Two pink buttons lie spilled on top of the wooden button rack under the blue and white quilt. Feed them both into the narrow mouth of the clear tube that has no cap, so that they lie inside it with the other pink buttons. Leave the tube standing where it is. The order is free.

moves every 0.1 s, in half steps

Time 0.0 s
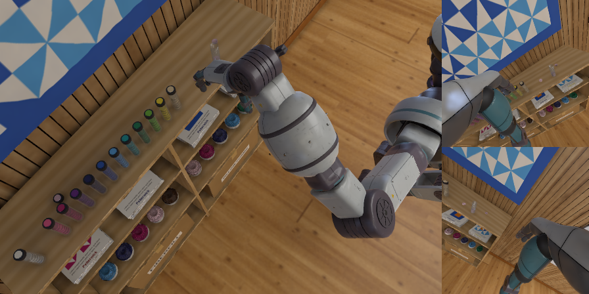C565 R594708495499600499421500561119t521486652i530630654m506630655e684706554 L487706381500600500579500439119t521514652i530370654m506370654e568722300

hold
Li499500500m500502500
Li497500500m500524498
Li494500500m500554482
Li493500499m502566454
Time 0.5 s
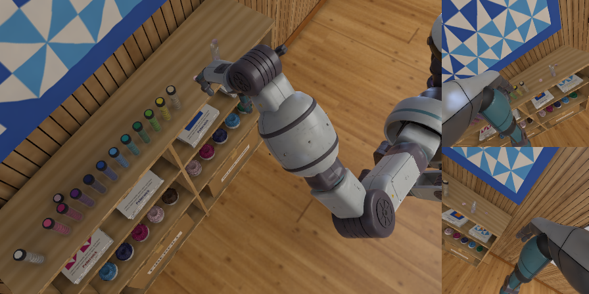C565 R594708495499600499421500561119t521486652i530630654m506630655e684706554 L487706381500600500579500439102t521514652i525371653m506412644e568722300

Lm503548449
Lm502520464
Lm501505485
Lm500502492
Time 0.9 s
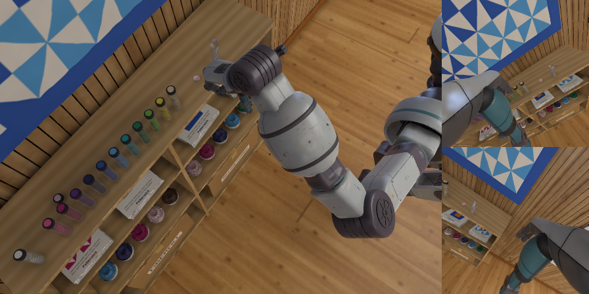C565 R594708495499600499421500561119t521486652i530630654m506630655e684706554 L487706381500600500579500439084t521514652i522374654m508445598e568722300

Li499501500m500501494
L497508508t500497501i499504501m500500496
L491520518t500493501i500507500
L484538533t500490501i500507499
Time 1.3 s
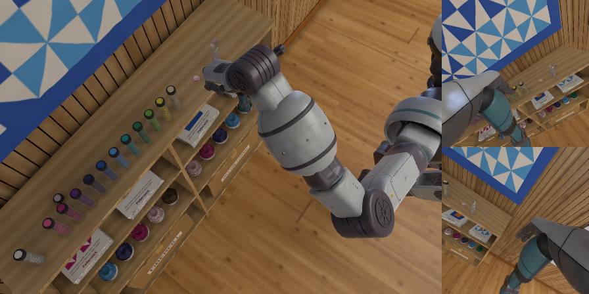C565 R594707495499600499421500561119t521486652i530630654m506630655e684706554 L486709383500600500579500439074t522509653i521382656m508446593e568722300

L477550545t500489501i500508499
L473560553t500490500i500508499
L472562555502500501500t500490500i500509500
L472562555t500489500i500510496
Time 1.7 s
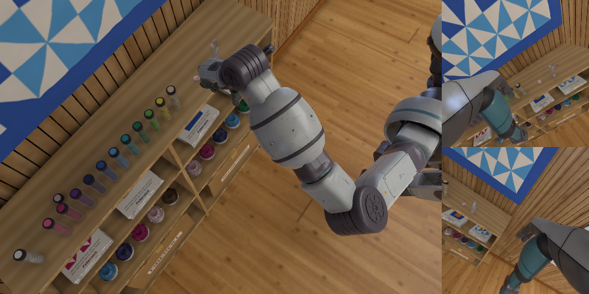C565 R594708495500600499421500561119t521486652i530630654m506630655e684706554 L481719393500600500579500439058t522497653i522392654m508446593e565723302

L473560553t500491499i501510490
L475560554t500490493i502510485
L474560556503500502500t502490486i503509485
L472562555t502490483i502509491
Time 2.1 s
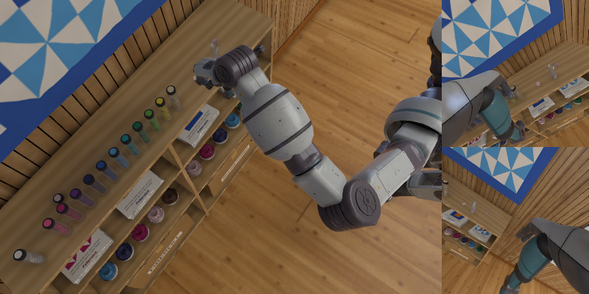C565 R594707495499600499421500561119t521486652i530630654m506630655e684706554 L475733405499600501579501439034t523481644i524408637m508446593e561724306

L472562555t502494487i502509496
L474562556t500493492i501510499
L475560554503500502500t500492497i501505500
L473560553t500490499i501505500
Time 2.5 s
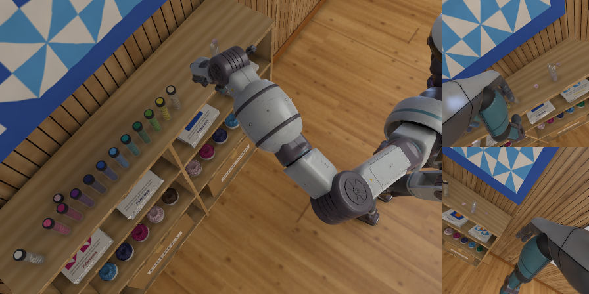C565 R594708495499600499421500561119t521486652i530630654m506630655e684706554 L470746417498600501579502439020t524472633i526418635m508446593e557724311

L473560553t500492500i500504500
L472562555t500493500
L472562555502500504500t500501499i500503499m500500499
L472562555t501495497i502509496m500500497
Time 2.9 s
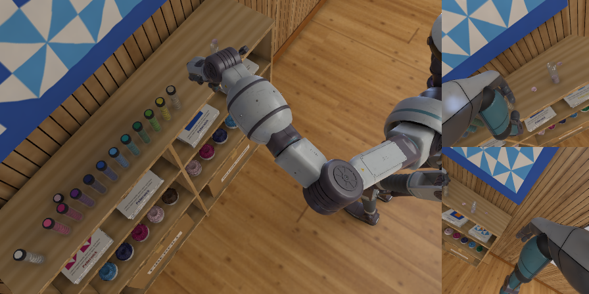C565 R594708495499600499421500561119t521486652i530630654m506630655e684706554 L464758428497600501579503439012t524466633i526422635m508446593e553723318

L475560554t500501500i500500501m501500500
L473562553t500498501i499498501m500500501
L473562553t500499500i500499500m500500501
L473562553t500498500i500498500m500500501
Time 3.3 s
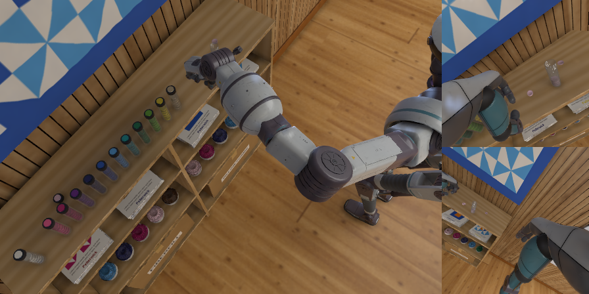C565 R594707495499600499421500561119t521486652i530630654m506630655e684706554 L459771439497600502579503439008t524463632i527423634m509446593e547722327

L473562553503500502500
L473562553t500500501
L475562551
L477554545
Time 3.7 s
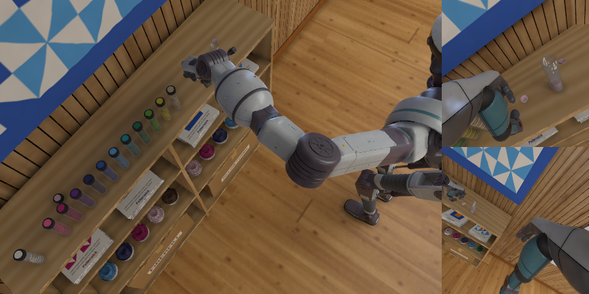C565 R594707495499600499421500561119t521486652i530630654m506630655e684706554 L453784450497600502579504439009t524462633i526421635m509446593e542723337

L480548538
L485534526
L492524517
L497512508
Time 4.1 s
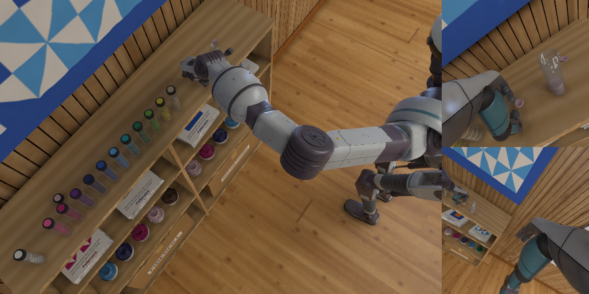C565 R594708495500600499421500561119t521486652i530630654m506630655e684706554 L451791455497600503579504439009t524463633i526421635m509446593e539725343

hold
hold
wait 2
L502504501
L500508503
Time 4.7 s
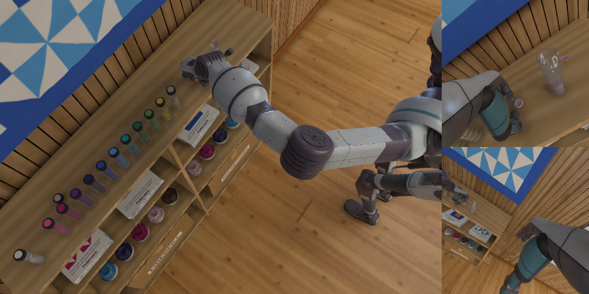C565 R594708495499600499421500561119t521486652i530630654m506630655e684706554 L451791455496600503579505439009t524463633i526421635m509446593e539725344

L501510506
L499510507
L499508507
L499508502
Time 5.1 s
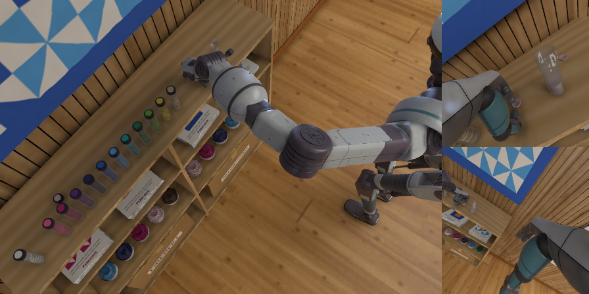C565 R594708495499600499421500561119t521486652i530630654m506630655e684706554 L451793456496600503579505439009t524463633i526421635m509446593e538725345

L500506500
L500508500
L500510500
L500500500
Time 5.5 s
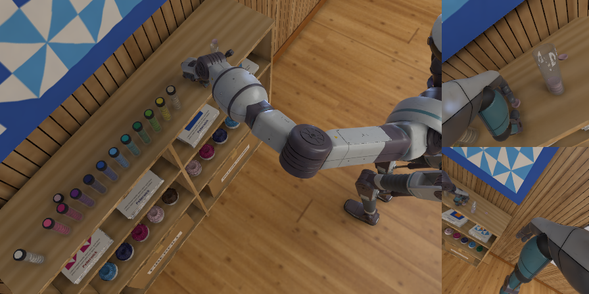C565 R594707495499600499421500561119t521486652i530630654m506630655e684706554 L451794457496600503579505439008t524463633i527422634m509446593e538725345

Li499499502
hold
hold
hold
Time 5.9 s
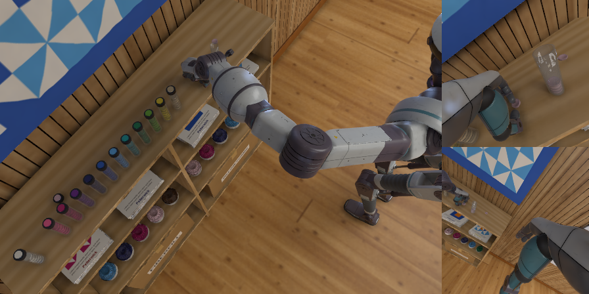C565 R594708495499600499421500561119t521486652i530630654m506630655e684706554 L451793457496600503579505439009t524463633i526422635m509446593e538725345

hold
L498504499
L501508498
L512508494
L526506490
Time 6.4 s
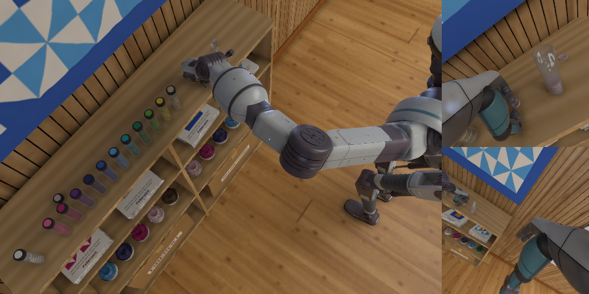C565 R594708495499600499421500561119t521486652i530630654m506630655e684706554 L452793456496600503579505439009t524463633i526421635m509446593e539725344

L543506481
L557506476
L563506476
L560506476
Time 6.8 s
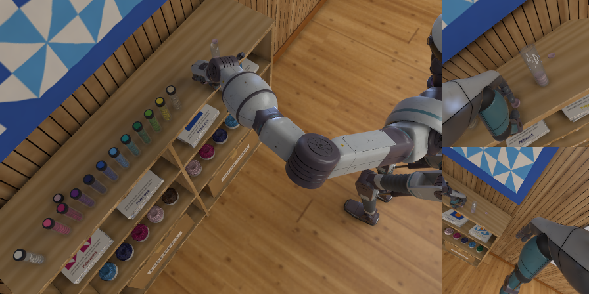C565 R594707495499600499421500561119t521486652i530630654m506630655e684706554 L462793452495600504579506439009t524463633i526421635m509446593e542724336

L548506482
L535506484
L523506490
L515506494
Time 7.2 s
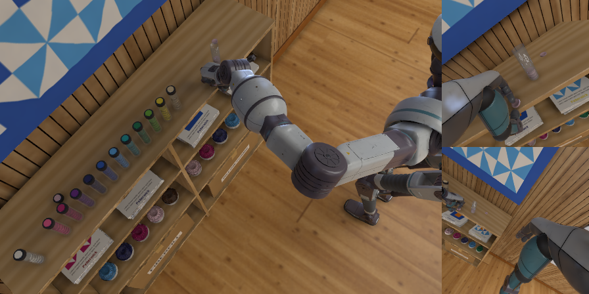C565 R594707495499600499421500561119t521486652i530630654m506630655e684706554 L470793449495600504579506439009t524463633i526421635m509446593e545723329

hold
hold
L501506498
hold
hold
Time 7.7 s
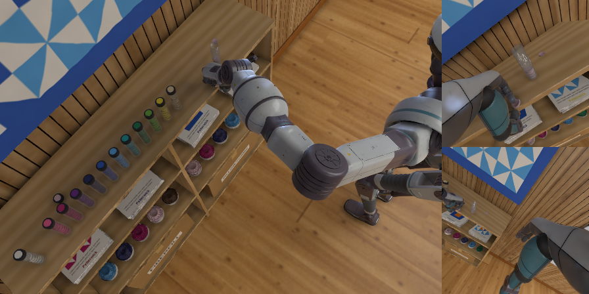C565 R594707495499600499421500561119t521486652i530630654m506630655e684706554 L471793449496600503579505439009t524463633i526421635m509446593e546723329

L504506495
L509506492
L510506490
L509506492
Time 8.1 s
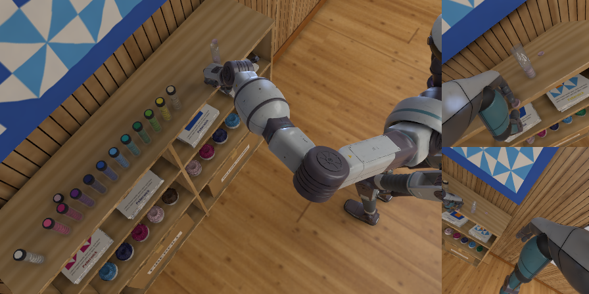C565 R594707495499600499421500561119t521486652i530630654m506630655e684706554 L472793447496600504579505439009t524463633i526421635m509446593e546724327

hold
L502506497i500500501
L501498498
L500492497500500500500
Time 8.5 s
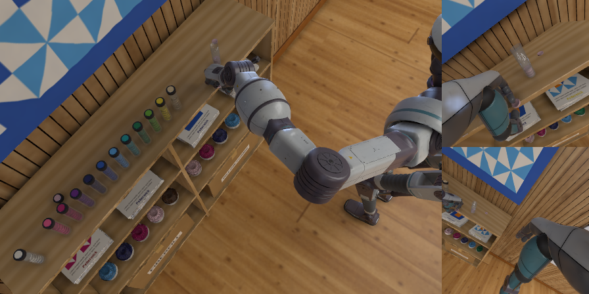C565 R594708495499600499421500561119t521486652i530630654m506630655e684706554 L473793447496600503579505439009t524463633i526421636m509446593e547724326

L498494499504500508500
L501498498510500516500
L504502501517500524500i500500499
L504502501523500529500
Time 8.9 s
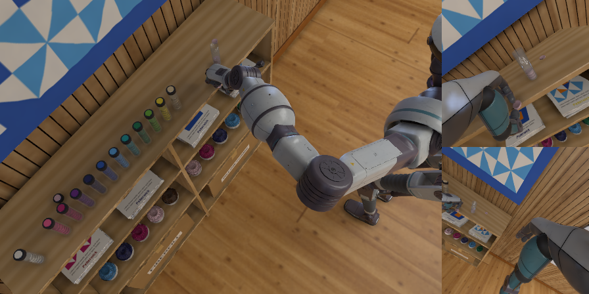C565 R594707495499600499421500561119t521486652i530630654m506630655e684706554 L473792447484598512578520440009t524463633i526421636m509446593e548726322

L506508502525500530500
L506508502525500530500
L503508502524500531500
L500508503524500531500
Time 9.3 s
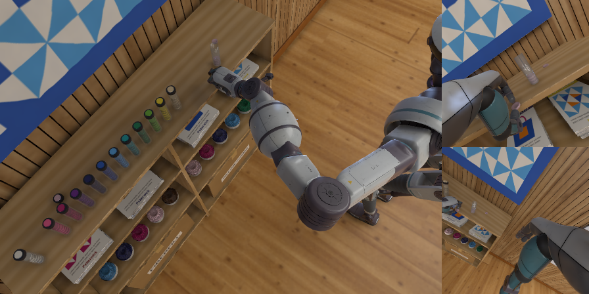C565 R594707495499600499421500561119t521486652i530630654m506630655e684706554 L473794448464589527570546446009t524463633i526421635m509446593e548739311

L499508502524500531500
L499508502524500531500
L497510500525500533500
L497510500526500531500
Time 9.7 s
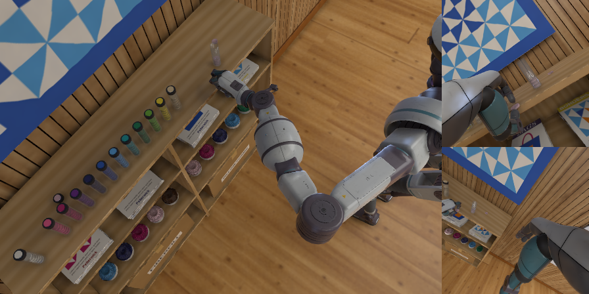C565 R594707495499600499421500561119t521486652i530630654m506630655e684706554 L472794449446573541558568455009t524463633i526421635m509446593e548755305

L496510499526500531500
L496508502524500531500
L496508502520500529500
L498506503518500522500
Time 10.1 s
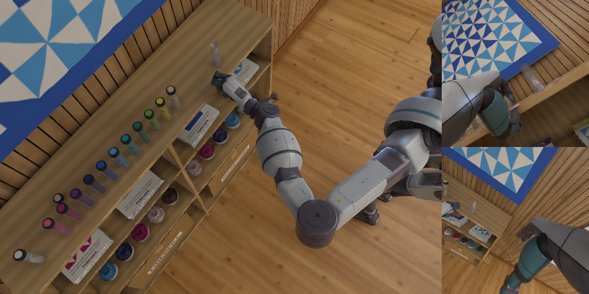C565 R594707495499600499421500561119t521486652i530630654m506630655e684706554 L471795450433554551543584467009t524463633i526421635m509446593e547765304

L497506500512500514500
hold
L498500499502500501500
hold
L500502500
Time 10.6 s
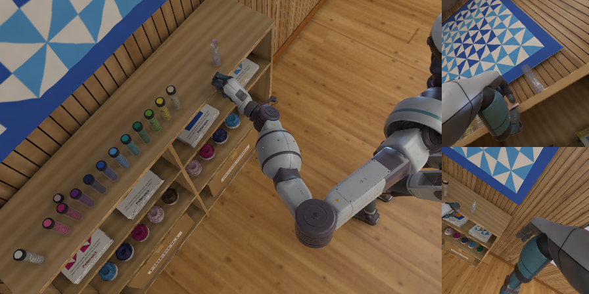C565 R594707495499600499421500561119t521486652i530630654m506630655e684706554 L471795450431550553539587470009t524463633i526421635m509446593e546766304

L500508500
L500514500
L500514500
L500508500
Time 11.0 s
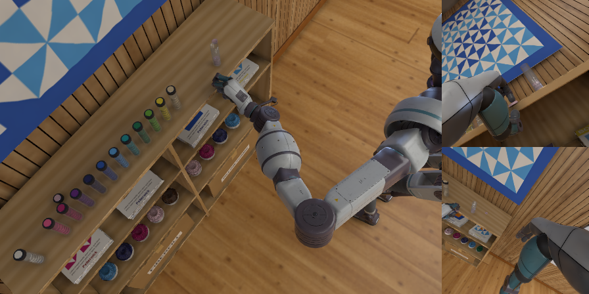C565 R594707495499600499421500561119t521486652i530630654m506630655e684706554 L471797450431550553539587470010t524463633i526419635m509446593e546767305

L504506498i500502500
L505506497
L507504495i501504499
L505504494i501505499
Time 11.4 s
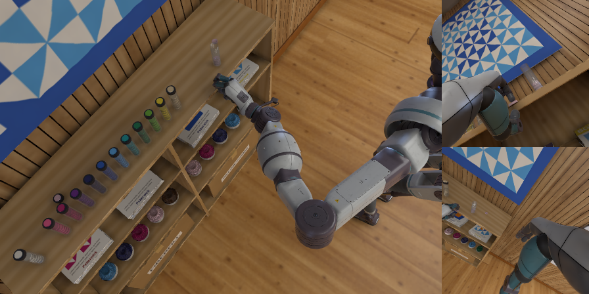C565 R594708495499600499421500561119t521486652i530630654m506630655e684706554 L472797450431549553539587470010t524463633i526418636m509446593e546767304

L504504495i501506498
Li501506498
Li501507498
L499506502
Li501507498
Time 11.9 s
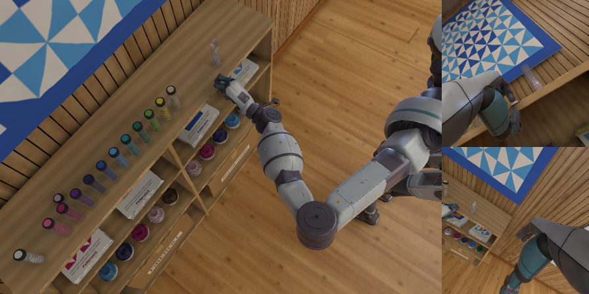C565 R594707495499600499421500561119t521486652i530630654m506630655e684706554 L472797449431549553539587470010t524463633i526419636m509446593e547768303

L499504502i501507497
Li501504498
L499504502t500497500i500502499
Lt500496500i500501500
Li500501500
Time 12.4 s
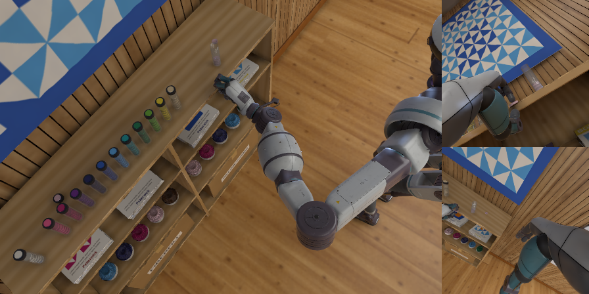C565 R594707495499600499421500561119t521486652i530630654m506630655e684706554 L472797449431550553539587470007t524460633i526420635m509446593e547767303

Lt500497500i500501500
Lt500498500
Lt500498500
Lt500498500
Lt499497500
hold
Lt500498500
Lt500498500
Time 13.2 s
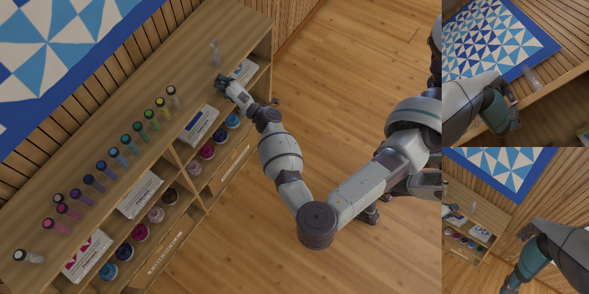C565 R594707495499600499421500561119t521486652i530630654m506630655e684706554 L472797449431550553539587470001t524454634i526419636m509446593e547767303

Lt500498500
Lt500498500
Lt500497500
hold
Lt500497500
Lt500497500
Lt500500499i500503499m500500499
Lt501500498i501504498m500500498
Lm500500497
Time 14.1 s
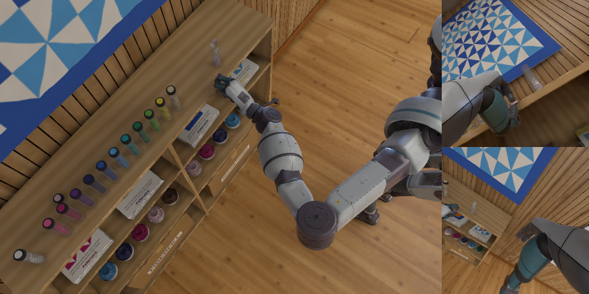C565 R594707495499600499421500561119t521486652i530630654m506630655e684706554 L472797449431549553539587470000t524450632i526420635m509446592e547767303

L500502500m500500497
L500500500
L501500498
L500498500
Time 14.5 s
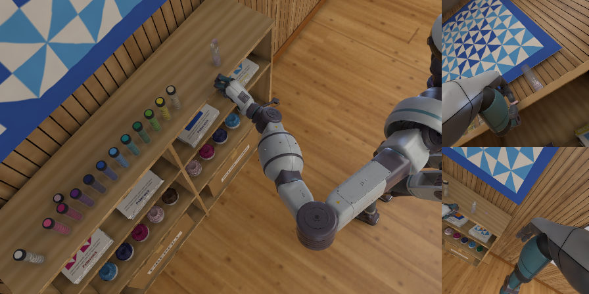C565 R594707495499600499421500561119t521486652i530630654m506630655e684706554 L472796449431550553539587470000t525450632i526421635m509446589e547768303

Lt500498499i500503499m500500499
L500500500i500504499
Lt500497499m500500498
Li501504499
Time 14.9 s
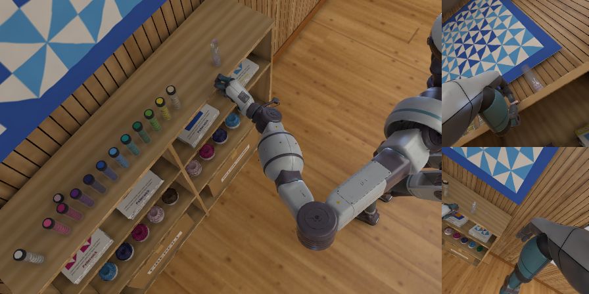C565 R594707495499600499421500561119t521486652i530630654m506630655e684706554 L473796449431550553539587470000t525449632i526422635m509446588e547768303

Lt500497498i501505498
Lt500496498i501506498m500500499
L500500500
Li501507497m500500499
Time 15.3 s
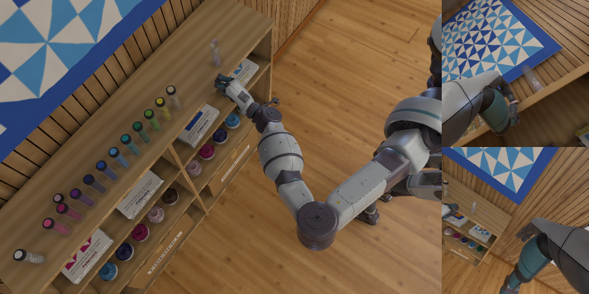C565 R594707495499600499421500561119t521486652i530630654m506630655e684706554 L472796449431550553539587470000t525447631i526422635m509446587e547767303

L500500500t500496499i501508497m500500499
hold
Lt501495498i502509496m500500499
Lt501495498i502509496m500500499
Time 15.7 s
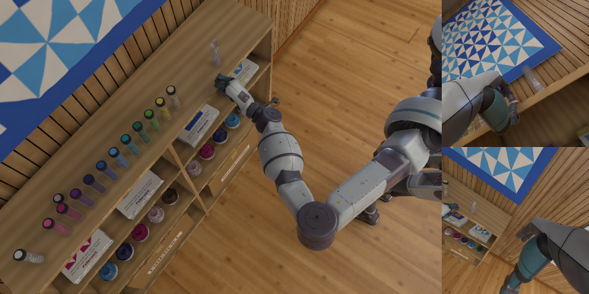C565 R594707495499600499421500561119t521486652i530630654m506630655e684706554 L472795449431550553539587470000t525446631i527423635m509446586e547767303

Lt501495498i502510496
Lt501495498i502511496m500500499
L500500500t501494497i502511495m500500499
L500498500t501493497i502512494
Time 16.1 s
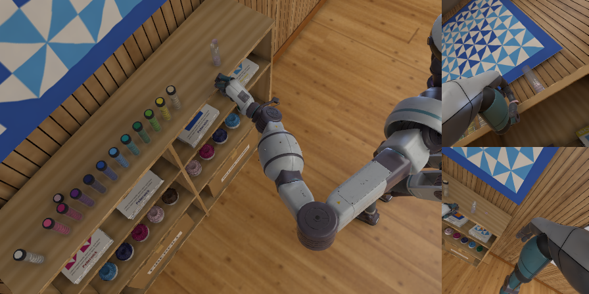C565 R594707495499600499421500561119t521486652i530630654m506630655e684706554 L472795449431550553539587470000t525445631i527424635m509446585e547767303

L500494500i501513494m500500499
L500488500t501492496m500500499
L500476500497500498500m500500498
L500462503495500493500t503489495i503514493
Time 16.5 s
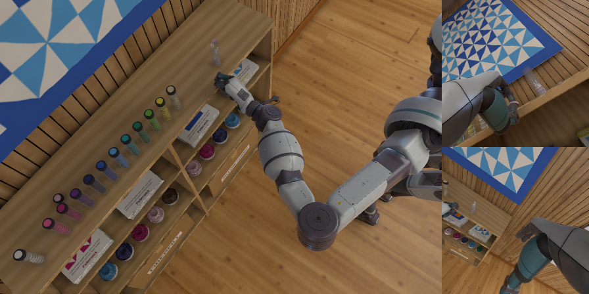C565 R594707495500600499421500561119t521486652i530630654m506630655e684706554 L472792449432551552541586469000t524446631i527425635m509446583e548767302

L500446510491500488500i503514492
L498434522488500483500
L496428538482500478500t503487493i503515491m500499499
L494426549478500473500
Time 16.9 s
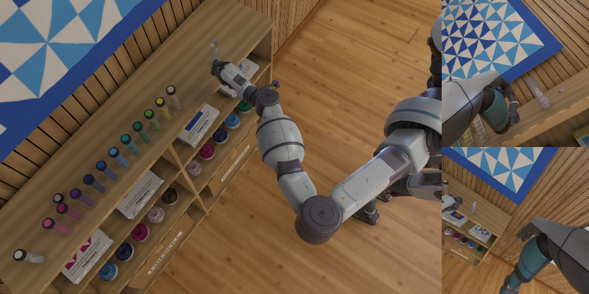C565 R594707494500600499421500561119t521486652i530630654m506630655e684706554 L472779454439564547551577461000t525445631i528425635m509445582e547758305

L495426555475500470500i502517491e489384563
L495426558476500469500e497368574
L496426560478500470500t503486492i502518490m500500499e506356589
L495428565478498473500e514358598
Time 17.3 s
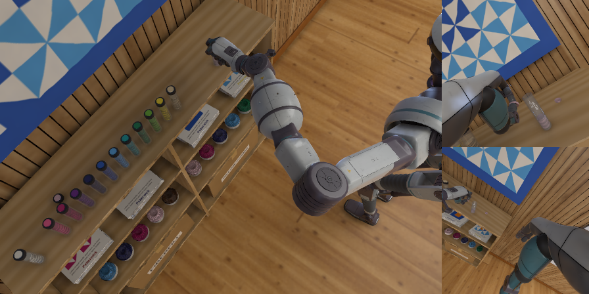C565 R594707495500600499421500561119t521486652i530630654m506630655e684706554 L471765465455582535565557450000t524445632i526425636m509445581e546732320

L498450564483498479500t504484491i504518489m500500499
L497480559490500487500
L496506538495500493500t504484490i504519488m500500499
L495518516t504483490i503521487
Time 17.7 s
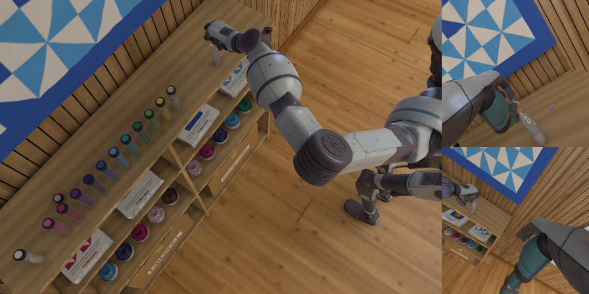C565 R594708495499600499421500561119t521486652i530630654m506630655e684706554 L471762476462588529570548446000t525445632i529425636m509445580e547716335

L498516503
hold
Lt506482489i505522486m500500499
hold
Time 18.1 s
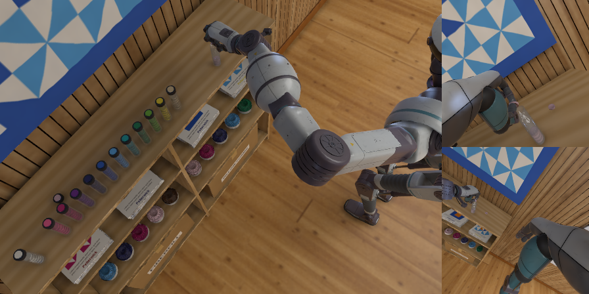C565 R594707495499600499421500561119t521486652i530630654m506630655e684706554 L471763476462588529569548446000t523445632i526425636m509445579e546717336

hold
L500504500
L500508500
L499510502
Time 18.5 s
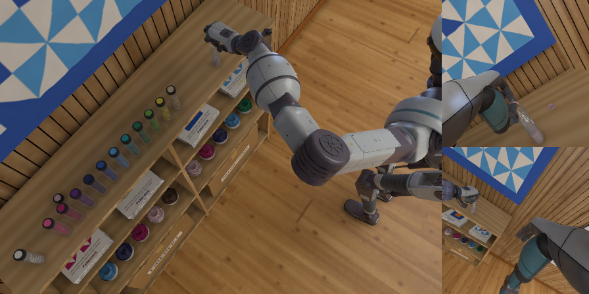C565 R594708495499600499421500561119t521486652i530630654m506630655e684706554 L471764476462588529570548446000t523445632i526425636m509445579e546717336

L500510503t505485491i504518489
Lt502494497i501507496
Lt499500500i499500500
Lt498501500i498499500
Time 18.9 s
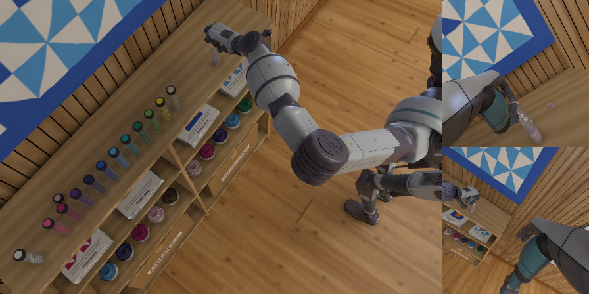C565 R594708495499600499421500561119t521486652i530630654m506630655e684706554 L471765476462588529569548446000t523445632i527424637m509445579e546718336

Lt499502500i499499500
Li500499500
Lt500503500i499497500
Lt500509500i499494499m500501503
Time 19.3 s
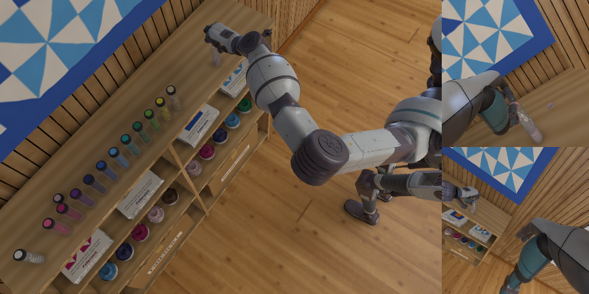C565 R594707495499600499421500561119t521486652i530630654m506630655e684706554 L471765476462588529569548446000t523448632i526422637m509445579e546718336

Lt501512501i499495499m500500507
Lt501510501i500499499m500500507
Li500502500m499500508
Li501503499m499500507
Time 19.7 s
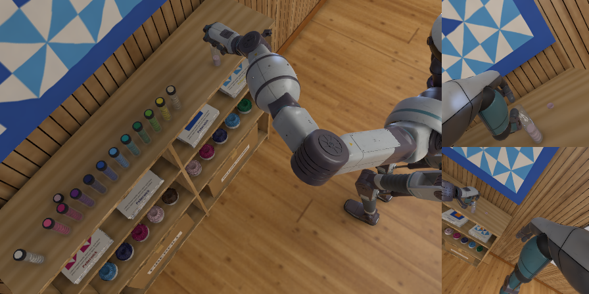C565 R594707495499600499421500561119t521486652i530630654m506630655e684706554 L471765476462588529569548446007t524459633i526420636m509445588e546718336

Li500503500
Li500503500
Lm500500502
Lt501502500i500499500
L500490510498500499500
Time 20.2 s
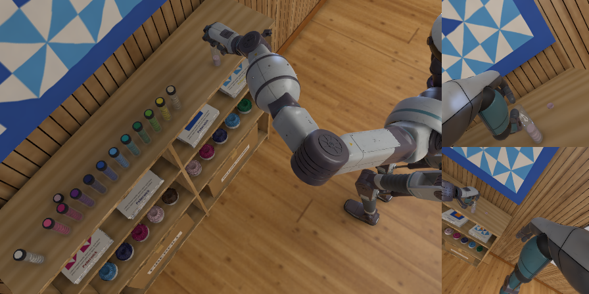C565 R594708495499600499421500561119t521486652i530630654m506630655e684706554 L471765476462588529570548446007t524461633i526422636m508445593e546718336

L499480524498500496500
L496480553491500488500t500501500
L492492581486500482500e491464602
L494518592480500477500e470496612
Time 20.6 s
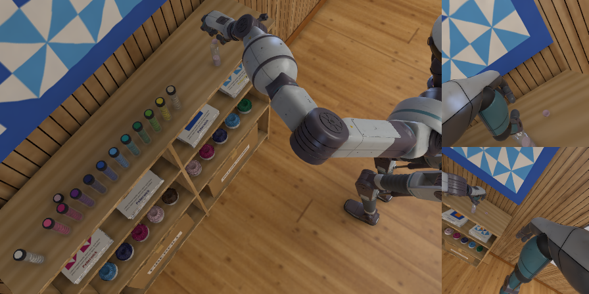C565 R594707494499600499421500561119t521486652i530630654m506630655e684706554 L471762488471593523573537443009t524462633i526421636m508445593e546711349

L492550581478500473500e456532601
L491572559478500473500e453552585
L491582541480500474500e457558573
L495580526485500478500e469548559
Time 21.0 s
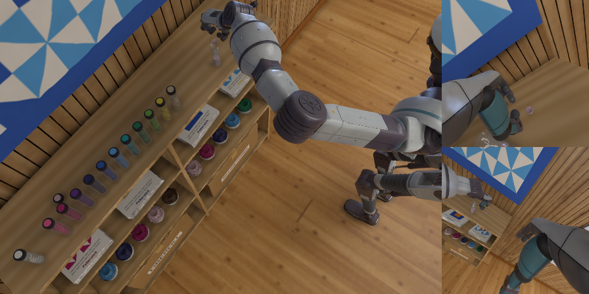C565 R593708495500600499421500561119t521486652i530630654m506630655e684706554 L470778499490599508579513439009t524462633i526421636m508445593e537720368

L498574522488500483500e474546546
L500560516492500491500e476546527
L501550511e482536514
L499534504e489520504
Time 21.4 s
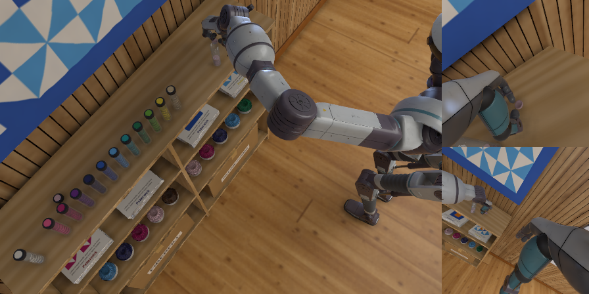C565 R594708495499600499421500561119t521486652i530630654m506630655e684706554 L470790502496600503579505439009t524462633i526421636m508445593e532728375

L499522502500500500500
L499510502
hold
L502500501
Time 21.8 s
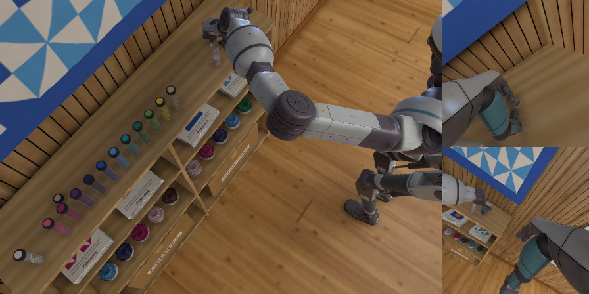C565 R594708495499600499421500561119t521486652i530630654m506630655e684706554 L470792502496600503579505439009t524462633i526421636m508445593e531730375

hold
hold
L500504500
L500508503
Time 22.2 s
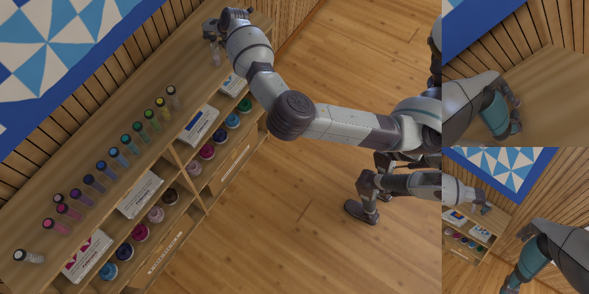C565 R594707495499600499421500561119t521486652i530630654m506630655e684706554 L470792502496600503579505439009t524462633i526421636m508445593e531730375

L500512503
L499510502
L500508500
L500508500
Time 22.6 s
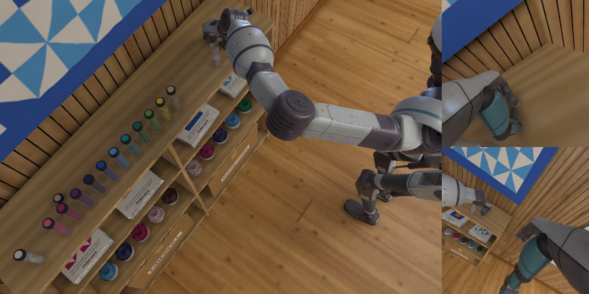C565 R594707495499600499421500561119t521486652i530630654m506630655e684706554 L470794503496600503579505439009t524462633i526421635m508445593e531730376

L500500500
hold
hold
hold
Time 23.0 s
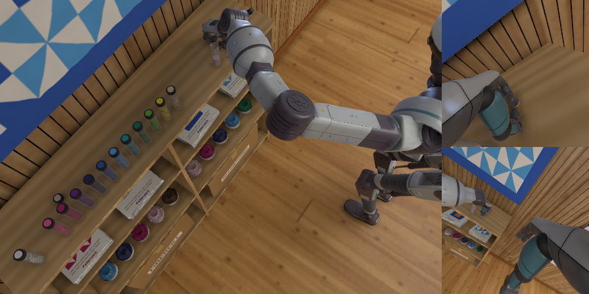C565 R594708495499600499421500561119t521486652i530630654m506630655e684706554 L470793503496600503579505439009t524462633i526421635m508445593e531730376

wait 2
L500502500
L501506498
L515506494
L531504486
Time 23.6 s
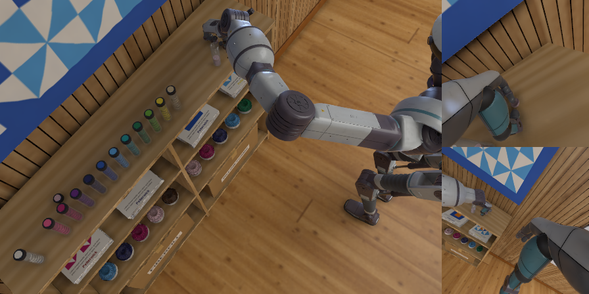C565 R594708495499600499421500561119t521486652i530630654m506630655e684706554 L471794502496600503579505439009t524462633i526421635m508445593e531730375

L551504474i500500501
L565504462
L573504453
L575504450
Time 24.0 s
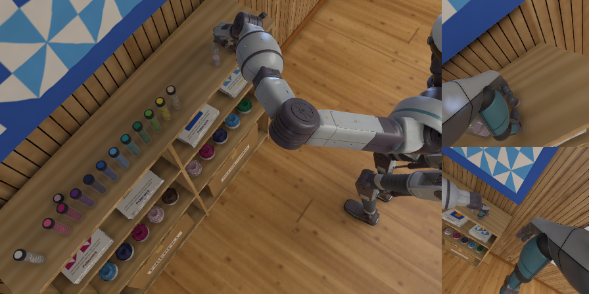C565 R594708495499600499421500561119t521486652i530630654m506630655e684706554 L483794496495600503579506439009t524462633i526421635m508445593e533727365

L571504449e510498436
L564504451
L552504460
L539504470i499500501
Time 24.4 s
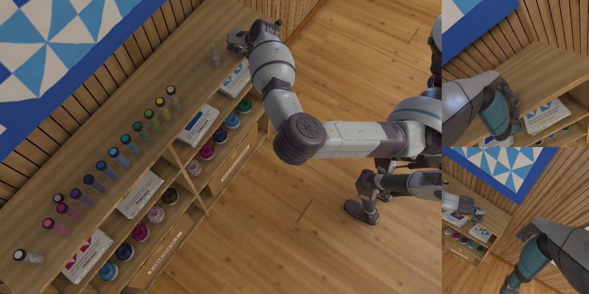C565 R594707495499600499421500561119t521486652i530630654m506630655e684706554 L496794486495600504579506439009t524462633i526421635m508445593e535726354

L528504481
L517504488
hold
hold
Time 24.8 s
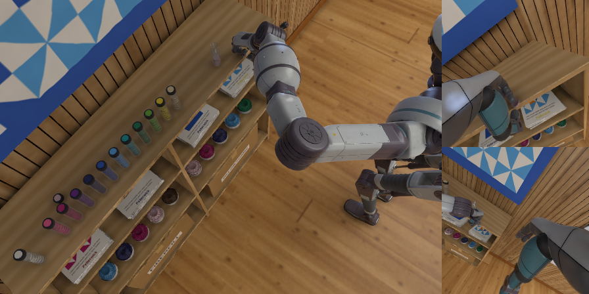C565 R594707495499600499421500561119t521486652i530630654m506630655e684705554 L500793483495600503579506439009t524462633i526421636m508445593e536726350

Li499500500
hold
L501504498
L505504497
L507504495
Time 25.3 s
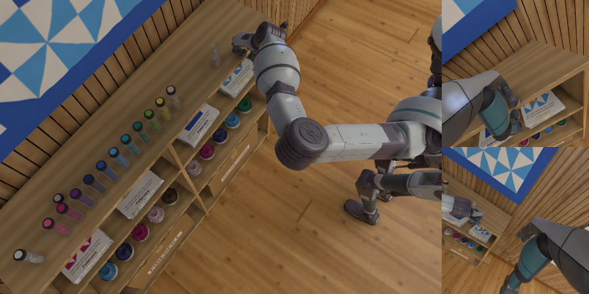C565 R594707495499600499421500561119t521486652i530630654m506630655e684705554 L500794483496600503579505439009t524462633i526421635m508445593e536726350

L507504495
hold
L501496498
L500490500500500500500
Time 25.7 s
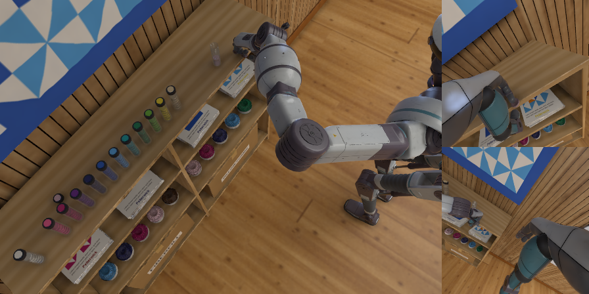C565 R594707495499600499421500561119t521486652i530630654m506630655e684705554 L501793482496600503579505439009t524462633i526421635m508445593e537726349

L500492500507500508500
L502498501513500516500i500500499
L503502500517500524500
L503504500522500527500e496528469
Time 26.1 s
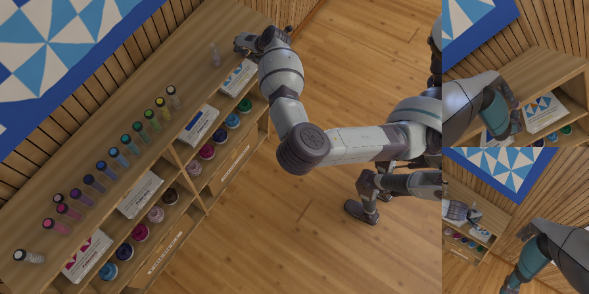C565 R594707495499600499421500561119t521486652i530630654m506630655e684705554 L501792483486599510578517440009t524462633i526421635m508445593e537727346

L502506501525500530500
L500508503524500531500i500500501
L500508503524500531500
L500510503524500531500
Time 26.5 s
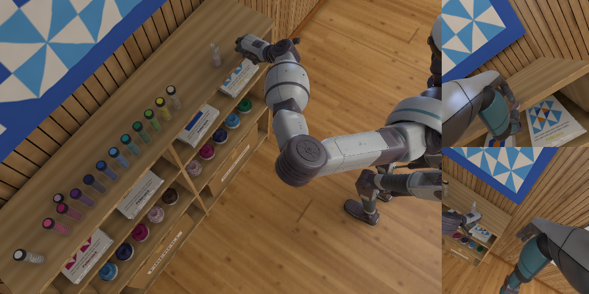C565 R594707495499600499421500561119t521486652i530630654m506630655e684705554 L500793484466590526572543445009t524462633i526421636m508445593e535734340

L500508503524500531500
L499510502524500531500
L497510500525500530500
L496512502525500530500
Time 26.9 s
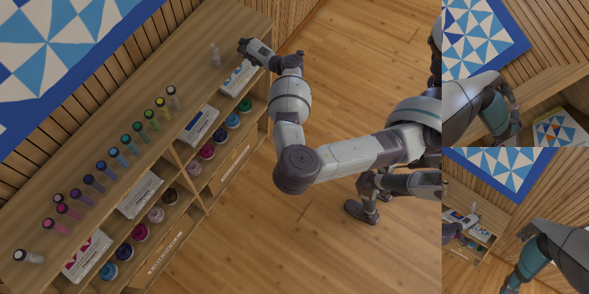C565 R594707495499600499421500561119t521486652i530630654m506630655e684705554 L499794485448576540560565454009t524462633i526421636m508445593e533744338

L496510502524500531500
L496510502524500531500
L496510502522500527500
L496508502517500524500
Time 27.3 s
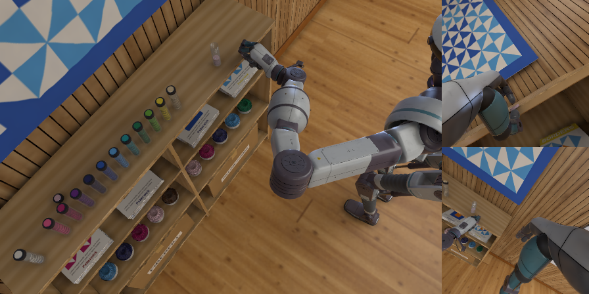C565 R594707495499600499421500561119t521486652i530630654m506630655e684705554 L498795485435556551545583466009t524462633i526421636m508445593e530753338

L498506503
L499502502503500505500
L499500502
hold
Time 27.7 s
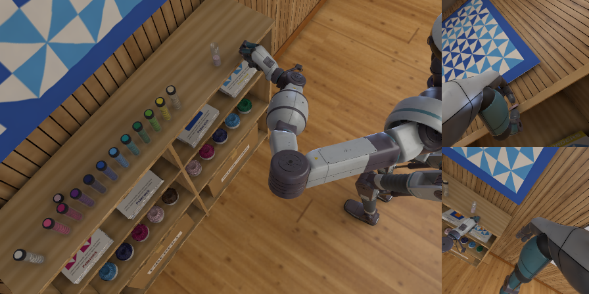C565 R594707495499600499421500561119t521486652i530630654m506630655e684705554 L498795486432550553540587469009t524462633i526421636m508445593e529756340

L500502500
L498508499
L500514497
L500512497
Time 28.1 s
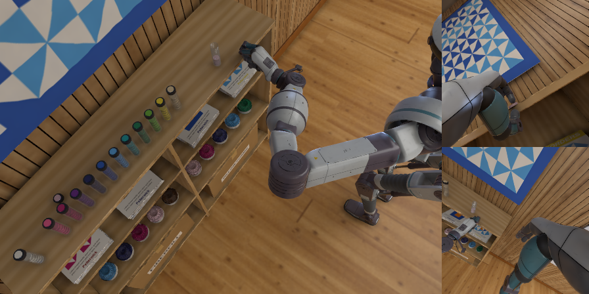C565 R594708495499600499421500561119t521486652i530630654m506630655e684705554 L498796486431550553540587469009t524462633i526421636m508445593e529756340

L501508498
L502506497i500501499
L505506497i500502499
L507504495
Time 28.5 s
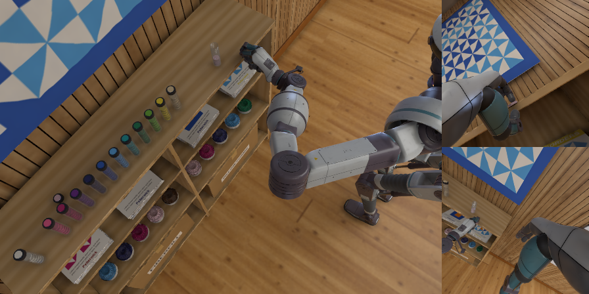C565 R594707495499600499421500561119t521486652i530630654m506630655e684705554 L499797485431550553539587469010t524462633i526419636m508445593e529757339

L507504495i500503499
L504504495i501504499
L502504497500500500500
Li501505498
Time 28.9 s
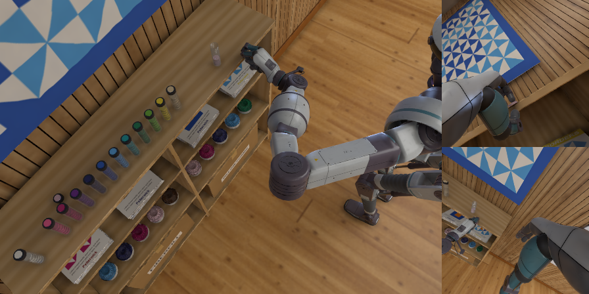C565 R594707495499600499421500561119t521486652i530630654m506630655e684706554 L499797484431550553539587470010t524462633i526420636m508445593e529757339

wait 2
Li500505498
L500504500t500499500i500502499
Lt500496500i500501500
hold
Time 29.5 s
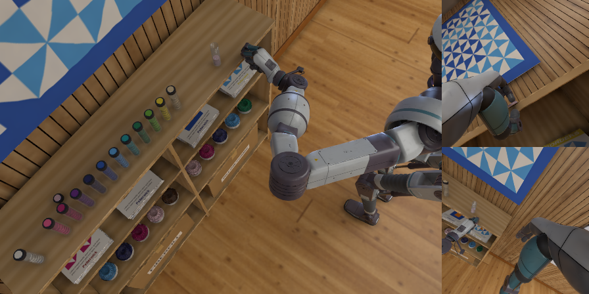C565 R594707495499600499421500561119t521486652i530630654m506630655e684706554 L499797484431550553539587470008t524460633i526420635m508445593e529757339

hold
Lt500497500i500501500
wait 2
Lt500498500
Lt500498500
Lt500497500
hold
Lt500497500
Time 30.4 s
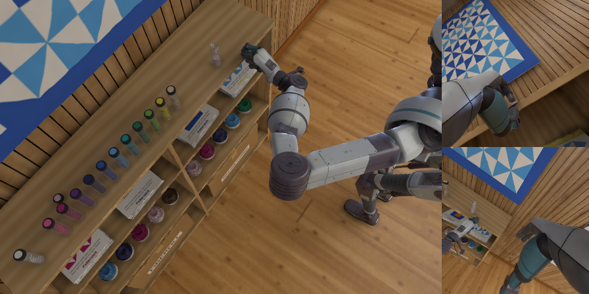C565 R594707495499600499421500561119t521486652i530630654m506630655e684705554 L500797484431550553539587470001t524454634i526419636m508445593e529757339

hold
Lt500498500
Lt500497500
hold
Lt500497500
Lt500500499i501503499
Lt500499498i501504498m500500498
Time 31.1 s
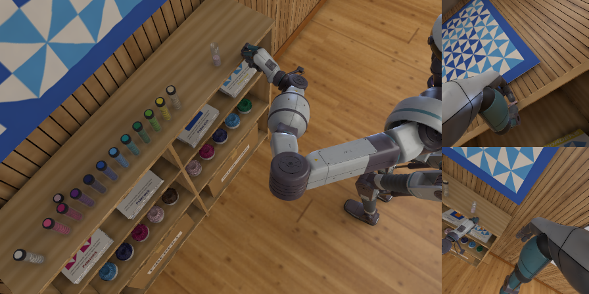C565 R594707495499600499421500561119t521486652i530630654m506630655e684705554 L499797484431550553539587470000t525450633i526420636m508445593e529757339

Li501505498m500500497
Lm500500497
L502502501t500499499m500500498
Lt500498499i500505499m500500498
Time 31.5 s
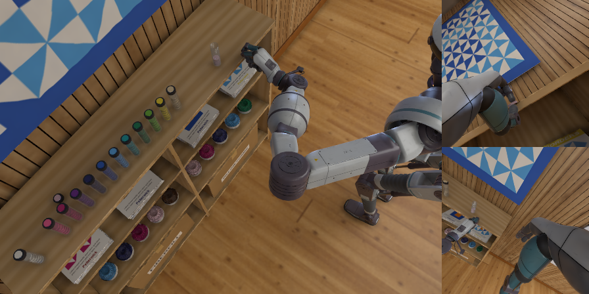C565 R594707495499600499421500561119t521486652i530630654m506630655e684705554 L499797484431550553539587470000t525450632i526421635m508445590e529757339

L503500500i500506498
L501500498t500497499i501506498m500500498
hold
Lt501497498i501505498
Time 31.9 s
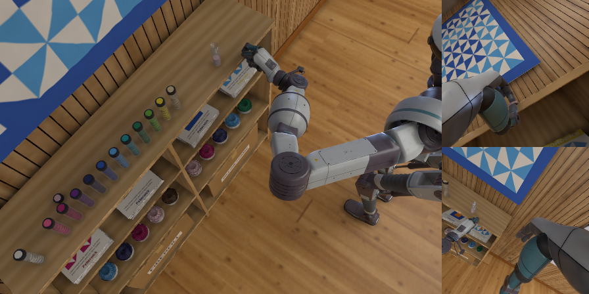C565 R594707495499600499421500561119t521486652i530630654m506630655e684705554 L500796484431550553539587470000t525448632i527423635m508445588e529757338

L500502500t501496498i501506498m500500499
hold
Li501507498m500500498
L499502502t500496499i501508497
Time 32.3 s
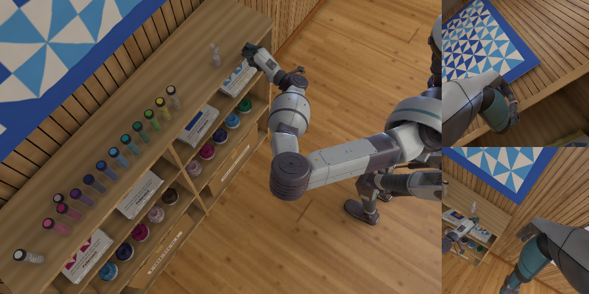C565 R594707495499600499421500561119t521486652i530630654m506630655e684705554 L500796484431549553539587470000t525447631i527423635m508445586e529757338

L499500502
L499494502t500495498i501509496
L498488499t501495498i502509496m500500499
L498476499498500496500t501494498i502510496
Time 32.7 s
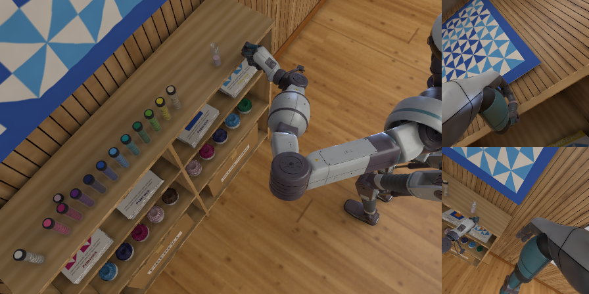C565 R594708495500600499421500561119t521486652i530630654m506630655e684706554 L500794484431550553539587469000t524446631i527425634m508445585e530756338

L494464498497500495500
L481450495491500488500t502492497i502510495m500500499
L463440491485500483500t502490495i502511495
L450428489481500475500
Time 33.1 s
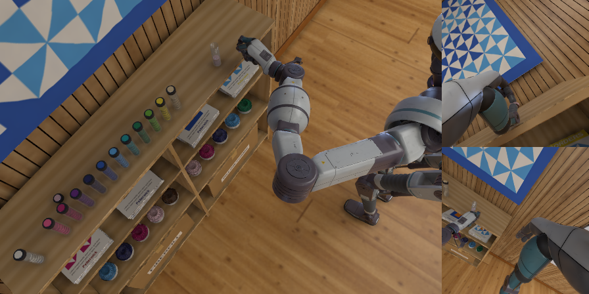C565 R594707495499600499421500561119t521486652i530630654m506630655e684705554 L494784483436560549547580463000t524447632i528426635m508445584e532750334

L446424488480500471500t502488493i501512494m500500499e529440477
L446422488476500469500e528434487
L446424488476500469500t503487492i502513493m500500499
L442422487478500470500
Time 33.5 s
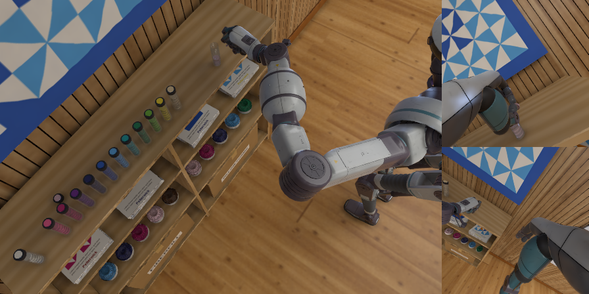C565 R594707495499600499421500561119t521486652i530630654m506630655e684706554 L483769480451579537563561452000t523447632i527426635m508445583e538737331

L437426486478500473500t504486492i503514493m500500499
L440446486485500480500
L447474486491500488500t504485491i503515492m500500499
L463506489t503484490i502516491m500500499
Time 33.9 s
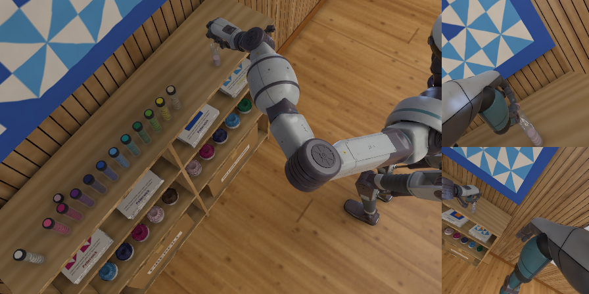C565 R594708495499600499421500561119t521486652i530630654m506630655e684706554 L472761477462588530569548446000t525446633i528427635m508445582e542726334

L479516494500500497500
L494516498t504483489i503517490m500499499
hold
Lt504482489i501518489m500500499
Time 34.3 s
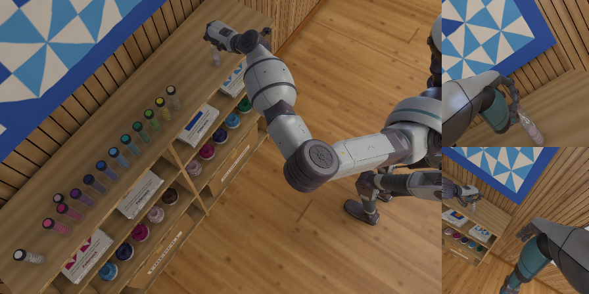C565 R594707495500600499421500561119t521486652i530630654m506630655e684706554 L471763476462588530570548446000t524445632i538429635m508444581e541727334

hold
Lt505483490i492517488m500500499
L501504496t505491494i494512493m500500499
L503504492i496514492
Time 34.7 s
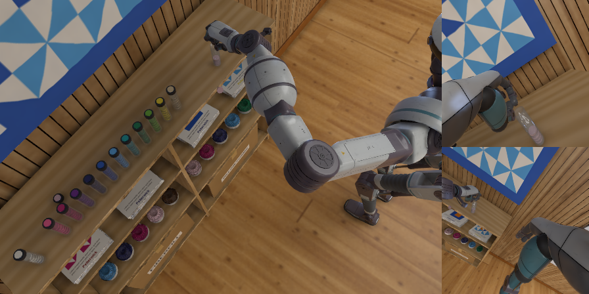C565 R594708495499600499421500561119t521486652i530630654m506630655e684706554 L471763476462588530570548447000t517438628i530434633m508445580e541727334

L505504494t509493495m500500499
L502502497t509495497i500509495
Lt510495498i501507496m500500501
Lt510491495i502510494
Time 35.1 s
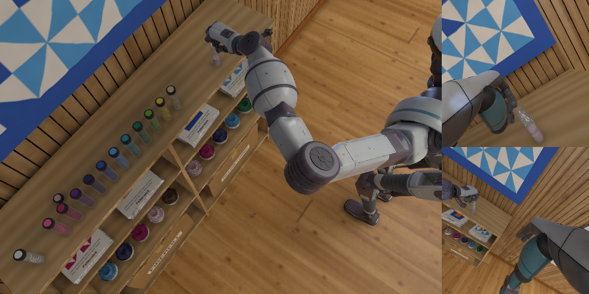C565 R594707495499600499421500561119t521486652i530630654m506630655e684706554 L472763475462588530569548447000t516441629i529436633m508445580e542727333

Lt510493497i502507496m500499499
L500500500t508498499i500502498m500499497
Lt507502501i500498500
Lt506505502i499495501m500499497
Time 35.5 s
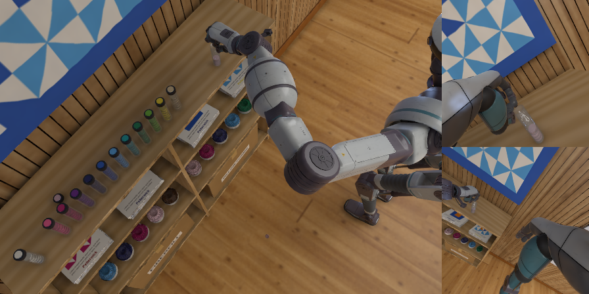C565 R594708495499600499421500561119t521486652i530630654m506630655e684706554 L472763475462588530570548447000t517442629i530436633m508444578e541727333

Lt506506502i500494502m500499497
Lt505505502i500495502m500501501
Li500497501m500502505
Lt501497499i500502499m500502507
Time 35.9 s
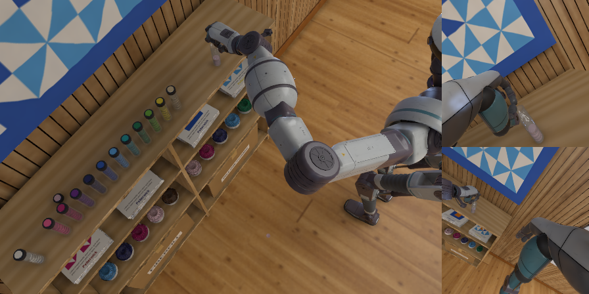C565 R594708495499600499421500561119t521486652i530630654m506630655e684706554 L472763475462588530570548447000t523449632i530429635m509445579e541727333

L501494498t502489494i501511494m500501506
L502484497t504482489i503518489m500500502
L506470489t503488492i501514491m500500501
L511458473t502503498i501499498m500500504
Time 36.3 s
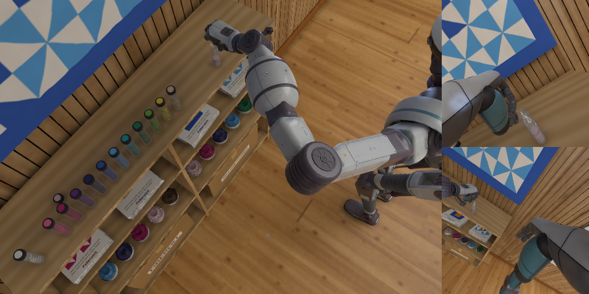C565 R594708495500600499421500561119t521486652i530630654m506630655e684706554 L472760475462588530570548446000t522446630i528433633m509445583e542726332

L517462447t500520501i499483502m500499505
L520480416t499525503i498477503m500499506
L522498395t500522505i498482503m500500507
L524506386t501511502i499493501m500501505
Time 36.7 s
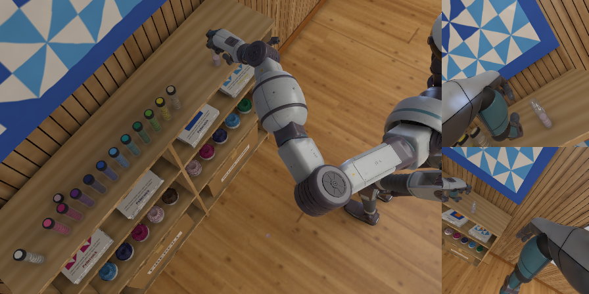C565 R594708495499600499421500561119t521486652i530630654m506630655e684706554 L477756457462587530569549447022t522470633i526412635m509445591e547731318

L524508386i499499500
L525510387t501500499
L525512387i499501500
L525516387
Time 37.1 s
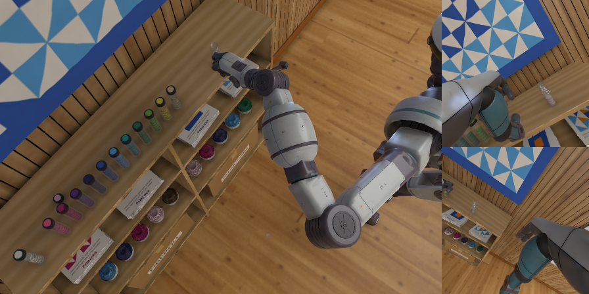C565 R594708495499600499421500561119t521486652i530630654m506630655e684706554 L482758433461587530569549447022t524472633i525412635m508446593e555750298

L525526387
L526536390
L527552399t500499501i500501500
L526562406e546646465
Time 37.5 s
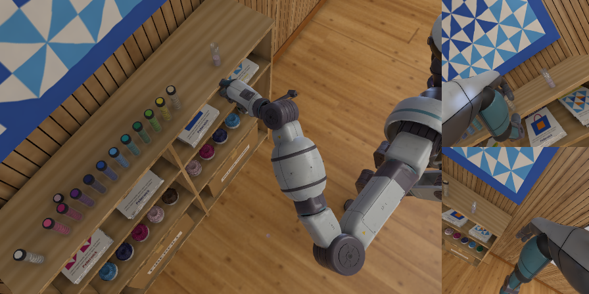C565 R594707495499600499421500561119t521486652i530630654m506630655e684706554 L487766412461587530569549447022t524471633i525413635m508446593e563779286

L527574414497500498500
L525582420495500496500
L524588427495500493500
L524594435495500493500
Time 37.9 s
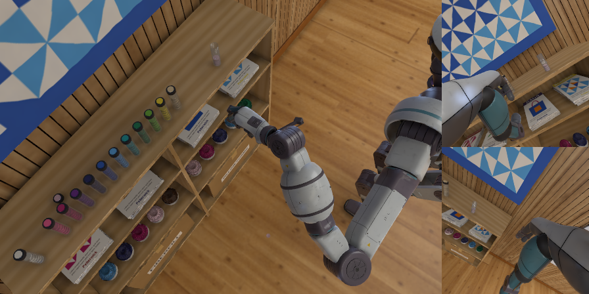C565 R594707495499600499421500561119t521486652i530630654m506630655e684706554 L492783396463589529570546446021t524471634i525413635m508446593e574807281

L522600443493500492500e566594491
L520604449493500492500e569578491
L519606454493500492500
L521608458493500492500
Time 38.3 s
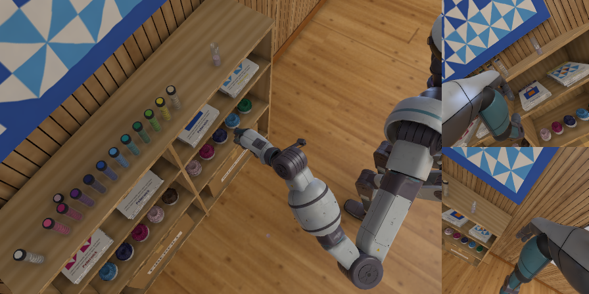C565 R594708495499600499421500561119t521486652i530630654m506630655e684706554 L497804385467591526572541444021t524471634i525413635m508446593e589826280

L520606462493500492500
L519608466493500489500
L518610471493500489500
L517612472492500491500
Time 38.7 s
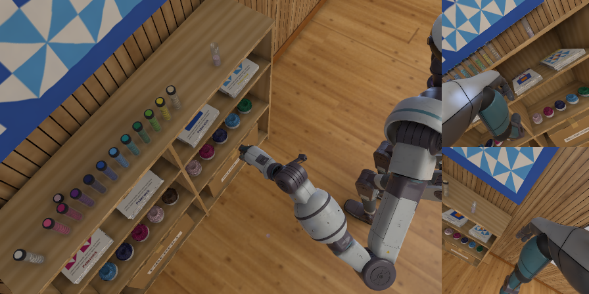C565 R594707495499600499421500561119t521486652i530630654m506630655e684706554 L501827378473594521574534442021t524471634i525413635m508446593e603838280

L517612472492498491500
L518610471492498491500
L518610471493500492500
L518610471495500491500
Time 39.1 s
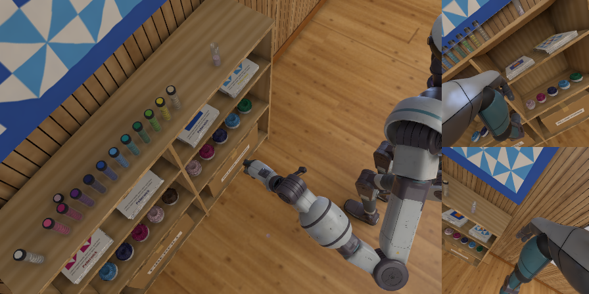C565 R594707495499600499421500561119t521486652i530630654m506630655e684706554 L504850372479596517576527441021t524471634i525413635m508446593e616844280

L517610472493500489500
L517612472492500491500
L517610472492500491500
L518610471493500492500
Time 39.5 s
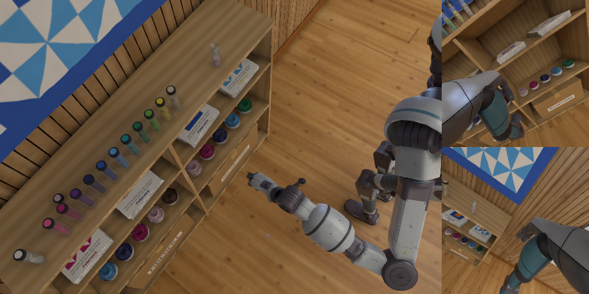C565 R594708495499600499421500561119t521486652i530630654m506630655e684706554 L508873366485598512578519440021t524471634i525413635m508446593e626847280

L517610472493500492500
L518612471493500492500
L517610472493500492500
L517610472493500492500
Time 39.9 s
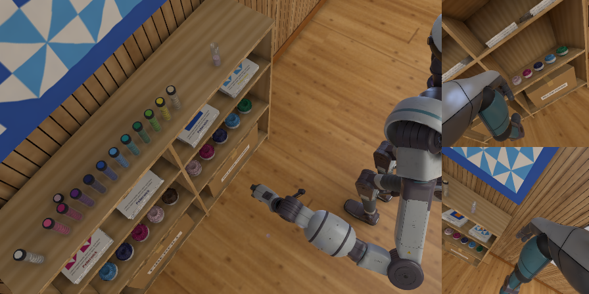C565 R594707495499600499421500561119t521486652i530630654m506630655e684706554 L512896360491599507579512439021t524471634i525413635m508446593e633849280

L517610472493500492500
L520610472493500492500
L520610472495500493500
L518612471495500493500
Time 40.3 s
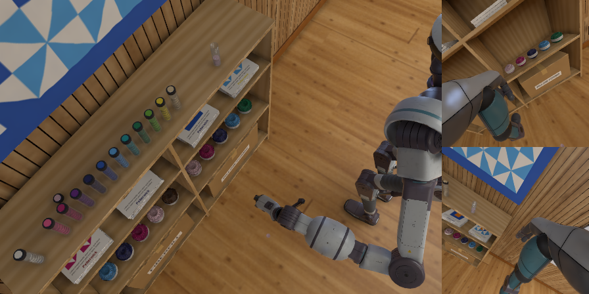C565 R594707495499600499421500561119t521486652i530630654m506630655e684706554 L516919354496600503579505439021t524471634i525413635m508446593e636851282

L518612471497500495500
L518610471495500496500
L517598475495498496500
L512578481
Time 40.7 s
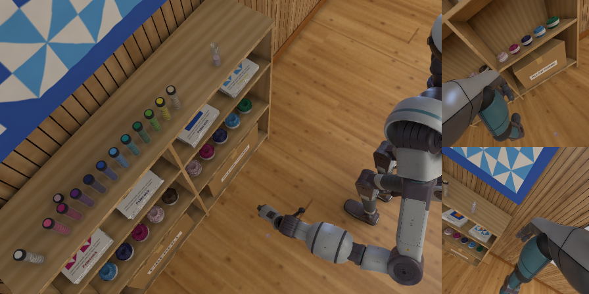C565 R594707495499600499421500561119t521486652i530630654m506630655e684706554 L519940349500600500579500439021t524471634i525413635m508446593e637855284

L507550488498500499500
L505522494
hold
hold
hold
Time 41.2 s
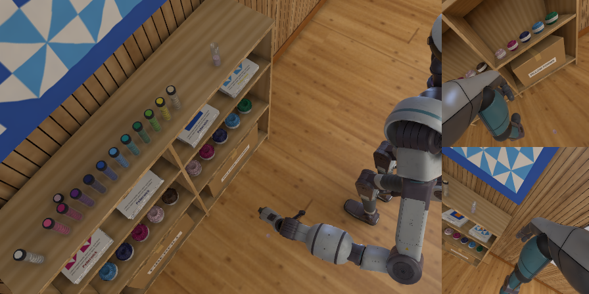C565 R594707495499600499421500561119t521486652i530630654m506630655e684706554 L520945347500600500579500439021t524471634i525413635m508446593e637856285

R500504500 L500504497
R497512500e478524508 L502512497e497502495
R496524502e464546513 L502524497e491506488
R495538503498500499500e458562515 L504536498498500499500e488514486
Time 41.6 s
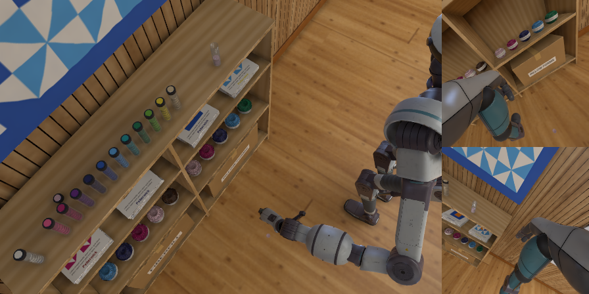C565 R594710495499600499421500561119t521486652i530630654m506630655e680710555 L520947347500600500579500439021t524471634i525413635m508446593e637856284

R496546502e463564511 L500544500e484520488
R499554502e471562510 L500552500e485524490
R500554500e485554509 L500554500e486526492
R503546500e493544505 L501546498e488526493
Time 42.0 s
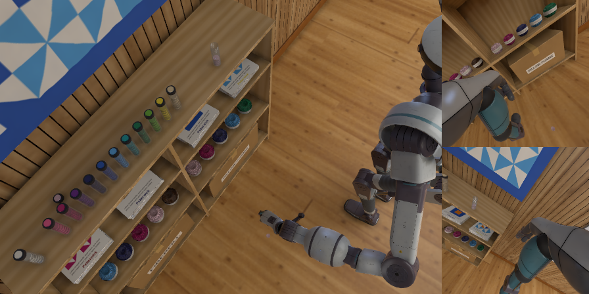C565 R593721495500600498421501561119t521486652i530630654m506630655e675723558 L521958347501600499579499439021t524471634i525413635m508446593e634861282

R503542500e496540502 L500542500e492528494
R500544500e498540503 L499544502e489530494
R500548500e496542505 L499548502e488530496
R500544500e496540505 L499542502e491528495
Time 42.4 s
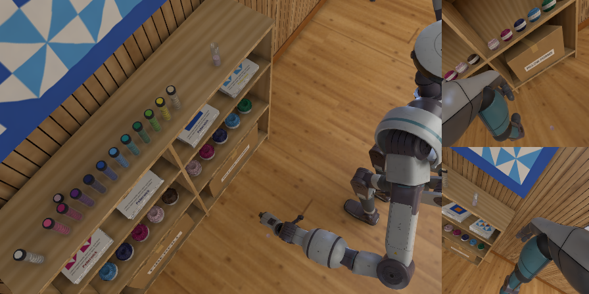C565 R593730495500600499421501561119t521486652i530630654m506630655e674732559 L521967347501600499579499439021t524471634i525413635m508446593e631867281

R500538500e496536502 L500538500e494528495
R500540500e496538502 L500540500e492528497
R500544500e496540505 L500544500e490528497
R500542500e498538503 L499542502e490528497
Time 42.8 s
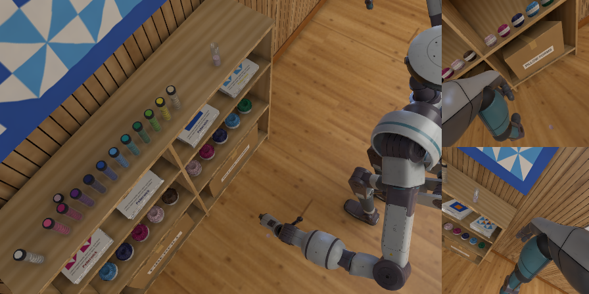C565 R593739495500600499421501561119t521486652i530630654m506630655e674740560 L521976347501600499579499439021t524471634i525413635m508446593e630873280

R500544500e498538503 L500544500e490528497
R500542500e496538505 L500542500e490528497
R500540500e496538505 L500540500e490528497
R500540500e498538503 L499540502e490528497
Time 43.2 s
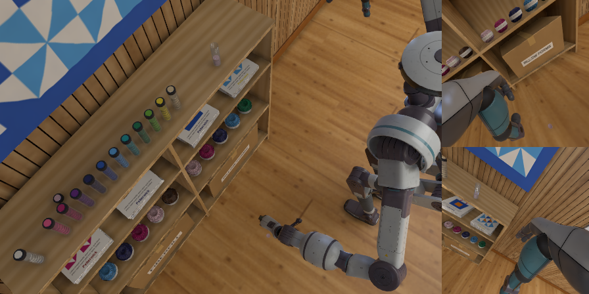C565 R593746495500600499421501561119t521486652i530630654m506630655e673748561 L520983347501600499579499439021t524471634i525413635m508446593e627878280

R500544500e498540503 L500544500e488528496
R501544498e496540505 L498544499e487526494
R503536500e496536502 L497538500e487522494
R504526498e496530499 L499528502502500501500e488518493
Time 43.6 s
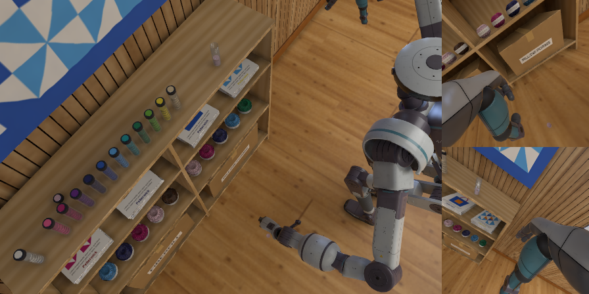C565 R593756495500600499421501561119t521486652i530630654m506630655e673756561 L520993347501600499579499439021t524471634i525413635m508446593e625884279

R504514498e497518498 L499514502e489506491
R502504497502500501500 Le489496494
hold
hold
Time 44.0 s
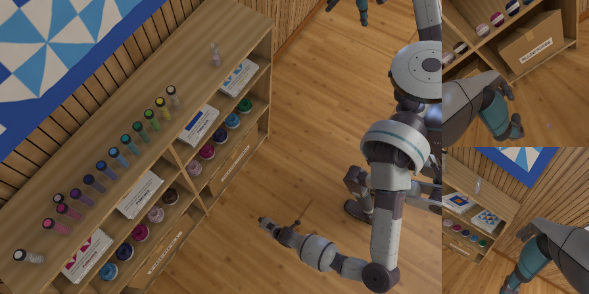C565 R594757495499600499421500561119t521486652i530630654m506630655e673758561 L520994347500600500579500439021t524471634i525413635m508446593e623884277

hold
hold
R499504502 L500504500
R499510502e499510502 L501510498e494502498
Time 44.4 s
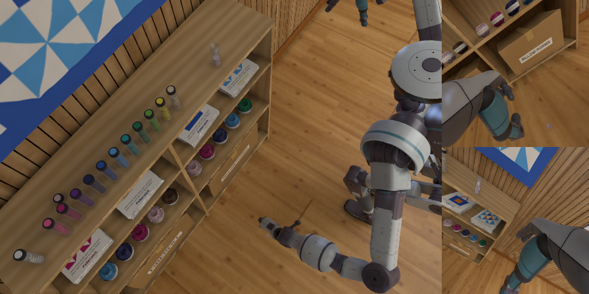C565 R594757495499600499421500561119t521486652i530630654m506630655e672758561 L520995347500600500579500439021t524471634i525413635m508446593e623884278

R498522503e496522502 L501522498e488506496
R496536502498500499500e493532505 L501534498e487514494
R496546502e493538505 L500542500e486522499
R492558507500500497500e491548511 L501552498498500499500e484528500
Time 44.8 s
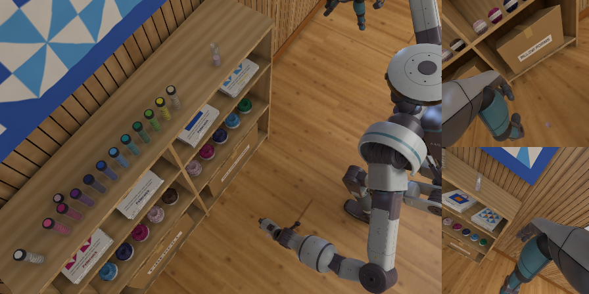C565 R593764495500600499421501561119t521486652i530630654m506630655e672764562 L520999347500600500579500439021t524471634i525413635m508446593e620887277

R487564510498500496500e487556513 L503552500e486532502
R480568515e482562516 L500550500e489534501
R480562515497500498500e482560514 L500542500e493530499
R479566517497500495500e480564515 L500544500e490532500
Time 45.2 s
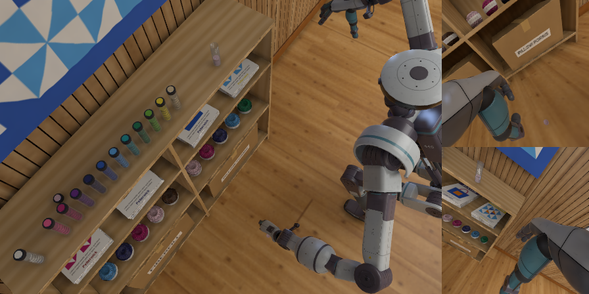C565 R590778498502600497421503561119t521486652i530630654m506630655e668776565 L520999347501600499579499439021t524471634i525413635m508446593e618893277

R479568517497500495500e478566515 L501546498e490532500
R476572517497500495500e478568518 L500548500e489534501
R479564514e480562515 L499542502e492532501
R480564515497500498500e482562514 L500542500e492534501
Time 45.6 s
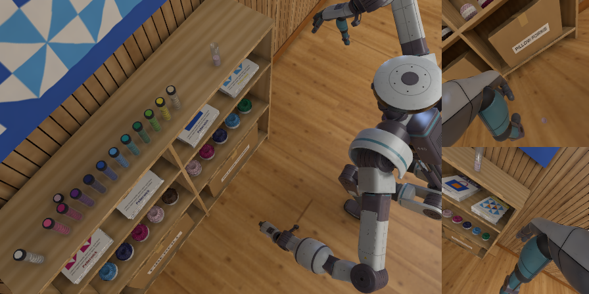C565 R586792501505600495421507561119t521486652i530630654m506630655e664789568 L520999347501600499579499439021t524471634i525413635m508446593e616900277

R482564514497500498500e480564515 L498544499e492534501
R480566515497500495500e480564515 L499544502e490534503
R479568517e480562515 L499546502e490534503
R482562514498500496500e483558515 L500544500e490532503
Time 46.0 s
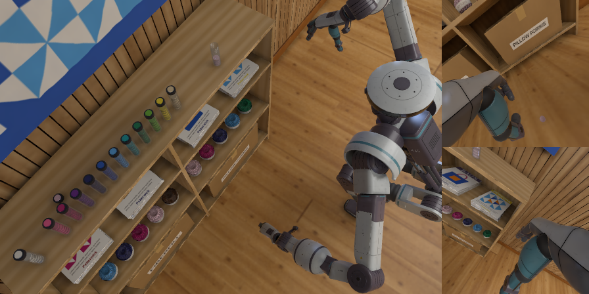C565 R582805504508599493421510561119t521486652i530630654m506630655e660802571 L520999347501600499579499439021t524471634i525413635m508446593e614907278

R486554512e484554513 L500540500e492530501
R487550510498500499500e486550512 L499538502e492528501
R487548510498500499500e487548510 L500538500e492528501
R487548510497500498500e488548509 L497540500502500501500e490528503
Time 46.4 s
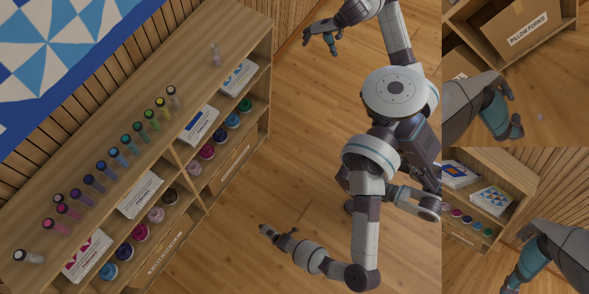C565 R579816506509599492421512561119t521486652i530630654m506630655e657813574 L520999347501600499579499439021t524471634i525413635m508446593e612913278

R488542509e487544507 L497538500e490528503
R492532507e489536504 L497530500e492522501
R496518502e494522501 L500520500e493512499
R500508500 Le493504499
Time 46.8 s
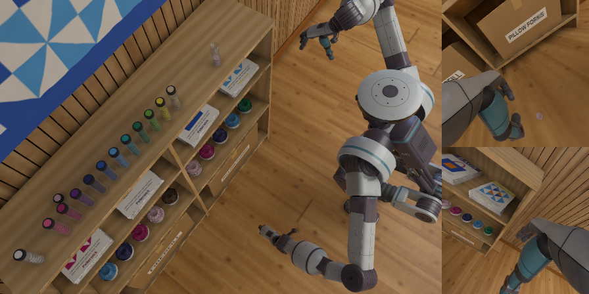C565 R577823508510599491422513560119t521486652i530630654m506630655e655820575 L520999347500600500579500439021t524471634i525413635m508446593e610918278

hold
hold
hold
hold
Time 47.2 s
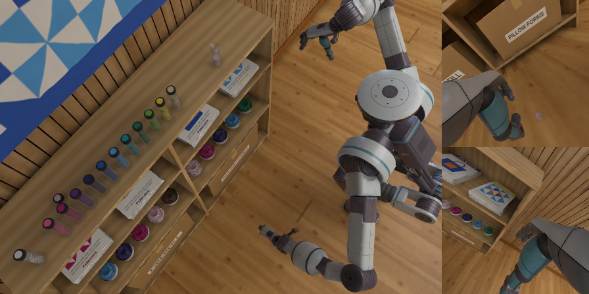C565 R577823508510599491421513560119t521486652i530630654m506630655e655820575 L520999347500600500579500439021t524471634i525413635m508446593e610918278

L501520506
L501542511
L501570518
L503586522
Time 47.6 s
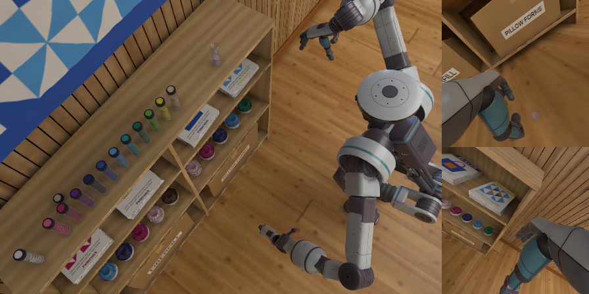C565 R577823508510599491421513560119t521486652i530630654m506630655e655820575 L520999350500600500579500439021t524471634i525413635m508446593e609924281

L501594524
L501592521
L502582517
L503570510
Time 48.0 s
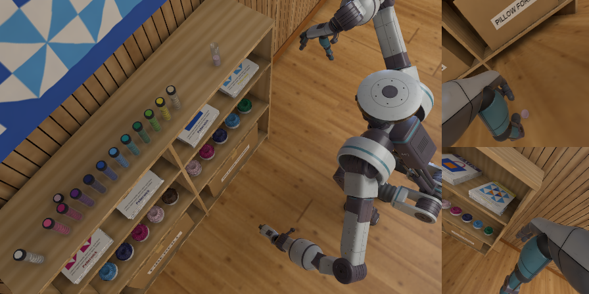C565 R577823508510599491421513560119t521486652i530630654m506630655e655820575 L520999354500600500579500439021t524471634i525413635m508446593e607939288

L501554506
L500542503
L502528501
L501520498
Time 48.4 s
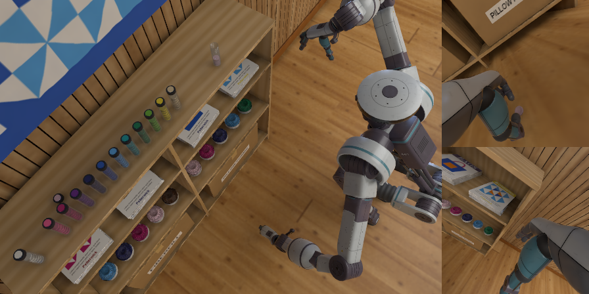C565 R577823508510599491421513560119t521486652i530630654m506630655e655820575 L520999354500600500579500439021t524471634i525413635m508446593e604944292

hold
L500504500
hold
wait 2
L500504500
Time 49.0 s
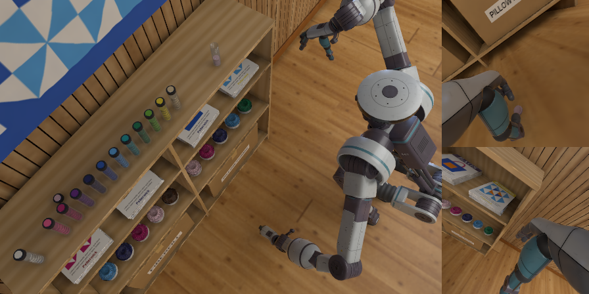C565 R577823508510599491421513560119t521486652i530630654m506630655e655820575 L520999354500600500579500439021t524471634i525413635m508446593e603945292

L500508500
L498512499
L498512499
L500512500
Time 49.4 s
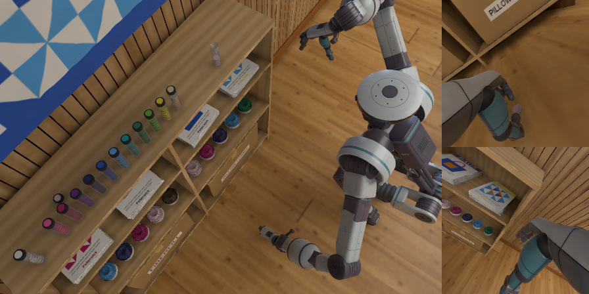C565 R577823508510599491421513560119t521486652i530630654m506630655e655820575 L520999354500600500579500439021t524471634i525413635m508446593e602945293

L502512501
L500510500
L500508500
L500508500
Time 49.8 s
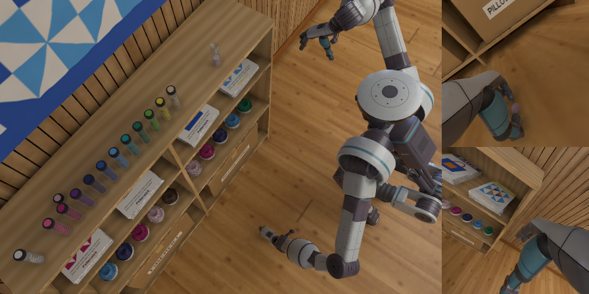C565 R577823508510599491421513560119t521486652i530630654m506630655e655820575 L520999354500600500579500439021t524471634i525413635m508446593e601946294

L500508500
L500506500
L500506500
L500508500
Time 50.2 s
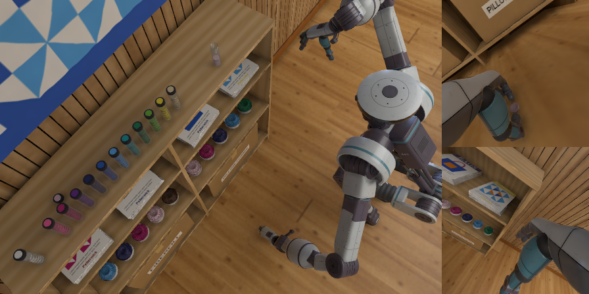C565 R577823508510599491421513560119t521486652i530630654m506630655e655820575 L520999354500600500579500439021t524471634i525414635m508446593e601947295

L500500500
hold
hold
hold
hold
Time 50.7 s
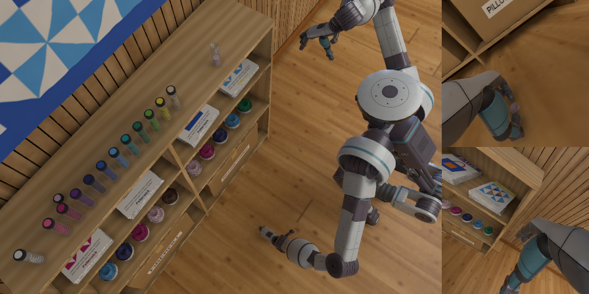C565 R577823508510599491421513560119t521486652i530630654m506630655e655820575 L520999354500600500579500439021t524471634i525414635m508446593e601947295

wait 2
L501502498502500501500
L501502498502500504500
hold
L501502498502500501500
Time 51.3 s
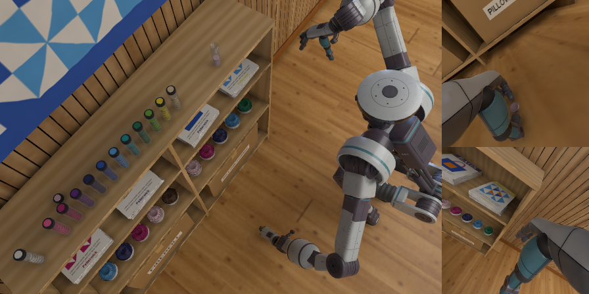C565 R577823508510599491421513560119t521486652i530630654m506630655e655820575 L520999354498600501579502439021t524471634i525413635m508446593e601947295

hold
L500502500
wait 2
Lt500498500i500502500
Lt501496499i501505500
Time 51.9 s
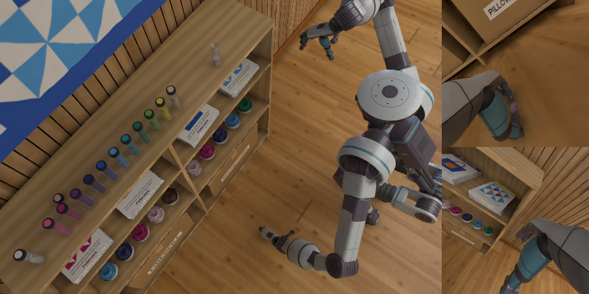C565 R577823508510599491421513560119t521486652i530630654m506630655e655820575 L520999354498600501579502439020t524470634i525414635m508446593e600947294

hold
Lt500496500i500505500
Li500505500
hold
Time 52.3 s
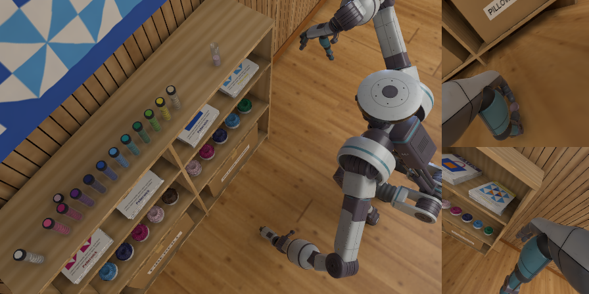C565 R577823508510599491421513560119t521486652i530630654m506630655e655820575 L520999354498600501579502439012t524465633i526421635m509446593e600947294

Lt500498500i501505500
L500502500t500497500i501505501
Lt500497500
Lt500497500i500505500
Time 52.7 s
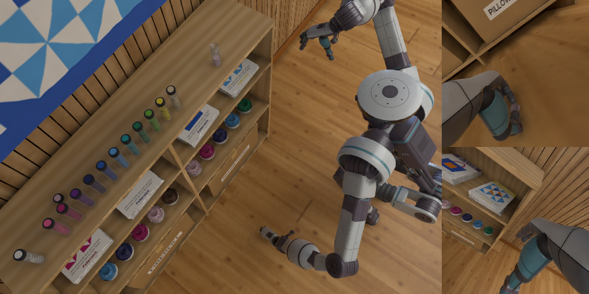C565 R577823508510599491421513560119t521486652i530630654m506630655e655820575 L520999354498600501579502439008t524464634i527425636m509446593e600947294

Lt500499499i500501499m500500499
Lt500497498i500503498m500500496
L501502498
Lt501496498i501505498m500500496
Lt501496499m500500496
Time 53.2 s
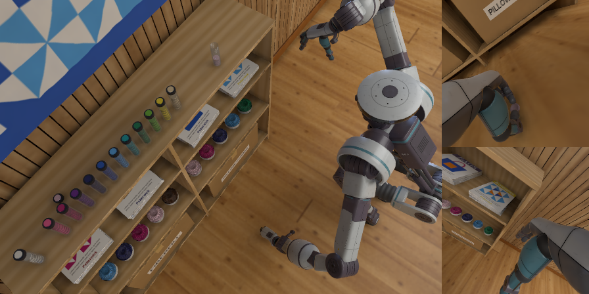C565 R577823508510599491421513560119t521486652i530630654m506630655e655820575 L520999354498600501579502439007t524463633i527425635m509445589e600947294

hold
Lm500500496
hold
L500500500i500503499m500500496
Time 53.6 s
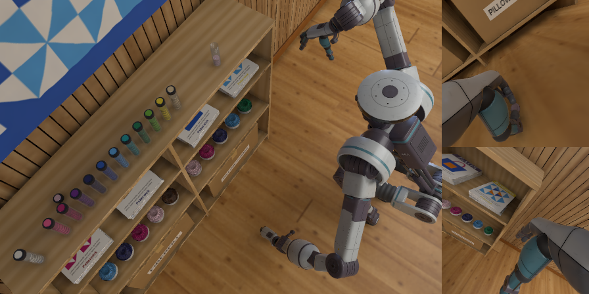C565 R577823508510599491421513560119t521486652i530630654m506630655e655820575 L520999354498600501579502439007t524463633i527426635m509445584e600946294

L500496500
L500492500
L500488500
L499484502t500498500i500503500m500499499
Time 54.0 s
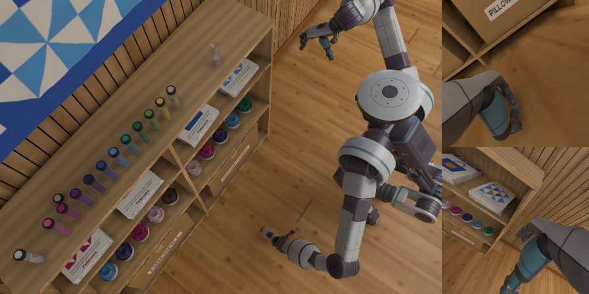C565 R577823508510599491421513560119t521486652i530630654m506630655e655820575 L520999354498600501579502439002t525460632i527429634m509445581e601946294

L499484502t500501501i500498502m500500503
Lt499497501i500501502m500500512
Lt499495501i500504501
Lt500494500
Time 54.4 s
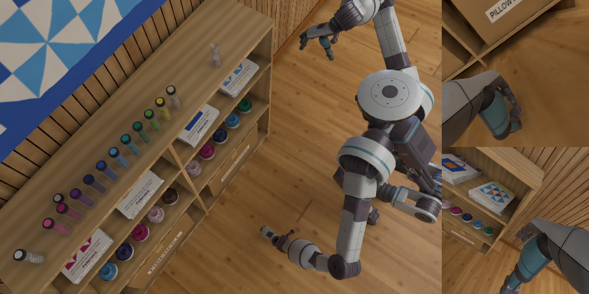C565 R577823508510599491421513560119t521486652i530630654m506630655e655820575 L520999354498600501579502439000t524457633i527430636m509446591e602945293

L500500500t500495500i500505500m500500502
L503496500t500502500i499494500
L503486500497500498500t500504500i499492500
L504478501
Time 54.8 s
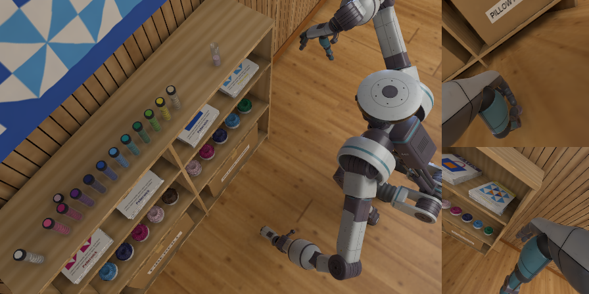C565 R577823508510599491421513560119t521486652i530630654m506630655e655820575 L521999354498600501579502439000t524455633i527431636m509446593e604945292

L506476499
L507482498
L501488498
hold
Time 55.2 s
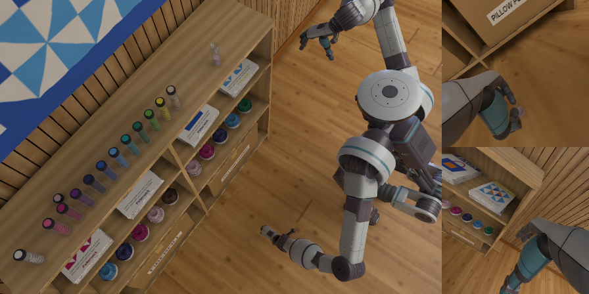C565 R577823508510599491421513560119t521486652i530630654m506630655e655820575 L522999354499600500579500439002t524458633i527426636m509446593e606943291

L500500500
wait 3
Lt500504504i499495505
Lt500516515i496479516
Lt499536520i495459518
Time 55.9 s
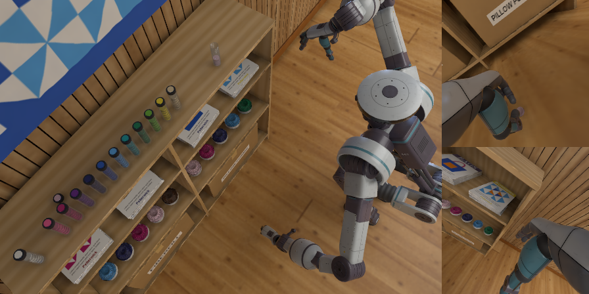C565 R577823508510599491421513560119t521486652i530630654m506630655e655820575 L522999354499600500579500439011t524463639i525418644m509446593e606943291

Lt498546514i497454510
Lt498536504
Lt498520498i500486497
Lt499509498
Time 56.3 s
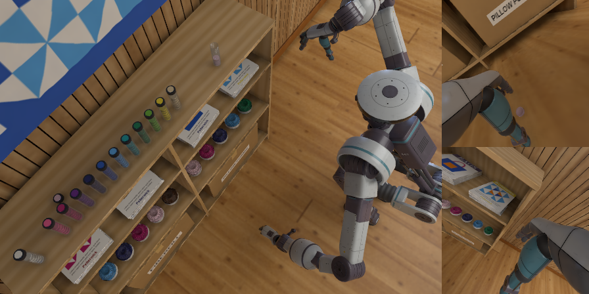C565 R577823508510599491421513560119t521486652i530630654m506630655e655820575 L522999354499600500579500439080t522510653i522374654m509446593e606943291

Li500497499
hold
hold
Lt500492501i500504501
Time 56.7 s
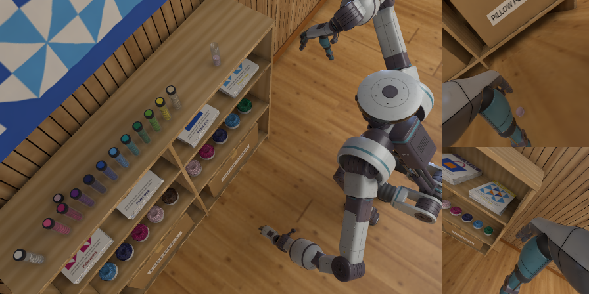C565 R577823508510599491421513560119t521486652i530630654m506630655e655820575 L522999354499600500579500439084t521514652i522372653m509446593e606943291

Lt500488501i500508501
Lt500487501i500510501
Lt500489500i500508499
Lt500489500i500506498
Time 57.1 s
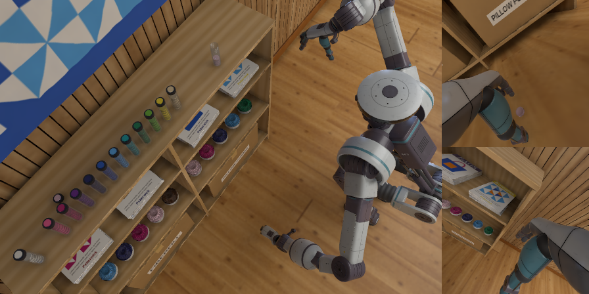C565 R577823508510599491421513560119t521486652i530630654m506630655e655820575 L522999354499600500579500439061t522498653i522387655m509446593e606943291

Lt500489500i500506499
Lt500489500i500507500
Lt500489500i500509500
Lt500489500i500510500
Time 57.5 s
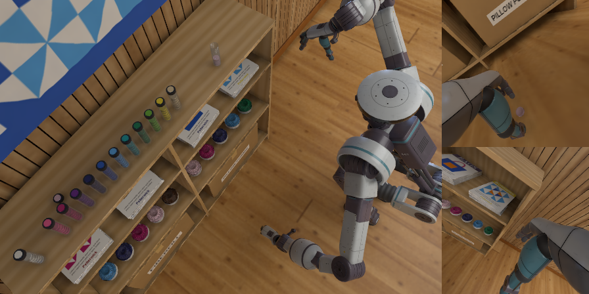C565 R577823508510599491421513560119t521486652i530630654m506630655e655820575 L522999354499600500579500439043t521484653i522396655m509446593e606943291

Lt500490500i500511500
Lt500491500i500511500
Lt500492500i500511500
Lt500497500i500507500
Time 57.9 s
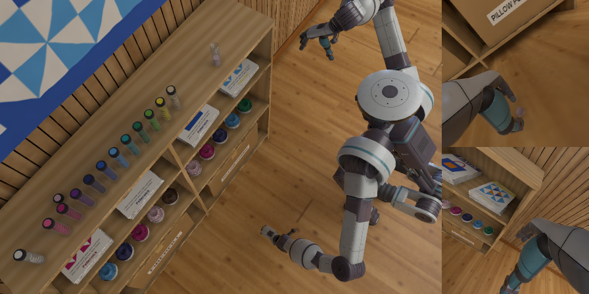C565 R577823508510599491421513560119t521486652i530630654m506630655e655820575 L522999354499600500579500439025t521473653i522410655m509446593e606943291

Lt501494499i501508499m500500499
Lt500502500i500501500m499500500
Lt500499500i500503500m500500501
Lt500497500i500503500m500500501
Lt501482496i502518496m500500497
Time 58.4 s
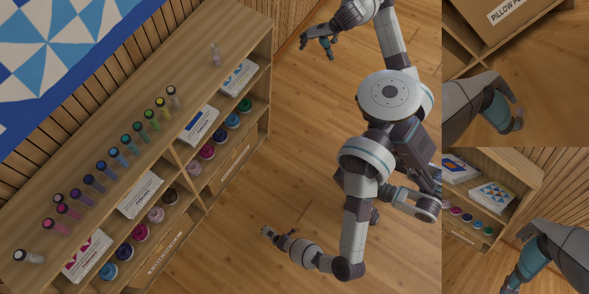C565 R577823508510599491421513560119t521486652i530630654m506630655e655820575 L522999354499600500579500439022t522472653i522413655m508446593e606943291

Lt500499500i500501500m500499500
Lt500497500i500503500m500500499
Lt499508502i499491502m500500502
Li499495501
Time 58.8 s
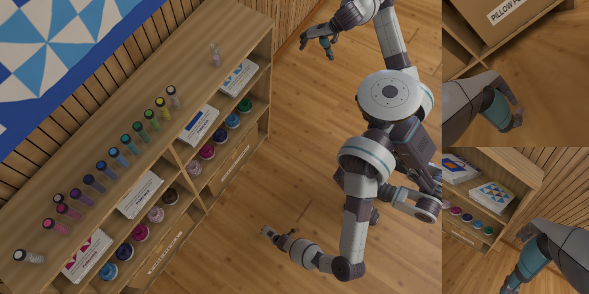C565 R577823508510599491421513560119t521486652i530630654m506630655e655820575 L522999354499600500579500439013t522466652i523420654m509446592e606943291

hold
hold
hold
L500506500
L502510501502500501500
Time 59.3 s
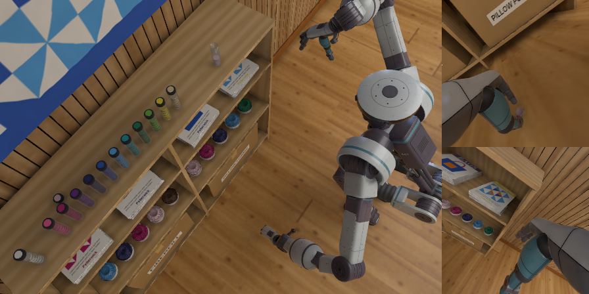C565 R577823508510599491421513560119t521486652i530630654m506630655e655820575 L522999354499600500579500439019t521469653i523415655m509446593e606943291

L502512501503500502500
L502512501503500502500
L500510500
L499508502
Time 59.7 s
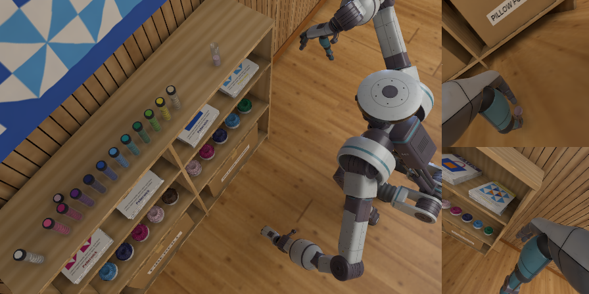C565 R577823508510599491421513560119t521486652i530630654m506630655e655820575 L522999354498600502579503439019t521469653i523415655m509446593e605944292

L500508500
L500506500
L500500500
hold
hold
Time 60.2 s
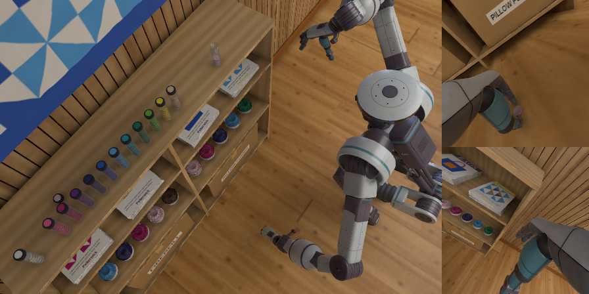C565 R577823508510599491421513560119t521486652i530630654m506630655e655820575 L522999354498600502579503439019t521469653i523415655m509446593e604944292

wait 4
L500502500498500499500
L500502500495500496500
hold
hold
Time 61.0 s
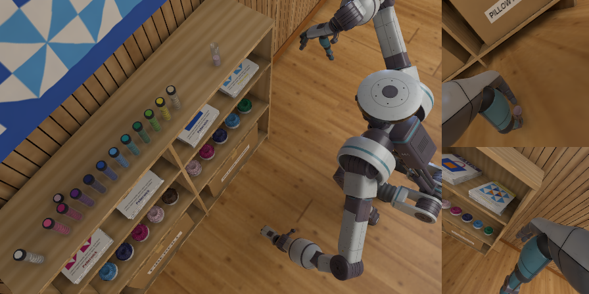C565 R577823508510599491421513560119t521486652i530630654m506630655e655820575 L522999354500600500579500439019t521469653i523415655m509446593e605945292

hold
Lt500497500i500504500
Lt500495500i501505500
Li501506500
Lt500496500i501506500
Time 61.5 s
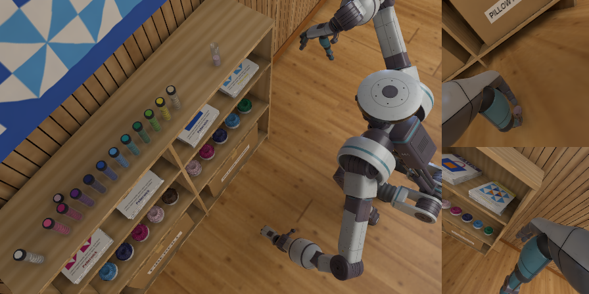C565 R577823508510599491421513560119t521486652i530630654m506630655e655820575 L521999354500600500579500439013t521465653i523418655m509446593e605945292

Lt500497500i501506500
Lt500497500i501507500
Lt500497500i501507499
Lt500496500i501508499
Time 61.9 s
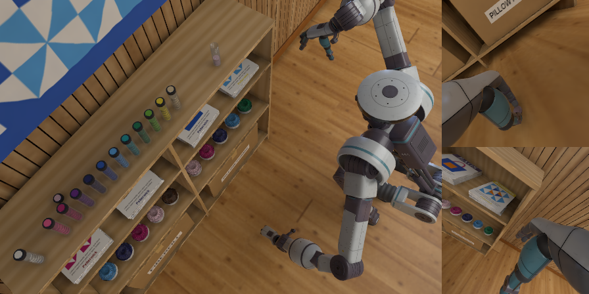C565 R577823508510599491421513560119t521486652i530630654m506630655e655820575 L521999354499600500579500439005t522461653i524425655m508446593e605945292

Lt500496500i501507499
Lt500496500i500505500
Lt499496500i500505500
Lt500498499i500502499m500500499
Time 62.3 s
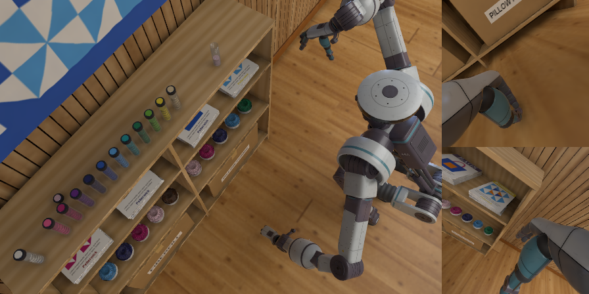C565 R577823508510599491421513560119t521486652i530630654m506630655e655820575 L522999354500600500579500439000t521458653i524429656m508446593e605945292

Lt500498499i500503498m500500496
Lt500496499i501505498
Lm500500496
Lm500500496
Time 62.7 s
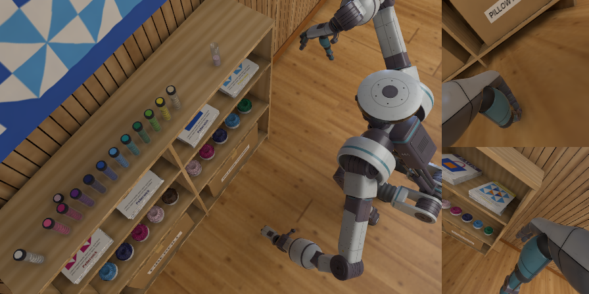C565 R577823508510599491421513560119t521486652i530630654m506630655e655820575 L522999354500600500579500439000t521456653i525433654m508446588e605945292

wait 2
Li500501500
Lt501500500i499497501m500500503
Lt500503501i499493501m500500506
Li499492501m500500506
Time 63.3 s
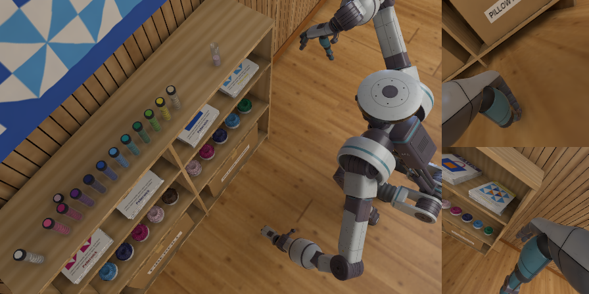C565 R577823508510599491421513560119t521486652i530630654m506630655e655820575 L522999354500600500579500439000t521456653i525432654m508446589e605945292

Lt500504501i499492501m500500504
hold
Lt500504500
Lt500504500
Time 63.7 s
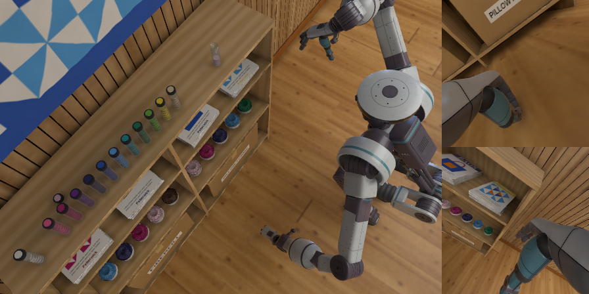C565 R577823508510599491421513560119t521486652i530630654m506630655e655820575 L522999354500600500579500439002t521458653i524425655m508446593e605945292

hold
hold
Lt501499500
hold
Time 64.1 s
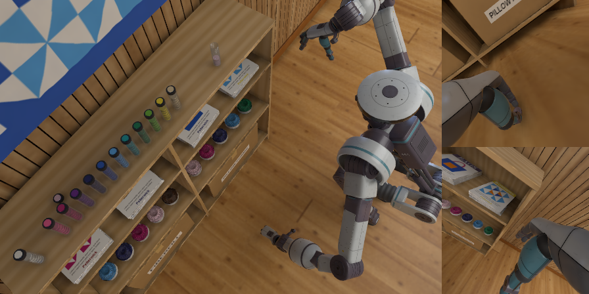C565 R577823508510599491421513560119t521486652i530630654m506630655e655820575 L522999354500600500579500439005t521460653i524425655m508446593e605945292

Lt500498500
L500500500504498498500t500503500i499494500
L498494499508494496500t500507500i499490499
L498490499515490494500t500508500i499489499
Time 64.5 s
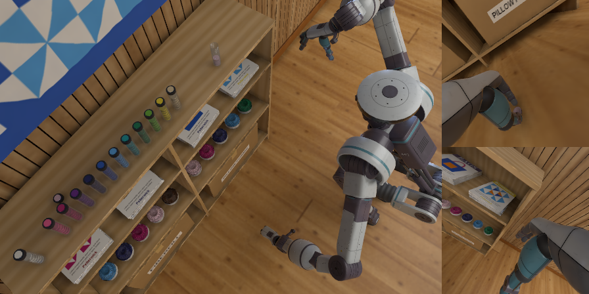C565 R577823508510599491421513560119t521486652i530630654m506630655e655820575 L522999354501600504581501441012t522464653i523418654m509446593e603943292

L500490497522484492500t500505500i499496500
L497494495529480490500
L498496493531480489500
L496494489530480491500i500502500
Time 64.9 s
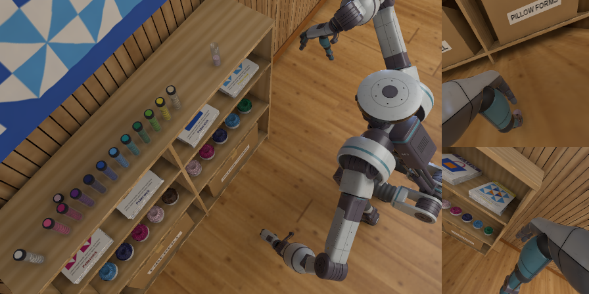C565 R577823508510599491421513560119t521486652i530630654m506630655e655820575 L522999354506597524588506453016t521467653i523416655m509446593e585932290

L501496493530480488500
L501498493530478488500i500501500
L499498492530480488500
L503502492530480488500
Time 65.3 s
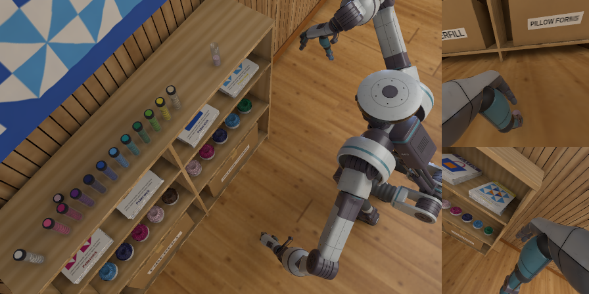C565 R577823508510599491421513560119t521486652i530630654m506630655e655820575 L522999353508590542594507466016t521467653i523417655m509446593e575930293

L501504493531480489500
L503508492531478489500
L502508494530478491500
L502510494529480490500
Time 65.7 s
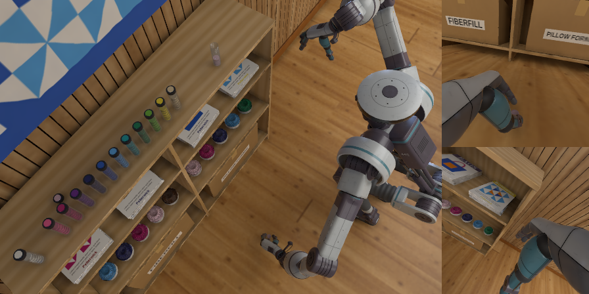C565 R577823508510599491421513560119t521486652i530630654m506630655e655820575 L522999353507578562598505482016t521467653i523417655m509446593e576935296

L502510494529480490500
L501510493529478490500
L502512494529478490500
L502510494527482491500
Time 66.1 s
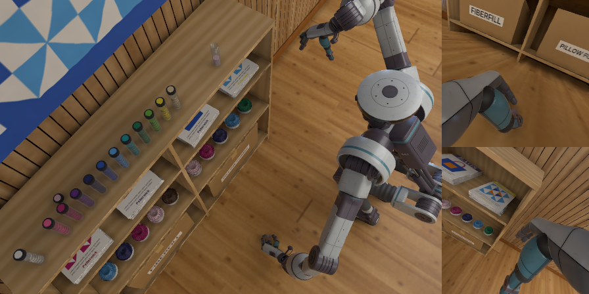C565 R577823508510599491421513560119t521486652i530630654m506630655e655820575 L522999352502561579600499499016t521467653i523417655m509446593e579943299

L502510497521486493500
L502506497514490496500
hold
hold
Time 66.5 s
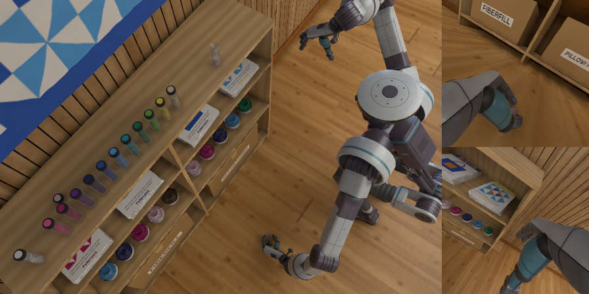C565 R577823508510599491421513560119t521486652i530630654m506630655e655820575 L522999351499554584600496504016t521467653i523417655m509446593e581948302

hold
L500504500
L498506503
L498508503
L497508500
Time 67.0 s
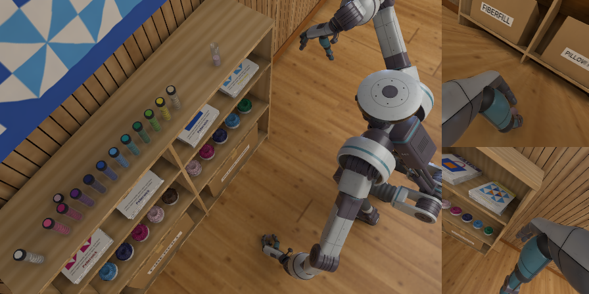C565 R577823508510599491421513560119t521486652i530630654m506630655e655820575 L522999352499554584600496504016t521467653i523417655m509446593e582949303

L500508500
L500506500
L500500500
hold
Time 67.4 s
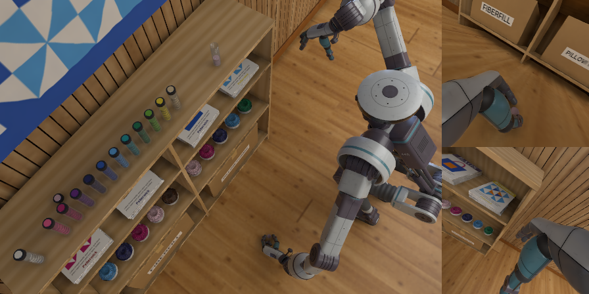C565 R577823508510599491421513560119t521486652i530630654m506630655e655820575 L522999352499554584600496504016t522467653i523417655m509446593e582950303

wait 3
Li500499500
hold
L502500501500500503500
Lt500498500i500501500
Lt500495500i500504500
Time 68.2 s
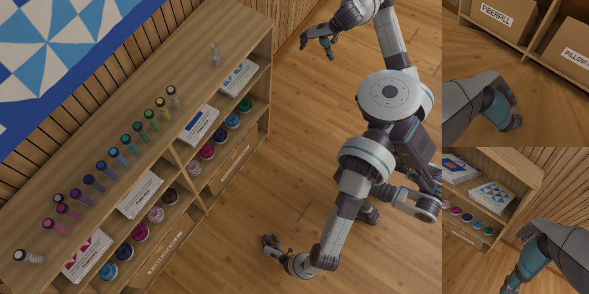C565 R577823508510599491421513560119t521486652i530630654m506630655e655820575 L522999352498554584600497504016t522467653i523417655m509446593e582950303

hold
Lt499496500i500505500
Lt500496500i501505500
Lt500496500i501505500
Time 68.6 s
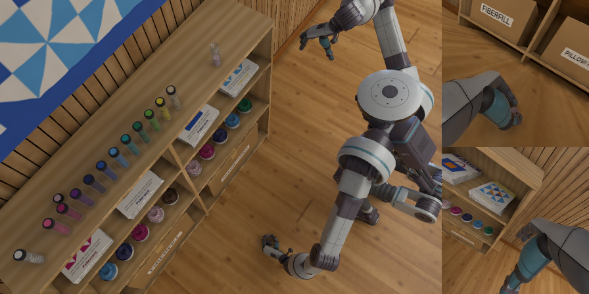C565 R577823508510599491421513560119t521486652i530630654m506630655e655820575 L522999352498554584600497504009t522462653i523421655m509446593e582950303

Lt500496500i501505500
Lt499496500i500505500
Lt499496500i500505500
Lt499495500i500505500
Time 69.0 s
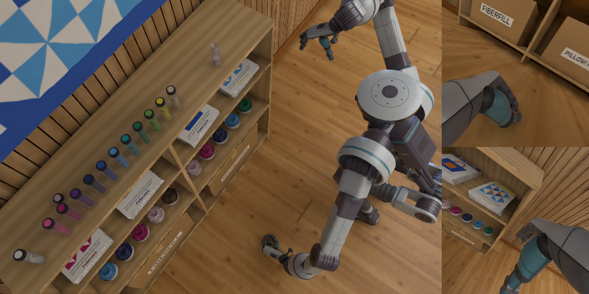C565 R577823508510599491421513560119t521486652i530630654m506630655e655820575 L522999352498554584600497504000t522457653i524428655m509446593e582950303

Lt500495500i501505500
Lt500500499i501505500
Lt500498499i500502499m500500499
Lt500498499m500500497
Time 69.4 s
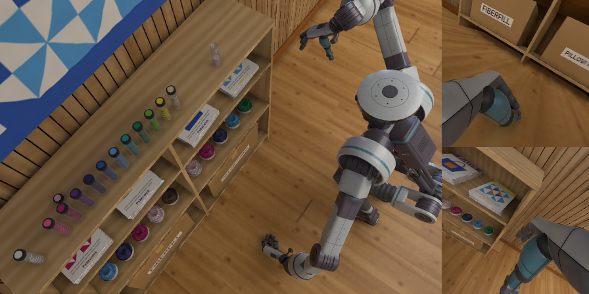C565 R577823508510599491421513560119t521486652i530630654m506630655e655820575 L522999352498554584600497504000t522455653i525433655m509446593e582950303

Lt500496499i500501499
Lt500497500m500500497
Lm500500498
Lm500500498
hold
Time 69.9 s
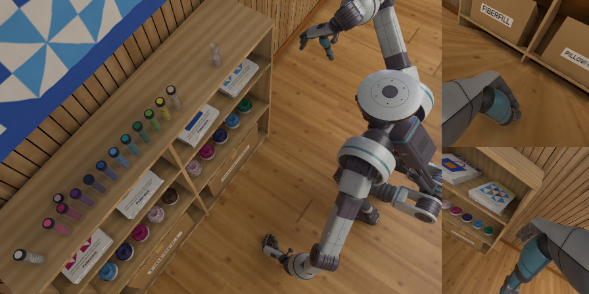C565 R577823508510599491421513560119t521486652i530630654m506630655e655820575 L522999352498554584600497504000t522453653i525433655m509446588e582950303

L500500500
L500494500i500501500m500500501
L500484500t500501500i500498500m500500503
L498474499t499506500i499493500m500500505
L498472499i499493500
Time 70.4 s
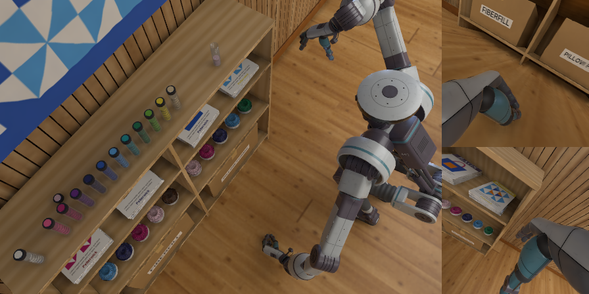C565 R577823508510599491421513560119t521486652i530630654m506630655e655820575 L522999352498554584600497504000t522454653i525431655m509446591e582947301

L500482500
hold
hold
hold
Lt500502500i499496501
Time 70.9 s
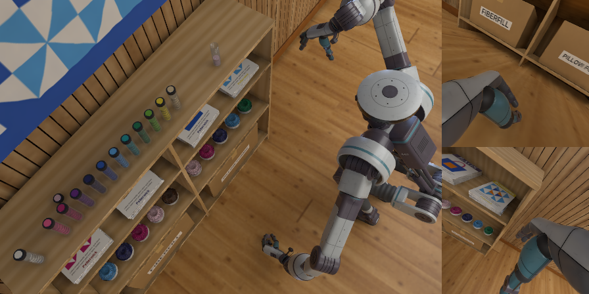C565 R577823508510599491421513560119t521486652i530630654m506630655e655820575 L522999352498554584600497504002t521458653i524426655m509446593e581945299

Lt500515503i498481503
Lt500534503i498464502
Lt501543500i499456498
Lt501540496i500465496
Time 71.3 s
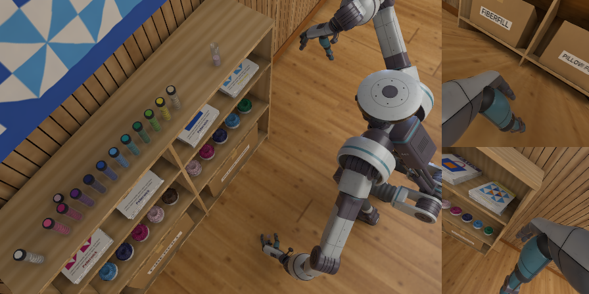C565 R577823508510599491421513560119t521486652i530630654m506630655e655820575 L522999352498554584600497504050t521489656i522391657m509446593e581945299

Li500480496
Lt500512497i500492498
hold
Lt500497501
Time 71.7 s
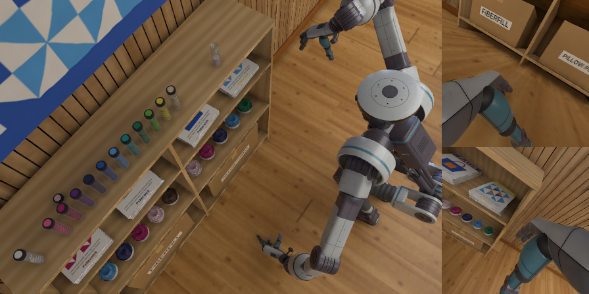C565 R577823508510599491421513560119t521486652i530630654m506630655e655820575 L522999352498554584600497504085t522513652i522371653m509446593e581945299

L500498500494500501500t500493501i500503501
L501498498488502503500t500489501i500506502
L498498499478504505500t500489500i500509501
L498498499469506506500t500490500i500511501
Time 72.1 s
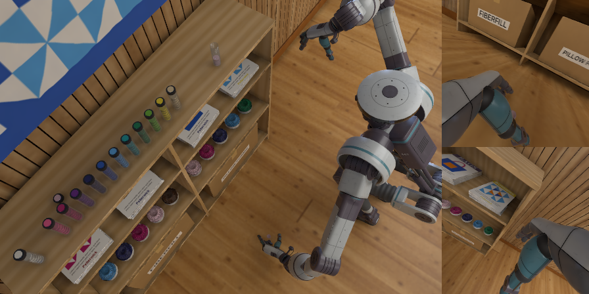C565 R577823508510599491421513560119t521486652i530630654m506630655e655820575 L522999352498561580600500503070t522502653i522377655m509446593e581942297

L499498502464508507500t500490500i500510500
L500498503461508507500t499489500i499510500
L499498504461508507500t500490497i500510500
L500498503461508507500t501489490i500511496e522478479
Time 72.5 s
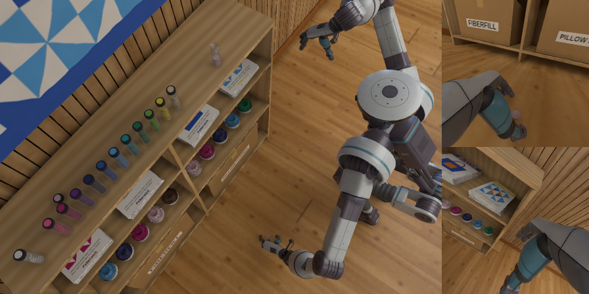C565 R577823508510599491421513560119t521486652i530630654m506630655e655820575 L521999351498579561600505497050t521489653i521391655m509446593e583935292

L501500506464508507500t502489483i501510490
L501500506468508505500t502491483i502510485e561508484
L500500503471506505500t501494490i502509485
L502498501474506507500t500493496i502509490e562520493
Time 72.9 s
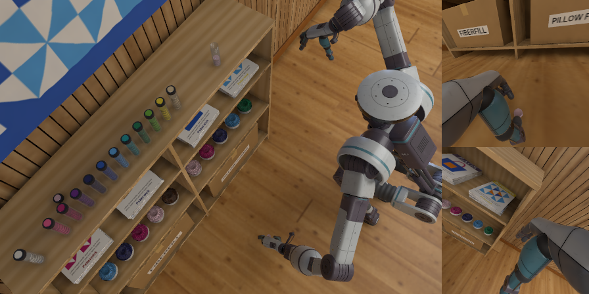C565 R577823508510599491421513560119t521486652i530630654m506630655e655820575 L522999351497591541599507491030t524476634i524406639m509446593e594936289

L499498504474506507500i502509496e510502497
L498500506475506506500t500498499i500503499
L501504506469508506500i500503500
L502504504464508507500i500502500
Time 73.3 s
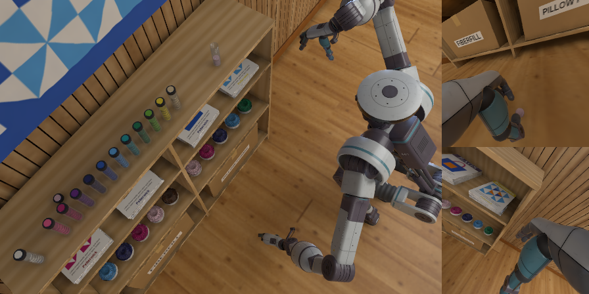C565 R577823507510599491421513560119t521486652i530630654m506630655e655820575 L521999352494597523598510485022t524472633i525413635m509446593e591934289

L501502506461508507500t500497500
L502504504461508507500i501503499m500500499
L503504505461508507500t501500500i500501500m500500499
L502504507461508505500t500498500m499500500
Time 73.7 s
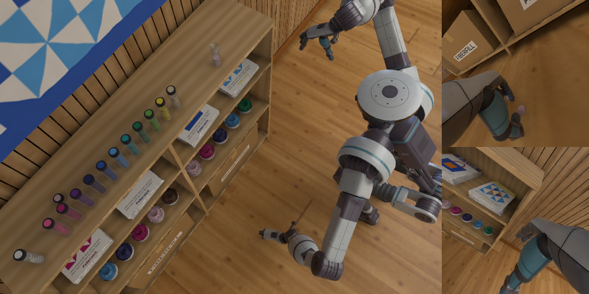C565 R577823507510599491421513560119t521486652i530630654m506630655e655820575 L522999351489599497597510477019t524470633i526416635m509446592e580932292

L501504508461508505500t500496499i500504499m500500499
L501506508461508507500t500500501i500499500m500500501
L502508507461508507500t500500501
L502508507462508506500t500501501m500500501
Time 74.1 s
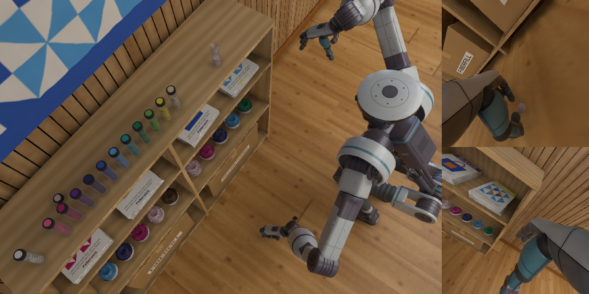C565 R577823508510599491421513560119t521486652i530630654m506630655e655820575 L522999351483594471595507469017t524469634i526416635m508446593e577937296

L499510507469506506500
L501514506479504504500t500500499
L500510503488502503500
hold
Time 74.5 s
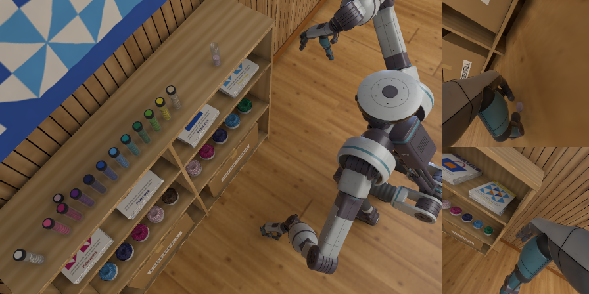C565 R577823507510599491421513560119t521486652i530630654m506630655e655820575 L522999352480588457594505465018t524468633i526415635m508446593e578943300

hold
hold
hold
L497504498
L497508495
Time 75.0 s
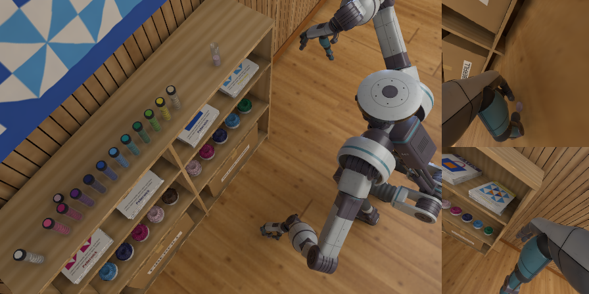C565 R577823508510599491421513560119t521486652i530630654m506630655e655820575 L522999352479587456594505465018t524468633i526415635m508446593e578944300

L495510493
L497508498
L497508500
L500508500
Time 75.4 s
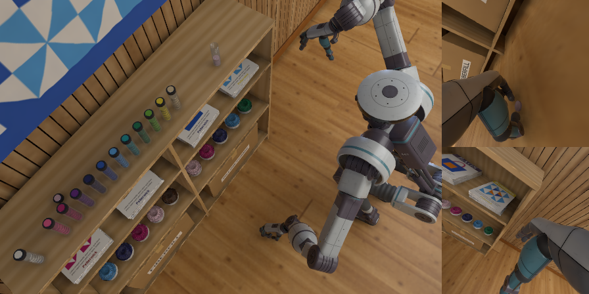C565 R577823508510599491421513560119t521486652i530630654m506630655e655820575 L521999351479587456594505465018t524468633i526415635m508446593e579945301

L500508500
L500506500
L500504500
L500504500
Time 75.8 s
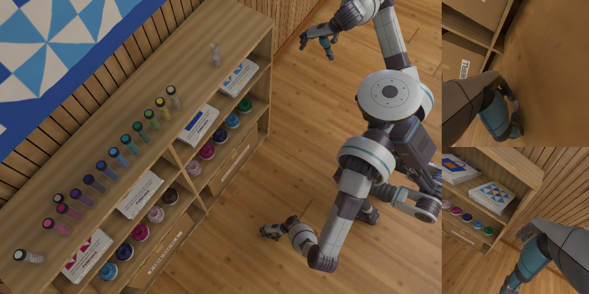C565 R577823508510599491421513560119t521486652i530630654m506630655e655820575 L521999351479587456594505465017t524468633i526415635m508446593e579946301

L500506500
L500500500t500500501
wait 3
Lt501500501
hold
hold
L500502503499500494500
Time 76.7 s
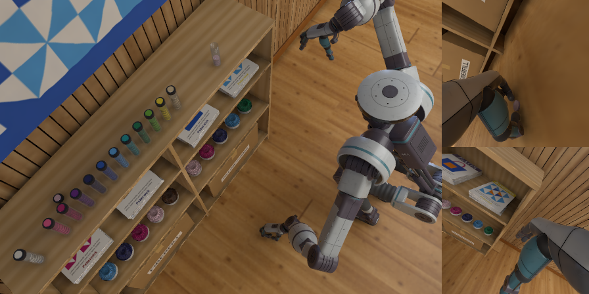C565 R577823508510599491421513560119t521486652i530630654m506630655e655820575 L521999351479588456594505465017t524468633i525415635m508446593e579946301

L499504504497500490500
hold
hold
hold
Lt500497500i500502501
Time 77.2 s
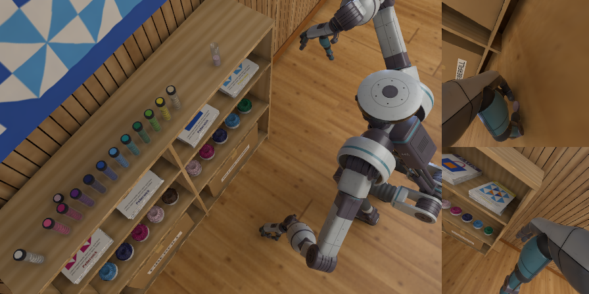C565 R577823508510599491421513560119t521486652i530630654m506630655e655820575 L521999351483588455594501465017t524468634i525416635m508446593e577945301

Lt500495500i500504501
hold
Lt500497499i501505500
Li501506500
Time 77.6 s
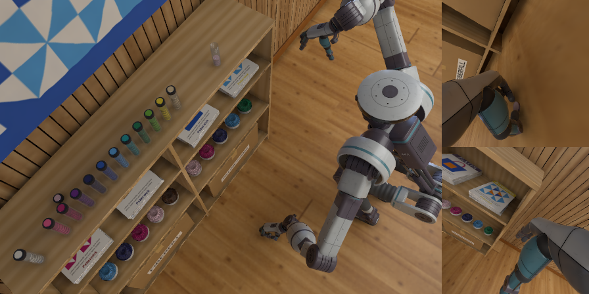C565 R577823508510599491421513560119t521486652i530630654m506630655e655820575 L520999351483588456594501466011t524463634i526418636m508446593e577945301

Lt500499500
Lt500499500i500505500
Lt500498500i500505500
Lt500497500i501505500
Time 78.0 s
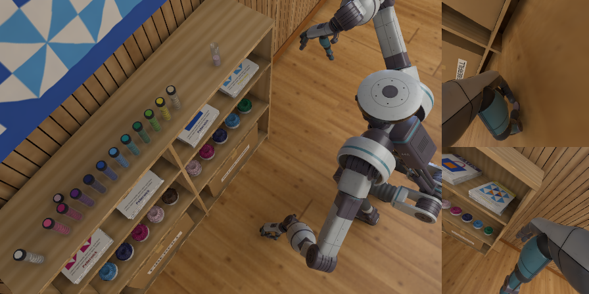C565 R577823508510599491421513560119t521486652i530630654m506630655e655820575 L520999352483588456594501466008t524462633i526423635m508446593e577945301

Lt500497500i501505500
Lt501500500i500502500
Lt500499499i500502499m500500499
Li500503498m500501496
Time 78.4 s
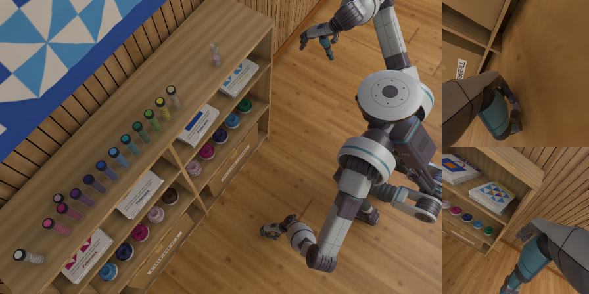C565 R577823508510599491421513560119t521486652i530630654m506630655e655820575 L520999352483588456594501466006t524461633i526425636m508446593e577945301

Lt500497499
Lm500500496
Lm500500496
Lt501497499m500500496
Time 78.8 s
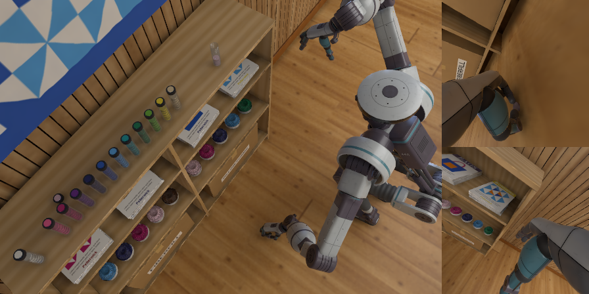C565 R577823508510599491421513560119t521486652i530630654m506630655e655820575 L521999351483588455594501466005t524461633i527425635m508446588e577945301

Lm500500496
hold
hold
L502502497
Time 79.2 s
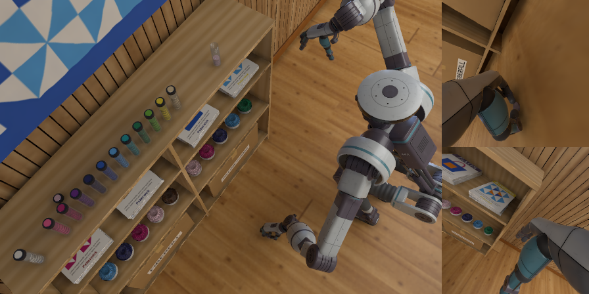C565 R577823508510599491421513560119t521486652i530630654m506630655e655820575 L521999351483588455594501466005t524461633i527425635m508446584e577945301

hold
L501500498498500499500
L501498498
Lt501498499m500499499
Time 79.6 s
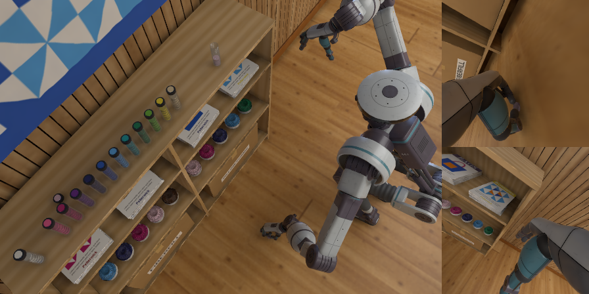C565 R577823508510599491421513560119t521486652i530630654m506630655e655820575 L521999351484588455594500465004t524460633i527426635m508446584e577945301

L500498497i500502500m500499500
Lm500500501
L500500500
Lt500499500
Li500502500m500500501
L500500500i500501500
L500498500t500500499i500500499m500500499
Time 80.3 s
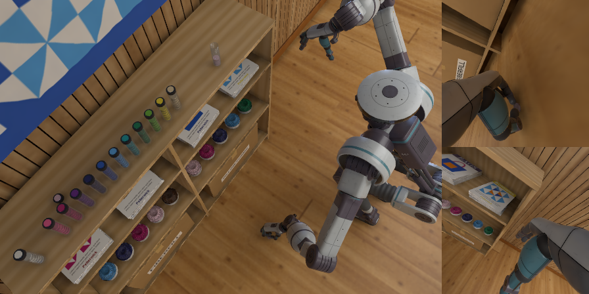C565 R577823508510599491421513560119t521486652i530630654m506630655e655820575 L521999351484588455594500466003t524459633i527427635m508446585e577944301

L500492500t500501500i500499500m500500499
L498482499t500502500i500497500m500500501
L498470499t500506501i499493501m500500505
L499462502t500505501m500500506
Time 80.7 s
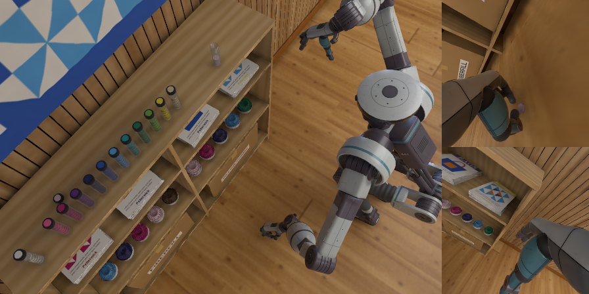C565 R577823508510599491421513560119t521486652i530630654m506630655e655820575 L521999351483588455594500465009t524463633i526422635m508446587e576941300

L502466501t500503501m500500506
L500482500
hold
Lm500500501
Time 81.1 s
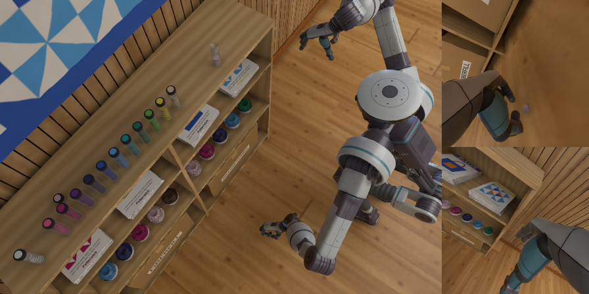C565 R577823508510599491421513560119t521486652i530630654m506630655e655820575 L521999351484588455594500465011t524464633i526420636m508446592e574938298

hold
Lt500500501i500498502
Lt501507509i498490511
Lt501519518i496472518
Lt501539518i496462515
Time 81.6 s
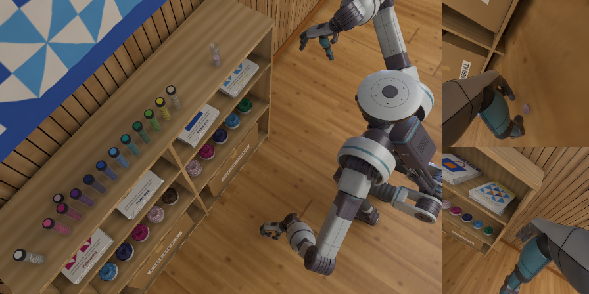C565 R577823508510599491421513560119t521486652i530630654m506630655e655820575 L521999351484588455594500466035t525478648i522399652m508446592e574938298

Lt497539509i498468506
Lt497528500i500480498
Lt497513498
hold
hold
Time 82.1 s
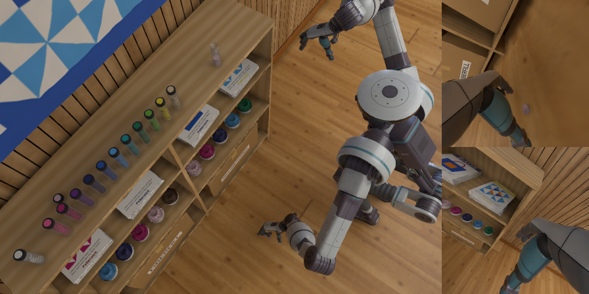C565 R577823508510599491421513560119t521486652i530630654m506630655e655820575 L521999351484588455594500466083t522514652i522375654m508446592e574938298

hold
L501498498508500499500t500497501i500504501
L501496496517498498500t500494501i500507500
L499492494527494495500t500491501i500509500
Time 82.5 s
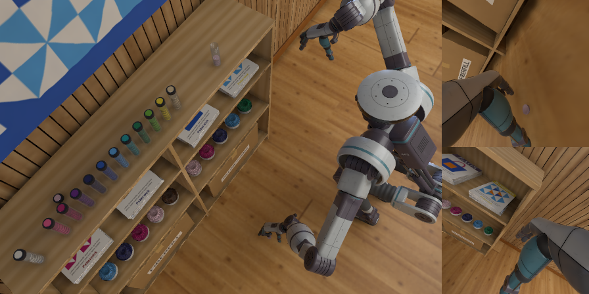C565 R577823508510599491421513560119t521486652i530630654m506630655e655820575 L521999351485591462594502466075t522509653i522382656m508446592e574936297

L499494494535494494500t500490501i500508499
L501494493538494494500t499490500i499508499
L502496491539492493500t499489500i499509500
L501498493541492494500t500489500i500510500
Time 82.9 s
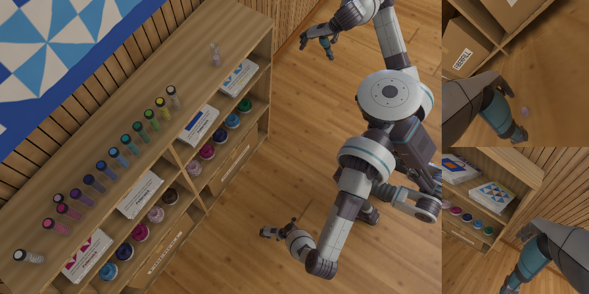C565 R577823508510599491421513560119t521486652i530630654m506630655e655820575 L521999351491599486596505472056t521496653i521393655m508446592e574928293

L501500493539492495500t500490500i500510500
L503502492539492495500t500489500i500511500
L501502493539494495500t500490500i500511500
L501504493538494494500t500490500i501511500
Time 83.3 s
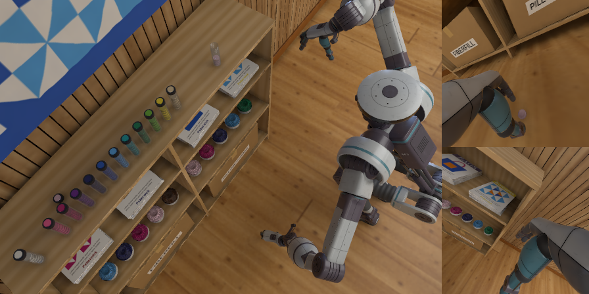C565 R577823508510599491421513560119t521486652i530630654m506630655e655820575 L522999351495599513597508479036t521483653i521407655m508446592e581927289

L499506494538494494500t500490500i501511500
L501504493532494495500t500490500i501505500e596548494
L501506488525494497500t500490500i501505500e561532500
L498504493521494499500t500500499e505510504
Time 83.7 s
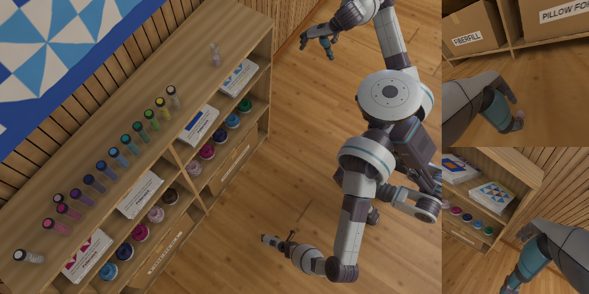C565 R577823508510599491421513560119t521486652i530630654m506630655e655820575 L522999350497594533598509484020t521471654i523415655m509446592e597934288

L500506497525494497500t501491498i502514497m500500498
L498504499531494496500t500498500i500501500m500500501
L500504497535494494500t500497501
L501506496536492493500t500501501i499497501
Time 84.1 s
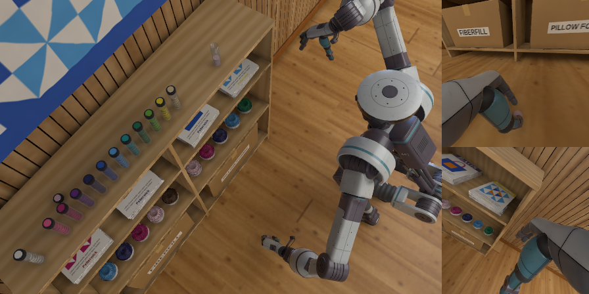C565 R577823508510599491421513560119t521486652i530630654m506630655e655820575 L522999350498585553599508490016t521469653i523418655m509446593e587933290

L499508494538492494500t501488497i501512497m500500498
L502508494539492493500t500498500i500499500m500499500
L501508496539494493500
L501508496539494493500i499492502m500500501
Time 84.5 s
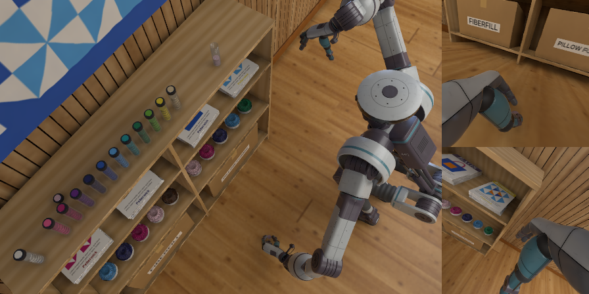C565 R577823508510599491421513560119t521486652i530630654m506630655e655820575 L522999350499568573600505497013t521465653i523419654m509445593e582939295

L500510497538492494500
L500512497538492494500
L500514497537492496500
L500516497529494495500
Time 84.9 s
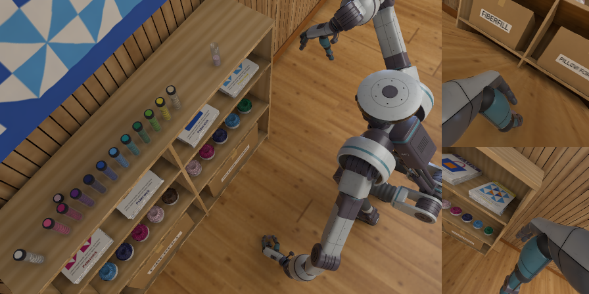C565 R577823508510599491421513560119t521486652i530630654m506630655e655820575 L522999350497546588600502503015t521466653i523417655m509446593e584952304

L501516498521494496500
hold
L502504501
hold
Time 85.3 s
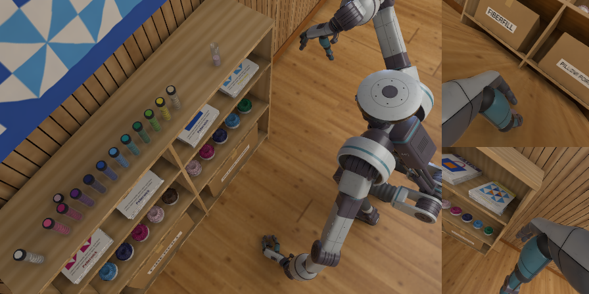C565 R577823508510599491421513560119t521486652i530630654m506630655e655820575 L522999350496541591600500505015t521466653i523417655m509446593e585958309

hold
hold
L500504500
L500508500
L502510501
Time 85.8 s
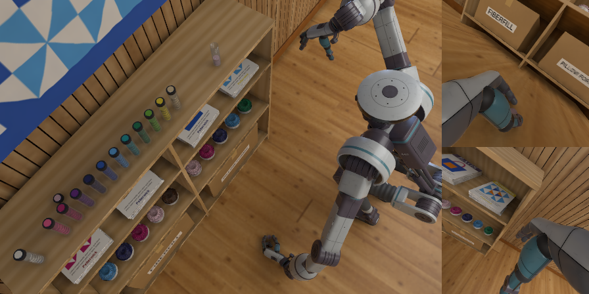C565 R577823508510599491421513560119t521486652i530630654m506630655e655820575 L522999350496541591600500505015t521466653i523417655m509446593e585959309

L500508500
L500506500
hold
L500504500
L500500500
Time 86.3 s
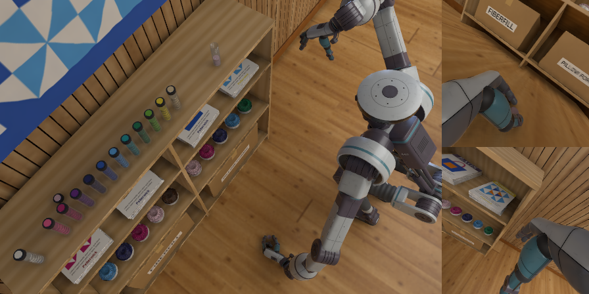C565 R577823508510599491421513560119t521486652i530630654m506630655e655820575 L522999350496541591600500505015t523467654i523417655m509446593e586960311

hold
Lt498500500
Lt499500500
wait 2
L500502500500500497500
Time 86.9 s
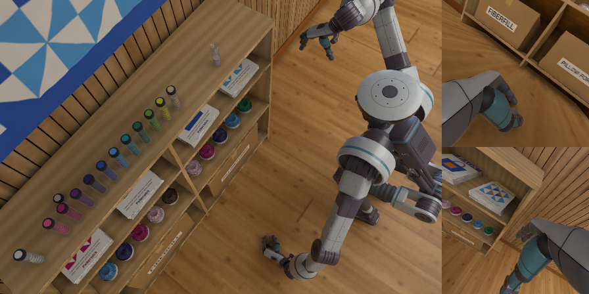C565 R577823508510599491421513560119t521486652i530630654m506630655e655820575 L522999350496541591600500505015t522467653i523417655m509446593e586960310

L500504500499500494500t499498500i500503500
Lt499497499i500503499m500500499
Lt499497499i500503499m500500498
Lt499496499i500503499m500500497
Lm500500497
Lt499498500i500501500m500500497
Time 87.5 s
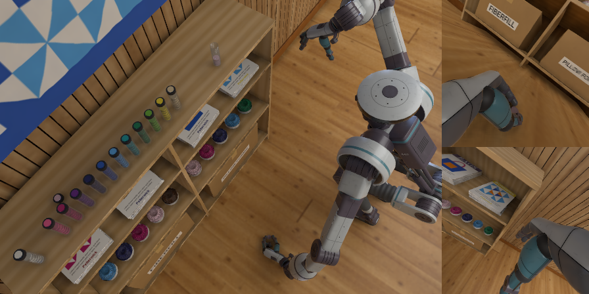C565 R577823508510599491421513560119t521486652i530630654m506630655e655820575 L522999350497541591600498505009t522463653i523422654m509445590e585960310

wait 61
Lt499497499i500502500m500500498
Lm500500497
Lt499497499m500500496
Lt499497500i500502500
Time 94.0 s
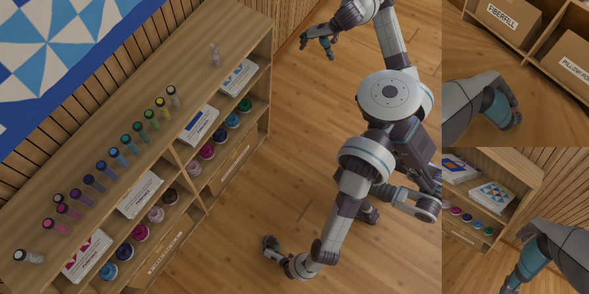C565 R577823508510599491421513560119t521486652i530630654m506630655e655820575 L522999350497541591600498505006t523461652i524424654m509445585e585960310

Lm500500498
hold
Lt499497500i500502500m500500499
hold
Lt499497499i500502499
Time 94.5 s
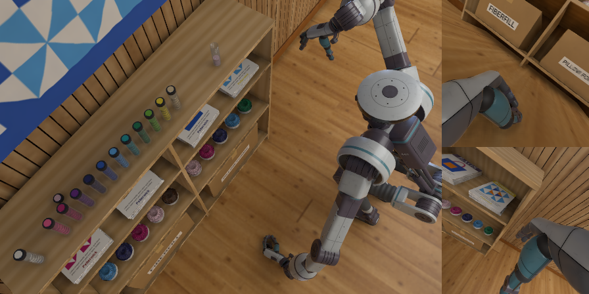C565 R577823508510599491421513560119t521486652i530630654m506630655e655820575 L522999350497541591600497505003t523459653i524426654m509445583e585960310

Lt499496499i501503499
hold
Li500502500
hold
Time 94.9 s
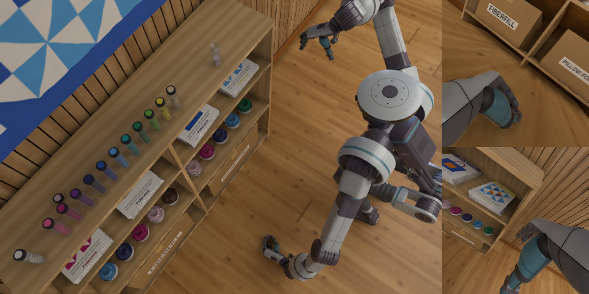C565 R577823508510599491421513560119t521486652i530630654m506630655e655820575 L522999350497541591600498505000t523457652i525427654m509445583e585960310

L500498500t499499500i499500500m500500501
L500496500t499503500i500496500m500501504
L500488500t499507501i499492501m500502506
L500478500t499508501i499492501m500502506
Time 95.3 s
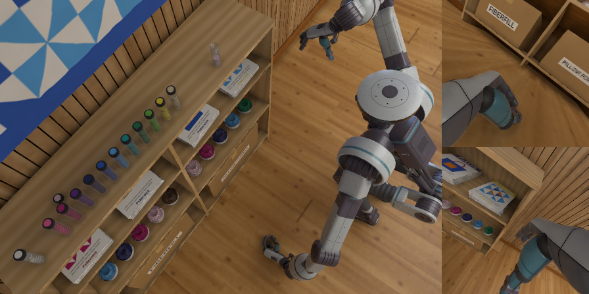C565 R577823508510599491421513560119t521486652i530630654m506630655e655820575 L522999350497541591600497505006t522461653i524422655m509447588e585958309

L500466500m500501504
L500458500t500503500m500499503
L500466500
L500482500
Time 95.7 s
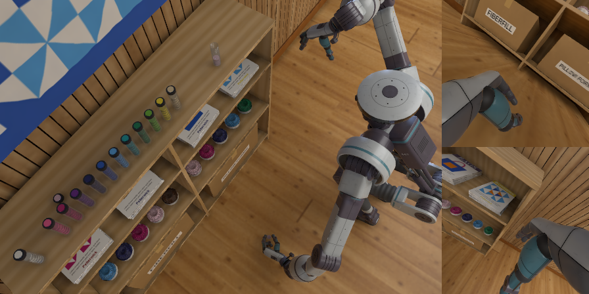C565 R577823508510599491421513560119t521486652i530630654m506630655e655820575 L522999350497542591600498505012t521465653i523418655m509446592e584950302

Lm500499501
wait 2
Lt500502501i500497501m500500502
Lt500513503i500484503m499501514
Lt500530502i499468501m498484541
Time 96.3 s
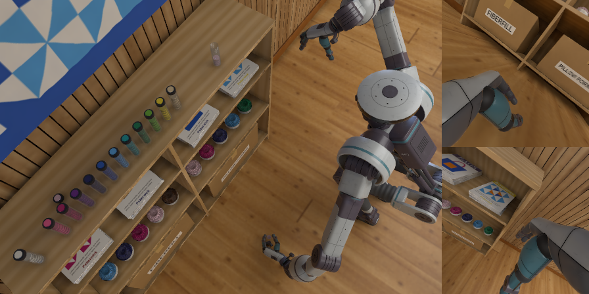C565 R577823508510599491421513560119t521486652i530630654m506630655e655820575 L522999350497541591600497505019t521469655i523413657m508447597e584950302

Lt501537500i502465499m497446556
Lt500535496i507469496m498435543
Lm499448519
Lt500510497m500470502
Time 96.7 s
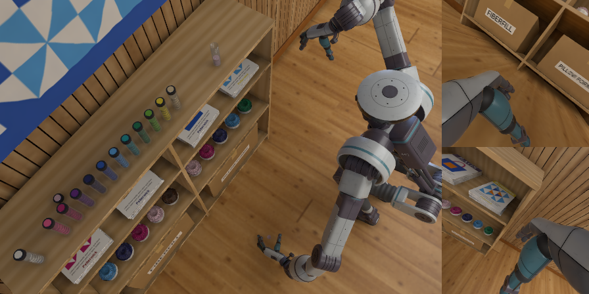C565 R577823508510599491421513560119t521486652i530630654m506630655e655820575 L522999350497541591600498505111t521510653i529373654m506385655e584950302

Lm500485500
hold
hold
hold
L502500501494502501500t500494502i500501501m500501500
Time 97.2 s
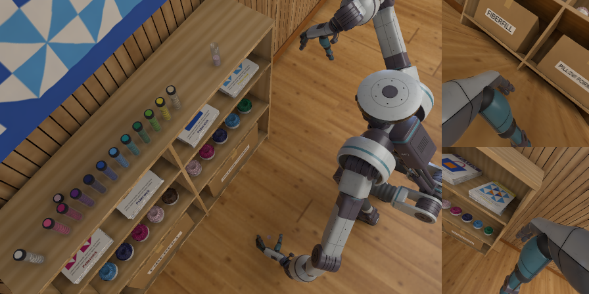C565 R577823508510599491421513560119t521486652i530630654m506630655e655820575 L522999350497541591600497505119t521514652i530372654m505370655e584950302

L500498503489504501500t500490502i500505501m500504500
L502494504480508502500t500487501i500508500m500508499
L502494507473510505500t500488500i500509500m500510500
L502496507471510505500t500491500i500510500m500511500
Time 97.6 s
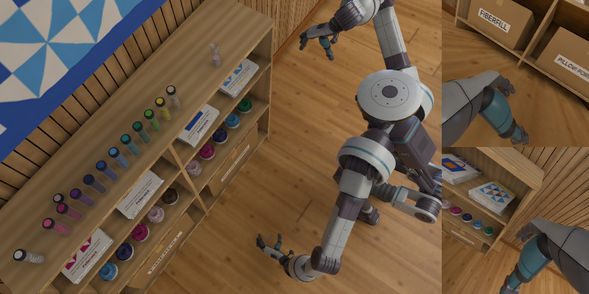C565 R577823508510599491421513560119t521486652i530630654m506630655e655820575 L523999351500552585600500500101t522500654i530381655m506378654e582944298

L501498506471510505500t500491500i500510500m500511500
L502498504471510505500t500490500i500511500m500511500
L501498506471510505500t500489500i500510500m500511500
L499498504471510505500t500490500i500510500m500511500
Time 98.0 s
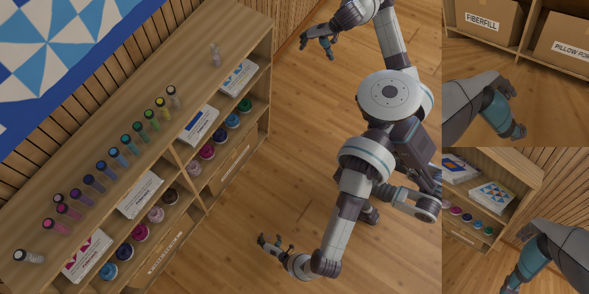C565 R577823508510599491421513560119t521486652i530630654m506630655e655820575 L523999352503569572600503493075t522488654i530394655m506392654e580936294

L499500504471510505500t500491500i500511500m500511500
L501500506472510506500t500491500i500511500m500511500e497474488
L501500506471510505500t500492500i500511500m500511500
L501500506471510505500t500491500i500511500m500511500
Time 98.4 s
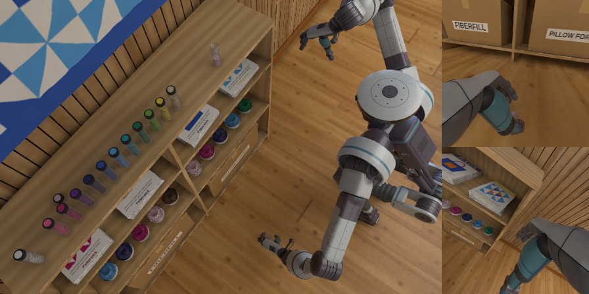C565 R577823508510599491421513560119t521486652i530630654m506630655e655820575 L523999352504583556599504486050t522477654i529407655m506406654e580930291

L501500506471510505500t500491500i500511500m500510500
L501500506471510505500t500490500i500505500m500505500
L501500506472510506500t500496500i500504500m500505500
L500500503476508504500t500496500m500504500e587532490
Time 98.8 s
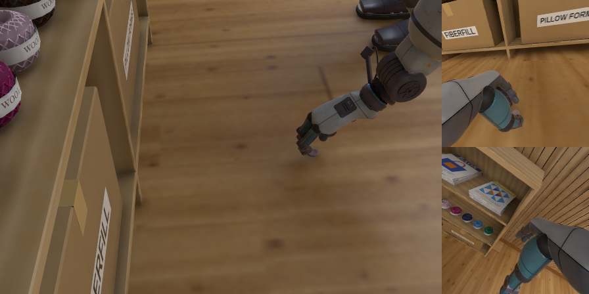C540 R487460656513599499401513494119t521486652i530630654m506630655e502457758 L547713503479593532588504547031t522467654i529417655m506415654e639568498

L500500502484506491500t500494498i500506499m500503499e565536551
L495498505489506496500t500499500i500501500m500501500e519512517
L495500505487506496500m500501500
L494502503482506491500
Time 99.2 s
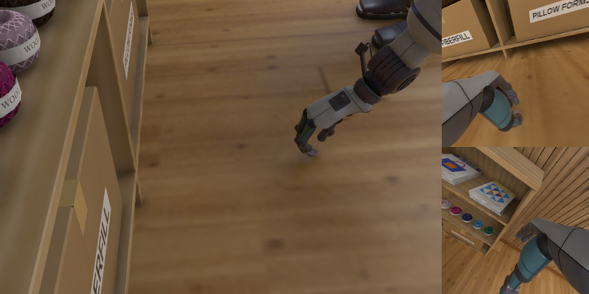C540 R487460656513599499401513494119t521486652i530630654m506630655e502457758 L547713504484596525590504544025t522464653i529420654m506418654e644570502

L501506504479508486500
L500504500475508484500
L501506504475508484500
L500508502479508486500
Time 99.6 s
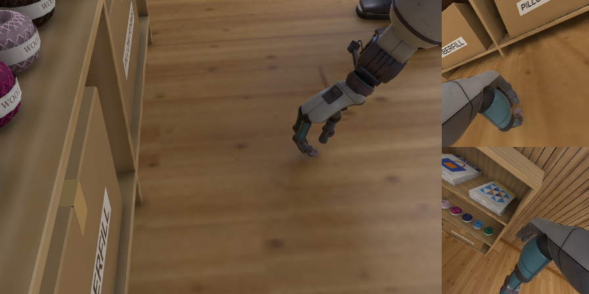C540 R487460656513599499401513494119t521486652i530630654m506630655e502457758 L547714504494600507592502538027t521466654i529419655m506419654e627562491

L500512502486508489500
L500510500491504494500
hold
hold
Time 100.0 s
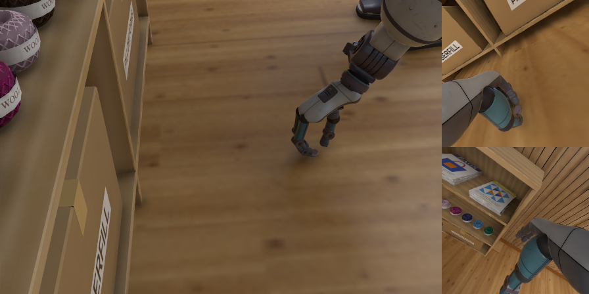C540 R487460656513599499401513494119t521486652i530630654m506630655e502457758 L548716504500600500594500535027t521466654i529419655m506419654e623562490

hold
hold
L498504498
L498508498
L498510498
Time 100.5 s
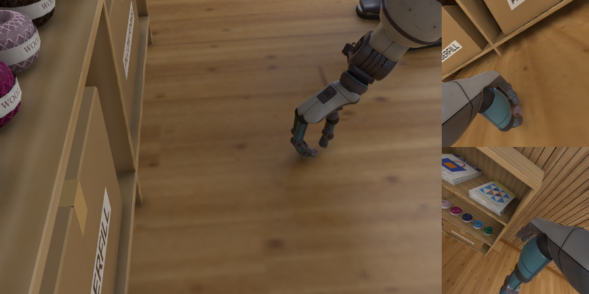C540 R487460656513599499401513494119t521486652i530630654m506630655e502457758 L547717503500600500594500535027t521466654i529419655m506419654e623563490

L500508498
L500506500
L500504500
L500504500
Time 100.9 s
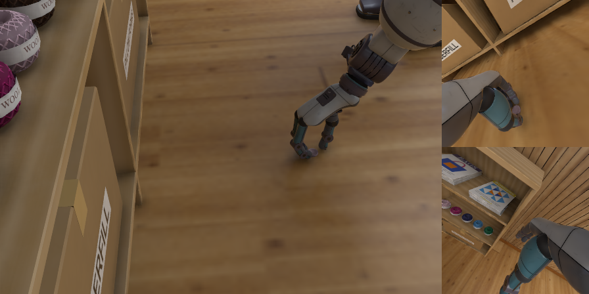C540 R487460656513599499401513494119t521486652i530630654m506630655e502457758 L547718503500600500594500535027t521466654i529419655m506419654e623564491

hold
L500504500
L500500500
Lt500499499
hold
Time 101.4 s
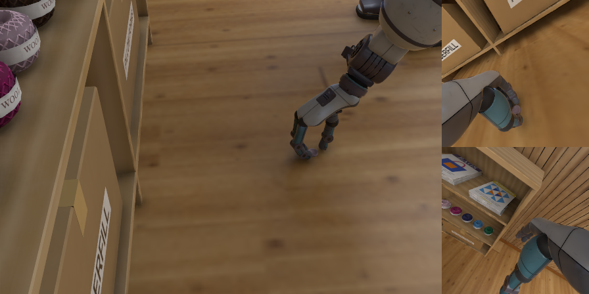C540 R487460656513599499401513494119t521486652i530630654m506630655e502457758 L547718503500600500594500535026t522465653i529419655m506419654e623564491

hold
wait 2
L500492500t500504501i500496500m500496501
L500482500t500508501i500493500m500493501
L500466500t500509500i500491500m500491500
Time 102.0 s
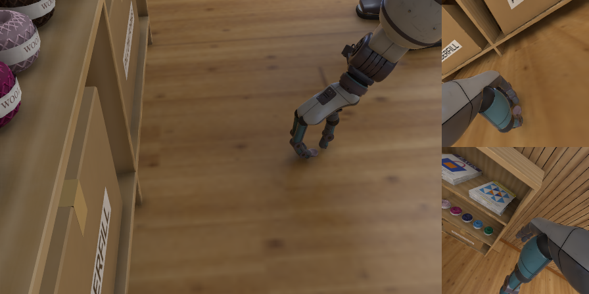C540 R487460656513599499401513494119t521486652i530630654m506630655e502457758 L547717503500600500594500535033t521468653i529416655m506415655e623563490

L500452500
L500434498
L500422498
L500426500
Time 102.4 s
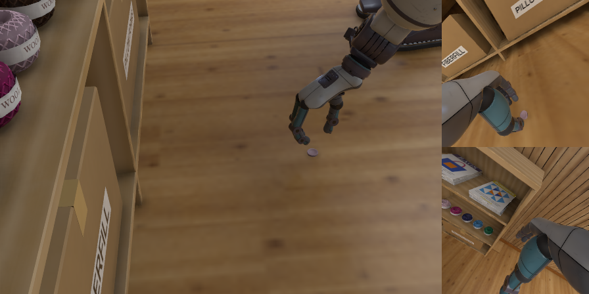C540 R487460656513599499401513494119t521486652i530630654m506630655e502457758 L547704503499600500594501535045t521474653i530409655m506409654e618550484

L500440500
L500466500
hold
hold
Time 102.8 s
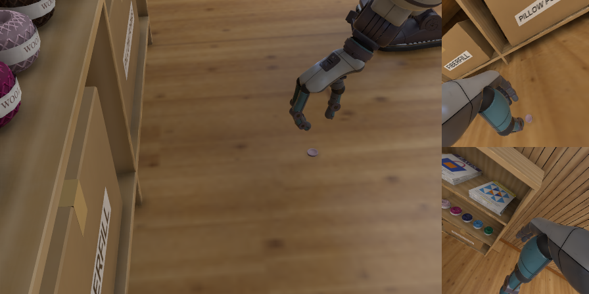C540 R487460656513599499401513494119t521486652i530630654m506630655e502457758 L547696503500600500594500535045t521474653i530409655m506409654e613540481

hold
Li500499500
Lt519495501i501487501m500494502
Lt550469492i503460495m500473504
Lt563443473i505436482m500432494
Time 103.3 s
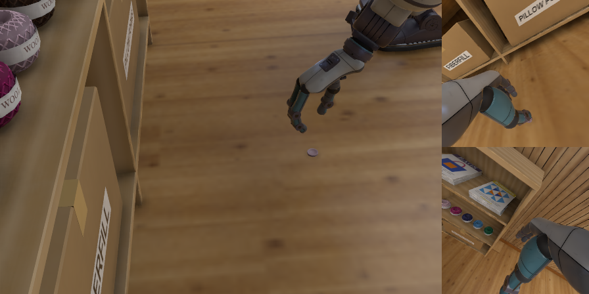C540 R487460656513599499401513494119t521486652i530630654m506630655e502457758 L547696503500600500594500535052t557458651i531382654m505391659e613540481

Lt545424453i507433468m501416474
Lt502424444i505460476m501436469
Lt485452463i502483486
Li501492491m500489490
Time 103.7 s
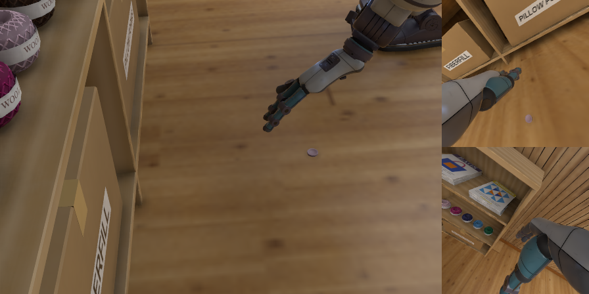C540 R487460656513599499401513494119t521486652i530630654m506630655e502457758 L547696503500600500594500535035t578376593i537328626m506314629e613540481

Lt492493495m500496496
L504500501
L521500504502502500500t497498500m500500499
L543502510504506499500
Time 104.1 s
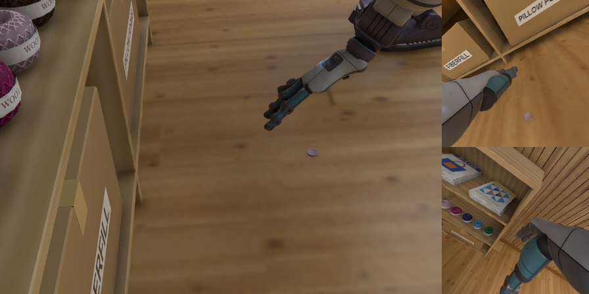C540 R487460656513599499401513494119t521486652i530630654m506630655e502457758 L550696504500600501594500534034t573372591i538323620m506311626e613540481

L568506515509512502500
L587512520511516504500t500501500
L596524520515520503500t501501500
L591538519517520503500t499500500
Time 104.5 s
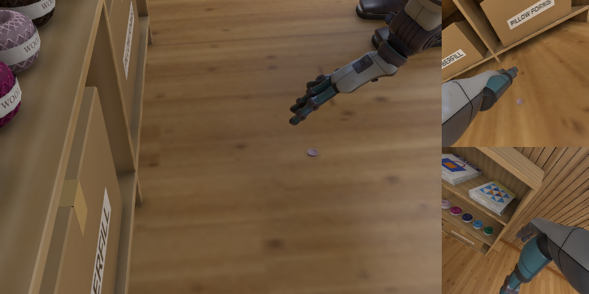C540 R487460656513599499401513494119t521486652i530630654m506630655e502457758 L567699508498600509598500522035t573372591i538323620m506311626e616538481

L576558516515518503500
L558570513513516502500
L536572507508510500500
L519564503
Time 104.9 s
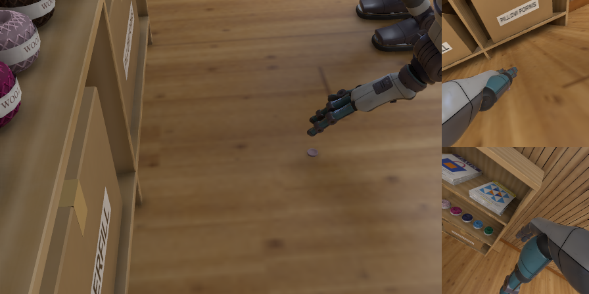C540 R487460656513599499401513494119t521486652i530630654m506630655e502457758 L577713511498599517599500513035t572372591i538323620m506311626e627550487

L509550502
L502536502500500500500
L500526500
L498516500
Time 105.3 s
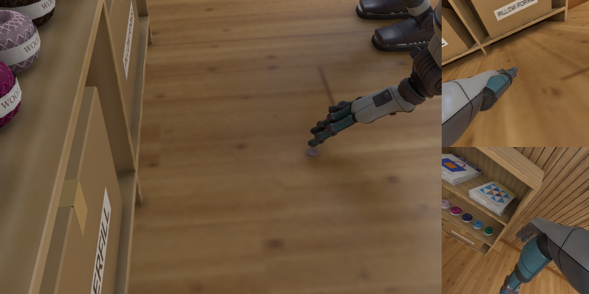C540 R487460656513599499401513494119t521486652i530630654m506630655e502457758 L578720511498599517599500513035t572372591i538323620m506311626e631558491

L500508500
hold
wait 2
L500502500
L500506500
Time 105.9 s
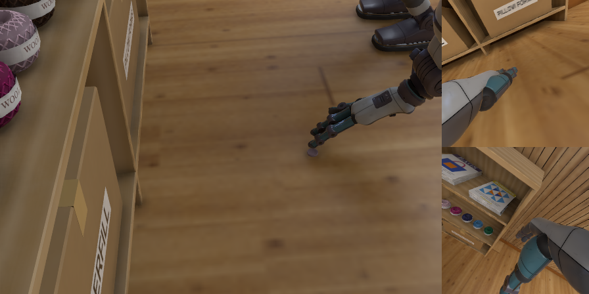C540 R487460656513599499401513494119t521486652i530630654m506630655e502457758 L578721511498599517599500513035t572372591i538323620m506311626e631560491

L502510500
L502512500
L502512500
L500510502
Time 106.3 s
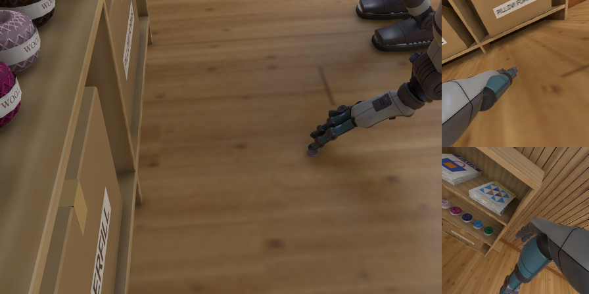C540 R487460656513599499401513494119t521486652i530630654m506630655e502457758 L578723511498599517599500513035t572372591i538323620m506311626e632562492

L500508500
L500508500
L500508500
L500508500
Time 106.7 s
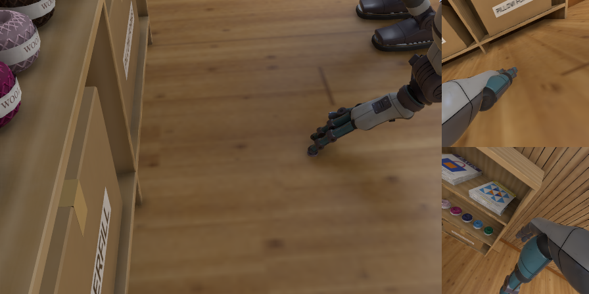C540 R487460656513599499401513494119t521486652i530630654m506630655e502457758 L578725511498599517599500513035t572372591i538323620m506310625e632563493

L500498500
Lm500501502
hold
hold
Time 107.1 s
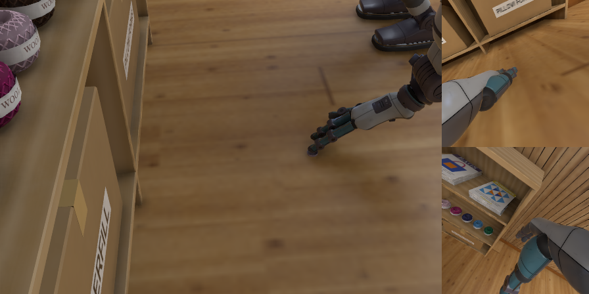C540 R487460656513599499401513494119t521486652i530630654m506630655e502457758 L578725511498599517599500513035t572372591i538323620m506310625e632563493

hold
Lm499500500
L500502500
L500504500
L500506500
L498504498m500501500
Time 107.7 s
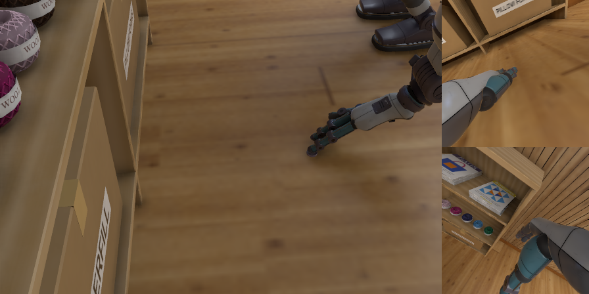C540 R487460656513599499401513494119t521486652i530630654m506630655e502457758 L578725511498599517599500513036t572372591i538323620m506309624e632564493

L494502499m500501500
L489504498m500502502
L483506495
L474506493
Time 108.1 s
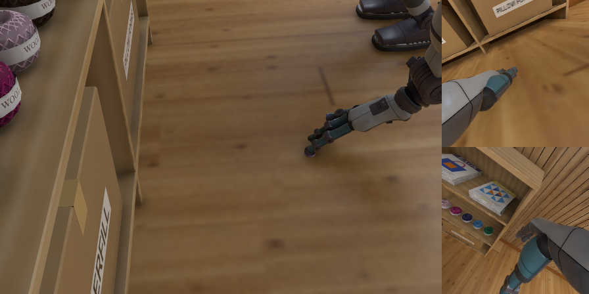C540 R487460656513599499401513494119t521486652i530630654m506630655e502457758 L576726510497599517599501513036t572372591i538323620m507309623e631565493

L463508489m499503503
L453512487m499503504
L448516485
L446518486
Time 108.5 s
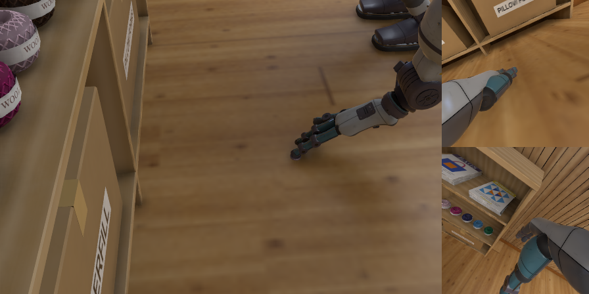C540 R487460656513599499401513494119t521486652i530630654m506630655e502457758 L567727508496599516599502513037t572372591i538323620m507306621e629568494

L448518483m498506507
L448518483m497507509
L448520485m496508510
L446522486
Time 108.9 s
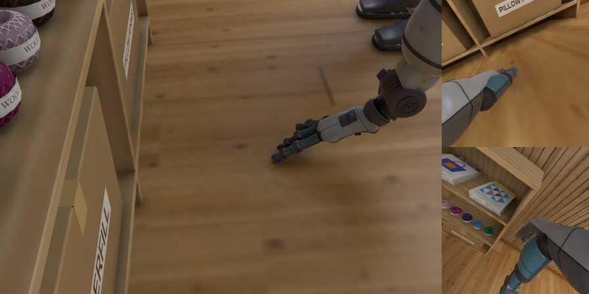C540 R487460656513599499401513494119t521486652i530630654m506630655e502457758 L556729505493599516599505513038t572372591i538323620m508304617e624572495

L446522486m495509512
L448522485m495510513
L446522486m494511514
L447520488m494515518
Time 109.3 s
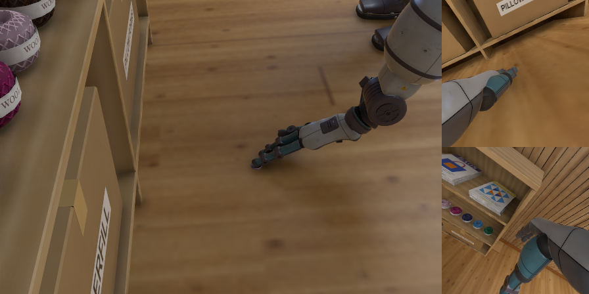C540 R487460656513599499401513494119t521486652i530630654m506630655e502457758 L545731501491598515599507513039t572372591i538323620m508301614e619576496

L447522490m494516519
L447524490m493518522
L448526492m493522524
L448526494m493523525
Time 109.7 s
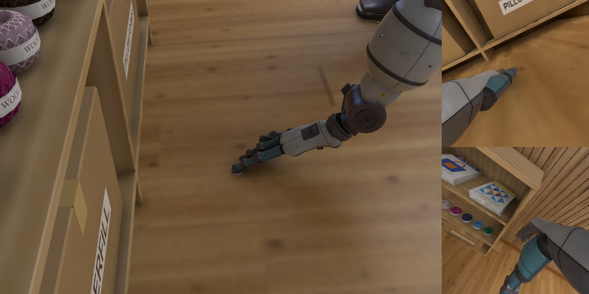C540 R487460657513599499401513494119t521486652i530630654m506630655e502457758 L533731497488598514599510513039t572372591i538323619m508301614e612580497

L448526496m493524526
L449530498m492526527
L447530500m492528528
L447530502m492529529
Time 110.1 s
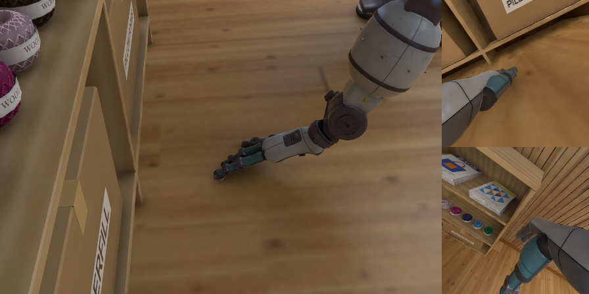C540 R487460657513599499401513494119t521486652i530630654m506630655e502457758 L524733493486598514598512513040t572372591i538322618m509301612e605583498

L430526497507502474500m491533533
L402514486i499503504m489538541
L406508477i498503505m488540542
L421502472i497504506m488543545
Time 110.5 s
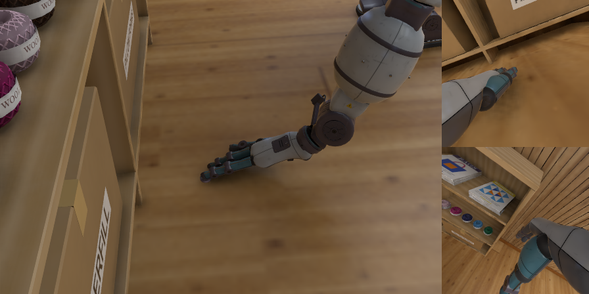C540 R488459657513599499401513494119t521486652i530630654m506630655e502457758 L516735494484597520597512519045t572372591i540318612m511296604e596587501

L435496468i497506508m487545547
L442490464i497508510m487549550
L446488461i497508510m487547549
L452490462i497509511m487549549
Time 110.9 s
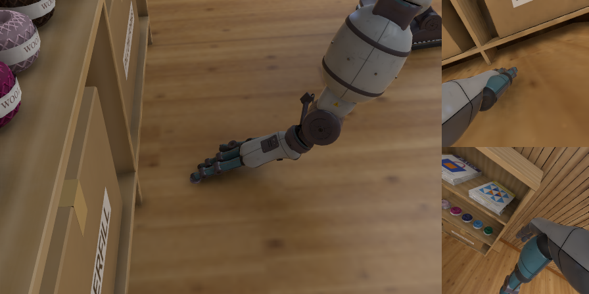C540 R488459657513599499401513494119t521486652i530630654m506630655e502457758 L511734494486597521598510519045t572372591i539318613m509296603e592586500

L458492463i496510512m486547548
Li496510512m486549548
Li495510512m486547546
L461494469i494511513m485546546
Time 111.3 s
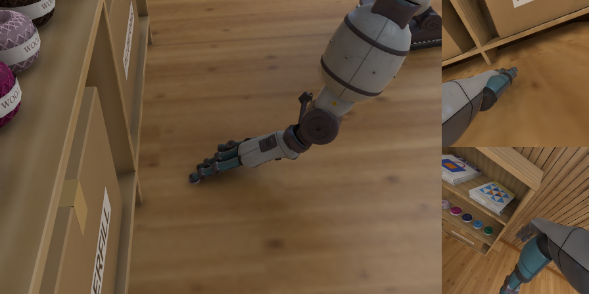C540 R488459657513599499401513494119t521486652i530630654m506630655e502457758 L510733494486597521598510519043t572372591i540320616m509298606e592585500

L461484469i494512513m484547545
L461474469i493511512
L462468471i493510510
L461464475m484543537
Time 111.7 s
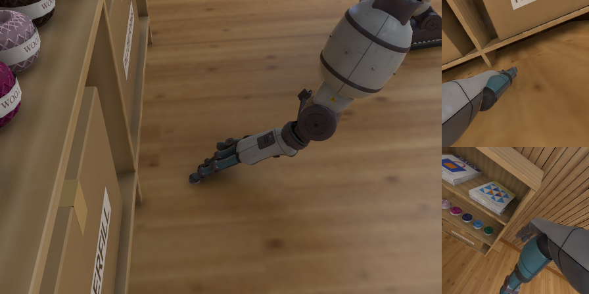C540 R487460657513599499401513494119t521486652i530630654m506630655e502457758 L510730492489598519598508516036t572372591i536327625m506304617e593582497

L457460480i497507506
L453458487i499505504m488538531
L449456491i503494494m491536528
L446454496i504490490m492533524
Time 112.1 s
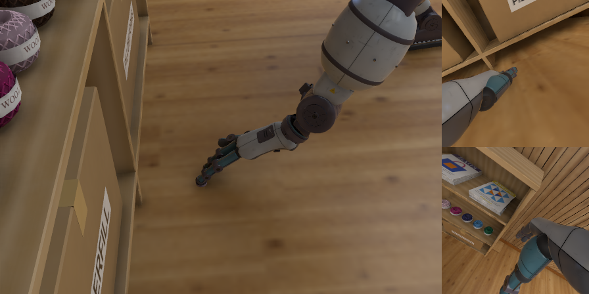C540 R487460656513599499401513494119t521486652i530630654m506630655e502457758 L511725489493599515599505511027t572372591i534333629m498317632e595576494

L443452499i504491491m497530521
L458462504i502495495m494521511
L496486513m503489494
Lm507482489
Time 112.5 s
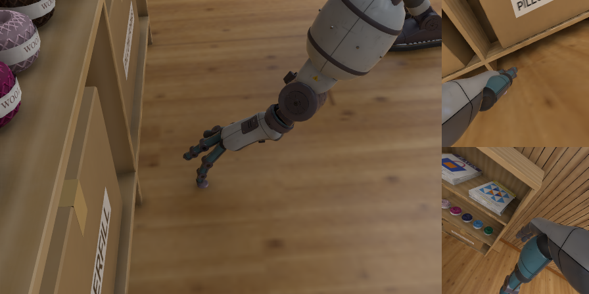C540 R487460656513599499401513494119t521486652i530630654m506630655e502457758 L503718488496599516599502513019t572372591i537323619m493343650e590570490

Lm509473481
Lm510482485
Lm507487489
L502500500m504492492
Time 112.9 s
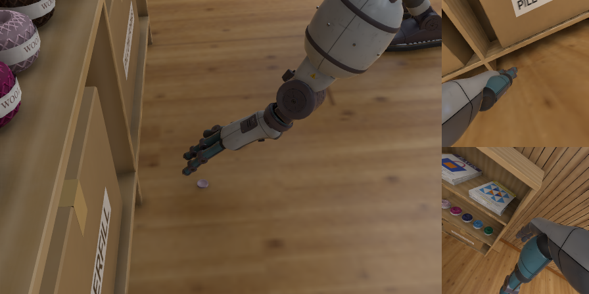C540 R487460656513599499401513494119t521486652i530630654m506630655e502457758 L504717489497599517599500513033t572372591i537322619m505315630e589569490

L504500499
hold
L502502502
hold
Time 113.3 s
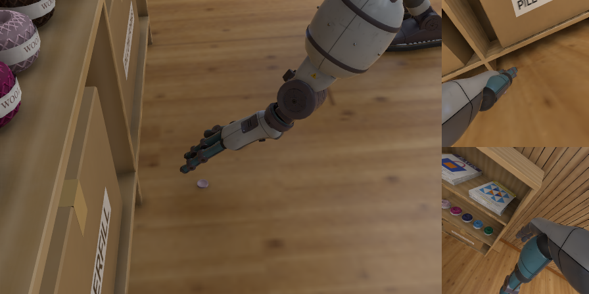C540 R487460656513599499401513494119t521486652i530630654m506630655e502457758 L504717489498599517599500513035t572372591i537322619m506310625e589569490

hold
L508486486
L514474475
L518466466
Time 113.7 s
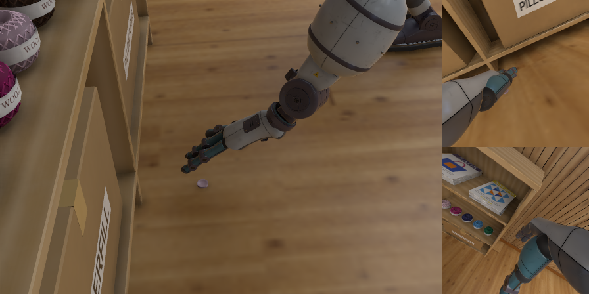C540 R487460656513599499401513494119t521486652i530630654m506630655e502457758 L505716487498599517599500513035t572372591i537322619m506310625e590566489

L517470472
L510480480
hold
hold
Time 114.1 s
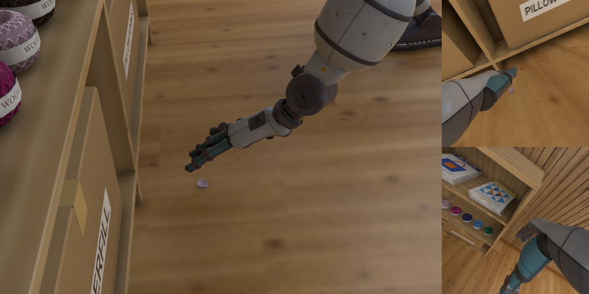C540 R487460656513599499401513494119t521486652i530630654m506630655e502457758 L508711483498599517599500513035t572372591i537322619m506310625e591561487

hold
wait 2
L498498498
hold
hold
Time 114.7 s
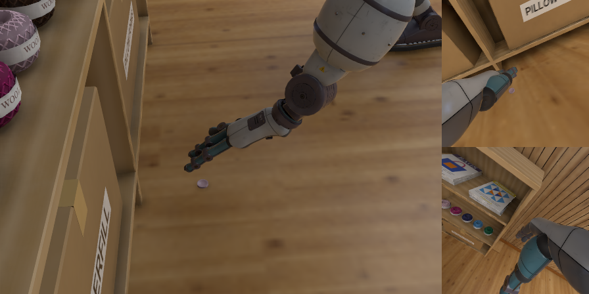C540 R487460656513599499401513494119t521486652i530630654m506630655e502457758 L507710482498599517599500513035t572372591i537322619m506310625e591561486

hold
hold
L510512508
L521524514
L528538519
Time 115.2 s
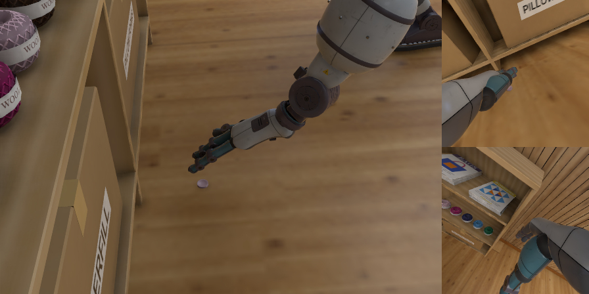C540 R487460656513599499401513494119t521486652i530630654m506630655e502457758 L510713484498599517599500513035t572372591i537322619m506310625e592563487

L528542519
L522540518
L514532508
L505524505
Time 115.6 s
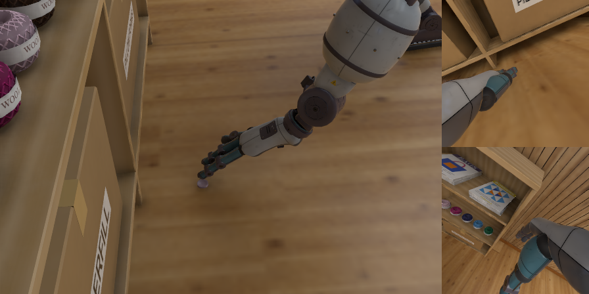C540 R487460656513599499401513494119t521486652i530630654m506630655e502457758 L514721487498599517599500513035t572372591i537323619m506310625e594569490

L502516502
hold
L500502500
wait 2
L500502500
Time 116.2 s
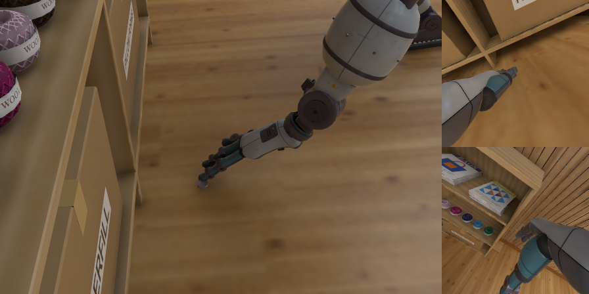C540 R487460656513599499401513494119t521486652i530630654m506630655e502457758 L514722487498599517599500513035t572372591i537323619m506310625e594571491

L500506500
L500508500
L500508500
L500508500
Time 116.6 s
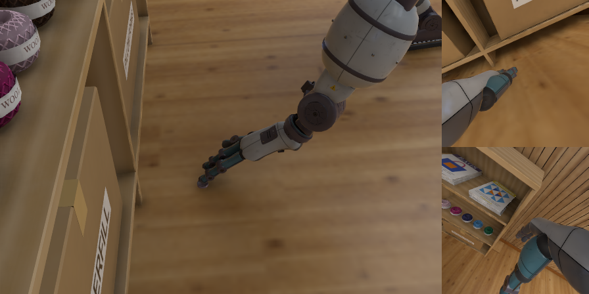C540 R487460656513599499401513494119t521486652i530630654m506630655e502457758 L514724487498599517599500513035t572372591i537323619m506310625e593572492

L500508500
L500508500
L502508500m500501501
L500498500
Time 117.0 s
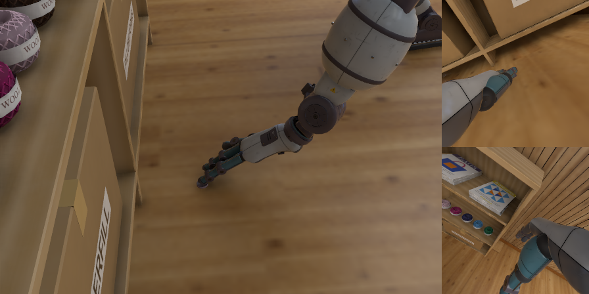C540 R487460656513599499401513494119t521486652i530630654m506630655e502457758 L514725487497599517599501513036t572372591i537323619m507309624e593573492

hold
L500498500m500502502
Lm500501501
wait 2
L502502502
L500504502
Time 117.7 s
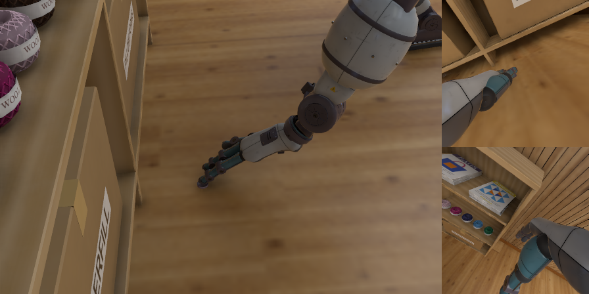C540 R487460656513599499401513494119t521486652i530630654m506630655e502457758 L514725487497599517599501513035t572372591i537323619m506310625e593573492

L498504500
L494502499
L489502498m499501502
L483500497
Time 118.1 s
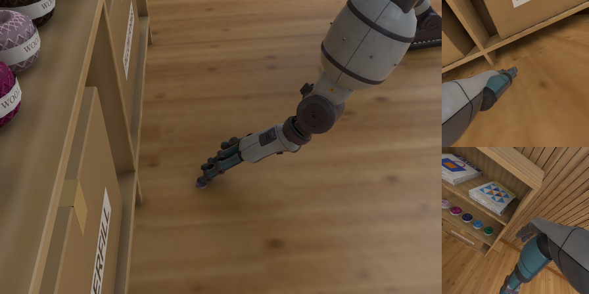C540 R487460656513599499401513494119t521486652i530630654m506630655e502457758 L513725487497599517599501513036t572372591i537323619m507310625e592574492

L473500495
L464500495m499501501
L456502494
L456502492
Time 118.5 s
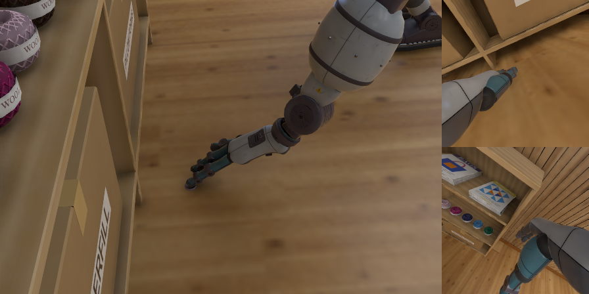C540 R487460656513599499401513494119t521486652i530630654m506630655e502457758 L506725486497599517599501513036t572372591i537323619m506309625e586575493

L454500493m500502502
L456500492
L454500493m500503503
L454502493
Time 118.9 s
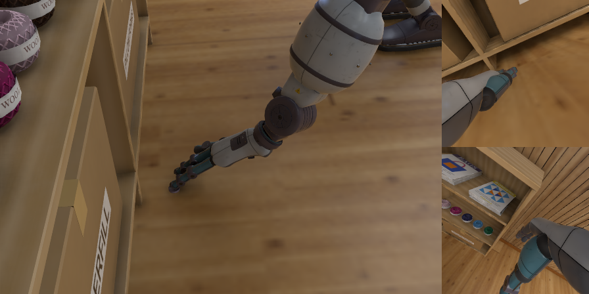C540 R487460656513599499401513494119t521486652i530630654m506630655e502457758 L497725484497599517599501513035t572372591i537323619m506310625e578576495

L456502494
L460502495
L470502493
L479502496m499501502
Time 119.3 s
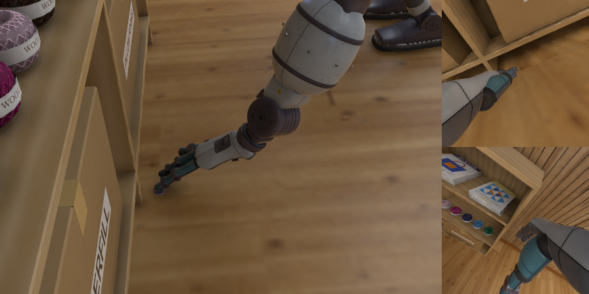C540 R487460656513599499401513494119t521486652i530630654m506630655e502457758 L489725482497599517599501513035t572372591i537322619m507311626e571577498

L487502498
L490502500
Lm499501501
Lm499502502
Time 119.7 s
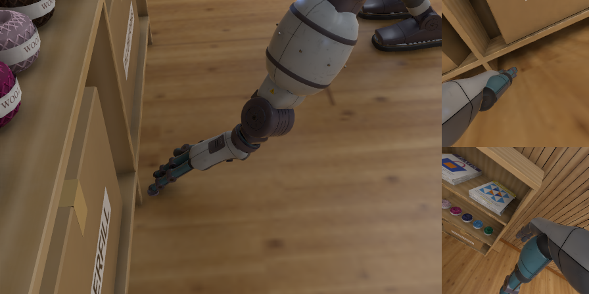C540 R487460656513599499401513494119t521486652i530630654m506630655e502457758 L486725482497599517599501513035t572372591i537323619m506310626e569578498

Lm500502502
Lm500502501
L500502500m500502502
L496502499
L492500500
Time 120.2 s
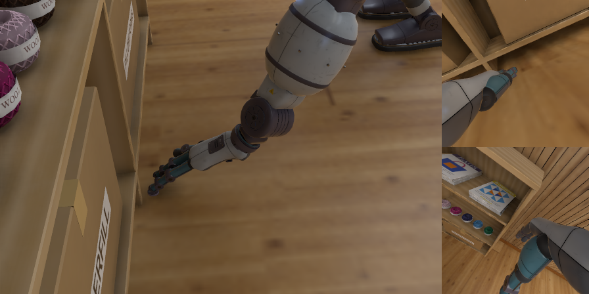C540 R487460656513599499401513494119t521486652i530630654m506630655e502457758 L486725482497599517599501513035t572372591i537323619m506310625e568578499

L490500500
L488502500
L488502500
L488502500
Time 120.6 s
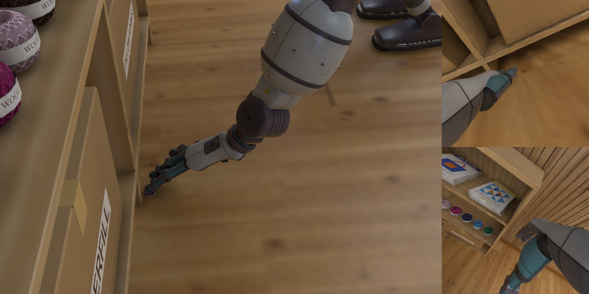C540 R487460656513599499401513494119t521486652i530630654m506630655e502457758 L484725482497599517599501513035t572372591i537323619m506311626e566578499

L490502500
L488502500
L487502498
L487502498
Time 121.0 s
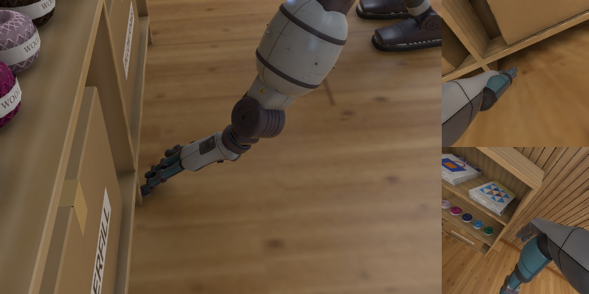C540 R487460656513599499401513494119t521486652i530630654m506630655e502457758 L481725481497599517599501513035t572372591i537323619m506311626e564579501

L489502498m499501502
L490502500
L490502500
L490502500m499500500
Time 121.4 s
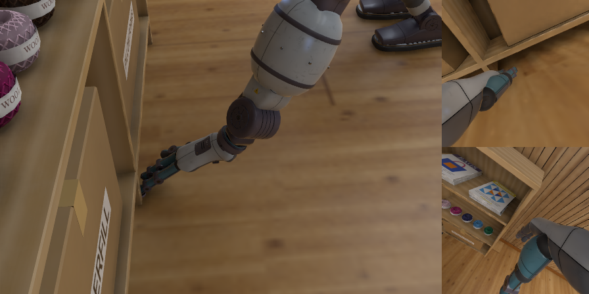C540 R487460656513599499401513494119t521486652i530630654m506630655e502457758 L479725481497599517599501513035t572372591i537323619m506310626e562579502

L492502500m499501500
hold
hold
Lm500502503
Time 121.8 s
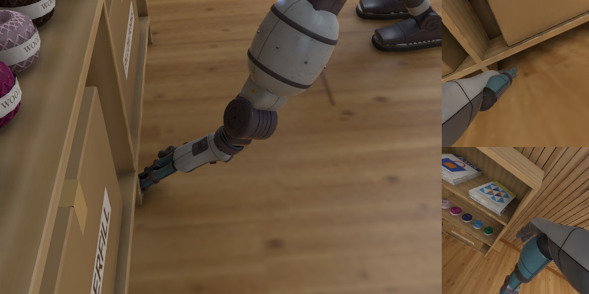C540 R487460656513599499401513494119t521486652i530630654m506630655e502457758 L478725481497599517599501513036t572372591i537323619m506310625e561580502

Lm500503503
hold
L502498502m500503503
L502494502m500503504
L499488506501500496500m500503504
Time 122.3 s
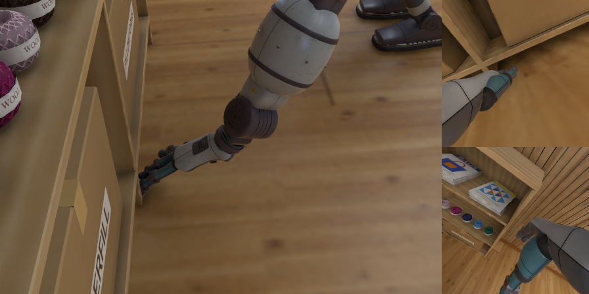C540 R487460656513599499401513494119t521486652i530630654m506630655e502457758 L478724481497599517599501513035t572372591i537323619m506312627e561579502

L496482513501498494500m500502502
L496482519500496492500m501500500
L496482521500494490500m500498497
L495486525500494488500m500497497
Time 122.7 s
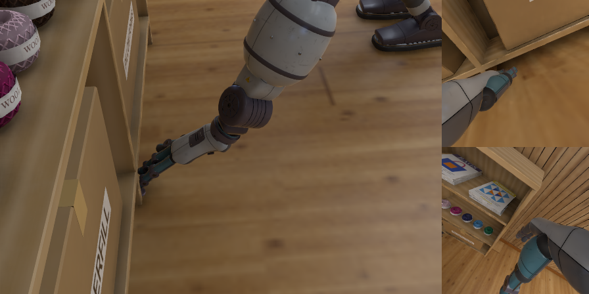C540 R487460656513599499401513494119t521486652i530630654m506630655e502457758 L478721484502599517599496516034t572372591i537323619m506313628e560573498

L493488526500492488500
L494494522500494490500
L496500513501496494500
L498504509499498496500
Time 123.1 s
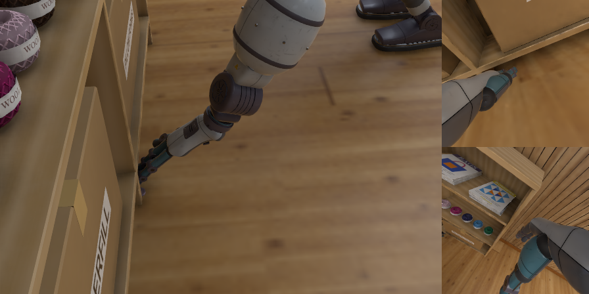C540 R487460656513599499401513494119t521486652i530630654m506630655e502457758 L477720489507598517597489520035t572372591i537323619m506310626e556568498

hold
hold
hold
hold
L500502500
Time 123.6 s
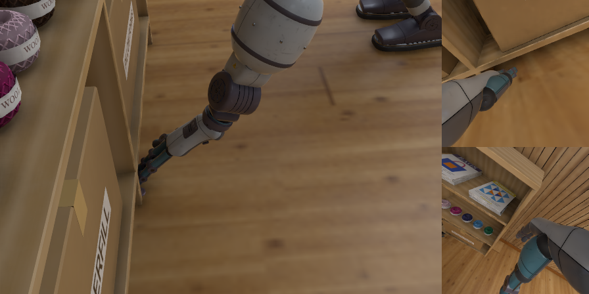C540 R487460656513599499401513494119t521486652i530630654m506630655e502457758 L477720489508598517597488520035t572372591i537323619m506310626e555568498

L502506500
L502508502
L500506502
L498504502
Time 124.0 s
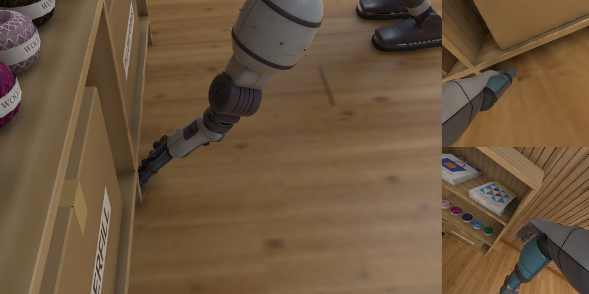C540 R487460656513599499401513494119t521486652i530630654m506630655e502457758 L477721489508598517597488520035t572372591i537323619m506310626e555569498

L500504500
L500506500
L500506500
L500506500
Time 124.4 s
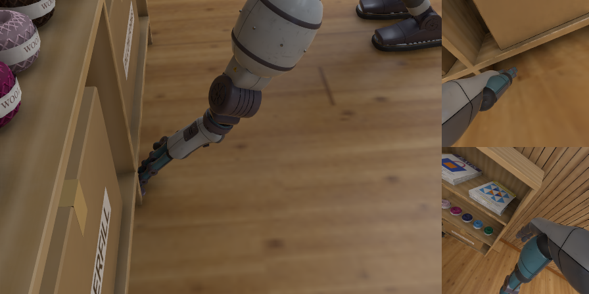C540 R487460656513599499401513494119t521486652i530630654m506630655e502457758 L477722489508598517597489520035t572372591i537323619m506310625e555570499

L500500500
hold
L502498500
hold
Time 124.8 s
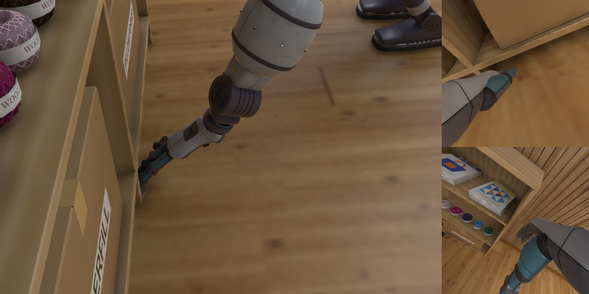C540 R487460656513599499401513494119t521486652i530630654m506630655e502457758 L477722489508598517597489520035t572372591i537323619m506310625e555570499

hold
hold
L499502496
L501502494
L500500492
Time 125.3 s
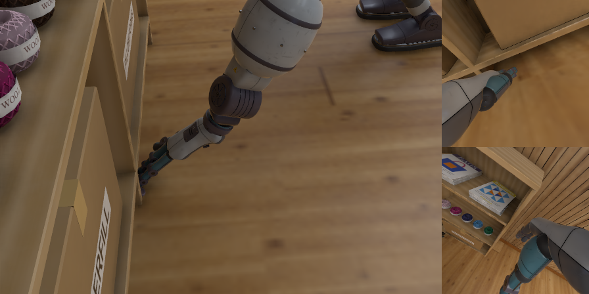C540 R487460656513599499401513494119t521486652i530630654m506630655e502457758 L477722489508598517597489520035t572372591i537323619m507310625e555570499

L500500492
L500500492
hold
L501500494m500501501
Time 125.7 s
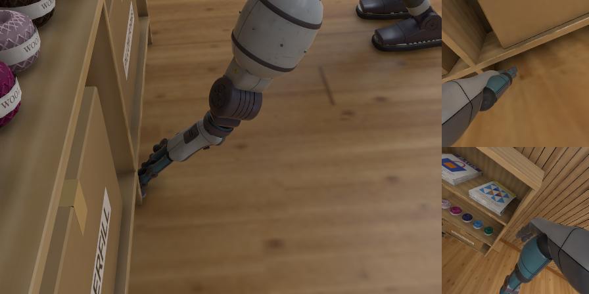C540 R487460656513599499401513494119t521486652i530630654m506630655e502457758 L477722487508598517597489520035t572372591i537323619m506310625e555570499

hold
L499502496
hold
Lm499500501
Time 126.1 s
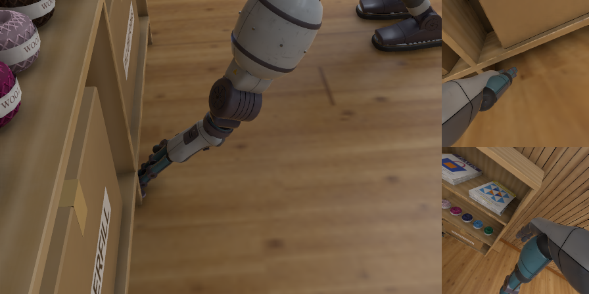C540 R487460656513599499401513494119t521486652i530630654m506630655e502457758 L477722487508598517597489520035t572372591i537323619m507311626e554571499

L502500500
Lm498501500
hold
hold
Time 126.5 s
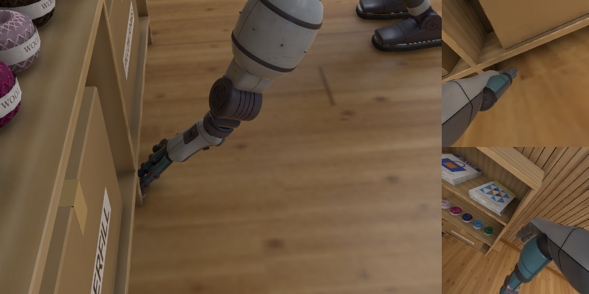C540 R487460656513599499401513494119t521486652i530630654m506630655e502457758 L477722486508598516597489520034t572372591i537323619m507312628e555570499

Lm498499498
L502504498m497498497
L503504495
L503502495m497498496
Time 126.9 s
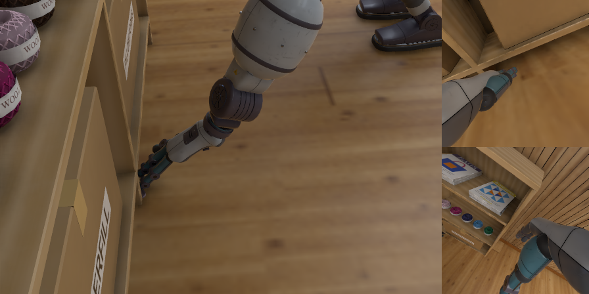C540 R487460656513599499401513494119t521486652i530630654m506630655e502457758 L477722486507598516597489520034t572372591i537323619m508312629e555571499

L503502495m497498496
Lm496498495
Lm496497494
Lm495497493
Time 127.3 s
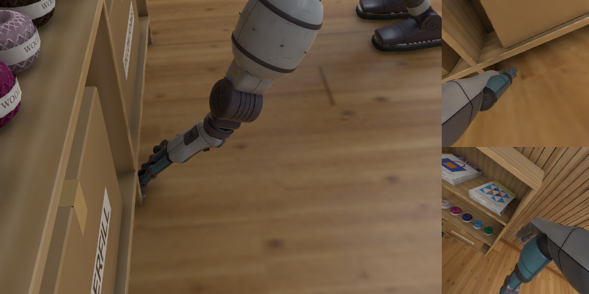C540 R487460656513599499401513494119t521486652i530630654m506630655e502457758 L477722486508598516598489519035t572372591i537323619m507310624e554571499

Lm495499496
Lm496501498
Lm498500498
Lm499500500
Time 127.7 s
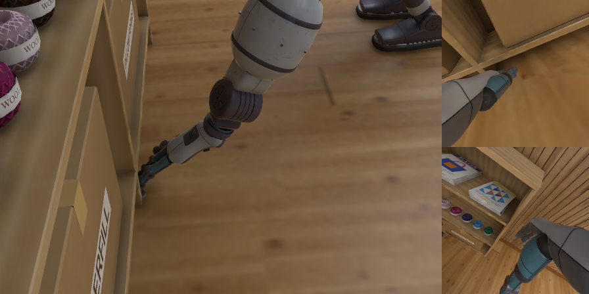C540 R487460656513599499401513494119t521486652i530630654m506630655e502457758 L477722485508598517597489520036t572372591i537323619m503309620e554570499

L500502500498498498500m500500501
L500502500494500499500m501501502
L500504502485500499500m502501503
L503508504477500498500m502501503
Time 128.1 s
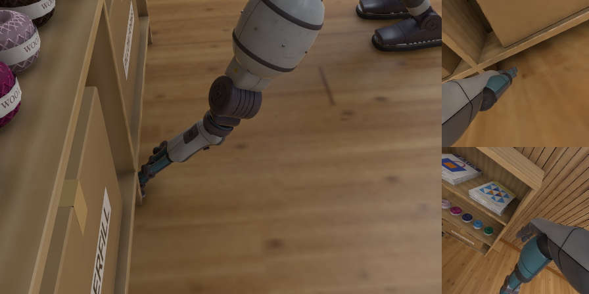C540 R487460656513599499401513494119t521486652i530630654m506630655e502457758 L477722485509599510597489521036t572372591i537323619m505309621e556571499

L502508508473500497500m501501503
L501508504471500497500m501502503
L500506502469500498500m501502504
L502506500469500498500m501502504
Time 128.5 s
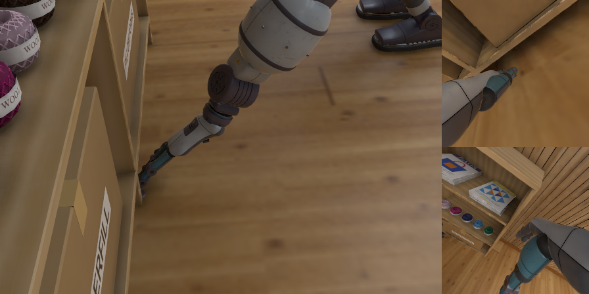C540 R487460656513599499401513494119t521486652i530630654m506630655e502457758 L477724485510599489597493523036t572372591i538323619m506309624e566577499

L500506502469500498500
L498506502471500499500m501503504
L500504500475502499500
L502502498479502498500
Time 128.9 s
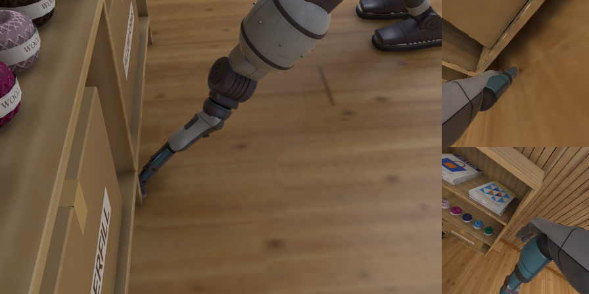C540 R487460656513599499401513494119t521486652i530630654m506630655e502457758 L477724484511595471597496524035t572372591i538323619m507312627e569582501

L500500498487500498500m500501501
L500498498494500499500m499499499
L499494496m499498498
L500494498498500500500
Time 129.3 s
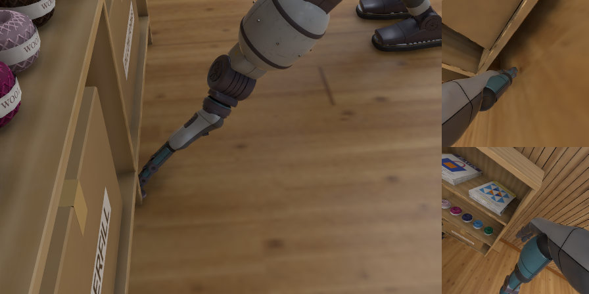C540 R487460656513599499401513494119t521486652i530630654m506630655e502457758 L477723483511594466597497524035t572372591i538323619m506310626e569582502

L500496498
L502498498
hold
hold
hold
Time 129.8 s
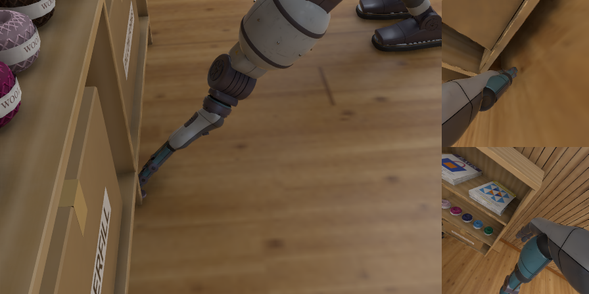C540 R487460656513599499401513494119t521486652i530630654m506630655e502457758 L477723483511593466597497524035t572372591i538323619m506310626e569582501

L513500502
L529498503
L549496499e529482480
L560496495e534478477
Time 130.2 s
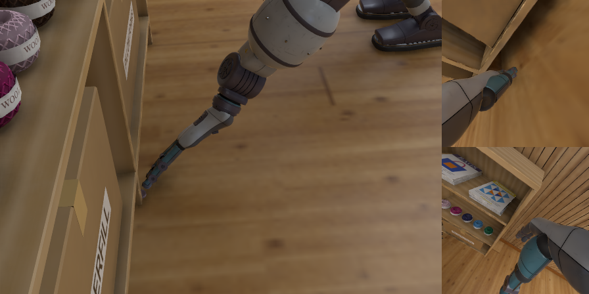C540 R487460656513599499401513494119t521486652i530630654m506630655e502457758 L484722483511593466597497524035t572372591i538323619m506310626e572580499

L567500489e537478479
L564500484
L550500482
L535500483
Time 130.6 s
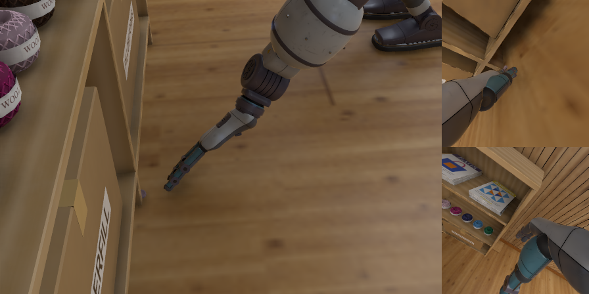C540 R487460656513599499401513494119t521486652i530630654m506630655e502457758 L496722480511593466597497524035t572372591i538323619m506310626e580576495

L519500492
L507500495
hold
hold
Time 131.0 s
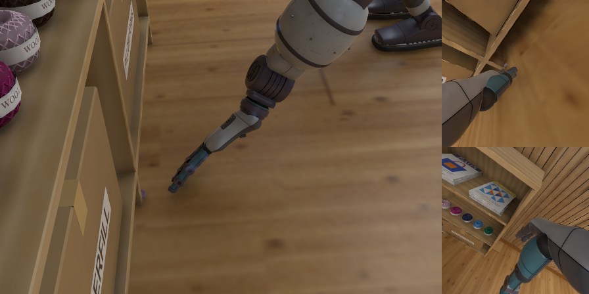C540 R487460656513599499401513494119t521486652i530630654m506630655e502457758 L497722479511593466597497524035t572372591i538323619m506310626e581576495

L493498505504500499500
L484496513510500500500
L478494514516500501500
L480494514523500502500
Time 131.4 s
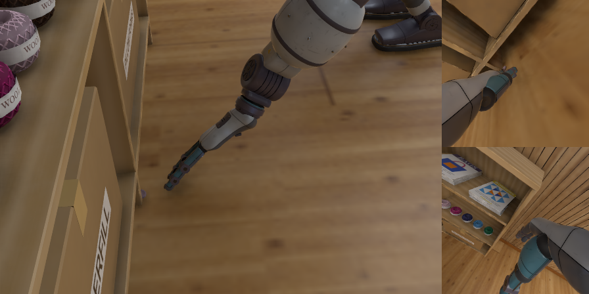C540 R487460656513599499401513494119t521486652i530630654m506630655e502457758 L494722482511596474597495524035t572372591i538323619m506310626e580575494

L482492512525500501500
L484492511527500501500
L483492509529500501500
L481492510529500503500
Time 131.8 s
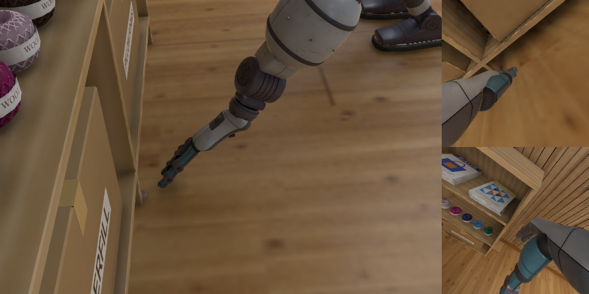C540 R487460656513599499401513494119t521486652i530630654m506630655e502457758 L491720485510599492597492522035t572372591i538323619m506310626e577572493

L483492509527500503500
L483494509527498501500
L477494508527498501500
L471494510527500501500
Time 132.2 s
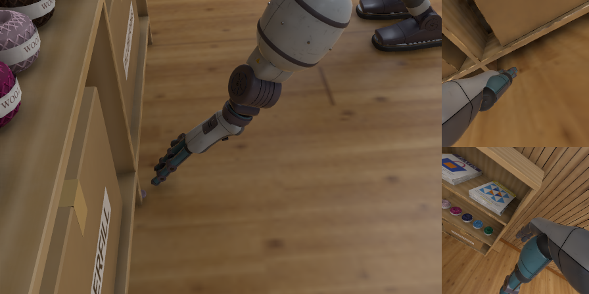C540 R487460656513599499401513494119t521486652i530630654m506630655e502457758 L487719488509599511597489521035t572372591i538323619m506310626e570568493

L465500507518500501500
L458504504
L466508502502500500500
L475508499
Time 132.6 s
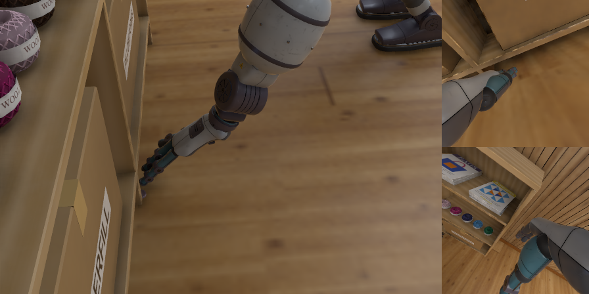C540 R487460656513599499401513494119t521486652i530630654m506630655e502457758 L480720488509598517597488520035t572372591i538323619m506310626e559568496

L487508496
L492508502
hold
L498502500
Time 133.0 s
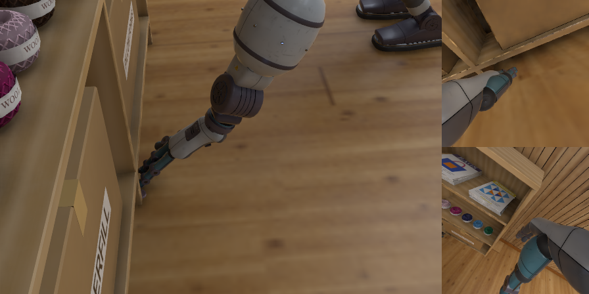C540 R487460656513599499401513494119t521486652i530630654m506630655e502457758 L478721488509598517597488520035t572372591i538323619m506310626e556569498

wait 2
L500502500
L500504498
L500506498
L501506496
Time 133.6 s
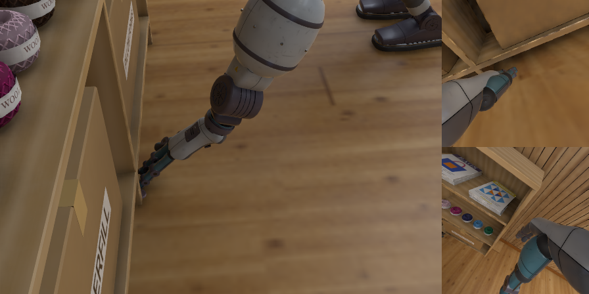C540 R487460656513599499401513494119t521486652i530630654m506630655e502457758 L478722488509598517597488520035t572372591i538323619m506310626e556570499

Lm500499498
hold
Lm499500500
Lm500501501
hold
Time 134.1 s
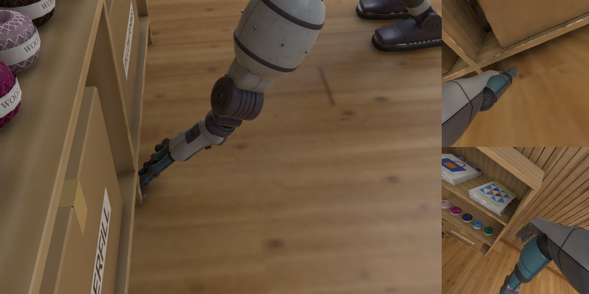C540 R487460656513599499401513494119t521486652i530630654m506630655e502457758 L478722488508598517597488520036t572372591i538323619m506309624e556570499

L500500498m500502502
L499500496
L501500494
L501500494
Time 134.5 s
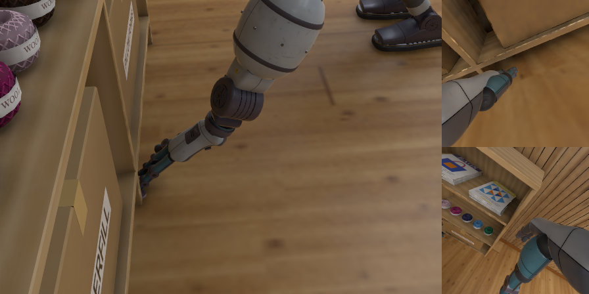C540 R487460656513599499401513494119t521486652i530630654m506630655e502457758 L478722487508598517597488520035t572372591i538323619m507310625e556570499

L501502494
hold
L501500496m498501501
hold
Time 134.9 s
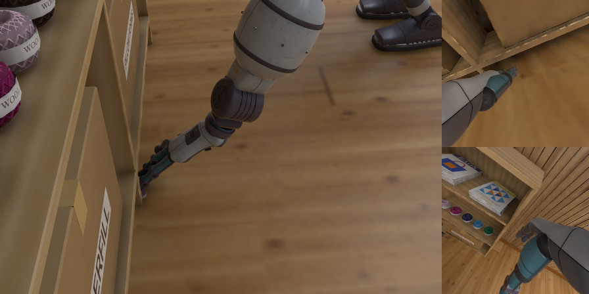C540 R487460656513599499401513494119t521486652i530630654m506630655e502457758 L478722486508598517597489520035t572372591i538323619m508311626e555570499

Lm497500501
Lm496500501
Lm496500500
Lm496499499
Lm495499499
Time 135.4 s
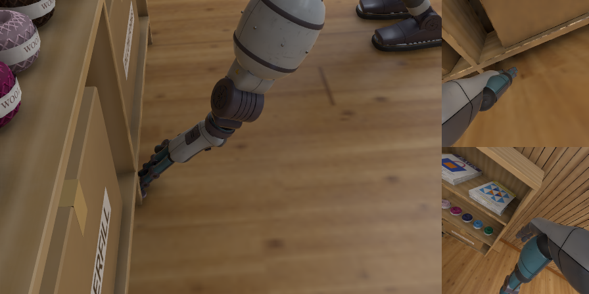C540 R487460656513599499401513494119t521486652i530630654m506630655e502457758 L478722486508598517597489519035t572372591i538323619m508311626e555570499

Lm495499499
Lm495503503
Lm495504504
Lm495503502
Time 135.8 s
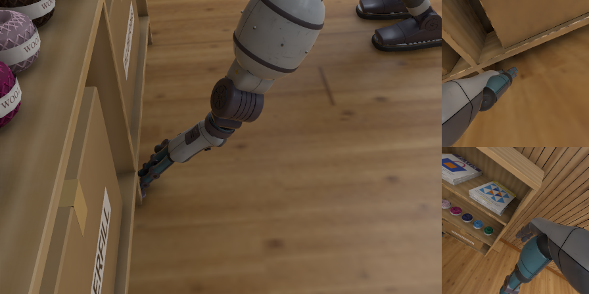C540 R487460656513599499401513494119t521486652i530630654m506630655e502457758 L478722486508598517598489519035t572372591i538323619m507311627e555570499

Lm496500499
Lm496499498
Lm496499498
hold
hold
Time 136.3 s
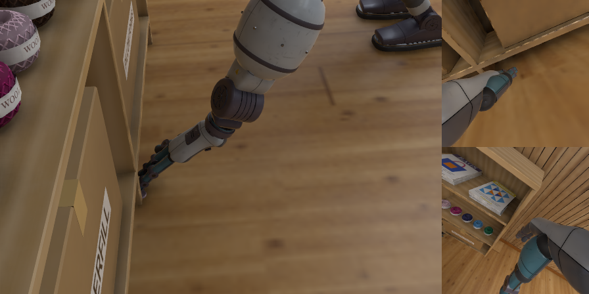C540 R487460656513599499401513494119t521486652i530630654m506630655e502457758 L478722486508598517598489519035t572372591i538323619m507311625e555570499

L500498498m495499499
hold
L502498498
Lm497501502
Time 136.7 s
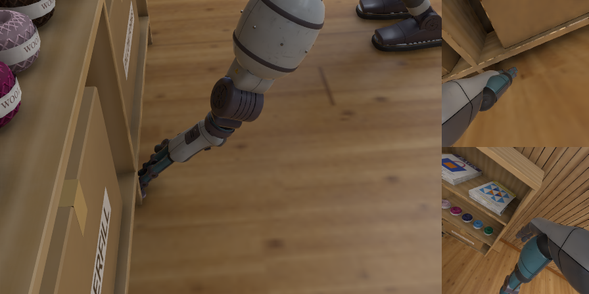C540 R487460656513599499401513494119t521486652i530630654m506630655e502457758 L478721486508598517597489519035t572372591i538323619m505310624e555570499

hold
hold
hold
L500500502m499501501
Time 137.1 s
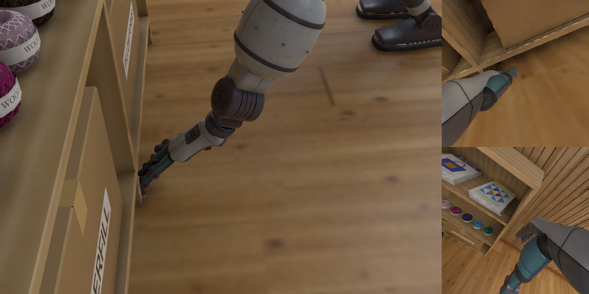C540 R487460656513599499401513494119t521486652i530630654m506630655e502457758 L478721486508598516597489520036t572372591i538323619m504309625e556570499

L500498502
L500498500m500502502
hold
Lm500502502
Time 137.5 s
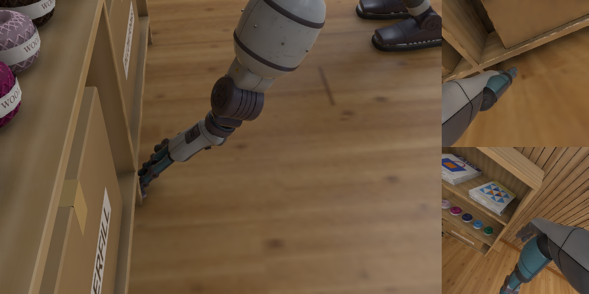C540 R487460656513599499401513494119t521486652i530630654m506630655e502457758 L478721486508598517597489520035t572372591i538323619m505310625e556569498

hold
Lm500501502
hold
L502502502m501502501
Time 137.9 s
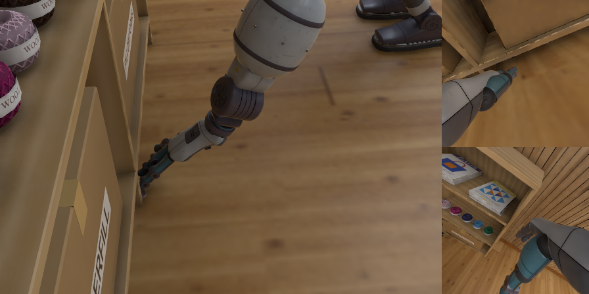C540 R487460656513599499401513494119t521486652i530630654m506630655e502457758 L478721486508598517597489520035t572372591i538323619m505310626e556569498

Lm501503502
Lm501502501
hold
Lm500500501
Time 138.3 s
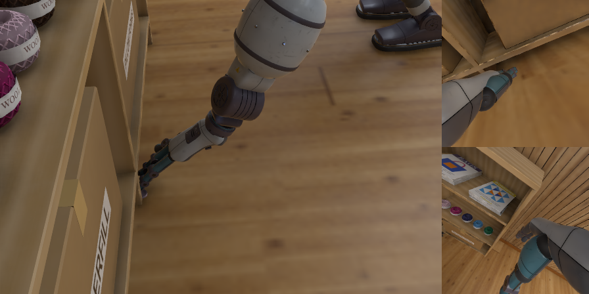C540 R487460656513599499401513494119t521486652i530630654m506630655e502457758 L478721486508598517597489520035t572372591i538323619m506311626e556569498

hold
L500502502m500501502
Lm500501501
hold
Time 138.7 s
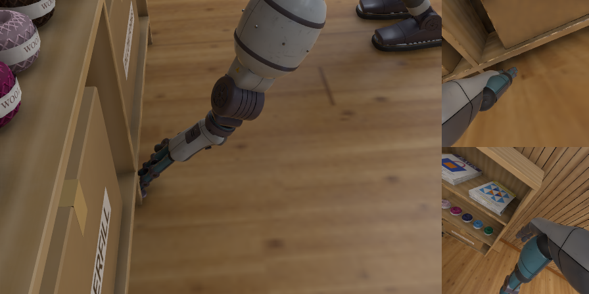C540 R487460656513599499401513494119t521486652i530630654m506630655e502457758 L478721486508598517597489520035t572372591i538323619m506311626e556570498

hold
L501500496
L502498487
L502498487
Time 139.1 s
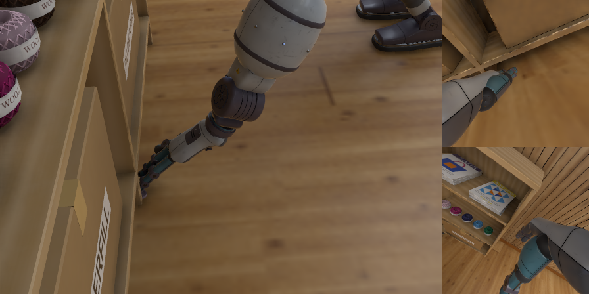C540 R487460656513599499401513494119t521486652i530630654m506630655e502457758 L478721484508598517597489520035t572372591i538323619m507311626e556569498

hold
hold
L500504500
L500508500m499500500
L500508500m498500500
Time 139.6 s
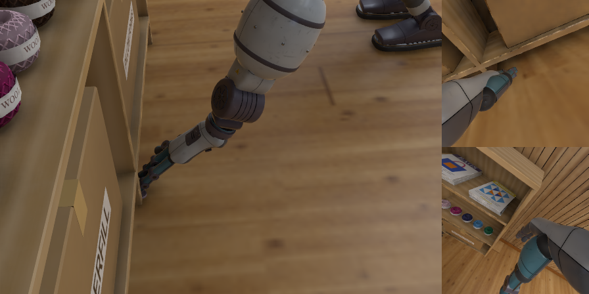C540 R487460656513599499401513494119t521486652i530630654m506630655e502457758 L478721484508598517597489520035t572372591i538323619m507311626e555570499

hold
Lm498501501
hold
hold
L502502498
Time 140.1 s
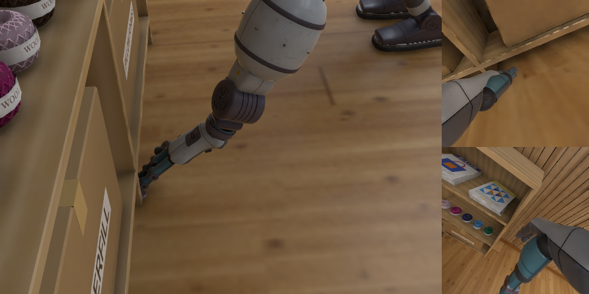C540 R487460656513599499401513494119t521486652i530630654m506630655e502457758 L478721484508598516597489520035t572372591i538323619m507310625e556570499

L503502493m497502502
L502504491
L503504493
hold
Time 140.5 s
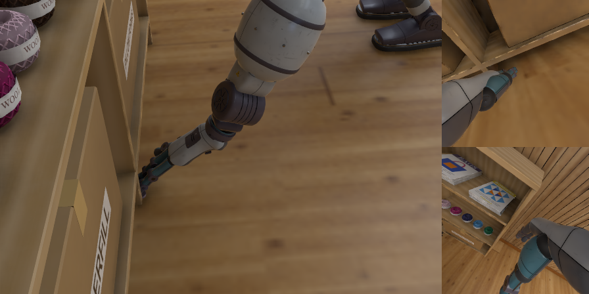C540 R487460656513599499401513494119t521486652i530630654m506630655e502457758 L478721483507598517597489520035t572372591i538323619m507310625e555571499

Lm497502503
hold
hold
hold
hold
Lm496502502
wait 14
L502496500
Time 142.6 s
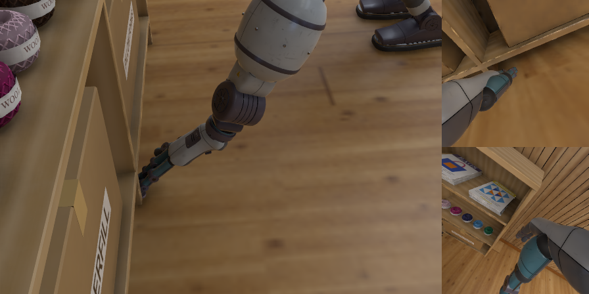C540 R487460656513599499401513494119t521486652i530630654m506630655e502457758 L478721483507598516598490519035t572372591i538323619m506310626e555571499

L502490502
L502490502m498502502
L501496504m501500500
Lm503499498
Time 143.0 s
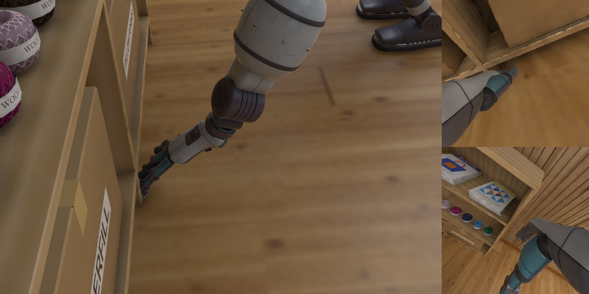C540 R487460656513599499401513494119t521486652i530630654m506630655e502457758 L478720483508598517597488520034t572372591i538323619m504312628e555568498

Lm503498498
hold
L500500498
L499500496
L501500494
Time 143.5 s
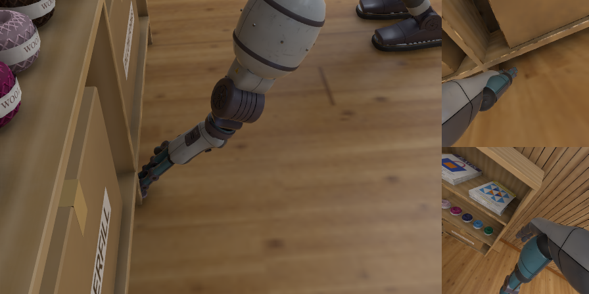C540 R487460656513599499401513494119t521486652i530630654m506630655e502457758 L478720482509598517597488520035t572372591i538323619m506310626e555568498

L501500494
L499500494
L499500496
L499500494
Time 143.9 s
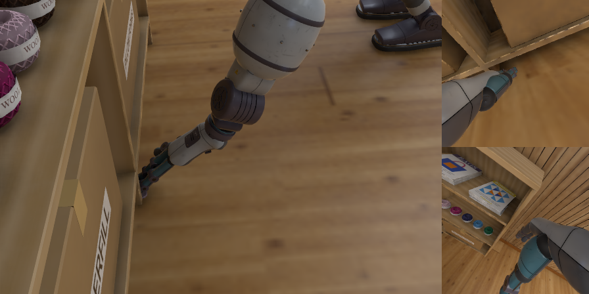C540 R487460656513599499401513494119t521486652i530630654m506630655e502457758 L478720481509598517597488520035t572372591i538323619m507311626e554569498

L501500494
L500500502m498500499
L500500502m497499499
Lm497499499
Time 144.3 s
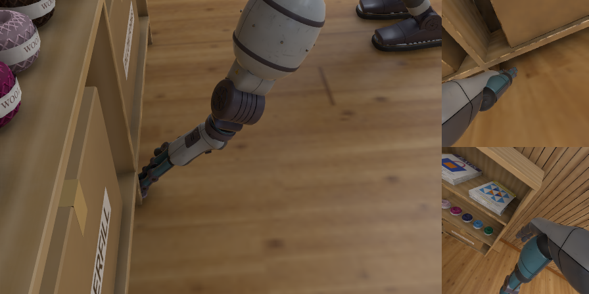C540 R487460656513599499401513494119t521486652i530630654m506630655e502457758 L478720481509598517597488520035t572372591i538323619m507311626e554569498

hold
hold
Lm497500499
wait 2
Lm497499499
Lm498500500
Lm498499500
L500500500m498499499
L501500504m498498498
L500500510
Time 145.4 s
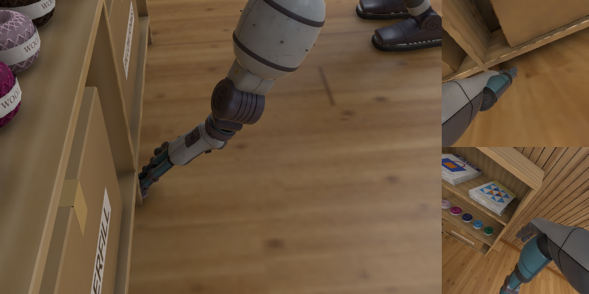C540 R487460656513599499401513494119t521486652i530630654m506630655e502457758 L478720482509598517597488520035t572372591i538323619m505310626e554568498

L500504510
L499506506
L500508500m501501501
L500508500m502501501
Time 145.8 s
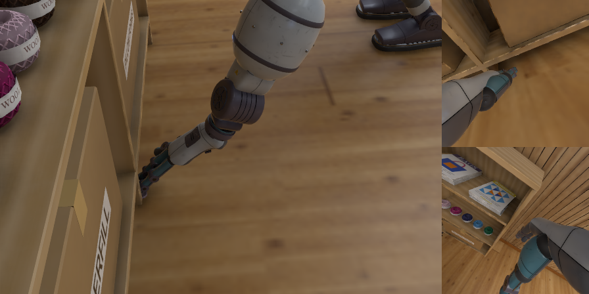C540 R487460656513599499401513494119t521486652i530630654m506630655e502457758 L478721483508598517597488520036t572372591i538323619m505310625e555569499

L504506501
L509504504
L513502504
L517502505m500502503
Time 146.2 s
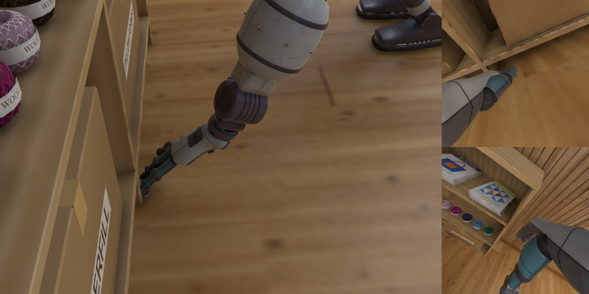C540 R487460656513599499401513494119t521486652i530630654m506630655e502457758 L480721483508598517597489520036t572372591i538323619m507309624e556570498

L521502502m500503503
L520502500
L517502495
L517502491m500502503
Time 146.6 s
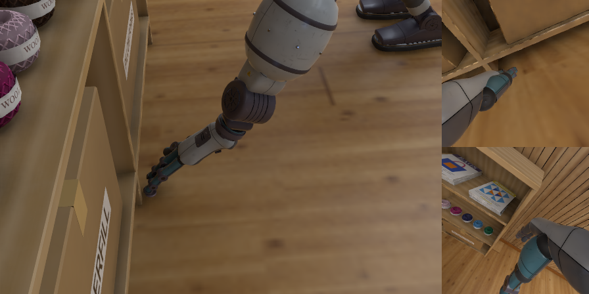C540 R487460656513599499401513494119t521486652i530630654m506630655e502457758 L483721483508598516597489520035t572372591i538323619m507310625e560570497

L510502486
L505502483
L501502482m498502503
L501502484m498502502
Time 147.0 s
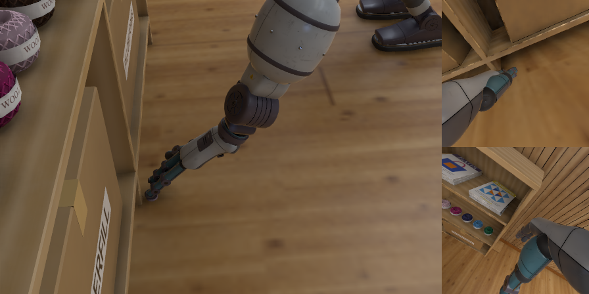C540 R487460656513599499401513494119t521486652i530630654m506630655e502457758 L484721480508598517597489520035t572372591i538323619m508310626e560570497

L499502486m498501500
L498502490m498503502
L501504494
Lm497500499
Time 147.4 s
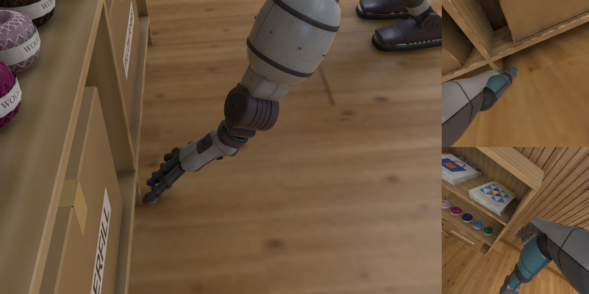C540 R487460656513599499401513494119t521486652i530630654m506630655e502457758 L484721477507598516598490520034t572372591i538323619m508313629e560570497

hold
Lm496499498
Lm496499497
L502502502m496499496
L502498502m496498495
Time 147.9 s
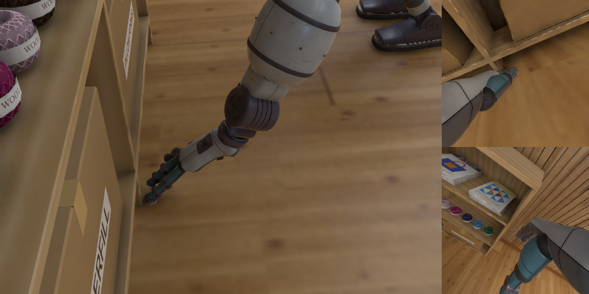C540 R487460656513599499401513494119t521486652i530630654m506630655e502457758 L484721477507598516598490520035t572372591i538323619m506311627e560570497

L502488502m498498495
L502480502m500498496
L511470506498496498500m502501502
L518464511493492497500m502502504
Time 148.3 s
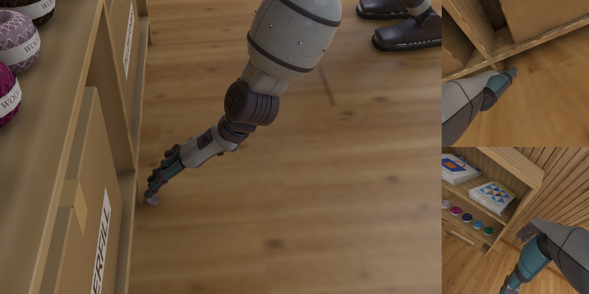C540 R487460656513599499401513494119t521486652i530630654m506630655e501457758 L485717478508598516597489521035t572372591i538323619m504310623e561566494

L532466516489490498500m502502504
L539472521487488496500m501500501
L545474520485486497500e579486477
L538474519487488498500
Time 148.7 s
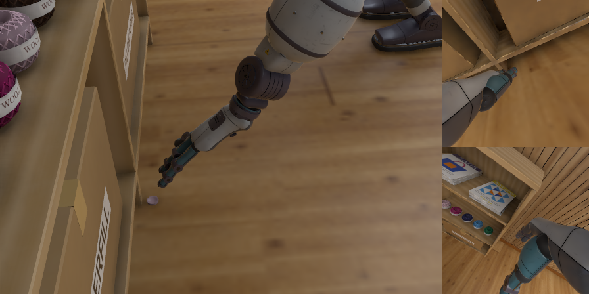C540 R487460656513599499401513494119t521486652i530630654m506630655e502457758 L492711481510599508594488531035t572372591i538323619m506311626e576561488

L531478514490492500500
L520490508
hold
hold
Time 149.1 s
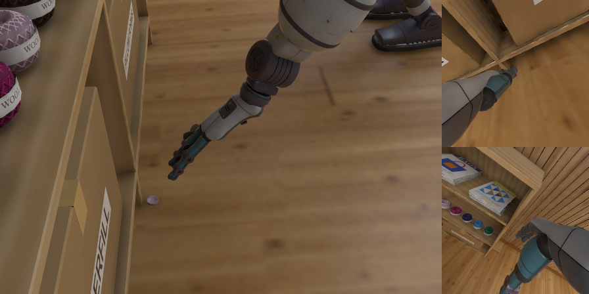C540 R487460656513599499401513494119t521486652i530630654m506630655e501457758 L497708483509600503593490535035t572372591i538323619m506311626e582559486

L500500500
hold
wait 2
L498498498
hold
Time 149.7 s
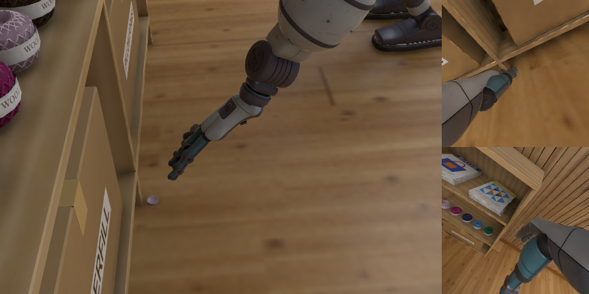C540 R487460656513599499401513494119t521486652i530630654m506630655e502457758 L496708483509599504593490534035t572372591i538323619m506311626e582558486

hold
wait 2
Lt501502502i500503503m500504504
Lt500508510i501514514m500539526
Lt494517518i503522519m501607520
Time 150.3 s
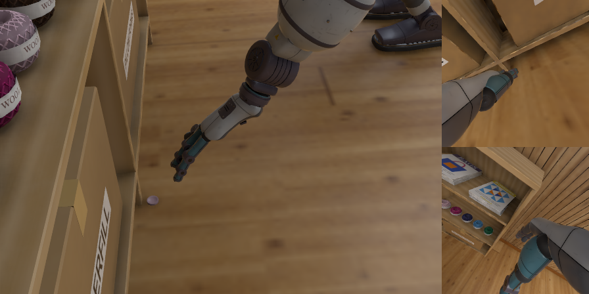C540 R487460656513599499401513494119t521486652i530630654m506630655e502457758 L496708483509599504593490534023t572377598i538331628m506335645e582558486

Lt483523521i502534524m501630467
Lt475522516i502527517m501592428
Lt479512506m501532436
Lt490506501i500507503
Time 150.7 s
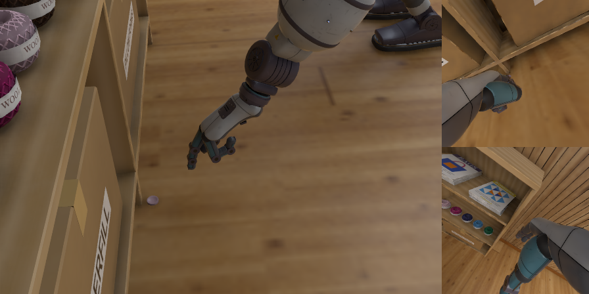C540 R487460656513599499401513494119t521486652i530630654m506630655e502457758 L496708483509599504593490534000t546400616i541362649m508451584e582558486

Lt497504500m500499493
Lt500505503
Lt500504502
hold
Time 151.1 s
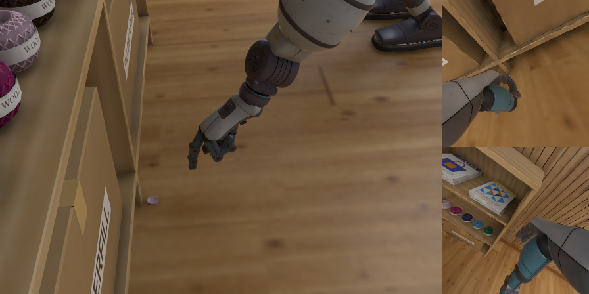C540 R487460656513599499401513494119t521486652i530630654m506630655e502457758 L496708483509599504593490534000t545404618i540364649m507450580e582558486

Lt499500499
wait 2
L490502492500496498500
L475504476499492494500
L458506461498486488500
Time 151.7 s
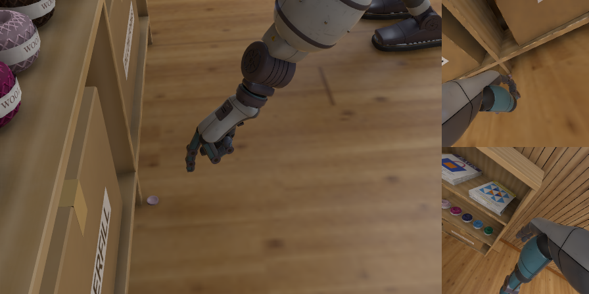C540 R487460656513599499401513494119t521486652i530630654m506630655e502457758 L494708481511599504592488537000t544404617i540364649m507450580e579559487

L446508451497480484500e430510517
L442506450497478484500
L449506455497482486500
L458502463498488490500
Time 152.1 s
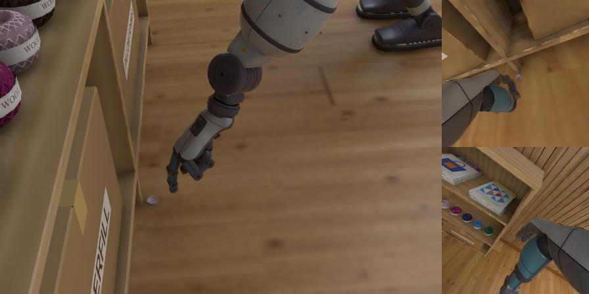C540 R487460656513599499401513494119t521486652i530630654m506630655e501457758 L484710471520598505585480549000t544404617i540364649m507450580e565561491

L478502480499494494500
L493500493
hold
hold
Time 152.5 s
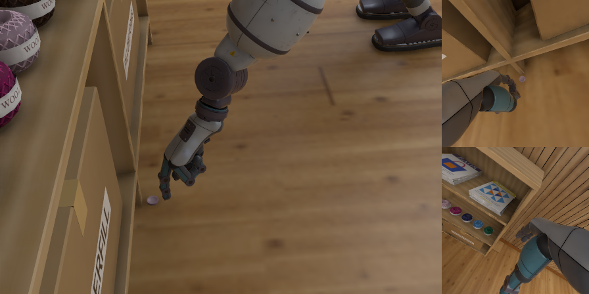C540 R487460656513599499401513494119t521486652i530630654m506630655e502457758 L481710468523597505583478552000t544404617i540364649m507450580e561562493

L497506505
L494512509
L492516514
L494514513
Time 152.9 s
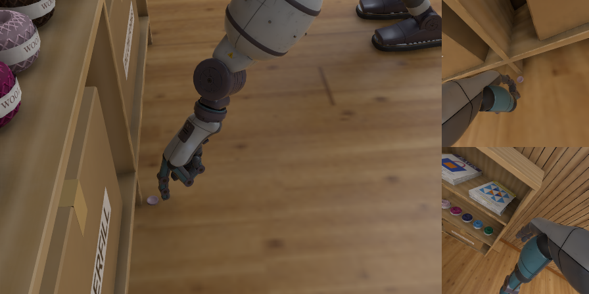C540 R487460656513599499401513494119t521486652i530630654m506630655e501457758 L480712470523597505583478552000t544404617i540364649m507450580e560564494

L494514511
L494512511
L495508507
hold
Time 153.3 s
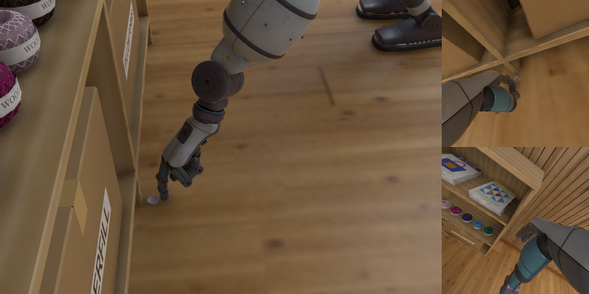C540 R487460656513599499401513494119t521486652i530630654m506630655e501457758 L480714472523597505583478552000t544404617i540364649m507450580e559566495

L498500500
hold
hold
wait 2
L502504500
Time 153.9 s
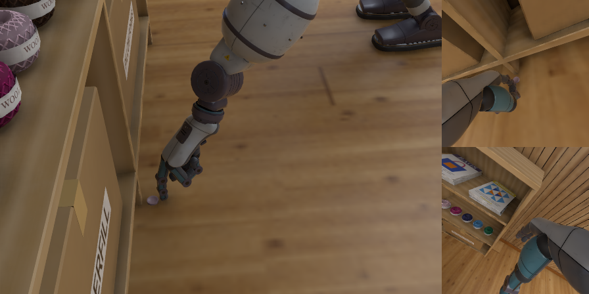C540 R487460656513599499401513494119t521486652i530630654m506630655e501457758 L479714472523597505583478552000t544404617i540364649m507450580e559566495

L502506500
L500508500
L500506498
L500506500
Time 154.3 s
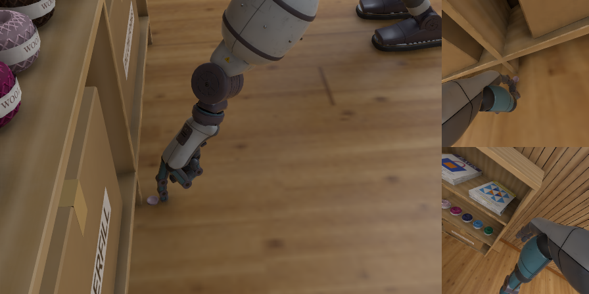C540 R487460656513599499401513494119t521486652i530630654m506630655e501457758 L479715472523597505583478552000t544404617i540364649m507450580e559567496

L502506500
L500500500
hold
hold
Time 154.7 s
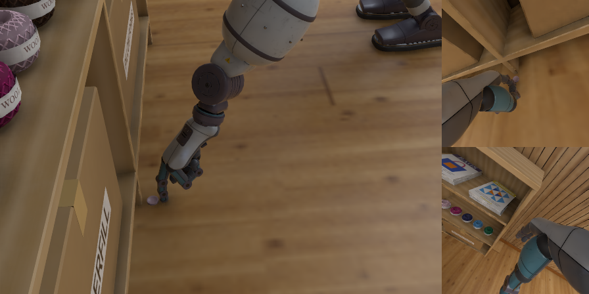C540 R487460656513599499401513494119t521486652i530630654m506630655e501457758 L479716472522597505583478552000t544404617i540364649m507450580e559567496

hold
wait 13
L496500501
L492502502
L488502502
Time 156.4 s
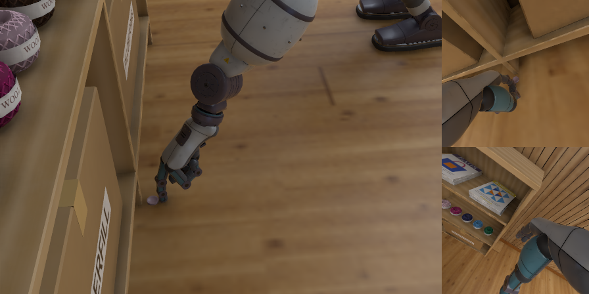C540 R487460656513599499401513494119t521486652i530630654m506630655e501457758 L478716472522597505583478552000t544404617i540364649m507450580e558568496

L490502502
L490502502
L492502502
L490502500
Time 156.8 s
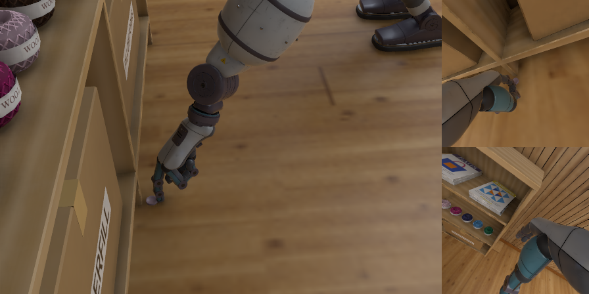C540 R487460656513599499401513494119t521486652i530630654m506630655e501457758 L477716472522597505583479552000t544404617i540365650m507450580e557568497

L492502500i501499500
L492502500
L492502502i501498500
hold
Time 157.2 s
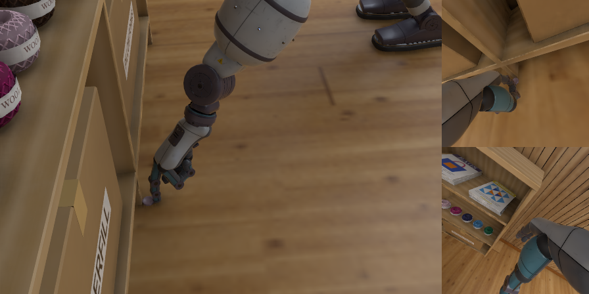C540 R487460656513599499401513494119t521486652i530630654m506630655e501457758 L475716472522597505583479552000t544404617i540364650m507450580e556569498

L498502500
hold
Li501497499
Li501496498
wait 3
Li502496498
hold
Li502495498
L498500502i501495498
L498498502
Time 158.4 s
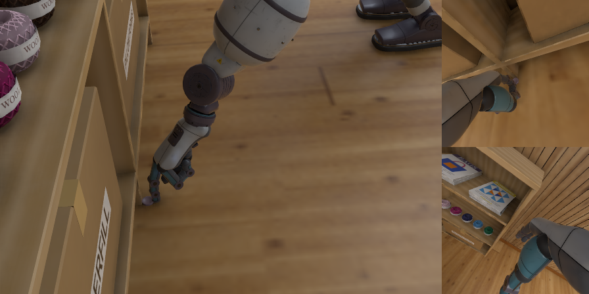C540 R487460656513599499401513494119t521486652i530630654m506630655e501457758 L475716472522597505583479552000t544404617i540364650m507450580e556569498

L498496500
L498494500
L498494500
L498494500i501497499
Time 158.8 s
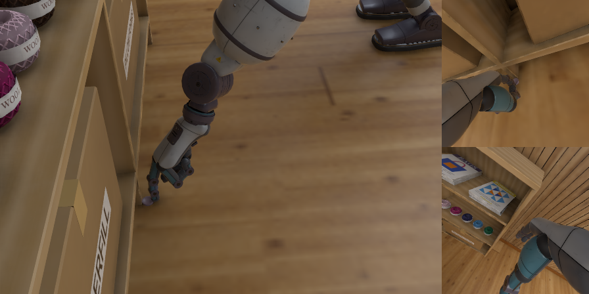C540 R487460656513599499401513494119t521486652i530630654m506630655e501457758 L474715472523597505583478552000t544404617i540363649m507450580e556568498

L498496500
hold
Li500501500
Li499503501
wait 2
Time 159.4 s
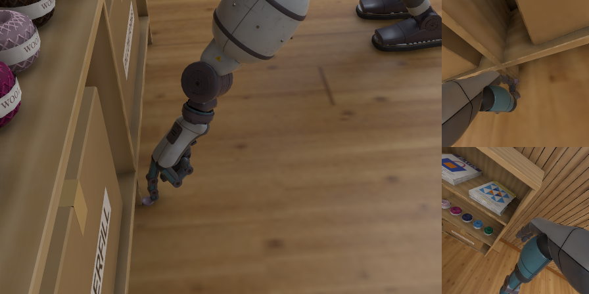C540 R487460656513599499401513494119t521486652i530630654m506630655e501457758 L474714472523597505583478552000t544404617i540363649m507450580e556568497

L504502499
L506506499
hold
hold
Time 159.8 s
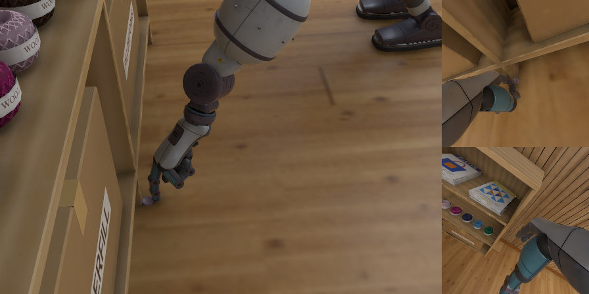C540 R487460656513599499401513494119t521486652i530630654m506630655e501457758 L475715472523597505583478552000t544404617i540363649m507450580e556568498

L500500500
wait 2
L498500500
L496500501
L494500499
L494500499
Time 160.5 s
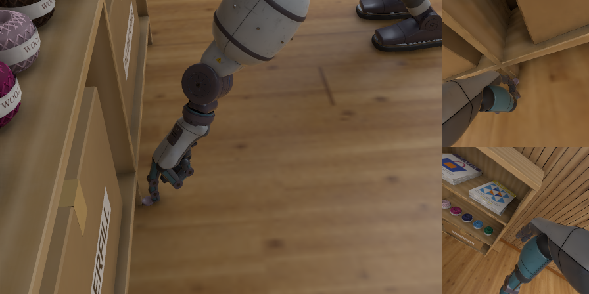C540 R487460656513599499401513494119t521486652i530630654m506630655e501457758 L474715472523597505583478552000t544404617i540365650m507450580e556569498

hold
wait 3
Li501497499
L498498500
hold
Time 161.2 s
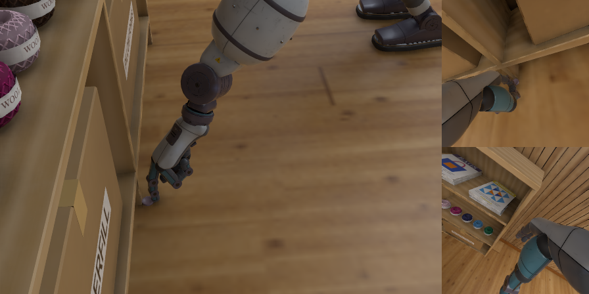C540 R487460656513599499401513494119t521486652i530630654m506630655e501457758 L474715472523597505583478552000t544404617i539365650m507450580e555569498

Li502496499
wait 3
Li502495498
L498500500
L498498500
L496498501i501494497
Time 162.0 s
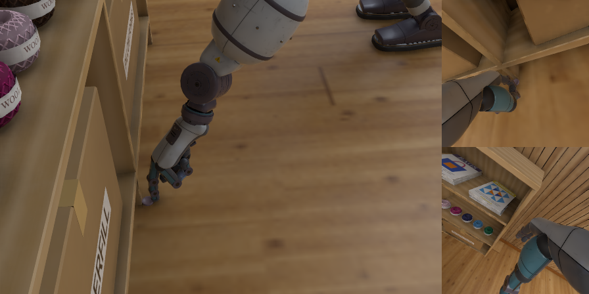C540 R487460656513599499401513494119t521486652i530630654m506630655e501457758 L474714472523597505583478552000t544404617i540365651m507450580e555568498

hold
hold
Li502493497
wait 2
L498498500i502493497
hold
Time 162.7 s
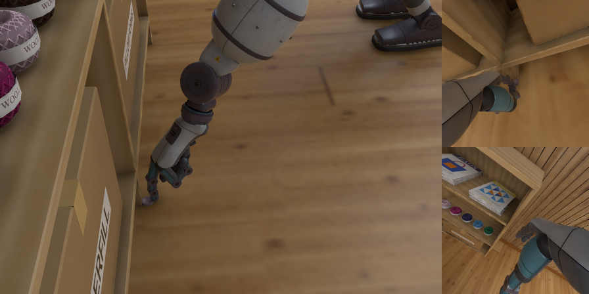C540 R487460656513599499401513494119t521486652i530630654m506630655e501457758 L474714472523597505583478552000t544404617i541362648m507450580e555568498

Li502493497
L500498500i499502501
Li499505502
Li499505502
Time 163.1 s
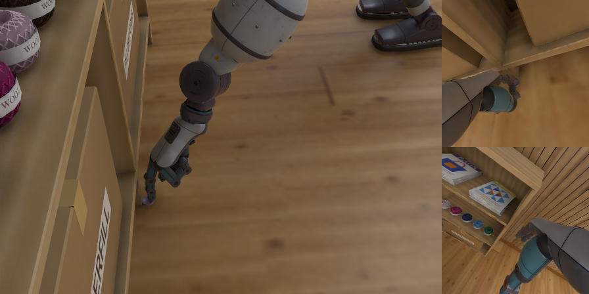C540 R487460656513599499401513494119t521486652i530630654m506630655e501457758 L473714472523597505583478552000t544404617i541362649m507450580e555568498

hold
hold
L513500502
L521498502
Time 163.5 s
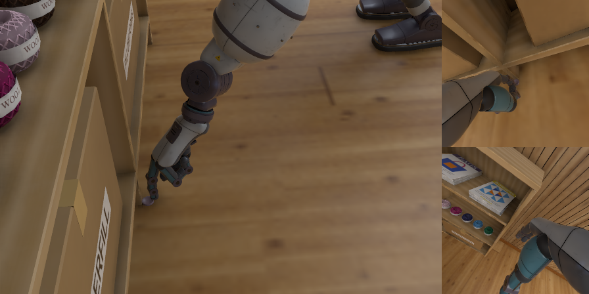C540 R487460656513599499401513494119t521486652i530630654m506630655e501457758 L475714472523597505583478552000t544404617i540364649m507450580e556568497

L518502507498492500500
L503504514498482502500
L497508517499476504500
L497508515497476505500
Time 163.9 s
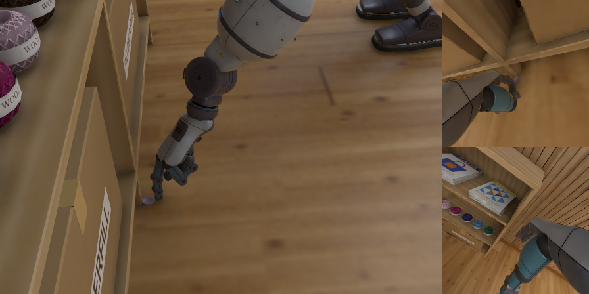C540 R487460656513599499401513494119t521486652i530630654m506630655e501457758 L476714474520598506577480560000t544404617i540364649m507450580e559569497

L493508518497476505500
L493506518497478505500e495510507
L496504509498486502500
hold
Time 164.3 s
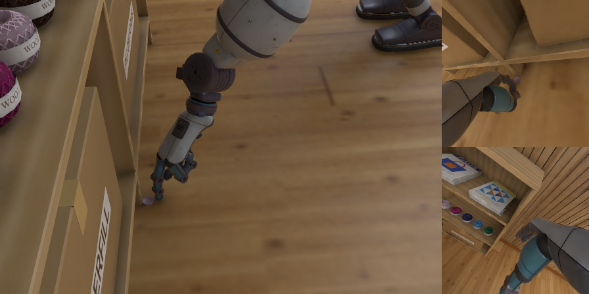C540 R487460656513599499401513494119t521486652i530630654m506630655e501457758 L475716477517598508568483571000t544404617i540364649m507450580e559571498

hold
hold
L498504500
L496506501
L496506501
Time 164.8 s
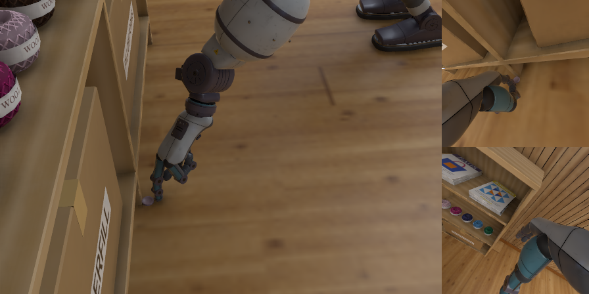C540 R487460656513599499401513494119t521486652i530630654m506630655e501457758 L474716477517598508568483571000t544404617i540364649m507450580e558571498

L496502501
L494500501
L494500501
L494502499
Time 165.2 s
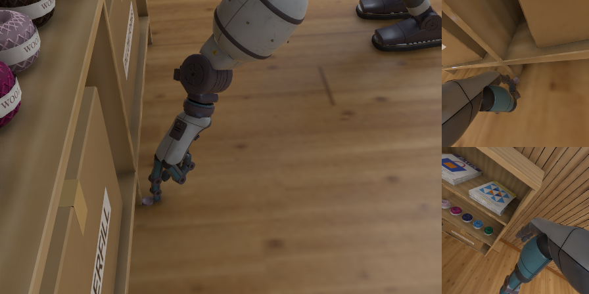C540 R487460656513599499401513494119t521486652i530630654m506630655e501457758 L473717477517598508568483571000t544404617i540364649m507450580e557572499

hold
hold
Li500499500
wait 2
L498504500i501498500
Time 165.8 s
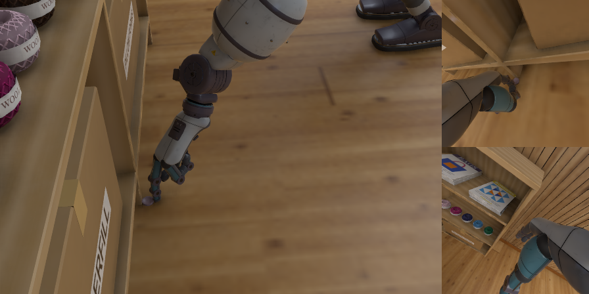C540 R487460656513599499401513494119t521486652i530630654m506630655e501457758 L473717477516598507568483571000t544404617i540365650m507450580e557572499

L498506500
L500510502i501497499
L500512502
hold
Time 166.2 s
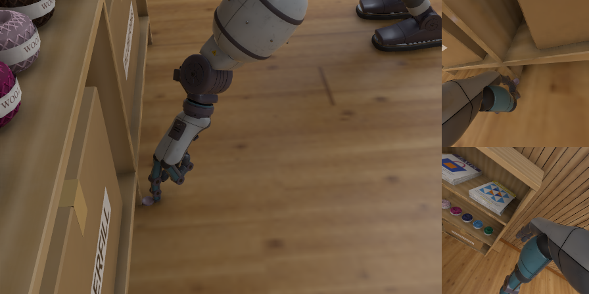C540 R487460656513599499401513494119t521486652i530630654m506630655e501457758 L472717477515599506568485572000t544404617i539367651m507450580e557573499

Li502495498
hold
Li502494497
L502510502i503493497
L502512502i503492497
L505514503
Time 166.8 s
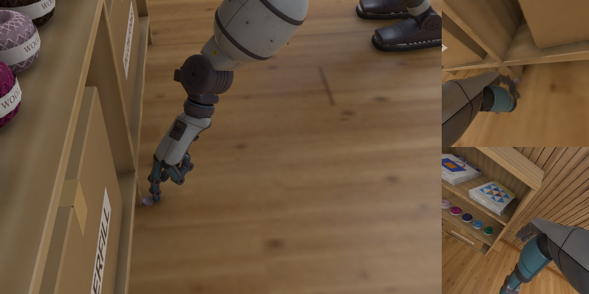C540 R487460656513599499401513494119t521486652i530630654m506630655e501457758 L472717477515599506568485572000t544404617i539367650m507450580e558573499

L505516503i503492497
L507518503i503492496
Li503491496
hold
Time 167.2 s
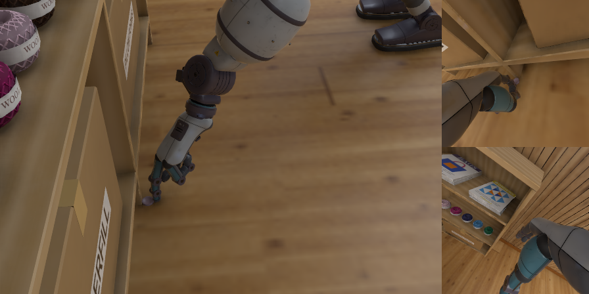C540 R487460656513599499401513494119t521486652i530630654m506630655e501457758 L473717477513599506569487572000t544404617i540365650m507450580e558573499

hold
L500510502
L498506502
L498502500i502491497
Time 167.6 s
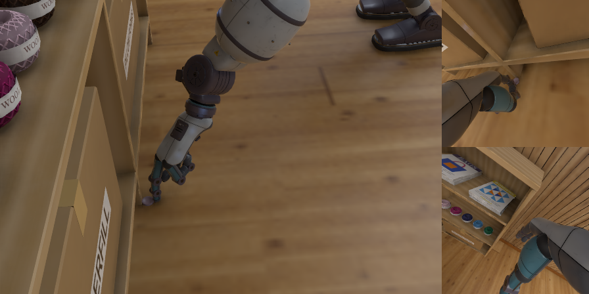C540 R487460656513599499401513494119t521486652i530630654m506630655e501457758 L473717477514599506568486572000t544404617i540365650m507450580e558573499

L498500500
L498502500502500500500
L500504500502500508500i502491496
L504508499501500518500i503490495
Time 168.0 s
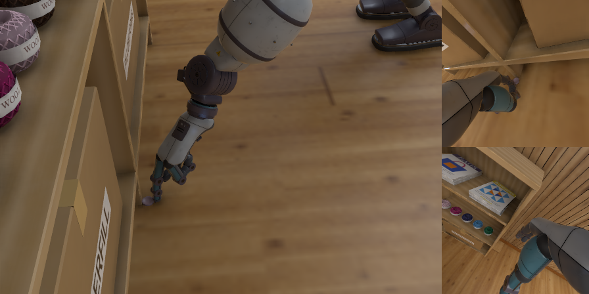C540 R487460656513599499401513494119t521486652i530630654m506630655e501457758 L473717477511599507569488572000t544404617i540363650m507450580e559573499

L504512499501500524500i503490495
L504518501499500529500
L504518501500502531500i503493497
L504518501500502531500i503494497
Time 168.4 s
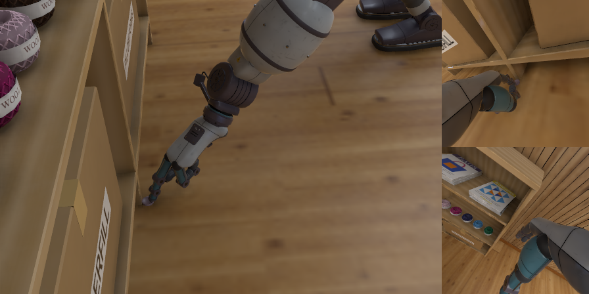C540 R487460656513599499401513494119t521486652i530630654m506630655e501457758 L473720477492599506570501571000t544404617i542355646m507450580e569579499

L506516501499500527500i500504501e548542515
L504510501499500516500i498508503e529526511
Le515512505
hold
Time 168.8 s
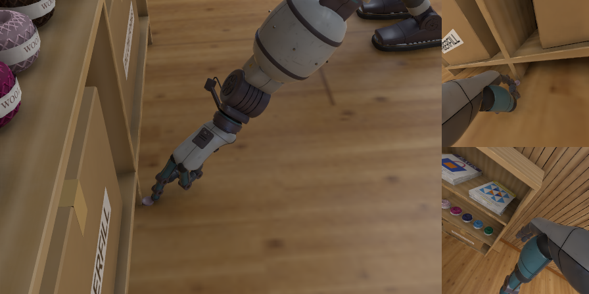C540 R487460656513599499401513494119t521486652i530630654m506630655e501457758 L474722477483598506570508571000t544404617i541363649m507450580e575584501

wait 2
L500500500i500501501
L499496496
L500488490
L500486490498498500500
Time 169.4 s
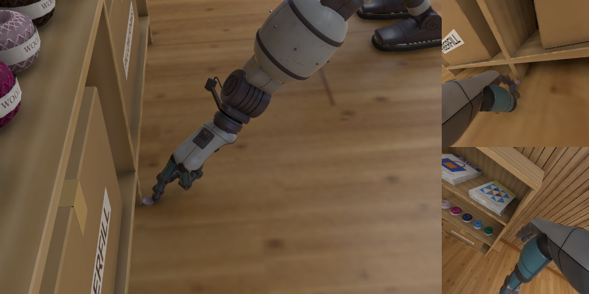C540 R487460656513599499401513494119t521486652i530630654m506630655e501457758 L474721477482598506570508571000t544404617i540364650m507450580e576584501

L499492496498492500500
L497500505496488499500
L494502511495482495500
L492502514493480493500
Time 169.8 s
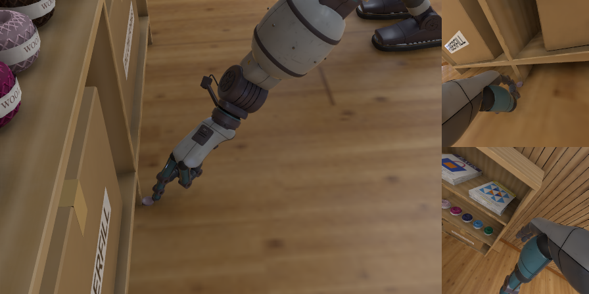C540 R487460656513599499401513494119t521486652i530630654m506630655e501457758 L473720477483599502564510576000t544404617i540364650m507450580e575584501

L492502512493478493500
L492504514493478495500e476512515
L490504514491476496500
L490504512491478494500
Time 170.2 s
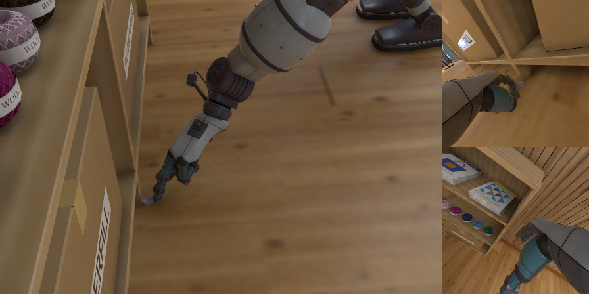C540 R487460656513599499401513494119t521486652i530630654m506630655e501457758 L472721479487599494551512585000t544404617i540364650m507450580e571586504

L490504510493478493500
L487504509493478495500
L488504510491478496500
L490504510491480494500
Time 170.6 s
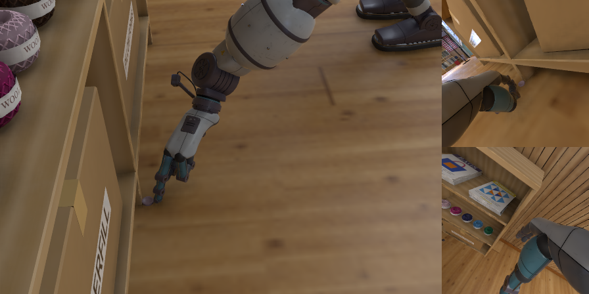C540 R487460656513599499401513494119t521486652i530630654m506630655e501457758 L470721480491599489539514591000t544404617i540364650m507450580e566591509

L491504508493484495500
L494502503495490497500
hold
hold
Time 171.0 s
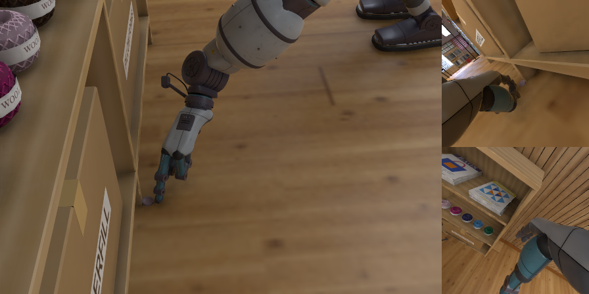C540 R487460656513599499401513494119t521486652i530630654m506630655e501457758 L469722481495599484531517594000t544404617i540364650m507450580e563593512

L500500500500500500500
L500500500
L498504500
L494508501
L491512504
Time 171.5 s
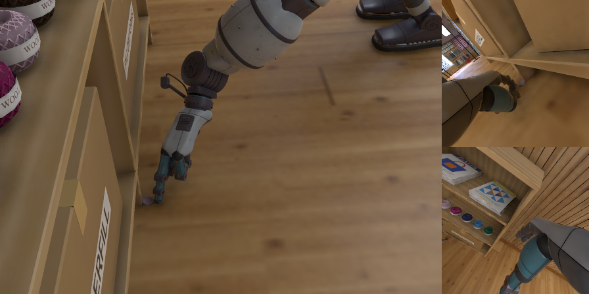C540 R487460656513599499401513494119t521486652i530630654m506630655e501457758 L468723481495599484531517594000t544404617i540364650m507450580e562594513

L493510503
L496508503
hold
hold
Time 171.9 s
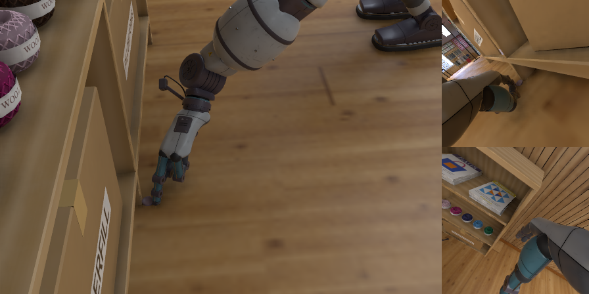C540 R487460656513599499401513494119t521486652i530630654m506630655e501457758 L467724482495598484530517594000t544404617i540363650m507450580e561595515

hold
L498502500i500501500
L496502501
L494502501
L494502501
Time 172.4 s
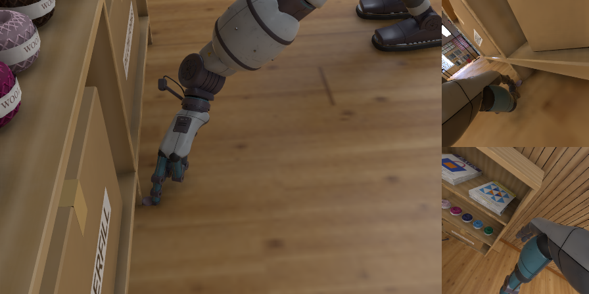C540 R487460656513599499401513494119t521486652i530630654m506630655e501457758 L466724482495598483530517594000t544404617i540363649m507450580e560595515

L494502501
L494502501
hold
Li502501500
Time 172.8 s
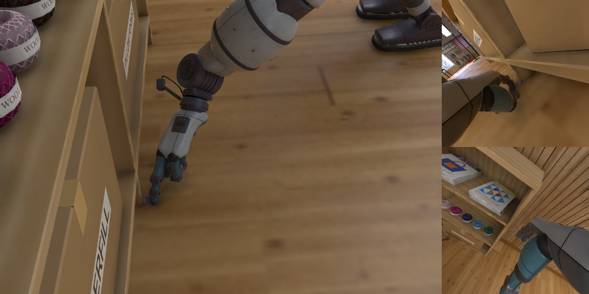C540 R487460656513599499401513494119t521486652i530630654m506630655e501457758 L466724482495598483530518594000t544404617i539364649m507450580e560596516

hold
hold
hold
Li503501500
hold
Li503501501
Li502502501
hold
Li503501500
hold
hold
L496500503
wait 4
L496500501i503500501
hold
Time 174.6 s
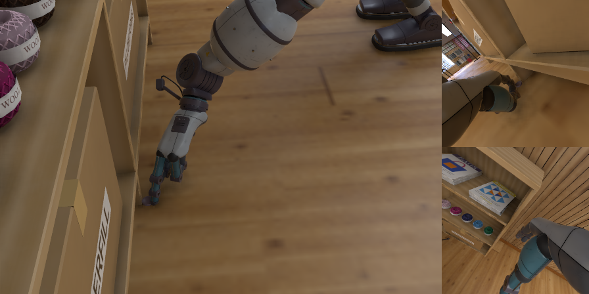C540 R487460656513599499401513494119t521486652i530630654m506630655e501457758 L466724482495598483530517594000t544404617i540364650m507450580e560596516

hold
L498500502i503499499
Le495492495
Li503498499
Li502500500
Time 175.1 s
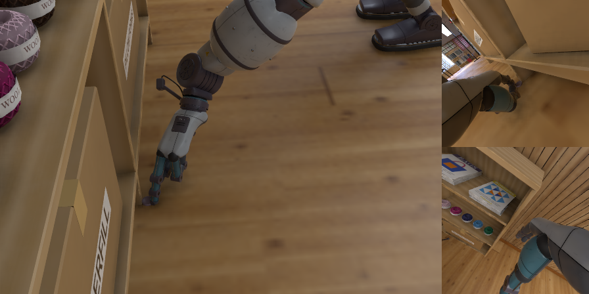C540 R487460656513599499401513494119t521486652i530630654m506630655e501457758 L466724482495598483530517594000t544404617i540364650m507450580e559595515

hold
Li502500500
hold
Li501500499
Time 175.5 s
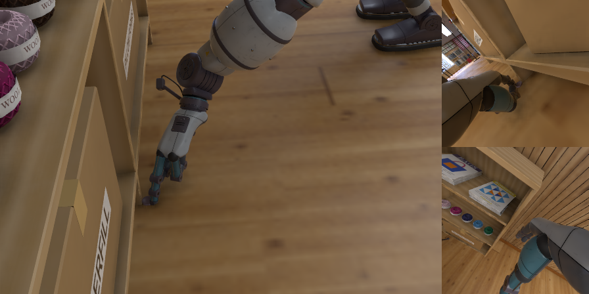C540 R487460656513599499401513494119t521486652i530630654m506630655e501457758 L466724482495598483530517594000t544404617i541364650m507450580e559595515

Li501499499
Li501500499
Li501500500
L498498500
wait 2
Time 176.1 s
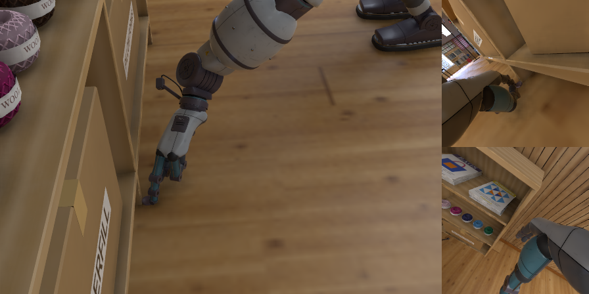C540 R487460656513599499401513494119t521486652i530630654m506630655e501457758 L465723482495599484530517594000t544404617i540363649m507450580e559595515

Li501501500
hold
L498500500i501501501
hold
hold
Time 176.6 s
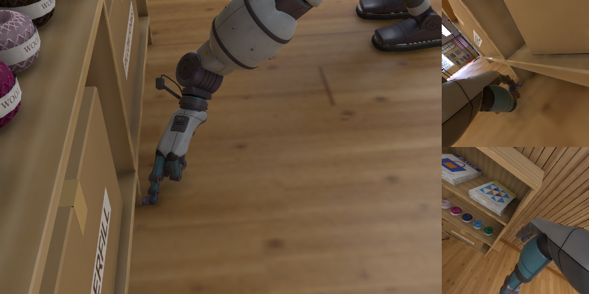C540 R487460656513599499401513494119t521486652i530630654m506630655e501457758 L465723482495599484530517594000t544404617i540364650m507450580e559594515

hold
Li501500500
hold
hold
hold
hold
Li502500499
hold
hold
hold
hold
Li501501501
hold
L500500500
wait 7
Li501500500
L500500500
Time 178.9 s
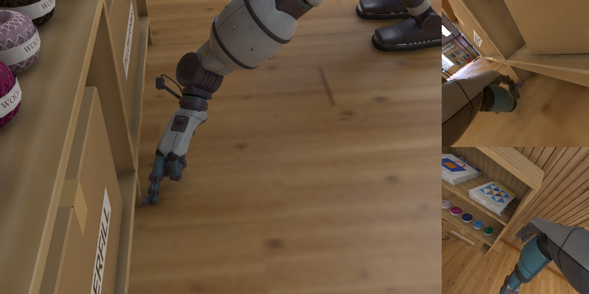C540 R487460656513599499401513494119t521486652i530630654m506630655e501457758 L465723482495599484530517594000t544404617i540364650m507450580e559594515

L502494502
L500492502
L496492503
L491496504i499500500
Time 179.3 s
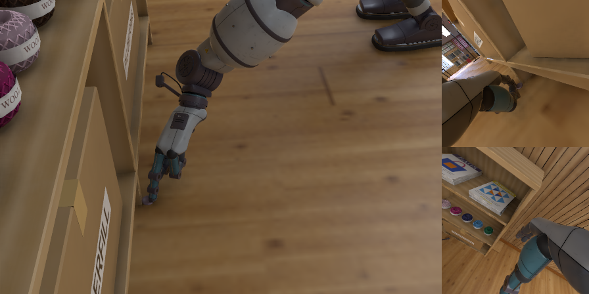C540 R487460656513599499401513494119t521486652i530630654m506630655e501457758 L465722482495599484530517594000t544404617i541364650m507450580e560594514

L489498504
L491502504
L494504501
L498506498
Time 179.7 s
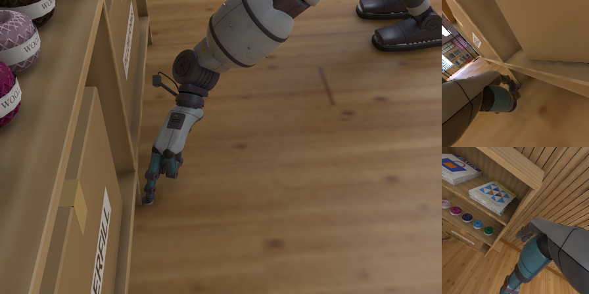C540 R487460656513599499401513494119t521486652i530630654m506630655e501457758 L463722483495599484531517594000t544404617i540364650m507450580e558594515

hold
hold
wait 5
L502502500
hold
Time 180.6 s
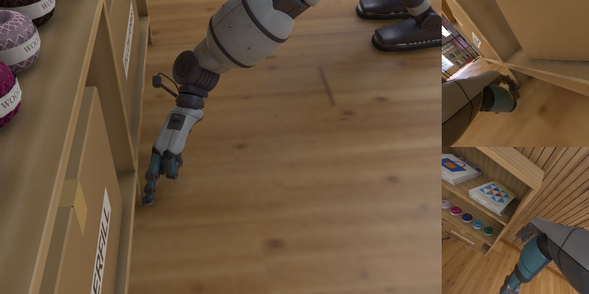C540 R487460656513599499401513494119t521486652i530630654m506630655e501457758 L463723483495599484531517594000t544404617i540364650m507450580e558595515

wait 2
L500504500
L500506500i500501500
L500506502
hold
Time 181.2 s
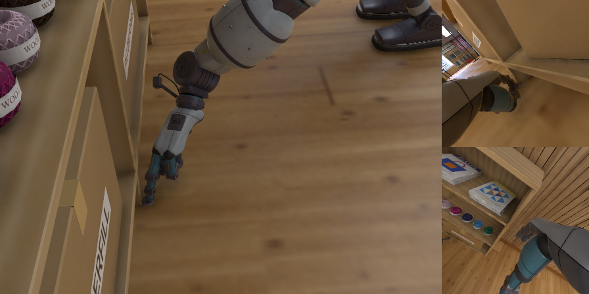C540 R487460656513599499401513494119t521486652i530630654m506630655e501457758 L463723483494598483531518594000t544404617i540363649m507450580e558595516

hold
Li500502501
hold
Li500503501
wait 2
L500506500
L498508500
L494508501i500503502
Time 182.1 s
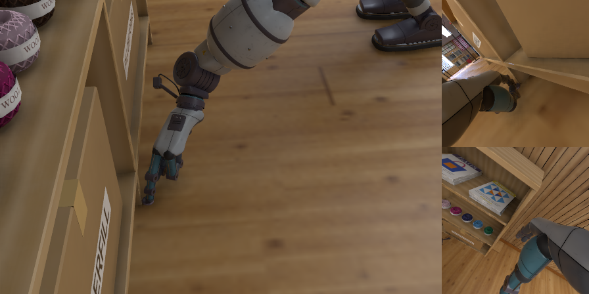C540 R487460656513599499401513494119t521486652i530630654m506630655e501457758 L463723482494598483530518594000t544404617i540363649m507450580e558595516

L490508502
L492506502
Li502503501
hold
hold
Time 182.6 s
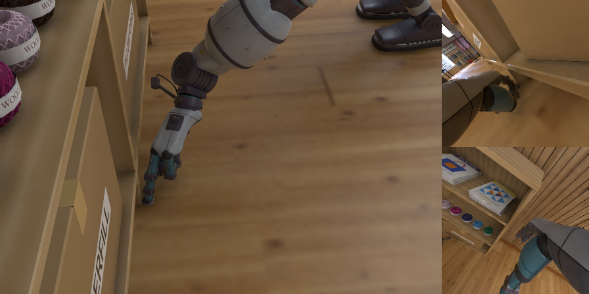C540 R487460656513599499401513494119t521486652i530630654m506630655e501457758 L462723482494598482530519594000t544404617i538364650m507450580e557596517

hold
Li503502501
hold
Li504502500
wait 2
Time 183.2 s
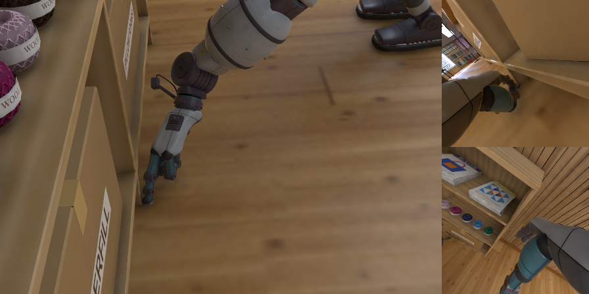C540 R487460656513599499401513494119t521486652i530630654m506630655e501457758 L462723482494598482529519594000t544404617i540363649m507450580e557596517

Li503503501
hold
hold
hold
hold
hold
Li501504502
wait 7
L494506501
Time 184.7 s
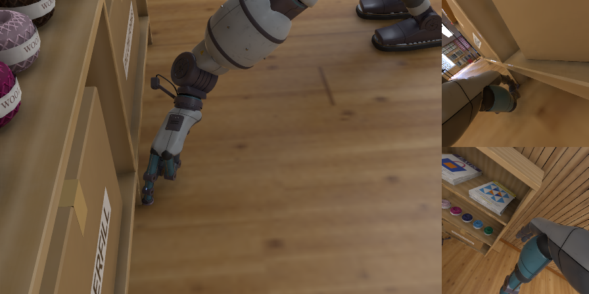C540 R487460656513599499401513494119t521486652i530630654m506630655e501457758 L462723482494598482530519594000t544404617i541364650m507450580e557596517

L492504502i501504501
L492504502
hold
hold
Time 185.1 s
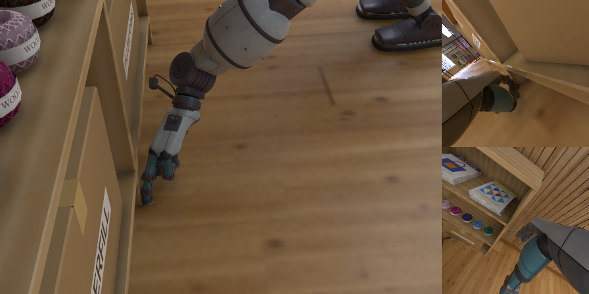C540 R487460656513599499401513494119t521486652i530630654m506630655e501457758 L461723482494598483530518594000t544404617i540364650m507450580e556596518

hold
hold
hold
hold
hold
hold
Li502502501
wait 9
L498500502
L500496502
L507494503
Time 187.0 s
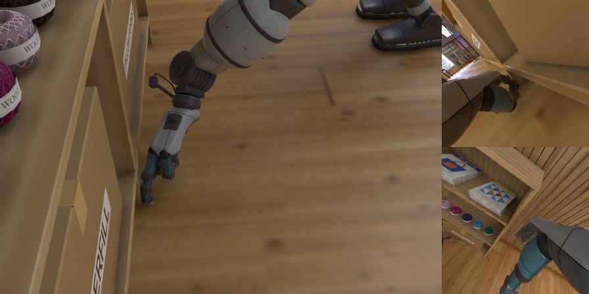C540 R487460656513599499401513494119t521486652i530630654m506630655e501457758 L461722483494598483530518594000t544404617i542365650m507450580e557596517

L515494503
L523496504
L527502503i499499499
L523506502i498498499
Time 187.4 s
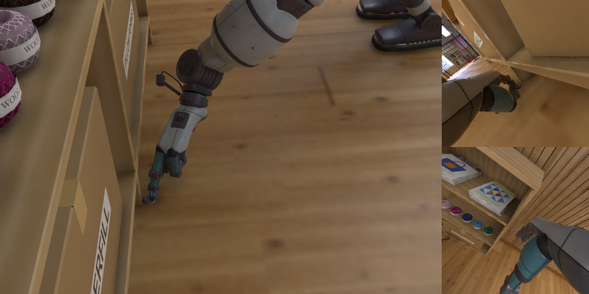C540 R487460656513599499401513494119t521486652i530630654m506630655e501457758 L466722483495599484531517594000t544404617i541366650m507450580e560594514

L515510501
L506510501
L502510500
L498508500
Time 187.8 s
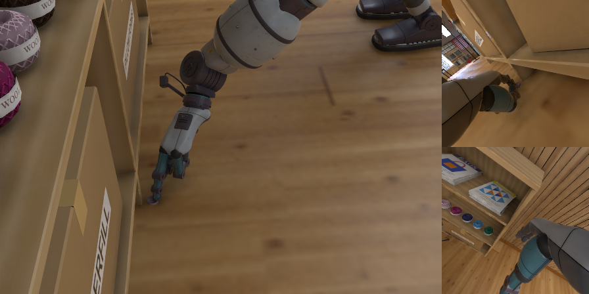C540 R487460656513599499401513494119t521486652i530630654m506630655e501457758 L467723483494598483530518594000t544404617i540363649m507450580e561595514

L496506499
L494506499i500502501
L492506500e486498503
hold
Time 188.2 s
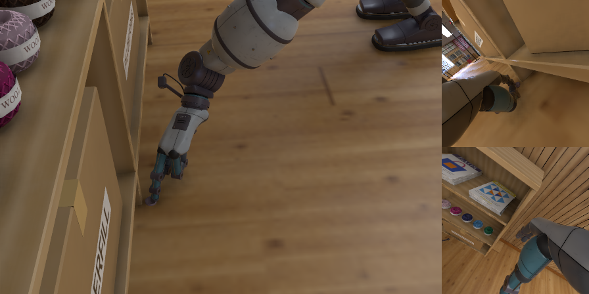C540 R487460656513599499401513494119t521486652i530630654m506630655e501457758 L466723483494598483530518594000t544404617i540362649m507450580e560595515

Li500504502
hold
Li500505502
hold
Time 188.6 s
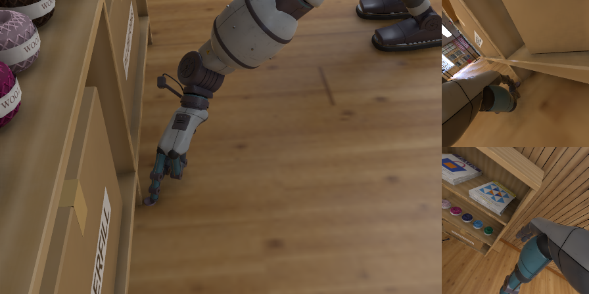C540 R487460656513599499401513494119t521486652i530630654m506630655e501457758 L466723483494598483530518594000t544404617i540362649m507450580e560595515

Li500505502
Li500506502
L496506501
L494508501
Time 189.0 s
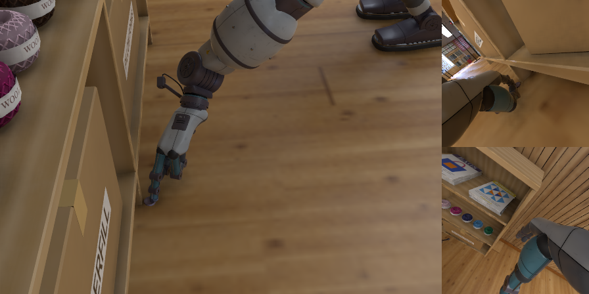C540 R487460656513599499401513494119t521486652i530630654m506630655e501457758 L465723483494598482530519594000t544404617i539363649m507450580e559595515

Li501506502
hold
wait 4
Li502506503
hold
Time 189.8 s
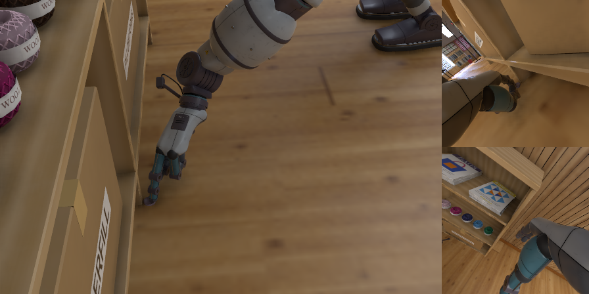C540 R487460656513599499401513494119t521486652i530630654m506630655e501457758 L465723483494598482530519594000t544404617i540363650m507450580e559595516

L499504504
L500496502i501504502
L502490502i500506502
L502486500i499506502
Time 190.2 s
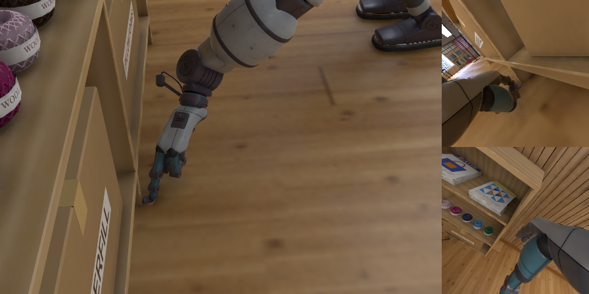C540 R487460656513599499401513494119t521486652i530630654m506630655e501457758 L465722483494598483530518594000t544404617i541368652m507450580e560594514

L504488501i499506501
L510490500i499497498
L523496502i499494497
L533500500i500493498
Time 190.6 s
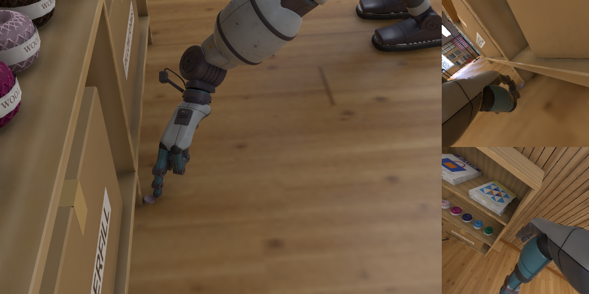C540 R487460656513599499401513494119t521486652i530630654m506630655e501457758 L468720483495599484530517594000t544404617i540366650m507450580e562592512

L533504502
hold
hold
hold
hold
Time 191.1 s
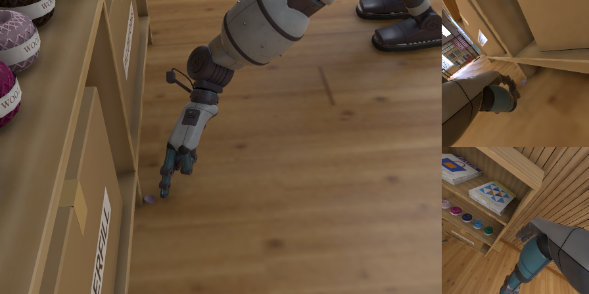C540 R487460656513599499401513494119t521486652i530630654m506630655e501457758 L472721484495599484531517594000t544404617i540364650m507450580e565592510

L496508503
L491516506
L489518506
L488512502
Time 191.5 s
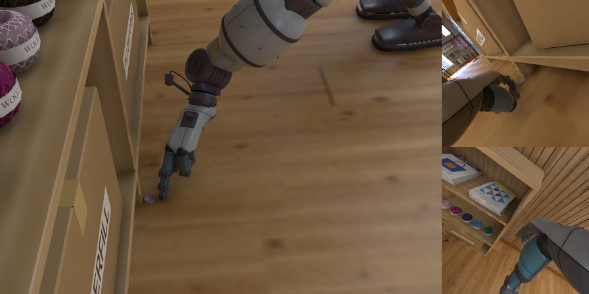C540 R487460656513599499401513494119t521486652i530630654m506630655e501457758 L470723485495599484531517594000t544404617i540364650m507450580e564594512

L492506500
L492502500i500499499
L492502502
L490502502
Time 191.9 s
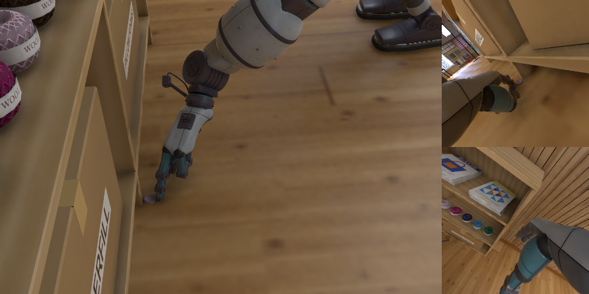C540 R487460656513599499401513494119t521486652i530630654m506630655e501457758 L469724484495599484530517594000t544404617i540363649m507450580e562595514

L490502500i500501500e487498505
L489500498
L489500498
L492502500
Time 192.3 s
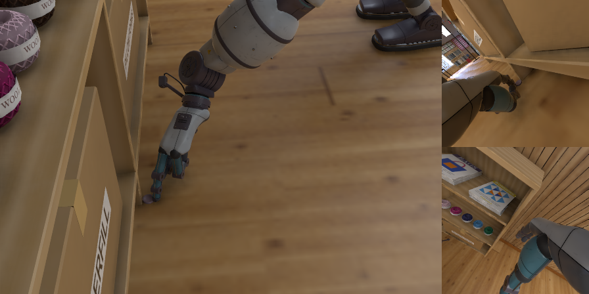C540 R487460656513599499401513494119t521486652i530630654m506630655e501457758 L466724484495599484530517594000t544404617i540364649m507450580e560595515

L492500500i500501501
L494500501
L496502501
hold
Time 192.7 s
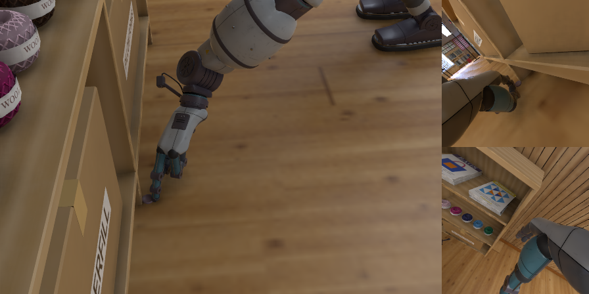C540 R487460656513599499401513494119t521486652i530630654m506630655e501457758 L466724484495598483530517594000t544404617i538364650m507450580e559595515

Li503500500
hold
Li504500500
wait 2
L496502501i504499499
hold
Li505499499
hold
L498502502
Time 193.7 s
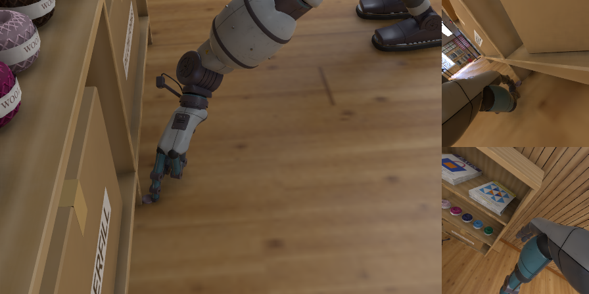C540 R487460656513599499401513494119t521486652i530630654m506630655e501457758 L466724484495598483529518594000t544404617i539364650m507450580e559595516

L507500503
L517500503i505499500
L519504503494500501500
L513508502487498505500i500501500
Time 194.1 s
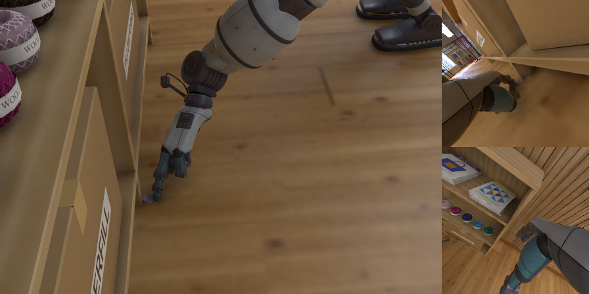C540 R487460656513599499401513494119t521486652i530630654m506630655e501457758 L468724485494598481529520594000t544404617i544363649m507450580e561595515

L507512503483496505500i497501500
L506512501481496506500i496501500
L505512503481496506500i497500500
L506510501480496504500
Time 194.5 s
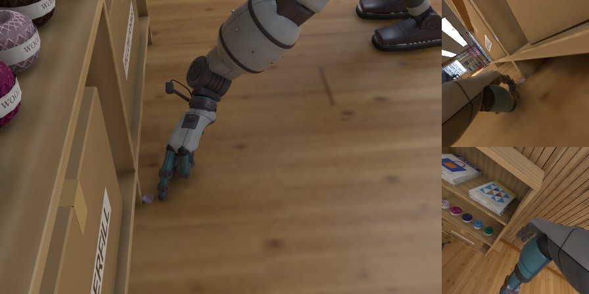C540 R487460656513599499401513494119t521486652i530630654m506630655e501457758 L469726484491594468525533591000t544404617i540364649m507450580e560600520

L502506502
L502502500494498501500
L500500498
hold
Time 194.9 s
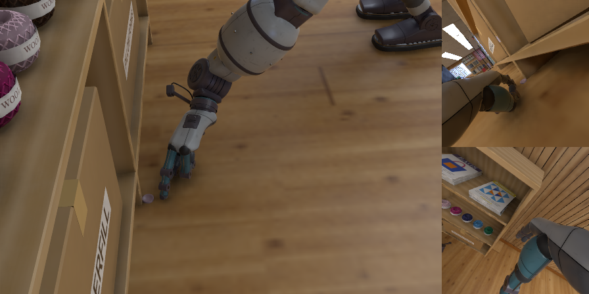C540 R487460656513599499401513494119t521486652i530630654m506630655e501457758 L470727484491593464524537590000t544404617i540364649m507450580e559602523

hold
L500500500
hold
L494494501
L488486500
L478486500
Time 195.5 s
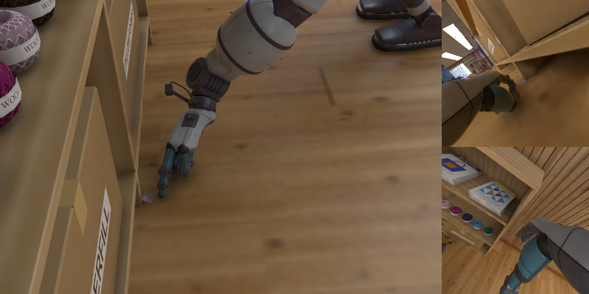C540 R487460656513599499401513494119t521486652i530630654m506630655e501457758 L468725484491593464524537590000t544404617i540364649m507450580e559602523

L472492501e477496508
L468500504
L472502501
L480506502
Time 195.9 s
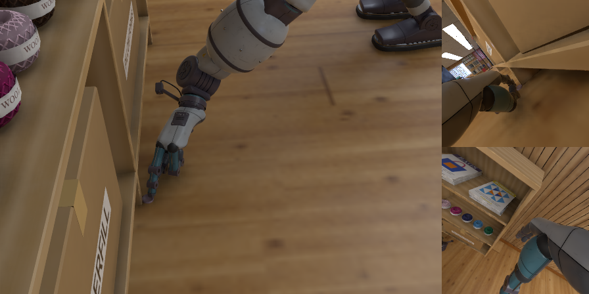C540 R487460656513599499401513494119t521486652i530630654m506630655e501457758 L463725484491593464524537590000t544404617i540364649m507450580e554602526

L490510502
L500510498
L500510502
L500506500
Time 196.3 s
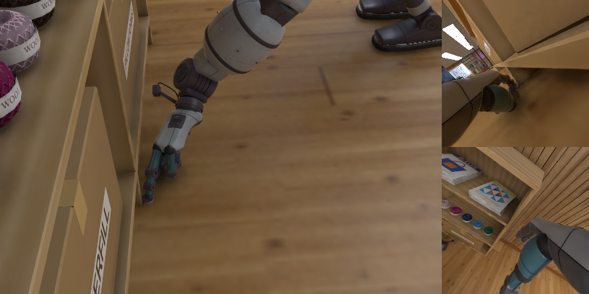C540 R487460656513599499401513494119t521486652i530630654m506630655e501457758 L461726484491593464524537590000t544404617i540364649m507450580e552603528

hold
Li500501501
hold
hold
L499502496
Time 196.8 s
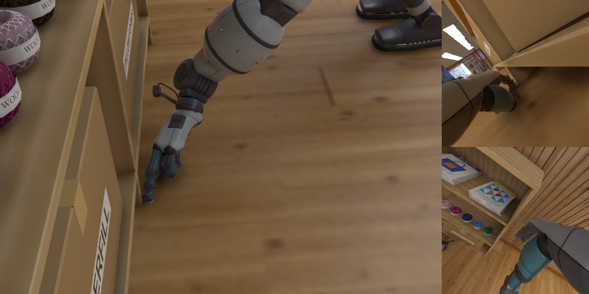C540 R487460656513599499401513494119t521486652i530630654m506630655e501457758 L461727485490593464524537590000t544404617i540363649m507450580e552604529

L499502494i501502501
L498502492
L498502490
hold
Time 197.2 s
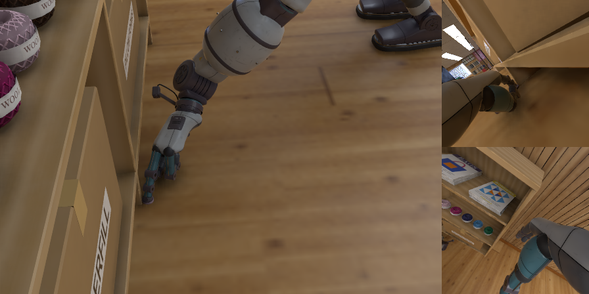C540 R487460656513599499401513494119t521486652i530630654m506630655e501457758 L461727483490593464524538589000t544404617i540364650m507450580e552604529

Li500501500
hold
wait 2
L502496498
L502490500
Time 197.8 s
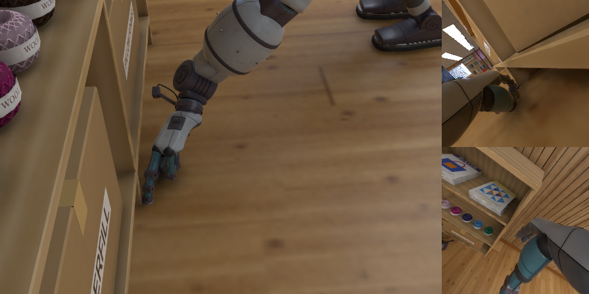C540 R487460656513599499401513494119t521486652i530630654m506630655e501457758 L461726483490593464524538590000t544404617i540364650m507450580e552604529

L502488498
L500488500
L500492498i500499500
L502496500
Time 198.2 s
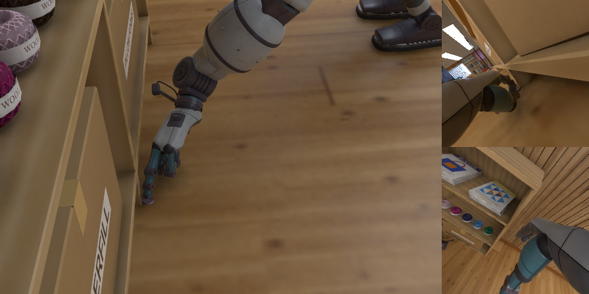C540 R487460656513599499401513494119t521486652i530630654m506630655e501457758 L461724483491593464524537590000t544404617i540364650m507450580e553602526

L513498502
L527500501
L537506501
L535512503e520496486
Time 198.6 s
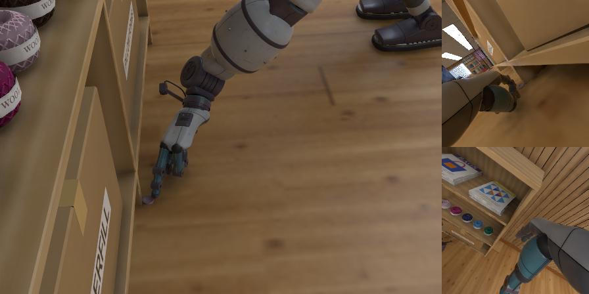C540 R487460656513599499401513494119t521486652i530630654m506630655e501457758 L467725483490593464524537590000t544404617i540363650m507450580e557602524

L525514501
L512512500
L504508501
hold
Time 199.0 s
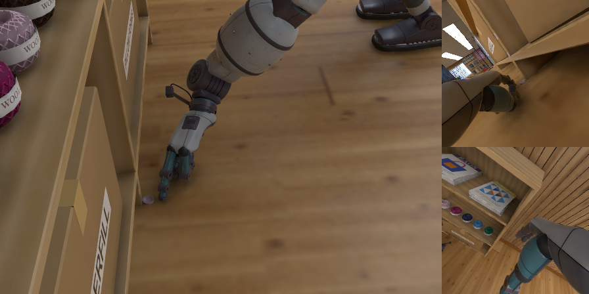C540 R487460656513599499401513494119t521486652i530630654m506630655e501457758 L469727483490593464524537590000t544404617i540363650m507450580e558602523

hold
L500500500
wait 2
L494504503
L489506504
L485506505
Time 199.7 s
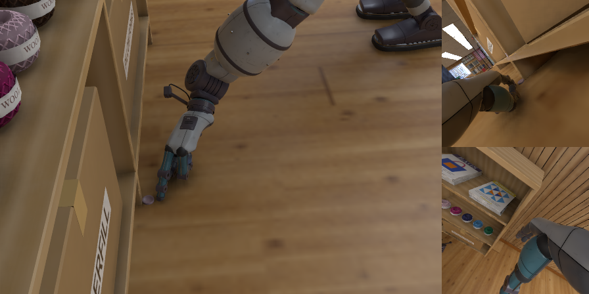C540 R487460656513599499401513494119t521486652i530630654m506630655e501457758 L468728484491593464524537590000t544404617i540363650m507450580e557603524

L487502498
L488502500
L490500500
L492500500
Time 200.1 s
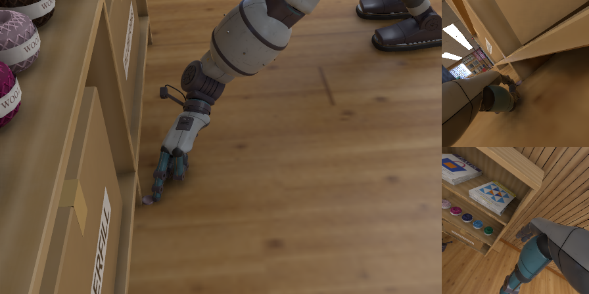C540 R487460656513599499401513494119t521486652i530630654m506630655e501457758 L465728484491593464524537590000t544404617i540363650m507450580e555603526

L492500500i500501500
L492502500
L492502502i500501500
Li501501500
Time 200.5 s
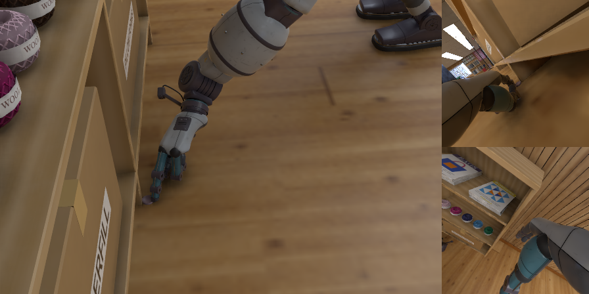C540 R487460656513599499401513494119t521486652i530630654m506630655e501457758 L464728484491593464523537590000t544404617i538364650m507450580e554604528

L498502500i502501500
L498502500
Li503501500
Li503500500
hold
Li504501500
Li504500500
hold
Li504501501
Li504500500
hold
Li504500500
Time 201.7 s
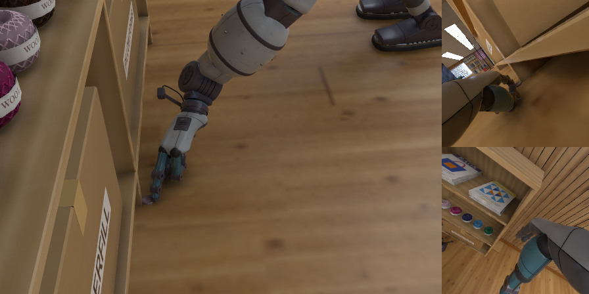C540 R487460656513599499401513494119t521486652i530630654m506630655e501457758 L464728484490593463523538590000t544404617i540364650m507450580e554604528

hold
hold
Li504500500
hold
hold
hold
Li505500499
hold
hold
hold
hold
Li504500500
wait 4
L494500501
hold
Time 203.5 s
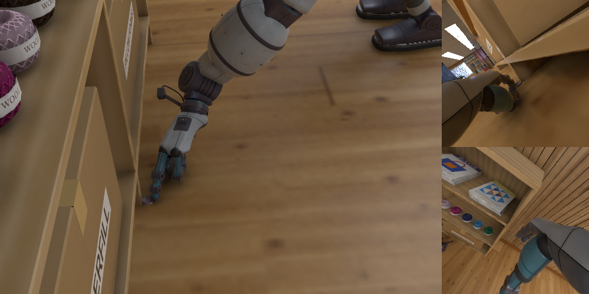C540 R487460656513599499401513494119t521486652i530630654m506630655e501457758 L464728483491593463522538590000t544404617i540364649m507450580e554604528

Li504499500
hold
hold
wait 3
L494500503
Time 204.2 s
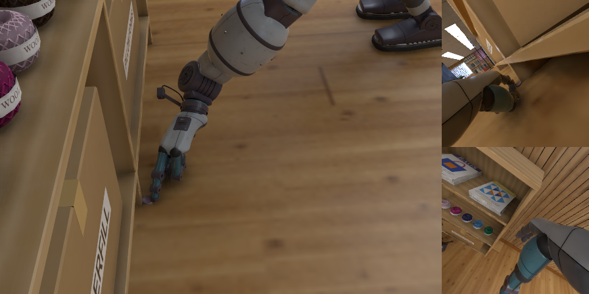C540 R487460656513599499401513494119t521486652i530630654m506630655e501457758 L464728483490593463522538590000t544404617i540364650m507450580e554604528

hold
Li503499499
L496500501
hold
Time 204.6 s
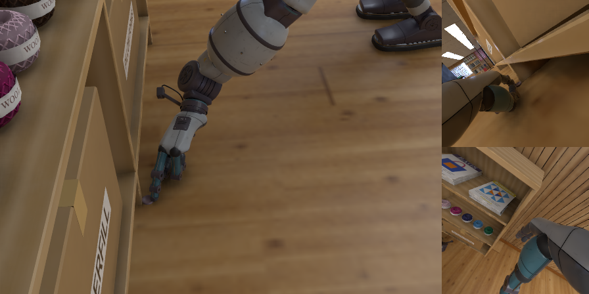C540 R487460656513599499401513494119t521486652i530630654m506630655e501457758 L464727484491593464523538590000t544404617i540364650m507450580e554604528

hold
Li504498499
hold
hold
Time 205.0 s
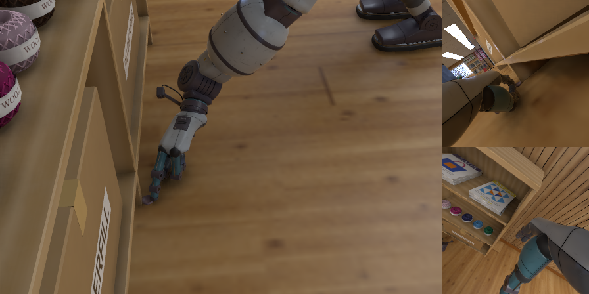C540 R487460656513599499401513494119t521486652i530630654m506630655e501457758 L464727484491593464523538590000t544404617i540364649m507450580e554604528

hold
hold
hold
hold
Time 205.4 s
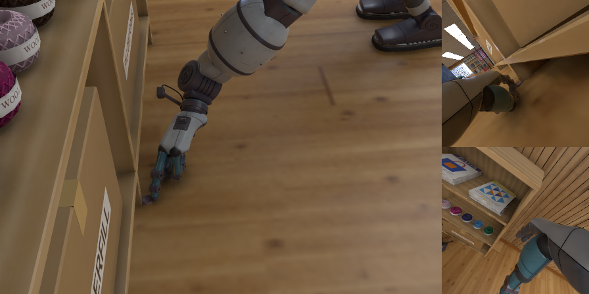C540 R487460656513599499401513494119t521486652i530630654m506630655e501457758 L464727484490593464523538590000t544404617i540363649m507450580e554604528

Li503499500
hold
hold
L496500499i504500500
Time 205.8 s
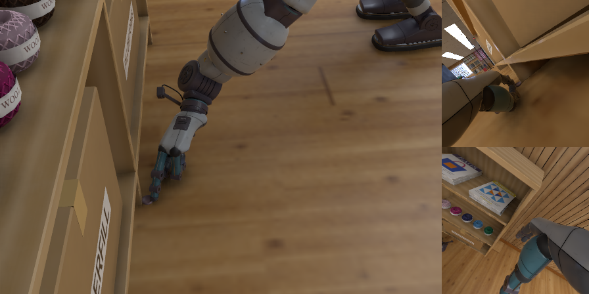C540 R487460656513599499401513494119t521486652i530630654m506630655e501457758 L464727484490593464523538590000t544404617i540364650m507450580e554604528

hold
L494500501
hold
Li504498499
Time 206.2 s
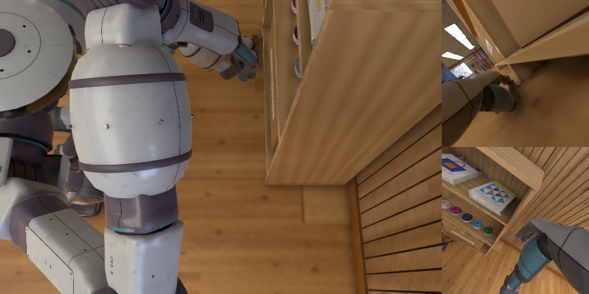C572 R495658334487599501599513500119t521486652i530630654m506630655e474656234 L527926505512593536472538412000t544404617i540365650m507450580e435802466

L504500499
hold
hold
hold
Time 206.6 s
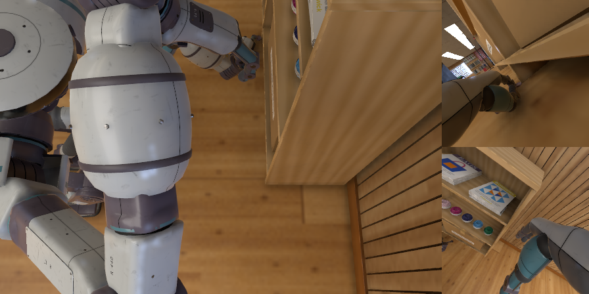C572 R495658334487599501599513500119t521486652i530630654m506630655e474656234 L527926505512593536472538412000t544404617i540364650m507450580e435802467

Li504499499
hold
hold
L504500499i504499499
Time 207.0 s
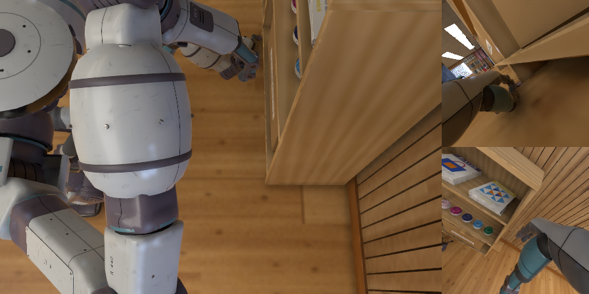C572 R495658334487599501599513500119t521486652i530630654m506630655e474656234 L527926505512593536472538412000t544404617i540364650m507450580e435802467

hold
hold
hold
hold
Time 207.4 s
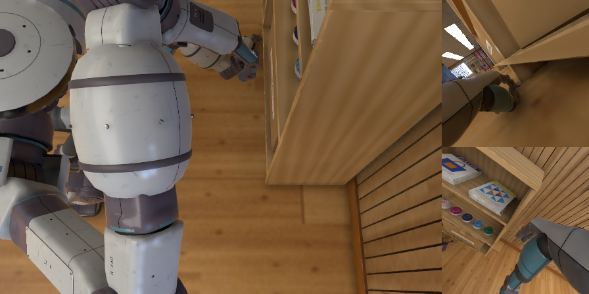C572 R495658334487599501599513500119t521486652i530630654m506630655e474656234 L527925505512593536472538412000t544404617i540363649m507450580e435802467

L504500499
hold
Li504500500
hold
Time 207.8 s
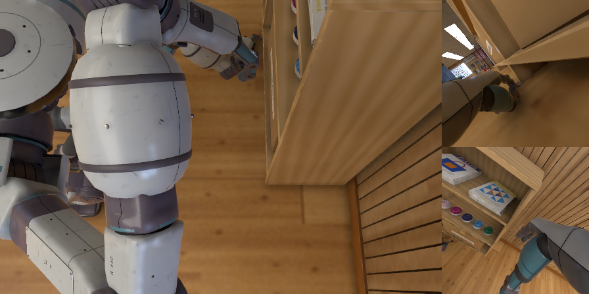C572 R495658334487599501599513500119t521486652i530630654m506630655e474656234 L527925505512593536472538412000t544404617i540363649m507450580e435802467

hold
hold
hold
L504500499
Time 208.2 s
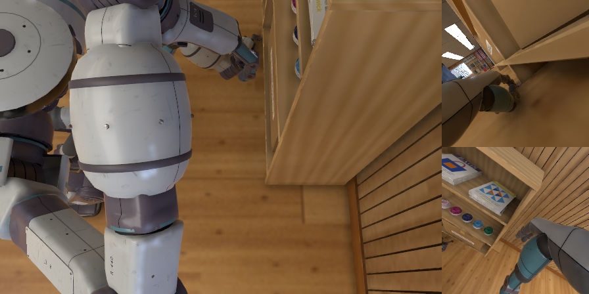C572 R495658334487599501599513500119t521486652i530630654m506630655e474656234 L527925505512593536472538412000t544404617i540364649m507450580e435802467

Li504500500
hold
L504502499
Li504500501
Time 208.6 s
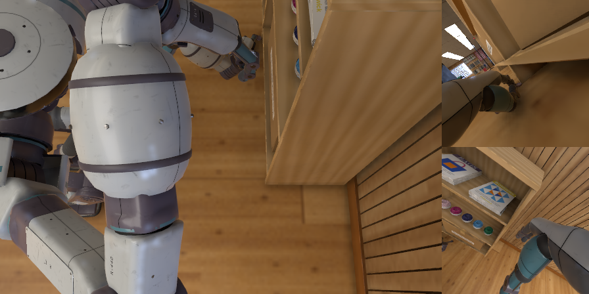C572 R495658334487599501599513500119t521486652i530630654m506630655e474656234 L527925505512593536472538412000t544404617i540364649m507450580e435802467

hold
hold
Li504502500
L506500499i504500499
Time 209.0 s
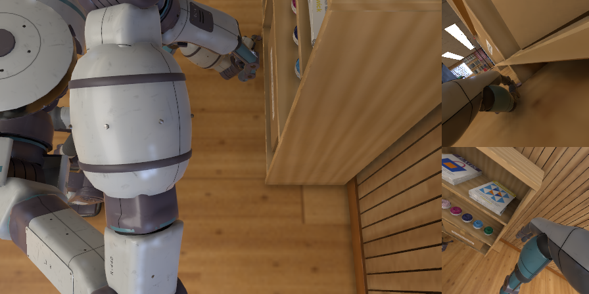C572 R495658334487599501599513500119t521486652i530630654m506630655e474656234 L527925505512593536472538412000t544404617i540365651m507450580e435802467

Li504501500
Li504498499
L504500499
Li504497498
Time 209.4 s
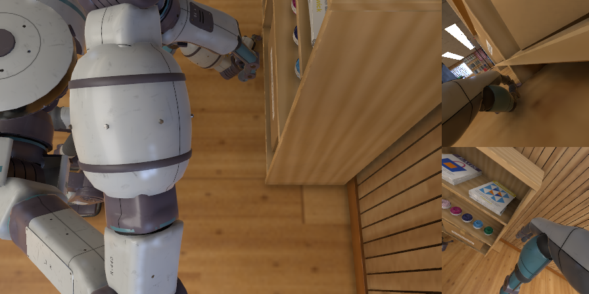C572 R495658334487599501599513500119t521486652i530630654m506630655e474656234 L528925505512593536472538412000t544404617i540364650m507450580e435802467

hold
Li504499499
Li500501500
Li497502501
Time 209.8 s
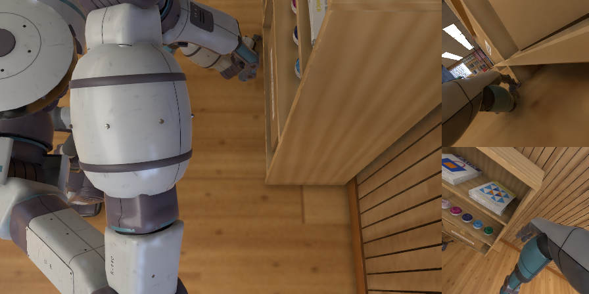C572 R495658334487599501599513500119t521486652i530630654m506630655e474656234 L528925505512593535471537412000t544404617i544363649m507450580e435802467

hold
L500496500i498501501
L502492501i499500500
L509492502
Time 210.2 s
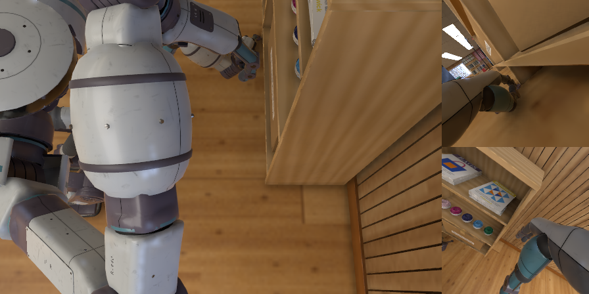C572 R495658334487599501599513500119t521486652i530630654m506630655e474656234 L528924505512593535471537412000t544404617i541364650m507450580e435801468

L513498501
L508506500
L504510501
L500510500
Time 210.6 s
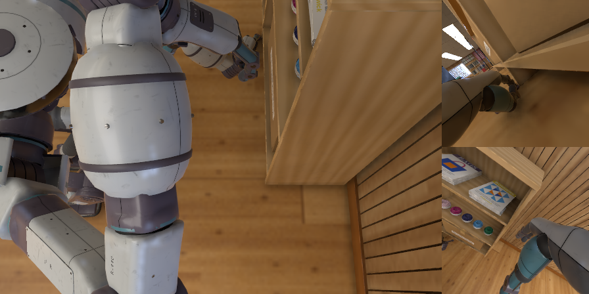C572 R495658334487599501599513500119t521486652i530630654m506630655e474656234 L530925506511593535471537412000t544404617i540364649m507450580e436802466

L501508498
L500506500
L500504500
Li500503501
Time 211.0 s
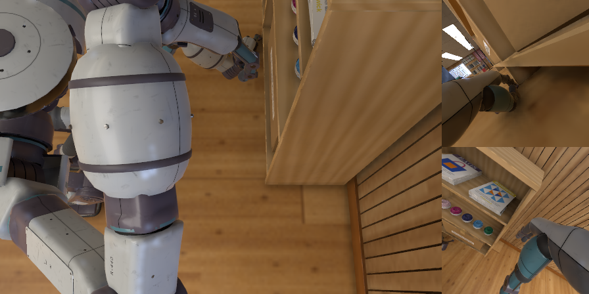C572 R495658334487599501599513500119t521486652i530630654m506630655e474656234 L530925505512593536471537412000t544404617i540362649m507450580e437803465

hold
hold
L488504495i500503502
L478504487i499504502
L465504476498502500500e477494524
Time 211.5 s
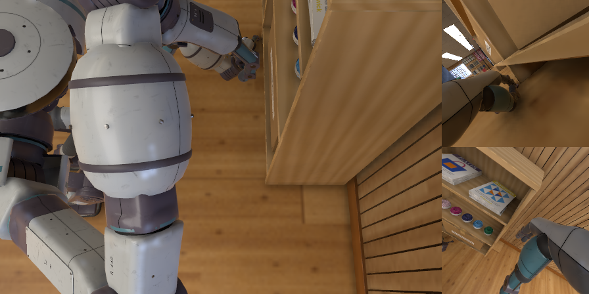C572 R495658334487599501599513500119t521486652i530630654m506630655e474656234 L527926504512593536471538412000t544404617i541362649m507450580e435803466

L462504464498504500500
L461504450499510502500i499505502
L466504438499518502500
L471502433497526503500i500506502
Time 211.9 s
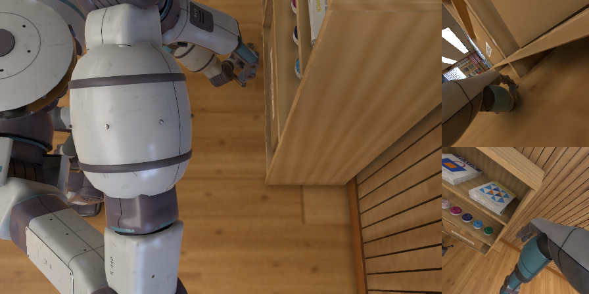C572 R495658334487599501599513500119t521486652i530630654m506630655e474656234 L521925493515593535463538415000t544404617i540363649m507450580e429801471

L475502434497534503500e471484534
L478502437495538503500e474480535
L480502443495540503500e476478535
L479502448495540503500e478478534
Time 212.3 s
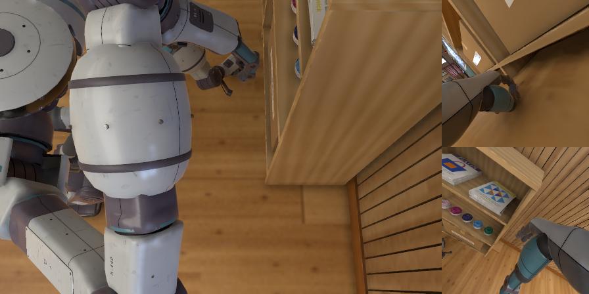C572 R495658334487599501599513500119t521486652i530630654m506630655e474656234 L517925481522593529442536427000t544404617i540364650m507450580e423798478

L479504450495540503500e481480530
L481504449495540503500e484480527
L484504446495540503500e487482524
L485502440497538503500e490484519
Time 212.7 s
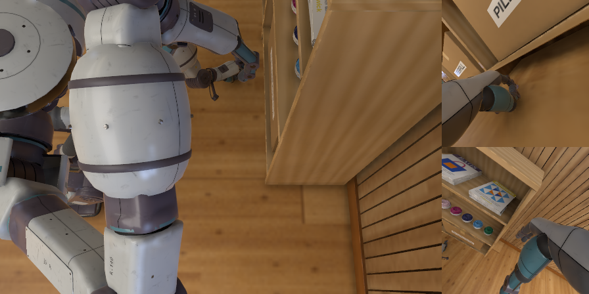C572 R494658334487599501599513500119t521486652i530630654m506630655e474656234 L514925470527594521424535445000t544404617i540364650m507450580e420794483

L487502433497536503500e495488514
L490504426497528503500e499496502
L494504427497520503500e503504495
L495504423i501504501e505512486
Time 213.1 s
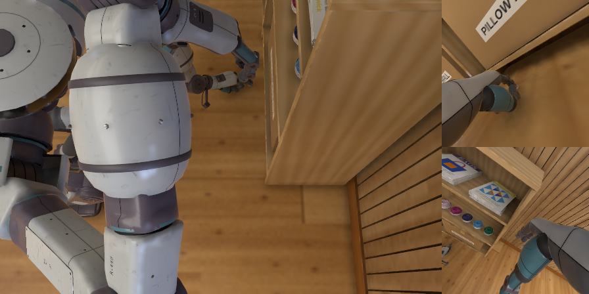C572 R494658334487599501599513500119t521486652i530630654m506630655e474656234 L512925456530594515416534458000t544404617i540364650m507450580e419794484

L495504425e508516482
L497504424e509518479
L498504435499502502500e507518480
L498504451e506514484
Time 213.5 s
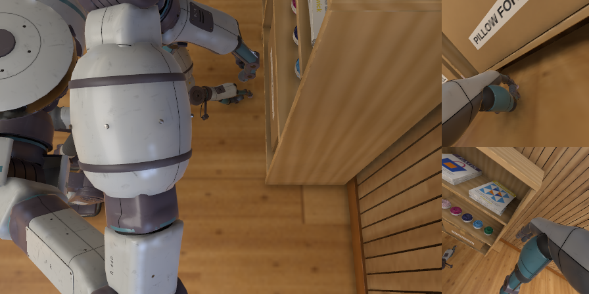C572 R495658334487599501599513500119t521486652i530630654m506630655e474656234 L512925442530594514415533458000t544404617i540364649m507450580e421797480

L498504466
L498504478
L500504484
hold
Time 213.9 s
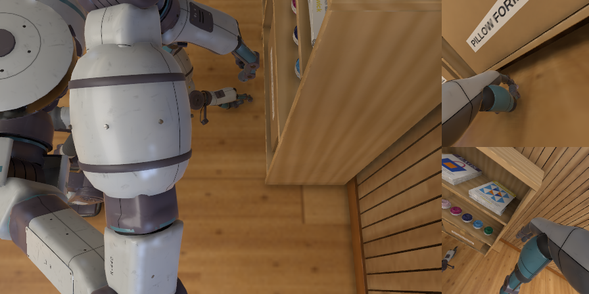C572 R495658334487599501599513500119t521486652i530630654m506630655e474656234 L512925438530594514415533459000t544404617i540364649m507450580e421799478

hold
hold
L499504488
L499504473
L499504457
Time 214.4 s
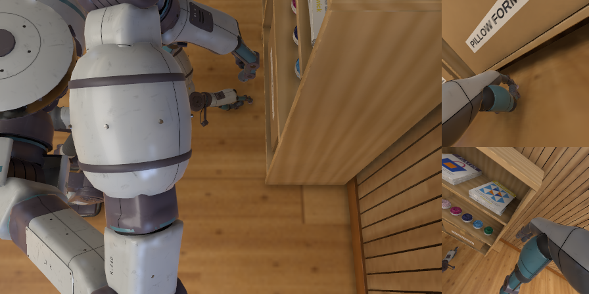C572 R495658334487599501599513500119t521486652i530630654m506630655e474656234 L512925435530594514415533459000t544404617i540364649m507450580e421800477

L499504447500504502500i501503502e511512479
L498504435500508502500e515512478
L500504426499512502500e515514478
L499504422499518504500e512512481
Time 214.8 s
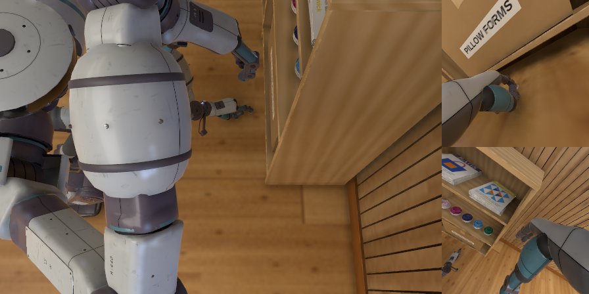C572 R495658334487599501599513500119t521486652i530630654m506630655e474656234 L512925423531594513414534462000t544404617i541363650m507450580e423803472

L497502424501524504500i500503501e513508484
L497502424500528502500e515504486
L498504426499530502500e515502488
L500504426499530502500i500503501e517502487
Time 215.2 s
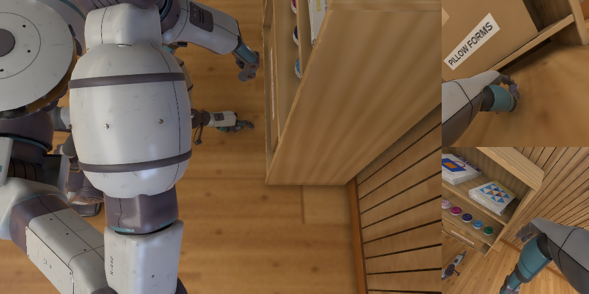C572 R495658334487599501599513500119t521486652i530630654m506630655e474656234 L511925408532594508408533478000t544404617i540363650m507450580e426804469

L502502425499530502500e519504487
L501504423499526502500i500504501e520506482
L502504425499522502500e521508478
L501502423500518502500i500504501e519512470
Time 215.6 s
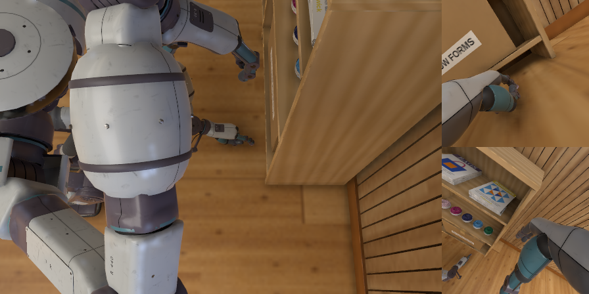C572 R495658334487599501599513500119t521486652i530630654m506630655e474656234 L512925392533594502406533494000t544404617i540364649m507450580e429806466

L501502423500512502500e518514466
L499502424e517518461
L500504426499504502500e514520457
L498504428e512520456
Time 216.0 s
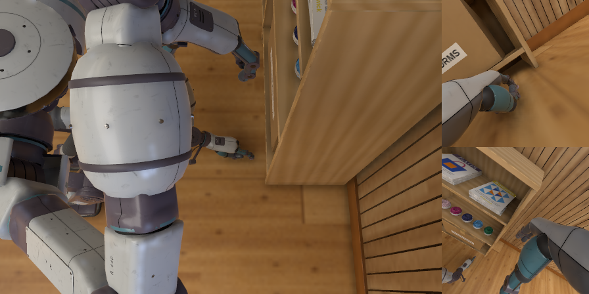C572 R495658334487599501599513500119t521486652i530630654m506630655e474656234 L512925379533594500406533499000t544404617i540365650m507450580e432809458

L498502435e510520458
L497502449e508516467
L500504467e507510478
L501504479i501502501
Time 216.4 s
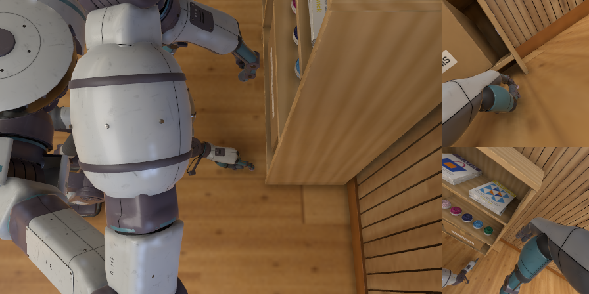C572 R495658334487599501599513500119t521486652i530630654m506630655e474656234 L512925367533594499406533500000t544404617i540365650m507450580e434813451

L499504486
hold
hold
L500502500
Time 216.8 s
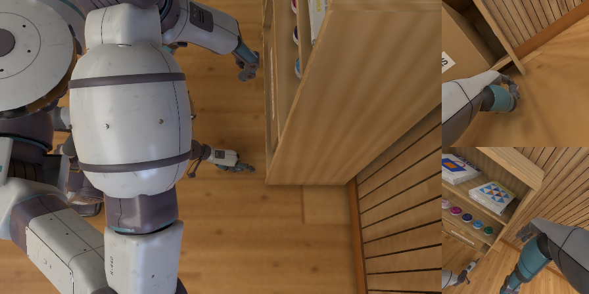C572 R495658334487599501599513500119t521486652i530630654m506630655e474656234 L512925365533594499406533500000t544404617i541364650m507450580e434813450

hold
hold
L501504496i500502501
L501504489
L504504483
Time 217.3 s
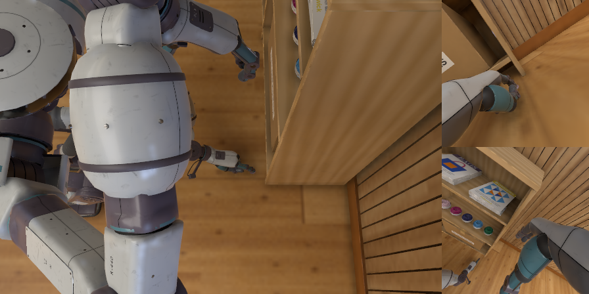C572 R495658334487599501599513500119t521486652i530630654m506630655e474656234 L513925363533594499406533500000t544404617i540363650m507450580e434814449

L507502478
L510502473i500503501
L511502470e514504476
L511502470e516504473
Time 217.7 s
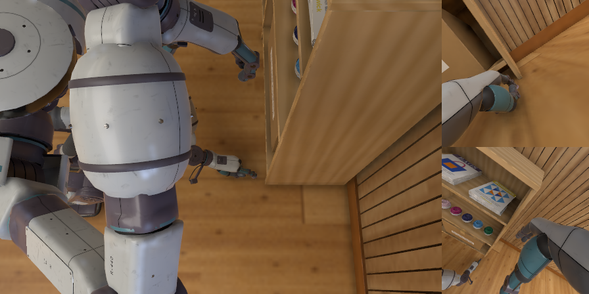C572 R495658334487599501599513500119t521486652i530630654m506630655e474656234 L515925358533594499406533500000t544404617i540364650m507450580e435815445

L513504470e515506471
L518504473
L523502476
L523502484
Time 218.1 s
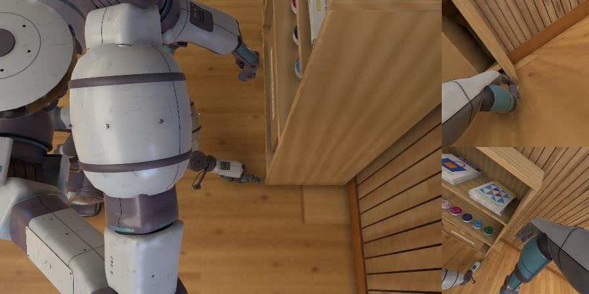C572 R495658334487599501599513500119t521486652i530630654m506630655e474656234 L519925353533594499406533500000t544404617i540364650m507450580e438816440

L521502493
L516502496
L512502499
L506504500
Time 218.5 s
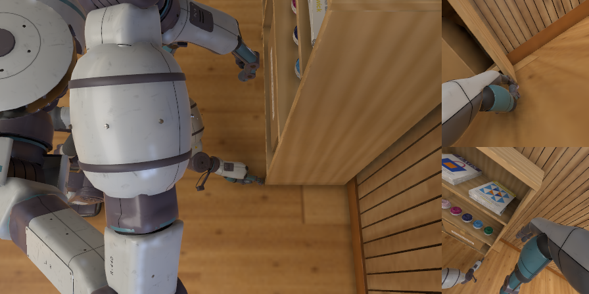C572 R495658334487599501599513500119t521486652i530630654m506630655e474656234 L522925352533594499406533500000t544404617i540364650m507450580e439816438

hold
Li499502500
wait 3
L500496502i499503501
L499488502
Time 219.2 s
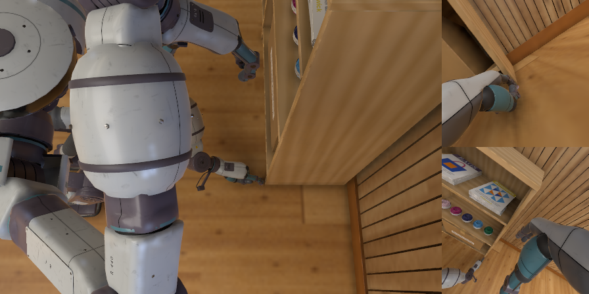C572 R495658334487599501599513500119t521486652i530630654m506630655e474656234 L522924352533594499406533500000t544404617i540366650m507450580e439816438

L498484500i500503501
L498482499i501499500e507492513
L491482498502506500500i501497500e510488516
L486484501506514500500
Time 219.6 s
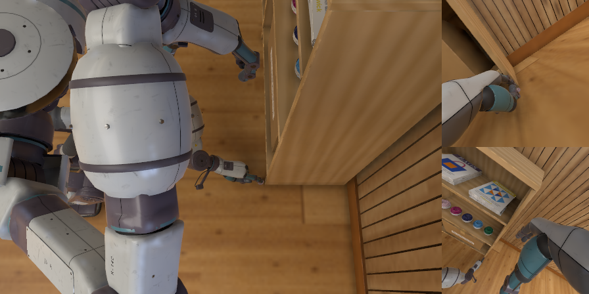C572 R495658334487599501599513500119t521486652i530630654m506630655e474656234 L520921352533594500406533503000t544404617i540364650m507450580e440814441

L485486506508524500500i500499500
L490486511510532498500
L493488514512536497500
L499488513512536497500e524466539
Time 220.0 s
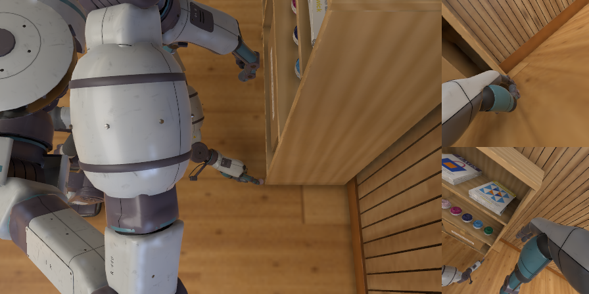C572 R495658334487599501599513500119t521486652i530630654m506630655e474656234 L518918354534594500409533526000t544404617i540364650m507450580e443810448

L503488514512536499500e530462536
L505490513510536499500e529462534
L505492513510536499500e528464530
L508492508510538499500e529464526
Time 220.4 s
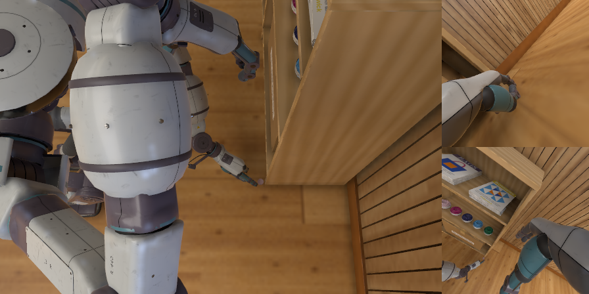C572 R495658334487599501599513500119t521486652i530630654m506630655e474656234 L519916356536593499420531551000t544404617i540364650m507450580e448802455

L510490508512538499500e530464521
L512490505512536499500e533464514
L515492502510536499500e535464510
L517494504510536499500e536466505
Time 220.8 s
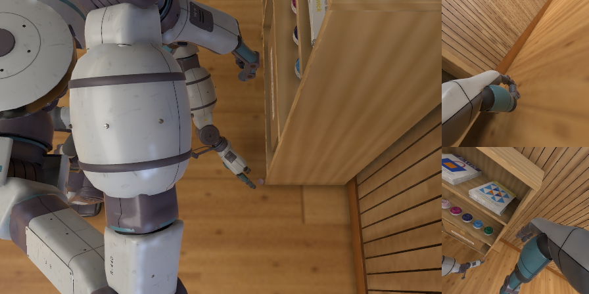C572 R495658334487599501599513500119t521486652i530630654m506630655e474656234 L521914357537593498434527570000t544404617i540364650m507450580e455795458

L519494501512536499500e538466503
L520492497512536499500e538468497
L521492495510536499500e539468492
L521494493510536499500
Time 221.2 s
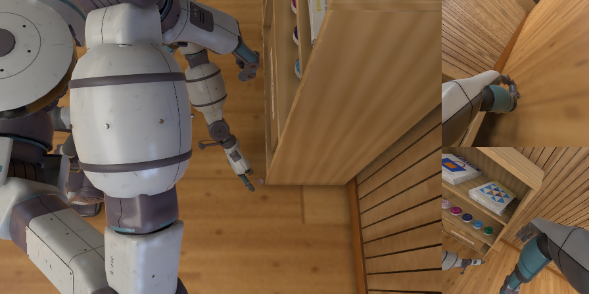C572 R495658334487599501599513500119t521486652i530630654m506630655e474656234 L525913357537593496455522586000t544404617i540364650m507450580e462789457

L524494490512538499500
L524496488512538499500
L525496483512536499500
L522498482512534499500
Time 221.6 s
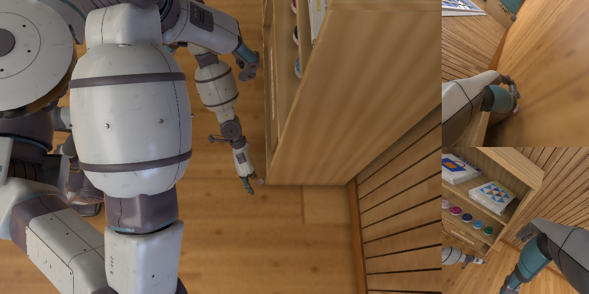C572 R495658334487599501599513500119t521486652i530630654m506630655e474656234 L530912353538592494482513598000t544404617i540364650m507450580e469785453

L525498475512534499500
L522500472510532499500
L516502473506522500500
L507502480504512501500
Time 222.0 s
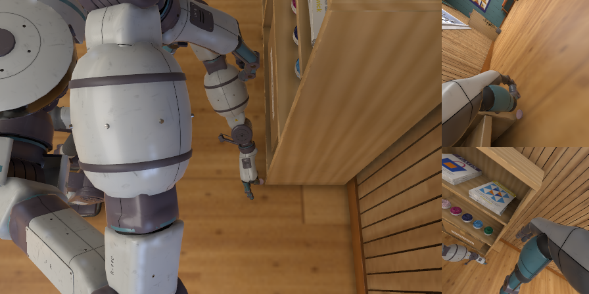C572 R495658334487599501599513500119t521486652i530630654m506630655e474656234 L534912348537593493501507600000t544404617i540364650m507450580e474783446

L503500489
L501500496
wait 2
Lt500502503i499500500
Lt499518518i494501501m500500502
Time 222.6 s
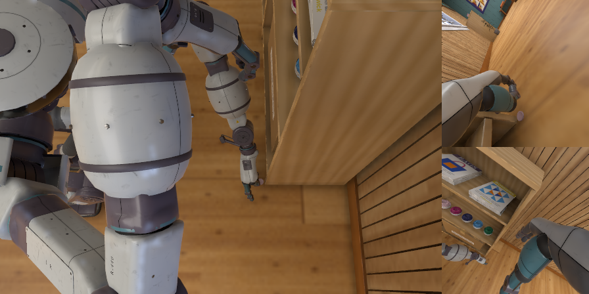C572 R495658334487599501599513500119t521486652i530630654m506630655e474656234 L534912347537593493503506600000t544404617i540364650m507450580e476783444

Lt493552536i491504503m501498506
Lt487580535i488507504m501499507
Lt482581518i491506502m501497509
Lt484557502i492503501
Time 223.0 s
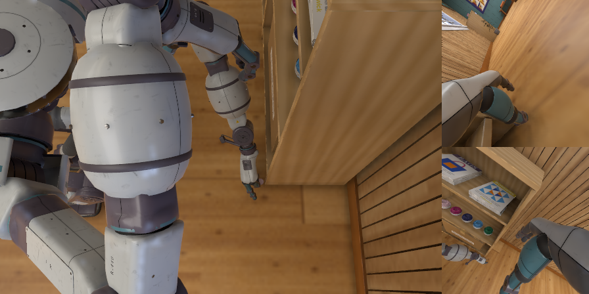C572 R495658334487599501599513500119t521486652i530630654m506630655e474656234 L534912347537593493502506600050t532479657i527370653m508448588e476783444

Lt490530496i494500500m500497505
Lt495517496
hold
R499504488 Lt499497500i499503501
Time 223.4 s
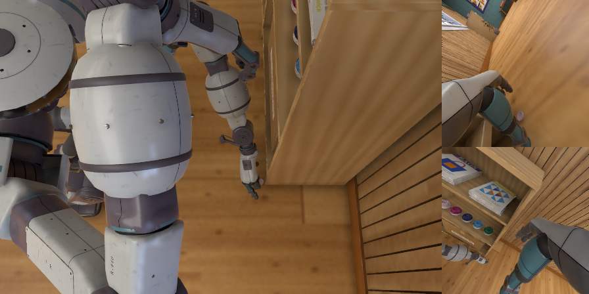C572 R495658334487599501599513500119t521486652i530630654m506630655e474656234 L534912347537593493502506600084t522512652i522371653m508446593e476783444

R498510466 Lt500491501i500506502
R498516435e473526441 Lt500489501i500509502
R495522408500498498500e461540419 L500500500t500490500i500511501
R493526392e452552407 Lt500490500i500511500
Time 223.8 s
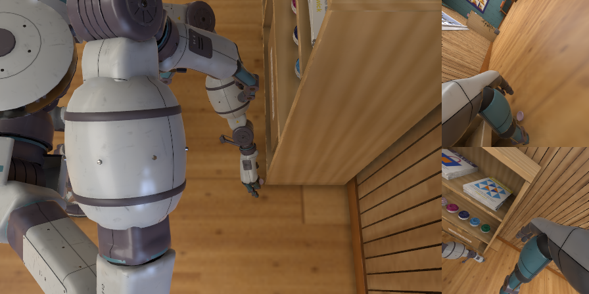C572 R494662323487599501599513500119t521486652i530630654m506630655e469661223 L534912347537593493502506600067t522500654i521381655m508446593e476783444

R494528388501496498500e448560408 Lt500490500i500510500
R496530387e443562411 Lt500491499i500510500
R494532388500496498500e435562413 Lt500490494i500510497
R495536390e428560419 Lt501490488i501510491
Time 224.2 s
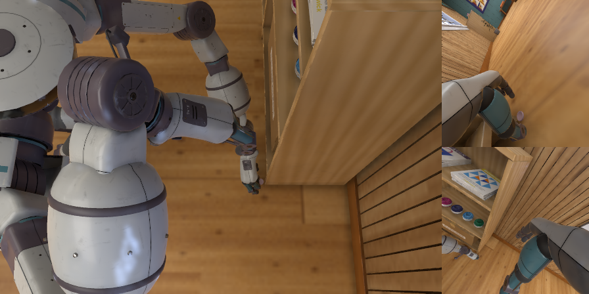C572 R493668300489599501599511503119t521486652i530630654m506630655e457674204 L534912347537593493502506600047t522487652i521395654m508446593e476783444

R496542394500496498500 Lt502490484i502510486
R497554400500496498500 Lt502493486i503509484
R499564405499496496500 Lt501493491i502509489
R499574414499496496500e405572435 Lt500492496i501509495
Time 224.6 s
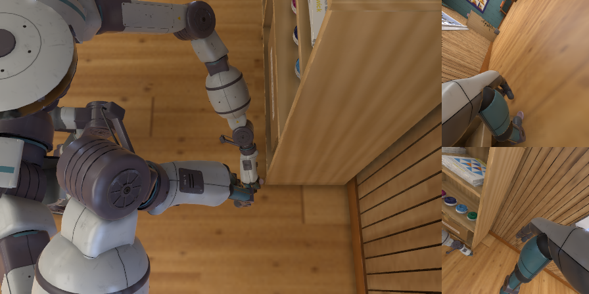C572 R492679279491600501599509506119t521486652i530630654m506630655e441689189 L534912347537593493502506600029t524476635i525409636m508446593e476782444

R499584424499496496500e397566442 Lt500496499i500503499
R502594434e397562450 Lt500496500i500503500
R504600443501496498500e397558460 Lt500502501i500502499
R506606451501496496500e397550468 Lt501495498i502511497m500500497
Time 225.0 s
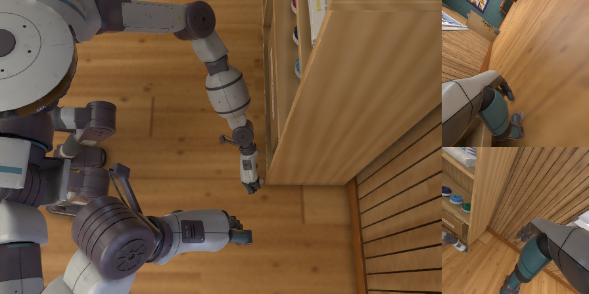C572 R493697264493600500599507508119t521486652i530630654m506630655e420702178 L534912347537593493502506600021t524471634i525414635m508446593e476783444

R506608457501496496500 Lt500499499i500502500m500501500
R505608464501496496500 Lt500498499m500500501
R506610466501496496500 Lt500492498i500505499m500500499
R505610464 Lt500500501i500499501m500499500
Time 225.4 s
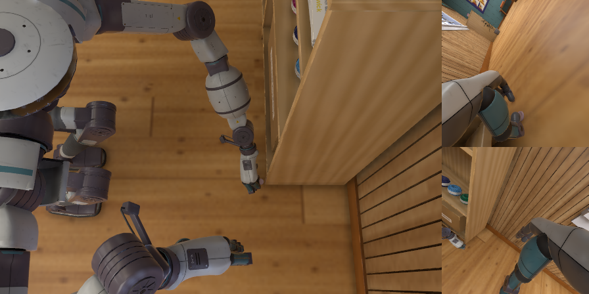C572 R494720256496600500599504511119t521486652i530630654m506630655e400709174 L534912347537593493502506600015t524467632i526418635m508446592e476783444

R505610464501498496500 Lt500500501
R505610464501496496500
R508610465e426510500 Lm500500501e500502500
R508610465501498496500e441510503
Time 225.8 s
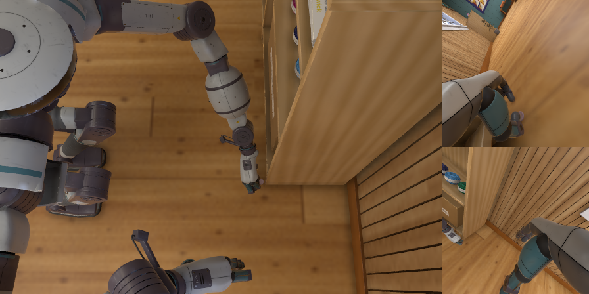C572 R495742249498600500599503514119t521486652i530630654m506630654e383711174 L534912347537593493502506600016t524467633i526417636m508445592e476783444

R508608465501498496500
R504598468
R504578474
R504550483501500498500
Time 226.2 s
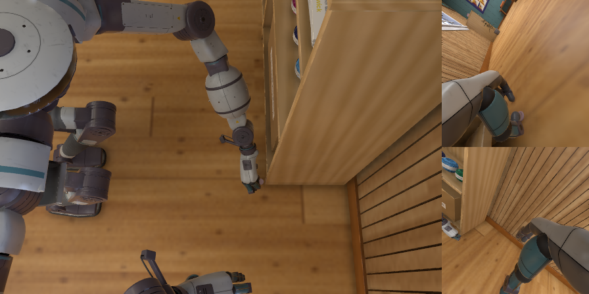C572 R496762242499600500599501515119t521486652i530630654m506630654e375711174 L534912347537593493502506600016t524467633i526417636m508445593e476783445

R502524491
R501506498500500498500
hold
hold
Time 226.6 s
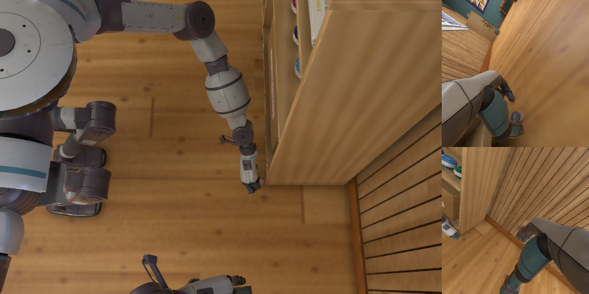C572 R496765241500600500599500515119t521486652i530630654m506630654e374711174 L534912347537593493502506600016t524467633i526417636m508445593e476783444

R500500502
R499500504502500500500
R500502508504502501500
R501504512509504502500
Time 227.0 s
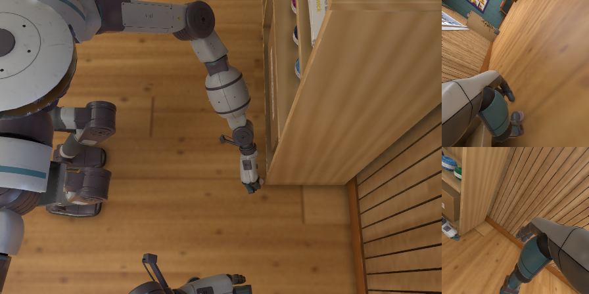C572 R496765242500600502599500514119t521486652i530630654m506630654e374711174 L534912347537593493502506600016t524467633i526417636m508445593e476783445

R502506518514508505500
R502508522518510506500
R503508528520512505500
R502508532524514506500
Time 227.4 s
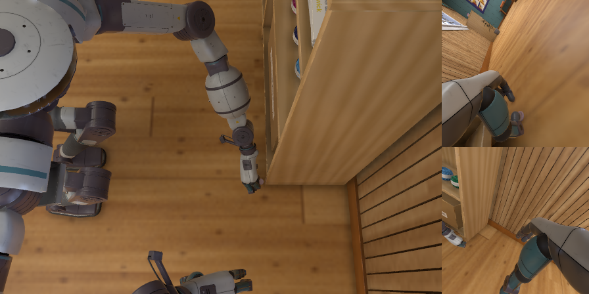C572 R496767248497599515600502507119t521486652i530630654m506630654e376711174 L534912347537593493502506600016t524467633i526417636m508445593e476783445

R503508536527516508500
R504510540532518511500
R505510544534520512500e516492500
R504510548539522515500
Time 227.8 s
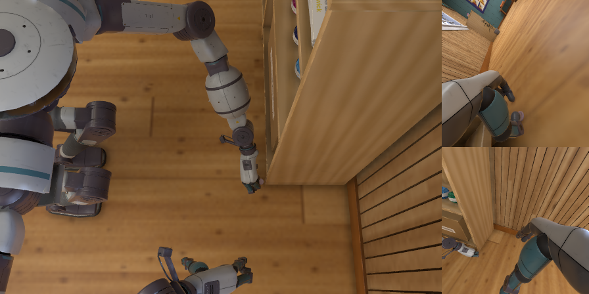C572 R497769257493592537599510495119t521486652i530630654m506630654e379711174 L534912347537593493502506600016t524467633i526417636m508445593e476783444

R504508550541526516500
R507506552544530520500
R509506551547532521500
R509506551548534525500e521498501
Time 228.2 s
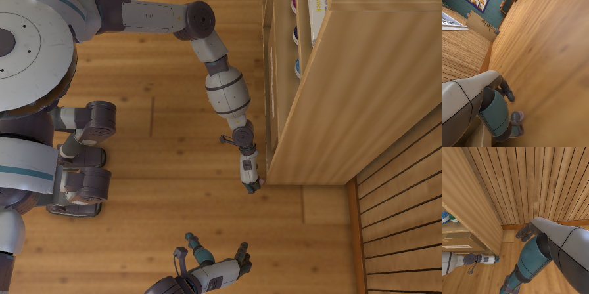C572 R499769269492575566594528480119t521486652i530630654m506630654e383711174 L534912347537593493502506600016t524467633i526417636m508445593e476783445

R511506551551536529500e523498500
R512504548553538532500e523504500
R518504545554540534500e521508501
R519504541555542538500e523510500
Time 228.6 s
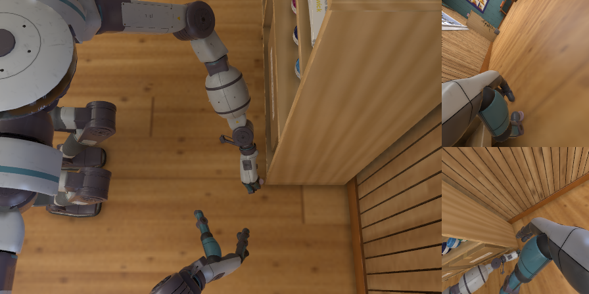C572 R502769280499543590577558473119t521486652i530630654m506630654e388712173 L534912347537593493502506600016t524467633i526417636m508445593e476783445

R520506538556544542500e523512500
R524508531557546545500e524514498
R526512529558546549500e527516499
R527518524559548553500
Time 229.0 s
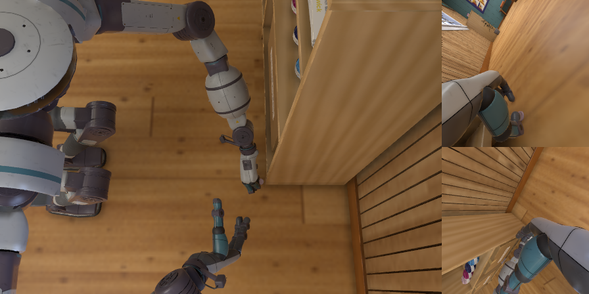C572 R508769287522507597544588484119t521486652i530630654m506630654e393715173 L534912347537593493502506600016t524467633i526417636m508445593e476783444

R527524518561550555500
R528532514562550559500
R529540509563550560500
R527550508563550562500e524540504 Le500500502
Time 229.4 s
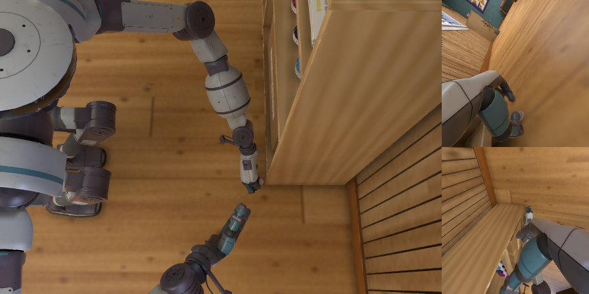C572 R515775289557483580504598518119t521486652i530630654m506630654e399720174 L534912347537593493502506600016t524467633i526417636m508445593e476783444

R523558502564552564500
R521572501570556573500
R518588499576562580500
R512590497568556572500
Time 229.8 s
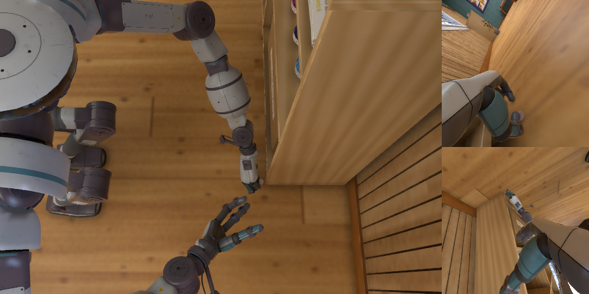C572 R521789288589488545478574563119t521486652i530630654m506630654e403729175 L534913347537593493502506600016t524467633i526417636m508445593e476783445

R500586494559550563500
R492594492557550564500e502554510
R483600492557550564500e503550512
R478600495555550562500
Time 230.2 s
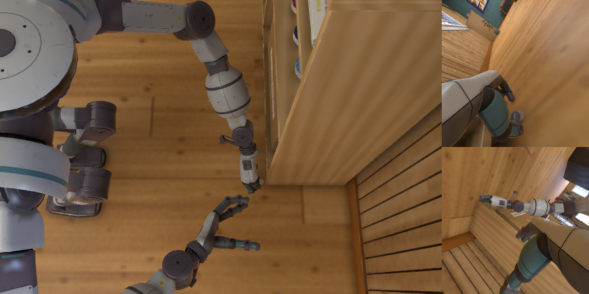C572 R519810285597519512482531593119t521486652i530630654m506630654e404740177 L534912347537593493502506600016t524467633i526417636m508445593e476783445

R469600493552550559500
R464600495550552558500
R458600496547550556500
R454596497544550553500
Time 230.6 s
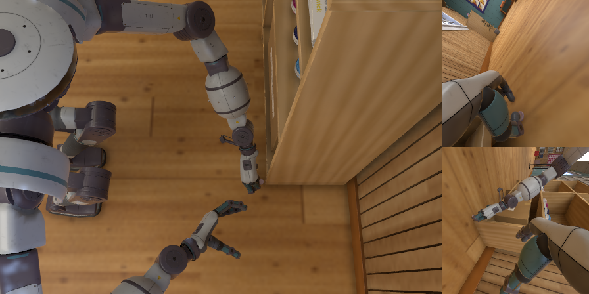C572 R511832283582556492513495599119t521486652i530630654m506630654e402751180 L534912347537593493502506600016t524467633i526417636m508445593e476783445

R448592499544548551500
R444588500541548547500
R442584498536548545500
R440578501532546544500e483534513
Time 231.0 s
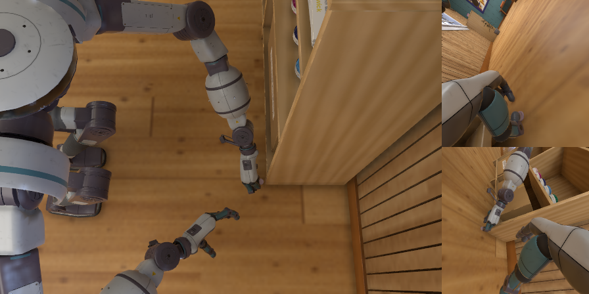C572 R498852282555582487551479583119t521486652i530630654m506630654e398760183 L534912347537593493502506600016t524467633i526417636m508445593e476783445

R440570501529542540500e485528512
R443564502526540537500e482526511
R443560504523538533500e478528512
R447552503520536530500e480524509
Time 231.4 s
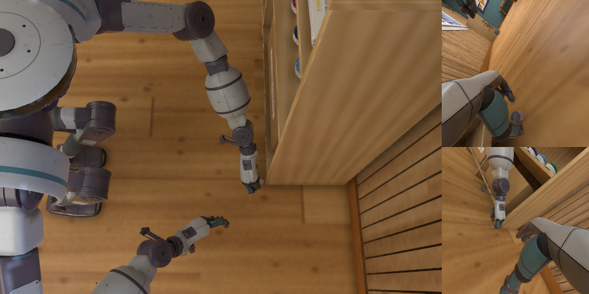C572 R485865283529595492577482561119t521486652i530630654m506630654e394766185 L534912347537593493502506600016t524467633i526417636m508445593e476783445

R449546503519534526500e480522509
R453540502514530523500
R459536502512526522500
R464530503511522518500
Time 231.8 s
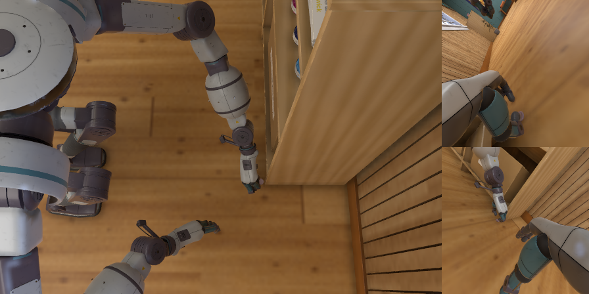C572 R475873284512599498590490542119t521486652i530630654m506630654e390770187 L534912347537593493502506600016t524467633i526417636m508445593e476783445

R469524502508518515500
R476516502505514511500
R486510501504510507500
R490506501503506503500
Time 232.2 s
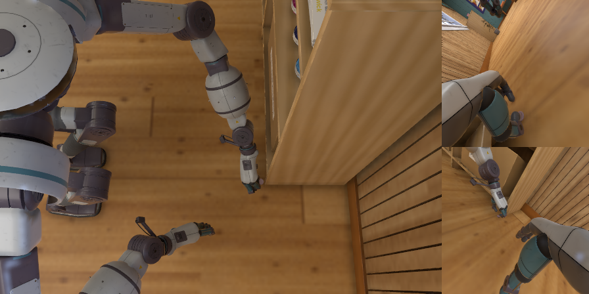C572 R470877284505600501594495533119t521486652i530630654m506630654e387772188 L534912347537593493502506600016t524467633i526417636m508445593e476783445

hold
hold
hold
Rt504502501i500502499
Rt538525503i501512495m500509499
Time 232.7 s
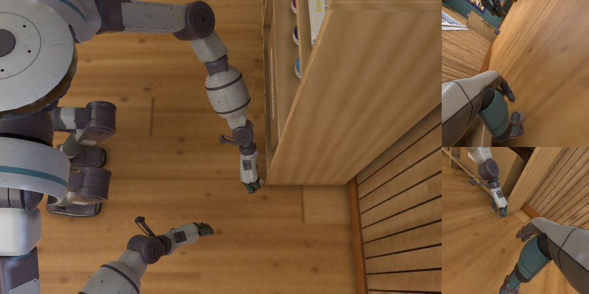C572 R470877284505600502595495532119t525488653i530631653m506631654e387772188 L534912347537593493502506600016t524467633i526417636m508445593e476783445

Rt568562489i504530484m500522495
Rt568595464i506538475m500539487
Rt525607444i506534472m501546476
Rt483584450i504519482m501534477
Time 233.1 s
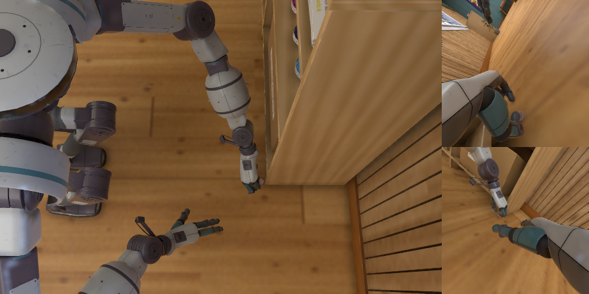C572 R470877284505600502595495532058t599597611i536672626m506679636e387772188 L534912347537593493502506600016t524467633i526417636m508445593e476783445

Rm500517486
R500502500t483517490i501503496m500506494
Rt492505498
R502506508m500501499
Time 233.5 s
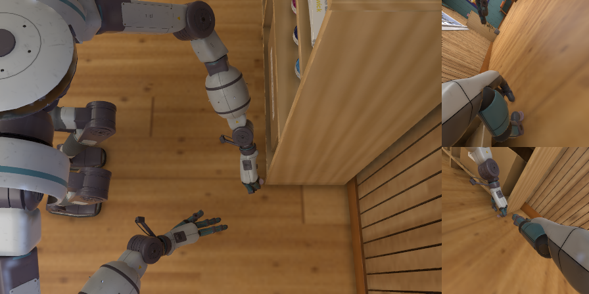C572 R470877284505600502595495532035t575626593i537675623m506689627e387772188 L534912347537593493502506600016t524467633i526417636m508445593e476783445

R505516519t497501500 L504502501
R509530535t500501499i500501498 L508504500
R515544550t500501499 L513506501
R518552562i500501498e515574550 L516508500
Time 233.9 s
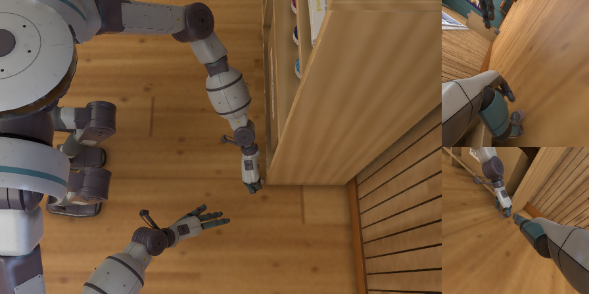C572 R472884292505600502595495532033t573628592i537672626m506690626e387781193 L536913347537593493503506600016t524467633i526417636m508445593e475784444

R519556567t500500499i500501498e516576556 L518508499
R519556565t499500500i500501498 L516506498
R517556568i501506493 L510504499
R519554565 L506502500
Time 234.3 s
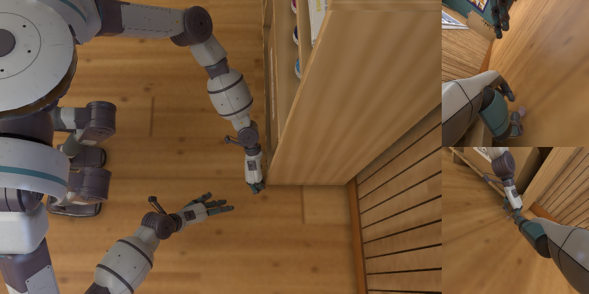C572 R476896306505600501595495532033t572628592i537673625m506690626e390797206 L539915347537593493503506600016t524467633i526417636m508445593e474787442

R519556567500498500500i501506493 L504502499
R519556567
R517556568i500501499e517554568
R519556565e519550567
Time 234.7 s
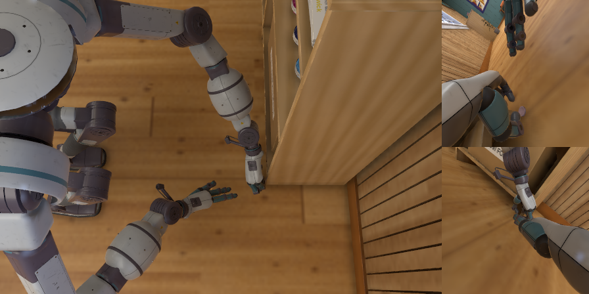C572 R480908319504600501594496533034t572628592i537675623m506690626e393809220 L539915347537593493503506600016t524467633i526417636m508445593e474787442

R524554564i500501498
R529552565i500501498
R538544561
R545536555i500501499
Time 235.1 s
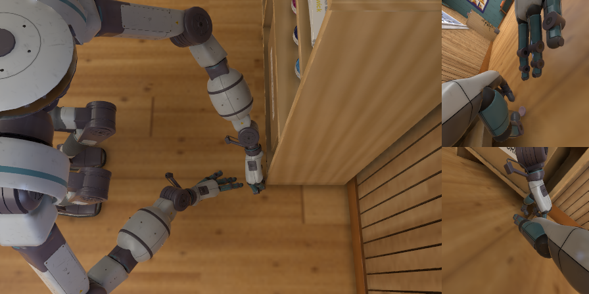C572 R486918332504600501594496533033t572628592i537673625m506690626e398819234 L539915347537593493502506600016t524467633i526417636m508445593e474787442

R544528545i500501499e537522550
R539518533
R533510523i500502498
R522506515
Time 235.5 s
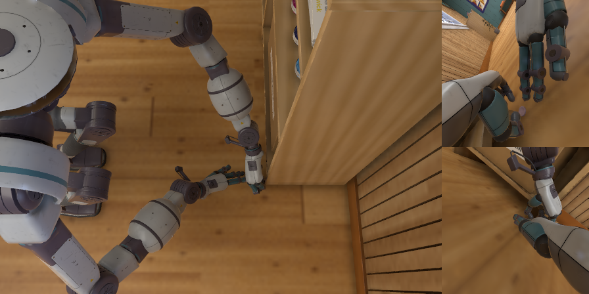C572 R494922339504600501594496533034t572628592i537674624m506690626e405822243 L539915347537593493502506600016t524467633i526417636m508445593e474787442

R515504509i500502497
R509504504i500503496
hold
hold
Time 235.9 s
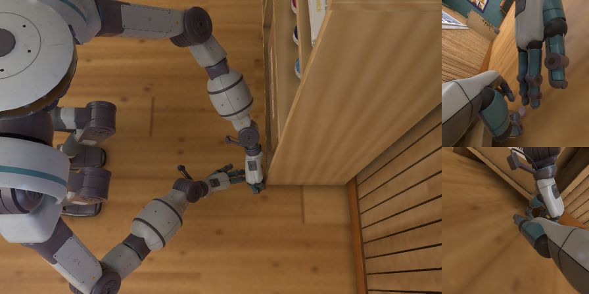C572 R496923340504600501594495533035t572628592i537677620m506690626e407823245 L539915347537593493502506600016t524467633i526417636m508445593e474787442

hold
R502508493
R505516488
R508518490
R507510496
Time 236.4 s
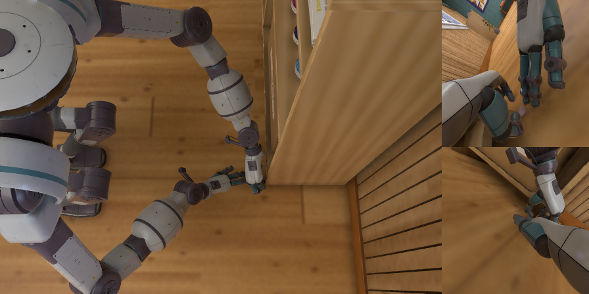C572 R496925338504600502594495533035t572628592i537677620m506690626e407823245 L539915347537593493502506600016t524467633i526417636m508445593e474787442

hold
hold
hold
R500502500
R500504500
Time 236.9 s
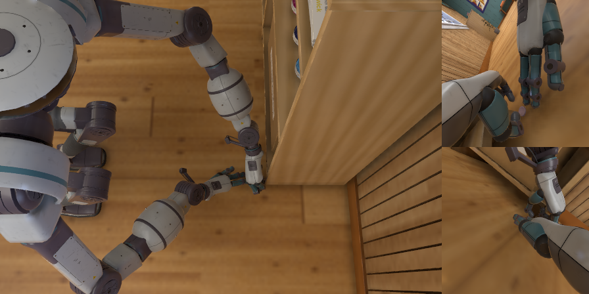C572 R497926338504600501594495533035t572628592i537677620m506690626e407823246 L539915347537593493502506600016t524467633i526417636m508445593e474787442

R500504500
R498504500
R500504500
R500506500
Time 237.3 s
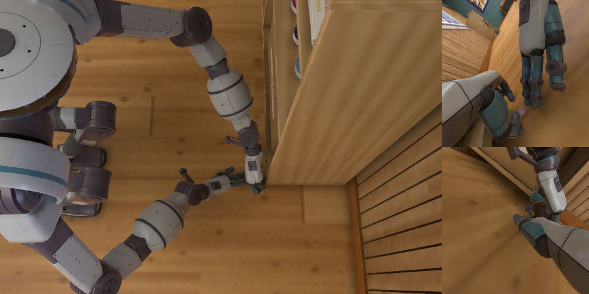C572 R497927338504600501594495533035t572628592i537677620m506690626e407823246 L539915347537593493502506600016t524467633i526417636m508445593e474787442

hold
R500504500
R500506500
hold
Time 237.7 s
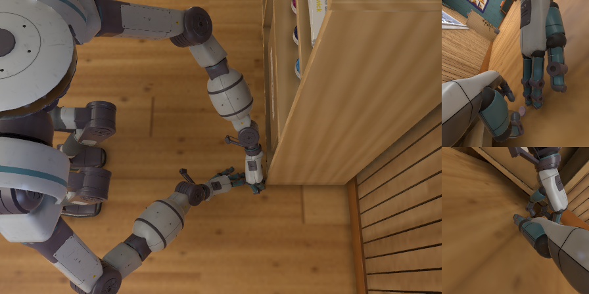C572 R497928338504600502594495533035t572628592i537677620m506690626e407824247 L539915347537593493502506600016t524467633i526417636m508445593e474787442

R500506500
hold
R500506500
R500506500
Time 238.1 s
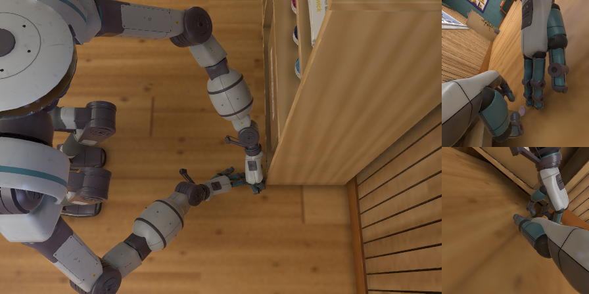C572 R497929338505600502594495533036t572628592i537677620m506690625e407824247 L539915347537593493502506600016t524467633i526417636m508445593e474787442

R500500500
hold
hold
hold
hold
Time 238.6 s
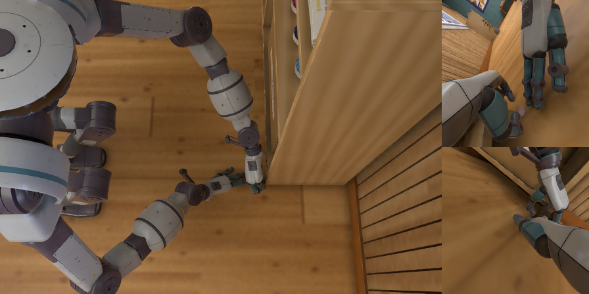C572 R497928338505600502594495533036t572628592i537677620m506690625e407824247 L539915347537593493502506600016t524467633i526417636m508445593e474787442

Rm500499500
hold
Rm500499501
Rm500498502
hold
Rm500499502
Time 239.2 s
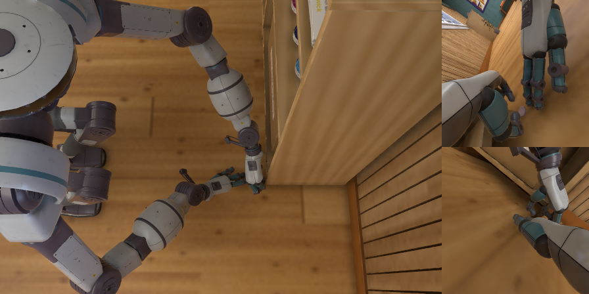C572 R497928338505600502594495533035t572628592i537677620m506689626e407824247 L539915347537593493502506600016t524467633i526417636m508445593e474787442

Rm500498502
R500500500m500499502
R504498499m500499501
R508498500
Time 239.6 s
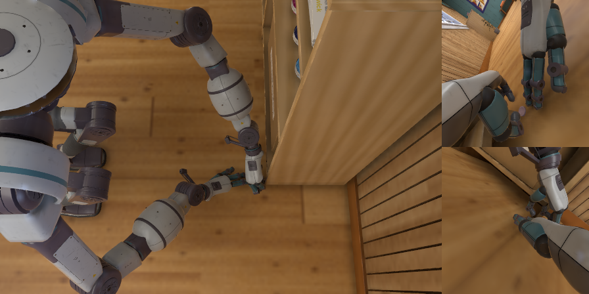C572 R497928338505600502594495533035t572628592i537677620m506689627e407824247 L539915347537593493502506600016t524467633i526417636m508445593e474787442

R515498500
R517500502
R518500499
Rm500501500
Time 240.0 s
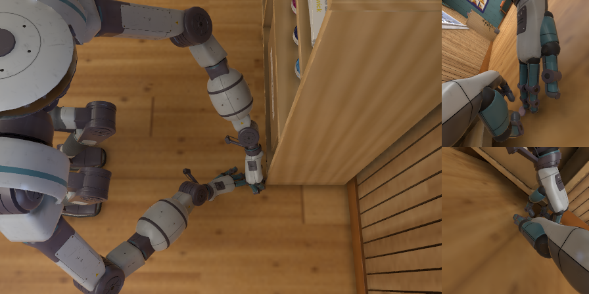C572 R500928338505600502594495533035t572628592i537677620m506689627e409824248 L539915347537593493502506600016t524467633i526417636m508445593e474787442

R504502499m500501499
hold
hold
R500500500m500501498
Rm500502497
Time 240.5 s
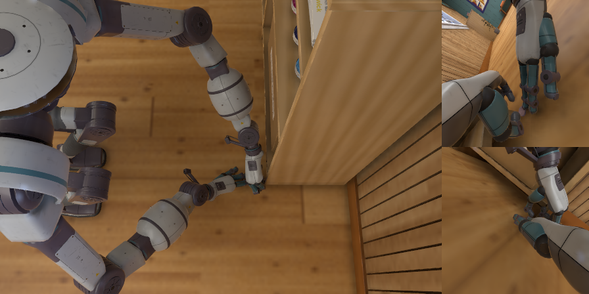C572 R501928338505600502594495533034t572628592i537677620m506688628e409824248 L539915347537593493502506600016t524467633i526417636m508445593e474787442

R502502500m500502496
R504502499m500502496
R504502501m500502495
R504502501
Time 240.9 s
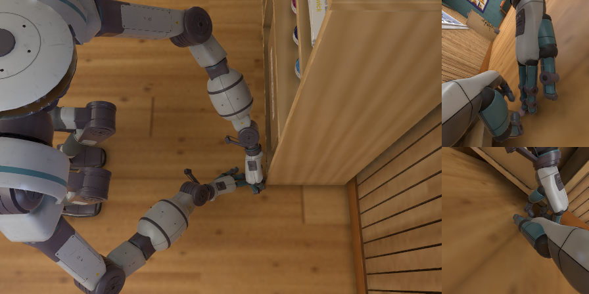C572 R502928338505600502594495533035t572628592i537677620m507689626e410824248 L539915347537593493502506600016t524467633i526417636m508445593e474787442

R504502501m499501495
R504500501m500501499
R504498501m500498503
R504498501m500497505
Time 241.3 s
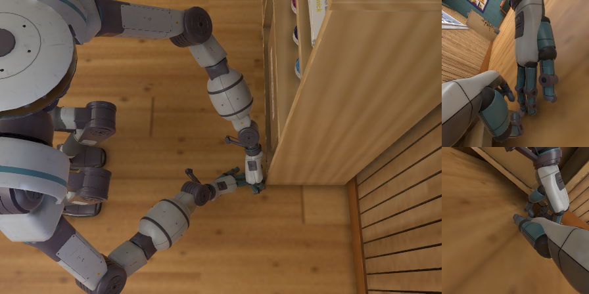C572 R502928338504600502594495533035t572628592i537677620m506689625e411824249 L539915347537593493502506600016t524467633i526417636m508445593e474787442

R504500499m500500501
R504500499m500499502
R504500499m500500501
R504500501m500501500
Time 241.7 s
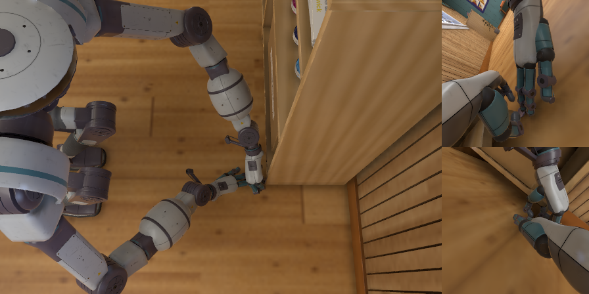C572 R503928338505600502594495533035t572628592i537677620m506689627e411824249 L539915347537593493502506600016t524467633i526417636m508445593e474787442

Rm500501499
R504500501
Rm500499501
R504500501m500501498
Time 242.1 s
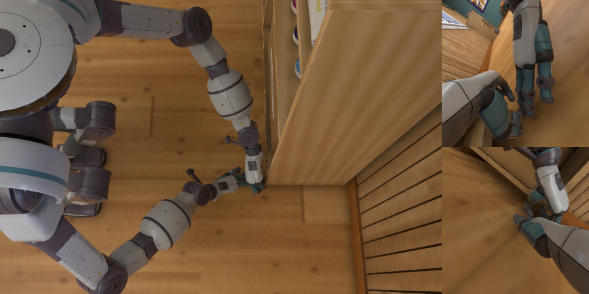C572 R504928338505600502594495533035t572628592i537677620m507689627e411824249 L539915347537593493502506600016t524467633i526417636m508445593e474787442

R498500500m499501498
hold
hold
hold
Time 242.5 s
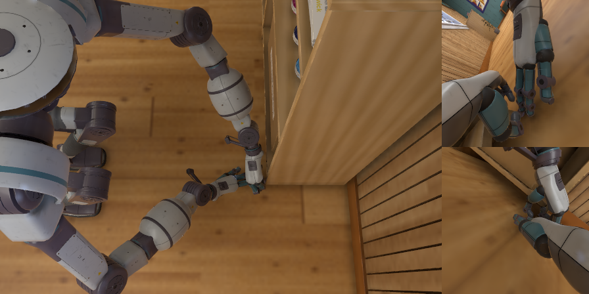C572 R504928338505600502594495533035t572628592i537677620m506690625e411824249 L539915347537593493502506600016t524467633i526417636m508445593e474787442

Rm500499501
hold
Rm500499502
Rm500499502
Rm500500501
hold
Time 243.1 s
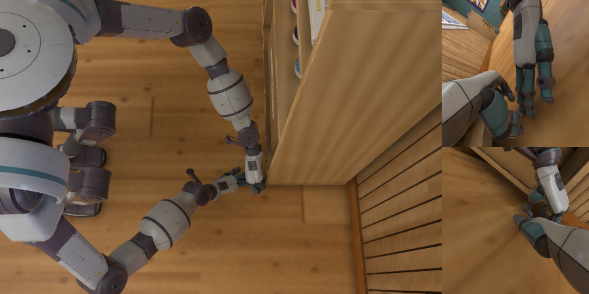C572 R504928338505600502594495533035t572628592i537677620m506689626e411824249 L539915347537593493502506600016t524467633i526417636m508445593e474787442

hold
Rm500501499
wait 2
Rm500499500
R502500500m500501498
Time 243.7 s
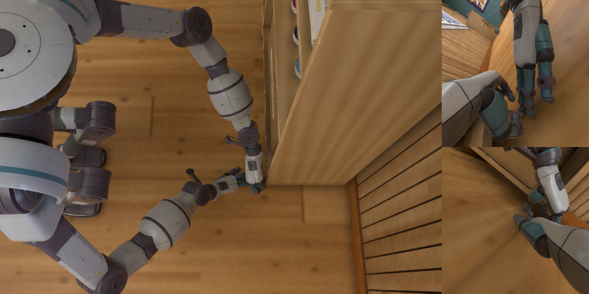C572 R503928338505600502594495533035t572628592i537677620m506690626e411824249 L539915347537593493502506600016t524467633i526417636m508445593e474787442

Rm500501498 L502502500502500500500t500498500i500502500
Rm500500499 L508506498505500497500t500497499i500503499m500500499
L514510497509498494500t500499500i500501500m500501500
L514514499510498491500t500499499i500502499
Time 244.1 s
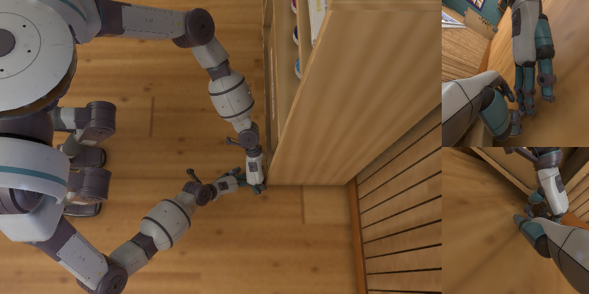C572 R504928338505600502594495533035t572628592i537677620m507690625e411824249 L541916347539592496502503600013t524465633i526419635m509446592e476785439

Rm499498502 L514516499508500492500t500496499i501505499m500500498
L510518499505500495500t500499500i500501500m500499500
L509516502i500499501
Rm500498502 L509512502t500502501m500500503
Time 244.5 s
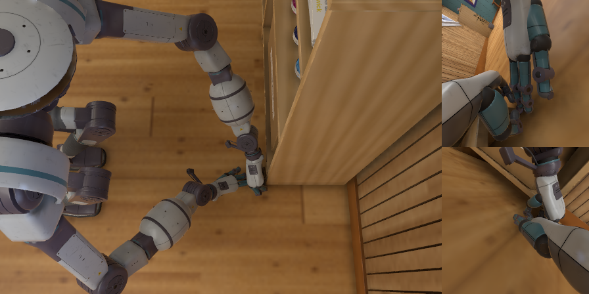C572 R504928338505600502594495533035t572628592i537677620m506688626e411824249 L542919347543590500502499600010t524464633i526420635m509446590e478786435

Rm500498502 Lm500500504
Rm500499502 Li500499500
L509502502m500500504
Lm500499504
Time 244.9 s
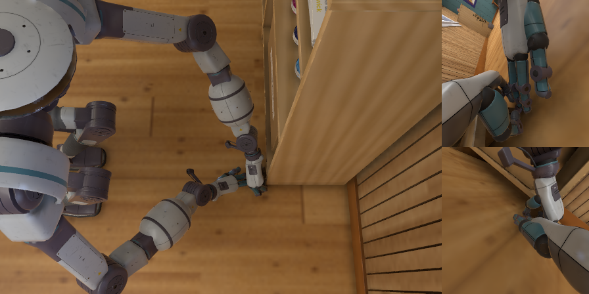C572 R504928338505600502594495533034t572628592i537677620m506688628e411824249 L542920347544590500502499600012t524465633i526419636m509446591e477787435

Rm500501499 Lm499499504
Rm500502498 L507500502m499499504
L502498501
R498502500500500500500m500502498 L498498499500502500500m500499504
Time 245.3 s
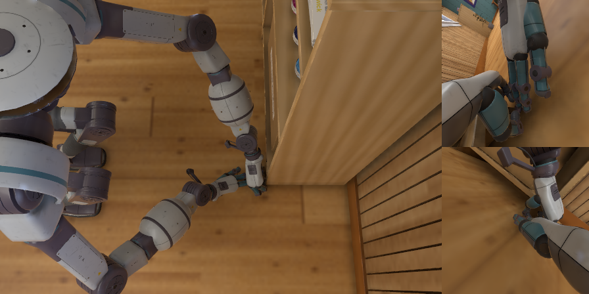C572 R504928338505600502594495533035t572628592i537677620m506689626e411824249 L542919347544590500502499600013t524465633i526419636m508446593e477786436

R499506502501502496500 L497498497498510492500
R500510506504504491500 L500500498495516487500m500499501
R500512508504506491500 L501502504496518483500m500500498
R499514504502504491500 L505502505498514484500
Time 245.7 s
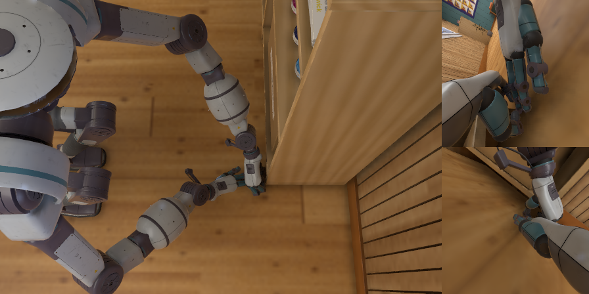C572 R504929339509600503595491531036t572628592i537677620m506690625e407826252 L542919347549587494510501600013t524465633i526419636m508445596e468795440

Rm500499501 L504502501498508490500m500501498
R498504500501502498500 L504502501
hold
R500500500500500500500
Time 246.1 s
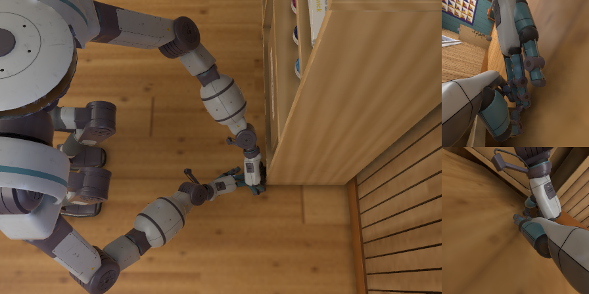C572 R504931339512599504595487529035t572628592i537677620m507690626e404827254 L543919347554584491515501599013t524465633i526419636m508446593e463799440

Rm499500500 L500500500
hold
hold
Lm500499499
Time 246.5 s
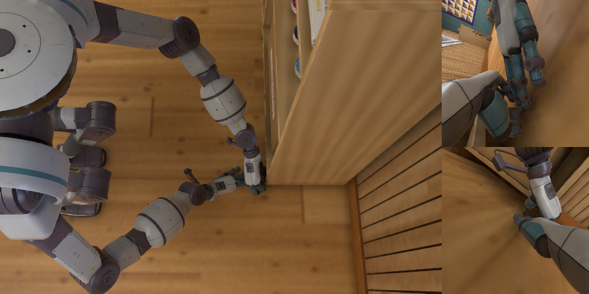C572 R504931339512599504595487529035t572628592i537677620m506690626e404827254 L543919347554584491515501599013t524465633i526419636m508446593e463799440

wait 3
Lm500500501
hold
Rm501500500 L498502500
L498504500
L498504500
L500504500
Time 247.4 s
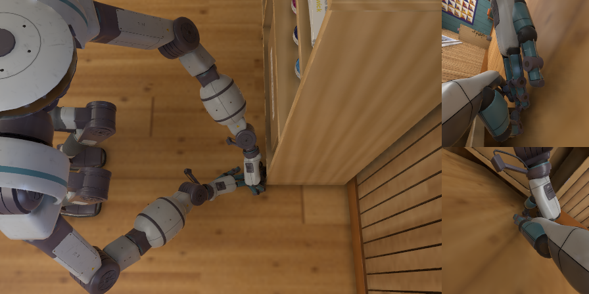C572 R504931339512599504595487529035t572628592i537677620m507690626e404827254 L543920347554584491515501599013t524465633i526419636m508445593e462800440

Rm499500500
L500504500
L500504500
hold
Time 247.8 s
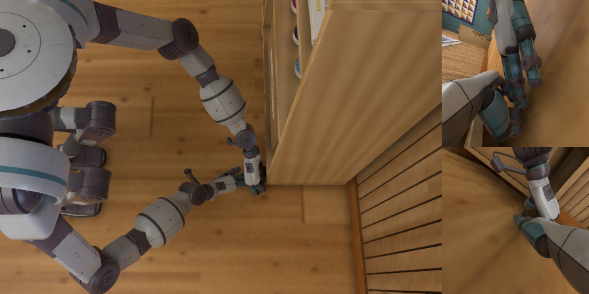C572 R504930339512599504595487529035t572628592i537677620m506690626e404827254 L543921347554584491515501599013t524465633i526419636m508445593e462800439

L500504500
L500504500
hold
L500500500
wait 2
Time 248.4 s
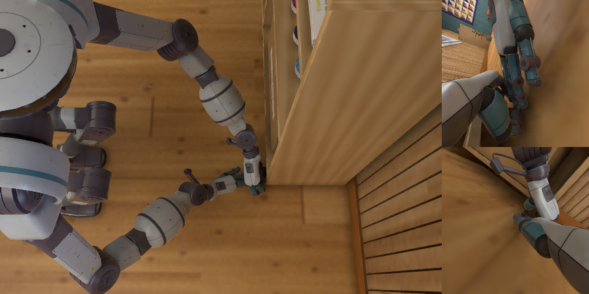C572 R504930339512599504595487529035t572628592i537677620m506690626e404827254 L543921347554584491515501599013t524465633i526419635m508445593e461801439

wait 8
R502502500 L500502498t500499500i500501500
R506502500
R506502500 L498502499t500495498i500505498m500501498
R506502500501500498500 L498502500t500492497i501508497m500501496
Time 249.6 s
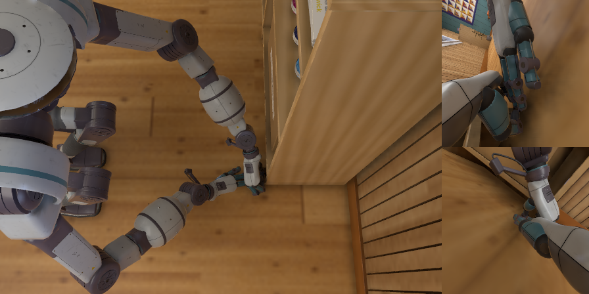C572 R504931339513599504595487529035t572628592i537677620m507689627e405827254 L543921347554584491515501599010t524464633i526420635m508445593e461801439

Lt501490496i502509496
R504502499500500498500m500502498 Lt500502501i499497501m500500502
R504502499500500498500 Lt500503502i499495503m500500503
R504502501m499503496 Lt500504502i499494503
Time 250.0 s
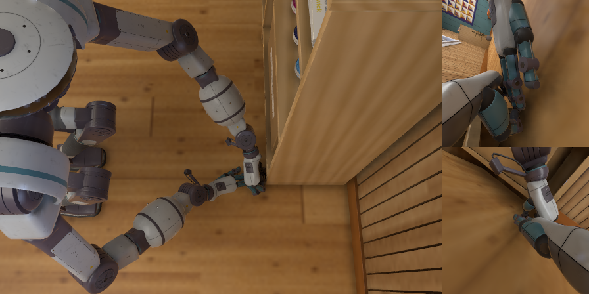C572 R505931339516599505594484530035t572628592i537677620m507689627e403827255 L543921347554584491515501599009t524463633i526422635m508446592e461801439

R504500501502500500500 Li499498501
R502500501501500498500m499502498
R500502500m500501500 Li500499501
R500502502501500498500m500499501
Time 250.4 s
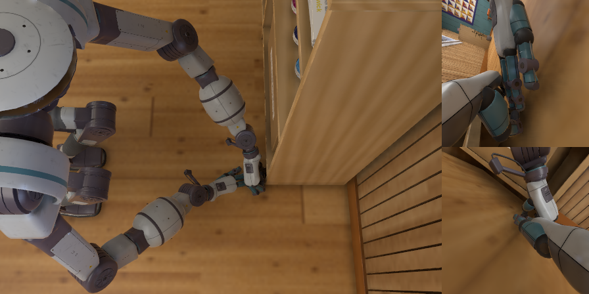C572 R506931339517598505594483529036t572628592i537677620m506692624e402828256 L542921347554584491515501599010t524464634i526421635m508446593e461801439

R504500501501500498500m500498502
R502500501501500498500 Lt500499500
R504502499501500496500
hold
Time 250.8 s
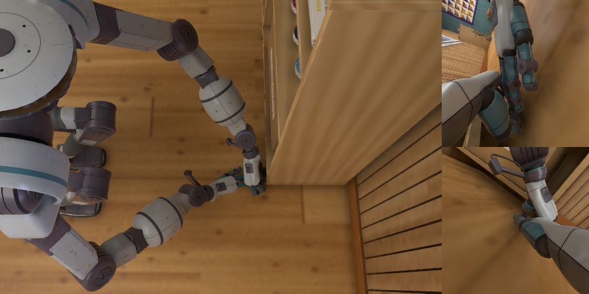C572 R506931340519598507593480529035t572628592i537677620m506690626e401828257 L542921347554584491515501599010t524464634i526421635m508446593e461801439

hold
hold
Li499498501
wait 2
R494496500499500502500
R489492499498500507500
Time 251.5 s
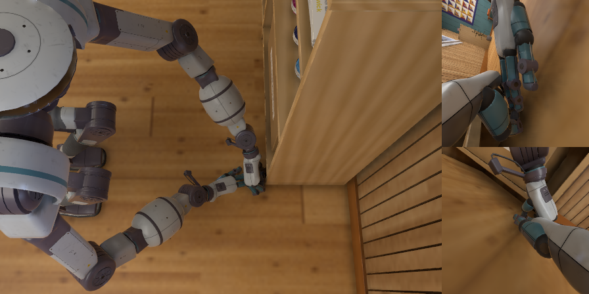C572 R506931339519598506594480529035t572628592i537677620m506690626e400828257 L542921347554584491515501599010t524463634i526421635m508446593e461801439

R485490500496500509500
R485492500496500509500
R488496501497500511500
R494498500497500511500
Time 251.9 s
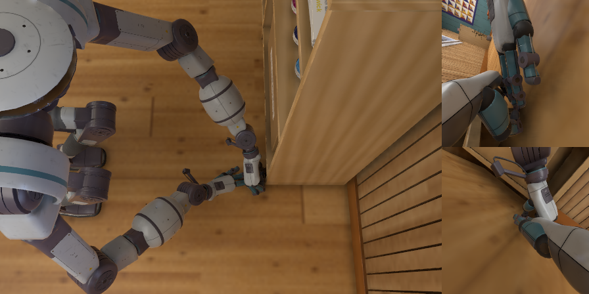C572 R503930339512599504595487530035t572628592i537677620m506690626e403827253 L542921347554584491515501599010t524463634i526420635m508446593e461801439

R498500500
R500504500
R504502499
R506502500
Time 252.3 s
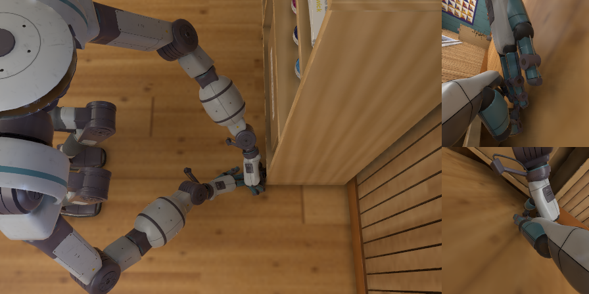C572 R503930339509600503595490530035t572628592i537677620m506690626e405826253 L542921347554584491515501599010t524463634i526420635m508446593e461801439

R506502500
R506502500
R506502500
R506502500
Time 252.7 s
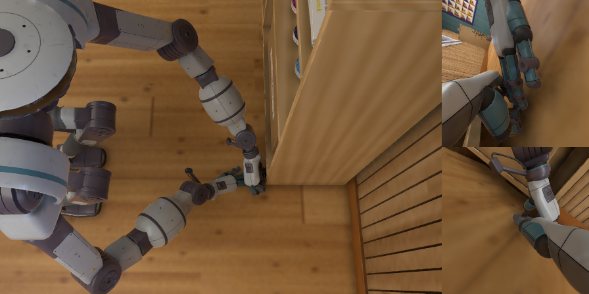C572 R504930339510599503595490530035t572628592i537677620m506689626e406826253 L542921347554584491515501599010t524463634i526420635m508446593e461801439

hold
R504504499m500501499
hold
R504502499
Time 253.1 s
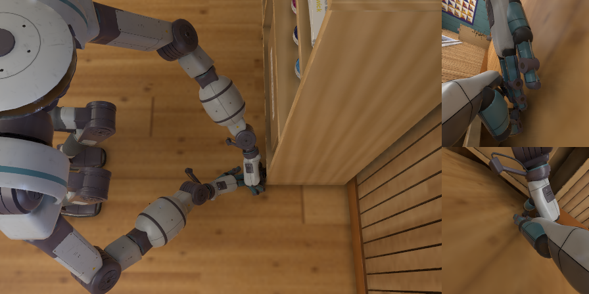C572 R504930339511599503595489530035t572628592i537677620m507689627e405827254 L542921347554584491515501599010t524463634i526420635m508446593e461801439

Rm499501498
Rm499502498
hold
Rm499502498
Rm498502497
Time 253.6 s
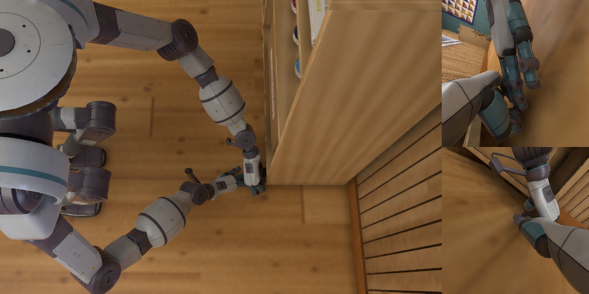C572 R504930339511599503595489530035t572628592i537677620m507689627e405827254 L542921347554584491515501599010t524463634i526420635m508446593e461801439

Rm498503496
hold
hold
Rm498502497
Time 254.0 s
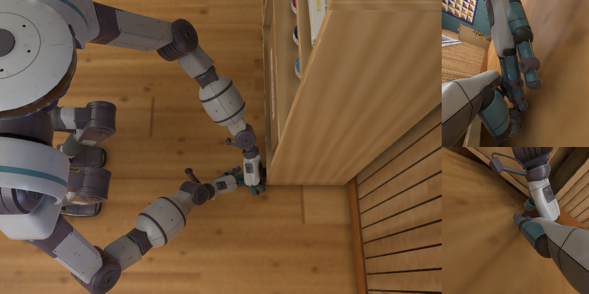C572 R504930339511599503595489530035t572628592i537677620m507689626e405827254 L542921347554584491515501599010t524463634i526420635m508446593e461801439

R503500497
hold
Rm498502498
Rm498501499
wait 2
R504500499m497501499 Li499499501
Li500499501
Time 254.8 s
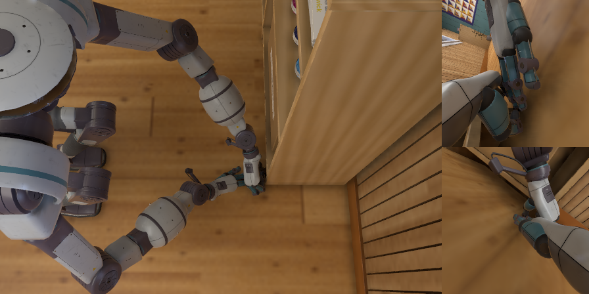C572 R504930339510599503595489530035t572628592i537677620m507689626e406826254 L542921347554584491515501599010t524463634i526420635m508446593e461801439

hold
hold
R505500497m497502498
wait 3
R504500499m497503497
hold
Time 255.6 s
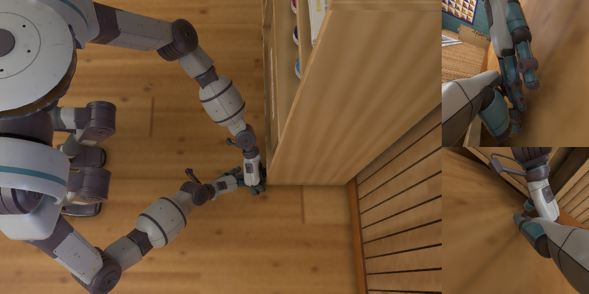C572 R504930339511599503595489530035t572628592i537677620m507689627e406826253 L542921347554584491515501599010t524463634i526421635m508446593e461801439

Rm497504495 Li499499500
hold
Rm500499500
Rm501500500
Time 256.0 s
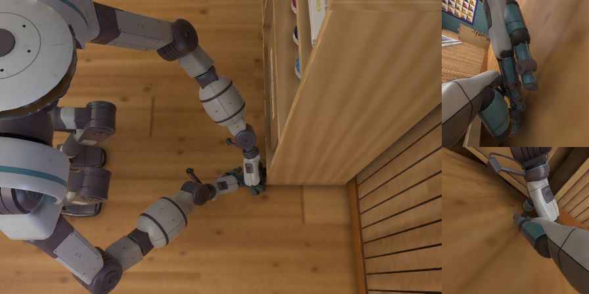C572 R505930339510599503595490530036t572628592i537677620m504691624e406826253 L542921347554584491515501599010t524463634i526420635m508446593e461801439

Rm501500500
Rm502499500
R500500500m502500500
R502496501m502499500
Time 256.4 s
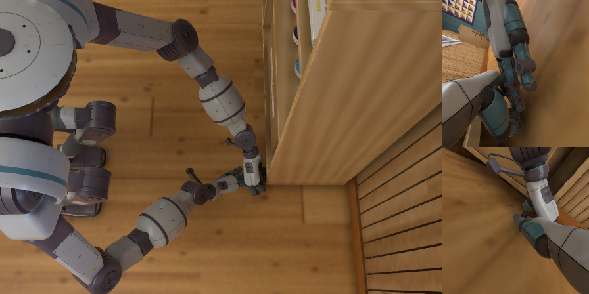C572 R505929339510599503595489530036t572628592i537677620m506690626e406826253 L542921347554584491515501599010t524463634i526420635m508446593e461801439

R502494501m501501497 Lt500500499i499499501
R504494501m501500498e515496494
Rm501501497
Rm501502495
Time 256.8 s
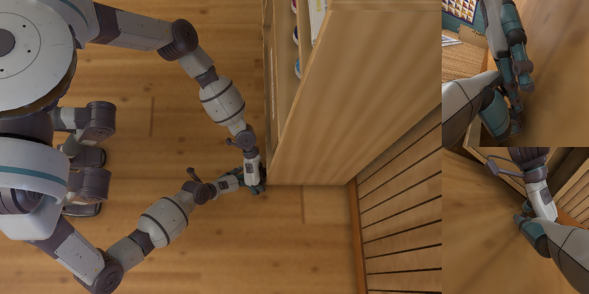C572 R506928339510599503595490530034t572628592i537677620m507688628e408826252 L542921347553584491515501599010t524463633i526420635m508446593e461801439

Rm500504493
Rm500504492
Rm500502494 Lt500499500
Rm500502494 Li500501500
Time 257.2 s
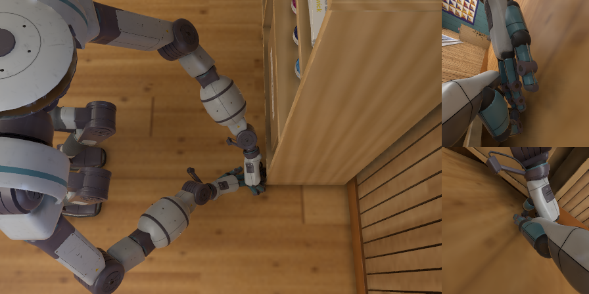C572 R505929339509600503595491529035t572628592i537677620m507690623e408826253 L543921347552585490515502599010t524463633i526420636m508446593e462801439

Rm500502496
Li500501499
R502492501m500502498
R502494501m500502499
R502500501
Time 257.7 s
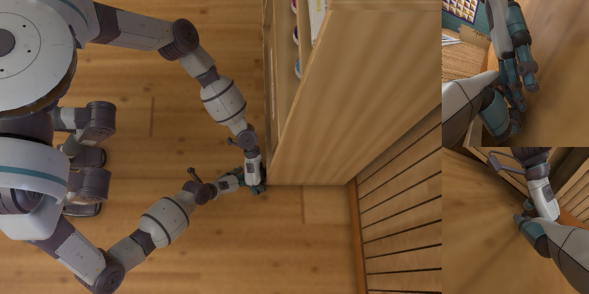C572 R506929339508600503595491529036t572628592i537677620m506690622e409826252 L543921347552585490515502599009t524463633i526421635m508446593e462800439

R502506501m500502499
R502508501m500501500 Lt501500501
R500508500
hold
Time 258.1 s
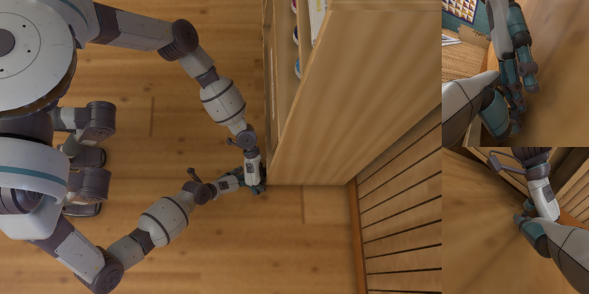C572 R506930339510599503595489529036t572628592i537677620m506692622e408826254 L543921347553584491515502599010t524464634i526421635m508446593e462801439

hold
Rm501500501
Rm501499502
Lt501499499
Rm501499503
R500504498m501498503
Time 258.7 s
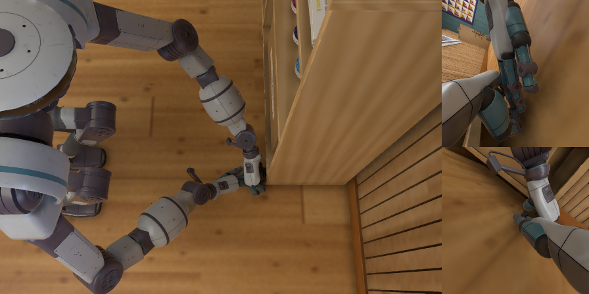C572 R506930339511599503595489529036t572628592i537677620m506692623e407826254 L543921347553584491515501599010t524464633i526421635m508446593e462801439

Rm501497504
R500506498m501498502
R501506498m501497503
R504506499m501497504 Lt500498500
R504506499
Rm501497504
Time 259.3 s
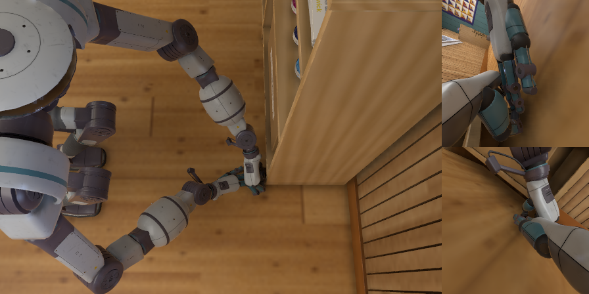C572 R507930339512599504595488529036t572628592i537677620m506690625e407827255 L543921347553584491515501599010t524464634i526421635m508446593e461801439

R501506498
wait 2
Rm501498502 Lt501498499i500500501
hold
Rm501499500
Rm501498501
Li499499500
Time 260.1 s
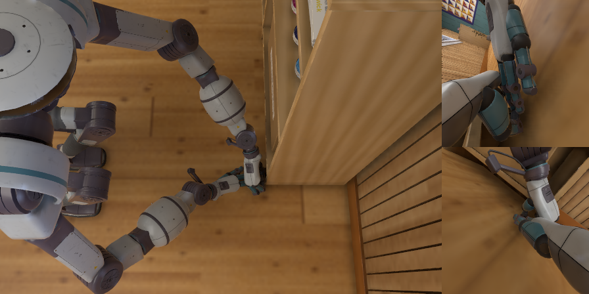C572 R507930339512599503595487529036t572628592i537677620m507690625e407827255 L543921347553584491515501599010t524464634i526421636m508446593e462801439

R498504499m500497503 Lt500497498
R495500497m500497504
R491498498
R489496499
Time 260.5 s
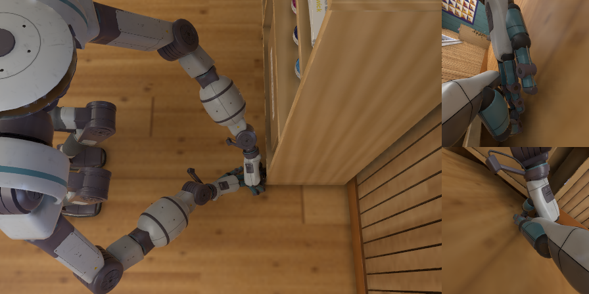C572 R506930339511599503595489529036t572628592i537677620m506690625e407826254 L542921347553584491515502599009t524463633i526420635m508446593e462801439

R487498499m501497504 Lt500498499
R485498498
R484500500m502497504
R482502501 Lt499499501
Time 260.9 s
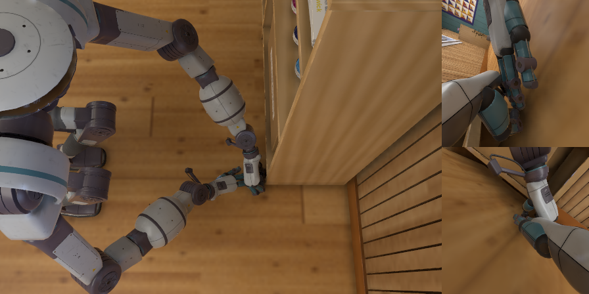C572 R504929339510599503595489529035t572628592i537677620m506689626e405826253 L542921347553584491515501599008t525461632i526420635m508446593e461801439

R485504500 Lt500501501
Rm501498502 Lt500502501
hold
Li500501500
Rm500497503
hold
Rm499497503
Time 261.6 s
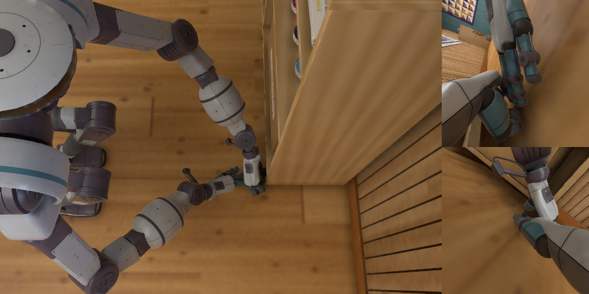C572 R502929339510599503595489530035t572628592i537677620m507689626e404826252 L542921347554584491515501599009t524463633i526420635m508446593e461801439

hold
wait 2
R504502501
R508502500m499498503
R511502501
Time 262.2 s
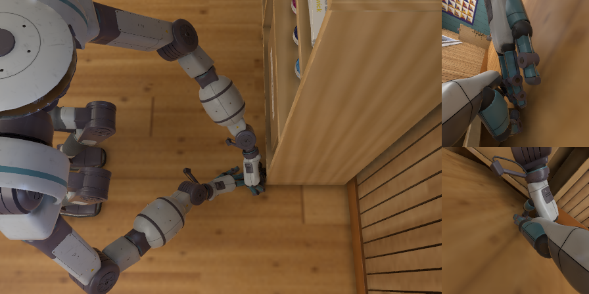C572 R503929339510599503595489530035t572628592i537677620m506690626e404826253 L542921347554584491515501599009t524463633i526420635m508446593e461801439

R513502501
R513504501500500500500
R512508499501500498500m500498502e509500504
R508510500503500495500
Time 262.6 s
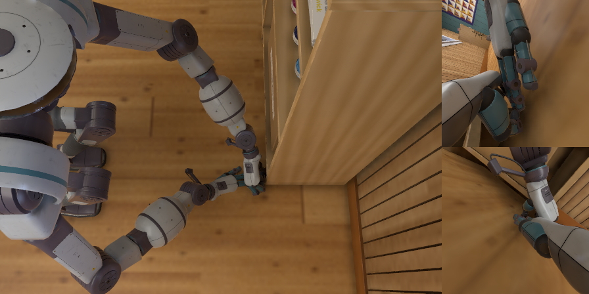C572 R505930339513599504595487530035t572628592i537677620m506689626e405827254 L542921347554584491515501599009t524463633i526421635m508446593e461801439

R506510500502500493500
R500508500502502493500
R498506500502500493500m500499501
R492502500 Li500500501
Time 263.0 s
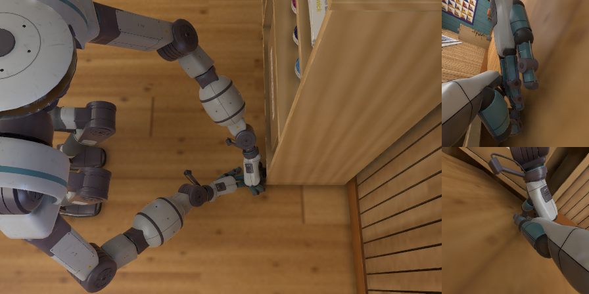C572 R506931339518598506594481529035t572628592i537677620m506688627e402828256 L542921347554584491515501599009t524463633i526421635m508446593e461801439

R486498501500500500500
R477494500499500504500m500501499
R473494499498500509500
R477496498496500509500m500501498
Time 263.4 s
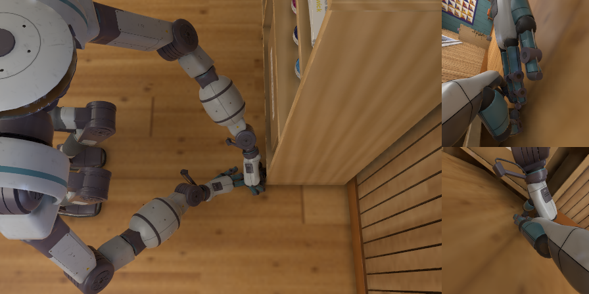C572 R501930339514599505594485529035t572628592i537677620m506689627e400827254 L542921347554584491515501599009t524463633i526421635m508446593e461801439

R484496500496500509500m500501499
hold
R498498500
hold
hold
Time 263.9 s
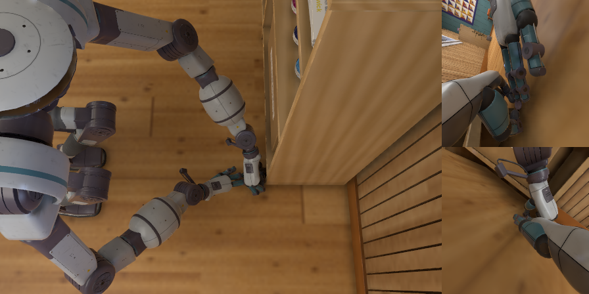C572 R499929339511599504595488530035t572628592i537677620m506690626e401827252 L542921347554584491515501599009t524463633i526421635m508446593e461801439

hold
R502506500 Li499499500
R504512499501500498500
R506512500
R504510501
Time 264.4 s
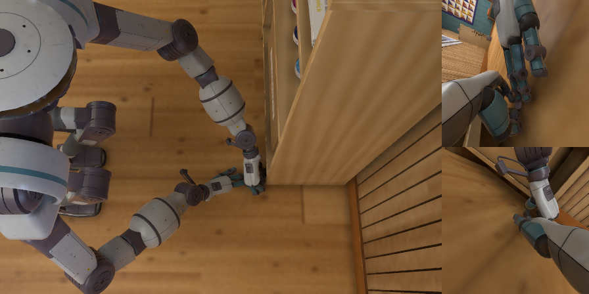C572 R500931339512599504595487530036t572628592i537677620m506690625e401827254 L542921347554584491515501599009t524463633i526420635m508446593e461801439

hold
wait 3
Rm500498502
hold
hold
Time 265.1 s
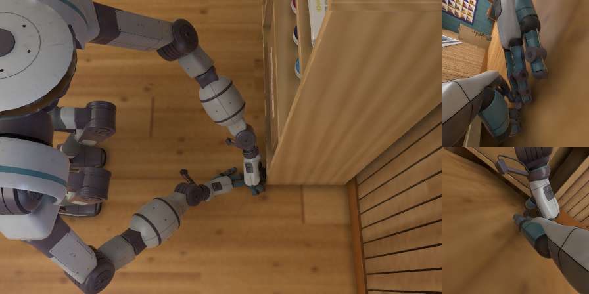C572 R500932339513599504595486530036t572628592i537677620m506691625e400827254 L542921347554584491515501599009t524463633i526421635m508446593e461801439

R504502499m500498502
R510502499
R513500501m500497503
R513500501
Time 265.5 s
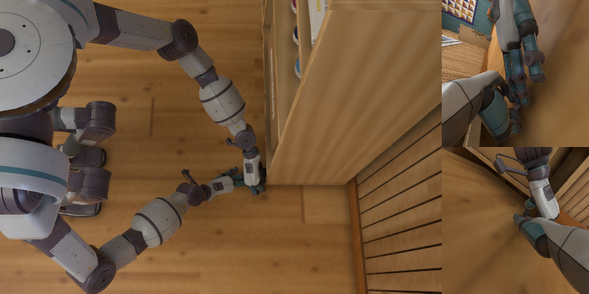C572 R502931339513599504595486530035t572628592i537677620m507689626e401827255 L542921347554584491515501599009t524463633i526421635m508446593e461801439

R512502499
R512502499m499498503e522496497
R508502500
R506502500m499498502
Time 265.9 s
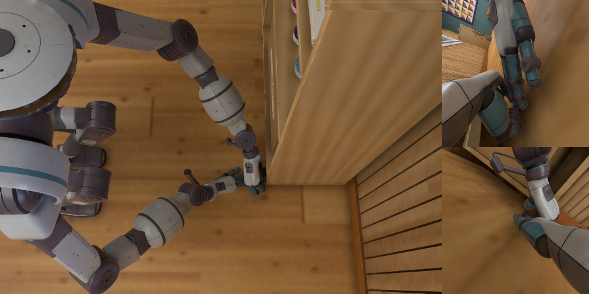C572 R504931339514599504594486530035t572628592i537677620m507689627e404827254 L542921347554584491515501599009t524463633i526421635m508446593e461801439

Rm499499501
hold
R502504500
Rm499500500
hold
Rm498501500
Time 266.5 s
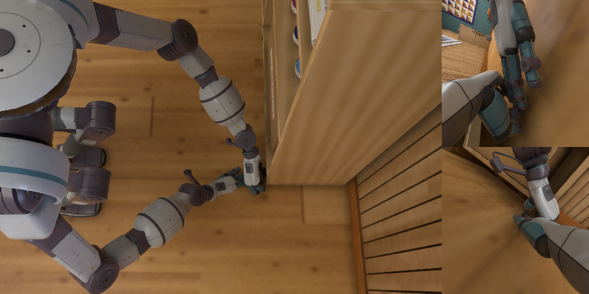C572 R504931339514599504594485530035t572628592i537677620m507688627e404827255 L542921347554584491515501599009t524463633i526421635m508446593e461801439

Rm498501499 Li499499501
hold
hold
hold
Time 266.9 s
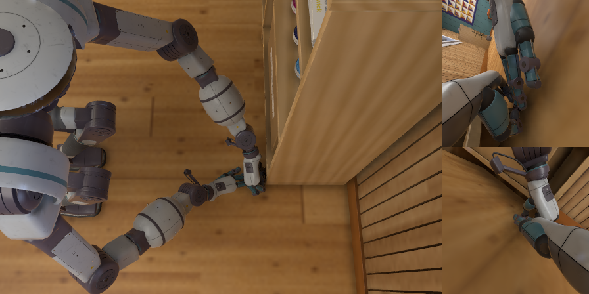C572 R505931339514599505594485530034t572628592i537677620m507688628e403827255 L542921347554584491515501599009t524463633i526421635m508446593e461801439

Rm498502497
Rm498503496
hold
R502502500m498503495
Rm498503495
R504502499499502502500m498503494
R504502499500502502500m497503494
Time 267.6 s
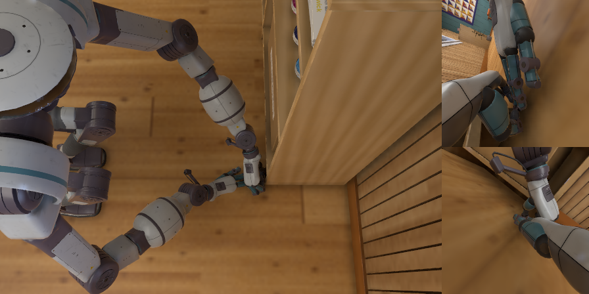C572 R505931339515599504594485530034t572628592i537677620m507688629e403827255 L542921347554584491515501599009t524463633i526421635m508446593e461801439

R504502499500500500500m497504492 Lt500499500i500501500
R506502499500500500500m497505491 Lt500495500i501505500
R504500501502502500500m498505490
R502500501502502500500m499505491 Lt500501500i501505500
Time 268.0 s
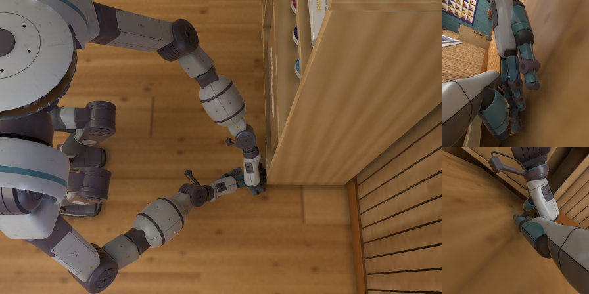C572 R505931339516599505594483529037t572628592i537677620m504692620e403828255 L542921347554584491515501599005t524460633i527424636m508446593e461801439

R500500502m501502497 Lt500502500i500501500
R502500501501500498500m501500500 Lt500499499i500502499m500500499
R502500501501500496500m501499502 Lt500498499m500500497
R500500502501500496500m501499502 Lt500498499i500502499m500500496
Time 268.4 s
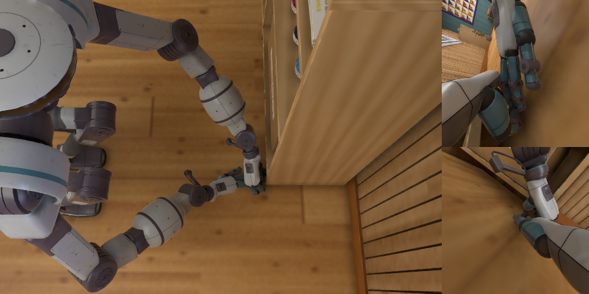C572 R506932339517598506594482529037t572628592i537677620m505693619e402828256 L542921347553584491515501599006t524461633i526425635m508446591e462801439

R502500500501500496500m501499502 Lm500500496
Rm502499502 Lm500500497
Rm502499502 Lm500499497
Rm501499502
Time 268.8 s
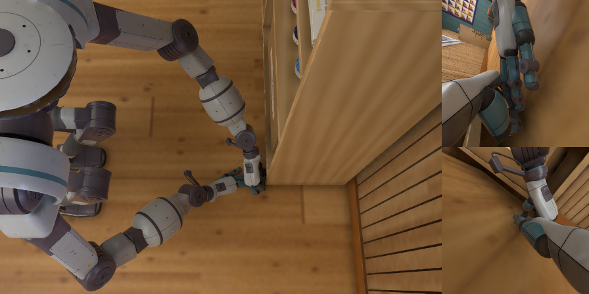C572 R506932339519598506594480529036t572628592i537677620m506691622e401828257 L542921347554584491515501599006t524461633i527425635m508445586e462801439

Rm501499502
Rm501499503
hold
R498502500
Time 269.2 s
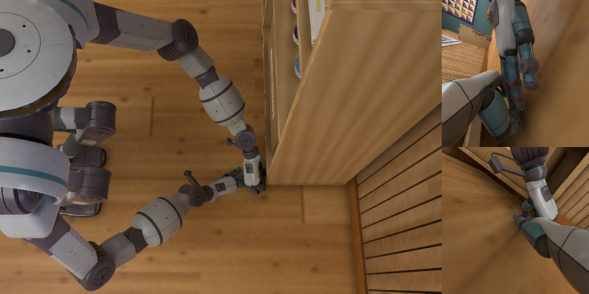C572 R506932339519598506594480529036t572628592i537677620m506691624e400828257 L542921347554584491515501599006t524461633i527425635m508445586e461801439

R496500501m501498502
R492500500m501499501
R487500499m501499501
R485500500m501499501
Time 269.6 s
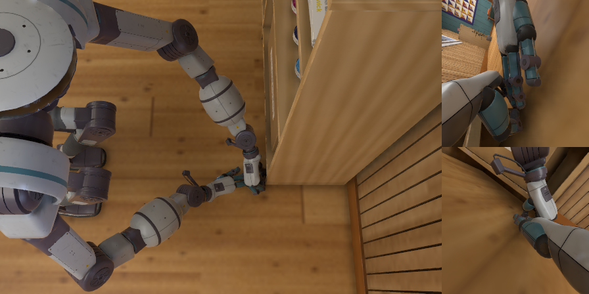C572 R505931339519598506594480529035t572628592i537677620m507690625e399828257 L542921347554584491515501599006t524461633i527425635m508445586e461801439

R482500501m500499500
R479500499m499500500
R479502499
R484502500
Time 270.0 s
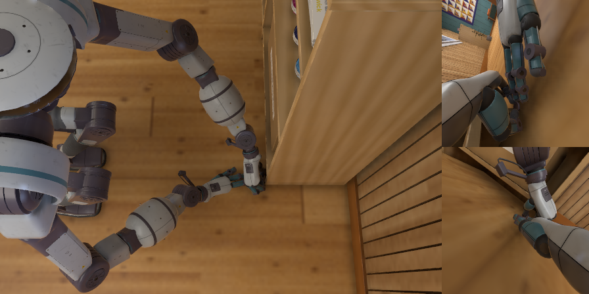C572 R500932339519598506594480529035t572628592i537677620m506690626e396828256 L542921347554584491515501599006t524461633i527425635m508445586e461801439

hold
hold
hold
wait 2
R506496500498500507500 Lt500499500i500501500
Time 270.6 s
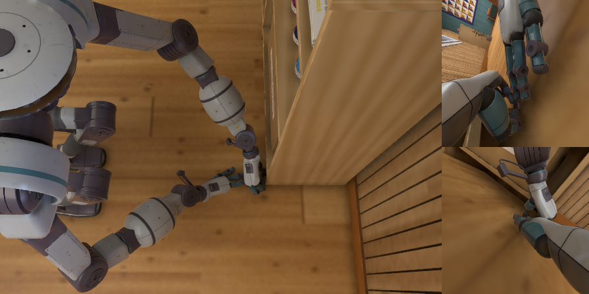C572 R499932339519598506594480529035t572628592i537677620m506690626e395829256 L542921347554584491515501599006t524461633i527425635m508445586e461801439

R510494499497500511500 Lt500501500i500501500
R516498500498500509500 Li500499500
R513506501
R511506501 Lt500502500i500498500
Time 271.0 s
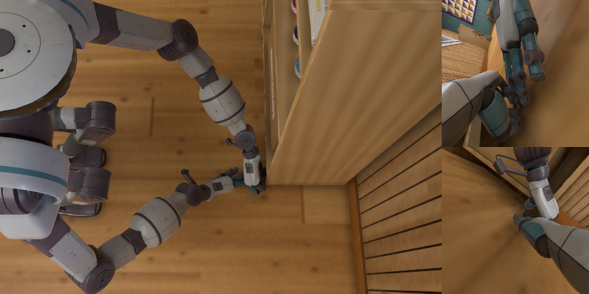C572 R502931339514599504595486529035t572628592i537677620m506690626e401828255 L543921347554584491515501599007t524462633i527424635m508445586e461801439

R510504499e518498498 Li500498500
R510502499e518496498 Li499497500
R510502499e514498499 Li499497501
R506502500m500499501e509500502 Li499497501
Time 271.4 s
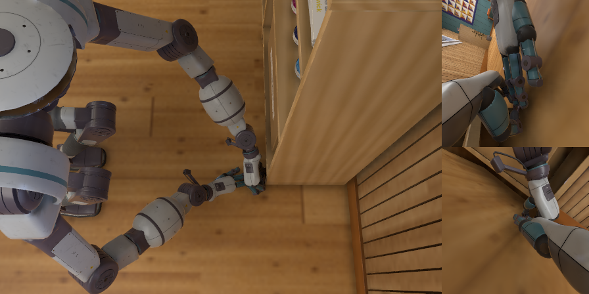C572 R504932339514599504595485529036t572628592i537677620m506690625e403827255 L542921347554584491515501599010t524464633i526422635m508445586e461801439

R506502500499500502500e508500500 Li499497501
hold
hold
R504502499
hold
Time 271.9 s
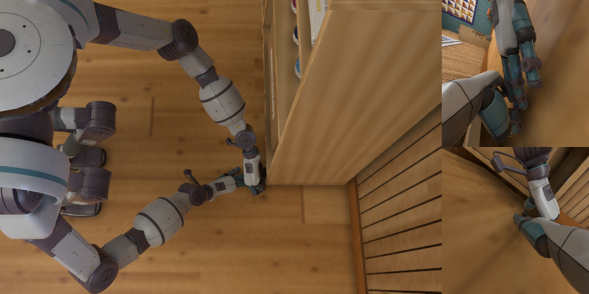C572 R504932339515599504594485529035t572628592i537677620m507689626e403828255 L542921347554584491515501599011t524464633i526420635m508445586e461801439

hold
R502500500 Li500499501
Rm498501499
R504498501
Li500500501
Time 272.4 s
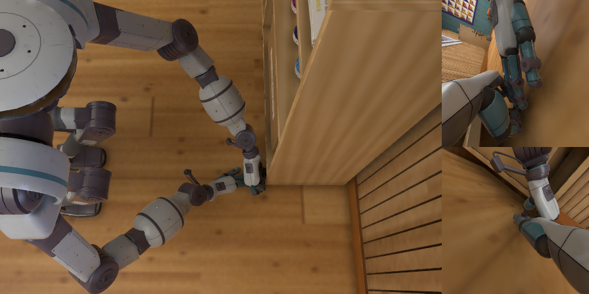C572 R504931339514599504594485529035t572628592i537677620m507689627e403827255 L542921347554584491515501599011t524464633i526421635m508445586e461801439

R504498499
R504498499m498502498
R504496499
R504496499m498502498
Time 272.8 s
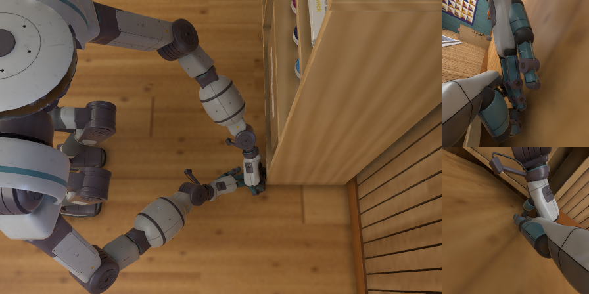C572 R505931339514599504594485529035t572628592i537677620m506690626e404827255 L542921347554584491515501599011t524464633i526421635m508445586e461801439

Rm499501499
R502500500m500501499
Rm500501499
Rm501499501
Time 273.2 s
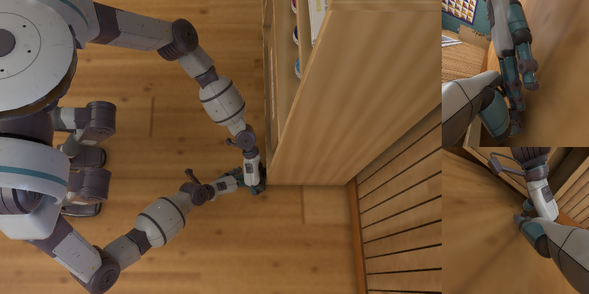C572 R505930339513599504595486529036t572628592i537677620m505691624e405827254 L542921347554584491515501599011t524464633i526421635m508445586e461801439

hold
hold
Li499500500
Rm501499501
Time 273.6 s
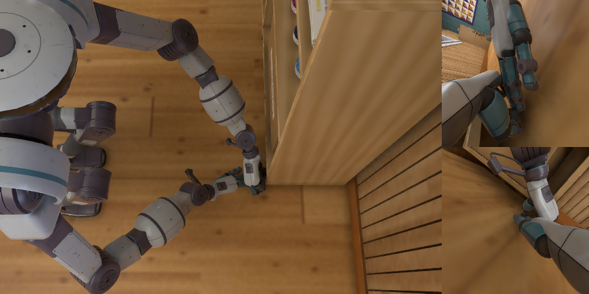C572 R505930339513599504595486529036t572628592i537677620m506691625e405827254 L542921347554584491515501599011t524464633i526421635m508445586e461801439

hold
R498500500m501498501
R496498501m500498502
R492498500
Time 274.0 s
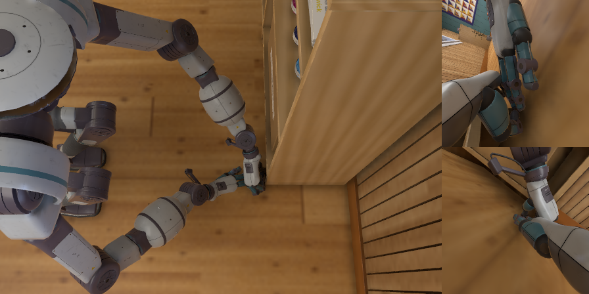C572 R505930339513599504595486529035t572628592i537677620m507690625e404827254 L542921347554584491515501599011t524464633i526421635m508445586e461801439

R490502501m500498502
R488506501m500499501
R492508502
R496510499m500499502
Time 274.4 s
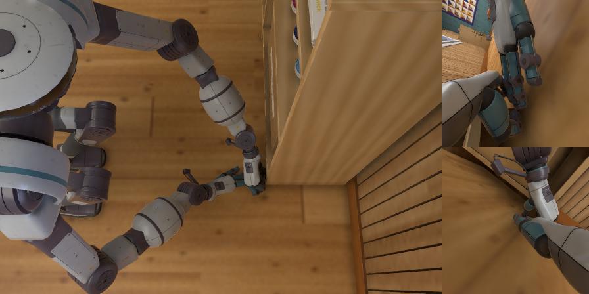C572 R503931339513599504595486529035t572628592i537677620m506690625e402827254 L542921347554584491515501599011t524464633i526421635m508445586e461801439

R500510500
R504508499m500498503
R506506500
R508506500m500496505
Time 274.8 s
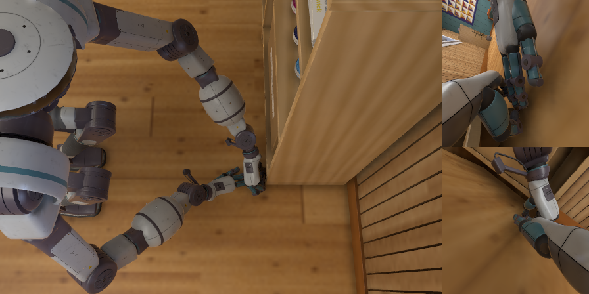C572 R504931339514599504594485529036t572628592i537677620m507692623e402828255 L542921347554584491515501599011t524464633i526421635m508445586e461801439

R508504500 Li500501500
hold
R502504500
Rm499496504
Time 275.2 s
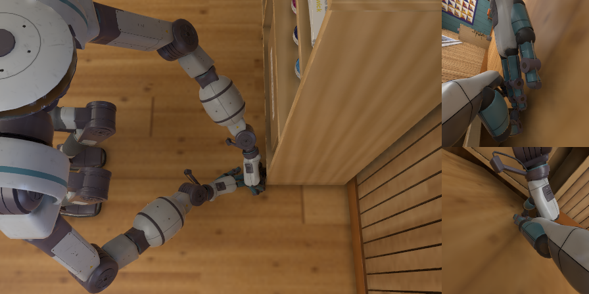C572 R505931339515599504594485529036t572628592i537677620m507691624e403828256 L542921347554584491515501599010t524464633i526421635m508445586e461801439

hold
Rm499495505
Rm499495506
Rm499494507
hold
Rm499494507
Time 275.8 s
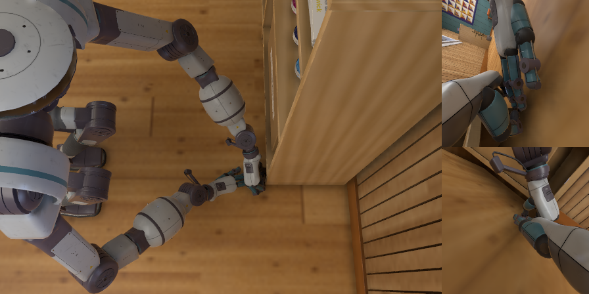C572 R505931339515599504594485529036t572628592i537677620m506691624e403828256 L542921347554584491515501599010t524464633i526421635m508445586e461801439

Rm499494507
hold
Rm499494507
R500504500m499493507
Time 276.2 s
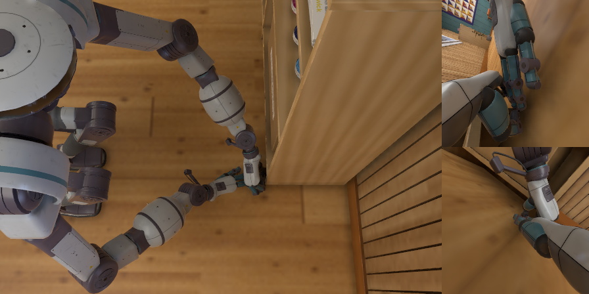C572 R505931339515599504594484529036t572628592i537677620m506690625e403828256 L542921347554584491515501599010t524464633i526421635m508445586e461801439

R500502500
Rm500494506
hold
hold
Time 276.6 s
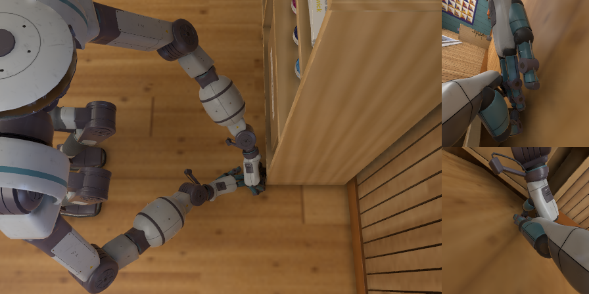C572 R505931339515599504594484529035t572628592i537677620m506689627e403828255 L542921347554584491515501599010t524464633i526422635m508445586e461801439

hold
hold
Rm500496505
Li499500500
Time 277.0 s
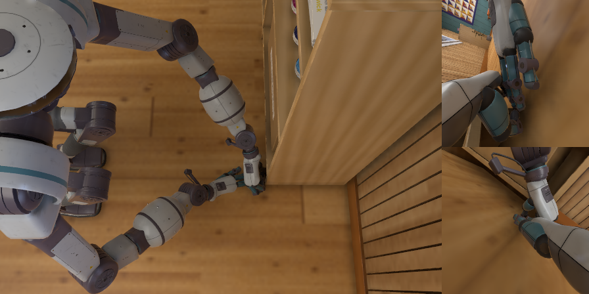C572 R505931339515599504594484529035t572628592i537677620m506689627e403828255 L542921347554584491515501599010t524464633i526422635m508445586e461801439

Rm500496504
hold
hold
Rm501496504
Rm501496505
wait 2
Rm500496505
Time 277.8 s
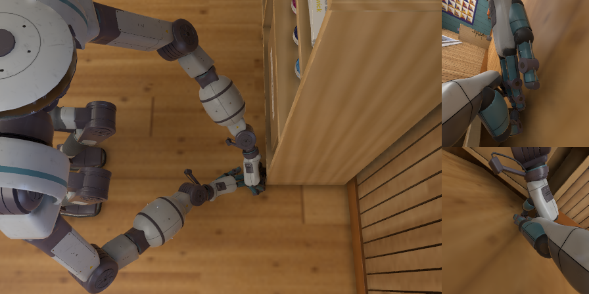C572 R505931339515599504594484529035t572628592i537677620m506689626e403828255 L542921347554584491515501599010t524464633i526421635m508445586e461801439

hold
hold
Rm500497503
hold
hold
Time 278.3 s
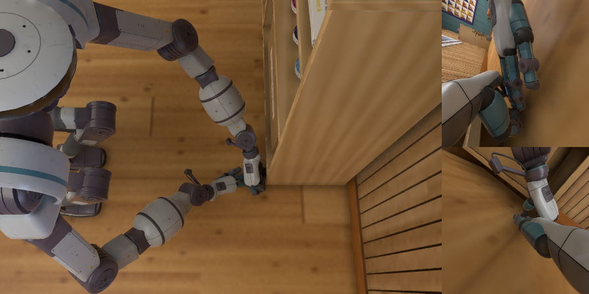C572 R505931339515599504594485529035t572628592i537677620m506690626e403828255 L542921347554584491515501599010t524464633i526421635m508445586e461801439

Rm500496504 Li499499500
Rm500496505
hold
R500504500500500500500
R500502500501500498500m500496504
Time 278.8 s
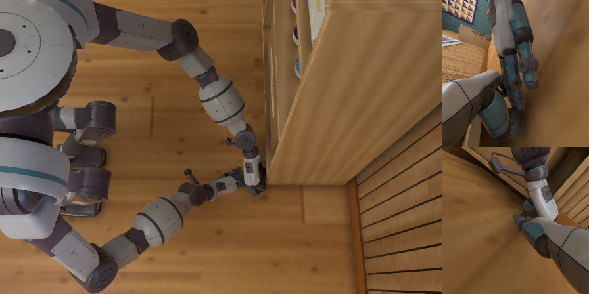C572 R505931339516599504594483529035t572628592i537677620m506689627e402828256 L542921347554584491515501599011t524464633i526421635m508445586e461801439

R498498500m500497503
R500494500
R496492501
R488494501m500501499
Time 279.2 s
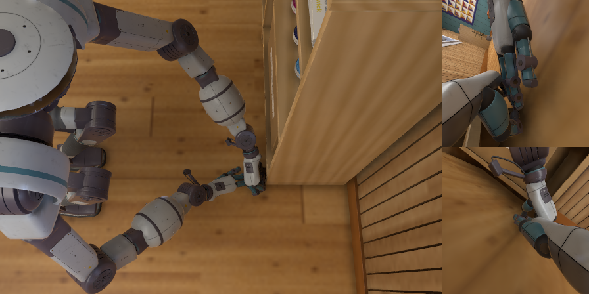C572 R504930339516599505594483529034t572628592i537677620m506687629e401828255 L542921347554584491515501599010t524464633i526421635m508445586e461801439

R480496501m500502497
R473498501e483498490
R469502500m500502498e481498490 Li499500501
R471504499
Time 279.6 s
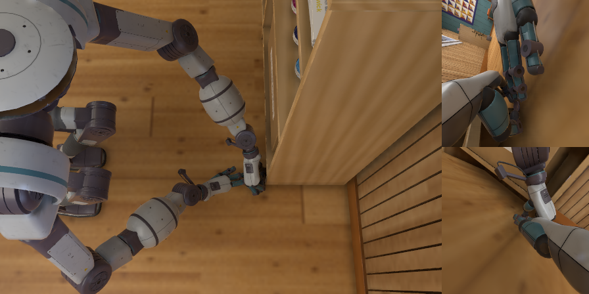C572 R499930339516599505594484529035t572628592i537677620m506690626e398827253 L542921347554584491515501599010t524464633i526421635m508445586e461801439

R482502501
hold
hold
hold
R501502498504496499500
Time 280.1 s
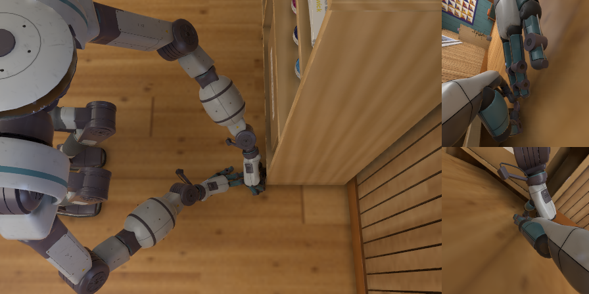C572 R497930339516599505594483529035t572628592i537677620m506690626e396828253 L542921347554584491515501599010t524464633i526422635m508445586e461801439

R505506495508494500500
R510510491515490500500
R515510492520488499500
R515512488522486498500
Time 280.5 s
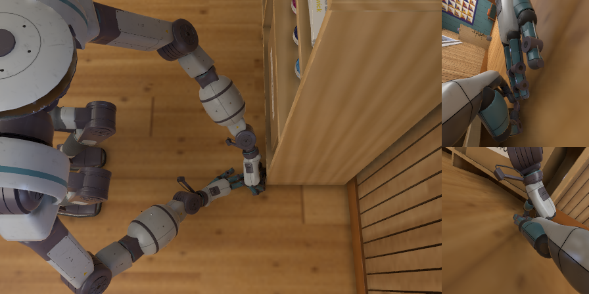C572 R499931338516597517592479534035t572628592i537677620m506690626e399826250 L542921347554584491515501599010t524464633i526422635m508445586e461801439

R515512488523486500500
R514510488518488499500
R510508491512492499500
R503504497506496500500
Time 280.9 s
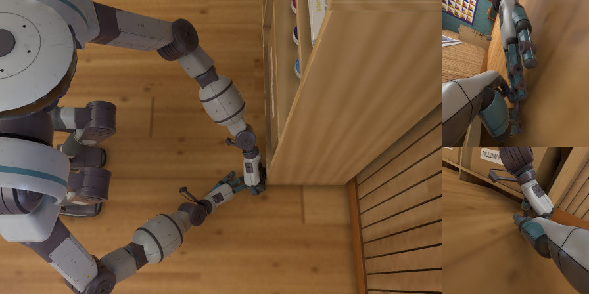C572 R502933337515595528589475539035t572628592i537677620m506690626e403825247 L542921347554584491515501599010t524464633i526422635m508445586e461801439

hold
hold
Li499499500
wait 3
R502504500
R502508500
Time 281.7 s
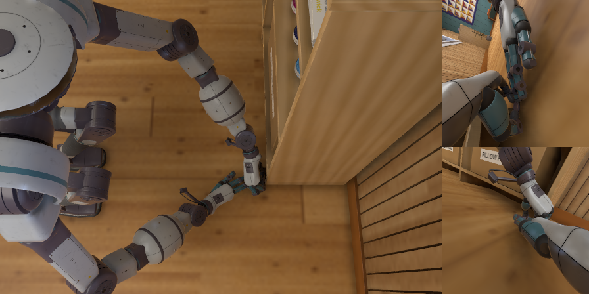C572 R502933337514595529589475539035t572628592i537677620m506690626e403824247 L542921347554584491515501599010t524464633i526421635m508445586e461801439

R502510500
R502508500
hold
hold
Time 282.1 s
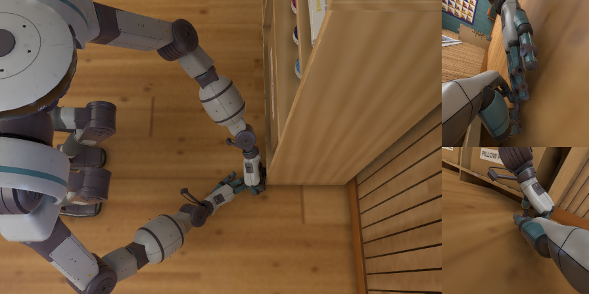C572 R502935337515595529589475539036t572628592i537677620m507691625e403825249 L542921347554584491515501599010t524464633i526421635m508445586e461801439

Rm499499501
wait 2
Rm499498502
hold
R504502501
R511502501m499498503
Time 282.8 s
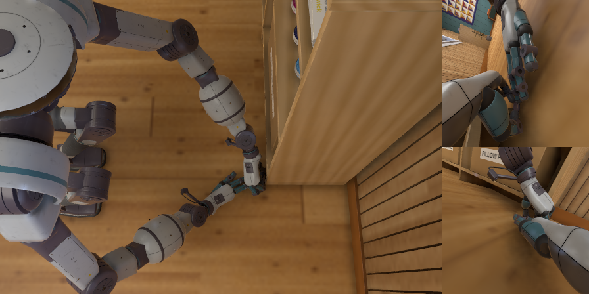C572 R503935337515595529589474539036t572628592i537677620m507690625e403825249 L542921347554584491515501599010t524464633i526421635m508445586e461801439

R513502501m499497503
R512502499
R510502499m498497502
R510502499m498498502
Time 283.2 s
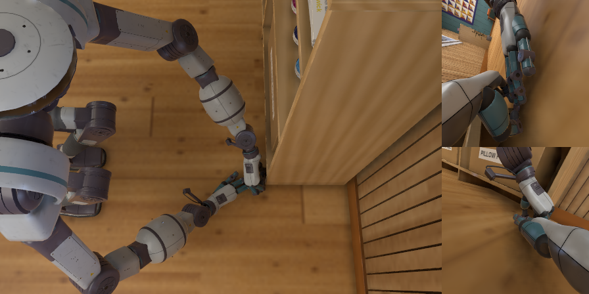C572 R505935337515594529589474539035t572628592i537677620m507689625e405825249 L542921347554584491515501599010t524464633i526421635m508445586e461801439

R508502498m498497504
R508502498m498496504
R506502499m498497503
R504502499m497498502
Rm497498503
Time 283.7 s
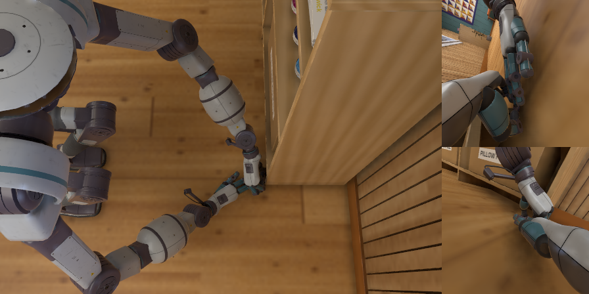C572 R506934337516594529588473539034t572628592i537677620m508688627e406825250 L542921347554584491515501599010t524464633i526421635m508445586e461801439

Rm496498503
R504504499m496499502
Rm496500500 Li500500501
Rm495501499
hold
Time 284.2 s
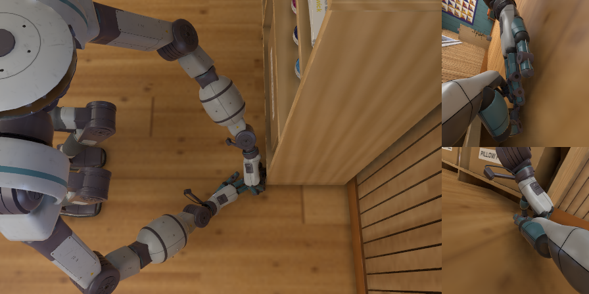C572 R506935337516594529588473539035t572628592i537677620m507689627e405825250 L542921347554584491515501599010t524464633i526422635m508445586e461801439

hold
R504500499m495501499
hold
Rm495501499
Rm495501498
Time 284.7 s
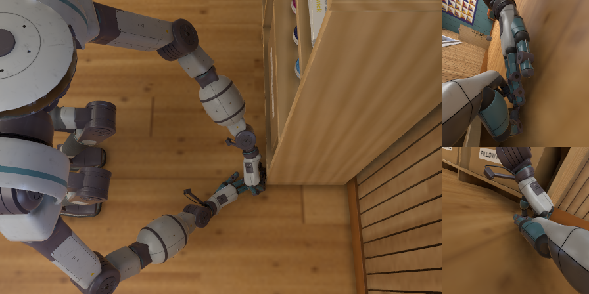C572 R506934337516594529588473539035t572628592i537677620m507689627e406825250 L542921347554584491515501599010t524464633i526422635m508445586e461801439

Rm494502498
Li499499500
Rm494501498
R506500500m494500500
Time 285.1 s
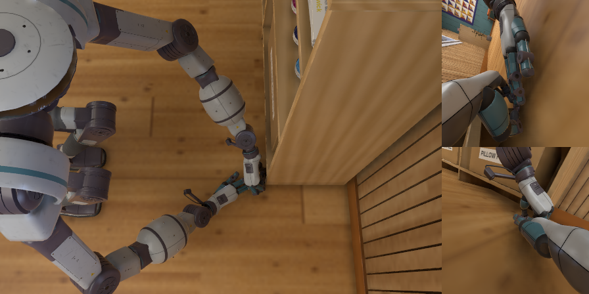C572 R506935337516594529588473539035t572628592i537677620m507689627e406825249 L542921347554584491515501599010t524464633i526421635m508445586e461801439

Rm494500499
Rm495502497
Rm495497502
Rm495503495
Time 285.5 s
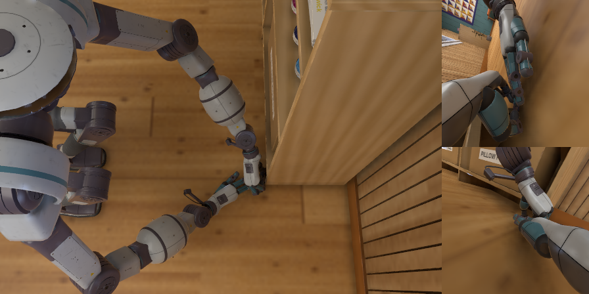C572 R506934337516594529588473539034t572628592i537677620m506687629e405825250 L542921347554584491515501599010t524464633i526421635m508445586e461801439

Rm495503494
Rm495504493
R504502499m495504493
Rm495503493
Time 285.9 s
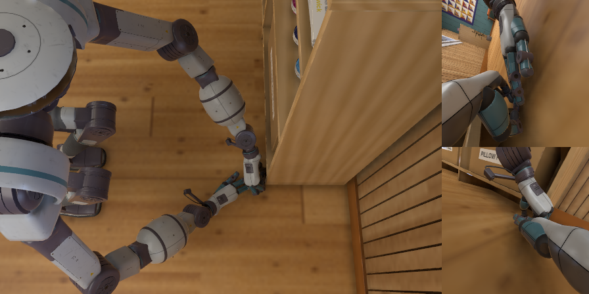C572 R506934337516594529588473539035t572628592i537677620m506688628e405825250 L542921347554584491515501599010t524464633i526421635m508445586e461801439

Rm495503492
Rm496500496
Rm497501495
hold
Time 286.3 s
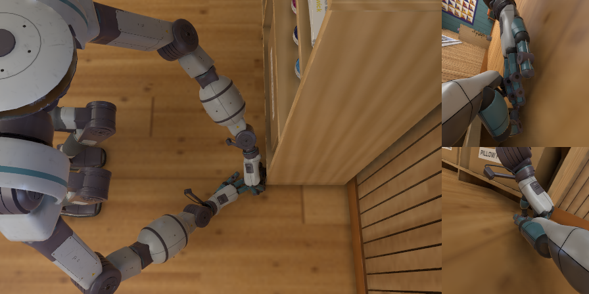C572 R506935337515595529588474539036t572628592i537677620m504690622e406825249 L543921347553584491515501599011t524464633i526421635m508445586e462801439

Rm498501498
Rm498501500 Li500501500
Rm498501501
R504496499m498500502
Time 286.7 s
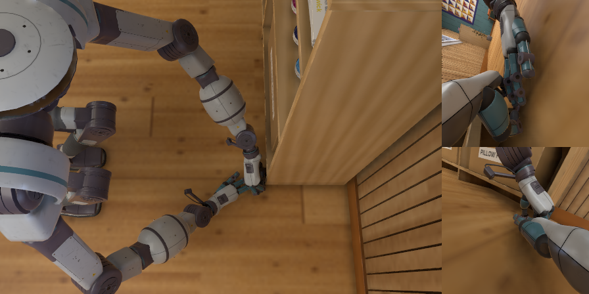C572 R506935337515595529588474539036t572628592i537677620m505691621e407825249 L543921347553584491515502599011t524464633i526421635m508445586e462801439

Rm499500502
R504498501
R504498501
R502498501500500502500m499499502 Li500501499
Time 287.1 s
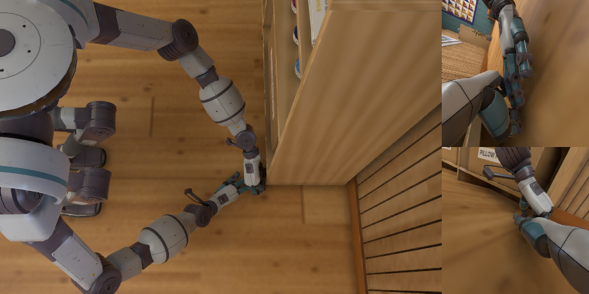C572 R507934337515595529589474539036t572628592i537677620m505691622e407825249 L543921347553584491515501599011t524464633i526421635m508445586e462801439

R502498500m500499502
Rm500499502
Rm500498503
Rm500498503
Lt500497501i500503501m500501507
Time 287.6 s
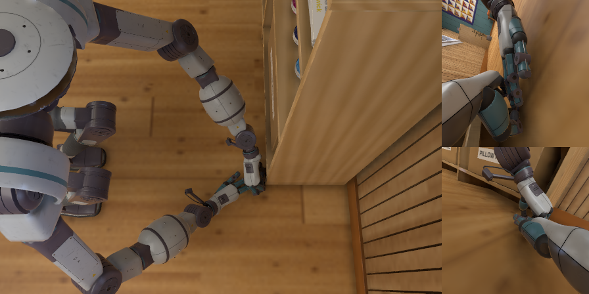C572 R507933337515595529588474539036t572628592i537677620m505691625e407824248 L543922347554584491515501599010t524464633i526422634m508445586e462801439

Rm500498503 Lt500495500i500504501
Rm500498502 Lm500500506
Rm500498502 Lt501500500i501505500
Li500501500
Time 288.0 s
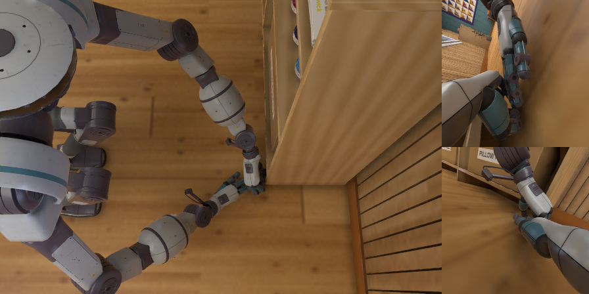C572 R507933337515594529588474539036t572628592i537677620m506690625e407824249 L542921347554584491515502599006t524461634i526424636m508446593e461801439

Rm501498502 Lt500499499i500502499m500500498
Lt500498499m500501496
Lt500497499i501503499
Lm500500496
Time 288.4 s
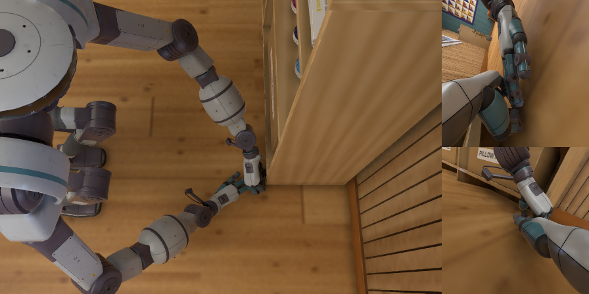C572 R507934337515594529589474539036t572628592i537677620m507690625e407824249 L542921347554584491515502599005t524461633i527425635m508447589e461801439

Rm500497503
Lm500499497
hold
Lt500498499
R500500500m499497504 Li500502499
hold
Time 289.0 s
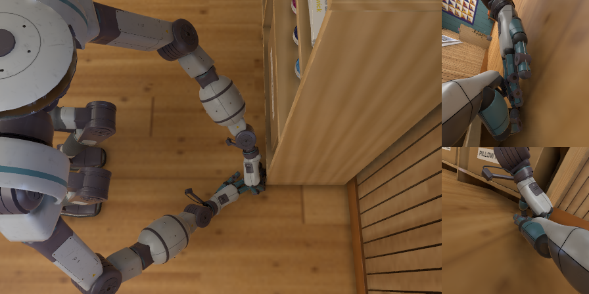C572 R507933337515594529589474539035t572628592i537677620m506690625e407824248 L542921347553584491515502599006t524461633i527425635m508445586e462801439

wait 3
R498502500
R494502501
R492502500
R487502499
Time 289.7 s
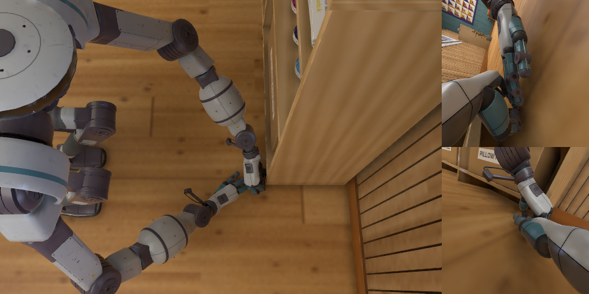C572 R506933337515594529589474539035t572628592i537677620m506689626e406824248 L542921347554584491515501599006t524461633i527425635m508445586e461801439

R484500500m500498502
R480498501m500500499
R477500500
R477500500m500501498
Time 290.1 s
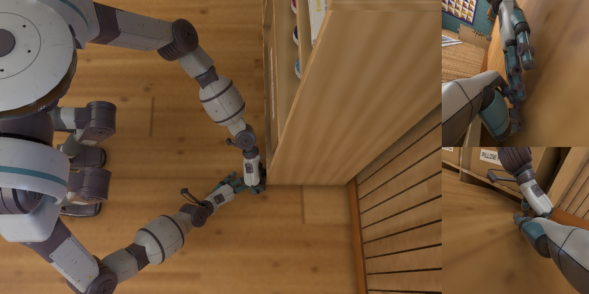C572 R502933337514595529589475539034t572628592i537677620m506687628e403824247 L542921347554584491515501599006t524461633i527425635m508445586e461801439

Rm500502498
hold
R500500500
hold
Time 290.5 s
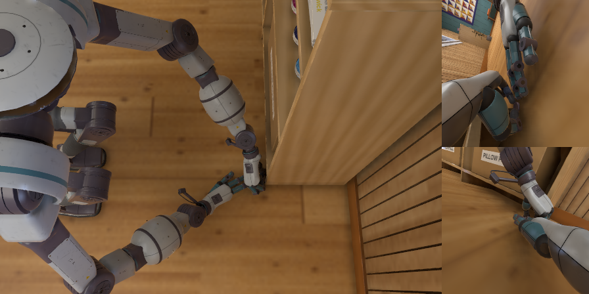C572 R500933337514595529589475539035t572628592i537677620m506690626e402824247 L542921347554584491515501599006t524461633i527425635m508445586e462801439

hold
hold
R501498510497508503500 Lt500499500i500501500
R501494518493518506500 Lt500499500i500501500
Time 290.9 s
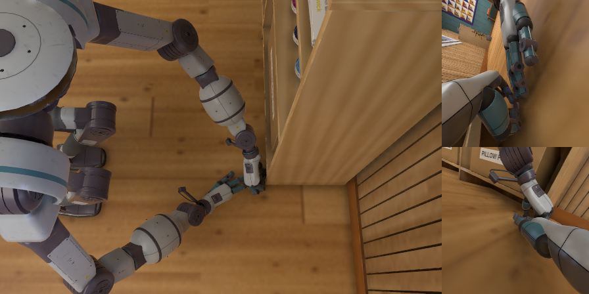C572 R500933338514595527590476536035t572628592i537677620m506689626e401825247 L542921347554584491515501599006t524461633i527425635m508445586e461801439

R501492527489522507500e484514533 Lt500501500i500499500
R502492524487524507500e485514537
R504494524489522505500 Lt500502500i500498500
R505498519493518504500 Lt500502500i500498500
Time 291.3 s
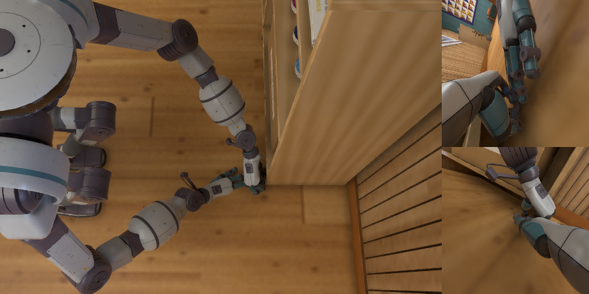C572 R500932342513597518596483522035t572628592i537677620m506690625e398828254 L542921347554584491515501599007t524462633i527424635m508445586e461801439

R507500511 Li499497500
R507502504 Li499497501
R506504499498500500500 Li499497501
R504502501m500500501 Li499497501
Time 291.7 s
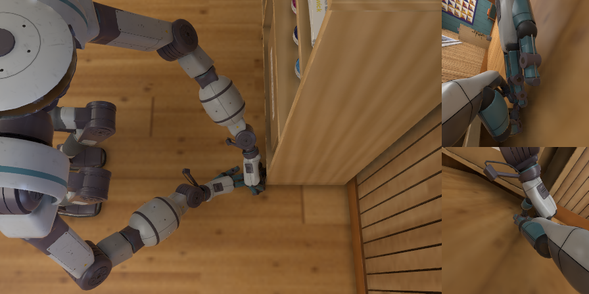C572 R502932343513598517597483520036t572628592i537677620m506690625e397829258 L542921347554584491515501599009t524463633i526422635m508445586e461801439

hold
hold
hold
R504502499m501498502
R508502500m501497502 Li500499501
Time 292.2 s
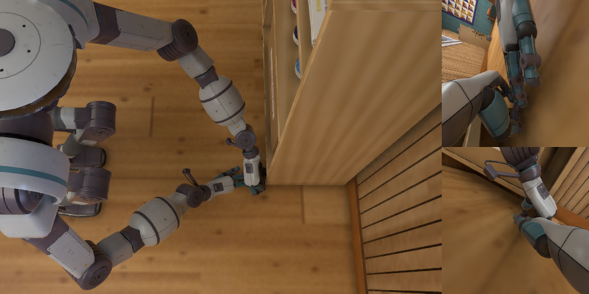C572 R502932343513598517597483520036t572628592i537677620m506690625e398829258 L542921347554584491515501599010t524463633i526420635m508445586e461801439

R508502500m500498502
R506502500m499499500
R506500500 Li500500501
hold
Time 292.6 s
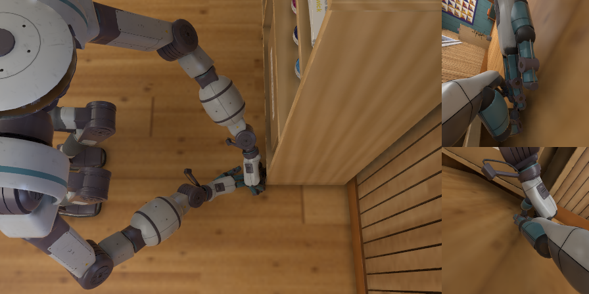C572 R504932343514598517596483520035t572628592i537677620m507689626e399829259 L542921347554584491515501599010t524463633i526421635m508445586e461801439

R504498499
R504498499
R504496499
R504494499m498501500 Lt501499500i500501500m500500507
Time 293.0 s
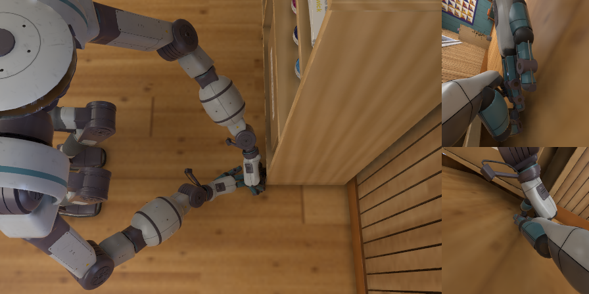C572 R504931343514598517596483520034t572628592i537677620m507688627e399829258 L542921347554584491515501599010t524463633i526421635m508445586e461801439

Lt500495500i500505500
R504496499
R502498500m499501499 Lt500499500i501505500
Rm499502498 Lt500502500i500502500
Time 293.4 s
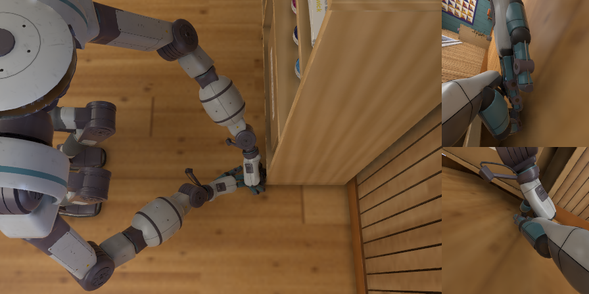C572 R505930342513598517596483520035t572628592i537677620m506688628e400828257 L542921347554584491515501599006t524461633i526424636m508446593e461801439

Lt501500499m500500499
Rm500502498 Lt501499499i500501499m500500496
R500500500 Lt500497499i500502499
Rm501501499 Lm500500496
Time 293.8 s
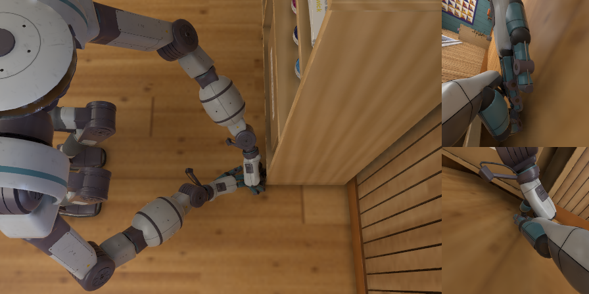C572 R505930343513598517597484520036t572628592i537677620m505690625e400828257 L542921347554584491515501599006t524461633i527425635m509445589e461801439

Rm501499500 Lt500498500m500500497
Lm500500497
hold
R496500501
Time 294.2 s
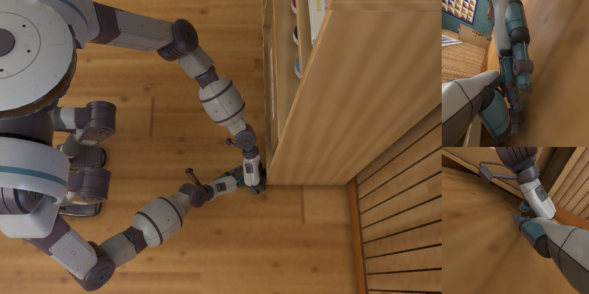C572 R505930343513598517597484520035t572628592i537677620m506690625e400828257 L542921347554584491515501599006t524461633i527425635m509445586e461801439

R494500500m501499502
R492500500m501498502
R490500501m501499501
R484500500m500501500
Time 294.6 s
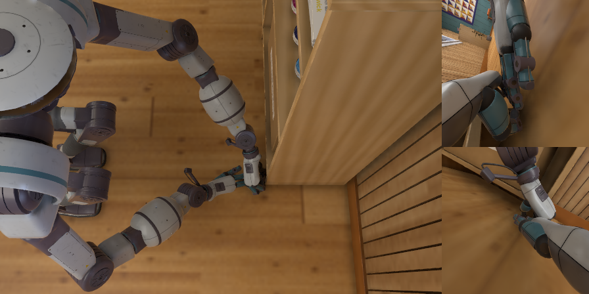C572 R503930343513598517597484520035t572628592i537677620m507688627e399828257 L542921347554584491515501599005t524461633i527425635m509445586e461801439

R479500499
R475500500
R477500500m500499500e485498491
R484500500
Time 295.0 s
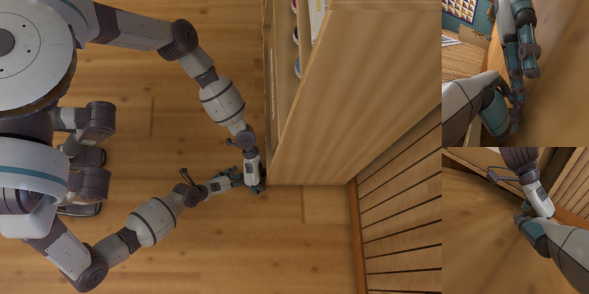C572 R499930343513598517597484520035t572628592i537677620m506689627e395828256 L542921347554584491515501599005t524461633i527425635m509445586e461801439

hold
Rm500499500
Rm500499500
Rm500504494
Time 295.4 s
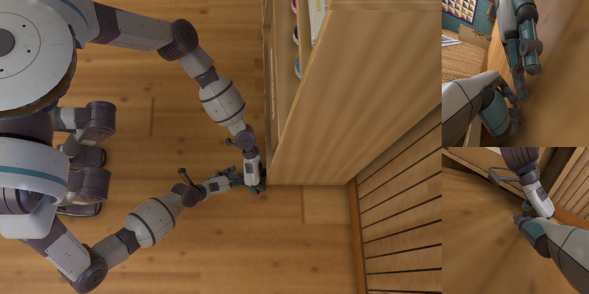C572 R498929342513598517597484520032t572628592i537677620m507684633e395828255 L542921347554584491515501599005t524461633i527425635m509445586e461801439

Rm500506492
Rm500507491
Rm500505493
Rm500504495
Rm500499500
hold
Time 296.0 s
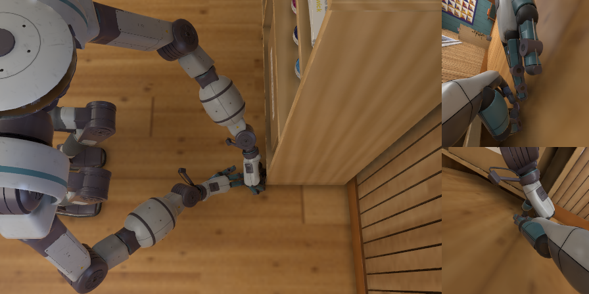C572 R498930343513598517597484520033t572628592i537677620m507685632e395828255 L542921347554584491515501599005t524461633i527425635m509445586e461801439

Rm500499500
Rm500506492
Rm500507491
Rm500507490
Rm500500499
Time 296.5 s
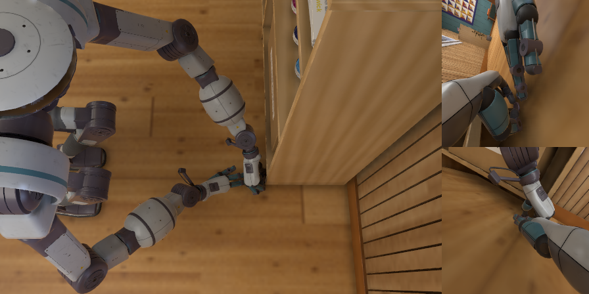C572 R498930342513598517597484520034t572628592i537677620m507687630e395828256 L542921347554584491515501599005t524461633i527425635m509445586e461801439

hold
hold
Rm500506492
Rm500507491
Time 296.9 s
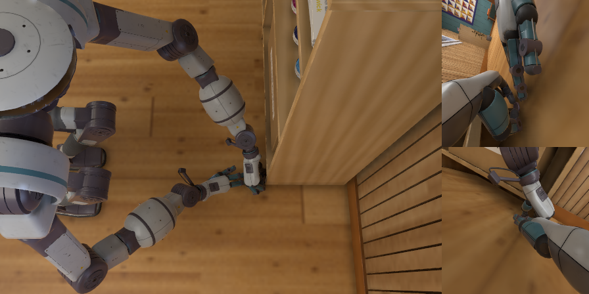C572 R498930342513598517597484520033t572628592i537677620m507685632e394828256 L542921347554584491515501599005t524461633i527425635m509445586e461801439

R489500499m499507490 Lt500499500i500501500
R476496496m500500499 Lt500501500i500499500
R458490488
R446482481
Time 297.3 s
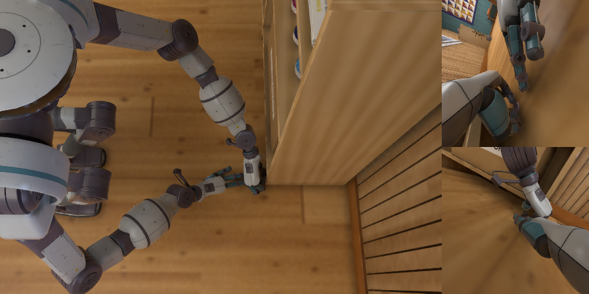C572 R493928342513598517597484520032t572628592i537677620m506683633e390828254 L542921347554584491515501599006t524461633i527424635m509445586e461801439

R450472475504506507500m500506492 L500498500t500502500i500498500
R469462477510514516500 L500496500t500503500i499497500
R489456480514520521500e507482455 L500490500t500504500i499494500m500500501
R496456484514520523500 L500484500m500500504
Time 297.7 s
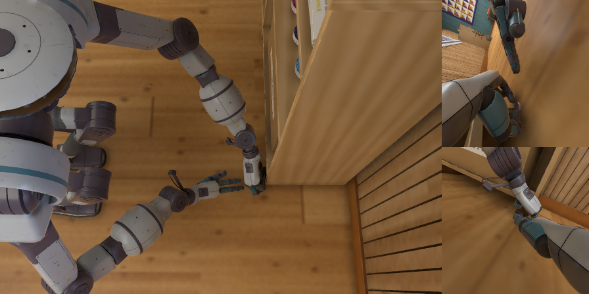C572 R486920337505597523599493509033t572628592i537677620m506686631e385825245 L542920347554584491515501599012t524465633i526420635m509445586e462800440

R501458487514520523500 L496476507t500501500m500500505
R501458489516520523500m500499500 L490470517498500500500t501501500m500500505
R506456490516520523500m500504495 L486472528491496504500t500504500i499496500
R509456487514520523500 L482482535482492509500t500508500i499493500m500500502
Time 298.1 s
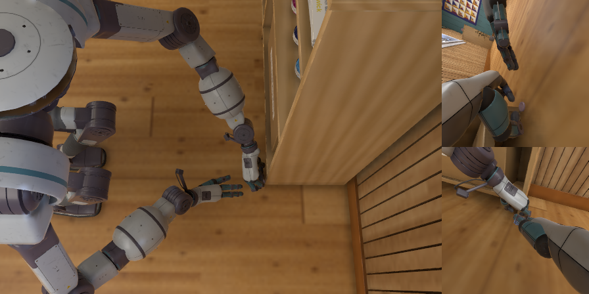C572 R486911335494594534599509494033t572628592i537677620m506685632e388822240 L540915351552584489513505599017t524468633i525416635m509446592e463796446

R510456483514520523500 L482492542476488510500t500511502i499490500
R510456481514518523500e519484470 L484494541474488511500t500508502i499492502m500500501
R511460479513516519500m500499500e519482470 L486494536474488511500
R509468477510512514500 L486494536474488511500
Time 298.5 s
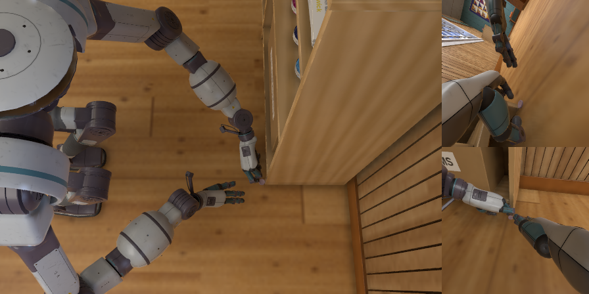C572 R488902331485589544596524483033t572628592i537677620m506684633e391819234 L537913358547586478504523597030t524477635i524406637m509446593e447805453

R504480484504508509500m500499500 L484494535473488509500
Rm500507492 L483494537473486509500
R502498500 L484496535477488508500
L487496532483492506500
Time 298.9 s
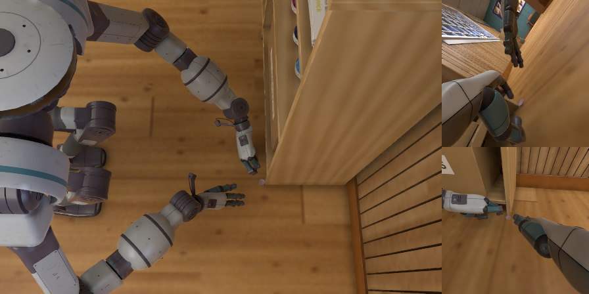C572 R488901330484588545594527481034t572628592i537677620m506687630e391818233 L533911364543584467494539592031t524477635i524406637m509446593e435810455

L491498521490496502500
R500500500m500500499
L498502500498498500500
Rm500499500
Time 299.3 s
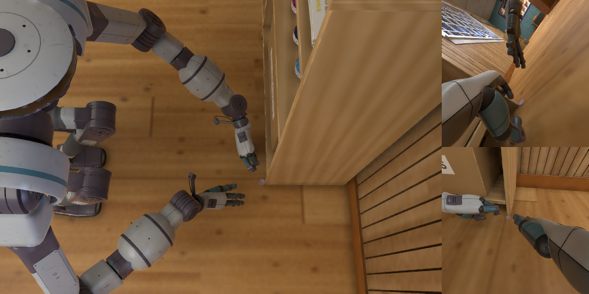C572 R488901330484588545595527481032t572628592i537677620m506684633e392818233 L532911366543583465492542590031t524477635i524406637m509446593e432811455

Rm500505493 L500500500500500500500
Lt509496502i499494502m500500503
L500500500t538478503i500474508m499496525
Lt558452492i505443500m497453559
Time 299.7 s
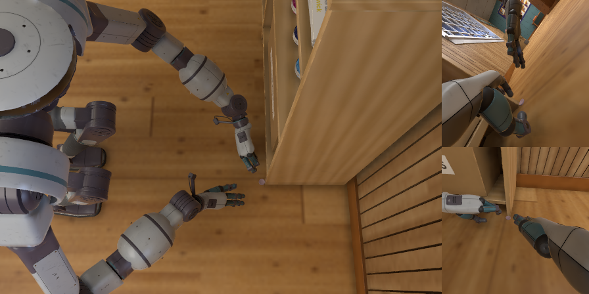C572 R488901330484588545595527481033t572628592i537677620m506686631e392818233 L532911366543583465492542590029t549466639i523389644m508445610e432811455

Rm500499500 Lt554431473i507430483m497387544
Rm500504495 Lt521424458i512452480m499378508
Lt492439460i510478486m501419477
Lt487466475i507491491m501473482
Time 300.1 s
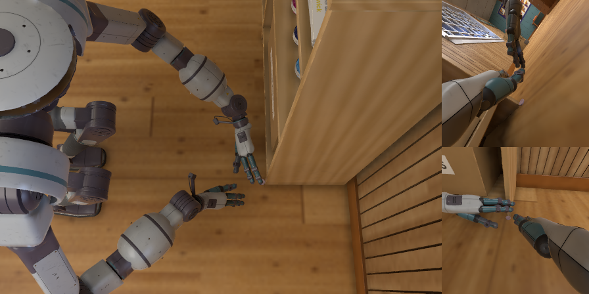C572 R488901330484588545595527481033t572628592i537677620m506685631e392818233 L532911366543583465492542590041t588387600i535329626m506322638e432811455

Lt491489493i503497497m501499498
Rm500499500 Lt494504509i502509509m500544522
Lt487515519i502523520m501608508
Rm500504494 Lt477523522i503530522m501623455
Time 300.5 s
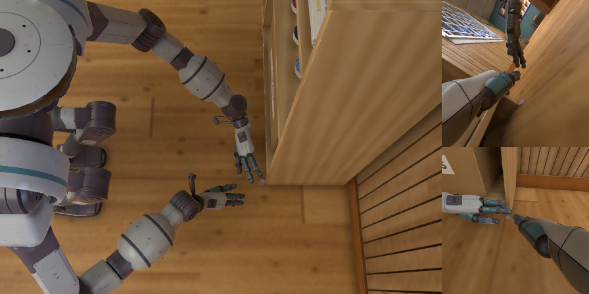C572 R488901330484588545595527481032t572628592i537677620m506683634e392818233 L532911366543583465492542591008t574381602i539335632m506370655e432811455

Lt473522515m501579429
Lt479514509i501512507m501525446
Lt488503499i499510505
Rm500499500 Lt496503501i499507503m500500492
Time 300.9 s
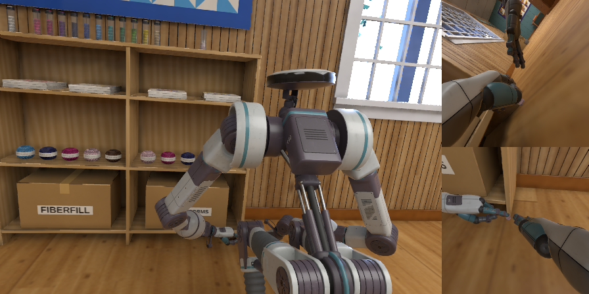C513 R573730608458588478505527596033t572628592i537677620m506686631e683648525 L531741646529583547411542480000t545401616i540361649m508451585e457641535

Lt500503502
Rt501499502i501497503 Lt501504502
Rt499492510i502487513m500458521
Rt494483518i503479519m500395508 Lt499501499m500500499
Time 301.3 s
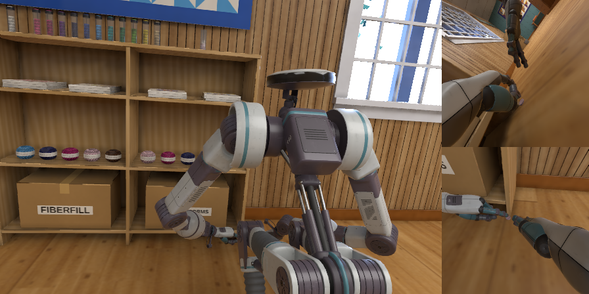C513 R573730608458588478505527596020t571623599i539669628m506657652e683648525 L532741646529583547411542480000t545404617i540364649m507450581e457641535

Rt483476520i502466524m501374457
Rt475478516i501473517m501418424
Rt479488506
Rt490493502i500493503
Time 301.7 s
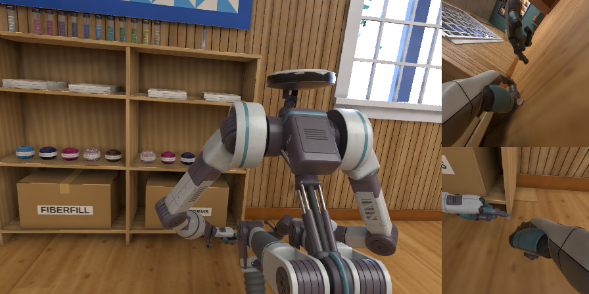C513 R573730608458588478505527596000t546600617i540639649m507550584e683648525 L532741646529583547411542480000t544404617i540364649m507450580e457641535

Rt497497501m500501493
Rt500496501m500500497
R503500508496502502500
R504498518490508505500t500498500
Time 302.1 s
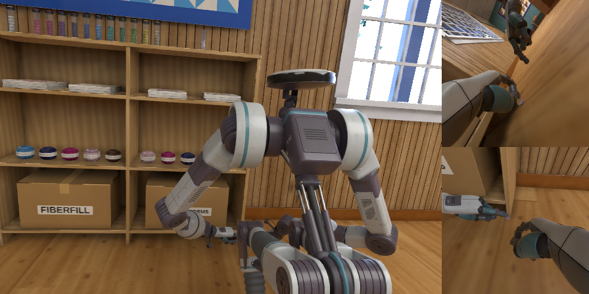C513 R574730609457587477506528596000t545596617i540637649m507550580e683648526 L532741646529583547411542480000t544404617i540364649m507450580e457641535

R505494530483514508500t499499500
R506492536477520511500
R508492539473522513500
R506492540471522515500
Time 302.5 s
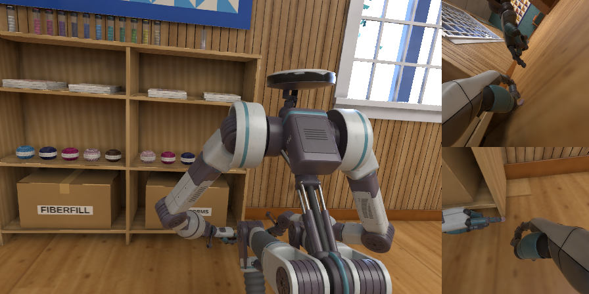C513 R574728615446579470516544588000t544596617i540637649m507550580e682648530 L532741646528583547411542480000t544404617i540364649m507450580e457641535

R504492538471522513500
R504490536473524513500e489500529
R506490536473524513500e489500527
R508490535473522513500
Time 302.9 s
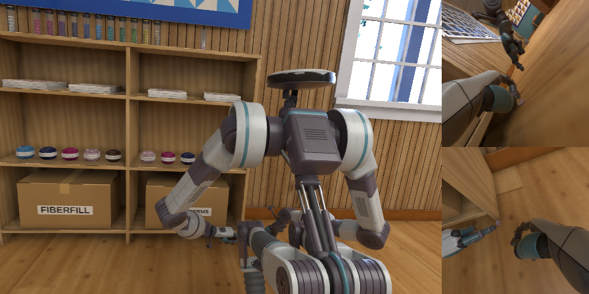C513 R575726623433567466525562574000t544596617i540637649m507550580e680648536 L531741646528583547411542480000t544404617i540364649m507450580e457641535

R506490538473522513500
R506492538473524513500
R508492537473524511500
R508494539471522513500
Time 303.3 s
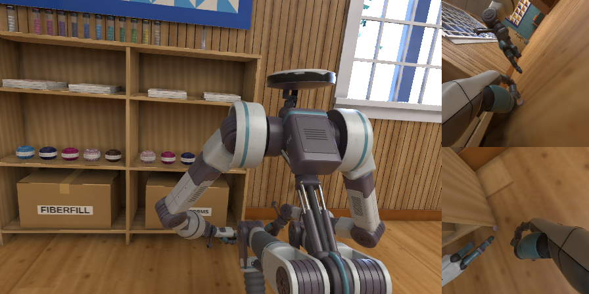C513 R576724630422553467529578556000t544596617i540637649m507550580e676649541 L532741646528583547411542480000t544404617i540364649m507450580e457641535

R508496539473522513500
R509496541473522513500
R503498542473522511500
R501500542473522511500
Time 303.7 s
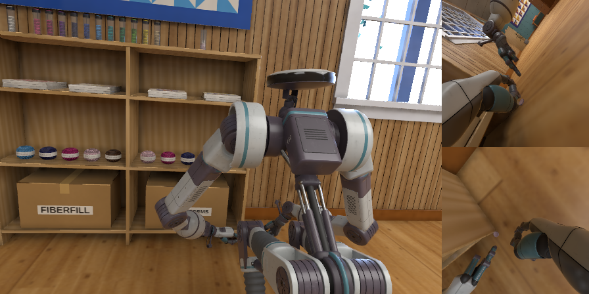C513 R576723639413539471529589534000t544596617i540637649m507550580e671650546 L531741646528583547411542480000t544404617i540364649m507450580e457641535

R497504543473524513500
R492506541473524513500
R486510538473522513500
R480512536473522513500
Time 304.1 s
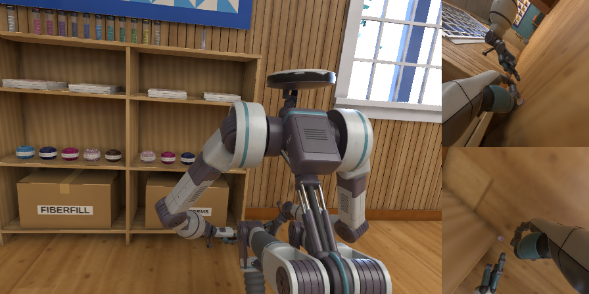C513 R574724647405525480523597512000t544596617i540637649m507550580e663651552 L531741646528583547411542480000t544404617i540364649m507450580e457641535

R471516533473522511500
R463520532477520509500
R456522525485514506500
R460522518
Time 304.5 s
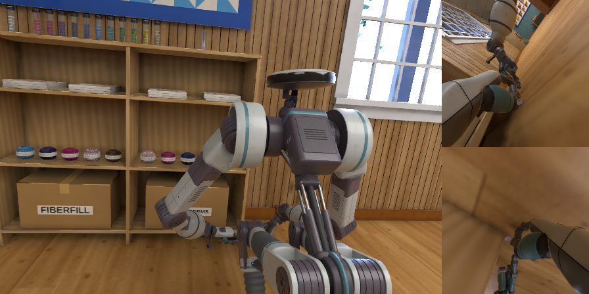C513 R566727653402517488517598495000t544596617i540637649m507550580e652652558 L532741646528583547411542480000t544404617i540364649m507450580e457641535

R471514511
R487506505
hold
hold
hold
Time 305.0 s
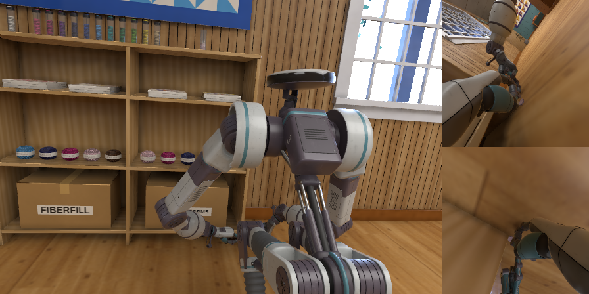C513 R564729655402517488518598496000t544596617i540637649m507550580e648652560 L531741646529583547411542480000t544404617i540364649m507450580e457641535

R498502498
R494502497
R489504495
R488504497
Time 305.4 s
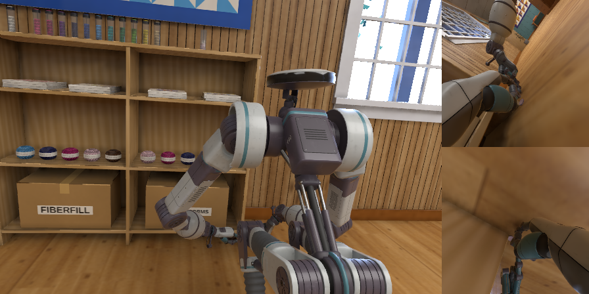C513 R562729654402517489518598496000t544596617i540637649m507550580e648652560 L532741646529583547411542480000t544404617i540364649m507450580e457641535

R488504497
R488502497
R489504495
R490504497
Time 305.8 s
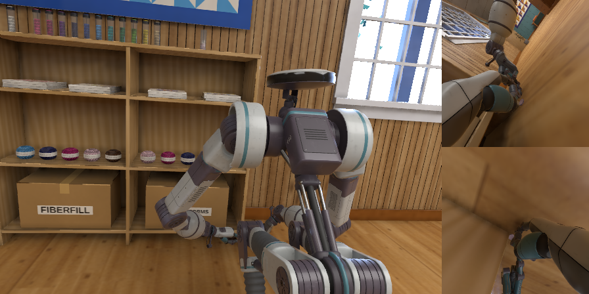C513 R560730653402517488518598496000t544596617i540637649m507550580e646653559 L532741646529583547411542480000t544404617i540364649m507450580e457641535

R494504499
R496502500
R498504500
hold
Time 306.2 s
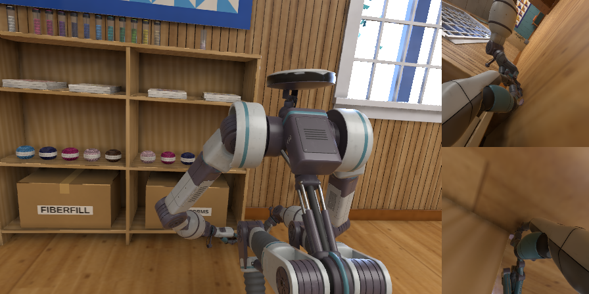C513 R559731653402517488518598496000t544596617i540637649m507550580e645653560 L531741646529583547411542480000t544404617i540364649m507450580e457641535

R500504500
hold
hold
R500502500
R500504500
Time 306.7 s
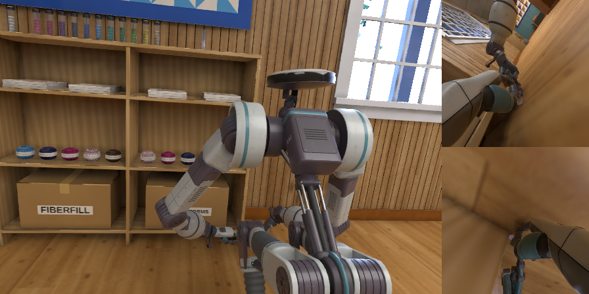C513 R559731653402517488518598496000t544596617i540637649m507550580e645653560 L531741646529583547411542480000t544404617i540364649m507450580e457641535

R500504500
R500504500
hold
R500504500
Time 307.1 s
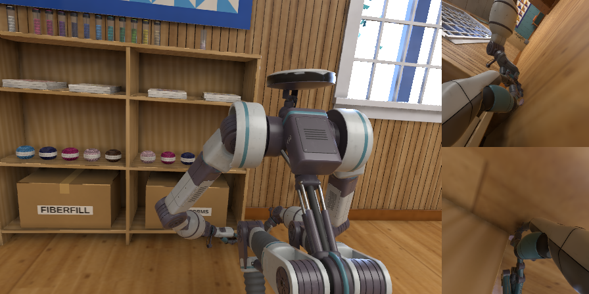C513 R559732653402517489518598496000t544596617i540635650m507550580e645653560 L532741646529583547411542480000t544404617i540364649m507450580e457641535

R500500500
hold
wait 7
Ri500502500
hold
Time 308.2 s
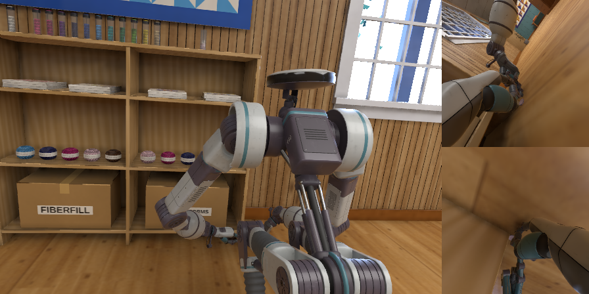C513 R559732653402517489518598496000t544596617i540636650m507550580e645653560 L532741646529583547411542480000t544404617i540364649m507450580e457641535

hold
R496500502496500500500i500502499
R492500505492500499500i500503498
R489500507492500499500
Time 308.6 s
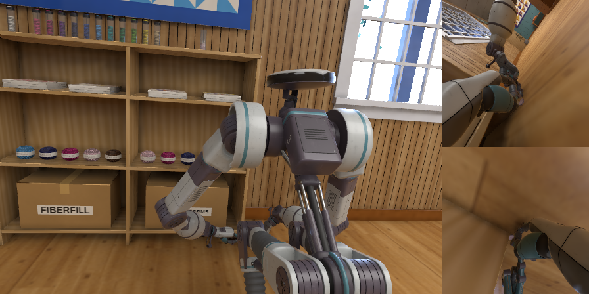C513 R559732654402517488518598493000t544596617i540636650m507550580e644653561 L531741646529583547411542480000t544404617i540364649m507450580e457641535

R491500507492500499500
R490500505492500501500
R492502505494500501500i501502500
R494502503496500500500
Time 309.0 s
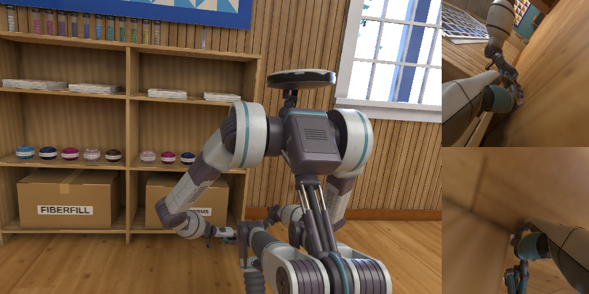C513 R557732655402517488519598488000t544596617i540636650m507550580e641652564 L532741646529583547411542480000t544404617i540364649m507450580e457641535

hold
R498500500498500500500
Ri501504498
R498502500i501504498
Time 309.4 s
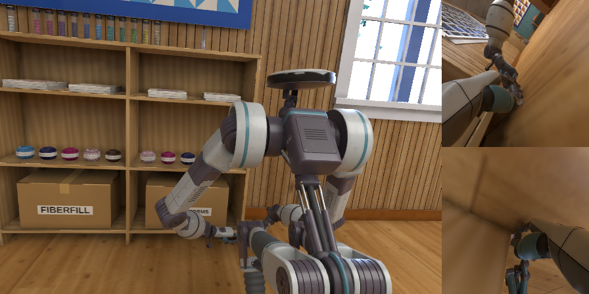C513 R556732655402517487519597487000t544596617i540636650m507550580e641651565 L531741646529583547411542480000t544404617i540364649m507450580e457641535

hold
Ri501503498
hold
R500502498502500502500
R497500494508500501500i501503499
R497500492510500501500
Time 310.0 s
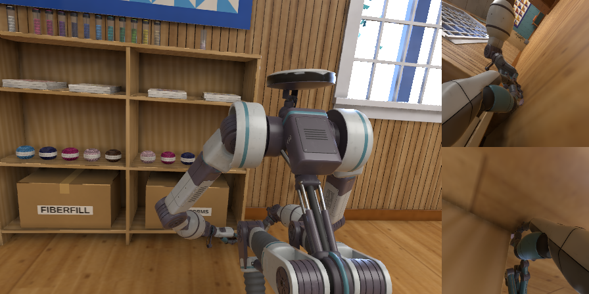C513 R556732655402518488519598489000t544596617i540636649m507550580e641652564 L532741646529583547411542480000t544404617i540364649m507450580e457641535

R495502494
R496502498
R498502500500500502500
hold
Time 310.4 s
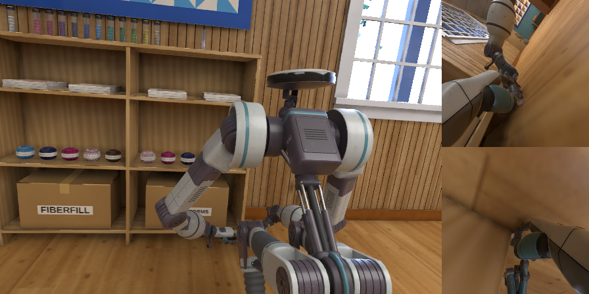C513 R556732654402518488519598492000t544596617i540636649m507550580e642652562 L532741646529583547411542480000t544404617i540364649m507450580e457641535

hold
R498502498i500502500
R496502498
R496502498
R496502498
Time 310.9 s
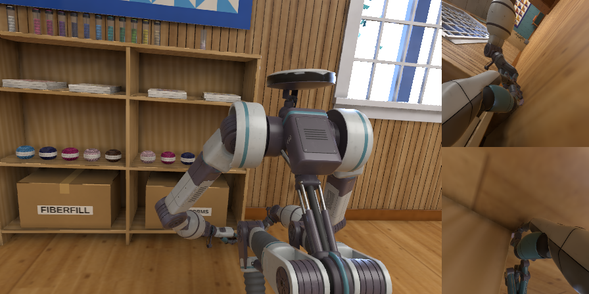C513 R555732654402518488519598492000t544596617i540636650m507550580e641652562 L532741646529583547411542480000t544404617i540364649m507450580e457641535

Ri500503498
Ri501504498
Ri500503499
hold
Ri500502499
Ri501503498
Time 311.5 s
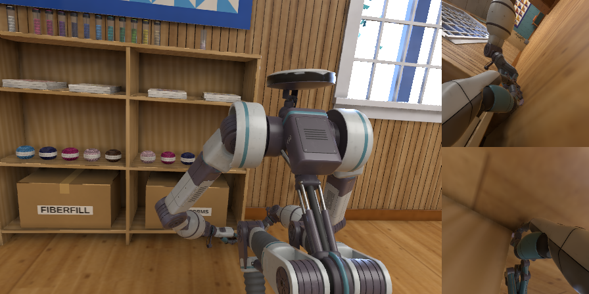C513 R555732654402518488519598492000t544596617i540636650m507550580e641653562 L532741646529583547411542480000t544404617i540364649m507450580e457641535

hold
R498500498i500502499
R496500498
hold
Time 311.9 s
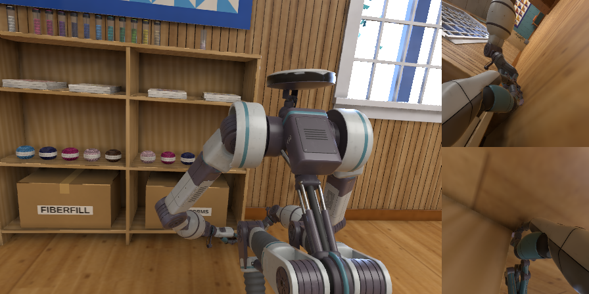C513 R555732654402518488519598492000t544596617i540637649m507550580e641653562 L531741646529583547411542480000t544404617i540364649m507450580e457641535

R498502500
R498502500
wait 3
R502500500 L500510502
R504500502 L499520506
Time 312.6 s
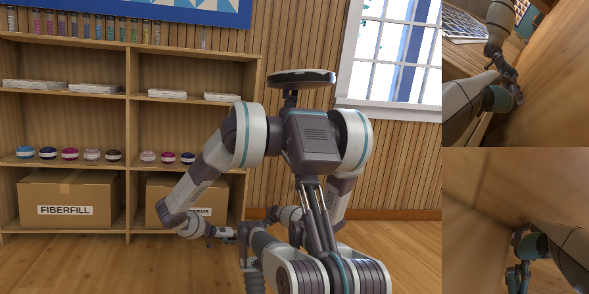C513 R554732654402518488519598492000t544596617i540636649m507550580e641653562 L531741646529583547411542480000t544404617i540364649m507450580e458641535

R508502503498500504500 L499532510502500502500
R510502503499500508500i501501500 L499538512504498504500
R510502503499500510500 L499542512504498504500
R508502501499500510500 L499538510504498502500
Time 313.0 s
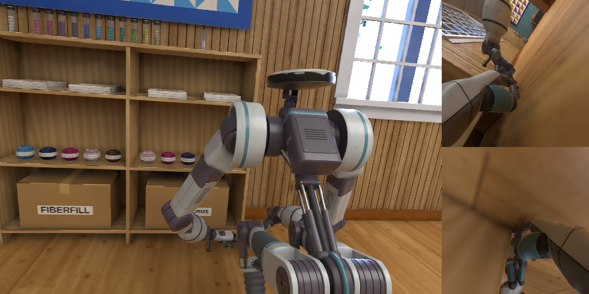C513 R556732654402513488514599491000t544596617i540636650m507550580e641652563 L531749649527583549411541480000t544404617i540364649m507450580e465645537

R508502501499500510500 L499528508504500502500
R506502501501500510500 L500522504
R504502502 L498514504
L498510502
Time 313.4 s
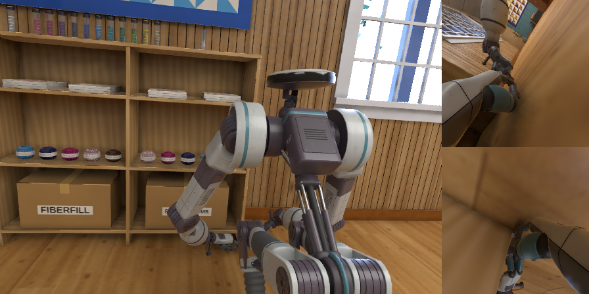C513 R557732654401507488508599491000t544596617i540636650m507550580e640652563 L531754650527582551411541481000t544404617i540364649m507450580e471647539

hold
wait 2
Ri500502499
L500502500
L500504502
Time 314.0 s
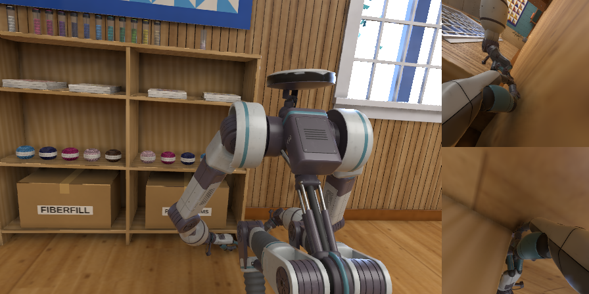C513 R557732654401507488508599491000t544596617i540636650m507550580e640652563 L531754650527582551411541481000t544404616i540364649m507450580e471647539

Lt500500501
L502500500
hold
hold
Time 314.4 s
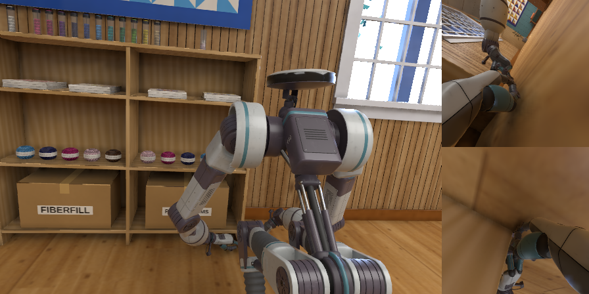C513 R557732654401507488508599491000t544596617i540636650m507550580e640652563 L531754650527582551411541481000t544404617i540364649m507450580e471647539

L500500500
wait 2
R494500499499500494500 L500498500494498503500
R490498499501500488500 L500496500487498505500
R492498499501500490500 L498494502483500506500
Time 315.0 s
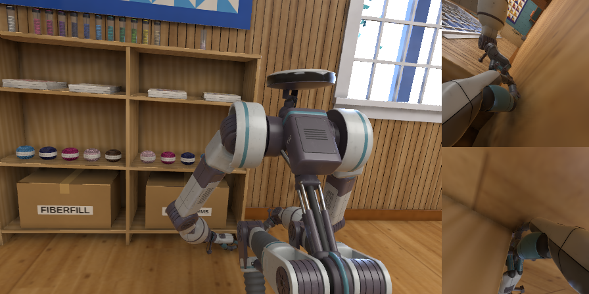C513 R556732654401512488513599492000t544596617i540636649m507550580e640653563 L531754650524585546410537478000t544404617i540364649m507450580e469645540

L498496500485500506500
L500498498488500503500
Ri500501500 L500500498
L500500500496500500500
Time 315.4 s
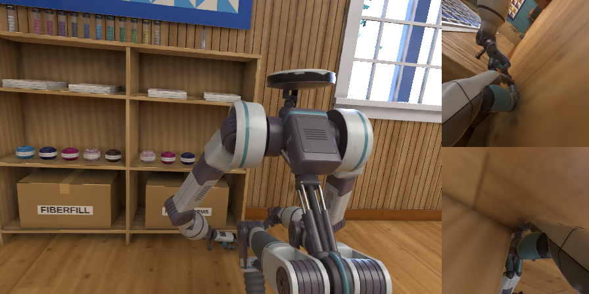C513 R556732654402513488514599492000t544596617i540636650m507550580e641653562 L530754650522589540409534476000t544404617i540364649m507450580e465642544

hold
L500500502500500500500
Ri500501499
L500500500
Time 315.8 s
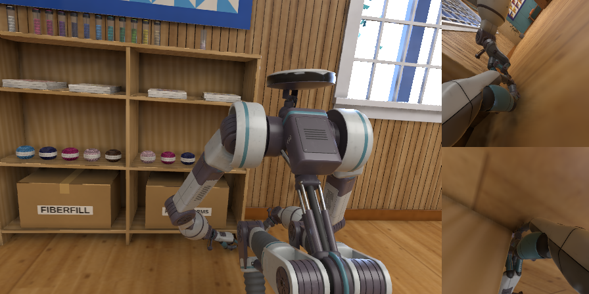C513 R556732654402513488514599492000t544596617i540636650m507550580e641653562 L531754650522589540409534475000t544404617i540364649m507450580e465642544

hold
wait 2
L500502502
L500504502
hold
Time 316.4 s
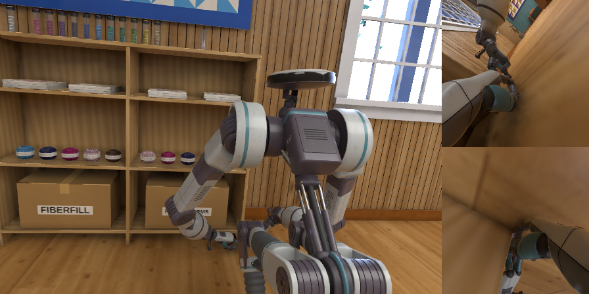C513 R556732654402513488514599492000t544596617i540636649m507550580e641653563 L531754650522589540409534475000t544404617i540364649m507450580e466642544

hold
hold
Ri499501500
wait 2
Ri500501500 L500502500
hold
L500502500
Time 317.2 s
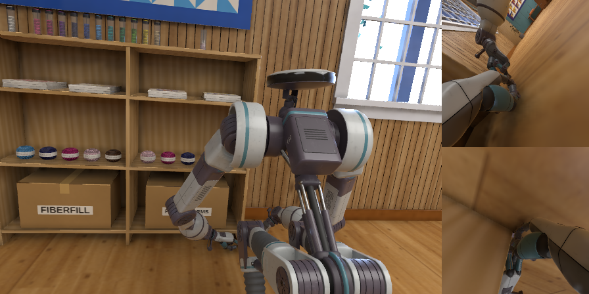C513 R556732654402513488514599492000t544596617i540636650m507550580e641653563 L530755650522589540409534475000t544404617i540364649m507450580e466642544

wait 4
Ri501501499 L498500504
L499500508
L499500510i500501501
L499500508
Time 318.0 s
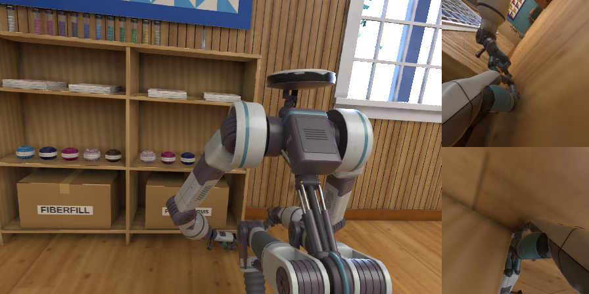C513 R556732654402513488514599492000t544596617i540636649m507550580e641653562 L530754651522589540409534475000t544404617i540364649m507450580e467642545

L499500508
hold
L501502506
hold
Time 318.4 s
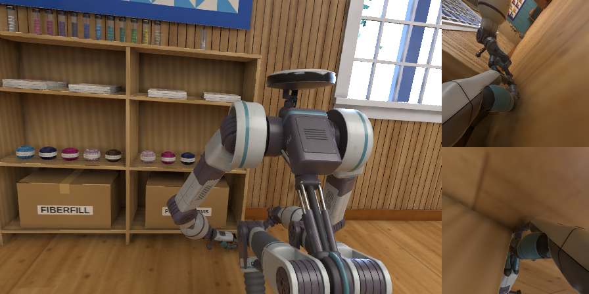C513 R556732654402513488514599491000t544596617i540636649m507550580e641653563 L530754652523589540409534476000t544404617i541364650m507450580e468642546

L500500504i499500499
hold
hold
hold
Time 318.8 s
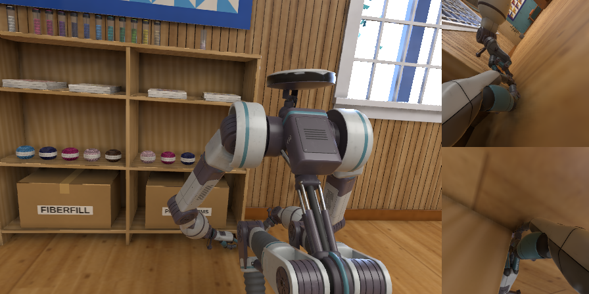C513 R556732654402513488514599492000t544596617i540636649m507550580e641653563 L530754653523589540409534476000t544404617i541363649m507450580e468642547

L498502504i498502501
hold
hold
hold
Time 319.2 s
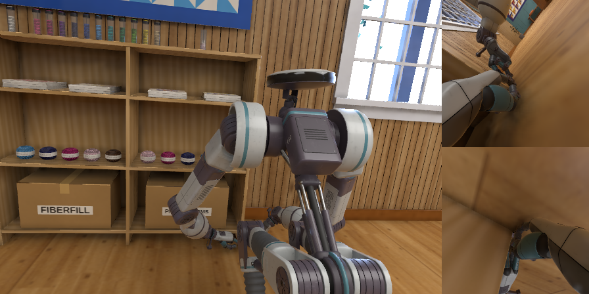C513 R556732654402513488514599492000t544596617i540636649m507550580e641653563 L530754653523589540409534476000t544404617i541363649m507450580e468642547

L500500504
Ri500500501 Li497502502
hold
hold
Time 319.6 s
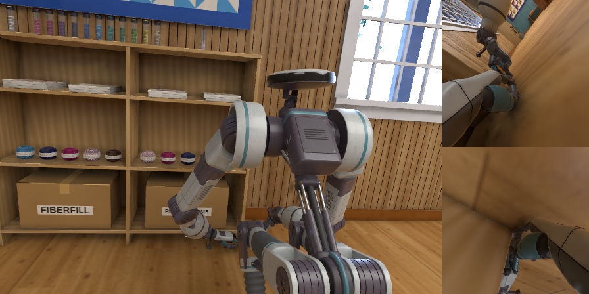C513 R556732654402513488514599492000t544596617i540636650m507550580e641653563 L530754653523589540409534476000t544404617i541363650m507450580e468642547

hold
hold
Ri500500499 L498500504i497502500
hold
Ri500501499 L499498506i497501500
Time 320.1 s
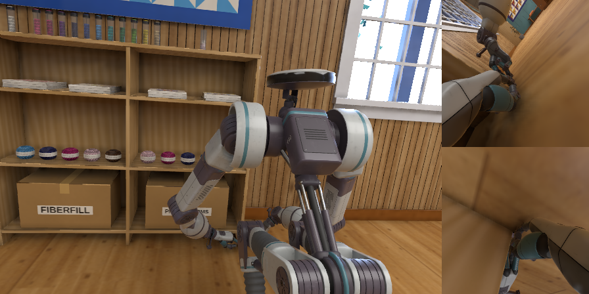C513 R556732654402513488514599492000t544596617i540635650m507550580e641653563 L530754653523589540409534476000t544404617i541364650m507450580e468642547

Ri500501500
L498498504i497502501
L500500500
L500498502i500502501
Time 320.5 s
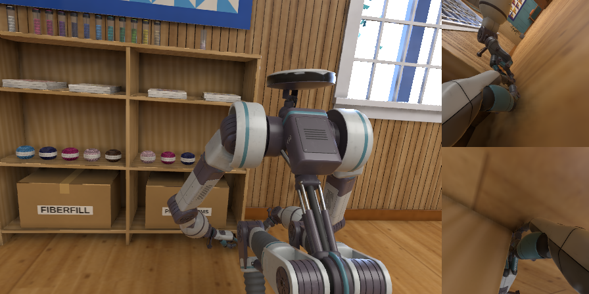C513 R556732654402513488514599492000t544596617i540636650m507550580e641653563 L530753654523589540409534476000t544404617i538364650m507450580e468641547

L500498502
L500496502i501501500
Ri500500499 Li501501500
L500498502
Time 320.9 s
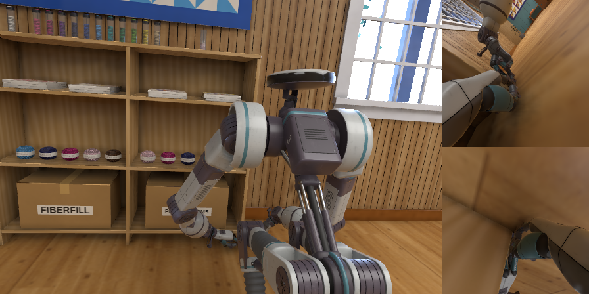C513 R556732654402513488514599492000t544596617i540636650m507550580e641653563 L530753654522589540409534475000t544404617i538365650m507450580e467641547

Li501499500
hold
Li501499500
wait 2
L501500494
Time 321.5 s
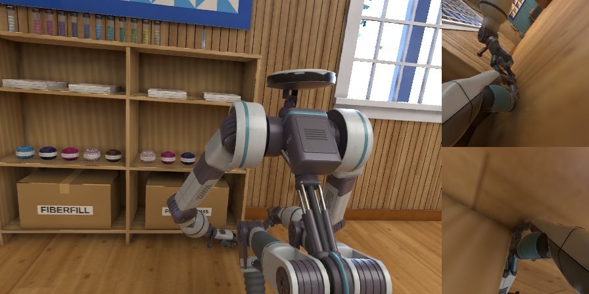C513 R556732654402513488514599492000t544596617i540636649m507550580e641653563 L530753654522589540409534475000t544404617i540364650m507450580e467641548

Ri500500501 L501500488
L500504484
L501508488
L501510492
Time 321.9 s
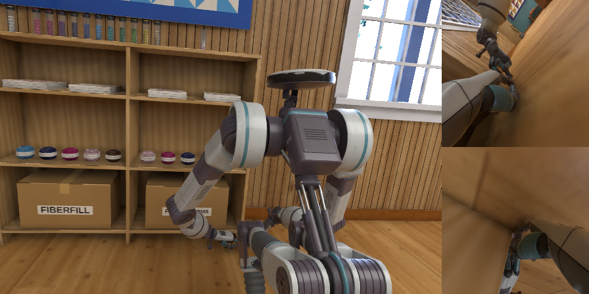C513 R556732654402513488514599492000t544596617i540636650m507550580e641653563 L530754652522589540409534475000t544404617i540364650m507450580e466642546

L500508496
L498506502
L499504506
L501504508
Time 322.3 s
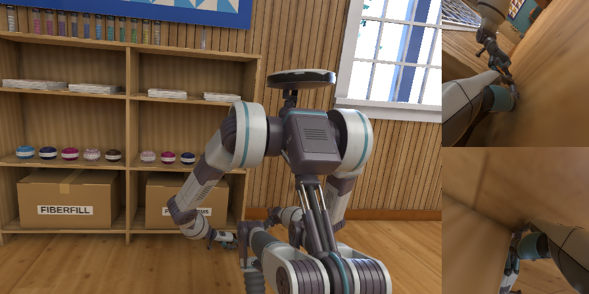C513 R556732654402513488514599492000t544596617i540636650m507550580e641653563 L530755652523589540409534475000t544404617i540363650m507450580e468642546

L501504508
L499504508i500501500
L499504510i499501500
hold
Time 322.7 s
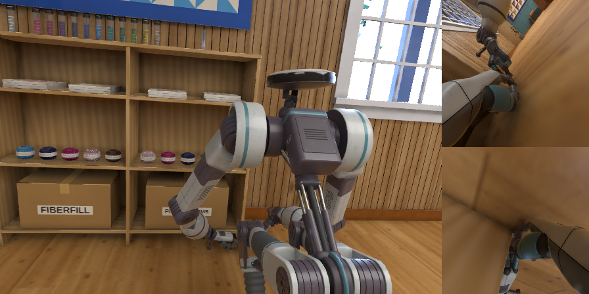C513 R556732654402513488514599492000t544596617i540636650m507550580e641653563 L530755653524589540409535476000t544404617i542363649m507450580e469642547

Li497502501
hold
Li496503501
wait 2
L497500506i496503501
L497498506i496503502
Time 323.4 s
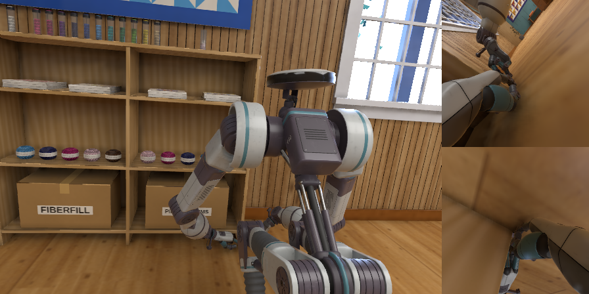C513 R556732654402513488514599492000t544596617i540636650m507550580e641653563 L530755653524589540409535477000t544404617i541363649m507450580e469642548

hold
Li495503502
hold
Li495504501
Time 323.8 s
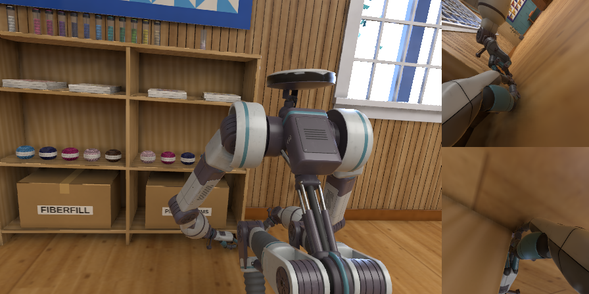C513 R556732654402513488514599492000t544596617i540636650m507550580e641653563 L530755653524589540409535477000t544404617i541363650m507450580e469642548

hold
hold
Li495503501
L497500506
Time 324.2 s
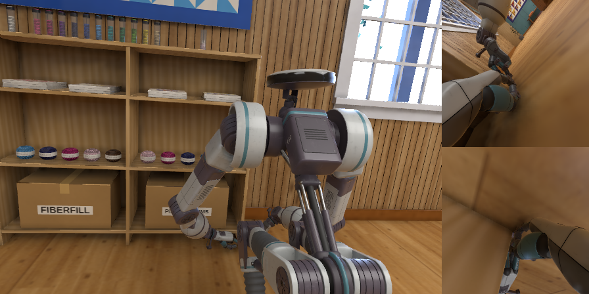C513 R556732654402513488514599492000t544596617i540636650m507550580e641653563 L530755653524589540409535477000t544404617i540364649m507450580e469642548

hold
hold
hold
L497498506
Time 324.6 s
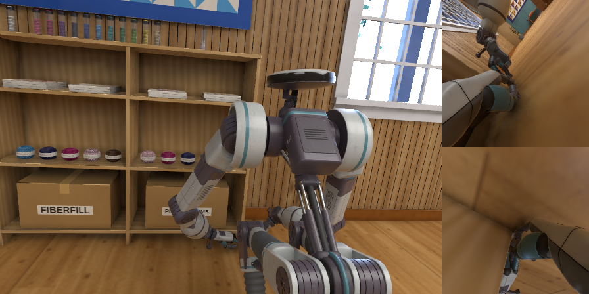C513 R556732654402513488514599492000t544596617i540636650m507550580e641653563 L530754653524589540409534477000t544404617i540364649m507450580e469642548

hold
L499498506
hold
hold
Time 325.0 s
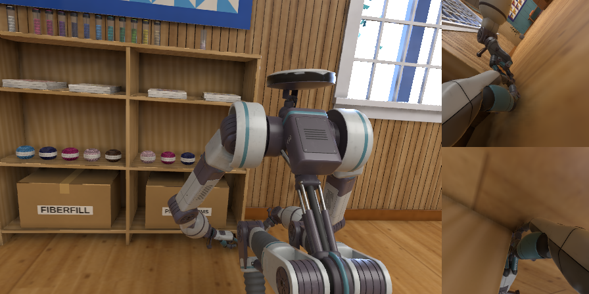C513 R556732654402513488514599492000t544596617i540636650m507550580e641653563 L530754654523589540409535476000t544404617i536364650m507450580e468642548

Li499502501
Li500502501
hold
Li501502501
L500498500i502502501
L500494500i502502501
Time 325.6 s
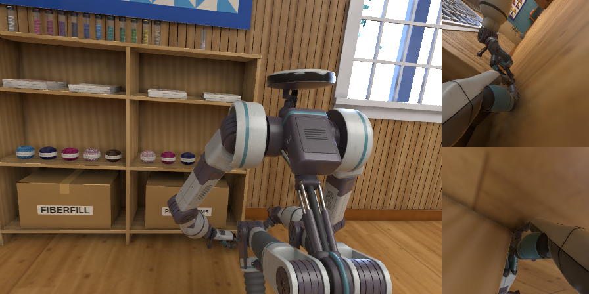C513 R556732654402513488514599492000t544596617i540636650m507550580e641653563 L530753654523589540409534476000t544404617i538365650m507450580e468642547

L500494496i503502501
L501496494
L501500492i502499500
L501504490
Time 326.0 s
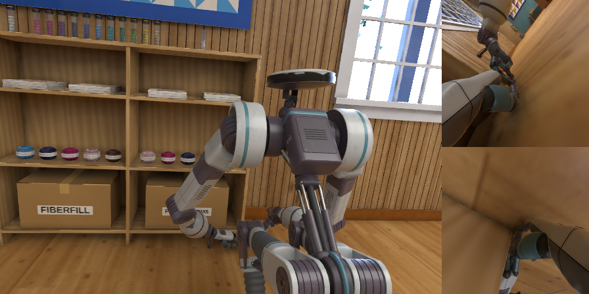C513 R556732654402513488514599492000t544596617i540636650m507550580e641653563 L530753652522589540409534475000t544404617i540365651m507450580e466641546

L501508490i500498499
L501508494
hold
hold
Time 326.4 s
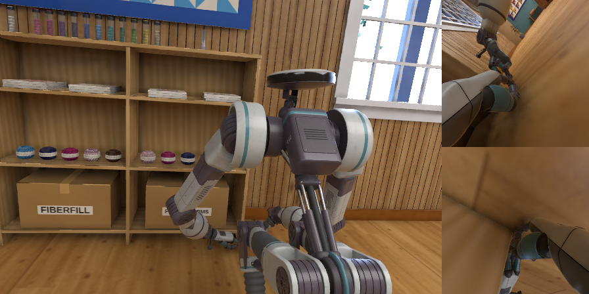C513 R556732654402513488514599492000t544596617i540636650m507550580e641653563 L530754651523589540409534475000t544404617i540362649m507450580e467642545

L500504500
Li501502500
hold
Li501503501
hold
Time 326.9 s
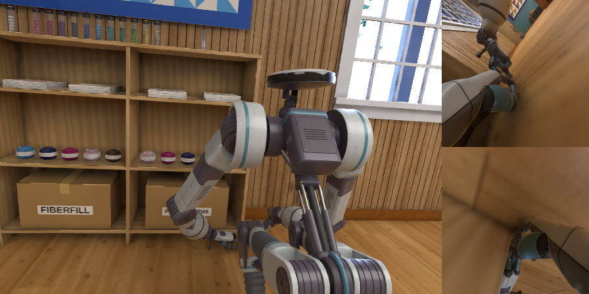C513 R556732654402513488514599492000t544596617i540636650m507550580e641653563 L530754651523589540409535475000t544404617i540362649m507450580e467642545

hold
L500498500i501504501
L500494498
L500488500
L500486500i500503501
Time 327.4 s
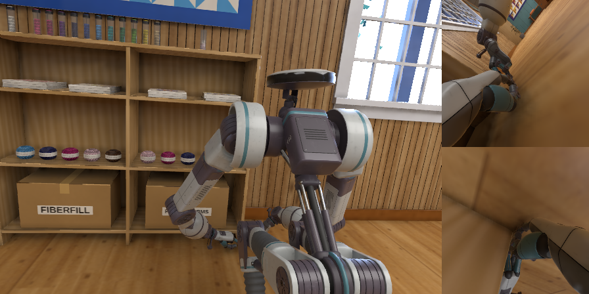C513 R556732654402513488514599492000t544596617i540636650m507550580e641653563 L530753651522589540409534475000t544404617i541366650m507450580e465641545

L502482496502500500500i500500501
L501480488504500498500i499498500
L502472482505500493500
L502468480507500493500
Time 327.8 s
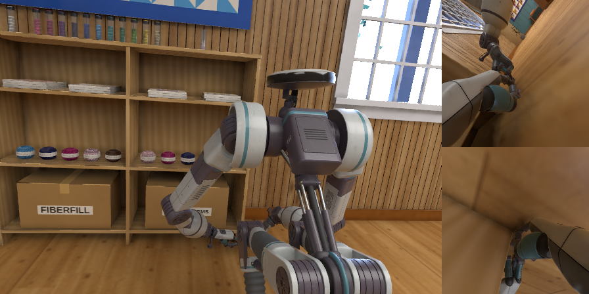C513 R556732654402513488514599492000t544596617i540636650m507550580e641653563 L531748649524588542410536476000t544404617i540365650m507450580e461640541

L504470479507500493500
L502478484506500495500
L501486494
hold
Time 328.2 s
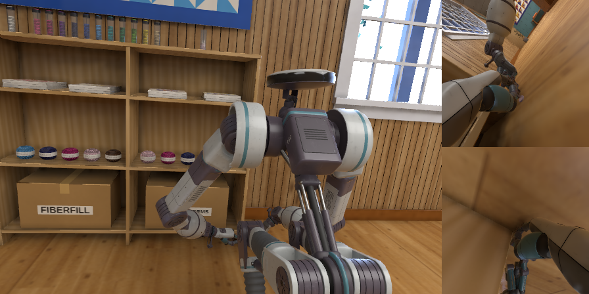C513 R556732654402513488514599492000t544596617i540636650m507550580e641653563 L531743646526585545411540477000t544404617i540364650m507450580e457640536

hold
hold
L498512500
L494524503498500502500
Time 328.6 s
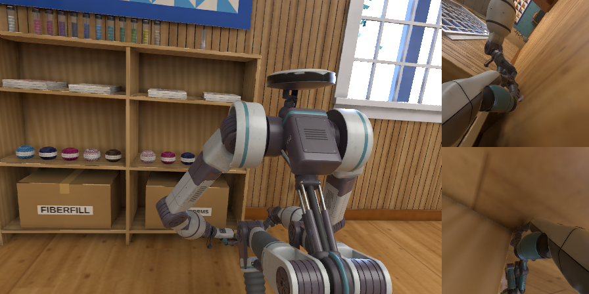C513 R556732654402513488514599492000t544596617i540636650m507550580e641653563 L531745646526585545411540477000t544404617i540364650m507450580e458641536

L493536507494500505500
L491538509493500507500
L494536505493500507500
L496526504494500505500
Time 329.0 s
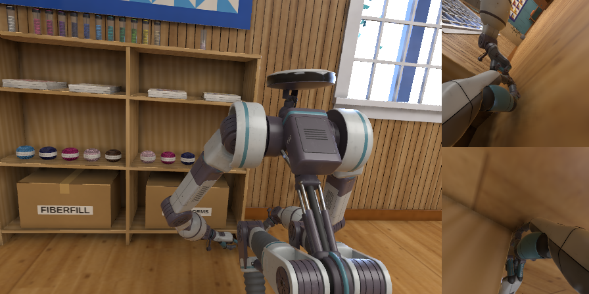C513 R556732654402513488514599492000t544596617i540636650m507550580e641653563 L529752647523588541410535476000t544404617i540364650m507450580e462642540

L500516504496500502500
L498512502
L498506502
L501502506
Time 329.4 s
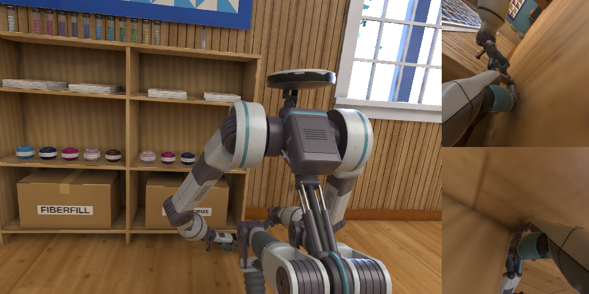C513 R556732654402513488514599492000t544596617i540636650m507550580e641653563 L529754648523589540409534475000t544404617i540364650m507450580e464642542

L501500510
L501500510
L501500510
L501500510
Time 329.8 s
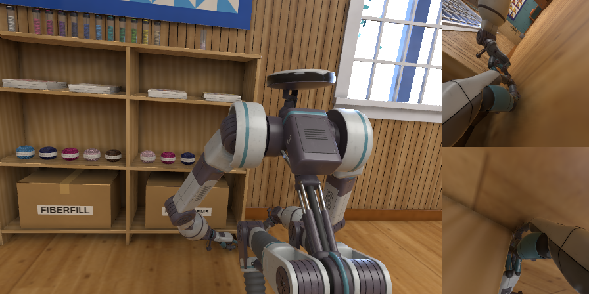C513 R556732654402513488514599492000t544596617i540636650m507550580e641653563 L529754650523589540409534475000t544404617i540364650m507450580e466642544

L501500512
L499500510
L499500508
hold
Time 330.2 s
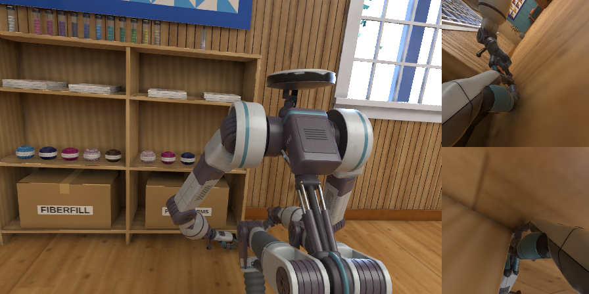C513 R556732654402513488514599492000t544596617i540636650m507550580e641653563 L529754652523589540409534475000t544404617i540364650m507450580e467642546

L500500504
hold
L502500500
hold
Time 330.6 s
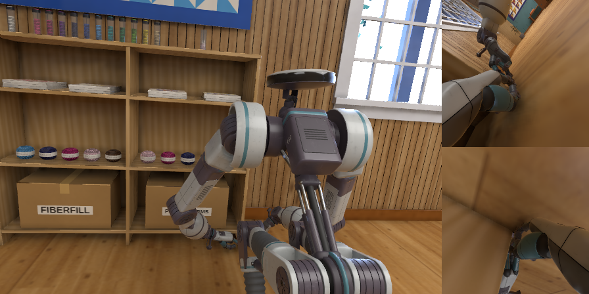C513 R556732654402513488514599492000t544596617i540636650m507550580e641653563 L530754652523589540409534475000t544404617i540364650m507450580e467642546

L504500498i500499500
L504500500
L504502500
hold
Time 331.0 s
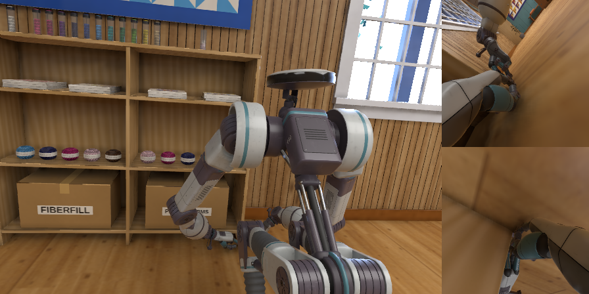C513 R556732654402513488514599492000t544596617i540636650m507550580e641653563 L530754652523589540409534475000t544404617i540363650m507450580e467642546

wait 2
L502500500
R502500500 L504500500
Li500501500
hold
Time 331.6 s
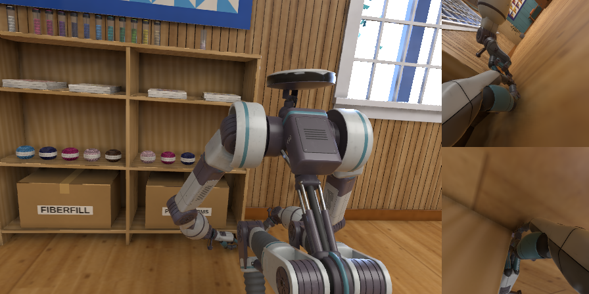C513 R556732654402513488514599492000t544596617i540636650m507550580e641653562 L531754652522589540409534475000t544404617i540363650m507450580e467642546

L500500502
hold
L498500504
L498500504
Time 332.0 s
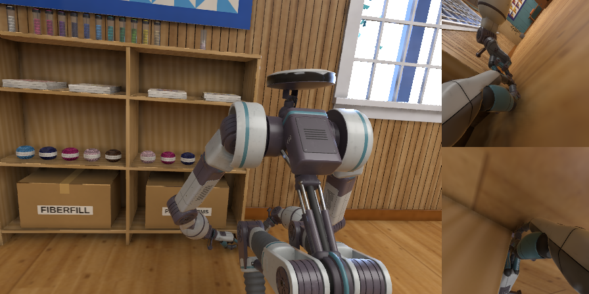C513 R556732654402513488514599492000t544596617i540636650m507550580e641653562 L531754652523589540409534475000t544404617i541364650m507450580e468642546

hold
L500500504i499500500
hold
L500502504
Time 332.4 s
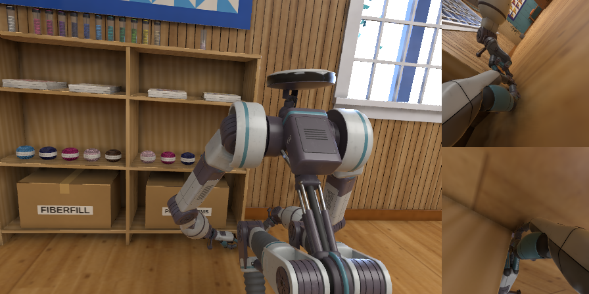C513 R556732654402513488514599492000t544596617i540636650m507550580e641653562 L531754653523589540409534476000t544404617i541364650m507450580e468642547

L498502504i498500500
hold
L498502504
hold
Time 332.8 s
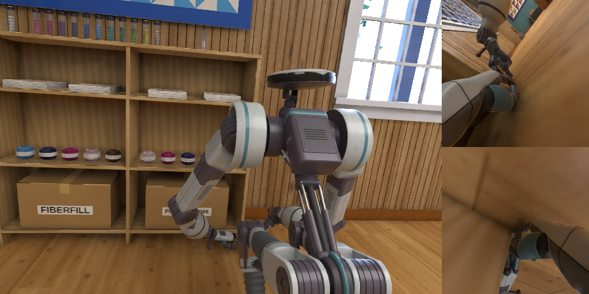C513 R556732654402513488514599492000t544596617i540636650m507550580e641653562 L531754653523589540409534476000t544404617i541363649m507450580e469642547

L499500506i497502501
hold
hold
hold
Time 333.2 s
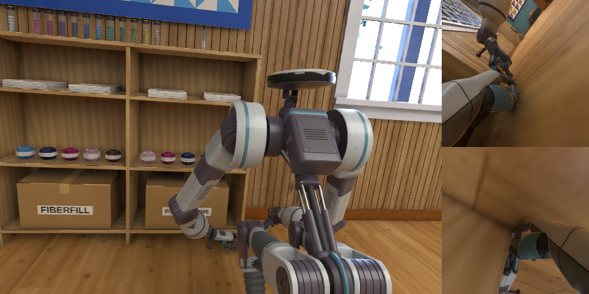C513 R556732654402513488514599492000t544596617i540636650m507550580e641653562 L531754653523589540409535476000t544404617i541363649m507450580e469642547

Li496502501
hold
hold
hold
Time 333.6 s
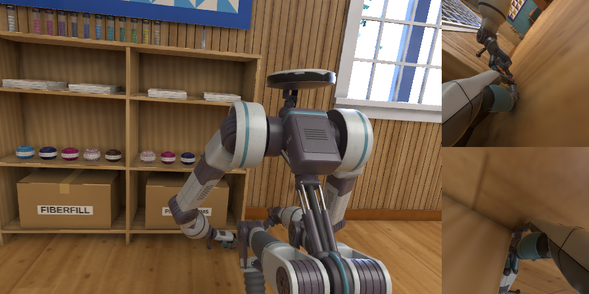C513 R556732654402513488514599492000t544596617i540636650m507550580e641653562 L531754653523589540409535477000t544404617i541363649m507450580e469642547

Li496503501
hold
Li495503501
hold
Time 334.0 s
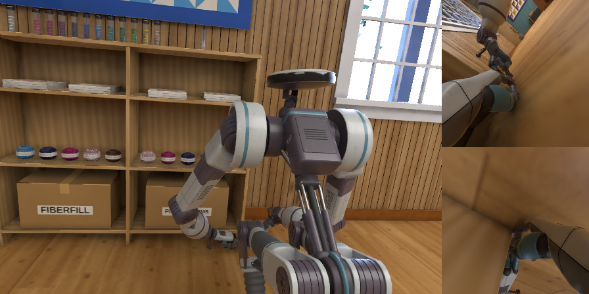C513 R556732654402513488514599492000t544596617i540636650m507550580e641653562 L531754653524589540409535477000t544404617i540364649m507450580e469642547

hold
hold
hold
hold
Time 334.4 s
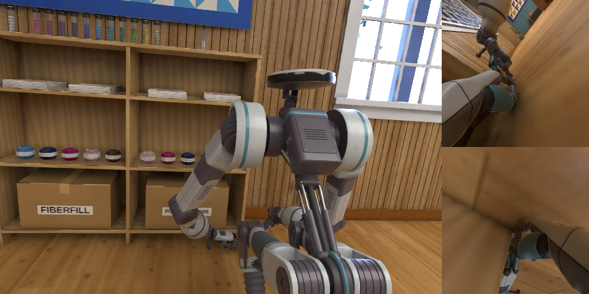C513 R556732654402513488514599492000t544596617i540636650m507550580e641653562 L531754653524589540409535477000t544404617i540364650m507450580e469642547

L499500506i496502501
hold
hold
L496500504
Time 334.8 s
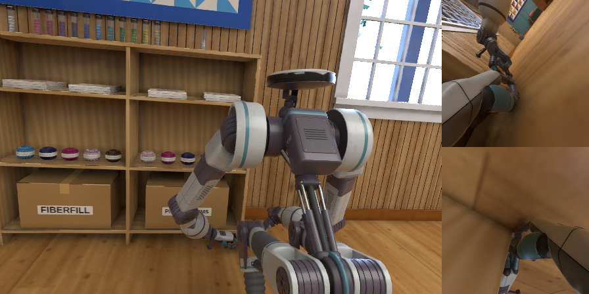C513 R556732654402513488514599492000t544596617i540636650m507550580e641653562 L531754653524589540409535477000t544404617i540364650m507450580e469642547

hold
L498500504
L498500504i498502501
hold
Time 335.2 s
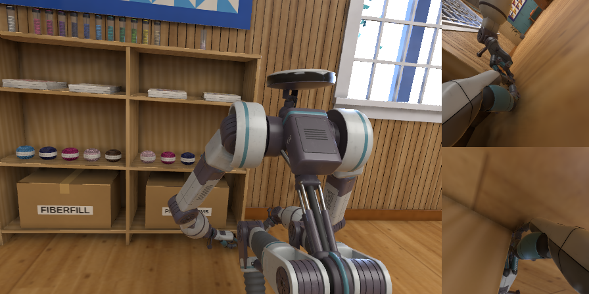C513 R556732654402513488514599492000t544596617i540636650m507550580e641653562 L530754654523589540409535476000t544404617i537364650m507450580e468642547

Li500502501
Li501502501
hold
Li502502501
Li502502500
L500500500500500502500i503502500
L500498500502500502500
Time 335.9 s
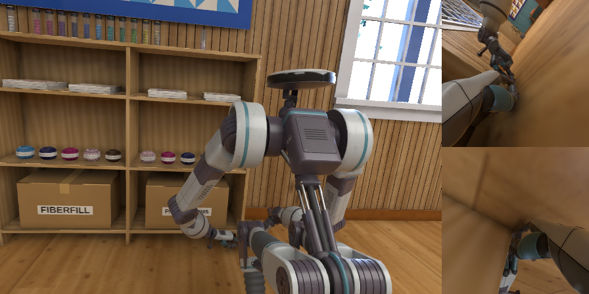C513 R556732654402513488514599492000t544596617i540636650m507550580e641653562 L530754654523589540409535475000t544404617i539364650m507450580e468642547

L500494500504500500500
L500494500506500499500
L500492502508502499500
L500494502506502499500i500499500
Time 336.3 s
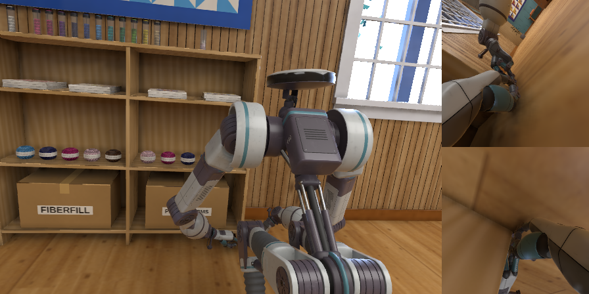C513 R556732654402513488514599492000t544596617i540636650m507550580e641653562 L530752654523587544409536477000t544404617i541365650m507450580e468642545

L502496500i499499500
L502496498502500500500
L501490492502500498500
L500482484
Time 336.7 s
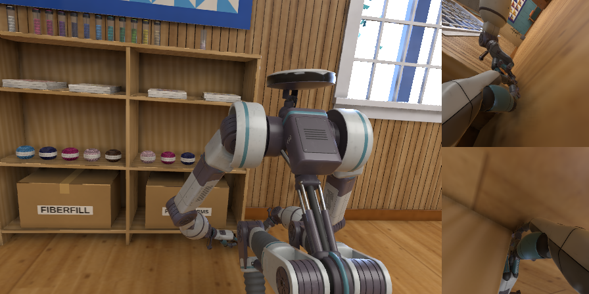C513 R556732654402513488514599492000t544596617i540636650m507550580e641653562 L531751653524586545410537478000t544404617i540364650m507450580e467643544

L501472474500498496500
L503468468499498494500
L503470468
L502476478502500496500
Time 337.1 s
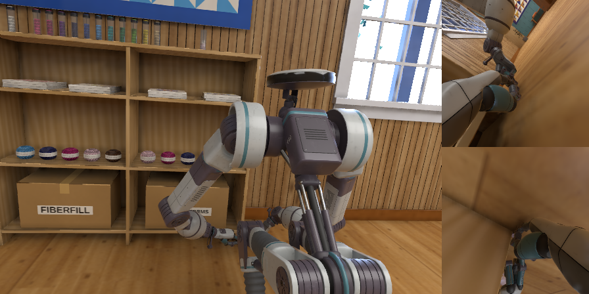C513 R556732654402513488514599492000t544596617i540636650m507550580e641653562 L531746648526586545411539477000t544404617i540364650m507450580e459641537

L501488488
hold
hold
L500500500
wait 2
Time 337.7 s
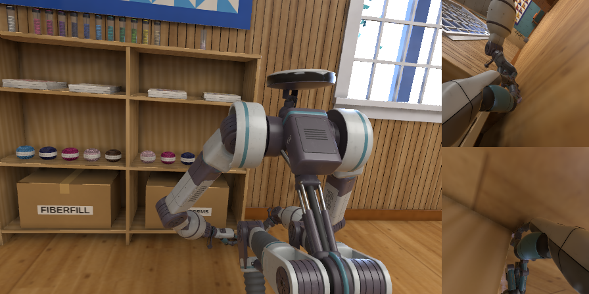C513 R556732654402513488514599492000t544596617i540636650m507550580e641653562 L531743646527585546411540477000t544404617i540364650m507450580e457641536

L498508504
L499516510498500502500
L500526514494500505500
L500532518493500507500
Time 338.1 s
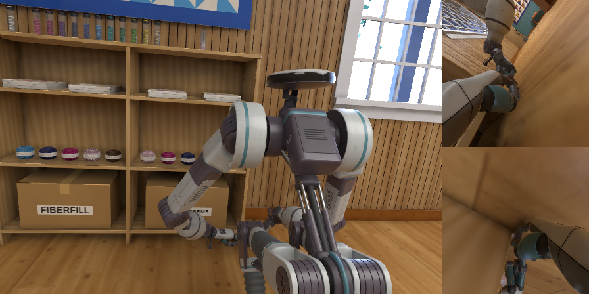C513 R556732654402513488514599492000t544596617i540636650m507550580e641653562 L531746647526585545411539477000t544404617i540364650m507450580e460641538

L498534514493500507500
L497528512494500505500
L499522506
L500516504498500502500
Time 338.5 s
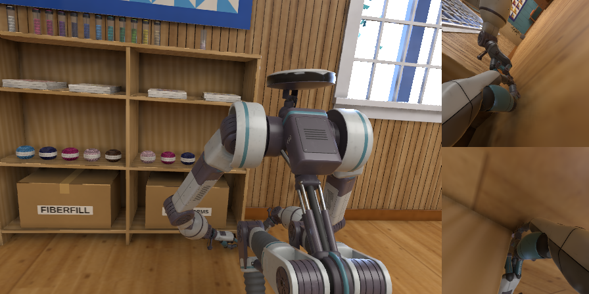C513 R556732654402513488514599492000t544596617i540636650m507550580e641653562 L531752650523588541410535476000t544404617i540364650m507450580e465642543

L500510504498500502500
L500508502
L498504504
L500502504
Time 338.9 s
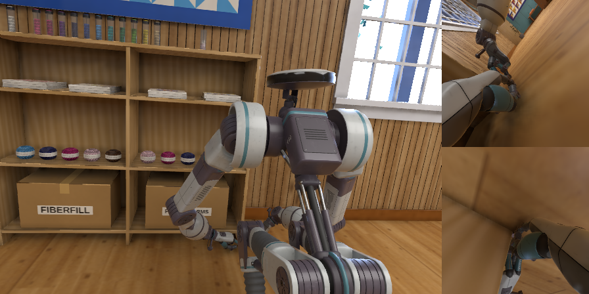C513 R556732654402513488514599492000t544596617i540636650m507550580e641653562 L531754651522589540409534475000t544404617i540364650m507450580e466642545

L499500506
L498502504
L498500504
L500500504
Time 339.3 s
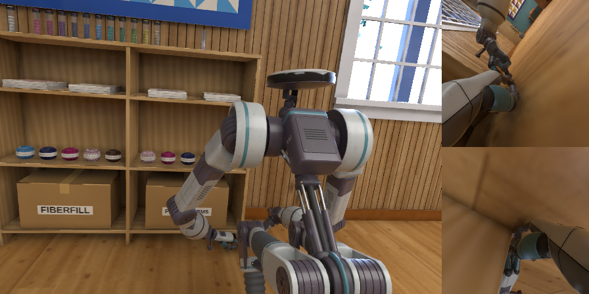C513 R556732654402513488514599492000t544596617i540636650m507550580e641653562 L530754652522589540409534475000t544404617i540364650m507450580e467642546

L500500504
hold
hold
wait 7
L500502498
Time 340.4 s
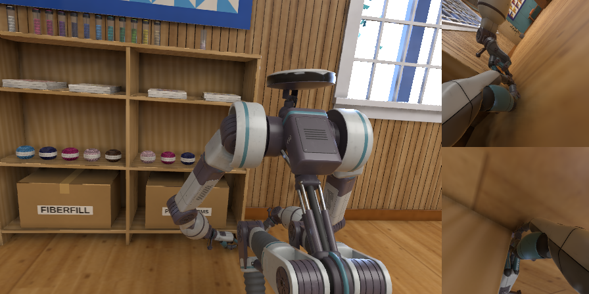C513 R556732654402513488514599492000t544596617i540636650m507550580e641653562 L530754652522589540409534476000t544404617i540364650m507450580e467642546

hold
L500502498
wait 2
L500500502i501500500
L500502504
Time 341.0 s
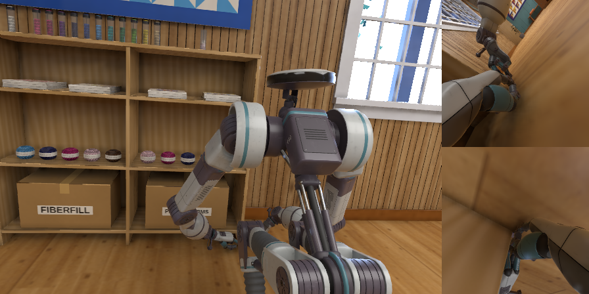C513 R556732654402513488514599492000t544596617i540636650m507550580e641653562 L530754652522589540409534475000t544404617i540364650m507450580e467642546

L500502504
L500500504
L498500504
hold
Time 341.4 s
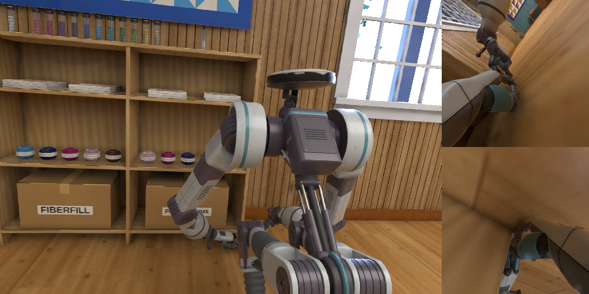C513 R556732654402513488514599492000t544596617i540636650m507550580e641653562 L530754653523589540409534476000t544404617i541363649m507450580e468642547

Li499501500
hold
Li498501500
hold
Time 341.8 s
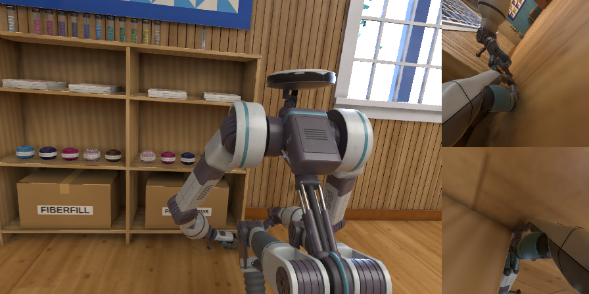C513 R556732654402513488514599492000t544596617i540636650m507550580e641653562 L530754653523589540409534476000t544404617i541363649m507450580e468642547

hold
Li498502501
hold
hold
hold
hold
hold
Li498502501
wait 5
L500500504
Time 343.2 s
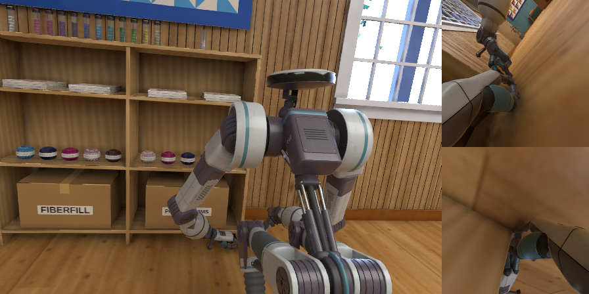C513 R556732654402513488514599492000t544596617i540636650m507550580e641653562 L530754653523589540409534476000t544404617i540364649m507450580e468642547

hold
Li497502501
hold
hold
L498502502
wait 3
L500500502
hold
hold
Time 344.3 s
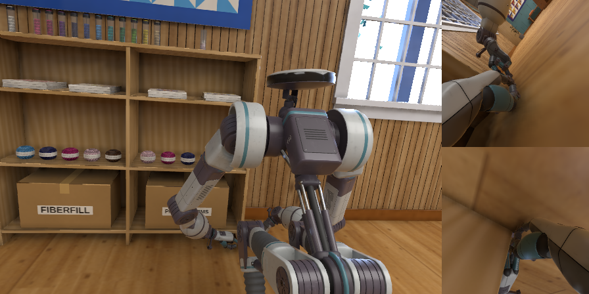C513 R556732654402513488514599492000t544596617i540636650m507550580e641653562 L530754653523589540409534476000t544404617i540364650m507450580e468642547

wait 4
Li498501501
hold
hold
Li499500500
Li498501500
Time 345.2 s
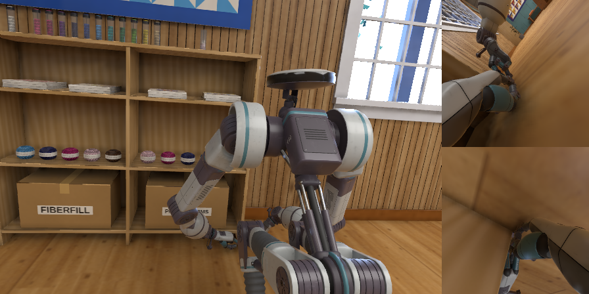C513 R556732654402513488514599492000t544596617i540636650m507550580e641653562 L530754653523589540409534476000t544404617i540364650m507450580e468642547

hold
hold
L500500502
hold
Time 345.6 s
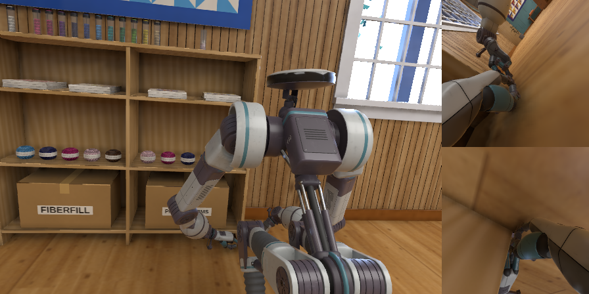C513 R556732654402513488514599492000t544596617i540636650m507550580e641653562 L530754653523589540409534476000t544404617i540364650m507450580e468642547

Li499501500
L498500502
hold
hold
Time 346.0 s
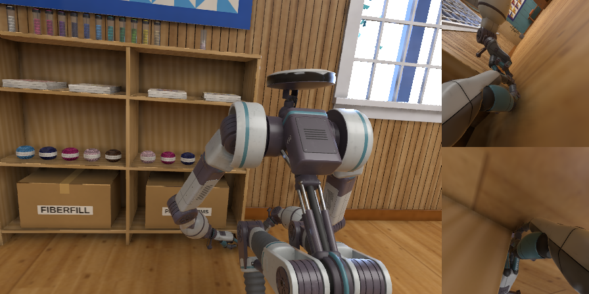C513 R556732654402513488514599492000t544596617i540636650m507550580e641653562 L530754653523589540409534476000t544404617i540364649m507450580e468642547

L500500502
hold
Li499502501
hold
hold
L500500502
hold
hold
Li498501500
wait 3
L500500502
hold
hold
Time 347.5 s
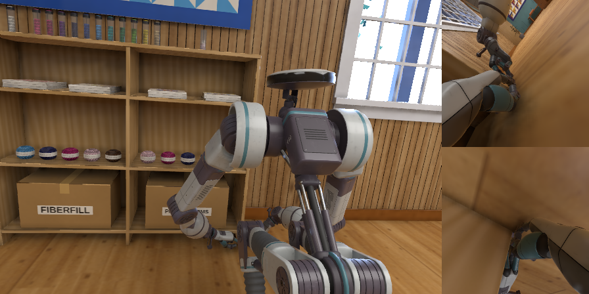C513 R556732654402513488514599492000t544596617i540636650m507550580e641653562 L530754653523589540409534476000t544404617i540364650m507450580e468642547

Li499502501
hold
hold
Li499501501
hold
hold
L500500502
hold
hold
hold
Li500501500
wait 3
L498500502
hold
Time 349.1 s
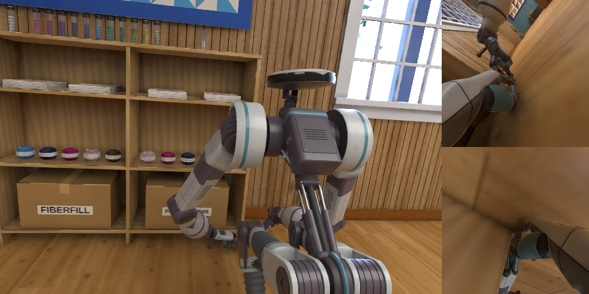C513 R556732654402513488514599492000t544596617i540636650m507550580e641653562 L530754653523589540409534476000t544404617i540364650m507450580e467642547

hold
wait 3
L500498500
L500496500
L502496498
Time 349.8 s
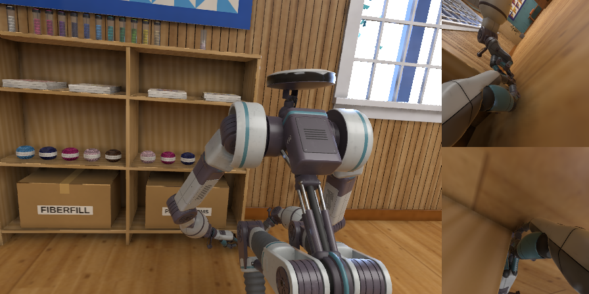C513 R556732654402513488514599492000t544596617i540636650m507550580e641653562 L530753653522589540409534475000t544404617i540364650m507450580e467641547

L502498496
L501500492i500499500
L499504492
L501506492
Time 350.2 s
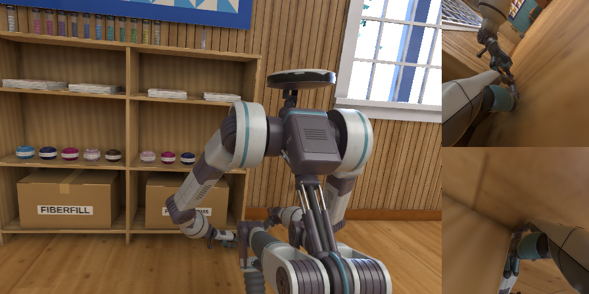C513 R556732654402513488514599492000t544596617i540636650m507550580e641653562 L530753652522589540409534475000t544404617i540364650m507450580e466641546

L501506494
hold
hold
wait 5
L500504500
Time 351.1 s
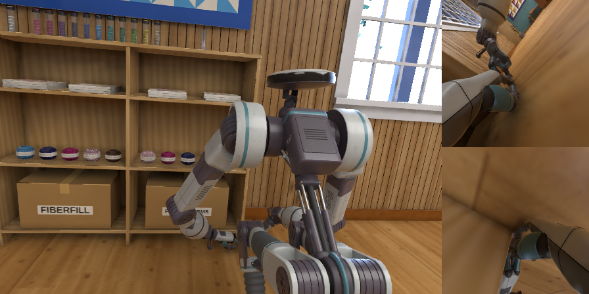C513 R556732654402513488514599492000t544596617i540636650m507550580e641653562 L531754651522589540409534475000t544404617i540364650m507450580e466642545

L500506500
L500506502
L500504502
L500502502
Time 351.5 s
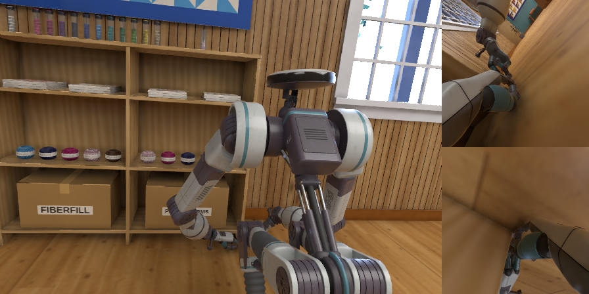C513 R556732654402513488514599492000t544596617i540636650m507550580e641653562 L530755652522589540409534475000t544404617i540363650m507450580e468642546

L500502502
L500502504i500501500
L501502506
Li500502500
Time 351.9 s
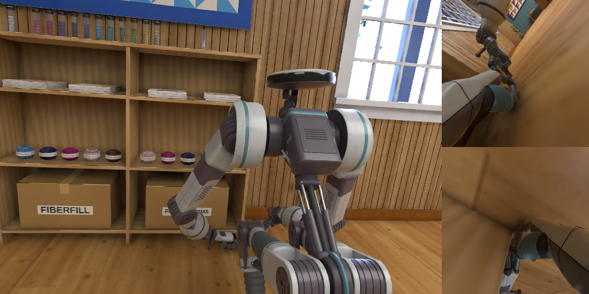C513 R556732654402513488514599492000t544596617i540636650m507550580e641653562 L530755652523589540409534476000t544404617i540363649m507450580e468642546

L498502504
hold
hold
Li499503502
hold
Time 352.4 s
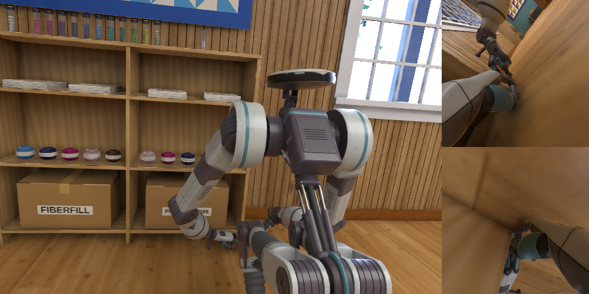C513 R556732654402513488514599492000t544596617i540636650m507550580e641653562 L530755653523589540409534476000t544404617i541363649m507450580e468642547

Li498503502
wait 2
L500500502
hold
L500500502i497503501
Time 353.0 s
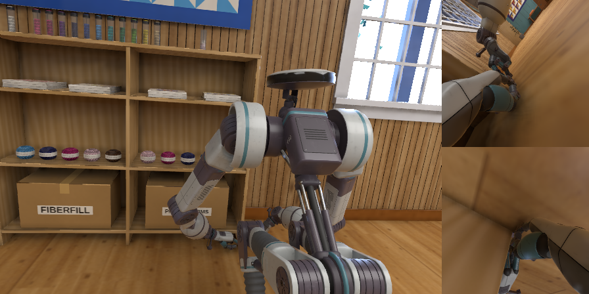C513 R556732654402513488514599492000t544596617i540636650m507550580e641653562 L530755653523589540409534476000t544404617i541364650m507450580e468642547

L500498502
hold
L498496504
Li498502500
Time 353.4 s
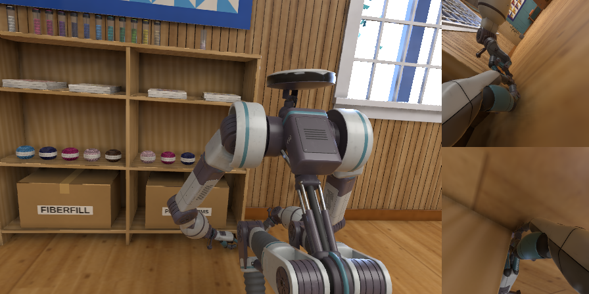C513 R556732654402513488514599492000t544596617i540636650m507550580e641653562 L530754653523589540409534476000t544404617i540365650m507450580e468642547

L498496504
L498496504
hold
hold
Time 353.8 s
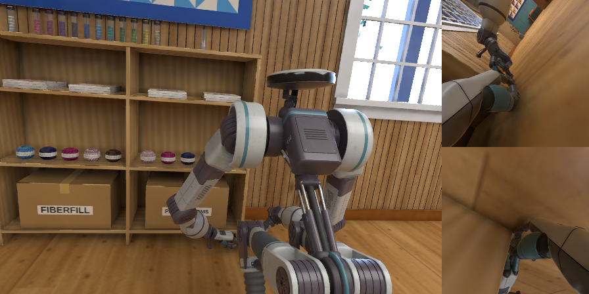C513 R556732654402513488514599492000t544596617i540636650m507550580e641653562 L530753653523589540409534476000t544404617i540365649m507450580e467641547

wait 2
R496500500
L498498504
R494500499 Li497502501
hold
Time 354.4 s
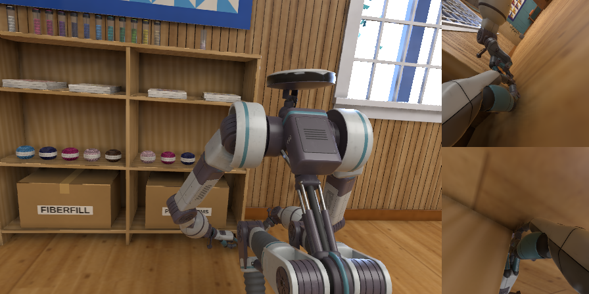C513 R555732654402513488514599492000t544596617i540636650m507550580e640653563 L530753653523589540409534476000t544404617i540365649m507450580e467641547

R496500498
R496502500i500500499 Li498501501
hold
hold
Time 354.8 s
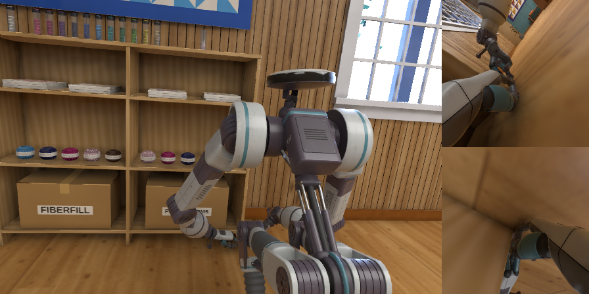C513 R555732654402513488514599492000t544596617i540636649m507550580e640653563 L530753653523589540409534476000t544404617i540364650m507450580e467641547

R498500498
Ri500500501
Ri500499501
Ri500500501
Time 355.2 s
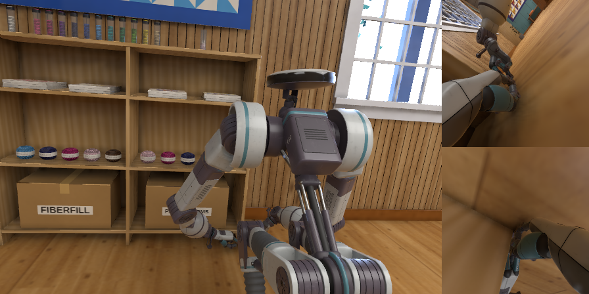C513 R555732654402513488514599492000t544596617i540636650m507550580e640653562 L530753653523589540409534476000t544404617i540364650m507450580e467641547

L500500502
hold
R496500500i500501499 L500502500
Ri500502499 L500502498
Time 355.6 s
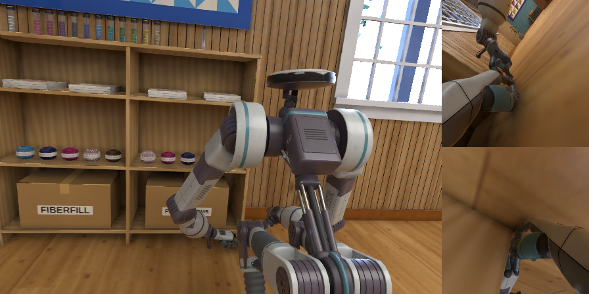C513 R555732654402513488514599492000t544596617i540636650m507550580e640653562 L530753652523589540409534476000t544404617i539365650m507450580e467641547

L500502496i499500500
R498502498i500500499 L502500496
R498502498 L501500492
L501498488
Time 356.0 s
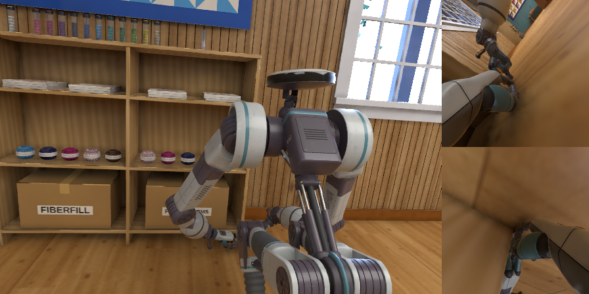C513 R554732654402513488514599492000t544596617i540636649m507550580e640653562 L530753651522589540409534475000t544404617i539365650m507450580e466641546

Ri501500500 L500492486i501499500
Ri500499501 L503484488
L503478490502500498500
Ri500501500 L501474490504500496500
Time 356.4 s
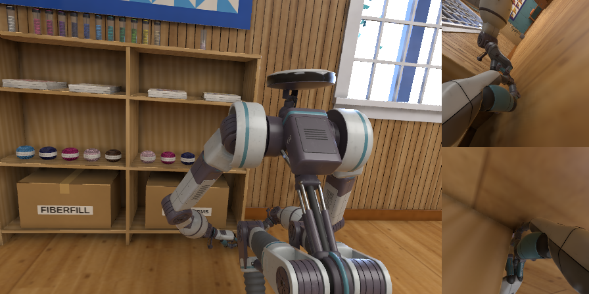C513 R554732654402513488514599492000t544596617i540635650m507550580e640653562 L531750649523588541409535475000t544404617i540364650m507450580e462640543

L501468488509500493500
L503462488513502491500
L501466488511502491500
L501472494
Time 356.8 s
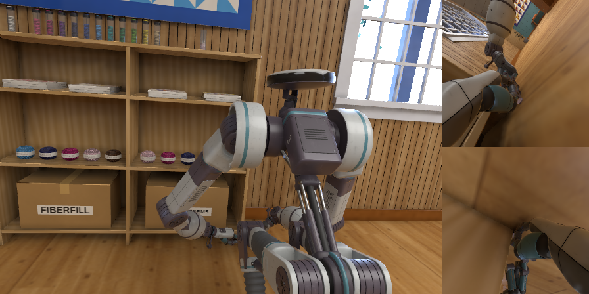C513 R554732654402513488514599492000t544596617i540636650m507550580e640653563 L531742647528584547411541479000t544404617i540364650m507450580e458641536

L499484494504500498500
hold
hold
hold
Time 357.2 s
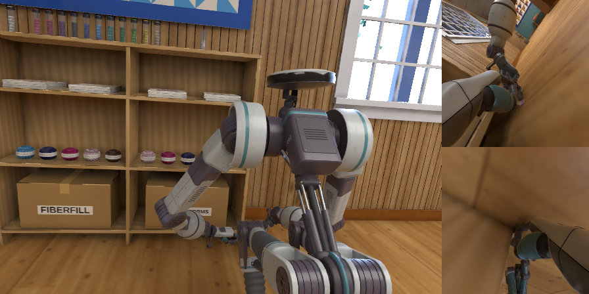C513 R554732654402513488514599492000t544596617i540636650m507550580e640653562 L531741646528583548412542479000t544404617i540364650m507450580e457641534

hold
hold
hold
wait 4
Ri500501500
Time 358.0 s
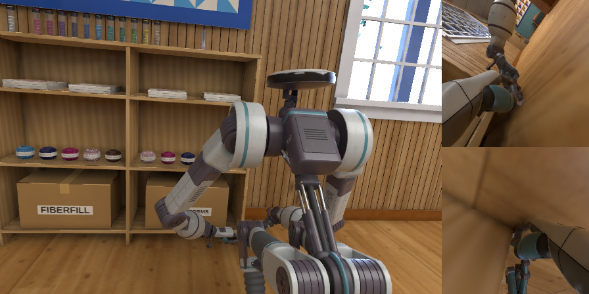C513 R554732654402513488514599492000t544596617i540636650m507550580e640653562 L531741646528583548412542479000t544404617i540364650m507450580e457641534

hold
hold
hold
hold
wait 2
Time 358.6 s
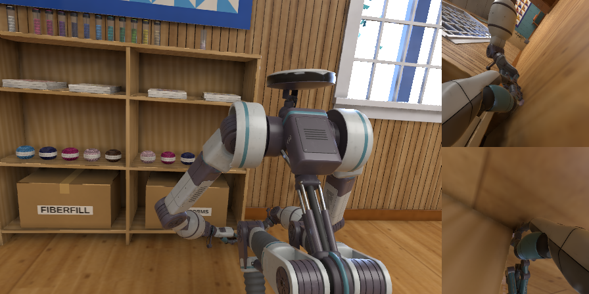C513 R554732654402513488514599492000t544596617i540636650m507550580e640653562 L531741646528583548412542479000t544404617i540364650m507450580e457641534

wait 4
R498500500
hold
R498498500
R498496500
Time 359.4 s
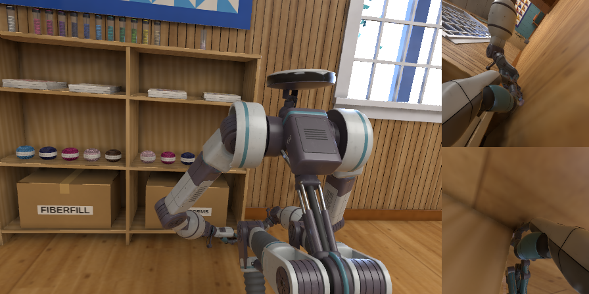C513 R554732654402513488514599492000t544596617i540636650m507550580e640653562 L531741646528583548412542479000t544404617i540364650m507450580e457641534

R498494500
R498494498
R498496498
R498496500
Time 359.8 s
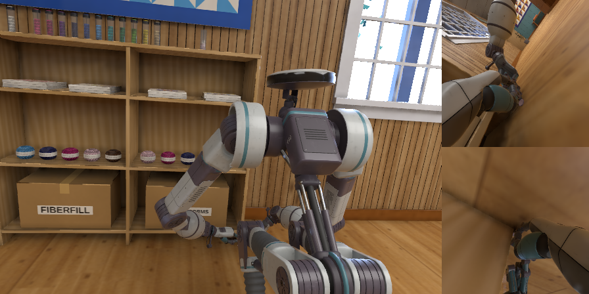C513 R554731654402513488514599491000t544596617i540637650m507550580e640653562 L531741646528583548412542479000t544404617i540364650m507450580e457641534

hold
R498496500
hold
hold
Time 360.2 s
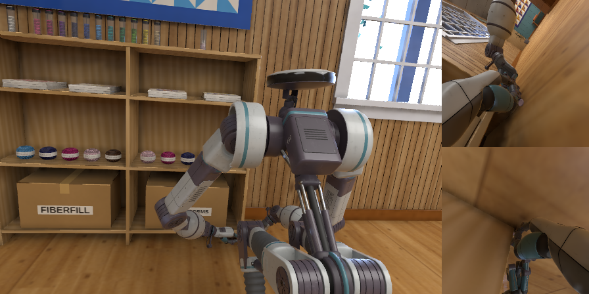C513 R553730654402513488514599492000t544596617i540637650m507550580e640653562 L531741646528583548412542479000t544404617i540364650m507450580e457641534

hold
L497498492
L492494485
R500496500 L487490475
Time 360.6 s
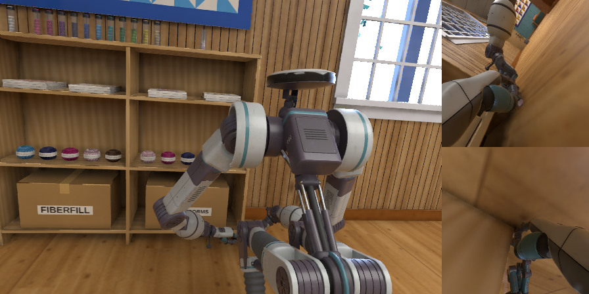C513 R553730654402513488514599492000t544596617i540637650m507550580e640653562 L530740644528583548411542479000t544404617i540364650m507450580e455640533

R498494500 L487488471
R496492498 L485490471
R494492499 L488492479
R494492497 L495494489
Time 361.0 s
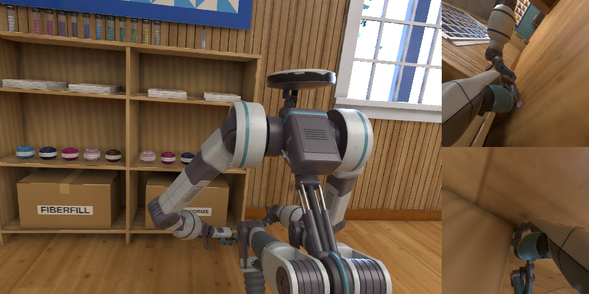C513 R552728654402513488514599492000t544596617i540637650m507550580e640653561 L528738639528583548411542479000t544404617i540364650m507450580e451639528

R492492499
hold
hold
L500500500
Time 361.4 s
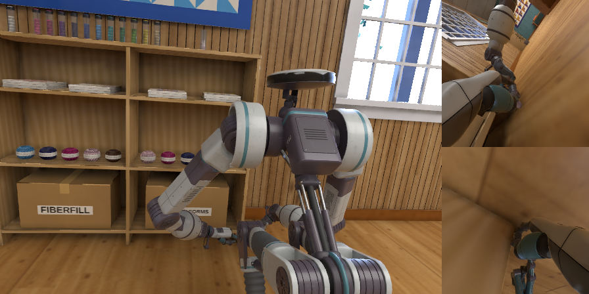C513 R552728654402513488514599492000t544596617i540637650m507550580e640653561 L528738639528583548412542479000t544404617i540364650m507450580e450638528

hold
hold
R496496498
R492494497502500500500
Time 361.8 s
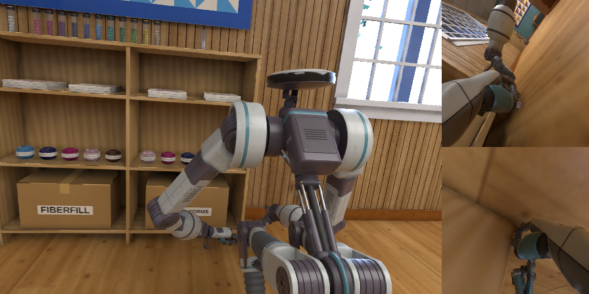C513 R551727653402513488514599492000t544596617i540637650m507550580e640653561 L528738639528583548412542479000t544404617i540364650m507450580e450638528

R491494493504500500500
R491496491506500501500
R491498491506500501500
R491500489506500501500
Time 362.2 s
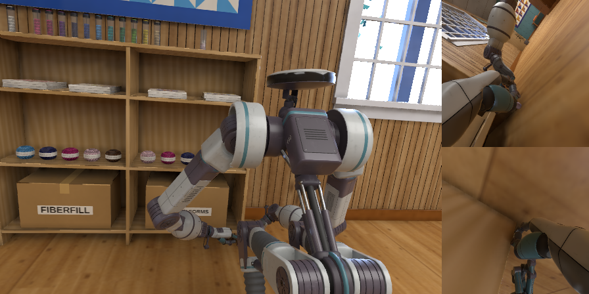C513 R549726652401513489514599496000t544596617i540637650m507550580e641654559 L528738639528583548412542479000t544404617i540364650m507450580e450639528

R491500489506500501500
R489500491508500501500
R491500493506500501500
R491502491506500501500
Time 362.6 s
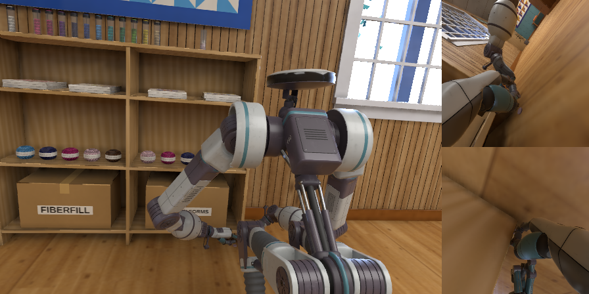C513 R547726650401513489513599500000t544596617i540637650m507550580e641655556 L528738639528583548412542479000t544404617i540364650m507450580e450639528

R491500493
R489500495
hold
hold
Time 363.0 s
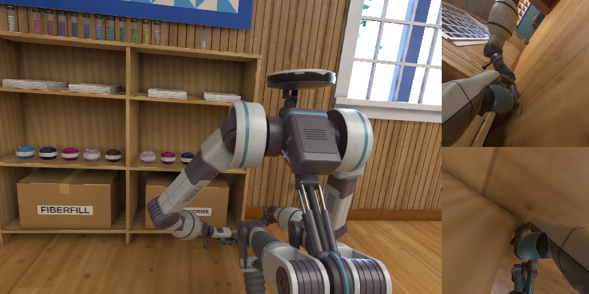C513 R546726649401513489513599502000t544596617i540637650m507550580e640656554 L528738639528583548412542479000t544404617i540364650m507450580e450638528

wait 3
R506498499
R516498498
R530494497
R542492495
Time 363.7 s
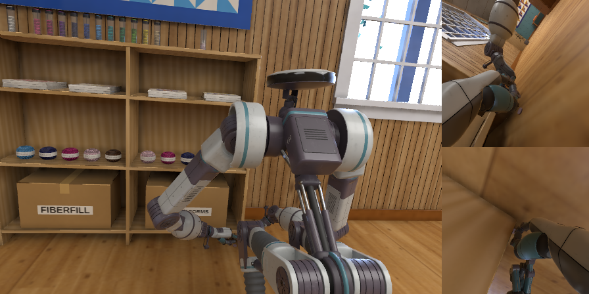C513 R549726649401513489513599502000t544596617i540637650m507550580e642656553 L528738639528583548412542479000t544404617i540364650m507450580e450638528

R558484494
R569478488 L500502500
R577470484498506498500e569494468 L498504502496494498500
R576462480497510494500 L496508502494486497500
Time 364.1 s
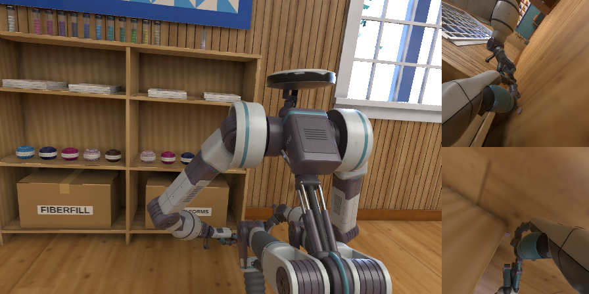C513 R562721647401514491514599501000t544596617i540637650m507550580e653655548 L527739639528584547412542478000t544404617i540364650m507450580e450639528

R576458480497514490500 L496512500489476495500
R572454478497518488500i500499500 L498514496487470495500
R566450477497520488500 L498510496485468496500
R557446472497522488500 L499510492485468496500
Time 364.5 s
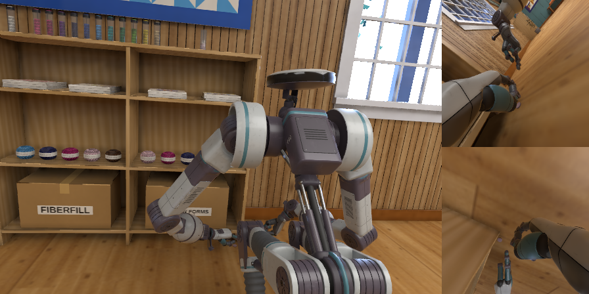C513 R577712643403523503522597497000t544596617i540636650m507550580e668653537 L527741639522587544420542458000t544404617i540364650m507450580e451640524

R551440468495522487500 L501508494485466496500
R542436465495524487500 L507508493485466496500
R539432466495524487500 L507506493485466496500
R536432462496522486500 L507508493485466496500
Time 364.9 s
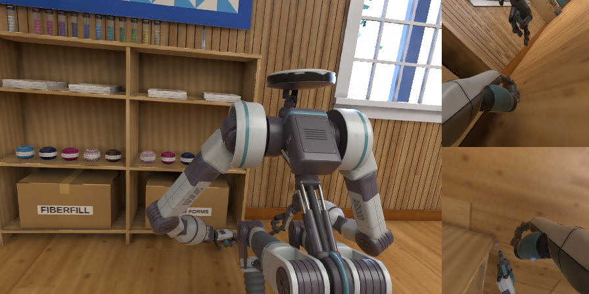C513 R587700637408533519532594489000t544596617i540636650m507550580e678651526 L527743637515591539434539436000t544404617i540364650m507450580e451641521

R538432464497518488500 L510506495485466496500
R536436464497516490500 L512506497485466496500
R531448470497512492500 L512506499485468496500
R524462477498506496500 L512510501485468496500
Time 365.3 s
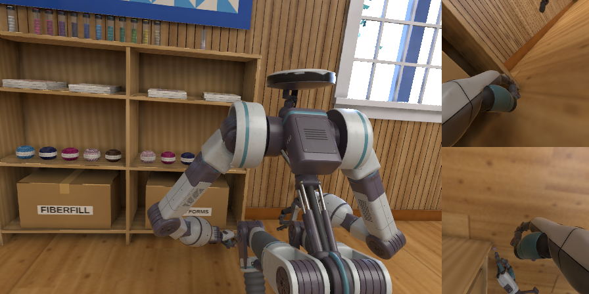C513 R594687630414541529538591484000t544596617i540636650m507550580e684648519 L529745636511594532453533418000t544404617i540364650m507450580e453642520

R513480489498502498500 L513514505487468495500e525516503
R504492498 L513518507487472495500e529518505
L507520511492482499500e527516509
L502520514e523512510
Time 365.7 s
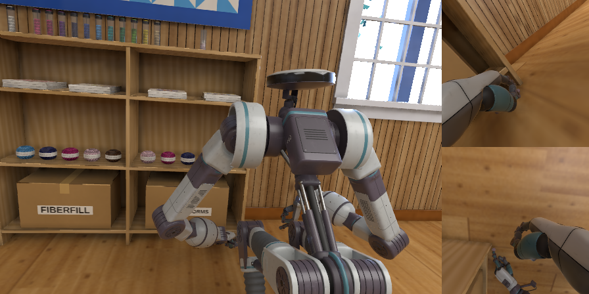C513 R596684629414542530539591483000t544596617i540636650m507550580e686647518 L531748637509596526470527409000t544404617i540364650m507450580e458645521

L499516512e517508508
L497512508e511504505
L498506504
hold
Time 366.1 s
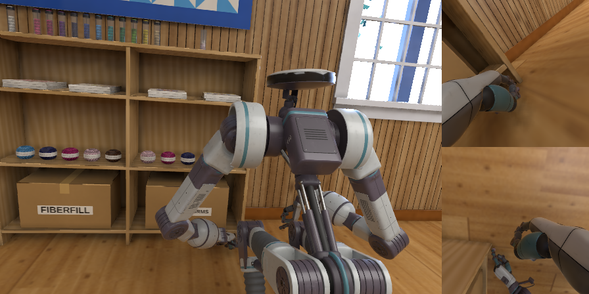C513 R596684629414542530539591483000t544596617i540636650m507550580e686647518 L530751639508596525471526408000t544404617i540364650m507450580e460646523

hold
L500504500
L498510500
L498512498
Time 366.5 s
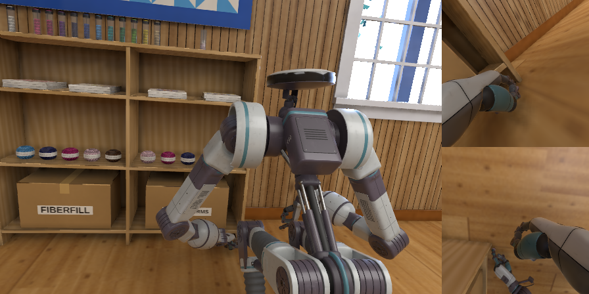C513 R596684629414542530538591483000t544596617i540636650m507550580e686647518 L530752639507596525471526408000t544404617i540364650m507450580e461647523

L498510498
L500508498
L500508500
Li501499499
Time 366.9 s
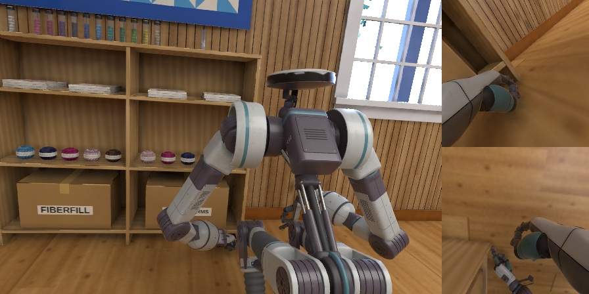C513 R596684629414542530538591483000t544596617i540636650m507550580e686647518 L530753639508596526471527408000t544404617i540363650m507450580e462648522

L500506498
hold
L500504500i500502500
Li500504501
hold
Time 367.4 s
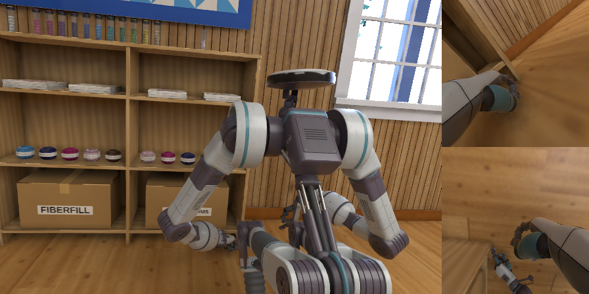C513 R596684629414542530538591483000t544596617i540636650m507550580e686647518 L530754639508596526471527408000t544404617i540361648m507450580e463648521

hold
L500502496i500504502
L497502492
L497502488i500505502
L494502485
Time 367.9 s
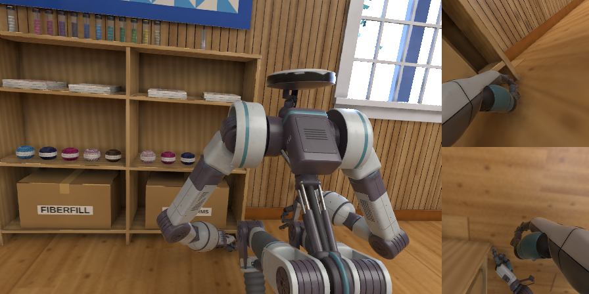C513 R596684629414542530538591483000t544596617i540636650m507550580e686647518 L530754638508596526471527408000t544404617i541363649m507450580e463648520

L491502475
L488504465i499504502
L489504457
L489504455
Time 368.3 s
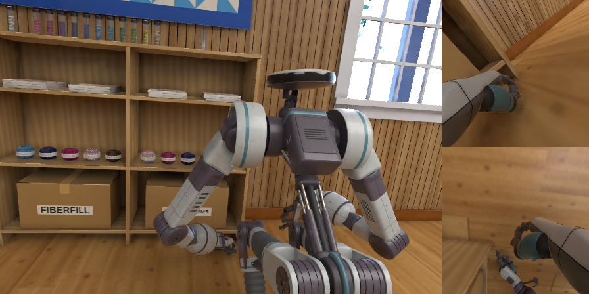C513 R596684629414542530538591483000t544596617i540636650m507550580e686647518 L528754631508596526471527408000t544404617i540363650m507450580e460648514

L487504453
L487504453i500505502e484494464
L487504457e484494467
L489504459e487494469
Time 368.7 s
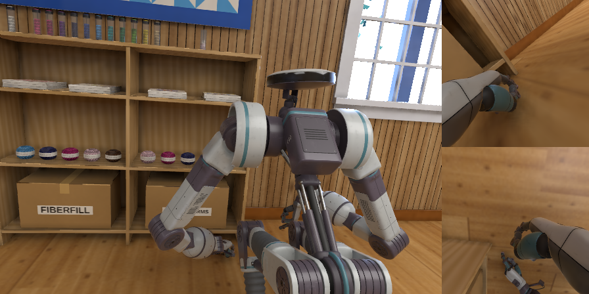C513 R596684629414542530538591483000t544596617i540636650m507550580e686647518 L526753622508596526471527408000t544404617i540364650m507450580e458647506

L491504469e491496477
L493504477e492496485
L496506486i499504501e495498492
L497506488e496498496
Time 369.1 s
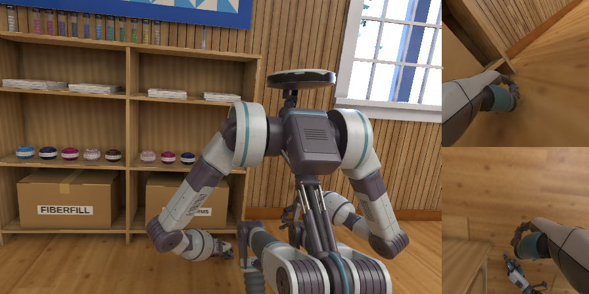C513 R596684629414542530538591483000t544596617i540636650m507550580e686647518 L525753618508596526471527408000t544404617i540364650m507450580e457647501

L499504492498500500500e496498500
Le496496504
L500504498
Li500504501
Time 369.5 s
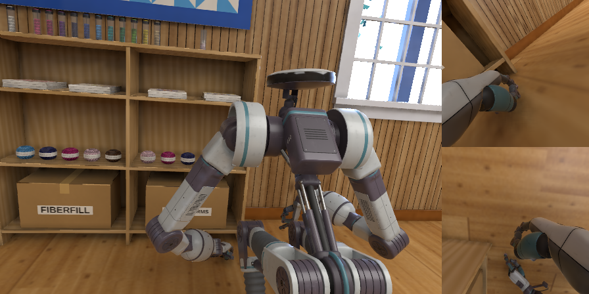C513 R596684629414542530538591483000t544596617i540636650m507550580e686647518 L524754617508596526471527408000t544404617i540364649m507450580e457647500

hold
L500500500
L500496500
L500494500
L500490500i500503501
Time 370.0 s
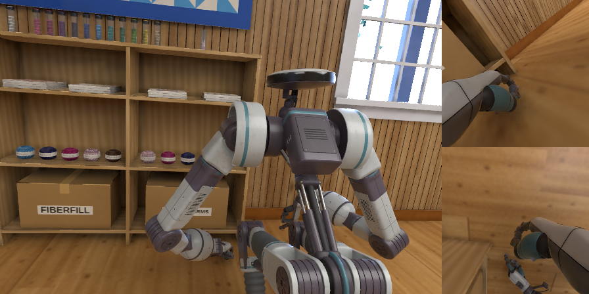C513 R596684629414542530538591483000t544596617i540636650m507550580e686647518 L524753617508596526471527408000t544404617i540367650m507450580e456646501

L500486500
L500482502i500498500
L502476504496494500500i500496499
L507468509492488501500
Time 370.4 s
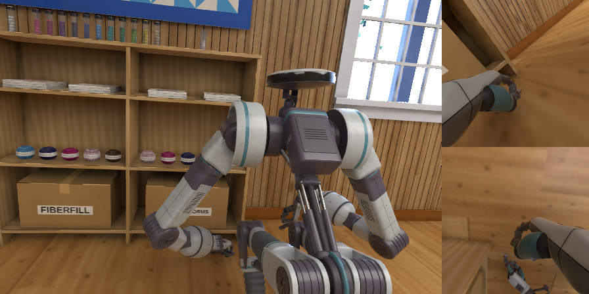C513 R596684629414542530538591483000t544596617i540636650m507550580e686647518 L524749617507597525472526408000t544404617i540366650m507450580e453644502

L512460515488480501500
L512456521484472502500e490492537
L513458523480468502500
L511462529478468502500
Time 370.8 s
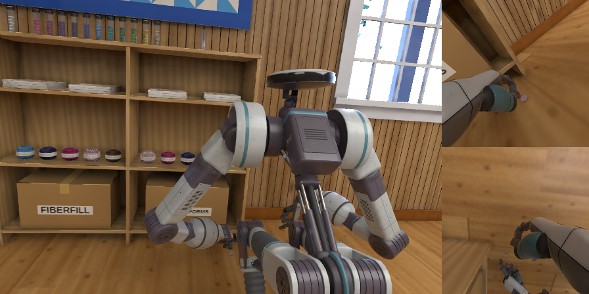C513 R596685629414542530538591483000t544596617i540636650m507550580e686647518 L527740621503599514492514401000t544404617i540364650m507450580e451643509

L513466531478468502500
L512466535480470502500
L508470535484476502500
L505476530488482501500
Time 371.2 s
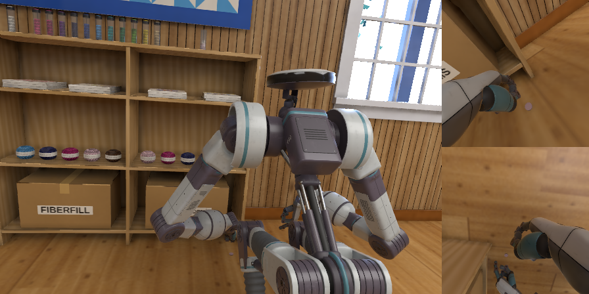C513 R596684629414542530539591483000t544596617i540636650m507550580e686647518 L528734627501600502511501401000t544404617i540364650m507450580e457646516

L500486518494490503500
hold
hold
hold
Lt500502502i499500500
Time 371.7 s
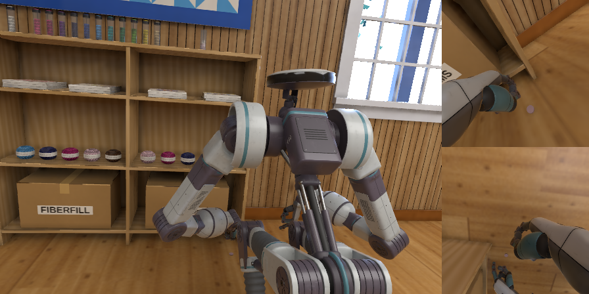C513 R596684629414542530538591483000t544596617i540636650m507550580e686647518 L528733629500600500514500401000t544404617i540364650m507450580e459646519

L500500500t499519518i495501501m500500502
Lt491557537i488505503m501499506
Lt484584535i485505503m501498509
Lt483586516i489507503m501499507
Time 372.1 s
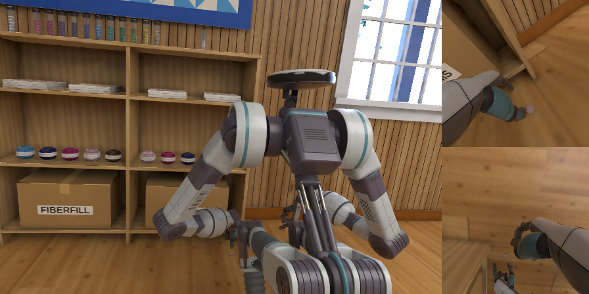C513 R596684629414542529538591483000t544596617i540636650m507550580e686647518 L528733629499600500514500401042t533471657i526368652m508449587e459646519

Lt486549501i493503501m500497507
Lt491526495m500497505
Lt495513496
Lm500499501
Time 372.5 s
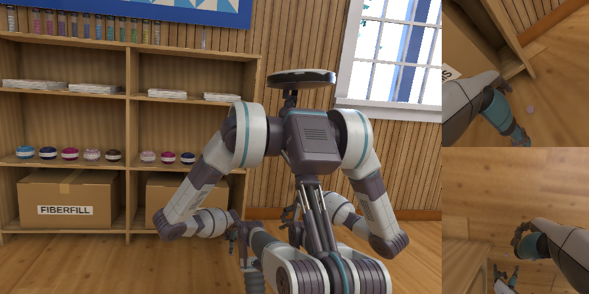C513 R596684629414542530538591483000t544596617i540636650m507550580e686647518 L528733629500600500514500401080t522509653i521371653m508446593e459646519

L502504502t499497500i500503501
L505508506t500490501i500506502
L509512507t500487501i500509502
L509516509t500488500i500511501
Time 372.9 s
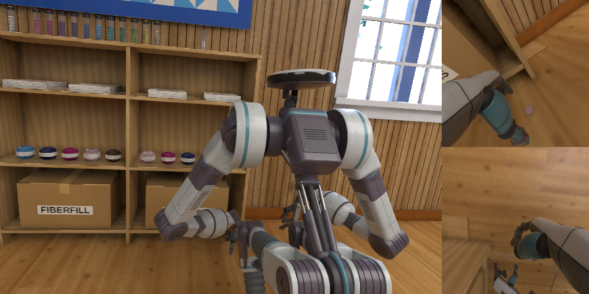C513 R596684629414542530539591483000t544596617i540636650m507550580e686647518 L530735630500600500514500401068t522500653i521379655m508446593e460647519

L511520511t500489500i500511500e516506514
L511522513t500490500i500510500e516506516
L511524511t500491497i500510500
L509524509t501490490i500510497
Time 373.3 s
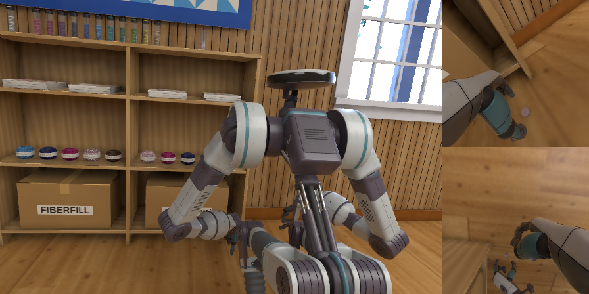C513 R596684629414542530539591483000t544596617i540636650m507550580e686647518 L532739632499600500514500401048t522487652i521393655m508446593e464648522

L507526507t502489483i501510491
L505526506t502491483i502509486
L502526502t501493490i503509484
L502524500t500493496i502509489
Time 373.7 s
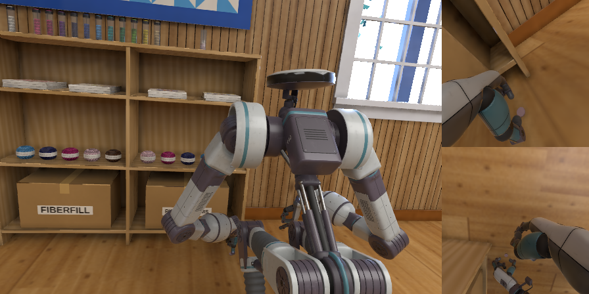C513 R596684629414542530539591483000t544596617i540636650m507550580e686647518 L533745633500600500514500401028t524475634i524407638m508446593e467650523

L500520500i501504495
L500514500t500496499i500503499
L500508500t500501500i500503500
Lt500501500
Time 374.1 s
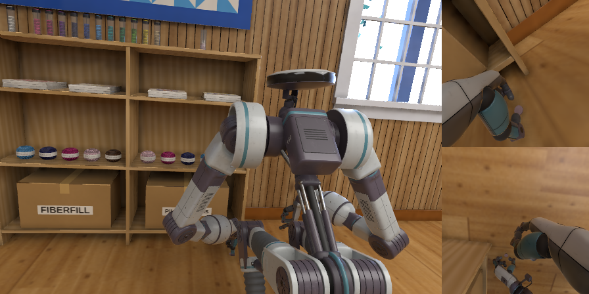C513 R596684629414542530539591483000t544596617i540636650m507550580e686647518 L533747633500600500514500401022t524472633i525412635m508446593e469651523

hold
Lt501495499i501505499m500500498
Lt501500500i500501500m501500500
Lt500499500m500500501
Lm500500501
Li500499500
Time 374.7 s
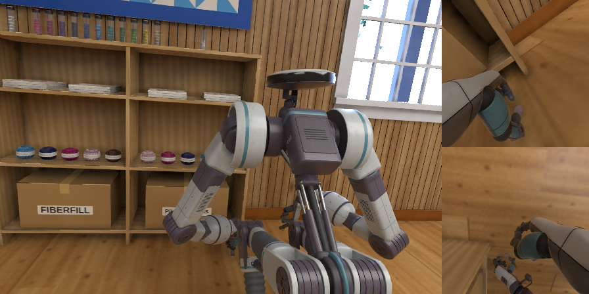C513 R596684629414542530538591483000t544596617i540636650m507550580e686647518 L533747633500600500514500401020t524470633i525414635m509446593e469651523

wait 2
L500504500
L500508498504500500500
L500510498
L500512498e502500500
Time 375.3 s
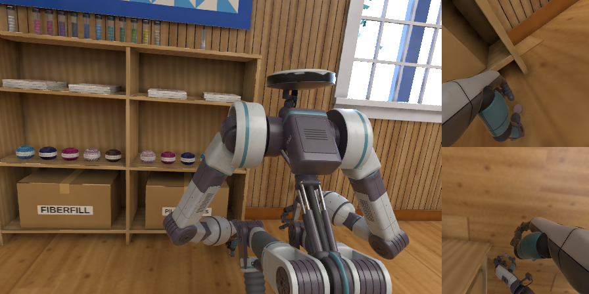C513 R596684629414542530538591483000t544596617i540636650m507550580e686647518 L533749633500600502514502401020t524470633i525414635m509446593e469651522

L500510502e503500506
L500510500e504500504
L500508500e504502502
L500506500e504502500
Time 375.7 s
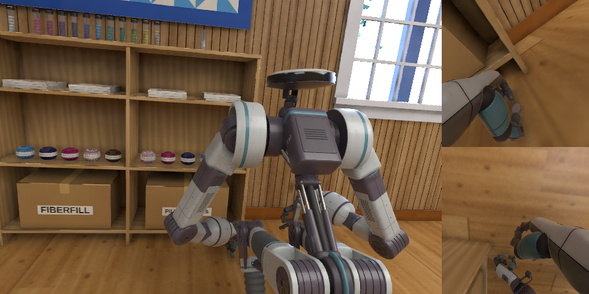C513 R596684629414542530538591483000t544596617i540636650m507550580e686647518 L533751633500600502514502401020t524470633i525414635m509446593e470651522

L500506500e502502500
L500506500e502502502
Le502502502
L502504500
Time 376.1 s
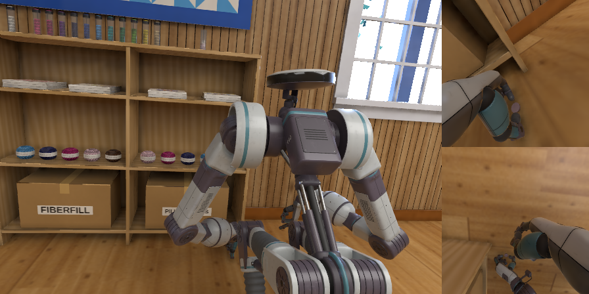C513 R596684629414542530538591483000t544596617i540636650m507550580e686647518 L533752633500600502514502401020t524470633i525414635m509446593e470652522

hold
L500504500
L500504500
L500504500
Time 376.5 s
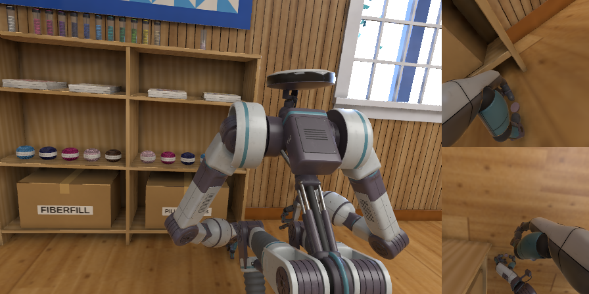C513 R596684629414542530538591483000t544596617i540636650m507550580e686647518 L533753633500600502514502401020t524470633i525414635m509446593e471652522

hold
L500500500
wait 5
Lt500498500i500502500
Lt500495500i500505500
L500502500502500502500
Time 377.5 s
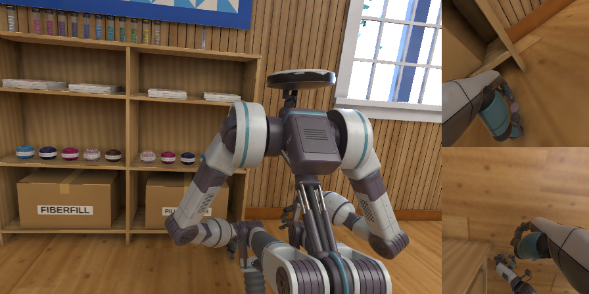C513 R596684629414542530538591483000t544596617i540636650m507550580e686647518 L533753633500600502514502401017t524468633i525416635m509446593e471652522

Li501505500
Li501505500
Lt500499500
Lt500498500i500504500
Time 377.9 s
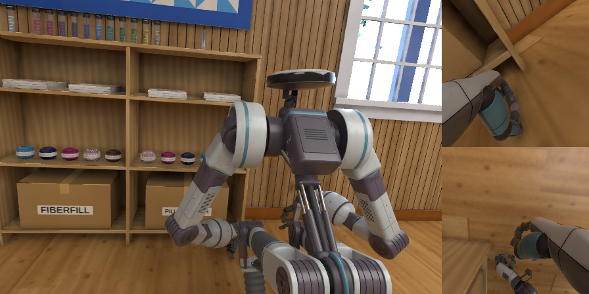C513 R596684629414542530538591483000t544596617i540636650m507550580e686647518 L533753633499600503514503401011t524465633i527422635m509446593e471652522

Lt500497500i500504500
L500500500t500496500i500504500
L500498498t500500499i500501500m500500499
Lt500499499i500502499m500500496
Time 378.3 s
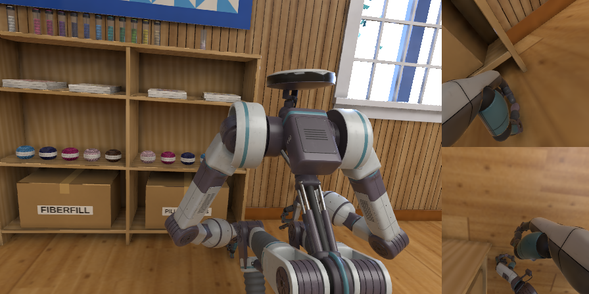C513 R596684629414542530538591483000t544596617i540636650m507550580e686647518 L533752633499600503514503401008t524463633i526424635m509446592e471652522

L500498500
Lt500497500i500503499m500500496
L500496500m500500496
L500496500m500500496
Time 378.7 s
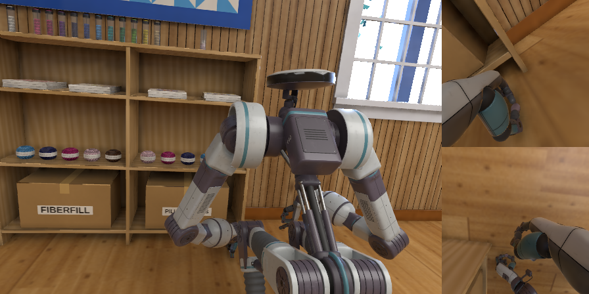C513 R596684629414542530538591483000t544596617i540636650m507550580e686647518 L533752633499600503514503401007t524463633i527425635m509445587e471652522

L500494500t500497499i500503499m500500496
L500492500
L500490500
L500488500t501496499m500500499
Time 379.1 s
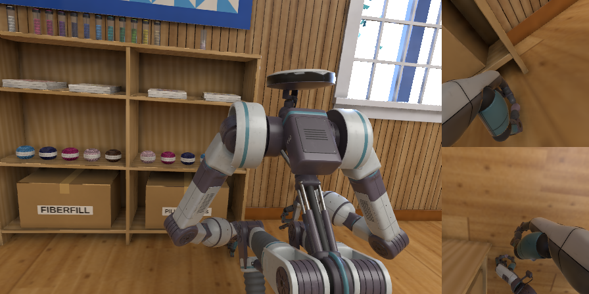C513 R596684629414542530538591483000t544596617i540636650m507550580e686647518 L533750633499600503514503401007t524463633i527425635m509445584e470652521

L500488500
hold
hold
L498500500
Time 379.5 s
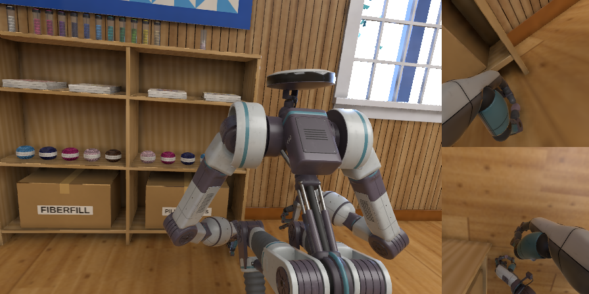C513 R596684629414542530538591483000t544596617i540636650m507550580e686647518 L533749633499600503514503401007t524462634i527425635m509445583e470652521

L494498497
L489498491
L482498486
L476496482
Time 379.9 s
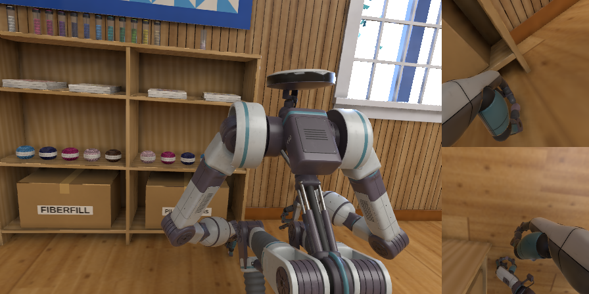C513 R596684629414542530538591483000t544596617i540636650m507550580e686647518 L531748631499600503514503401007t524462634i527425635m509445583e468651520

L474496481
L474496479e472488485
L474496481
L474496481
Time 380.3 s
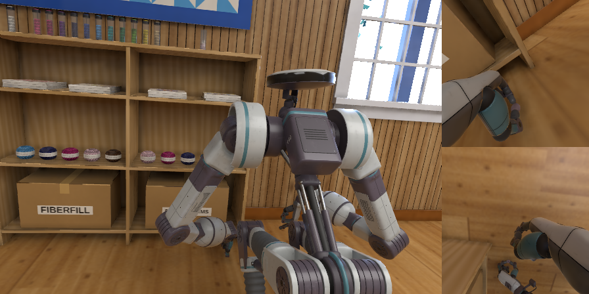C513 R596684629414542530538591483000t544596617i540636650m507550580e686647518 L525747627499600503514503401007t524462634i527425635m509445583e462649516

L474496479
L474496479
L474498481
L474496481
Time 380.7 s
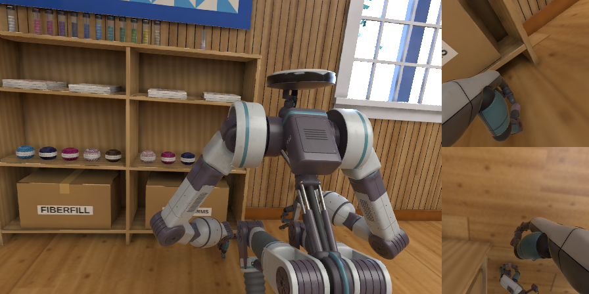C513 R596684629414542530538591483000t544596617i540636650m507550580e686647518 L519747622499600503514503401007t524462634i527425635m509445583e458647512

L476496481
L474496479
L474496481e474486487
L474496481e472484487
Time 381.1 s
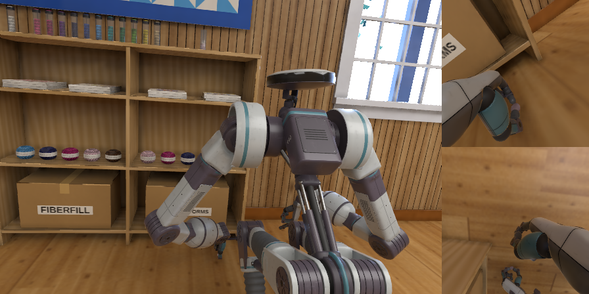C513 R596684629414542530538591483000t544596617i540636650m507550580e686647518 L515746619499600503514503401007t524462634i527425635m509445583e453644508

L472496481
L476498481
L478498484
L485498488
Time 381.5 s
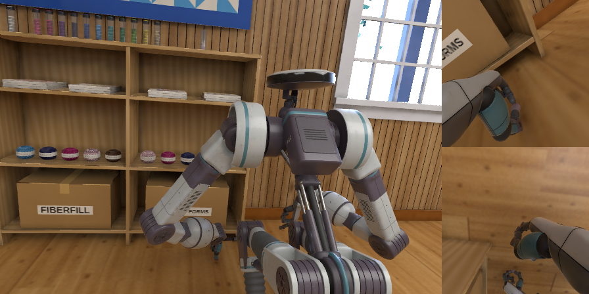C513 R596684629414542530538591483000t544596617i540636650m507550580e686647518 L509745615499600503514503401007t524462634i527425635m509445583e449642505

hold
hold
L500500500
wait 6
R500498500 L500498500
R500490500e487500493 L500490500e516504478
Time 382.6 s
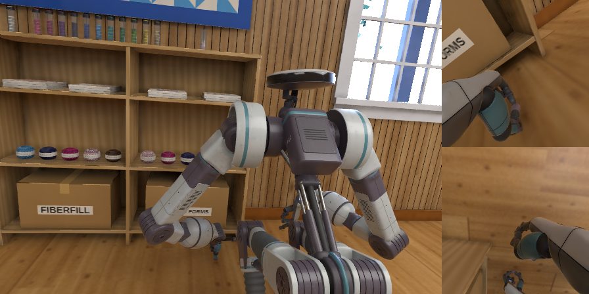C513 R596684629414542529538591483000t544596617i540636650m507550580e686647518 L508745614499600503514503401007t524462634i527425635m509445583e448641504

R500478500e479494488 L500480500e530504463
R500466500e475486489 L500466500e538496458
R500456502e477478490 L500456502e534486462
R500446500e477472492 L498444502502498500500e532478464
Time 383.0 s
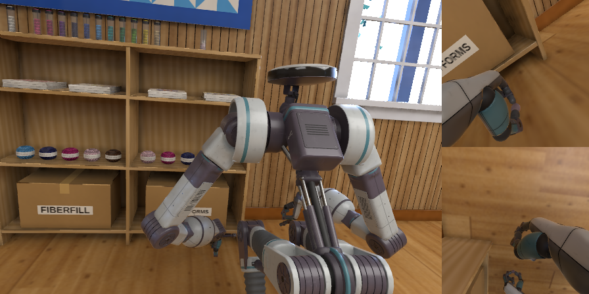C513 R596678629414542529538591483000t544596617i540636650m507550580e681645516 L508738614499600503514503401007t524462634i527425635m509445583e454640497

R500442502502500500500e481468494 L500442502e531474468
R500448500e483466494 L500448502e527470475
R498454500e483464496 L502454502e526470481
R500454502e485462496 L498456500e524466483
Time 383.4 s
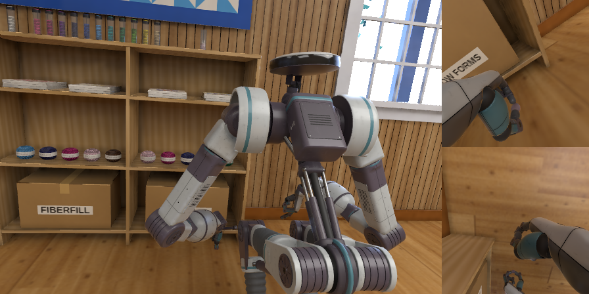C513 R596667629414542530538591483000t544596617i540636650m507550580e678638515 L508727615500600503514503401007t524462634i527425635m509445583e460634491

R500452502e485460496 L500452502e524464483
R500454500e485460496 L500454500e525464485
R498456500e485460494 L500458500e523464485
R500456500e485460496 L500458500e523464487
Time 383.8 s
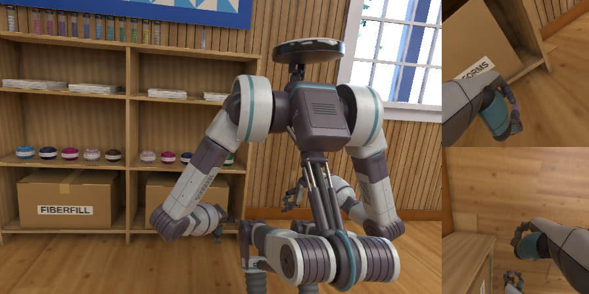C513 R596657629414542530538591483000t544596617i540636650m507550580e675629514 L508718615499600504515504401007t524462634i527425635m509445583e464627488

R500458502e485458496 L500458502e523462489
R500458500e485458494 L500458500e523460487
R498458500e485458494 L500458500e523460489
R500458500e483458494 L500456500e525462487
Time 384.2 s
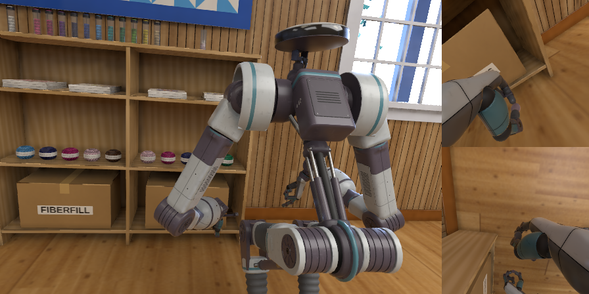C513 R596648629414541530538591483000t544596617i540636650m507550580e672621513 L508709615499600504515504401007t524462634i527425635m509445583e469619486

R500460500e483458494 L500458500e525462489
R500458500e483458494 L502458498e525462489
R500460500e481460494 L500460498e527462489
R500460500e479460492 L500460498e531464487
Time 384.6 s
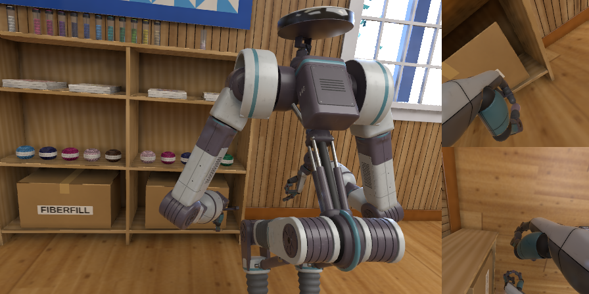C513 R596641629414542530538591483000t544596617i540636650m507550580e668612511 L508701615499600504514504401007t524462634i527425635m509445583e474611484

R500466498e477462490 L502466498e533466488
R500474498e477466490 L500476498e535470490
R500488498e477480492 L502488496e533484490
Re481496496 L502498496498500500500e525498489
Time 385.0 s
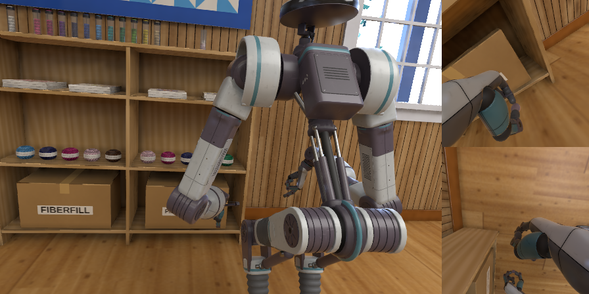C513 R596634629414542530538591483000t544596617i540636650m507550580e664605509 L508695614500600504515504401007t524462634i527425635m509445583e480605482

L500500498e513504495
hold
hold
hold
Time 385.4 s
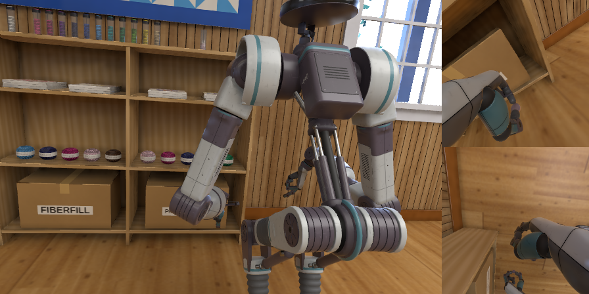C513 R596635629414542530538591483000t544596617i540636650m507550580e663606509 L508695614499600503514503401007t524462634i527425635m509445583e482606481

R500496500 L500498500
R500490502e488496501 L500490502t500496498e512496497
R500478502e480486498 L500476502e521486494
R500464502e476474499 L500464504502500500500e525474493
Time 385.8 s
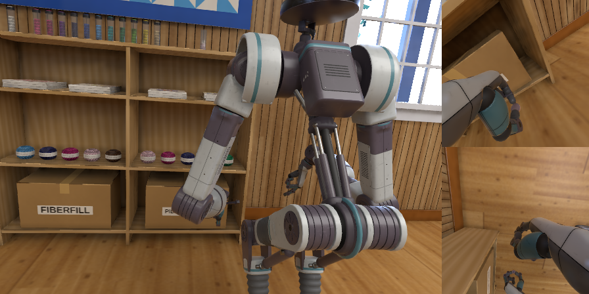C513 R596631629414542530538591483000t544596617i540636650m507550580e661605509 L508691615500600503514503401007t524462634i527425635m509445583e484605481

R498456500e478466498 L500456502e523466493
R498448500e480462500 L500450502e521462492
R500444502e480462500 L500442502e519462494
R500448502e482462500 L500448502e515462494
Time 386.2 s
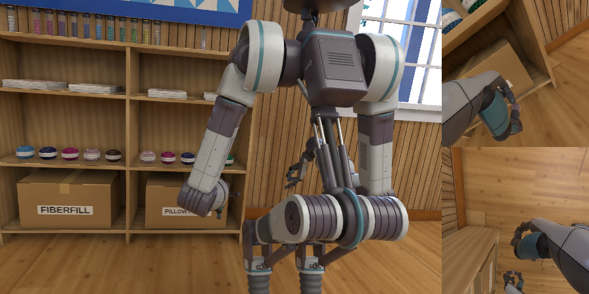C513 R596620629414541530538591483000t544596617i540636650m507550580e656597508 L508681615500600504514504401007t524462633i527425635m509445583e488597479

R500454500e486462500 L500456500e514462496
R500456500e488462499 L498458500e512462497
R498458502e488462499 L500458500e512462499
R498458502e488462499 L500458502e512462499
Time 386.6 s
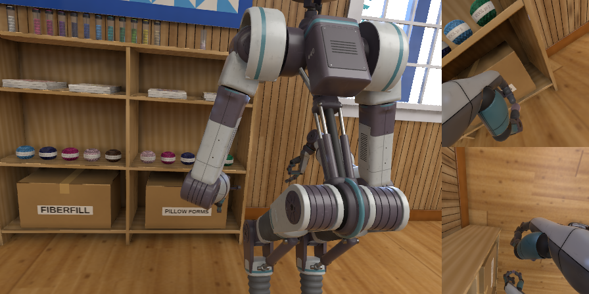C513 R596612629414542530538591483000t544596617i540636650m507550580e653589508 L508672615500600504514504401007t524462633i526425635m509445583e491589478

R500460500e490462499 L500460502e510462499
R500458500e490462499 L500456500e510462497
R500456500e488462499 L500454500e510462497
R500456500e488462499 L500456502e510462499
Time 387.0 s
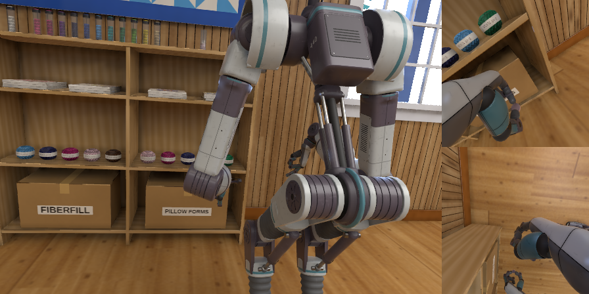C513 R596603629414542530538591483000t544596617i540636650m507550580e651582508 L508663615500600504514504401007t524462633i526425635m509445583e493582478

R500458500e488462499 L500460502e508462499
R500460500e488462499 L500460500e508462497
R500458502e488462499 L500458500e510462497
R500458500e488460499 L502458500e510462497
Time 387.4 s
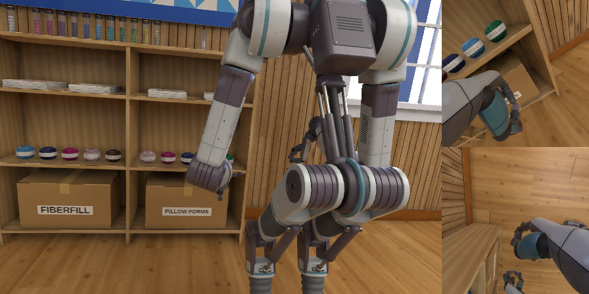C513 R596594630414542530538591483000t544596617i540636650m507550580e649574508 L508655615500600504514504401007t524462633i526425635m509445583e495574477

R500456500e486460498 L502458500e512460497
R500458498e483460496 L500458498e512460497
R500462498e479460496 L500460496e514460496
R500470498e479460494 L500470496e514460498
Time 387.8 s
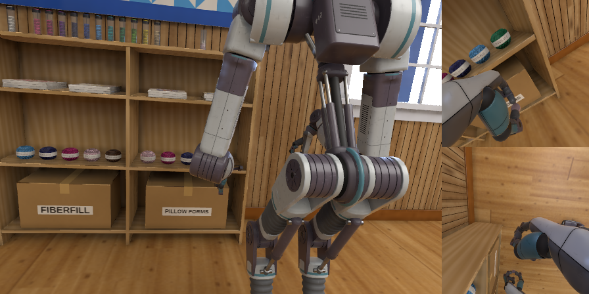C513 R596586629414542530538591483000t544596617i540636650m507550580e645566507 L508646615500600504514504401007t524462633i526425635m509445583e497566477

R500480498e479466494 L502480496e516466500
R500494498e481482494 L501494494498500500500e514482498
R500500498e488498497 Le510498497
hold
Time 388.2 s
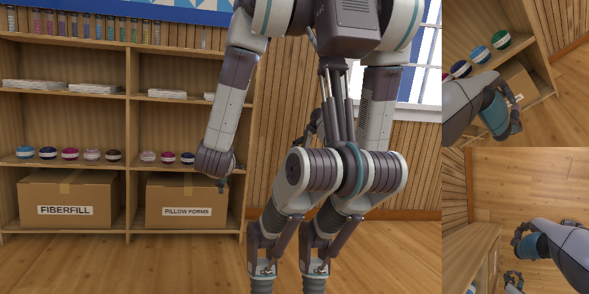C513 R596585628414542530538591483000t544596617i540636650m507550580e642561506 L508645614500600503514503401007t524462633i526425635m509445583e500561476

hold
hold
L496480500
L492460501
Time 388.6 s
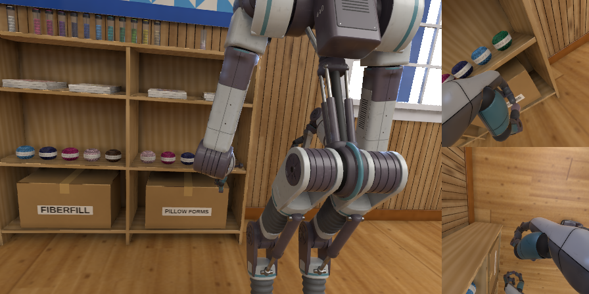C513 R596585629414542530538591483000t544596617i540636650m507550580e642562506 L508643614499600503514503401007t524462633i526425635m509445583e499561476

R500498500 L488434503
L486416502
L482398502
L480390502
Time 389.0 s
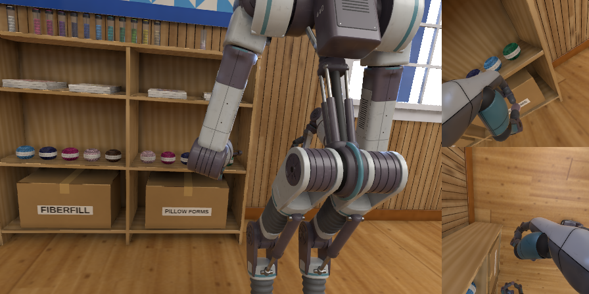C513 R596585629414542530538591483000t544596617i540636650m507550580e642562506 L505625614499600503514503401007t524462633i526425635m509445583e495560473

L480386502
L482386502
L480386502
L480384502
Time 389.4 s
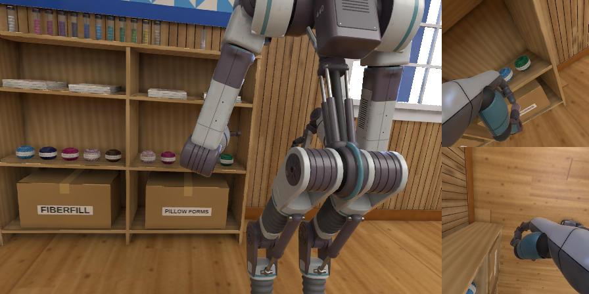C513 R596584629414542530538591483000t544596617i540636650m507550580e642562506 L501601614499600503514504401007t524462633i526425635m509445583e489559473

L478384502
L480384502
L480384504e461486532
L480384502
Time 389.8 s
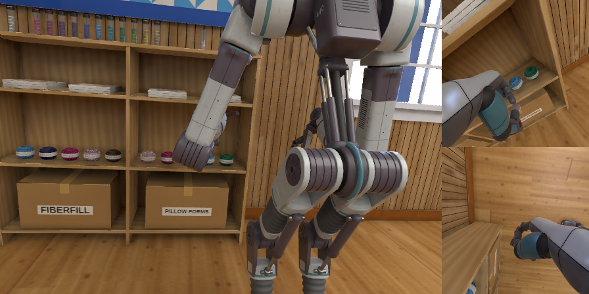C513 R596584629414542530538591483000t544596617i540636650m507550580e642562506 L497578615499600504514504401007t524462633i526425635m509445583e482557478

L478384504
L480386502
L480384504
L482384504
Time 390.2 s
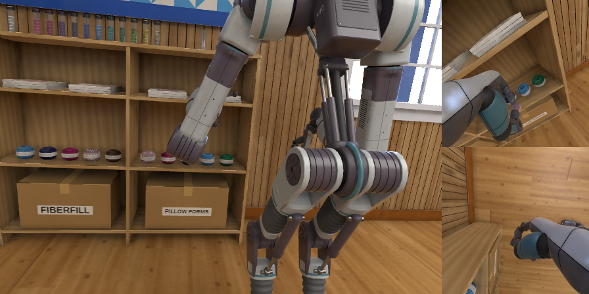C513 R596584629414542530538591483000t544596617i540636650m507550580e642562506 L493554615499600504514504401007t524462633i526425635m509445583e476554486

L482384504
L482382504
L484382504
R500500500 L484384504500502500500
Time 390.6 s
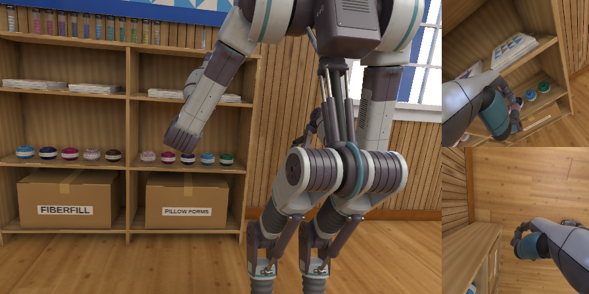C513 R596584629414542530538591483000t544596617i540636650m507550580e642562506 L491534615499600503514504401007t524462633i526425635m509445583e470549500

L484384504
L486382504502500500500
L488382503504500502500
L488382503506500501500e458444575
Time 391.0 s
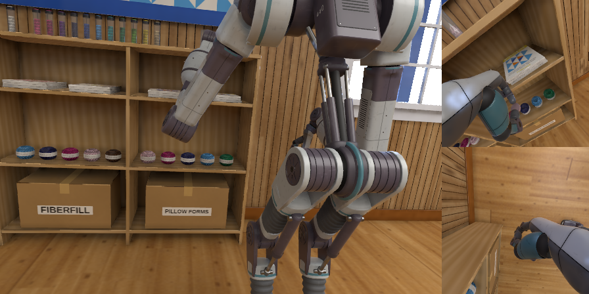C513 R596585629414542530538591483000t544596617i540636650m507550580e642562506 L488507616499600506514507401007t524462633i526425635m509445583e465541515

L488382503506500501500e420418561
L486384504506500501500e393394548
L486384504506500499500e385380537
L490384503508500499500e392374528
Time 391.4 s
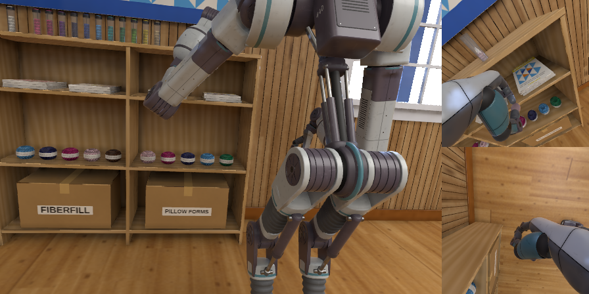C513 R596585629414542530538591483000t544596617i540636650m507550580e642562506 L485483617497599511514511402007t524462633i526425635m509445583e446522526

L492382503508500499500e400368521
L492384503508500499500e411364516
L490384503508502499500e420364509
L490384503508502499500e430362504
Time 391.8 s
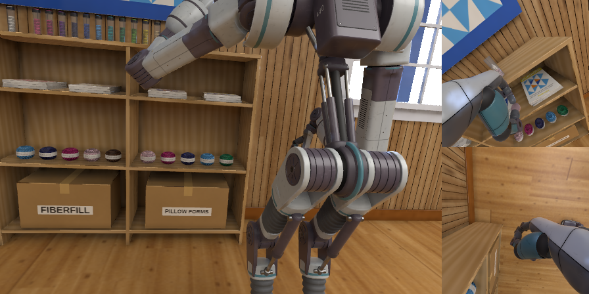C513 R596585629414542530538591483000t544596617i540636650m507550580e642561506 L484459617496599517513517402007t524462633i526425635m509445583e428494530

L490382505508500497500e439362499
L492382505508500497500e451366495
L491384509e470386505
L490390515506502499500e492416523
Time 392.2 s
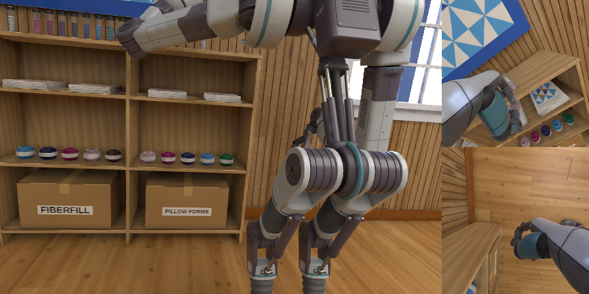C513 R596584629414542530538591483000t544596617i540636650m507550580e642561506 L482436618496598520514521403007t524462633i527425635m509445583e418467531

L488398534e501422528
L486408556e505418530
L480426579e514422535
L478450597498500498500e523450544
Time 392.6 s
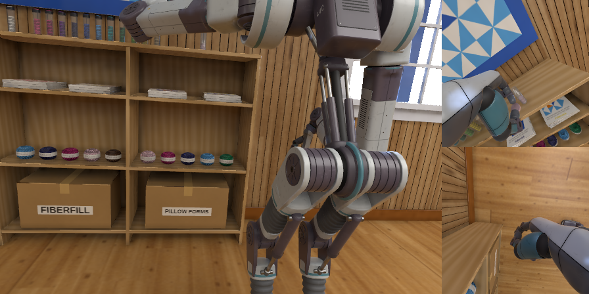C513 R596584628414542530538591483000t544596617i540636650m507550580e642561506 L478418631496598521513521403007t524462633i527425635m509445583e420451538

L476476611494500499500
L477492619490500497500
L479502619488500497500
L480504613488500499500
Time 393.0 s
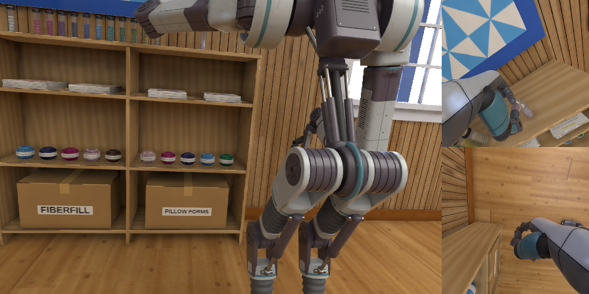C513 R596585629414542530538591483000t544596617i540636650m507550580e642562506 L474416654499599511513511401007t524462633i527425635m509445583e429444551

L484516594488498501500
L486530574490498501500
L491538547492500499500
L493538525496500498500e505508506
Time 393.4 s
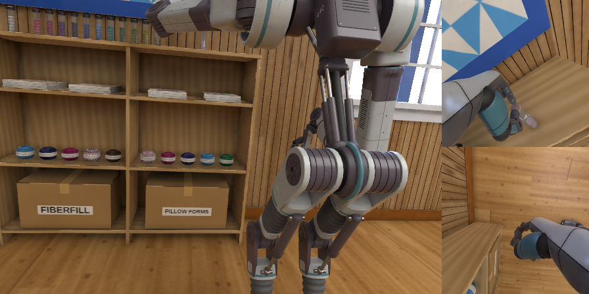C513 R596585629414542530538591483000t544596617i540636650m507550580e642562506 L471422666500600503513503401007t524462633i527425635m509445583e438442561

L497530508
L498520502
L500510500500500502500
hold
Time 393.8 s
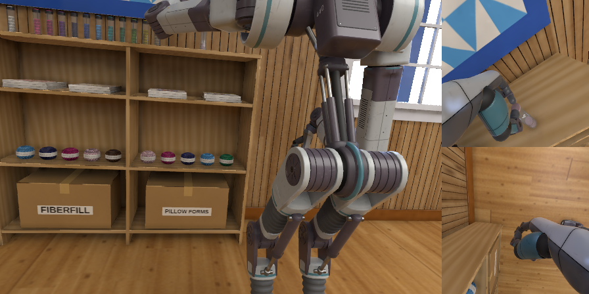C513 R596584629414542530538591483000t544596617i540636650m507550580e642562506 L471425667499600503513503401007t524462633i527425635m509445583e437444560

L500500502500500500500
L500500500
hold
hold
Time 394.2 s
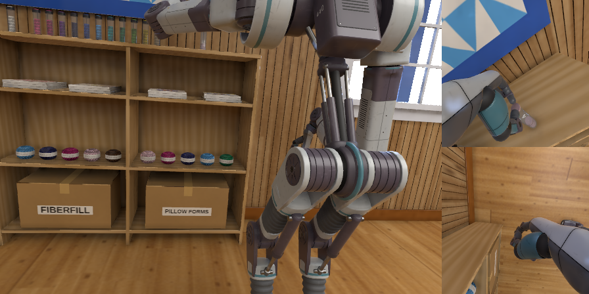C513 R596584629414542530538591483000t544596617i540636650m507550580e642562506 L471425667499600503513503401007t524462633i527425635m509445583e437444560

L498502500
L494506501
L492512501
L492514499
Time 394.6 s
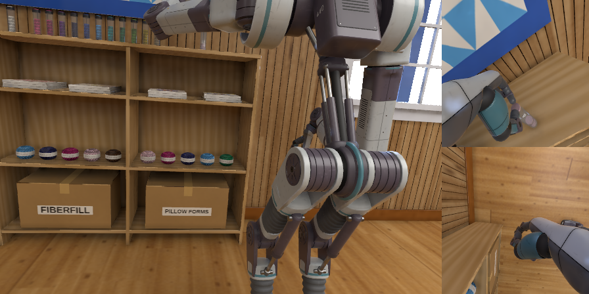C513 R596584629414542530538591483000t544596617i540636650m507550580e642562506 L470426667499600503513503401007t524462633i526425635m509445583e436444559

L494514499
L496514498
L498514500
L500512500
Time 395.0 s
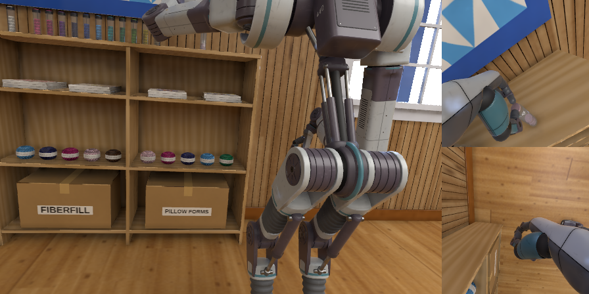C513 R596584629414542530538591483000t544596617i540636650m507550580e642562506 L469430667499600503513503401007t524462633i527425635m509445583e435446558

hold
L500502500
L500500500
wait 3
L500504500
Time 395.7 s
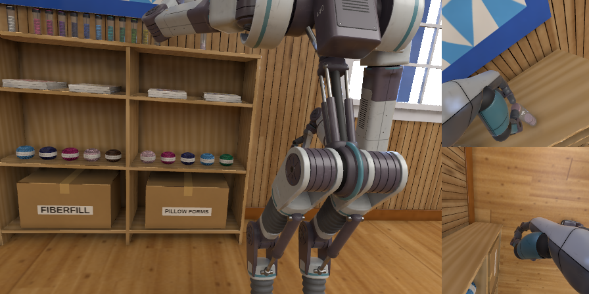C513 R596584629414542530538591483000t544596617i540636650m507550580e642562506 L469430667499600503513503401007t524462633i526425635m509445583e435447558

hold
L500504500
L500504500
hold
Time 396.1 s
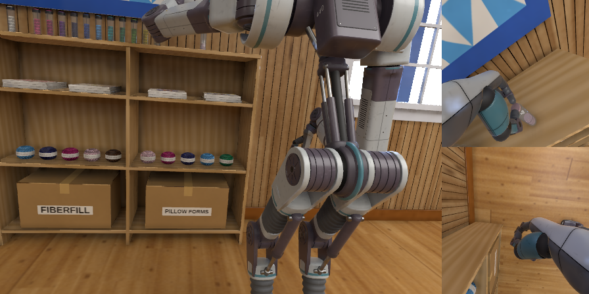C513 R596584629414542530538591483000t544596617i540636650m507550580e642562506 L469431667499600503513503401007t524462633i526425635m509445583e435448558

hold
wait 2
Lt500498499i501502499
Lt500499500i500501500
Lt500501500i500499500
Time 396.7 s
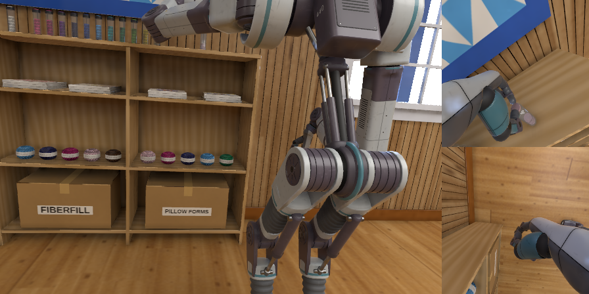C513 R596584629414542530538591483000t544596617i540636650m507550580e642562506 L469431667499600503513503401007t524462633i527425636m509445583e435448558

hold
Lt500502500i500498500
Lt500504500i499495500m500500504
Lt500506500i499492500m500500507
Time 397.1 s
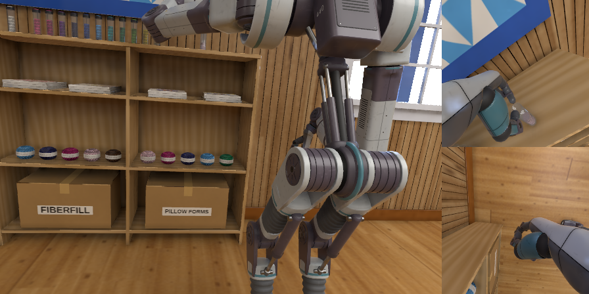C513 R596584629414542530538591483000t544596617i540636650m507550580e642562506 L469431667499600503513503401010t524464633i526422636m509446584e435448558

Li499493500m500500507
Lt500502500m500500505
Lm500500503
hold
Lm500500501
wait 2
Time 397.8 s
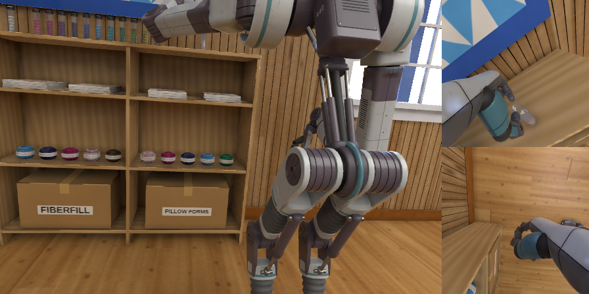C513 R596584629414542530538591483000t544596617i540636650m507550580e642562506 L469431667499600503513503401017t524468633i525416636m509446592e435448558

L500494500t500501500i500499500
L500484500
L500470500t500505500i499495499
L500458498t500508501i499492500
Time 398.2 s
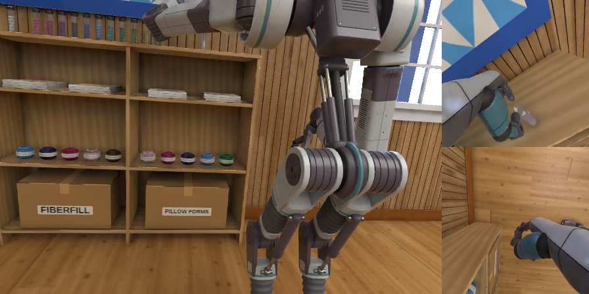C513 R596584629414542530538591483000t544596617i540636650m507550580e642562506 L469428667499600503513503401020t524470633i525414635m509446592e436446559

L500446486t497510507i498490506
L503440468504500502500t496509510i498494508
L505454437508500501500t498506507i498495507e468490465
L506476411514500502500i499497504
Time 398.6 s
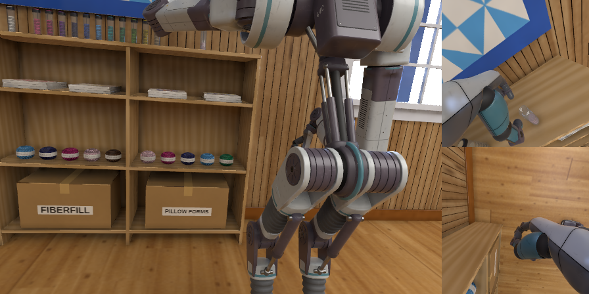C513 R596585629414542530538591483000t544596617i540636650m507550580e642562506 L470418661499600506514506401036t521481642i523404643m509446592e434441557

L505492395518500502500t501501501
L506500393520500502500
L507504395520500502500
L509504396520500502500
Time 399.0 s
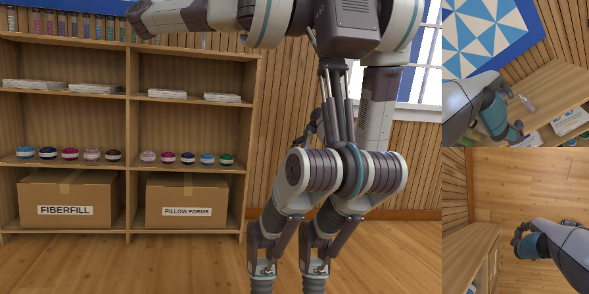C513 R596584629414542530538591483000t544596617i540636650m507550580e642562506 L471417640496598521514521403038t522482643i522401645m509446592e422448541

L509504396518500502500
L509504398516502500500e454512410
L507504415510502501500e464504424
L503504437506500499500e476500444
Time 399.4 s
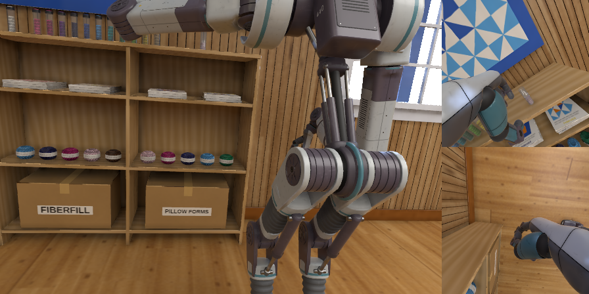C513 R596584629414542530538591483000t544596617i540636650m507550580e642561506 L473417620495594534513534407038t522482643i522401645m509446592e413451524

L503504470
hold
hold
hold
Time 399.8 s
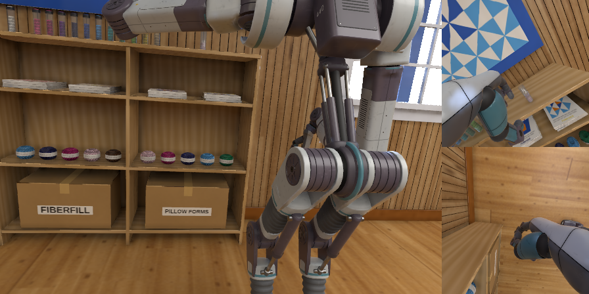C513 R596585629414542530538591483000t544596617i540636650m507550580e642561506 L473417617495594534513534407038t522482643i522401645m509446592e411451520

L500500498
hold
hold
hold
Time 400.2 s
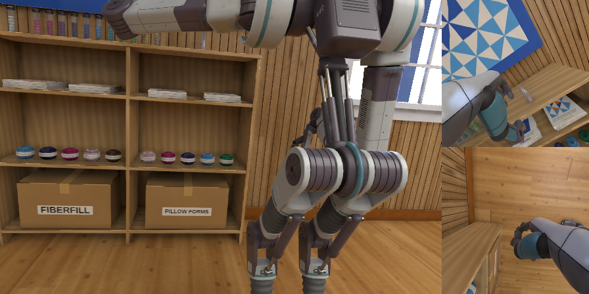C513 R596584629414542530538591483000t544596617i540636650m507550580e642561506 L473417616495594534513534407038t522482643i522401645m509446592e411451520

hold
hold
hold
hold
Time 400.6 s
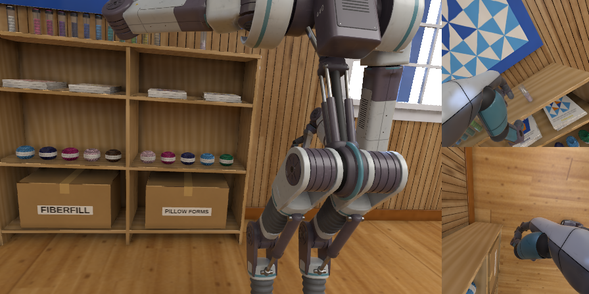C513 R596584629414542530538591483000t544596617i540636650m507550580e642561506 L473417616495594534513534407038t522482643i522401645m509446592e411451521

hold
hold
hold
hold
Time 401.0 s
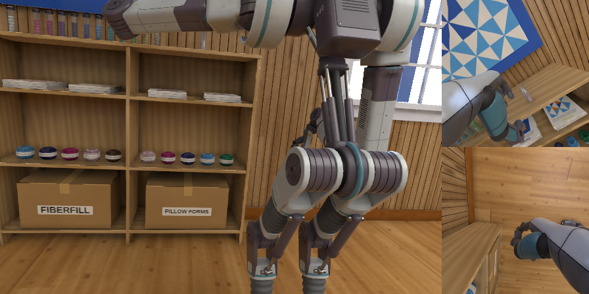C513 R596584629414542530538591483000t544596617i540636650m507550580e642561506 L473417616495594534513534407038t522482643i522401645m509446592e411451521

done
